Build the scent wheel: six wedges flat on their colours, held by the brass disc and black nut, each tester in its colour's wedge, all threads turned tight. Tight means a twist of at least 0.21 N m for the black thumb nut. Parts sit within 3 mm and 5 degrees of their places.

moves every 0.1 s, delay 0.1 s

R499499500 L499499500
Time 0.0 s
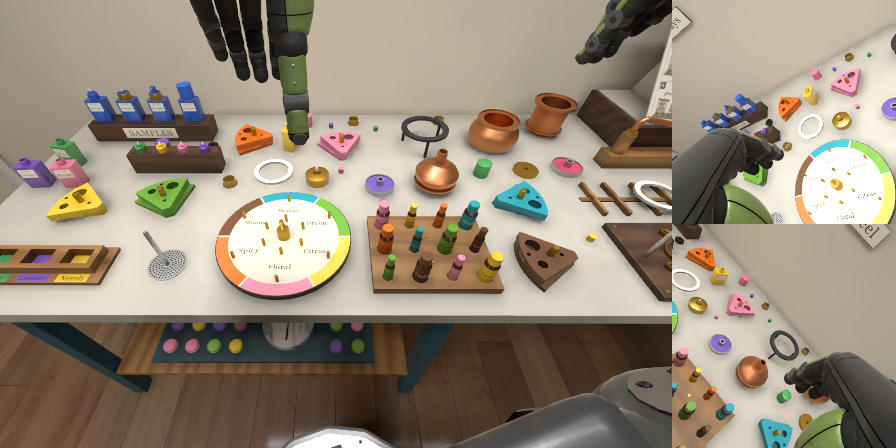C548 R572531327499600500470500595096t515488623i521606624m504606625r487607622l472604602e623523258 L489531315500600500529500404096t515512623i521394624m504394625r487393622l472396602e423496270

R499496500 L499497500
R499490500e500491500 L499490500e501491500
R498483500e501485501 L498483500e500483501
R498481500e501483501 L498481500e500480501
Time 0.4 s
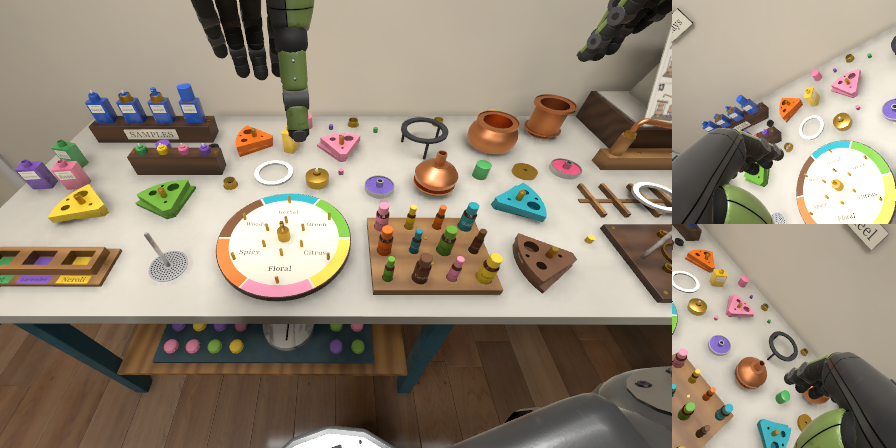C548 R572530327499600500470500595096t515488623i521606624m504606625r487607622l472604602e623523258 L489530315500600500529500404096t515512623i521394624m504394625r487393622l472396602e423496270

R499487500e501488501 L499487500e501486501
R499494500 Le501494500
hold
hold
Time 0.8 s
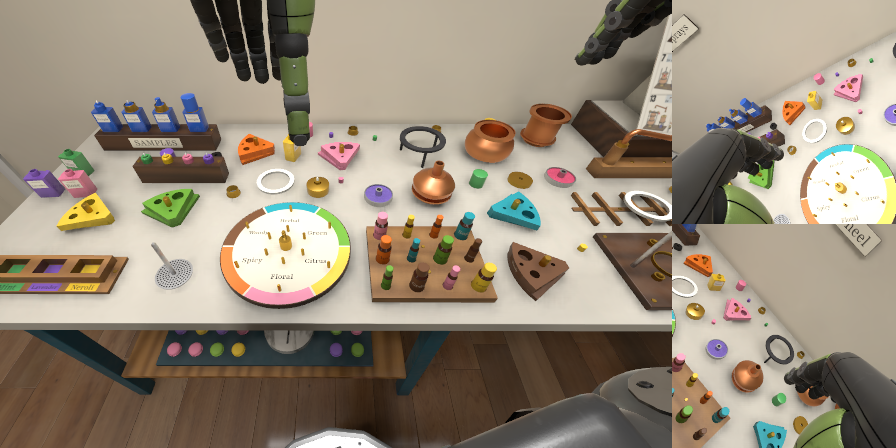C548 R572531327499600500470500595096t515488623i521606624m504606625r487607622l472604602e624523258 L489531315500600500529500404096t515512623i521394624m504394625r487393622l472396602e423496270

hold
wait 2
Li499500500m500508500r500503501
Li497500500m500530494r500525500l501510505
Li495500500m501553474r501555484l504540505
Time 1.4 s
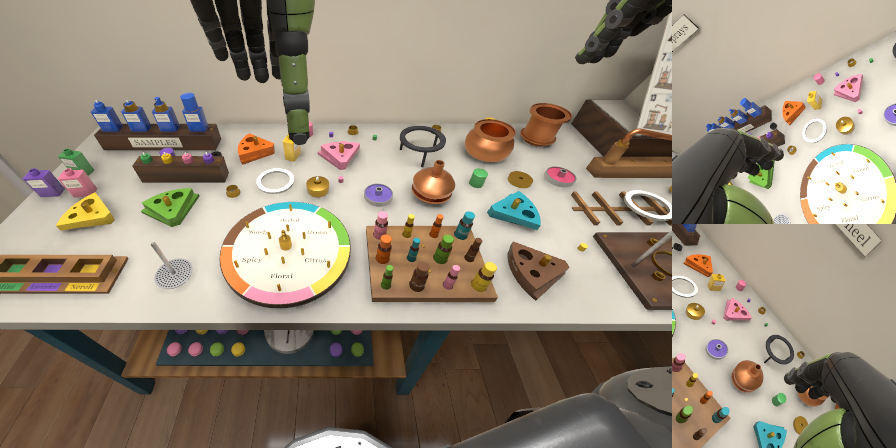C548 R572531327499600500470500595096t515488623i521606624m504606625r487607622l472604602e623523258 L489531315500600500529500404096t515512623i520394624m504405625r487400623l472397603e423496270

Li495500500m502552453r502560458l507562484
Lm502531456r502540446l506553457
Ll503526455
Ll500503472
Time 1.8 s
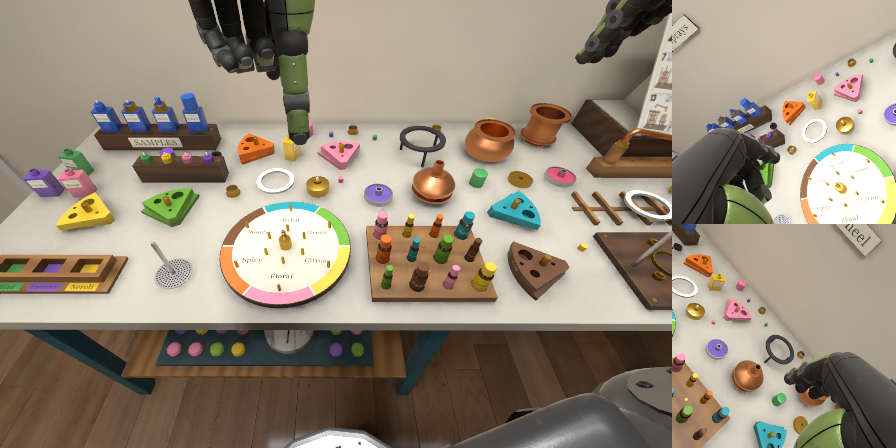C548 R572531327499600500470500595096t515488623i521606624m504606625r487607622l472604602e623523258 L489531315500600500529500404072t515512623i515395624m506455579r489460576l479462578e423496270

Lm500501498r501500495l500500493
Ll501500498
Rm500497500 Ll501500498
Ri498500500m500480498r500487501l500497502 Ll501500498
Ri496500500m501453483r500460494l502476507
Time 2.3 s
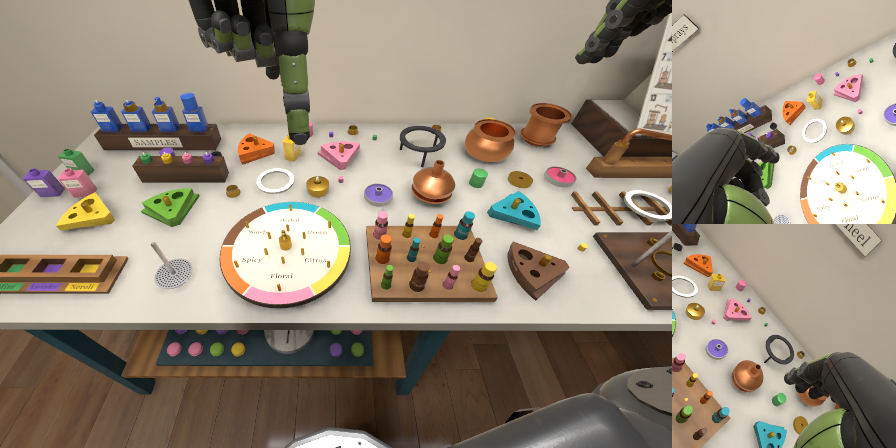C548 R572531327499600500470500595096t515488623i521606624m504606625r487607622l472604602e623523258 L489531315500600500529500404072t515512623i515395624m506457574r490460566l479462562e423496270

Ri495500500m502444459r502439468l506444494 Ll500500499
Rm502459454r503448451l507438465
Ri498500500m502483466r502474452l505460454
Rr501495473l502489463
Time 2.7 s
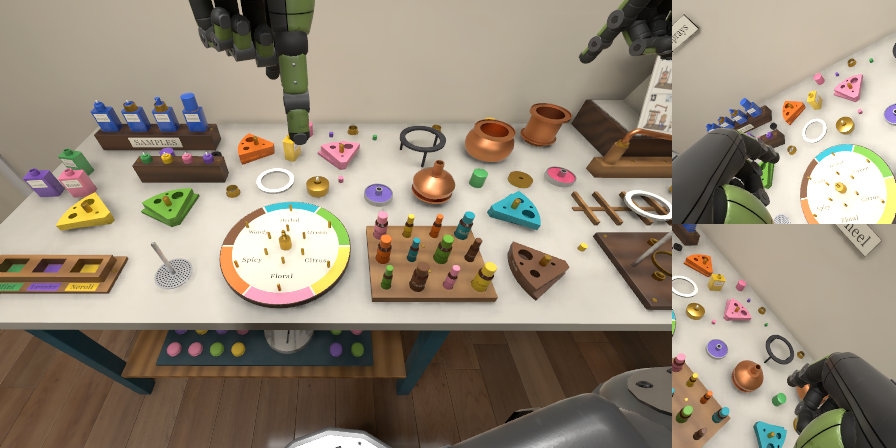C548 R572531327499600500470500595073t515488623i516605624m505547589r489546594l477549597e623523258 L489531315500600500529500404072t515512623i515395624m506457574r491460566l479461560e423496270

Rr500500490l500501487
Rm500500499l501500497
Rt500503501i499497501r500500499l500501498 Lt500497501i500506501
R500502502500501500500t500512501i499489501 L495502502500499500500t500488502i500517502
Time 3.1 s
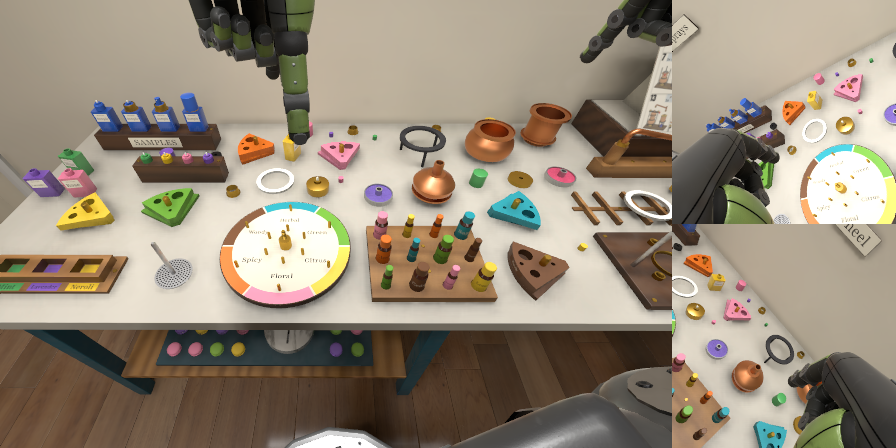C548 R572531327499600500470500595072t515488623i516605624m507543575r490540567l479538562e623523258 L489531315500600500529500404072t515512623i515395624m506457574r491460566l479461560e423496270

R502507506500502500500t500511501i500489501 L490505505500498500500t500489501i500517501
R506515514500505500500t500513500i500487500 L482511512500496500500t500487500i500513500
R510524520500508500500t500511500i500488500 L474518518500493500500t500491500i500511500
R514531526500510499500t500513500i500487500 L467522522500492500500t500489500i500513500
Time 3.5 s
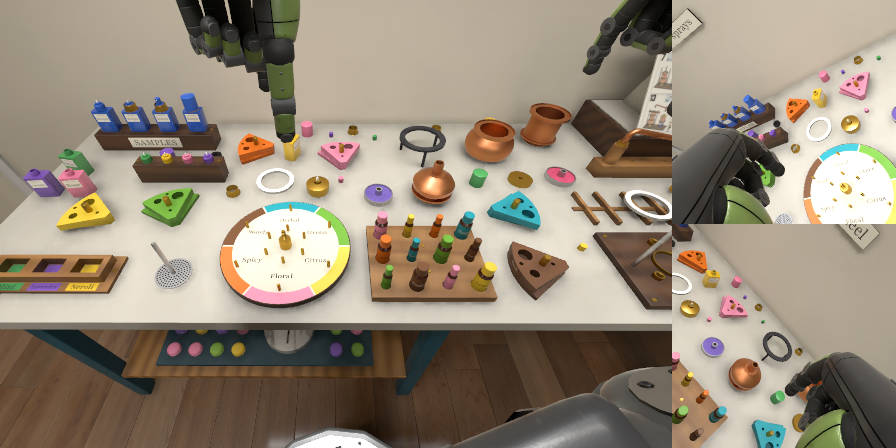C548 R574536331499600500475500597050t515502624i515591625m506543575r490540566l478539560e625527260 L484534319499600500534500406048t515498624i515414625m506457574r491460566l479461560e419499271

R516534529500511499500t500514500i500487500 L464524524500491500500t500487500i500513500
R516535529500512499500t500512500i500488500 L462525525500490500500t500489500i500512500
R516536530501512500500t500510500i500488500 L461526525500490500500t500490500i500505500
R516536530501512500500t500509500i500493500 L462526525500491500500t500491500i500505500
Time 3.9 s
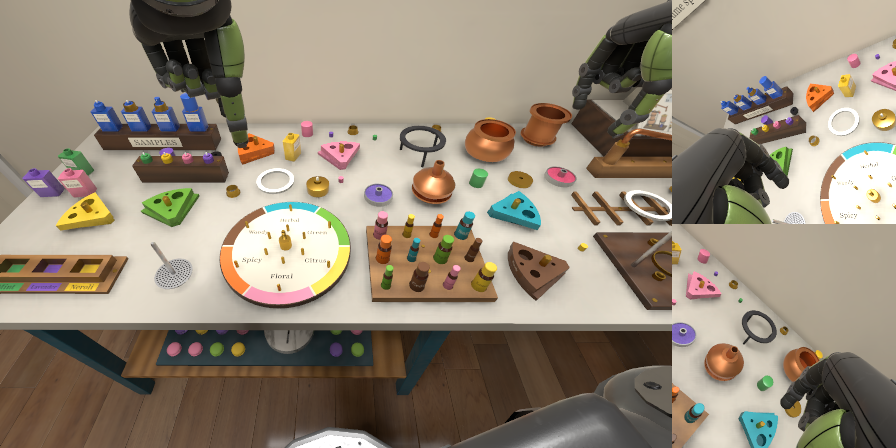C548 R582551344499600499492501600027t515517624i515575625m506543575r490540566l478539560e626533264 L468545330500600499547500412027t515485625i515428625m506457574r491460566l479461560e410506273

R516536529501512499500t500508500i500495500 L462525525501491500500t500490500
R517536529500512499500t500500499i500497500 L462525525501490500500t500497499i500507499
R516535530500512499500t501509498i502487497m500500498r500500498l501500498 L462525524500490500500t500499500i500502500
R516535530501512499500t500502500i500498500m500500499r500500499l501500499 L462525524500490500500t500494499i500506499
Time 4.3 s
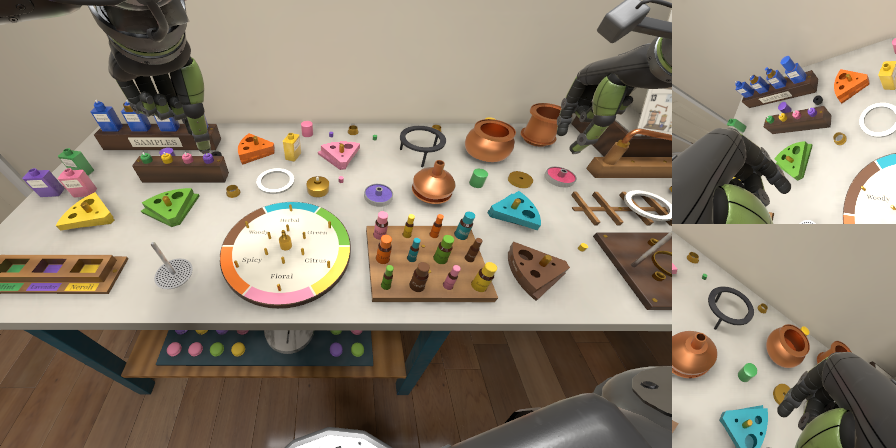C548 R588566355499600499508501600017t515524624i515569625m507543575r490540566l478539560e626536268 L454555340500600500557500418017t515476625i515432625m506457574r491460566l479461560e405512274

R516536529501512499500t501511498i501492498m500500498r500500498l500500498 L462525524501490500500t501484496i502513496m500500497r500500498l500500498
R515536527501511500500t500497501i499504501m500500501r500500501l500500501 L462525524501490500500t500499500i500501500m500499500r499500500l500499500
R514537525500510500500t499498501i499504501 L463525524500491501500t500503501i499495501m500500501
R511536519500508499500 L463524524500491501500t499507502m500500502l500500501
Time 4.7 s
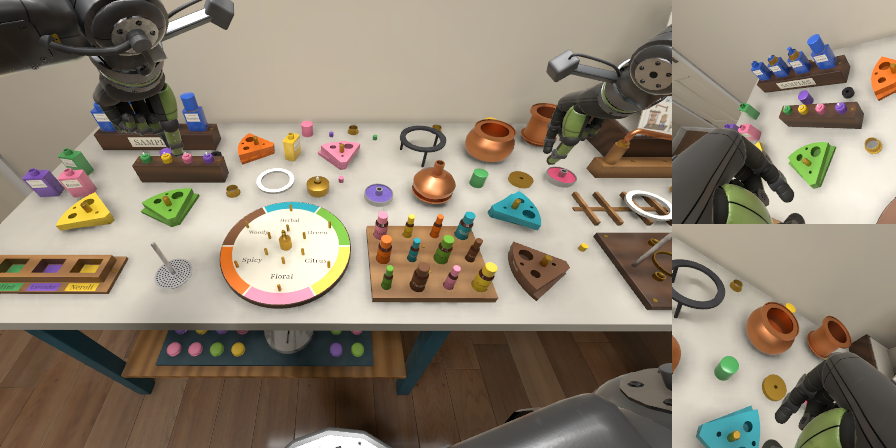C548 R596585369499600500527501596009t516529623i516563624m507543573r490540565l479539559e625550280 L436568352501600499570499429006t516469623i516440624m506456573r490460565l479461559e401522277

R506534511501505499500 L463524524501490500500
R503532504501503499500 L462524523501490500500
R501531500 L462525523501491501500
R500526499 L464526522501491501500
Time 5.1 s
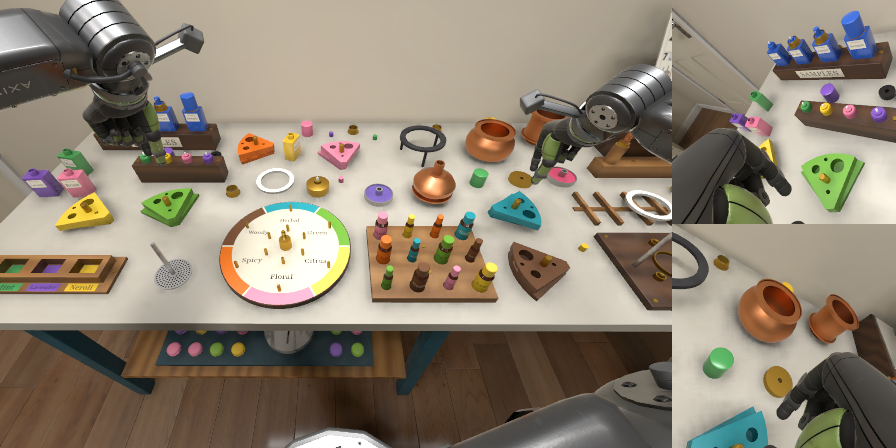C548 R599601374500600499534500594014t515527625i515567625m507543574r490540566l479539560e624555281 L420579364500600499580499440013t515474624i515434625m506457574r490460566l478461560e402530281

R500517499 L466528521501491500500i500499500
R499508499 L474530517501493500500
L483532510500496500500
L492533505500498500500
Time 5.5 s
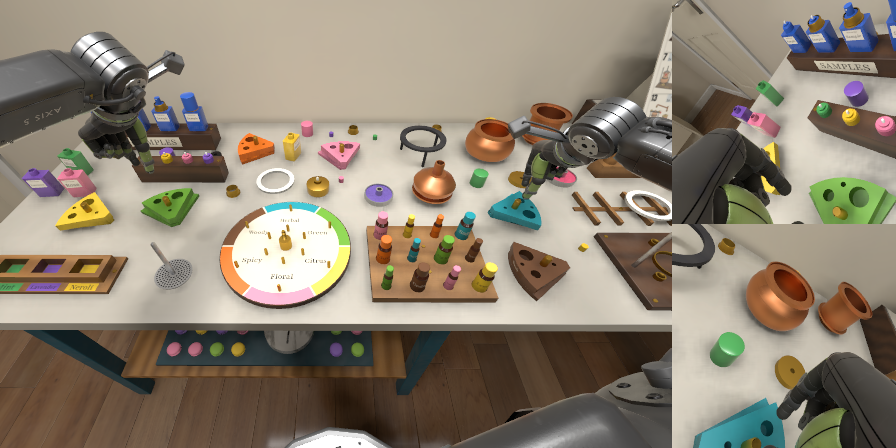C548 R599608374500600500534500594014t515527625i515567625m507543574r490540566l479539560e624555281 L407593372500600500586499450014t515474624i515433625m506457574r490460566l478461560e405539286

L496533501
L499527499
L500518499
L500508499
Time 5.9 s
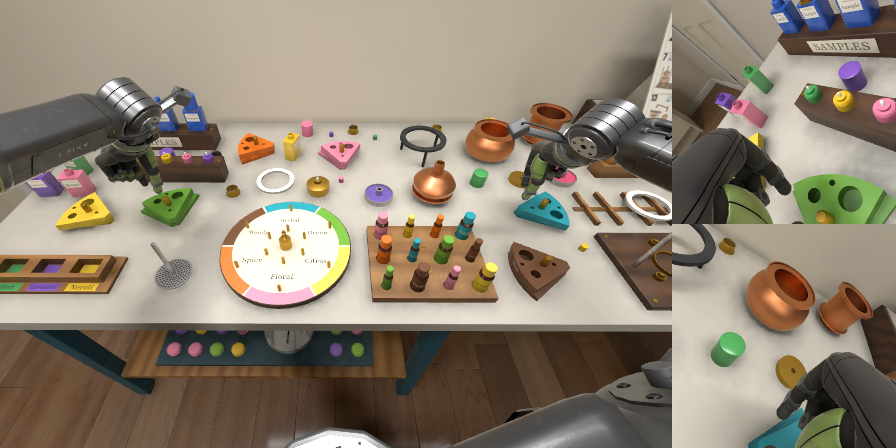C548 R599608374500600500534500594014t515527625i515567625m507543574r490540566l479539560e624555281 L405606373501600500587499451014t515474624i515433625m506457574r490460566l478461560e406545287

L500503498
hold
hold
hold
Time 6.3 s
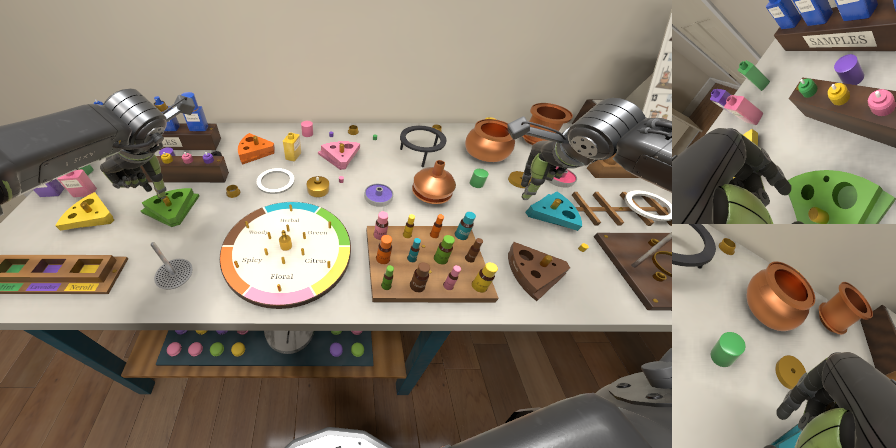C548 R599608374500600500534500594014t515527625i515567625m507543574r490540566l479539560e624555281 L405608373501600500587499451014t515474624i515433625m506457574r490460566l478461560e405546287

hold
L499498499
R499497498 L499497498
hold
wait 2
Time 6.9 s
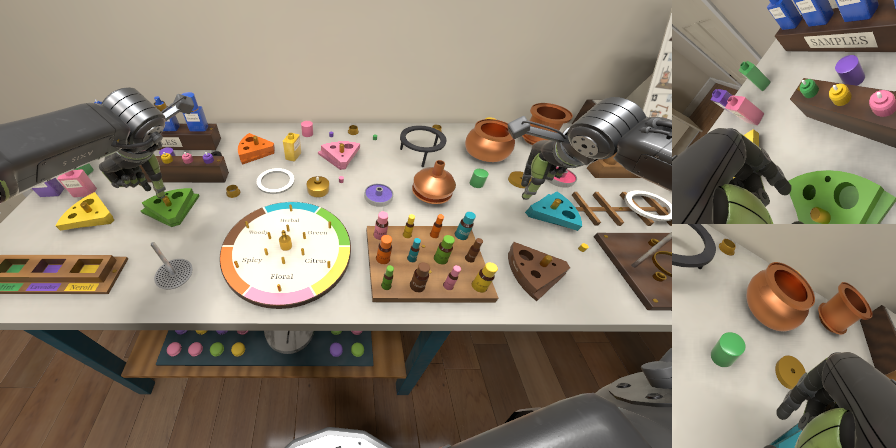C548 R599607374500600500534500594014t515527625i515567625m507543574r490540566l479539560e624555281 L405607373501600500587499451014t515474624i515433625m506457574r490460566l478461560e405545287

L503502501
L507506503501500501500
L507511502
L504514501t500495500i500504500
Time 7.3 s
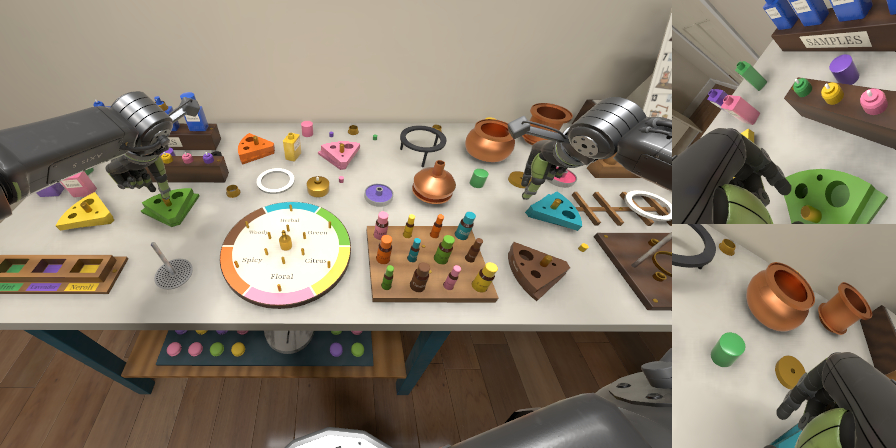C548 R599607374500600500534500594014t515527625i515567625m507543574r490540566l479539560e624555281 L408609374500600500587500451014t515474624i515433625m506457574r490460566l478461560e407546288

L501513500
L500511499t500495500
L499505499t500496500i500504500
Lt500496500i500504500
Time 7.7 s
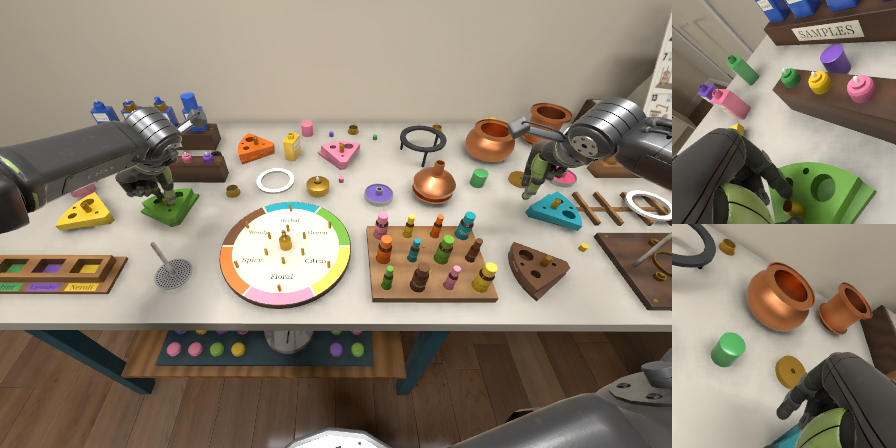C548 R599607374500600500534500594014t515527625i515567625m507543574r490540566l479539560e624555281 L408615375500600500587501451007t515468624i516437625m506457574r490460566l478461560e408550289

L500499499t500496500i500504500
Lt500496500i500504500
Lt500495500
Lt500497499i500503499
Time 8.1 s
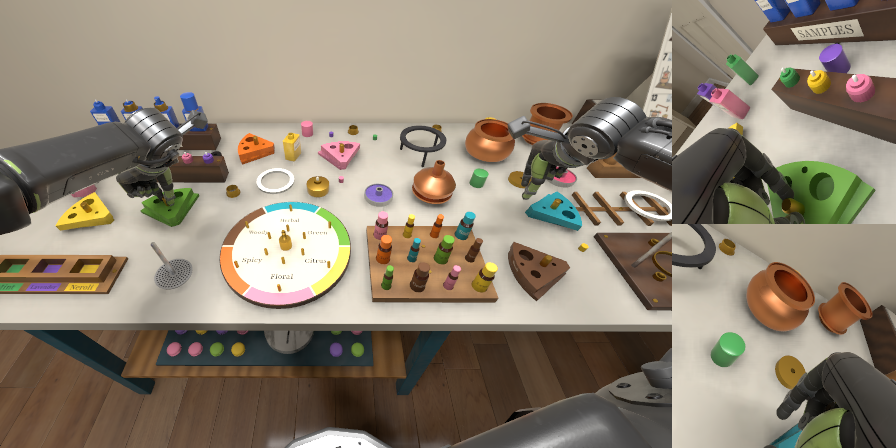C548 R599607374500600500534500594014t515527625i515567625m507543574r490540566l479539560e624555281 L408615375500600501587501451002t515465625i516440626m506457574r490460566l478461560e408550289

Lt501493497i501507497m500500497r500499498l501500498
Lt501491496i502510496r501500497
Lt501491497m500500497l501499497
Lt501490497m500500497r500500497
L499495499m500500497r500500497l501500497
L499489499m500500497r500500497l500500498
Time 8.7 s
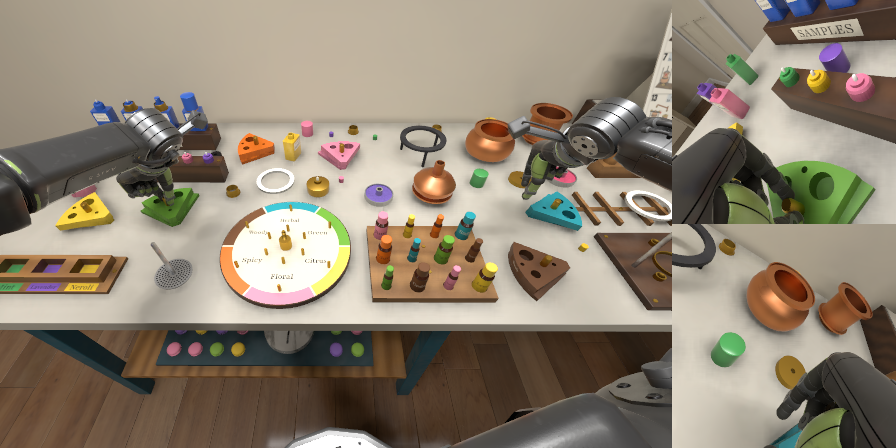C548 R599607374500600500534500594014t515527625i515567625m507543574r490540566l479539560e624555281 L408615375500600500587501451001t515465624i516441625m506456570r490460562l479460556e408550289

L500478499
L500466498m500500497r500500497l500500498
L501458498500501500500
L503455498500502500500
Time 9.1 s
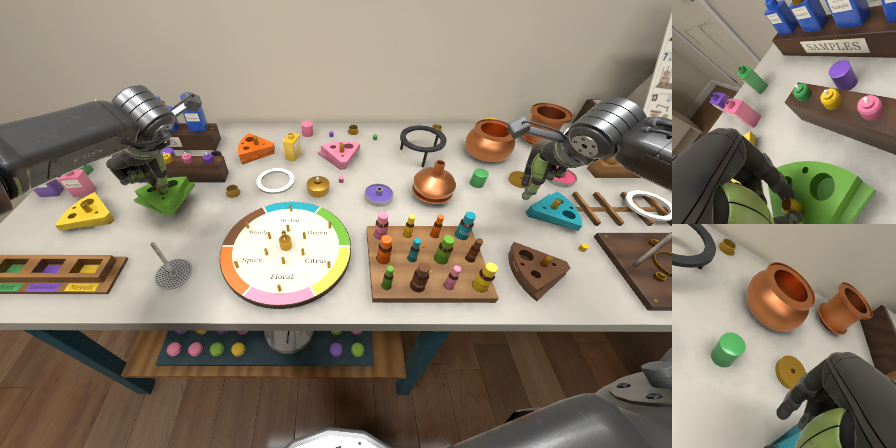C548 R599607374500600500534500594014t515527625i515567625m507543574r490540566l479539560e624555281 L408602375499600501587501450001t515465624i516441625m506456567r491460559l479460554e407543288

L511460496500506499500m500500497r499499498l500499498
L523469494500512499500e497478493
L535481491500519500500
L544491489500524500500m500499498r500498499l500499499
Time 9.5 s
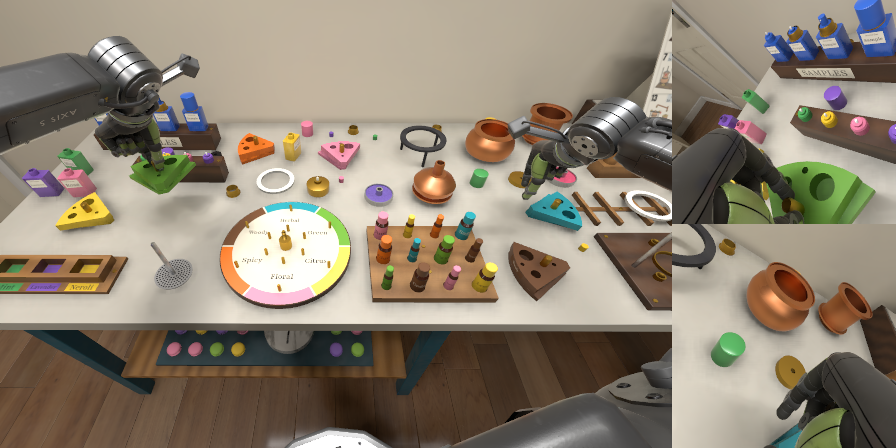C548 R599607374500600500534500594014t515527625i515567625m507543574r490540566l479539560e624555281 L416589373500600501579500439001t515464624i516441625m506456564r490460557l478459552e406536286

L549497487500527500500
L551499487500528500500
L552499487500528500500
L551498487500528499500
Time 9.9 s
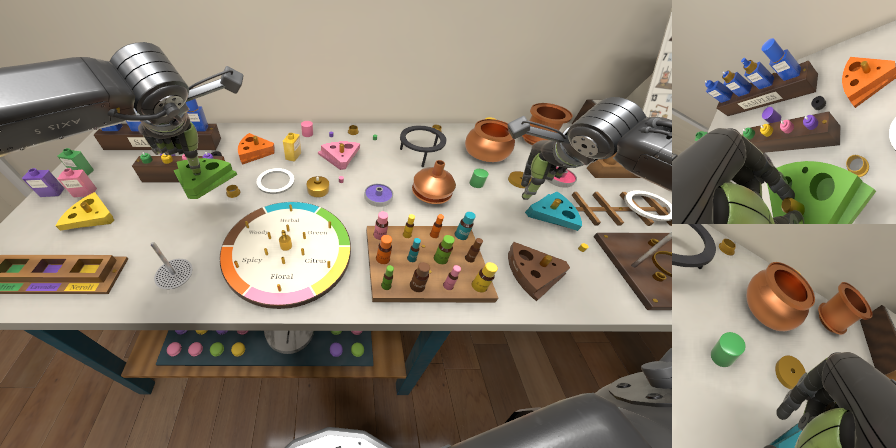C548 R599607374500600500534500594014t515527625i515567625m507543574r490540566l479539560e624555281 L441588367499600501544501410001t515464624i516441625m507455563r490458556l478459551e403532283

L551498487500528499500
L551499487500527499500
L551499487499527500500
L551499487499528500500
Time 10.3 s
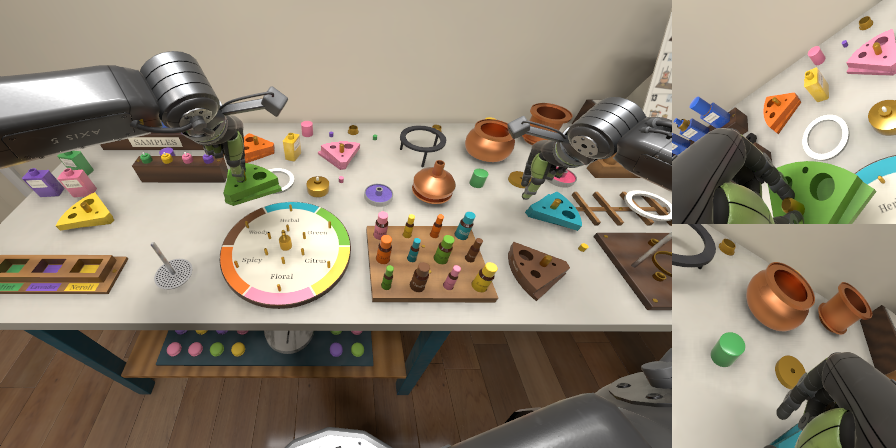C548 R599607374500600500534500594014t515527625i515567625m507543574r490540566l479539560e624555281 L460588362500600500508500400001t515464624i516441625m507455563r490458556l478459551e405532284

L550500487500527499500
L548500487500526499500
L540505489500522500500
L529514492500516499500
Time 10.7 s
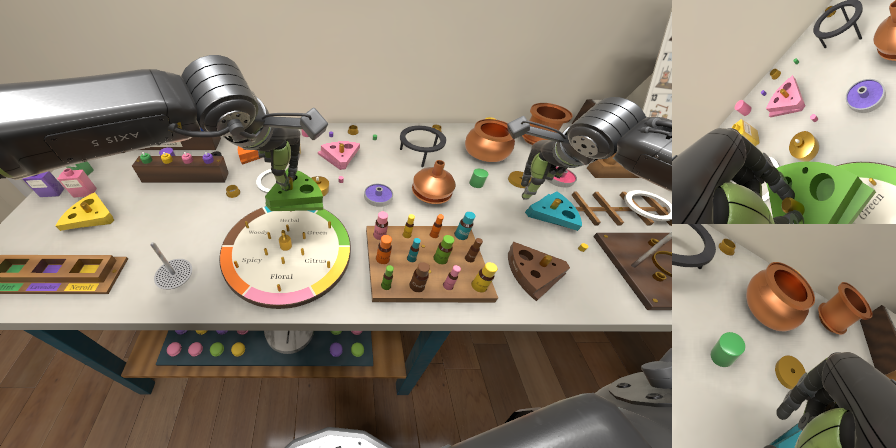C548 R599607374500600500534500594014t515527625i515567625m507543574r490540566l479539560e624555281 L482589357500600500468500405001t515464624i516441625m507455563r490458556l478459551e410534288

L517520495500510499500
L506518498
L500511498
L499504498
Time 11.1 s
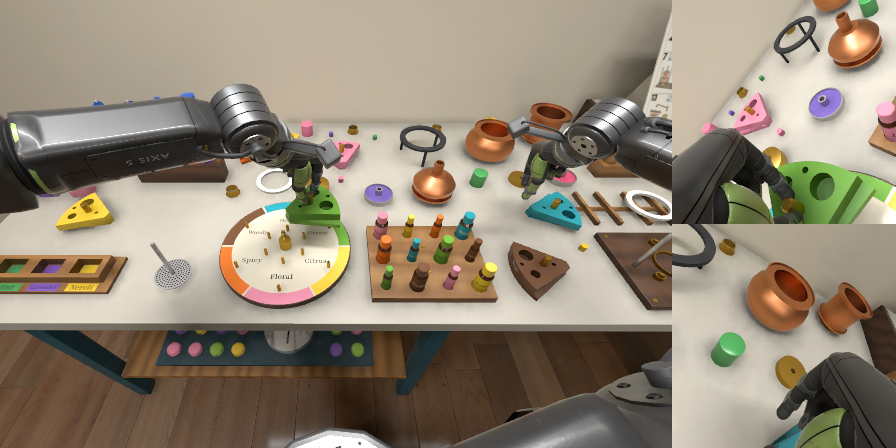C548 R598607374500600500534500594014t515527625i515567625m507543574r490540566l479539560e624555281 L489597355500600500457500410001t515464624i516441625m507455563r490458556l478459551e413539291

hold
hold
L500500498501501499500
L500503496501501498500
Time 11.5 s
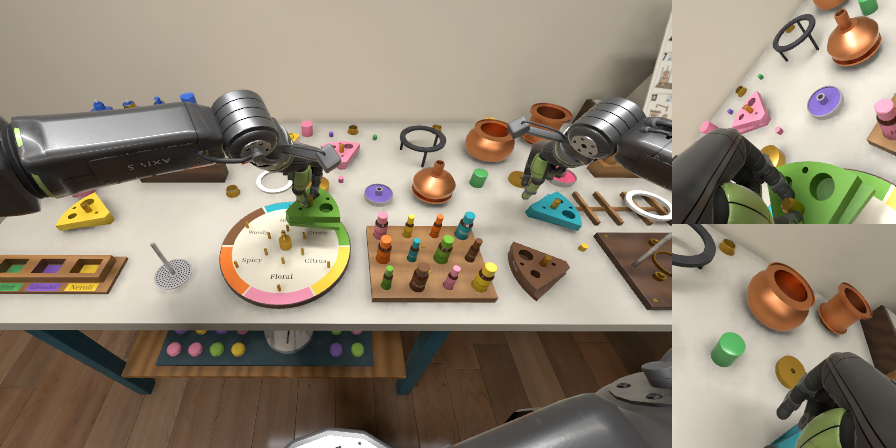C548 R598607374500600500534500594014t515527625i515567625m507543574r490540566l479539560e624555281 L489598355501600500456501410001t515464624i516441625m507455563r490458556l478459551e413540291

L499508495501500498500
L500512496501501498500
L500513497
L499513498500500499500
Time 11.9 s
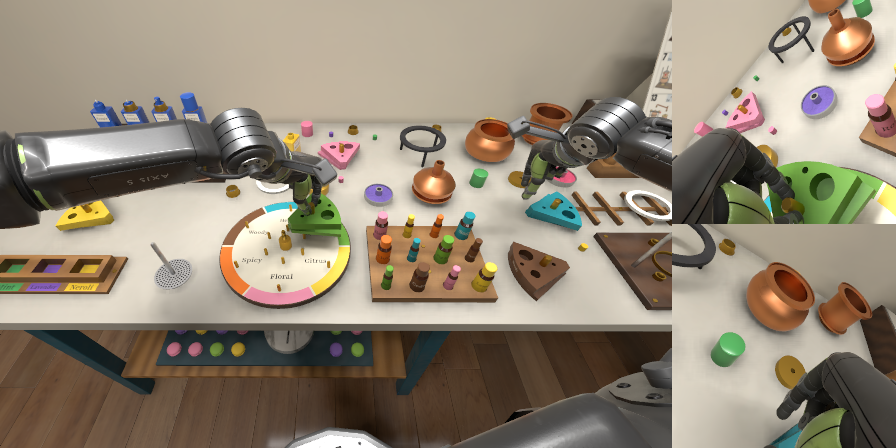C548 R598607374500600500534500594014t515527625i515567625m507543574r490540566l479539560e624555281 L489602354503600501455503411001t515464624i516441625m507455563r490458556l478459551e411542290

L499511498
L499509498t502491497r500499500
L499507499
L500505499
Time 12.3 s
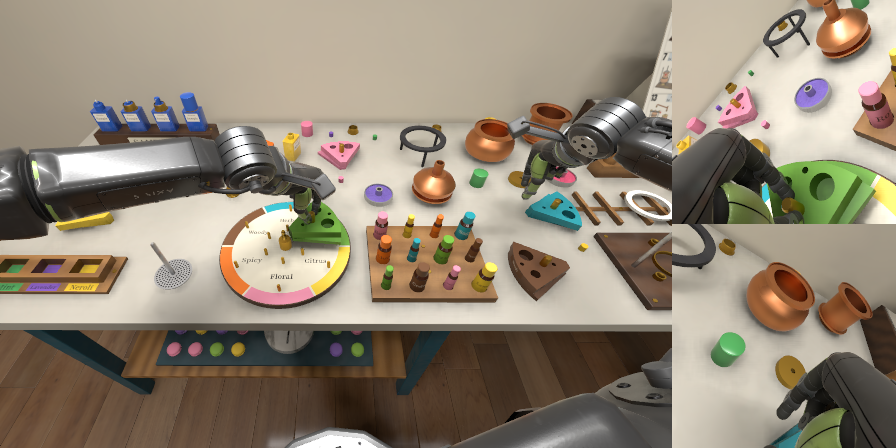C548 R598607374500600500534500594014t515527625i515567625m507543574r490540566l479539560e624555281 L489607353504600501456503410001t516464624i516441625m507455563r490457556l478459551e411546291

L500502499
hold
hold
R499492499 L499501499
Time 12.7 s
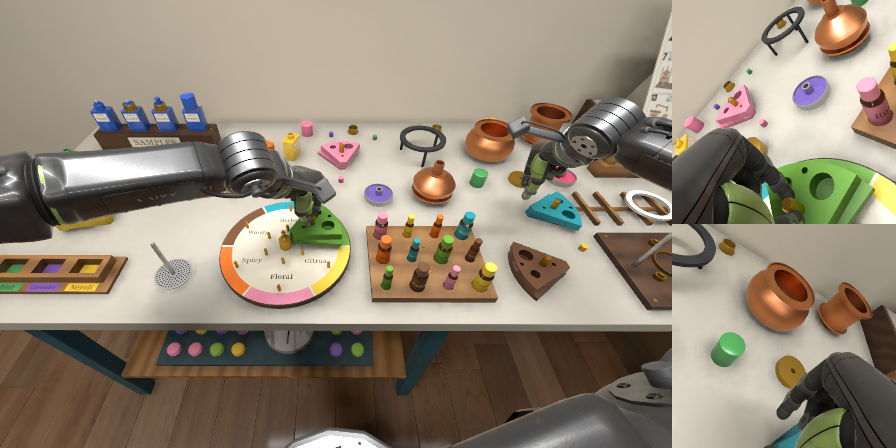C548 R598607374500600500534500594014t515527625i515567625m507543574r490540566l479539560e624555281 L489608353504600501456503410001t516464624i516441625m507455563r490457556l478459551e411547291

R499485499 L499504499
R499473499 L499506499
R500462499 L500505499t501493498i501507498
R500457498 L500502499t500498499i500502499
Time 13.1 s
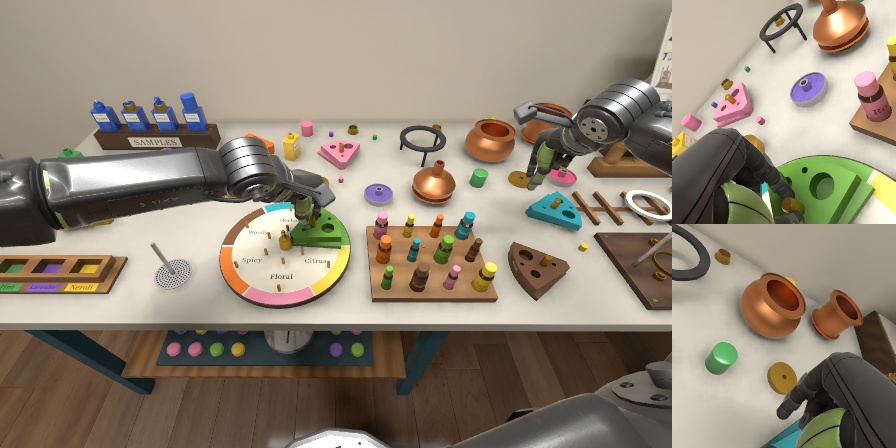C548 R599597374500600500534500594014t515527625i515567625m507543574r490540566l479539560e624555281 L489611353504600501456503410001t516465624i516441625m507455563r490457556l478459551e411548291

R499459498 L499500499t500501500i500499500
R499469499 Lt500503500i500497500
R499481499 Lt500504500i500496500
R499491499
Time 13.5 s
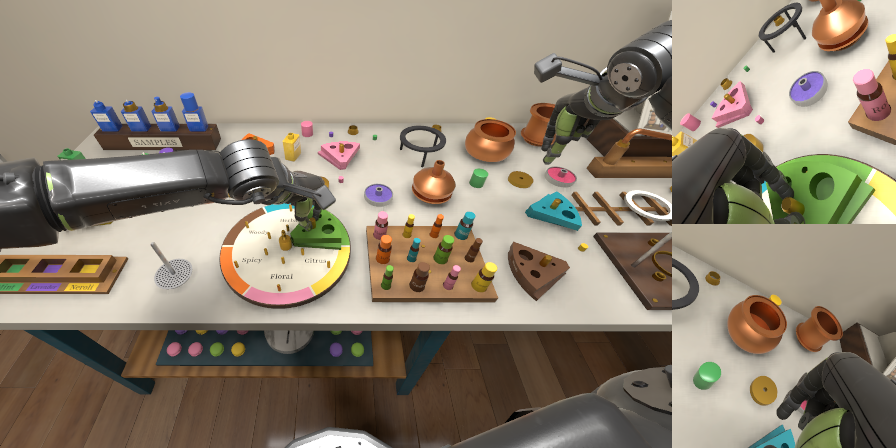C548 R599584374500600500534500594014t515527625i515567625m507543574r490540566l479539560e623558284 L489611354504600501456503410005t516467624i516439625m507455563r490457556l478459551e411548291

R499496499500500500500 L499498499t500503500m500501503r500501502l500501501
L500492498t500502500i499499500m500501506r500503504l501503503
L499483498t500502500i499499500r500502506l501502505
R500499498 L497471498r500501504
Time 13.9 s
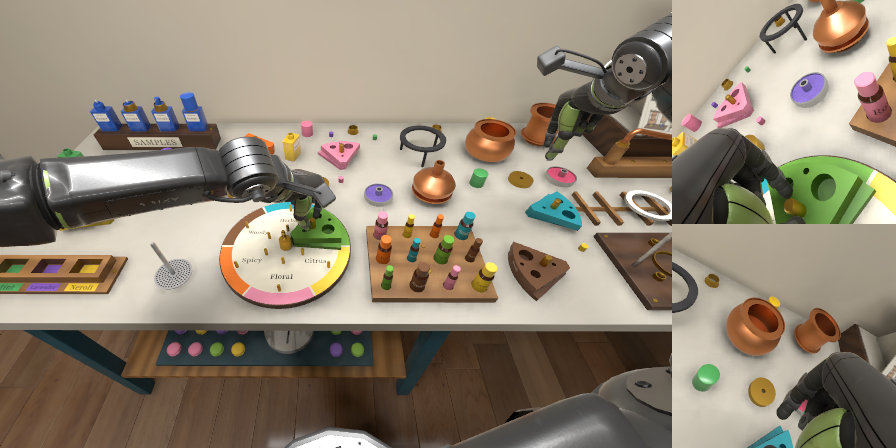C548 R598583374500600500533500594014t515527625i515567625m507543574r490540566l479539560e622559285 L489608353504600501456503410009t515470624i515436625m507456567r490460560l479461554e411546291

L494463496500499500500i500499501m500500502r500500502
L483464489500496500500m500500502r500500502l500500502e487475489
L471472482500493500500m500500502
L460481478500492500500m500500502r500500502l500500502
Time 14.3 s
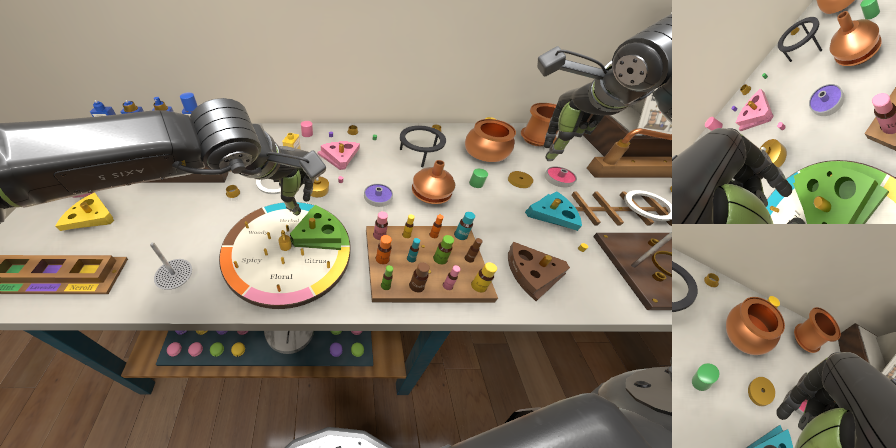C548 R598583374500600500534500594014t515527625i515567625m507543574r490540566l479539560e622559285 L483595350504600502459503409011t515471624i515434626m507456569r490460563l479461557e407539288

L455488475500491500500m500500502r500500502l500500502
L453491473499490500500m500500502r500500502
L453492472499490501500m500500502r500500502
L453492473499490501500m500500502
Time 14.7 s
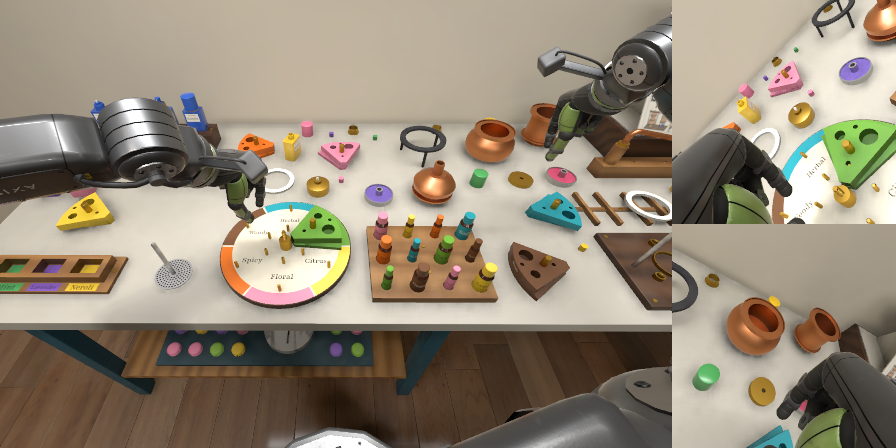C548 R599583374500600500533500594014t515527625i515567625m507543574r490540566l479539560e623558285 L462590338503600502475503403011t515471624i515435626m507457572r490460565l478461559e389535272

L452491473499490501500m499500502
L452491473499490501500
L452492473499490500500e476499457
L452492473499490500500m500500501
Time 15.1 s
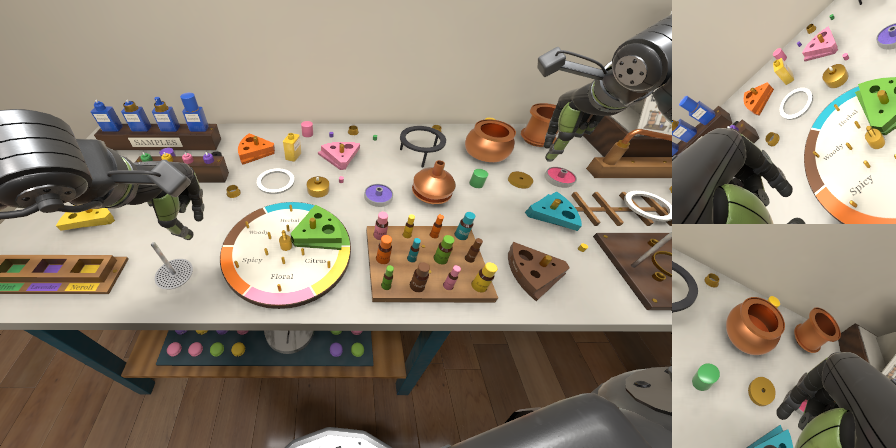C548 R599583374500600500533500594014t515527625i515567625m507543574r490540566l479539560e623559285 L441586327502600502490502401010t515471624i516435626m506457574r490460566l478461559e376534253

L453491473500490501500
L453491473499490501500
L453492473499490501500
L453492473499489500500
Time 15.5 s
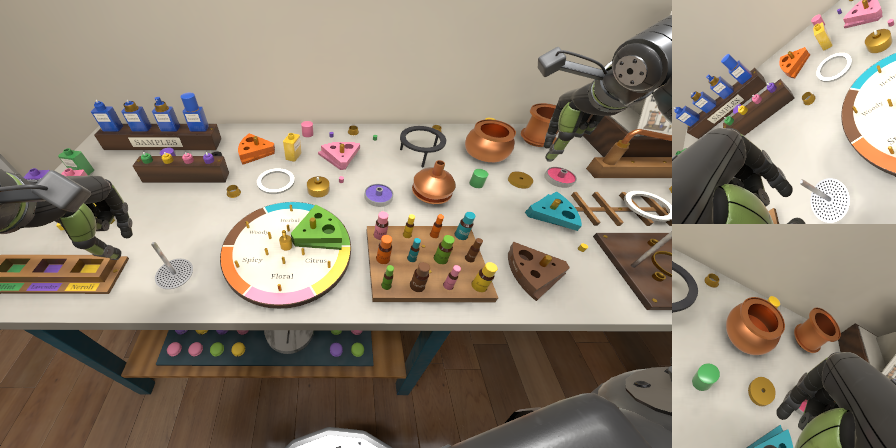C548 R599583374500600500533500594014t515527625i515567625m507543574r490540566l479539560e623559285 L420583316501600502505502400010t515471624i516435626m506457574r490460566l478461559e369538233

L452492473499489500500
L452491473499490501500
L453492473499490501500
L453492474499490500500
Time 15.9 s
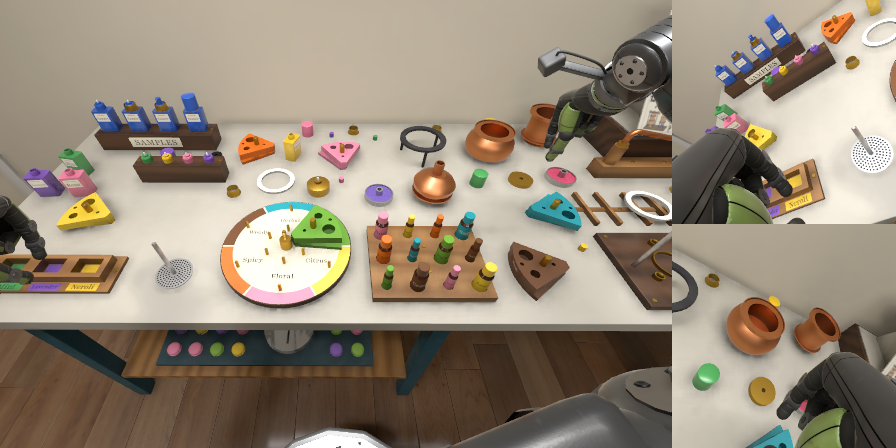C548 R599583374500600500533500594014t515527625i515567625m507543574r490540566l479539560e623559285 L399580304501600501521501402010t515471624i516435626m506457574r490460566l478461559e367545214

L453492474499490500500
L456492475499491501500
L461493478500492501500
L472495484500494500500
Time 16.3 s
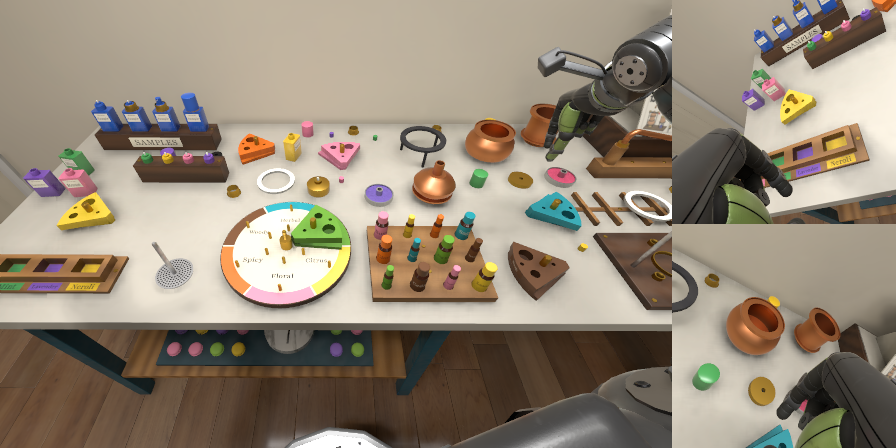C548 R599583374500600500533500594014t515527625i515567625m507543574r490540566l479539560e623559286 L382576295500600501533501406010t515471624i516435626m506457574r490460566l478461559e369551203

L483497491499496500500
L492499496
hold
hold
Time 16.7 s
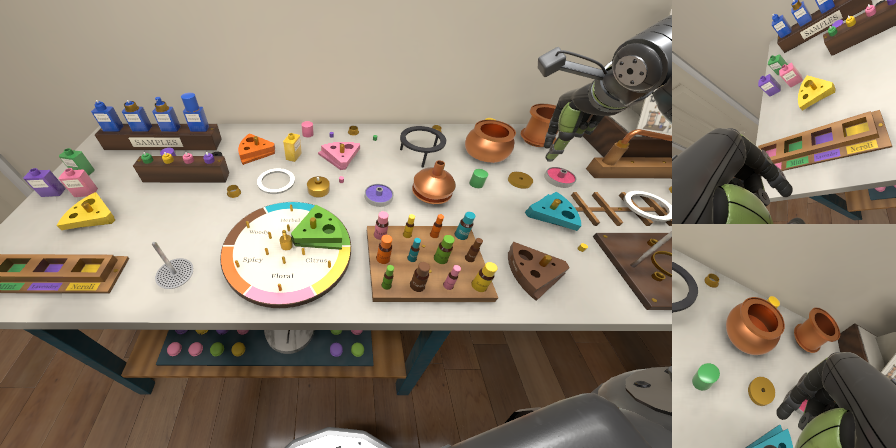C548 R599583374500600500534500594014t515527625i515567625m507543574r490540566l479539560e623559285 L375576291500600500538500408010t515471624i516435626m506457574r490460566l478461559e370553198

L500499501
hold
hold
R500500501
R500500502 L500500501
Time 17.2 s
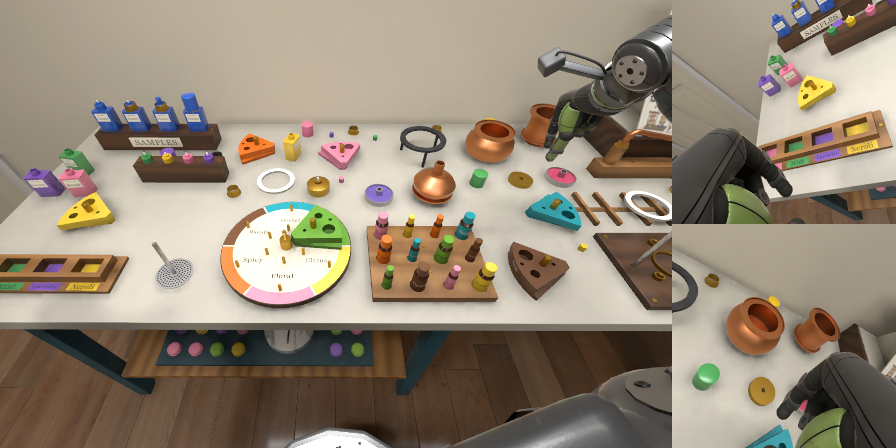C548 R599583374500600500533500594014t515527625i515567625m507543574r490540566l479539560e623559285 L375575292500600500538500407010t515471624i516435626m506457574r490460566l478461559e370553198

hold
hold
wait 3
R499500500
R498501501e501497499
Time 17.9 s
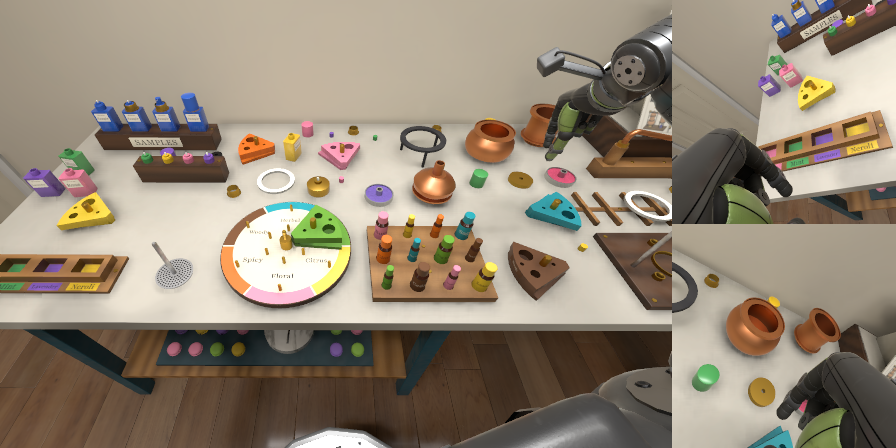C548 R599583375500600500534500594014t515527625i515567625m507543574r490540566l479539560e622559286 L376576292500600500538500407010t515471624i516435626m506457574r490460566l478461559e370553198

R497502502500499499500e502494498
R498502502501499499500e502492498
R498504501e503493497
R499506500e503494497
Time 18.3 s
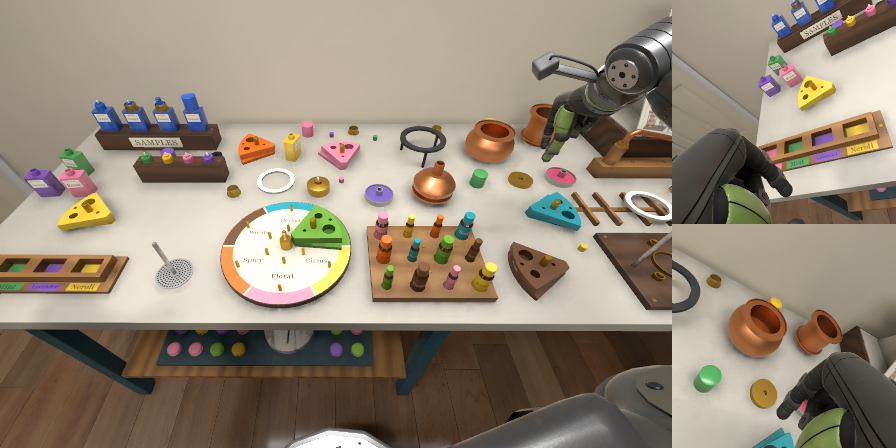C548 R598584375501600501533499595014t515527625i515567625m507543574r490540566l479539560e623557285 L376576292500600500538500407010t515471624i516435626m506457574r490460566l478461559e370553198

R500507500e503494496
R502508499e503494495
R503509499e502495495
R503509498e502496495
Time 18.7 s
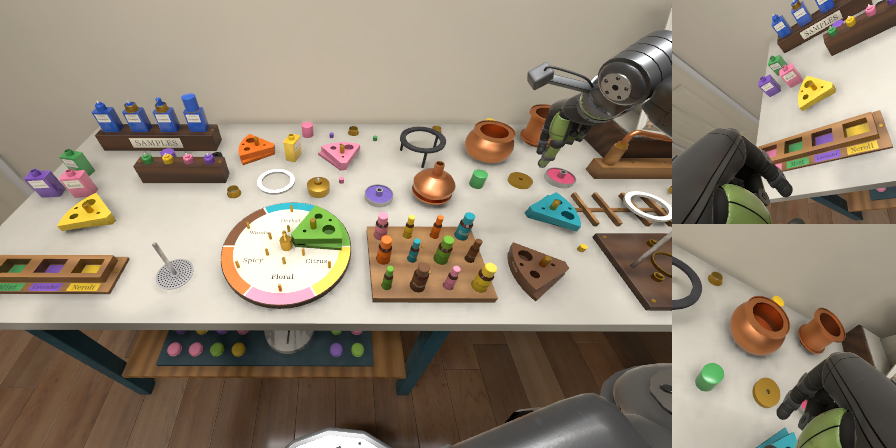C548 R598588375501600501532499595014t515527625i515567625m507543574r490540566l479539560e624555284 L376576292500600500538500407010t515471624i516435626m506457574r490460566l478461559e370553198

R503508497500501501500
R503507497
R502506498499501501500
R501503499
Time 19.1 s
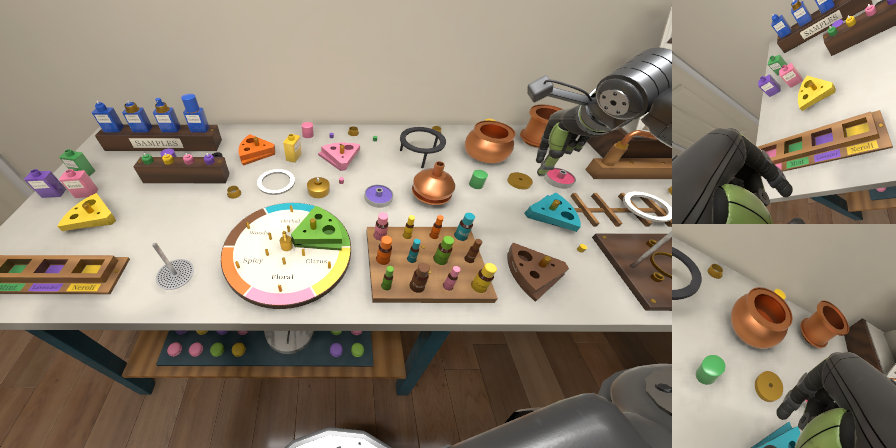C548 R599592374500600501533499594014t515527625i515567625m507543574r490540566l479539560e625553282 L376576292500600500538500407010t515471624i516435626m506457574r490460566l478461559e370553198

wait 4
R500499500
R500498500
hold
hold
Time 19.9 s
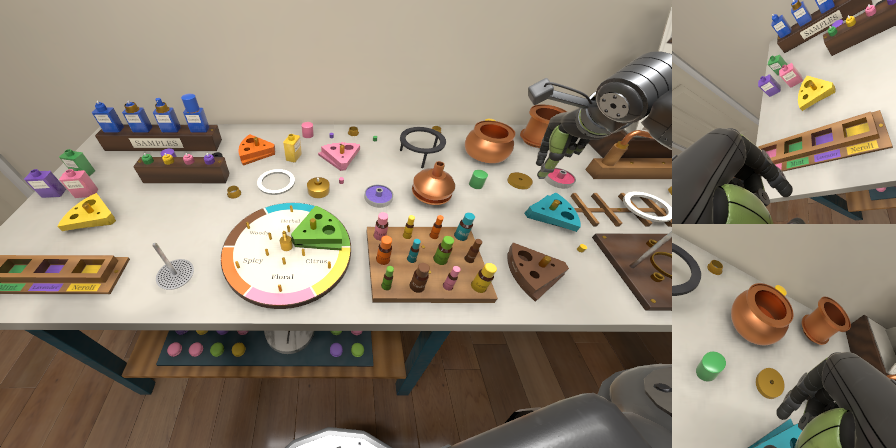C548 R600593374500600500534500594014t515527625i515567625m507543574r490540566l479539560e625553282 L376576292500600500538500407010t515471624i516435626m506457574r490460566l478461559e370553198

R499506500
R499514500
R500524500
R500531500
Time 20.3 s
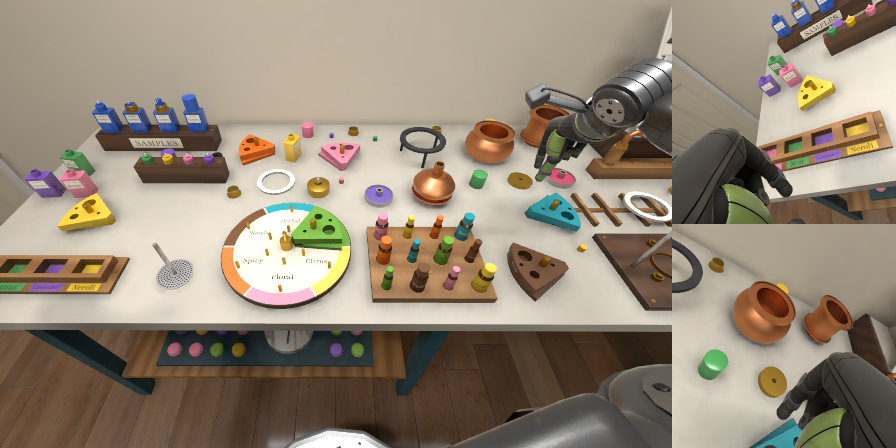C548 R600597374500600500534500594014t515527625i515567625m507543574r490540566l479539560e625553281 L376576292500600500538500407010t515471624i516435626m506457574r490460566l478461559e370553198

R500527500
R500517500
R500508500
hold
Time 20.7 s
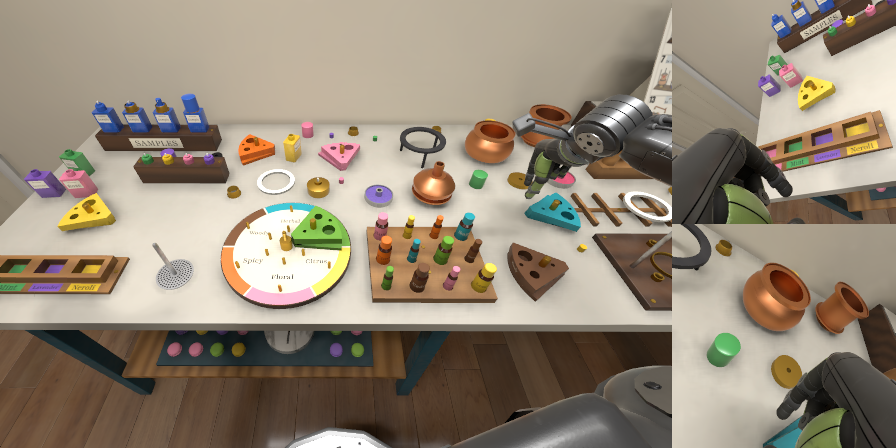C548 R600607374500600500534501594014t515527625i515567625m507543574r490540566l479539560e625554281 L376576292500600500538500407010t515471624i516435626m506457574r490460566l478461559e370553198

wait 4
R500500500
hold
hold
hold
R505500499500501500500
R512500498500504500500
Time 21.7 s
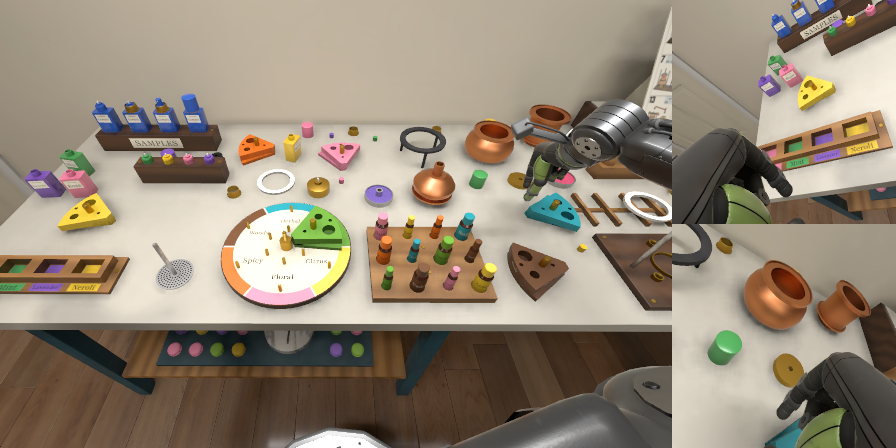C548 R600608374500600500534500594014t515527625i515567625m507543574r490540566l479539560e625553281 L376576292500600500538500407010t515471624i516435626m506457574r490460566l478461559e370553198

R522499496500507500500
R531499495500510500500
R535499494501511500500
R534499495501510500500
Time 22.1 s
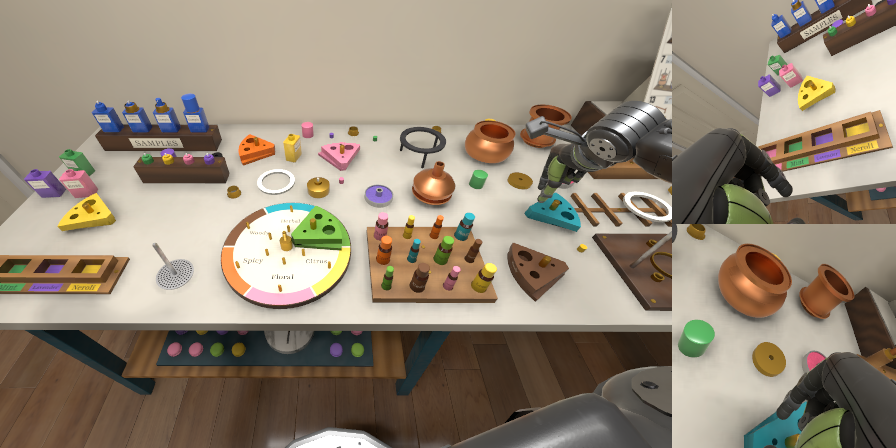C548 R611608372499600500545500589014t515527625i515567625m507543574r490540566l479539560e626549277 L376576292500600500538500407010t515471624i516435626m506457574r490460566l478461559e370553198

R525500496500508500500
R515500498500505500500
R507499499
R502499499500501499500
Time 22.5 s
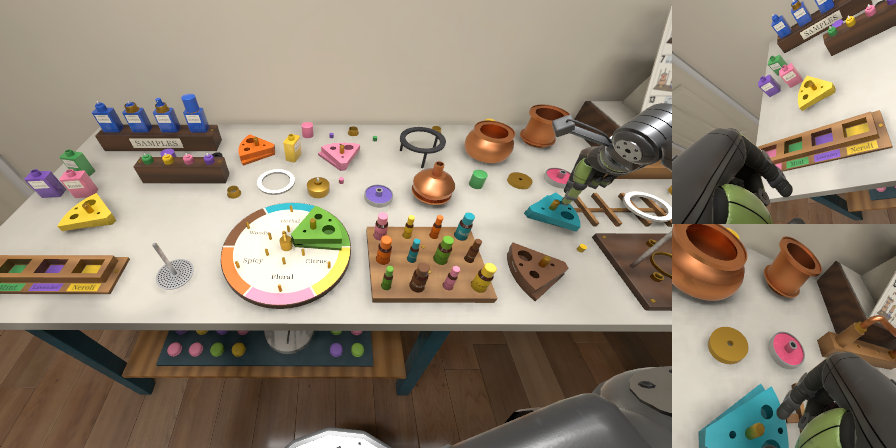C548 R621608371499600500554500584014t515527625i515567625m507543574r490540566l479539560e626547276 L375576292500600500538500407010t515471624i516435626m506457574r490460566l478461559e369553198

R499499500
hold
hold
R497503503
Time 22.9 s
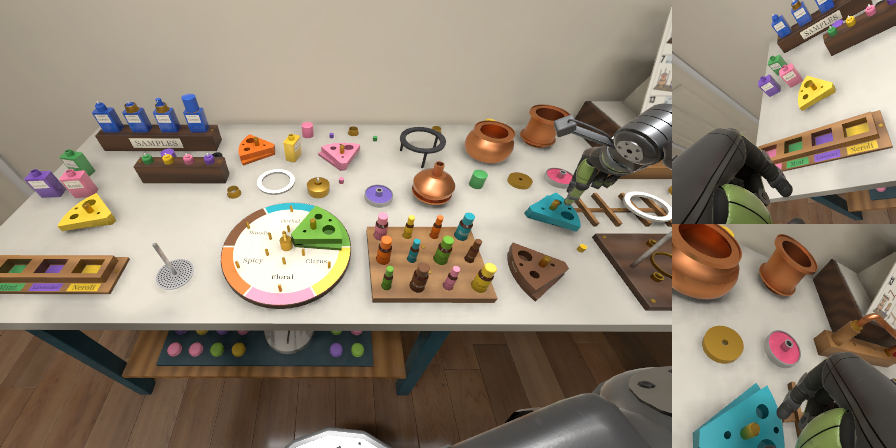C548 R621608371500600500554500584014t515527625i515567625m507543574r490540566l479539560e626547276 L375576292500600500538500407010t515471624i516435626m506457574r490460566l478461559e370553198

R494508506
R494513507
R496515505499499500500t500506500i500495500
R498515502
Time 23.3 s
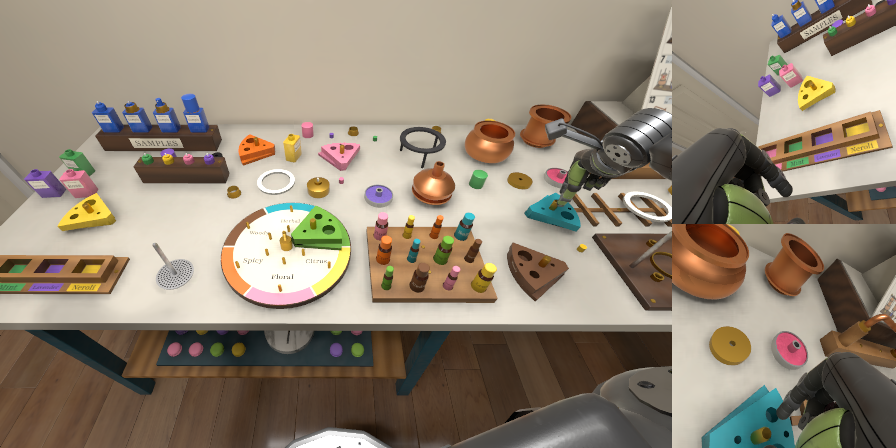C548 R619613373500600500554500584014t515527625i515567625m507543574r490540566l479539560e626551279 L376576292500600500538500407010t515471624i516435626m506457574r490460566l478461559e370553198

R500512500500500500500t500506500i500495500
R500506500t500505500i500494500
Rt500500499i501495500
Rt500499500i501494500
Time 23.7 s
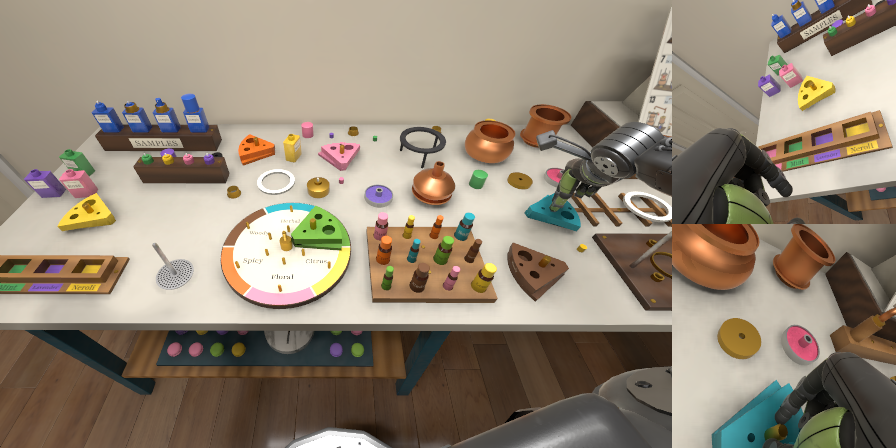C548 R619617373500600500554500584003t515533625i515560626m507543574r490540566l479539560e625552280 L375576292500600500538500407010t515471624i516435626m506457574r490460566l478461559e370553198

Rt500502499i500497499
Rt501508499i501494498m500500499r500500499l500500499
Rt501513497i501491496m500500497r500500497l501500497
hold
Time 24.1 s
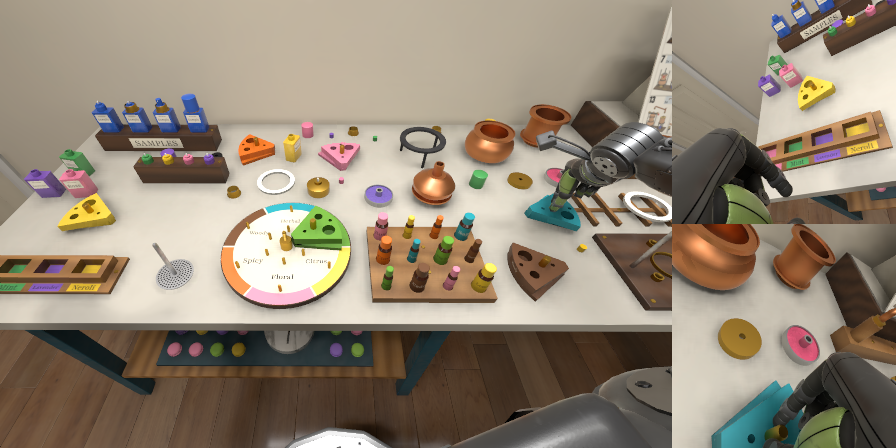C548 R619617373500600500554501584002t515533624i516558625m507543574r490540565l478539559e625552279 L375576292500600500538500407010t515471624i516435626m506457574r490460566l478461559e370553198

Ri502490497m500500497r500500497
Rm500500497r500500497l501500497
R500493500m500500497
R500484500m500500497r500500497
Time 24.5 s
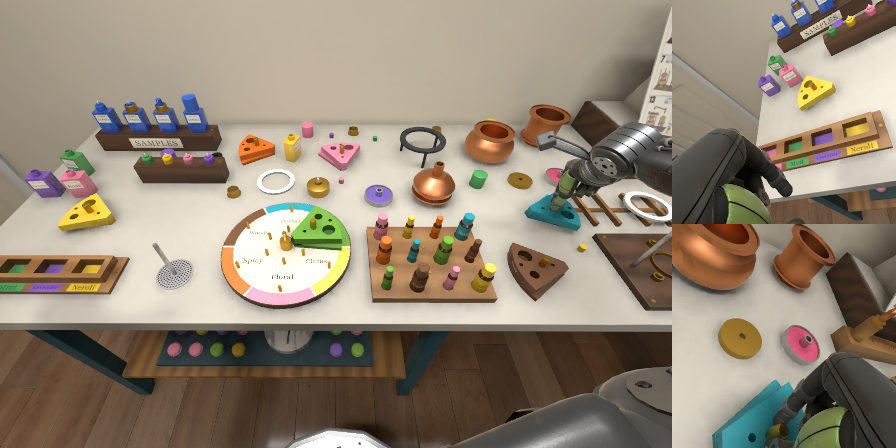C548 R619617373500600500554500584001t515535624i516558626m507544570r490540562l479539557e625552279 L375576292500600500538500407010t515471624i516435626m506457574r490460566l478461559e370553198

R499472500i501490496m500500497r500501497l500500498
R499461499
R497456499500499500500m500500497r500501497l500500498
R492457499500498500500
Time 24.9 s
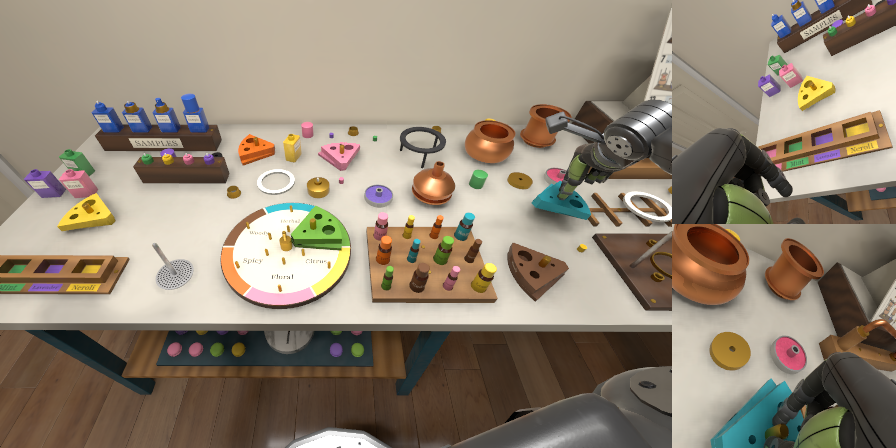C548 R619606373500600500554500584001t514534624i516557625m507544567r490541559l479539554e626550278 L375576292500600500538500407010t515471624i516435626m506457574r490460566l478461559e369553198

R481464499500494500500m500500497r500501498l500501498
R468473498500490500500
R456485497499487500500
R449495497499484500500m500501499r499502499l500501499
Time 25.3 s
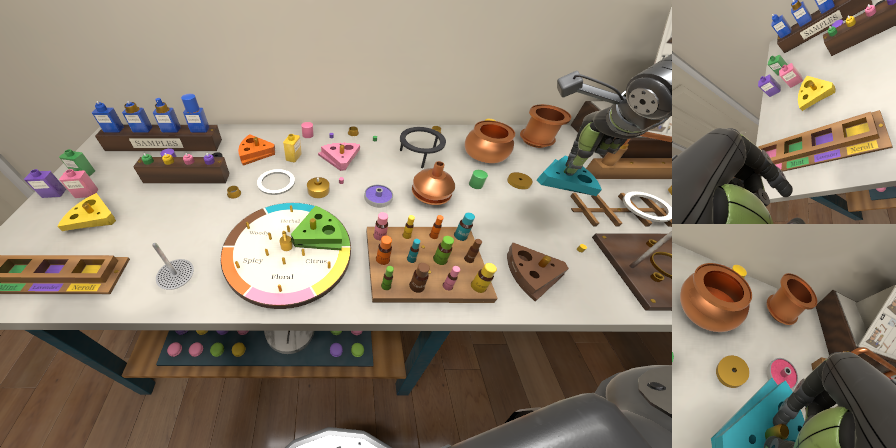C548 R611590373500600500546500589001t514535624i516557625m507544564r490541556l479540552e626550278 L375576292500600500538500407010t515471624i516435626m506457574r490460566l478461559e369553198

R447499497500483500500
R446499496500483500500
R446500496500484500500
R446500497500484501500
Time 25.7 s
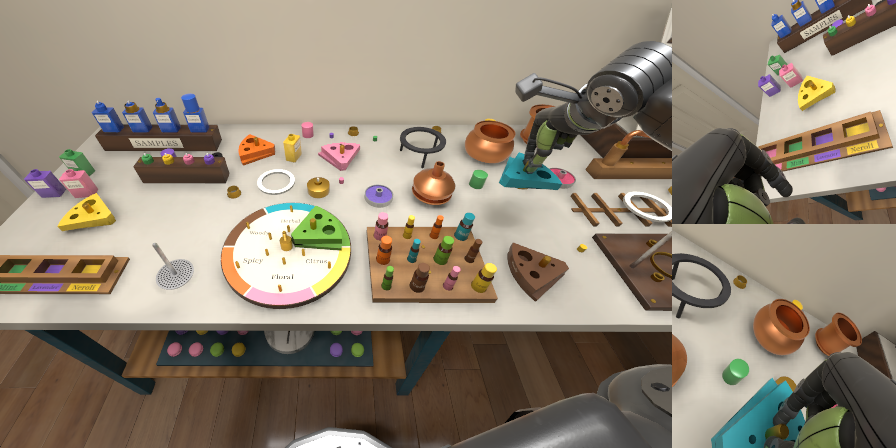C548 R585589371500600500520500598002t514535624i516557625m507545563r490543556l478541551e623557286 L376576292500600500538500407010t515471624i516435626m506457574r490460566l478461559e370553198

R447500497500483501500e488516521
R447499496500483500500e485514524
R446499496500483500500e481516527
R446500496499483500500
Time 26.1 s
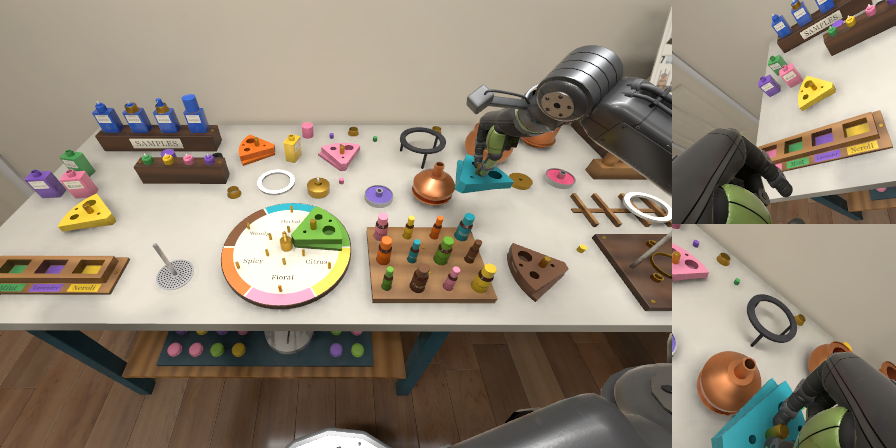C548 R564589369500600500498500600002t514535624i516557625m507545563r490543556l478541551e618563293 L376576292500600500538500407010t515471624i516435626m506457574r490460566l478461559e370553198

R447500497499483500500
R447500497500483501500
R447499496500484501500
R447499495500484500500
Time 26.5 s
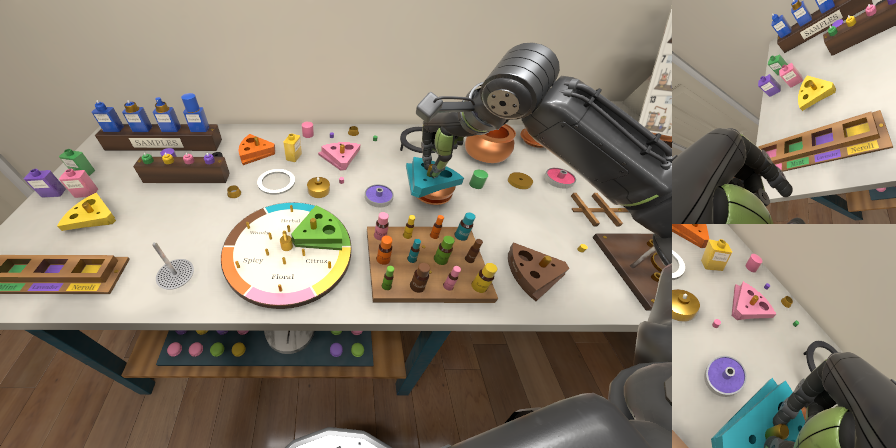C548 R538589367500600499469501595002t514535624i516557625m507545563r490543556l478541551e604571309 L376576292500600500538500407010t515471624i516435626m506457574r490460566l478461559e370553198

R447499496500483500500
R447499497500483501500
R447499496500484501500
R448499496501484501500
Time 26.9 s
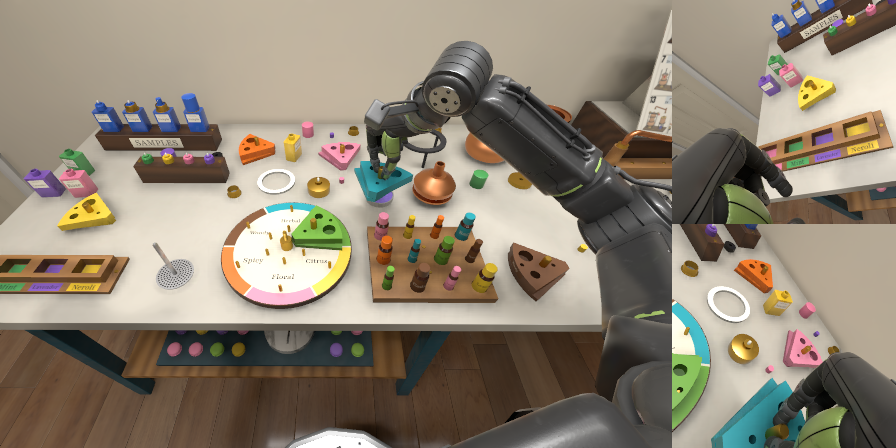C548 R514589366500600499446501584002t514535624i516557625m507545563r490543556l478541551e588575319 L376576292500600500538500407010t515471624i516435626m506457574r490460566l478461559e370553198

R448499496501483501500
R448499496500483500500t502511496i501491497l500501500
R449500496500484500500e461496514
R452502496500485501500
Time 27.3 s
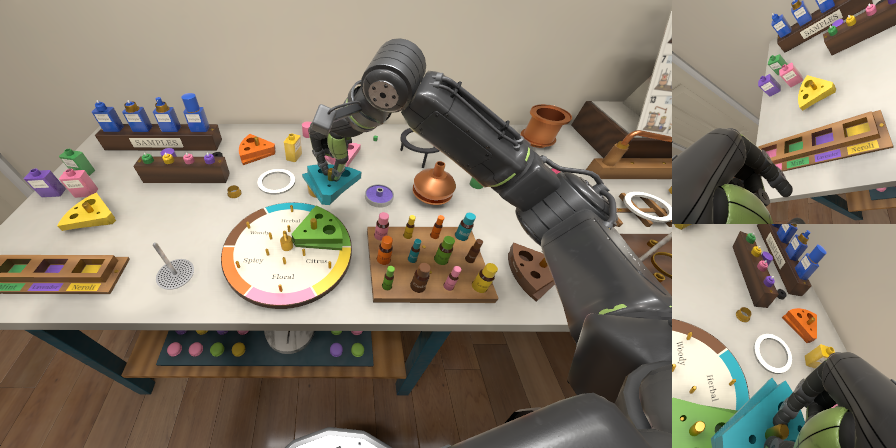C548 R490589364501600499426501568001t514535624i516558625m507545563r490543556l478542551e571575326 L376576292500600500538500407010t515471624i516435626m506457574r490460566l478461559e370553198

R464511496500488501500
R477520497501492501500
R490521499
R498516499500499501500
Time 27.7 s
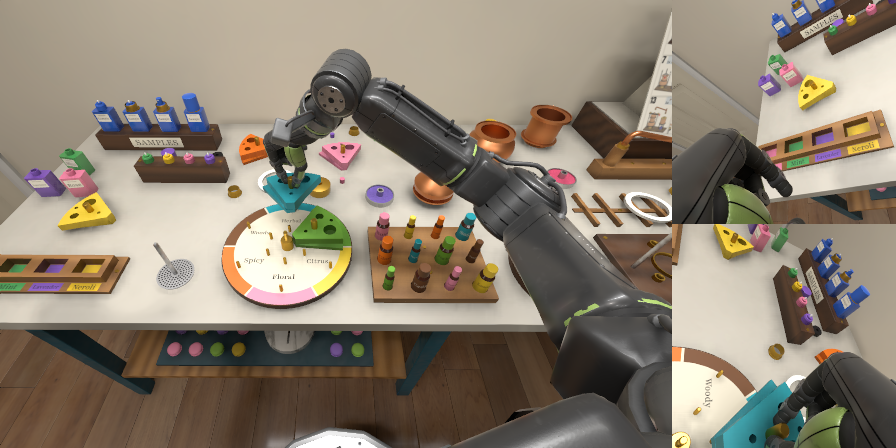C548 R476595363500600500417500555001t515535624i516558625m507545563r490543556l478542551e563578327 L376576292500600500538500407010t515471624i516435626m506457574r490460566l478461559e370553198

R501507500
R501501500
hold
hold
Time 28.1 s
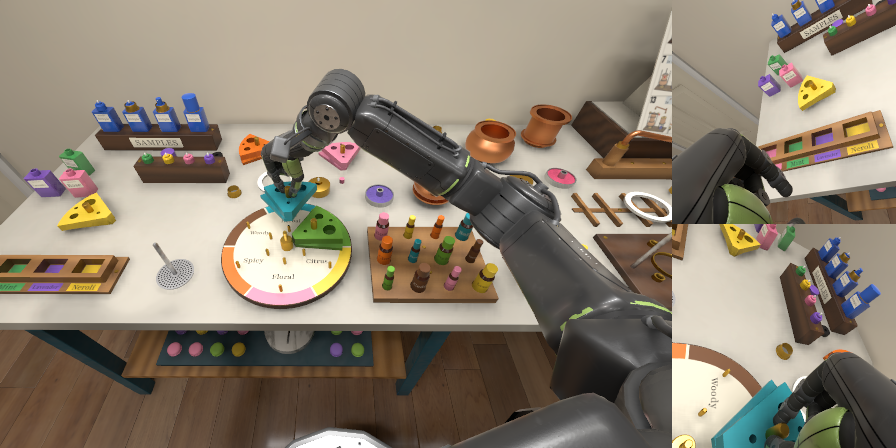C548 R475599363500600500416500555001t515535624i516558625m507545563r490543556l478542551e563579327 L376576292500600500538500407010t515471624i516435626m506457574r490460566l478461559e370553198

hold
hold
R503498499
hold
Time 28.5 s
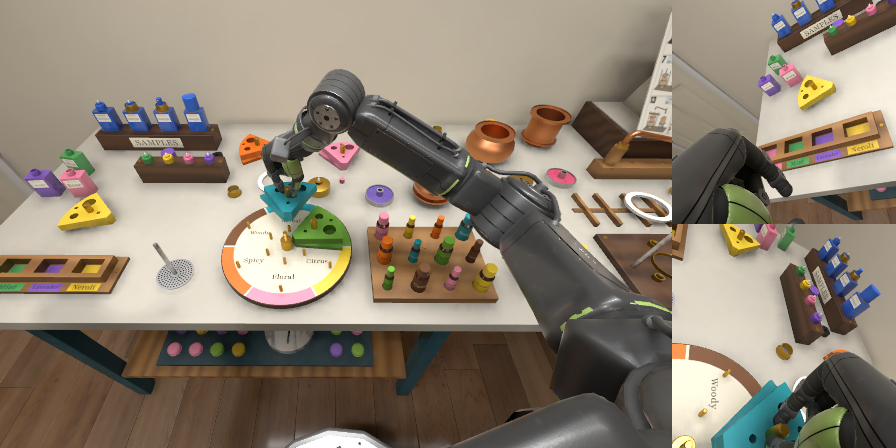C548 R475599363500600500416500555001t515535624i516558625m507545563r490543556l478542551e563579327 L376576292500600500538500407010t515471624i516435626m506457574r490460566l478461559e370553198

R502499499
hold
hold
hold
R500500498502501500500
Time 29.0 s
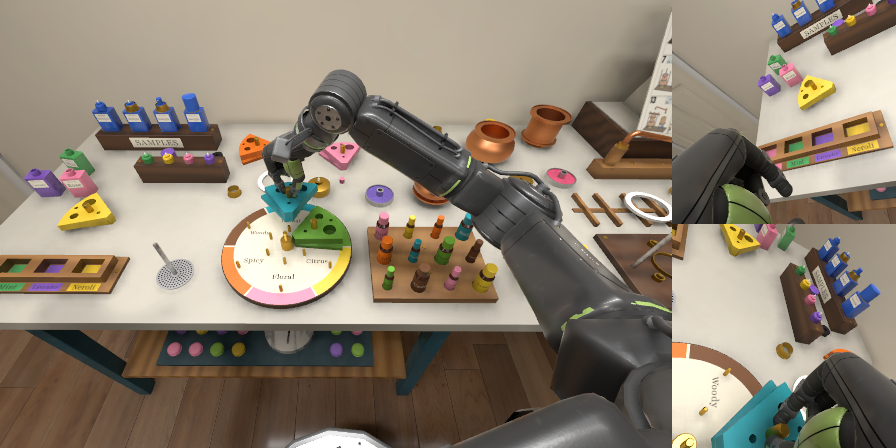C548 R476599363500600500416500555001t515535624i516558625m507545563r490543556l478542551e563579327 L376576292500600500538500407010t515471624i516435626m506457574r490460566l478461559e370553198

R499502497503502501500
R498506497504503501500
R498509497504503501500
R498512497503502501500
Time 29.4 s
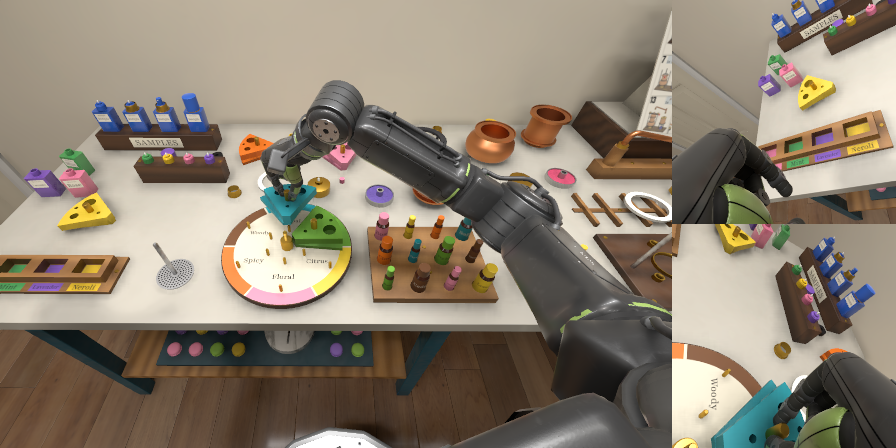C548 R475601362499600504418497558001t515535624i516558625m507545563r490543556l478542551e564581326 L376576292500600500538500407010t515471624i516435626m506457574r490460566l478461559e370553198

R500514498
R501512499
R501511499500501500500
R501508500
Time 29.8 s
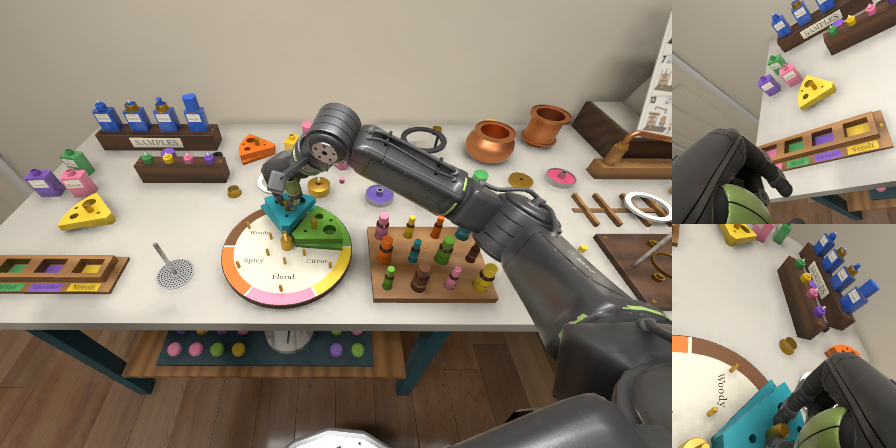C548 R474607361498600506419495559001t515535624i516558625m507545563r490543556l478542551e565584324 L376576292500600500538500407010t515471624i516435626m506457574r490460566l478461559e370553198

R501506499
hold
hold
hold
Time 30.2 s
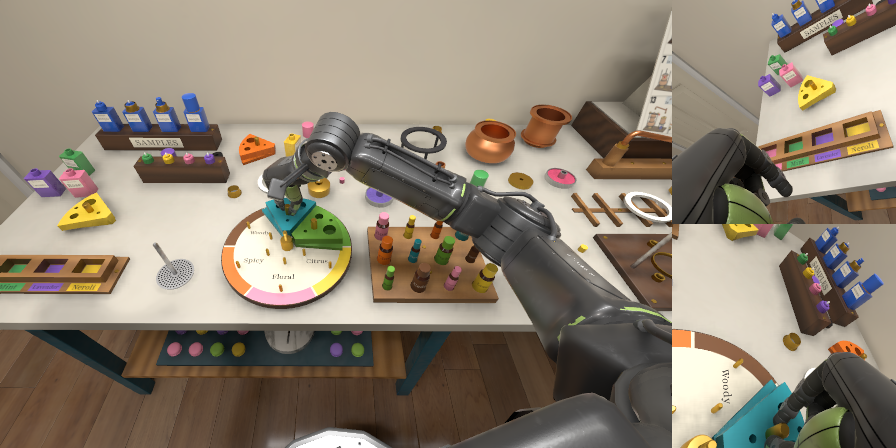C548 R474610361499600506420495559001t515535624i516558625m507545563r490543556l478542551e565586324 L376576292500600500538500407010t515471624i516435626m506457574r490460566l478461559e370553198

R501501500
R501504500
R501506500
R501505500t502508498i501493498
Rt500503499i500498499
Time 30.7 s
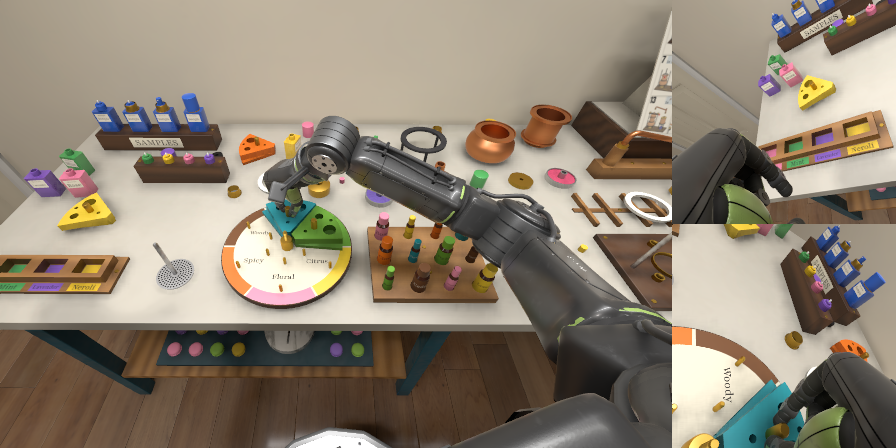C548 R474611362499600506420495559001t515535624i516558625m507545563r490543556l478542551e565587323 L376576292500600500538500407010t515471624i516435626m506457574r490460566l478461559e370553198

R501500499t500499500i500501500
Rt500497500i500503500
Rt500495500i499505500
Rt500494500i499507500m500498503r500498504l501498503
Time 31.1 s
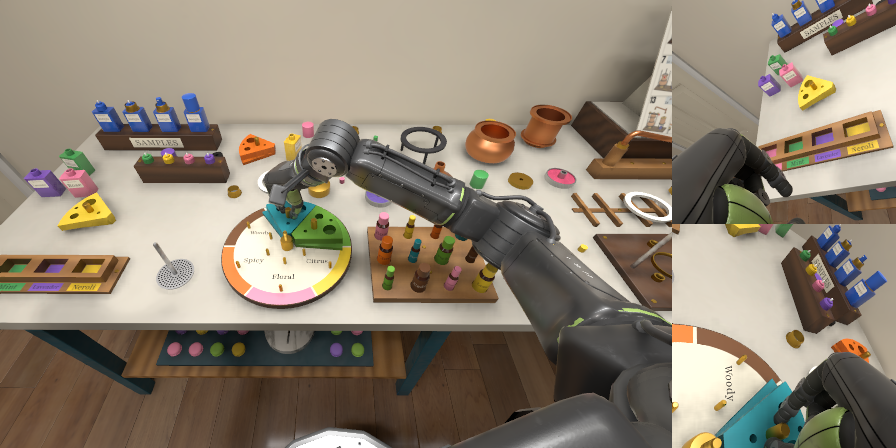C548 R474612362499600506420495559005t514533624i516560625m507545563r490543556l478542551e565587323 L376576292500600500538500407010t515471624i516435626m506457574r490460566l478461559e370553198

Rt500496500i499505500m500499507r500499504l500499503
Ri500502500m500499505r500498507l501498506
R502498499t501500500m499500503r500500504l500499503
R501493499m499500502r500500504l501498503
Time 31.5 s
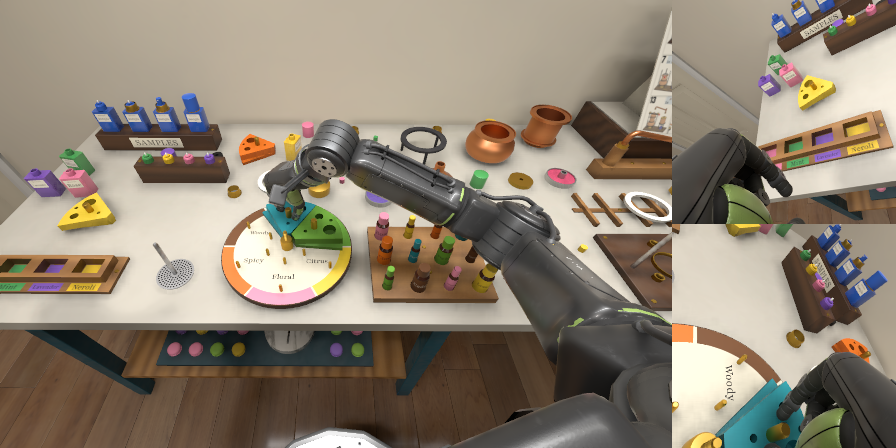C548 R474612362499600506420495559011t514528624i515566626m507543568r490541561l478540555e565587323 L376576292500600500538500407010t515471624i516435626m506457574r490460566l478461559e370553198

R501485500r500500502l501499503
R502473499m500500502r500500502
R506464498t500498501i500501500m500500502r500500502
R517467496m500500502l500500501
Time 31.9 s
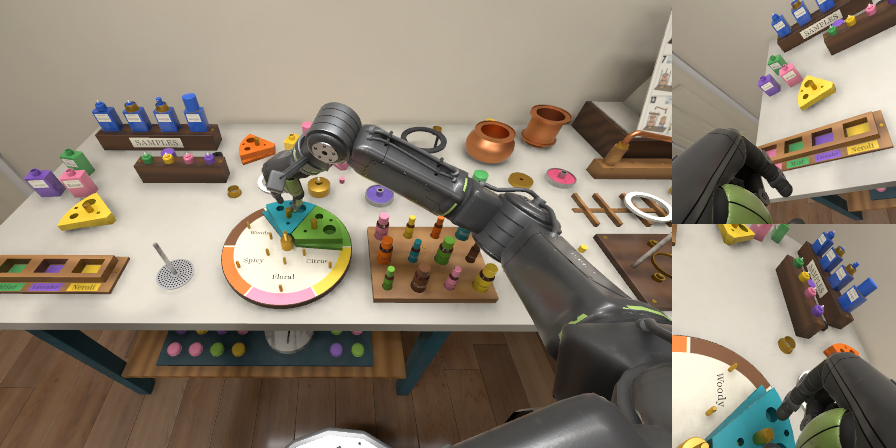C548 R475602361499600506420495559011t515528624i515566626m506543571r490541565l479539559e565582325 L376576292500600500538500407010t515471624i516435626m506457574r490460566l478461559e370553198

R529475494500501500500t500498500i500501500m500500502r500499501
R541485492499503500500m500500502
R549494489499503500500m500500502r500499501e543495487
R552499488499503500500m500501502
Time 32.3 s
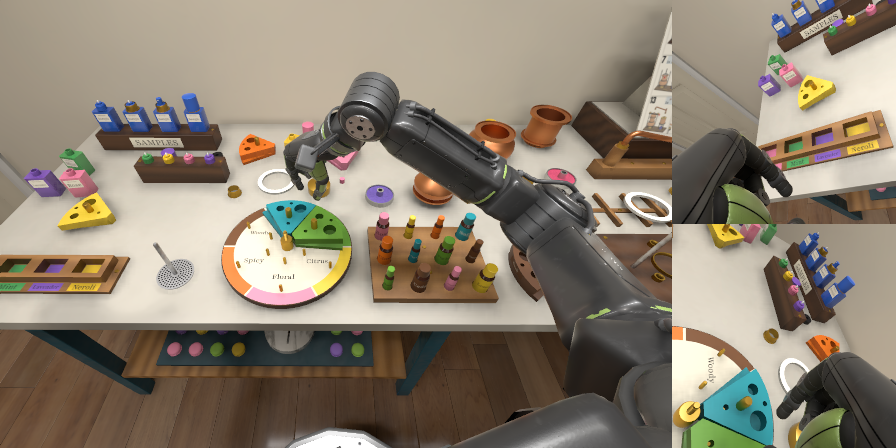C548 R489595359499600506421495561014t515526624i515567626m506543573r490541566l478539559e574580324 L376576292500600500538500407010t515471624i516435626m506457574r490460566l478461559e370553198

R552499488499503500500
R551499489498502500500
R551499489498502499500
R551500489499503499500
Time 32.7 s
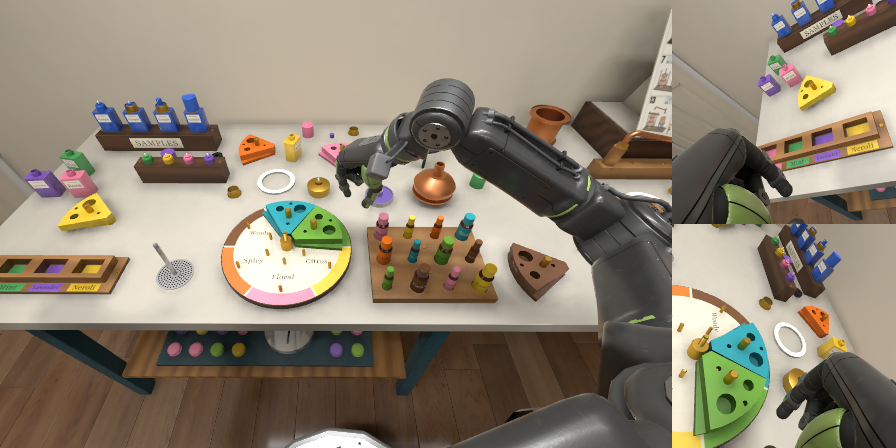C548 R514595353499600504424496565014t515526624i515567626m506544574r490540566l478539559e599577311 L376576292500600500538500407010t515471624i516435626m506457574r490460566l478461559e370553198

R552500489499503500500
R552499489499503500500
R551499489499502499500
R551499489499502500500
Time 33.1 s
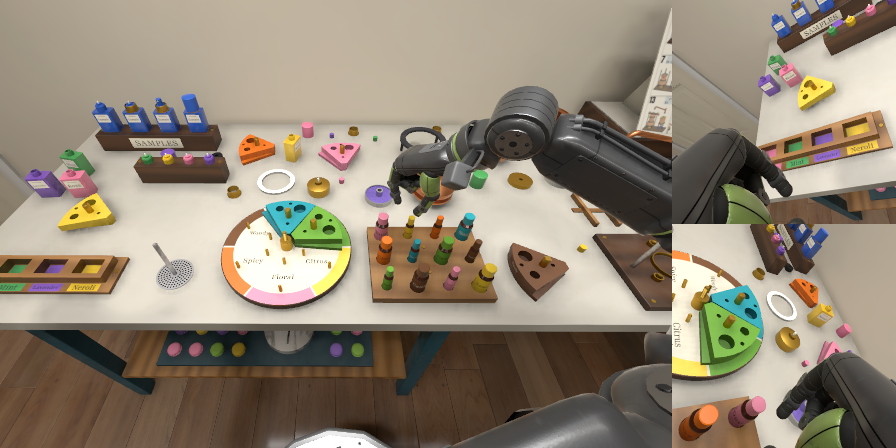C548 R536595349500600504427497568014t515526624i515567626m506544574r490540566l478539559e618565293 L376576292500600500538500407010t515471624i516435626m506457574r490460566l478461559e370553198

R551499489499503500500
R551499489499503500500
R552499490499503500500e509444451
R552498490499503500500
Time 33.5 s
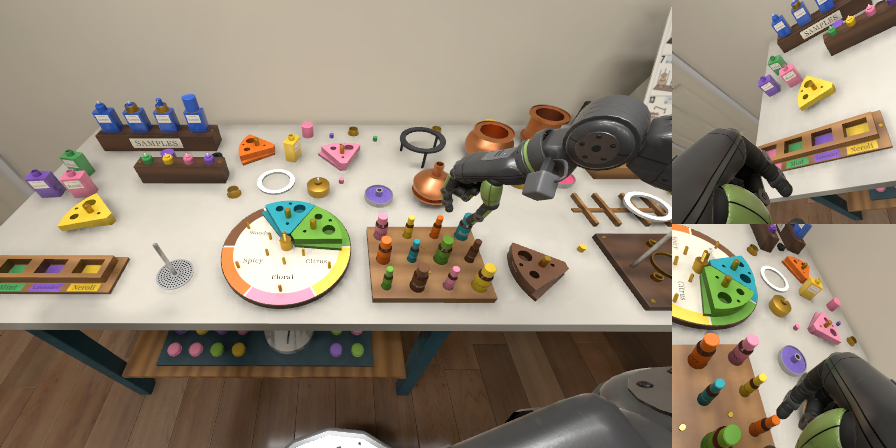C548 R559595344500600502430498571014t515526624i515567626m506544574r490540566l478539559e627540271 L376576292500600500538500407010t515471624i516435626m506457574r490460566l478461559e370553198

R552498490499503500500
R551499490499503500500
R551501490499503500500
R548504490498503499500
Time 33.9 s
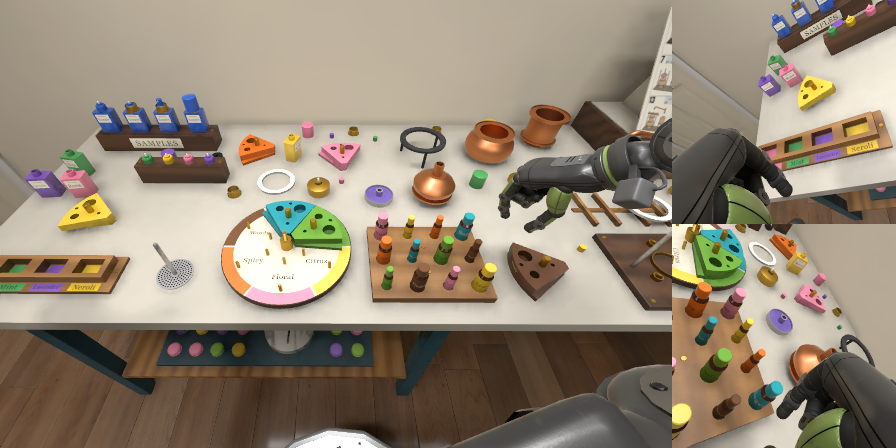C548 R582595339499600501433498574014t515526624i515567626m506544574r490540566l478539559e627530254 L376576292500600500538500407010t515471624i516435626m506457574r490460566l478461559e370553198

R544508491498502499500
R532518493
R519526496500501500500
R508524499
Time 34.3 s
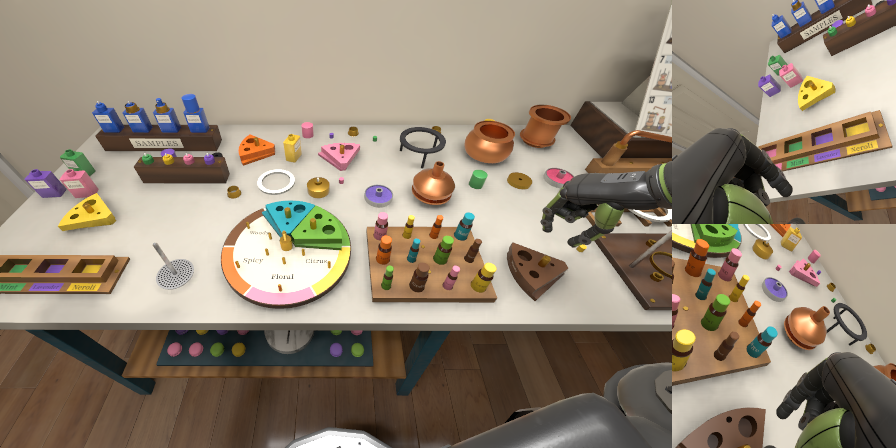C548 R596603336500600500435500576014t515526624i515567626m506544574r490540566l478539559e627532249 L375576292500600500538500407010t515471624i516435626m506457574r490460566l478461559e369553198

R502516501
R499508501
hold
hold
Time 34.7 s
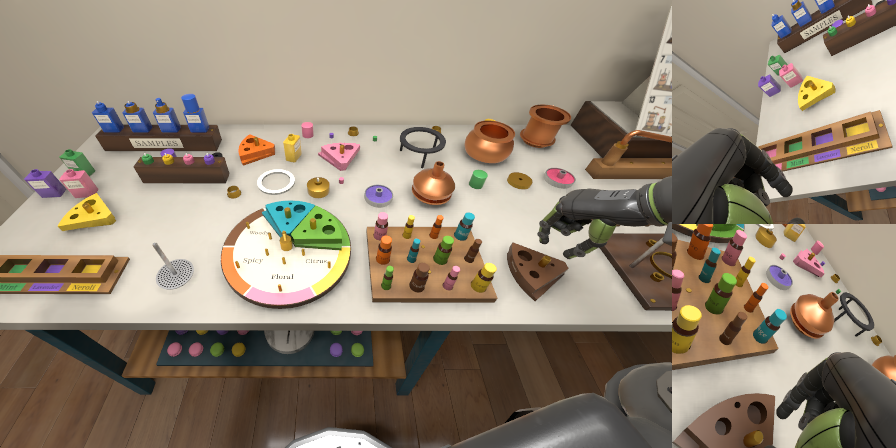C548 R597607336500600500435500576014t515526624i515567626m506544574r490540566l478539559e627533250 L375576292500600500538500407010t515471624i516435626m506457574r490460566l478461559e370553198

hold
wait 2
R498500502
hold
hold
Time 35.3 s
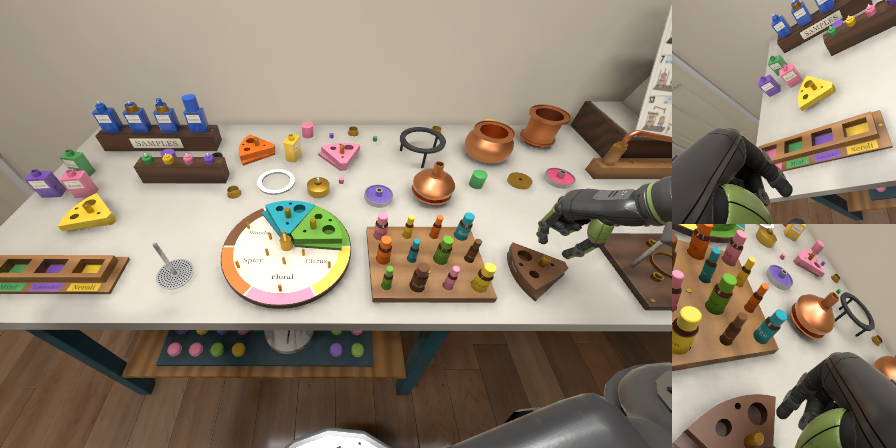C548 R596607336500600500435500576014t515526624i515567626m506544574r490540566l478539559e627533250 L376576292500600500538500407010t515471624i516435626m506457574r490460566l478461559e370553198

hold
R499504499
R499510499
R499515499
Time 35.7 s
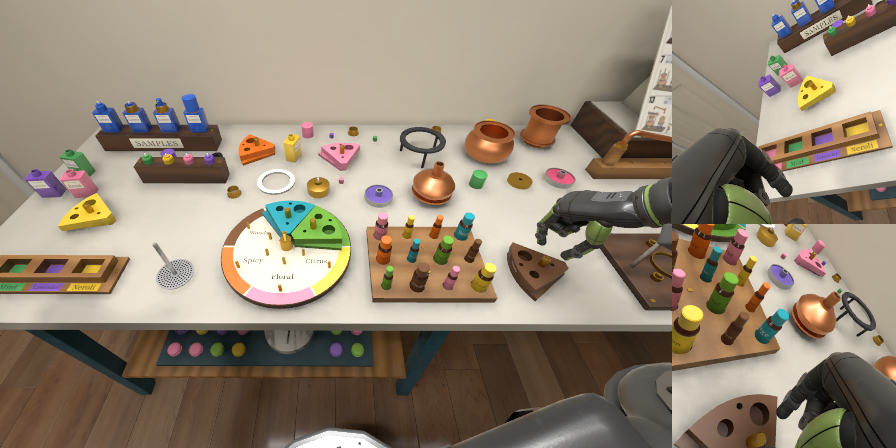C548 R596610336500600500435500576014t515526624i515567626m506544574r490540566l478539559e627533251 L376576292500600500538500407010t515471624i516435626m506457574r490460566l478461559e370553198

R499517499t500504500i500494500
R499515499
R500511500t500504500i500494500
R500506501t500504500i501494500
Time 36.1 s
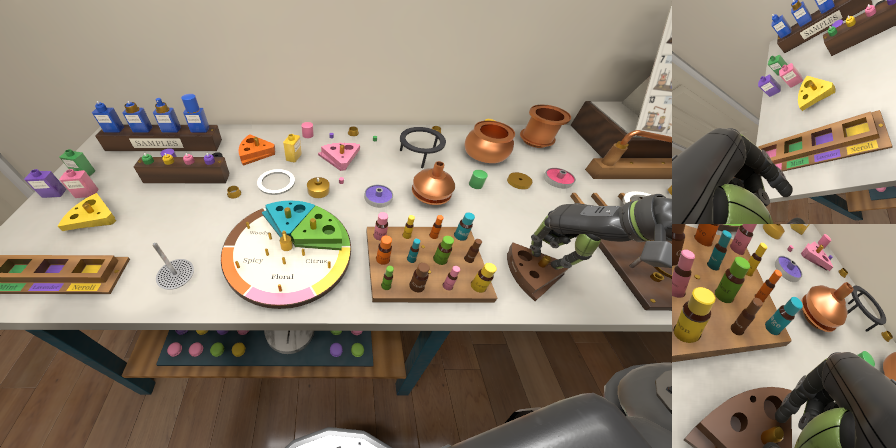C548 R596616335500600500435500576008t515530624i515562626m506544574r490540566l478539559e628535253 L375576292500600500538500407010t515471624i516435626m506457574r490460566l478461559e370553198

R499501501t500504500i501494500
Ri501494500
Rt500499500i500494500
Rt500503499i500495498
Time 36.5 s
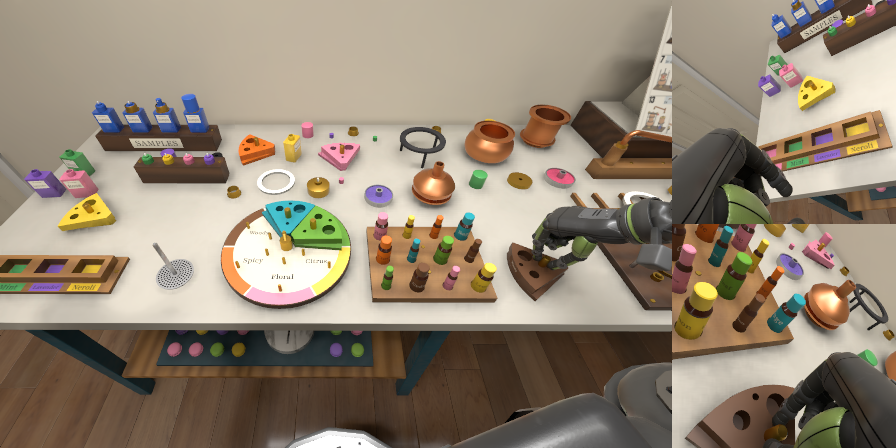C548 R596617336500600500435500576004t515532624i516557626m506544574r490540566l478539559e628535253 L375576292500600500538500407010t515471624i516435626m506457574r490460566l478461559e370553198

Rt501508498i501492497m500500498r500500498l501501498
Rt502512497i502491496m500500497r500500497
Rt501512497m500500497l501501497
Ri502490496m500500497r500500497
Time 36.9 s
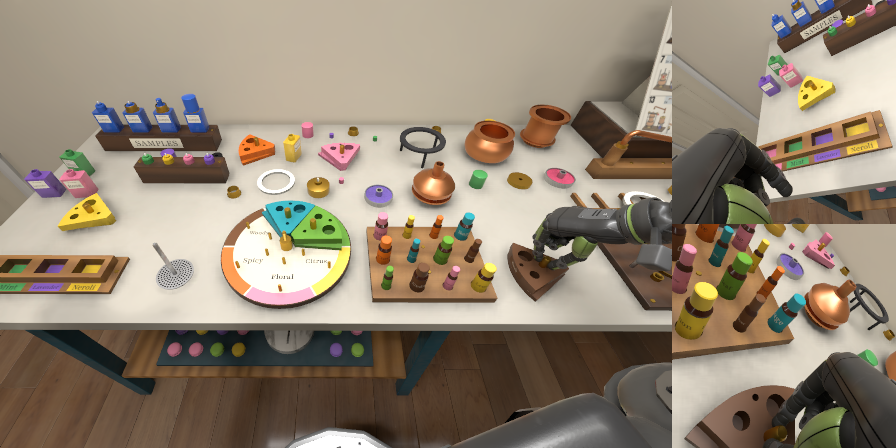C548 R596617336500600500435500576002t515533624i516556626m506544572r490540564l479540557e628535253 L375576292500600500538500407010t515471624i516435626m506457574r490460566l478461559e370553198

Rm500500497r500500497l501500498e501505499
Rm500500497l500500498e502511496
Rm500500497r500500497l500500498e503516494
R500500500e503517494
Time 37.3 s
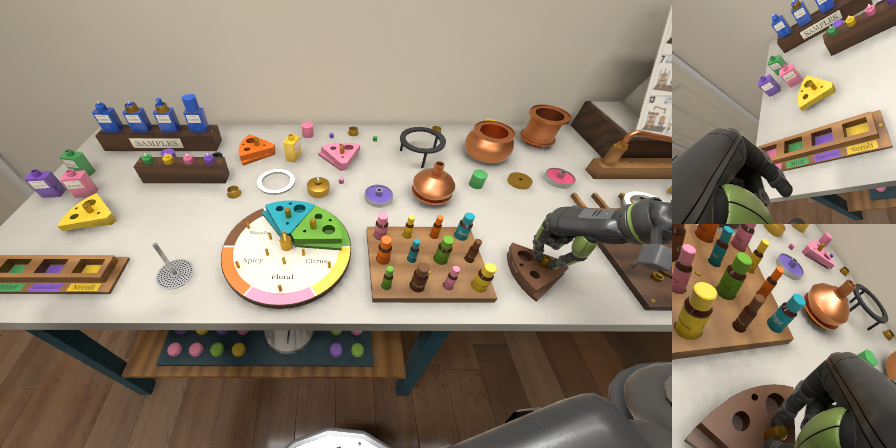C548 R596616336500600500435500576002t515533624i517556626m506544568r490540561l479540555e629539251 L376576292500600500538500407010t515471624i516435626m506457574r490460566l478461559e370553198

Rm500500497r500501497l500501498e502514495
Re501514497
R499500500e501515497
Rm500500497r500501498l500501498e501516496
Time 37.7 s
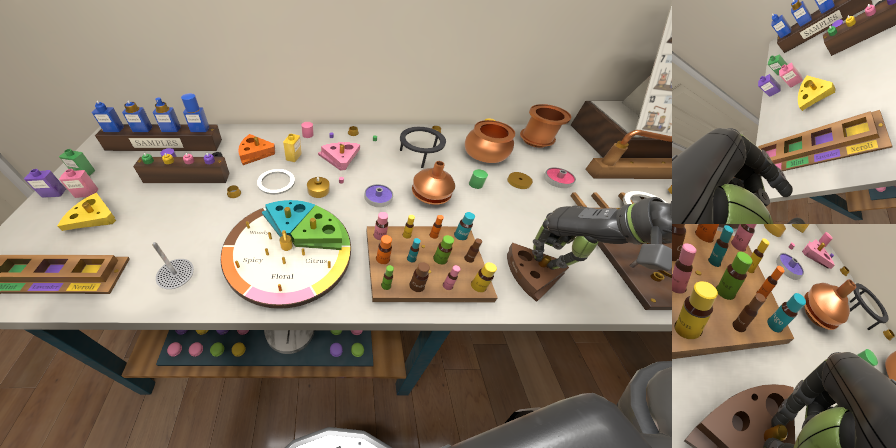C548 R596616336500600500435500576002t515533624i517556626m506544565r490541558l478541553e630545249 L376576292500600500538500407010t515471624i516435626m506457574r490460566l478461559e370553198

R499499500499500500500e501515497
R500494500e501512495
R500486501t502511497m500501499r500501499e500504496
R499474501
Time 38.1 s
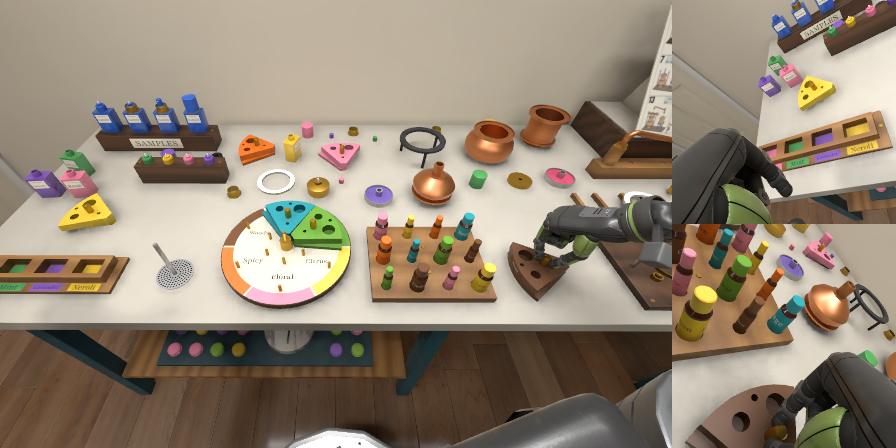C548 R596614336500600500435500576002t515533624i517556626m506544563r490542556l478541551e630551247 L375576292500600500538500407010t515471624i516435626m506457574r490460566l478461559e369553198

R498462500
R496456501
R492457502500501500500
R479464504500502500500
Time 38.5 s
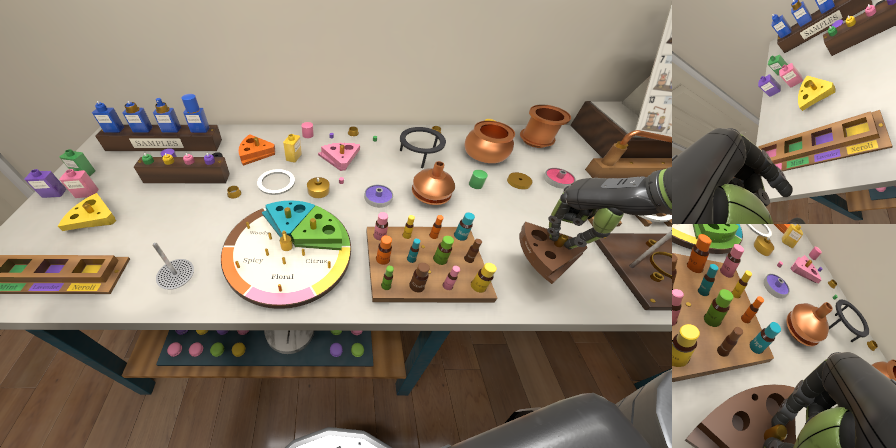C548 R595598336500600500435500576002t515533624i517556626m506545563r490542556l478541551e630549246 L375576292500600500538500407010t515471624i516435626m506457574r490460566l478461559e370553198

R466474506500504500500
R455486508499505500500e501501524
R448495509500506500500e500504531
R446499510500506500500
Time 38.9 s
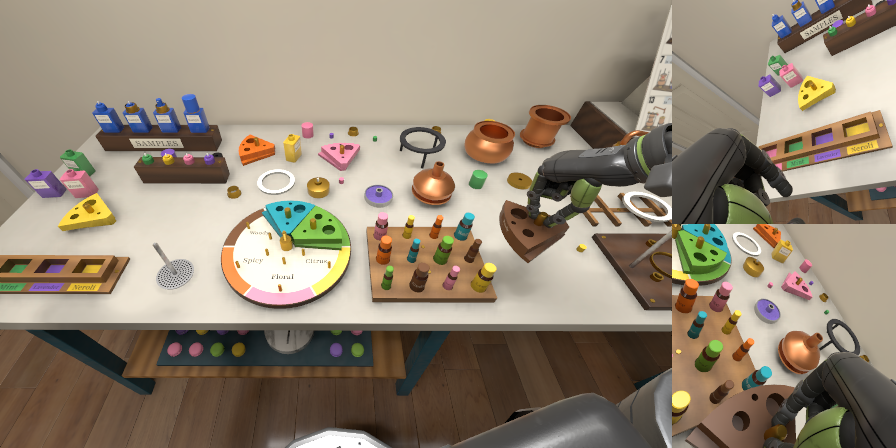C548 R579589338501600500440501580002t515533624i517556626m506545563r490542556l478541551e630549252 L376576292500600500538500407010t515471624i516435626m506457574r490460566l478461559e370553199

R446500509500506501500
R446499509500506501500
R446499509500506500500
R446499509500506500500
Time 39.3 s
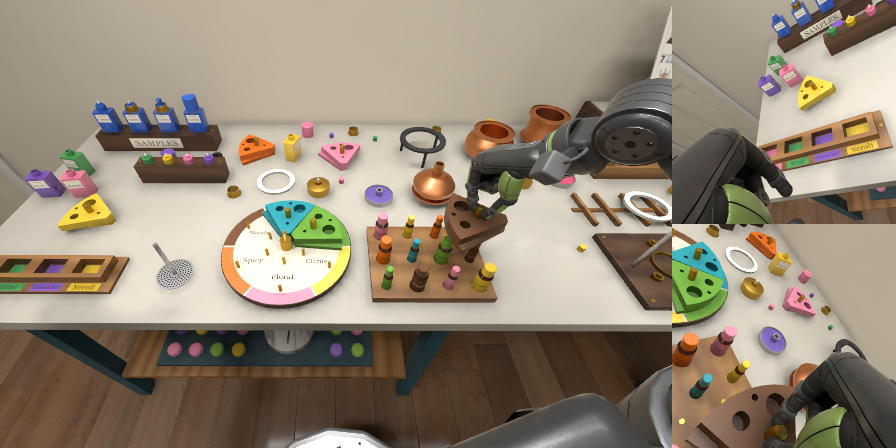C548 R555589342500600500448500585002t515533624i517556626m506545563r490542556l478541551e628551271 L376576292500600500538500407010t515471624i516435626m506457574r490460566l478461559e370553198

R446500509500507501500
R446500509500507500500
R446499509500506500500e460506558
R446499509500506500500
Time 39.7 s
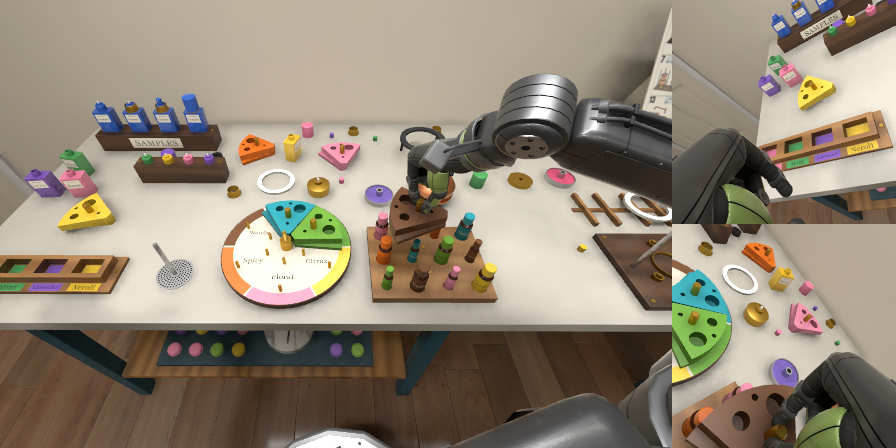C548 R528589346500600499457501590002t515533624i517556626m506545563r490542556l478541551e612556303 L376576292500600500538500407010t515471624i516435626m506457574r490460566l478461559e370553198

R447499508500506500500
R447499507500506500500
R447499508501506500500e446498536
R446499508501506501500e444494530
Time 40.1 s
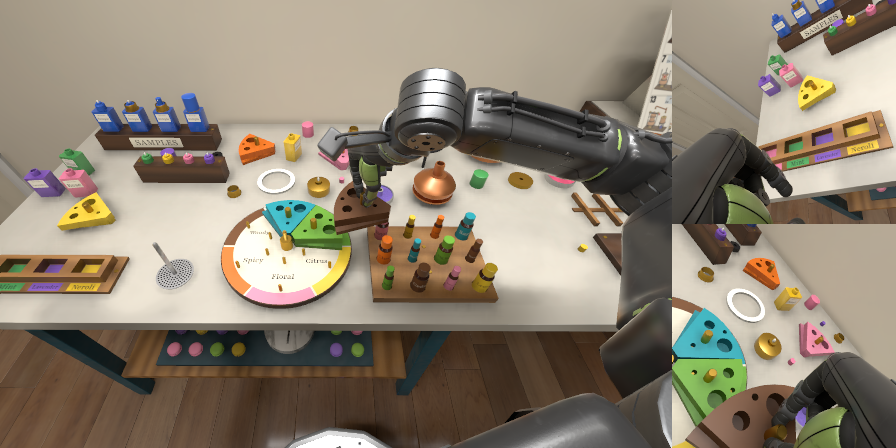C548 R508589349501600499465501594002t515533624i517556626m506545563r490542556l478541551e595557318 L376576292500600500538500407010t515471624i516435626m506457574r490460566l478461559e370553198

R447499508501506501500e444493524
R447499508500506500500e443494520
R448498508500506500500
R449500507500506500500
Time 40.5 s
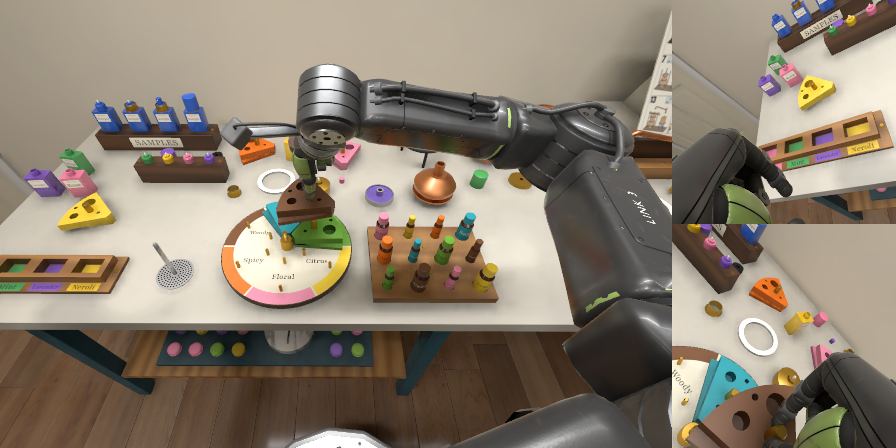C548 R484589353501600499474501596002t515533624i517556626m506545563r490542556l478541551e570553330 L376576292500600500538500407010t515471624i516435626m506457574r490460566l478461559e370552198

R450500507501505501500
R461510506501504501500
R474520504501503501500
R487522502
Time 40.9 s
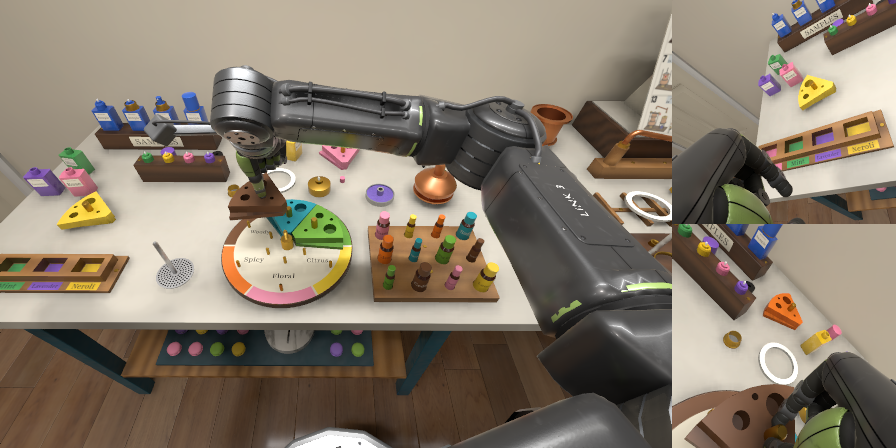C548 R463593356500600499482501598002t515533624i517556626m506545563r490542556l478541551e546555332 L376576292500600500538500407010t515471624i516435626m506457574r490460566l478461559e371553198

R497517500
R501509500
hold
hold
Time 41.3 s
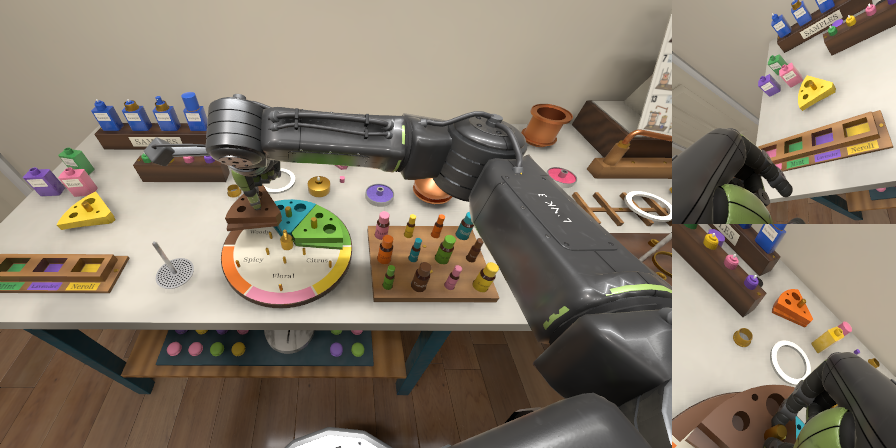C548 R462598356500600500482500598002t515533624i517556626m506545563r490542556l478541551e544558331 L376576292500600500538500407010t515471624i516435626m506457574r490460566l478461559e370553198

R501498499
hold
R502498499500501500500
R501499499
R500501498500500501500
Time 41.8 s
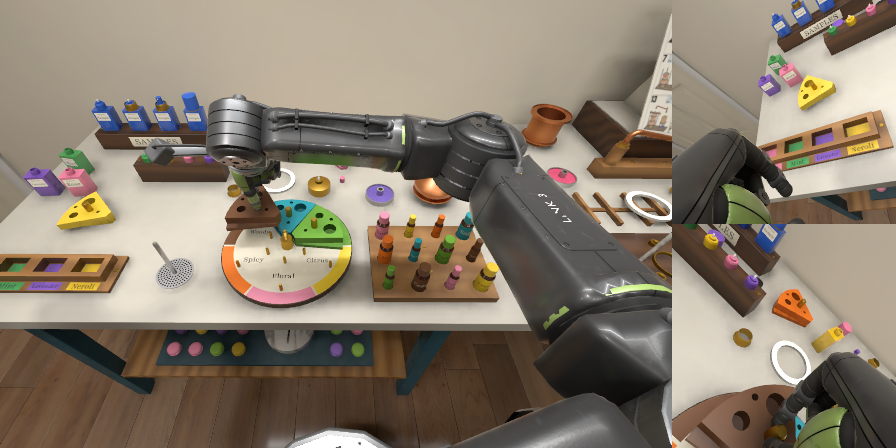C548 R462598356500600500482500598002t515533624i517556626m506545563r490542556l478541551e544558332 L376576292500600500538500407010t515471624i516435626m506457574r490460566l478461559e370553198

R501505497
R501510497499500502500e502503500
R500513497
R501513498
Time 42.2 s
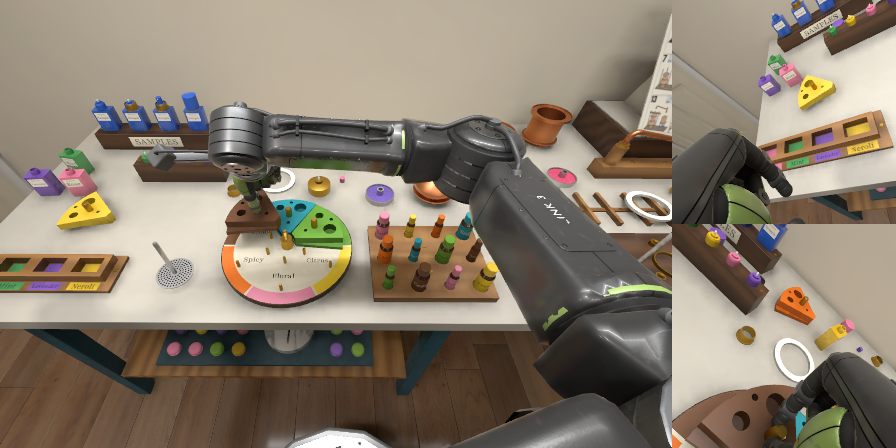C548 R461602355498600499482501598002t515533624i517556626m506545563r490542556l478541551e545560331 L376576292500600500538500407010t515471624i516435626m506457574r490460566l478461559e370553198

R501511498
R501509499
R502508500
R502506500
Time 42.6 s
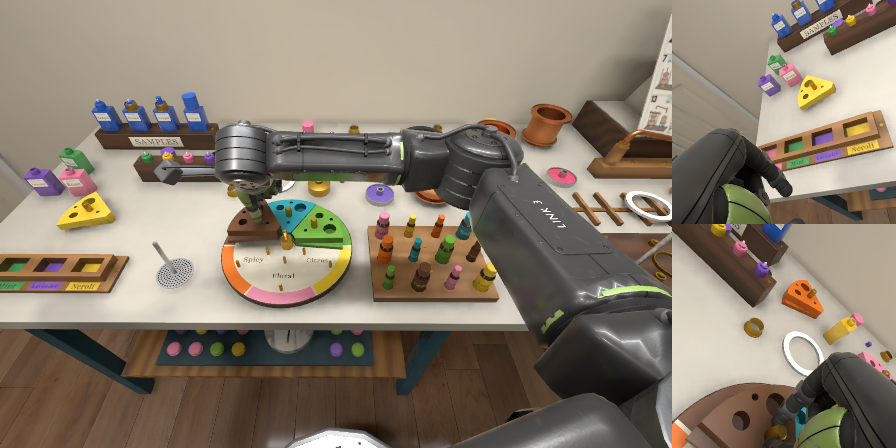C548 R461607354498600499482501598002t515533624i517556626m506545563r490542556l478541551e545562331 L376576292500600500538500407010t515471624i516435626m506457574r490460566l478461559e370553198

R501504500
hold
R501499499
hold
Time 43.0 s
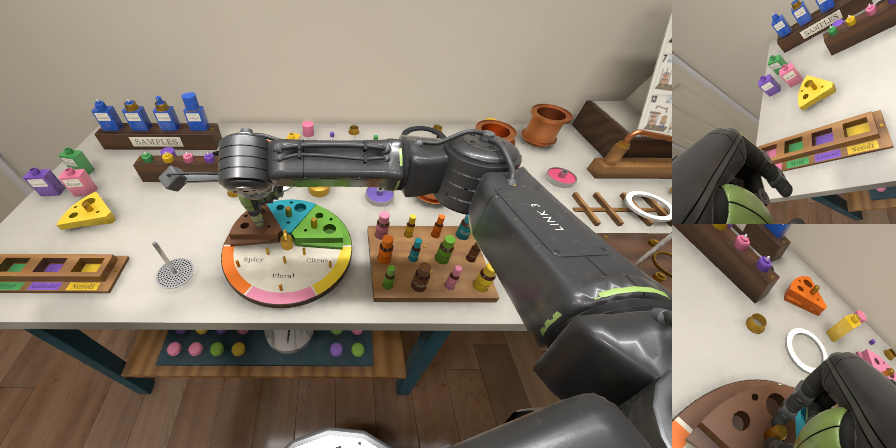C548 R461609355498600499482501598002t515533624i517556626m506545563r490542556l478541551e545563331 L376576292500600500538500407010t515471624i516435626m506457574r490460566l478461559e370553198

hold
hold
Rt503511497i501490497
R502498499
hold
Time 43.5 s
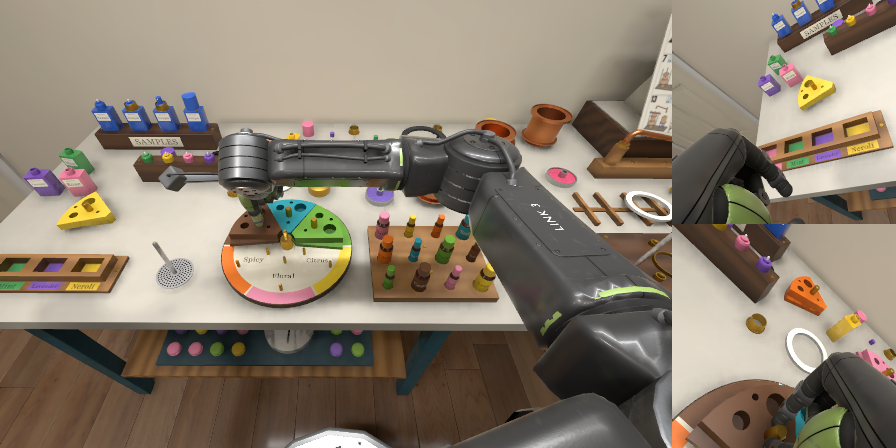C548 R462609354498600499482501598002t516533624i516556626m506545563r490542556l478541551e545563331 L376576292500600500538500407010t515471624i516435626m506457574r490460566l478461559e370553198

R502498499
R502498499500501500500
hold
R501499499
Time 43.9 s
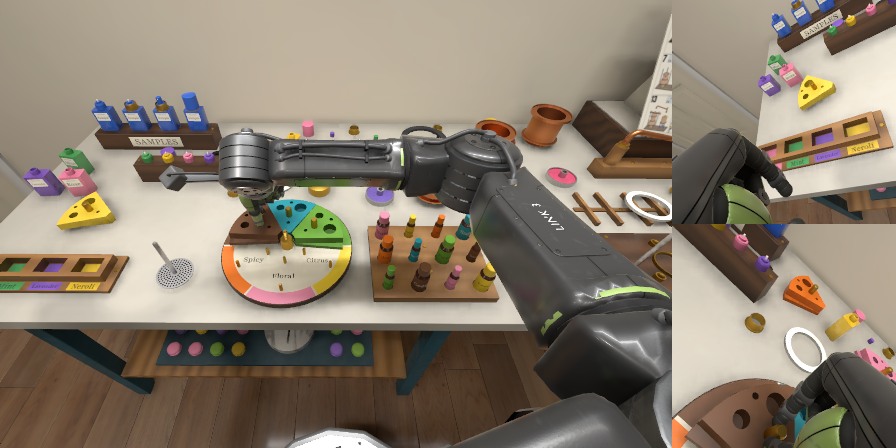C548 R462609354498600499483501599002t516533624i516557626m506545563r490542556l478541551e546563331 L376576292500600500538500407010t515471624i516435626m506457574r490460566l478461559e370553198

R501502499
R501504499
R501505499
R501506499t501508497i501491497
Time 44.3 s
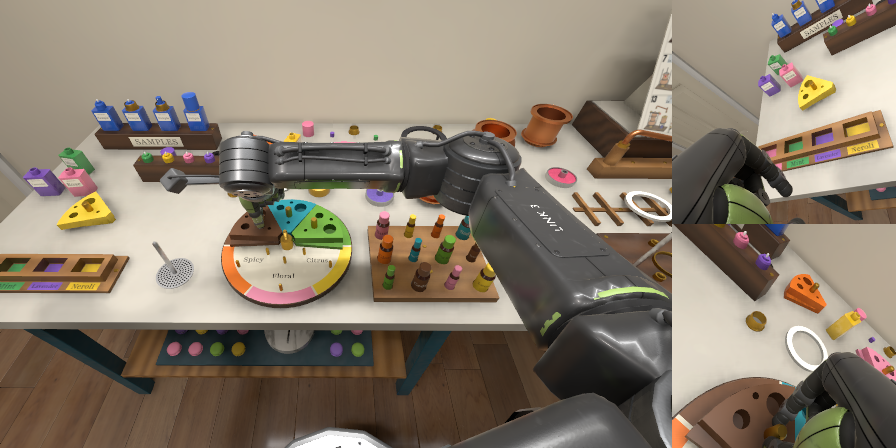C548 R462610354498600499483501599002t516533624i516557626m506545563r490542556l478541551e546564331 L376576292500600500538500407010t515471624i516435626m506457574r490460566l478461559e370553198

Rt500503499i500497499
Rt500499500i500501500
Rt500497500i500503500
Rt501495500i500505500
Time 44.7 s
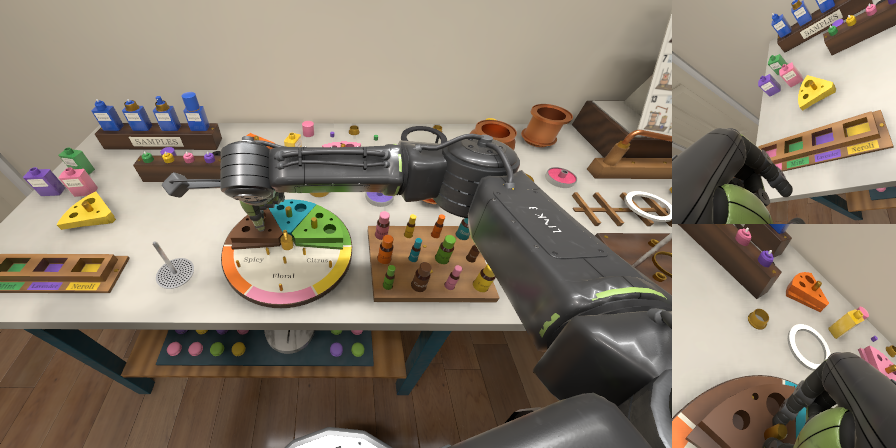C548 R462611354498600499483501599005t515532624i516558626m506545563r490542556l478541551e546565331 L376576292500600500538500407010t515471624i516435626m506457574r490460566l478461559e370553198

Rt500493500i499509499m500500502r500498503l501498502
R501499500t500497500i499507499m500499507r500498506l501498505
Rt499500500i499504499m500499505r500498506l500499504
Rm500499507r500500503l500499503
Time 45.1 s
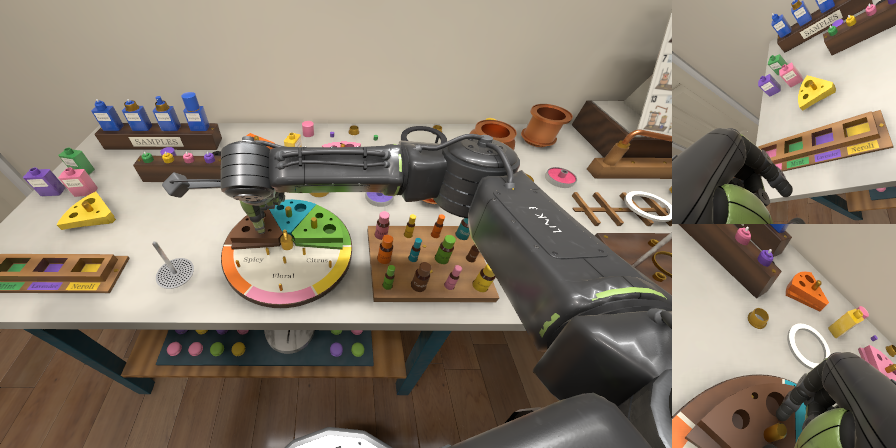C548 R462612354498600499483501599013t516527624i515566625m507544568r490540561l479540555e546565331 L376576292500600500538500407010t515471624i516435626m506457574r490460566l478461559e370553198

R501493499i500499500m500500505r500500502l500500502
R501486499m500500505r500500502
R502474500l500500502
R504465503500499500500t500498500i500501500m500500502r500500502e502479502
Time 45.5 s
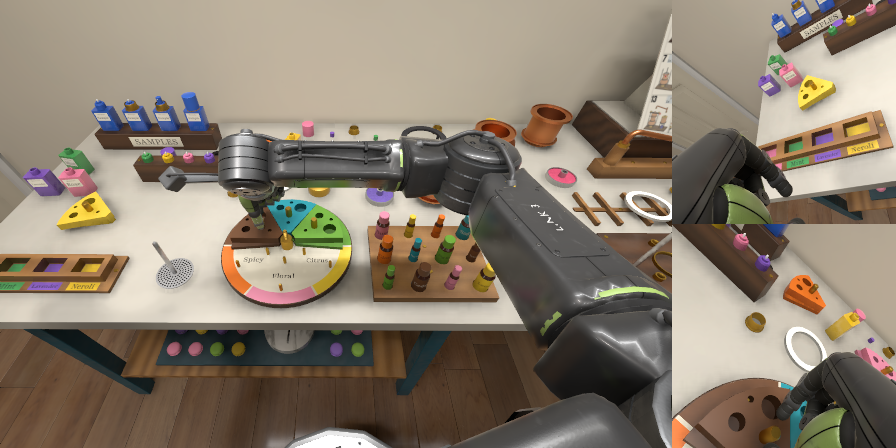C548 R462606354498600499483501599011t515528624i515566625m507544573r490540564l478539557e546562331 L376576292500600500538500407010t515471624i516435626m506457574r490460566l478461559e370553198

R511465510500498500500r500500502l500500502
R521471519500497500500
R530482527500496500500
R535490533500496500500l501500501
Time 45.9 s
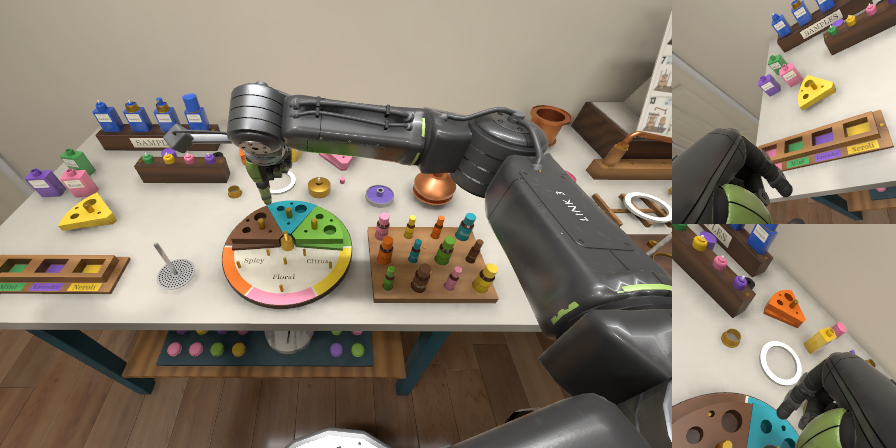C548 R470595362498600499479501598014t515526624i515567625m507544574r490540565l478539559e554557332 L376577292500600500538500407010t515471624i516435626m506457574r490460566l478461559e370553198

R537495535500495500500
R538496536501494499500
R538496536501494499500e526498496
R538495536501495500500e523496496
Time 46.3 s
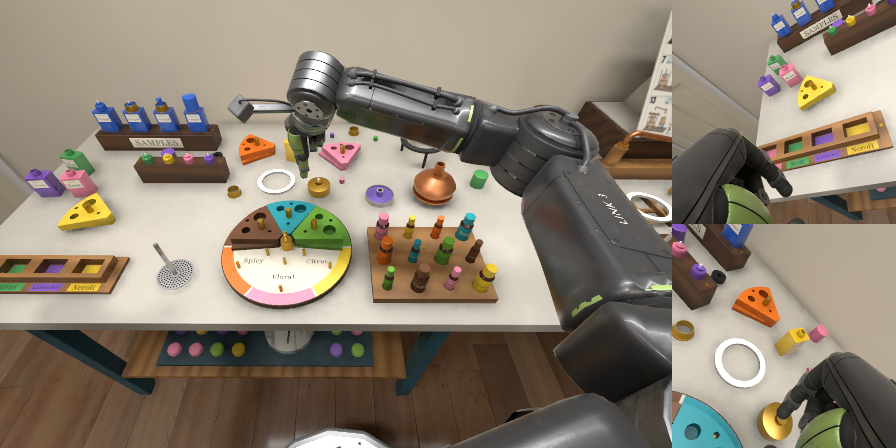C548 R486593378500600499470501596014t515526624i515567625m507544574r490540566l479539559e566557330 L376577292500600500538500407010t515471624i516435626m506457574r490460566l478461559e370553198

R536495533501496500500e519498496
R532497529500496500500e515500496
R524497522500496500500
R515497514
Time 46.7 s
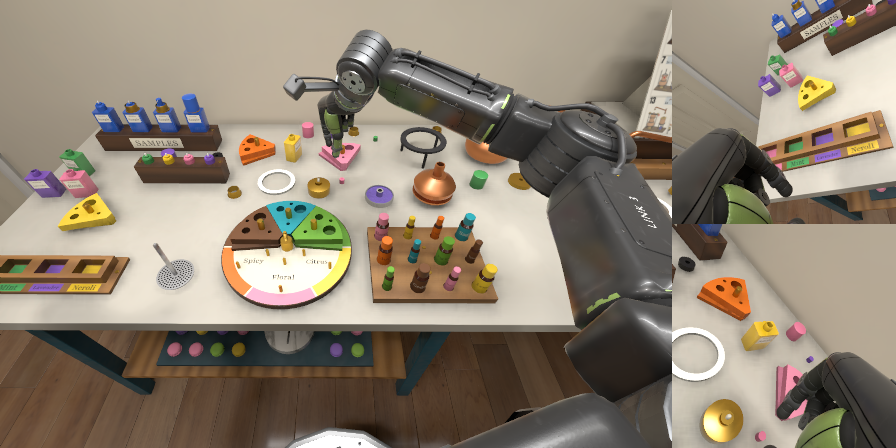C548 R499592391500600499464501593014t515526624i515567625m507544574r490540566l479539559e573556329 L376577292500600500538500407010t515471624i516435626m506457574r490460566l478461559e370553198

R507498506
hold
R501499499
hold
hold
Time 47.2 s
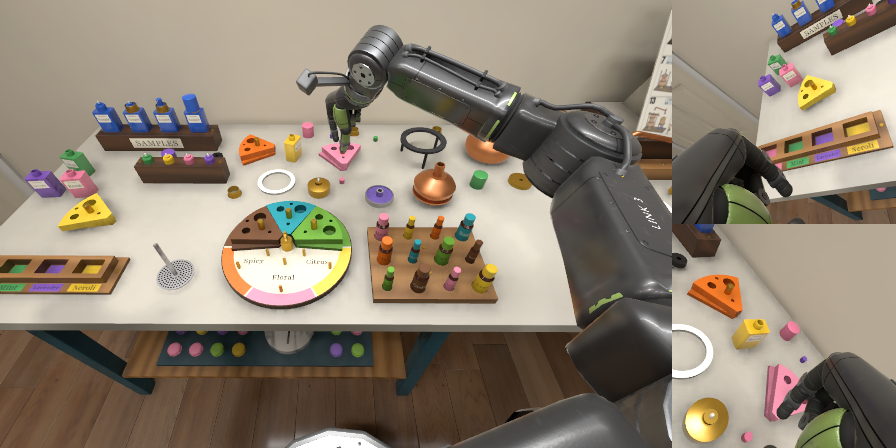C548 R500592393500600499464501593014t515526624i515567625m507544574r490540566l479539559e573556329 L376577292500600500538500407010t515471624i516435626m506457574r490460566l478461559e370553198

B502504500
B507512499
B512522498
B517531498
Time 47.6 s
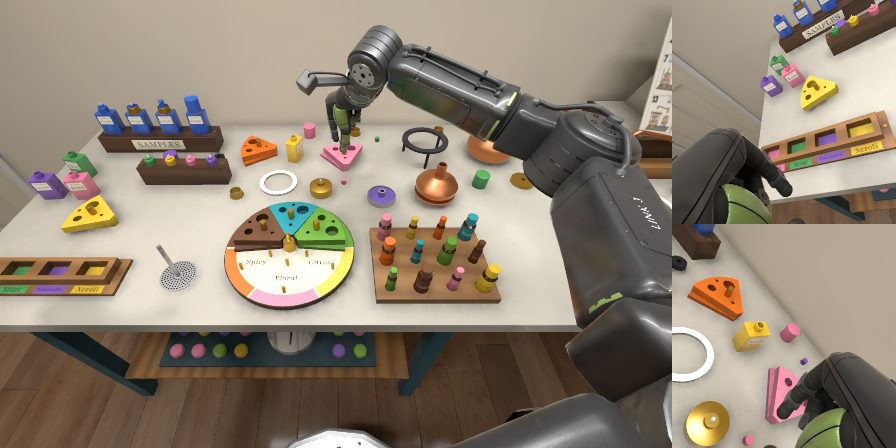C548 R500592393499600500464500593014t515526624i515567625m507544574r490540566l479539559e573556329 L375576292500600500538500407010t515471624i516435626m506457574r490460566l478461559e370553198

B521539498
B525545497
B528550497
B530554497
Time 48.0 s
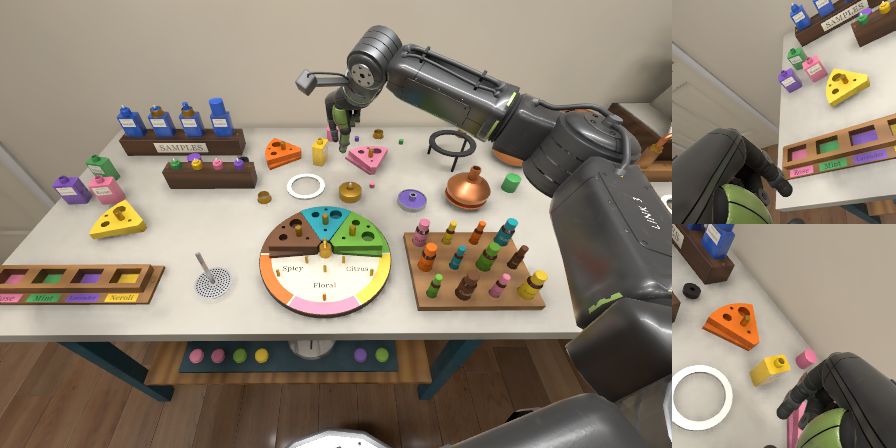C548 R500592393500600499464500593014t515526624i515567625m507544574r490540566l479539559e573556329 L376577292500600500538500407010t515471624i516435626m506457574r490460566l478461559e370553198

B531557496
B532558496
B532557496
B531555497
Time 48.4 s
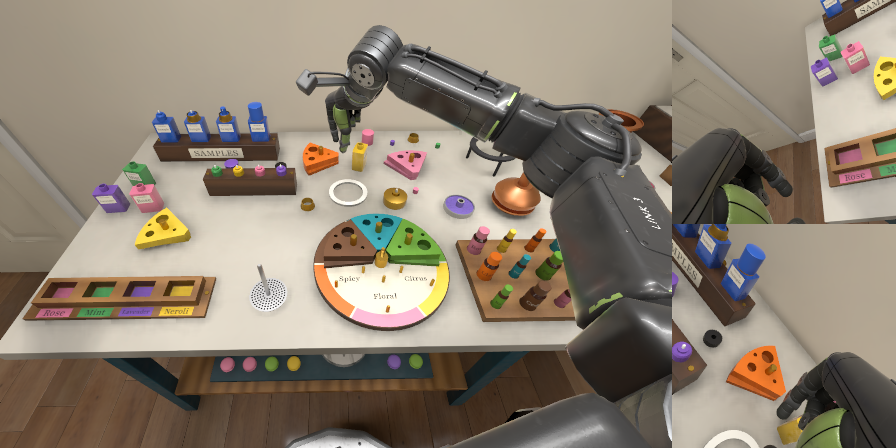C548 R500592393500600499464501593014t515526624i515567625m507544574r490540566l479539559e574556329 L376577292500600500538500407010t515471624i516435626m506457574r490460566l478461559e370553198

B528551497
B525547497
B522540497
B519533498
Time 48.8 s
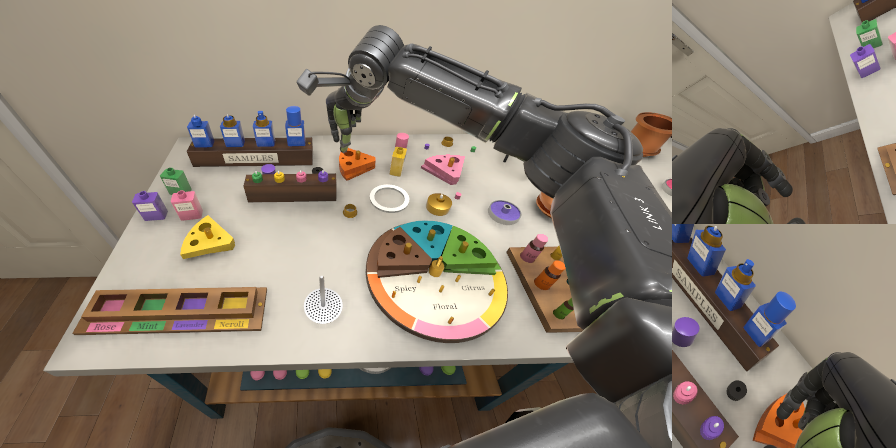C548 R501592393500600499464501593014t515526624i515567625m507544574r490540566l479539559e577556328 L376577292500600500538500407010t515471624i516435626m506457574r490460566l478461559e373553197

B514525499
B509516499
hold
hold
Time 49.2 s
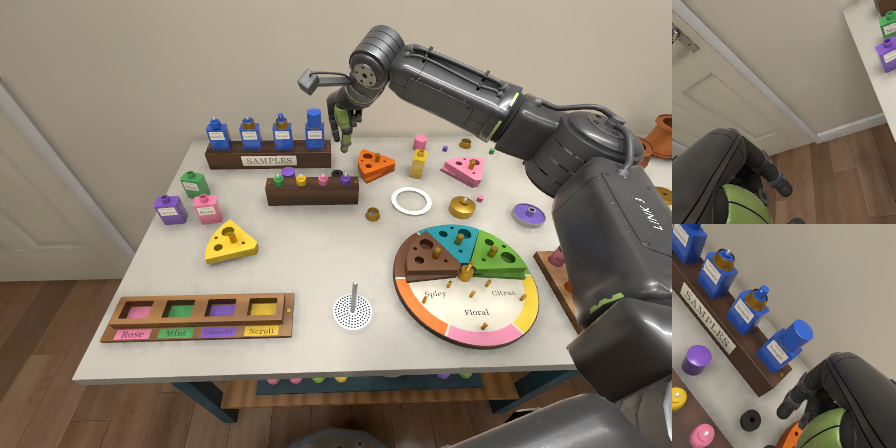C548 R501592393500600499464501593014t515526624i515567625m507544574r490540566l479539559e576556328 L377577292501600500538500407010t515471624i516435626m506457574r490460566l478461559e372553197

hold
hold
hold
hold
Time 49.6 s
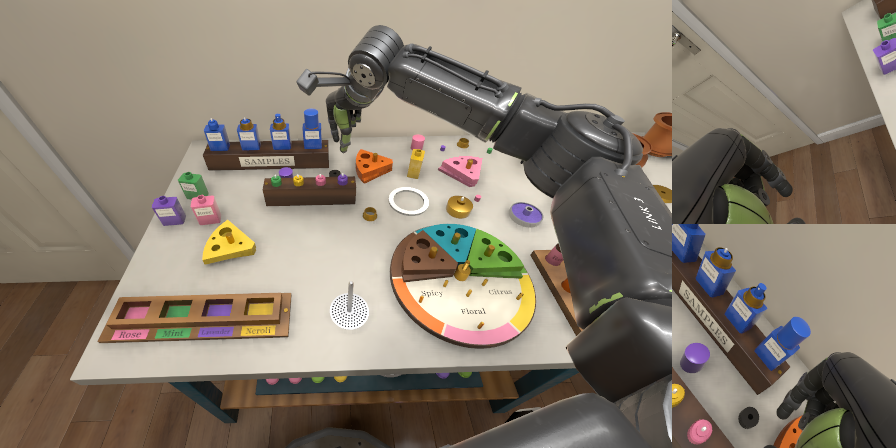C548 R500592393500600499464501593014t515526624i515567625m507544574r490540566l479539559e573556329 L375577292500600500538500408010t515471624i516435626m506457574r490460566l478461559e370553198

hold
hold
hold
hold
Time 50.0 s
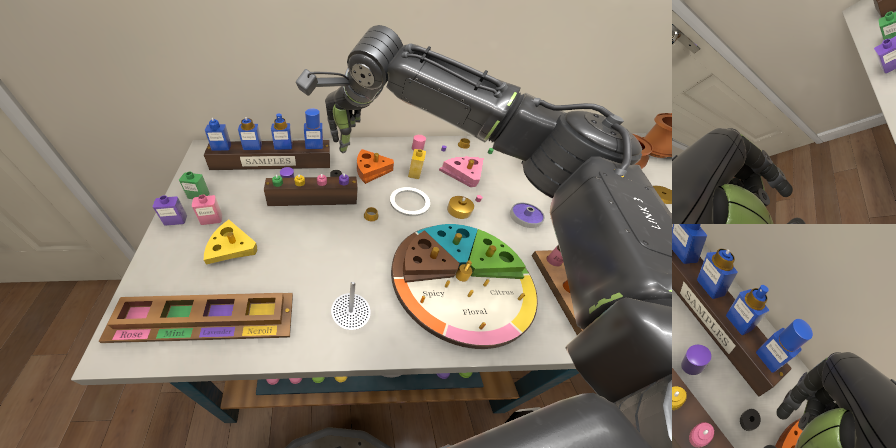C548 R500592393500600499464501593014t515526624i515567625m507544574r490540566l479539559e573556329 L376577292500600500538500407010t515471624i516435626m506457574r490460566l478461559e370553198

R505499504500499500500
R511499510500497500500
R521499519500495500500
R529499527500493500500
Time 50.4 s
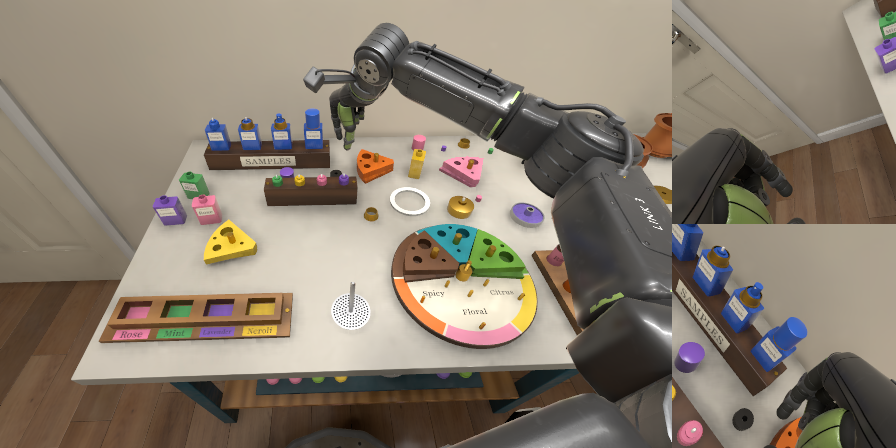C548 R505592398500600499460501592014t515526624i515567625m507544574r490540566l479539559e574556328 L376577292500600500538500407010t515471624i516435626m506457574r490460566l478461559e370553198

R534499532500492501500
R536501534500491501500
R532508531501492500500
R525517524501494500500
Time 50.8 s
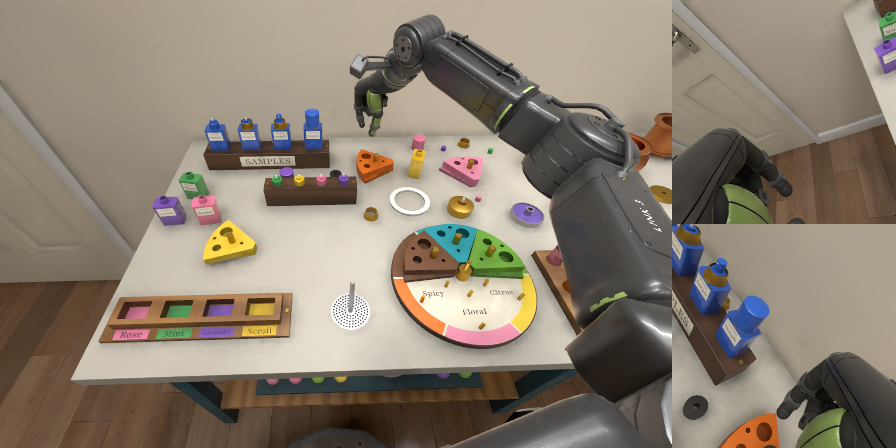C548 R519593412500600499449501586014t515526624i515567625m507544574r490540566l479539559e572557329 L376577292500600500538500407010t515471624i516435626m506457574r490460566l478461559e370553198

R515526514501496500500
R507531505
R503526501
R502517500
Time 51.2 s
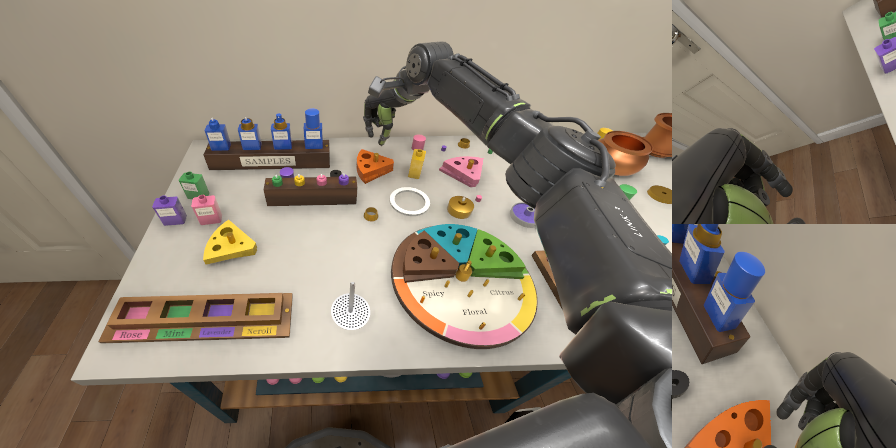C548 R523605416500600499446501584014t515526624i515567625m507544574r490540566l479539559e570561329 L376577292500600500538500407010t515471624i516435626m506457574r490460566l478461559e370553198

R500508499
hold
hold
hold
R502504500
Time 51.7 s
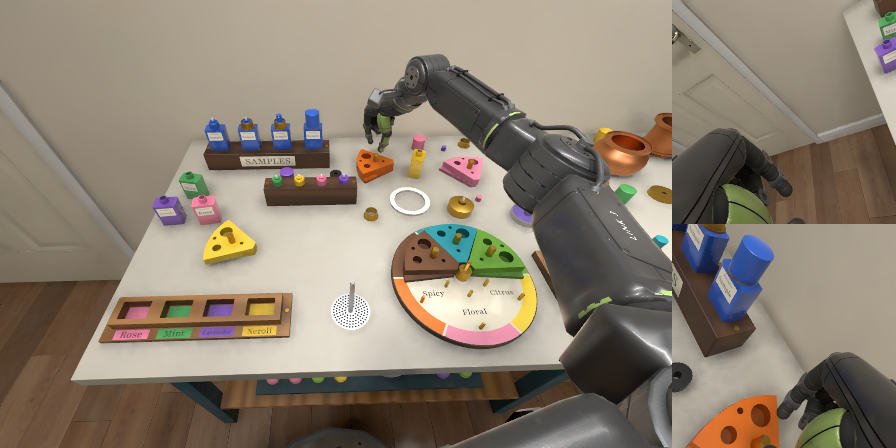C548 R523608416500600499446500584014t515526624i515567625m507544574r490540566l479539559e570564329 L376577292500600500538500407010t515471624i516435626m506457574r490460566l478461559e370553198

R503509500
R503513500
R502515500t500504500i500496500e499504500
R501514500
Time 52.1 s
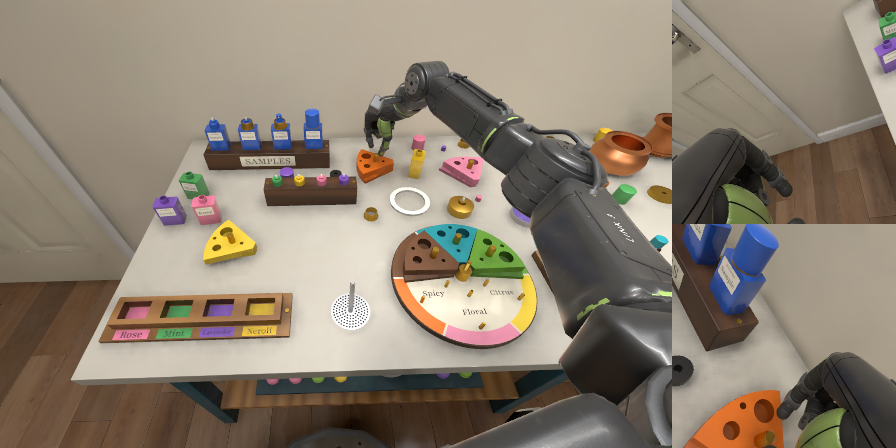C548 R524613417500600499446500584014t515526624i515567625m507544574r490540566l479539559e570566329 L376577292500600500538500407010t515471624i516435626m506457574r490460566l478461559e370553198

R502510500501500499500t500504500i500496500
R501505499t500504500i500496500
R501501499500500500500i500496500
Rt500504500i501496500
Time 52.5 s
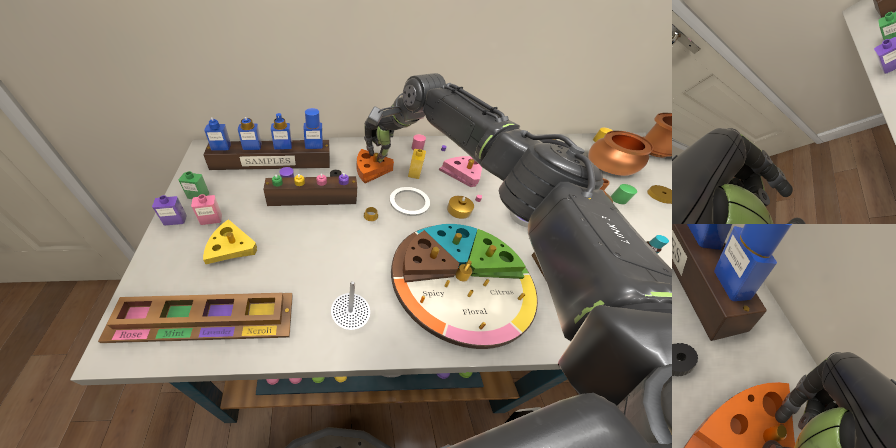C548 R524617417501600500446500584006t515531624i515562625m507544574r490540566l479539559e570567328 L376577292500600500538500407010t515471624i516435626m506457574r490460566l478461559e370553198

Rt500504500i501495500
Rt500504500i501495500
Rt500501500i500499500
Rt500505498i500495498m500500499l500500499
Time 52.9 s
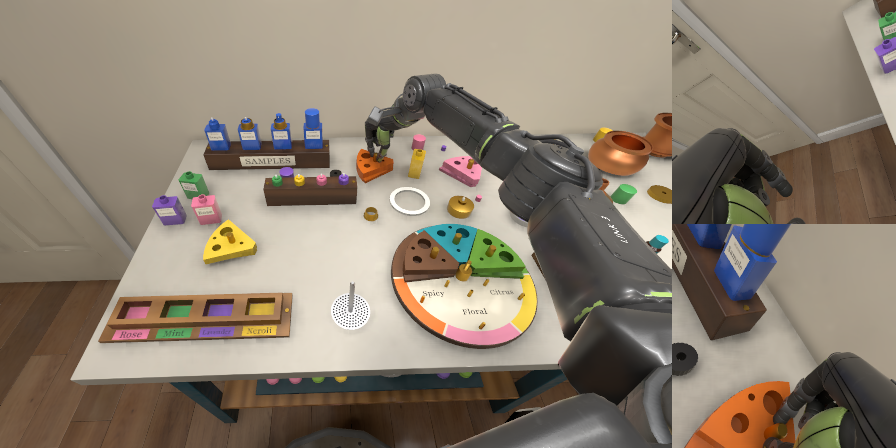C548 R524617417500600500446500584003t515533625i516559626m507544574r490540566l479539559e569567329 L376577292500600500538500407010t515471624i516435626m506457574r490460566l478461559e370553198

Rt501510497i501491497m500500497r500500497l500500497
Ri501491497
Rt501511497i502490497m500500497
R501495499m500500497r500500497l501501498
R501489499m500500497l501501498
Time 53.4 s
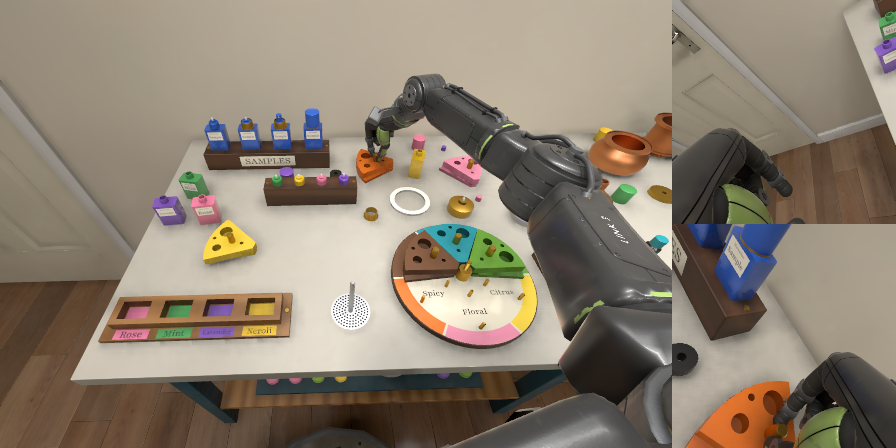C548 R524617417500600500446501584001t515535624i516558626m507544571r491540563l479539557e569567328 L376577292500600500538500407010t515471624i516435626m506457574r490460566l478461559e370553198

R501478499t501510497m500500497r500500497l501501498
R500466499m500500497r500500497l500500498
R501457498
R502455495m500500497r499501497l500500498
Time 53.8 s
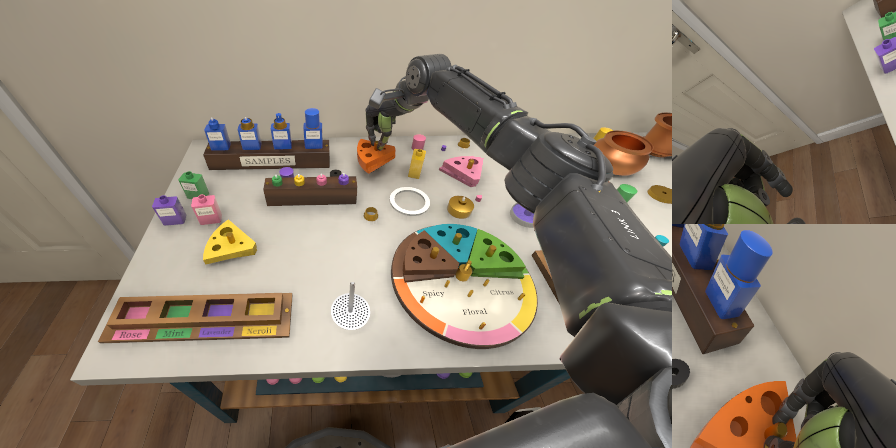C548 R524606417500600500446500584001t515535624i516558626m507544567r491540559l479540554e570563329 L376577292500600500538500407010t515471624i516435626m506457574r490460566l478461559e370553198

R504460485500498500500
R506469472500495500500m500500497l500501498e531490490
R509480460500493500500e541494485
R511491452499492501500
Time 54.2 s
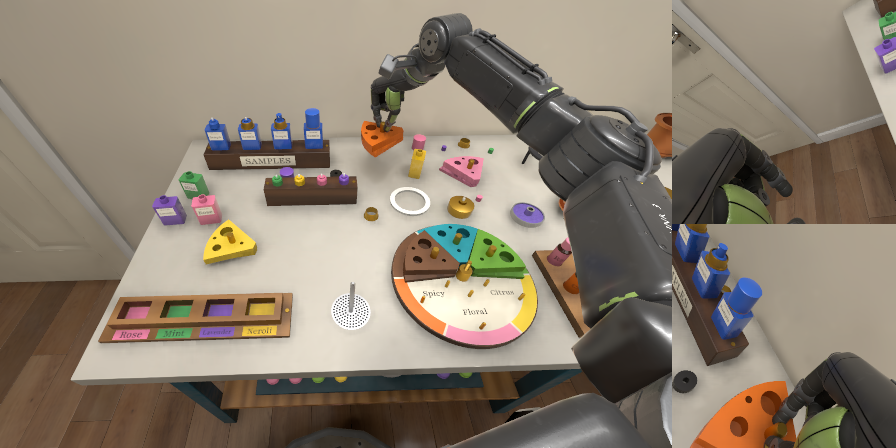C548 R526590406501600501441500581001t515535624i516558626m507544564r490541557l479541552e583556325 L376577292500600500538500407010t515471624i516435626m506457574r490460566l478461559e370553198

R512498447499491501500m500501499r500502499l500501499
R512500446499491500500
R511500446499491500500
R511500446499491500500
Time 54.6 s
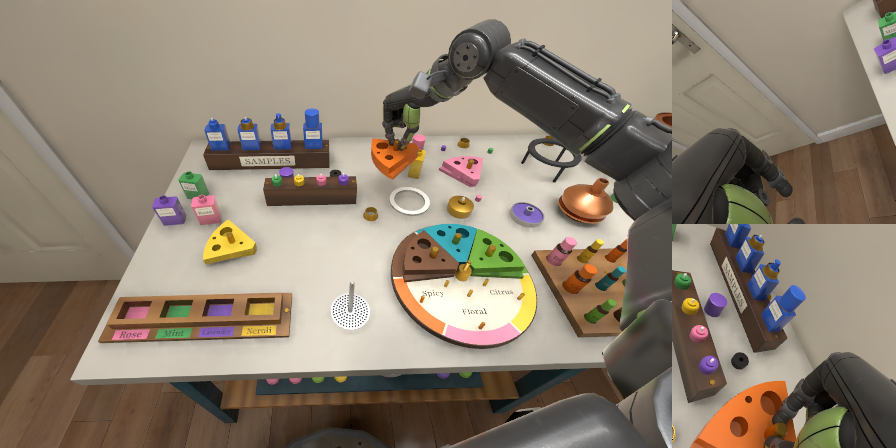C548 R531589386501600501432500574002t515535624i516558626m507545563r490543556l478542551e597558317 L376576292500600500538500407010t515471624i516435626m506457574r490460566l478461559e370553198

R511500446499491500500
R511500446499491500500
R511500446499491501500
R511499446499491501500
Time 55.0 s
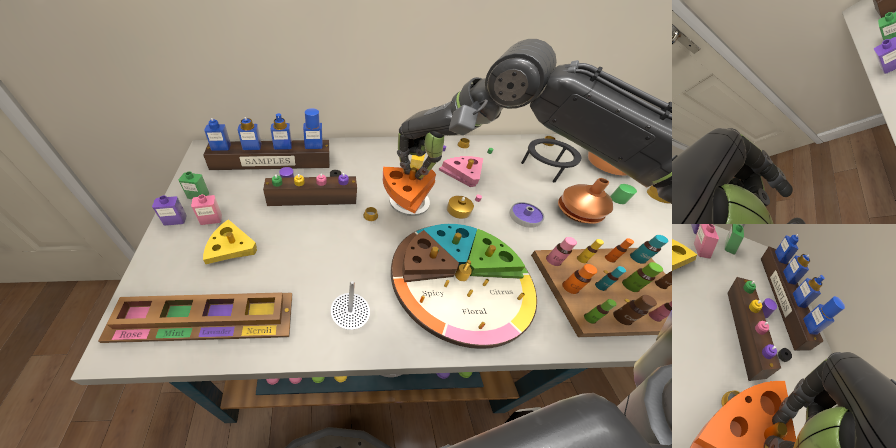C548 R536589360501600501422500563002t515535624i516558626m507545563r490543556l478542551e614557300 L376577292500600500538500407010t515471624i516435626m506457574r490460566l478461559e370553198

R511500446498491500500
R511500447498491500500
R511500448499491501500
R511501448499491501500
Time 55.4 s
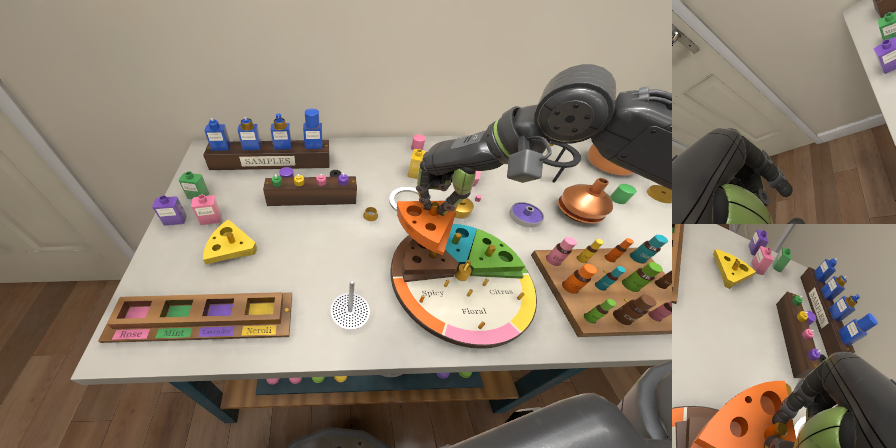C548 R541589337500600501415500552002t515535624i516558626m507545563r490543556l478542551e624553283 L376576292500600500538500407010t515471624i516435626m506457574r490460566l478461559e370553198

R509507455499492500500
R506518468499494500500
R504523482
R502520493t503510497e502500492
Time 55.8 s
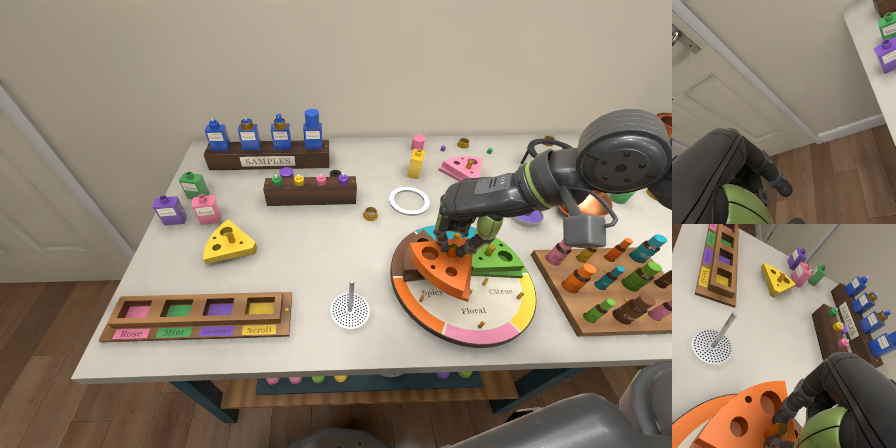C548 R544595323501600500410500545002t515535624i516558626m507545563r490543556l478542551e628549272 L376576292500600500538500407010t515471624i516435626m506457574r490460566l478461559e370553199

R500513499500499500500
R500505501500499500500
hold
hold
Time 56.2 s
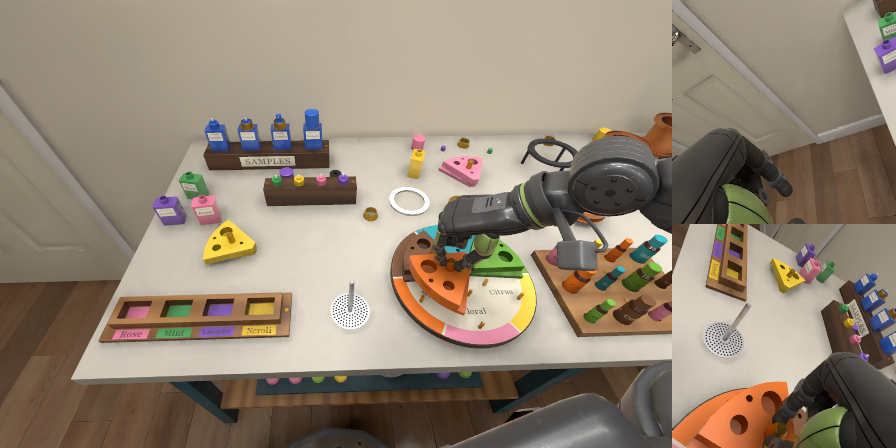C548 R544599322501600500410500544002t516535624i516558626m507545563r490543556l478542551e628549269 L376577292500600500538500407010t515471624i516435626m506457574r490460566l478461559e370553198

hold
hold
R499499501
R499500502
hold
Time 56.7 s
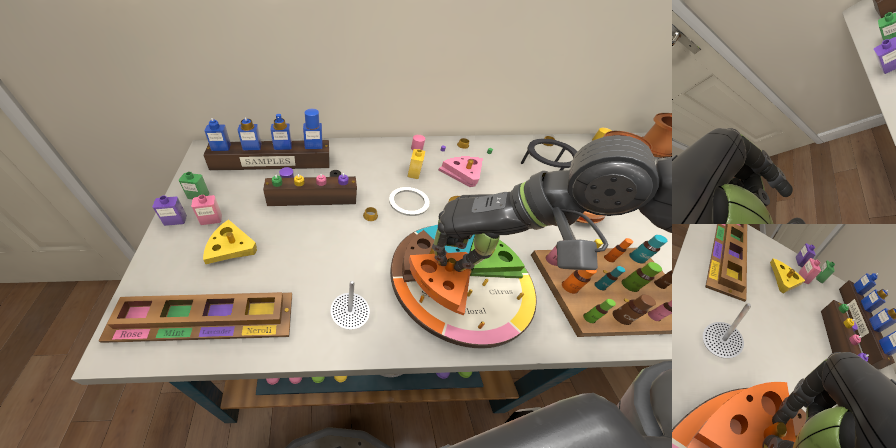C548 R544599322501600500410500544002t516535624i516558626m507545563r490543556l478542551e628549269 L376577292500600500538500407010t515471624i516435626m506457574r490460566l478461559e370553198

hold
hold
R500503500499500501500
R500507501499500502500
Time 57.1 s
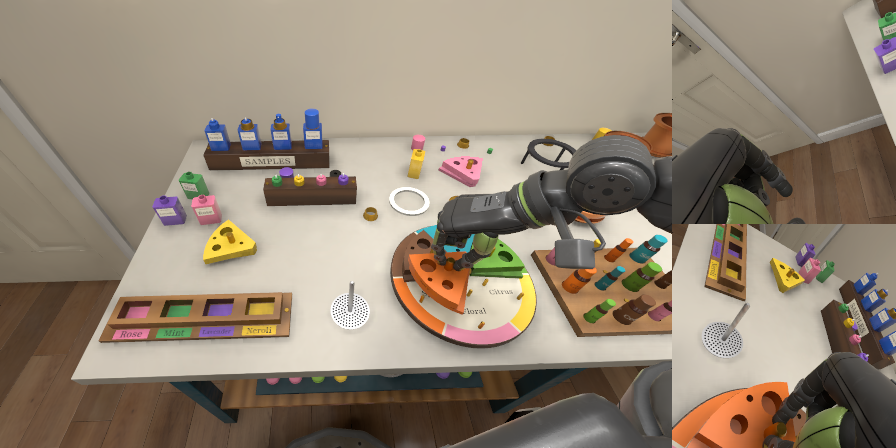C548 R544600322501600500410500544002t516535624i516558626m507545563r490543556l478542551e628549270 L376577292500600500538500407010t515471624i516435626m506457574r490460566l478461559e370553198

R501511501498500503500
R502515501498501504500
R501515501t501509497i501490496
R501513501499500501500
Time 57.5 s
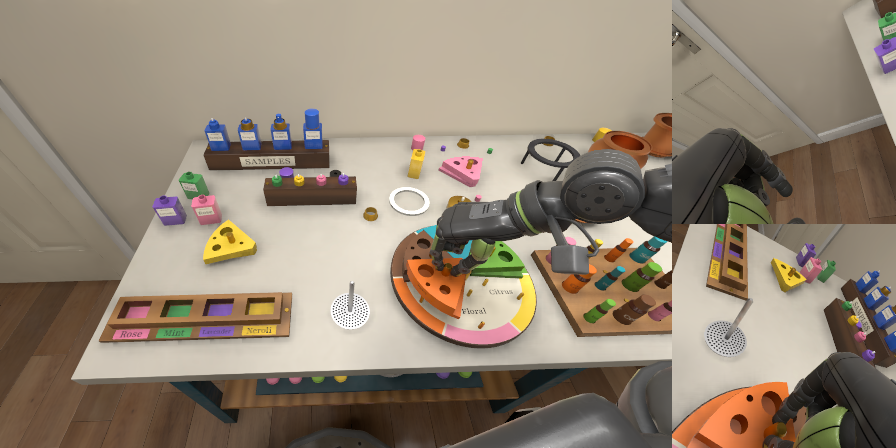C548 R544605322496600497410498544002t516535624i516558626m507545563r490543556l478542551e628549269 L376577292500600500538500407010t515471624i516435626m506457574r490460566l478461559e370553198

R500510501
R500507501
R500503501
hold
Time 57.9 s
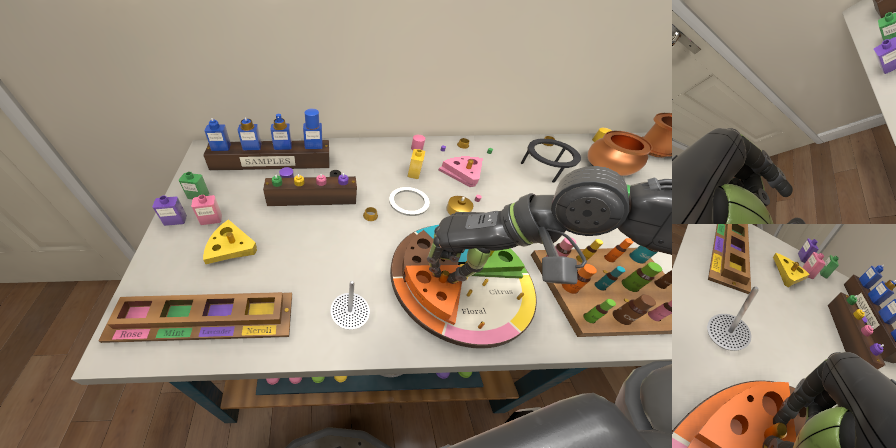C548 R545609322495600496410497544002t516534624i516557625m507545563r490543556l478542551e628549270 L376577292500600500538500407010t515471624i516435626m506457574r490460566l478461559e370553198

hold
R500502500
R500505500
R500507500
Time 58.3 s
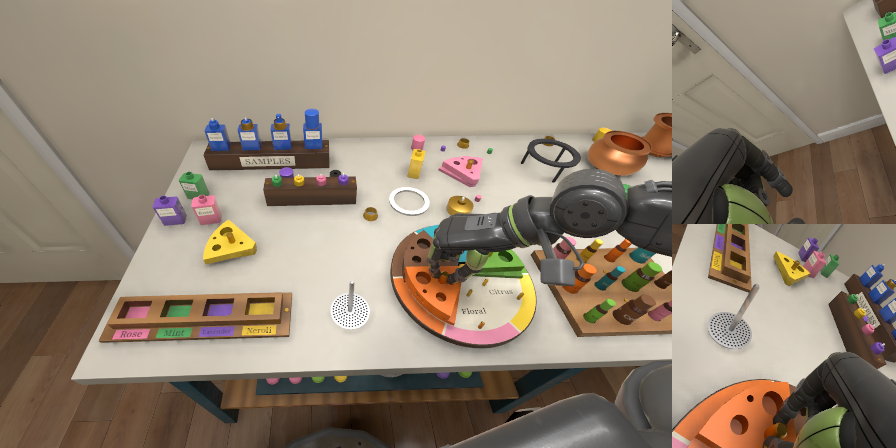C548 R545611322495600497410497544002t516534624i516557625m507545563r490543556l478542551e628549270 L376577292500600500538500407010t515471624i516435626m506457574r490460566l478461559e370553198

R500507500t501508498i501493498
Rt500503499i500498499
Rt500499500i500501500
Rt500497500i500503500
Rt500495500i499505500
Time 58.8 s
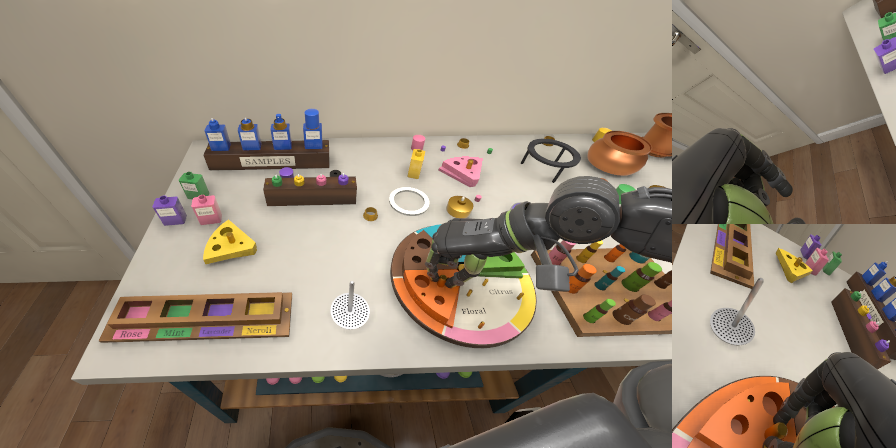C548 R545613322495600497410497544004t516533624i516559625m507545563r490543556l478542551e628549271 L376577292500600500538500407010t515471624i516435626m506457574r490460566l478461559e370553198

Rt500494500i499506500m500499505r500500503l500498504
Rt499497500m500499504r500499504l500499503
Rt500499500m499499508r500498507l501498506
Rm499500505r500499504l500500503
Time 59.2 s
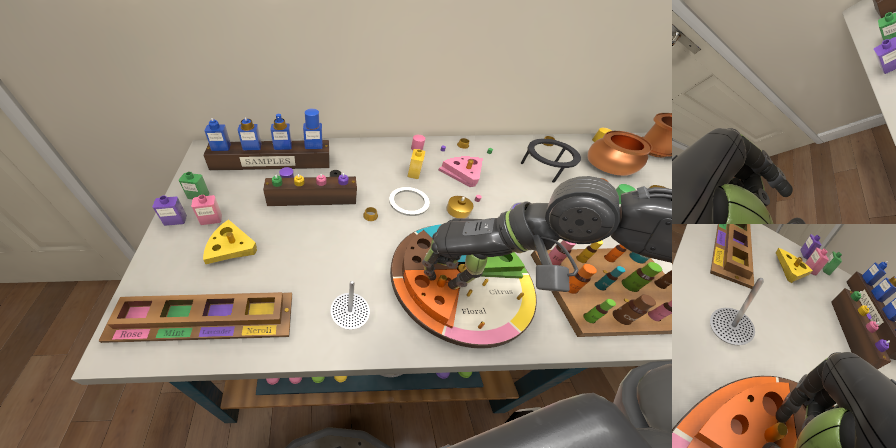C548 R545613322495600497410497544011t515528624i515565625m507544566r490542558l478541553e628549270 L376577292500600500538500407010t515471624i516435626m506457574r490460566l478461559e370553198

R500494501r500501503l500500503
R500486501m500500502r500500502l500500502
R500474501m500500502r500500502
R501466503500502500500t500498500i500501500m500500502
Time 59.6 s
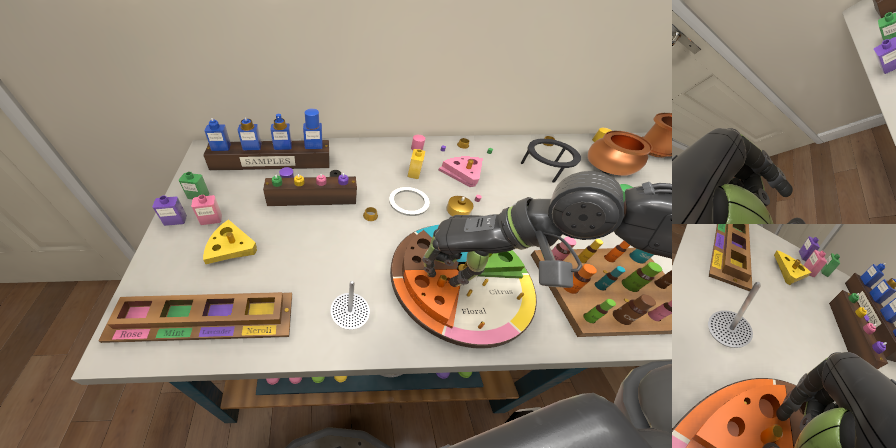C548 R545609323495600497410497544011t515528624i515566625m506543571r490541564l478540558e628549269 L376577292500600500538500407010t515471624i516435626m506457574r490460566l478461559e370553198

R505467512500508500500m500500502r500499501l501500501
R509475521500515500500i500501500m500500502r500499501
R514487530500521499500
R517495538500526499500r500500501l500499501
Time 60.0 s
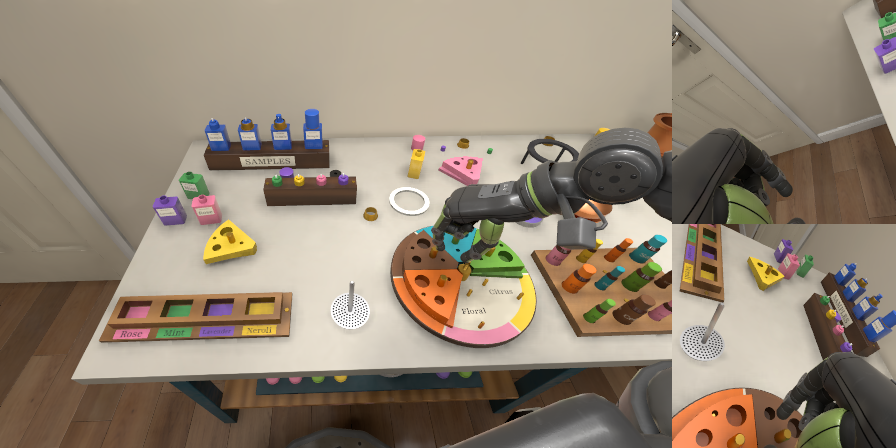C548 R547596329495600498419497558014t515526624i515567625m506543573r490540565l479540559e628549270 L376577292500600500538500407010t515471624i516435626m506457574r490460566l478461559e370553198

R518499541500528499500r500500501
R518500541501528499500
R518500541501529499500
R518500541500529499500
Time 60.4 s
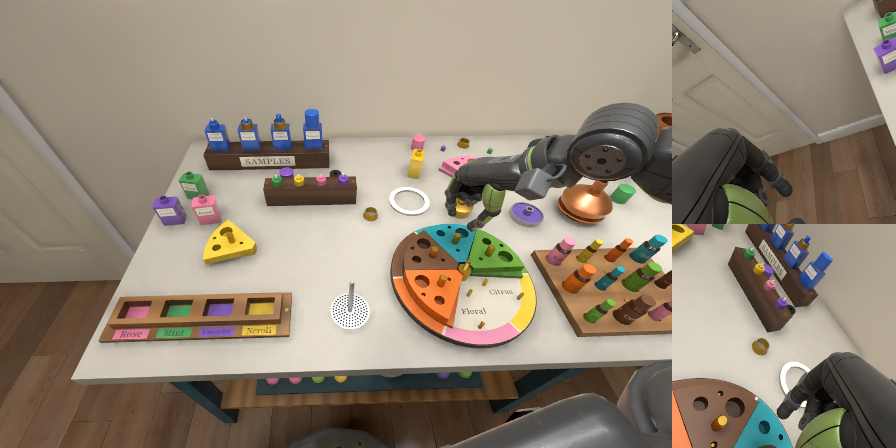C548 R555596347496600500449498586014t515526624i515567625m506543574r490540566l479539560e627551276 L376577292500600500538500407010t515471624i516435626m506457574r490460566l478461559e370553198

R518500541500529499500
R518500541500529498500
R518500541500528498500
R518500541500528499500e485507531
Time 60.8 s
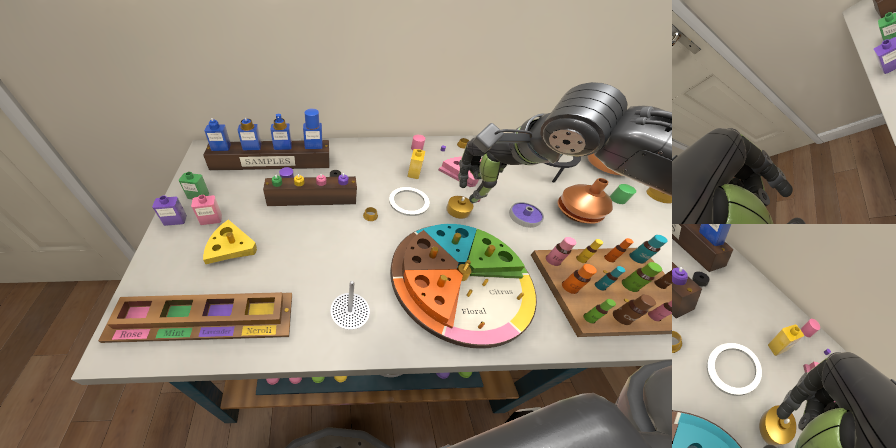C548 R563596365497600500491499600014t515526624i515567625m506543574r490540566l479539560e622556288 L376577292500600500538500407010t515471624i516435626m506457574r490460566l478461559e370553198

R518500541500529499500
R518499541500529498500
R518500541500528498500
R518499541500528498500
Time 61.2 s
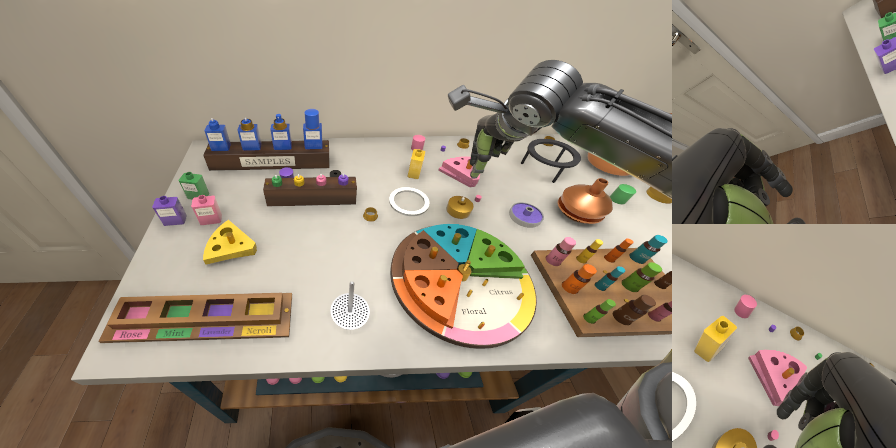C548 R571596383498600501534500594014t515526624i515567625m506543574r490540566l479539560e612559302 L376577292500600500538500407010t515471624i516435626m506457574r490460566l478461559e370553198

R518500541500529499500
R517500541500529499500
R517503538499527499500
R515508533499523499500
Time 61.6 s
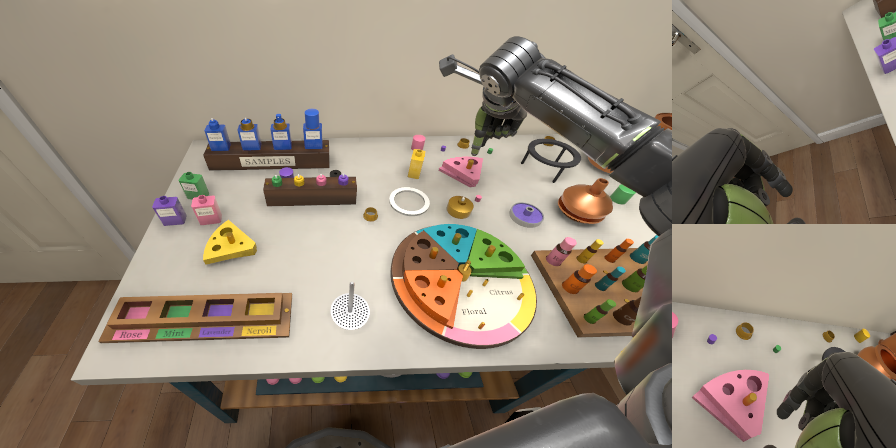C548 R579596401499600500570501571014t515526624i515567625m506543574r490540566l479539560e596560317 L376577292500600500538500407010t515471624i516435626m506457574r490460566l478461559e370553198

R511518523500516499500
R506526513501510499500e480505512
R503524506
R501516501
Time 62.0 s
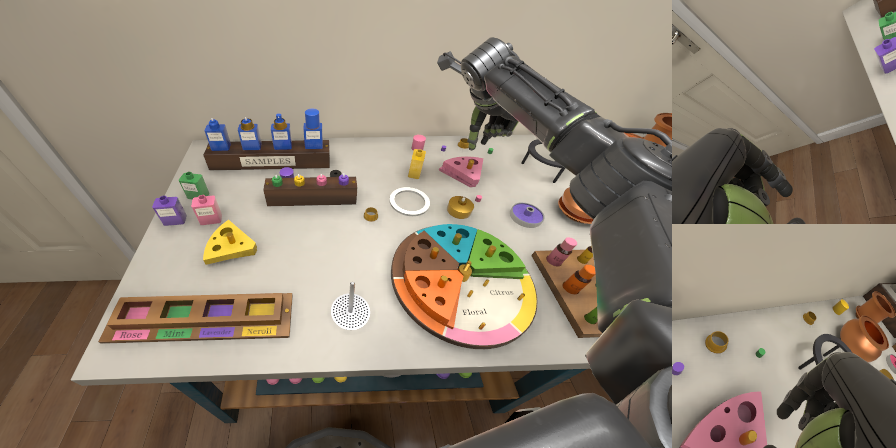C548 R583605410500600499584501554014t515526624i515567625m506543574r490540566l479539560e587562323 L376577292500600500538500407010t515471624i516435626m506457574r490460566l478461559e370553198

R501508499
hold
hold
hold
hold
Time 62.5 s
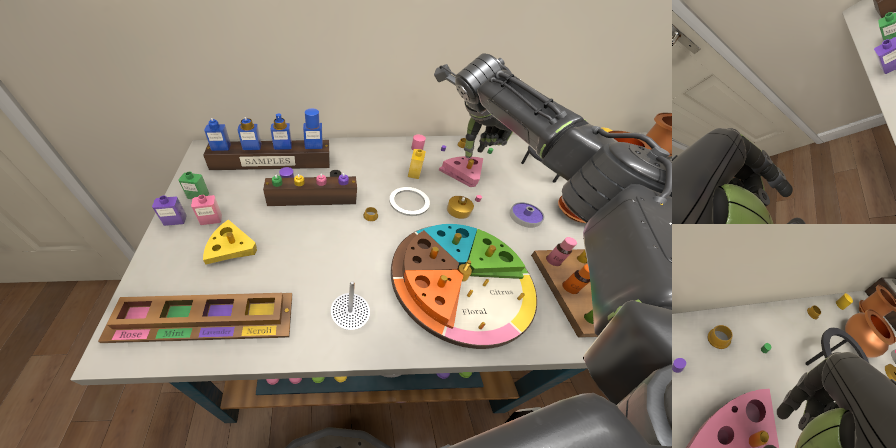C548 R583608410500600500584500554014t515526624i515567625m506543574r490540566l479539560e587563323 L376577292500600500538500407010t515471624i516435626m506457574r490460566l478461559e370553198

hold
R500498498
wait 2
R501499499
hold
R501500499
R501503499
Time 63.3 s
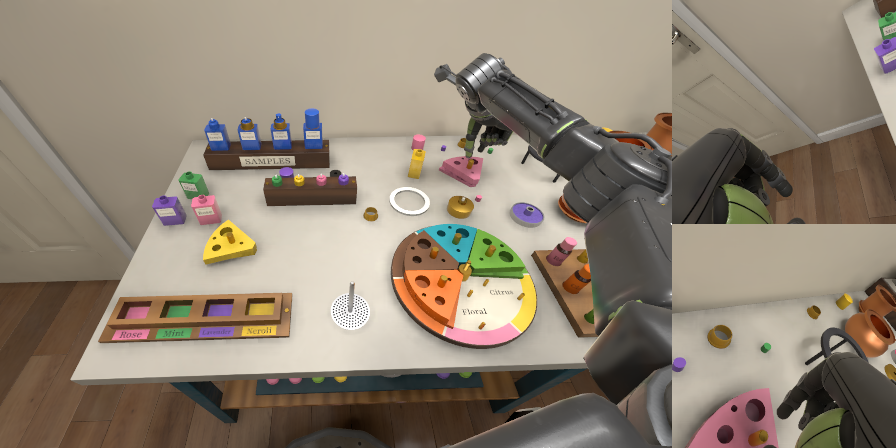C548 R583608410500600500584500554014t515526624i515567625m506543574r490540566l479539560e587563322 L376577292500600500538500407010t515471624i516435626m506457574r490460566l478461559e370553198

R501508500
R501513501
R501516501t500504500i500495500
R501514500
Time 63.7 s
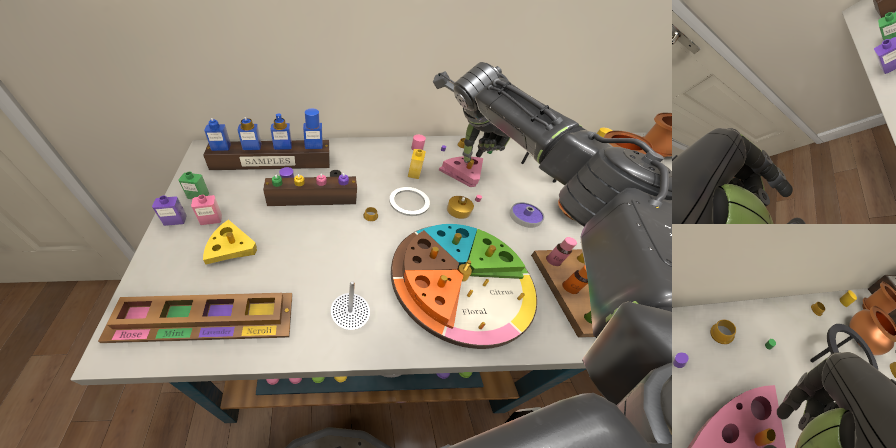C548 R583614410500600500584500554013t515527624i515567626m506543574r490540566l479539560e586565323 L376577292500600500538500407010t515471624i516435626m506457574r490460566l478461559e370553198

R500510499t500504500i500495500
Rt500504500i501494500
R500500499t500504500i501495500
Rt500504500i501494500
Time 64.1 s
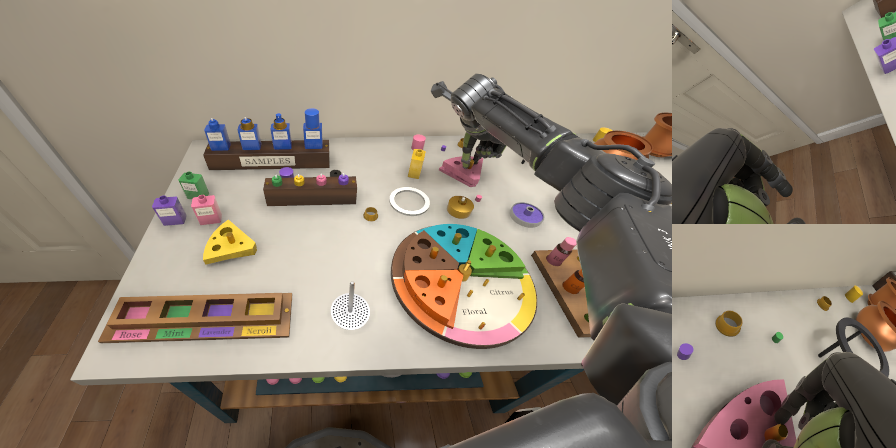C548 R583617410500600500584500554005t515532624i516560626m506543574r490540566l479539560e586566322 L376577292500600500538500407010t515471624i516435626m506457574r490460566l478461559e370553198

Rt499504500i500494500
Rt500501499i500498499
Rt501505498i501494497m500500499r500500499l500500499
Rt501510497i502490496m500500497r500500497l501500497
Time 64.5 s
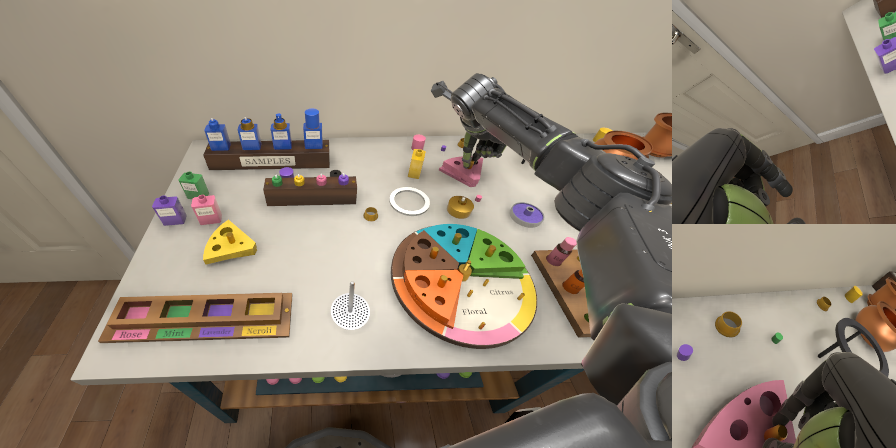C548 R583617410500600500584500554003t515532624i516557626m506543574r490540566l479539560e586566322 L376577292500600500538500407010t515471624i516435626m506457574r490460566l478461559e370553198

hold
R501498499i501491497m500500497r500500497
R501492499m500500497r500500497l501501497
R500484499m500500497
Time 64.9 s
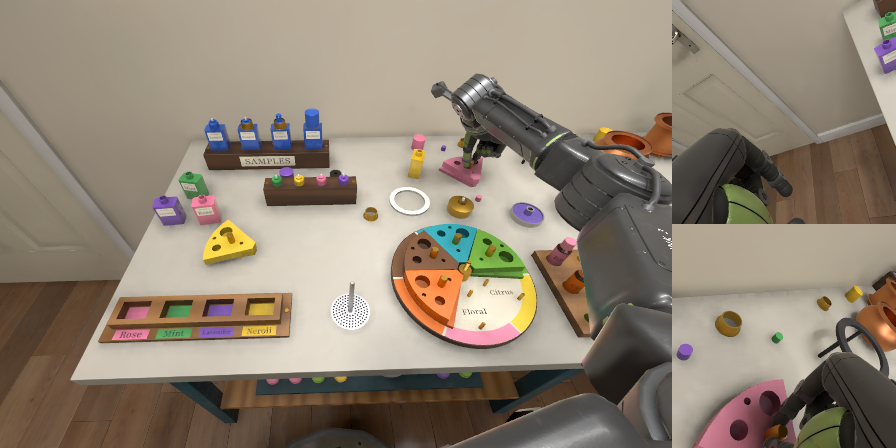C548 R584617410500600500584500554002t515533624i516557625m506544571r490540563l479539557e586566322 L376577292500600500538500407010t515471624i516435626m506457574r490460566l478461559e370553198

R500471499m500500497r500500497
R500461499m500500497r500500497l500500498
R500455497500498500500
R499456493500495500500m500500497r500501497l500500498e509481498
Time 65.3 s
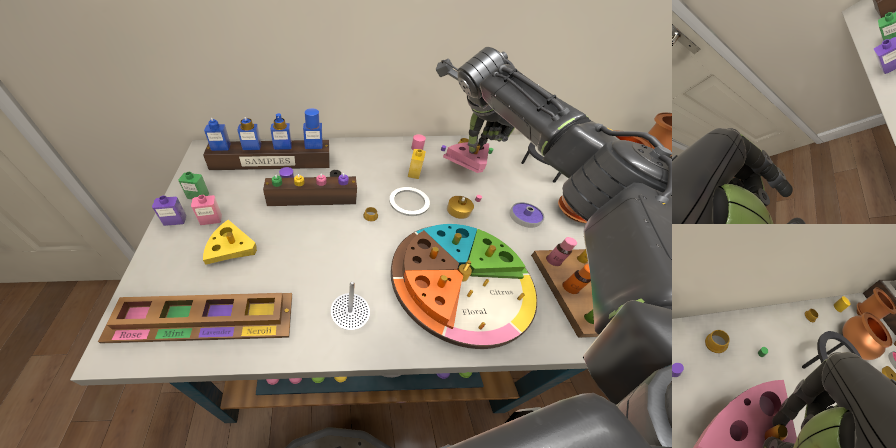C548 R583601410500600500584500555002t515533624i516557625m506544567r490540559l479540553e587560323 L376577292500600500538500407010t515471624i516435626m506457574r490460566l478461559e370553198

R497464485500488500500e522485489
R494475476500480500500m500500497l500501499
R493487470499474500500
R492496468499471500500t501510497m500501498r499501499l500501499
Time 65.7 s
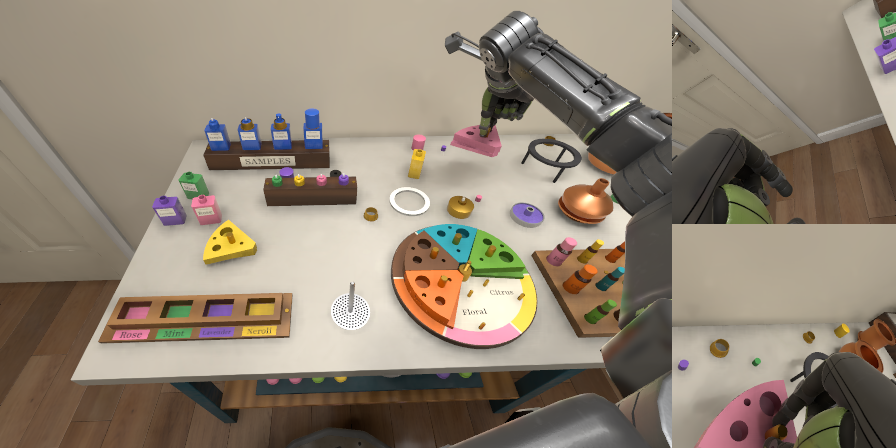C548 R581589401501600500566500575002t515533624i516557625m506544564r491541557l479541552e600557315 L376577292500600500538500407010t515471624i516435626m506457574r490460566l478461559e370553198

R491499467500470501500
R490500466500470501500
R491499466499470501500r500502499l500501500
R491499467499470501500
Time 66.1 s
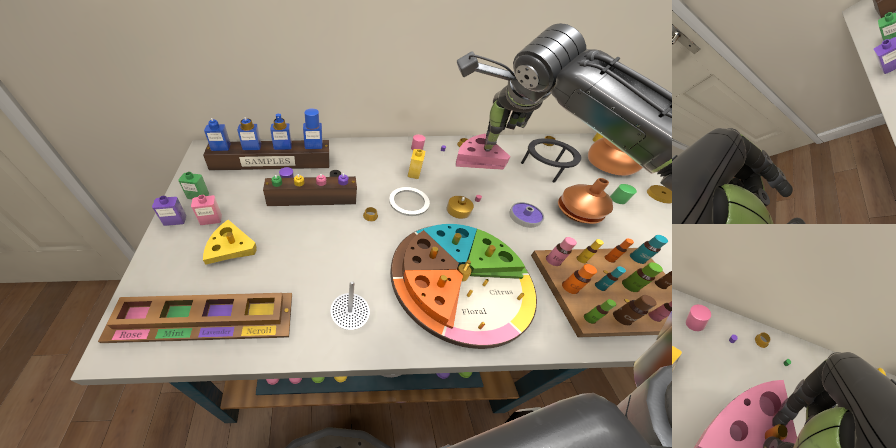C548 R577589387501600500526500596002t515534624i516557625m506545563r490542556l478541551e614557300 L376577292500600500538500407010t515471624i516435626m506457574r490460566l478461559e370553198

R490499468500469501500
R490500467500470500500
R491499467500470500500
R491499467499470501500
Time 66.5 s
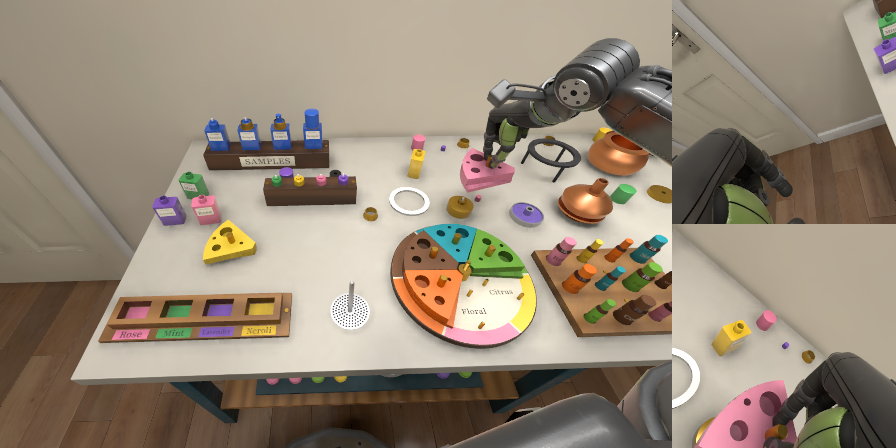C548 R573589372501600500481500598002t515534624i516557625m506545563r490543556l478542551e622554287 L376577292500600500538500407010t515471624i516435626m506457574r490460566l478461559e370553198

R491499468499470501500
R491500468500470501500
R491500468500470501500
R491499468499470501500
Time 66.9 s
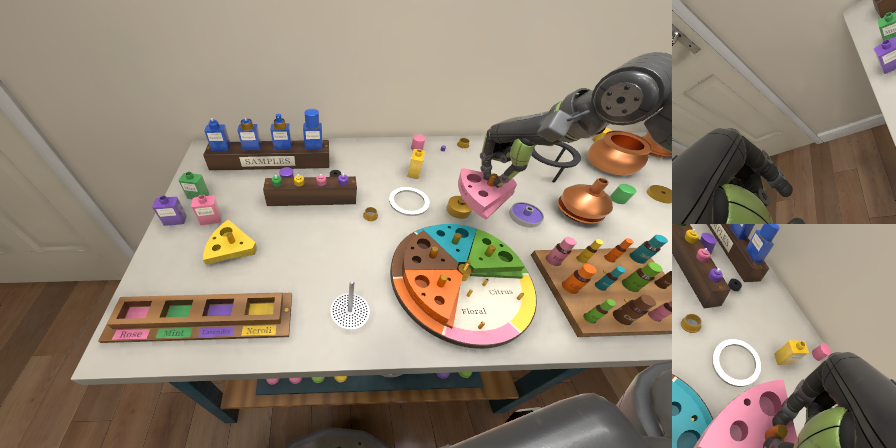C548 R569589358501600501440500580002t515534624i516557625m506545563r490543556l478542551e626551277 L376577292500600500538500407010t515471624i516435626m506457574r490460566l478461559e370553198

R490499468499470501500
R490500468499470500500
R491500468499470500500
R491500468499470501500
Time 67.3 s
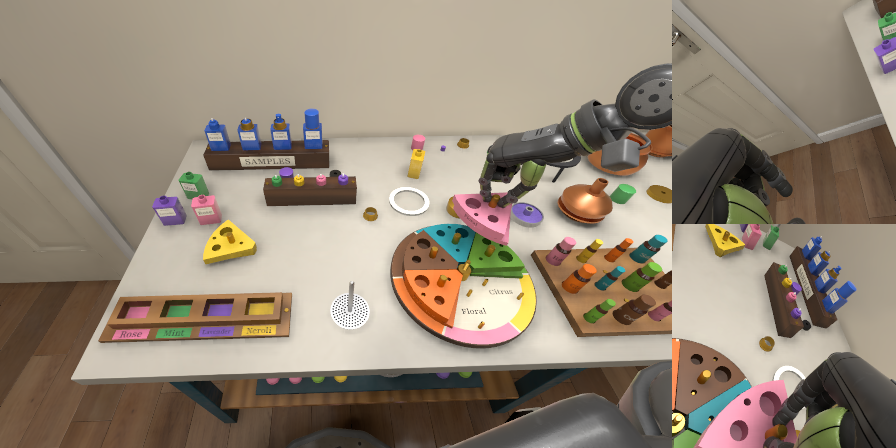C548 R565589344501600501411500545002t515534624i516557625m506545563r490543556l478542551e628549272 L376577292500600500538500407010t515471624i516435626m506457574r490460566l478461559e370553198

R491500468499470501500
R491499468499471500500
R491499469500471500500
R491500469500470500500
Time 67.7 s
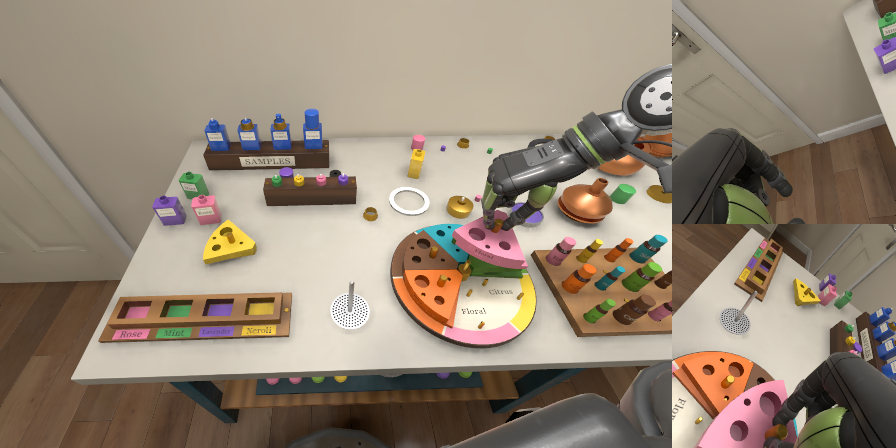C548 R562589331500600501400500508002t515534624i516557625m506545563r490543556l478542551e628549271 L376576292500600500538500407010t515471624i516435626m506457574r490460566l478461559e370553198

R491501469499470500500
R491503470499472500500
R493512476499478500500
R495521483499485500500
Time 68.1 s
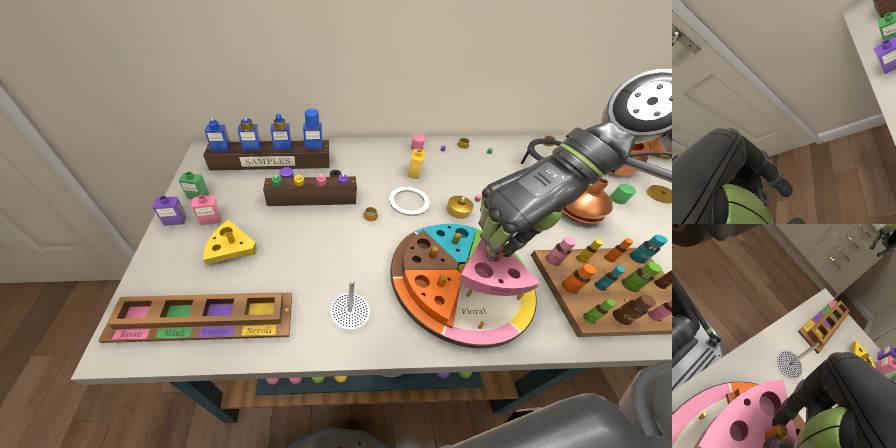C548 R558591318500600501406500465002t515534624i516557625m506545563r490543556l478542551e628550272 L376577292500600500538500407010t515471624i516435626m506457574r490460566l478461559e370553198

R497522492499492500500
R499517498
R500508500500500500500
hold
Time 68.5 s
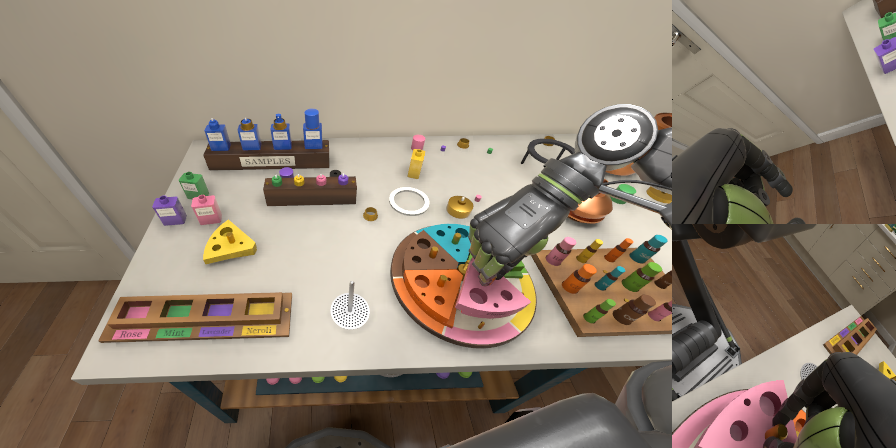C548 R557599314500600500410500455002t515534624i516557625m506545563r490543556l478542551e627550274 L376577292500600500538500407010t515471624i516435626m506457574r490460566l478461559e370553198

hold
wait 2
R500500501
R500500502
hold
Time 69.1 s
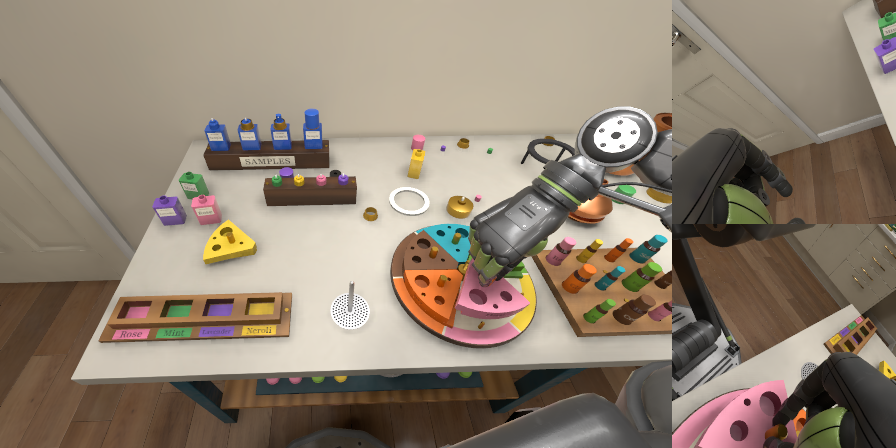C548 R557599314500600500410500456002t515534624i516557625m506545563r490543556l478542551e627550273 L376577292500600500538500407010t515471624i516435626m506457574r490460566l478461559e370553198

hold
hold
R500501500
R501505500499499499500
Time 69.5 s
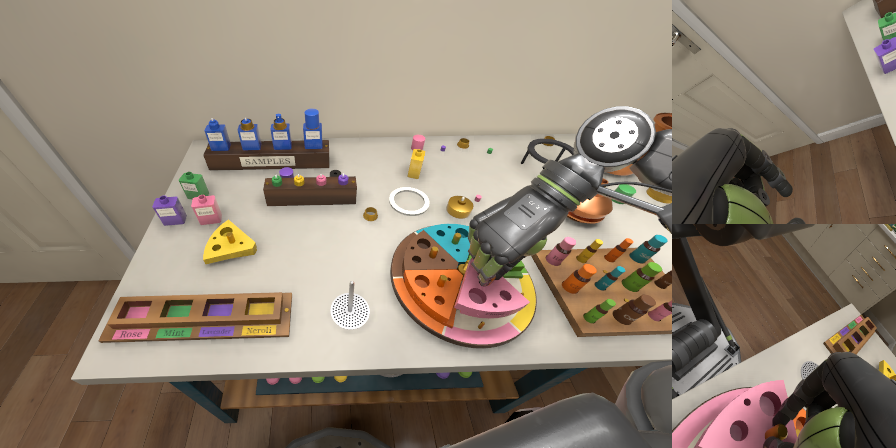C548 R557600315500600500410500456002t515534624i516557625m506545563r490543556l478542551e627550274 L376577292500600500538500407010t515471624i516435626m506457574r490460566l478461559e370553198

R501509501497499499500
R501512501496499498500
R501513501497500498500
R501512500498500499500
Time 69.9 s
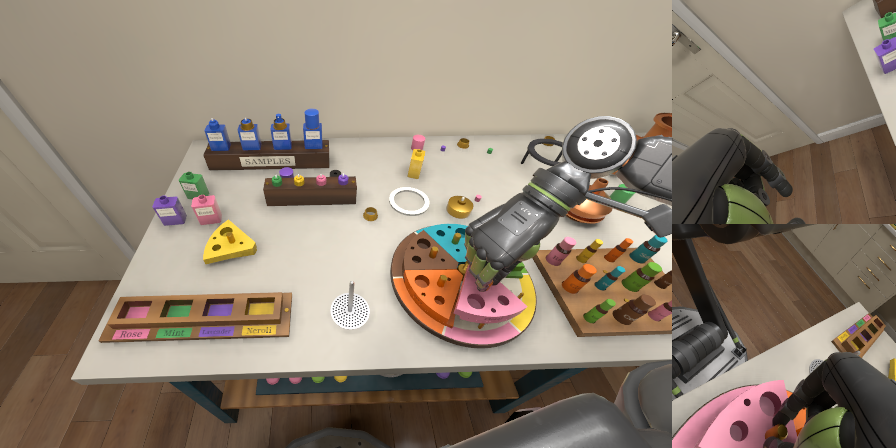C548 R558604315502600496411500454002t515534624i516557625m506545563r490543556l478542551e627551276 L376577292500600500538500407010t515471624i516435626m506457574r490460566l478461559e370553198

R500510500
R499509500
R499507501
R500505501
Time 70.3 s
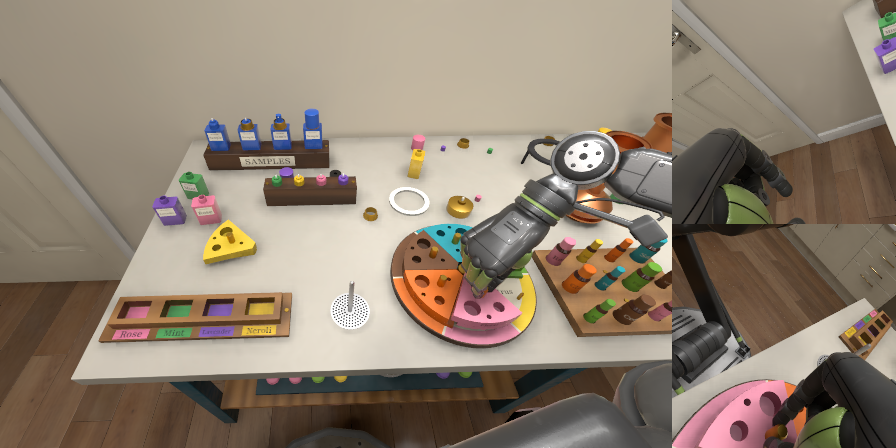C548 R558609315502600495411500454002t515534624i516557625m506545563r490543556l478542551e626552277 L376577292500600500538500407010t515471624i516435626m506457574r490460566l478461559e370553198

hold
R500500500
hold
hold
R500502500
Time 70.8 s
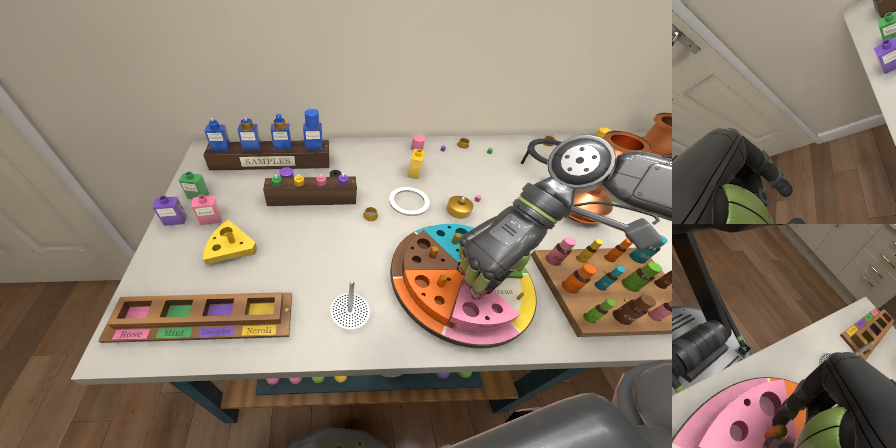C548 R558610315502600495411500454002t515534624i516557625m506545563r490543556l478542551e626552277 L376577292500600500538500407010t515471624i516435626m506457574r490460566l478461559e370553198

R500505500
R500506501
R500505501t501507498i501494498
R500503500t500502499i500498499
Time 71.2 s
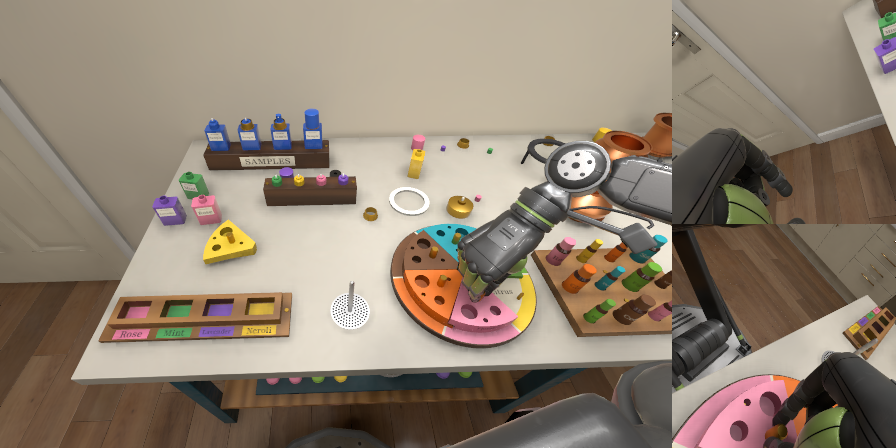C548 R558612315502600495411500454002t515534624i516557625m506545563r490543556l478542551e626552278 L376577292500600500538500407010t515471624i516435626m506457574r490460566l478461559e370553198

Rt500499500i500501500
Rt500497500i500503500
Rt500495500i499505500
Rt500494500i499508500m500499505r500498503l501498502
Rt500497500i499506500m500499504r500496505l500499502
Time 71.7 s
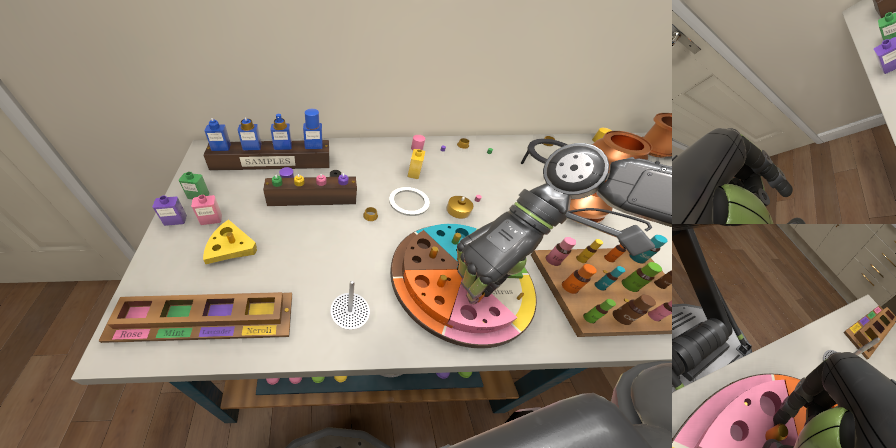C548 R558613315502600495411500454008t515530624i516561625m507545563r490543556l478542551e626552278 L376577292500600500538500407010t515471624i516435626m506457574r490460566l478461559e370553198

Rm500499508r500499505l501498505
R500498500t500501500m500500504r500499503l500499503
R500493500m500501504r500500502
R499485501i500499500m500500502r500500502l501499503
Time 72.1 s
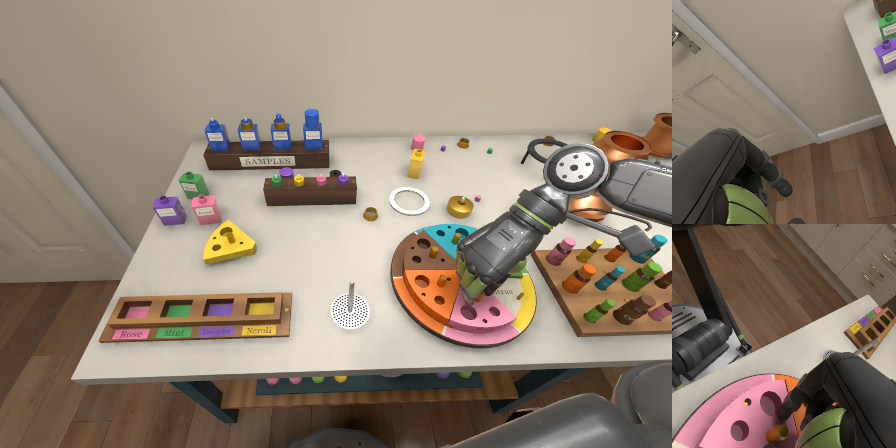C548 R558612315503600495411500454012t515528624i515566625m507544570r490541561l478540556e626552277 L376577292500600500538500407010t515471624i516435626m506457574r490460566l478461559e370553198

R498473501500501500500m500500502r500500502l501499503
R495464501500503500500t500498500i500501500m500500502r500500502
R485467504500508500500m499500502r500500502l500500502
R474477509500514500500r500500502
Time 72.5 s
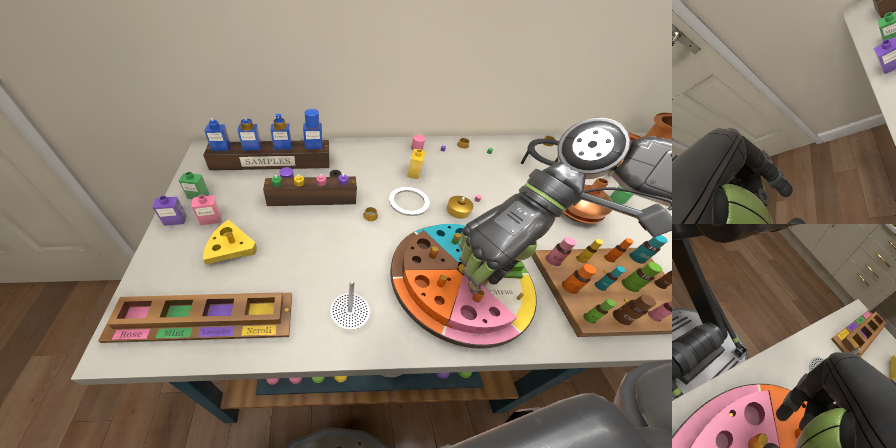C548 R557602315502600495410500456012t515528624i515566625m507544572r490541564l479539558e626551277 L376577292500600500538500407010t515471624i516435626m506457574r490460566l478461559e370553198

R462488513500521500500m500500502r500500502
R454496516501527500500m500500501
R450500516501529500500e489507527
R448500516501530500500e484505532 Le500499499
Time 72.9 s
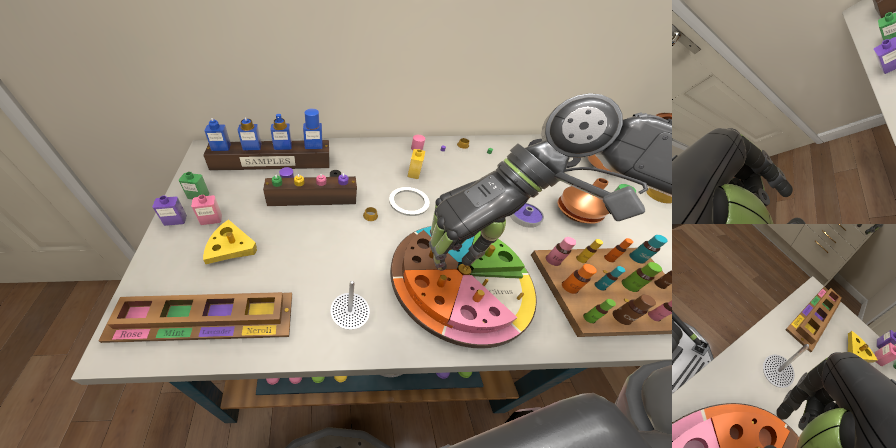C548 R539596321501600495400501491014t515526624i515567625m506544574r490540566l479539560e622555288 L376577292500600500538500407010t515471624i516435626m506457574r490460566l478461559e370553198

R448500517502530500500e479505537
R448500517502529500500
R448500516501530500500
R448500516502530500500
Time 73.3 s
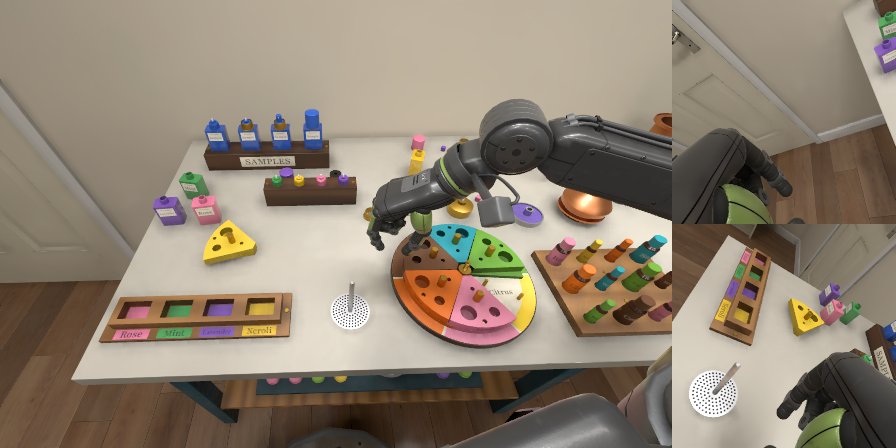C548 R516596328500600496406501534014t515526624i515567625m506544574r490540566l479539560e610558306 L376577292500600500538500407010t515471624i516435626m506457574r490460566l478461559e370553198

R448500517502530500500
R448499517502530500500
R448500517502530500500
R448500517502530500500e426497531
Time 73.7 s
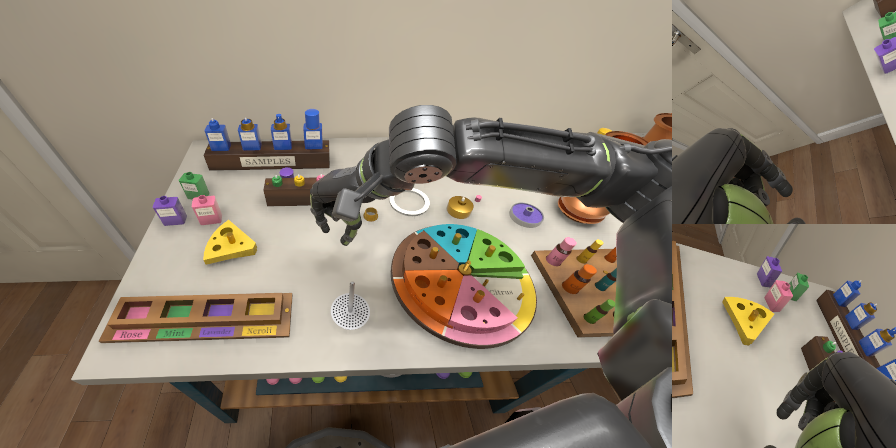C548 R496596334499600497426501568014t515526624i515567625m506544574r490540566l479539560e591559321 L376577292500600500538500407010t515471624i516435626m506457574r490460566l478461559e370553198

R448500516501530499500e424494524 Le500500500
R449500516501530499500e421494515
R449500517501530499500e422496507 Le500503501
R450499517502530499500
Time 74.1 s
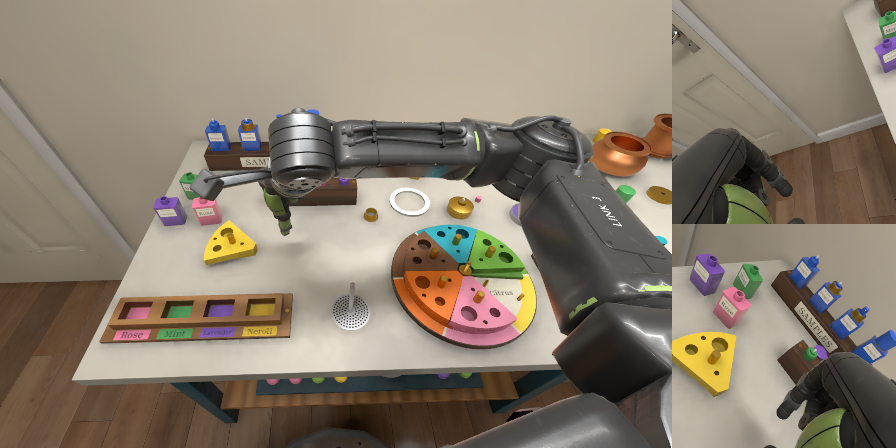C548 R473597341499600498463501593014t515526624i515567625m506544574r490540566l479539560e559559331 L376578292500600500538500407010t515471624i516435626m506457574r490460566l478461559e370553198

R455503514501528499500
R460506512501524499500
R472518509501517499500
R484528506501510500500
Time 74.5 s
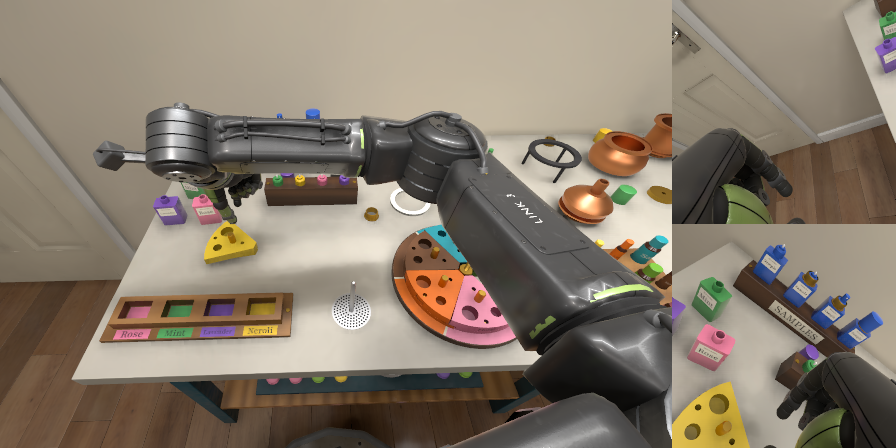C548 R450598348500600499507501600014t515526624i515567625m506544574r490540566l479539560e525558327 L376577292500600500538500407010t515471624i516435626m506457574r490460566l478461559e371553198

R495526503
R500518501500501500500
R502508500
R501502499
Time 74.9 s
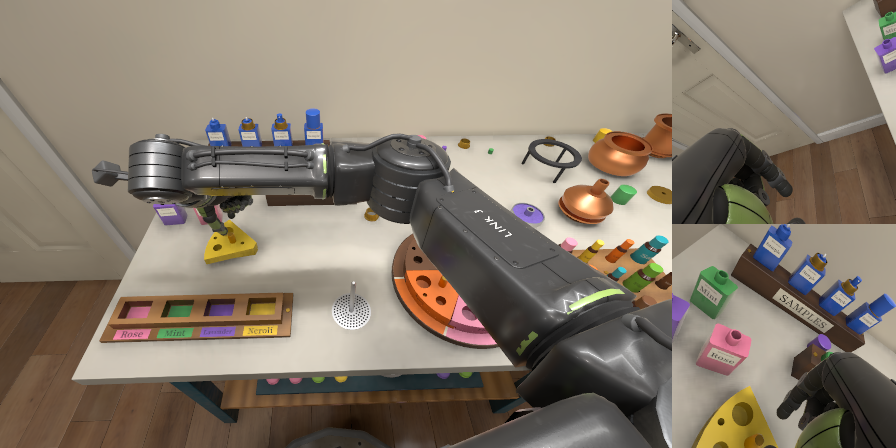C548 R448607349500600499513501599014t515526624i515567625m506544574r490540566l479539560e522562326 L376577292500600500538500407010t515471624i516435626m506457574r490460566l478461559e370553198

hold
hold
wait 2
R502499499
R503499498
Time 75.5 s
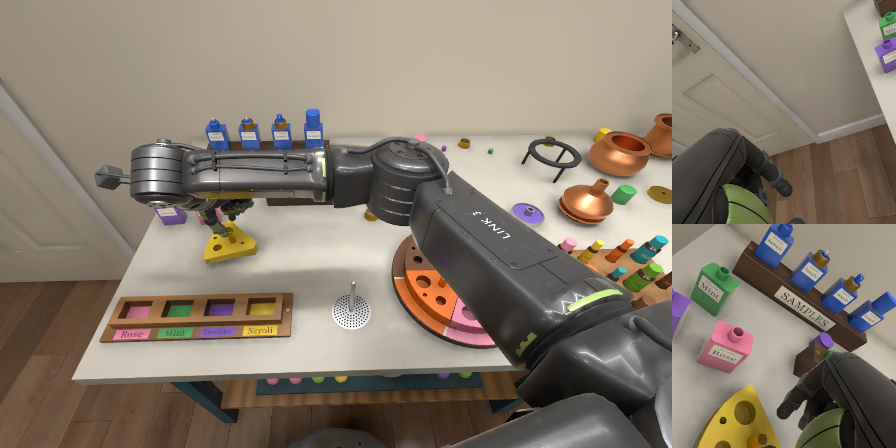C548 R448608349500600499513500599014t515526624i515567625m506544574r490540566l479539560e522563326 L376577292500600500538500407010t515471624i516435626m506457574r490460566l478461559e371553198

hold
hold
hold
R500503500e497499499
R499508499e498500499
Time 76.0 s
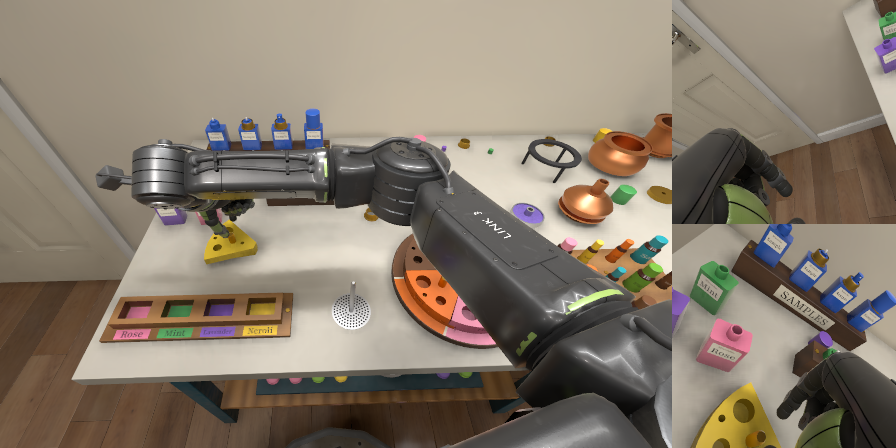C548 R448608349500600499513500599014t515526624i515567625m506544574r490540566l479539560e523563326 L376577292500600500538500407010t515471624i516435626m506457574r490460566l478461559e370553198

R499512499
R500514499501500500500t500504500i500495500
R500512500
R501509500t500504500i500495500
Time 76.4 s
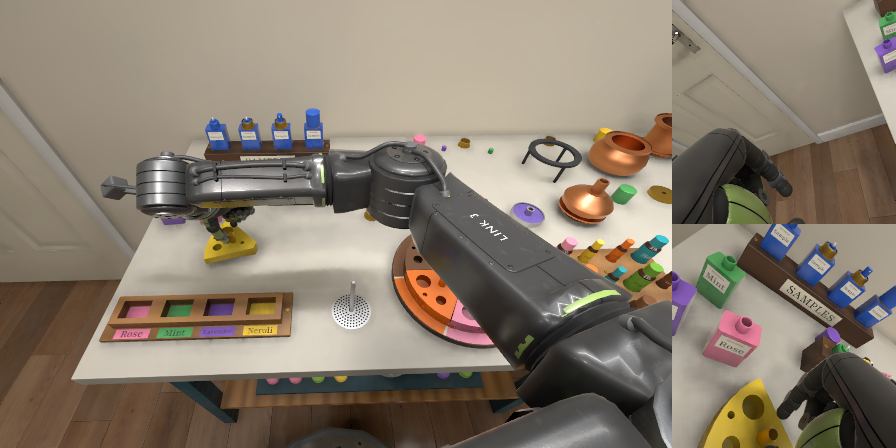C548 R447614349501600500513500599012t515528624i515565626m506544574r490540566l479539560e522565325 L376577292500600500538500407010t515471624i516435626m506457574r490460566l478461559e371553198

R502505499t500504500i501494500
Ri501495500
Rt500503500i501494500
Rt500504500i500494500
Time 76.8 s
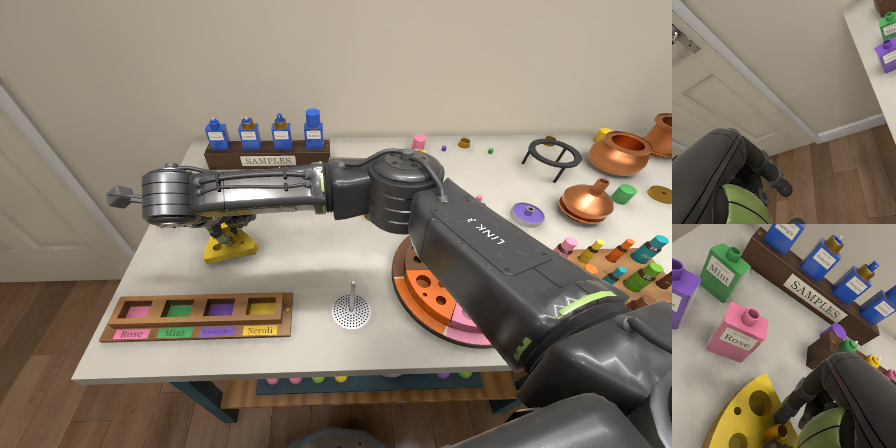C548 R447616349500600500513500599004t515532624i516559626m506544574r490540566l479539560e522566325 L376577292500600500538500407010t515471624i516435626m506457574r490460566l478461559e370553198

Rt500501500i500498499
Rt501505499i501495498m500500499r500500499l500500499
Rt501510497i502491496m500500497r500500497l501500497
hold
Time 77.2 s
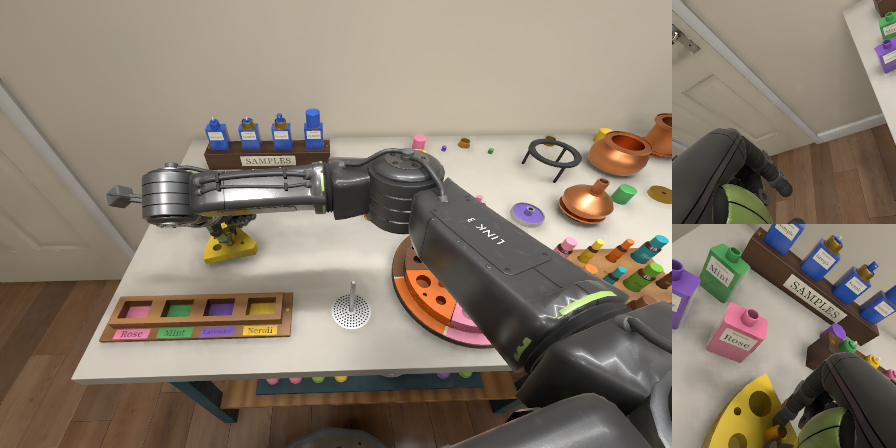C548 R447616349500600500513500599003t515532625i516557626m506544574r490540566l479539559e522566325 L376577292500600500538500407010t515471624i516435626m506457574r490460566l478461559e370553198

Rt500511497i501490497m500500497r500500497
Rt501510497m500500497r500500497l501500497
R501498500m500500497
R501493500m500500497r500500497
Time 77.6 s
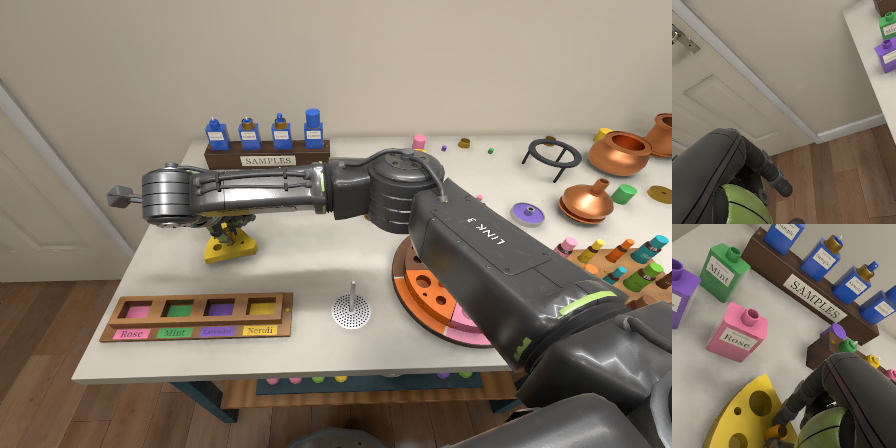C548 R447616349500600500513500599002t515533624i516556626m506544569r490540561l480539555e522566325 L376577292500600500538500407010t515471624i516435626m506457574r490460566l478461559e370553198

R501486499m500500497r500500497l500500498
R501475499
R501465499m500500497r500501497l500501498
R501458499
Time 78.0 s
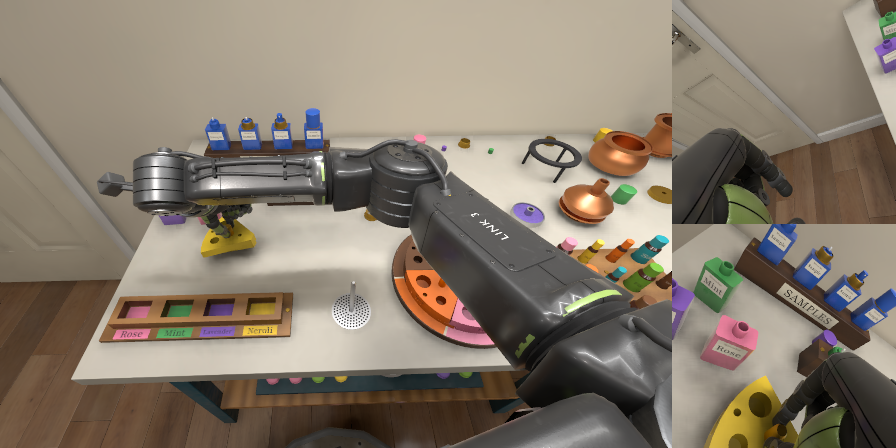C548 R447606349500600500513500599002t515534624i516557626m506544566r491540558l479539553e522561326 L376577292500600500538500407010t515471624i516435626m506457574r490460566l478461559e371553198

R500457499500499500500m500500497l500501499e499475501
R500459499499495500500 Le500499499
R501463500500489500500m500501498r499501499l500501499
R502472500500481501500e515477505
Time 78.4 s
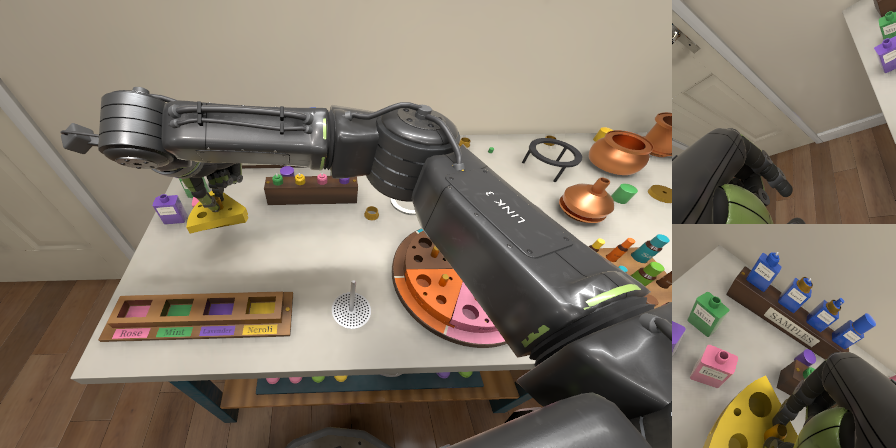C548 R447591349501600500507500600002t515534624i516557626m506544564r491541557l479540552e522553326 L376576292500600500538500407010t515471624i516435626m506457574r490460566l478461559e371553198

R502486499499476500500e520486506
R502493500500473500500r500502499l500501500e523498507
R501497499500472501500e521502506
R501499499500473501500
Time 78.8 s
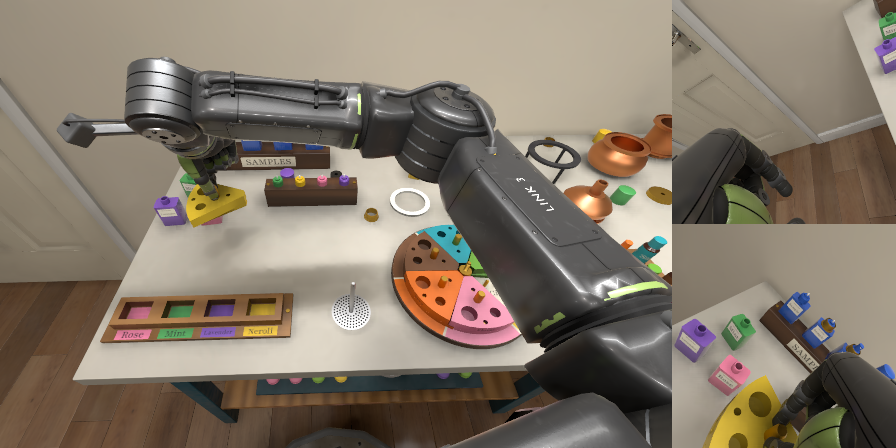C548 R447586349500600500466500594002t515534624i516557626m506545563r490543556l478541551e533548330 L376577292500600500538500407010t515471624i516435626m506457574r490460566l478461559e370553198

R501499499500473500500
R501497500500473501500
R501500500499473500500
R501499500500473500500
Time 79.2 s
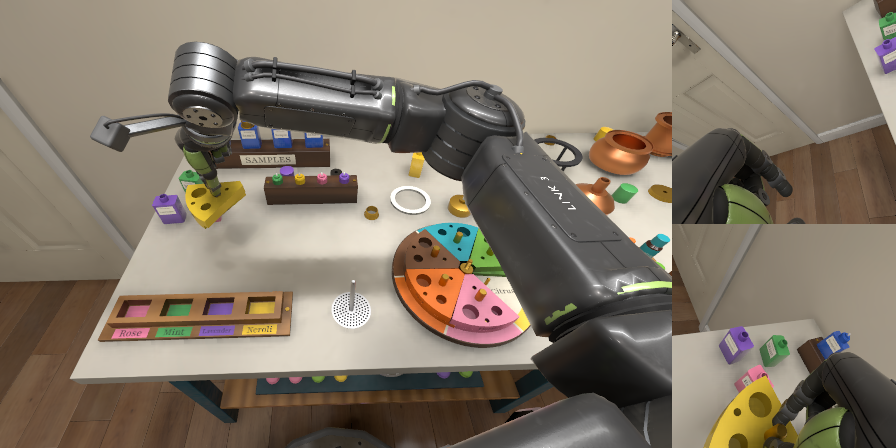C548 R447585349500600500431500572002t515534624i516557626m506545563r490543556l478542551e541550331 L376576292500600500538500407010t515471624i516435626m506457574r490460566l478461559e370553198

R501499499500473501500
R502499499500473501500
R502499499500474500500
R501498500500480500500
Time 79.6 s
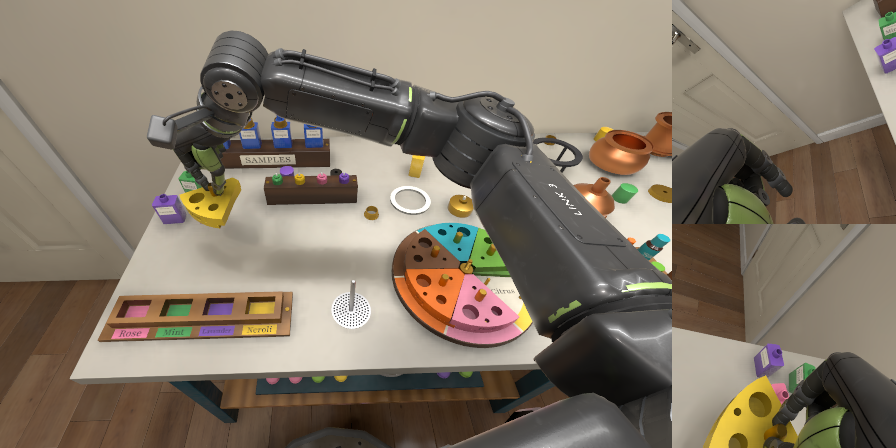C548 R447585349500600500408500539002t515534624i516557626m506545563r490543556l478542551e544554332 L376576292500600500538500407010t515471624i516435626m506457574r490460566l478461559e370553198

R501498500500486500500
R501499499500493500500
hold
hold
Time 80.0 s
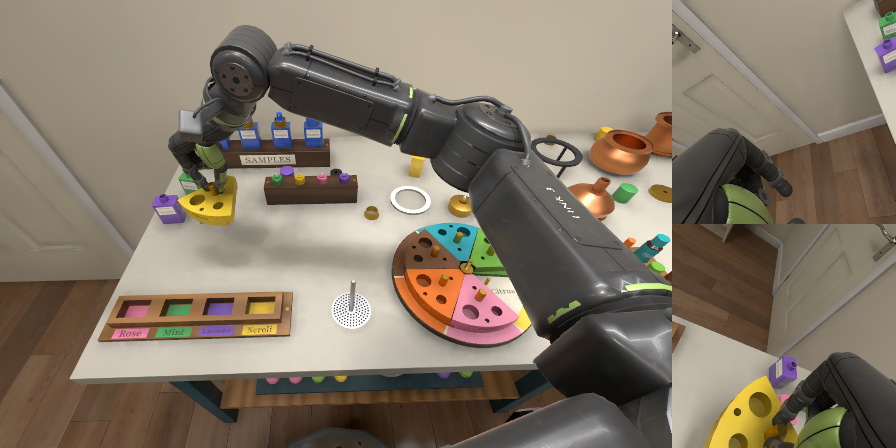C548 R447585349500600500404500527002t515534624i516557626m506545563r490543556l478542551e544555332 L376576292500600500538500407010t515471624i516435626m506457574r490460566l478461559e370553198

hold
B498494500
B494485500
B489474500
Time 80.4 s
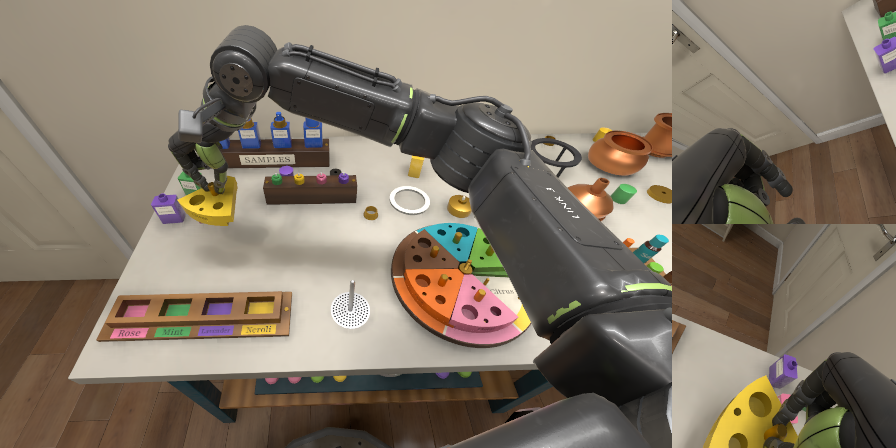C548 R447585349501600500404501527002t515534624i516557626m506545563r490543556l478542551e544555332 L376576292501600500538500407010t515471624i516435626m506457574r490460566l478461559e371553198

B485463500
B481454500
B478448500
B477444500
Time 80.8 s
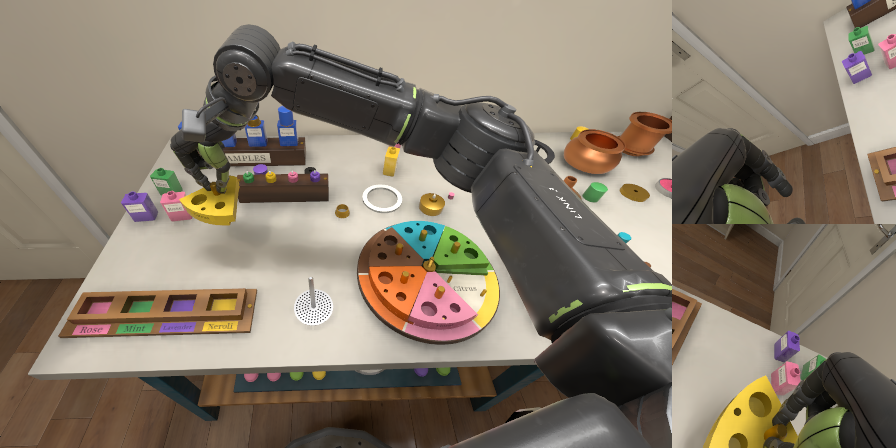C548 R448585349500600500404500527002t515534624i516557626m506545563r490543556l478542551e545555332 L377575292500600500538500407010t515471624i516435626m506457574r490460566l478461559e371553198

B476442500
B476441500
B476442499
B478446499
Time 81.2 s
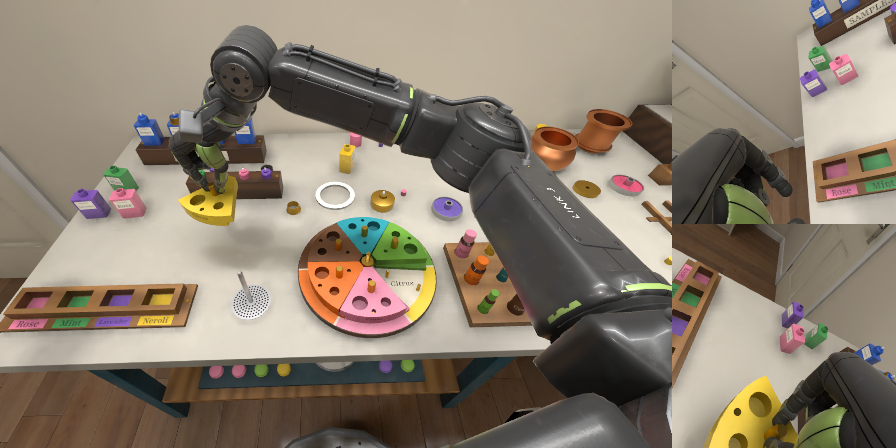C548 R447585349500600500404500527002t515534624i516557626m506545563r490543556l478542551e541555332 L376576292500600500538500407010t515471624i516435626m506457574r490460566l478461559e367553199

B480451500
B483459500
B486468500
B491478500
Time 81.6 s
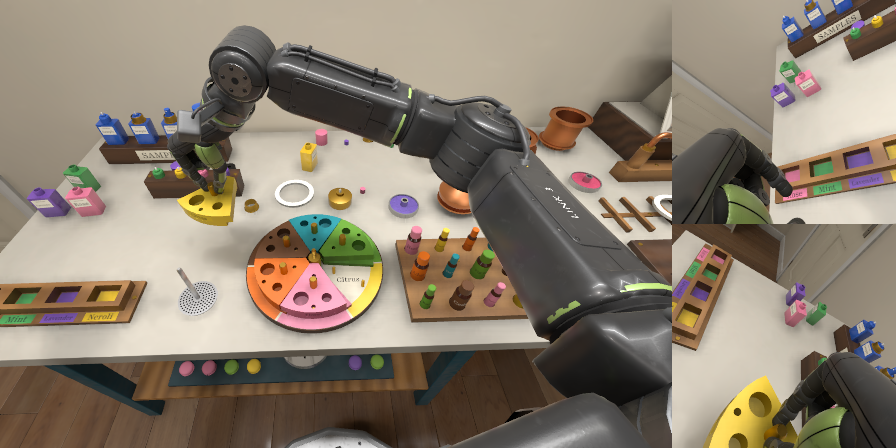C548 R446584349500600500404500527002t515534624i516557626m506545563r490543556l478542551e542555332 L375575292500600500538500408010t515471624i516435626m506457574r490460566l478461559e369553198

B495488500
hold
hold
hold
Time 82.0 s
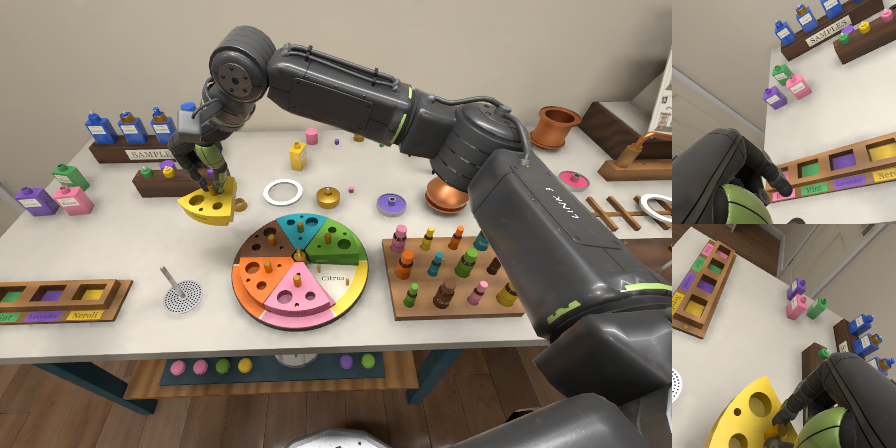C548 R447585349500600500404500527002t515534624i516557626m506545563r490543556l478542551e544555332 L376576292500600500538500407010t515471624i516435626m506457574r490460566l478461559e370553198

hold
hold
hold
hold
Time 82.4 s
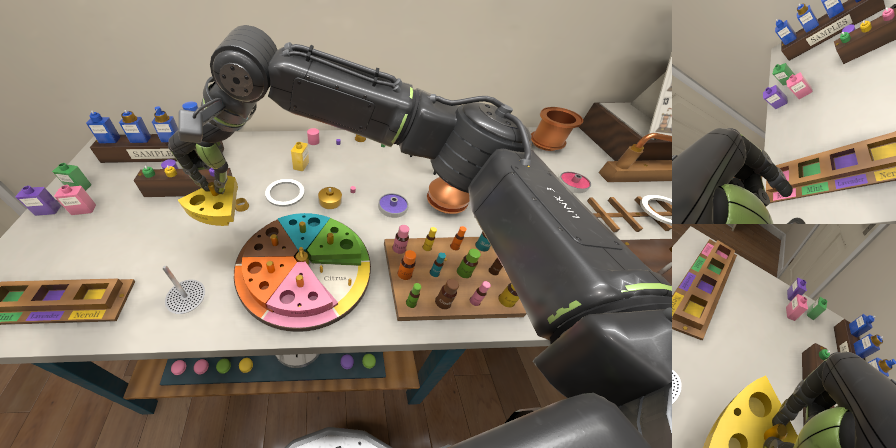C548 R447585349500600500404500527002t515534624i516557626m506545563r490543556l478542551e544555332 L376576292500600500538500407010t515471624i516435626m506457574r490460566l478461559e370553198

hold
R505499498500497500500
R510498496500493500500
R518498493500486500500t500509497i502489496
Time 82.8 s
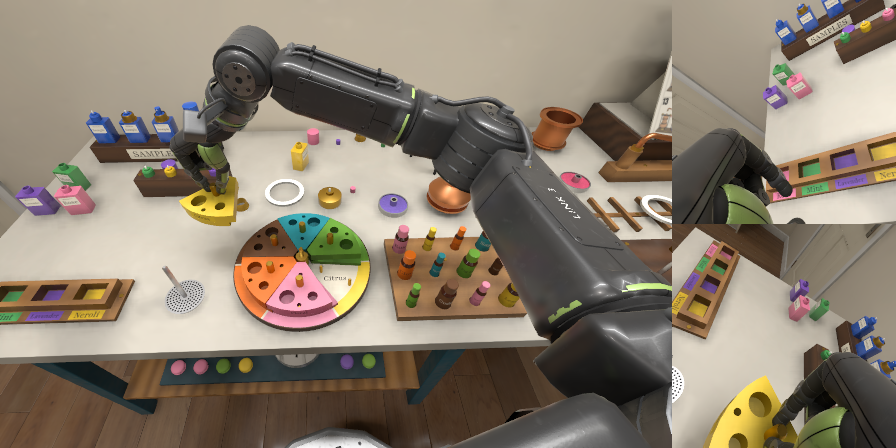C548 R449585348500600500403500522002t515534624i516557626m506545563r490543556l478542551e546555332 L376576292500600500538500407010t515471624i516435626m506457574r490460566l478461559e370553198

R525499489500480500500
R530499487500476500500
R532498486499473500500
R533499486499473500500
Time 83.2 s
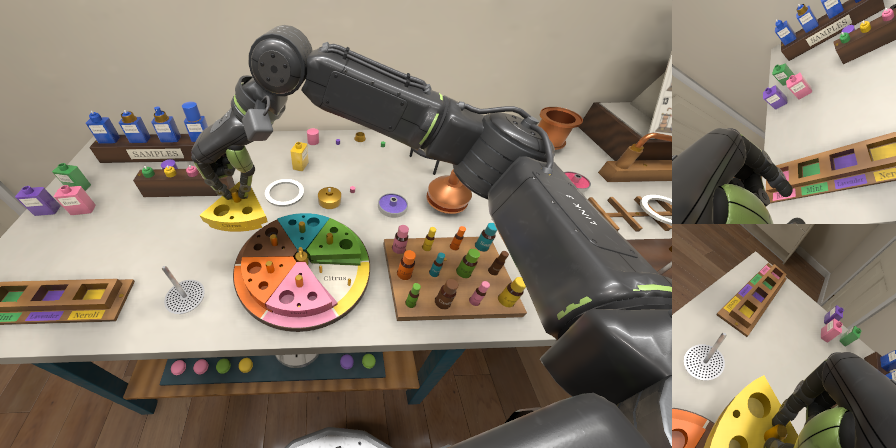C548 R459584344500600501400500493003t514533624i516556625m506545563r490543556l478542551e552558332 L376576292500600500538500407010t515471624i516435626m506457574r490460566l478461559e370553198

R534499486499473500500
R534499486500472500500
R533499486500472500500
R533499486499472499500e512501498
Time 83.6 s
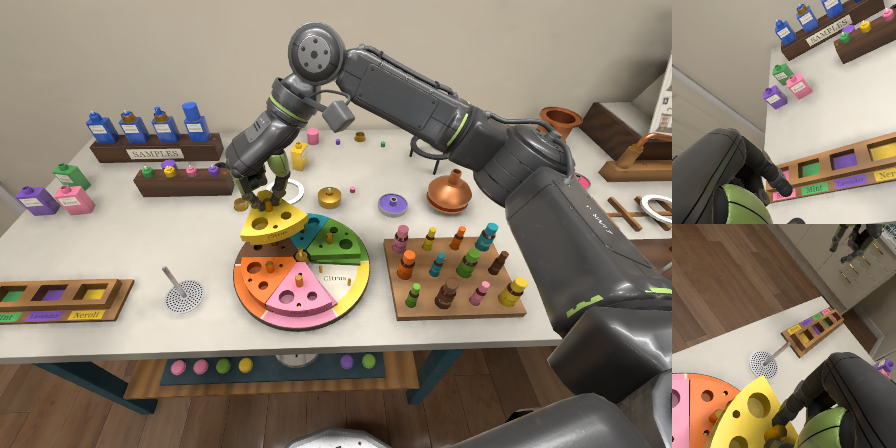C548 R475584337499600501414500449003t514533624i516556625m506545563r490543556l478542551e561562331 L376576292500600500538500407010t515471624i516435626m506457574r490460566l478461559e370553198

R534499486499472499500
R534498486500473499500
R533500486500474499500
R529506488499476499500
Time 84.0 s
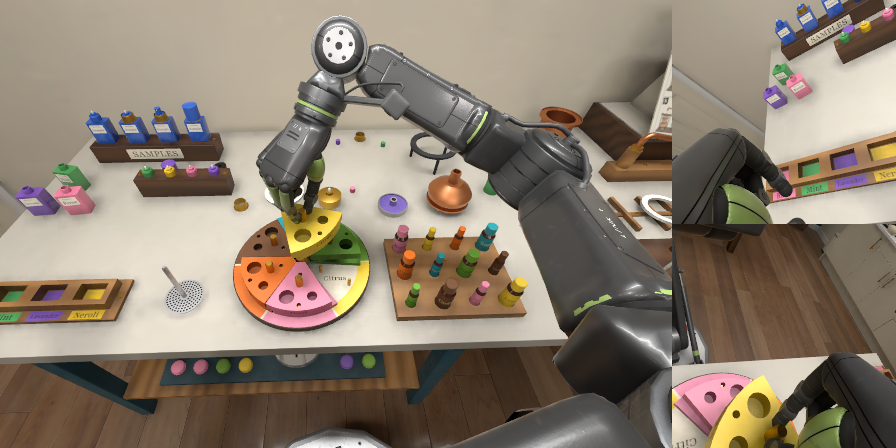C548 R488584332500600501438500422003t514533624i516556625m506545563r490543556l478542551e565563330 L376576292500600500538500407010t515471624i516435626m506457574r490460566l478461559e370553198

R523514490499480499500
R515523494499488499500
R508528497500495500500
R503524498500498500500t502510497i502491496
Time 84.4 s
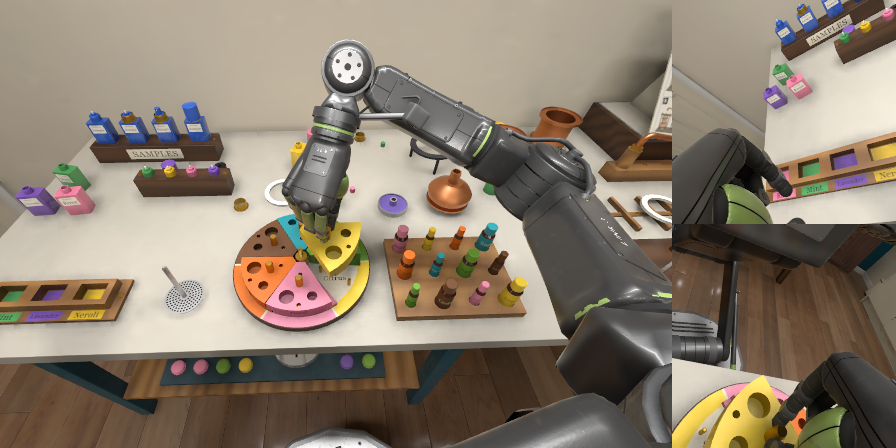C548 R496592329500600500459500409003t514533624i516556625m506545563r490543556l478542551e568567329 L376576292500600500538500407010t515471624i516435626m506457574r490460566l478461559e370553198

R502515499
R501507499
hold
hold
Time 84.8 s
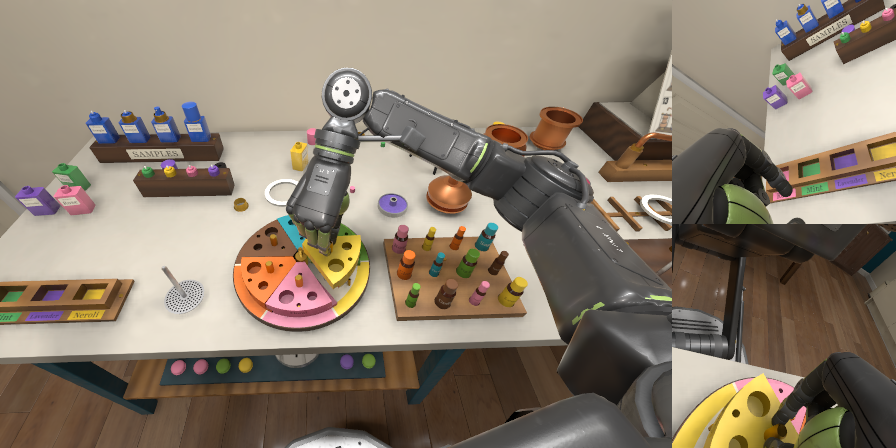C548 R496599329500600500460500408002t515533624i517556625m506545563r490543556l478542551e569571328 L376576292500600500538500407010t515471624i516435626m506457574r490460566l478461559e370553198

hold
R501502500500501500500e502497500
R501506500499502499500
R502511499499503498500
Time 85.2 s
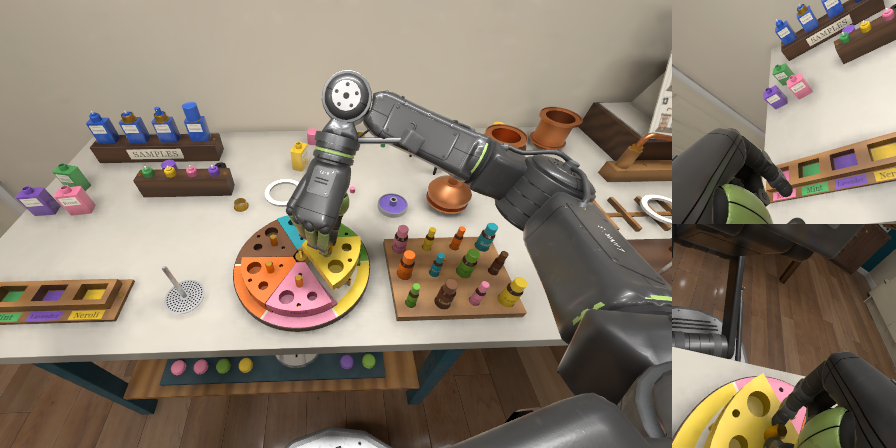C548 R496600329501600499459500409002t515533624i517556625m506545563r490543556l478542551e570571328 L376576292500600500538500407010t515471624i516435626m506457574r490460566l478461559e370553198

R502515499499503498500
R502515499499502499500
R501513499
R500509500
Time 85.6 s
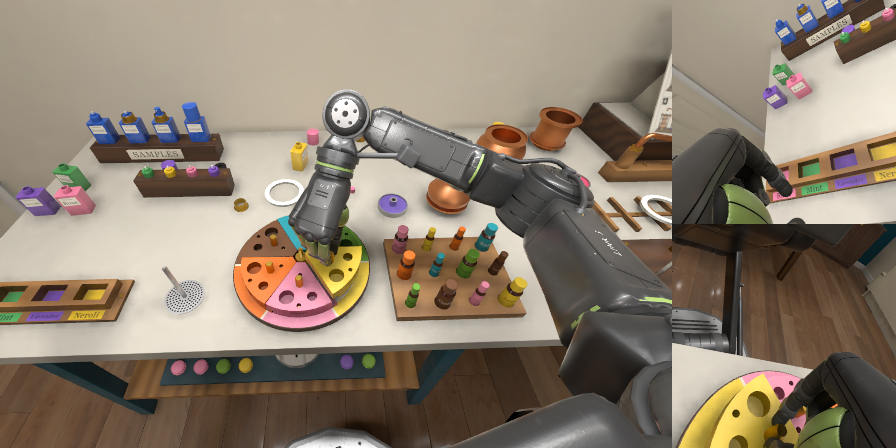C548 R496606329503600498456499410002t515533624i517556625m506545563r490543556l478542551e570573327 L376576292500600500538500407010t515471624i516435626m506457574r490460566l478461559e370553198

R500506500
R501503499
hold
hold
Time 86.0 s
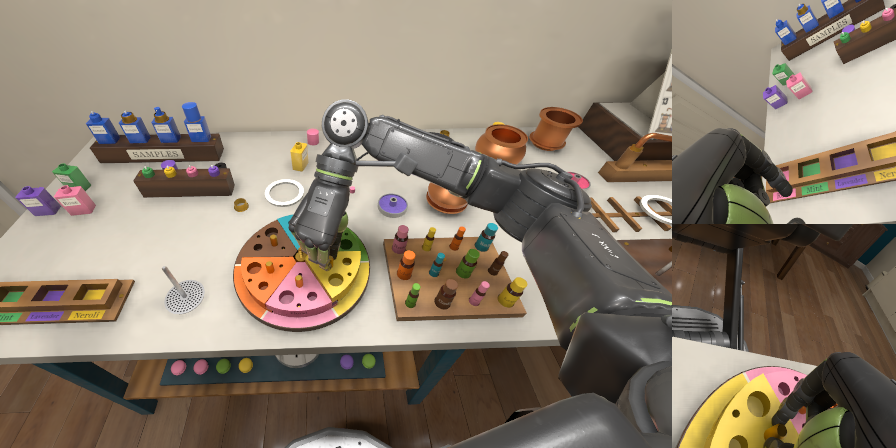C548 R496609329503600498456499410002t515533624i517556625m506545563r490543556l478542551e570575327 L376576292500600500538500407010t515471624i516435626m506457574r490460566l478461559e370553198

R501502500
R501505500
R501506499
R501505499t502508498i500493498
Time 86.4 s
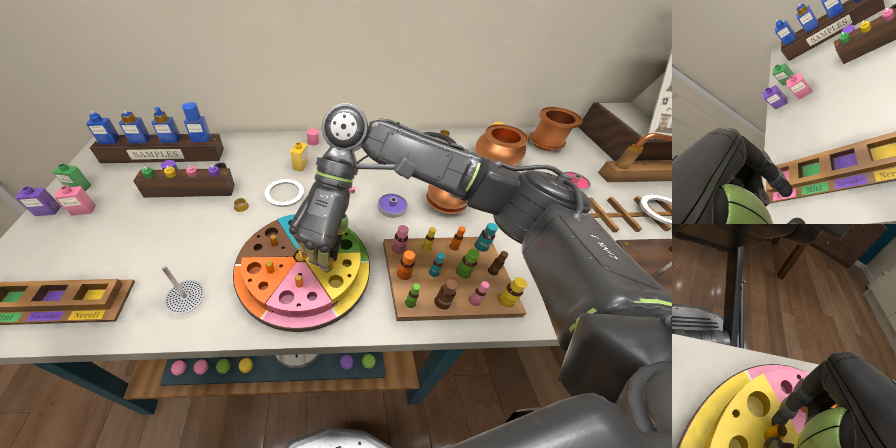C548 R496611329503600498456499410002t515533624i517556625m506545563r490543556l478542551e570576326 L376576292500600500538500407010t515471624i516435626m506457574r490460566l478461559e370553198

Rt501503499i500498499
Rt500499500i500501500
Rt500497500i501503500
R501500500t500495500i500505500
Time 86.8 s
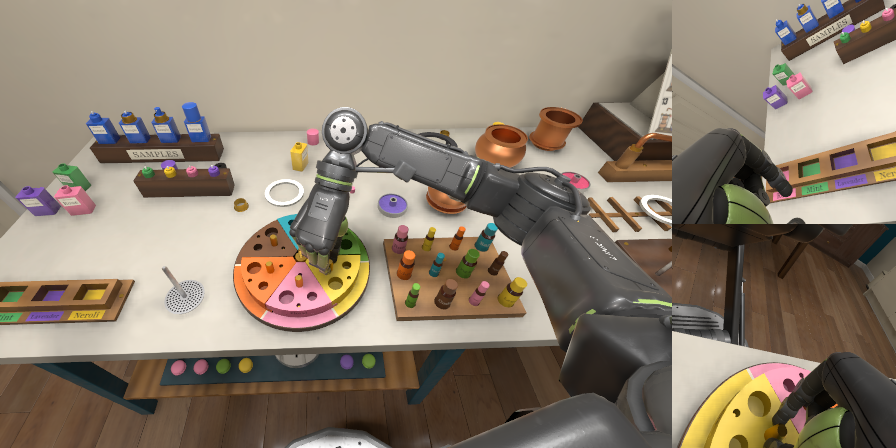C548 R496612329503600498456499410004t515532624i517558625m506545563r490543556l478542551e570576326 L376576292500600500538500407010t515471624i516435626m506457574r490460566l478461559e370553198

Ri500504500
Rt500498500i499504500m500499503r500498502l500499501
Ri499503500m500499506r500499504l500499503
Rm500497505r500498507l500499503
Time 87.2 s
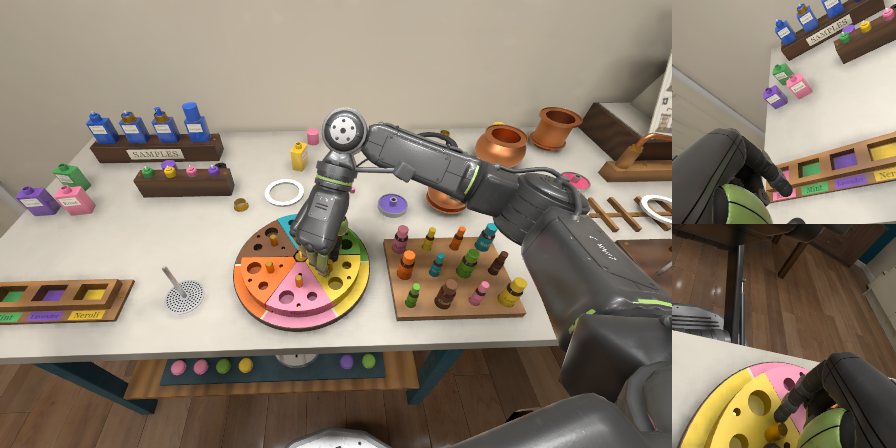C548 R496612329503600498456499410010t515528624i516563625m506544566r490542558l478541552e570576326 L376576292500600500538500407010t515471624i516435626m506457574r490460566l478461559e370553198

R501495499i499502500m500500506l501499506
R501489499r500500504l500500503
R501480499m500501504r500500502l500500503
R501473500r500500502l500500502
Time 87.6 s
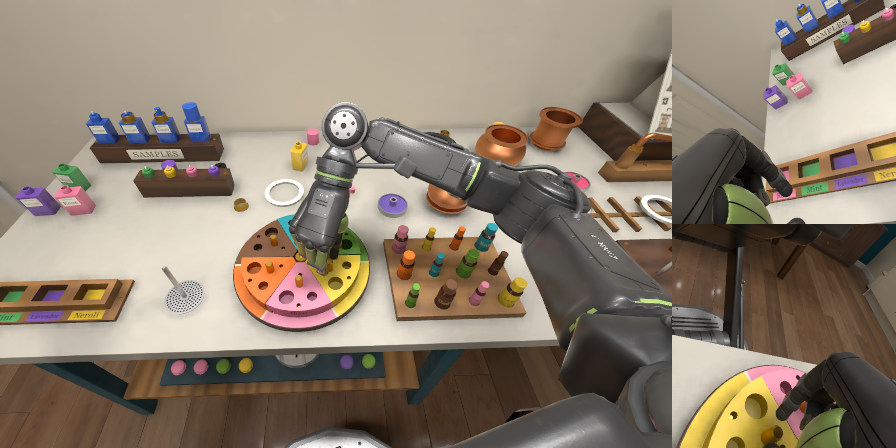C548 R496608329503600498456499410011t515528624i516566625m506544571r490541563l478540557e570575327 L376576292500600500538500407010t515471624i516435626m506457574r490460566l478461559e370553198

R501469500m500500502
R501471499m500500502
R501478499r500499501
R502486500l501499501
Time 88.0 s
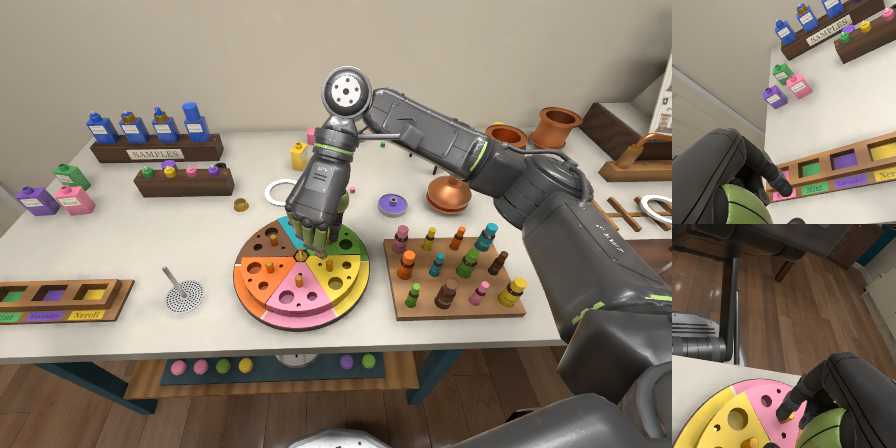C548 R496596329503600498456499410011t515528624i516566625m506543574r490541565l478540559e569570328 L376576292500600500538500407010t515471624i516435626m506457574r490460566l478461559e370553198

R502493500r500499501
hold
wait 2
Rt500496501i500506501m499500504
Rt500484503i500517503m499505523
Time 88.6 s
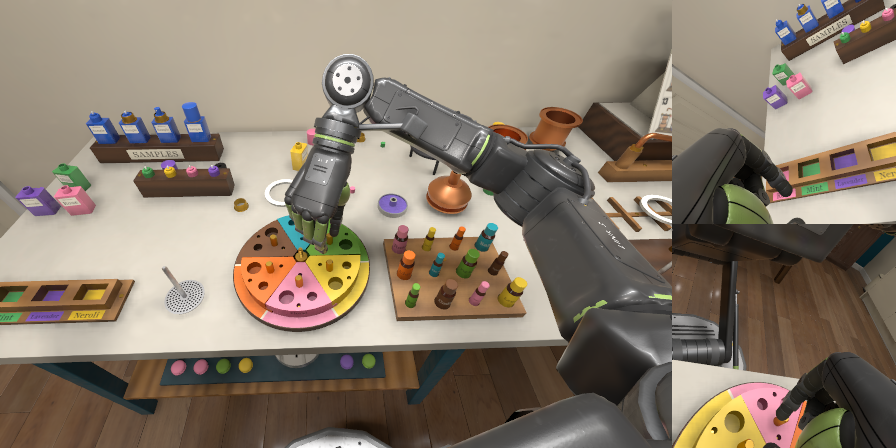C548 R496594329503600498456499410012t515528624i516567625m506543575r490540566l479539560e569569328 L376576292500600500538500407010t515471624i516435626m506457574r490460566l478461559e370553198

Rt500472502i502530501m498528544
Rt500468499i506532498m497552545
Rt500473496i507523496m499549528
Ri506512497m503538508
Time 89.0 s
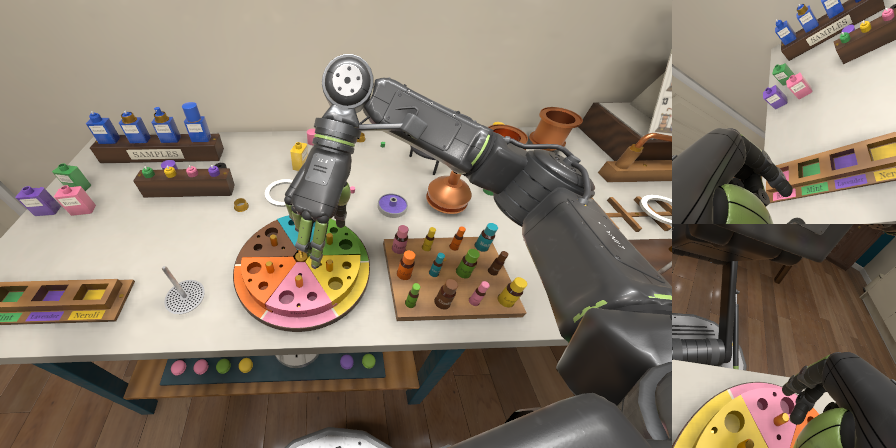C548 R496594329503600498456499410075t515499626i519599626m503578623r490540566l479539560e569569328 L376576292500600500538500407010t515471624i516435626m506457574r490460566l478461559e370553198

Rt500493498m503519500
hold
R501499500500501500500t500505501i501492501m501493499
R505499502500503500500t500511501i500484501m500488500e507497499
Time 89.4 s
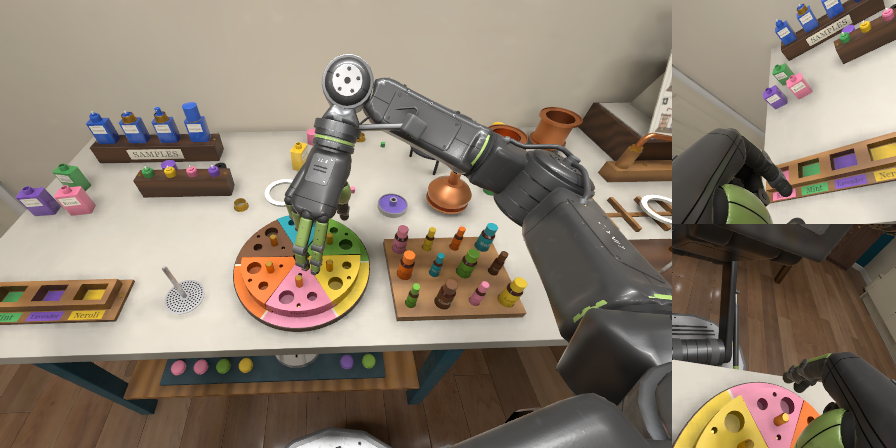C548 R496594329503600498456499410096t515488623i523606624m506605625r490540566l479539560e569569328 L376576292500600500538500407010t515471624i516435626m506457574r490460566l478461559e370553198

R511499505500506501500t500514501m500488500e515497497
R521499510500512501500t500504500i500499500m500499500
R530499514500518500500t500508501i500499501m500496500r500500498l500500499
R537499519501523500500t500501500i500498500m500499500r499500500l500501500
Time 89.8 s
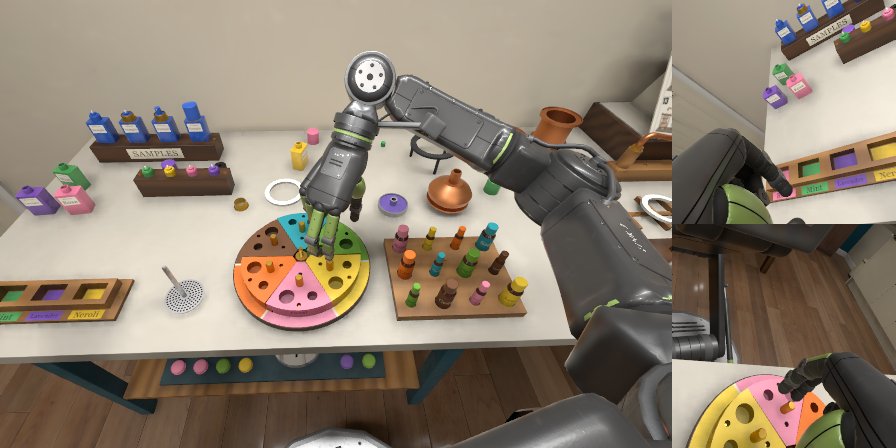C548 R503594332502600497444499417079t515500624i524593625m506594625r490540566l479539560e575568327 L376576292500600500538500407010t515471624i516435626m506457574r490460566l478461559e370553198

R542499522501527500500t500507500i500493500m500496500r500500499l500500499
R545499523500528500500t500508500i500493500m500496500r500500497l500500498
R545499523500528500500t500501500i501500500m500497500r500500501l500500501
R545500523501528500500i500502500m500499500l500500501e538491473
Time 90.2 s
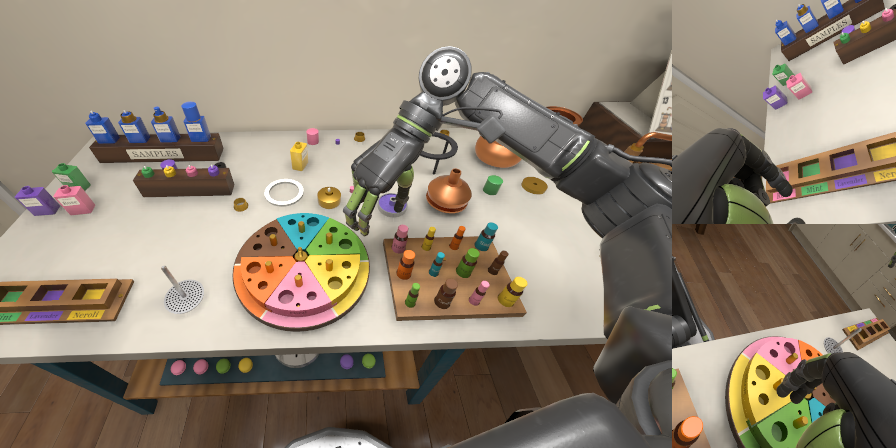C548 R523594344501600497413499451065t515508625i524586626m506589625r490540564l479539558e598567315 L376575292500600500538500407010t515471624i516435626m506457574r490460566l478461559e370553198

R544499524501528500500r500500502e534488473
R544499524501528500500
R544499523501528500500
R545499523500528500500
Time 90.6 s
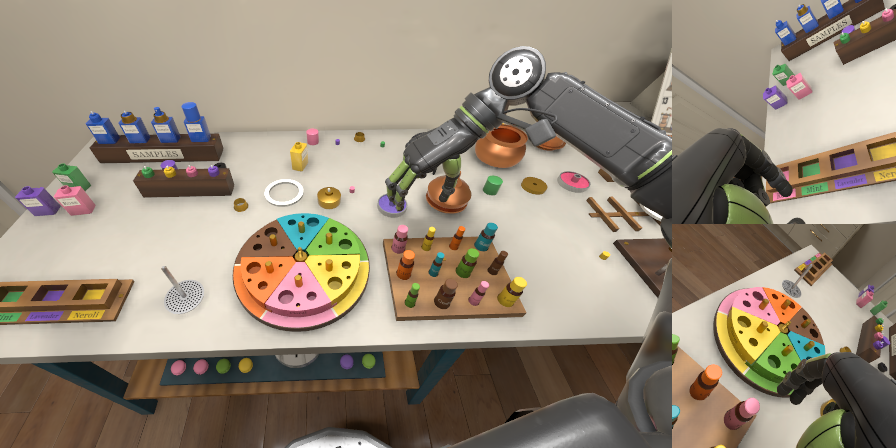C548 R542594354500600498400499492070t515505625i524589626m506589625r490540566l478539559e611562303 L376576292500600500538500407010t515471624i516435626m506457574r490460566l478461559e370553198

R544499523500528500500
R543499524501528500500
R544500524501528499500
R544499524501528499500
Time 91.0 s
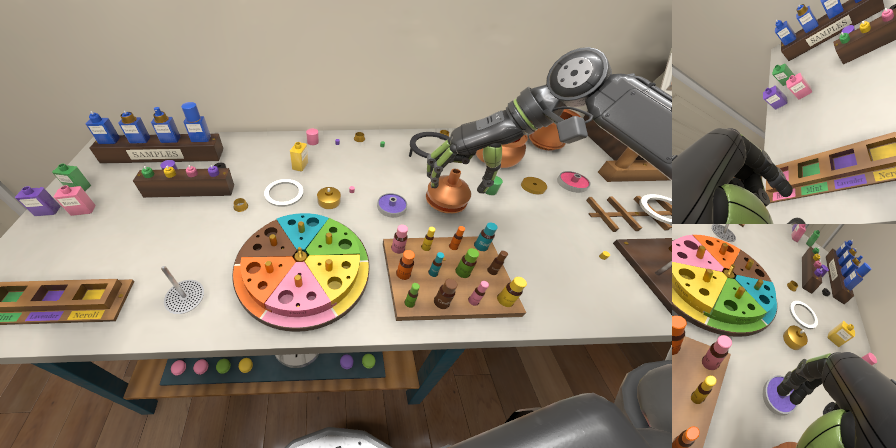C548 R561594365499600498406499535070t515505625i523589626m506589625r490540566l478539559e618559294 L376576292500600500538500407010t515471624i516435626m506457574r490460566l478461559e370553198

R543499523501528499500
R543499523500528500500
R544499524500528500500
R543499524501528499500
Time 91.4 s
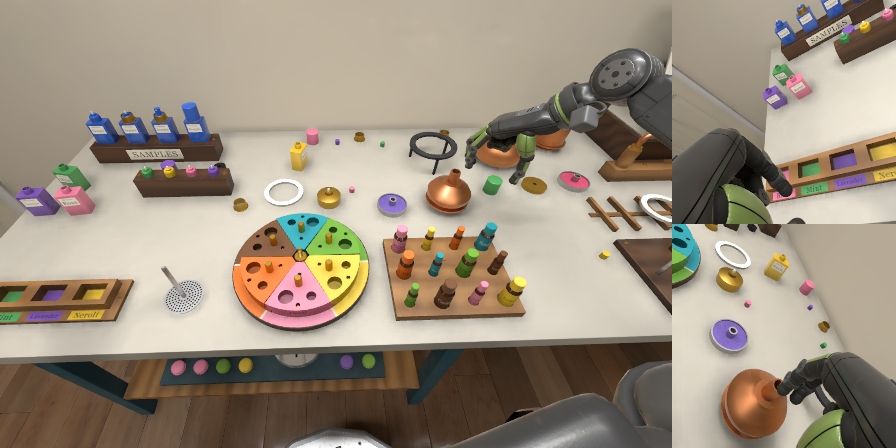C548 R578594375498600499426500567070t515505625i523589626m506589625r490540566l479539559e620557290 L376576292500600500538500407010t515471624i516435626m506457574r490460566l478461559e370553198

R543499523501528499500
R543499523501528499500
R543499524500528499500
R542499524500527499500
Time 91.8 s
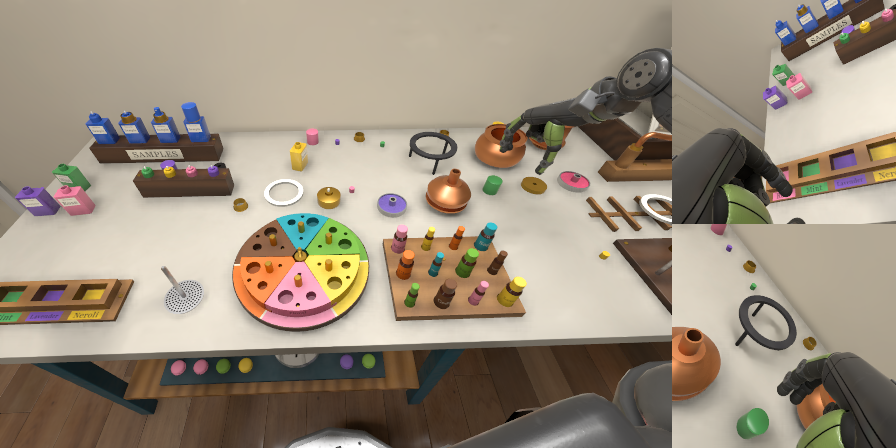C548 R600594387499600499466500594070t515505625i523589626m506589625r490540566l479539559e620557291 L375576292500600500538500407010t515471624i516435626m506457574r490460566l478461559e369553198

R542500524500527499500e493499513
R539502522500526499500e491499514
R534506520501523499500e490503515
R524517514500516499500
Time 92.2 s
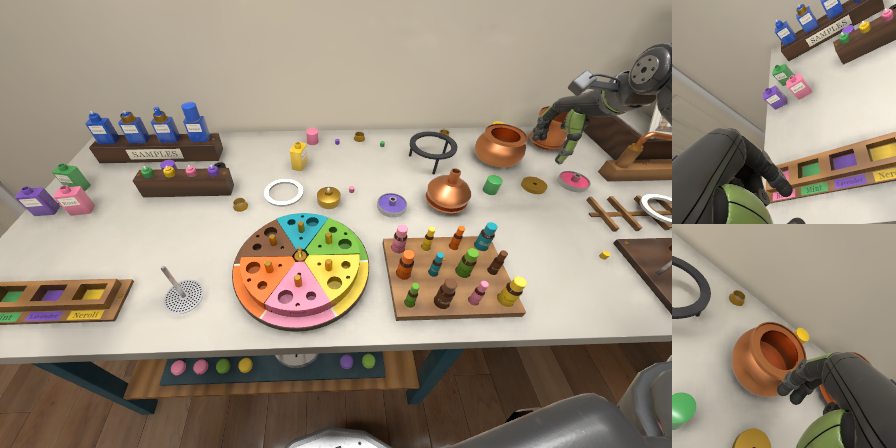C548 R616595395499600500500500600070t515505625i523589626m506589625r490540566l479539559e617557295 L376575292500600500538500407010t515471624i516435626m506457574r490460566l478461559e369553198

R514527508500509499500
R505533504500504499500
R501533501
R499525500501500499500
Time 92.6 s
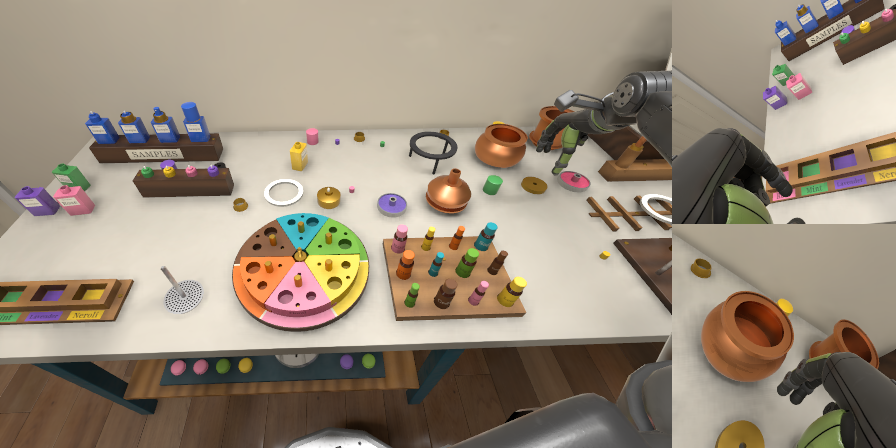C548 R621607399499600499513501599070t515505625i523589626m506589625r490540566l479539559e615561299 L375575292500600500538500407010t515471624i516435626m506457574r490460566l478461559e369553198

R499516500
R499507500
hold
hold
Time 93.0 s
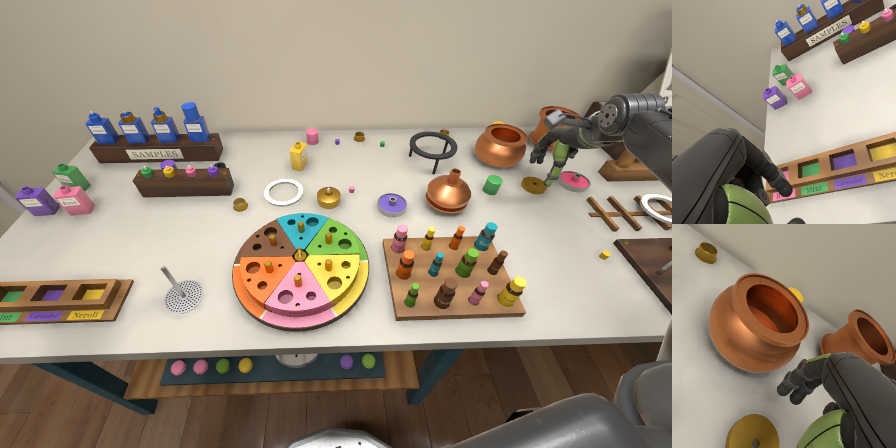C548 R621614399500600500513500599070t515505625i523589626m506589625r490540566l479539559e615563299 L375575292500600500538500407010t515471624i516435626m506457574r490460566l478461559e370553198

hold
hold
R499498499
R498498499
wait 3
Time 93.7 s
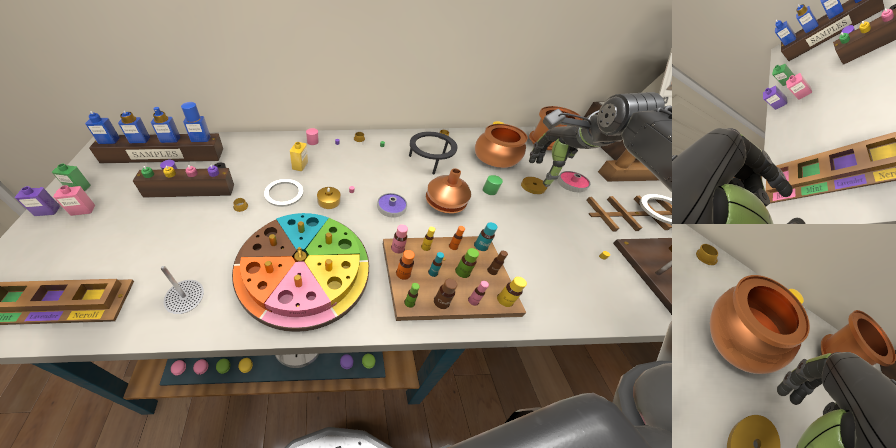C548 R621614399500600500513500599070t515505625i523589626m506589625r490540566l479539559e615563298 L375575292500600500538500407010t515471624i516435626m506457574r490460566l478461559e369553198

R499504498
R498510497
R498514496
R499515497t500503500i500496500m500495500
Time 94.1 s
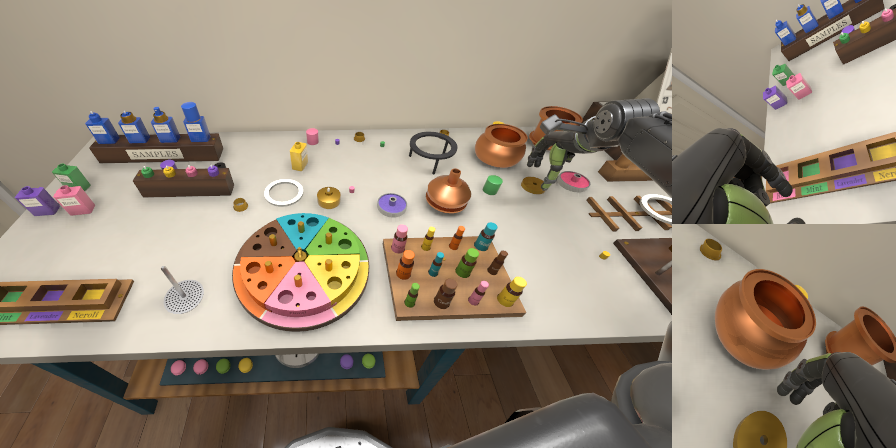C548 R620617398500600500513500599070t515505625i523589626m506589625r490540566l479539559e615563298 L375575292500600500538500407010t515471624i516435626m506457574r490460566l478461559e369553198

R499514498
R499511499i500496500
R500506500t500499500i500501500m500499500
R500501500t500504500i500498500m500498500
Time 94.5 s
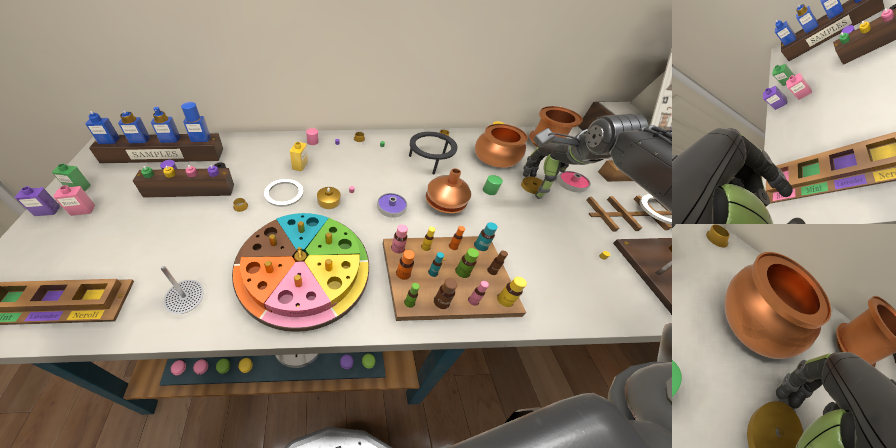C548 R620623397500600500513500599063t515507625i523585626m506585625r490540566l479539559e615565298 L375575292500600500538500407010t515471624i516435626m506457574r490460566l478461559e369553198

Rt500510500i500496500m500495500r500500497l500500498
Rt501515499i500493500m500493499l501500497
Rt501514499i500493500m500493499r500500497
Rt501513498i500491499m500491499r500500497l501501497
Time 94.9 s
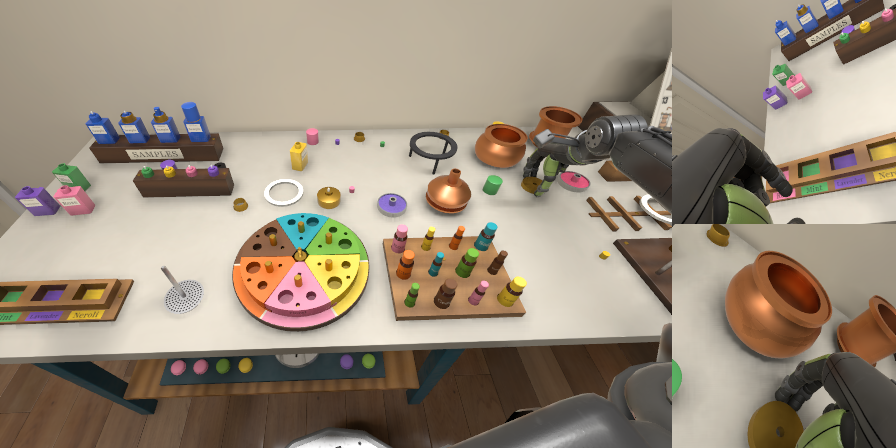C548 R620623397500600500513500599050t516515625i523580626m506581625r490540563l479539557e615565298 L376575292500600500538500407010t515471624i516435626m506457574r490460566l478461559e370553198

Rt500512498i500492499m500490499r500500497
Rt500513498m500490498l500500498
Ri499493499m500490498r500500497l500500498
Rt500514498l500500498
Rr500501497l500501498
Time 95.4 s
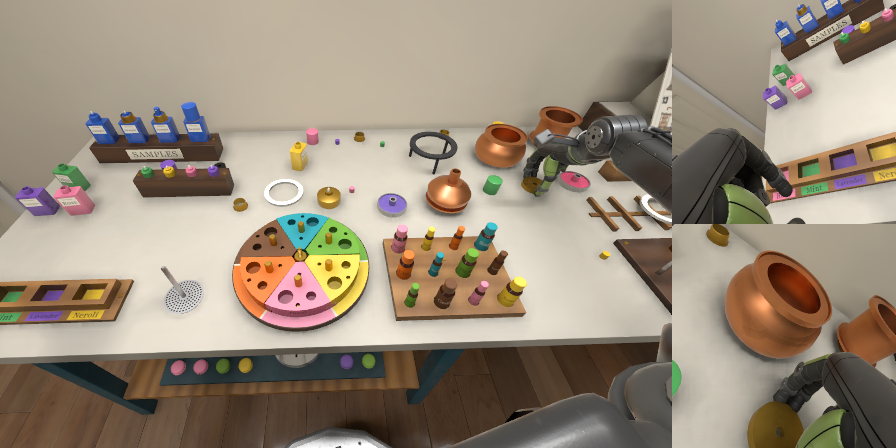C548 R620623397500600500513500599048t516515624i524578625m506579625r490540559l479540553e615565298 L375575292500600500538500407010t515471624i516435626m506457574r490460566l478461559e370553198

hold
hold
Rr500501499l500501499
R500500500
hold
Ri499494499r499501499
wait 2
R500494500
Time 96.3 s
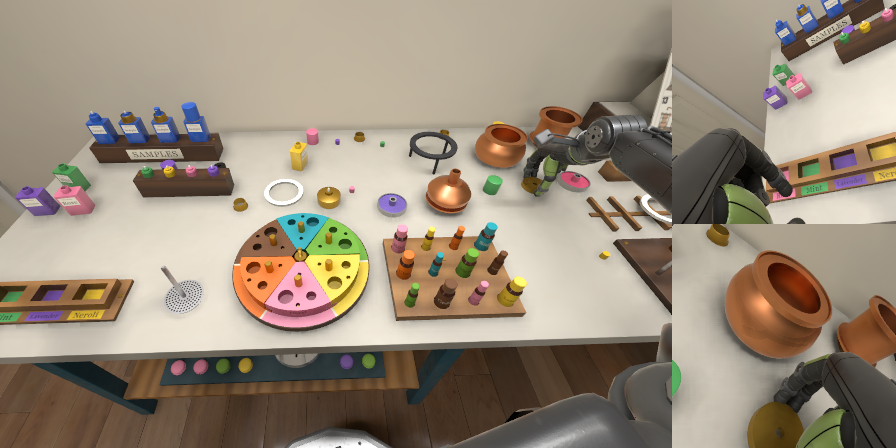C548 R620623397500600500513500599048t516515624i523578625m506579625r490542556l478542551e615565298 L376575292500600500538500407010t515471624i516435626m506457574r490460566l478461559e370553198

R500486499
R500472500500500500500
R499461499
R497456498
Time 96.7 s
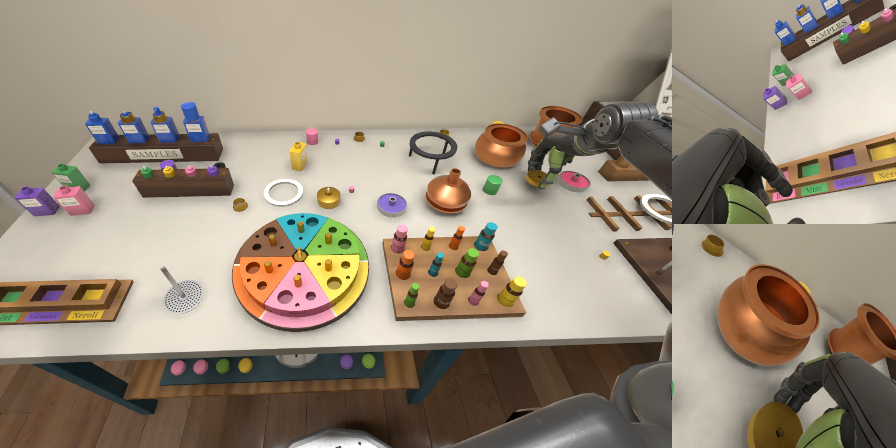C548 R620613397500600500513500599048t516515624i523577625m506579625r490542556l478542551e615563297 L375575292500600500538500407010t515471624i516435626m506457574r490460566l478461559e369553198

R494456497
R483462493500498500500
R472471488500496500500
R462482483500494500500
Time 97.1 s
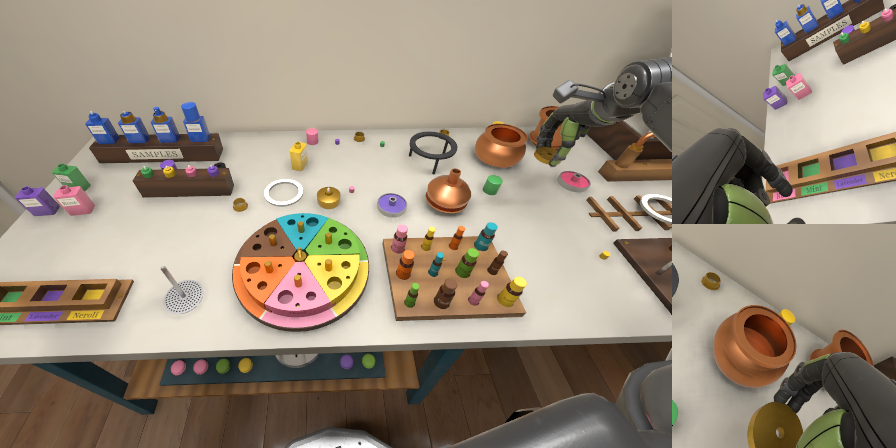C548 R615599395500600500511500599048t516515624i523577625m506579625r490542556l478542551e617559296 L375575292500600500538500407010t515471624i516435626m506457574r490460566l478461559e369553198

R455492480500493500500
R452498478500493500500
R452499478499493501500
R452499479499493501500
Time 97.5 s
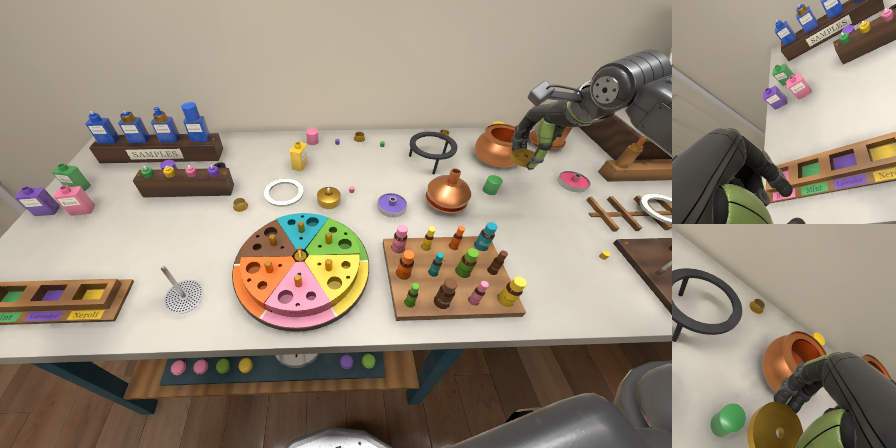C548 R593595385500600500499500600048t516515624i523577625m506579625r490542556l478542551e621557290 L375575292500600500538500407010t515471624i516435626m506457574r490460566l478461559e369553198

R452499479499493500500
R451499479500493500500
R451499479500493501500e498499505
R452499479499493501500e496499508
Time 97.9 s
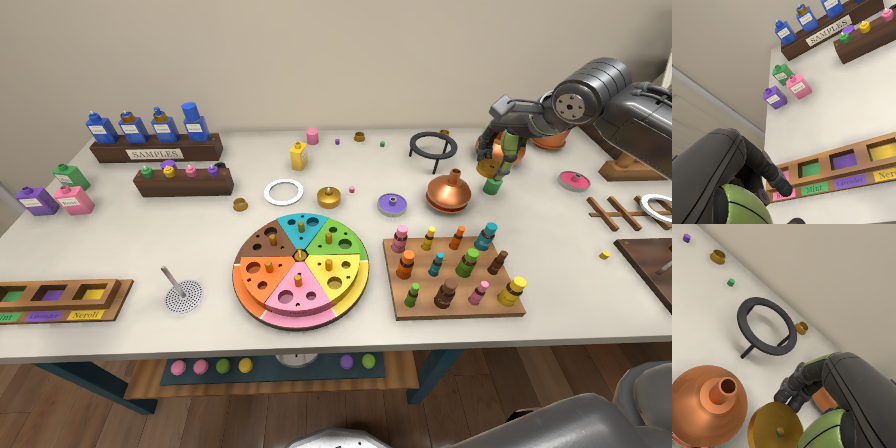C548 R572596376500600500489500599048t516515624i523577625m506579625r490542556l478542551e621557290 L376575292500600500538500407010t515471624i516435626m506457574r490460566l478461559e370553198

R452499479500493500500
R452499479500493500500
R452499479499493500500
R452499480499493500500
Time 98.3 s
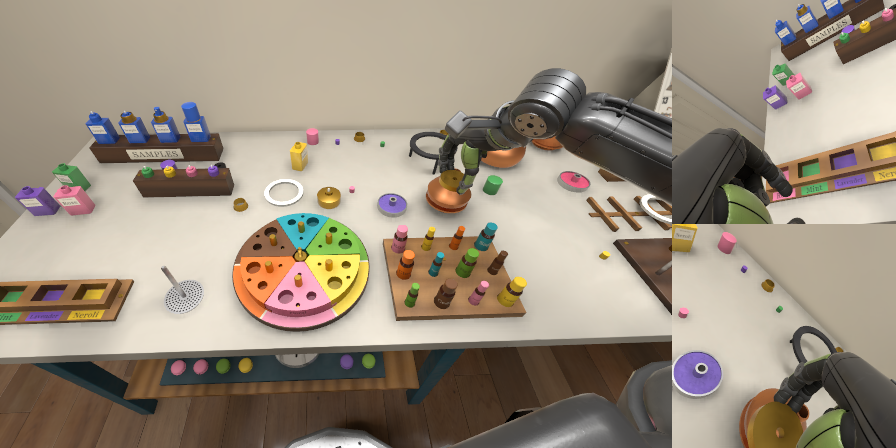C548 R554595368500600500480500598048t516515624i523577625m506579625r490542556l478542551e618558294 L376576292500600500538500407010t515471624i516435626m506457574r490460566l478461559e370553198

R452499480500493500500
R452499479500493501500
R453498479500493501500
R453498479500492500500
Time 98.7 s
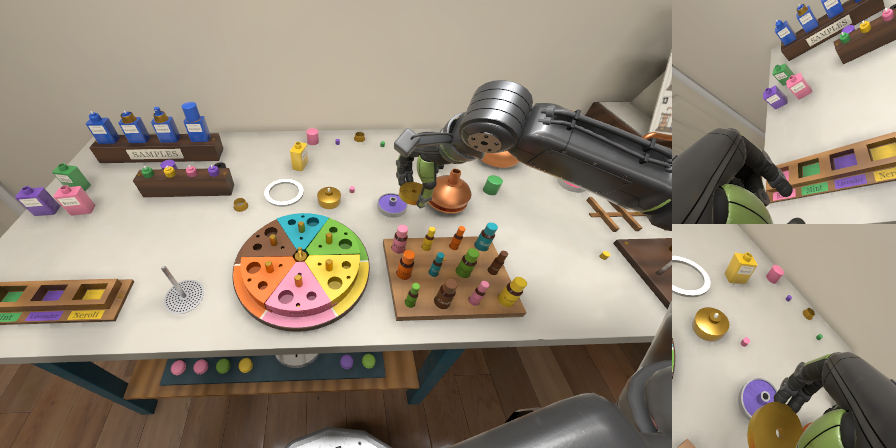C548 R532596358500600500470500595048t516515624i523577625m506579625r490542556l478542551e611562304 L376576292500600500538500407010t515471624i516435626m506457574r490460566l478461559e370553198

R453499479500492500500e469505527
R452500479499493500500
R453499479500493500500
R453499479500493500500
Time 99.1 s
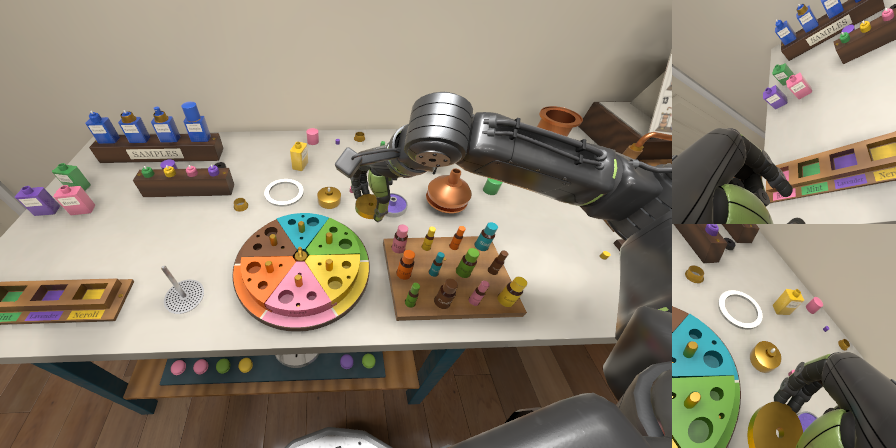C548 R509595348500600500458500591048t516515624i523577625m506579625r490542556l478542551e594566318 L376576292500600500538500407010t515471624i516435626m506457574r490460566l478461559e370553198

R453499479500493500500t499515498i500495500r500501500
R454500479500493500500
R457503480500494501500e459502515
R467511485500495501500
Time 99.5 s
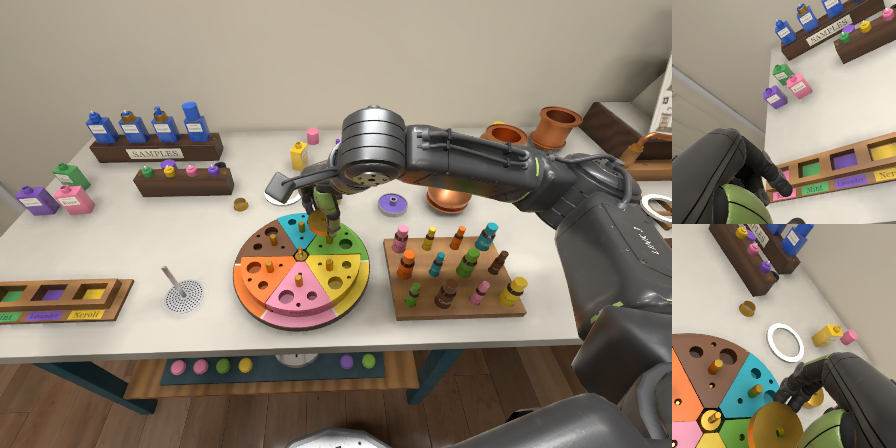C548 R488596339501600500449500586048t515515624i524577625m506579625r490543556l478542551e576568327 L376576292500600500538500407010t515471624i516435626m506457574r490460566l478461559e370553198

R479519490
R491521495
R498515498500499500500
R501507499
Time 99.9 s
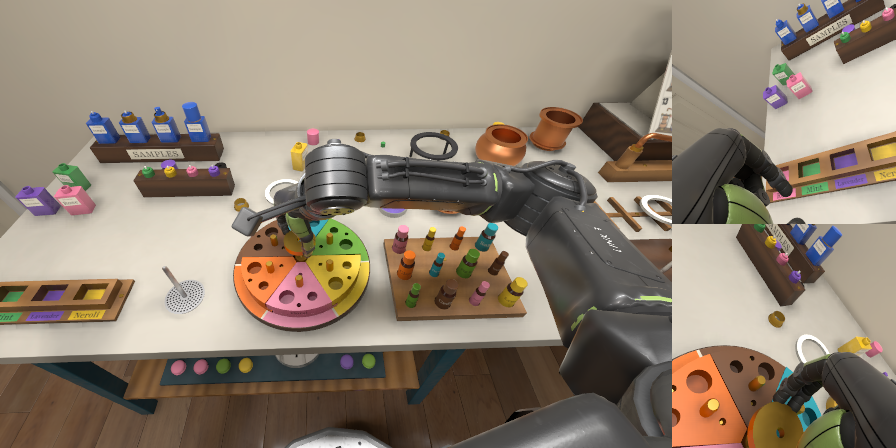C548 R482605336501600500446500584048t515515624i524577626m506579625r490543556l478542551e571573327 L376576292500600500538500407010t515471624i516435626m506457574r490460566l478461559e370553198

hold
hold
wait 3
R502498500t501515498
hold
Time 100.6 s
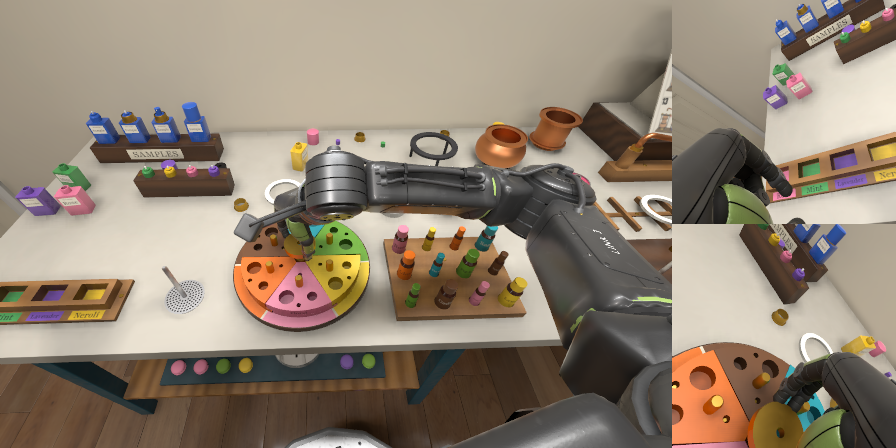C548 R482606336501600500446500584048t515515624i524577626m506579625r490543556l478542551e571573327 L376576292500600500538500407010t515471624i516435626m506457574r490460566l478461559e370553198

hold
hold
R501499498502500501500
R500501497503500501500
R500505498
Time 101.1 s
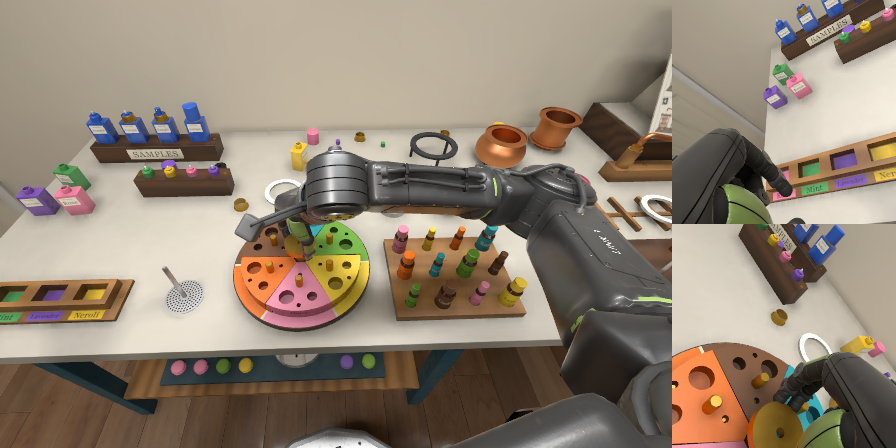C548 R482606336500600502446498584048t515515624i524577626m506579625r490543556l478542551e571574327 L376576292500600500538500407010t515471624i516435626m506457574r490460566l478461559e370553198

R500509499
R501510500
R502510499
R501508499
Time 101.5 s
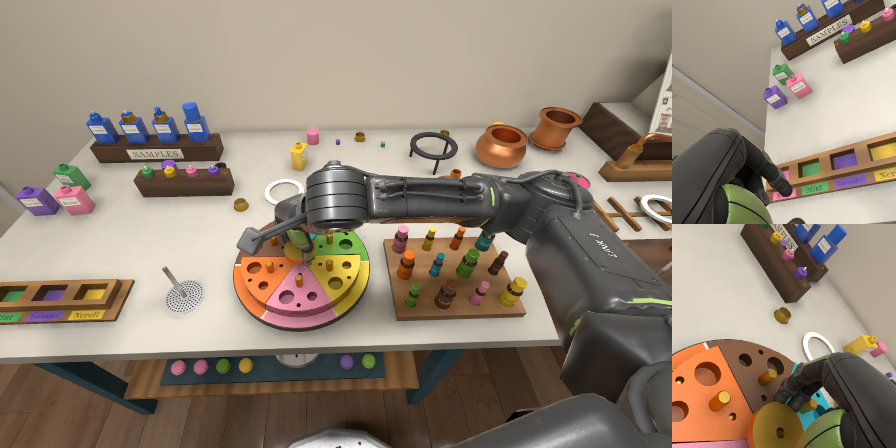C548 R482610336500600502446498584048t515515624i524577626m506579625r490543556l478542551e572577326 L376576292500600500538500407010t515471624i516435626m506457574r490460566l478461559e370553198

R501506499
R501503500t502515498i499495499
hold
hold
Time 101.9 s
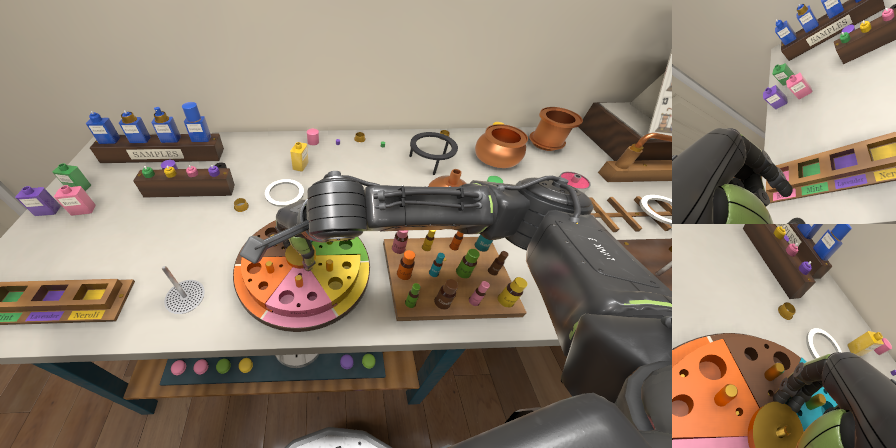C548 R482612336500600502446498584048t515515624i524577625m506579625r490543556l478542551e572577325 L376576292500600500538500407010t515471624i516435626m506457574r490460566l478461559e370553198

R501500500t501507499i500497500m500495499
Rt499500500i500500501m500500501
Rt500498500i500502500m500502500
R501500499t500496500i500504500m500504500
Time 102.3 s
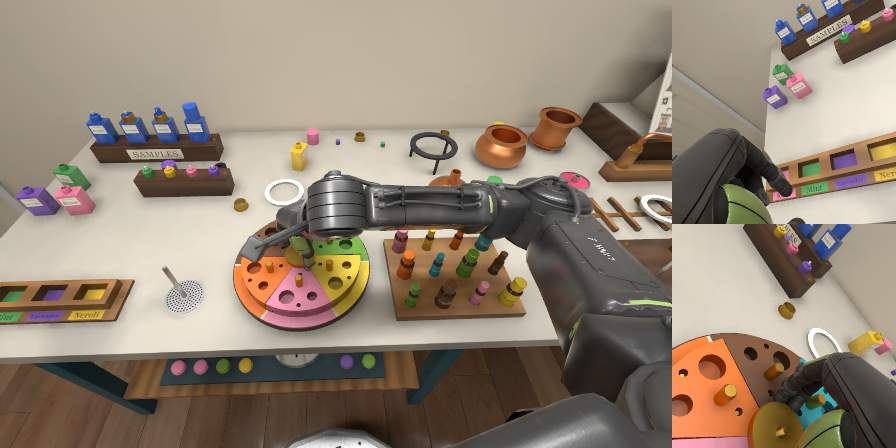C548 R482612336500600502446498584051t515514624i524579626m506580626r490543556l478542551e572577325 L376576292500600500538500407010t515471624i516435626m506457574r490460566l478461559e370553198

Rt500492500i500508499m500508499r500499502l500499501
Rt500492500r500499504l500498504
Rt500492500m500503500l500499503
Ri500501500r500499506l501498503
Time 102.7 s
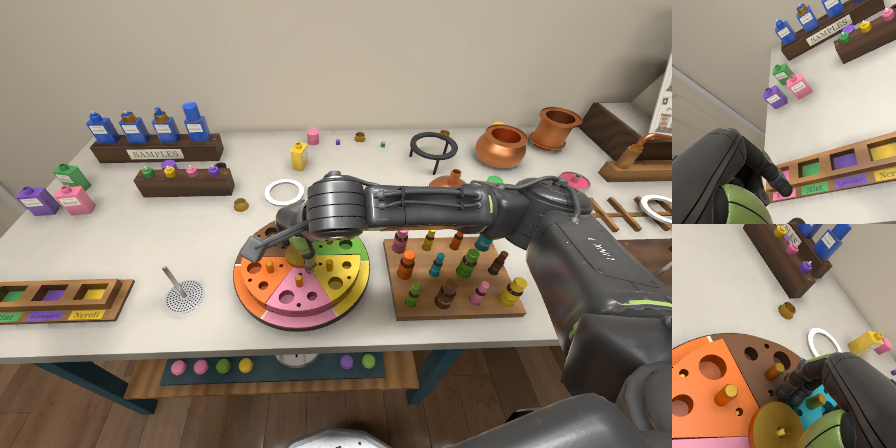C548 R482612336500600502446498584065t515507624i524586625m506587625r490541560l478540554e572578325 L376576292500600500538500407010t515471624i516435626m506457574r490460566l478461559e370553198

R501497500r500499505l501499504
R501492500r500499505l501499504
R501482500t500501500r500500502l500501503
R501471500t500503500r500500502l500500502
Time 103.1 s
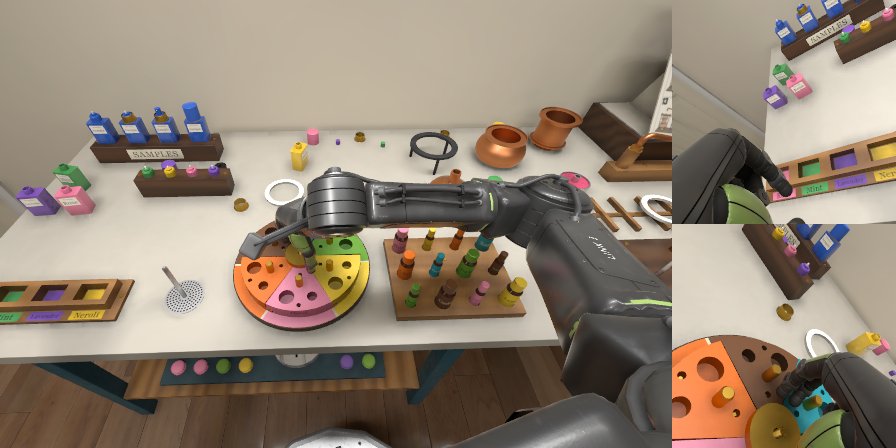C548 R482609336500600502446498584067t515504624i524586625m506586626r490540565l479539559e571576326 L376576292500600500538500407010t515471624i516435626m506457574r490460566l478461559e370553198

R503466504501502500500t500512500i500489500m500488500e497479507
R506467510500504500500t500512500
R512473521499506500500t500501500i500499500m500497500
R518482532499509500500t500505500i499498500m500499499r500500499l501500499
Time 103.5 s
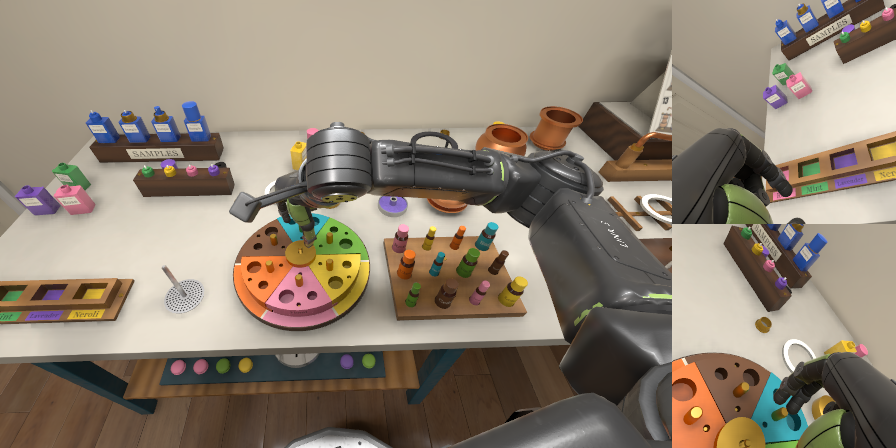C548 R485595341500600502451498587047t515515624i524577625m506576626r490540566l478539560e572568328 L376575292500600500538500407010t515471624i516435626m506457574r490460566l478461559e370553199

R521490539499512500500t500503500i500497500m500498500r500499500l501500500
R522494541500513500500t500504500i500495500r500499500
R523495542500513500500i500499500m500499500r500500501
R523495542500513500500t500507499i500497500m500497499r500501499l500501499
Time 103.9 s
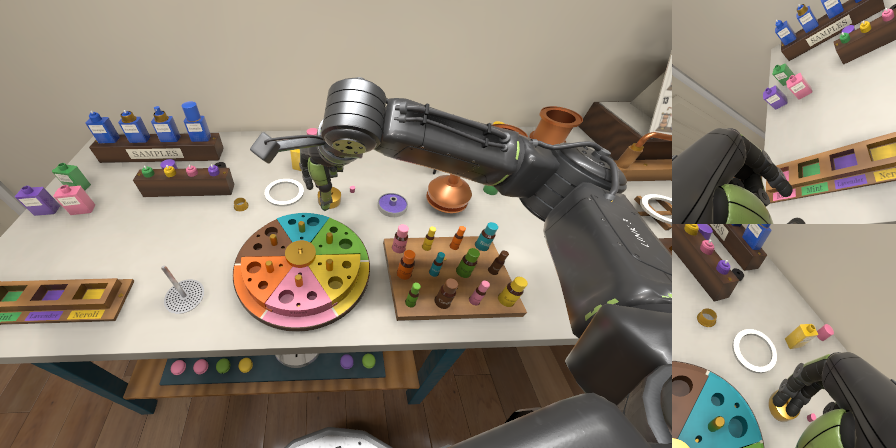C548 R493592356500600501466499594043t515517624i524575625m506575626r490540566l479539559e575566327 L376575292500600500538500407010t515471624i516435626m506457574r490460566l478461559e370553198

R522496539500513501500t499500500i499500500m500499500r500501500l500501500
R519496535500511501500t500504500i500497500m500497500r500500499
R515496527500508500500t500499500i500501500m500501500r500500501l500500501
R510497517500506500500
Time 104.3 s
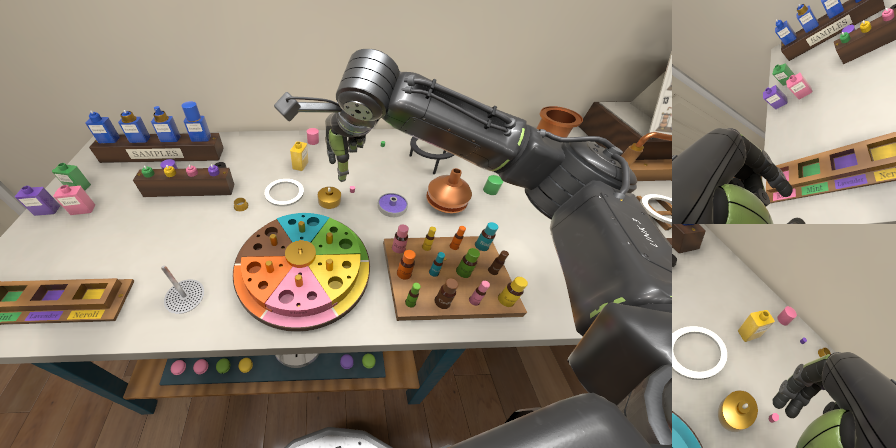C548 R501591373500600500483500599039t515520624i523574625m506573625r490540566l479540559e577565327 L376575292500600500538500407010t515471624i516435626m506457574r490460566l478461559e370553198

R505498508
R502499502t500499500
hold
hold
hold
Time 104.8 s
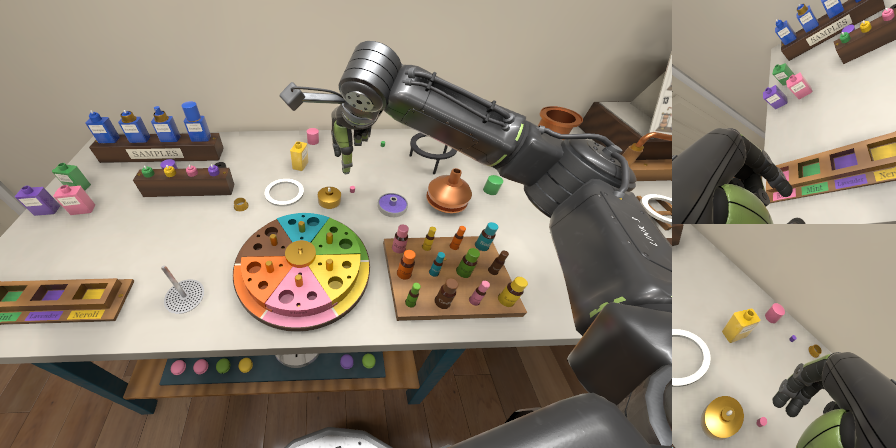C548 R503591376500600500487500599041t515519624i524575625m506575625r490540567l479539560e577564327 L376575292500600500538500407010t515471624i516435626m506457574r490460566l478461559e370553198

hold
B501505500
B503512500
B506521500
B508529500
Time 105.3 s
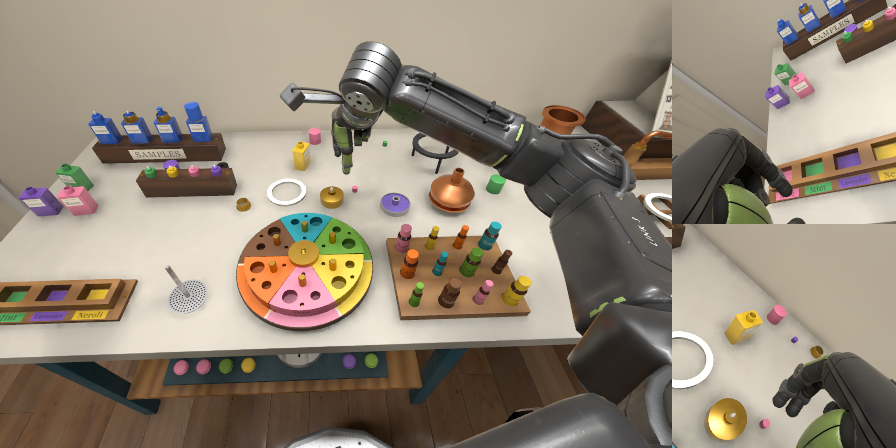C548 R502591376500600500487500599041t515519624i524575625m506575625r490540567l479539560e575564327 L375575292500600500538500407010t515471624i516435626m506457574r490460566l478461559e369553198

B509537500
B511544500
R500498499 B513550500
B514555500
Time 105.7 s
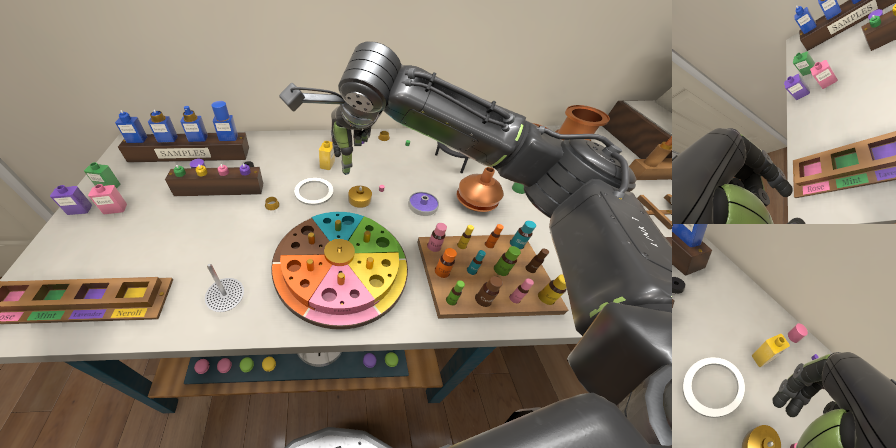C548 R502591376500600500487500599041t515519624i524575625m506575625r490540567l479539560e579564327 L375575292500600500538500408010t515471624i516435626m506457574r490460566l478461559e372553198

B515558500
B515560500
B516562501
B516563501
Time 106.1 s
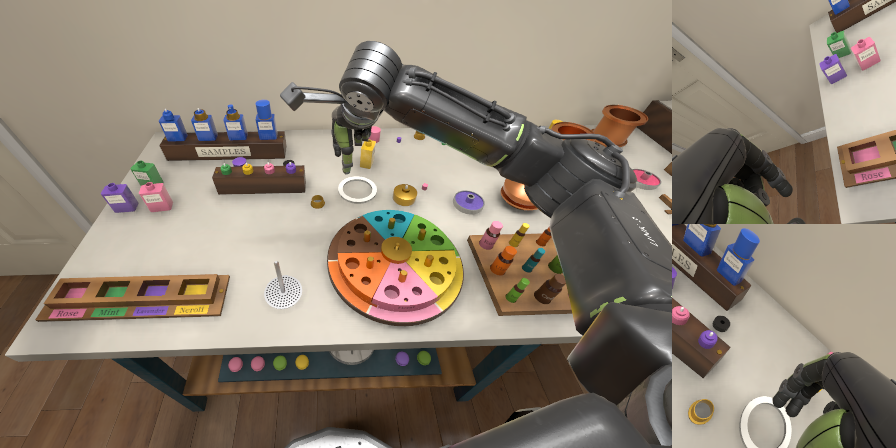C548 R503591376500600500487500599041t515519624i524575625m506575625r490540567l479539560e580564327 L376575292500600500538500407010t515471624i516435626m506457574r490460566l478461559e373553198

B516561500
B515559500
B514556500
B513551500
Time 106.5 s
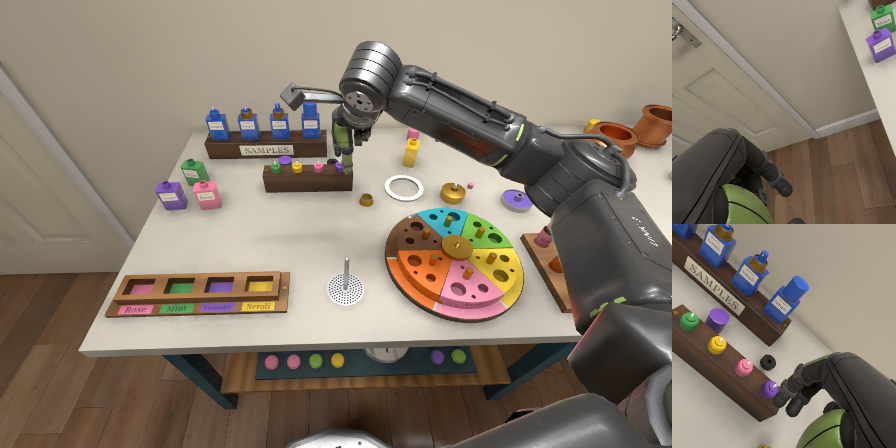C548 R503590376500600500487500599041t515519624i524575625m506575625r490540567l479539560e577564327 L376576292500600500538500407010t515471624i516435626m506457574r490460566l478461559e370553198

B512545500
B510539500
B508532500
B506524500
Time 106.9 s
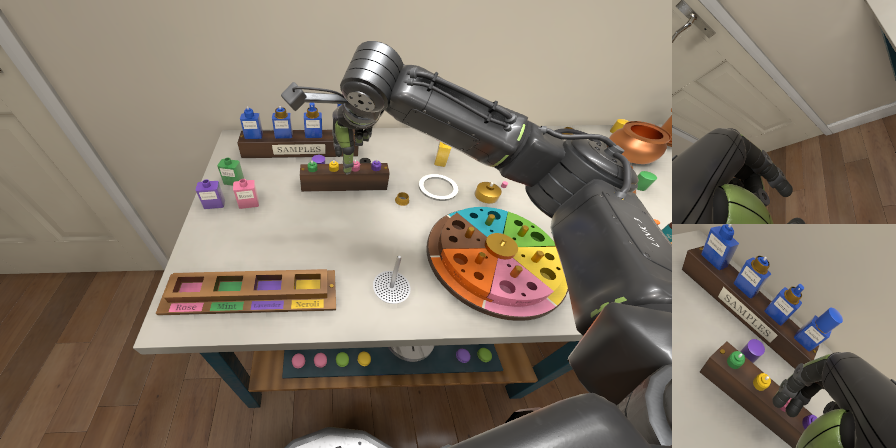C548 R503590376500600500487500599041t515519624i524575625m506575625r490540567l479539560e580564327 L376576292500600500538500407010t515471624i516435626m506457574r490460566l478461559e373553198

B504515500
B502507500
hold
hold
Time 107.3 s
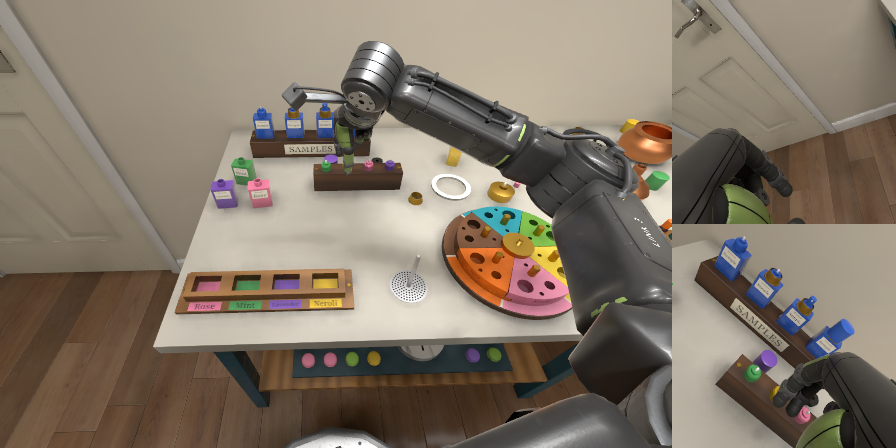C548 R504590376500600500487500599041t515519624i524575625m506575625r490540567l479539560e578564327 L376575292500600500538500407010t515471624i516435626m506457574r490460566l478461559e371553199

hold
hold
R502499505500502500500
R508499512500504500500
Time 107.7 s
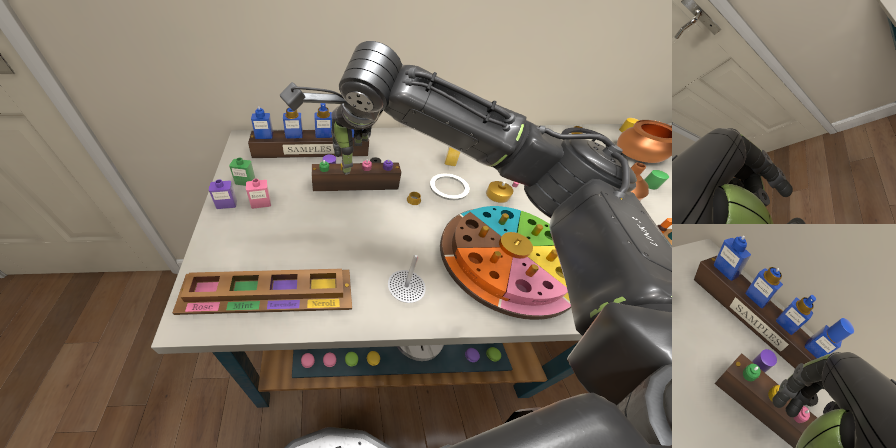C548 R503590376500600500487500599041t515519624i524575625m506575625r490540567l479539560e577564327 L376575292500600500538500407010t515471624i516435626m506457574r490460566l478461559e370553198

R514499522500507500500 L502498500
R519499532500510500500
R523499540500513500500
R525499544501514500500
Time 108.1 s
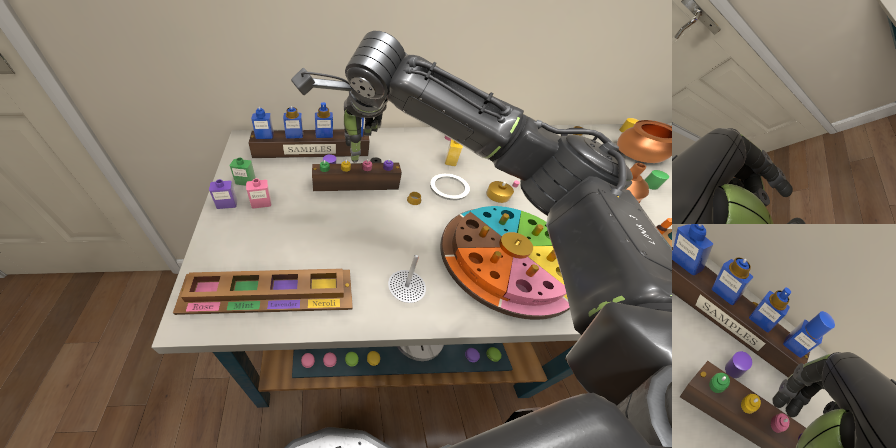C548 R510591391500600499502501600041t515519624i524575625m506575625r490540567l479539560e574563328 L376575292500600500538500407010t515471624i516435626m506457574r490460566l478461559e370553198

R526499545501514500500
R526499544501514500500
R523504540501513500500
R519512534501511500500
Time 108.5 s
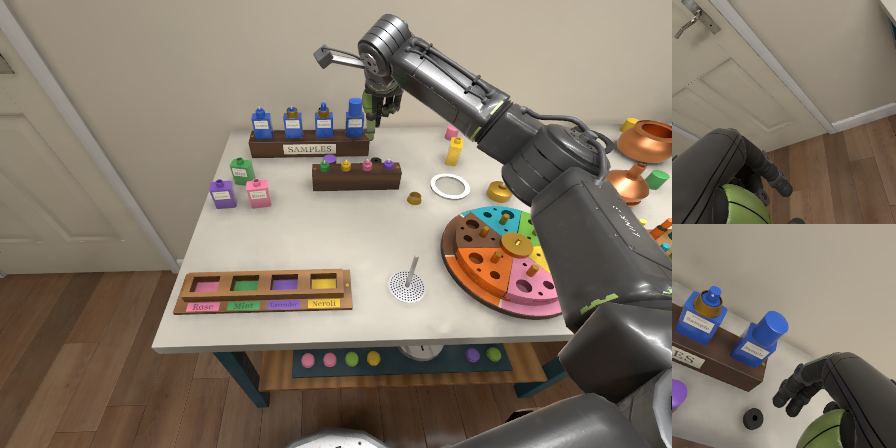C548 R521592410500600499523501597041t515519624i524575625m506575625r490540567l479539560e566560330 L376575292500600500538500407010t515471624i516435626m506457574r490460566l478461559e370553198

R513522523501508500500
R507531511
R503535504501501500500e500513498
R501534501
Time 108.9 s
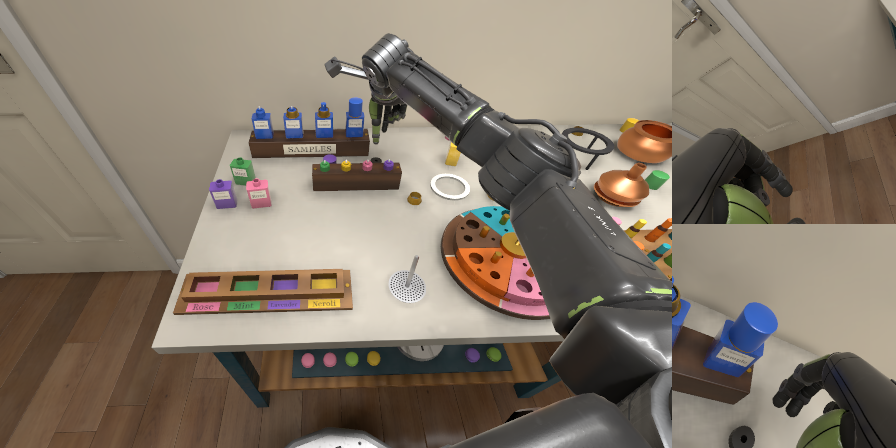C548 R524604416500600499530501595041t515519624i524575625m506575625r490540567l479539560e562564330 L376575292500600500538500407010t515471624i516435626m506457574r490460566l478461559e370553198

R501526499
R501517499
R501507499
hold
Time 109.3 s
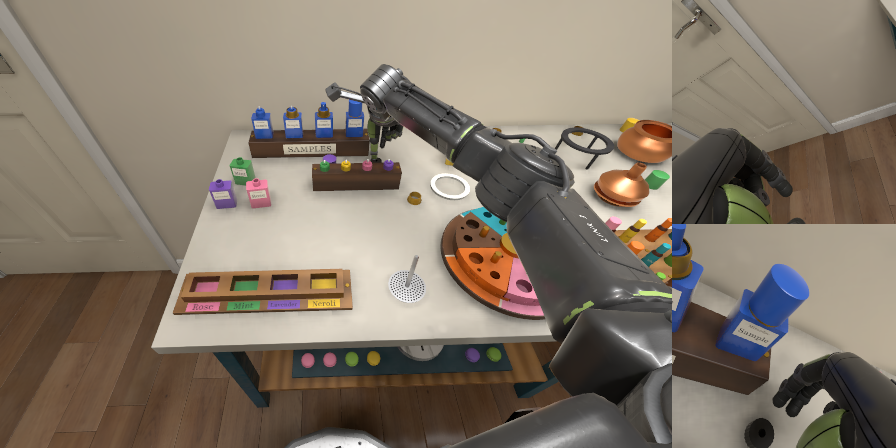C548 R524613417500600499530501595041t515519624i524575625m506575625r490540567l479539560e562567330 L376575292500600500538500407010t515471624i516435626m506457574r490460566l478461559e370553198

hold
hold
R502503501
R502509503501500500500
R502513503
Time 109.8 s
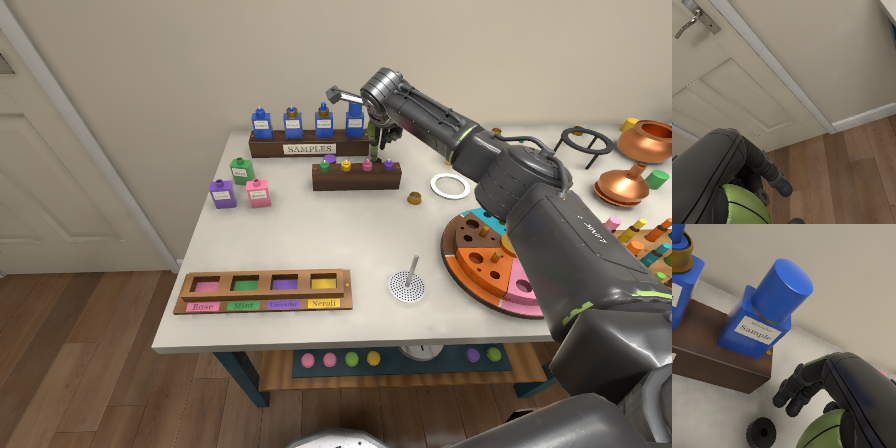C548 R524614417500600500530500595041t515519624i524575625m506575625r490540567l479539560e562568330 L376575292500600500538500407010t515471624i516435626m506457574r490460566l478461559e370553198

R502515502t500503500i500496500m500497500
R502514500t500504500i500498500m500498500r500500499l500500499
R501510499t500503500i500497500m500497500l500499500
R501505500t500504500i500498500l500500499
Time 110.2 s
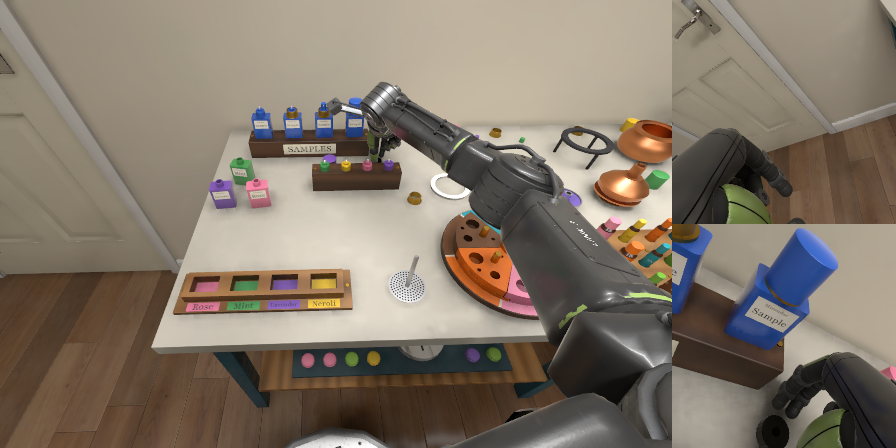C548 R525621418500600500530500595035t515522624i524572625m506572625r490540566l478539559e561571329 L376575292500600500538500407010t515471624i516435626m506457574r490460566l478461559e370553198

Rt500499500i500499500m500501500l501500500
Rt500504500i500498500m500498500
Ri500495500m500496500
hold
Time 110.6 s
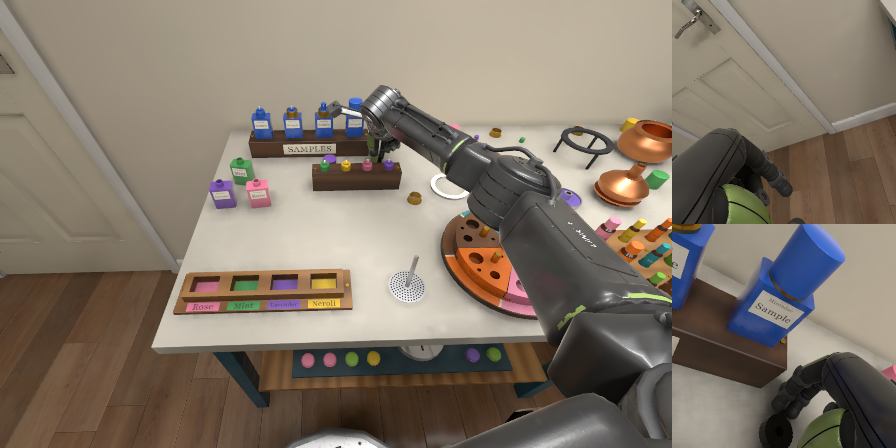C548 R525621418500600500530500595030t515525624i524570625m506570625r490540566l479539559e560571329 L376575292500600500538500407010t515471624i516435626m506457574r490460566l478461559e370553198

Rt500504500i500495500m500496500
Ri500495500m500496500
Rt500499500i500500499m500496500
Ri500501500m500498500
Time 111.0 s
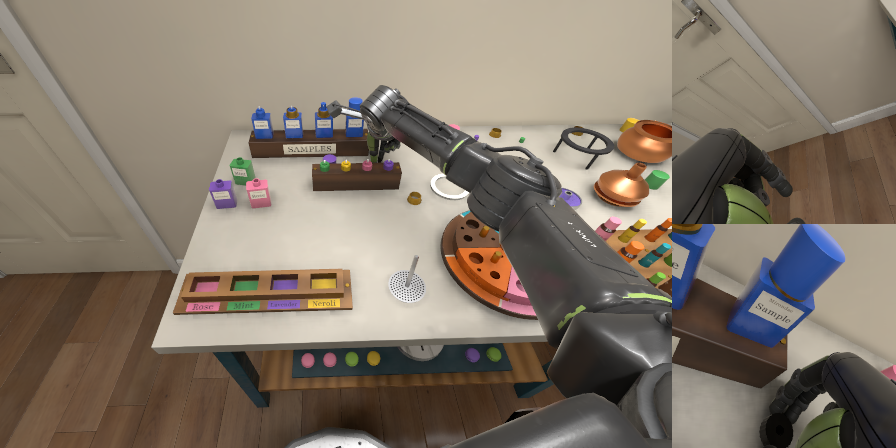C548 R525621418500600500530500595025t515526625i524566626m506566625r490540566l479539559e560571329 L376575292500600500538500407010t515471624i516435626m506457574r490460566l478461559e370553198

R501499499t501506498i500497499
Rt501513497i499494499m500498499r500500497l500500498
Rt501510498
Rt500509498m500497498r500500497l501500497
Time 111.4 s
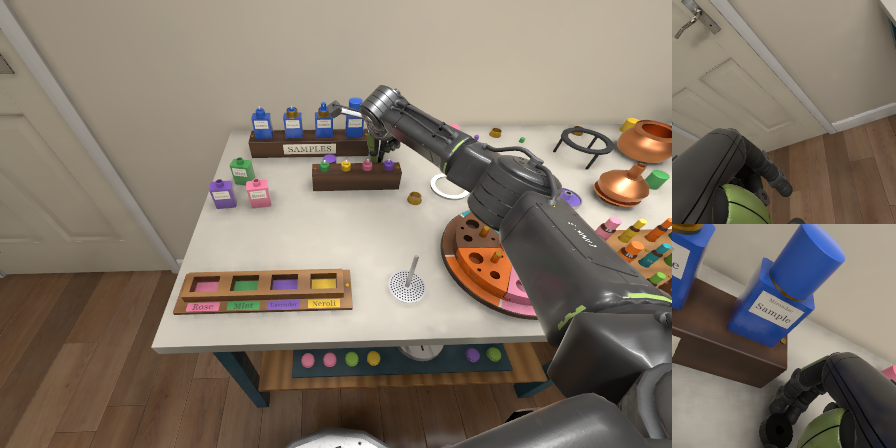C548 R525621418500600500530500595023t515527624i524566625m506566625r490540564l479539558e560571329 L376575292500600500538500407010t515471624i516435626m506457574r490460566l478461559e370553198

Rt501509498i499494498m500496498r500500497
Rr500500497l501500498
Rr500500497l500500498
R501498499m500497499r500500497l500500498
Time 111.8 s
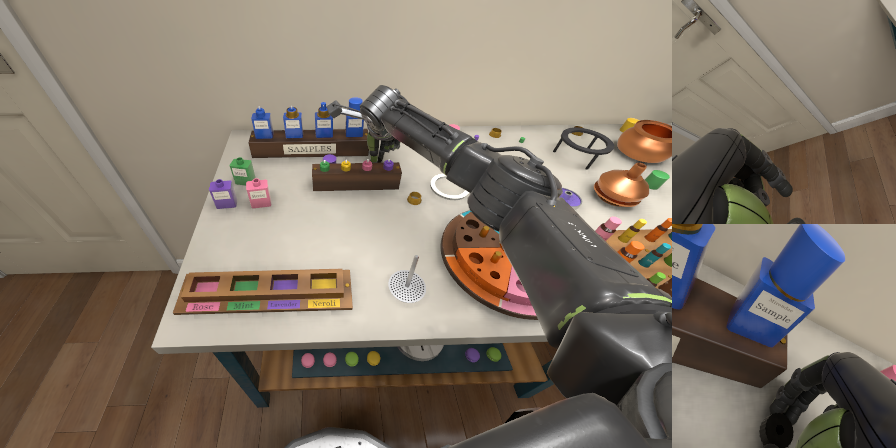C548 R525621418500600500530500595023t515527624i524566625m506566625r490540561l479539556e560571329 L376575292500600500538500407010t515471624i516435626m506457574r490460566l478461559e370553198

R501492499
R501484500r500501497l500501498
R500472500
R500462499
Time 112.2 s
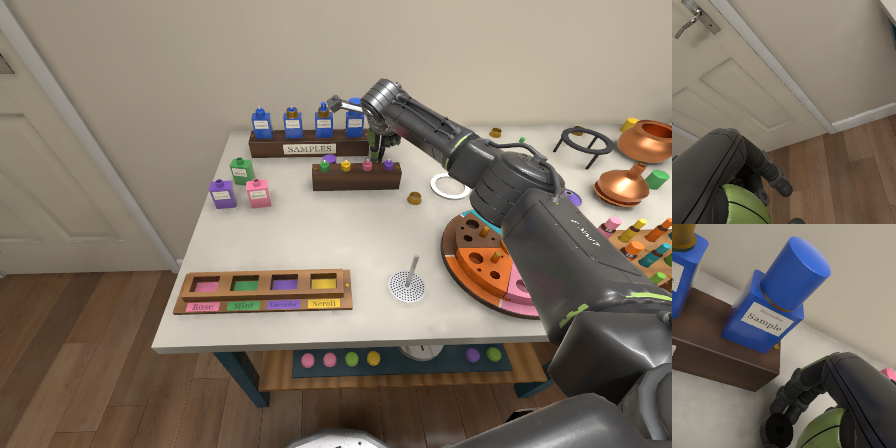C548 R525615418500600500530500595023t515527624i524566625m506566625r490541558l479540553e561569330 L376575292500600500538500407010t515471624i516435626m506457574r490460566l478461559e370553198

R503457496r499501499l500501499
R507458492500499500500e513481501
R514465483500495500500
R522475473499493500500r500501499l500501499
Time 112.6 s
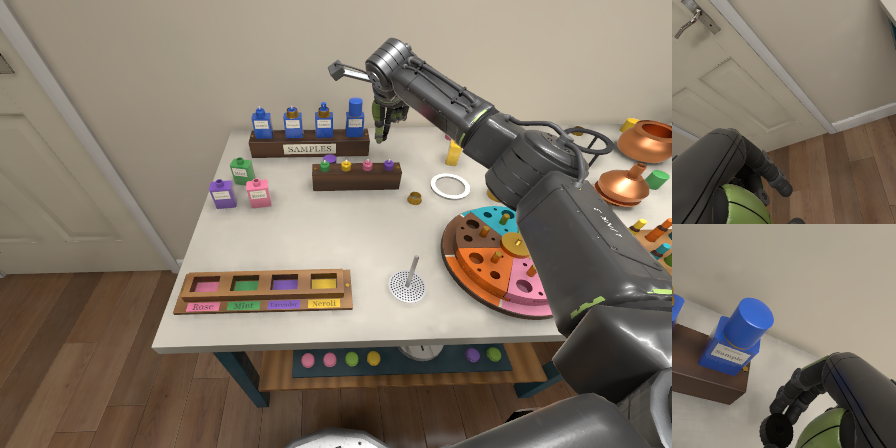C548 R527598414500600501527499596023t515527624i524566625m506566625r490542557l478541552e568562329 L376575292500600500538500407010t515471624i516435626m506457574r490460566l478461559e370553198

R529487464499491501500
R532496458500489501500t501512498i499493499m500496499r500501499
R534500456499489500500t501513497m500495499
R534500456499489500500i499492498m500495498e552498468
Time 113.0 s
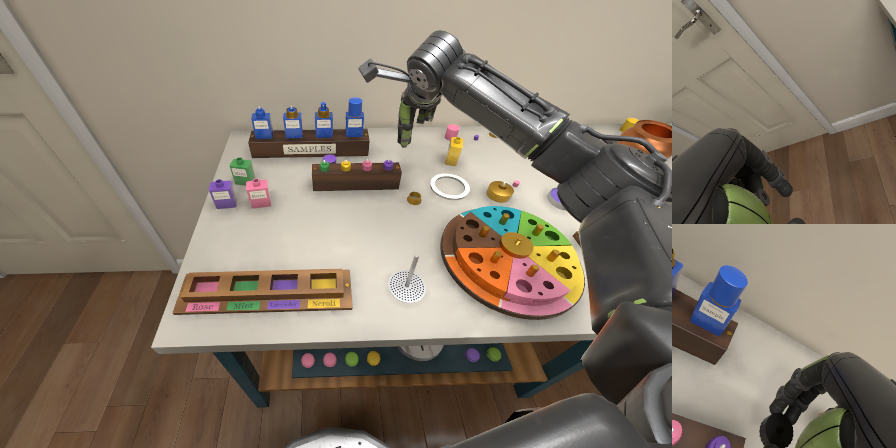C548 R539594400500600501514499599023t515528624i524566625m506566625r490542556l478542551e586564323 L376575292500600500538500407010t515471624i516435626m506457574r490460566l478461559e370553198

R533500457499488500500r500501500
R533500457499488500500
R533500457499489501500t501513496
R533500456499489501500
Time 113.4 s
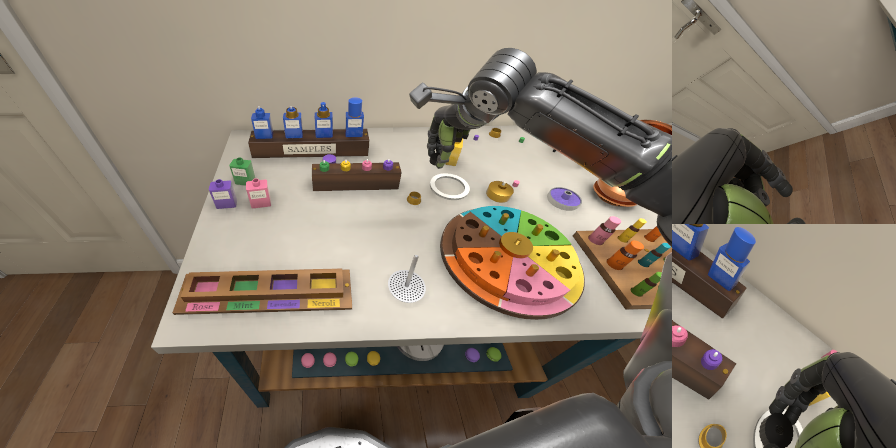C548 R555594379500600501495499600023t515528624i524565625m506565624r490543556l478542551e612561303 L376575292500600500538500407010t515471624i516435626m506457574r490460566l478461559e370553198

R533499456499489500500
R533499457499488500500
R533499458500488501500
R533500458500489501500
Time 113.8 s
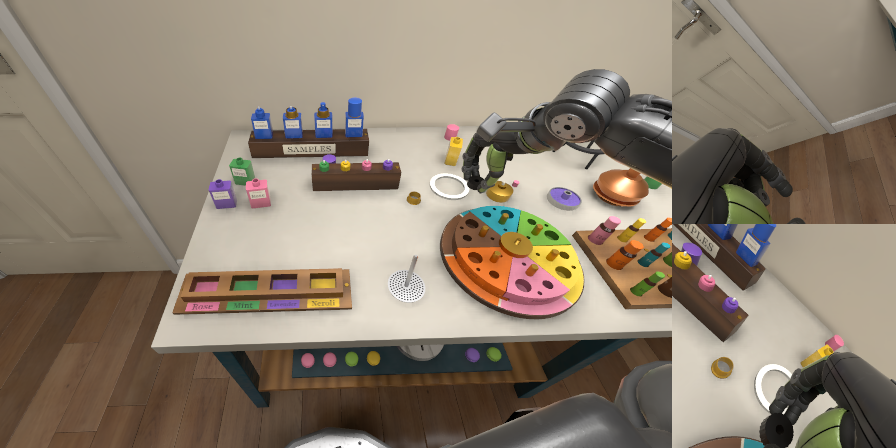C548 R568594363500600501480499598023t515528624i524565625m506565624r490543556l478542551e623555285 L376575292500600500538500407010t515471624i516435626m506457574r490460566l478461559e370553199

R532501458499490500500
R529503461499490500500e506478447
R523512470499492500500e502486460
R516521481500495501500t502511497i499493498m500496499e500492474
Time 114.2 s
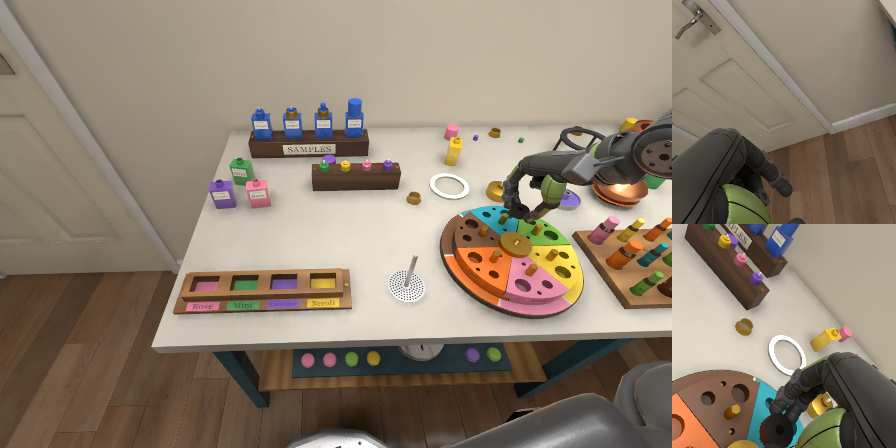C548 R582597344500600501464499593023t515528624i524565625m506565624r490543556l478542551e629542256 L376575292500600500538500407010t515471624i516435626m506457574r490460566l478461559e369553199

R508522491500497500500t501509498i499494498m500497499
R502516498499499500500
R500509501i499494499
R500503501
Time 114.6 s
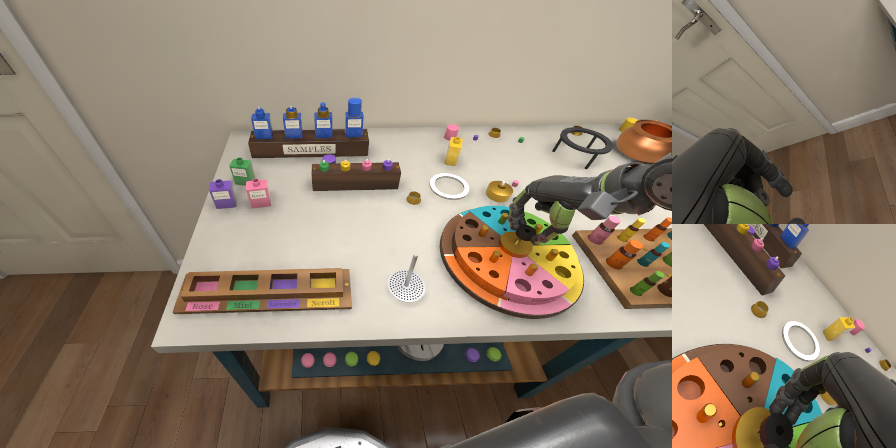C548 R584604341499600500462500592023t515527624i524565625m507566625r490543556l478542551e629540253 L376575292500600500538500407010t515471624i516435626m506457574r490460566l478461559e369553199

hold
hold
hold
hold
R499500502
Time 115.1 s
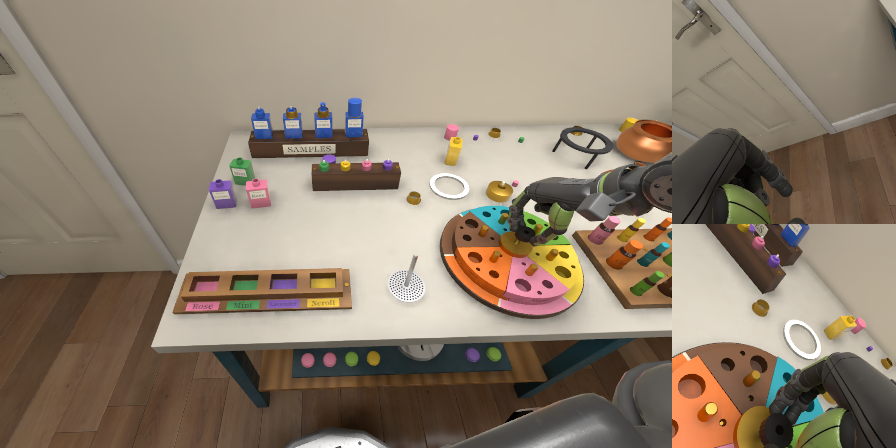C548 R584604341499600500462500593023t515527624i524566626m507566625r490543556l478542551e629540254 L376575292500600500538500407010t515471624i516435626m506457574r490460566l478461559e369553199

hold
hold
hold
R500501501500500502500
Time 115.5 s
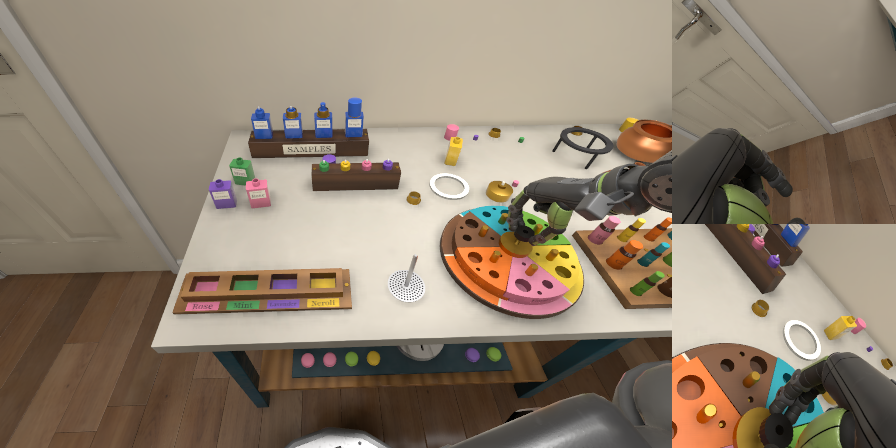C548 R584604342499600500462500593023t515527624i524566626m507566625r490543556l478542551e629541254 L376575292500600500538500407010t515471624i516435626m506457574r490460566l478461559e369553199

R500502502500500504500
R500504503499500504500
R500507502499500503500
R500508501
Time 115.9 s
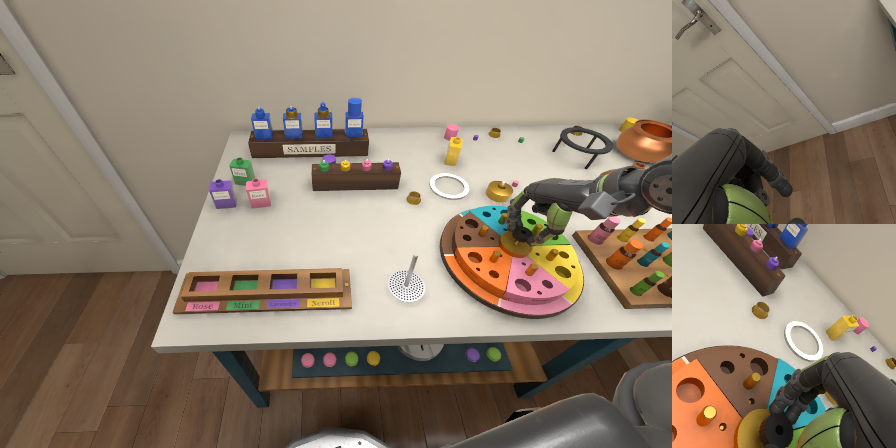C548 R584606343495600499462499592023t515527624i524566626m507566625r490543556l478542551e629541254 L376575292500600500538500407010t515471624i516435626m506457574r490460566l478461559e369553199

R500506500
R500503501
hold
Rt502511497i499494498m499497499
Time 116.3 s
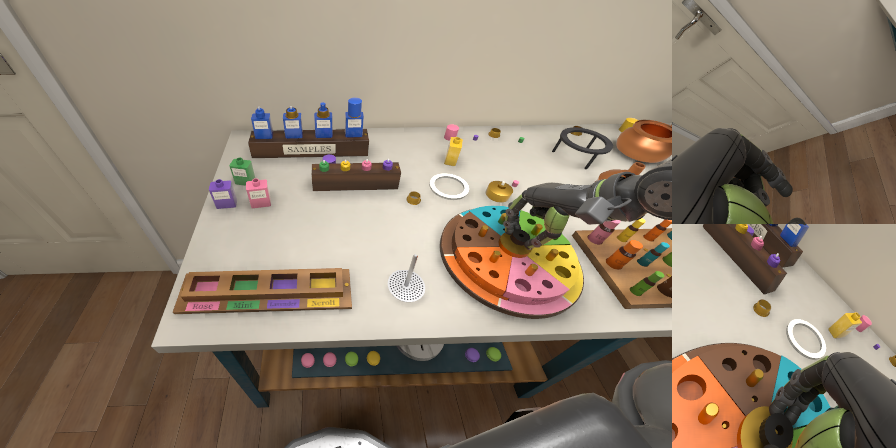C548 R584608343494600499462498593023t515527624i524565626m507565624r490543556l478542551e629541255 L376575292500600500538500407010t515471624i516435626m506457574r490460566l478461559e370553199

Rt502513497i499493498m499496499
R499502501500501499500t502517496i499491498m499495499
R499502500500507496500t503519495i499490497m500494498
R499502500500514494500t503520494m500494498
R499502501500524496500
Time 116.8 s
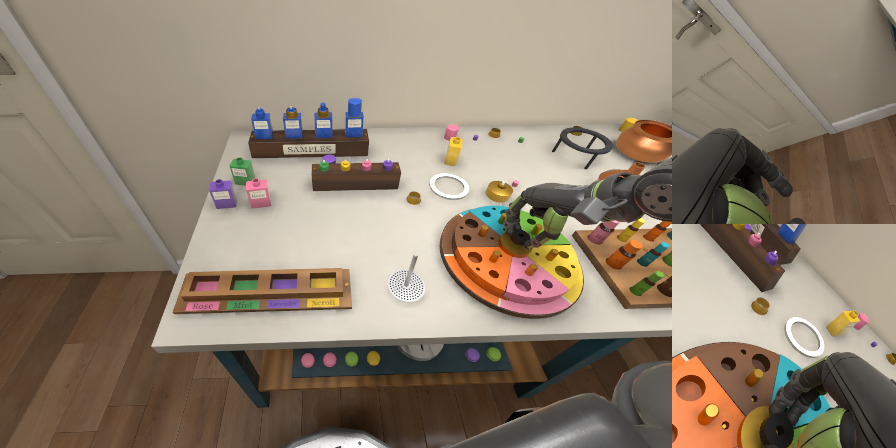C548 R584608343497600500469499595022t514528624i524565625m506565625r490543556l478542551e629541256 L376575292500600500538500407010t515471624i516435626m506457574r490460566l478461559e369553199

R499502501499533498500i498489497
R500502501499540499500
R500501501500544500500
R500501501501546500500
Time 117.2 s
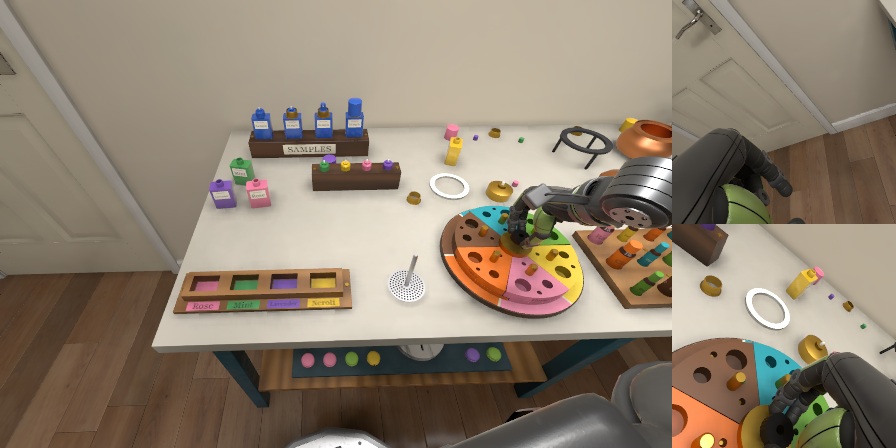C548 R584608343500600500519500598022t514528624i524565625m506565625r490543556l478542551e629544263 L376575292500600500538500407010t515471624i516435626m506457574r490460566l478461559e370553199

R500501502500546499500
R500501502500546499500
R500501501500546499500
R501501501500542499500
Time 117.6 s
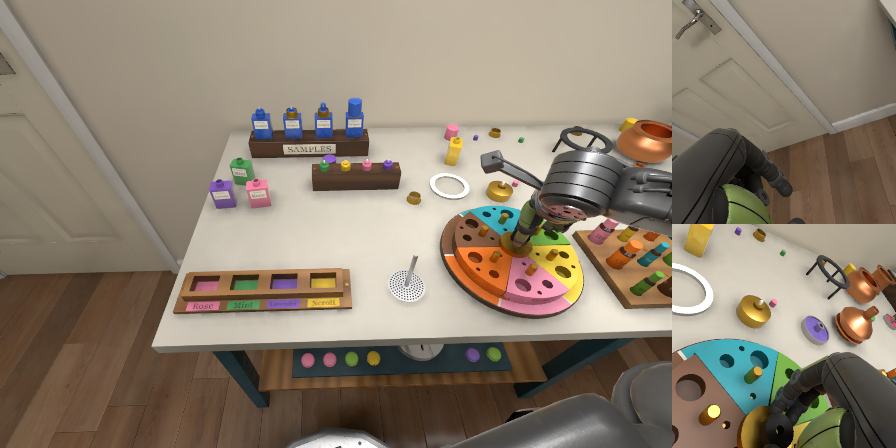C548 R584608343500600501571500570022t514528624i524565625m506565625r490543556l478542551e626551277 L376575292500600500538500407010t515471624i516435626m506457574r490460566l478461559e370553199

R500501501499537500500t503514496i499492497m500495498e485513534
R500501501499528500500t501505499i500497499m500498499e488502525
R500501500499520500500t500499500i500501500m500501500e491492517 Le500500499
R500501500500512500500t500497500i500503500m500503500
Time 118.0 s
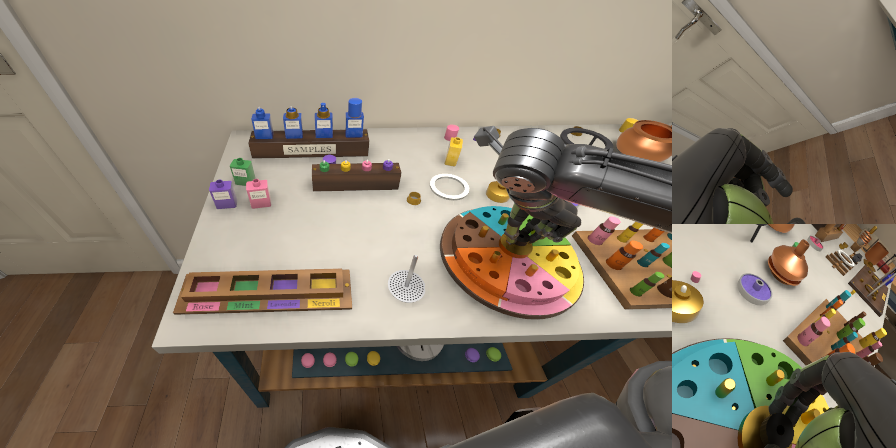C548 R584608343500600500597500524023t514527624i524565625m506565625r490543556l478542551e620557291 L376575292500600500538500407010t515471624i516435626m506457574r490460566l478461559e370553199

Rt501496500i500505500m500505500
hold
Ri500504500m500502500r500499502l500499501
Rr500497503l501498503
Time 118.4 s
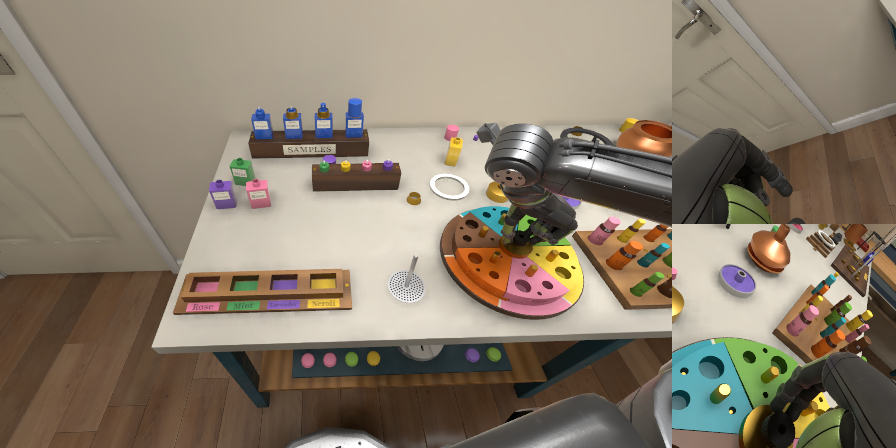C548 R584609343500600500599500514031t514524624i524569625m506570625r490543556l478542551e619556293 L376575292500600500538500407010t515471624i516435626m506457574r490460566l478461559e370553199

Rm500501500r500496505l501498506
Rr500499506l500499504
R501499500r500500505
Rr500500502l500500502
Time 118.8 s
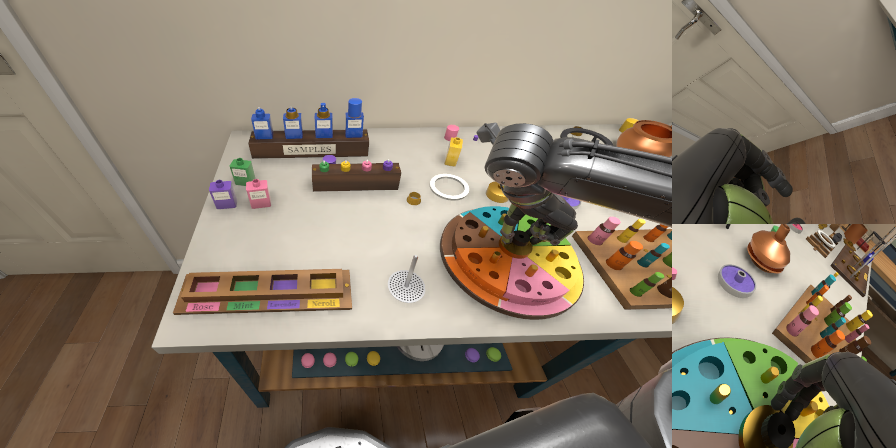C548 R584609343500600500599500513033t514523624i524572625m506571625r490540561l478540556e619556293 L376575292500600500538500407010t515471624i516435626m506457574r490460566l478461559e370553199

Rr500500502
R500499499r500500502
Rl500500502
R500499500500498500500r500500502
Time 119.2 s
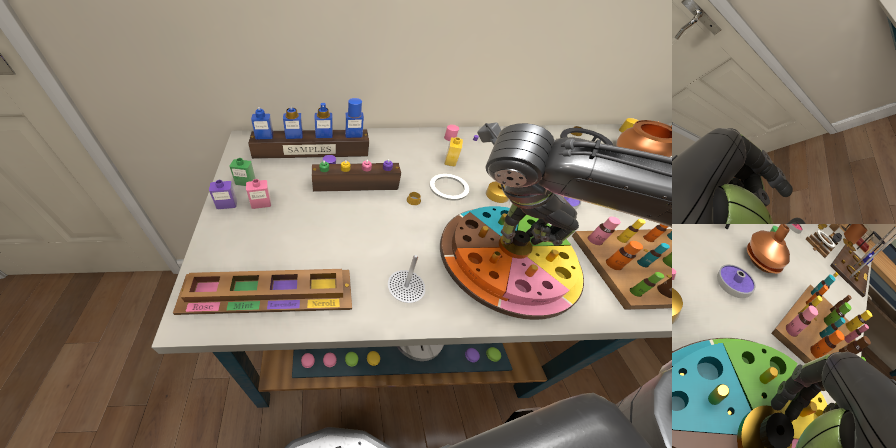C548 R584608342500600500599500513034t514523624i524572625m506571625r490540565l478540558e619555293 L376575292500600500538500407010t515471624i516435626m506457574r490460566l478461559e370553199

R500499500500490500500r500500501
R499499500500481500500l501499501
R500500499500470500500
R500500499500460500500
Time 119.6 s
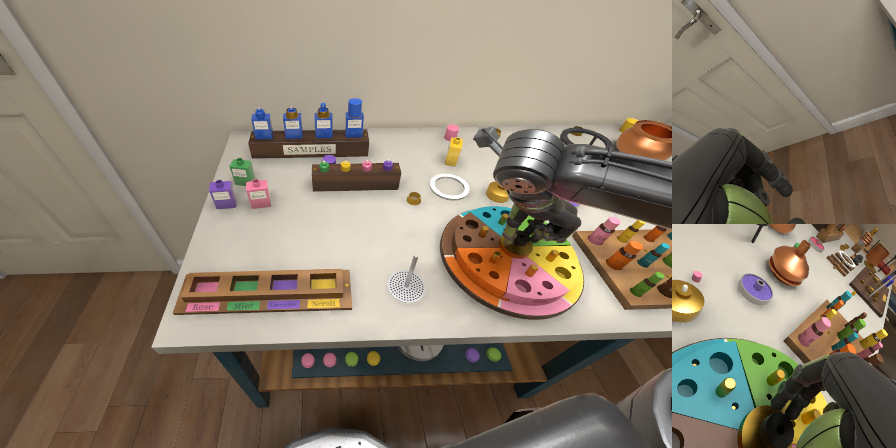C548 R584608342500600500591500540034t514523624i524572625m506571625r490540566l479539560e623555287 L376575292500600500538500407010t515471624i516435626m506457574r490460566l478461559e370553199

R501499499500453500500
R501499499500450501500e517497445 Le500500501
R500499500500448501500
R500500501501449501500
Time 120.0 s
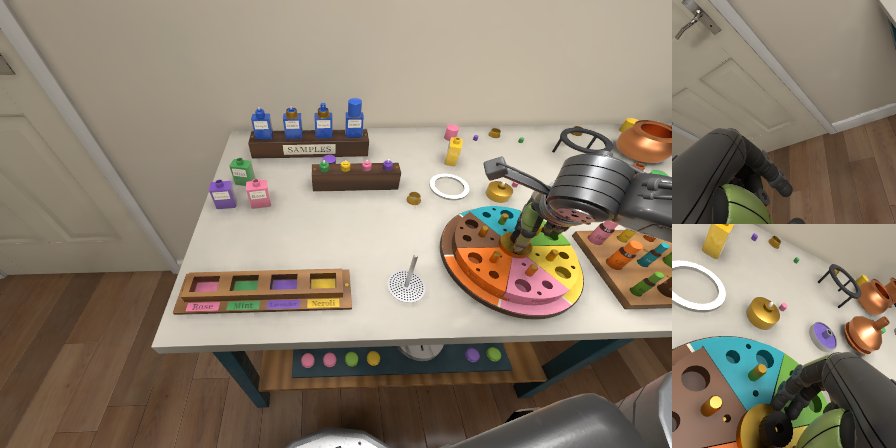C548 R584608342500600499549501587034t514523624i524572625m506571625r490540566l479539560e628553271 L376575292500600500538500407010t515471624i516435626m506457574r490460566l478461559e370553199

R501500500501453501500
R501499501500458501500
R500499501500461501500
R500500501501463501500
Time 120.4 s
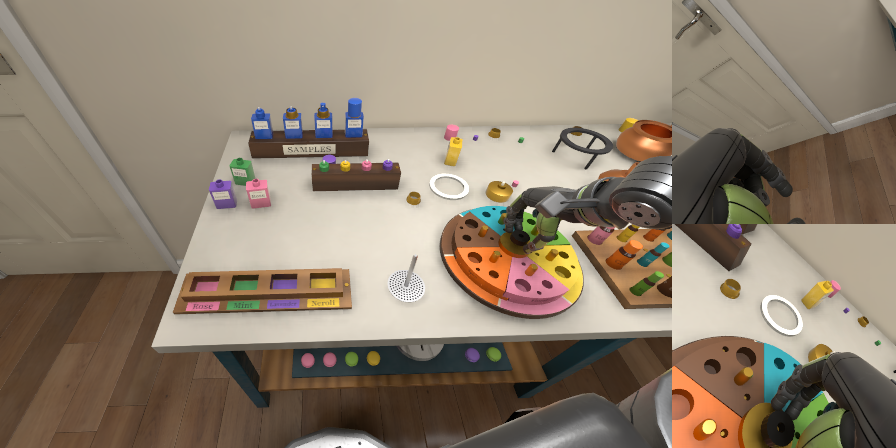C548 R584608342500600499475501597034t514523624i524572625m506571625r490540566l479539560e630550254 L376575292500600500538500407010t515471624i516435626m506457574r490460566l478461559e369553199

R501499502501463500500e500502502
R501499502501463500500
R499499501500462500500
R499499501500460500500
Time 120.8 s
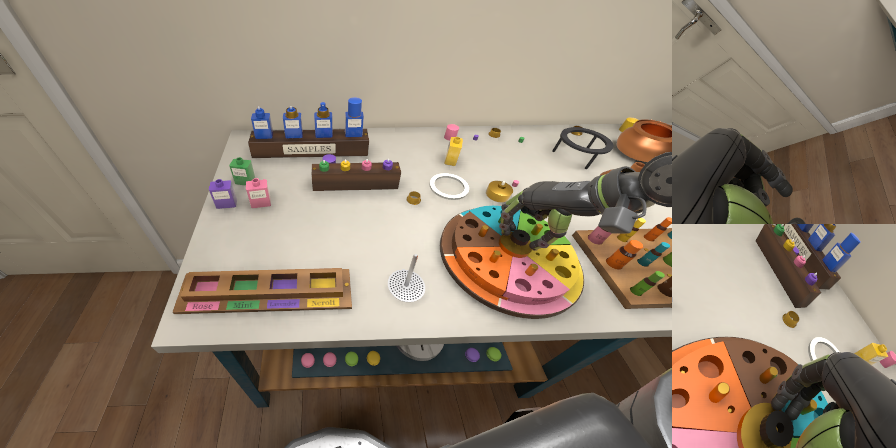C548 R584608343500600500433500574034t514523624i524572625m506571625r490540566l479539560e630551256 L376575292500600500538500407010t515471624i516435626m506457574r490460566l478461559e369553199

R499500501500454500500
R499500501500449500500
R499499501500448500500
R499499501500448500500
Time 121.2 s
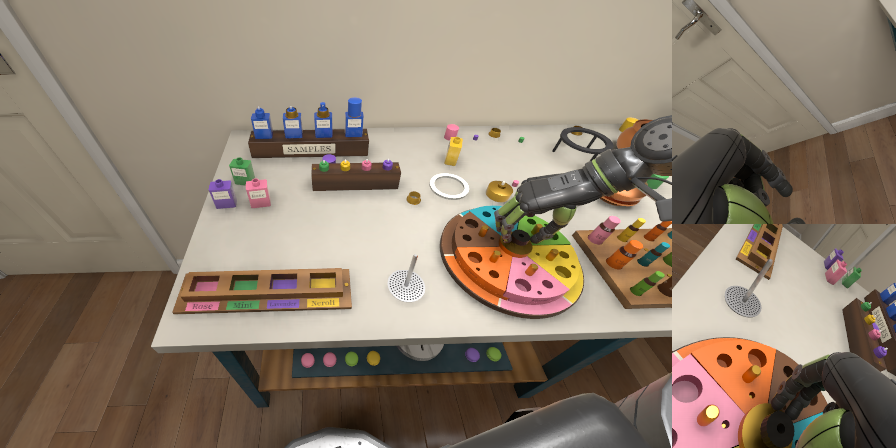C548 R584608343500600500401500513034t514523624i524572625m506571625r490540566l479539560e628553269 L376575292500600500538500407010t515471624i516435626m506457574r490460566l478461559e369553199

R499499501500447500500
R499499500500448500500
R499499500500452499500e482499537
R500500500500457499500t501504500i499496500m500496500
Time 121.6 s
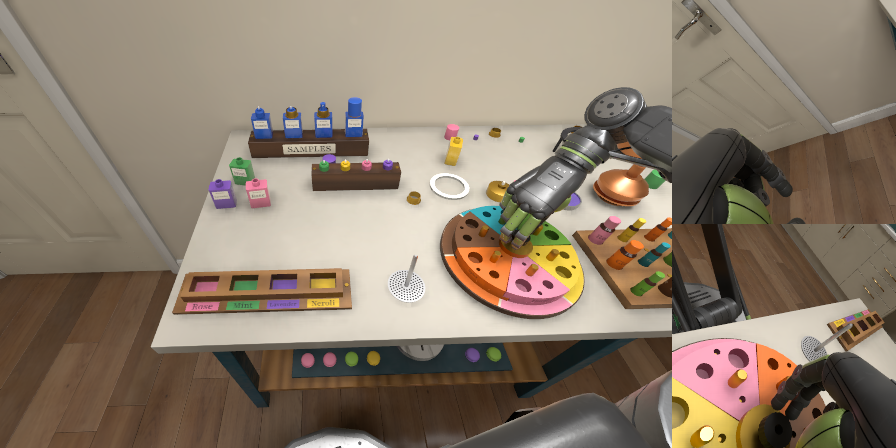C548 R584608342499600500421499439034t514523624i524572625m506571625r490540566l479539560e622554288 L376575292500600500538500407010t515471624i516435626m506457574r490460566l478461559e369553199

R500500500500467499500
R500500499500479499500i500496500
R500499500500497500500t500503500i500496500m500496500
R500499500500513500500t500503500i500496500
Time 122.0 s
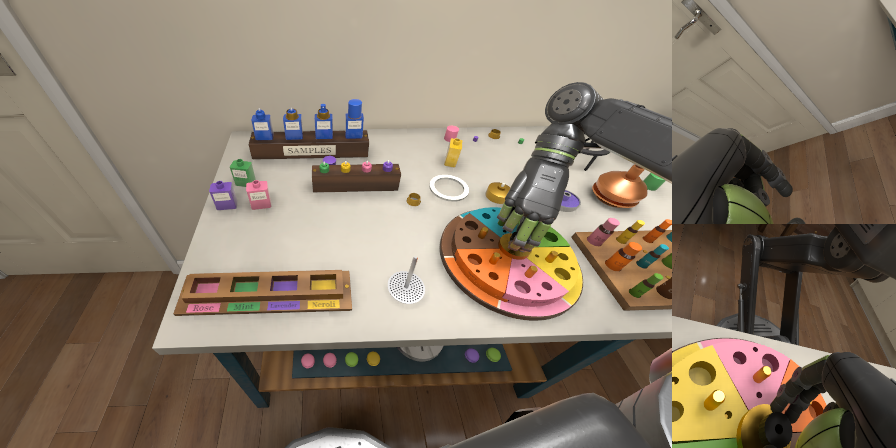C548 R584609343500600500452500412026t515526624i524568625m506568625r490540566l479539560e617555297 L376576292500600500538500407010t515471624i516435626m506457574r490460566l478461559e370553198

R501500499500528499500t500501500i500501500m500496501
R500500500500538500500i500499500m500501500
R501500500500546500500t502508498i499496499m500498499r500500499l500500499
R501500499500551500500t502516496i499492498m500494497r500500497l500500497
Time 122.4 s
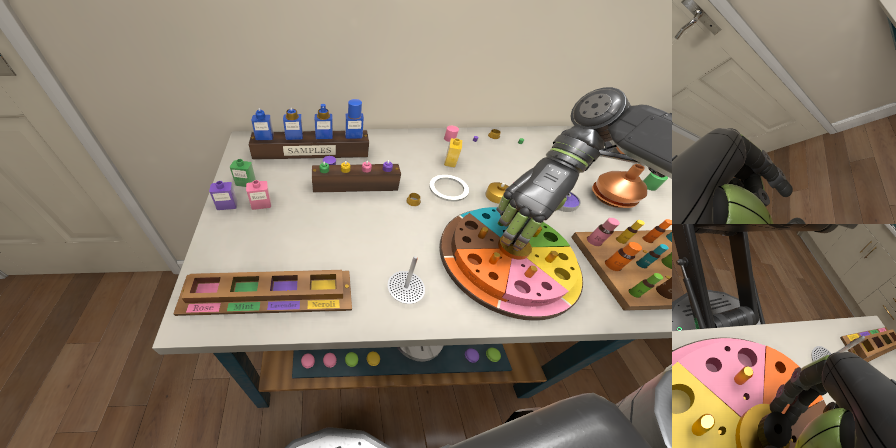C548 R584609343500600500413500450025t514527624i524567625m506566625r490540566l479539560e622555287 L376576292500600500538500407010t515471624i516435626m506457574r490460566l478461559e370553198

R501499499500553500500t503520494i499490497m500491496l501500497e518499454
R500499499500553500500r500500497e515502453 Le499504502
R500499499501553500500i498489497m500491497r500500497l501501497
R499500499501552501500
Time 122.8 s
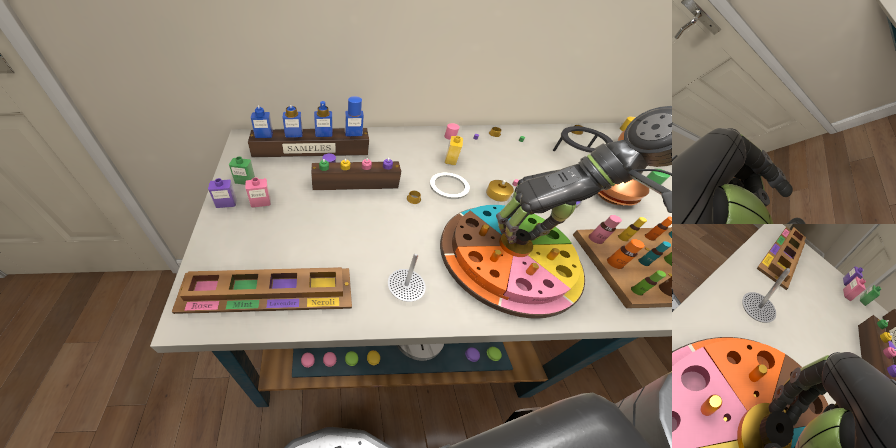C548 R584607343501600499402501518021t514529624i524566625m506565624r490540563l479539557e627553273 L376574292500600500538500407010t515471624i516435626m506457574r490460566l478461559e369553199

R499500499501547500500r500500497
R499499500500542500500r500500497l500500498
R500500500500539500500
R500500500500536500500t504519495r500501497l500500498e500493488
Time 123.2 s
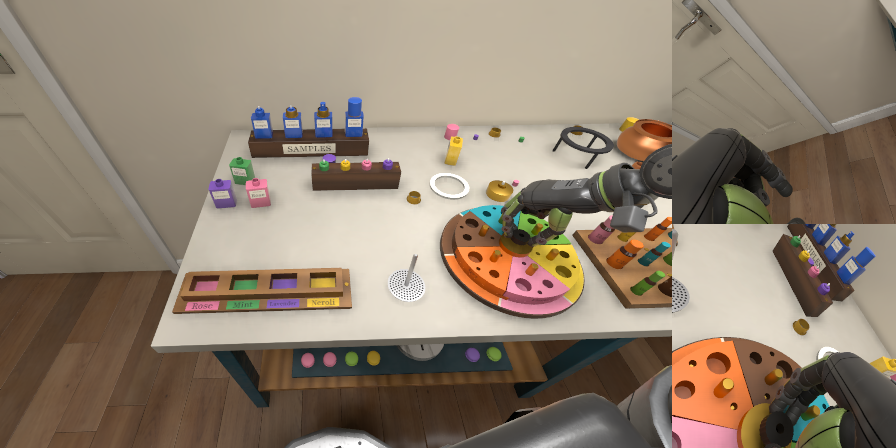C548 R584608343500600500436500577021t514529624i524566625m506565625r490540559l479540554e630550258 L376575292500600500538500407010t515471624i516435626m506457574r490460566l478461559e369552199

R499500499500535500500
R499500499500536500500e500504499
R499501500500539500500t504518494r499501499l500501499e501516507
R499501500500542500500e500521516 Le500500499
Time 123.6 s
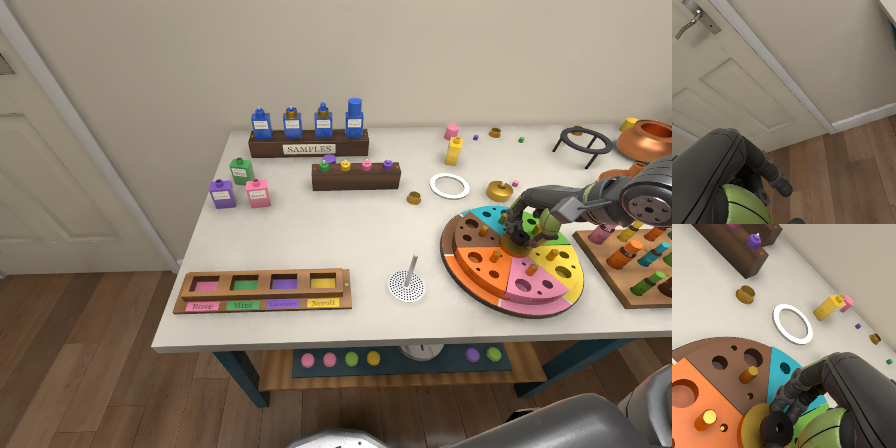C548 R584608342500600500492500600021t514529624i524566625m506565625r490541557l479540552e630551255 L376575292500600500538500407010t515471624i516435626m506457574r490460566l478461559e369553199

R499500500499546500500
R499500501499551500500t505518494r500501499l500501499
R499500501499553499500
R499500501499553499500
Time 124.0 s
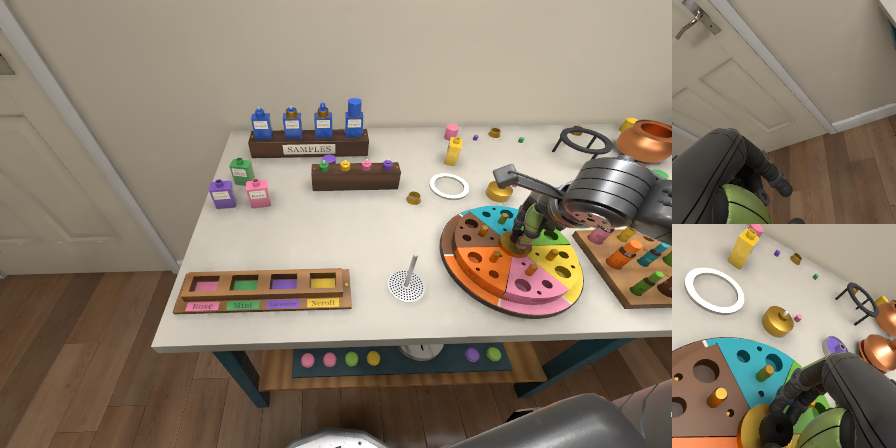C548 R584608342499600501561500579021t515529624i524566625m506565625r490542556l478541551e628554272 L376575292500600500538500407010t515471624i516435626m506457574r490460566l478461559e369553199

R499500501499549499500
R499500501499544499500t503516495i499491497m500493497r500501500e481497545 Le499500500
R499500501499535499500t501507498i499497499m500497499
R500499501499526499500t500499500i500501500m500501500r500499500
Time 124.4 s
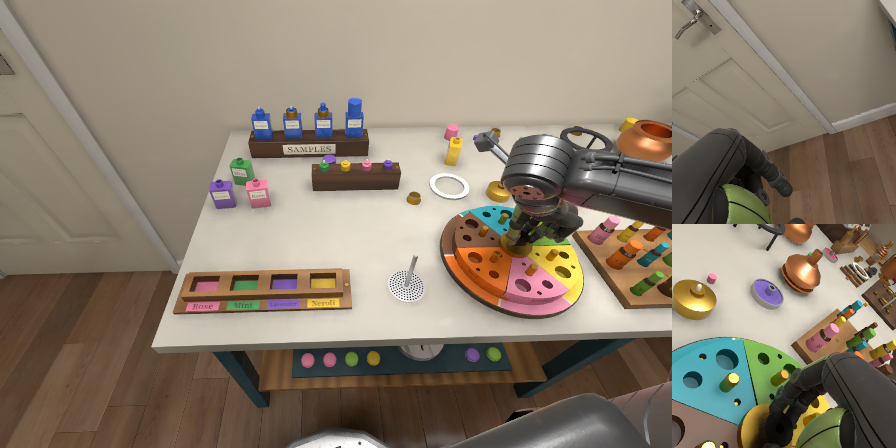C548 R584608342500600501595500531021t515529624i524565625m506564625r490542556l478542551e622554287 L376575292500600500538500407010t515471624i516435626m506457574r490460566l478461559e370553199

R500499500499515500500t501497500i500503500m500503500r500499500
Rt501496500i500505500m500505500
hold
R500500500t500497500r500500501l500500501
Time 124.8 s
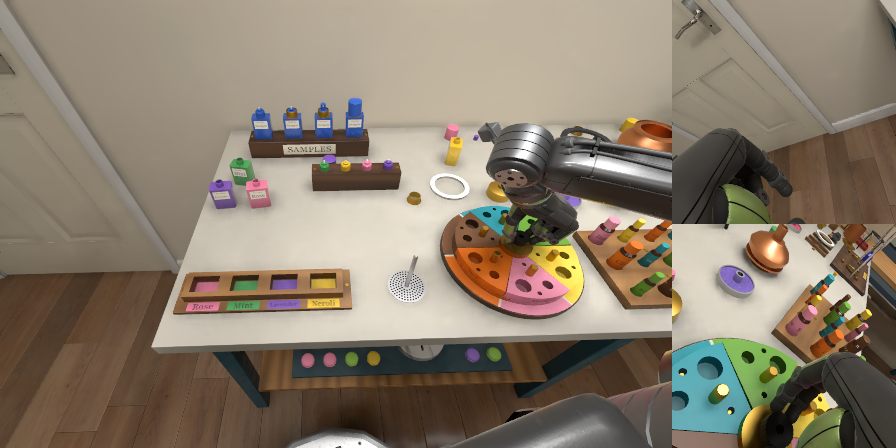C548 R584608342500600501599500513030t515524624i524570625m506569625r490542556l478542551e619553293 L376575292500600500538500407010t515471624i516435626m506457574r490460566l478461559e370553199

Rm500502500r500499502l500499504
Rr500499506l501497504
Rr500499505l501498505
R500500499l500500503
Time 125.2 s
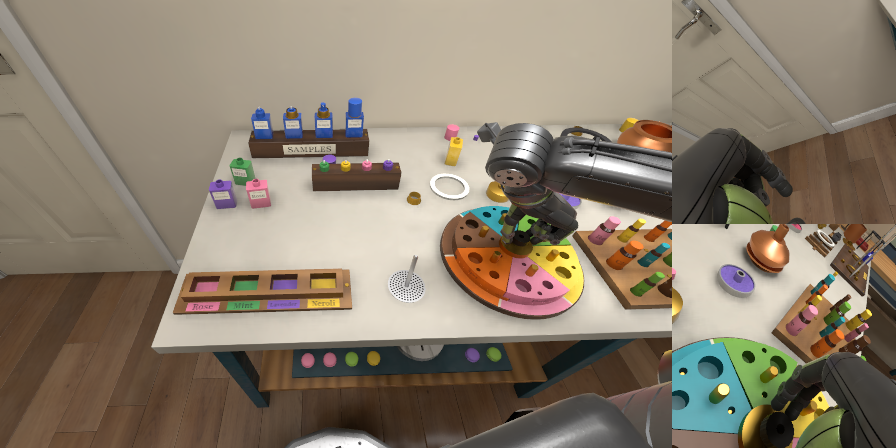C548 R584608342500600500599500513033t514523624i524571625m506571625r490540561l479539555e619553293 L376575292500600500538500407010t515471624i516435626m506457574r490460566l478461559e370553199

Rr500500502l500500503
Rr500500502
R500500500r500500502l501499502
Rr500500502
R500500500500497500500r500500502l500500501
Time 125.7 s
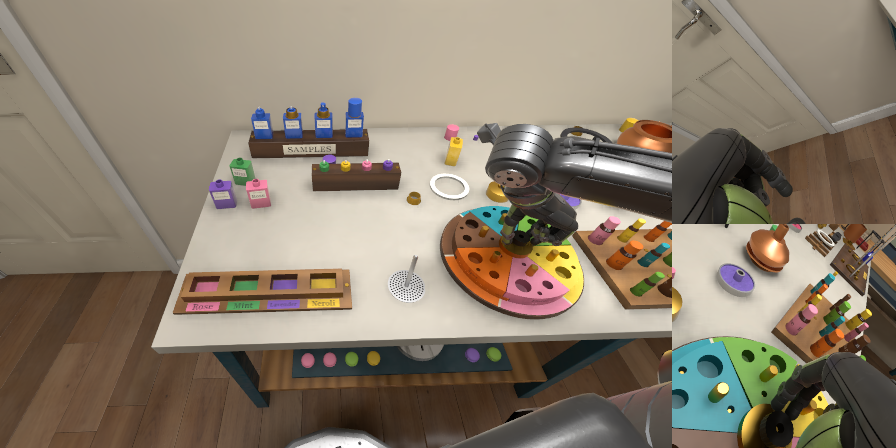C548 R584608342500600500599500513033t514523624i524571625m506571625r490540564l479539558e619553293 L376575292500600500538500407010t515471624i516435626m506457574r490460566l478461559e370553199

R500499500500489500500r500500502l500500501
R501499500500479500500
R501499500500469500500
R501500500500460500500
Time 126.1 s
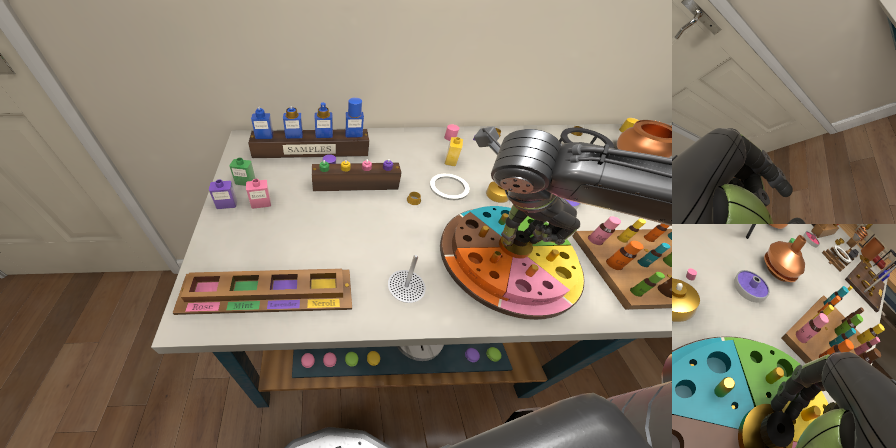C548 R584608342500600500593500536033t514523624i524571625m506571625r490540566l479539560e623554286 L376575292500600500538500407010t515471624i516435626m506457574r490460566l478461559e370553199

R500499500500453501500
R500499499500449501500
R500500499500448500500e512505443
R500500500501449500500
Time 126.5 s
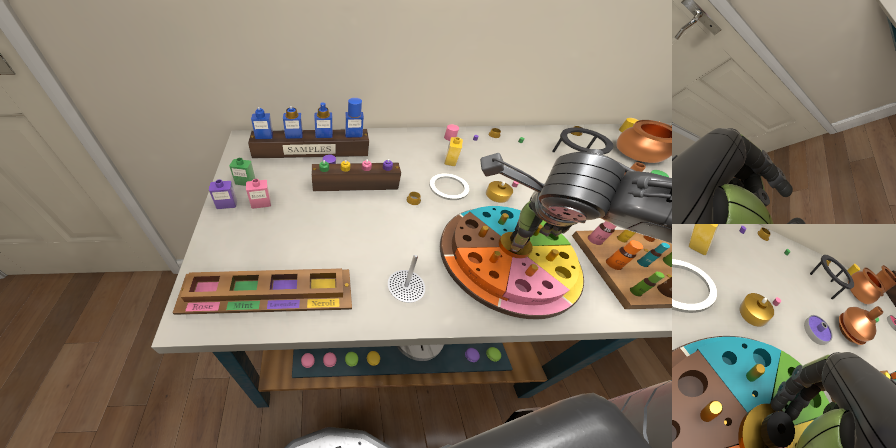C548 R584609342500600499547501588033t514523624i524571625m506571625r490540566l479539560e629555265 L376575292500600500538500407010t515471624i516435626m506457574r490460566l478461559e370553199

R500499501501454501500e504495465
R501499501500458501500
R501499501500461501500
R501499502501462501500
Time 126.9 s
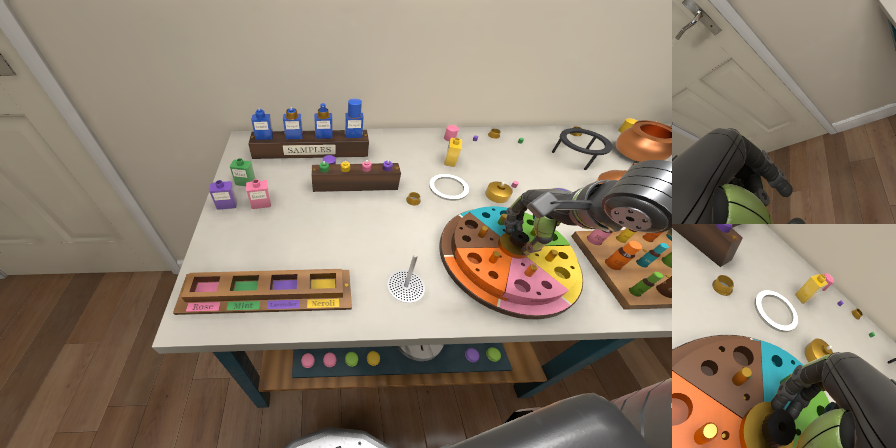C548 R584609342501600499488501599033t514523624i524571625m506571625r490540566l479539560e630554255 L376575292500600500538500407010t515471624i516435626m506457574r490460566l478461559e369553199

R500499502501462501500
R500499502500461500500
R500500501500460500500e499506518
R499500501500458501500
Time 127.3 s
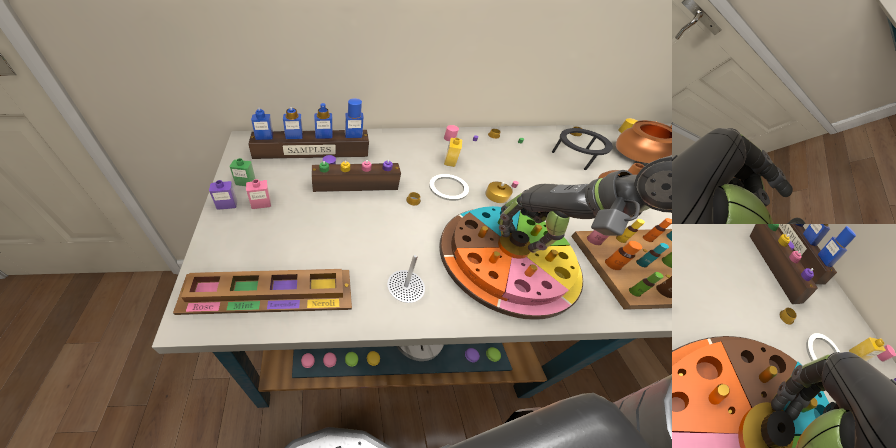C548 R584609342500600500436501577033t514523624i524571625m506571625r490540566l479539560e630553256 L376576292500600500538500407010t515471624i516435626m506457574r490460566l478461559e369553199

R499499501500453500500
R499498501501448500500
R499499501500447500500
R499500501500447500500
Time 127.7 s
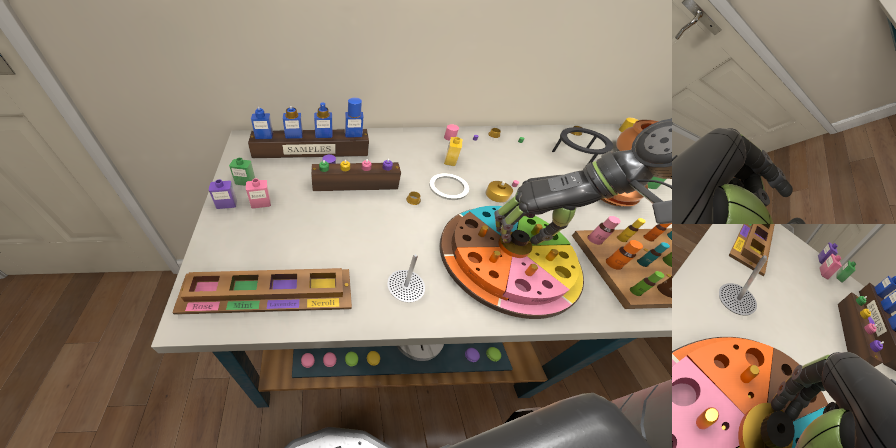C548 R584608343500600500400500507033t514523624i524571625m506571625r490540566l479539560e627554275 L376575292500600500538500407010t515471624i516435626m506457574r490460566l478461559e369553199

R499499500500447500500
R499499500500449500500
R499499500500454499500e483498535
R500500500500460499500t501504500i500496500m500496500
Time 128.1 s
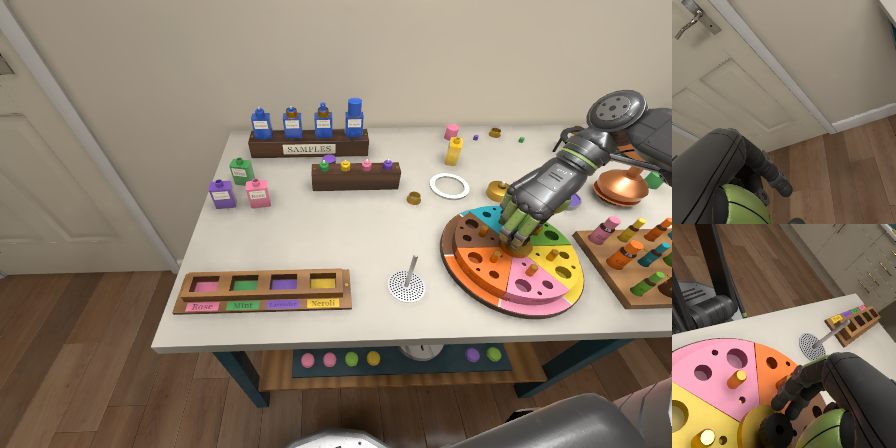C548 R584608342499600500424499435033t514523624i524571625m506571625r490540566l479539560e619554292 L376575292500600500538500407010t515471624i516435626m506457574r490460566l478461559e369552199

R500500500500470499500
R500500500500484499500i500496500m500496500 L500500499
R500499500500502499500t500503500i500496500m500496500
R500500499500518500500t500498500i500496500m500496500
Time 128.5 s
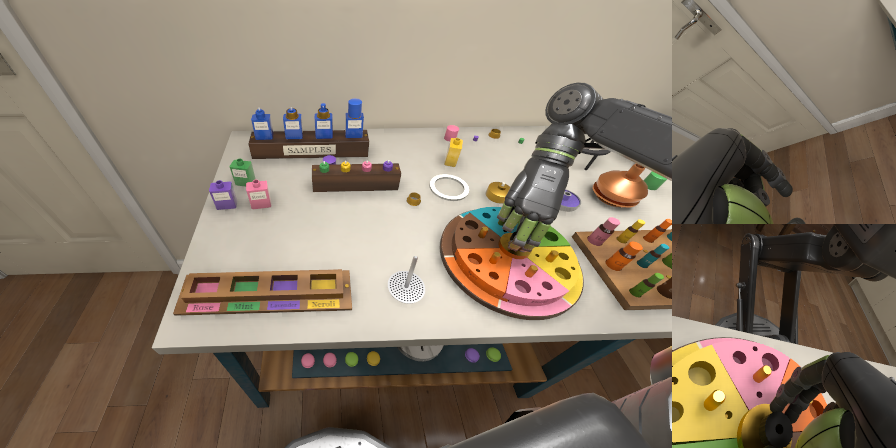C548 R584609343500600500451500413026t515526624i524567625m506567625r490540566l479539560e617554297 L376576292500600500538500407010t515471624i516435626m506457574r490460566l478461559e370553198

R501500499500531500500i500501500m500499500
R501500500500541500500t501506499i499498499m500499499r500500499l500500499
R501500500500548500500t501514497i499495498m500495498r500500497l501500498
R501500500500551500500t502520495i498490498m500492497l501500497
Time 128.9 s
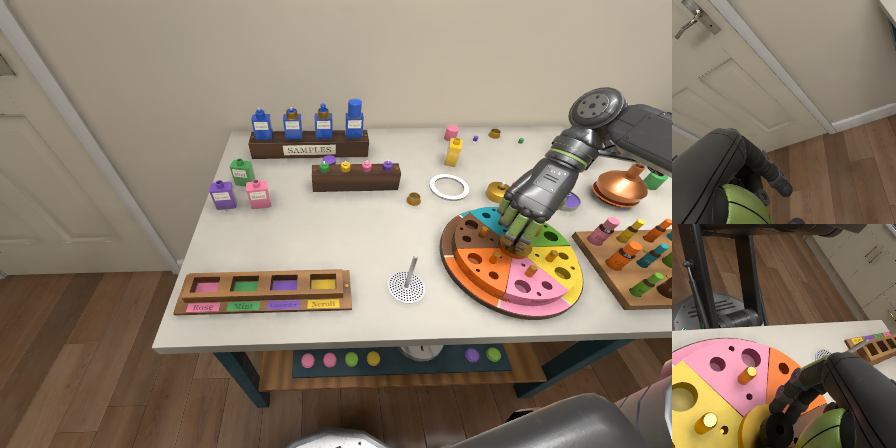C548 R584609343500600500420500440026t515525624i524567625m506566625r490540566l479539560e621554290 L376576292500600500538500407010t515471624i516435626m506457574r490460566l478461559e370553198

R500499499501552500500m500492497r500500497e517501454
R500500499501552500500i498490498m500491497r500500497l501500497e514505452 Le500503502
R500500499500553500500t503518495i499490497
R500500500500551500500r500500497l501500498
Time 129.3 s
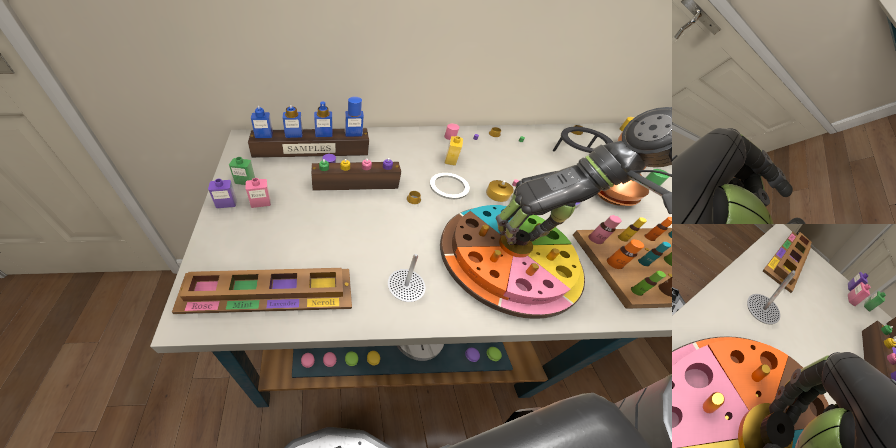C548 R584608343500600500403500524022t514528624i524566625m506565625r491540562l479539556e629554266 L376574292500600500538500407010t515471624i516435626m506457574r490460566l478461559e369552199

R500500499500546500500r500500497l500500498
R500500499500542500500e502497474 Le500499500
R500501499500539500500
R500501499500537499500r499501498l500501498
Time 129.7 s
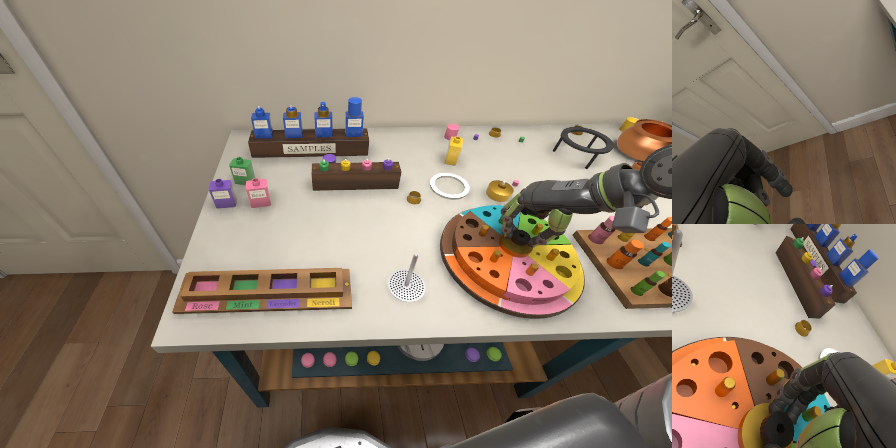C548 R584608342500600500440500580022t514529624i524565625m507565625r491540559l479539553e630552255 L376575292500600500538500407010t515471624i516435626m506457574r490460566l478461559e369552199

R499501499500536499500e500498497
R499501499499538500500e500509503 Le500499500
R499501500499541500500e500518511 Le501499500
R499501500500543499500t505517495r500502499l500501499e498517522
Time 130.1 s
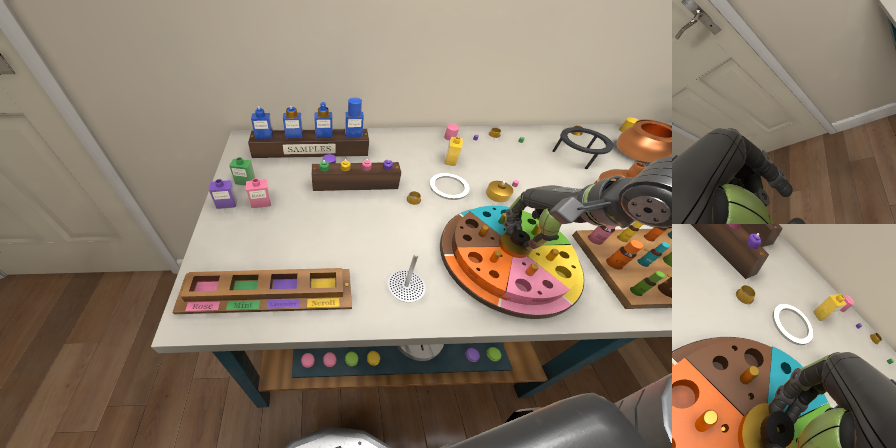C548 R584608342499600500493500600022t514529624i524566625m507565625r490541557l479540552e630555256 L376575292500600500538500407010t515471624i516435626m506457574r490460566l478461559e369553199

R499500500500547499500
R499500500499550499500
R499501500498551499500
R499500500499551498500
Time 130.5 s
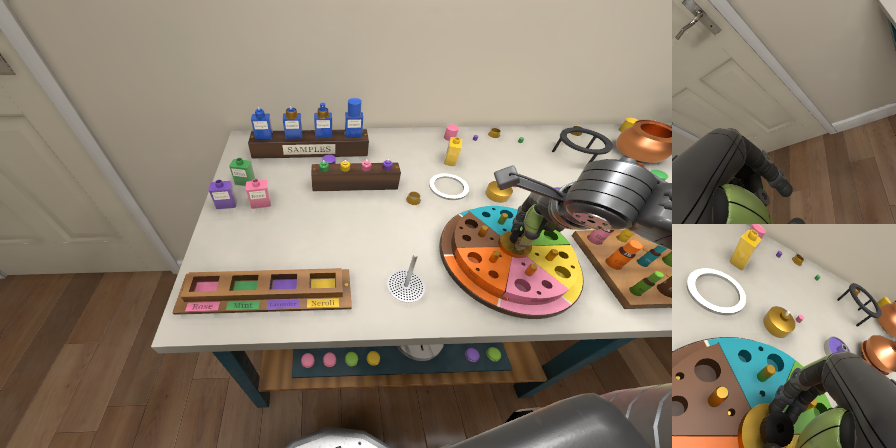C548 R584608342499600501560500580022t515529624i524566625m507565625r490542556l478541551e627555274 L376575292500600500538500407010t515471624i516435626m506457574r490460566l478461559e369553199

R499500500499548498500
R499500501499541499500t502512497i498493498m499494498l500501500
R500500501499531499500t500503500i500498500m500499500l500501500
R500500500499521499500t500499500i500502500m500502500l500499500
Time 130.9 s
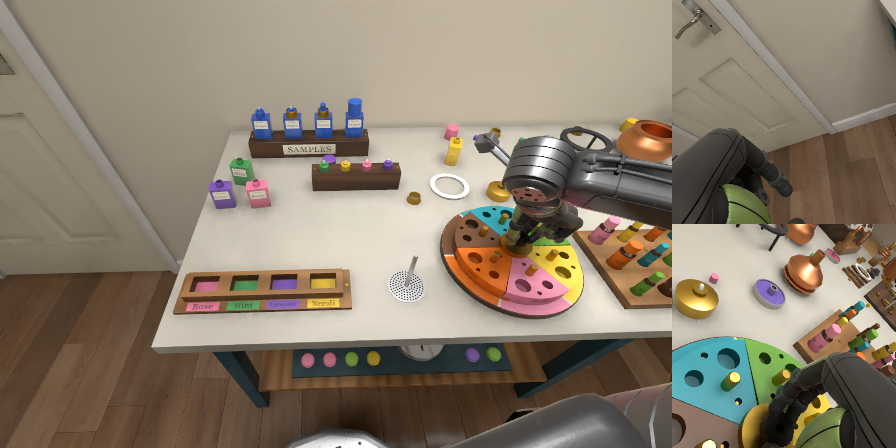C548 R584609342499600501596500527022t515528624i524566625m506565625r490542556l478541551e621553291 L376575292500600500538500407010t515471624i516435626m506457574r490460566l478461559e370553199

R500500500498510499500t500497500i501504500m501504500l500499500
Rt501496500i500505500m500504500
hold
R500499500500500500500m500502500r500499502l501500501
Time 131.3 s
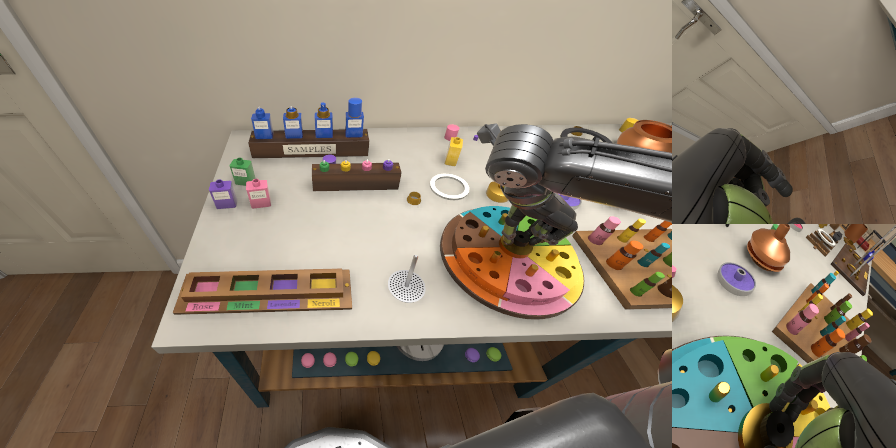C548 R584609342500600500599500513029t515525624i525569625m507568625r490542556l478541551e619553293 L376575292500600500538500407010t515471624i516435626m506457574r490460566l478461559e370553199

R500499500500498500500t500498500r500499504l501499505
R500499500500490500500i499500500m500501500l501499504
R501499500500481500500r500499506
R501499500500470500500l500500502
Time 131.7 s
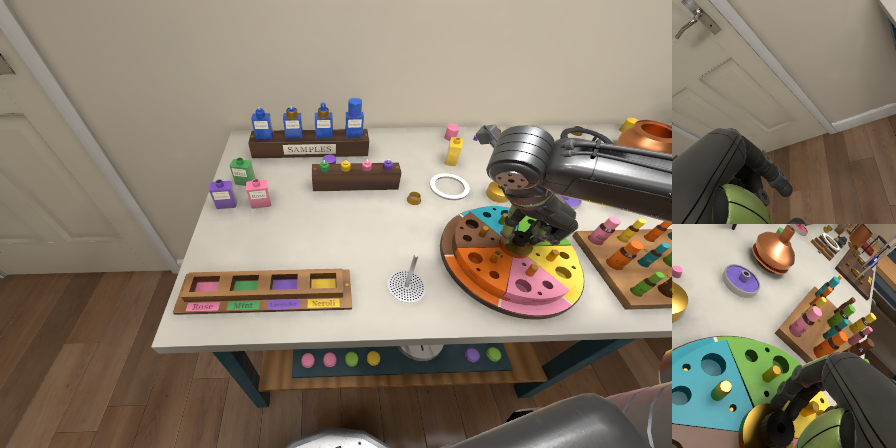C548 R584609342500600500598500520033t515523624i524571625m507570625r490541560l479540555e620553292 L376575292500600500538500407010t515471624i516435626m506457574r490460566l478461559e370553198

R500499500500460500500r500499505
R500500499501453501500r500500502l500500502
R500500499501450501500r500500502e516509443
R501500499500449500500m500501500l500500502
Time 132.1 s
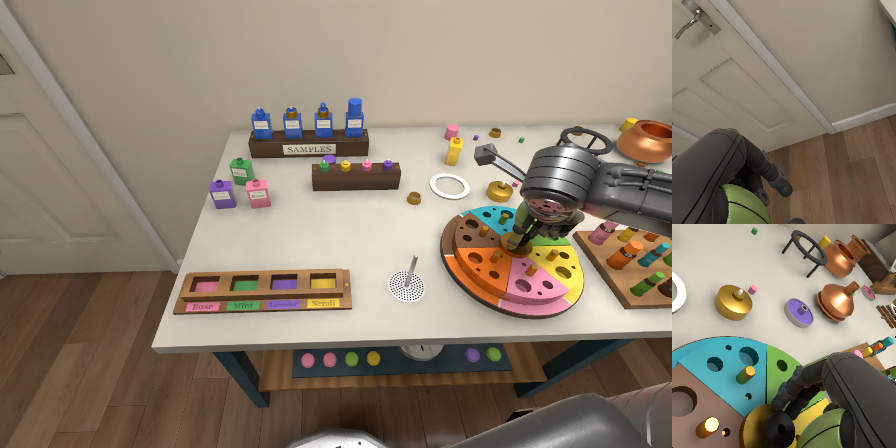C548 R584609342500600500565500576034t515522624i524571625m507571625r490540565l478539557e628555271 L376575292500600500538500407010t515471624i516435626m506457574r490460566l478461559e370553199

R500499500500450500500
R500499501501454501500
R501500501500458501500l501500501
R501500501500460501500
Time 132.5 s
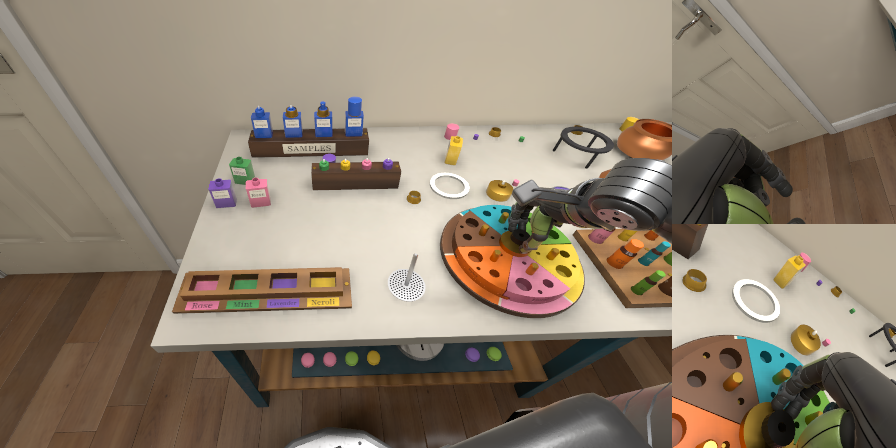C548 R584608342501600500498500600034t515522624i524571625m507572625r490540566l478539558e630555255 L376574292500600500538500407010t515471624i516435626m506457574r490460566l478461559e369552199

R500499502501462501500
R500499502501463501500
R500499501500462500500
R500499501500460500500
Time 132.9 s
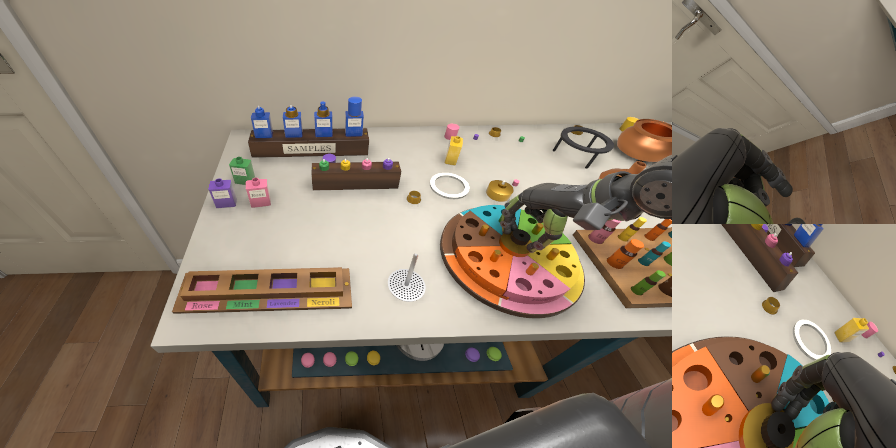C548 R584608342500600500444500583034t515522624i524571625m507572625r490540566l479539559e630554256 L376574292500600500538500407010t515471624i516435626m506457574r490460566l478461559e369552199

R500500501500458501500
R499500501500453501500
R499499501501449500500
R499499501501448500500
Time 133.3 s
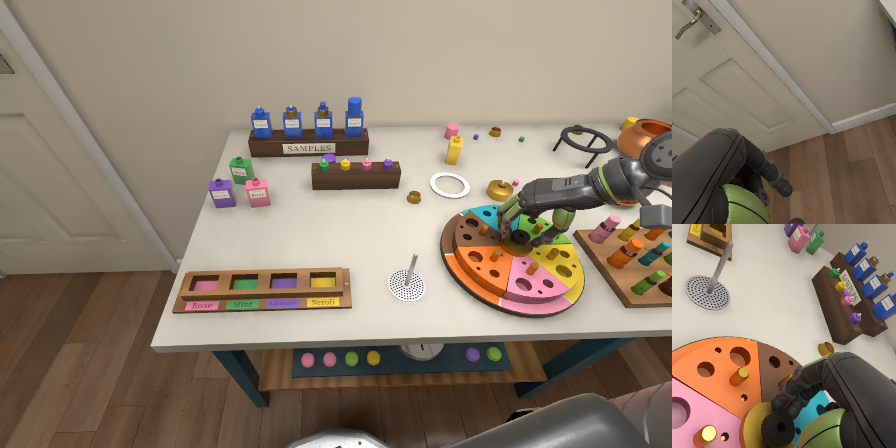C548 R584608343500600500405500530034t515522624i524571625m507572625r490540566l479539559e628554269 L376574292500600500538500407010t515471624i516435626m506457574r490460566l478461559e369552199

R499499501500447500500
R499499501500447500500e483495547
R499499500500448499500
R499500500500453499500e482494536 Le500500499
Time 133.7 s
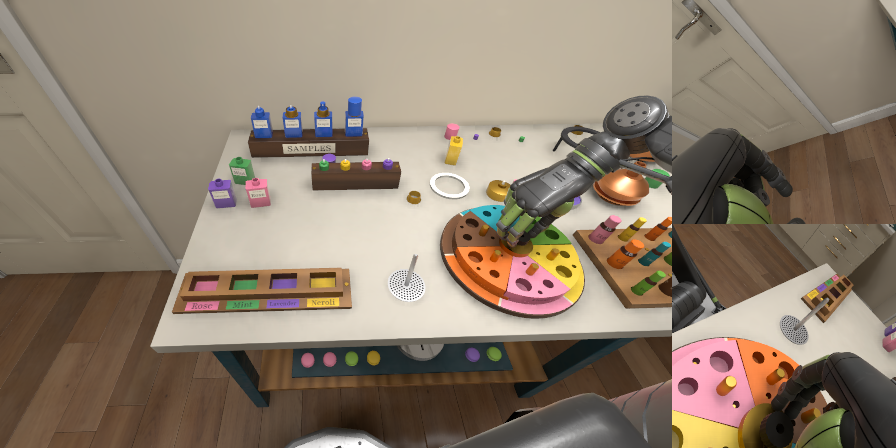C548 R584608343499600500412499453034t515522624i524571625m507572625r490540566l479539559e622554288 L376575292500600500538500407010t515471624i516435626m506457574r490460566l478461559e369552198

R500500500500459499500t500505500i500495500m500495500
R500498500500468500500
R500500499500480500500i500495500
R500500500500498499500t500504500i500494500m500495500
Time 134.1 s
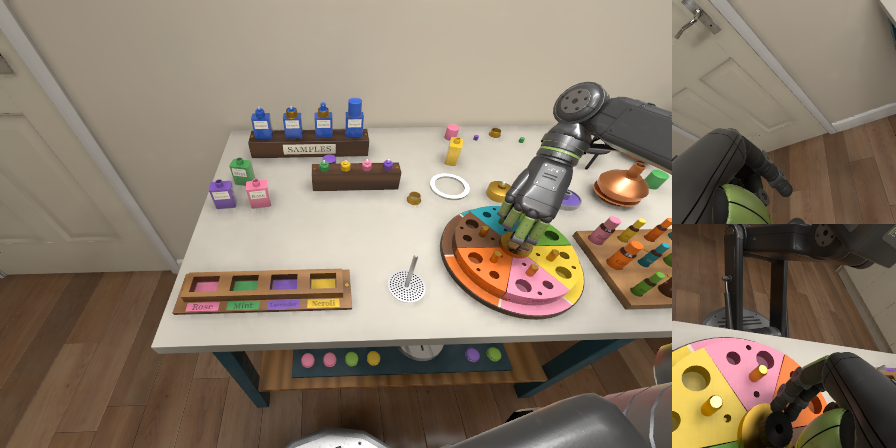C548 R584608343499600500447499415027t515526624i524568626m507568625r490540566l479539559e617552296 L376575292500600500538500407010t515471624i516435626m506457574r490460566l478461559e370553198

R500500500500515499500t499499500i500499500m500495500
R501500500500529500500m500498500
R501500500500539500500t501508498i499495498m499498498r500500499
R501500500500547500500t502516496i499491498m499494497r500500497l500500498
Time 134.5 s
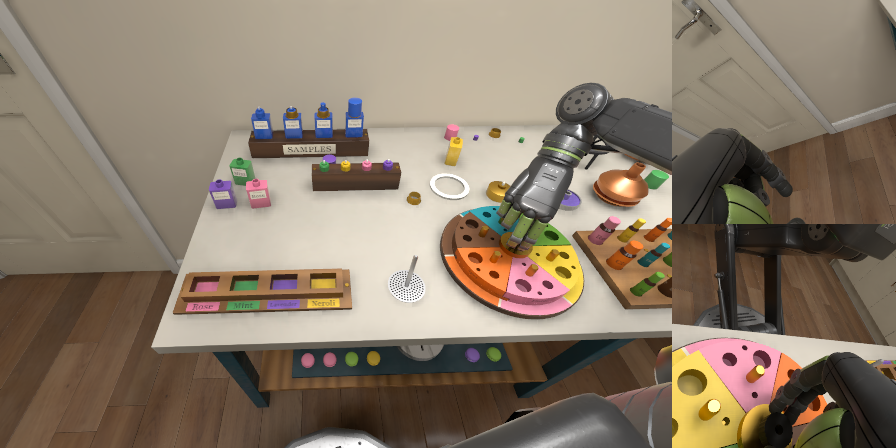C548 R584608343500600499433500425025t515526625i524567626m507565626r490540566l479539559e619553294 L376575292500600500538500407010t515471624i516435626m506457574r490460566l478461559e370553199

R501500500500551500500t502521494i498489497m499491496
R500500499500553500500i498489497r500500497l501500497
R500500499501553500500i498488497m500491497r500500497e514505451
R500500499501553500500l501501498
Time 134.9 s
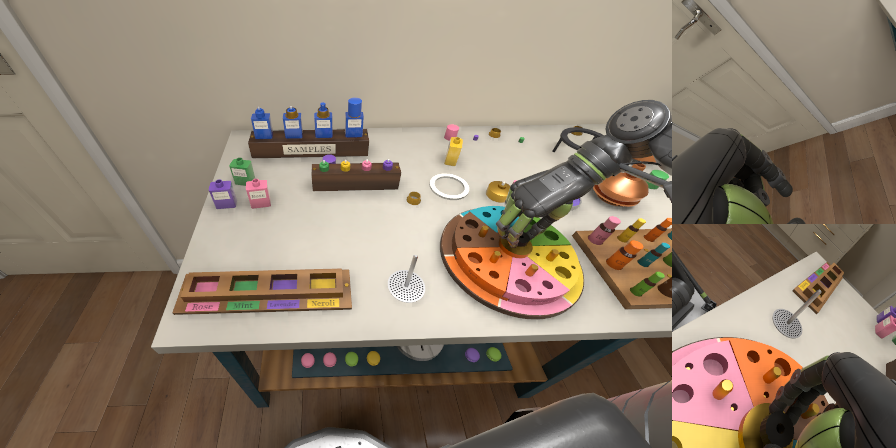C548 R584609343500600499400500500022t514529624i523565625m506565625r490540563l479539557e628554272 L376575292500600500538500407010t515471624i516435626m506457574r490460566l478461559e369553199

R500500500500552500500t504519494r500500497l500500498e507504455
R500501500500548500500l500500498
R500501500500544500500r500500497l500500498
R500501499500541500500e500498478
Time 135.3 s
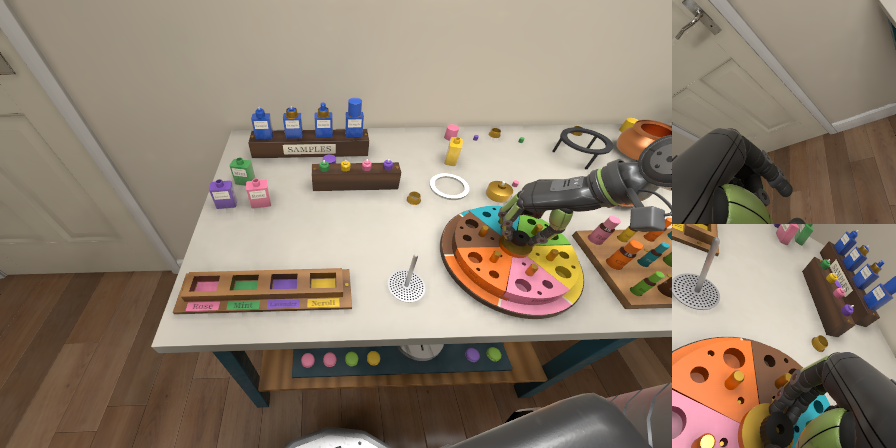C548 R584609343500600500421500562021t514528624i524565626m506565625r490540560l479540554e630555260 L376575292500600500538500407010t515471624i516435626m506457574r490460566l478461559e369553199

R500501499500539500500r500501498l500501498
R500501499500538500500
R499501499499540499500e500508503 Le501500500
R499501499499543499500r499501499l500501499e499519512
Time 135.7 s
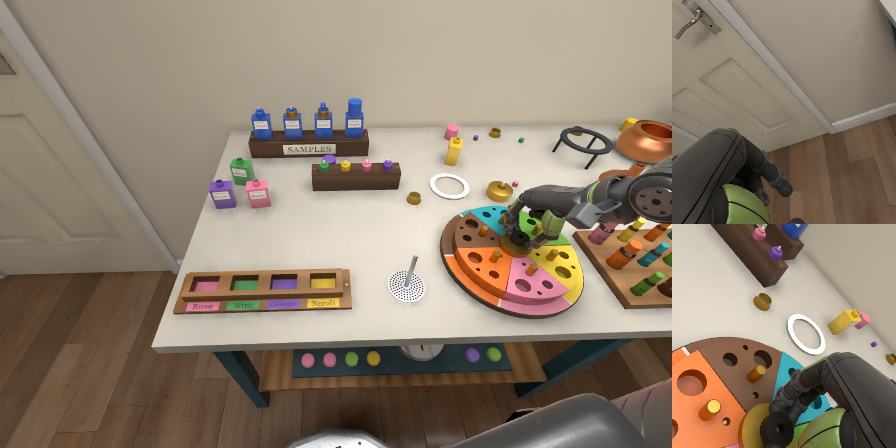C548 R584609342499600500477500597021t514529624i524566626m506565625r491541557l479541552e630555254 L376575292500600500538500407010t515471624i516435626m506457574r490460566l478461559e370553199

R499501500500545499500e498515524
R499501500500548499500
R499501500499550499500i498488496r500501499
R499501500499552499500
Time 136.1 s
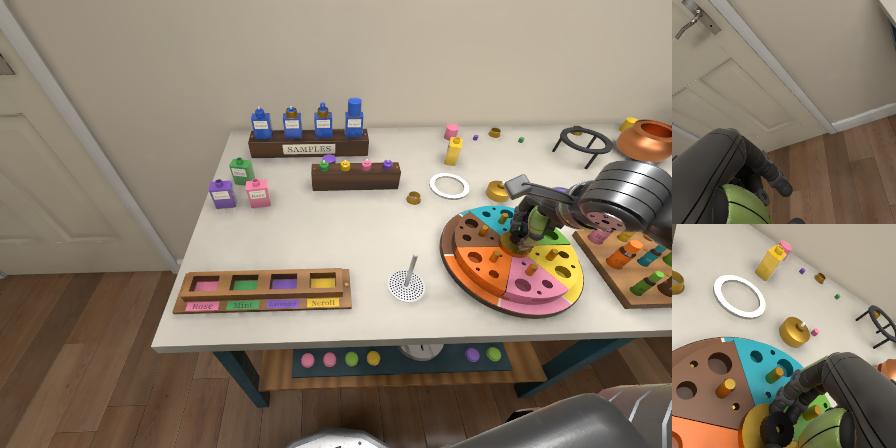C548 R584608343499600501545500589021t514529624i524566626m506565625r490542557l478542551e628557269 L376575292500600500538500407010t515471624i516435626m506457574r490460566l478461559e369553199

R499500500499551499500
R500500500498547499500
R500500500498540499500t502511497i499493498m500495498
R500500500499530499500t500502500i500499500m500499500e485492527
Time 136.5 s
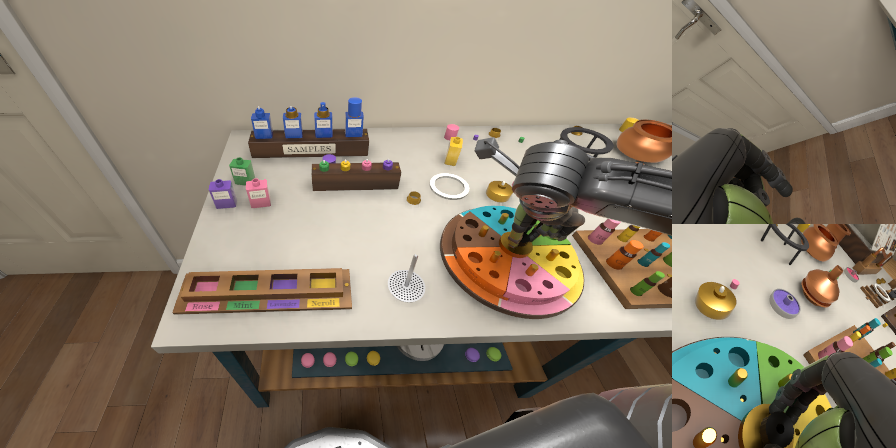C548 R584608342499600501593500537021t514528624i524565625m506565625r490542556l478542551e621552289 L376575292500600500538500407010t515471624i516435626m506457574r490460566l478461559e370553199

R500500500499520499500t500499500i500502500m500502500
R500500500t500497500i500504500m500504500
R500500500500502500500t501496500i500505500m500505500
hold
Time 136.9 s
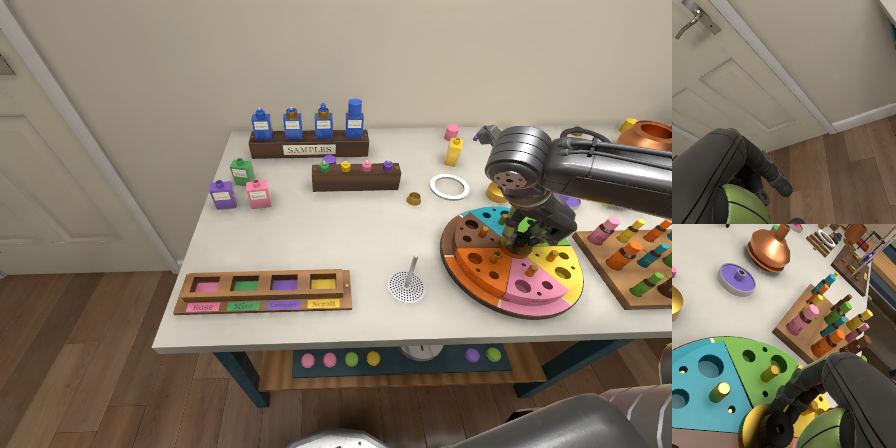C548 R584609342500600500599500513027t514526624i524568626m506568625r490542556l478542551e619551293 L376576292500600500538500407010t515471624i516435626m506457574r490460566l478461559e370553198

Ri500503500r500499502l500499501
R500500500500497500500i500501500r500499504l500499503
R500499500500489500500l500499503
R500499500500479500500r500499506l501498506
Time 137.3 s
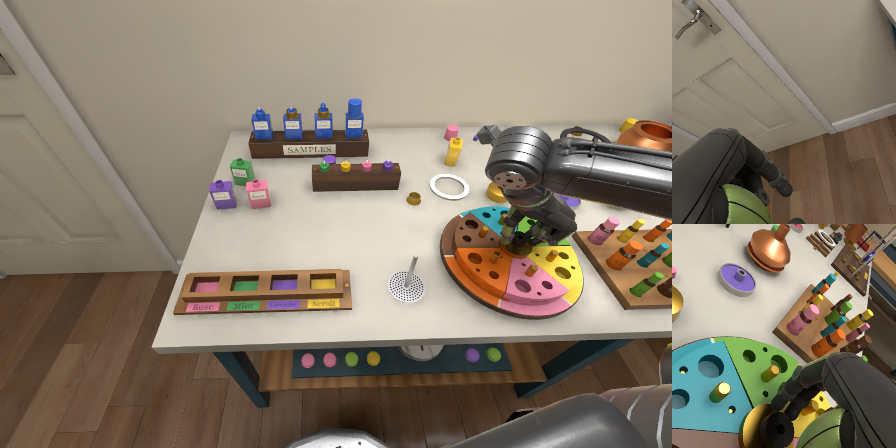C548 R584609342500600500599500515033t514523624i524572626m506571625r490541558l478541552e619552293 L376576292500600500538500407010t515471624i516435626m506457574r490460566l478461559e370553198

R500499500500469500500r500499505l500500503
R501500499500460501500r500499505l500500503
R501500499500453501500r500500502l500500502e517512450
R500499500500449500500r500500502l501499503
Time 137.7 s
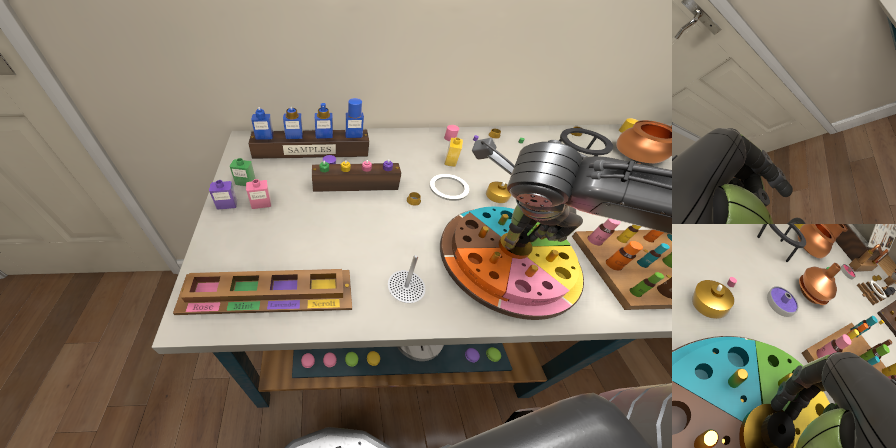C548 R584609342500600500577501563033t514523624i524572626m506571625r490540565l478540557e627555276 L376576292500600500538500407010t515471624i516435626m506457574r490460566l478461559e370553198

R500499500500449500500e511515446
R500500500501450501500
R500500501501453501500e504500462
R501500501500455501500e502484476 Le501500500
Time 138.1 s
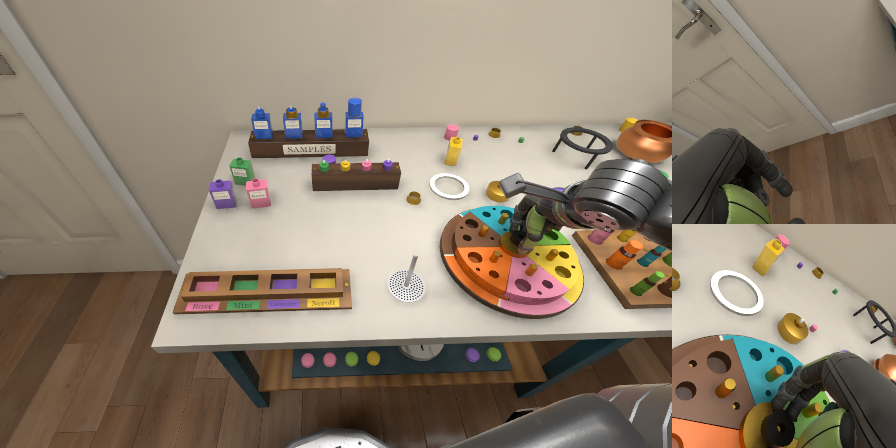C548 R584609342500600499521501598033t514523624i524572626m506571625r490540566l479539560e630559260 L376575292500600500538500407010t515471624i516435626m506457574r490460566l478461559e369553199

R501499501500458501500e501478488 Le499500500
R501499501501461501500
R500499502501463501500
R500499502501462500500
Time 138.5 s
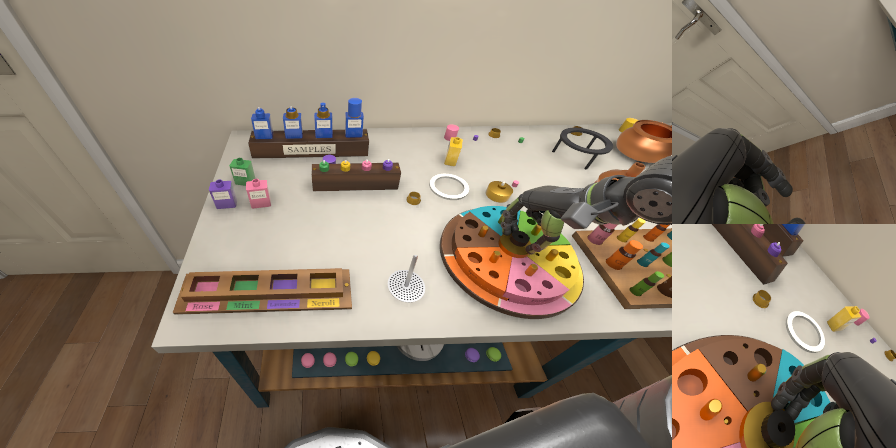C548 R584609342500600499452500588033t514523624i524572626m506571625r490540566l479539560e630552255 L376575292500600500538500407010t515471624i516435626m506457574r490460566l478461559e370553199

R500499501501460500500
R499499501500457500500
R499499501500452500500
R499500501500448500500
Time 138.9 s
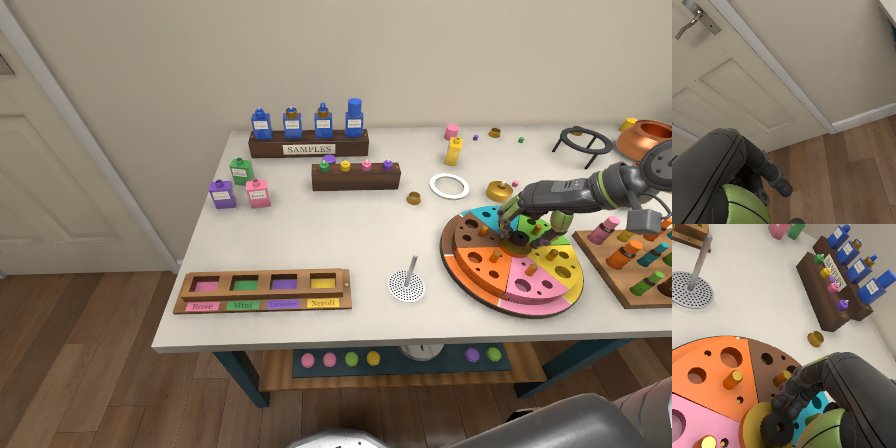C548 R584609343500600500414500552033t514523624i524572626m506571625r490540566l479539560e629554262 L376575292500600500538500407010t515471624i516435626m506457574r490460566l478461559e369553199

R499499501500447500500
R499499501500447500500
R499499501500447500500
R499499500500449500500
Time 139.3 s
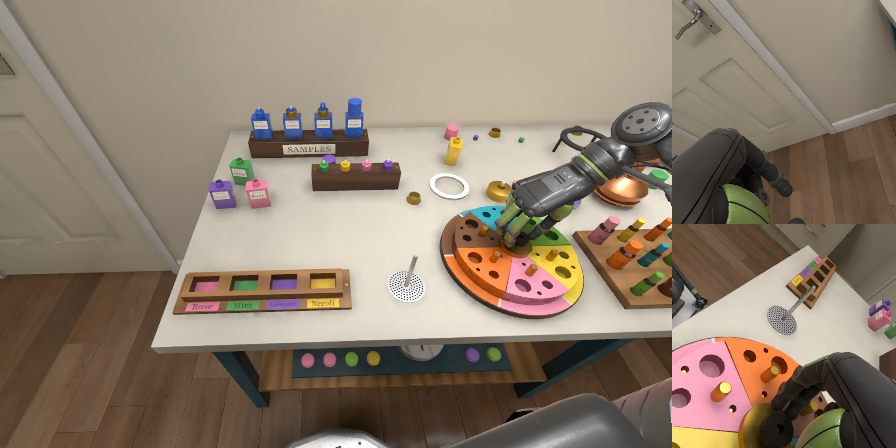C548 R584609343499600500406500466033t514523624i524572626m506571625r490540566l479539560e623554285 L376575292500600500538500407010t515471624i516435626m506457574r490460566l478461559e369553199

R499500500500454499500e482496534 Le500500501
R500500500500461499500t501505500i500494500m500495500
R501498500500471499500
R500500499500486499500i500494500m500495500
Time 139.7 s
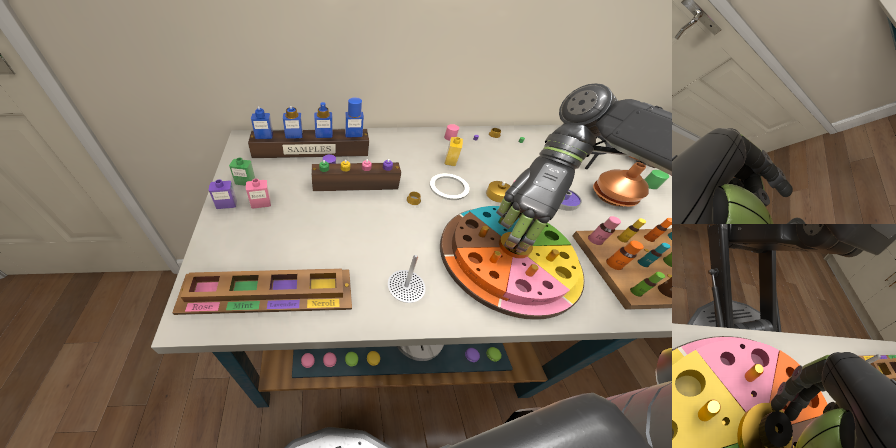C548 R584608343499600500446500416029t515525624i524569626m506569625r490540566l479539560e617553297 L376575292500600500538500407010t515471624i516435626m506457574r490460566l478461559e370553198

R500500500500504499500t500504500i500499500m500495500
R501500500500520500500t500503499i499496499m500499499
R501500500500532500500t501510497i499493498m500496498r500500498l500500498
R500500500500541500500t502517495i498489497m500492497r500500497
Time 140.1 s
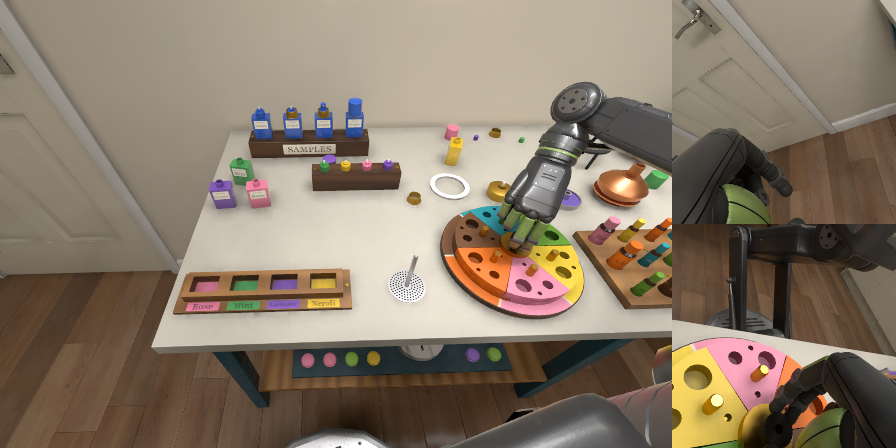C548 R584608343500600500440500420024t514527624i524567626m506566626r490540566l479539560e618553295 L376575292500600500538500407010t515471624i516435626m506457574r490460566l478461559e370553199

R500500500500548500500t503519495i498489497m499491497l501500497
R500500499500551500500t502512497i499492498m499494498r500500497l501501497
R501501499501552500500t502513497i499492498r500500497
R500501500500553500500t503515496i499491498m500494498r500500497l500500498e513502452
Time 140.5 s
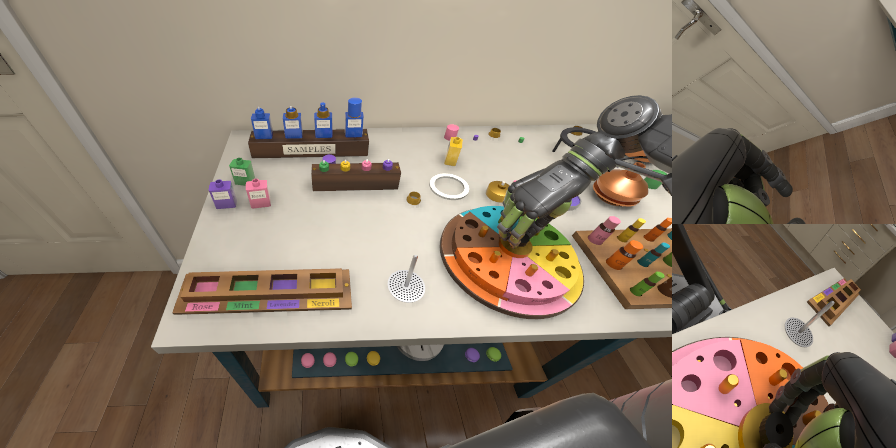C548 R584609343500600500401500486022t514529624i524566626m506565625r490540563l479540556e627554276 L376575292500600500538500407010t515471624i516435626m506457574r490460566l478461559e369553199

R500501500500553500500t503517495i498490497m500493497r500500497l500500498
R500501500500550500500t503518494i498489497l500500498e507502459 Le500500500
R500501500500545500500r500501497l500501498
R500501500500542500500l500501498
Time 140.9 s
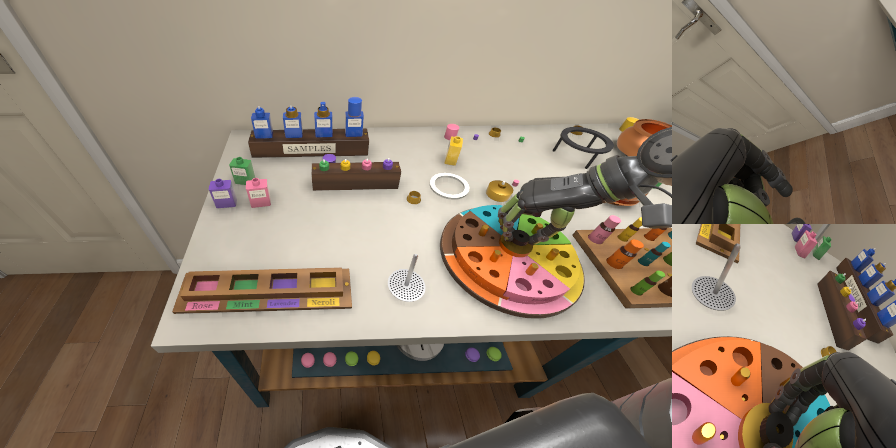C548 R584608343500600500415500552021t515529624i524566626m506565625r490540560l479540554e630554262 L376575292500600500538500407010t515471624i516435626m506457574r490460566l478461559e369553199

R500501500500540500500e501495483
R500501500500538500500r499501498l500501498
R500502500499538500500e501500498
R499502500499539500500e500511505 Le500499499
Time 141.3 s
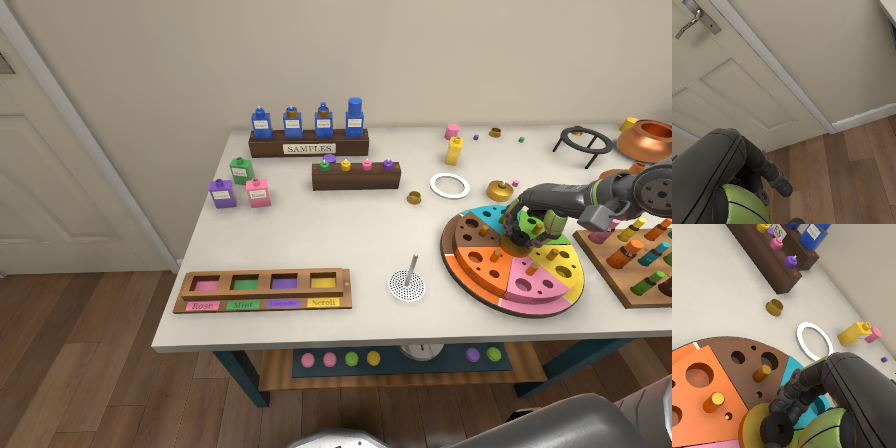C548 R584608342500600500459500591021t515529624i524566626m506565625r490541557l479541552e630552254 L376575292500600500538500407010t515471624i516435626m506457574r490460566l478461559e370553199

R499501500500541500500t503517495m500492497r500502499e499519513 Le500499500
R500501500500545500500e497515525
R500501501499548500500
R500501501498550499500
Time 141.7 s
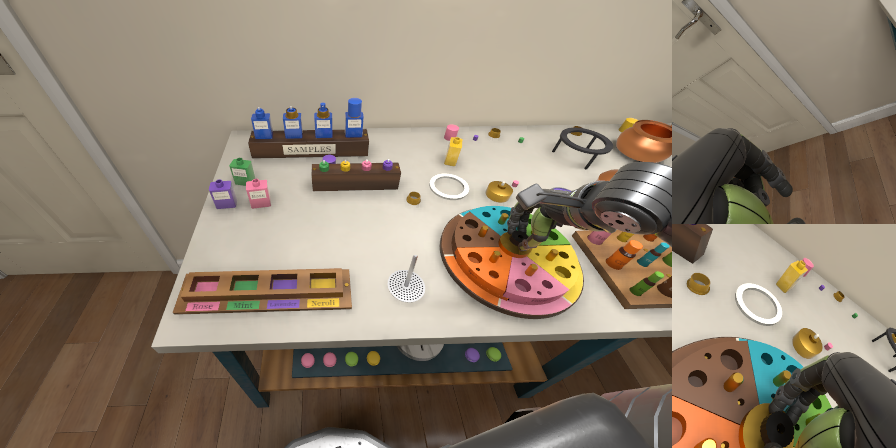C548 R584609342499600501529499596021t515529624i524566626m506565625r490543556l478542551e629557263 L376575292500600500538500407010t515471624i516435626m506457574r490460566l478461559e369553199

R500501501498552499500
R500501501499551499500
R500501500499547499500
R500501500499540499500t502510498i499494499m500496499
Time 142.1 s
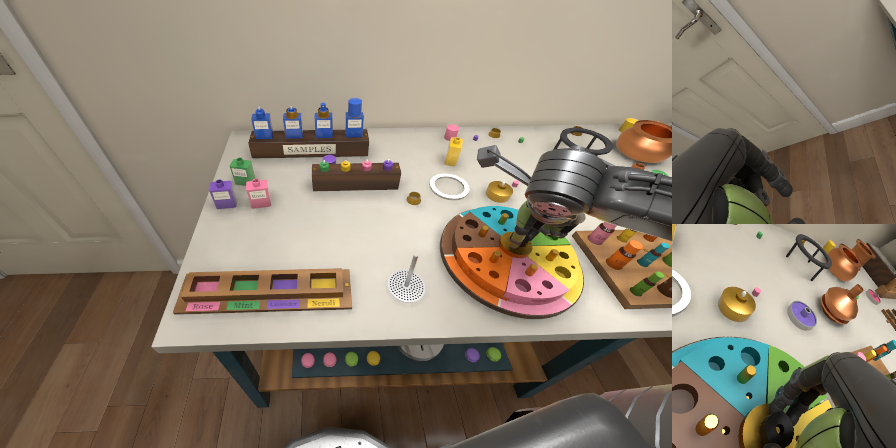C548 R584609342499600501586500550021t515529624i524566626m506565624r490543556l478542551e623553286 L376575292500600500538500407010t515471624i516435626m506457574r490460566l478461559e370553199

R500500500498530499500t500501500i500499500m500499500
R500500500498519500500t500498500i500502500m500502500
Rt500497500i500504500m500504500
R500501500499502500500t501496500i500505500m500504500
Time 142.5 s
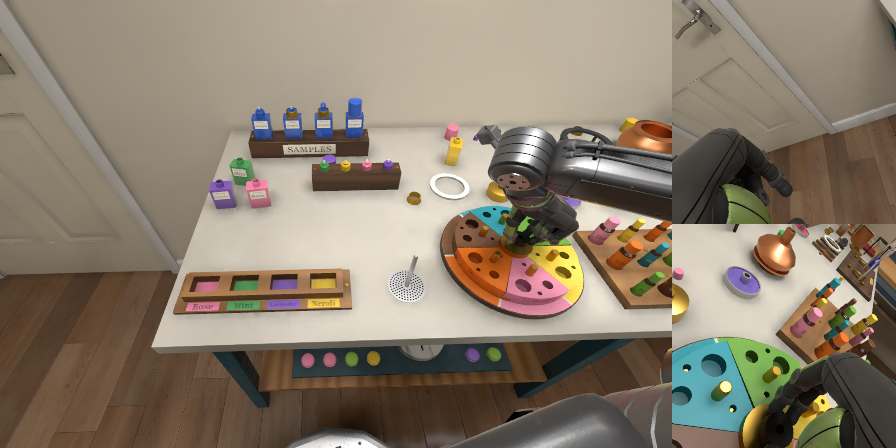C548 R584609342500600501599500515024t514527624i524567626m506566625r490543556l478542551e620552292 L376575292500600500538500407010t515471624i516435626m506457574r490460566l478461559e370553199

hold
Rm500502500r500499502l500499501
R500499500500497500500r500498506l501498505
R500499500500489500500t500499500i499500499m500501500r500499504l500499504
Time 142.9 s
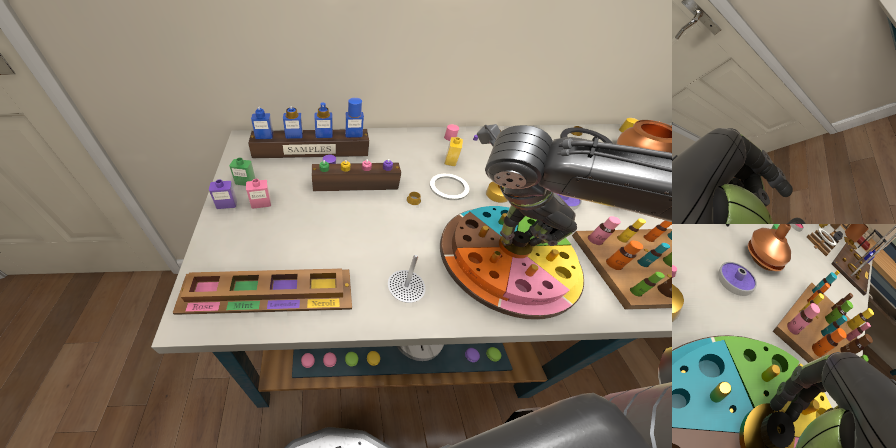C548 R584609342500600500599500514032t515523624i525571626m506570625r490542557l478541551e619552293 L376575292500600500538500407010t515471624i516435626m506457574r490460566l478461559e370553199

R501499500500478500500r500497504l500499503
R501499499500467500500m501501500r500498504l500500502
R500499499500459500500
R500499500500453500500
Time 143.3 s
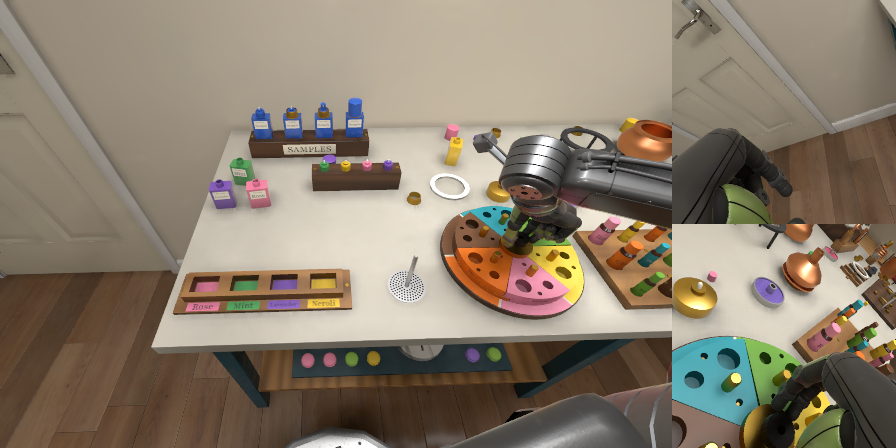C548 R584609342500600500586500551033t515523624i524571625m506571625r490539563l478540556e625554281 L376575292500600500538500407010t515471624i516435626m506457574r490460566l478461559e370553199

R500499500500449501500r500500502l500500502e515511444
R500500500500449501500
R500500500501451501500r500501501
R501500500501455501500r500501501l501500501e503495465
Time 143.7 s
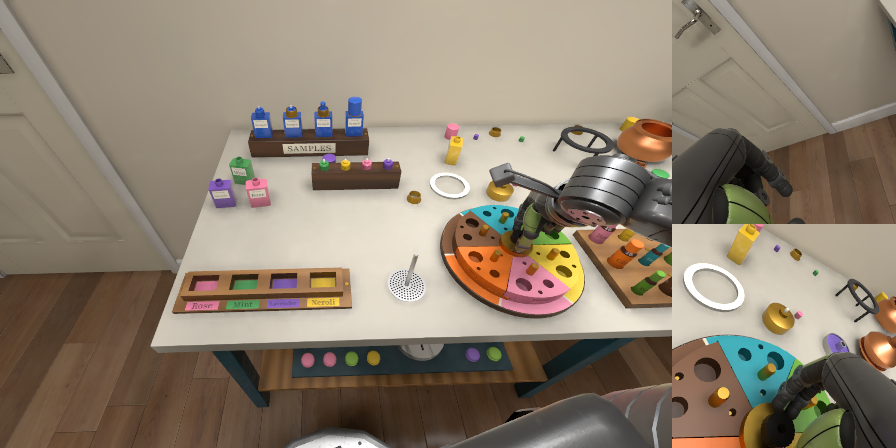C548 R584608342500600499537501593033t515523624i524571625m507571625r490539565l478540558e629556265 L376574292500600500538500407010t515471624i516435626m506457574r490460566l478461559e369552199

R501500501501458501500l501500501e502487478
R501499501500460500500
R501499501500462500500l500499501
R500499502501463501500
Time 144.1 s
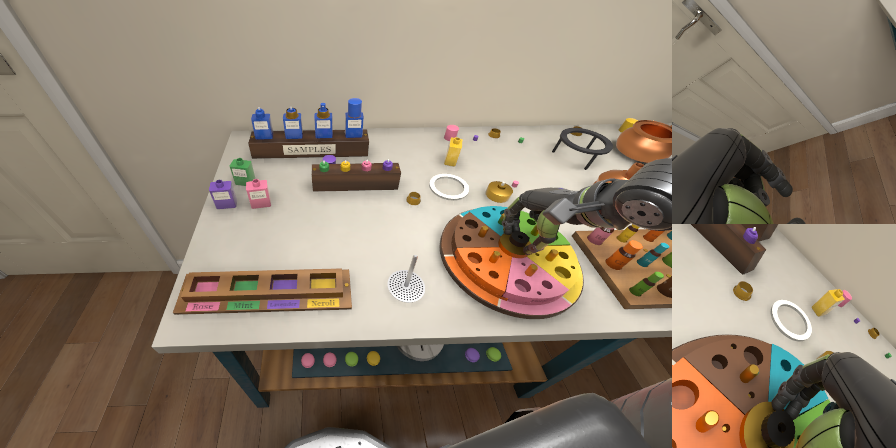C548 R584609342501600499466501594033t515523624i524571625m507571625r490540566l479540559e630553254 L376575292500600500538500407010t515471624i516435626m506457574r490460566l478461559e370553199

R500499502501462501500
R500500501500460500500e498507518
R499500501500457500500
R499499501500452500500
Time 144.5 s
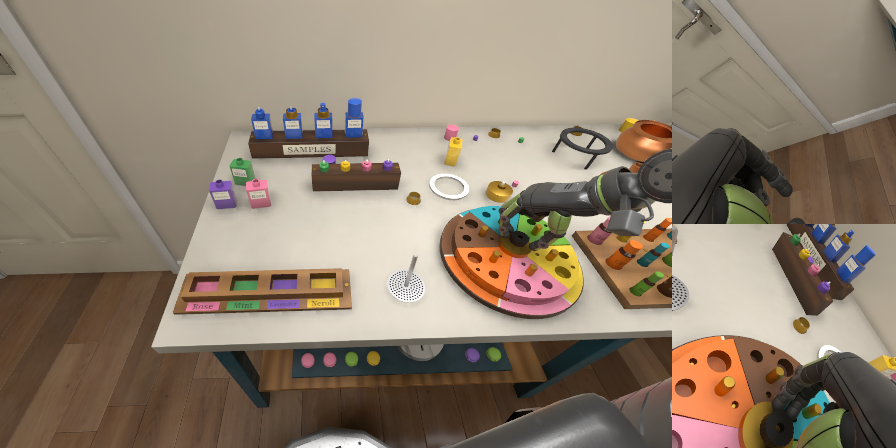C548 R584609343500600500420500560033t515523624i524571625m507571625r490540566l479539559e630555261 L376575292500600500538500407010t515471624i516435626m506457574r490460566l478461559e369553199

R499499501500449500500
R499499501500447500500
R499499500500447500500
R499499500500447500500
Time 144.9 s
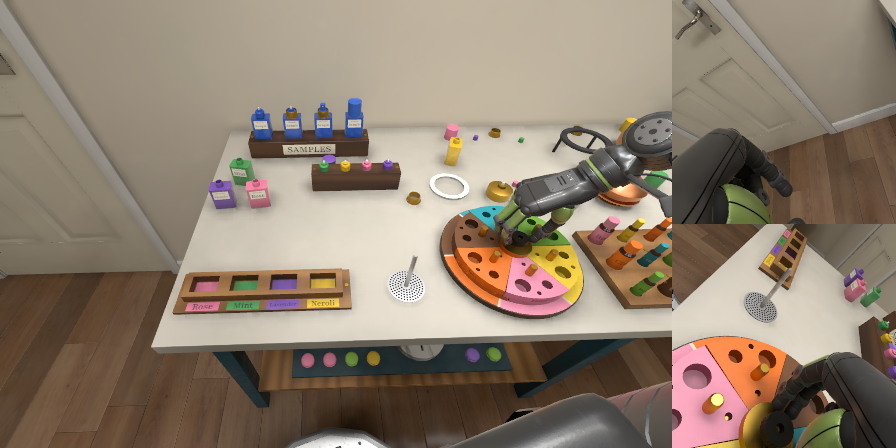C548 R584609343500600500400500497033t515523624i524571625m507571625r490540566l479539559e627554275 L376575292500600500538500407010t515471624i516435626m506457574r490460566l478461559e369553199

R499499500500449500500
R500499501500454500500
R500500501500461499500t500504500i500496500m500496500e485496527 Le500500501
R500500500500470499500
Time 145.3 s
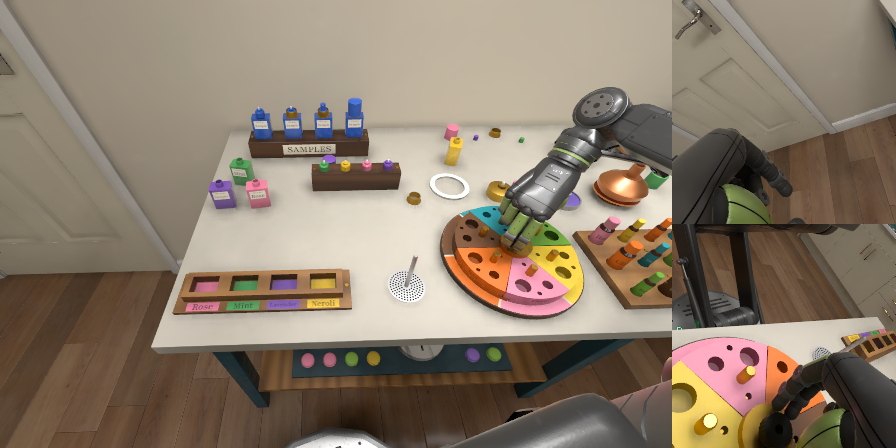C548 R584608343499600500429499429033t515523624i524571625m507571625r490540566l479539559e619554292 L376575292500600500538500407010t515471624i516435626m506457574r490460566l478461559e370553198

R500499500500483499500t500504500m500496500
R500499499500502500500t500503500i500496500m500496500
R501499499500518500500t500503500i500501500m500501500
R501500499500531500500t501501500i500501500m500499500
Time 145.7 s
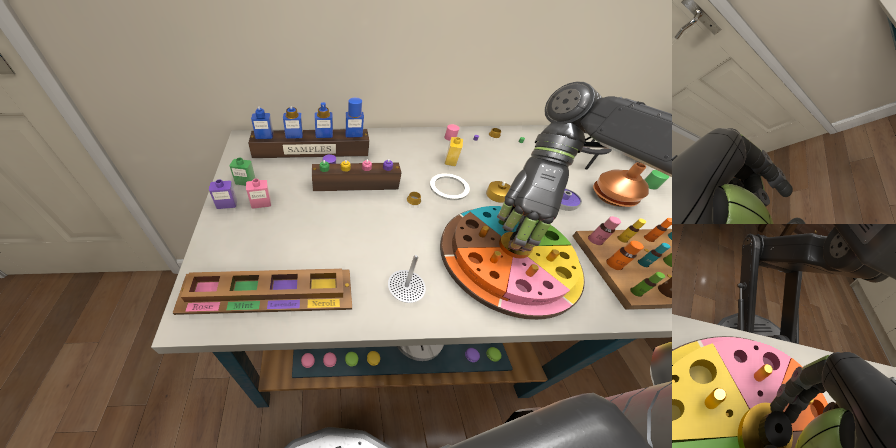C548 R584608343500600500449500414026t515527624i524568625m507567625r490540566l479539559e617553297 L376575292500600500538500407010t515471624i516435626m506457574r490460566l478461559e370553198

R500501500500541500500t502509498i499497499m499496498r500500498l500501499
R500500500500547500500t502516495i499492498m499492497r500500497l501500497
R500499499500551500500t502518494i499491498m499491497l501501497
R500500498500553500500t502518495i499491498r500500497
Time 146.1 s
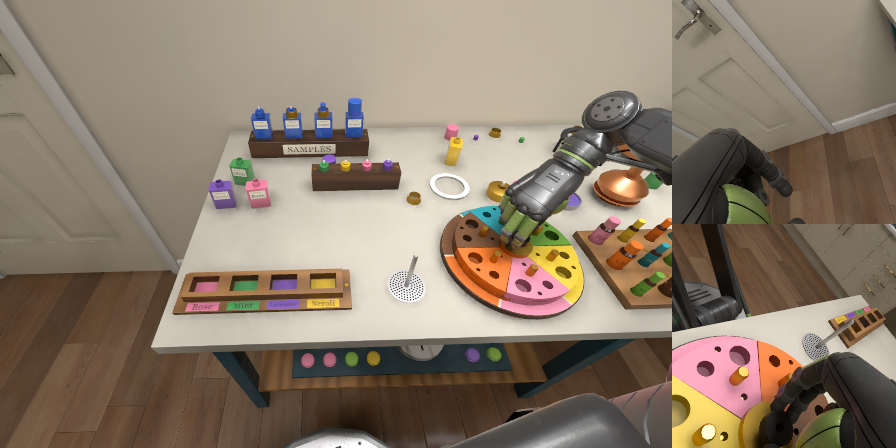C548 R584609343500600500406500465022t514529624i523567625m506566624r490540564l479539558e625554281 L376575292500600500538500407010t515471624i516435626m506457574r490460566l478461559e369553198

R500500499500553500500i499491498r500500497l501501498
R500500499500553500500l500500498e511504453 Le501500500
R500500499501551500500r500500497l500500498
R499500499501546500500
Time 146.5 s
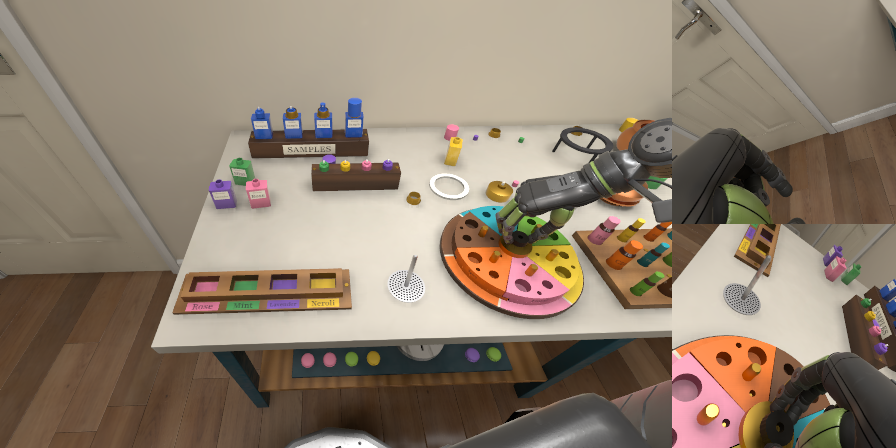C548 R585609343500600499406501534021t514530624i524567625m506566625r490540561l479540555e629554266 L376575292500600500538500407010t515471624i516435626m506457574r490460566l478461559e369553199

R499500500500542500500r500501497l500501498
R499500500500540500500e502496482
R499501500500538500500
R499501500500538500500m500492497r499501498l500501498e501500497
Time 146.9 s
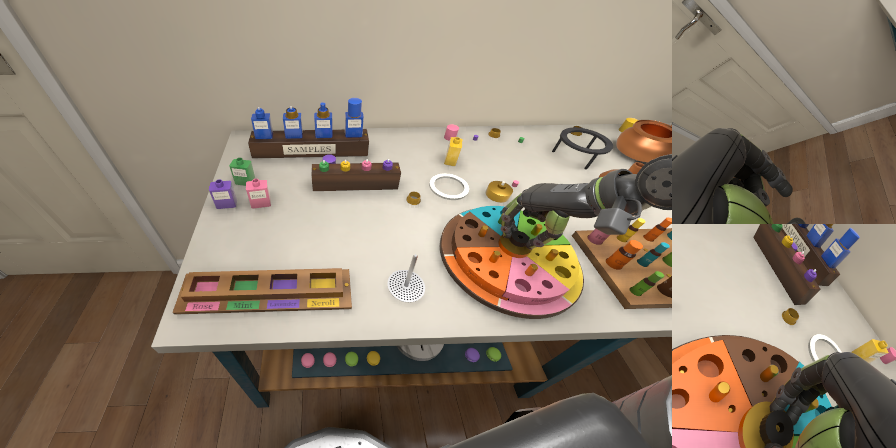C548 R584609342500600500452500588021t514530624i524567625m506566625r490541558l479541553e630553254 L376575292500600500538500407010t515471624i516435626m506457574r490460566l478461559e369553199

R499501500499539500500e500510504 Le500500499
R499501500500541500500e499518513 Le500500499
R499501501500544500500t504517495r500502499e497514525
R499500501499548500500
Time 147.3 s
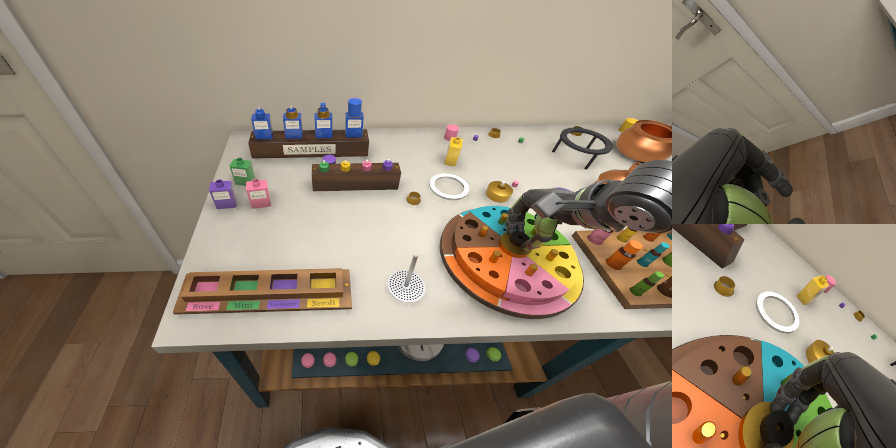C548 R584609342500600500502500600021t513530624i524567625m506566625r490542556l478542551e630557256 L376575292500600500538500407010t515471624i516435626m506457574r490460566l478461559e370553199

R499500501499550499500
R499500501499552499500
R499500501499551499500
R500500502499547499500
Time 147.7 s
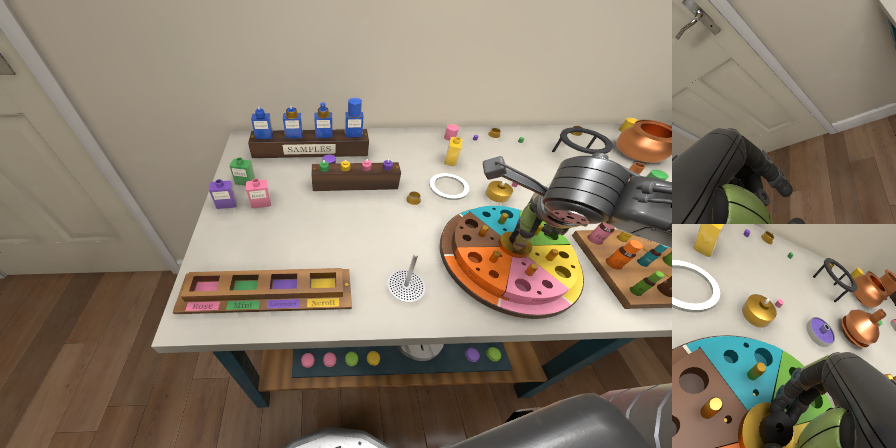C548 R584609342499600501569500572021t514529624i524566625m506565624r490543556l478542551e627555275 L376575292500600500538500407010t515471624i516435626m506457574r490460566l478461559e370553199

R500500501499540499500t502511497i499495499m500496499
R500500501499530499500t501502500i500499500m500499500e485493527
R500500501499520500500t500499500i500502500m500502500
R501500501499510500500t501497500i500504500m500504500
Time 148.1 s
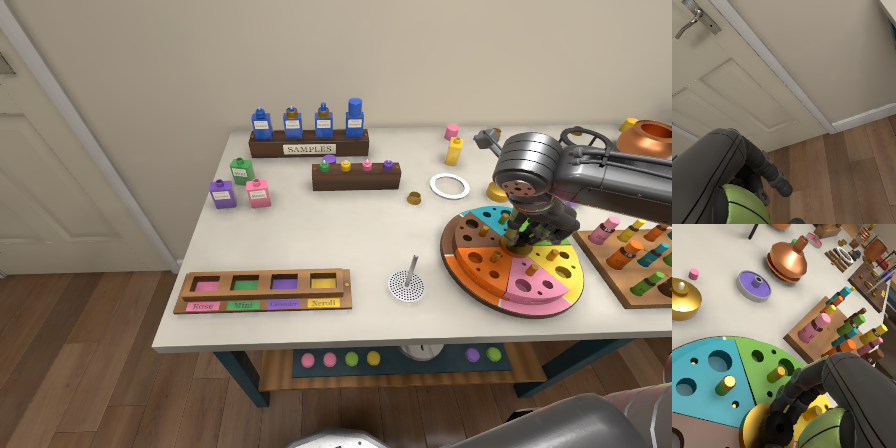C548 R584609342500600501598500518023t513528624i524567625m506566625r490543556l478542551e620552293 L376576292500600500538500407010t515471624i516435626m506457574r490460566l478461559e370553198

Rt501497500i500505500m500504500
R500500500i500502500
Rt501499500m500501500
R500500500499497500500t501498500
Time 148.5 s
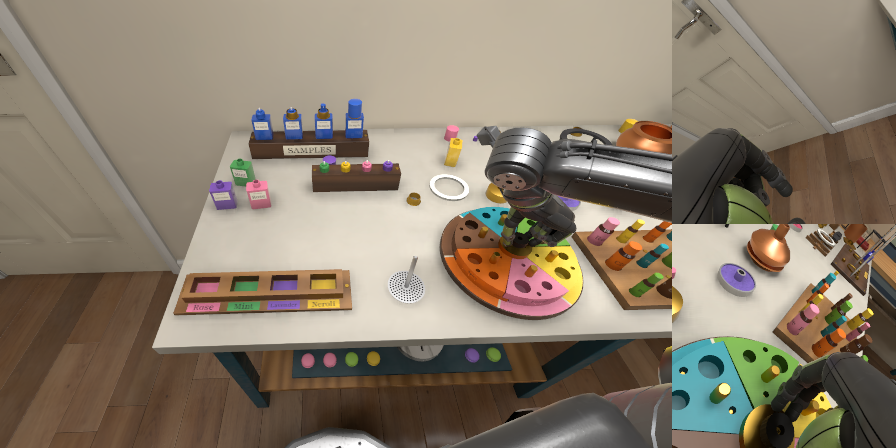C548 R584610342500600501599500513031t513525624i524571625m506570625r490543556l478542551e619552293 L376576292500600500538500407010t515471624i516435626m506457574r490460566l478461559e370553198

R500499500499489500500m500501500r500499502l500499501
R500499499500480500500i500501500r500498506l501498505
R500499499500469500500r500498504l500498504
R500500499500460501500t501499500r500498507
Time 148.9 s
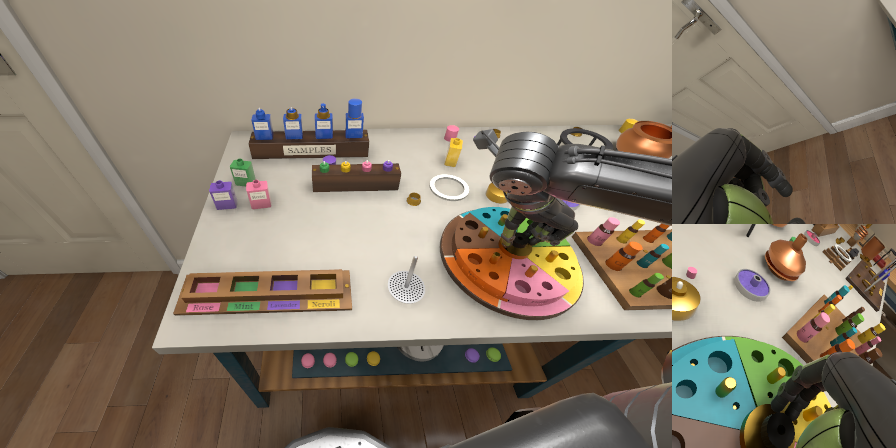C548 R584610342500600500594500535033t514523624i524571625m506571625r490541559l478540554e623553287 L376576292500600500538500407010t515471624i516435626m506457574r490460566l478461559e370553198

R501499500500453501500l501499503e518510450
R501499500500449500500r500500505l501499503e516515443
R500500500501448500500r500500502
R499500500501450501500r500500501l500500502
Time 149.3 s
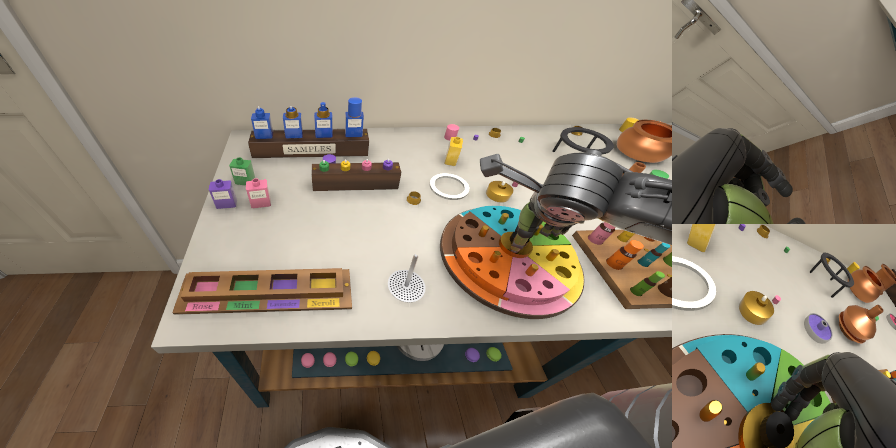C548 R584609342501600499556501583034t515522624i524571625m506571625r490540565l479539557e628556271 L376575292500600500538500407010t515471624i516435626m506457574r490460566l478461559e370553199

R500500500500453501500e504494464
R501499501500456501500e502482476 Le499500500
R501499501501459501500e501478488 Le500500501
R501499502501462501500
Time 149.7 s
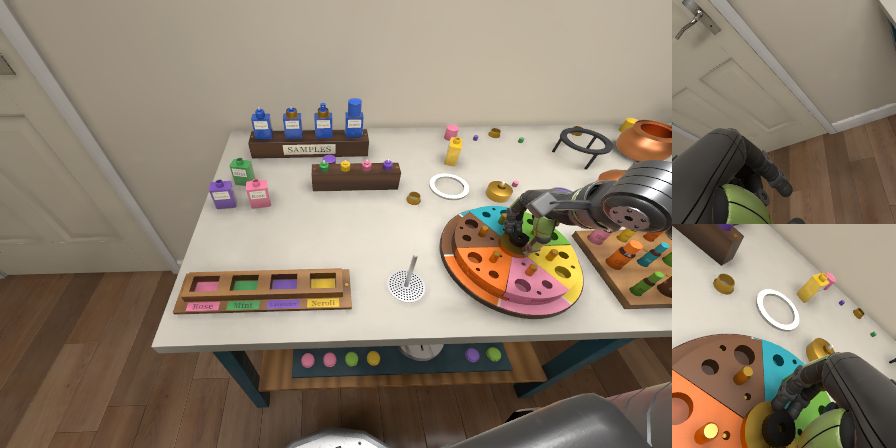C548 R584609342501600499487501599034t515522624i524571625m506571625r490540566l479539559e630554255 L376575292500600500538500407010t515471624i516435626m506457574r490460566l478461559e369553199

R501499502501463500500
R500499502501462500500
R500499501500460500500
R499499501500458501500
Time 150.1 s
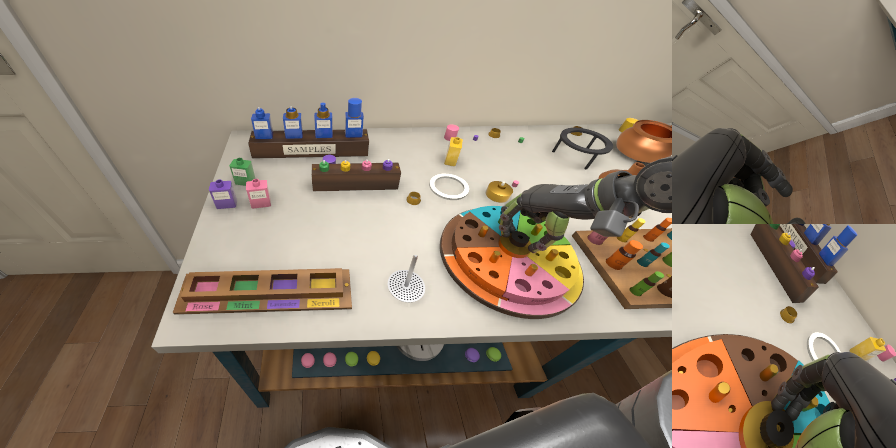C548 R584609343501600500430500571034t515522624i524571625m506571625r490540566l479539559e630552258 L376575292500600500538500407010t515471624i516435626m506457574r490460566l478461559e369553199

R499499501500453501500
R499499501500448500500
R499500501500447500500
R499499501500447500500
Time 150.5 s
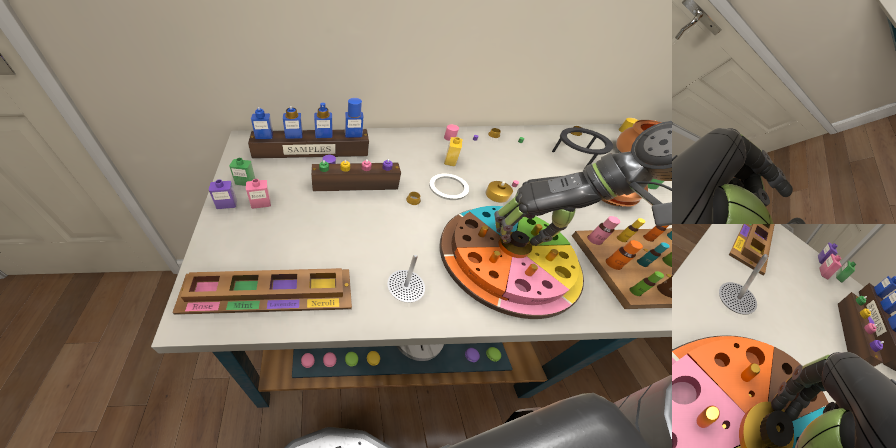C548 R584609343500600500401500517034t515522624i524571625m506571625r490540566l479539559e628553270 L376575292500600500538500407010t515471624i516435626m506457574r490460566l478461559e369553199

R499499500500447499500
R499499500500449499500
R499500500500453499500e483499535
R500500500500461499500t500505500i500496500m500496500
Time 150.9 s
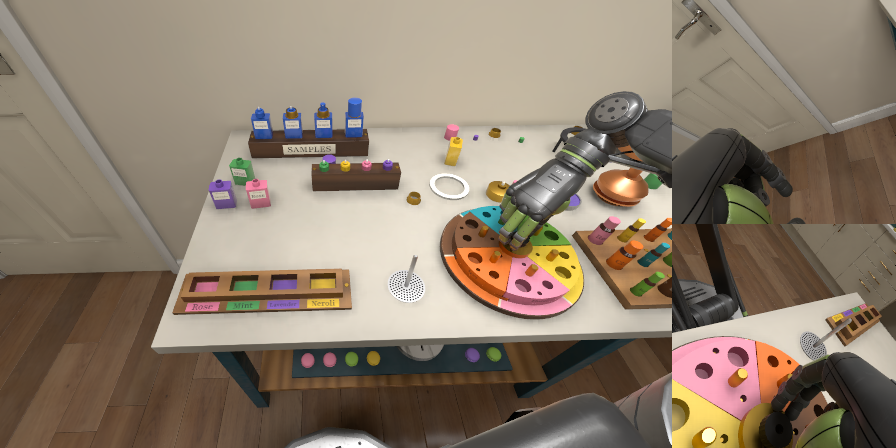C548 R584609343499600500424499435034t515522624i524571625m506571625r490540566l479539559e619554292 L376575292500600500538500407010t515471624i516435626m506457574r490460566l478461559e370552198

R500499500500471499500
R500500499500484500500i500496500m500496500
R500499500500501500500t500504500i500496500m500496500
R500500500500518499500t500504500i500501500m500496500
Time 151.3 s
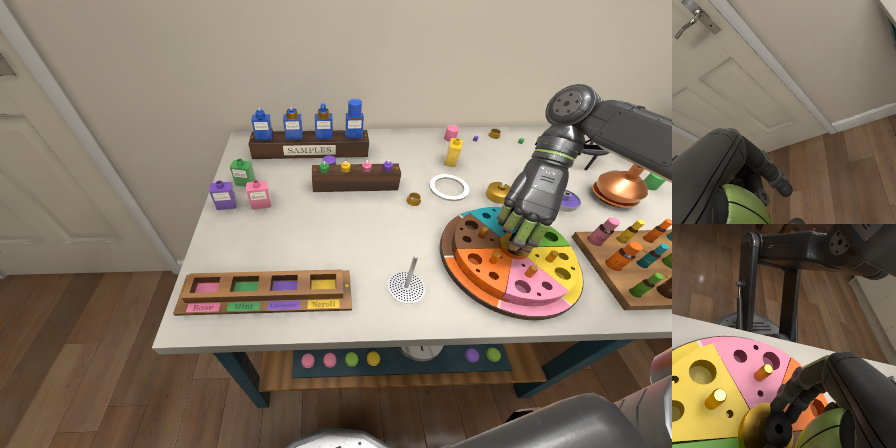C548 R584609342499600500452500413026t515526624i524568625m506567625r490540566l479539559e617555297 L376576292500600500538500407010t515471624i516435626m506457574r490460566l478461559e370553198

R501500500500532500500t500499500m500498500
R501500499500541500500t501506498i499496499m500498499
R501500499500547500500t502513496i499492498m500495497r500500497l500501498
R501500499500551500500t503520494i499489497m500491496l501500497
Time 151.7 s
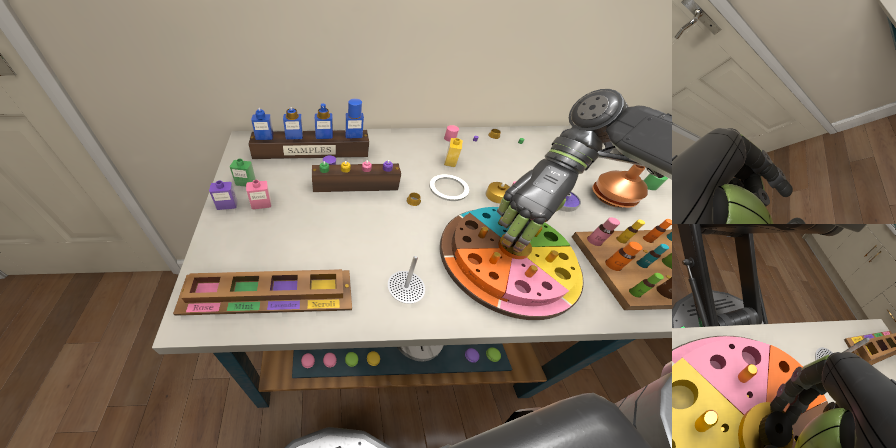C548 R584610343500600500415500447024t514527624i524567625m506566625r490540566l479539559e623554286 L376576292500600500538500407010t515471624i516435626m506457574r490460566l478461559e370553198

R501500499500553500500i499491498r500500497l501501497e517501454
R500500499500553500500r500500497l501501498
R500500499500553500500r500500497l501501498e511502453 Le500501501
R500500499501551500500l500500498
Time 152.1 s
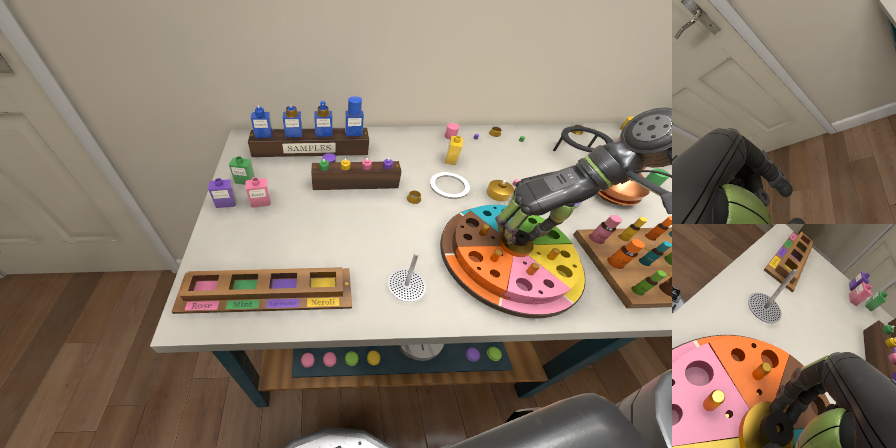C548 R584608343501600500403501523022t514529624i524566625m506565624r490540562l479540556e629553267 L376574292500600500538500407010t515471624i516435626m506457574r490460566l478461559e369552199

R500500499501546501500r500500497l500500498
R500500499500541501500
R499500500500539500500i499491497r500501497l500501498
R499501500500538499500
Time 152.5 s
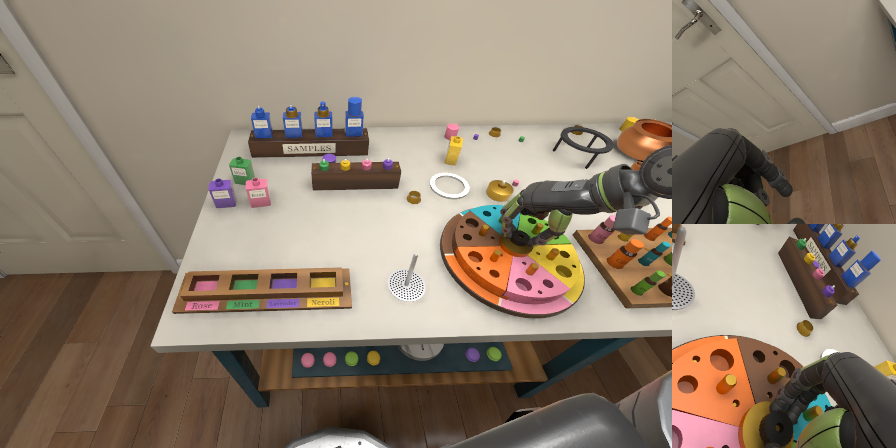C548 R584608343500600500433500574022t514529624i524566625m506565625r490540559l479540553e630551257 L376574292500600500538500407010t515471624i516435626m506457574r490460566l478461559e369552199

R499501499500537500500e500501496
R499501500500538500500t504518495r499501499l500501499e501510502
R499501500500540500500e500513511
R499500500500543500500
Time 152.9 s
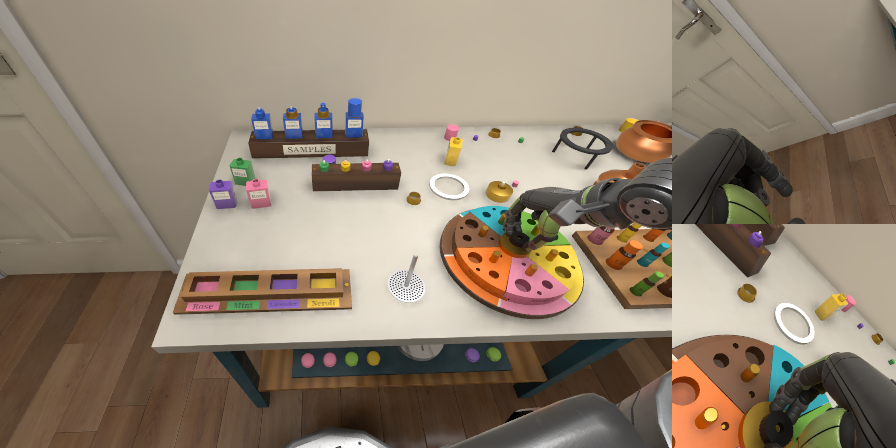C548 R584609342500600500484500599022t514529624i524566625m506565624r490541557l479541552e630551255 L376575292500600500538500407010t515471624i516435626m506457574r490460566l478461559e370553199

R499500500499548500500r500501499
R499500501499551499500
R499500501499553499500
R499500501500552499500
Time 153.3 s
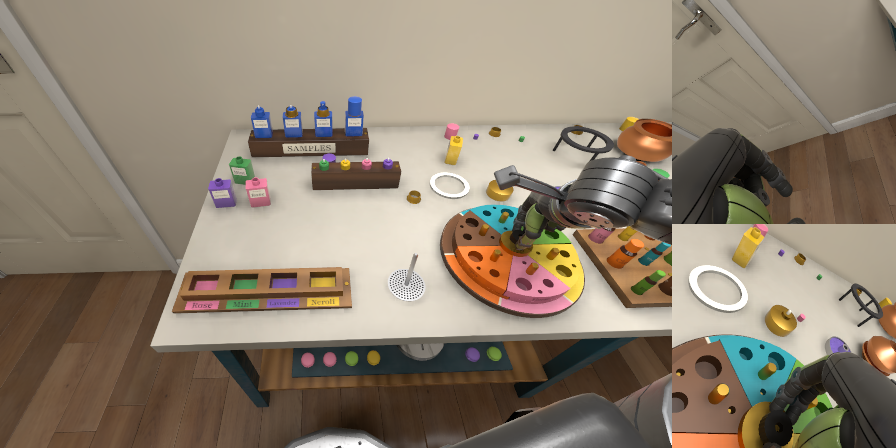C548 R584608342500600500559500581022t515529624i524566625m506565624r490542556l478542551e627553274 L376574292500600500538500407010t515471624i516435626m506457574r490460566l478461559e369552199

R499500502499548499500e482499550
R500500502499541499500t503512497i499494499m500495499e482495541 Le501497498
R500500501499531499500t501503500i500499500m500499500
R500499501499521499500t501499500i500502500m500502500
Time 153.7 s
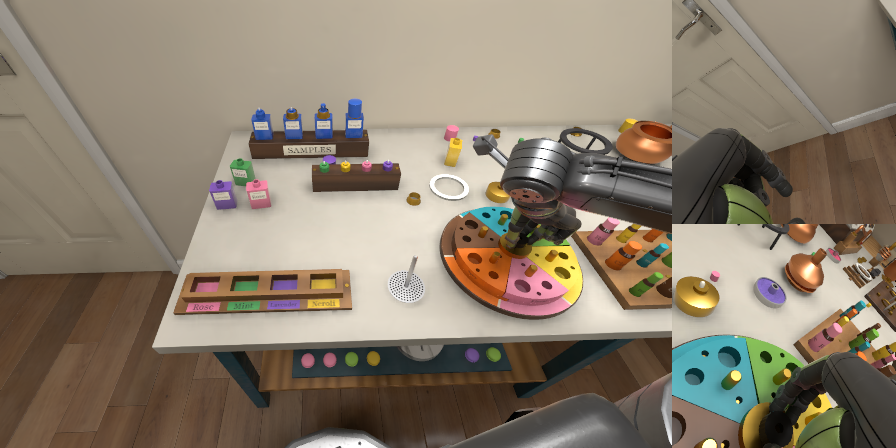C548 R584610342500600500596500527022t514528624i524566625m506565625r490542556l478542551e620554291 L376576292500600500538500407010t515471624i516435626m506457574r490460566l478461559e370553199

R500500501499511500500t501497500i500504500m500504500
Rt501497500i500505500m500504500
Ri500503500m500503500
Ri500499500
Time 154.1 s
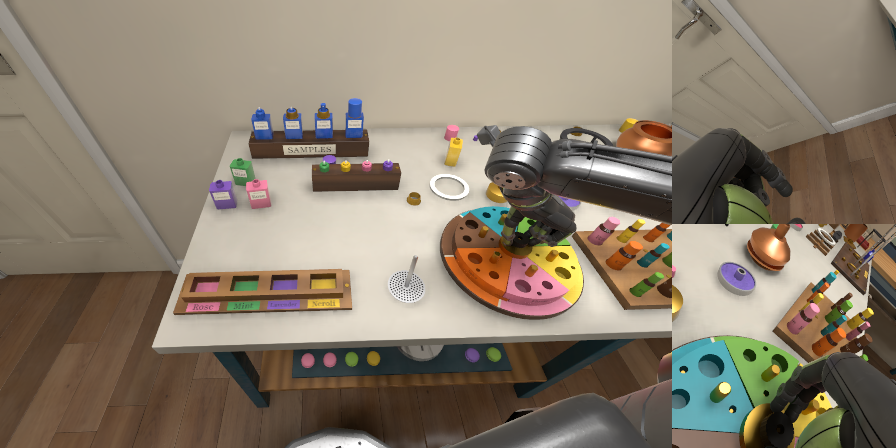C548 R584610342500600500599500513030t515525624i524570625m507569625r490542556l478542551e619554293 L376576292500600500538500407010t515471624i516435626m506457574r490460566l478461559e370553198

R500499500500497500500t500498500i500499500r500500503l500499501
R500499500500490500500m500501500r500499504l501497503
R501500499500481500500i500501501r500497505l501498505
R501500499500470500500r500499506l500499503
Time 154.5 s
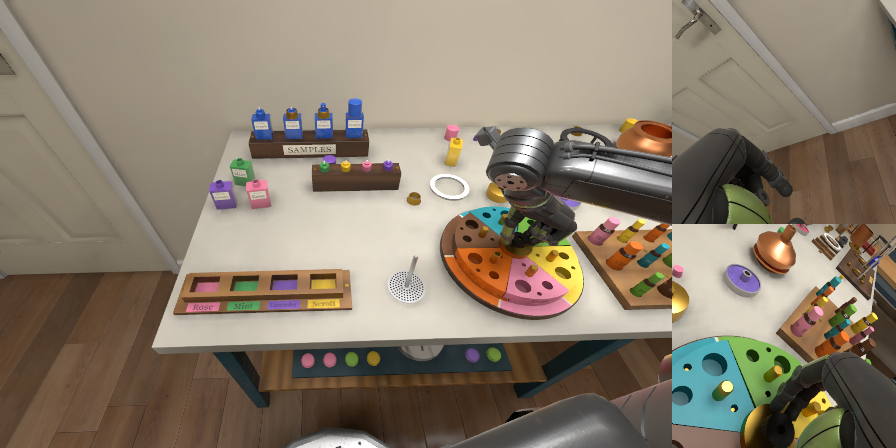C548 R584610342500600500598500520031t515523624i524570625m506570625r490542558l478540552e620554292 L376576292500600500538500407010t515471624i516435626m506457574r490460566l478461559e370553198

R500499499500461500500i500501500l500500502
R500499500500454500500r500501503l500500502
R500499500500450500500r500500502e516504446
R500500500500448501500r500500502
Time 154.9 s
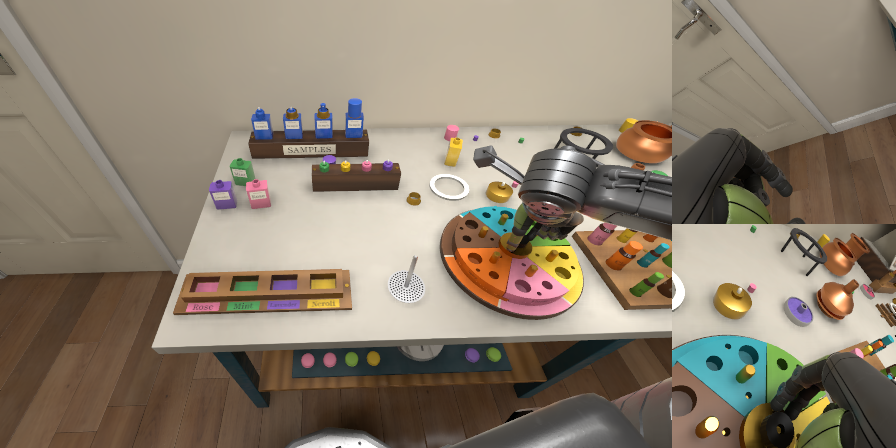C548 R584610342500600499573500569033t515523624i524571625m507571625r490541564l478539556e626554278 L376576292500600500538500407010t515471624i516435626m506457574r490460566l478461559e370553199

R501500500500449501500l500500502e508503448
R501499500501453501500r500500501
R500500500501456501500e501484475 Le500499500
R501500501500459501500l501500501e500478487
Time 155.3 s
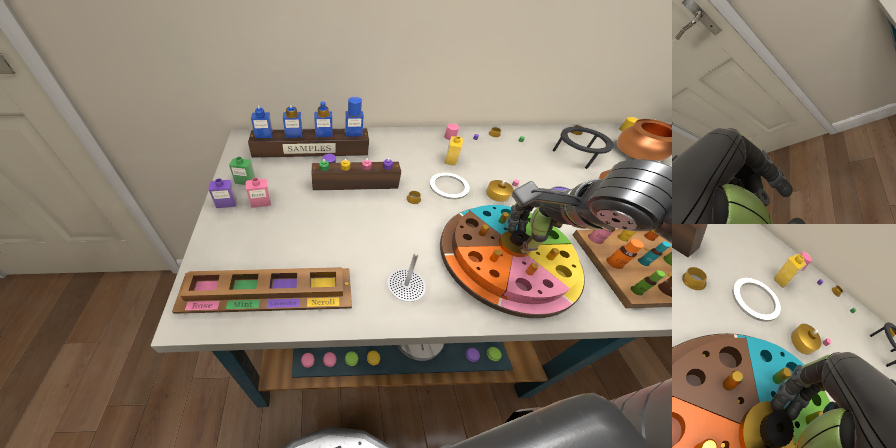C548 R584609342501600499497501600033t515523624i524571625m507571625r490540566l478539559e630551255 L376574292500600500538500407010t515471624i516435626m506457574r490460566l478461559e369552199

R501499502500462501500
R500499502501464501500
R500499502501464500500
R500499502500462500500
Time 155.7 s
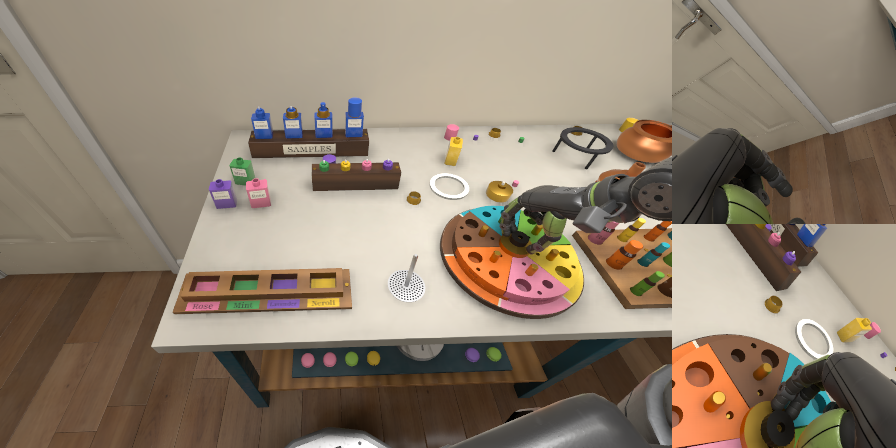C548 R584609342500600500449500586033t515523624i524571625m507571625r490540566l479539559e630549255 L376575292500600500538500407010t515471624i516435626m506457574r490460566l478461559e370553199

R499499501500459500500
R499499501500454500500
R499499501500450501500
R499500501500448501500
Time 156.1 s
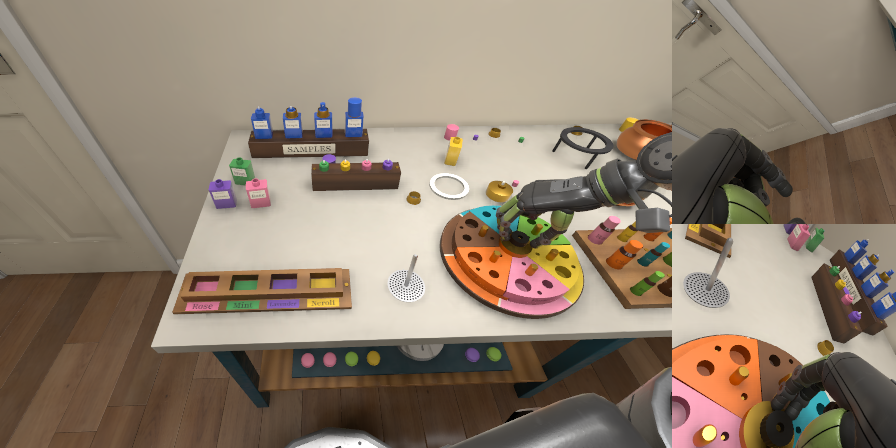C548 R584609343501600500409501541033t515523624i524571625m507571625r490540566l479539559e629551265 L376575292500600500538500407010t515471624i516435626m506457574r490460566l478461559e369553199

R499499501500448500500
R499499500500448499500
R499499500500449499500
R500500500500453500500e483500535 Le500500499
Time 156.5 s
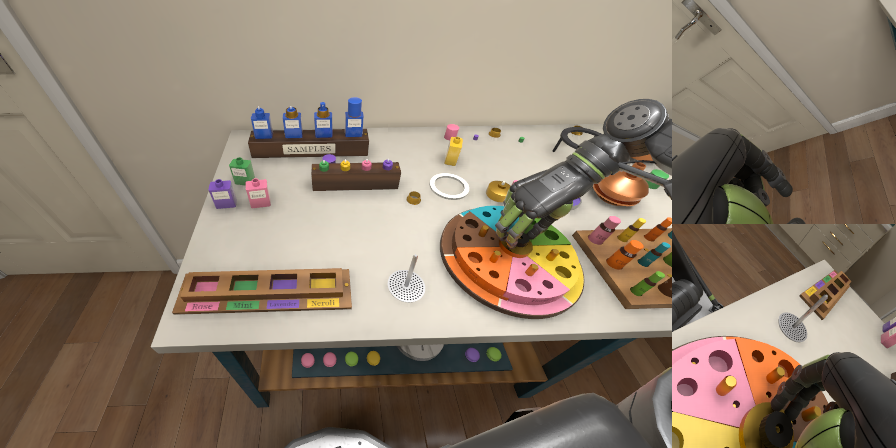C548 R584609342499600500410499455033t515523624i524571625m507571625r490540566l479539559e622555288 L376575292500600500538500407010t515471624i516435626m506457574r490460566l478461559e369553199

R500499500500460500500t500505500i500496500m500496500
R500499500500470499500
R500500500500482499500t500505500i500496500m500496500
R500500500500500499500t500505500i500496500m500496500
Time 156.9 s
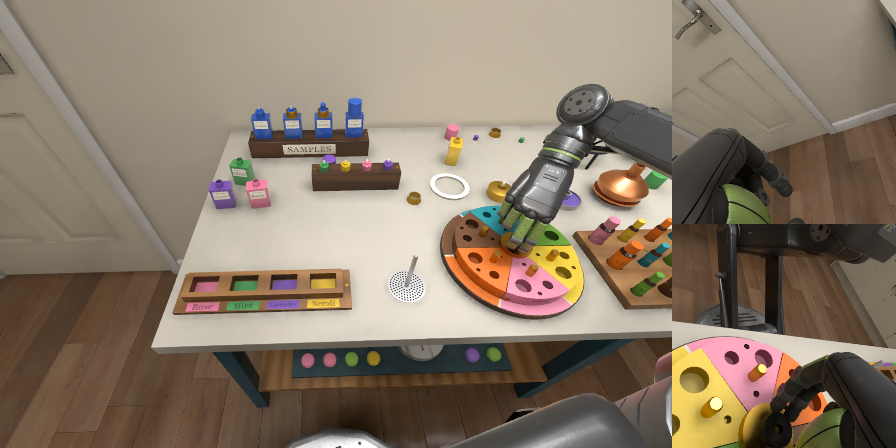C548 R584609342499600500443499418027t515526624i524568625m507568625r490540566l479539559e618555295 L376575292500600500538500407010t515471624i516435626m506457574r490460566l478461559e370553199

R500500500500516499500t500499500i499500500m500499500
R501500499500529500500t501509498i499496499m500497499r500500499l500500499
R501500499501538500500t503521493i498490497m499492496r500500497l500500498
R501500500500545500500t504532487i498485495m499486494l500500497
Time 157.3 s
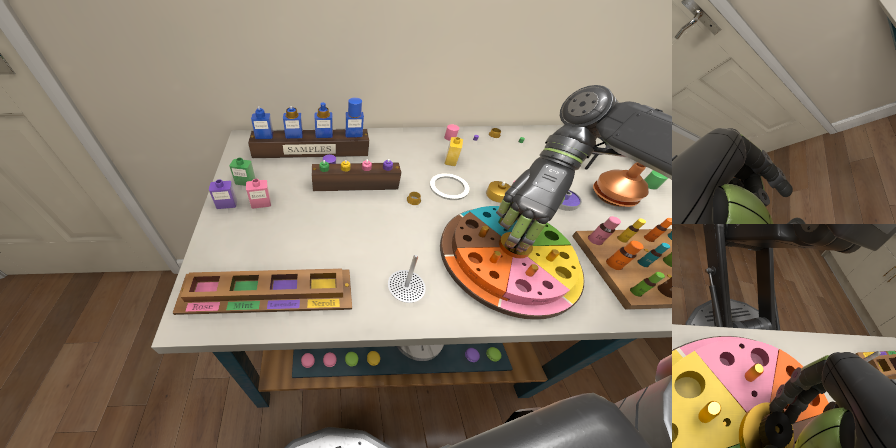C548 R584609343500600500424500435024t514528624i524567625m507566625r490540566l479539559e621554289 L376575292500600500538500407010t515471624i516435626m506457574r490460566l478461559e370553199

R500500499500549500500t505531487i498485495r500500497
R500500499500550500500i498484495m500486495r500500497l501501497
R500500499500550500500r500500497e515497455
R500500499500550500500r500500497l501501498
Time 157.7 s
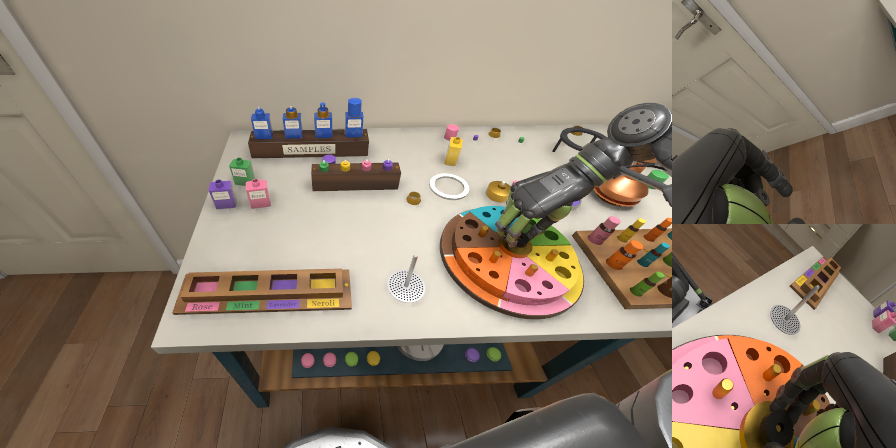C548 R584609343500600500400500502021t514530624i524566625m507566624r490540562l479540555e628553272 L376575292500600500538500407010t515471624i516435626m506457574r490460566l478461559e369553199

R499500499501549500500r500500497l500500498e508497459
R499500499501546500500
R499500500501542500500m499485494r500501497l500500498
R499500500500539500500
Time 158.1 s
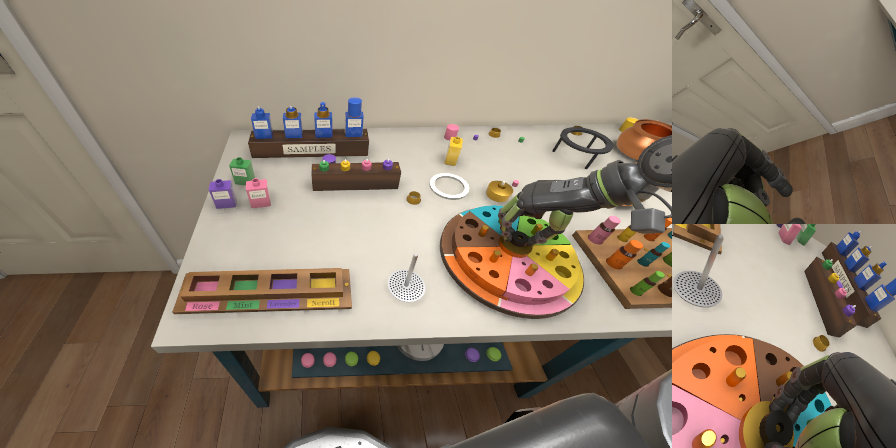C548 R584609343500600500425500567021t514530624i524566625m507566625r490540559l479540553e630550257 L376575292500600500538500407010t515471624i516435626m506457574r490460566l478461559e369553199

R499500500500536500500t506529488m498486494l500501498
R500500501500532500500t505522493i498488497m499489496r499501498
R500500501500526500500t506525491i497486496m499488495l500501499
R500500501500523500500t506529489i497485496m500487495r499501499
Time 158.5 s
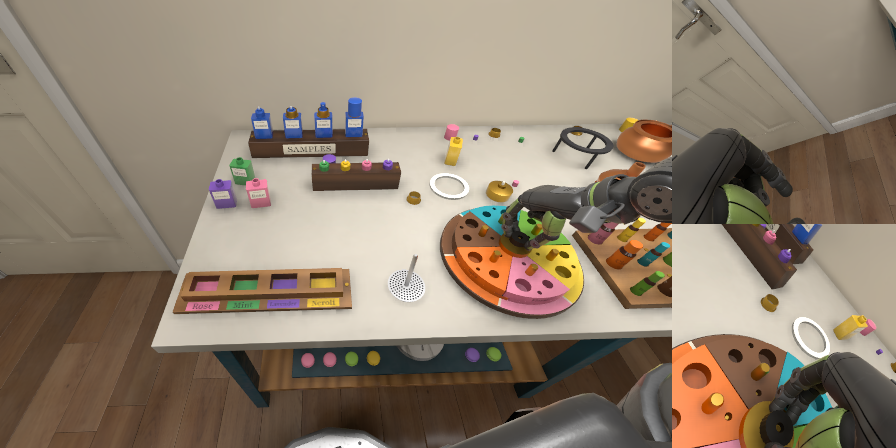C548 R584609342501600500463500593021t514530624i524566625m506565625r490541557l479541551e630547255 L376575292500600500538500407010t515471624i516435626m506457574r490460566l478461559e369553199

R500500501500525500500t506526490i498487496m499488495r500502499l500501500
R500500501500528500500t506529488i498485495m499487494
R500500501500529500500t507530487m499486494
R500499501500530500500i497485495
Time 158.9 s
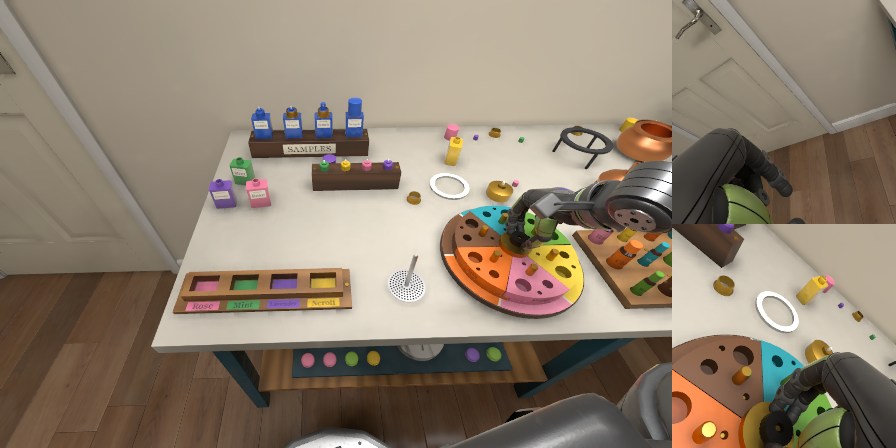C548 R584609342501600500499500600021t513530624i524566625m506565624r490543556l478542551e630547257 L376575292500600500538500407010t515471624i516435626m506457574r490460566l478461559e370553199

R500499501500530500500
R500499501500529500500i497485495
R500499501500529500500
R501499502500524500500t512530488
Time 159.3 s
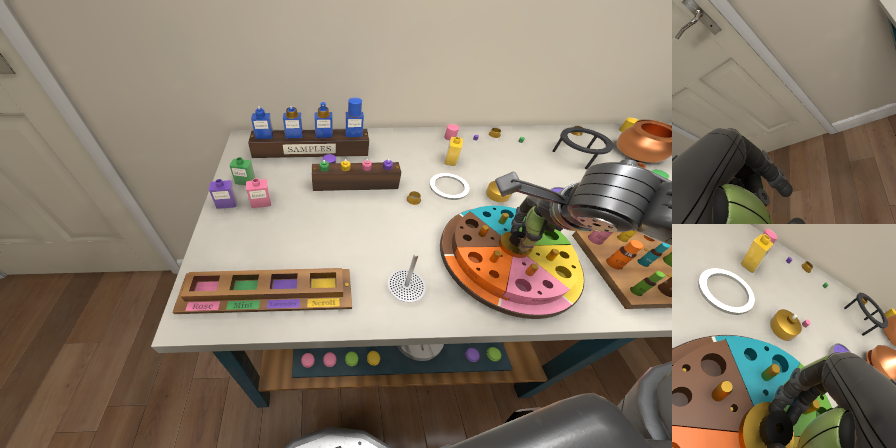C548 R584609342500600500542499591020t511531623i525565625m506565624r490543555l478542551e629550266 L376575292500600500538500407010t515471624i516435626m506457574r490460566l478461559e370553199

R501499501499513500500
hold
R501499501t516530487
hold
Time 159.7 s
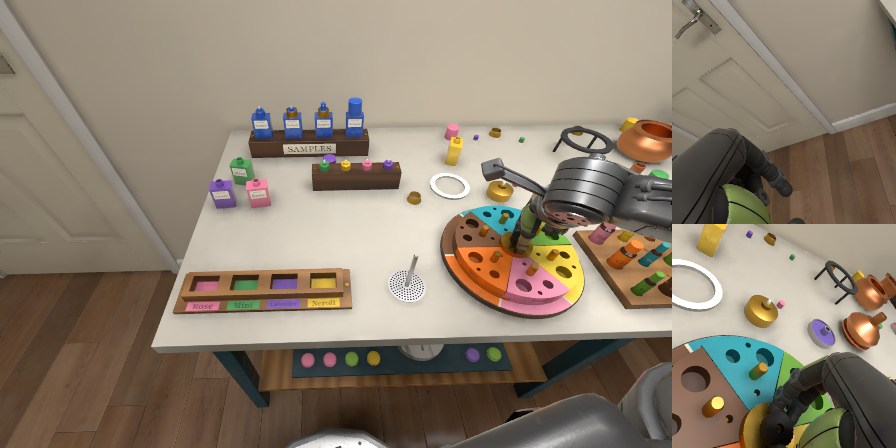C548 R584609342500600500560500580019t509531623i525565625m506565624r490543555l478542551e628551272 L376575292500600500538500407010t515471624i516435626m506457574r490460566l478461559e370553199

R501499501500504500500
R501499501500511500500
R501499501500519500500t516531487i496485495
R501499501499529500500
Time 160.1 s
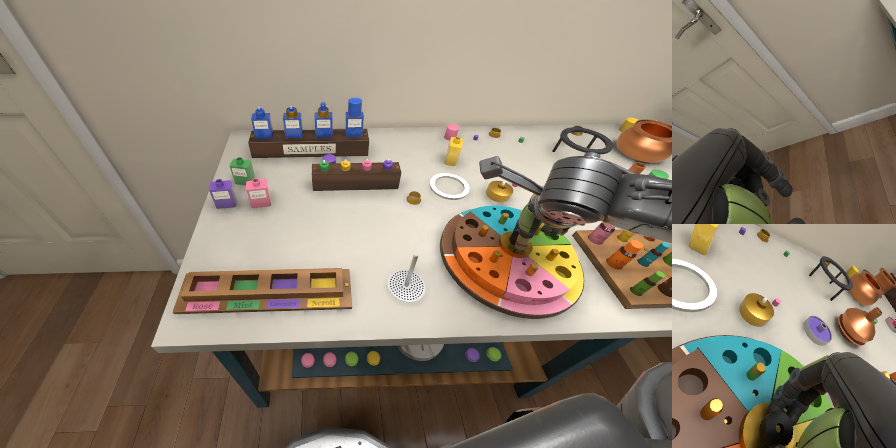C548 R584609342501600501568499573020t511530624i525565625m506565624r490543555l478542551e626553277 L376575292500600500538500407010t515471624i516435626m506457574r490460566l478461559e370553199

R502500501499531500500
R502500500500526500500
R502499499500517500500
R503499499499509500500
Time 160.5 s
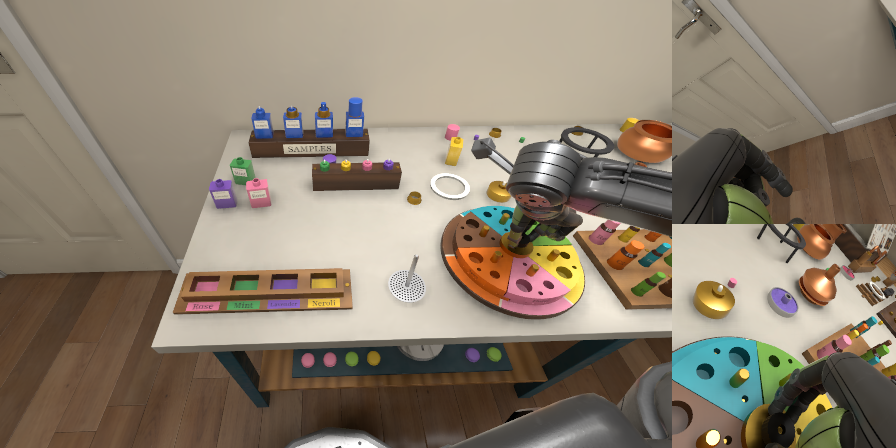C548 R584609342500600501589499545020t513530624i524564625m506566625r490543555l478542551e623555285 L376575292500600500538500407010t515471624i516435626m506457574r490460566l478461559e370553199

hold
Rt515532486m499484493
hold
Rt509518495i498492498m500491497
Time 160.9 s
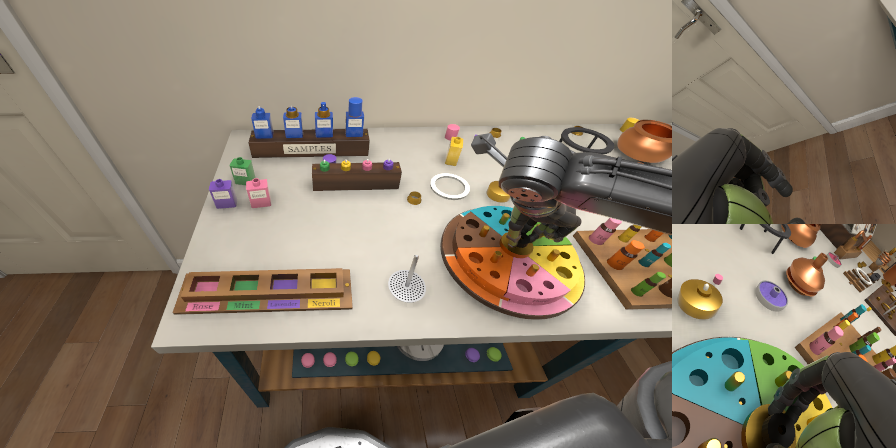C548 R584609342500600500592499540020t512530624i524564625m506566625r490543555l478542551e622556287 L376575292500600500538500407010t515471624i516435626m506457574r490460566l478461559e370553199

Rt501502500i500499500m501499500
Rt500498500i500502500m501502500
Rt500497500i500505500m500504500
R501500499t501492499i500509500m500509500r500499502l500499501
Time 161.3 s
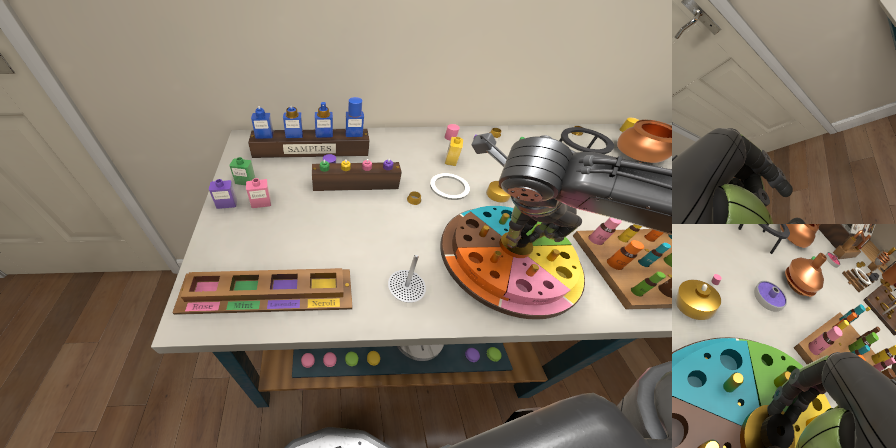C548 R584609342501600500592499539025t512526624i525566625m506567625r490543555l478542551e622556287 L376575292500600500538500407010t515471624i516435626m506457574r490460566l478461559e370553199

Rt502492499i499509500m500506500r500498504l501498503
Rt503494500i499505500m500503500r500496505l501498506
Rt502499500i499501500r500498506l500499504
R500497500r500499504
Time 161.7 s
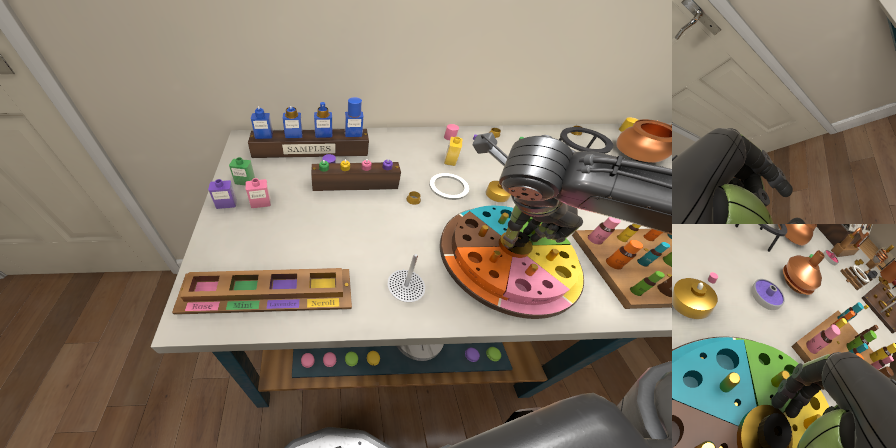C548 R584609342501600500592500538040t514519624i524574625m506574625r490540560l479540555e622556287 L376575292500600500538500407010t515471624i516435626m506457574r490460566l478461559e370553199

R500491500l500500502
R501482500500499500500r500500502
R504471500500498500500r500500502
R513468499500495500500t500509500i500496500m500496500r500500503l501499502
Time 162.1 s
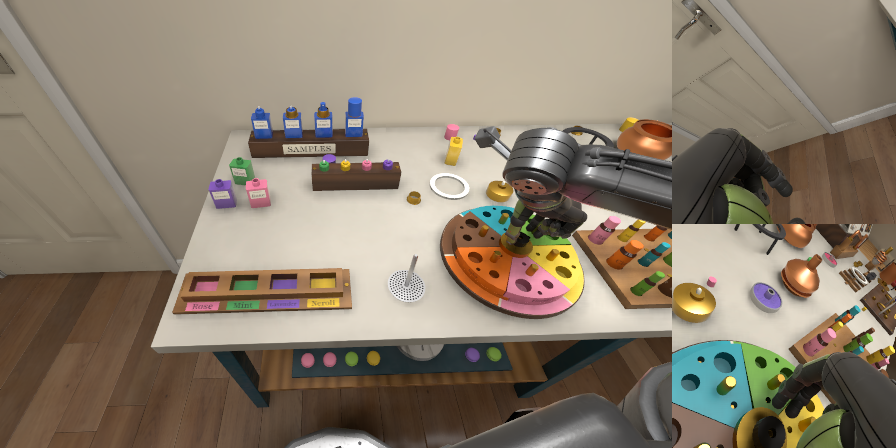C548 R585603342501600500592500539038t515520624i524573625m506573625r490540564l478540557e623554286 L376575292500600500538500407010t515471624i516435626m506457574r490460566l478461559e370553199

R526476498500491501500l501499502
R539486498500486501500t500505500i500496500m500496500
R548494498500483500500t500502500i500496500m500496500e515493445
R552498497500481500500t500502500i500496500m500496500e510497443
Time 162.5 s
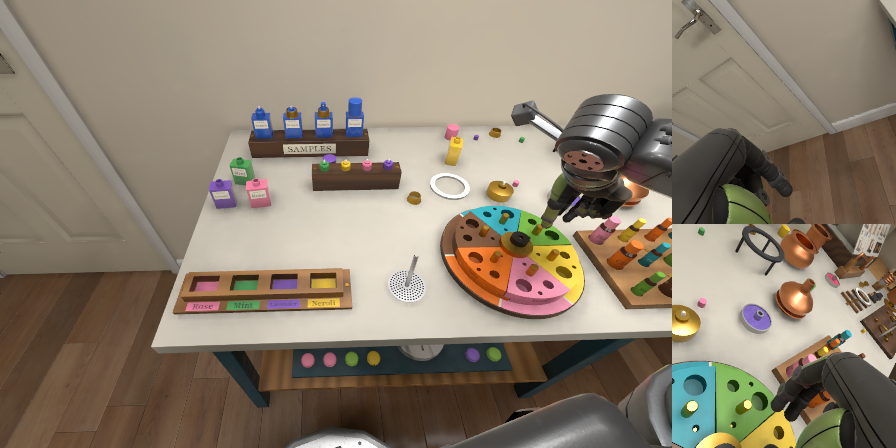C548 R598594342500600500584500554027t515527624i524569625m506569625r490540566l479539559e629551268 L376575292500600500538500407010t515471624i516435626m506457574r490460566l478461559e370553199

R553500497500480500500i500496500m500496500
R553500498501481500500t501504499m500498499r500500499
R553500498501481500500t500501500m500498500r500501500
R552500498500481500500t501505499i499497499m500497499r500500499l500500499
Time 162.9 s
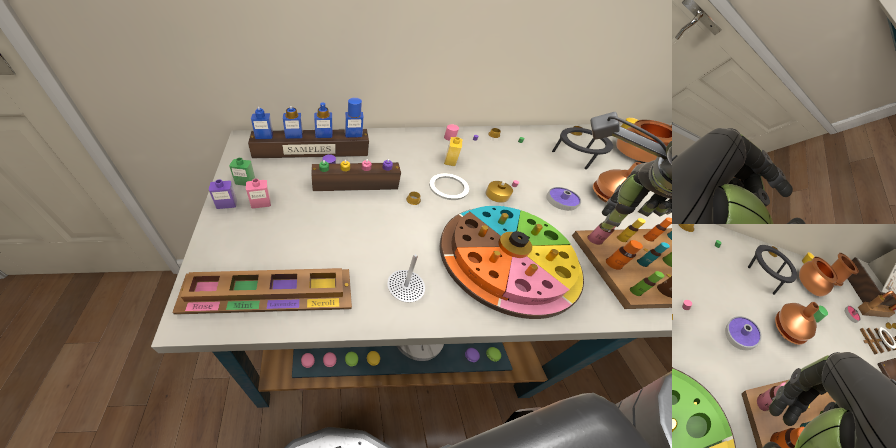C548 R618594341500600500568500573021t515530624i524565625m506565625r490540566l479539559e630550251 L376575292500600500538500407010t515471624i516435626m506457574r490460566l478461559e369553199

R552500498500481499500t500499501i500499500m500500501r500500501l500501500e498503479
R553500498501480499500t500503500i500498500m500499500r500500499e499507489
R553500498501480500500t500497501i500501501m500501501r500500501l500500501
R552500498500480500500
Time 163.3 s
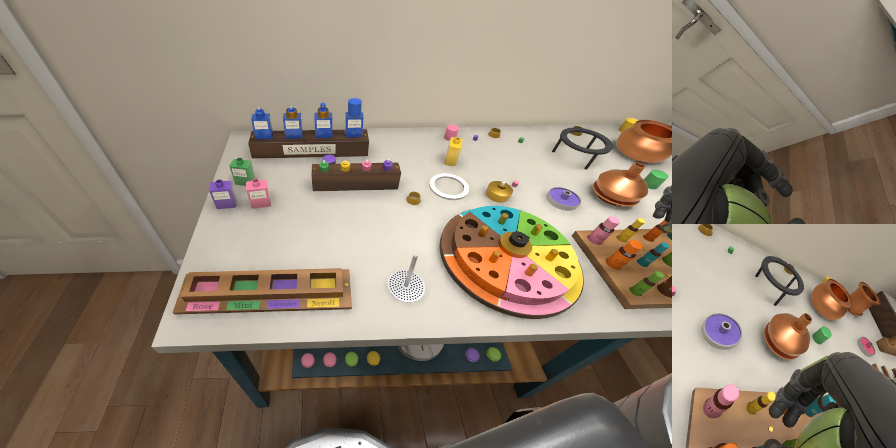C548 R645595340500600500541500591017t515532624i524563625m506564625r490540566l479540559e629552242 L376576292500600500538500407010t515471624i516435626m506457574r490460566l478461559e369553199

R552500499500480499500i500501500
R549501499500482499500
R544505498500484499500
R533509499500487499500
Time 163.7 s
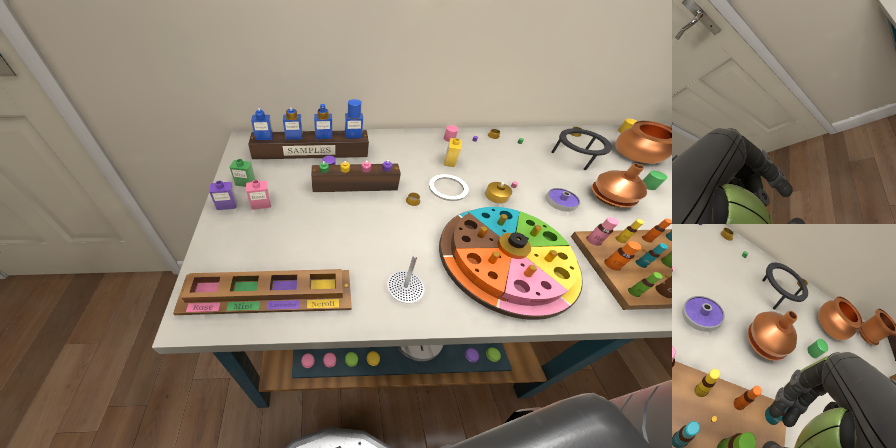C548 R664595339499600500517500599020t515530624i524564625m506564625r490540567l479539560e630554248 L376576292500600500538500407010t515471624i516435626m506457574r490460566l478461559e369553199

R518511500500493499500
R506509500
R501504499500499499500
hold
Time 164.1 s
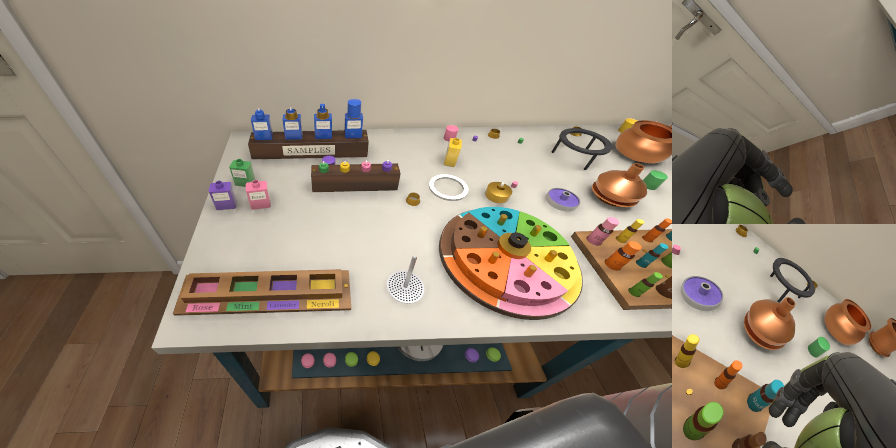C548 R674600339500600500504500600020t515529624i524564625m506564625r490540567l479539560e630556256 L375576292500600500538500407010t515471624i516435626m506457574r490460566l478461559e369553199

R499499500
hold
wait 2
R498498501
R498498502
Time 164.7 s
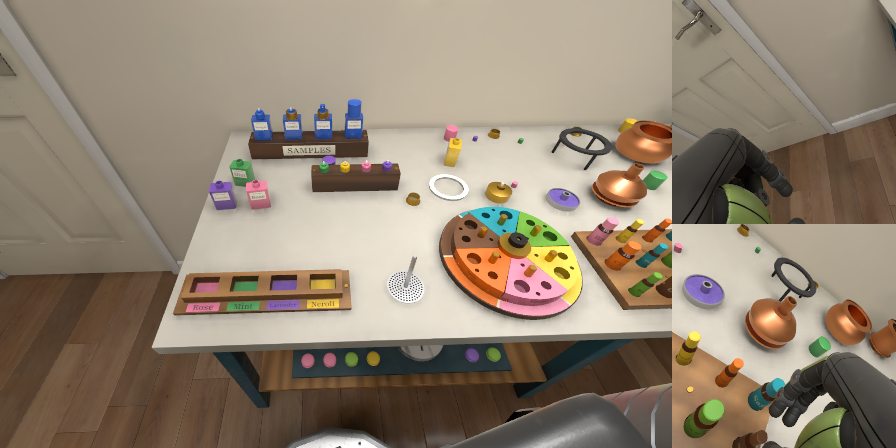C548 R674600339500600500504500600020t515529624i524564625m506564625r490540567l479539560e630556255 L375576292500600500538500407010t515471624i516435626m506457574r490460566l478461559e369553199

hold
hold
hold
R499503500
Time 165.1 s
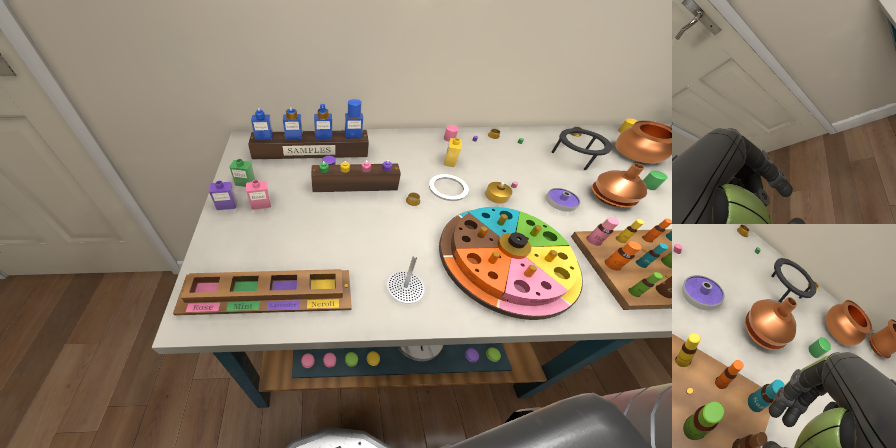C548 R674600339500600500504500600020t515529624i524564625m506564625r490540567l479539560e630556256 L376576292500600500538500407010t515471624i516435626m506457574r490460566l478461559e369553199

R499508500
R499513500
R499515500t500505500i500496500m500495500
R499513500
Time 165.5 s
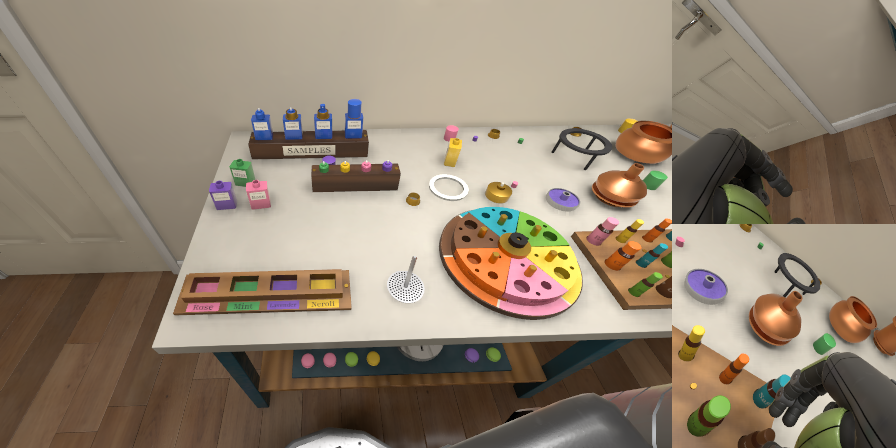C548 R674606339500600500504500600018t515530624i524564625m506563625r490540567l479539560e630557255 L376576292500600500538500407010t515471624i516435626m506457574r490460566l478461559e369553199

R500510500i500496500m500495500
Rt500504500i500495500m500495500
Rt500504500m500495500
R498499501i500495500m500495500
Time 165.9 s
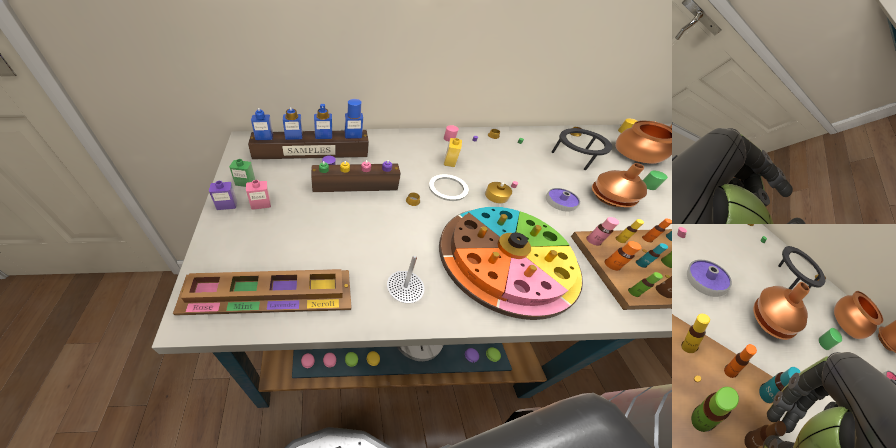C548 R674608339500600500504500600007t515535624i524558626m506557626r490540567l479539560e630557255 L375576292500600500538500407010t515471624i516435626m506457574r490460566l478461559e369553199

Rt500499500m500499500
Rt500505498i499498499m500498498r500500499l500500499
Rt501511496i499497498m500496497r500500497l501500497
Rt501515495i499496498m500495497
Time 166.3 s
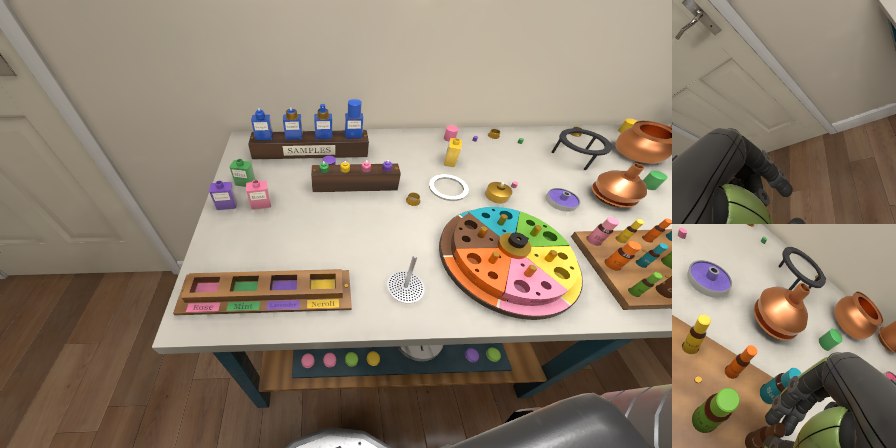C548 R674609339500600500504500600005t515536624i524557625m506556625r490540566l479539559e630557255 L376576292500600500538500407010t515471624i516435626m506457574r490460566l478461559e369553199

Rt501513496i499495498r500500497
Ri499494498m499494498r500500497l501500497
Rt501511497r500500497
R499498500r500500497
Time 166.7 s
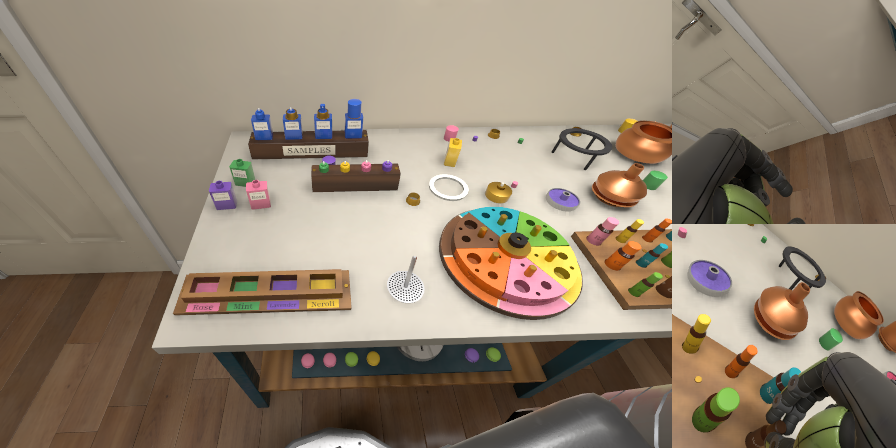C548 R674609339500600500504500600003t516538624i524557625m506555625r490540562l479539555e630557255 L375576292500600500538500407010t515471624i516435626m506457574r490460566l478461559e369553199

R500493500r500500497l500500498
R499486501
R498474501r500501497l500500498
R495465501e500496498
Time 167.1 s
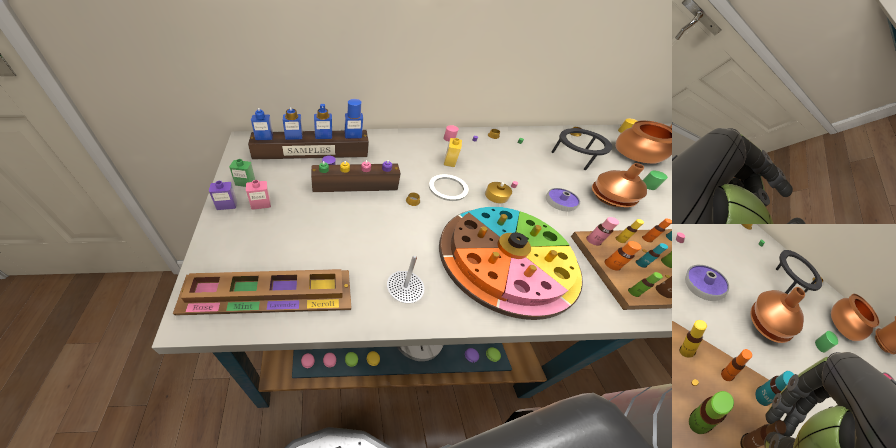C548 R674602339500600500504500600003t516538624i524557625m506555625r491540559l479539553e630556255 L375576292500600500538500407010t515471624i516435626m506457574r490460566l478461559e369553199

R487463501e500499495
R477467502500498500500i498493498m500496498r499501499l500501499e500497490
R464478504500496500500e500496486
R454490505499496500500e499499483
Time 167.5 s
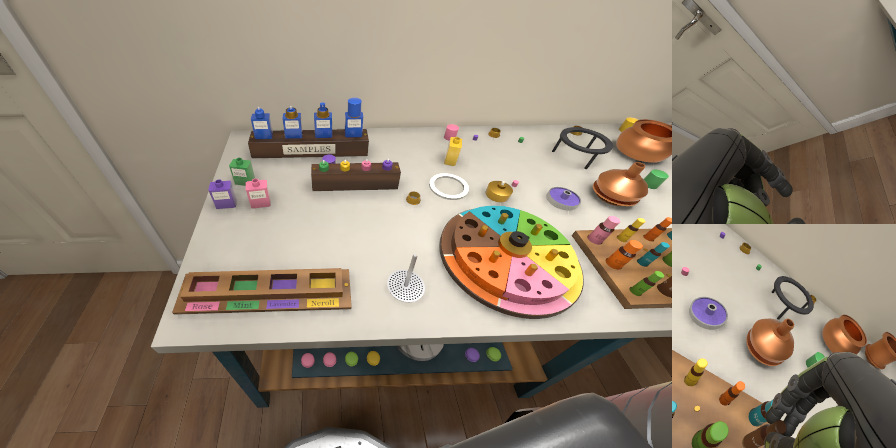C548 R664589339500600500501500600003t516538624i524557626m506555625r490541557l479540552e630554251 L376575292500600500538500407010t515471624i516435626m506457574r490460566l478461559e369553199

R449496505500496500500r500501499l500501499
R449498505500495500500
R449499505500495501500
R448499505500495501500t500510496r500502499l500501500
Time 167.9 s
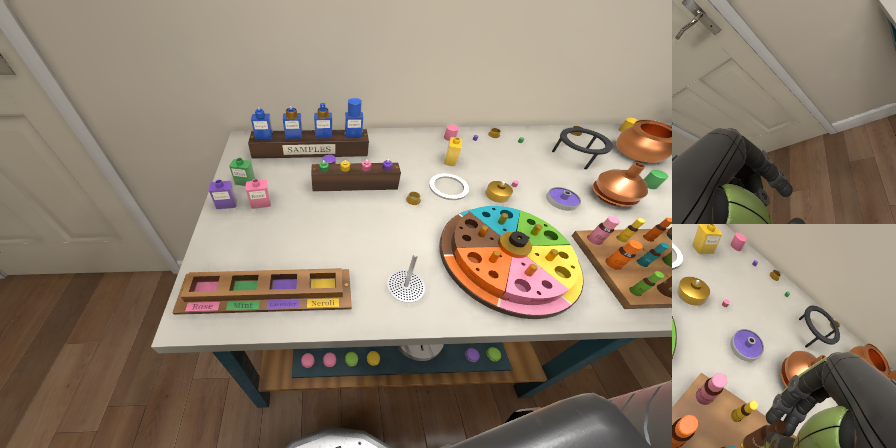C548 R642588341501600500494500600003t516538624i524557626m506555625r490542556l478541551e629554245 L376575292500600500538500407010t515471624i516435626m506457574r490460566l478461559e369553199

R448499505500495500500
R449499506500496500500
R449500506500496501500e501501505
R449500505499495501500e501502509
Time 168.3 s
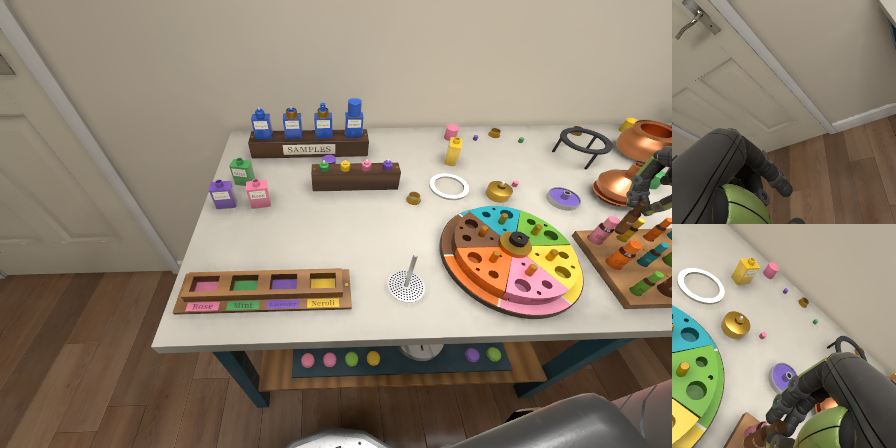C548 R623588343501600501489500599003t515537624i524557626m506555625r490543556l478542551e629552244 L376575292500600500538500407010t515471624i516435626m506457574r490460566l478461559e369553199

R449499505499495500500e501499513
R449499505500495500500e501498515
R448500505500495500500e501499518
R449500505500495500500e500499522
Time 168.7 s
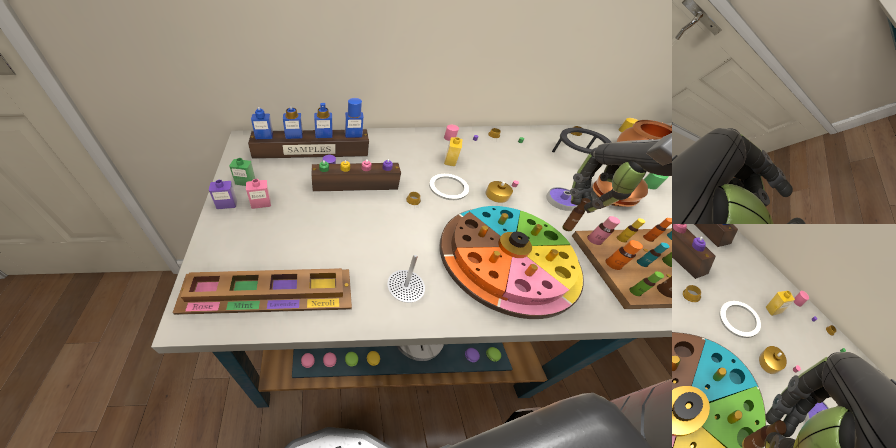C548 R600588344501600500481500598003t515537624i524557626m506555625r490543556l478542551e630553249 L376575292500600500538500407010t515471624i516435626m506457574r490460566l478461559e369553199

R449499506500495501500e500499525
R450499506500496501500e498500530
R450501505500496500500
R453504504500495500500
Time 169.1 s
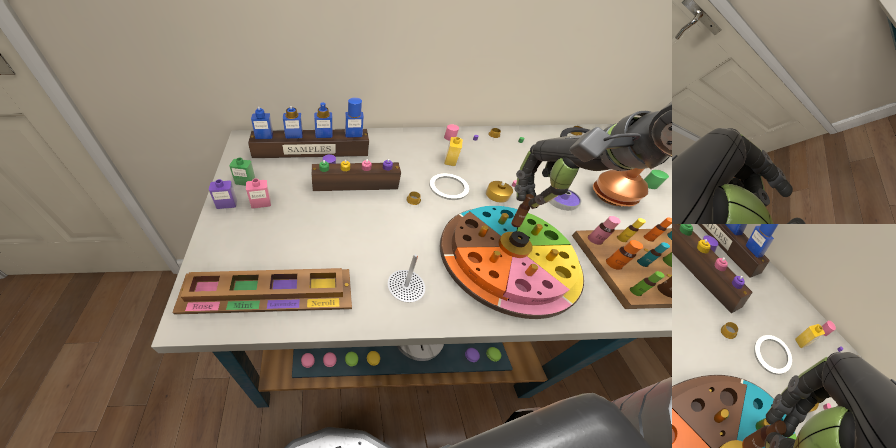C548 R575588347500600500474500597003t515537624i524557626m506555625r490543556l478542551e629552264 L376575292500600500538500407010t515471624i516435626m506457574r490460566l478461559e369553199

R463511504
R475519503500498500500
R488519501
R496515500
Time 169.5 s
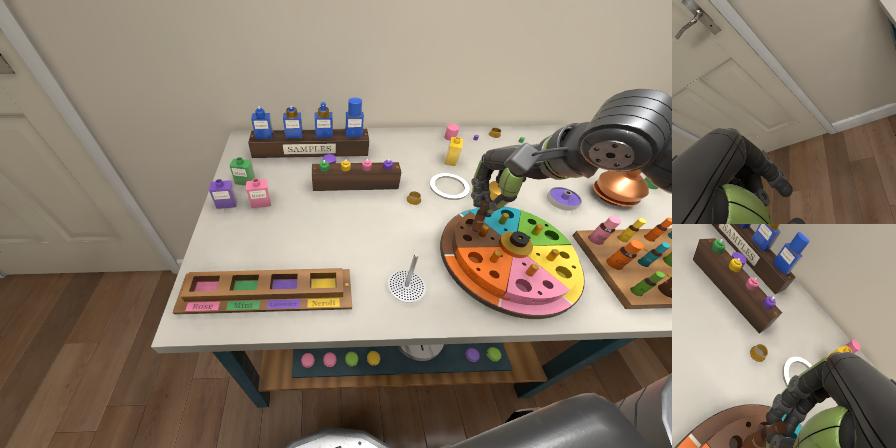C548 R563595347501600500470500595003t515537624i524557626m506555625r490543556l478542551e628552273 L376575292500600500538500407010t515471624i516435626m506457574r490460566l478461559e370553199

R500508500
hold
hold
hold
hold
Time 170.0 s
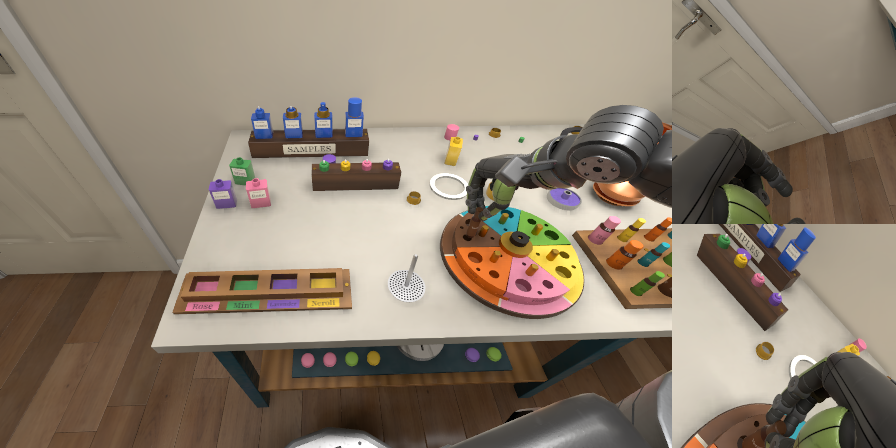C548 R563597348500600500470500595003t515537624i524557626m506555625r490543556l478542551e628552273 L376575292500600500538500407010t515471624i516435626m506457574r490460566l478461559e370553199

hold
R501500500
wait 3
R500500500501500501500
R500502500502500503500
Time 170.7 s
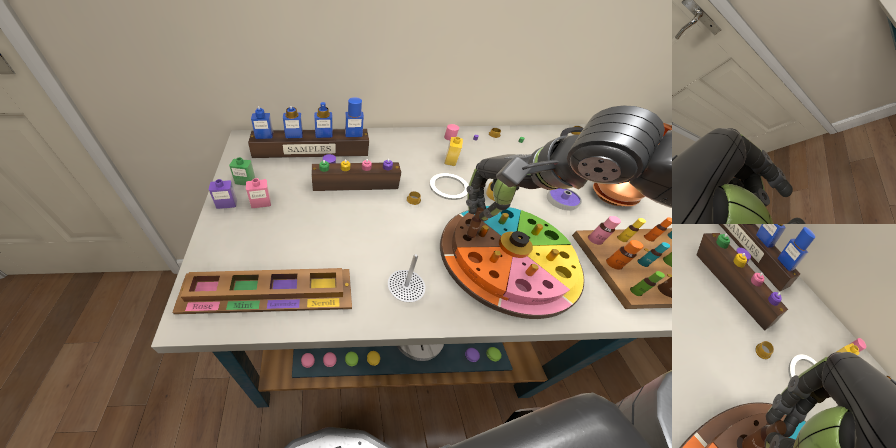C548 R563597347500600501470499595003t515537624i524557626m506555625r490543556l478542551e628552272 L376575292500600500538500407010t515471624i516435626m506457574r490460566l478461559e370553199

R500503499502500504500
R501502499502500503500i498492497
R500503500
R500506500
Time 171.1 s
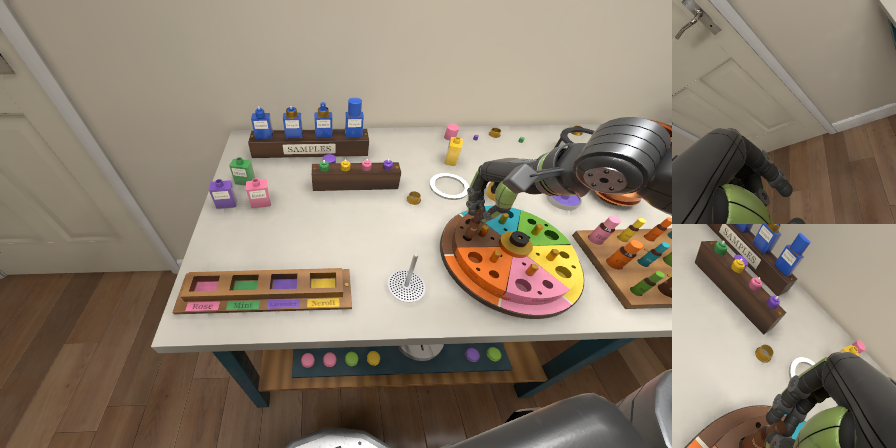C548 R563598347496600504470495595003t515537624i523557625m506555625r490543556l478542551e628552269 L376575292500600500538500407010t515471624i516435626m506457574r490460566l478461559e369553199

R500508500
R500509500501500500500
R500508500
R500506501
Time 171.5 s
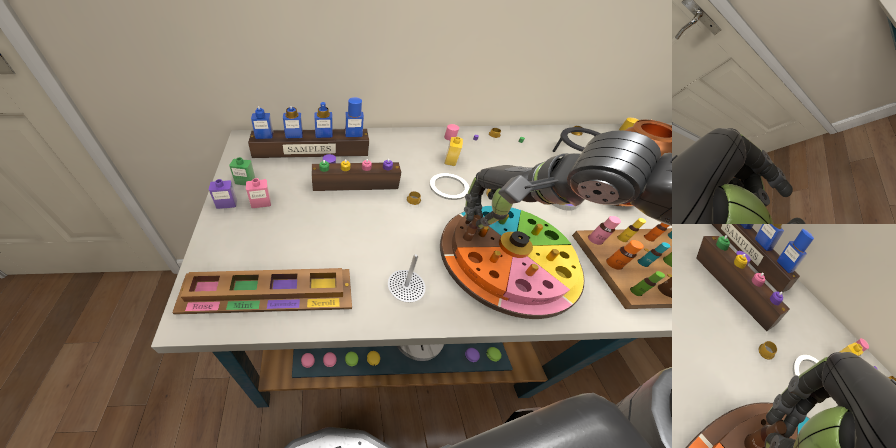C548 R563602347496600504470494595003t515537624i523557625m506555625r490543556l478542551e628551269 L376575292500600500538500407010t515471624i516435626m506457574r490460566l478461559e370553199

R500503501
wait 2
Rt500505498i499496498m500498499
Rt500501500i500499500m500499500
Rt500498500i500502500m500502500
Rt500496500i500504500m500505500
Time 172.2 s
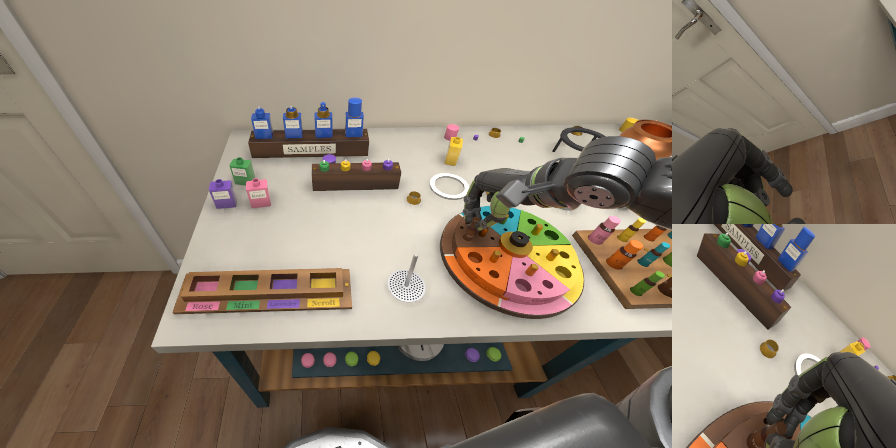C548 R563603347496600504470494595004t515536624i523557625m506554625r490543556l478542551e628551269 L376575292500600500538500407010t515471624i516435626m506457574r490460566l478461559e370553199

Rt500494500i500507500m500509500r500499502l500499501
Rt500494500i500507500m500510500r500496504l500500503
Rt500497500i500504500m500505500r500499505l500499504
Ri500501500r500499503l501497504
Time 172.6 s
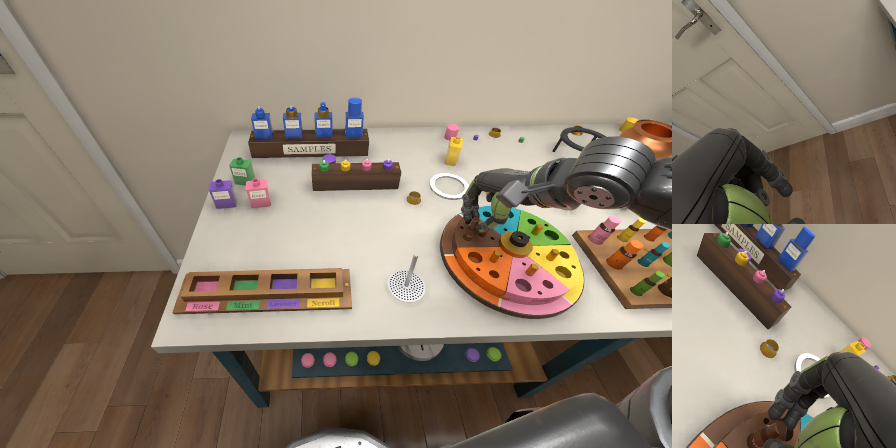C548 R563603347496600504470495595019t515530624i523564625m506564625r490541558l478541553e628551269 L376575292500600500538500407010t515471624i516435626m506457574r490460566l478461559e370553199

R500496500r500501505l501498505
R500490500
R504485499t500496500i500504500m500504500
R511482497r500500502l500500502
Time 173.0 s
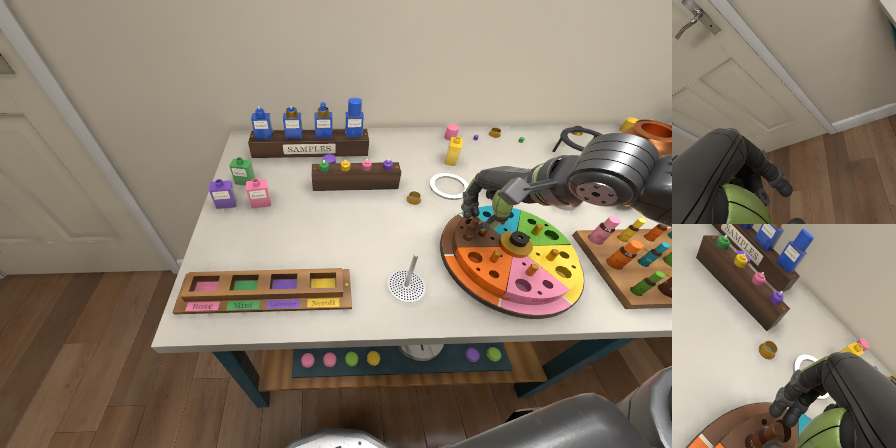C548 R563600347496600504470494595020t515530624i523564625m506564625r490541564l479539558e629551268 L376575292500600500538500407010t515471624i516435626m506457574r490460566l478461559e370553199

R524485493499500500500
R537493489r500499501e504501466
R546498486499500499500r500499501
R550500485
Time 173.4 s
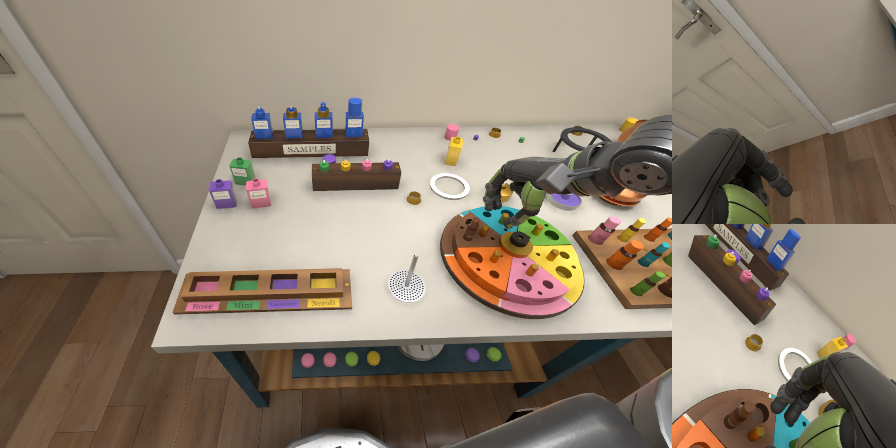C548 R574596344496600504470495595027t515526624i523568625m506568625r490541565l478539560e630551259 L376575292500600500538500407010t515471624i516435626m506457574r490460566l478461559e370553199

R551500485
R551500486499500499500
R551500486e496503472
R551500486499499499500e496506477
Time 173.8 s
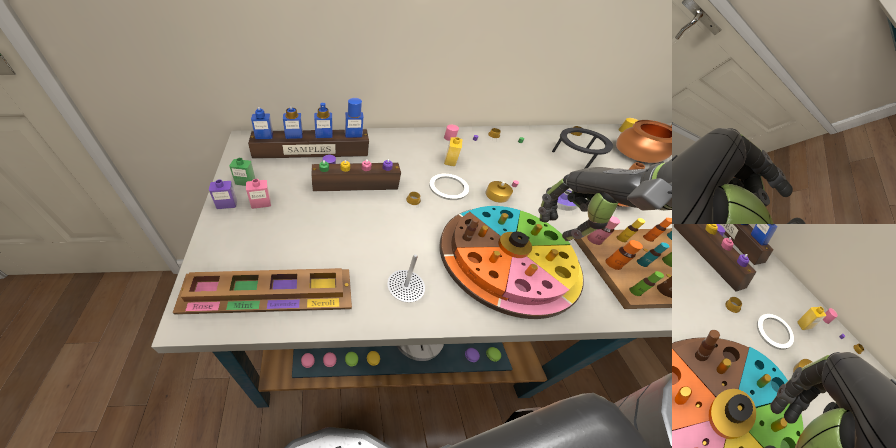C548 R596596338497600503470496595027t515526624i523568625m506568625r490540566l478539560e629550242 L376575292500600500538500407010t515471624i516435626m506457574r490460566l478461559e369553199

R551500485499499499500e496506481
R550500485499500499500e496506486
R550500486499500498500
R551499486
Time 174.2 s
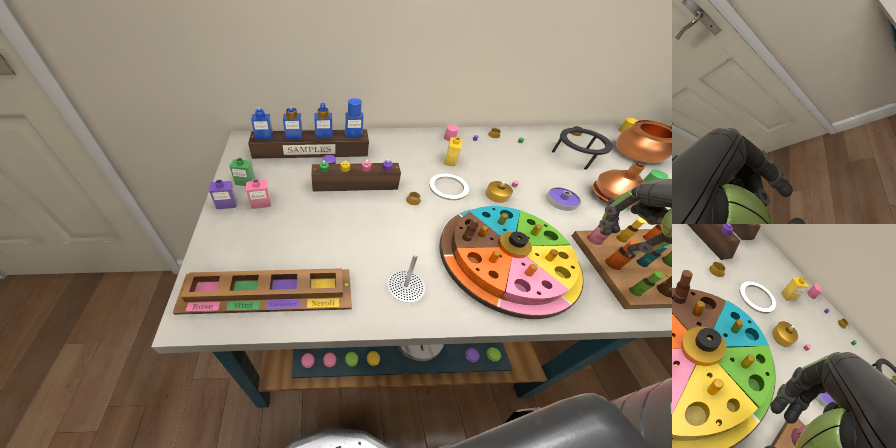C548 R619596331498600502470498595027t515526624i523568625m506568625r490540566l478539560e627553233 L376575292500600500538500407010t515471624i516435626m506457574r490460566l478461559e369553199

R549500486499500499500
R545502487499500499500
R535504490
R521506495499500499500
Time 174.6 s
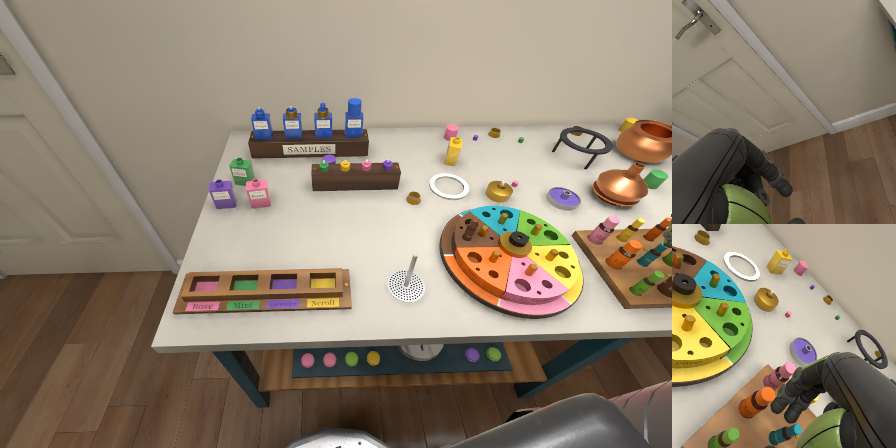C548 R640596325499600501470499595027t515526624i523568625m506568625r490540566l478539560e627555232 L376575292500600500538500407010t515471624i516435626m506457574r490460566l478461559e369553199

R509505498
R502502500
hold
hold
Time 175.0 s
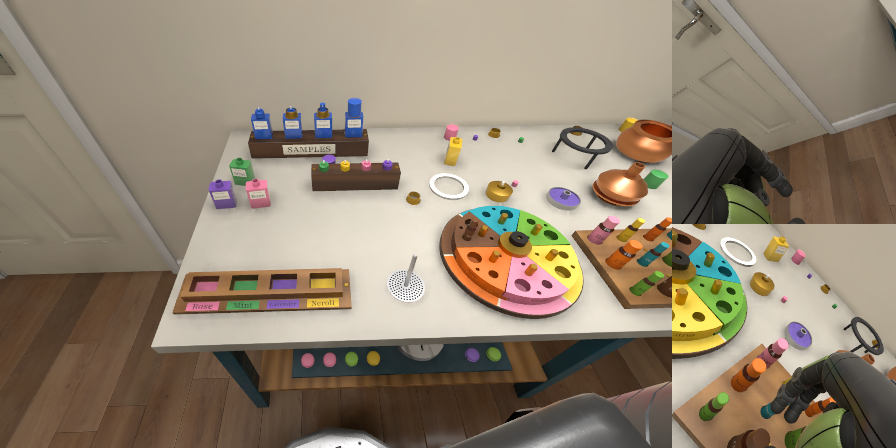C548 R646598323500600500470500595027t515526624i523568625m506568625r490540566l478539560e627556232 L375575292500600500538500407010t515471624i516435626m506457574r490460566l478461559e369553199

hold
hold
R499499501
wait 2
R499504501
R500509501
R500513500
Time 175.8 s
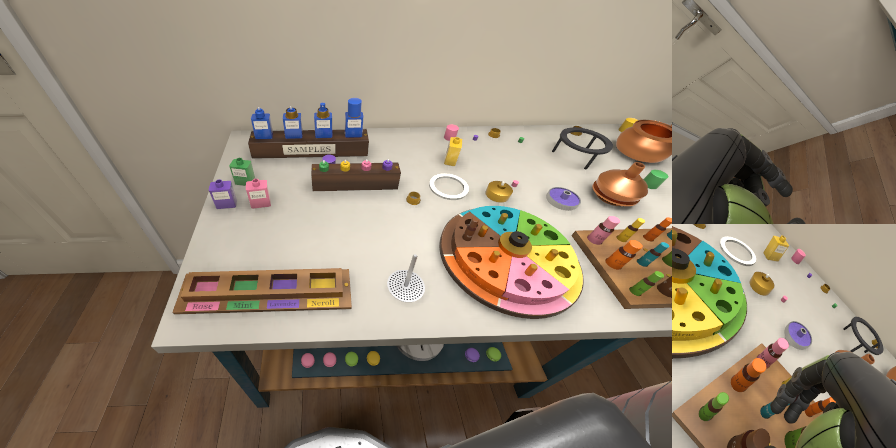C548 R646600323500600500470500595027t515526624i523568625m506568625r490540566l478539560e627556232 L376575292500600500538500407010t515471624i516435626m506457574r490460566l478461559e369553199

R500515500t500503501i500495500m500496501
R499514500
R499510501t500504500i500495500m500495500
R499505501t500505500i500495500m500494500
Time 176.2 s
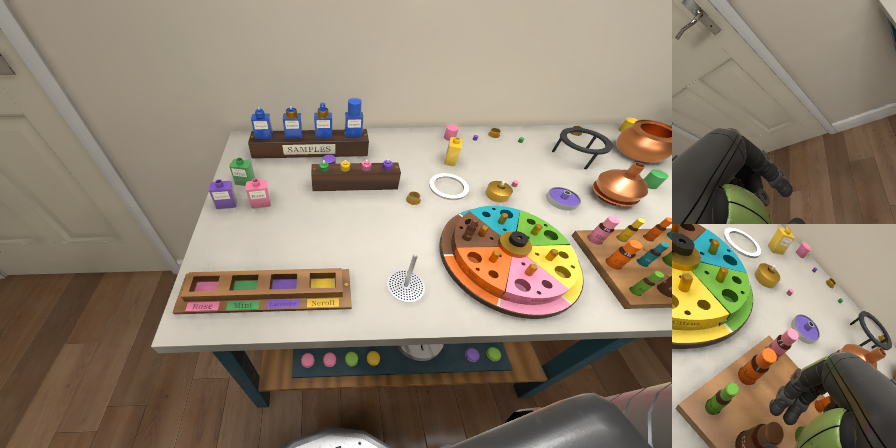C548 R647606323500600500470500595021t515528625i523564625m506565626r490540566l478539560e627558232 L375575292500600500538500407010t515471624i516435626m506457574r490460566l478461559e369553199

Rt500505500i500495500m500494500
Rt500504500i500495500m500495500
Rt500501500i500498500m500499500
Rt501506498i500497499m500497498l501500499
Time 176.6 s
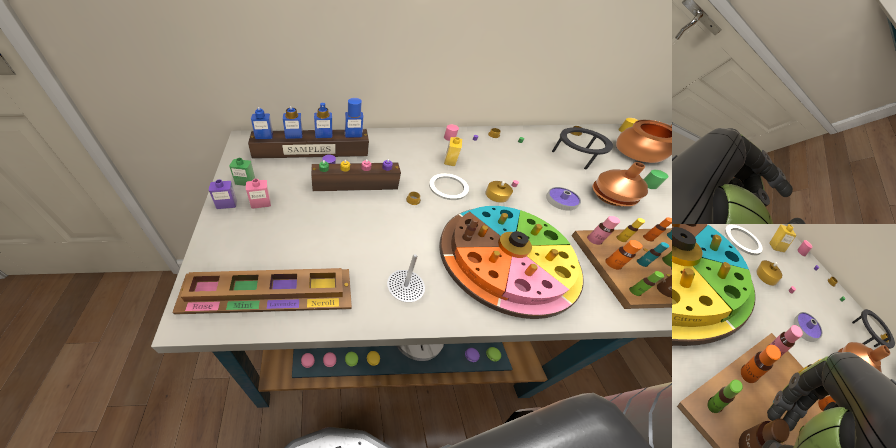C548 R647607323500600500470500595014t515531625i524560626m506560626r490540566l478539560e627558232 L375575292500600500538500407010t515471624i516435626m506457574r490460566l478461559e369553199

Rt501512496i499496498m500495497r500500497l501500497
Rt501515496i499494498m500494497
Rt501513496i499494498
Rt501513496i499493497m500494497r500500497l501500497
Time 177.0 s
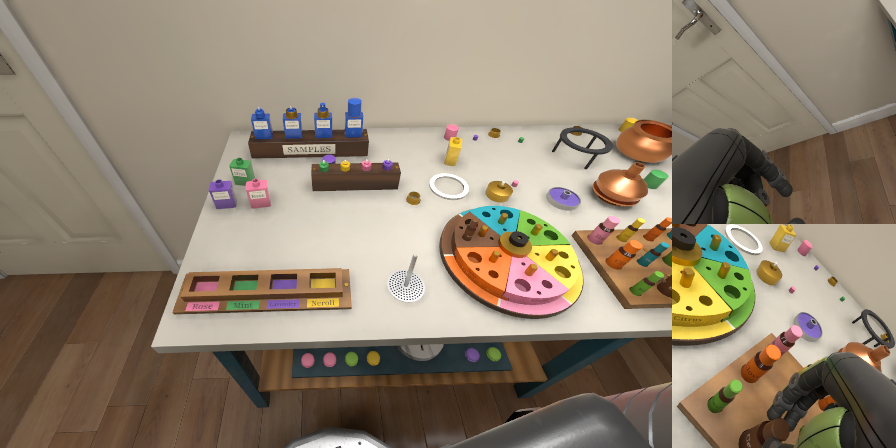C548 R646607323500600500470500595012t515533624i524560625m506559625r490540564l479539557e627558232 L375575292500600500538500407010t515471624i516435626m506457574r490460566l478461559e369553199

hold
R500498501r500500497
R500492501i499493498m500494498r500500497l500500498
R499484501
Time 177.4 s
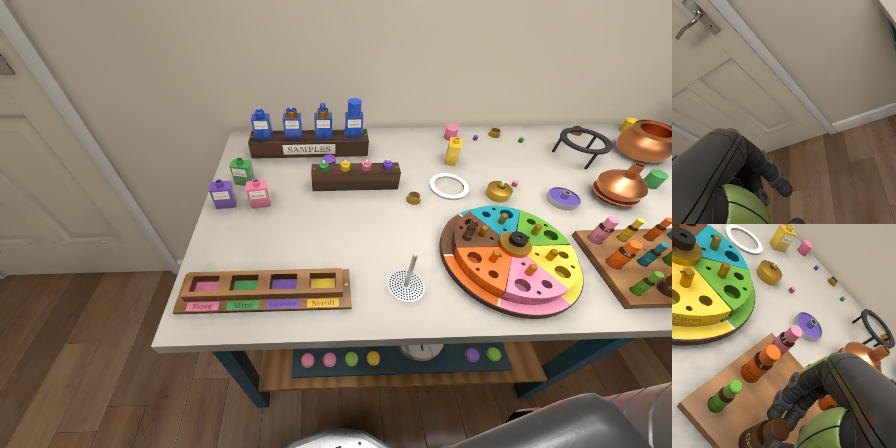C548 R647607323500600500470500595012t515533624i524560625m506559625r491540561l480539555e627558232 L375575292500600500538500407010t515471624i516435626m506457574r490460566l478461559e369553199

R497472501
R495462502i498493498r499501498l500501498
R485462507
R473469513
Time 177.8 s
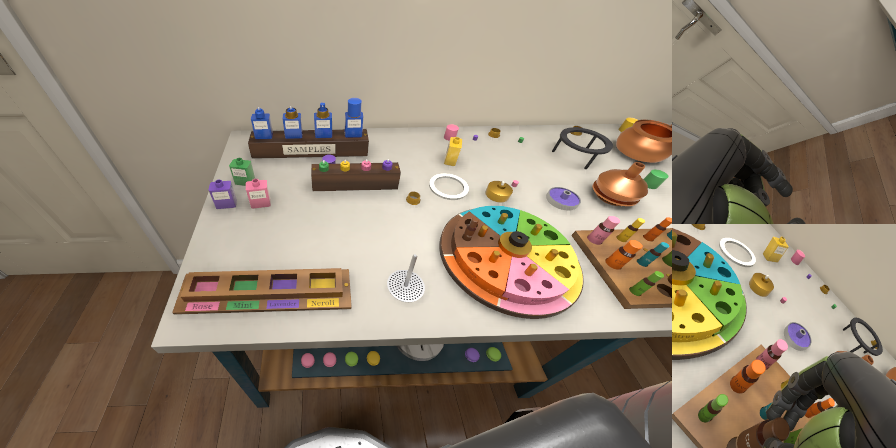C548 R645593324500600500470500595012t515533624i524560625m506560625r490540558l479540552e627553233 L375575292500600500538500407010t515471624i516435626m506457574r490460566l478461559e369553199

R461481518e502495507
R453492521r500501499l500501499e502497509
R450498522500500500500e502495510
R450499522e503496515
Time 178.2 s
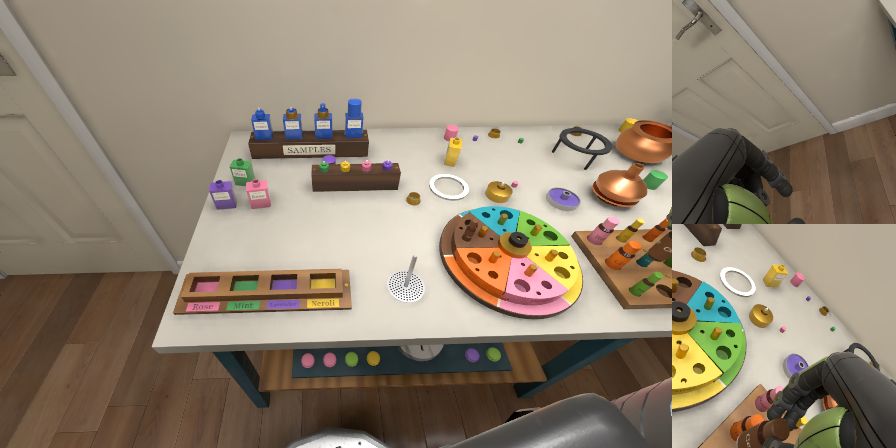C548 R627587331500600500470500595012t515533624i524560625m506560625r490541557l479541551e628551236 L376575292500600500538500407010t515471624i516435626m506457574r490460566l478461559e369553199

R450499523
R450499523r500502499l500501500
R450500523
R450499523
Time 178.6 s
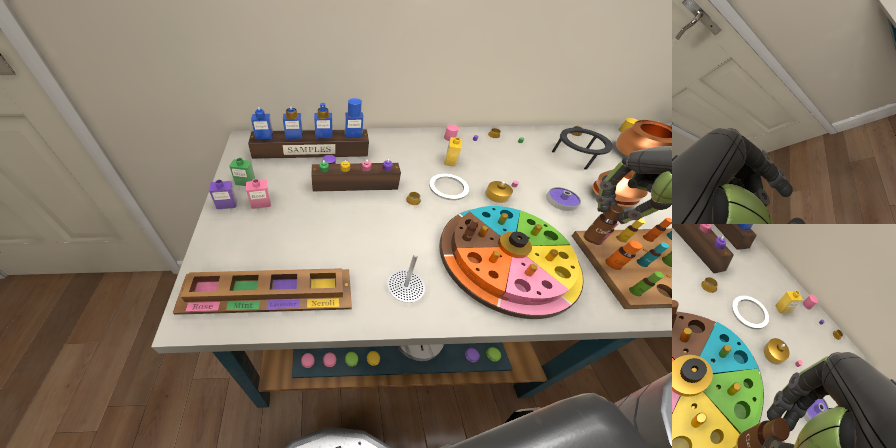C548 R606587341500600500470500595012t515533624i524560625m506560625r490543556l478542551e630549247 L376575292500600500538500407010t515471624i516435626m506457574r490460566l478461559e369553199

R450499523
R450500522500500500500
R450500522
R452502522
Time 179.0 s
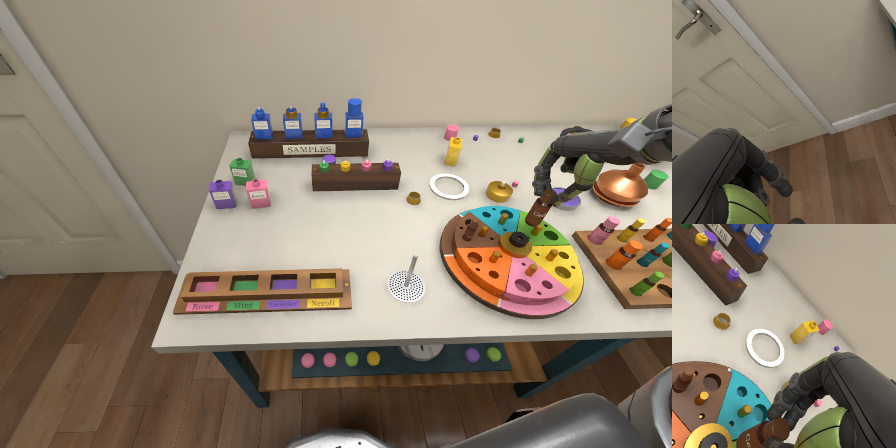C548 R584587350500600500470500595012t515533624i524560625m506560625r490543556l478542551e629549265 L376575292500600500538500407010t515471624i516435626m506457574r490460566l478461559e369553199

R461510518
R473519512
R486519506
R495515502
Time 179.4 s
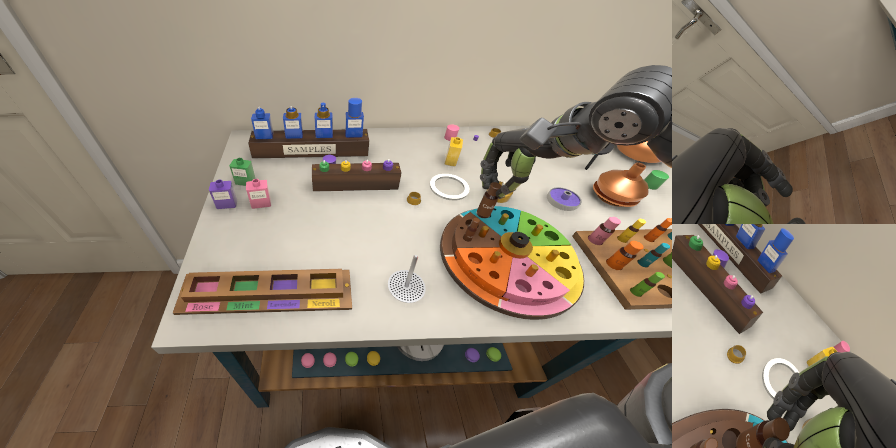C548 R568593357500600500470500595012t515533624i524560625m506560625r490543556l478542551e627552276 L376575292500600500538500407010t515471624i516435626m506457574r490460566l478461559e370553199

R500508500
hold
hold
hold
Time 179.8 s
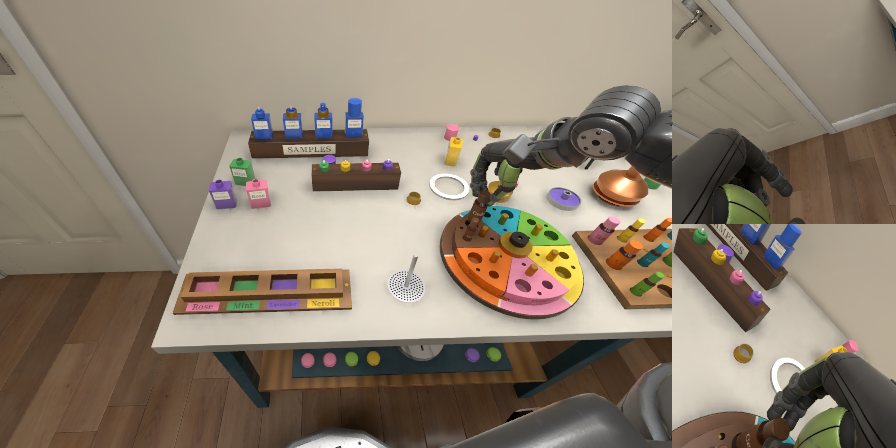C548 R568596357500600500470500595012t515533624i524560625m506560625r490543556l478542551e626552276 L376575292500600500538500407010t515471624i516435626m506457574r490460566l478461559e369553199

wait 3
R501499499
hold
R500500500t502512496m499493497
hold
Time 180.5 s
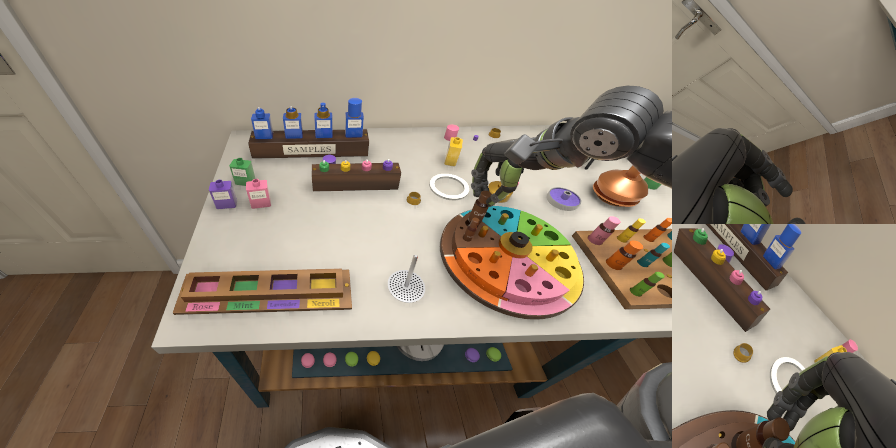C548 R568596357500600500470500595012t515533624i524560625m506560625r490543556l478542551e627552276 L376575292500600500538500407010t515471624i516435626m506457574r490460566l478461559e370553199

hold
R499502500501500500500
R499505499503500501500
R499506499
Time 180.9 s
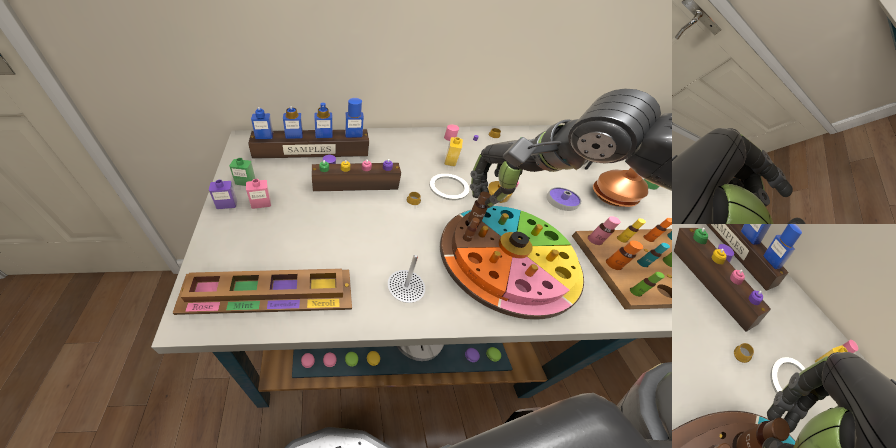C548 R568597357499600502470498595012t515533624i524560625m506559625r490543556l478542551e627551275 L376575292500600500538500407010t515471624i516435626m506457574r490460566l478461559e370553199

R500506500
R500508500
R500509500
R500508500
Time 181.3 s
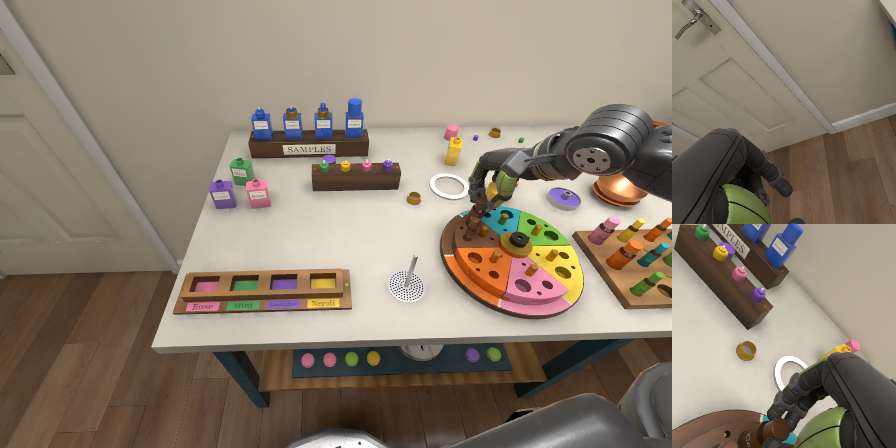C548 R568600357499600503470497595012t515533624i524560625m506559625r490543556l478542551e627551275 L376575292500600500538500407010t515471624i516435626m506457574r490460566l478461559e370553199

R500506500
hold
hold
Rt501510497i499495498m500496498
Rt500503499i500498499m500499499
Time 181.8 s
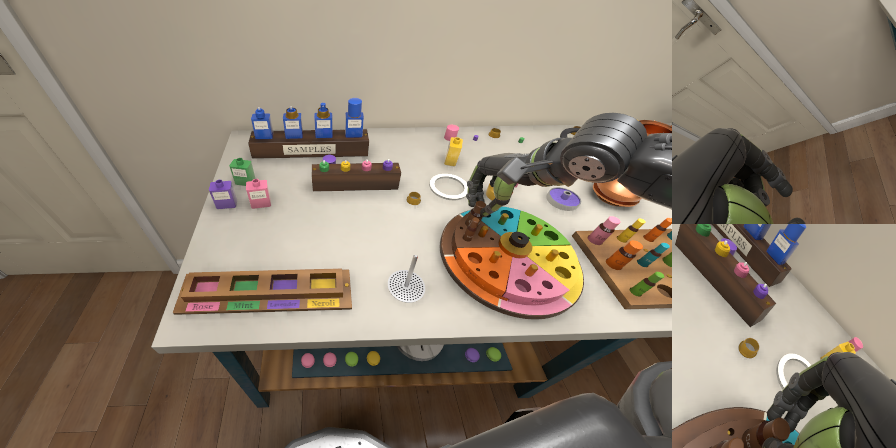C548 R568602357499600503470497595012t515533624i524560625m506559625r490543556l478542551e627551275 L376575292500600500538500407010t515471624i516435626m506457574r490460566l478461559e370553199

Rt500499500i500501500m500501500
Rt500497500i500503500m500503500
Rt500495500i500505500m500505500
Rt500494500i500507500m500508500r500498504l501498503
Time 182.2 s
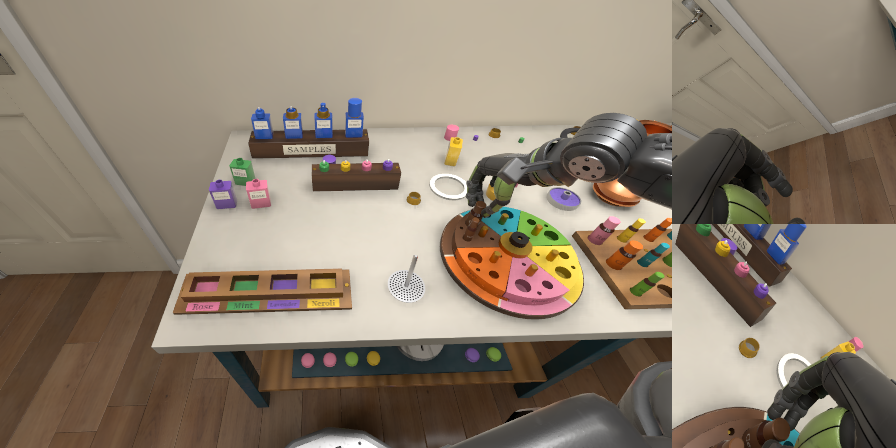C548 R568602357499600503470497595016t515530624i524562625m506561625r490543556l478542551e627551275 L376575292500600500538500407010t515471624i516435626m506457574r490460566l478461559e370553199

Rt500496500i500505500m500506500l500499503
Rt500499500r500498507l501498505
R500499501m501500500r500500504l500499503
R500494501r500500502
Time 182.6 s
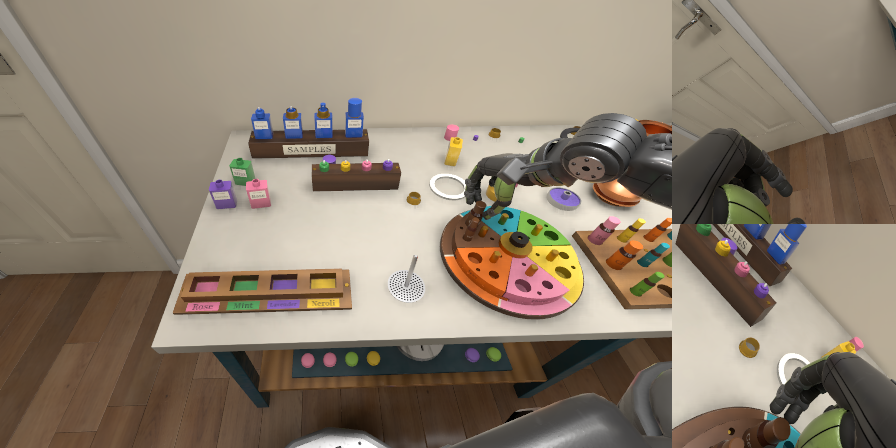C548 R568603357499600503470497595026t515526624i524568625m506568625r490541562l479540556e627551275 L376575292500600500538500407010t515471624i516435626m506457574r490460566l478461559e370553199

R500488500t500499500i500501500m500501500r500500502l500500502
R505483498m500501500
R513481496r500500502
R526487492r500500502l500500502e505498479
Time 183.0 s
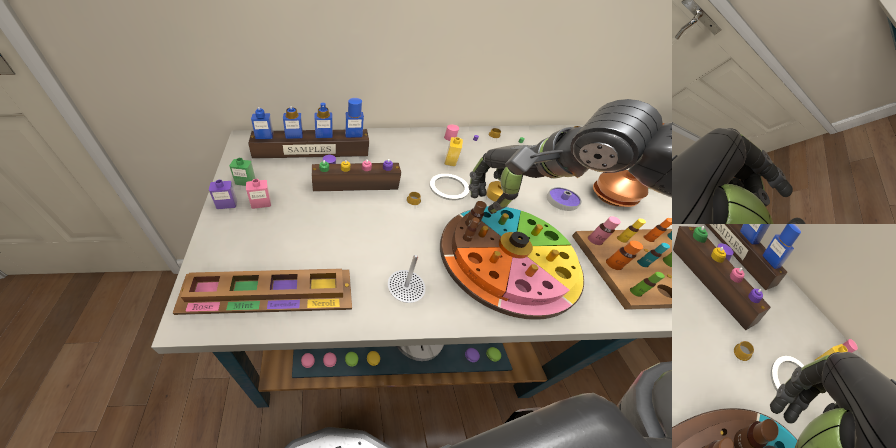C548 R571596356499600503470497595028t515525624i524568625m506568625r490541564l478540558e628550272 L376575292500600500538500407010t515471624i516435626m506457574r490460566l478461559e370553199

R537495489499500500500
R544499487
R546500486r500499501
R547500485l501499501
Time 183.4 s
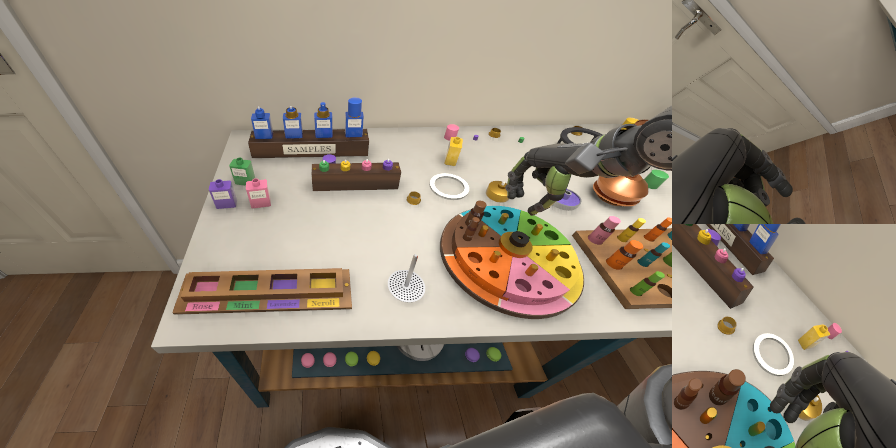C548 R586595351499600502470498595028t515525624i524569625m506568625r490541565l478540559e629549262 L376575292500600500538500407010t515471624i516435626m506457574r490460566l478461559e369553199

R547500485499500499500
R547500486
R547499486e499503479
R547500486499500500500
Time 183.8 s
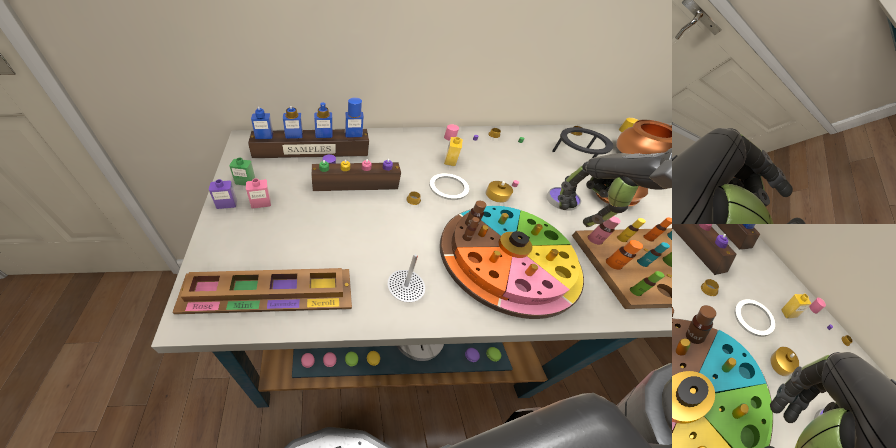C548 R607595345500600501470499595028t515525624i524569625m506568625r490540566l479539560e630546249 L376575292500600500538500407010t515471624i516435626m506457574r490460566l478461559e369553199

R547500486
R543502487
R536504489499500499500
R523507494
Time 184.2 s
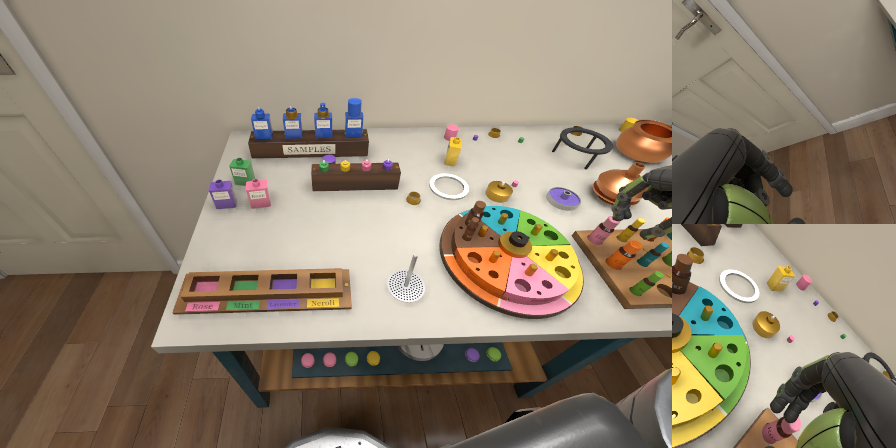C548 R627596339499600501470499595028t515525624i524569625m506568625r490540566l479539560e629548242 L376575292500600500538500407010t515471624i516435626m506457574r490460566l478461559e369553199

R511509497
R503506499
hold
R499499501
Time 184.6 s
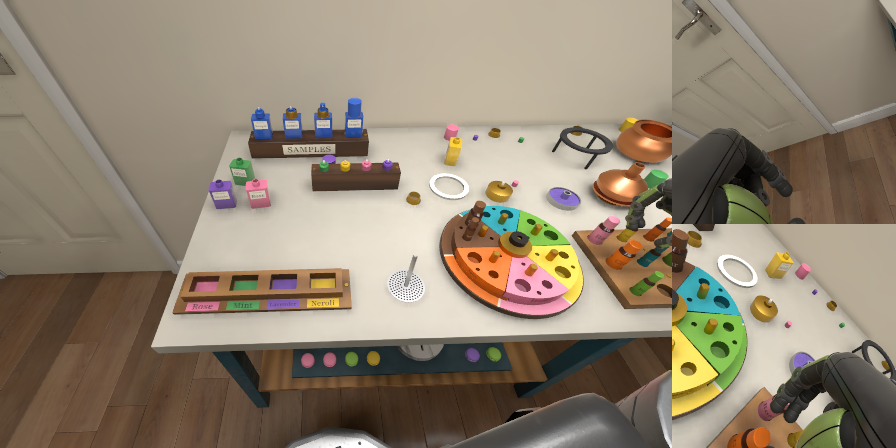C548 R632599337500600500470500595028t515525624i524569625m506568625r490540566l479539560e629549241 L376575292500600500538500407010t515471624i516435626m506457574r490460566l478461559e369553199

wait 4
R498500502
hold
hold
hold
R500503500
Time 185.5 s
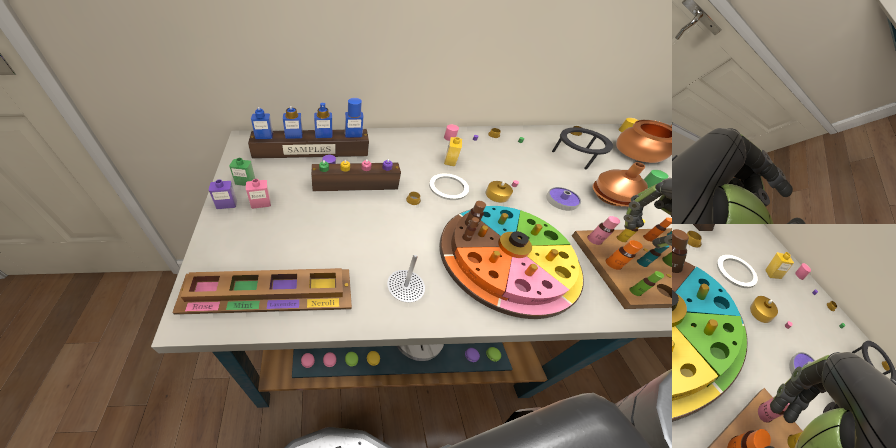C548 R631599338500600500470500595028t515525624i524569625m506568625r490540566l479539560e629549241 L376575292500600500538500407010t515471624i516435626m506457574r490460566l478461559e369553199

R501508500
R501513501
R500515501t500504500i500495500m500495500
R499514501
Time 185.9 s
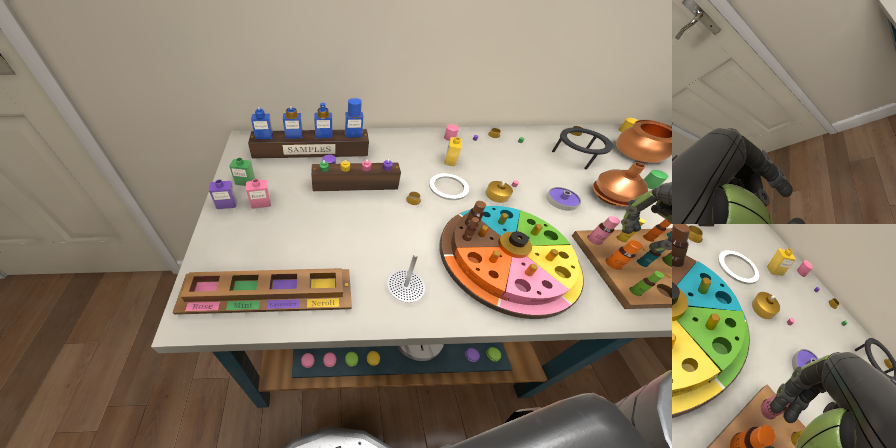C548 R632602337500600500470500595028t515525624i524569625m506568625r490540566l479539560e629550241 L376575292500600500538500407010t515471624i516435626m506457574r490460566l478461559e369553199

R499510500t500504500i500495500m500495500
R499505500t500504500i500495500m500495500
Ri500495500m500495500
Rt500503500i500495500m500495500
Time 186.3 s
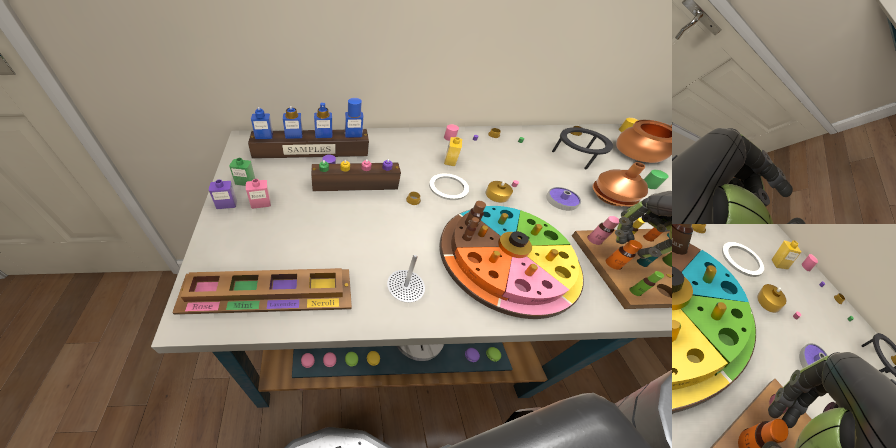C548 R632607337500600500470500595018t515530624i524563625m506562625r490540566l479539560e629550242 L376575292500600500538500407010t515471624i516435626m506457574r490460566l478461559e369553199

Rt500499500m500495500
Rt500503499i499499499m500499499
Rt501509497i499497498m500498498r500500498l500501498
Rt501515496i499496498m500497497r500500497l501500497
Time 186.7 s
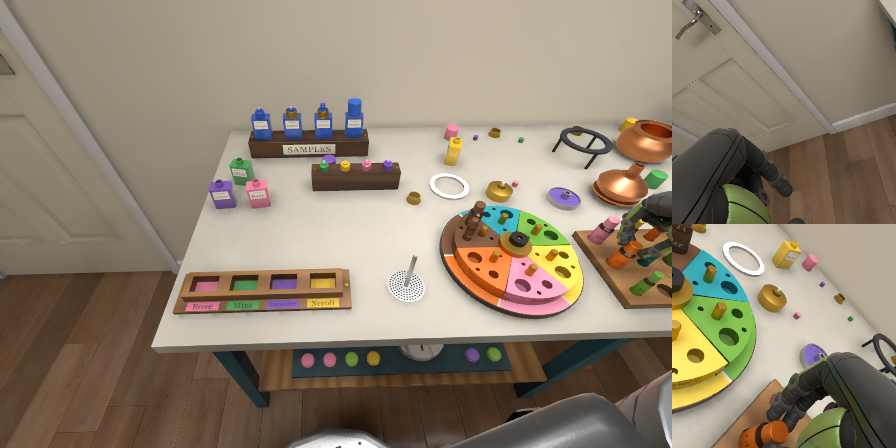C548 R632607337500600500470500595015t515529624i524559625m506558626r490540566l479539560e629550242 L376575292500600500538500407010t515471624i516435626m506457574r490460566l478461559e369553199

Ri499495499m500495498
Rt501511497i499494498r500500497l501500497
Ri499493498m499494498r500500497
R499498501l500500497
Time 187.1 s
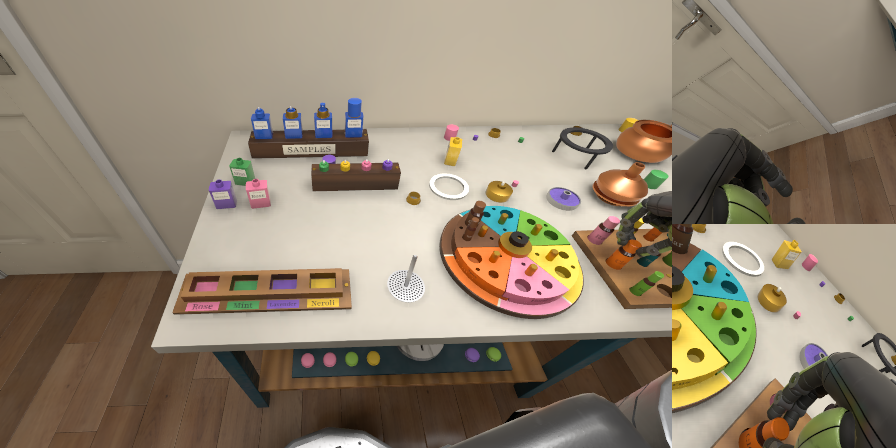C548 R632607337500600500470500595012t515533624i524560625m507560625r490540563l479539557e629550242 L376575292500600500538500407010t515471624i516435626m506457574r490460566l478461559e369553199

R499493501r500500497l500500498
R499487501
R499476500r500500497l500501498
R496466501
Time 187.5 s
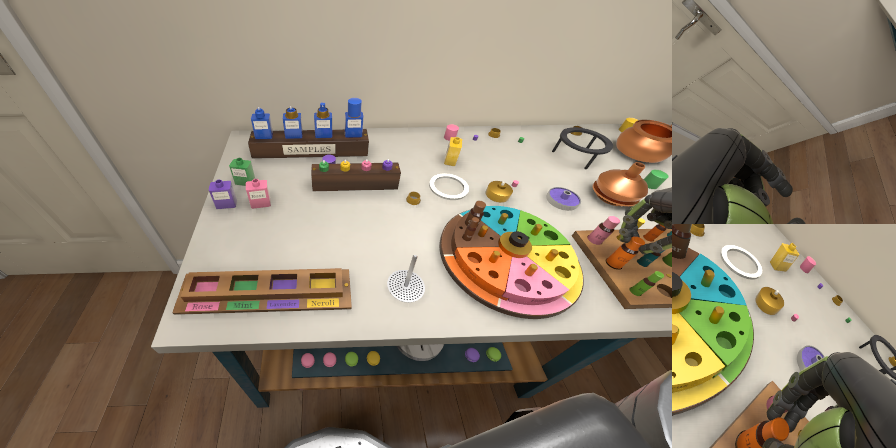C548 R632603337500600500470500595012t515533624i524560625m506559625r491540560l479539554e629549241 L376575292500600500538500407010t515471624i516435626m506457574r490460566l478461559e369553199

R486466501500498500500
R474472500500496500500r499501499l500501499e500500500
R462483500500494500500
R453492501500493500500
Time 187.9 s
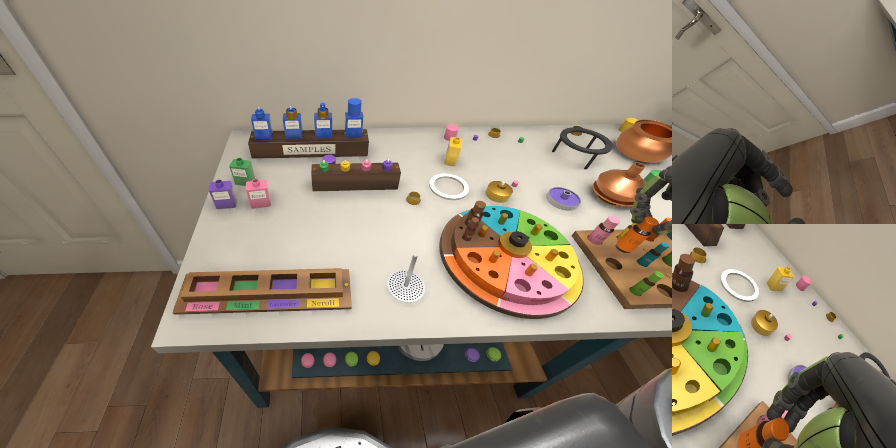C548 R624590337500600500466500594012t515533624i524560625m506559625r490540558l479541552e629548241 L376575292500600500538500407010t515471624i516435626m506457574r490460566l478461559e369553199

R449498501500493500500r500501499l500501499
R448500500499493500500
R449499500500493501500
R449499501500492501500r500502499
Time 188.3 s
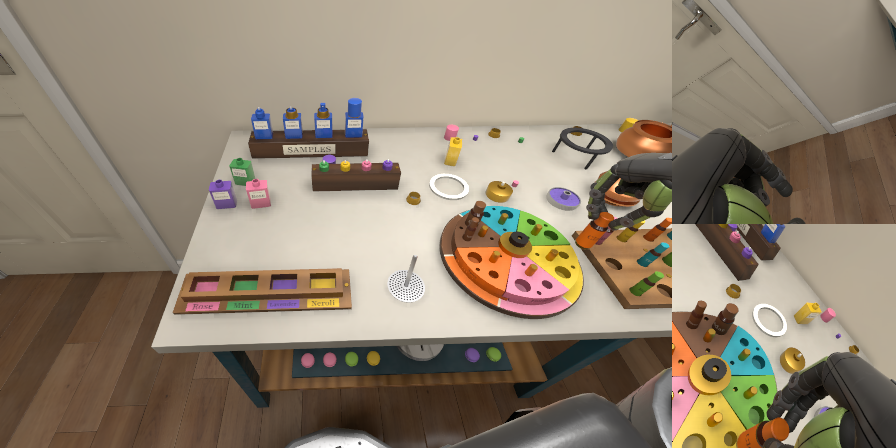C548 R602589337501600500456500590012t515533624i524560625m506559625r490541557l478542551e629547243 L376575292500600500538500407010t515471624i516435626m506457574r490460566l478461559e369553199

R449500501500492500500
R449500501500493500500e502503521
R449500500500493501500e501505525
R451501500500493501500
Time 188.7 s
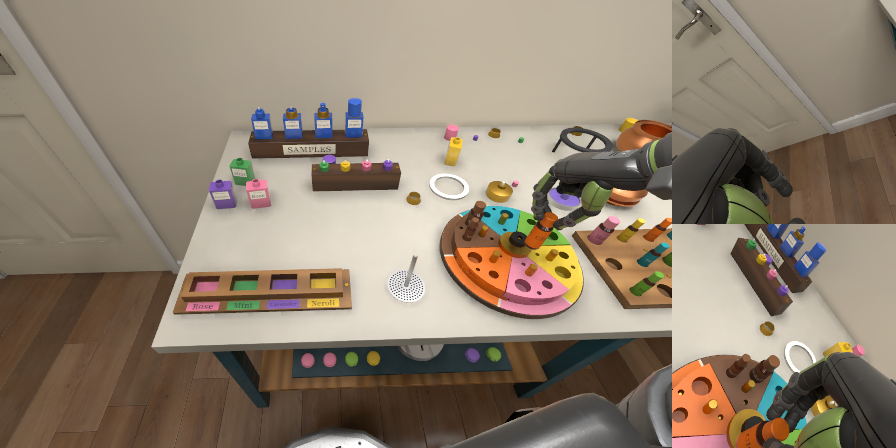C548 R580589337500600500446500584012t515533624i524560625m506559625r490543556l478542551e630547252 L376575292500600500538500407010t515471624i516435626m506457574r490460566l478461559e369553199

R460508500500494500500
R470514501500495500500
R483515501
R494513500
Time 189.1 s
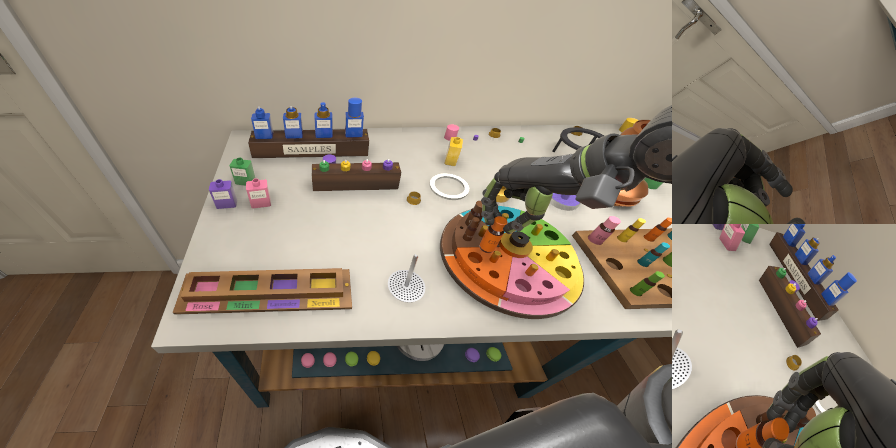C548 R564593336500600500439500579012t515533624i524560625m506559625r490543556l478542551e630548261 L376575292500600500538500407010t515471624i516435626m506457574r490460566l478461559e370553199

R500507500
R501502500
hold
hold
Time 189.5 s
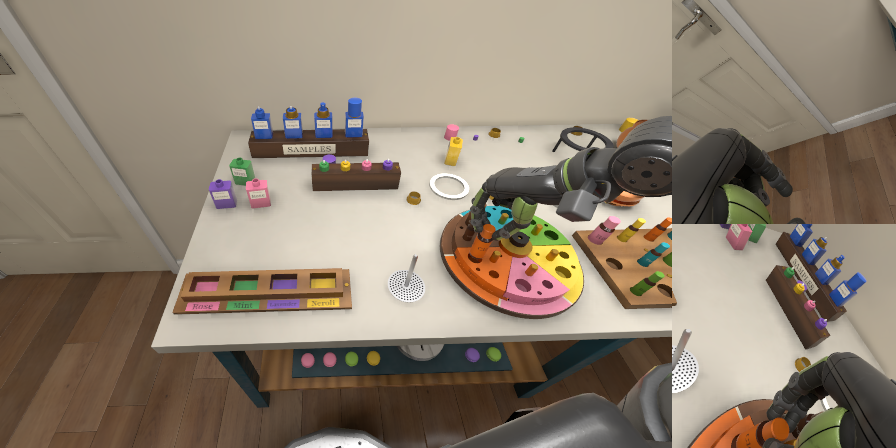C548 R563596336500600500439500579012t515533624i524560625m506559625r490543556l478542551e629548261 L376575292500600500538500407010t515471624i516435626m506457574r490460566l478461559e369553199

hold
hold
hold
R501500500
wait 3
R499501500500500501500
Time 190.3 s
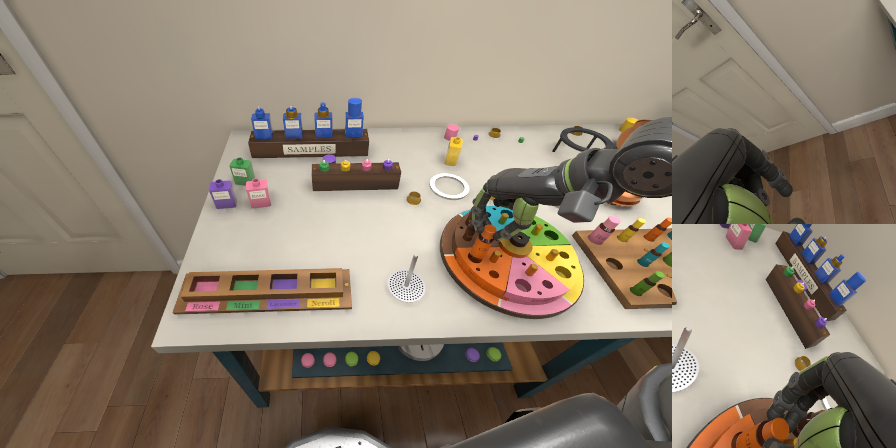C548 R564596336500600500439500579012t515533624i524560625m506559625r490543556l478542551e630548261 L376575292500600500538500407010t515471624i516435626m506457574r490460566l478461559e370553199

R499503500500500502500
R500504500
R500506500
R500508500
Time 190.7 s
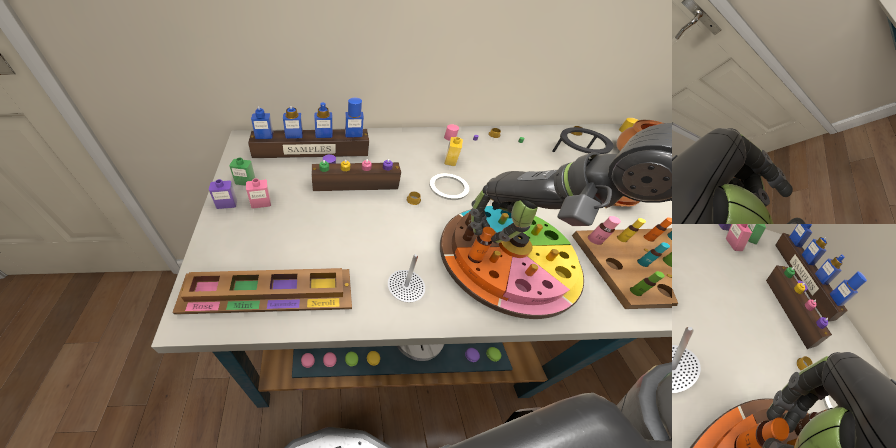C548 R563598336498600500439499580012t515533624i524560625m506559625r490543556l478542551e630548260 L376575292500600500538500407010t515471624i516435626m506457574r490460566l478461559e369553199

R500509500
R500508500
R500506501
R500503501
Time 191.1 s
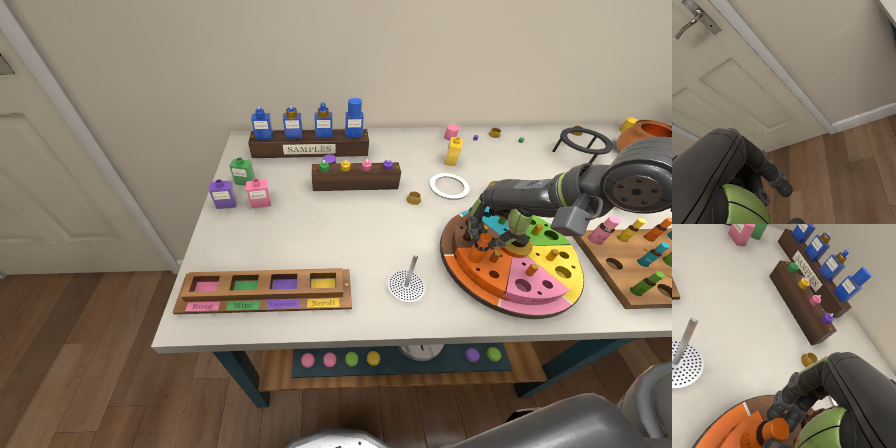C548 R563602336498600500439499579012t515533624i524560625m506559625r490543556l478542551e629547260 L376575292500600500538500407010t515471624i516435626m506457574r490460566l478461559e370553199

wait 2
Rt500505499i499497499m500498499
Rt500501500i500499500m500499500
Rt500498500i500502500m500502500
Rt500496500i500505500m500505500
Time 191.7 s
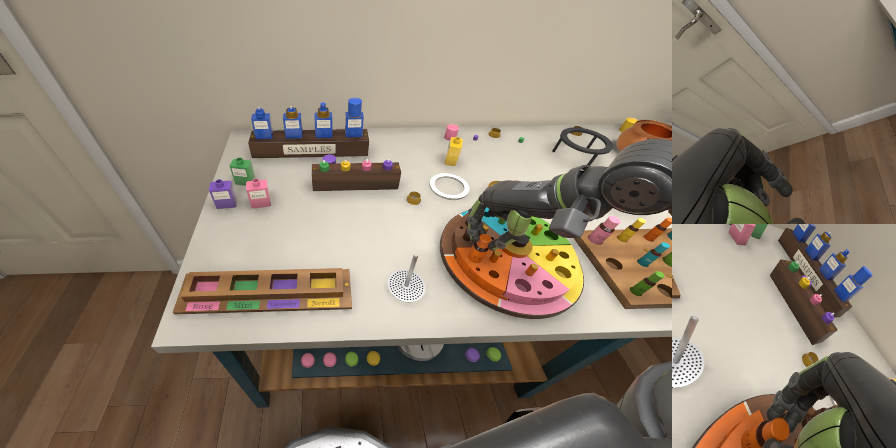C548 R563602336498600500439499579013t515531624i524560625m506559625r490543556l478542551e630547260 L376575292500600500538500407010t515471624i516435626m506457574r490460566l478461559e370553199

Rt500495500i500507500m500508500r500499502l500499501
Rt500495500i500506500m500507500r500497503l501497503
Rt500498500r500498506l500499504
Rr500499504l500499503
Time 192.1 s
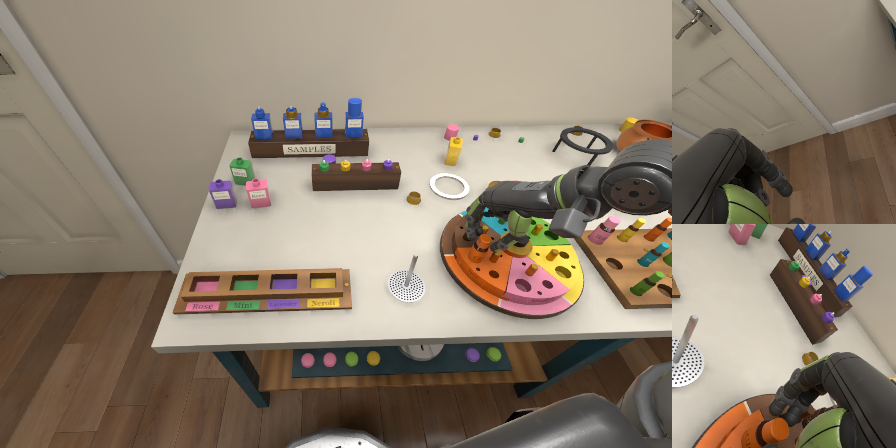C548 R563602336498600500439499579026t515526624i524567625m506567625r490541558l478540553e629547260 L376575292500600500538500407010t515471624i516435626m506457574r490460566l478461559e369553199

R500496500r500500503l500500502
R500490500r500500502l500500503
R504484501t500502500i499499500m500499500r500500504l501499504
R511482502500501500500t501507499i499497499m500497499r500500502l501500502
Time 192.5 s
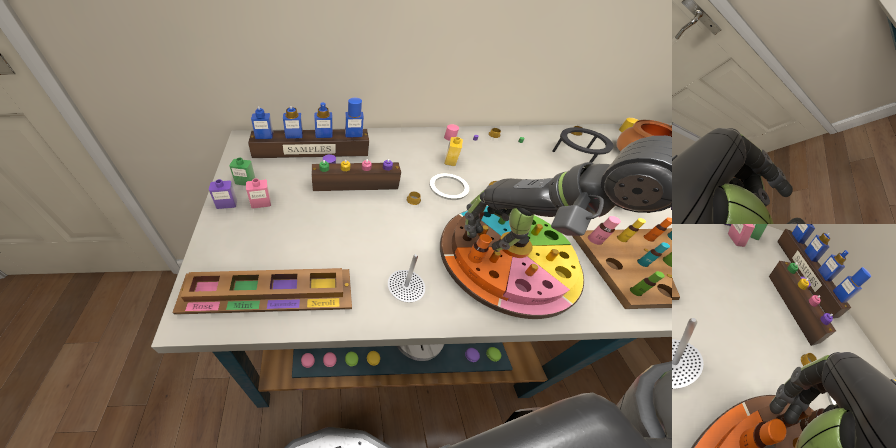C548 R563600336498600501439498579026t515526624i524568625m506567625r490540562l478540556e630547260 L376575292500600500538500407010t515471624i516435626m506457574r490460566l478461559e369553199

R524486505500503500500t500501500i500499500m501500500r500500503l501500502
R539493508500504500500t500505499i500497499m500498499r500500501l501500500e501501482
R548498509500505500500t500499500i500501500m500500501l500500501
R551500509500505500500t500505499i500498500m500498500r500500499l500500499
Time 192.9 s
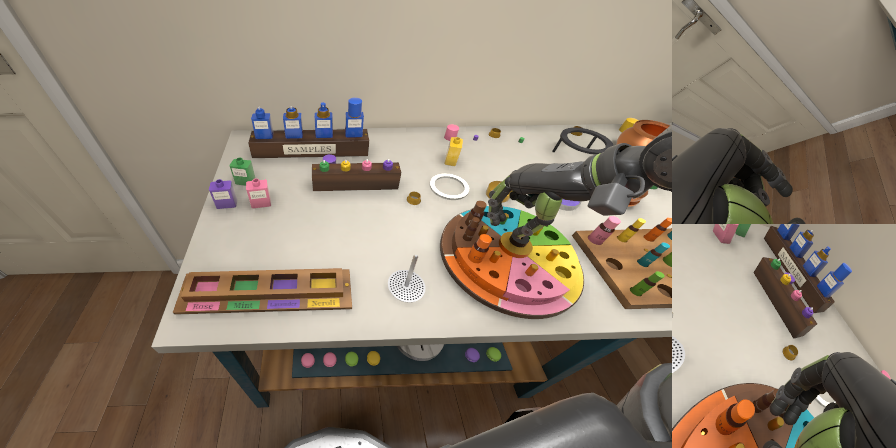C548 R577595338498600501443498582020t515531624i524565625m506566624r490540565l479539559e630547252 L376575292500600500538500407010t515471624i516435626m506457574r490460566l478461559e370553199

R553500509500505500500t501508498i499497500m500496499r500500497l500500498
R553500510500506499500t500498501i500499501m500499500r500500501l500500501
R553500510499506499500t500499501i500501500m500499500r500500501l500500501
R553500510499506499500t499494502i501501500m500501501r500500502l500500502
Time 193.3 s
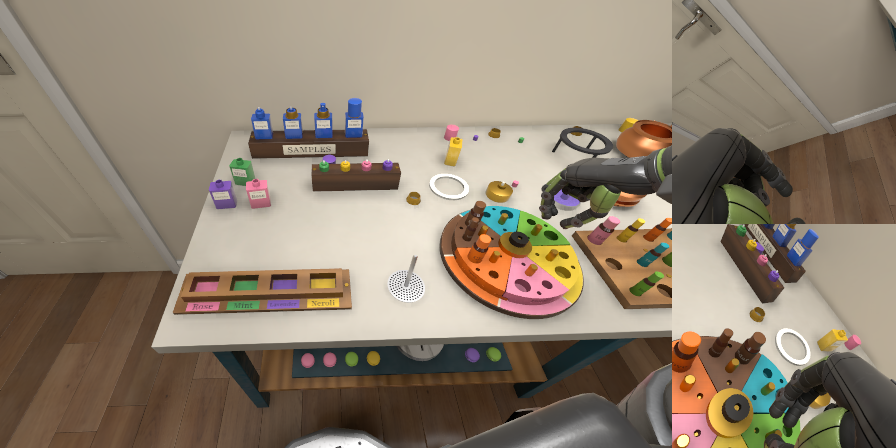C548 R597595342498600501449498586013t516535623i523563625m506563624r490540564l479539558e630547249 L376575292500600500538500407010t515471624i516435626m506457574r490460566l478461559e369553199

R552499510500506499500e501507505
R551499510500505499500
R552500510500505499500
R552501510500506499500
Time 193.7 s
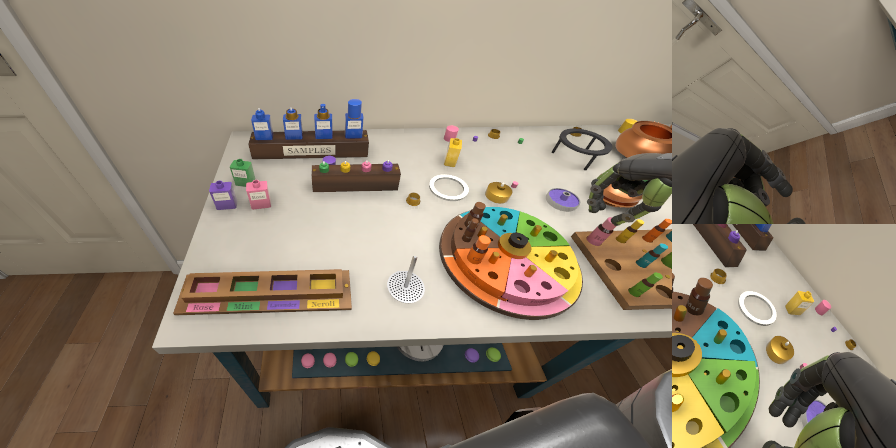C548 R620595346499600501457499590019t515530624i524564625m506564625r490540566l479539559e630550251 L376576292500600500538500407010t515471624i516435626m506457574r490460566l478461559e369553199

R552499510500506499500
R552499510500505499500
R550501509500505499500
R546504508500505499500
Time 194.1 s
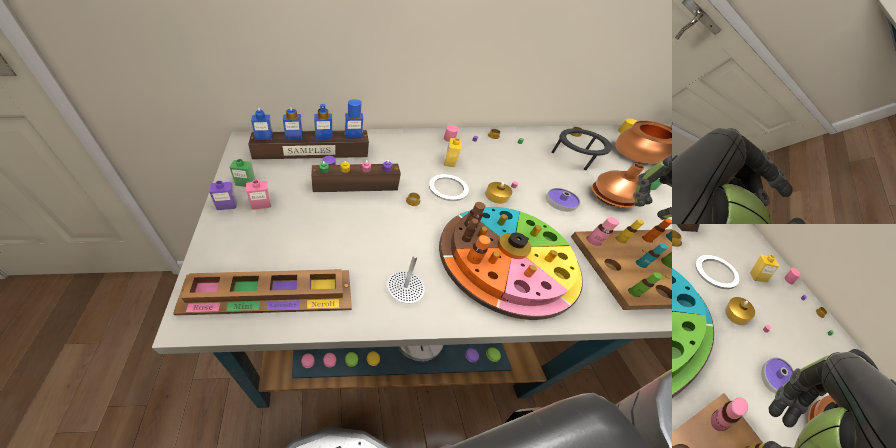C548 R644596351499600500464499593019t515530624i524564625m506564625r490540566l479539560e630551259 L376576292500600500538500407010t515471624i516435626m506457574r490460566l478461559e369553199

R535507507500504499500
R519510504499503499500
R507508502
R501503500
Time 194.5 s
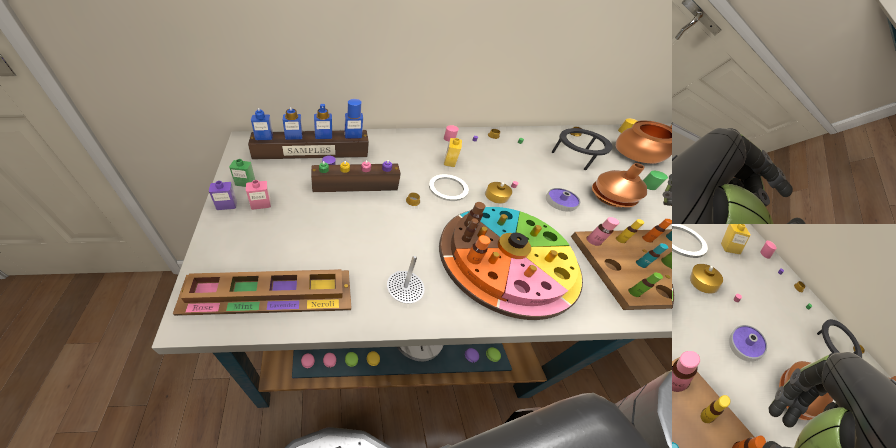C548 R659600353500600499470500595019t515530624i524564625m506564625r490540566l479539560e628552269 L375576292500600500538500407010t515471624i516435626m506457574r490460566l478461559e369553198

R499500500
hold
hold
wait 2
R498498500
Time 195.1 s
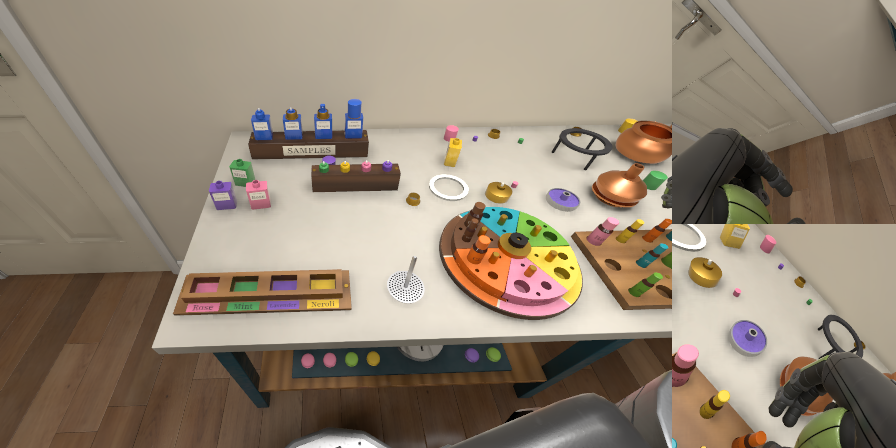C548 R659600353500600499470501595019t515530624i524564625m506564625r490540566l479539560e628552269 L376576292500600500538500407010t515471624i516435626m506457574r490460566l478461559e369553198

hold
hold
hold
R499504500
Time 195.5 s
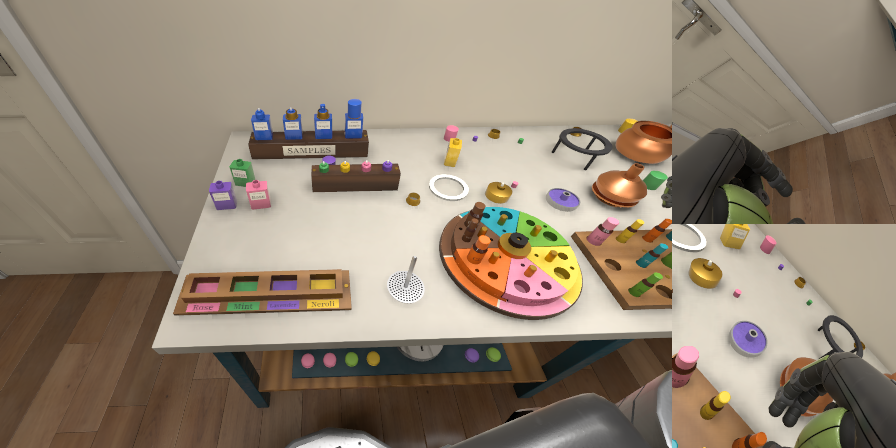C548 R659600353500600500470500595019t515530624i524564625m506564625r490540566l479539560e628552269 L376576292500600500538500407010t515471624i516435626m506457574r490460566l478461559e369553199

R500509499
R500513499501500500500
R500515500t500506500i500496500m500495500
R499513500
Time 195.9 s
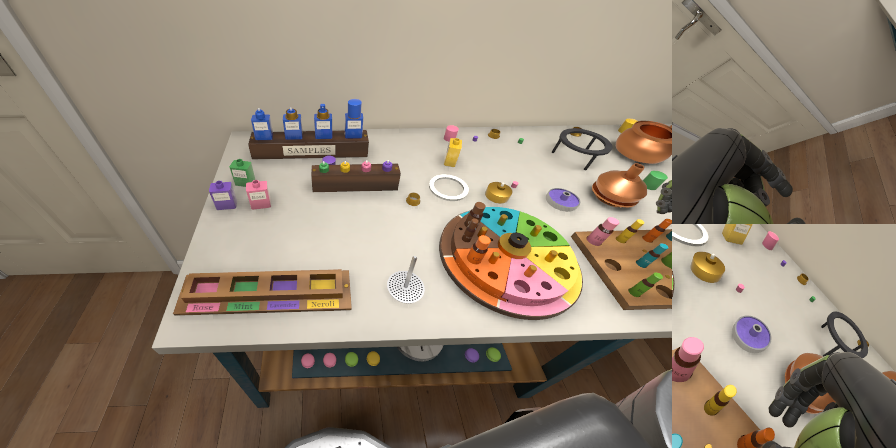C548 R659605353500600500470500595019t515530624i524564625m506564625r490540566l479539560e628552269 L376576292500600500538500407010t515471624i516435626m506457574r490460566l478461559e369553199

R499510500m500495500
R499505500t500505500i500496500m500495500
Rt500505500i500496500m500495500
Rm500495500
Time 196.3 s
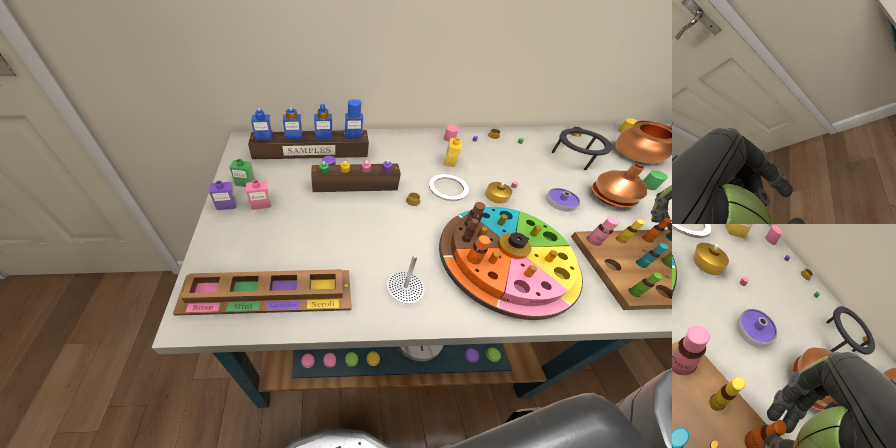C548 R659609353500600500470500595006t515536625i524559625m506557626r490540566l479539560e628553269 L376576292500600500538500407010t515471624i516435626m506457574r490460566l478461559e369553199

Rt500501499i499499500m500499499
Rt500506497i499498499m500498498
Rt501511496i499496499m500496498r500500497l500500497
Rt501514495i499494498m500494497l501500497
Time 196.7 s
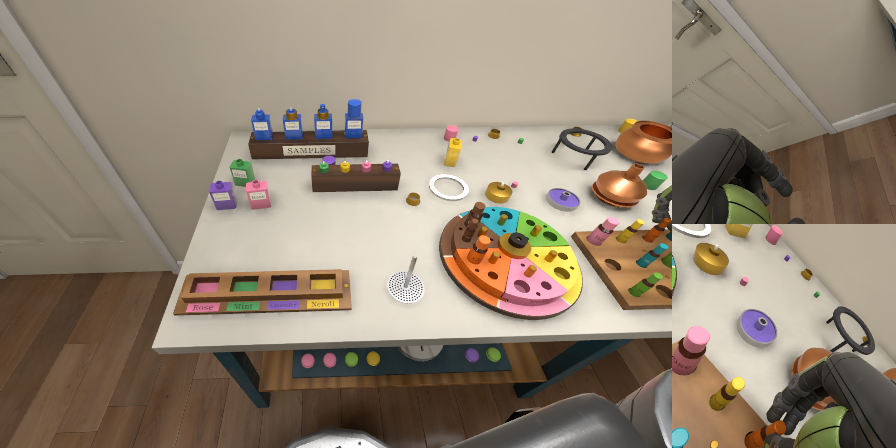C548 R659609353500600500470500595005t515538624i524558625m506556625r490540565l479539559e628553269 L376576292500600500538500407010t515471624i516435626m506457574r490460566l478461559e369553199

Rt501513496
Rr500500497l501501498
Rl501500498
R499498500r500500497l500500498
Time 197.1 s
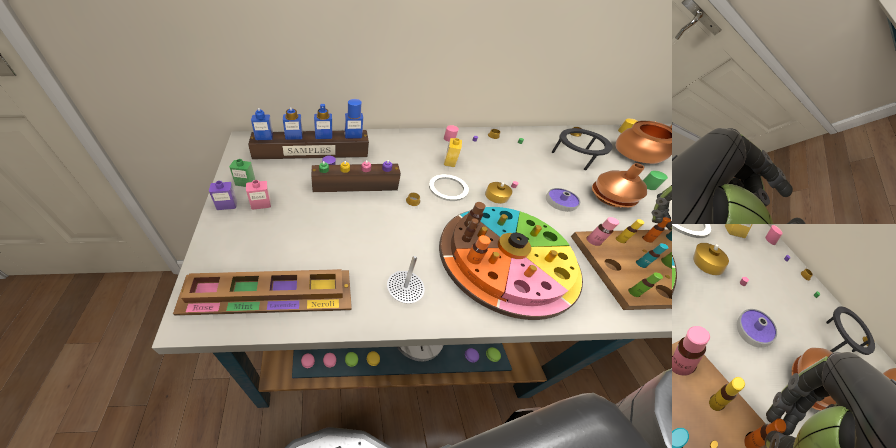C548 R659609353500600500470500595003t515539624i524558625m507556625r490540561l479540556e628553269 L376576292500600500538500407010t515471624i516435626m506457574r490460566l478461559e369553199

R499493500r500500497l500500498
R499485500
R498472500r500501497l500501498
R495463499500499500500
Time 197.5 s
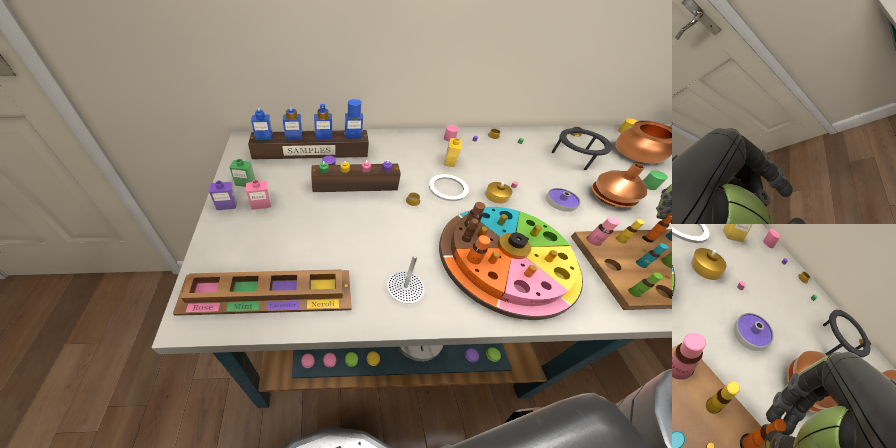C548 R659604353500600500470500595003t515539624i524558625m507556625r491540559l479540554e628552268 L375576292500600500538500407010t515471624i516435626m506457574r490460566l478461559e369553198

R486462496500497500500
R475468494499494500500t501511496r499501499l500501499e502500488
R462480490499490500500
R453490487500488500500
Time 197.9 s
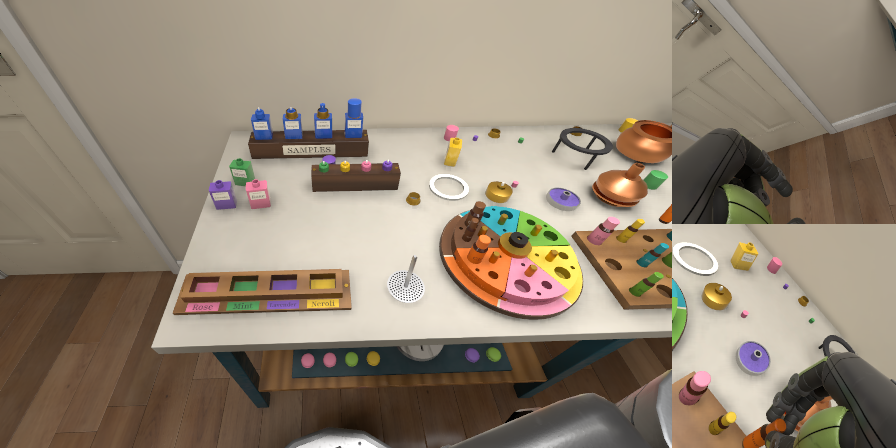C548 R651589351500600500463500593003t515539624i524558625m507556625r490541557l479541552e629550265 L376575292500600500538500407010t515471624i516435626m506457574r490460566l478461559e369553199

R449496486500488500500r500501499l500501499
R447499486500487501500
R447500486500487501500
R447500486500487501500
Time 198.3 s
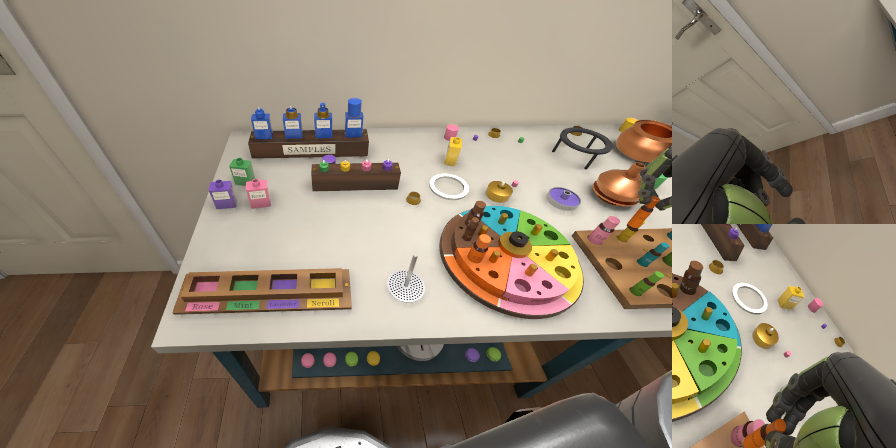C548 R627588344501600501445500583003t515539624i524558625m507556625r490542556l478542551e630549252 L376575292500600500538500407010t515471624i516435626m506457574r490460566l478461559e369553199

R447501486499487501500
R447500486499487501500
R448500487500487501500e500503496
R448500486500487501500e500504499
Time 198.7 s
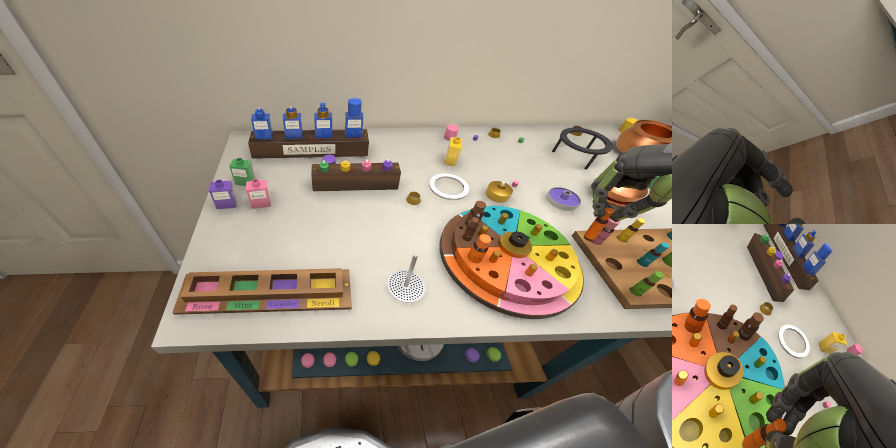C548 R604588337501600500429500571003t515539624i524558625m507556625r490542556l478542551e630550248 L376575292500600500538500407010t515471624i516435626m506457574r490460566l478461559e369553199

R448499486500487501500
R448499487500487500500
R449500487499487500500
R452503487499488501500
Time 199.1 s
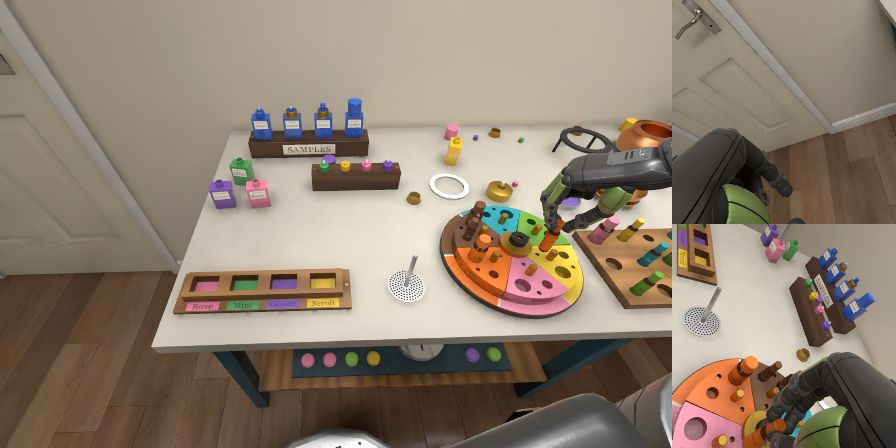C548 R581588330501600500417501555003t515539624i524558625m507556625r490542556l478542551e630550250 L376575292500600500538500407010t515471624i516435626m506457574r490460566l478461559e369553199

R463512490500491501500
R475520494500494501500
R487520497500496501500
R495516499
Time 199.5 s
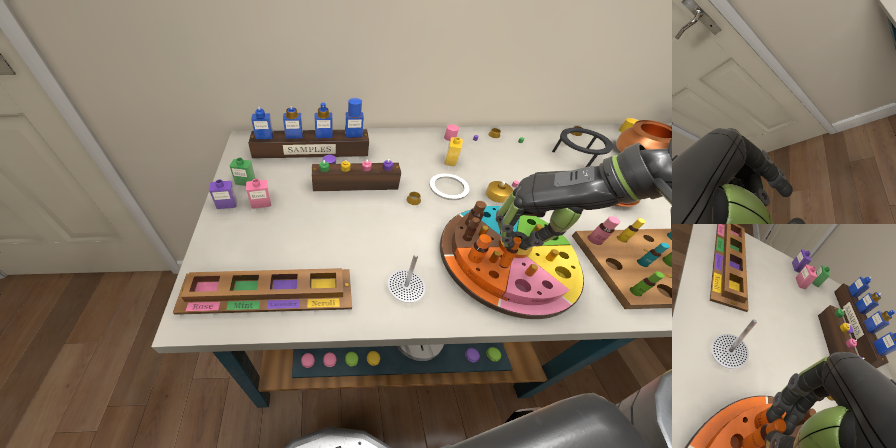C548 R569595327500600500411500546003t516539624i524558625m507556625r490542556l478542551e630549254 L376575292500600500538500407010t515471624i516435626m506457574r490460566l478461559e370553199

R500509501500500500500
R500502501t500511496i498493497m499495498r500501500
hold
hold
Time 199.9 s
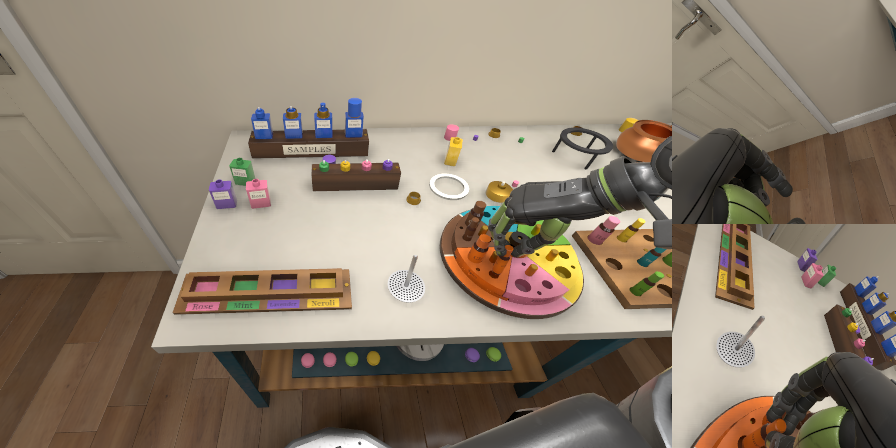C548 R569597327500600500411500546003t515539624i524558625m506556625r490543556l478542551e630549254 L376575292500600500538500407010t515471624i516435626m506457574r490460566l478461559e369553199

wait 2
R501500501
hold
R501500500
hold
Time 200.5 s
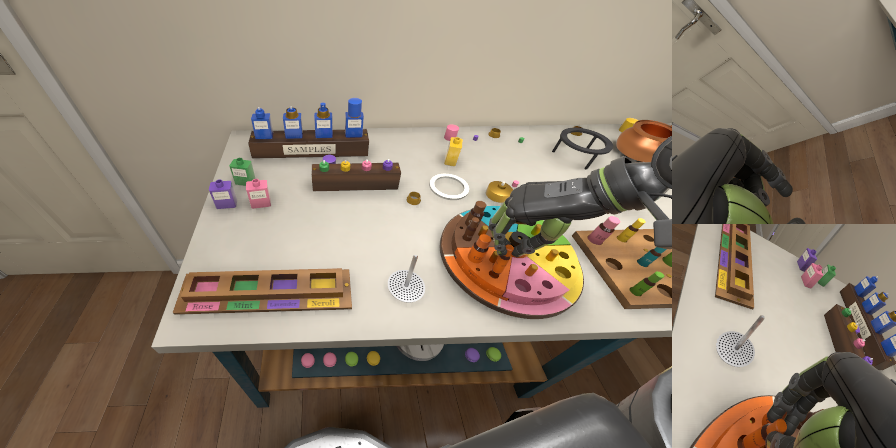C548 R569597327500600500411500546003t515539624i523558625m506555625r490543556l478542551e630549254 L376575292500600500538500407010t515471624i516435626m506457574r490460566l478461559e369553199

hold
hold
R500500501500500502500
R501501501500500503500
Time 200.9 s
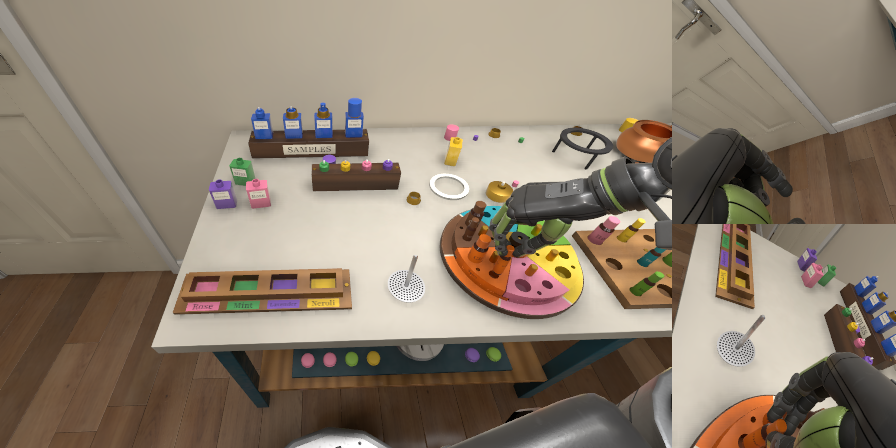C548 R569597327500600500411500546003t515539624i523558625m506555625r490543556l478542551e630549253 L376575292500600500538500407010t515471624i516435626m506457574r490460566l478461559e369553199

R501502500501500504500
R501502500501500504500
R500504500
R500505501
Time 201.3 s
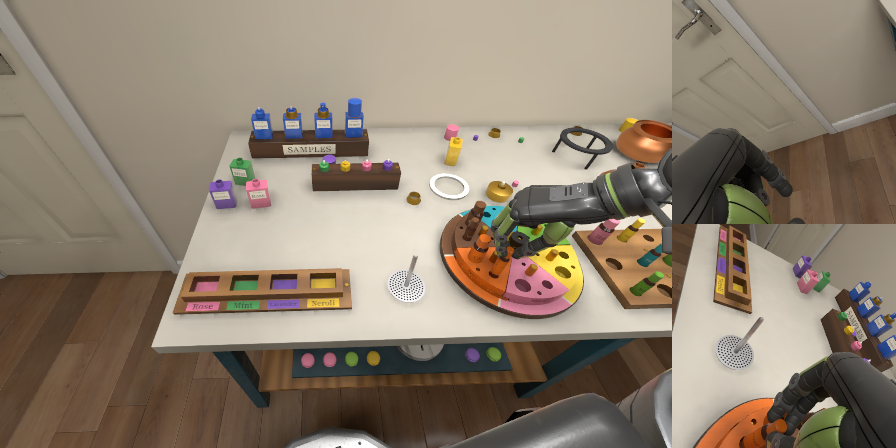C548 R570599327494600501411494546003t515539624i523558625m506555625r490543556l478542551e630549251 L376575292500600500538500407010t515471624i516435626m506457574r490460566l478461559e369553199

R500508501
R500509501
R500508500
R499506500
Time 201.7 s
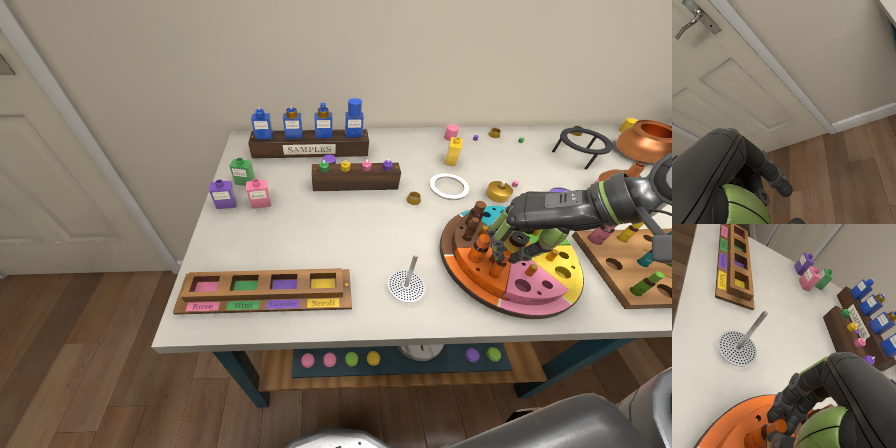C548 R570602327494600501411494546003t515539624i523558625m506555625r490543556l478542551e630549251 L376575292500600500538500407010t515471624i516435626m506457574r490460566l478461559e369553199

R499503500t500508498i499494498m500497499
R500501501
hold
Rt500509497
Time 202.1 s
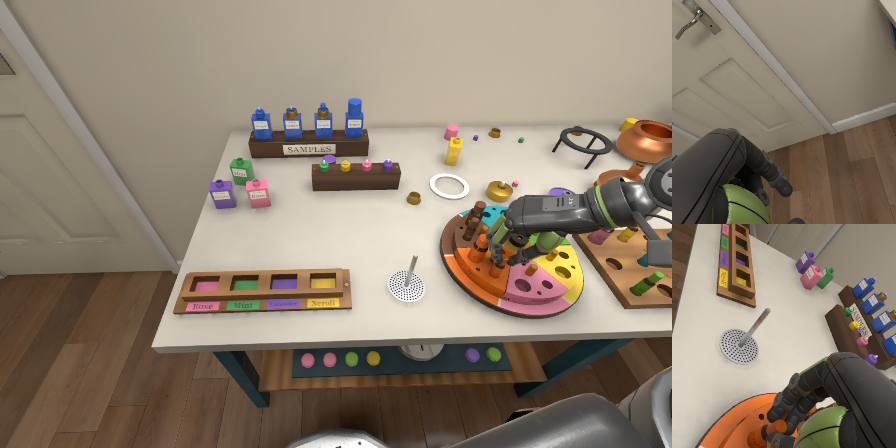C548 R570603327494600501411494546004t515538624i523558625m506556625r490543556l478542551e630549252 L376575292500600500538500407010t515471624i516435626m506457574r490460566l478461559e370553199

Rt500507498i499495499
Rt500502499i500498499m500499499
Rt500499500i500501500m500501500
Rt500497500i500503500m500503500
Rt500495500i500505500m500505500
Rt500492500i500507500m500508500r500498503l501498502
Rt500494500i500505500r500498506l500499503
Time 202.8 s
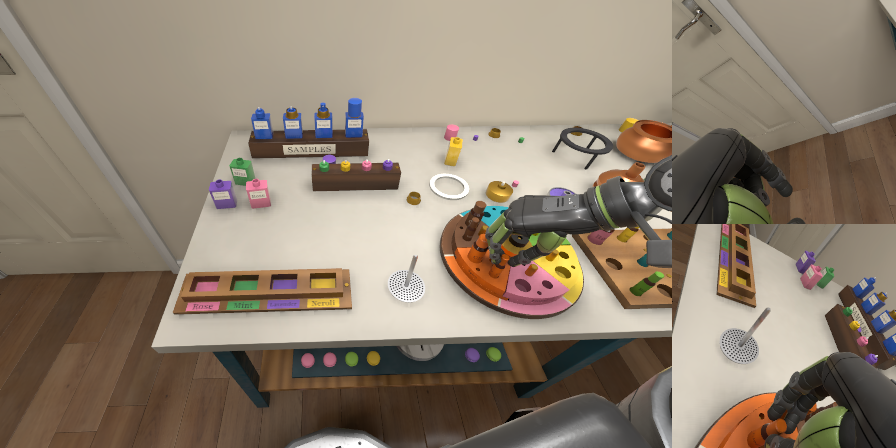C548 R570603327494600501411494546009t514535624i524561625m506558625r490543556l478542551e630549252 L376575292500600500538500407010t515471624i516435626m506457574r490460566l478461559e369553199

Ri500500501m500503500r500499505l500499504
R499498500i500498500r500499503l500499503
R499494500t501500500i500498500r500500502l501497504e500505500
R501488501m501500500r500500502l501498503e500505499
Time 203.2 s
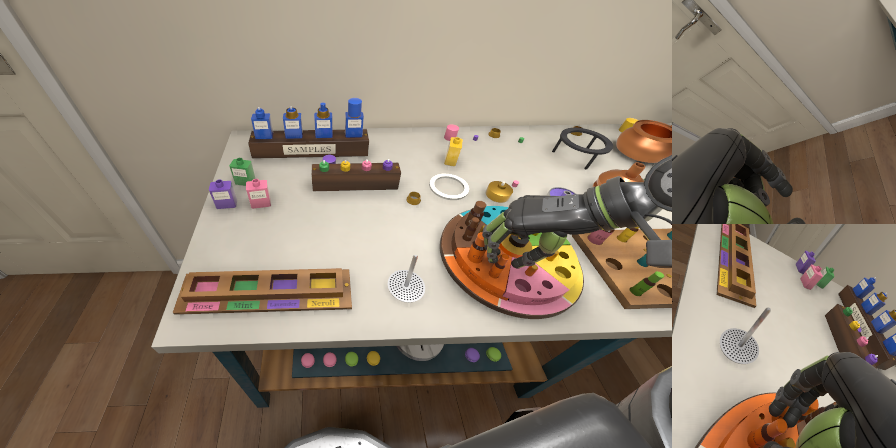C548 R570603327494600501411494546019t514530624i524564626m506564625r490541561l478541555e630549252 L376575292500600500538500407010t515471624i516435626m506457574r490460566l478461559e369553199

R506483502500502500500r500500502l501500504
R513481502500504500500r500500502l500500502
R525486504499508500500r500500502
R537494506499511499500l500500501
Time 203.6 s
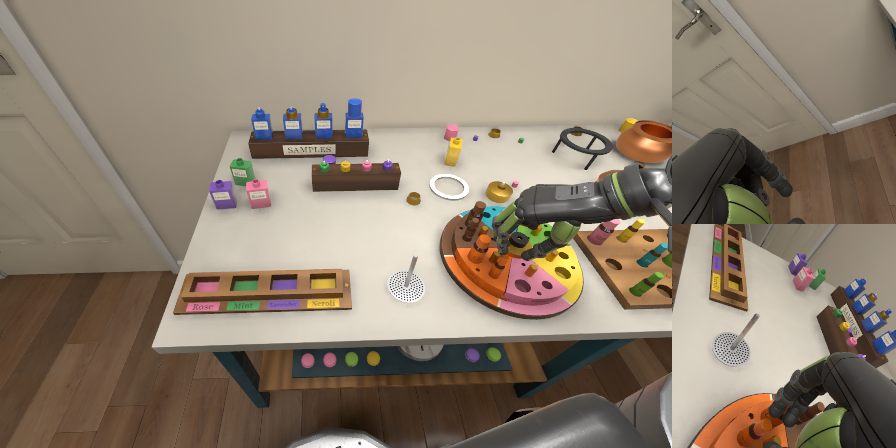C548 R574596327494600501413494550019t515530624i524564625m507564625r490541564l479539559e630550248 L376575292500600500538500407010t515471624i516435626m506457574r490460566l478461559e370553199

R544499506499513499500r500500502
R548500507500514499500
R549500508500514498500
R549500508499515498500
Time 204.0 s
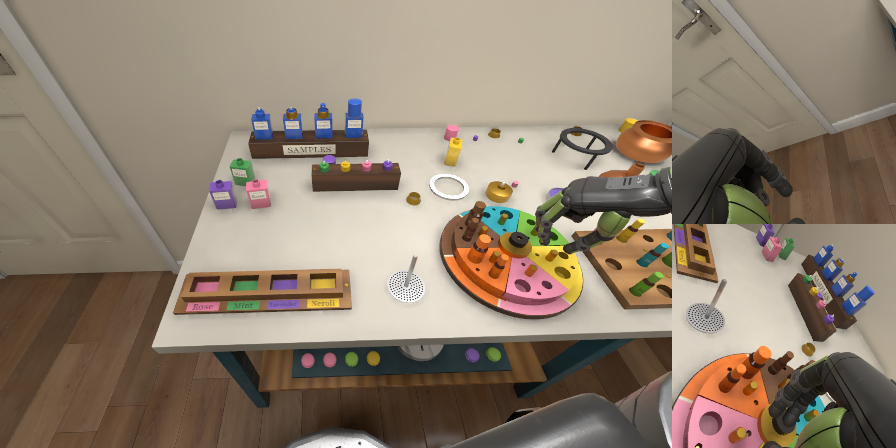C548 R591596330495600502423495564019t515530624i524564625m507564625r490541566l479539560e629550243 L376575292500600500538500407010t515471624i516435626m506457574r490460566l478461559e369553199

R549500508499515499500
R550500507500515499500
R549500507500514498500e500502500
R549500508499514498500e501503505
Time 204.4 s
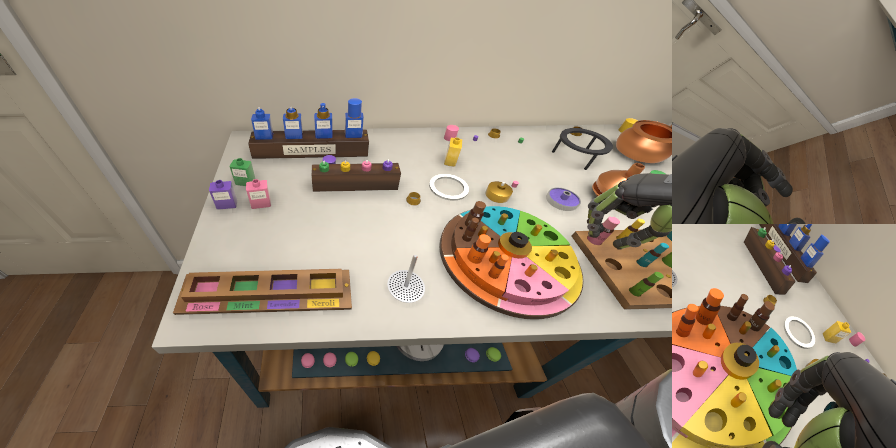C548 R616596333497600502442497582019t515530624i524564625m507564625r490541566l479539560e629549240 L376575292500600500538500407010t515471624i516435626m506457574r490460566l478461559e369553199

R548499508499515498500
R548500508499515498500
R543502507499513499500
R536505506499511499500
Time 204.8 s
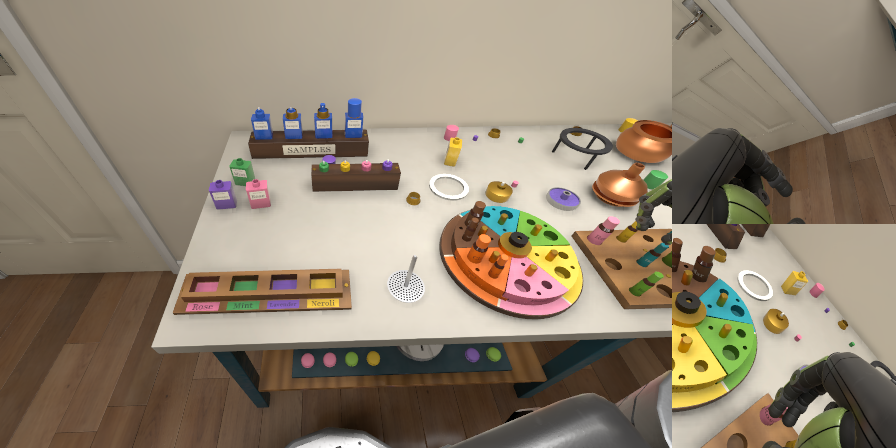C548 R635596336499600500459499591019t515530624i524564625m507564625r490541566l479539560e629549242 L376575292500600500538500407010t515471624i516435626m506457574r490460566l478461559e369553199

R522508504500507499500
R510509503500503499500
R502505501500501499500
hold
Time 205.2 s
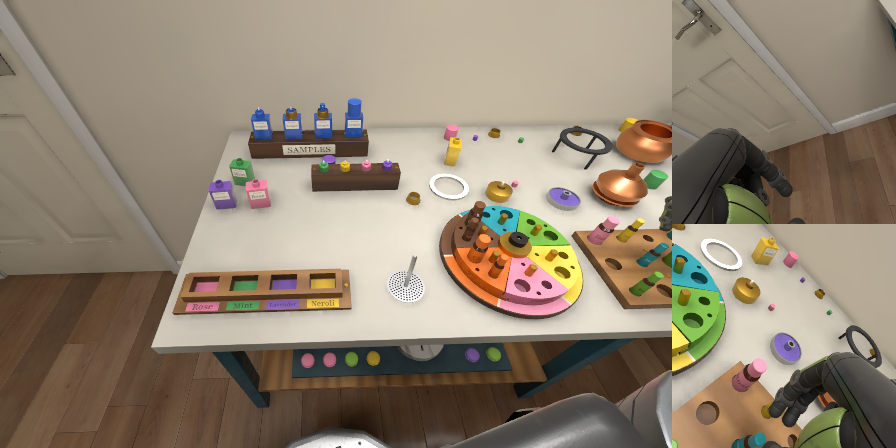C548 R646599338500600500470500595019t515530624i524564625m507564625r490541566l479539560e629549246 L375575292500600500538500407010t515471624i516435626m506457574r490460566l478461559e369553199

R499499500
hold
R499500501
R499504501
R499509501
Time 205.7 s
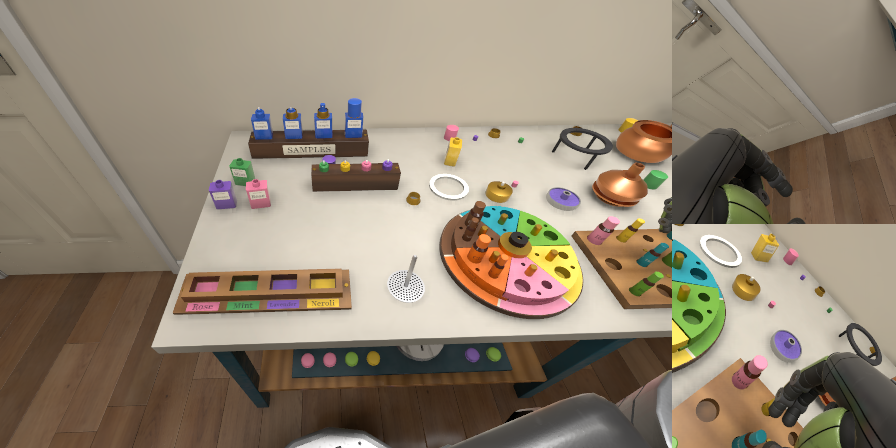C548 R646600338500600500470500595019t515530624i524564625m507564625r490541566l479539560e629550245 L376575292500600500538500407010t515471624i516435626m506457574r490460566l478461559e369553199

R499513501
R499515500t500505500i500495500m500496500
R500514500
R499510501i500495500m500496500
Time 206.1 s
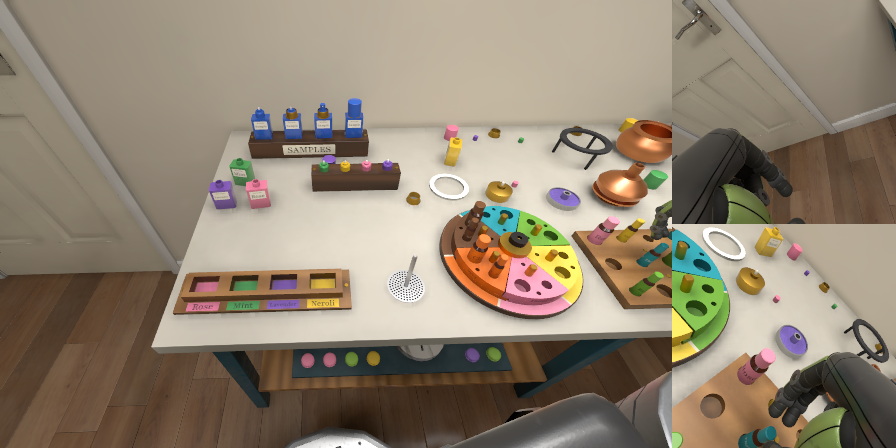C548 R646605338500600500470500595018t515530624i524563625m507563625r490541566l479539560e629550246 L376575292500600500538500407010t515471624i516435626m506457574r490460566l478461559e369553199

R499505501t500504500i500495500m500495500
Rt500504500i500495500
Rt500504500i500495500m500495500
Rt500502500i500499500m500499500
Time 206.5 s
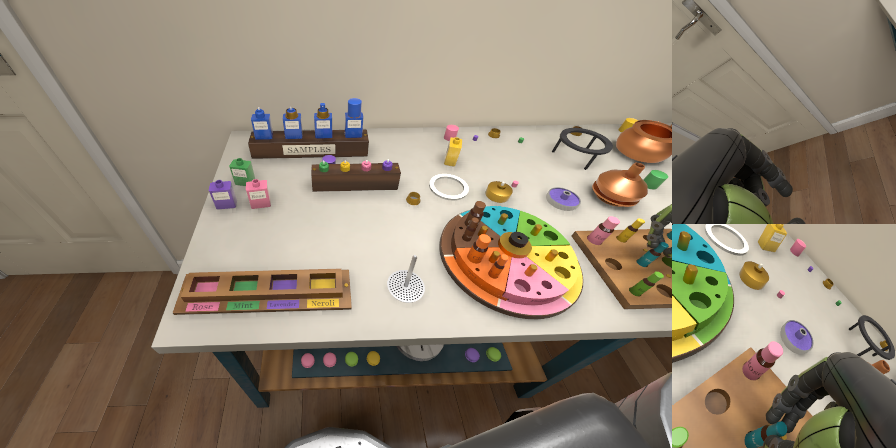C548 R646608338500600500470500595007t515535625i524556626m507557625r490541566l479539560e629551246 L376575292500600500538500407010t515471624i516435626m506457574r490460566l478461559e369553199

Rt500507498i499497499m499498499r500500499l500500499
Rt501512496i498496498m499496498r500500497l500500497
Rt501514495i498494497m499494497l501500497
Rr500500497
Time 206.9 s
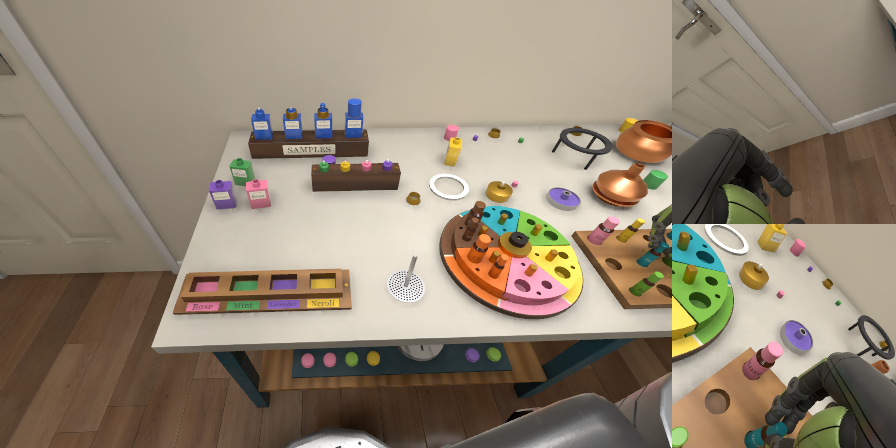C548 R646608338500600500470500595005t515537625i524556626m506557625r490541565l479539559e629551246 L376575292500600500538500407010t515471624i516435626m506457574r490460566l478461559e369553199

Ri499492498m500493497r500500497l501501497
Ri499492498
Rr499500497
Rr499500497l500500498
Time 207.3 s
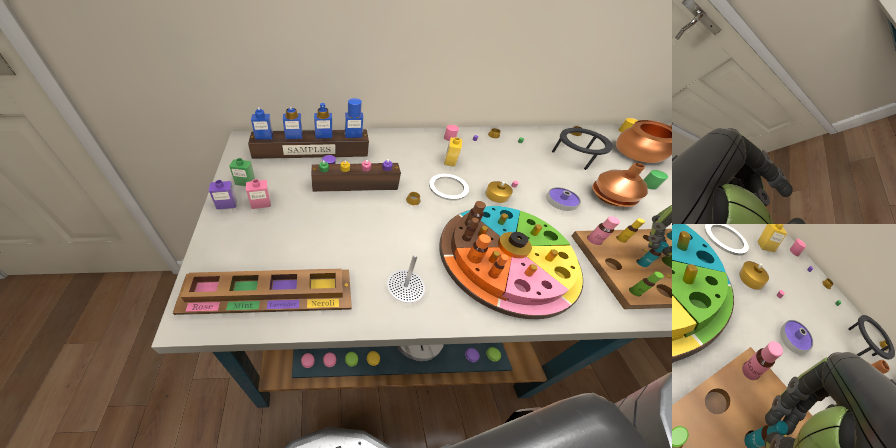C548 R646608338500600500470500595003t515537624i524555626m506557625r491541561l479540555e629551246 L376575292500600500538500407010t515471624i516435626m506457574r490460566l478461559e369553199

hold
R498499501t501513496r500501497l500500498
hold
hold
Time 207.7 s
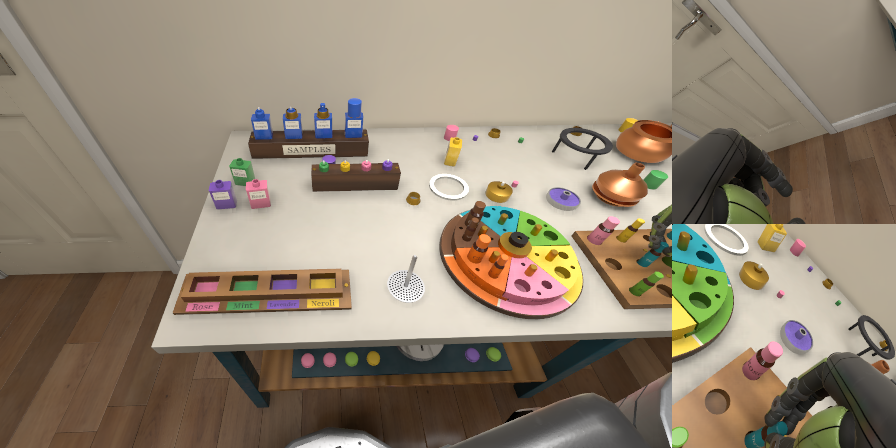C548 R646608338500600500470500595003t515537624i524555626m506557625r490541559l479540553e629551246 L376575292500600500538500407010t515471624i516435626m506457574r490460566l478461559e369553199

Rr500501498l500501499
hold
R500495500
R499489500
R498479501
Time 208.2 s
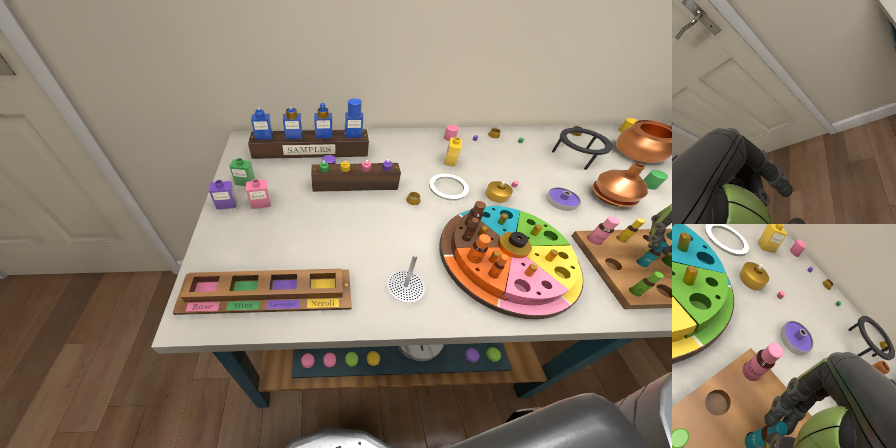C548 R646607338500600500470500595003t515537624i524555626m506557625r490542556l478541552e629551245 L376575292500600500538500407010t515471624i516435626m506457574r490460566l478461559e369553199

R497466502
R491461504500501500500
R479465508
R466474513500502500500
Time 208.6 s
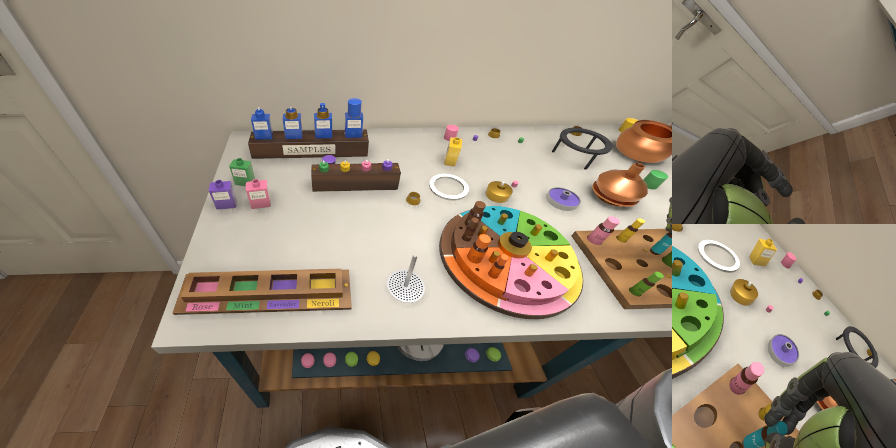C548 R643593339500600500471500596003t515537624i524555626m506557625r490542556l478541552e629547245 L375575292500600500538500407010t515471624i516435626m506457574r490460566l478461559e369553199

R456487518500503500500
R451495520500504500500
R449498521500504500500
R449499521500504500500e501501518
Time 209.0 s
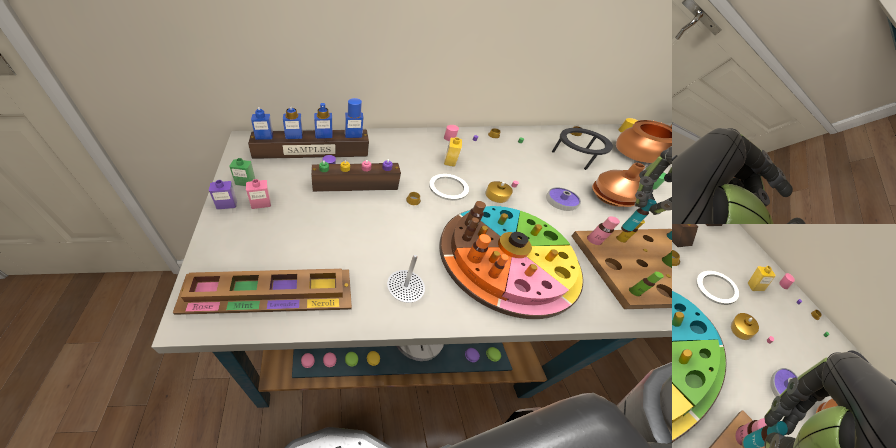C548 R627588345500600500475500597003t515537624i524555626m506557625r490542556l478541552e629545247 L376575292500600500538500407010t515471624i516435626m506457574r490460566l478461559e369553199

R448500521500503500500
R449500520500504501500
R449500520500504501500
R449499520500504500500
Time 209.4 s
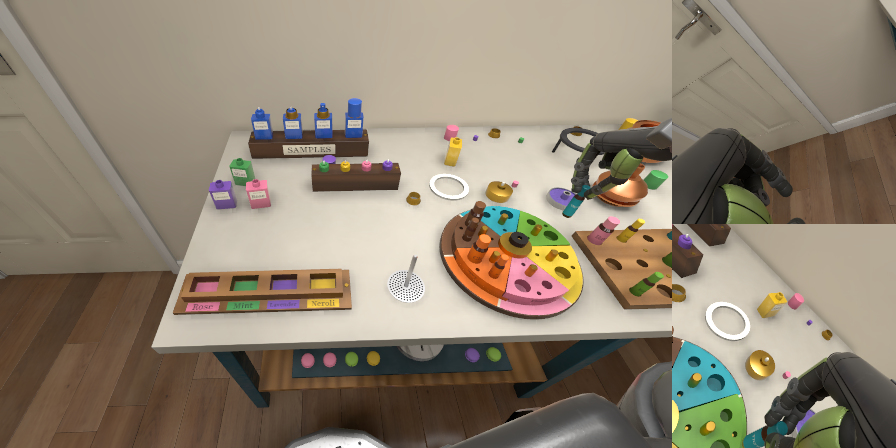C548 R602588354500600500481500598003t515537624i524555626m506557625r490542556l478541552e629546260 L376575292500600500538500407010t515471624i516435626m506457574r490460566l478461559e369553199

R450500520500504500500
R456506517500503500500
R467516513500502500500
R480521508
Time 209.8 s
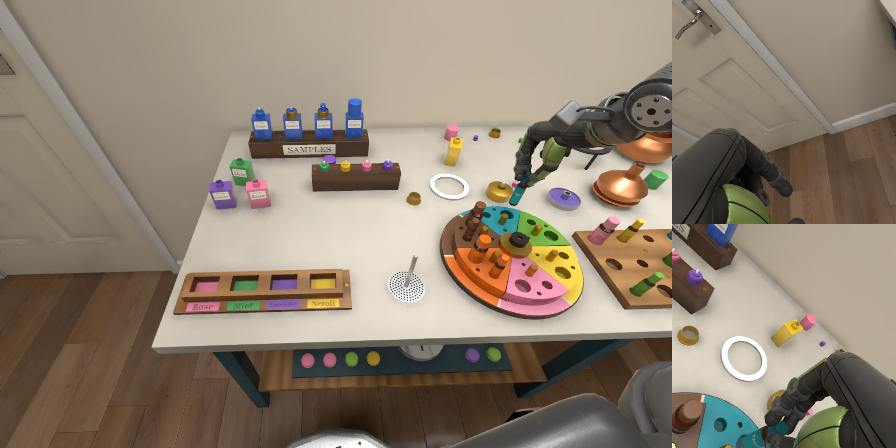C548 R581590362500600500486500599003t515537624i524555626m506557625r490542556l478541552e627550275 L376575292500600500538500407010t515471624i516435626m506457574r490460566l478461559e370553199

R491519503500501501500
R498512500
hold
hold
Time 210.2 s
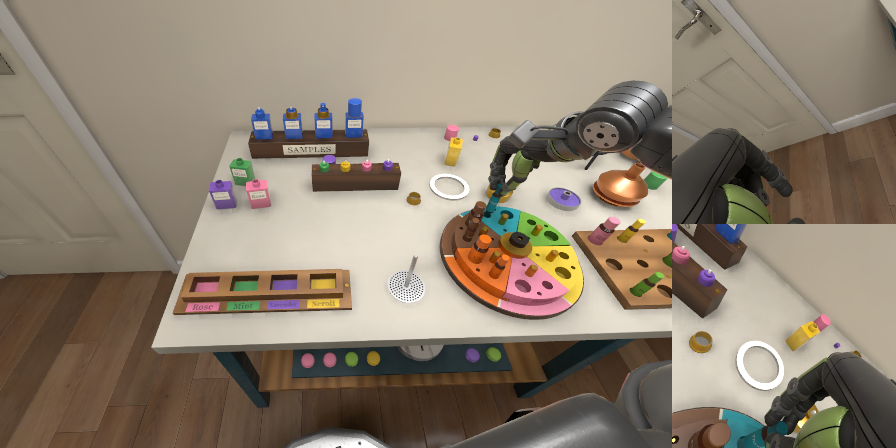C548 R578597363500600500487500599003t515537624i524555626m506557625r490542556l478541552e626551277 L376575292500600500538500407010t515471624i516435626m506457574r490460566l478461559e369553199

Rt502512496i498493497m499492497r500501500l500501499
hold
hold
hold
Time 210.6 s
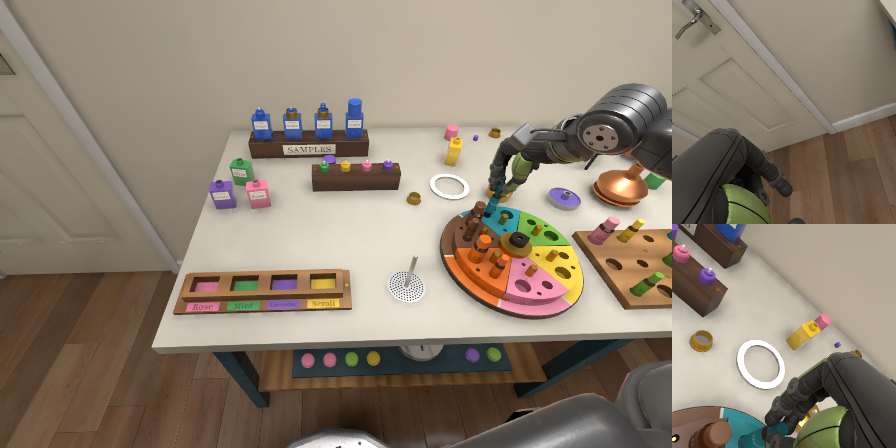C548 R578597363500600500487500599003t515537624i524554625m506556625r490543556l478542551e626551277 L376575292500600500538500407010t515471624i516435626m506457574r490460566l478461559e370553199

hold
R501500500
hold
hold
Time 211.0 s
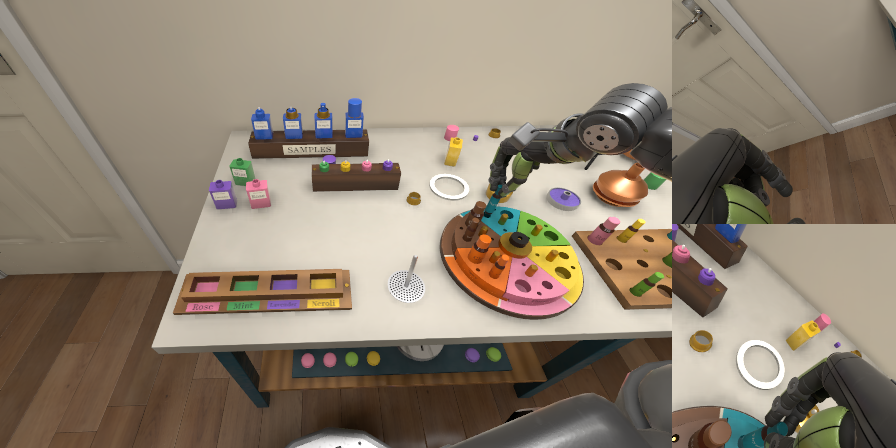C548 R578597363500600500487500599003t515537624i524555625m506556625r490543556l478542551e626551276 L376575292500600500538500407010t515471624i516435626m506457574r490460566l478461559e370553199

hold
R498502500502500498500
R497504500504500496500
R498505500
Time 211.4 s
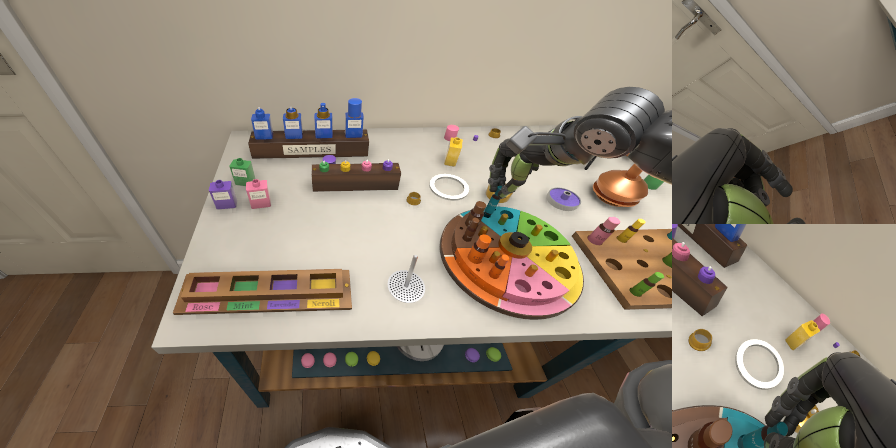C548 R577599363502600503487498599003t515537624i524555625m506556625r490543556l478542551e626551276 L376575292500600500538500407010t515471624i516435626m506457574r490460566l478461559e370553199

R499506500
R500508500
R500509499
R500508500
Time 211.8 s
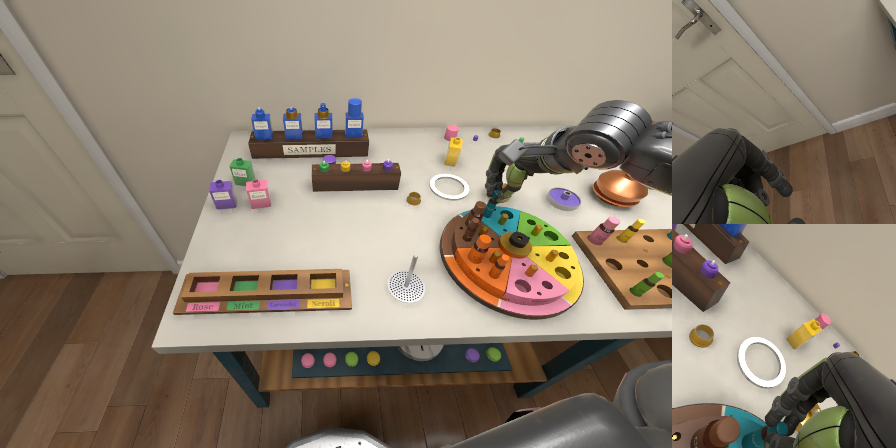C548 R577602363503600503487497599003t515537624i524555625m506556625r490543556l478542551e626551276 L376575292500600500538500407010t515471624i516435626m506457574r490460566l478461559e370553199

R500506500
hold
hold
Rt500513496
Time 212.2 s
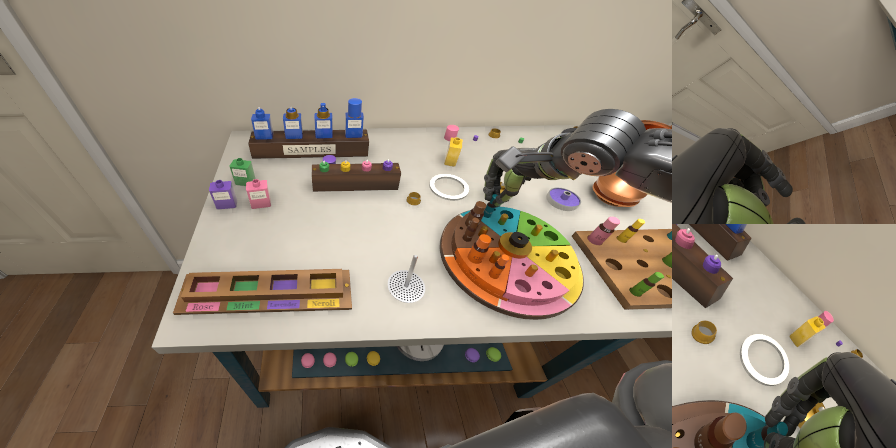C548 R577604363503600504487497599003t515537624i524554625m506556625r490543556l478542551e627551276 L376575292500600500538500407010t515471624i516435626m506457574r490460566l478461559e370553199

hold
Rt500510497i499495498m500495497
Rt500503499i500498499m500498499
Rt500499500i500501500m500501500
Rt500497500i500503500m500503500
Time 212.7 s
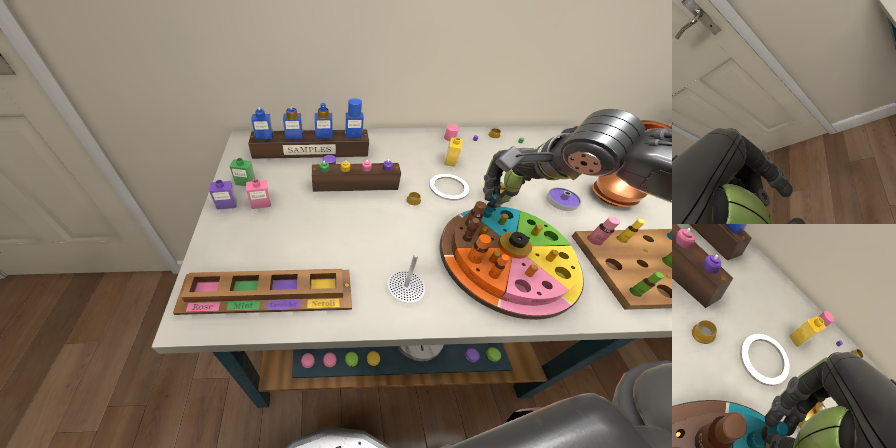C548 R577604363503600504487497599005t515536625i524555625m506556625r490543556l478542551e627551276 L376575292500600500538500407010t515471624i516435626m506457574r490460566l478461559e370553199

Rt501495500i500505500m500505500
Rt500493500i500509500m500508500r500499502l501498504
Rt500495500r500498506l500499503
Ri500504500m501503500r500499504l501498506
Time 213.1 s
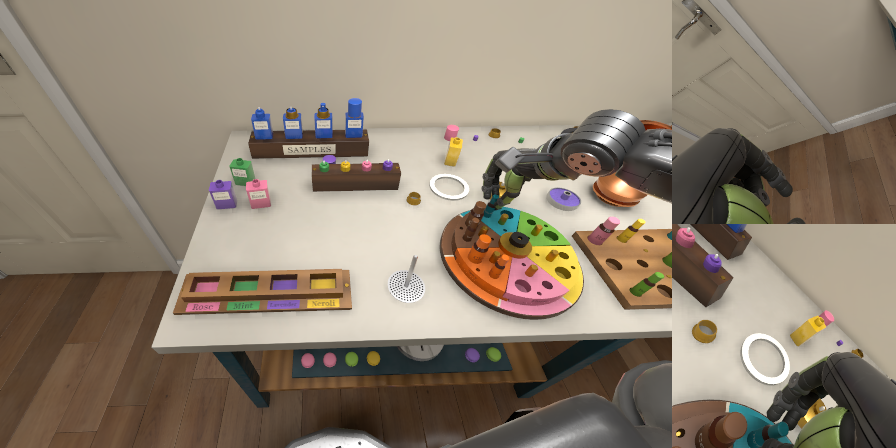C548 R577604363503600503487497599019t515530625i524563625m506564625r490542558l478540553e626551276 L376575292500600500538500407010t515471624i516435626m506457574r490460566l478461559e370553199

Rr500499503
Rr500500502l500500503
Rl500500502
R500493500t500501500r500500502l500500502
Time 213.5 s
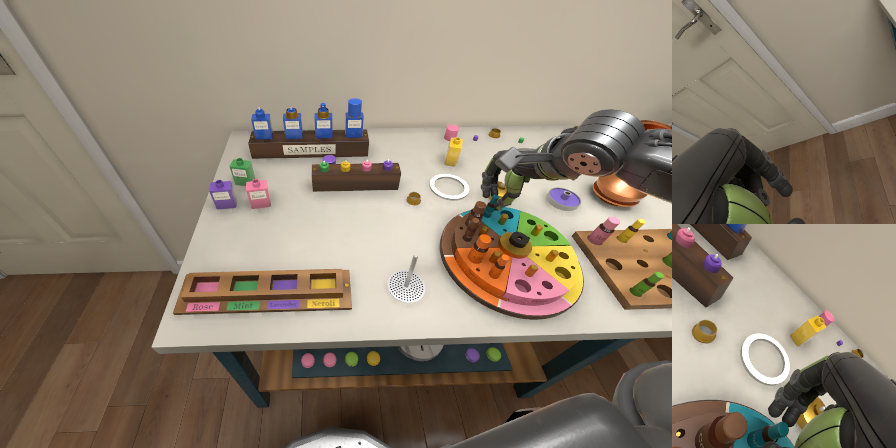C548 R577604363503600503487497599020t515529625i524564625m506564625r490541562l478540557e626551276 L376575292500600500538500407010t515471624i516435626m506457574r490460566l478461559e370553199

R501486500t500496500i500504500m500504500r500500502l501499502
R507481500500501500500r500500502
R516480499500502500500r500500502
R530487497500503500500
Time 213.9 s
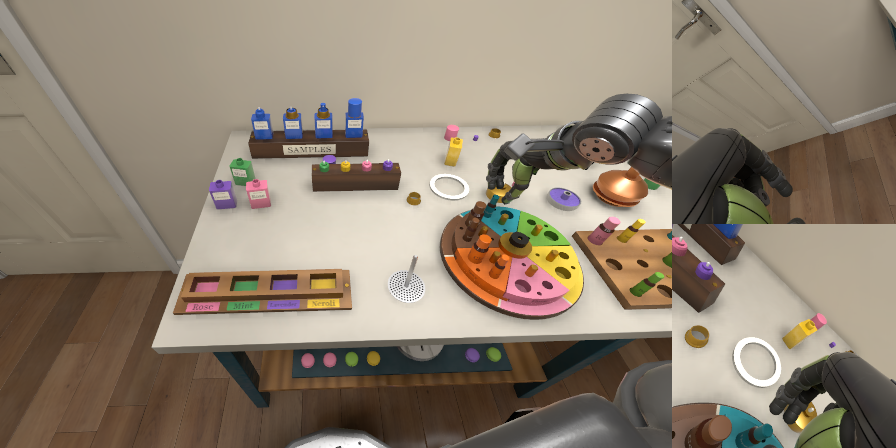C548 R581597363503600503488497599027t515526625i524568625m507568625r490541565l479539559e627550274 L376575292500600500538500407010t515471624i516435626m506457574r490460566l478461559e370553199

R543495495499504500500r500499501
R550499495499505501500r500499501e505493474
R552500495500506501500
R553499495500506500500
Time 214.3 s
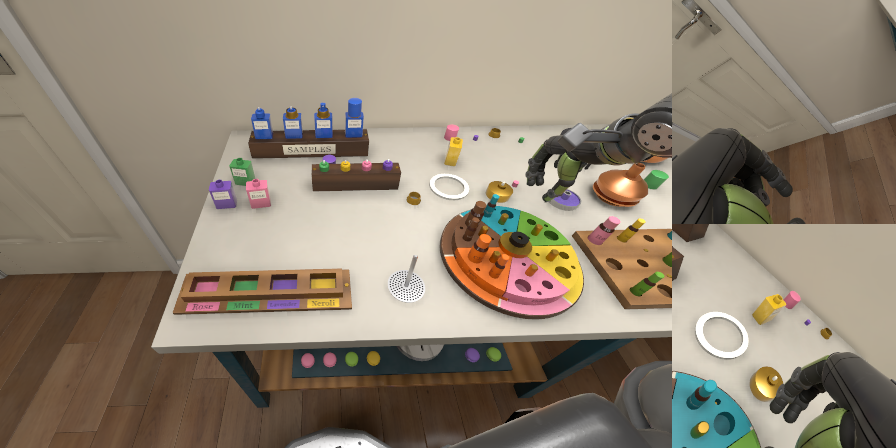C548 R598595361502600503494498600028t515525625i524568625m507568625r490540566l479539559e629546266 L376575292500600500538500407010t515471624i516435626m506457574r490460566l478461559e369553199

R553499495499506500500
R552499495499506500500
R552500495500505500500
R552500495500505500500
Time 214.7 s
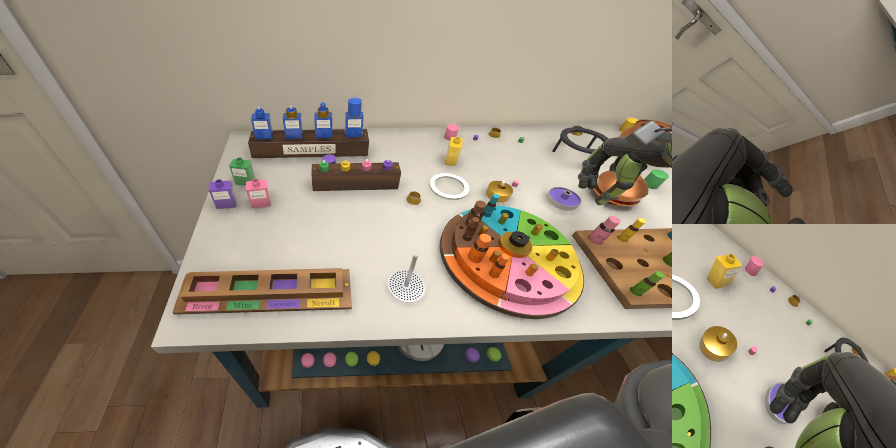C548 R622595359502600501503499600028t515525625i524568625m507568625r490540566l479539559e629544259 L376575292500600500538500407010t515471624i516435626m506457574r490460566l478461559e369553199

R552499495499506500500
R552499495499506500500
R552499495500505500500
R552499495500505500500
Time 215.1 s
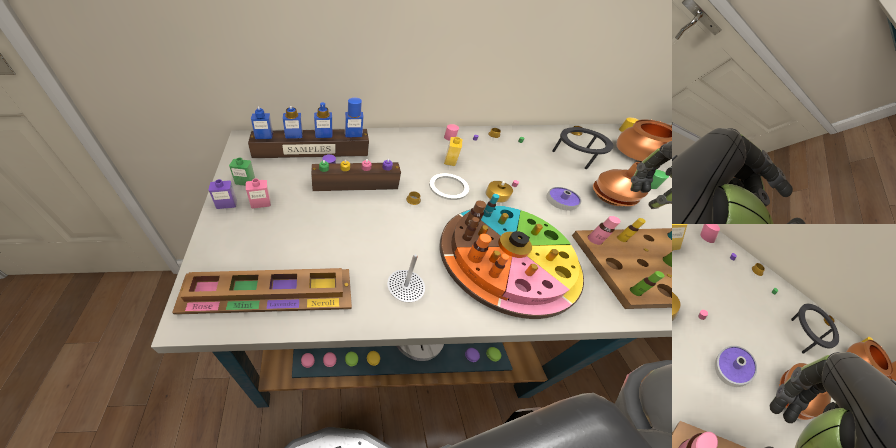C548 R645595357501600500512499599028t515525625i524568625m507568625r490540566l479539559e629544258 L376575292500600500538500407010t515471624i516435626m506457574r490460566l478461559e369553199

R551500495500506500500
R547501496500505500500
R542502496499505500500
R528505497
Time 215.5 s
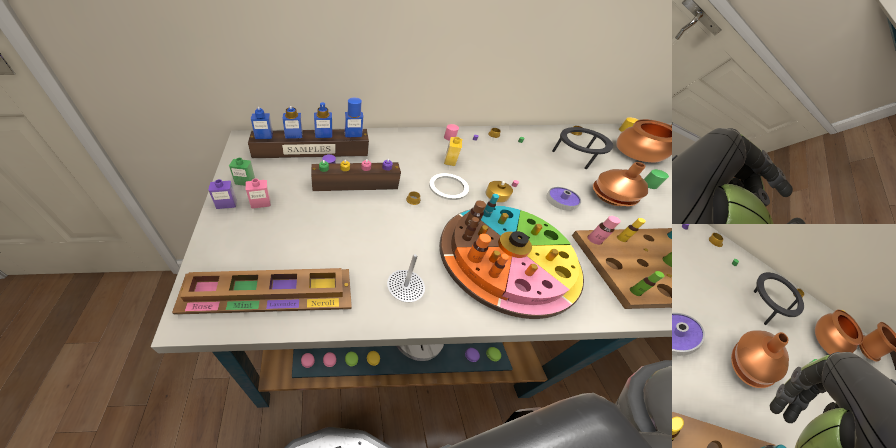C548 R667596355500600500519500598028t515525625i524568625m507568625r490540566l479539559e629547263 L375575292500600500538500407010t515471624i516435626m506457574r490460566l478461559e369553199

R514507499500502499500
R505504500
hold
hold
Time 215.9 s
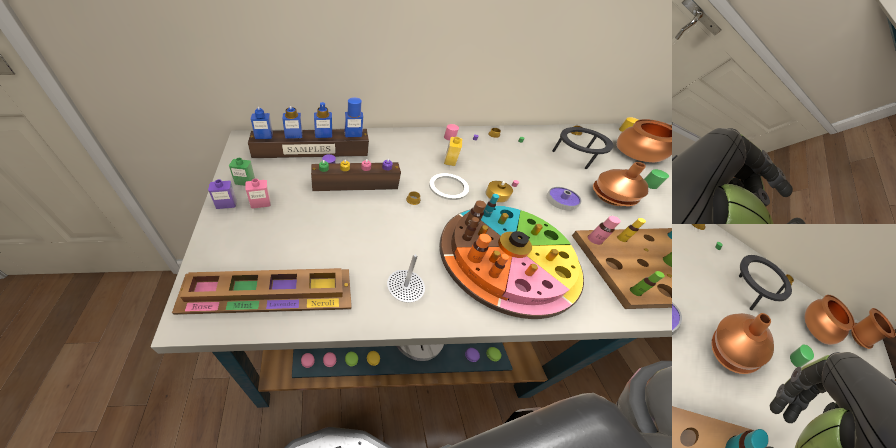C548 R673598354500600500522500598028t515525625i524568625m507568625r490540566l479539559e628549268 L375575292500600500538500407010t515471624i516435626m506457574r490460566l478461559e369553199

hold
hold
R498499501
hold
hold
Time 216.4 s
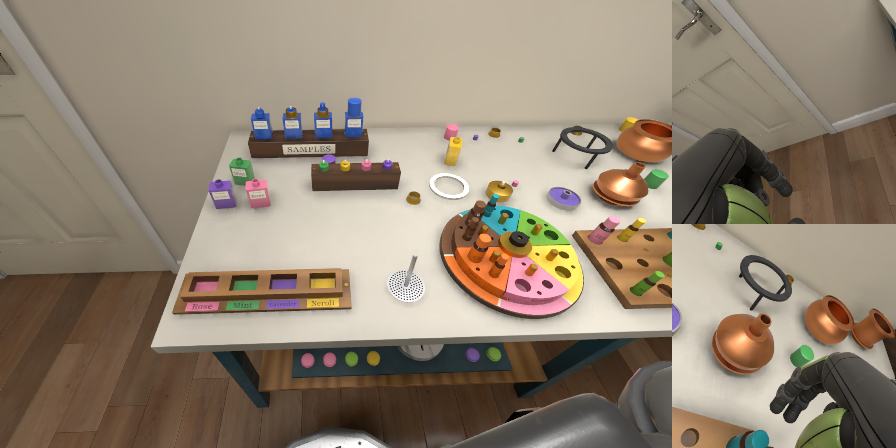C548 R673598354500600500522500598028t515525625i524568625m507568625r490540566l479539559e628548267 L375575292500600500538500407010t515471624i516435626m506457574r490460566l478461559e369553199

R499499500
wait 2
R499504500
R500509499
R500513499500500501500
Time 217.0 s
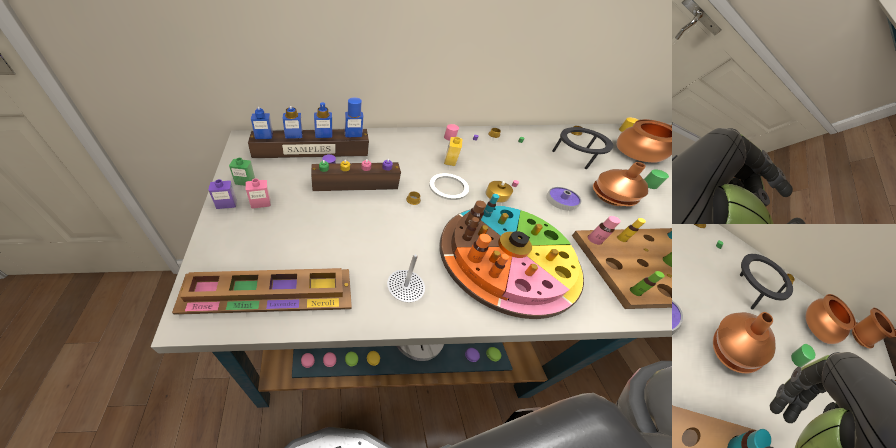C548 R673601354501600500522500598028t515525625i524568625m507568625r490540566l479539559e628549267 L376575292500600500538500407010t515471624i516435626m506457574r490460566l478461559e369553199

R500515499t500506500i500495500m500495500
R499514500
R499510501t500506500i500495500m500495500
R498505501t500505500i500495500m500495500
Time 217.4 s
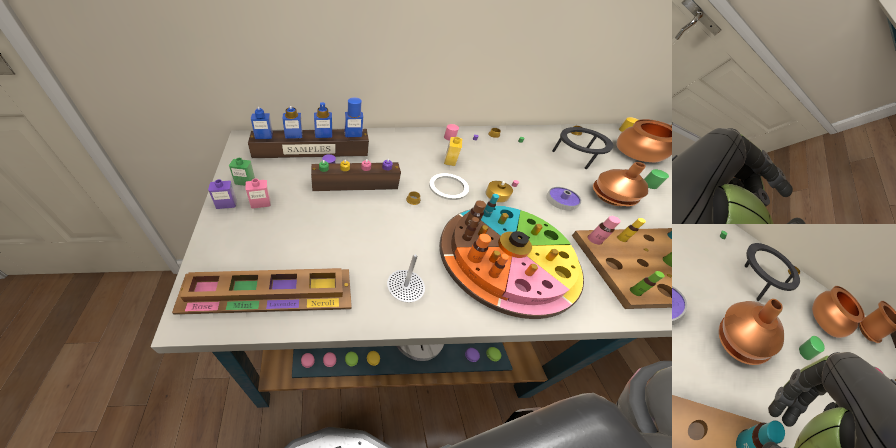C548 R673607354500600500522500598018t515531625i524563625m507563625r490540566l479539559e628549268 L375575292500600500538500407010t515471624i516435626m506457574r490460566l478461559e369553199

Rt500505500i500495500m500495500
R499499500t500501500i500495500m500495500
Rt500504498i499499499m500499499
Rt501510497i499498499m500497498r500501498l500500499
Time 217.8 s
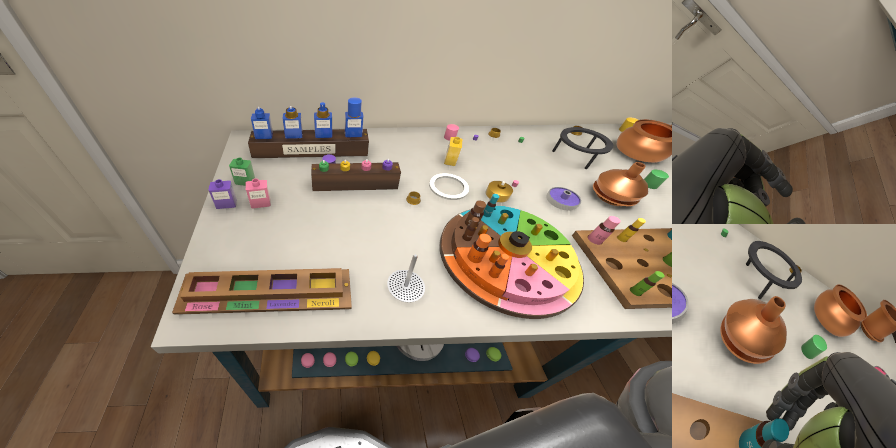C548 R673607354500600500522500598014t515531625i524560626m507560626r490540566l479539559e628549268 L376575292500600500538500407010t515471624i516435626m506457574r490460566l478461559e369553199

R499499500t502515495i499496498m499496497r500500497l500500497
Ri499494498m499494497l501500497
Rt501513496i499493498r500500497
Rr500500497l501501497
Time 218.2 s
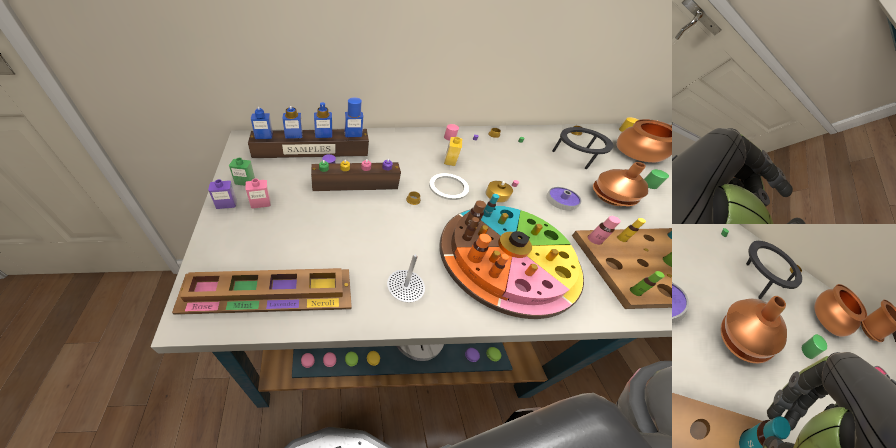C548 R673607354500600500522500598012t515534624i524561625m506560625r491540563l479539557e628549268 L375575292500600500538500407010t515471624i516435626m506457574r490460566l478461559e369553199

hold
R499498500r500500497
R499493500r500500497l500500498
R499486500
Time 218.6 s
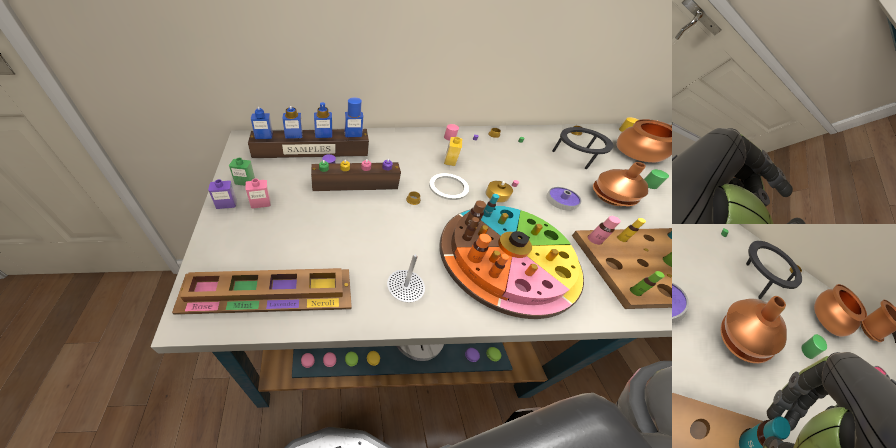C548 R673607354500600500522500598012t515534624i524561625m506560625r491540559l479540554e628549268 L375575292500600500538500407010t515471624i516435626m506457574r490460566l478461559e369553199

R499474501
R496465501r499501498l500501499
R489463501500499500500
R480466502
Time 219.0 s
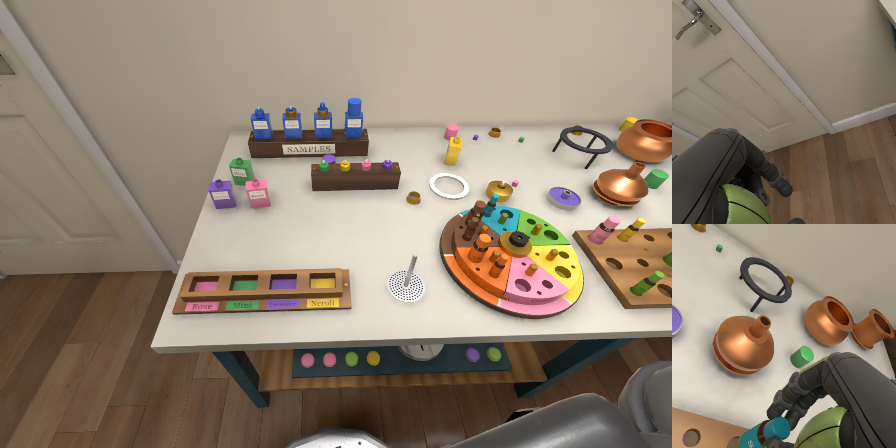C548 R671594354500600500521500598012t515534624i524561625m506560625r490541557l479541552e628548266 L375575292500600500538500407010t515471624i516435626m506457574r490460566l478461559e369553199

R467476504500498500500r500501499l500501499e502497487
R456487506500497500500
R451494507500497500500
R450498507500497500500t500512497i498493498r500502499
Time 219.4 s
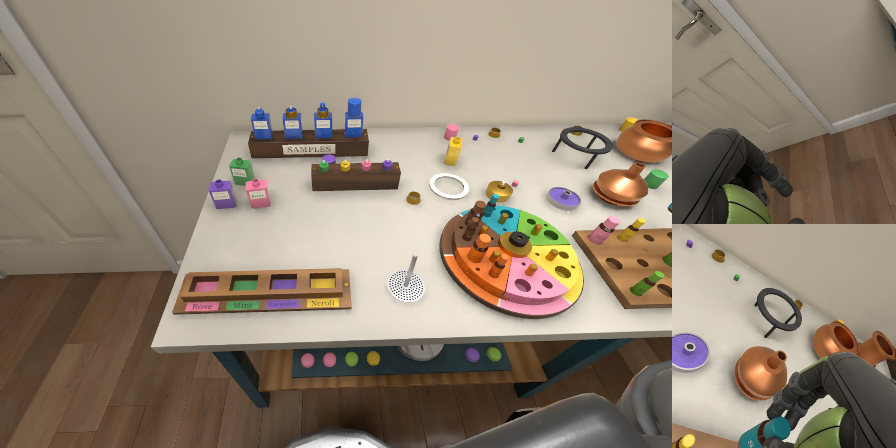C548 R657587356500600500518500598012t515534624i524560625m506560625r490541556l478541551e629546262 L376575292500600500538500407010t515471624i516435626m506457574r490460566l478461559e369553199

R449499507500497500500
R449500506500497500500
R449499506500497501500
R450499507499497501500
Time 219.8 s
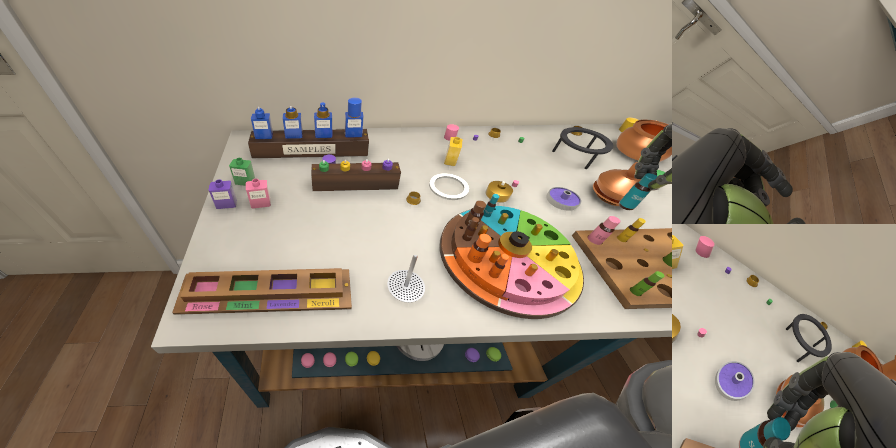C548 R635587358501600500514499599012t514534624i524560625m506560625r490543556l478542551e629544258 L376575292500600500538500407010t515471624i516435626m506457574r490460566l478461559e369553199

R450500507499497500500
R449500507500497500500
R449499506500497500500
R450499507500497501500
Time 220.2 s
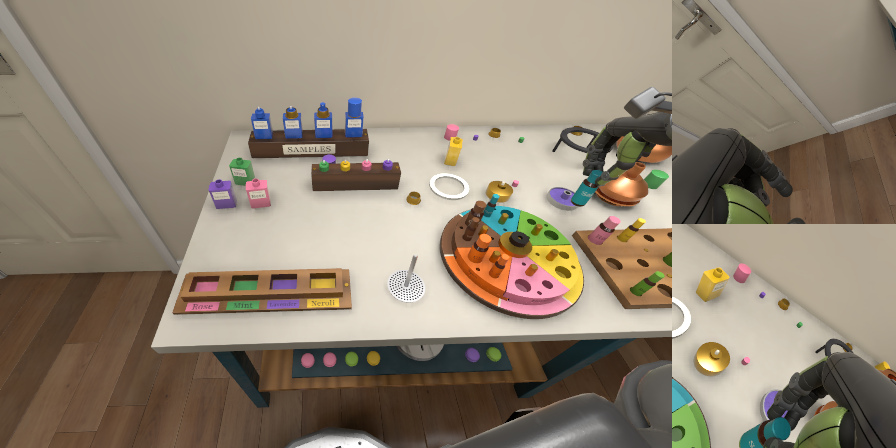C548 R610587361501600500509500600012t514534625i524560625m506560625r490543556l478542551e629544263 L376575292500600500538500407010t515471624i516435626m506457574r490460566l478461559e369553199

R452501507500497501500
R455504506500497500500
R465513504500498500500
R477520503500498500500
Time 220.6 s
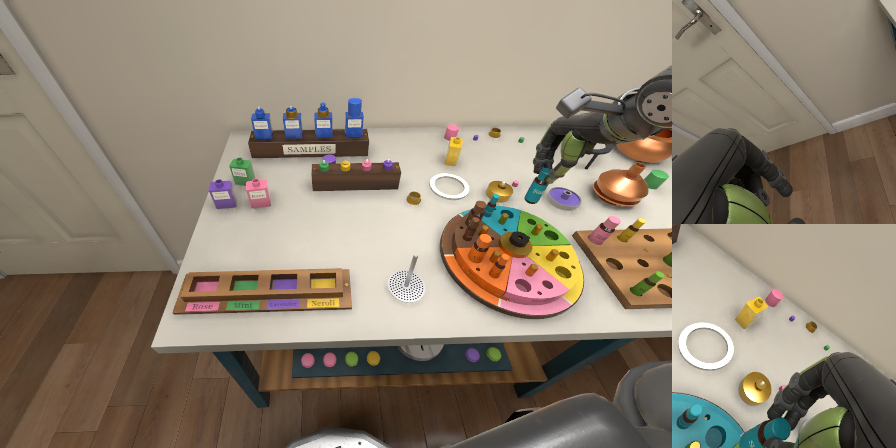C548 R593588363500600500505500600012t514534625i524560625m506560625r490543556l478542551e628547270 L376575292500600500538500407010t515471624i516435626m506457574r490460566l478461559e369553199

R489520501
R496515500
R499507500
hold
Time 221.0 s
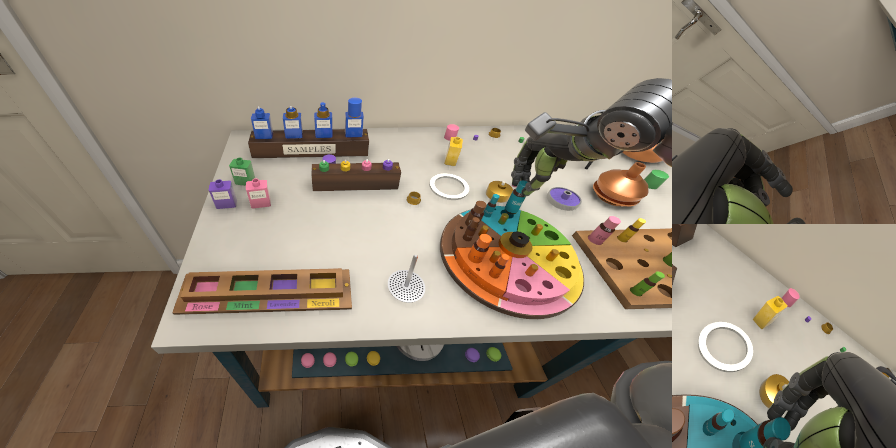C548 R588596364500600500504500600012t514534625i524560625m506560625r490543556l478542551e627549273 L376575292500600500538500407010t515471624i516435626m506457574r490460566l478461559e369553199

hold
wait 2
R501499500
hold
hold
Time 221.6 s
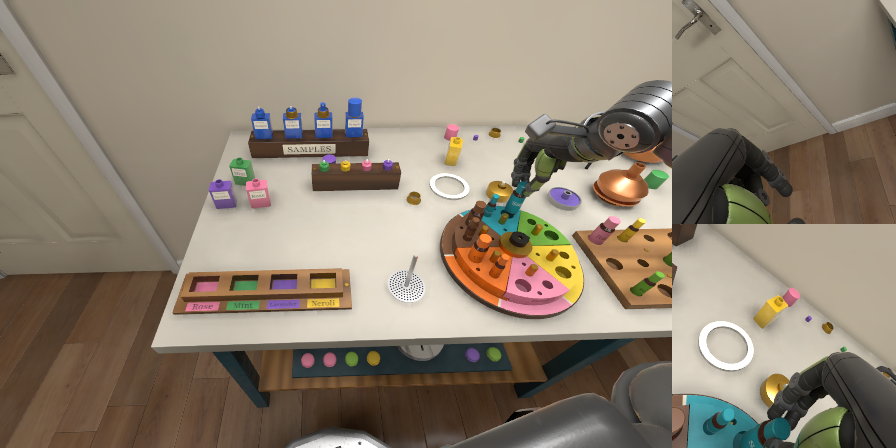C548 R588596364500600500504500600012t514534625i524560625m506560625r490543556l478542551e627548273 L376575292500600500538500407010t515471624i516435626m506457574r490460566l478461559e369553199

hold
R500502500500500502500
R500505500501500504500
R500506500501500503500
R500505500
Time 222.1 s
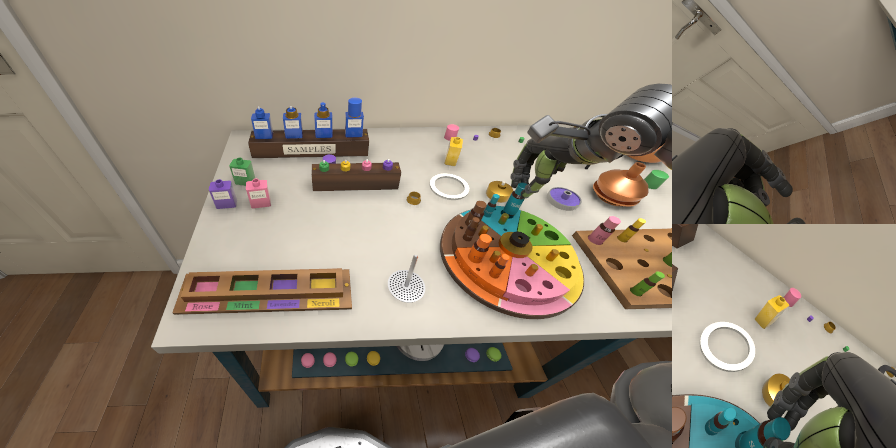C548 R588598363497600501504499600012t514534625i524560625m506560625r490543556l478542551e628548272 L376575292500600500538500407010t515471624i516435626m506457574r490460566l478461559e369553199

R500507501
R500509500
R500508500
R500506500m500495498
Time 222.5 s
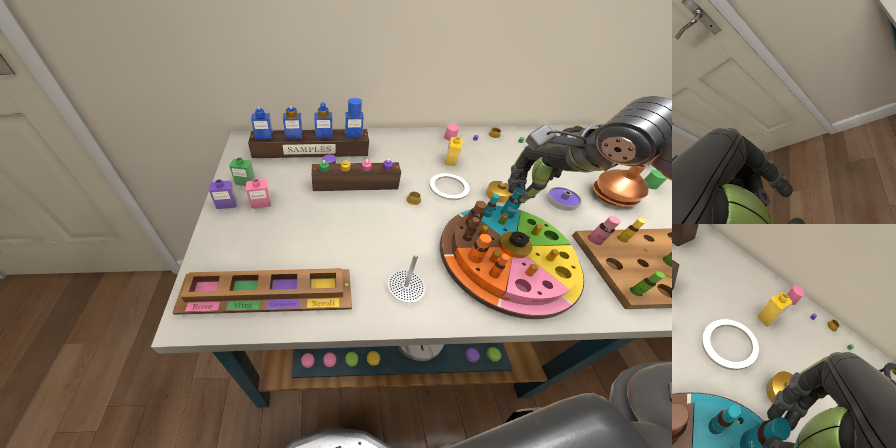C548 R588601364496600501504499600012t514534625i524560625m506560625r490543556l478542551e628548272 L376575292500600500538500407010t515471624i516435626m506457574r490460566l478461559e369553199

hold
hold
Rt500509497i499495498m500496499
Rt500503499i500498499m500499499
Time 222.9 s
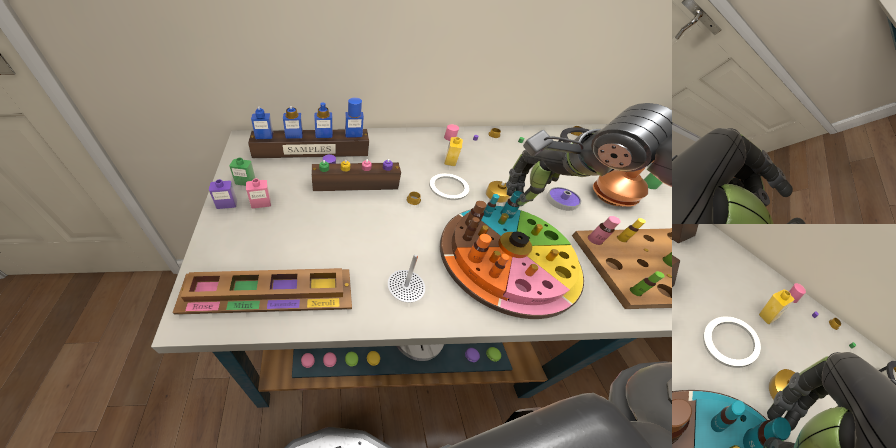C548 R588602364496600501504499600012t514534624i524560625m506560625r490543556l478542551e628548272 L376575292500600500538500407010t515471624i516435626m506457574r490460566l478461559e370553199

Rt500499500i500501500m500501500
Rt500497500i500503500m500503500
Rt500495500i500505500m500505500
Rt501493500i500507500m500507500r500498504l500500503
Rt501495500i500505500m500504500r500499504l500499503
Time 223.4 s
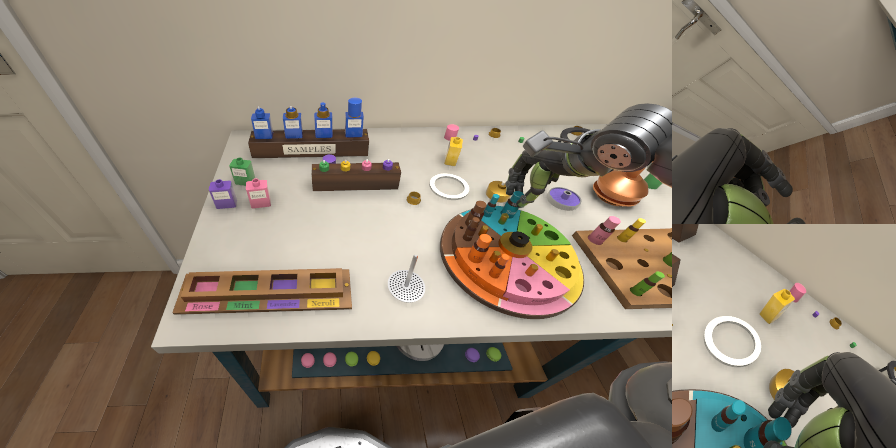C548 R588603364496600501504499600022t514528625i524565625m506566625r490543556l478542552e628548272 L376575292500600500538500407010t515471624i516435626m506457574r490460566l478461559e369553199

Rt501498500i500502500r500498507l501498506
Rl500499503
R500494500r500500504l500500503
R500488500t500499500i500501500m500501500r500500502l500500502
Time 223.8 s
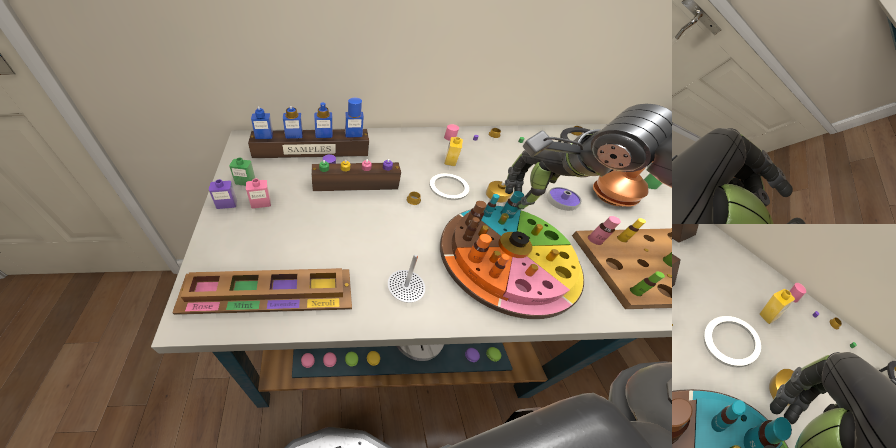C548 R588603364496600501504499600026t515526624i524568625m506567625r490541563l478540556e628548272 L376575292500600500538500407010t515471624i516435626m506457574r490460566l478461559e369553199

R505483499r500500502
R512482497e502499492
R525487493r500500502l500500501
R537495490500500499500r500499501
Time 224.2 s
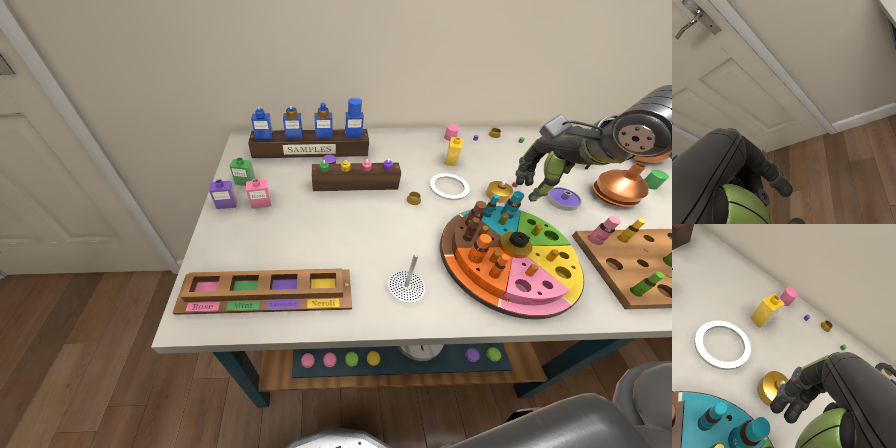C548 R594595362496600501504499600028t515525624i524569625m506568625r490541565l478540558e628547267 L376575292500600500538500407010t515471624i516435626m506457574r490460566l478461559e370553199

R544499488
R546499487499501499500l501499501
R547499487
R546500488499500498500
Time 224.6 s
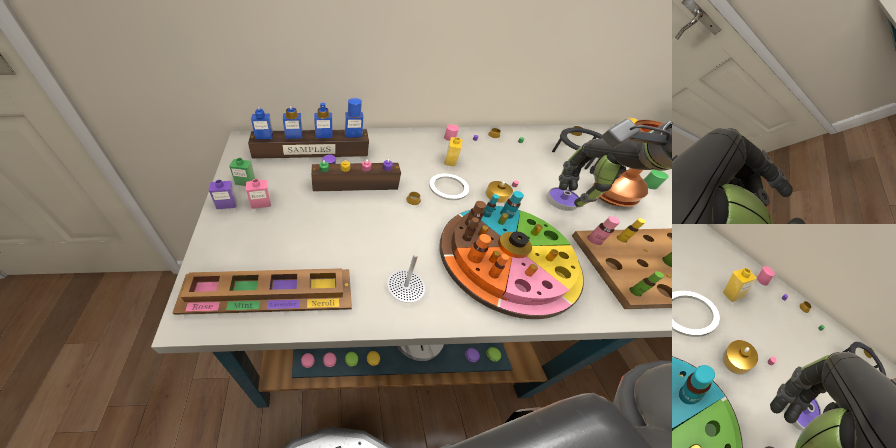C548 R612595357498600500505500600028t515525624i524569625m506568625r490540566l479539559e629543260 L376575292500600500538500407010t515471624i516435626m506457574r490460566l478461559e369553199

R543501489
R537504491500500499500
R524506494
R511508497500500499500
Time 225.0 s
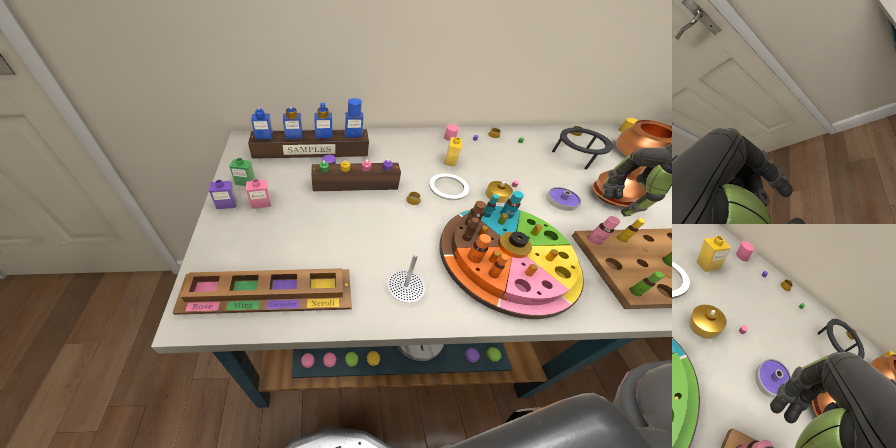C548 R630597353499600500504500600028t515525624i524569625m506568625r490540566l479539560e629541253 L376575292500600500538500407010t515471624i516435626m506457574r490460566l478461559e369553199

R503505499
hold
hold
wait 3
R499500501
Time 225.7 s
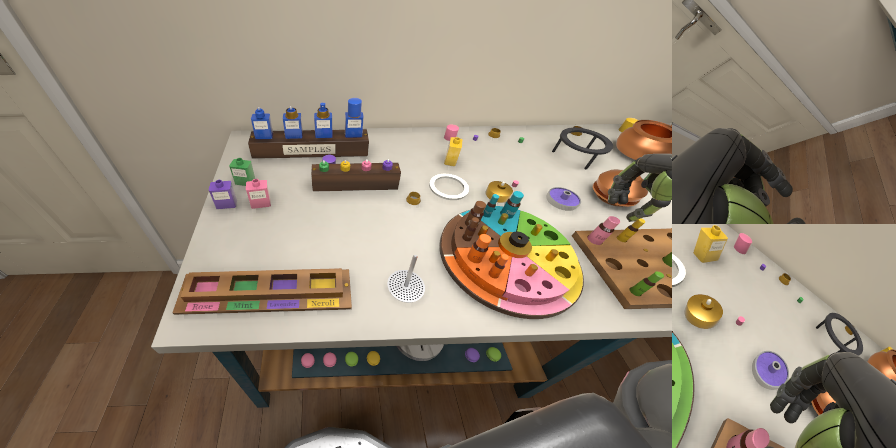C548 R631599352500600500504500600028t515525624i524569625m506568625r490540566l479539560e629541253 L376575292500600500538500407010t515471624i516435626m506457574r490460566l478461559e369553199

hold
R499500501
R499499501
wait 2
R500504500
R500509500
R500513500
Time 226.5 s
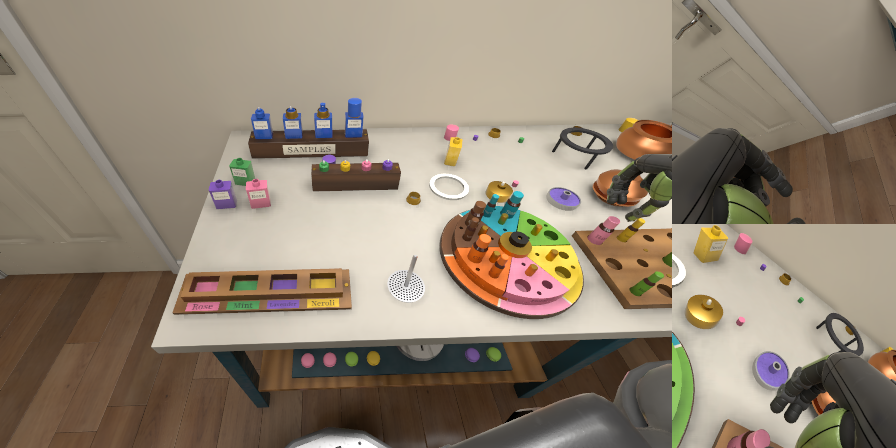C548 R631599352500600500504500600028t515525624i524569625m506568625r490540566l479539560e629541253 L376575292500600500538500407010t515471624i516435626m506457574r490460566l478461559e369553199

R499515500t500505500i500495500m500496500
R499514500
R500510500t500505500i500495500m501496500
R500505500t500505500i500495500m501496500
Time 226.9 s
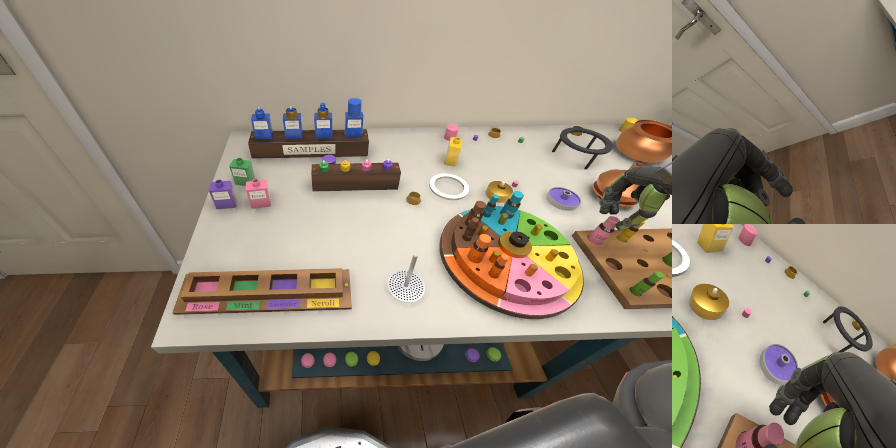C548 R631606352500600500504500600021t515529625i524564625m506565625r490540566l479539560e629542254 L376575292500600500538500407010t515471624i516435626m506457574r490460566l478461559e369553199

Rt500504500i500495500m500496500
Rt500505500i500495500m500495500
Rt500500499i500499500m500495500
Rt500503499i500498500m500499500
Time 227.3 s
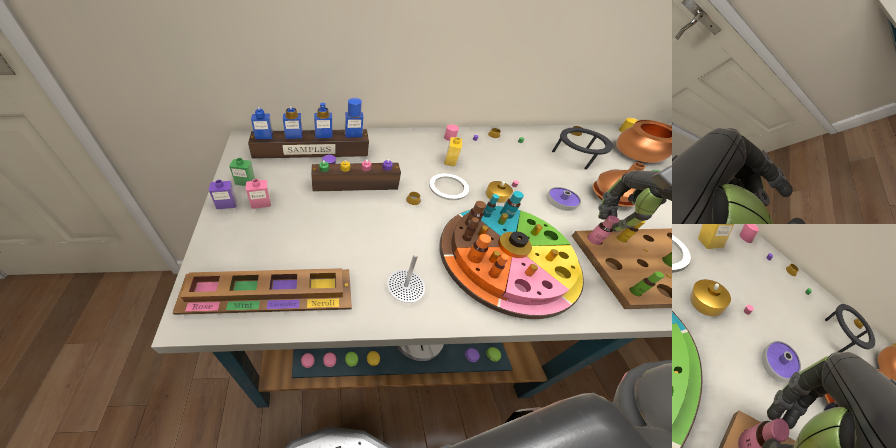C548 R631607352500600500504500600014t515532625i524561626m506562625r490540566l479539560e629542254 L376575292500600500538500407010t515471624i516435626m506457574r490460566l478461559e369553199

Rt501509498i499496499m500498499r500501499l500500499
Rt501512497i499495498m499498498r500500497l500500497
Rm500497498l501500497
Rt501511497i499494498m500495498r500500497
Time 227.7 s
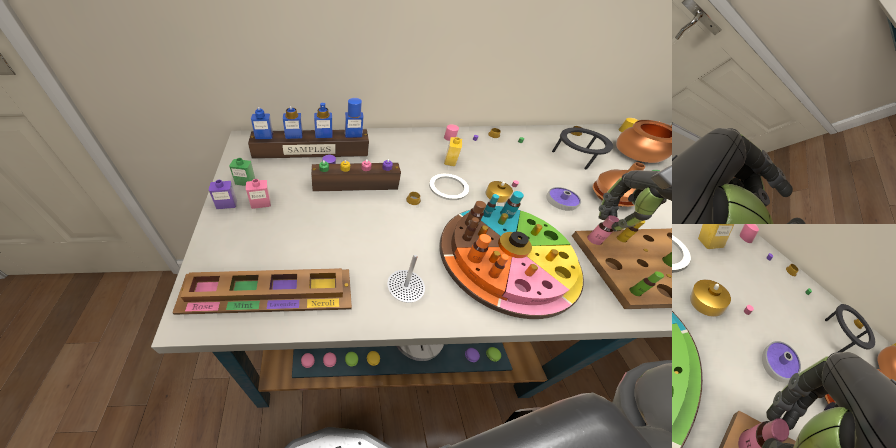C548 R631607352500600500504500600012t515533624i524560626m506561625r490540564l479539558e629542254 L376575292500600500538500407010t515471624i516435626m506457574r490460566l478461559e369553199

Rr500500497l501501497
R499498501i499493498
R499493501m499494498r500500497
R499486500r499500497l500500498e500502496
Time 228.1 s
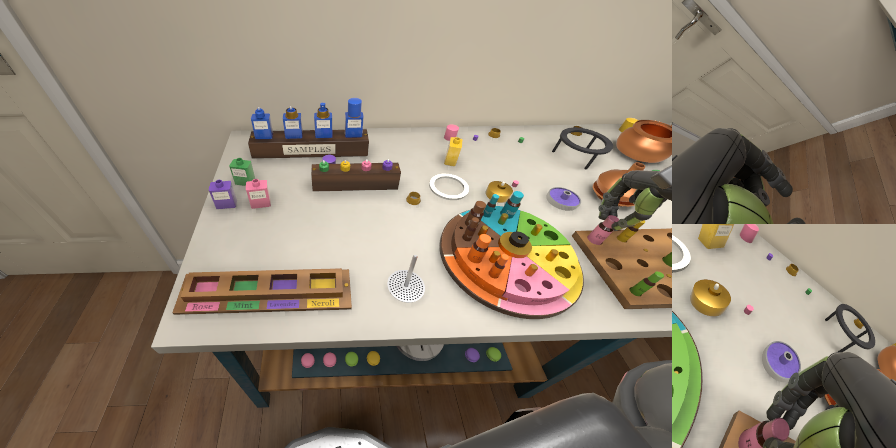C548 R631607352500600500504500600012t515533624i524560626m507561625r491540561l480540555e629542254 L376575292500600500538500407010t515471624i516435626m506457574r490460566l478461559e369553199

R498474499l500500498e500501494
R495466498500499500500t502512497m500495498r500501497l500500498e500499494
R487467493500496500500
R476476487499493500500t502513496i498493498l500501499
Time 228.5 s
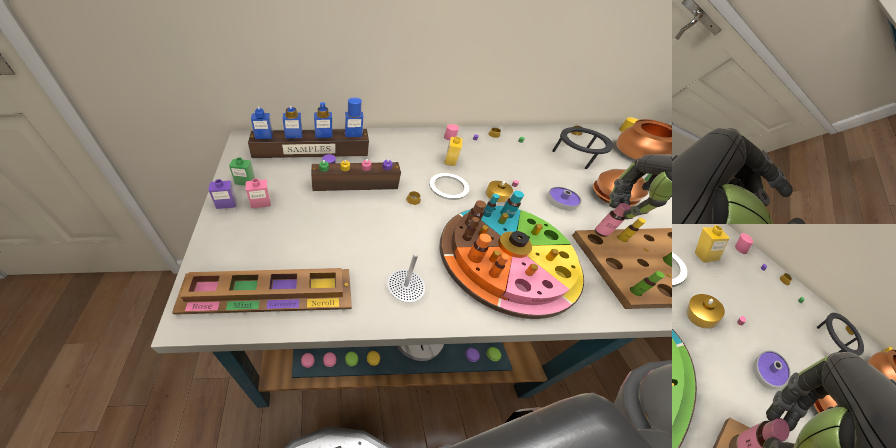C548 R630597352500600500504500600012t515533625i524560626m506560625r490540558l479540553e629541252 L376575292500600500538500407010t515471624i516435626m506457574r490460566l478461559e369553199

R466487481499490500500t501514496i498492498m500494498r499501499
R458495477500488500500r499501499l500501499
R455499475500488500500m500494497l500501499
R454500475500487501500r500502499
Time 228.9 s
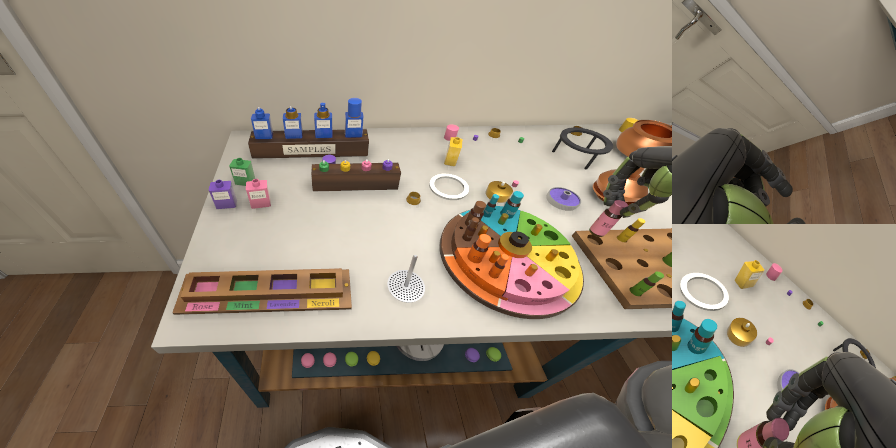C548 R614590342501600500487500599011t515533625i524560626m506560625r490541556l479541551e628539242 L376575292500600500538500407010t515471624i516435626m506457574r490460566l478461559e369553199

R455500475500487501500
R455500475499487500500e498502486
R455500475499487500500
R456501476499488501500
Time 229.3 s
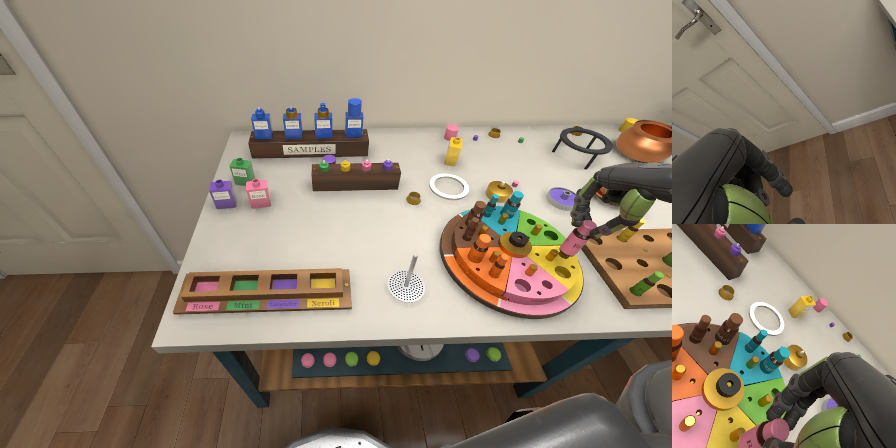C548 R594590331501600500468500595011t515533625i524559626m506560625r490543556l478542551e627538236 L376575292500600500538500407010t515471624i516435626m506457574r490460566l478461559e369553199

R462505479500489501500
R470510484500491501500
R483513491499495501500
R493513497
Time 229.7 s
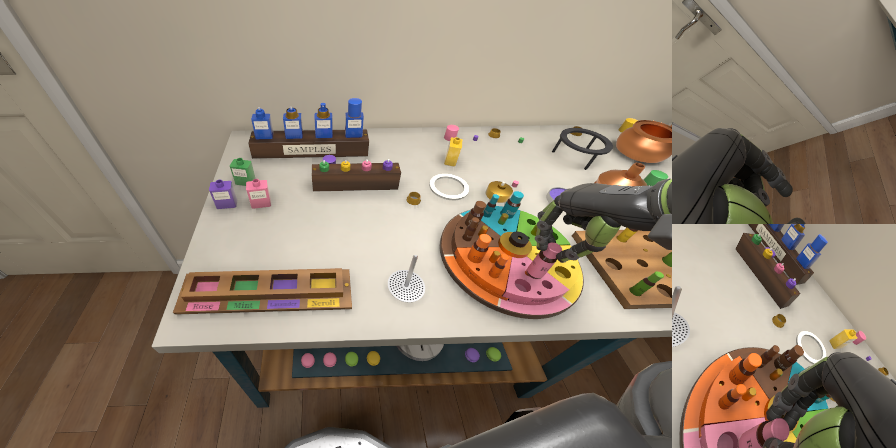C548 R580593322500600500454500589011t515533625i524559626m506560625r490543556l478542551e626538234 L376575292500600500538500407010t515471624i516435626m506457574r490460566l478461559e370553199

R498508501
hold
R500500501
hold
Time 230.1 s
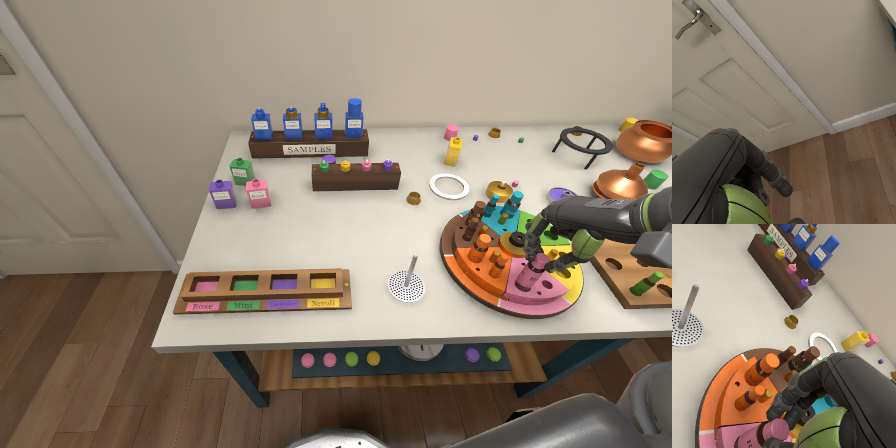C548 R579596321500600500454500589011t515533625i524559626m506560625r490543556l478542551e626538234 L376575292500600500538500407010t515471624i516435626m506457574r490460566l478461559e369553199

hold
hold
R501500501
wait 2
Rt503514496i498492497
hold
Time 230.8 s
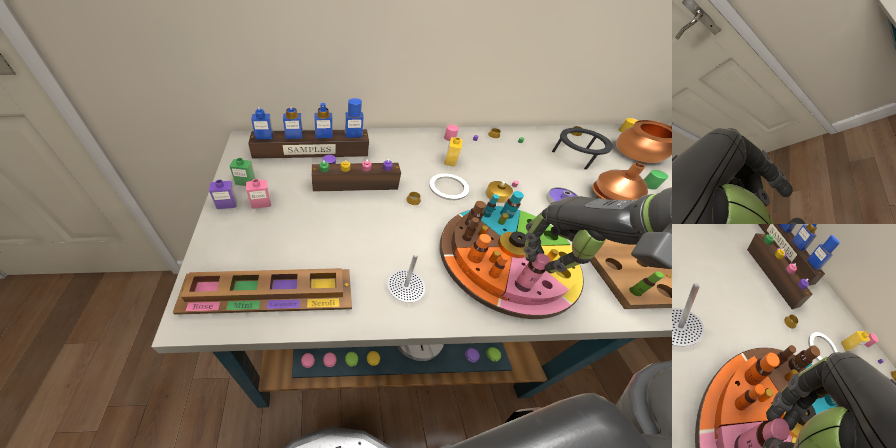C548 R579597321500600500454500589011t515533625i524559626m506560625r490543556l478542551e626538234 L376575292500600500538500407010t515471624i516435626m506457574r490460566l478461559e369553199

hold
R501501501500500501500
R503502501500500503500
R502504501
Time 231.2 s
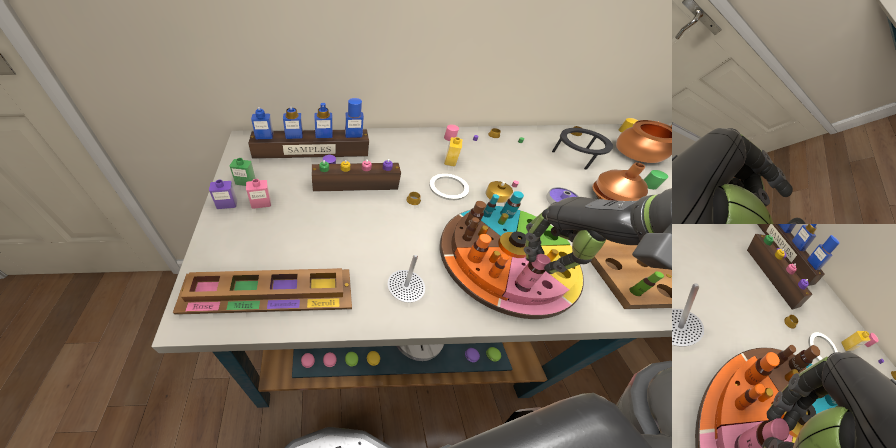C548 R580597321498600500454499589012t515533625i524560626m506560625r490543556l478542551e626538233 L376575292500600500538500407010t515471624i516435626m506457574r490460566l478461559e370553199

R500505501
R499508501
R500509501
R500508501
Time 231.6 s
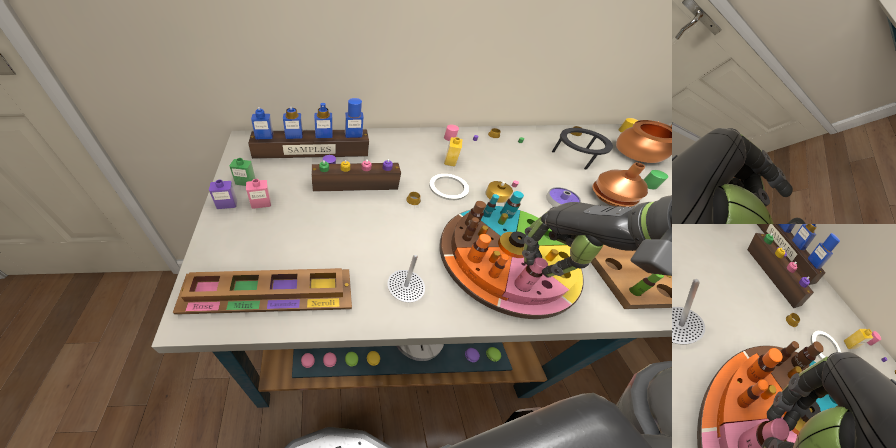C548 R580600321497600500454499589012t515533625i524560626m506560625r490543556l478542551e626538234 L376575292500600500538500407010t515471624i516435626m506457574r490460566l478461559e370553199

R500506501
R500504501
hold
hold
Rt501507498i499496499m500498499
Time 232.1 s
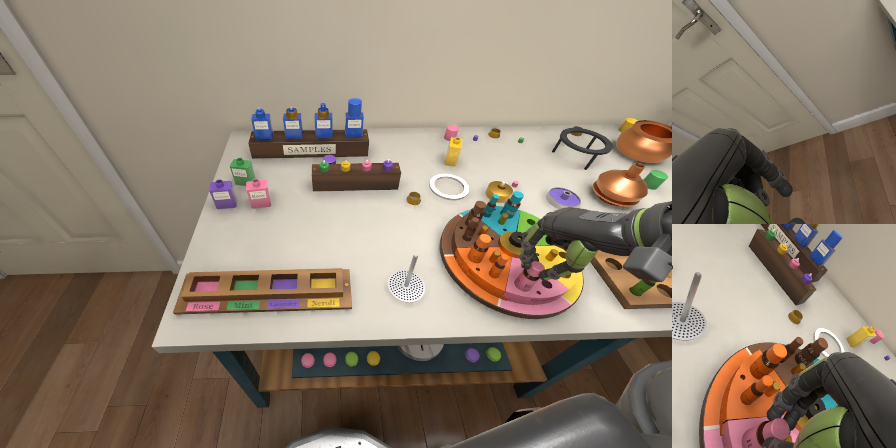C548 R580602321497600500454499589013t516532625i524560626m506561625r490543556l478542551e626538235 L376575292500600500538500407010t515471624i516435626m506457574r490460566l478461559e370553199

Rt501500500i500499500m500499500
Rt500498500i500502500m500502500
Rt500496500i500504500m500504500
Rt500493500i500508500m500508500r500499502l500499501
Ri500507499m500508500r500497503l501497503
Rt500497499i500504499m500503500r500498506l501498505
Rr500499504
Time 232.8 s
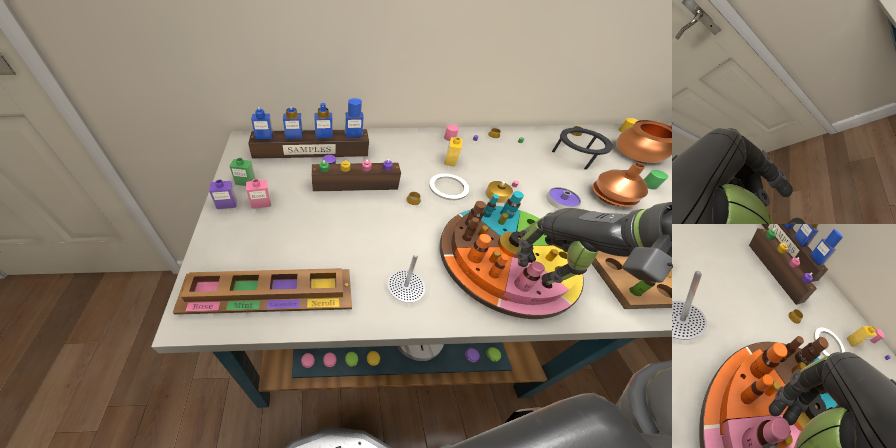C548 R580602321497600500454499589027t515526625i524568625m506568625r490541558l479540553e626538235 L376575292500600500538500407010t515471624i516435626m506457574r490460566l478461559e369553199

R499496501i500499500r500500503l500500502
R499490501r500500502l500500503
R504485501t500502500i500501500r500500505l500500504
R511482501t500506499i500499499m500498499r500500503l500500502
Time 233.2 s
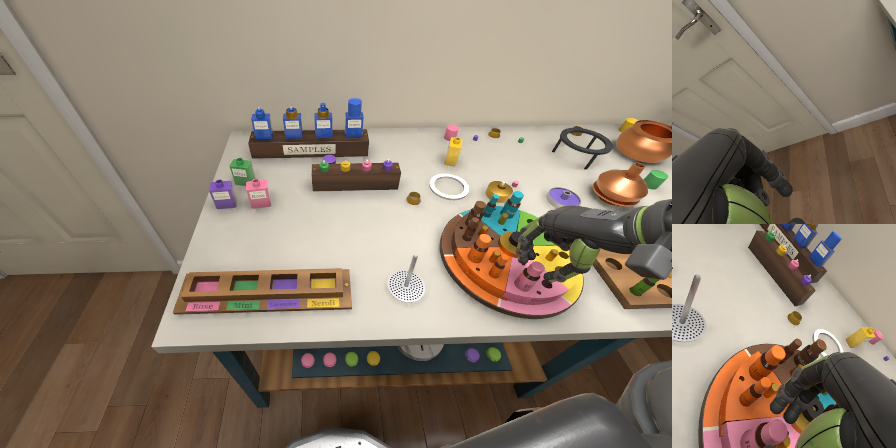C548 R580600321497600500454499589026t516526624i524567625m506567625r490540562l479539557e626538233 L376575292500600500538500407010t515471624i516435626m506457574r490460566l478461559e369553199

R522485501t499500500i500499500m500500501r500500503l500500502e498507488
R535493501t500504500i500497500m500498500r500500499l501500500
R545499502t500507498i499495499m500496499r500500497l501500497
R550500502t500499500i500501500m500499499r500500501l501500500
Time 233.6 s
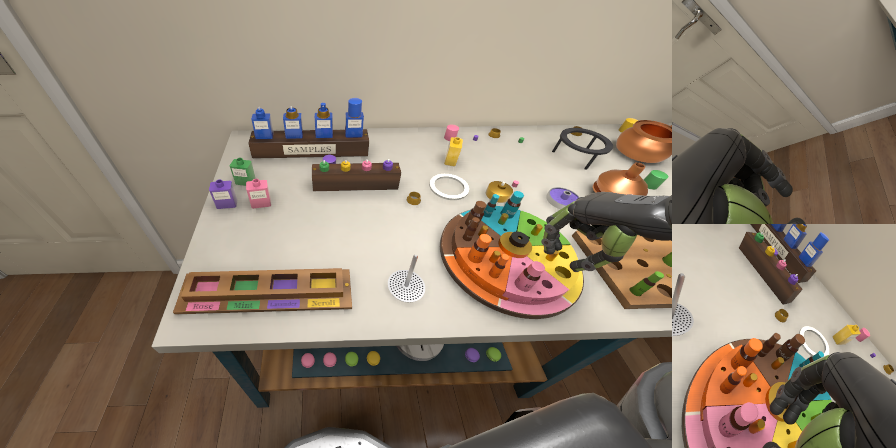C548 R592595322497600500454499589021t515530624i524566625m506566625r490540565l479539559e625541228 L376575292500600500538500407010t515471624i516435626m506457574r490460566l478461559e370553199

R552500502500500499500t500503500i500499500m500497500r500500501
R551500502t500496501i500502501m500501501r500500502l500500502
R551500502t500503500i500498500m500498500r500500499l500500499
R551500502t500497501i500499501m500501501r500500501l500500501
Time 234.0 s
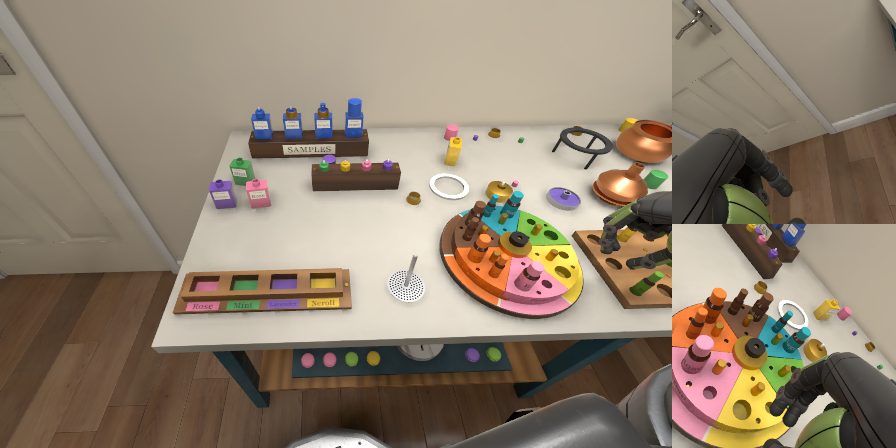C548 R614595322497600500454499589018t515531624i523565625m506564625r490540565l479539559e625545228 L376575292500600500538500407010t515471624i516435626m506457574r490460566l478461559e369553199

R551500502500499498500t500502500i500499500m500499500r499500500l500500501
R551500502t500497501m500501501r500500501l500500501
R551499502
R551499502
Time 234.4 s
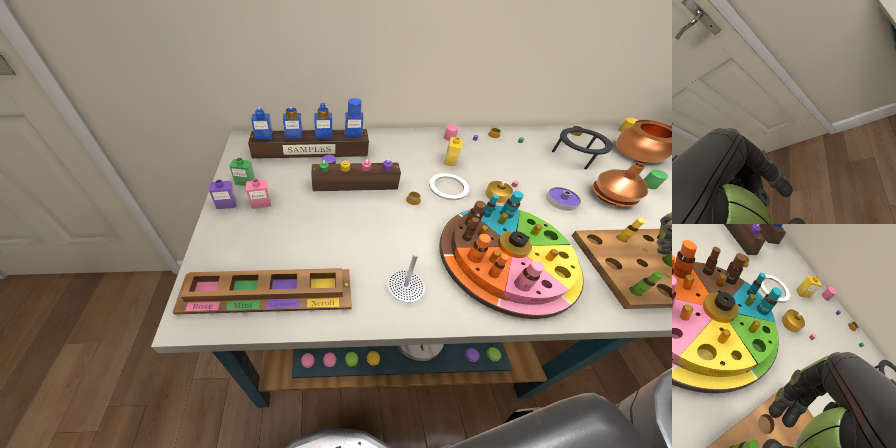C548 R634595323499600500453499588017t515531624i523564625m506564625r490540566l479539560e627547232 L376575292500600500538500407010t515471624i516435626m506457574r490460566l478461559e369553199

R548502502500501498500
R544505501
R532508501
R517511501
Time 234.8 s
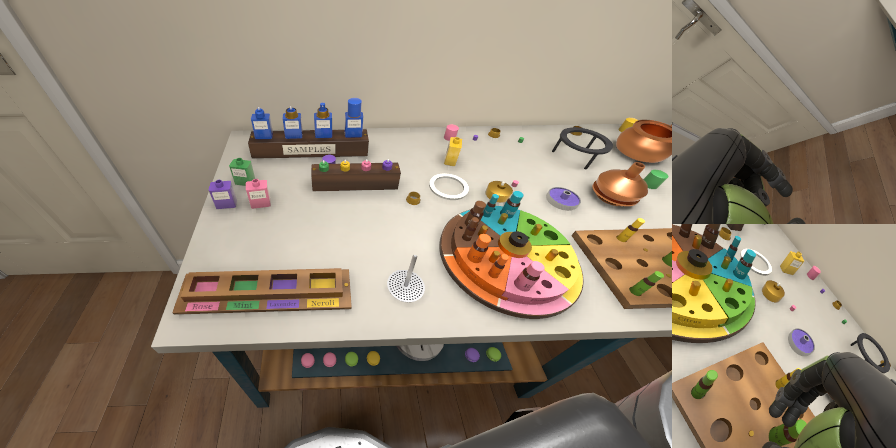C548 R658596323499600500454499589020t515529625i523564625m506564626r490540566l479539560e629550243 L375575292500600500538500407010t515471624i516435626m506457574r490460566l478461559e369553199

R506509501
hold
hold
hold
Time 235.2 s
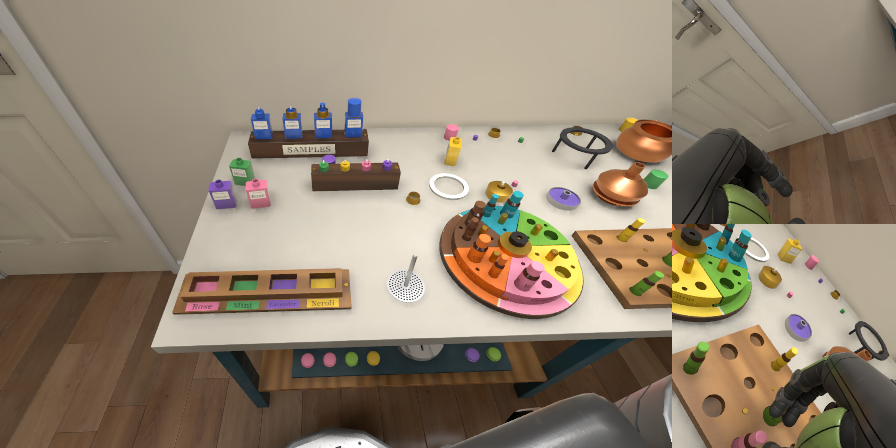C548 R661600324500600500454500589020t515529625i523564625m506564626r490540566l479539560e629551245 L375575292500600500538500407010t515471624i516435626m506457574r490460566l478461559e369553199

hold
hold
hold
R498499500
hold
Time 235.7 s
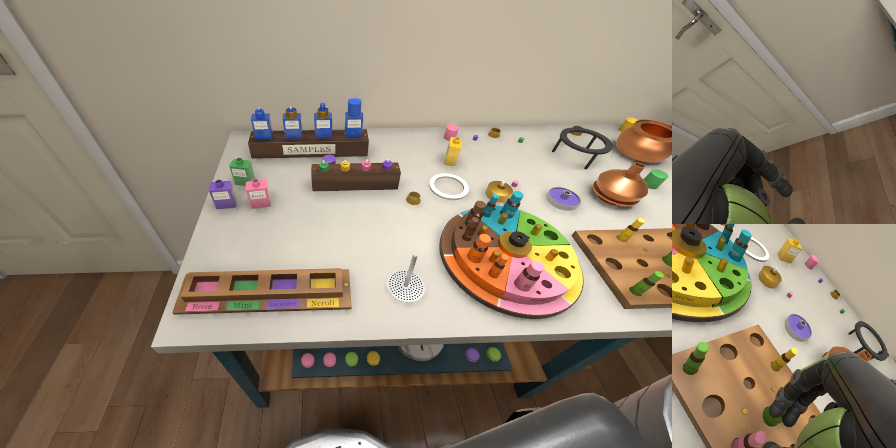C548 R660600324500600500454500589020t515529625i523564625m506564626r490540566l479539560e629551244 L375575292500600500538500407010t515471624i516435626m506457574r490460566l478461559e369553199

hold
hold
R499503501
R500508501
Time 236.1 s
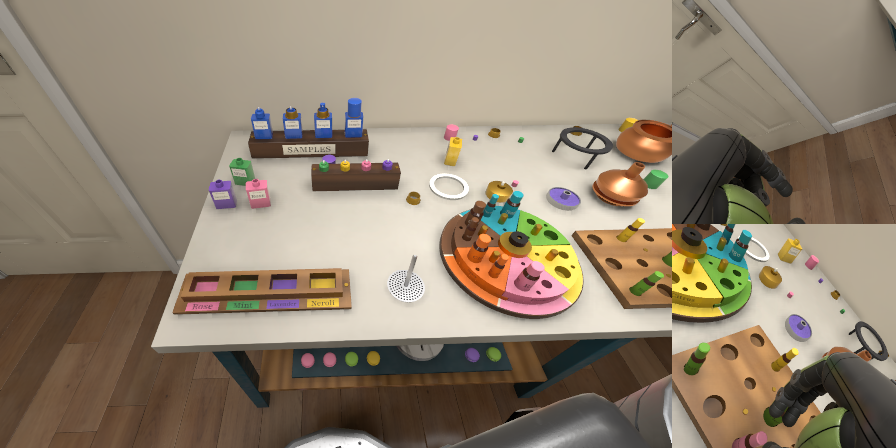C548 R660600323500600500454500589020t515529625i523564625m506564626r490540566l479539560e629551244 L375575292500600500538500407010t515471624i516435626m506457574r490460566l478461559e369553199

R500513500
R499516500t500506500i500496501m500494500
R499514500
R499510500i500495500m500494500
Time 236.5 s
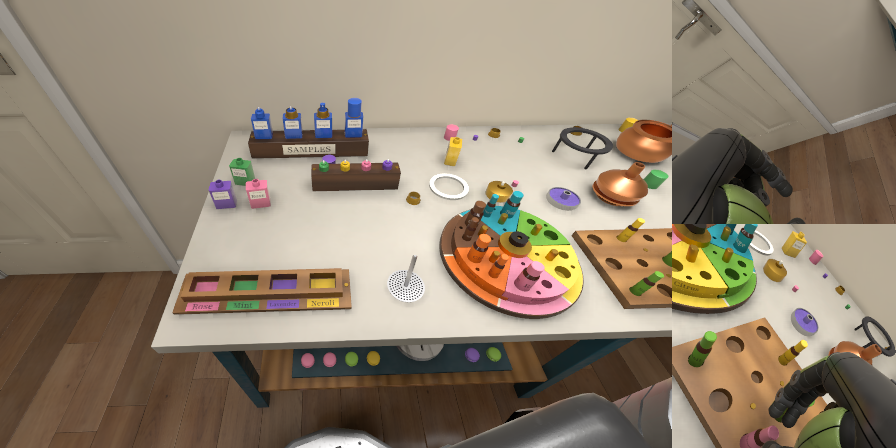C548 R660606323500600500454500589016t515532625i524563626m506562626r490540566l479539560e629553244 L375575292500600500538500407010t515471624i516435626m506457574r490460566l478461559e369553199

R499504501t500505500i500493500m500494500
Rt500505500i500493500m500494500
R499499501t500503500i500494500m500494500
Rt500504498i500497498m500498498
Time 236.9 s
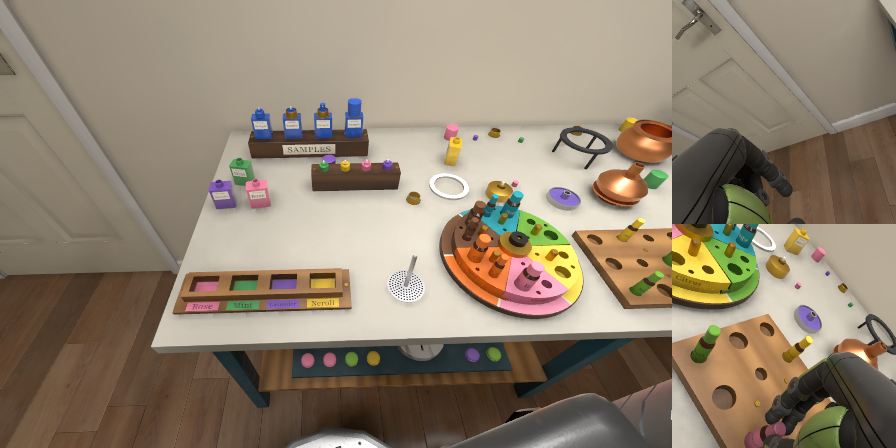C548 R660608323500600500454500589006t515535625i524556627m507556627r490540566l479539560e629554244 L375575292500600500538500407010t515471624i516435626m506457574r490460566l478461559e369553199

Rt501510496i499497498m499497497r500500498l500500498
Rt501516494i498495497m499495496r500500497
Rl501500497
Rt501513496i498493497r500500497
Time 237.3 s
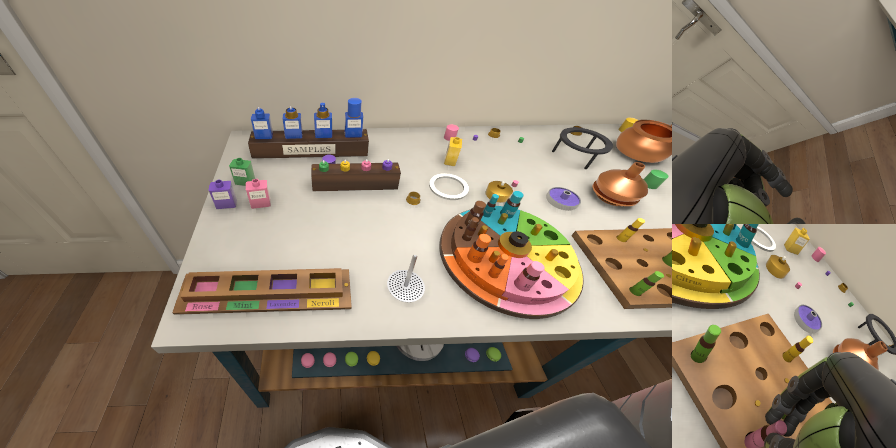C548 R660608323500600500454500589003t515538624i524557626m506555625r490540563l479539558e629554244 L375575292500600500538500407010t515471624i516435626m506457574r490460566l478461559e369553199

Rt501512496i499492497r500500497l501501497
hold
R499498500r500500497l500500498
R500493500l500500498
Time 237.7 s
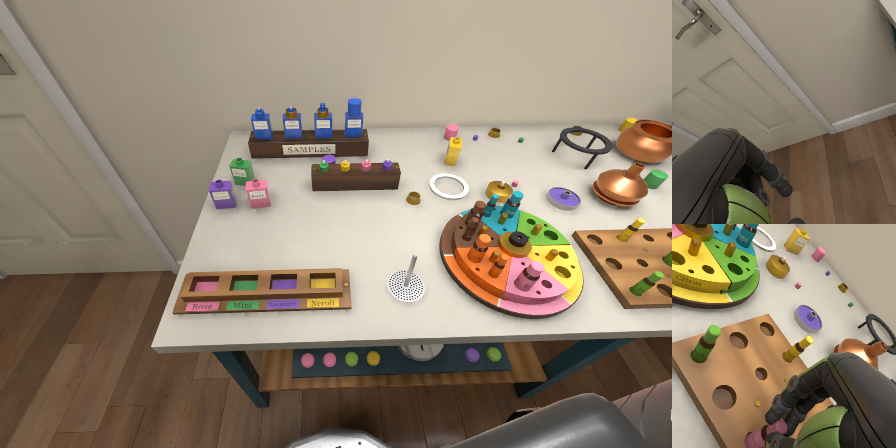C548 R660608323500600500454500589003t515538624i524556625m506555625r491540561l479540555e629554244 L375575292500600500538500407010t515471624i516435626m506457574r490460566l478461559e369553199

R499485501r500500497l500500498
R498473501
R495464500r499501498l500501498
R484464500
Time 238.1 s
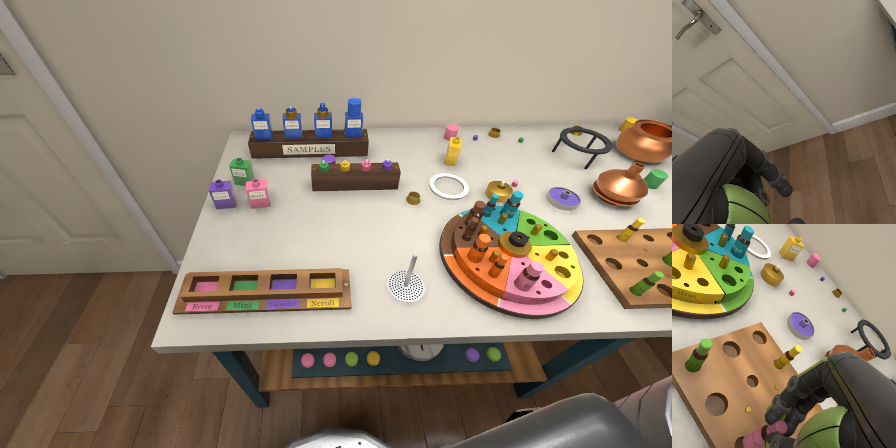C548 R660600323500600500454500589003t515538624i524556625m506555625r491540558l479540553e629552244 L375575292500600500538500407010t515471624i516435626m506457574r490460566l478461559e369553199

R472470500
R460481500r500501499l500501499
R451492500
R447498500
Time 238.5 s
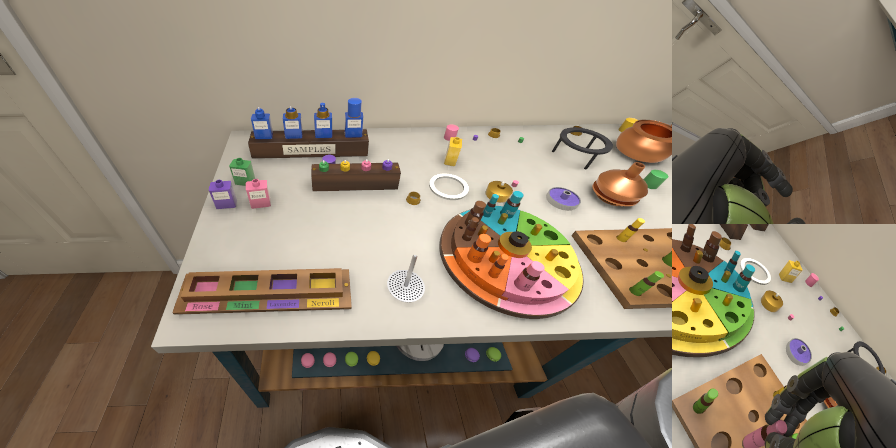C548 R647589323501600500454500589003t515538624i524556625m506555625r490541556l478541551e628548237 L376575292500600500538500407010t515471624i516435626m506457574r490460566l478461559e369553199

R447499500r500502499
R447499500
R447499500
R447499500
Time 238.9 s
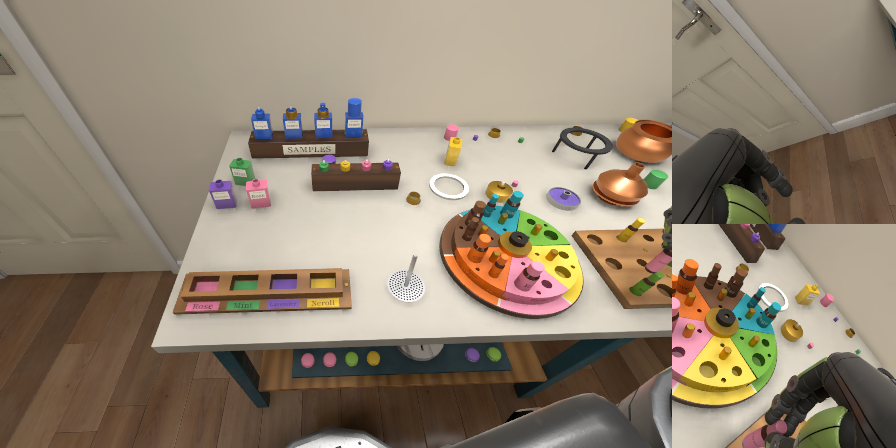C548 R624589322501600500454500589003t515538624i524556625m506555625r490543556l478542551e626545229 L376575292500600500538500407010t515471624i516435626m506457574r490460566l478461559e369553199

R447500500
R448500500
R450502500
R459509500
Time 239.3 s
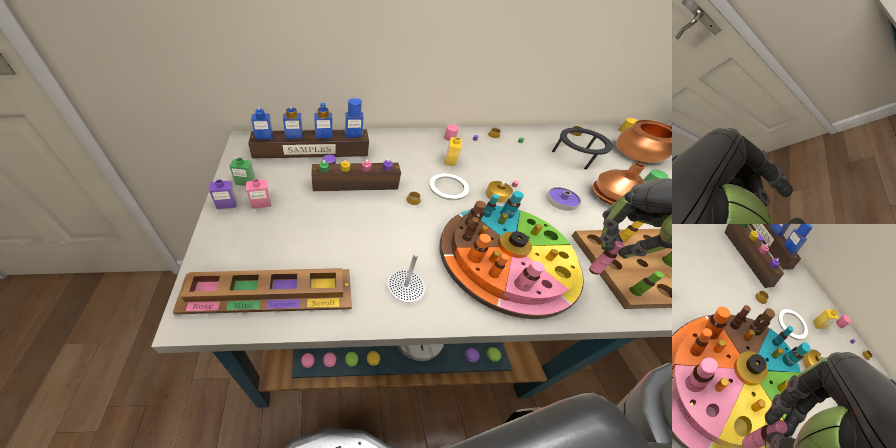C548 R601589322501600500454500589003t515538624i524556625m506555625r490543556l478542551e625541227 L376575292500600500538500407010t515471624i516435626m506457574r490460566l478461559e369553199

R470517500
R484518501
R495515501
R500508501
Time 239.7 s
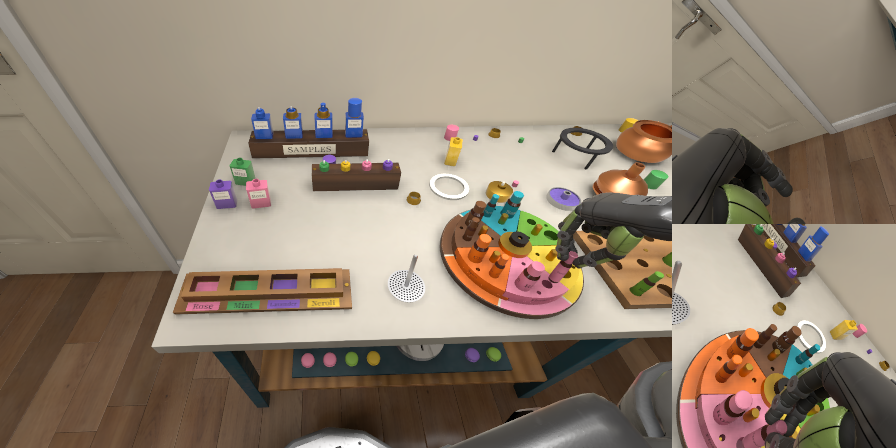C548 R590596321500600500454500589003t515538624i524556625m506555625r490543556l478542551e625539230 L376575292500600500538500407010t515471624i516435626m506457574r490460566l478461559e369553199

R500502501
hold
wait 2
R500500501t502512496i497492497
hold
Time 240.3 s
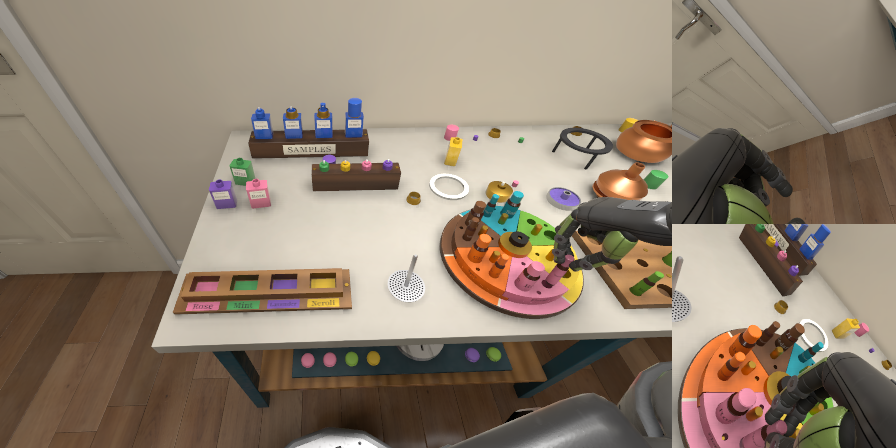C548 R590597322500600500454500589003t515538624i524556625m506555625r490543556l478542551e625539230 L376575292500600500538500407010t515471624i516435626m506457574r490460566l478461559e369553199

R501500501
hold
hold
hold
R500502501502500501500
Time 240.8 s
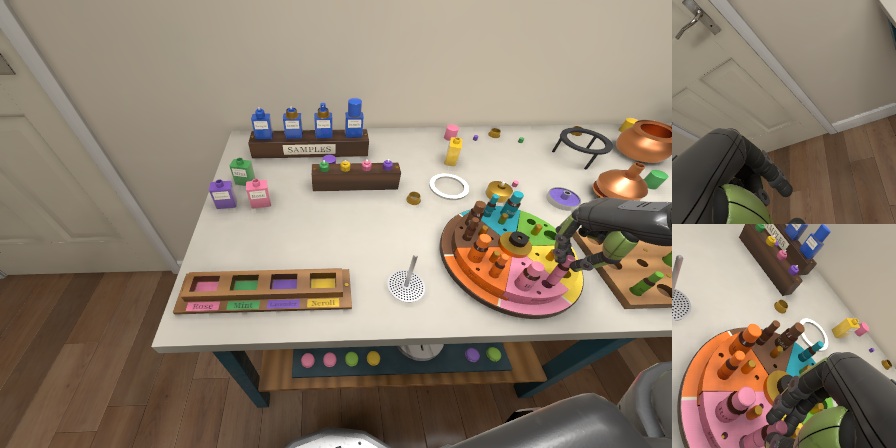C548 R590597322500600500454500589003t515538624i523556625m506555625r490543556l478542551e625539230 L376575292500600500538500407010t515471624i516435626m506457574r490460566l478461559e369553199

R501505501503500503500
R501506500
R500506501501500501500
R500508501
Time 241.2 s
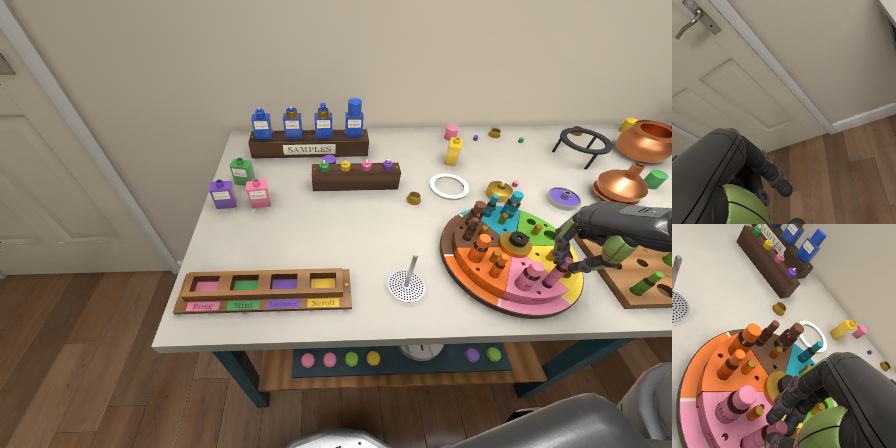C548 R590599322497600503454496589003t515538624i523556625m506555625r490543556l478542551e625540228 L376575292500600500538500407010t515471624i516435626m506457574r490460566l478461559e369553199

R500509501
R500508501
R500506501
hold
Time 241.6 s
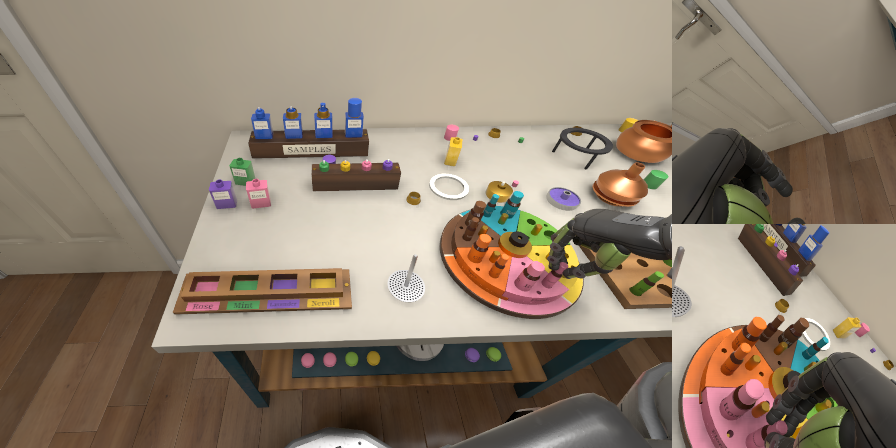C548 R590603322497600504454495589003t515538624i523556625m506555625r490543556l478542551e625540229 L376575292500600500538500407010t515471624i516435626m506457574r490460566l478461559e369553199

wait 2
Rt500506498i499496498m500498499
Rt499500500i500499500m500499500
Rt500498500i500502500m500502500
Rt500496500i500504500m500504500
Rt500493500i500507500m500509500r500499502l500499501
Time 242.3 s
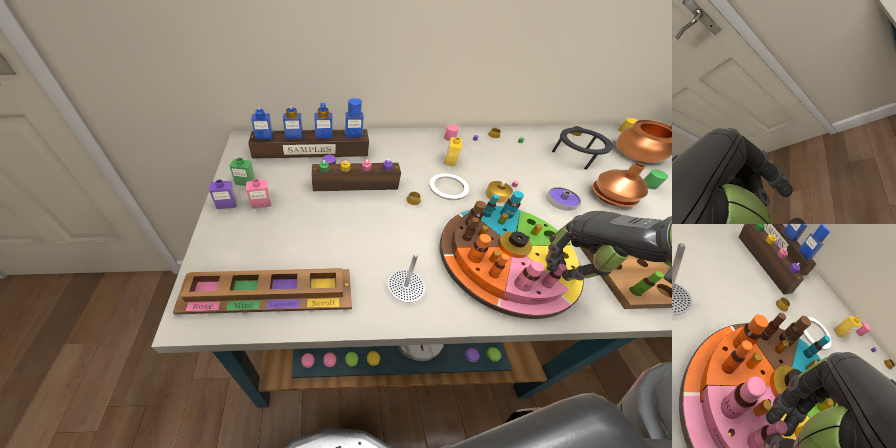C548 R590603322497600504454495589005t515536624i523557626m506555625r490543556l478542551e625540229 L376575292500600500538500407010t515471624i516435626m506457574r490460566l478461559e369553199

Rt500493500i500507500m500509500r500496503l501498505
R499500501t500496500i500504500m500505500r500499505l500499504
Rt500499500i500501500r500499504l501498504
R500497501i500499500r500500507l500499505
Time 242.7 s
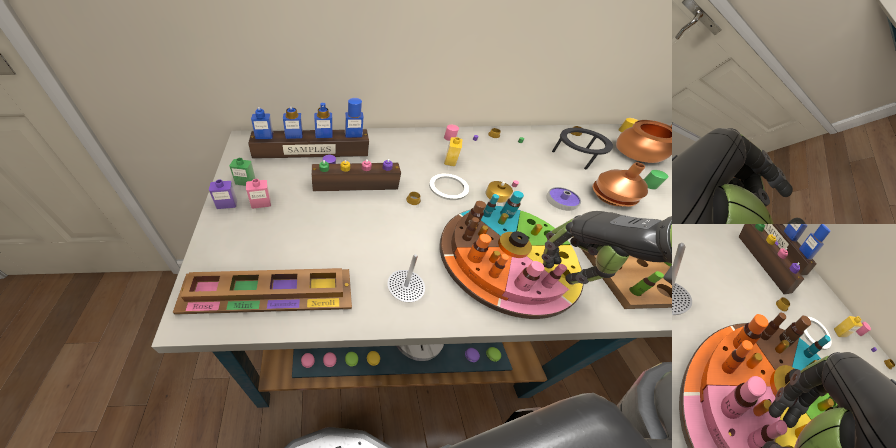C548 R590604322497600504454495589020t515529624i523565626m506564625r490541560l478540555e625540229 L376575292500600500538500407010t515471624i516435626m506457574r490460566l478461559e369553199

R500492501m501500500r500499505
R503486501r500500504
R507481501e499504494
R517482501e498505494
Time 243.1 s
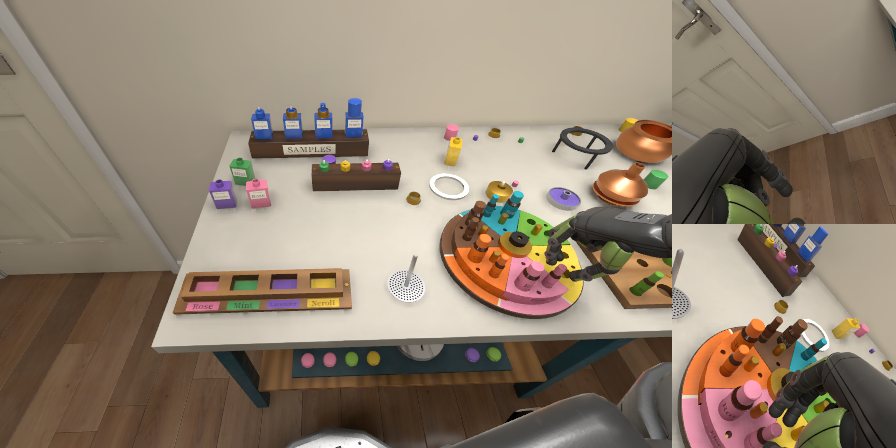C548 R591599322497600504454495589020t515529624i523564626m506564625r490540565l478539559e625541227 L376575292500600500538500407010t515471624i516435626m506457574r490460566l478461559e369553199

R530490501499500499500e499507495
R540497501498500499500
R546500502
R548501502499499499500
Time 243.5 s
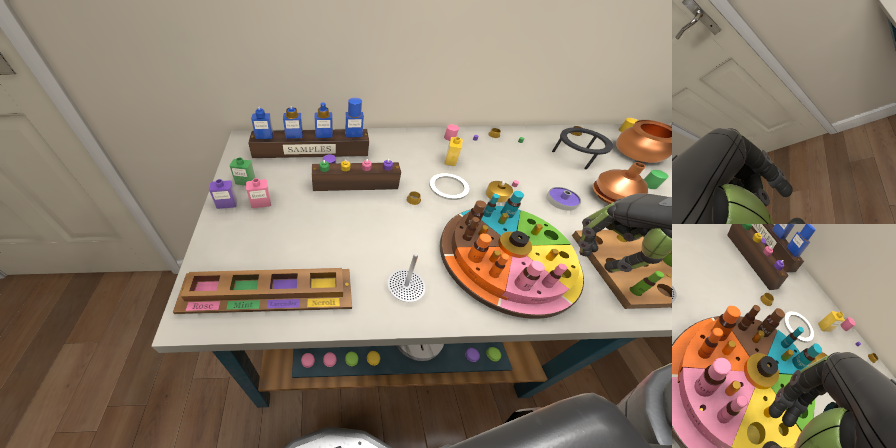C548 R606595322498600502454497589020t515529624i523564626m507564625r490541566l478539559e625544226 L376575292500600500538500407010t515471624i516435626m506457574r490460566l478461559e369553199

R548500502498500498500
R545501502
R540504501499500499500
R529507501
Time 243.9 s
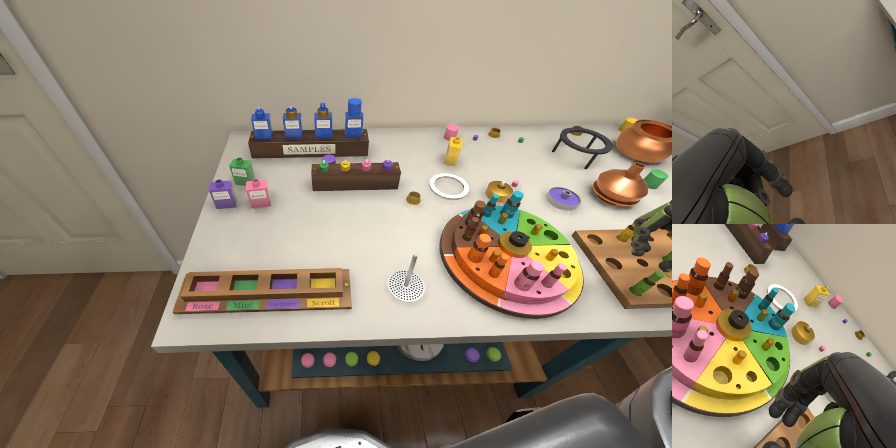C548 R624596322499600501454499589020t515529624i523564626m507564625r490541566l478539559e626546228 L376575292500600500538500407010t515471624i516435626m506457574r490460566l478461559e369553199

R516509501499500499500
R506507501
hold
R499500501
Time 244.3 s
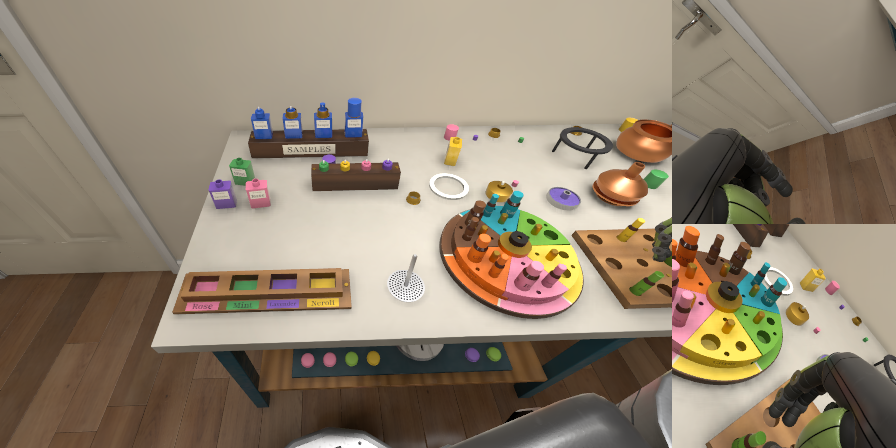C548 R633599322500600500454500589020t515529624i523564626m507564625r490541566l478539559e626548231 L375575292500600500538500407010t515471624i516435626m506457574r490460566l478461559e369553199

hold
hold
hold
R499504500
R499509500
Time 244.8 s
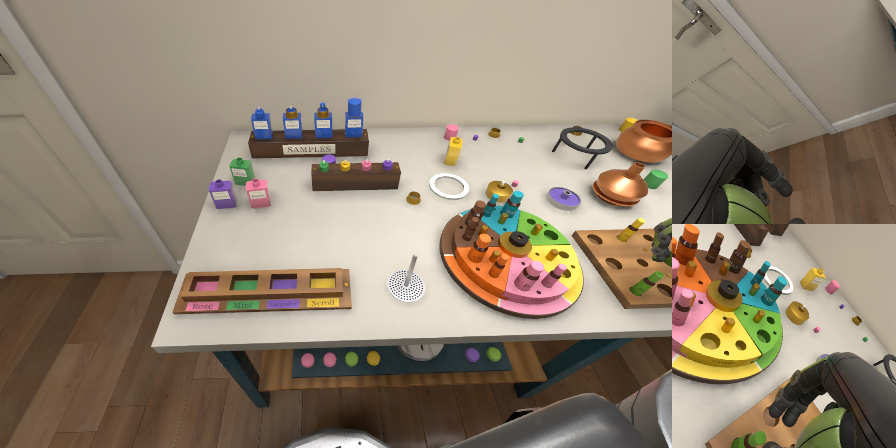C548 R633599322500600500454500589020t515529624i523564626m507564625r490541566l478539559e626548230 L376575292500600500538500407010t515471624i516435626m506457574r490460566l478461559e369553199

R500513500
R500515501t500504500i500495500m500495500
R499514501
R499511500t500504500i500494500
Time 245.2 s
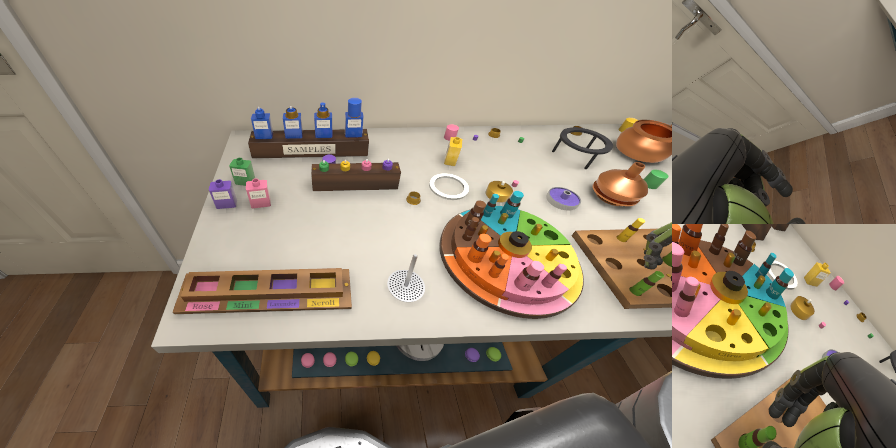C548 R633606322500600500454500589016t515531624i523562626m507562625r490541566l478539559e627550231 L376575292500600500538500407010t515471624i516435626m506457574r490460566l478461559e369553199

Rt500504500i500494500m500495500
Rt500504500i500494500m500495500
R500499501t500504500i500494500m500495500
Rt500499500i500499499
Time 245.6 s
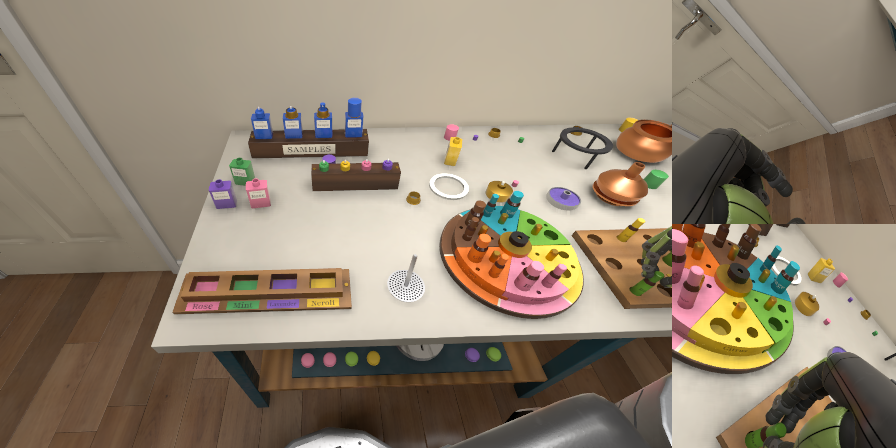C548 R633608322500600500454500589007t515534625i524556626m507557625r490541566l478539559e627550231 L376575292500600500538500407010t515471624i516435626m506457574r490460566l478461559e369553199

Rt500505498i499497498m499498499
R499500501t501511497i499495498m499497498r500500498l501501498
Rt501515495i499494498m499496497r500500497
Rl501501497
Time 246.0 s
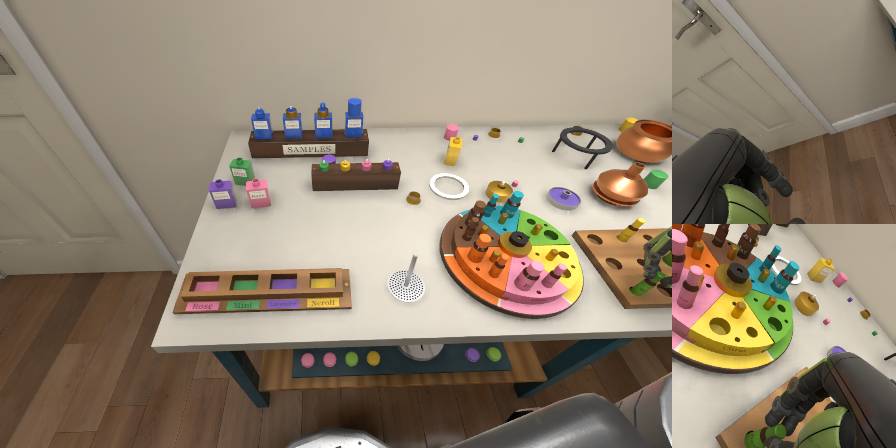C548 R633608322500600500454500589005t515535624i524554625m506555625r490541565l478539559e627550231 L376575292500600500538500407010t515471624i516435626m506457574r490460566l478461559e369553199

Ri498493497m500494497r500500497
Rr500500497l500500498
R500498501m500493497l500500498
R500493501r500500497l500500498
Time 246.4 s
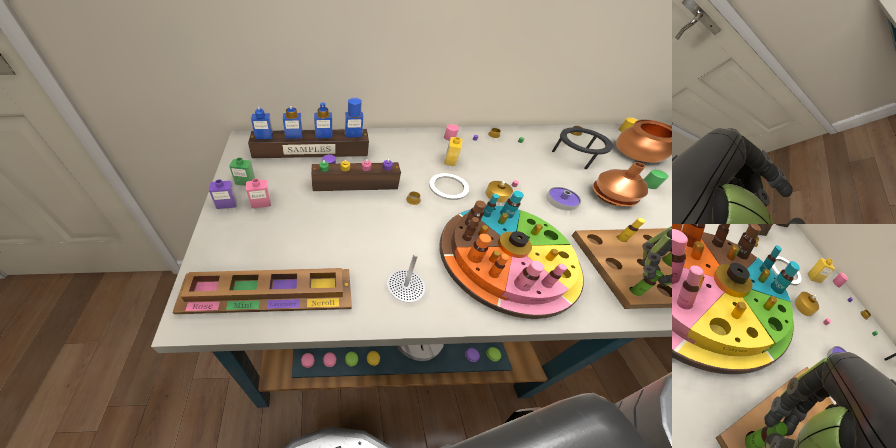C548 R633608322500600500454500589003t515537624i524554625m506556625r490541561l479540556e627550231 L376575292500600500538500407010t515471624i516435626m506457574r490460566l478461559e369553199

R499486501
R498474501r500501497l500501498
R496465504500502500500
R489468512500505500500
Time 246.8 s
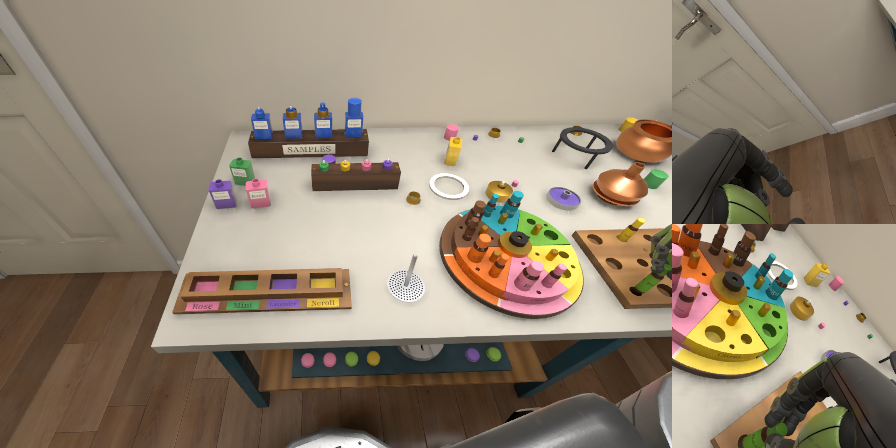C548 R632602322500600500454500589003t515537624i524554625m506555625r491541559l479540553e626548230 L375575292500600500538500407010t515471624i516435626m506457574r490460566l478461559e369553199

R481477520500509500500r499501498l500501498
R473488530500514500500
R468495536500517499500
R465498539500518500500
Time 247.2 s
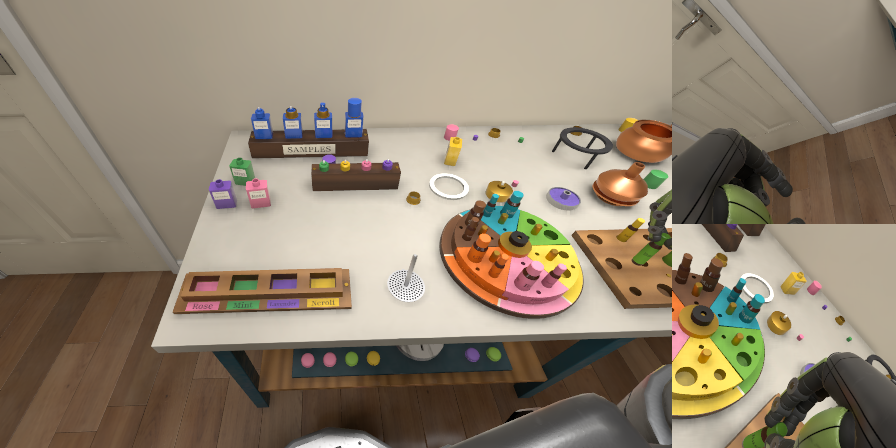C548 R625591331500600500466500594003t515537624i524554625m506555625r490542556l478542551e627543234 L375575292500600500538500407010t515471624i516435626m506457574r490460566l478461559e369553199

R464499539500519500500e504492533
R464500539500519500500
R465500538501518500500
R470504533501516500500
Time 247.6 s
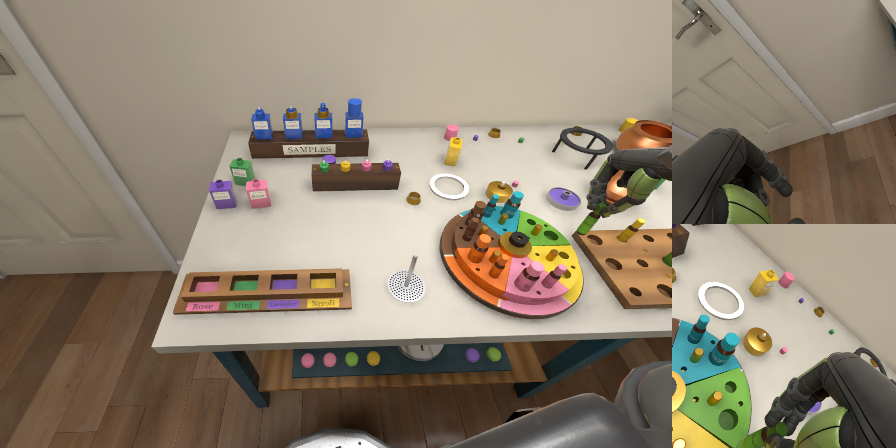C548 R610592347500600499493501600003t515537624i524554625m506555625r490542556l478542551e628539249 L376575292500600500538500407010t515471624i516435626m506457574r490460566l478461559e369553199

R477509526500513500500
R486512516500508500500
R495512507
R499507501
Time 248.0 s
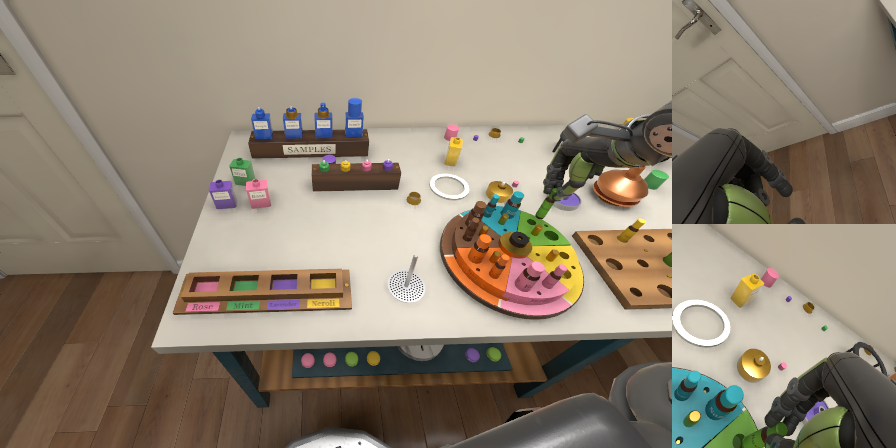C548 R599595358500600499512501599003t515537624i524554625m506555625r490542556l478542551e629543264 L376575292500600500538500407010t515471624i516435626m506457574r490460566l478461559e370553199

hold
hold
hold
hold
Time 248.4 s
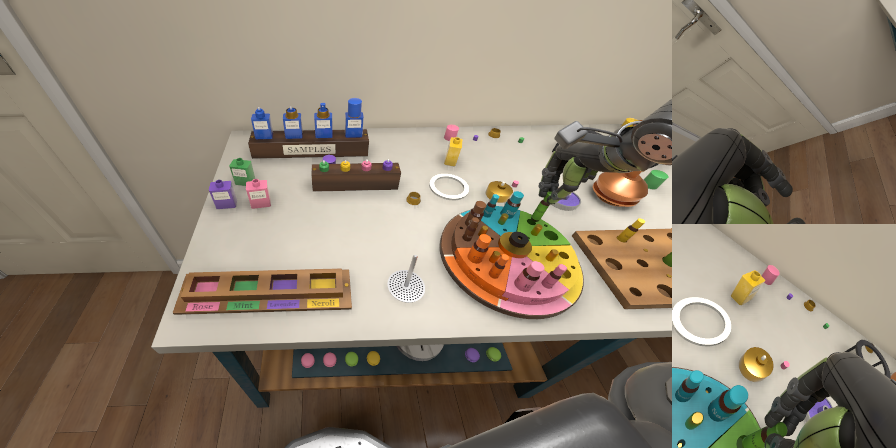C548 R599597358500600500512500599003t515537624i524554625m506555625r490542556l478542551e628543265 L376575292500600500538500407010t515471624i516435626m506457574r490460566l478461559e369553199

R500500500500501500500
R500502500501501500500
R499504500503500500500
R499505500504500500500
R499506499
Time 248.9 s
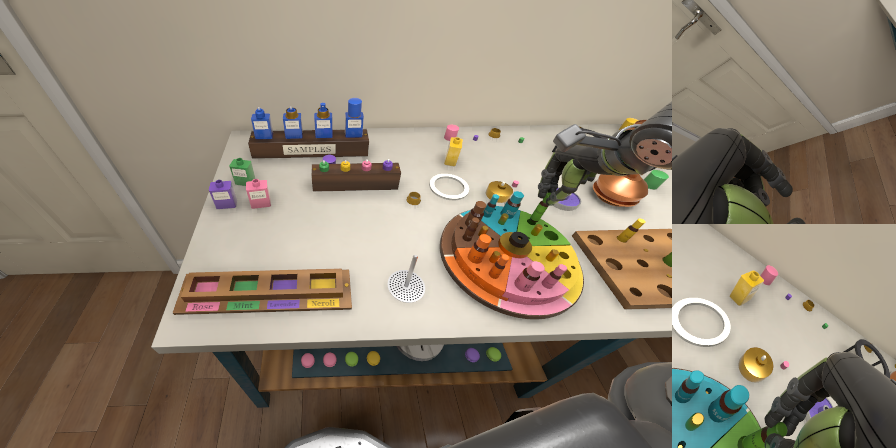C548 R599598359500600502513498599003t515537624i524554625m506555625r490542556l478542551e629543264 L376575292500600500538500407010t515471624i516435626m506457574r490460566l478461559e369553199

R499507500
R500509500
R500509500
R500507501
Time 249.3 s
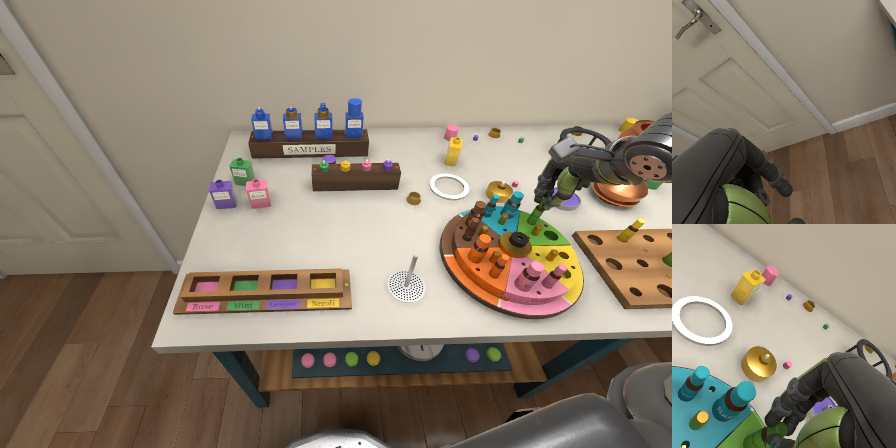C548 R599602358500600504513496599003t515537624i524554625m506555625r490542556l478542551e629542263 L376575292500600500538500407010t515471624i516435626m506457574r490460566l478461559e369553199

R499504501
R500502500
R500501500
hold
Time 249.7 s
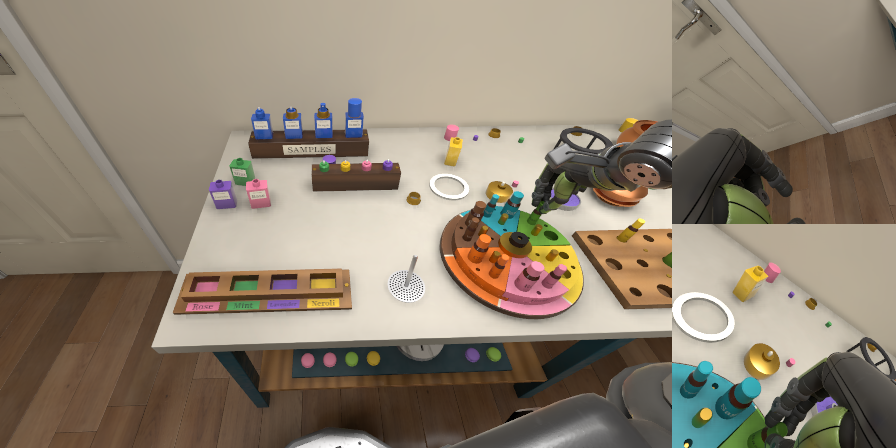C548 R599604359500600504513496599003t515537624i524554625m506555625r490542556l478542551e629543264 L376575292500600500538500407010t515471624i516435626m506457574r490460566l478461559e370553199

hold
Rt501506499i499496499m500497499
Rt500501500i500500501m500499500
Rt500498500i500502500m500502500
Rt500496500i500505500m500504500
Rt500494500i501511500m500508500r500499502l500499501
Rt500493500i500511500m500508500r500499506l501497503
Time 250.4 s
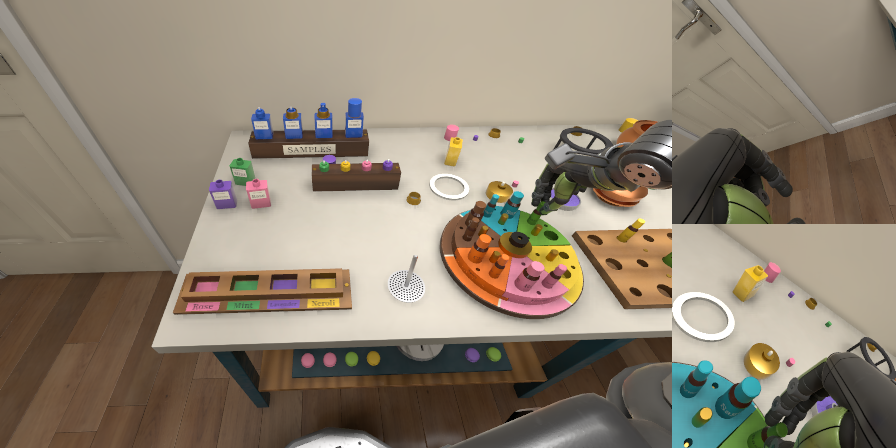C548 R599604358500600504513496599008t515534624i524556626m506557625r490542556l478542551e629543264 L376575292500600500538500407010t515471624i516435626m506457574r490460566l478461559e370553199

Rt500497500i500505499m500505500r500499505l501498505
Ri499500499m500501500l500499503
R500496500r500500502l500500502
R500491500r500500502l500500502
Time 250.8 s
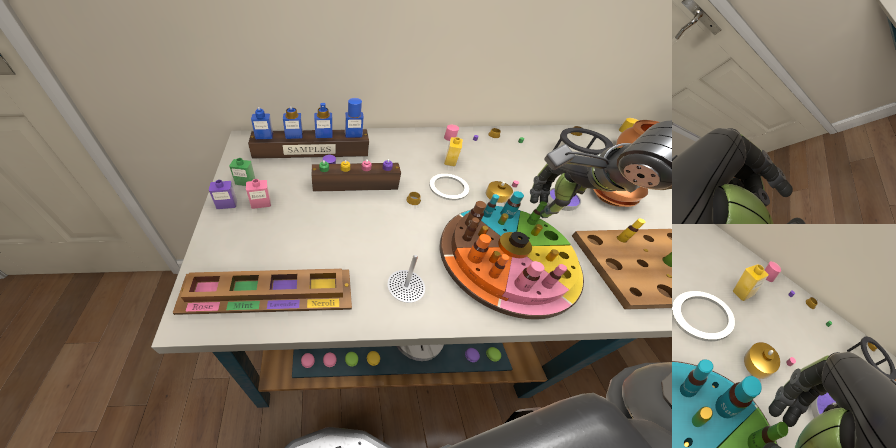C548 R599604358500600504513496599020t515529624i524564625m506564625r490541561l478539555e628542264 L376575292500600500538500407010t515471624i516435626m506457574r490460566l478461559e369553199

R502485499t500496500i500504500m500504500
R506480498r500500502
R516482495r500500502l501500502
R529490491r500500502
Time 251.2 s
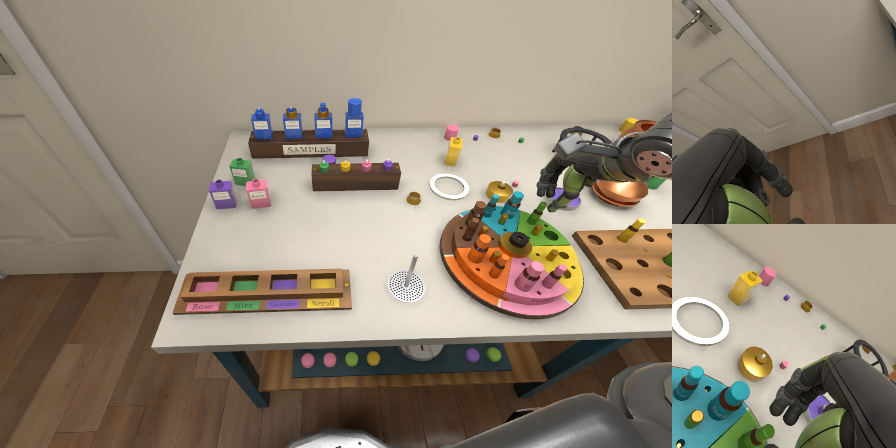C548 R601597358500600504513496599026t515526624i524567625m506567625r490541564l478539557e629540260 L376575292500600500538500407010t515471624i516435626m506457574r490460566l478461559e370553199

R539496488499500501500r500500502
R543499486l500500501e499493479
R545499485499500500500l500500501e499496480
R546499485e499498482
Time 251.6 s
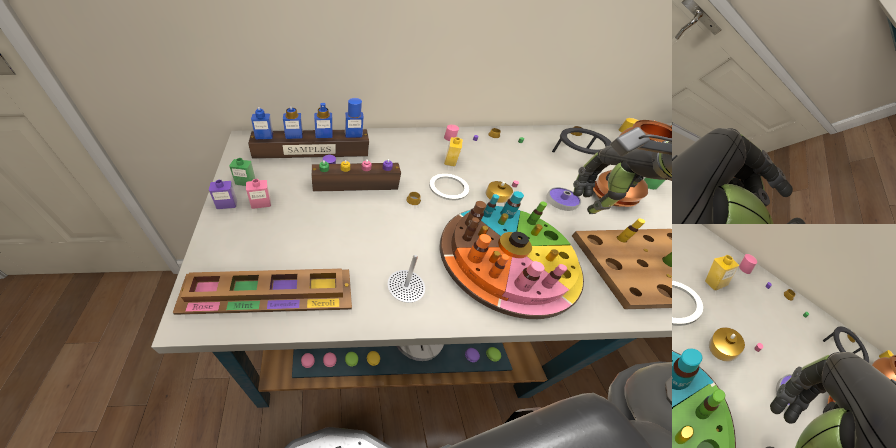C548 R616596353499600503513497599028t515525624i524568625m506568625r490541566l479539559e628537253 L376575292500600500538500407010t515471624i516435626m506457574r490460566l478461559e369553199

R546499485
R545500485499500500500
R545500486
R545500486499500499500
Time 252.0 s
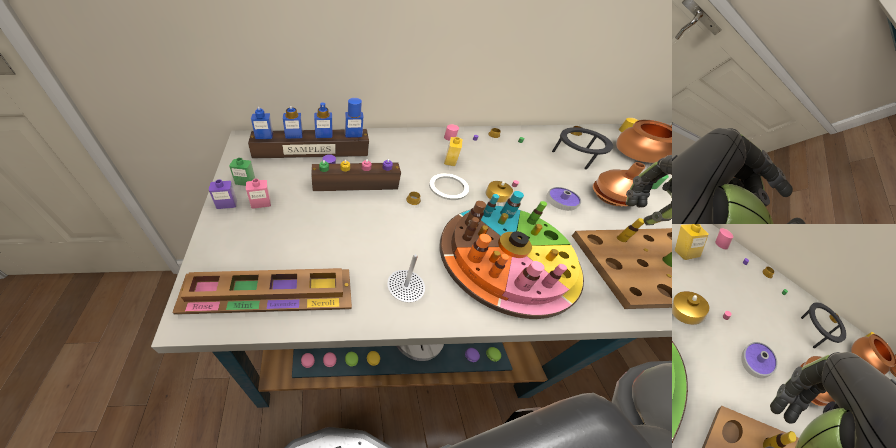C548 R639595345499600502513498599028t515525624i524568625m506568625r490541566l479539559e628538246 L376575292500600500538500407010t515471624i516435626m506457574r490460566l478461559e369553199

R543501486
R539502488499500499500
R528504491
R516507495
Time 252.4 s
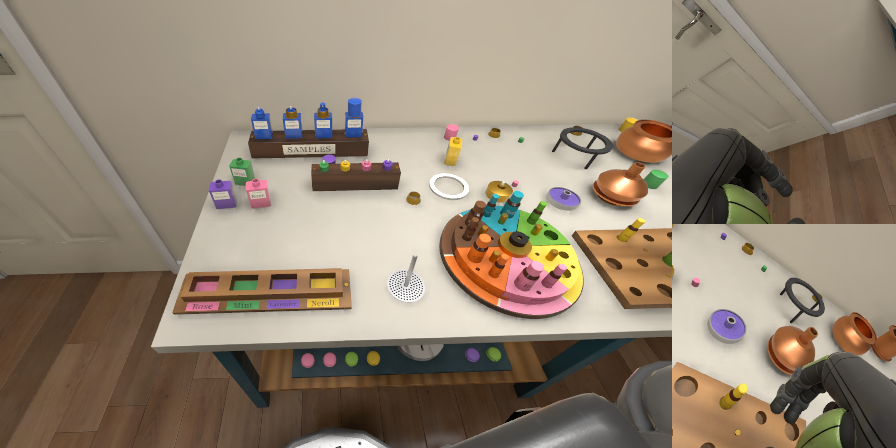C548 R655596340500600501513499599028t515525624i524568625m506568625r490541566l479539559e628541245 L376575292500600500538500407010t515471624i516435626m506457574r490460566l478461559e369553199

R507506498499500500500
hold
hold
hold
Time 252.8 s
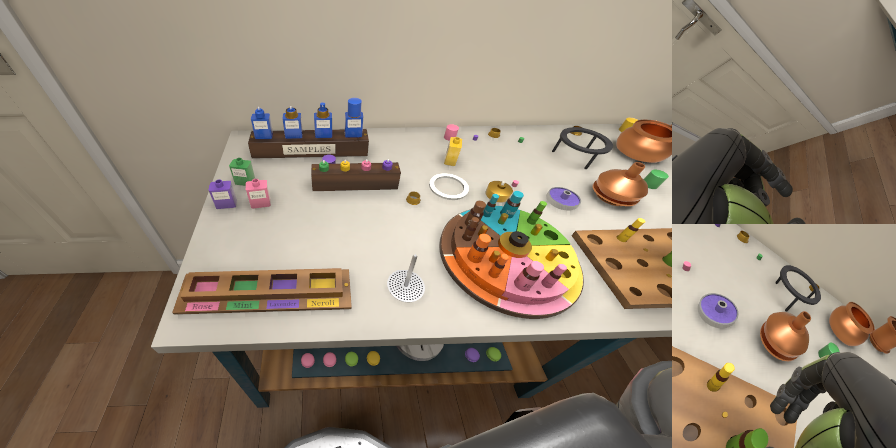C548 R660598339499600500513500599028t515525624i524568625m506568625r490541566l479539559e629542246 L375575292500600500538500407010t515471624i516435626m506457574r490460566l478461559e369553199

hold
hold
R498499501
hold
R499499500
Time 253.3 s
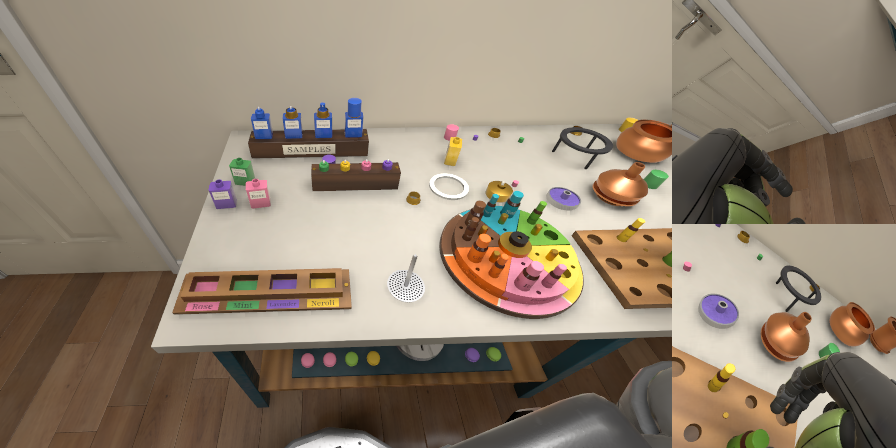C548 R660598339500600500513500599028t515525624i524568625m506568625r490541566l479539559e629542246 L376575292500600500538500407010t515471624i516435626m506457574r490460566l478461559e369553199

hold
hold
R499504501
R499509500
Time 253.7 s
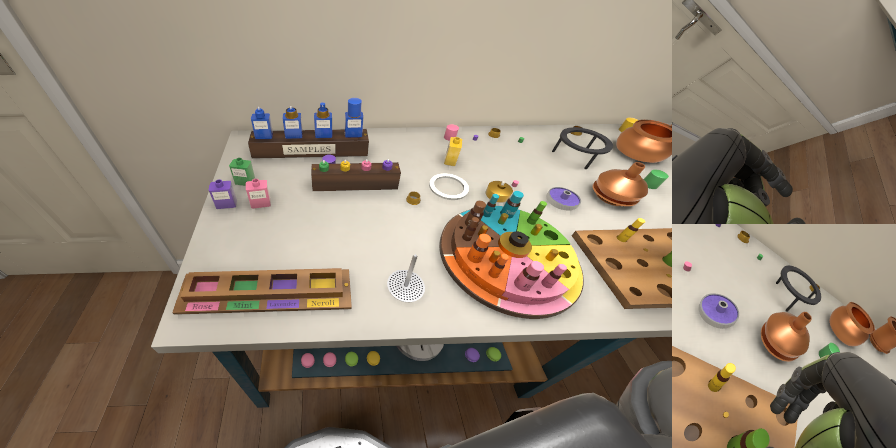C548 R660599339500600500513500599028t515525624i524568625m506568625r490541566l479539559e629542246 L376575292500600500538500407010t515471624i516435626m506457574r490460566l478461559e369553199

R499514500
R500516500t500505500i500497500m500496500
R500514501
R499510501i500497500m500496500
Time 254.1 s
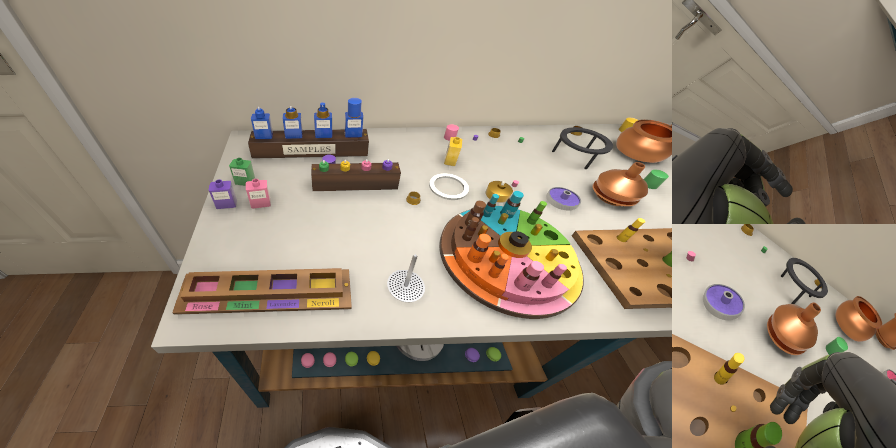C548 R660606338500600500513500599022t515528624i524566625m506565625r490541566l479539559e629544246 L376575292500600500538500407010t515471624i516435626m506457574r490460566l478461559e369553199

R499505501t500504500i500497500m500496500
R499501501t500503500i500497500m500496500
Rt500503500i500497500m500496500
Rt500504500i500496500m500495500
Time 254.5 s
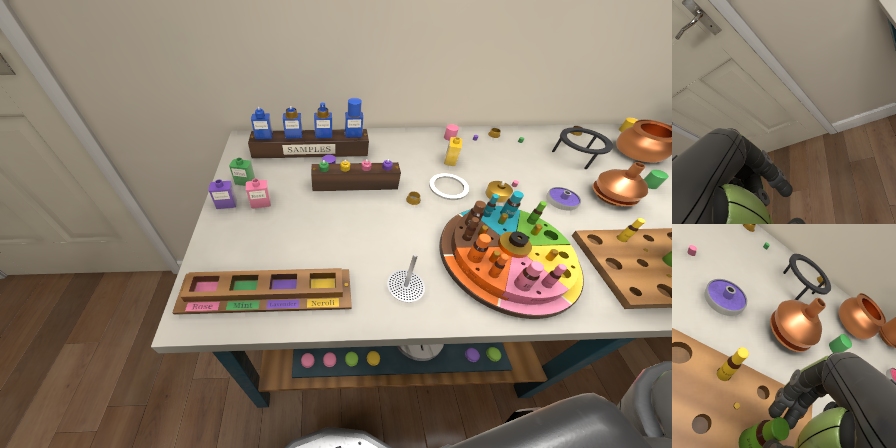C548 R660607338500600500513500599016t515532624i524563625m506561625r490541566l479539559e629544246 L376575292500600500538500407010t515471624i516435626m506457574r490460566l478461559e369553199

Rt500499500m501500500
Rt500501500i500501500m500499500
Rt501506498i500499499m500498498
Rt501512497i499498499m499495498r500500497l500500498
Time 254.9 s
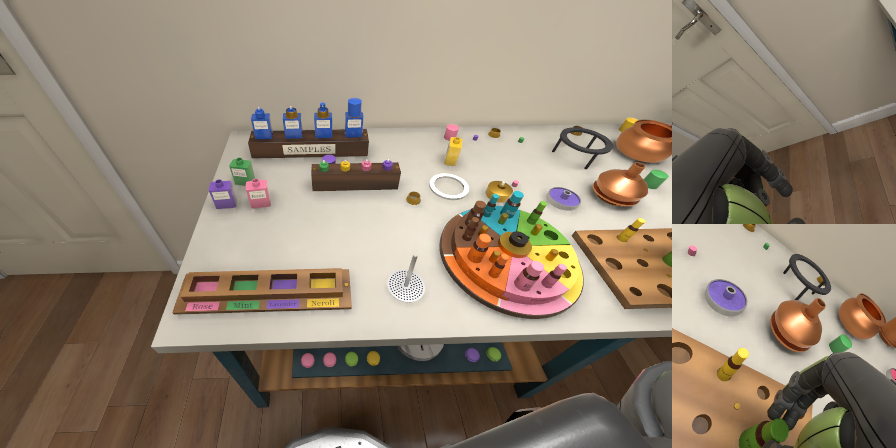C548 R660607338500600500513500599015t515531625i524562625m506560626r490541566l479539559e629544246 L376575292500600500538500407010t515471624i516435626m506457574r490460566l478461559e369553199

Rt501512497i499495499m500494498l501500497
Rr500500497
R499498500m500494498r500500497l501501497
R499494500i499495498
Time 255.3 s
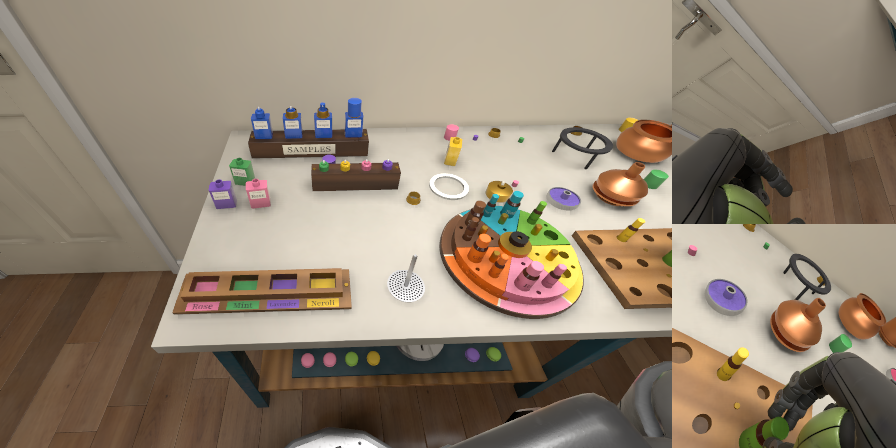C548 R660607338500600500513500599012t515533624i524561625m506560625r490541563l479539557e629544246 L376575292500600500538500407010t515471624i516435626m506457574r490460566l478461559e369553199

R499487501r500500497l500500498
R498476501r500500497l500500498
R496468501
R488467503r500501497l500501498
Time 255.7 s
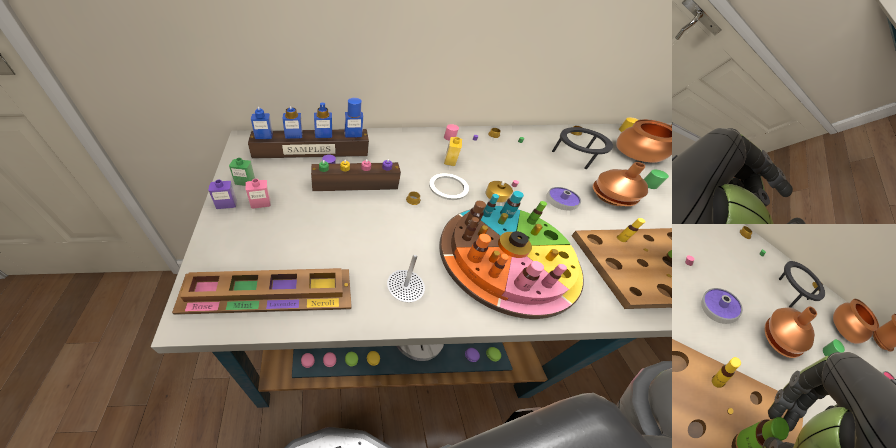C548 R659600338500600500513500599012t515533624i523561625m506560625r490541559l479540554e629543245 L375575292500600500538500407010t515471624i516435626m506457574r490460566l478461559e369553199

R477473505
R465483508t501512496i499495499m500494497l500501498
R456493510r500501498
R452498511l500501499
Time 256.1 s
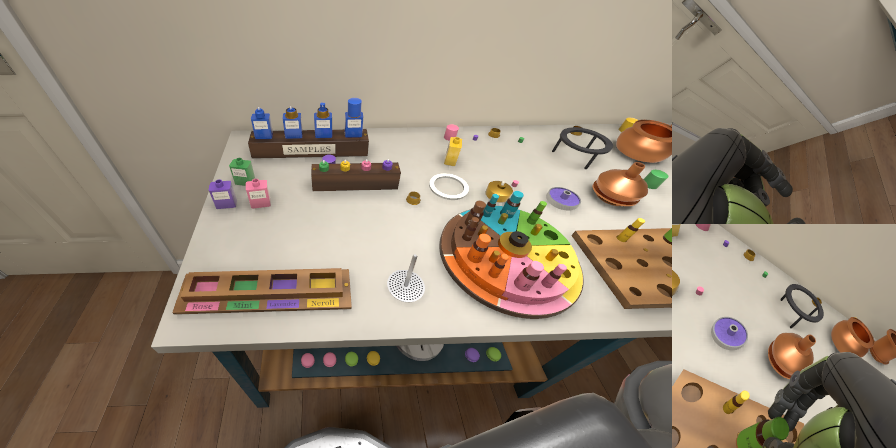C548 R645590341500600500513500599012t515534624i523562625m506560625r490542557l478541551e627537243 L376575292500600500538500407010t515471624i516435626m506457574r490460566l478461559e369553199

R451499511t500511496
R451499511
R451499511e500497509
R452499511500500500500e501500513
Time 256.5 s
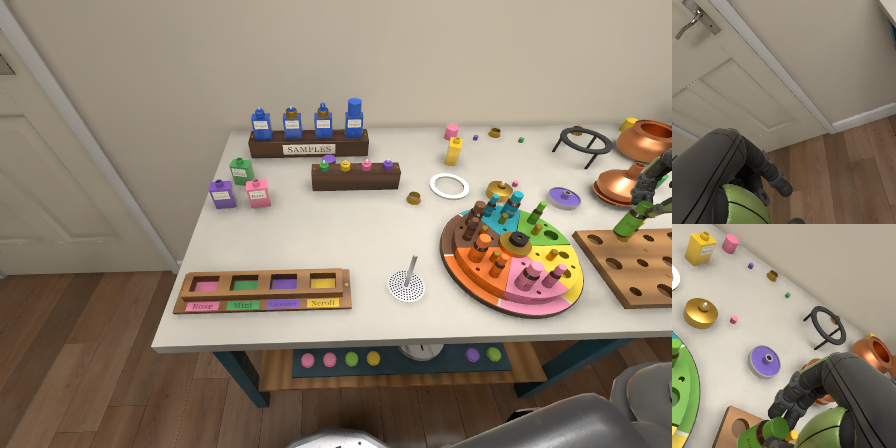C548 R627590345500600500513500599012t515534624i523561625m507560625r490542556l478542551e627533245 L376575292500600500538500407010t515471624i516435626m506457574r490460566l478461559e369553199

R453501510e502503514
R460506509e502504516
R468510507
R481512504
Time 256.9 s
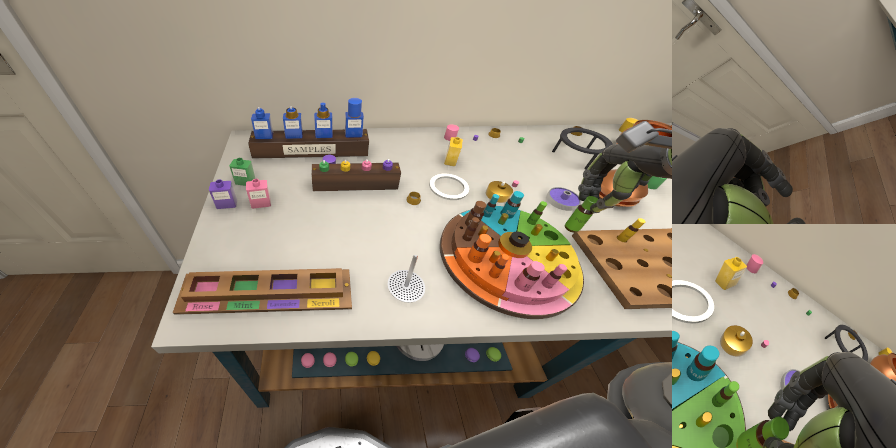C548 R608592348500600500513500599012t515533624i523561625m507560625r490542556l478542551e628534251 L376575292500600500538500407010t515471624i516435626m506457574r490460566l478461559e369553199

R493511502
R498507501
hold
hold
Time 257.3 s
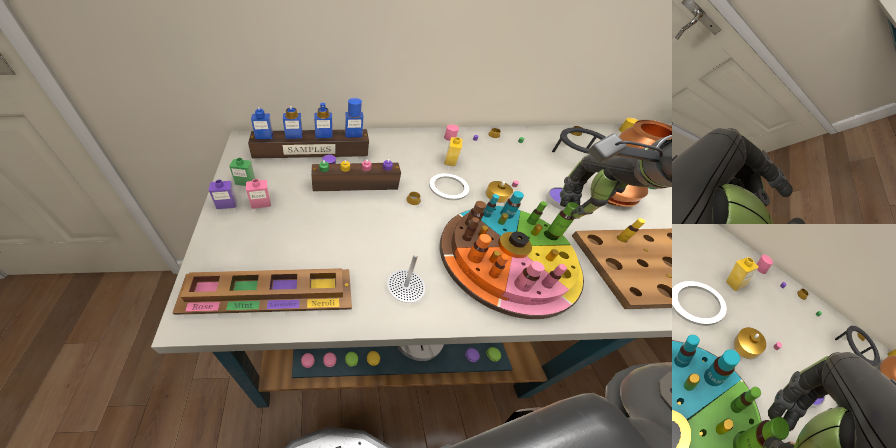C548 R604596349500600500513500599012t515533624i523561625m507560625r490542556l478542551e628535254 L376575292500600500538500407010t515471624i516435626m506457574r490460566l478461559e369553199

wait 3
R501499501
hold
hold
R500500500
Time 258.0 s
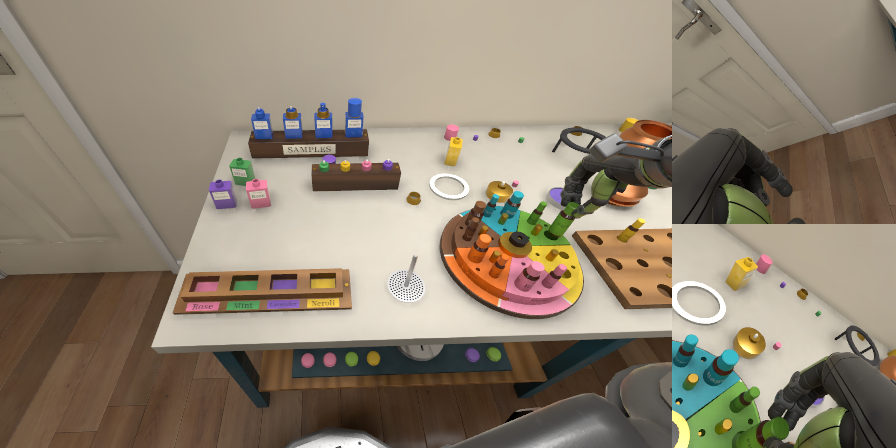C548 R605596349500600500513500599012t515533624i523561625m507560625r490542556l478542551e628535254 L376575292500600500538500407010t515471624i516435626m506457574r490460566l478461559e369553199

hold
hold
R500502501502500501500
R500505500503500501500
R500506500502500501500
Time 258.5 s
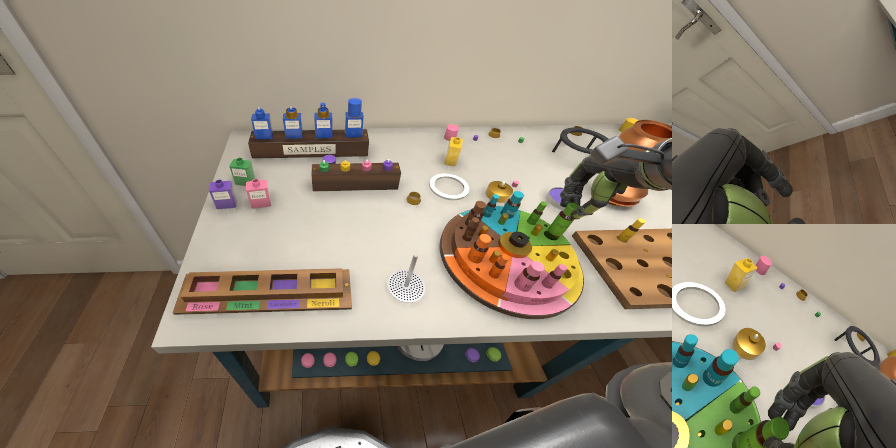C548 R605597349499600502513498599012t515533624i523561625m507560625r490542556l478542551e628535253 L376575292500600500538500407010t515471624i516435626m506457574r490460566l478461559e369553199

R499506500
R499508500
R499510501
R500508501
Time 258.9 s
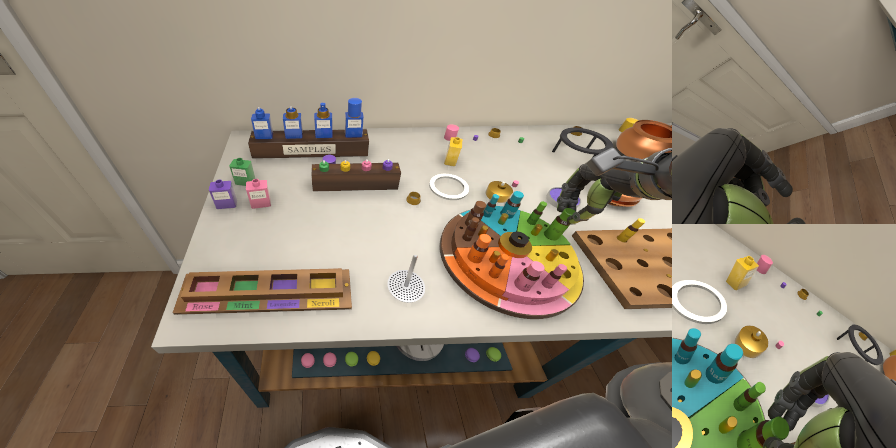C548 R605601349498600503513497599012t515533624i523561625m507560625r490542556l478542551e628535253 L376575292500600500538500407010t515471624i516435626m506457574r490460566l478461559e369553199

R500506501
hold
hold
hold
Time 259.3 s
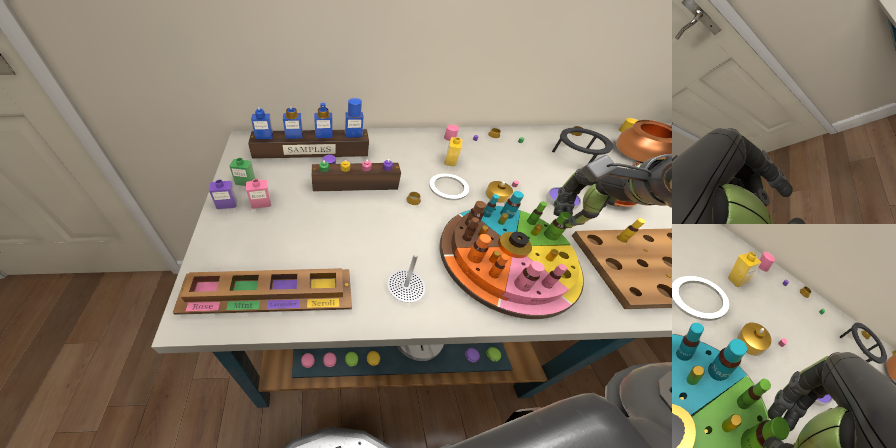C548 R605602349498600503513497599012t515533624i523561625m507560625r490542556l478542551e628535254 L376575292500600500538500407010t515471624i516435626m506457574r490460566l478461559e369553199

hold
Rt500506499i500497499m500497499
Rt501500500i500499500m500499500
Rt500498500i500502500m500502500
R500501500t500496500i500505500m500504500
Rt500496500i500505500m500505500
Ri500504500
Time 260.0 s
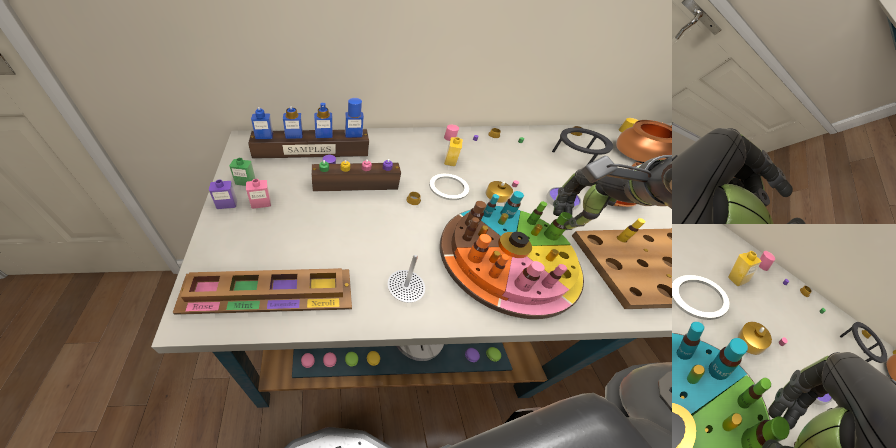C548 R605603349498600503513497599018t515530624i524564625m507562625r490542556l478542551e628535254 L376575292500600500538500407010t515471624i516435626m506457574r490460566l478461559e369553199

Rt500498500m500504500r500498503l500499501
Rr500498506l501498505
Rt500499500r500499505l500499504
Rt500499500r500500503l500499503
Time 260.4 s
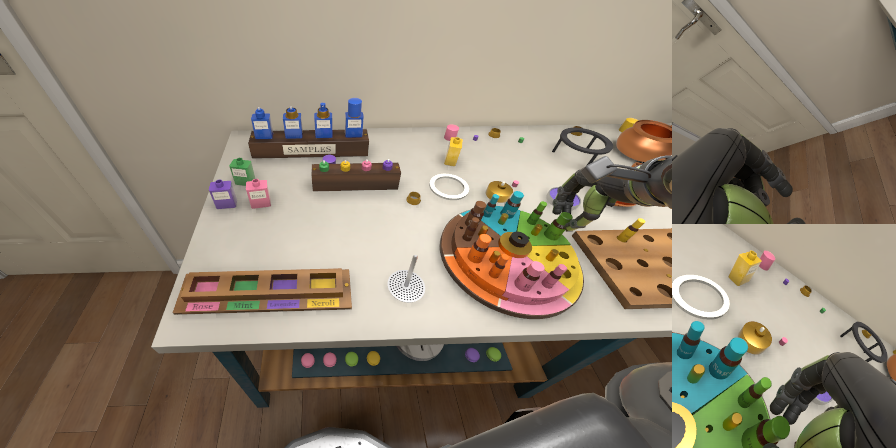C548 R605603349498600503513497599024t515528624i524567625m507567625r490540561l478540555e628535253 L376575292500600500538500407010t515471624i516435626m506457574r490460566l478461559e369553199

R499496501t500499500r500500502l501498503
R499489501r500500502l501498503
R504484499t500498500i500501500m500501500r500500502
R511482496r500500502
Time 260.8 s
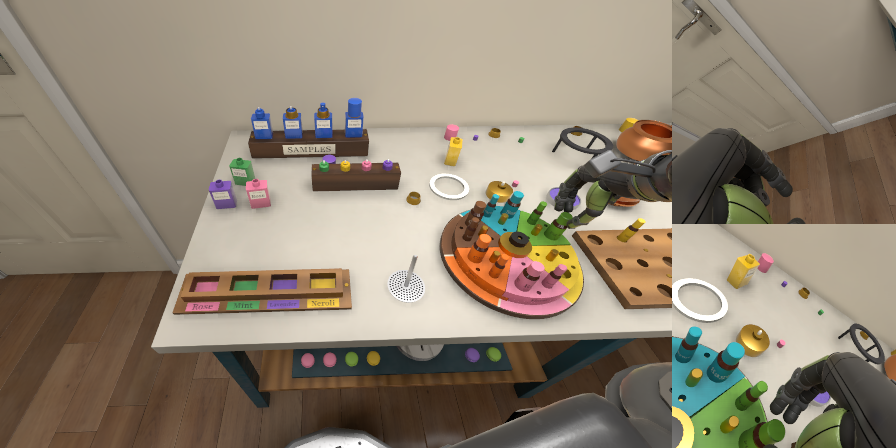C548 R605600349498600503513497599025t515527624i524567625m507567625r490540563l479538557e628535253 L376575292500600500538500407010t515471624i516435626m506457574r490460566l478461559e369553199

R522485492r500500502l500501501
R536492487r500500502
R545498484l500501501
R549500483499500499500l500500501
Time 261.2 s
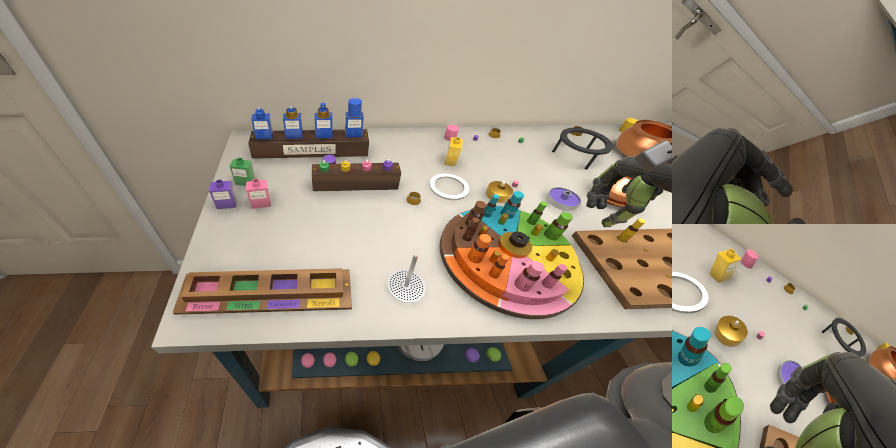C548 R617595345498600503513497599028t515525624i524568625m507568625r490540565l479539559e627532246 L376575292500600500538500407010t515471624i516435626m506457574r490460566l478461559e370553199

R549500482
R549500482
R550500482
R550500482499499499500
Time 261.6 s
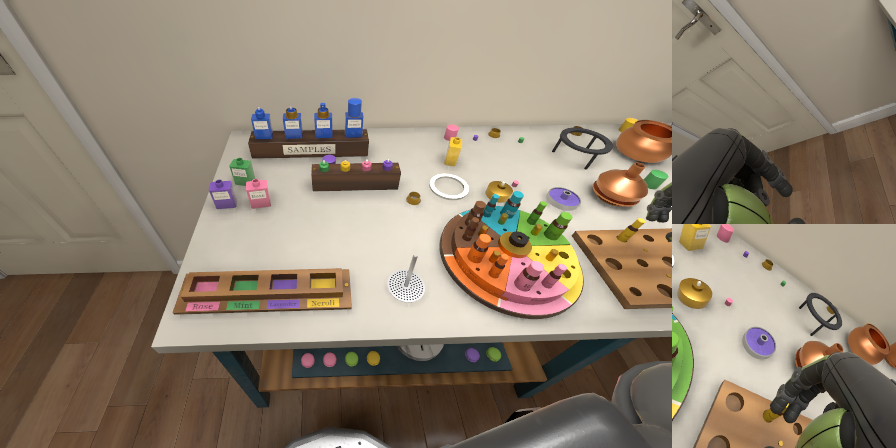C548 R642595336499600502513498599028t515525624i524568625m507568625r490540566l479539559e626534238 L376575292500600500538500407010t515471624i516435626m506457574r490460566l478461559e369553199

R549500482
R549500483498500499500
R547500484
R543502485
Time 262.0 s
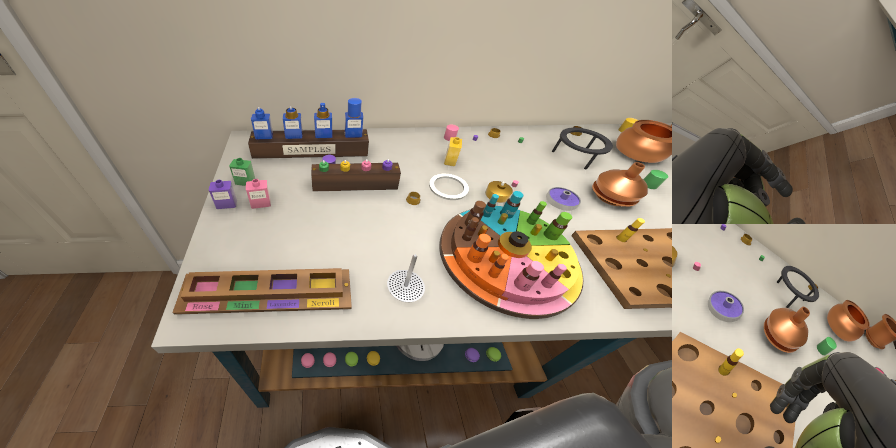C548 R662595329499600501513500599028t515525624i524568625m507568625r490540566l479539559e627539237 L375575292500600500538500407010t515471624i516435626m506457574r490460566l478461559e369553199

R533504488
R520507493
R509506497
R502503499
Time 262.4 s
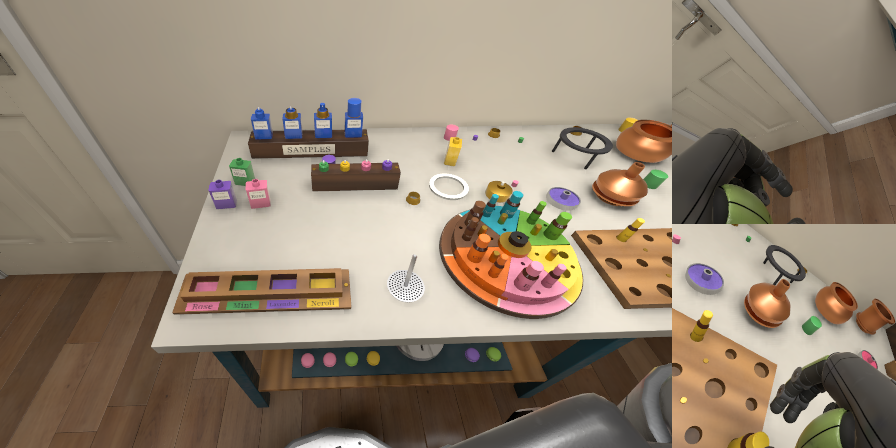C548 R674598324500600500513500599028t515525624i524568625m507568625r490540566l479539559e628545240 L375575292500600500538500407010t515471624i516435626m506457574r490460566l478461559e369553199

hold
hold
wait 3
R498499501
hold
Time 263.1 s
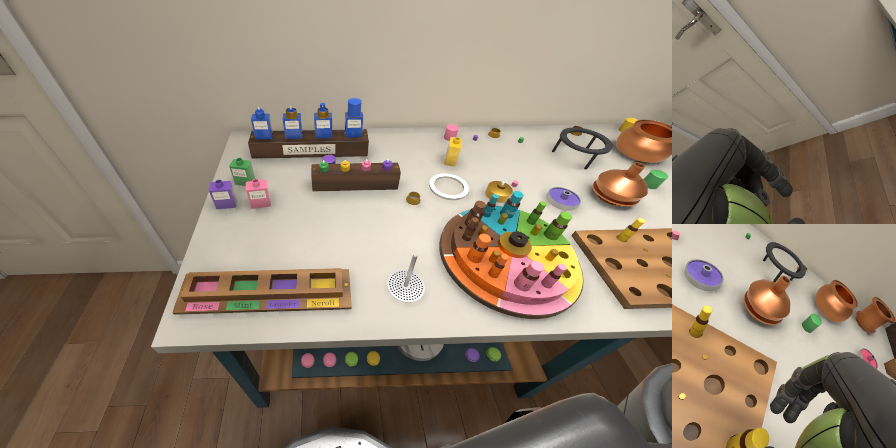C548 R674599324500600500513500599028t515525624i524568625m507568625r490540566l479539559e628545240 L375575292500600500538500407010t515471624i516435626m506457574r490460566l478461559e369553199

hold
hold
R499503500
R499508500
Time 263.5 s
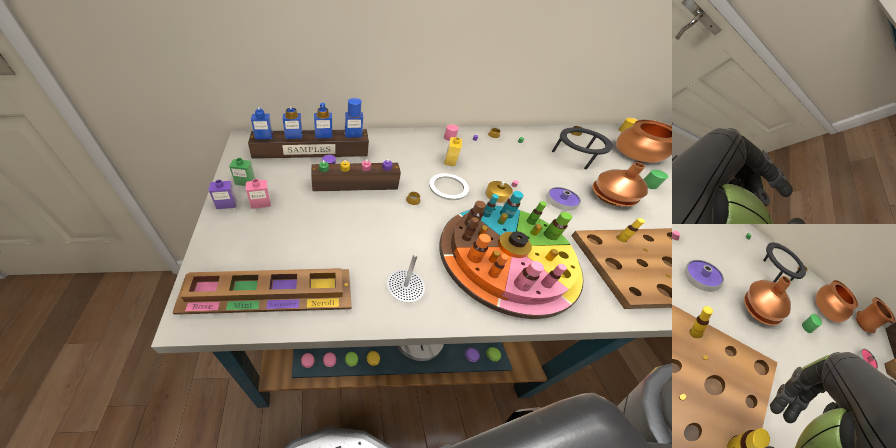C548 R674599324500600500513500599028t515525624i524568625m507568625r490540566l479539559e628545240 L375575292500600500538500407010t515471624i516435626m506457574r490460566l478461559e369553199

R500513500
R500516501t500504500i500495500m500495500
R499514501
R499510500t500504500i500495500m500495500
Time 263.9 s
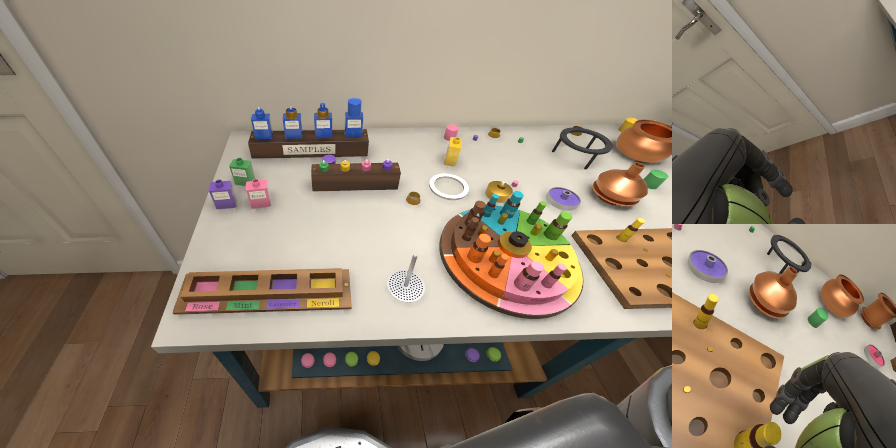C548 R674606324500600500513500599022t515528624i524565625m507565625r490540566l479539559e628548240 L375575292500600500538500407010t515471624i516435626m506457574r490460566l478461559e369553199

R499505500t500504500i500495500m500495500
Ri500495500m500495500
Rt500503500i500495500m500495500
Rt500499500i500499500m500495500
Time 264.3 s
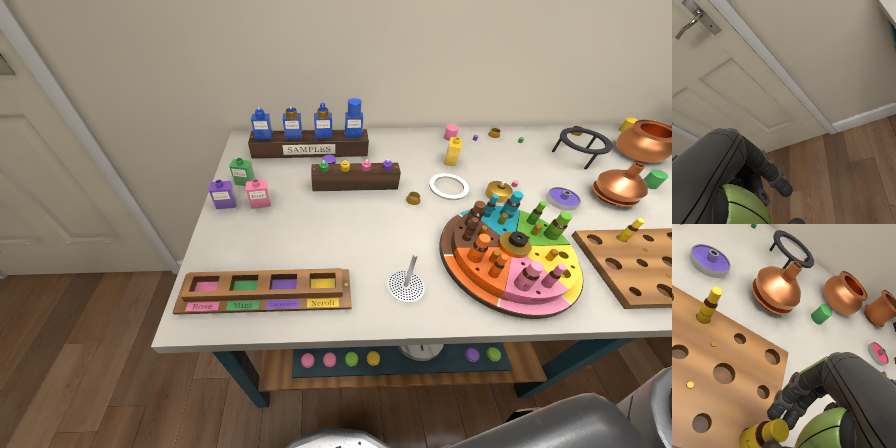C548 R674607324500600500513500599015t515530624i524560626m507560626r490540566l479539559e629548240 L375575292500600500538500407010t515471624i516435626m506457574r490460566l478461559e369553199

R499499501t500504499i500498499m500499499
Rt501509497i499497498m499498498r500500498l500501498
Rt501513496i499495498m499497497r500500497l501500497
Rt501509498i499496499m500497499l501501497
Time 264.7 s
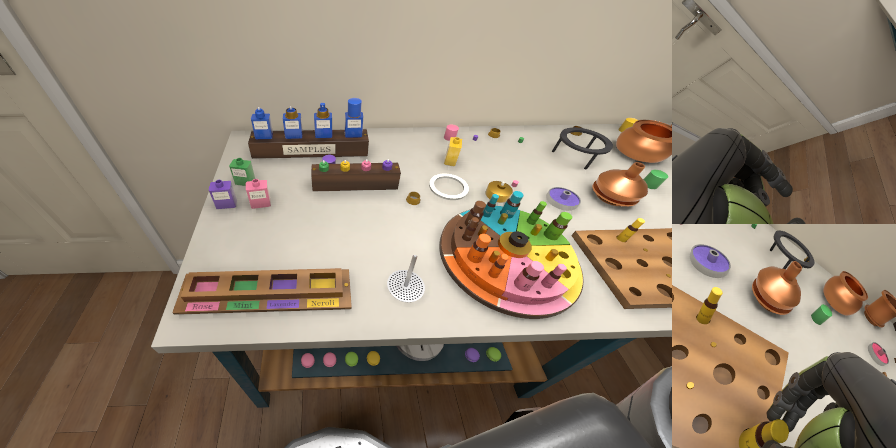C548 R674607324500600500513500599013t515532624i524560625m506559625r490540564l479539558e629548240 L375575292500600500538500407010t515471624i516435626m506457574r490460566l478461559e369553199

Ri499495499m500496499r500500497l501501497
Rr500500497
R499498501l500500498
R499492501t501509497m500496498r500500497l500500498
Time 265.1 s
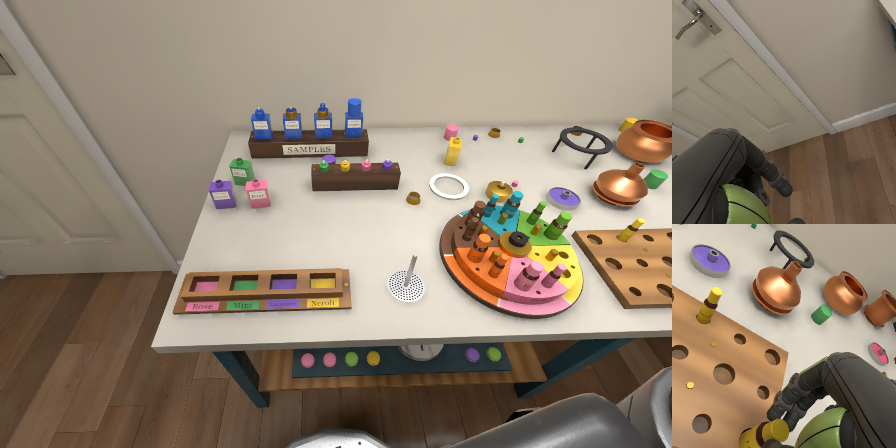C548 R674607324500600500513500599013t515531624i524559625m506559625r491540561l479540555e629548240 L375575292500600500538500407010t515471624i516435626m506457574r490460566l478461559e369553199

R499485500l500500498
R497473500t501511497i499494498m500495498r499501497l500501498
R494464501l500501498
R482467502500499500500
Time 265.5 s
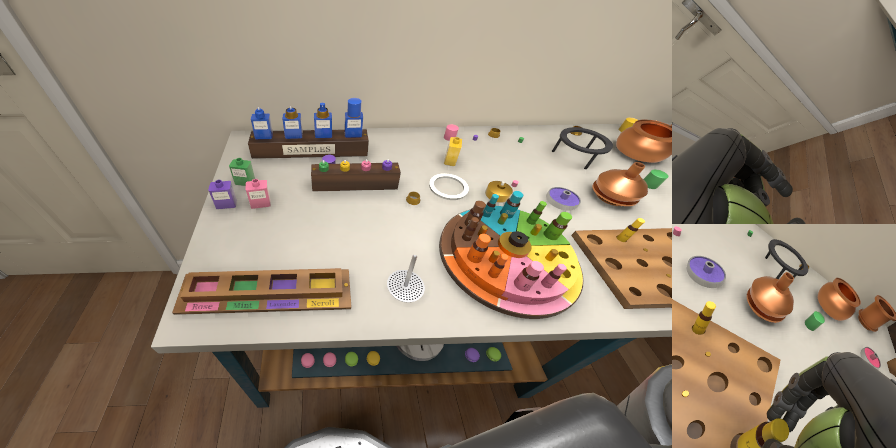C548 R674599324500600500513500599012t515532624i524559625m506559625r490541558l479541552e628546240 L375575292500600500538500407010t515471624i516435626m506457574r490460566l478461559e369553199

R470476502i499493498m499494498r500501499l500501499
R458486503499499500500t501512497
R450495504500498500500r500501499
R447499504500498500500r500501499
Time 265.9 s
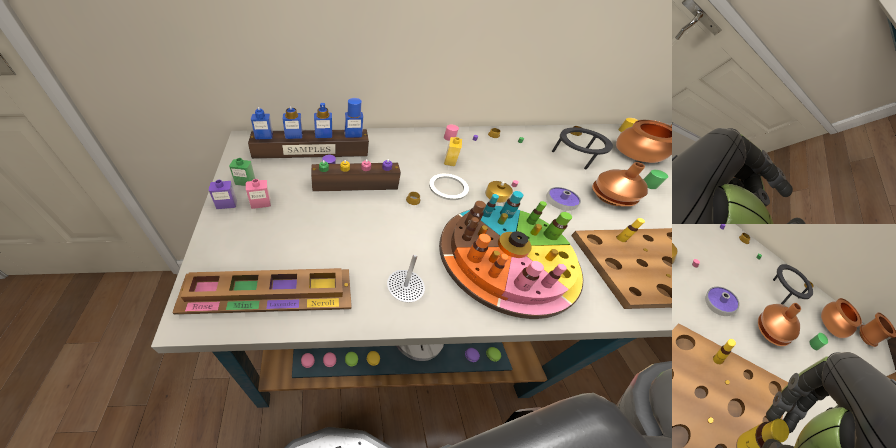C548 R659590325500600500511500599012t515532624i524559625m506558625r490542557l478542551e626539234 L375575292500600500538500407010t515471624i516435626m506457574r490460566l478461559e369553199

R447499504500498501500
R446499504500498501500
R447500504500498500500
R447499504500498500500
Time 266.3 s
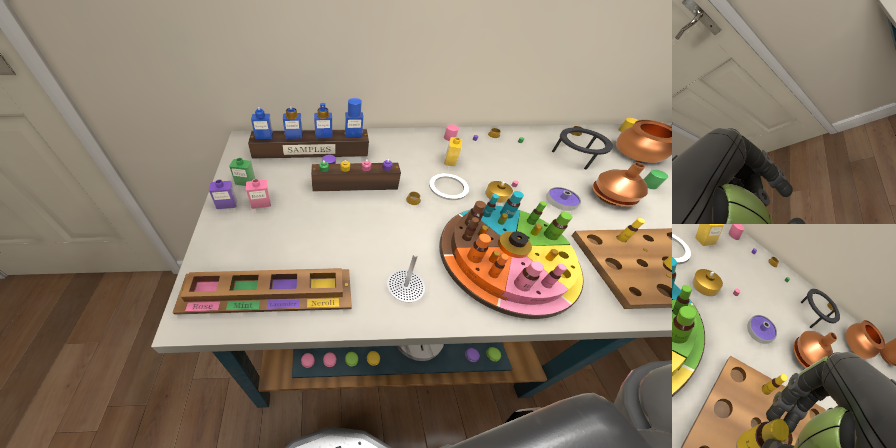C548 R636590326501600500509500600012t515532624i524559625m506558625r490542556l478542551e623533228 L376575292500600500538500407010t515471624i516435626m506457574r490460566l478461559e369553199

R447499505500498501500
R447499504
R448501504500498501500
R454505504
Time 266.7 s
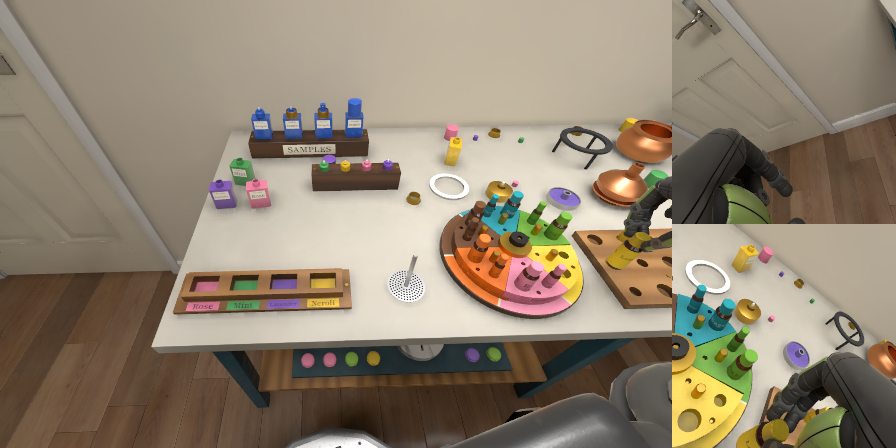C548 R610590327500600500505500600012t515532624i524559625m506558625r490542556l478542551e621524230 L376575292500600500538500407010t515471624i516435626m506457574r490460566l478461559e369553199

R463510504500499500500
R478513503
R491513502
R498508501499500501500
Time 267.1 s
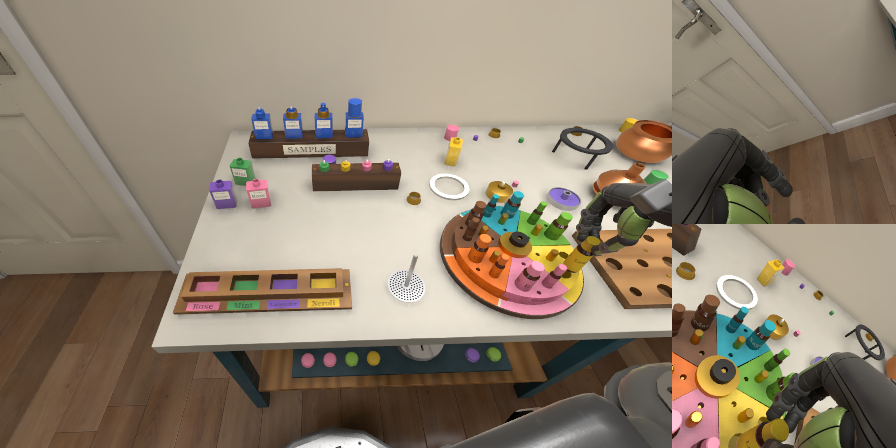C548 R600595328501600500504500600012t515532624i524559625m506558625r490542556l478542551e621523234 L376575292500600500538500407010t515471624i516435626m506457574r490460566l478461559e370553199

hold
hold
hold
Rt500512496m500494497
hold
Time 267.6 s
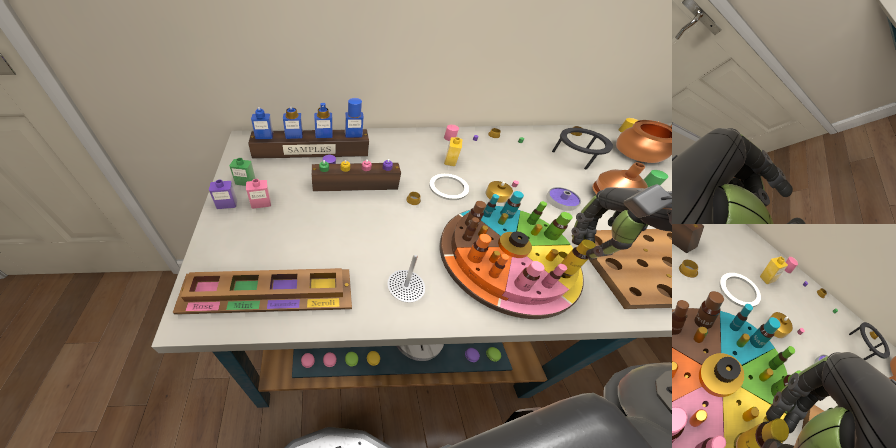C548 R600596328500600500504500600012t515532624i524559625m506558625r490542556l478542551e622523235 L376575292500600500538500407010t515471624i516435626m506457574r490460566l478461559e369553199

R500500501
hold
R500500501
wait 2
R501502501502500501500
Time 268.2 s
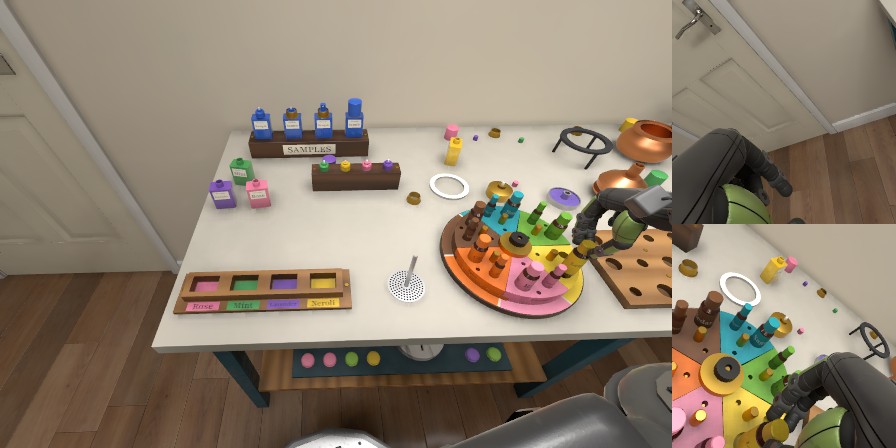C548 R600596328500600500504500600011t515532624i524559625m506558625r490542556l478542551e622523235 L376575292500600500538500407010t515471624i516435626m506457574r490460566l478461559e369553199

R502505501504500502500
R501506501
R500506501
R500508501
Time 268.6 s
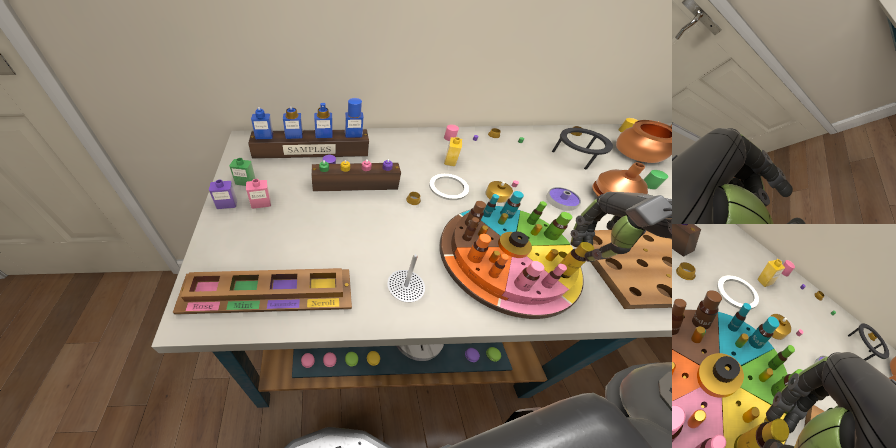C548 R600598328498600503504497600011t515532624i524559625m506558625r490542556l478542551e622524234 L376575292500600500538500407010t515471624i516435626m506457574r490460566l478461559e369553199

R500510501
R500508501
R500506501
hold
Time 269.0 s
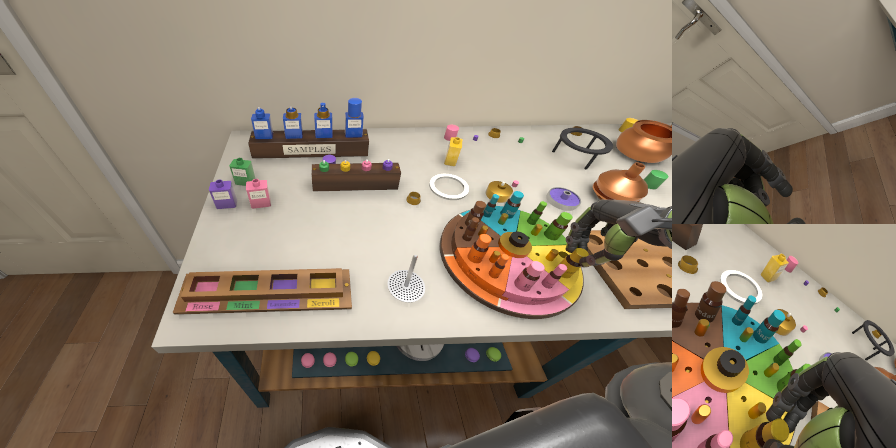C548 R600602328498600503504497600011t515532624i524559625m506558625r490542556l478542551e623526235 L376575292500600500538500407010t515471624i516435626m506457574r490460566l478461559e369553199

hold
Rt500509497i499495498m500496498
Rt500503499i499498499m500499499
Rt500499500i500501500m500501500
Rt500497500i500503500m500503500
Rt500495500i500505500m500505500
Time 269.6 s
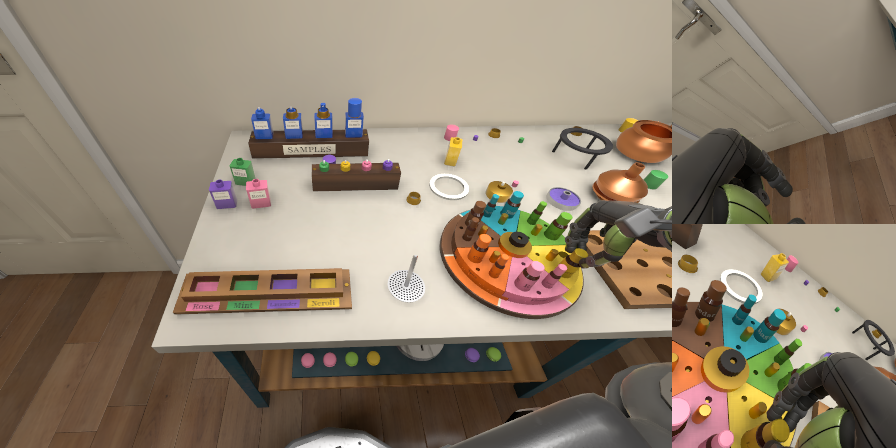C548 R600603328498600503504497600014t514530624i524560625m506559625r490542556l478542551e623526236 L376575292500600500538500407010t515471624i516435626m506457574r490460566l478461559e369553199

Rt500494500i500509500m500509500r500500503l501498502
Rt501497500i500506500m500507500r500499504l501497503
Rt501500500m500504500r500498507l500498506
R499499501r500500504l500499504
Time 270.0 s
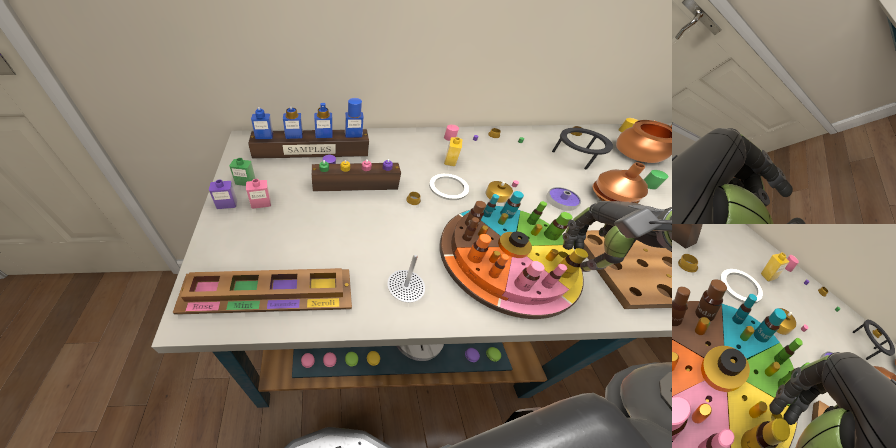C548 R600603328498600503504497600027t515525624i524567625m506567625r490542559l479539553e623526236 L376575292500600500538500407010t515471624i516435626m506457574r490460566l478461559e369553199

R499493501r500500504
R501487501t500503500i500497500m500497500r500499504l501500503
R508483505t500503500i499498500m500499500r500499503e497496496
R516483510i500497500m500497500e499498499
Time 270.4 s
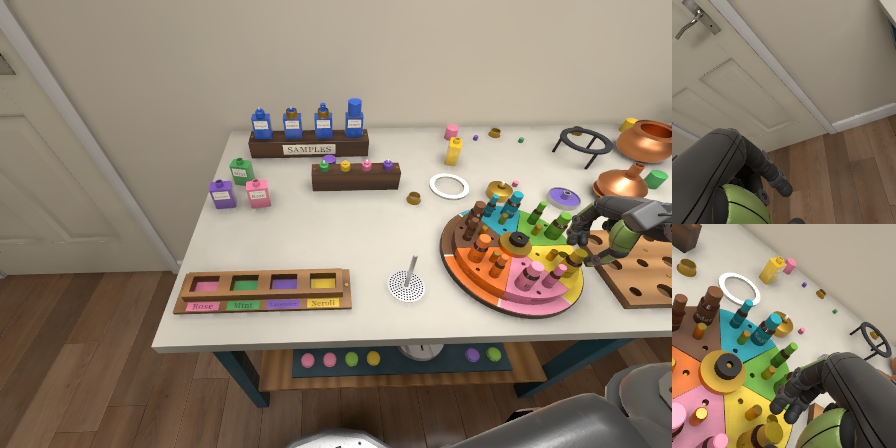C548 R602598329498600503504497600023t515528624i524566625m506566625r490540566l479539559e622524234 L376575292500600500538500407010t515471624i516435626m506457574r490460566l478461559e370553199

R529489517499500500500t500502500i500498500e503502507
R540496523t500500501i500499500e507508514
R545500526499500499500t500503500i500498500m500499500e509514518
R547500526499500499500t500499500i499500500m501500500
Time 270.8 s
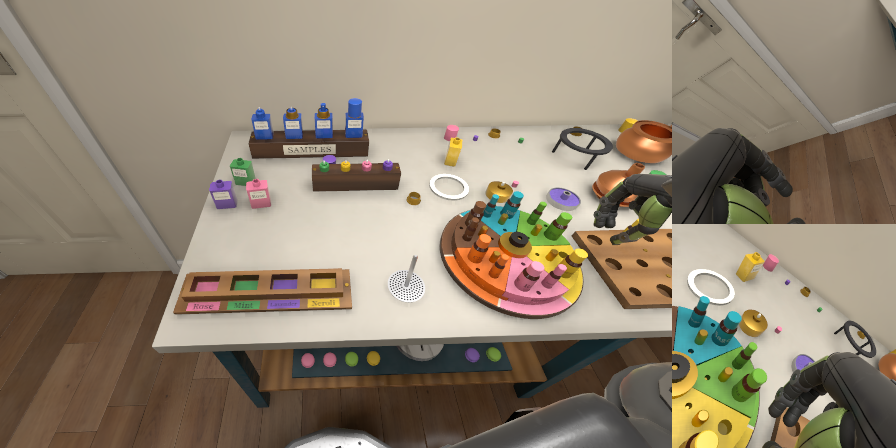C548 R615595336498600502504498600020t515529624i524564625m506564625r490540566l479539559e624526238 L376575292500600500538500407010t515471624i516435626m506457574r490460566l478461559e370553199

R548499526499500499500i500501500
R547500526t500499500i500501500
R544502524
R539505521499500498500
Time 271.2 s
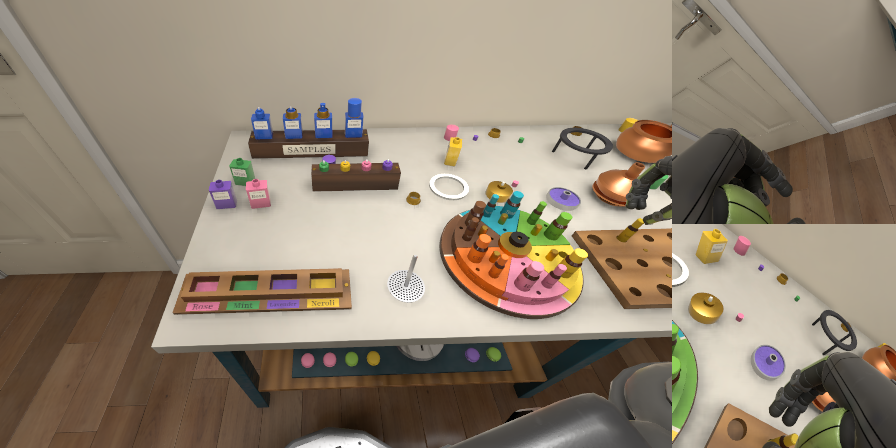C548 R638596349498600501504499600020t515529624i524564625m507564625r490540566l479539559e628536250 L376575292500600500538500407010t515471624i516435626m506457574r490460566l478461559e369553199

R526507515
R512509507
R504506502
hold
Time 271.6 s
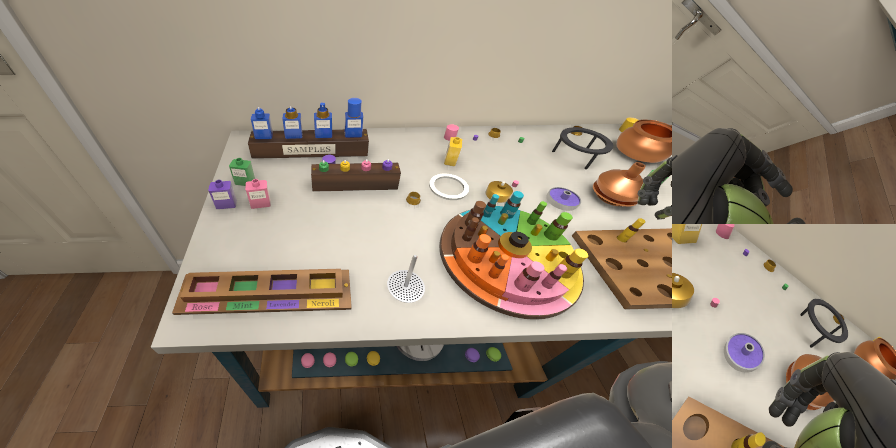C548 R645600353500600500504500600020t515530624i524564625m507564625r490540566l479539559e629540256 L375575292500600500538500407010t515471624i516435626m506457574r490460566l478461559e369553199

hold
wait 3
R499499500
R498499500
hold
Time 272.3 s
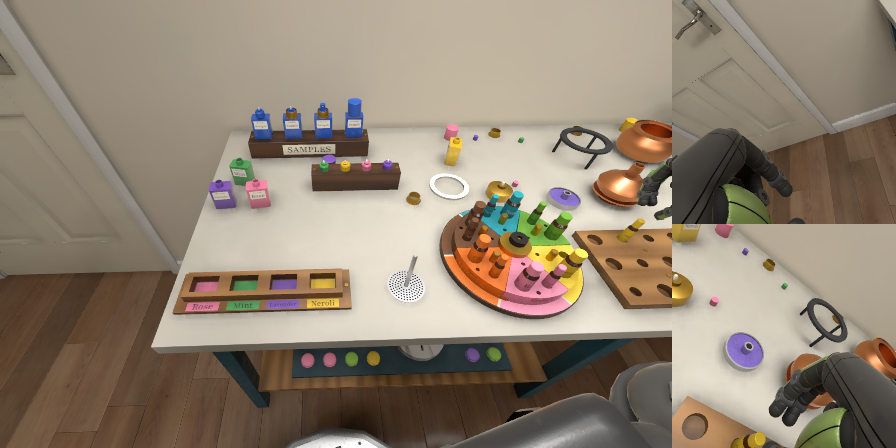C548 R645599353500600500504500600020t515530624i524564625m507564625r490540566l479539559e629540256 L376575292500600500538500407010t515471624i516435626m506457574r490460566l478461559e369553199

R499499500
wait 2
R499504500
R499509499
R499513500
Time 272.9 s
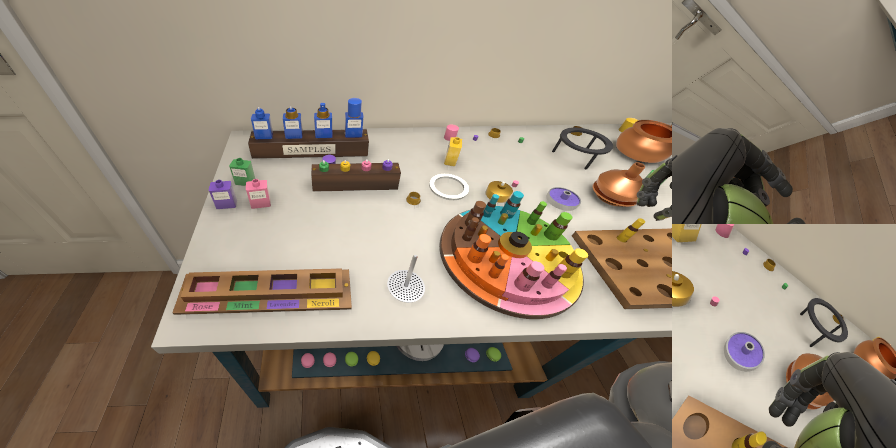C548 R645600352500600500504500600020t515530624i524564625m507564625r490540566l479539559e629540256 L376575292500600500538500407010t515471624i516435626m506457574r490460566l478461559e369553199

R500515500t500504500i500495500m499495500
R499514500
R499511500t500504500i500495500
Rt500504500i500495500m500495500
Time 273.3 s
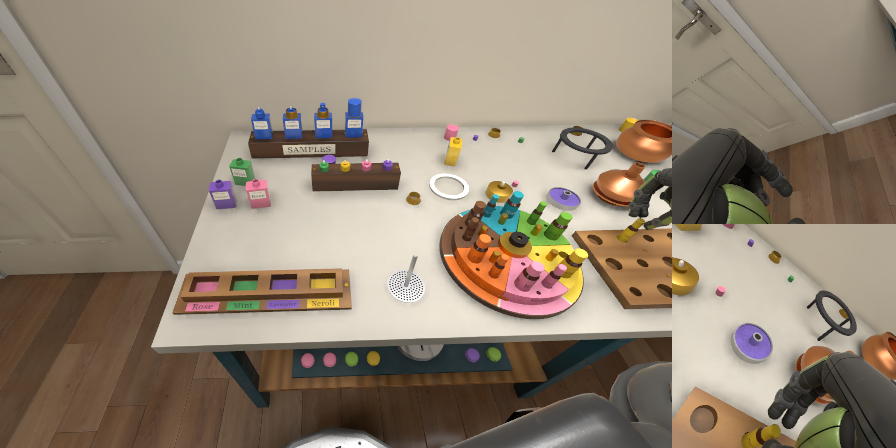C548 R645607352500600500504500600012t515533624i524560625m506560625r490540566l479539559e629541257 L376575292500600500538500407010t515471624i516435626m506457574r490460566l478461559e369553199

R500501501i500495500
Rt499503500i500495500m500495500
Rt499499500i500494500m501500500
R499499500t500501500i500499500m500499500
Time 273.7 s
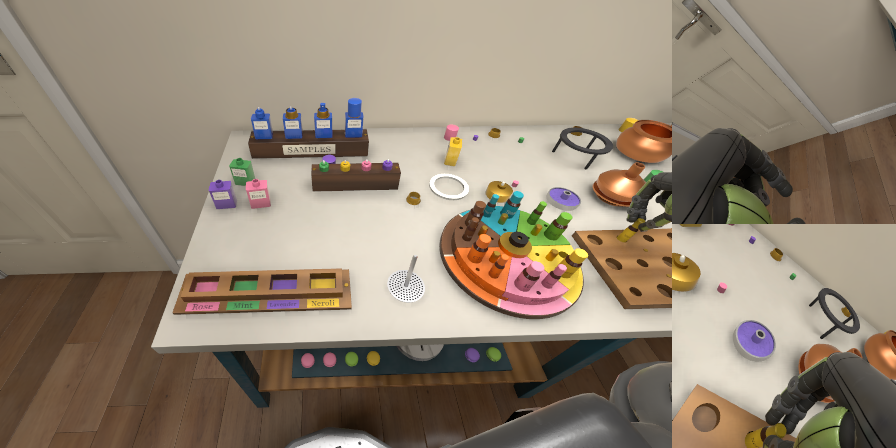C548 R645608352500600500504500600006t515535624i524556626m506557625r490540566l479539559e629541257 L376575292500600500538500407010t515471624i516435626m506457574r490460566l478461559e369553199

Rt501507498i499498499m500498499r500500499
Rt501512496i499497498m499495497r500500497l500500498
Rt501510497i499497498m500496498
Ri499495498m500495498r500500497l501500497
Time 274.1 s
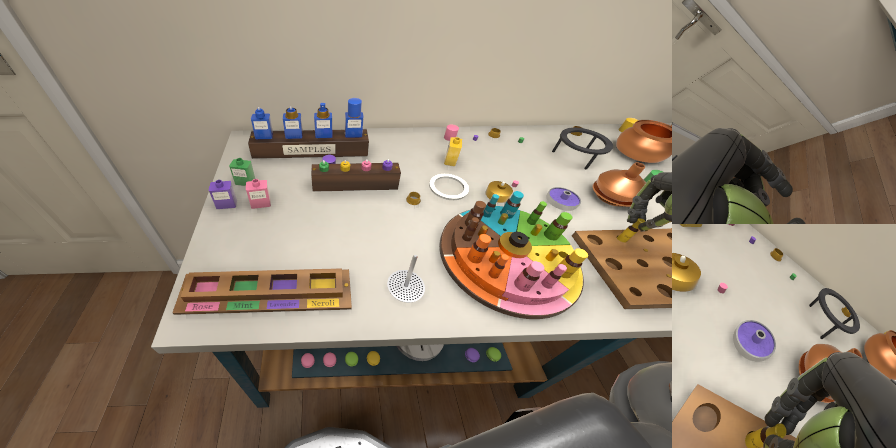C548 R645608352500600500504500600004t515536624i524555626m506556625r490540564l479539558e629541257 L376575292500600500538500407010t515471624i516435626m506457574r490460566l478461559e369553199

Rm500494498r500500497l501501497
R500498500t501509498
R499493500t501509497r500500497l500500498
R499487501t501510497r500500497l500500498
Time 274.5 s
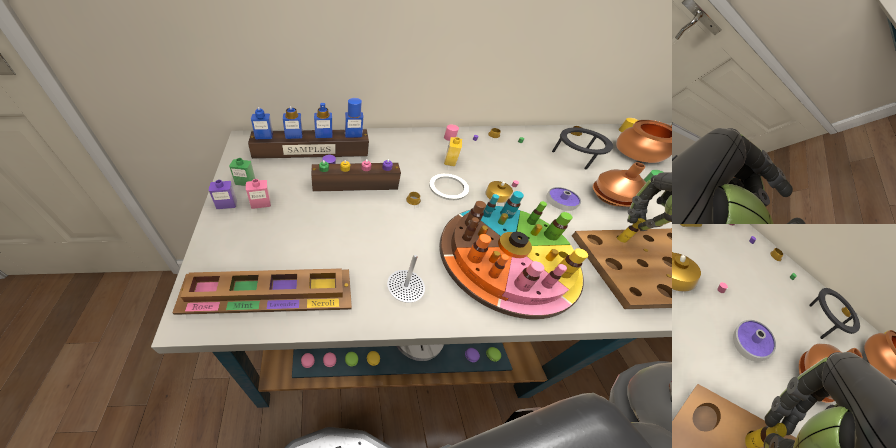C548 R645608352500600500504500600004t516536624i524554625m506556625r490540561l479540555e629541257 L376575292500600500538500407010t515471624i516435626m506457574r490460566l478461559e369553199

R498477500l500500498
R496468499500499500500r500501497l500501498
R489468497500495500500t500510497i499495498l500501498
R480474494500490500500
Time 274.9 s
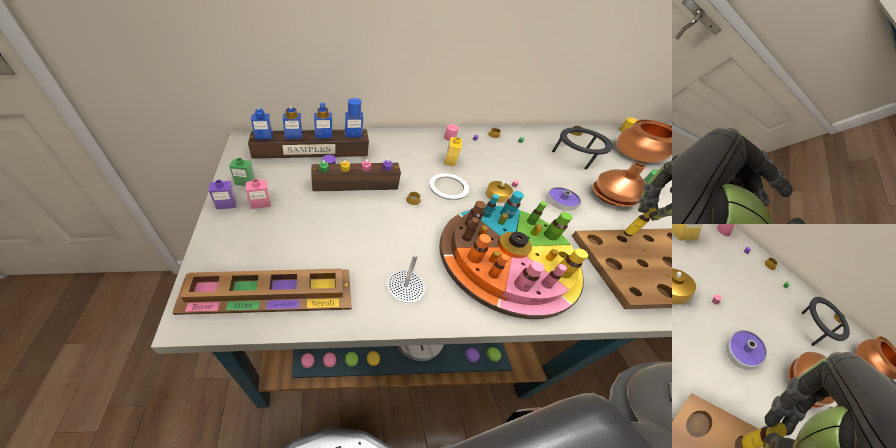C548 R644599352500600500504500600004t516537624i524554625m506556625r490540558l479540553e628539255 L376575292500600500538500407010t515471624i516435626m506457574r490460566l478461559e369553199

R469484489500485500500t500511497m499494497r499501499l500501499
R460493486500480500500
R456498484499478501500t501512496i498495498m500493497r499502499
R454500484499478501500
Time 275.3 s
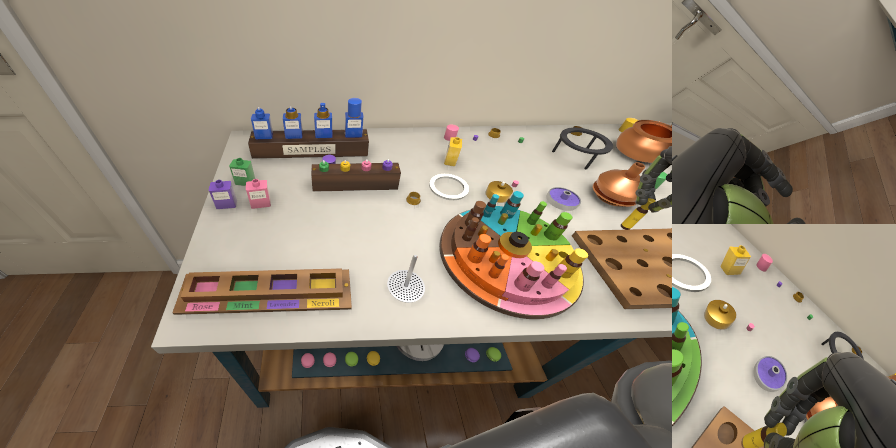C548 R632591347501600500482500598003t516537624i524554625m506556625r490542556l478541551e628538249 L376575292500600500538500407010t515471624i516435626m506457574r490460566l478461559e369553199

R454500484500477500500
R456501484500478500500m499492496
R463506487499482501500
R472511491499486501500
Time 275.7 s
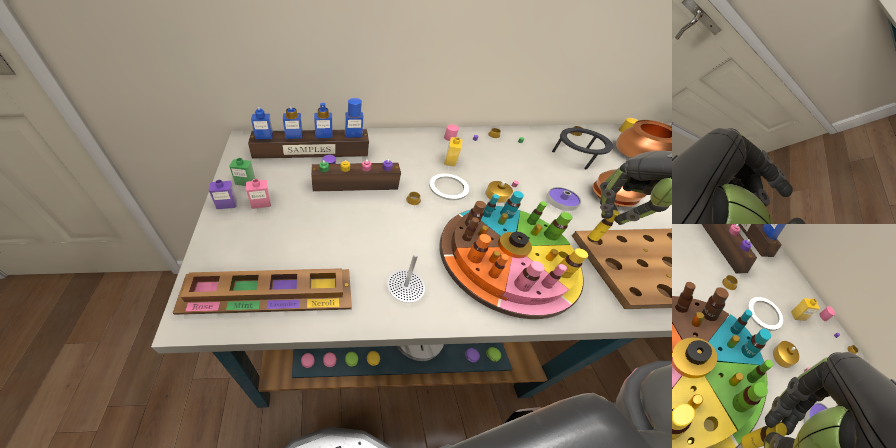C548 R613592340501600500450500587003t516537624i524554625m506556626r490543556l478541551e628539245 L376575292500600500538500407010t515471624i516435626m506457574r490460566l478461559e369553199

R484513496500492501500
R494511499
R499507500
R500502501500500500500
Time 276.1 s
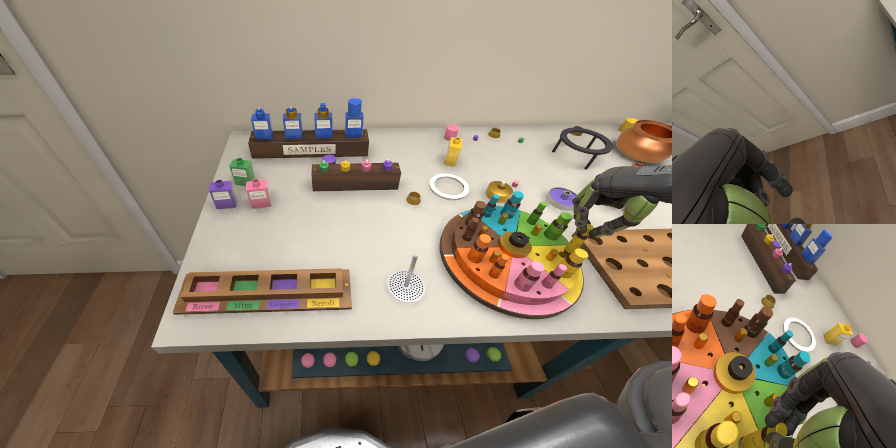C548 R605597337500600500439500579003t516537624i523554625m505556625r490543556l478541551e628540245 L376575292500600500538500407010t515471624i516435626m506457574r490460566l478461559e369553199

hold
hold
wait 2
R500502501
R500505502501500500500
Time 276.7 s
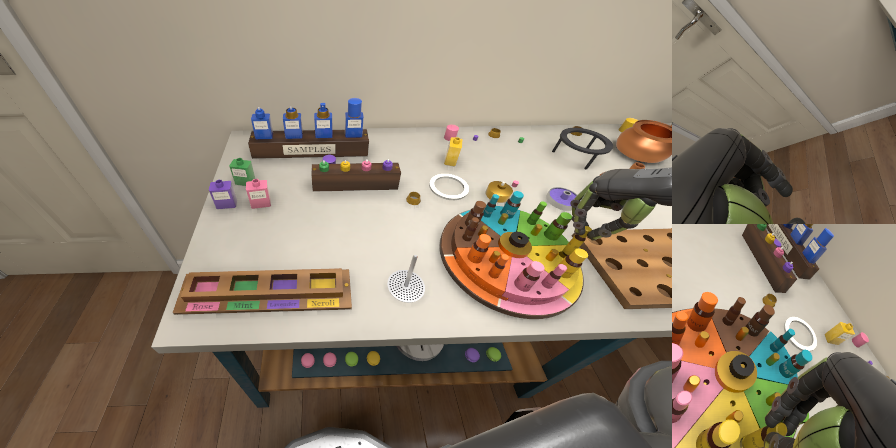C548 R605597337500600500439500579003t516537624i523554625m505556625r490543556l478541551e629541245 L376575292500600500538500407010t515471624i516435626m506457574r490460566l478461559e369553199

R500506502t499511496
R500505501501500500500
R500507501
R499509500
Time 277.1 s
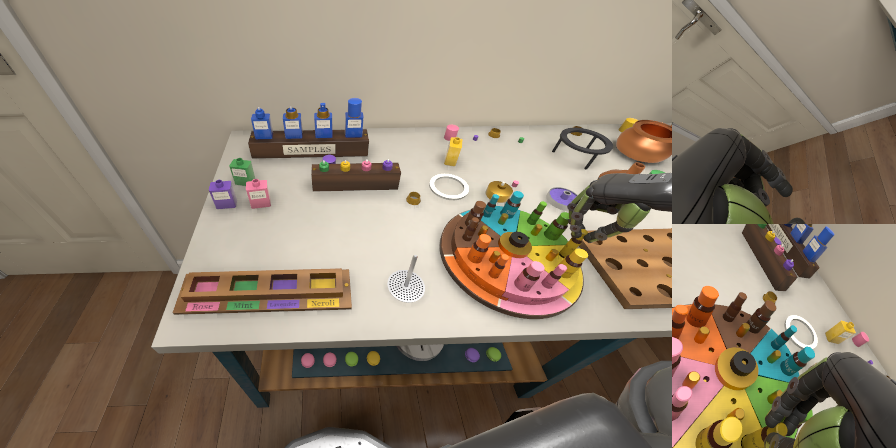C548 R605601337500600502439498579003t515537624i523554625m505556625r490543556l478541551e629541245 L376575292500600500538500407010t515471624i516435626m506457574r490460566l478461559e369553199

R499508501
R500506501
R500503501
hold
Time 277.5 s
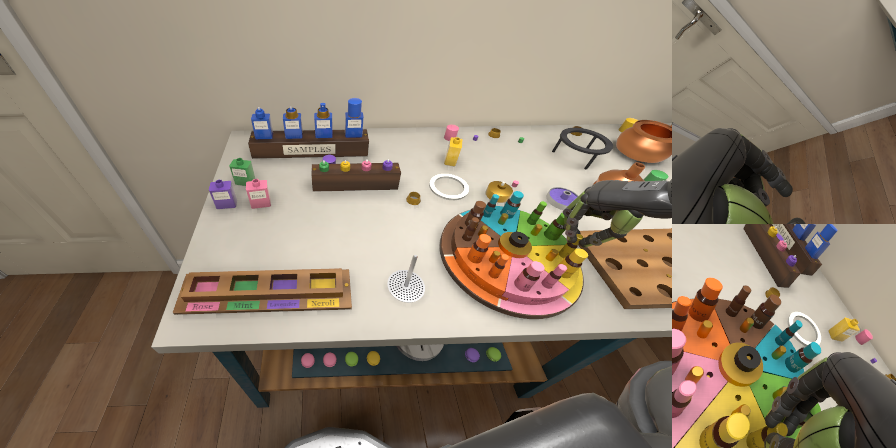C548 R605603338500600502439498579003t515537624i523554625m505556625r490543556l478541551e629541246 L376575292500600500538500407010t515471624i516435626m506457574r490460566l478461559e369553199

hold
Rt500506498i500498499m500496498
Rt500500501i500500501m500499500
Rt500498500i500502500m500502500
Rt500496500i500504500m500504500
Rt500494499i501509499m500508500r500499502l500499502
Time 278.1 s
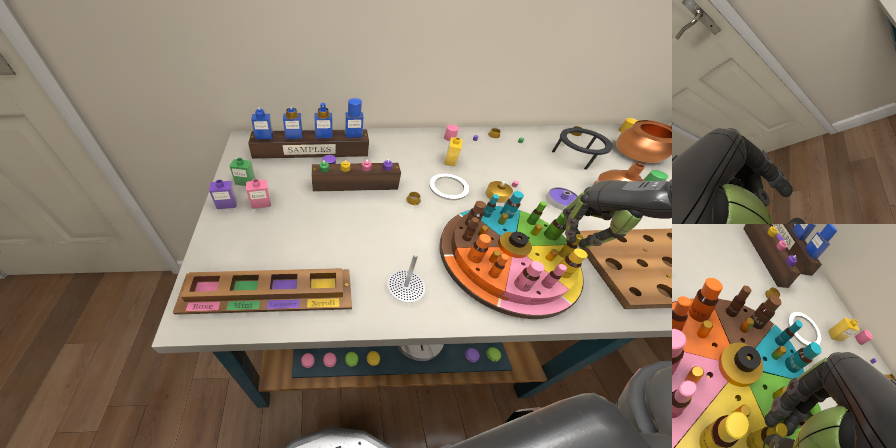C548 R605603338500600502439498579005t515535625i524554626m505556625r490543556l478541551e629541246 L376575292500600500538500407010t515471624i516435626m506457574r490460566l478461559e369553199

Rt500493500i500510500m501508500r501497503l500499504
Rt500497500i500506500m501505500r500498506l500499503
Rm501501500r500499504l501499505
R499496500r500500503
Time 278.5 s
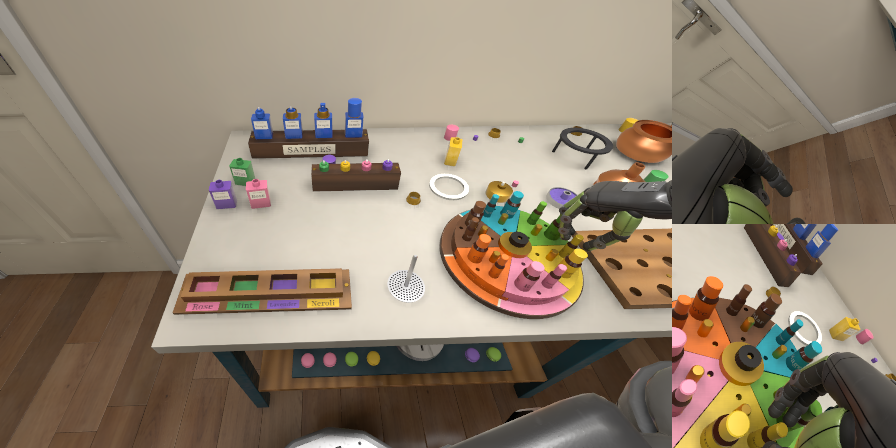C548 R605604338500600502439498579020t515529624i524564625m506565625r490540559l478540554e629541246 L376575292500600500538500407010t515471624i516435626m506457574r490460566l478461559e369553199

R499490500r500500502l501499504
R499480500r500500502
R498468498r500500502
R495460494r500500502l500500501
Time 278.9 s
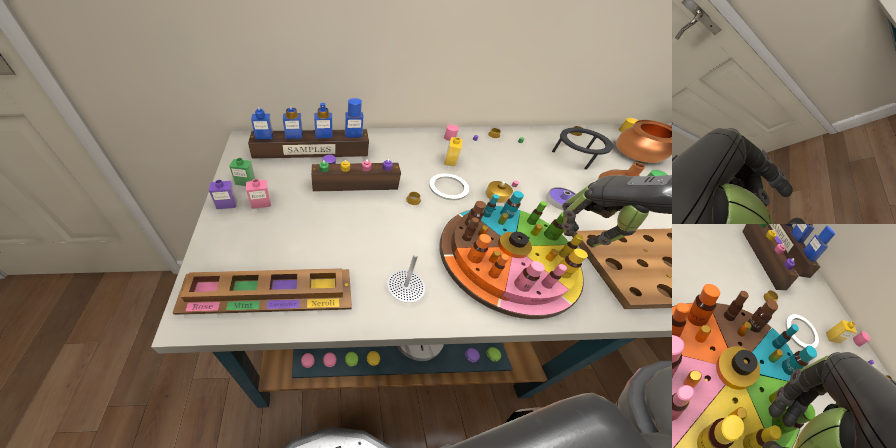C548 R605597337500600502439498579019t515530624i524564625m507564625r490540563l479539559e628540244 L376575292500600500538500407010t515471624i516435626m506457574r490460566l478461559e369553199

R490458489499500500500r500500502
R486460483
R483465479499500500500
R484473480499500500500
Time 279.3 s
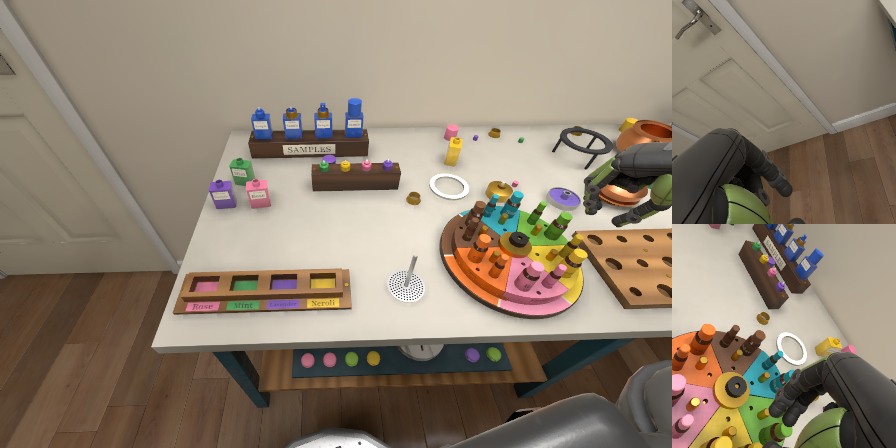C548 R601582332500600501439499579019t515530624i524564625m507564625r490540565l479539559e627538240 L376575292500600500538500407010t515471624i516435626m506457574r490460566l478461559e369553199

R488482486
R493491493
hold
hold
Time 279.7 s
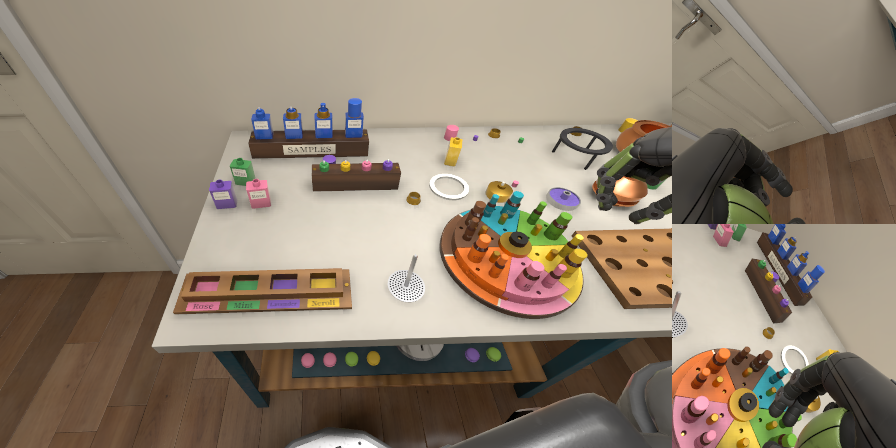C548 R596573326500600501439500579019t515530624i524564625m507564625r490540566l479539560e626536235 L376575292500600500538500407010t515471624i516435626m506457574r490460566l478461559e370553199

R500500501499500500500
hold
hold
hold
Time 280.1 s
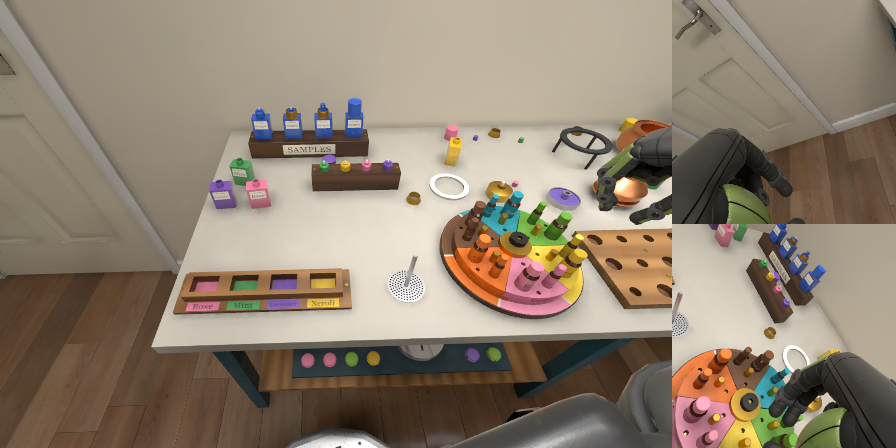C548 R596573325500600500439500579019t515530624i524564625m507564625r490540566l479539560e626536235 L376575292500600500538500407010t515471624i516435626m506457574r490460566l478461559e369553199

hold
hold
hold
hold
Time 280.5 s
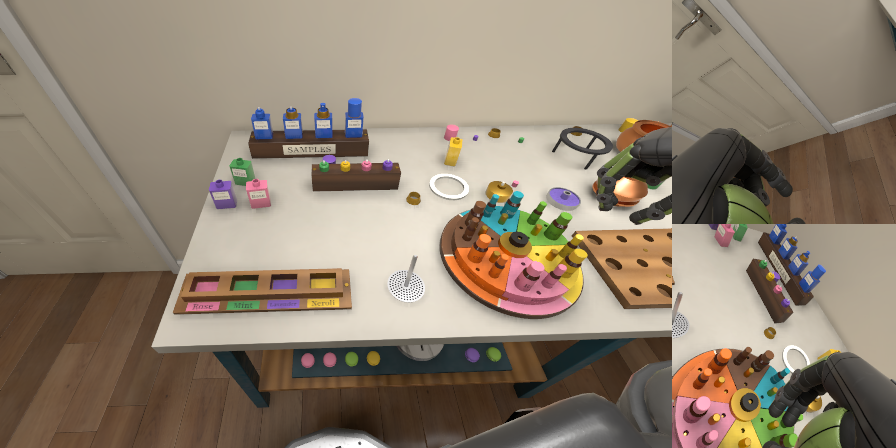C548 R596573325500600500439500579019t515530624i524564625m507564625r490540566l479539560e626536235 L376575292500600500538500407010t515471624i516435626m506457574r490460566l478461559e369553199

hold
hold
hold
hold
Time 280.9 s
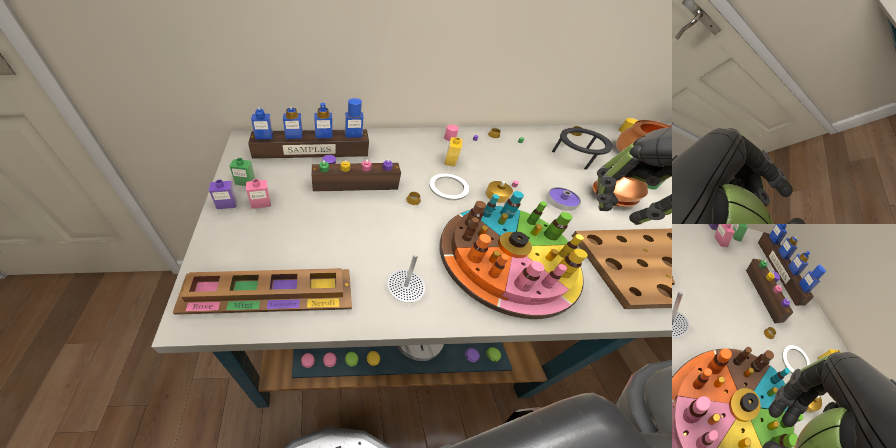C548 R596573325500600500439500579019t515530624i524564625m507564625r490540566l479539560e626536235 L376575292500600500538500407010t515471624i516435626m506457574r490460566l478461559e369553199

done
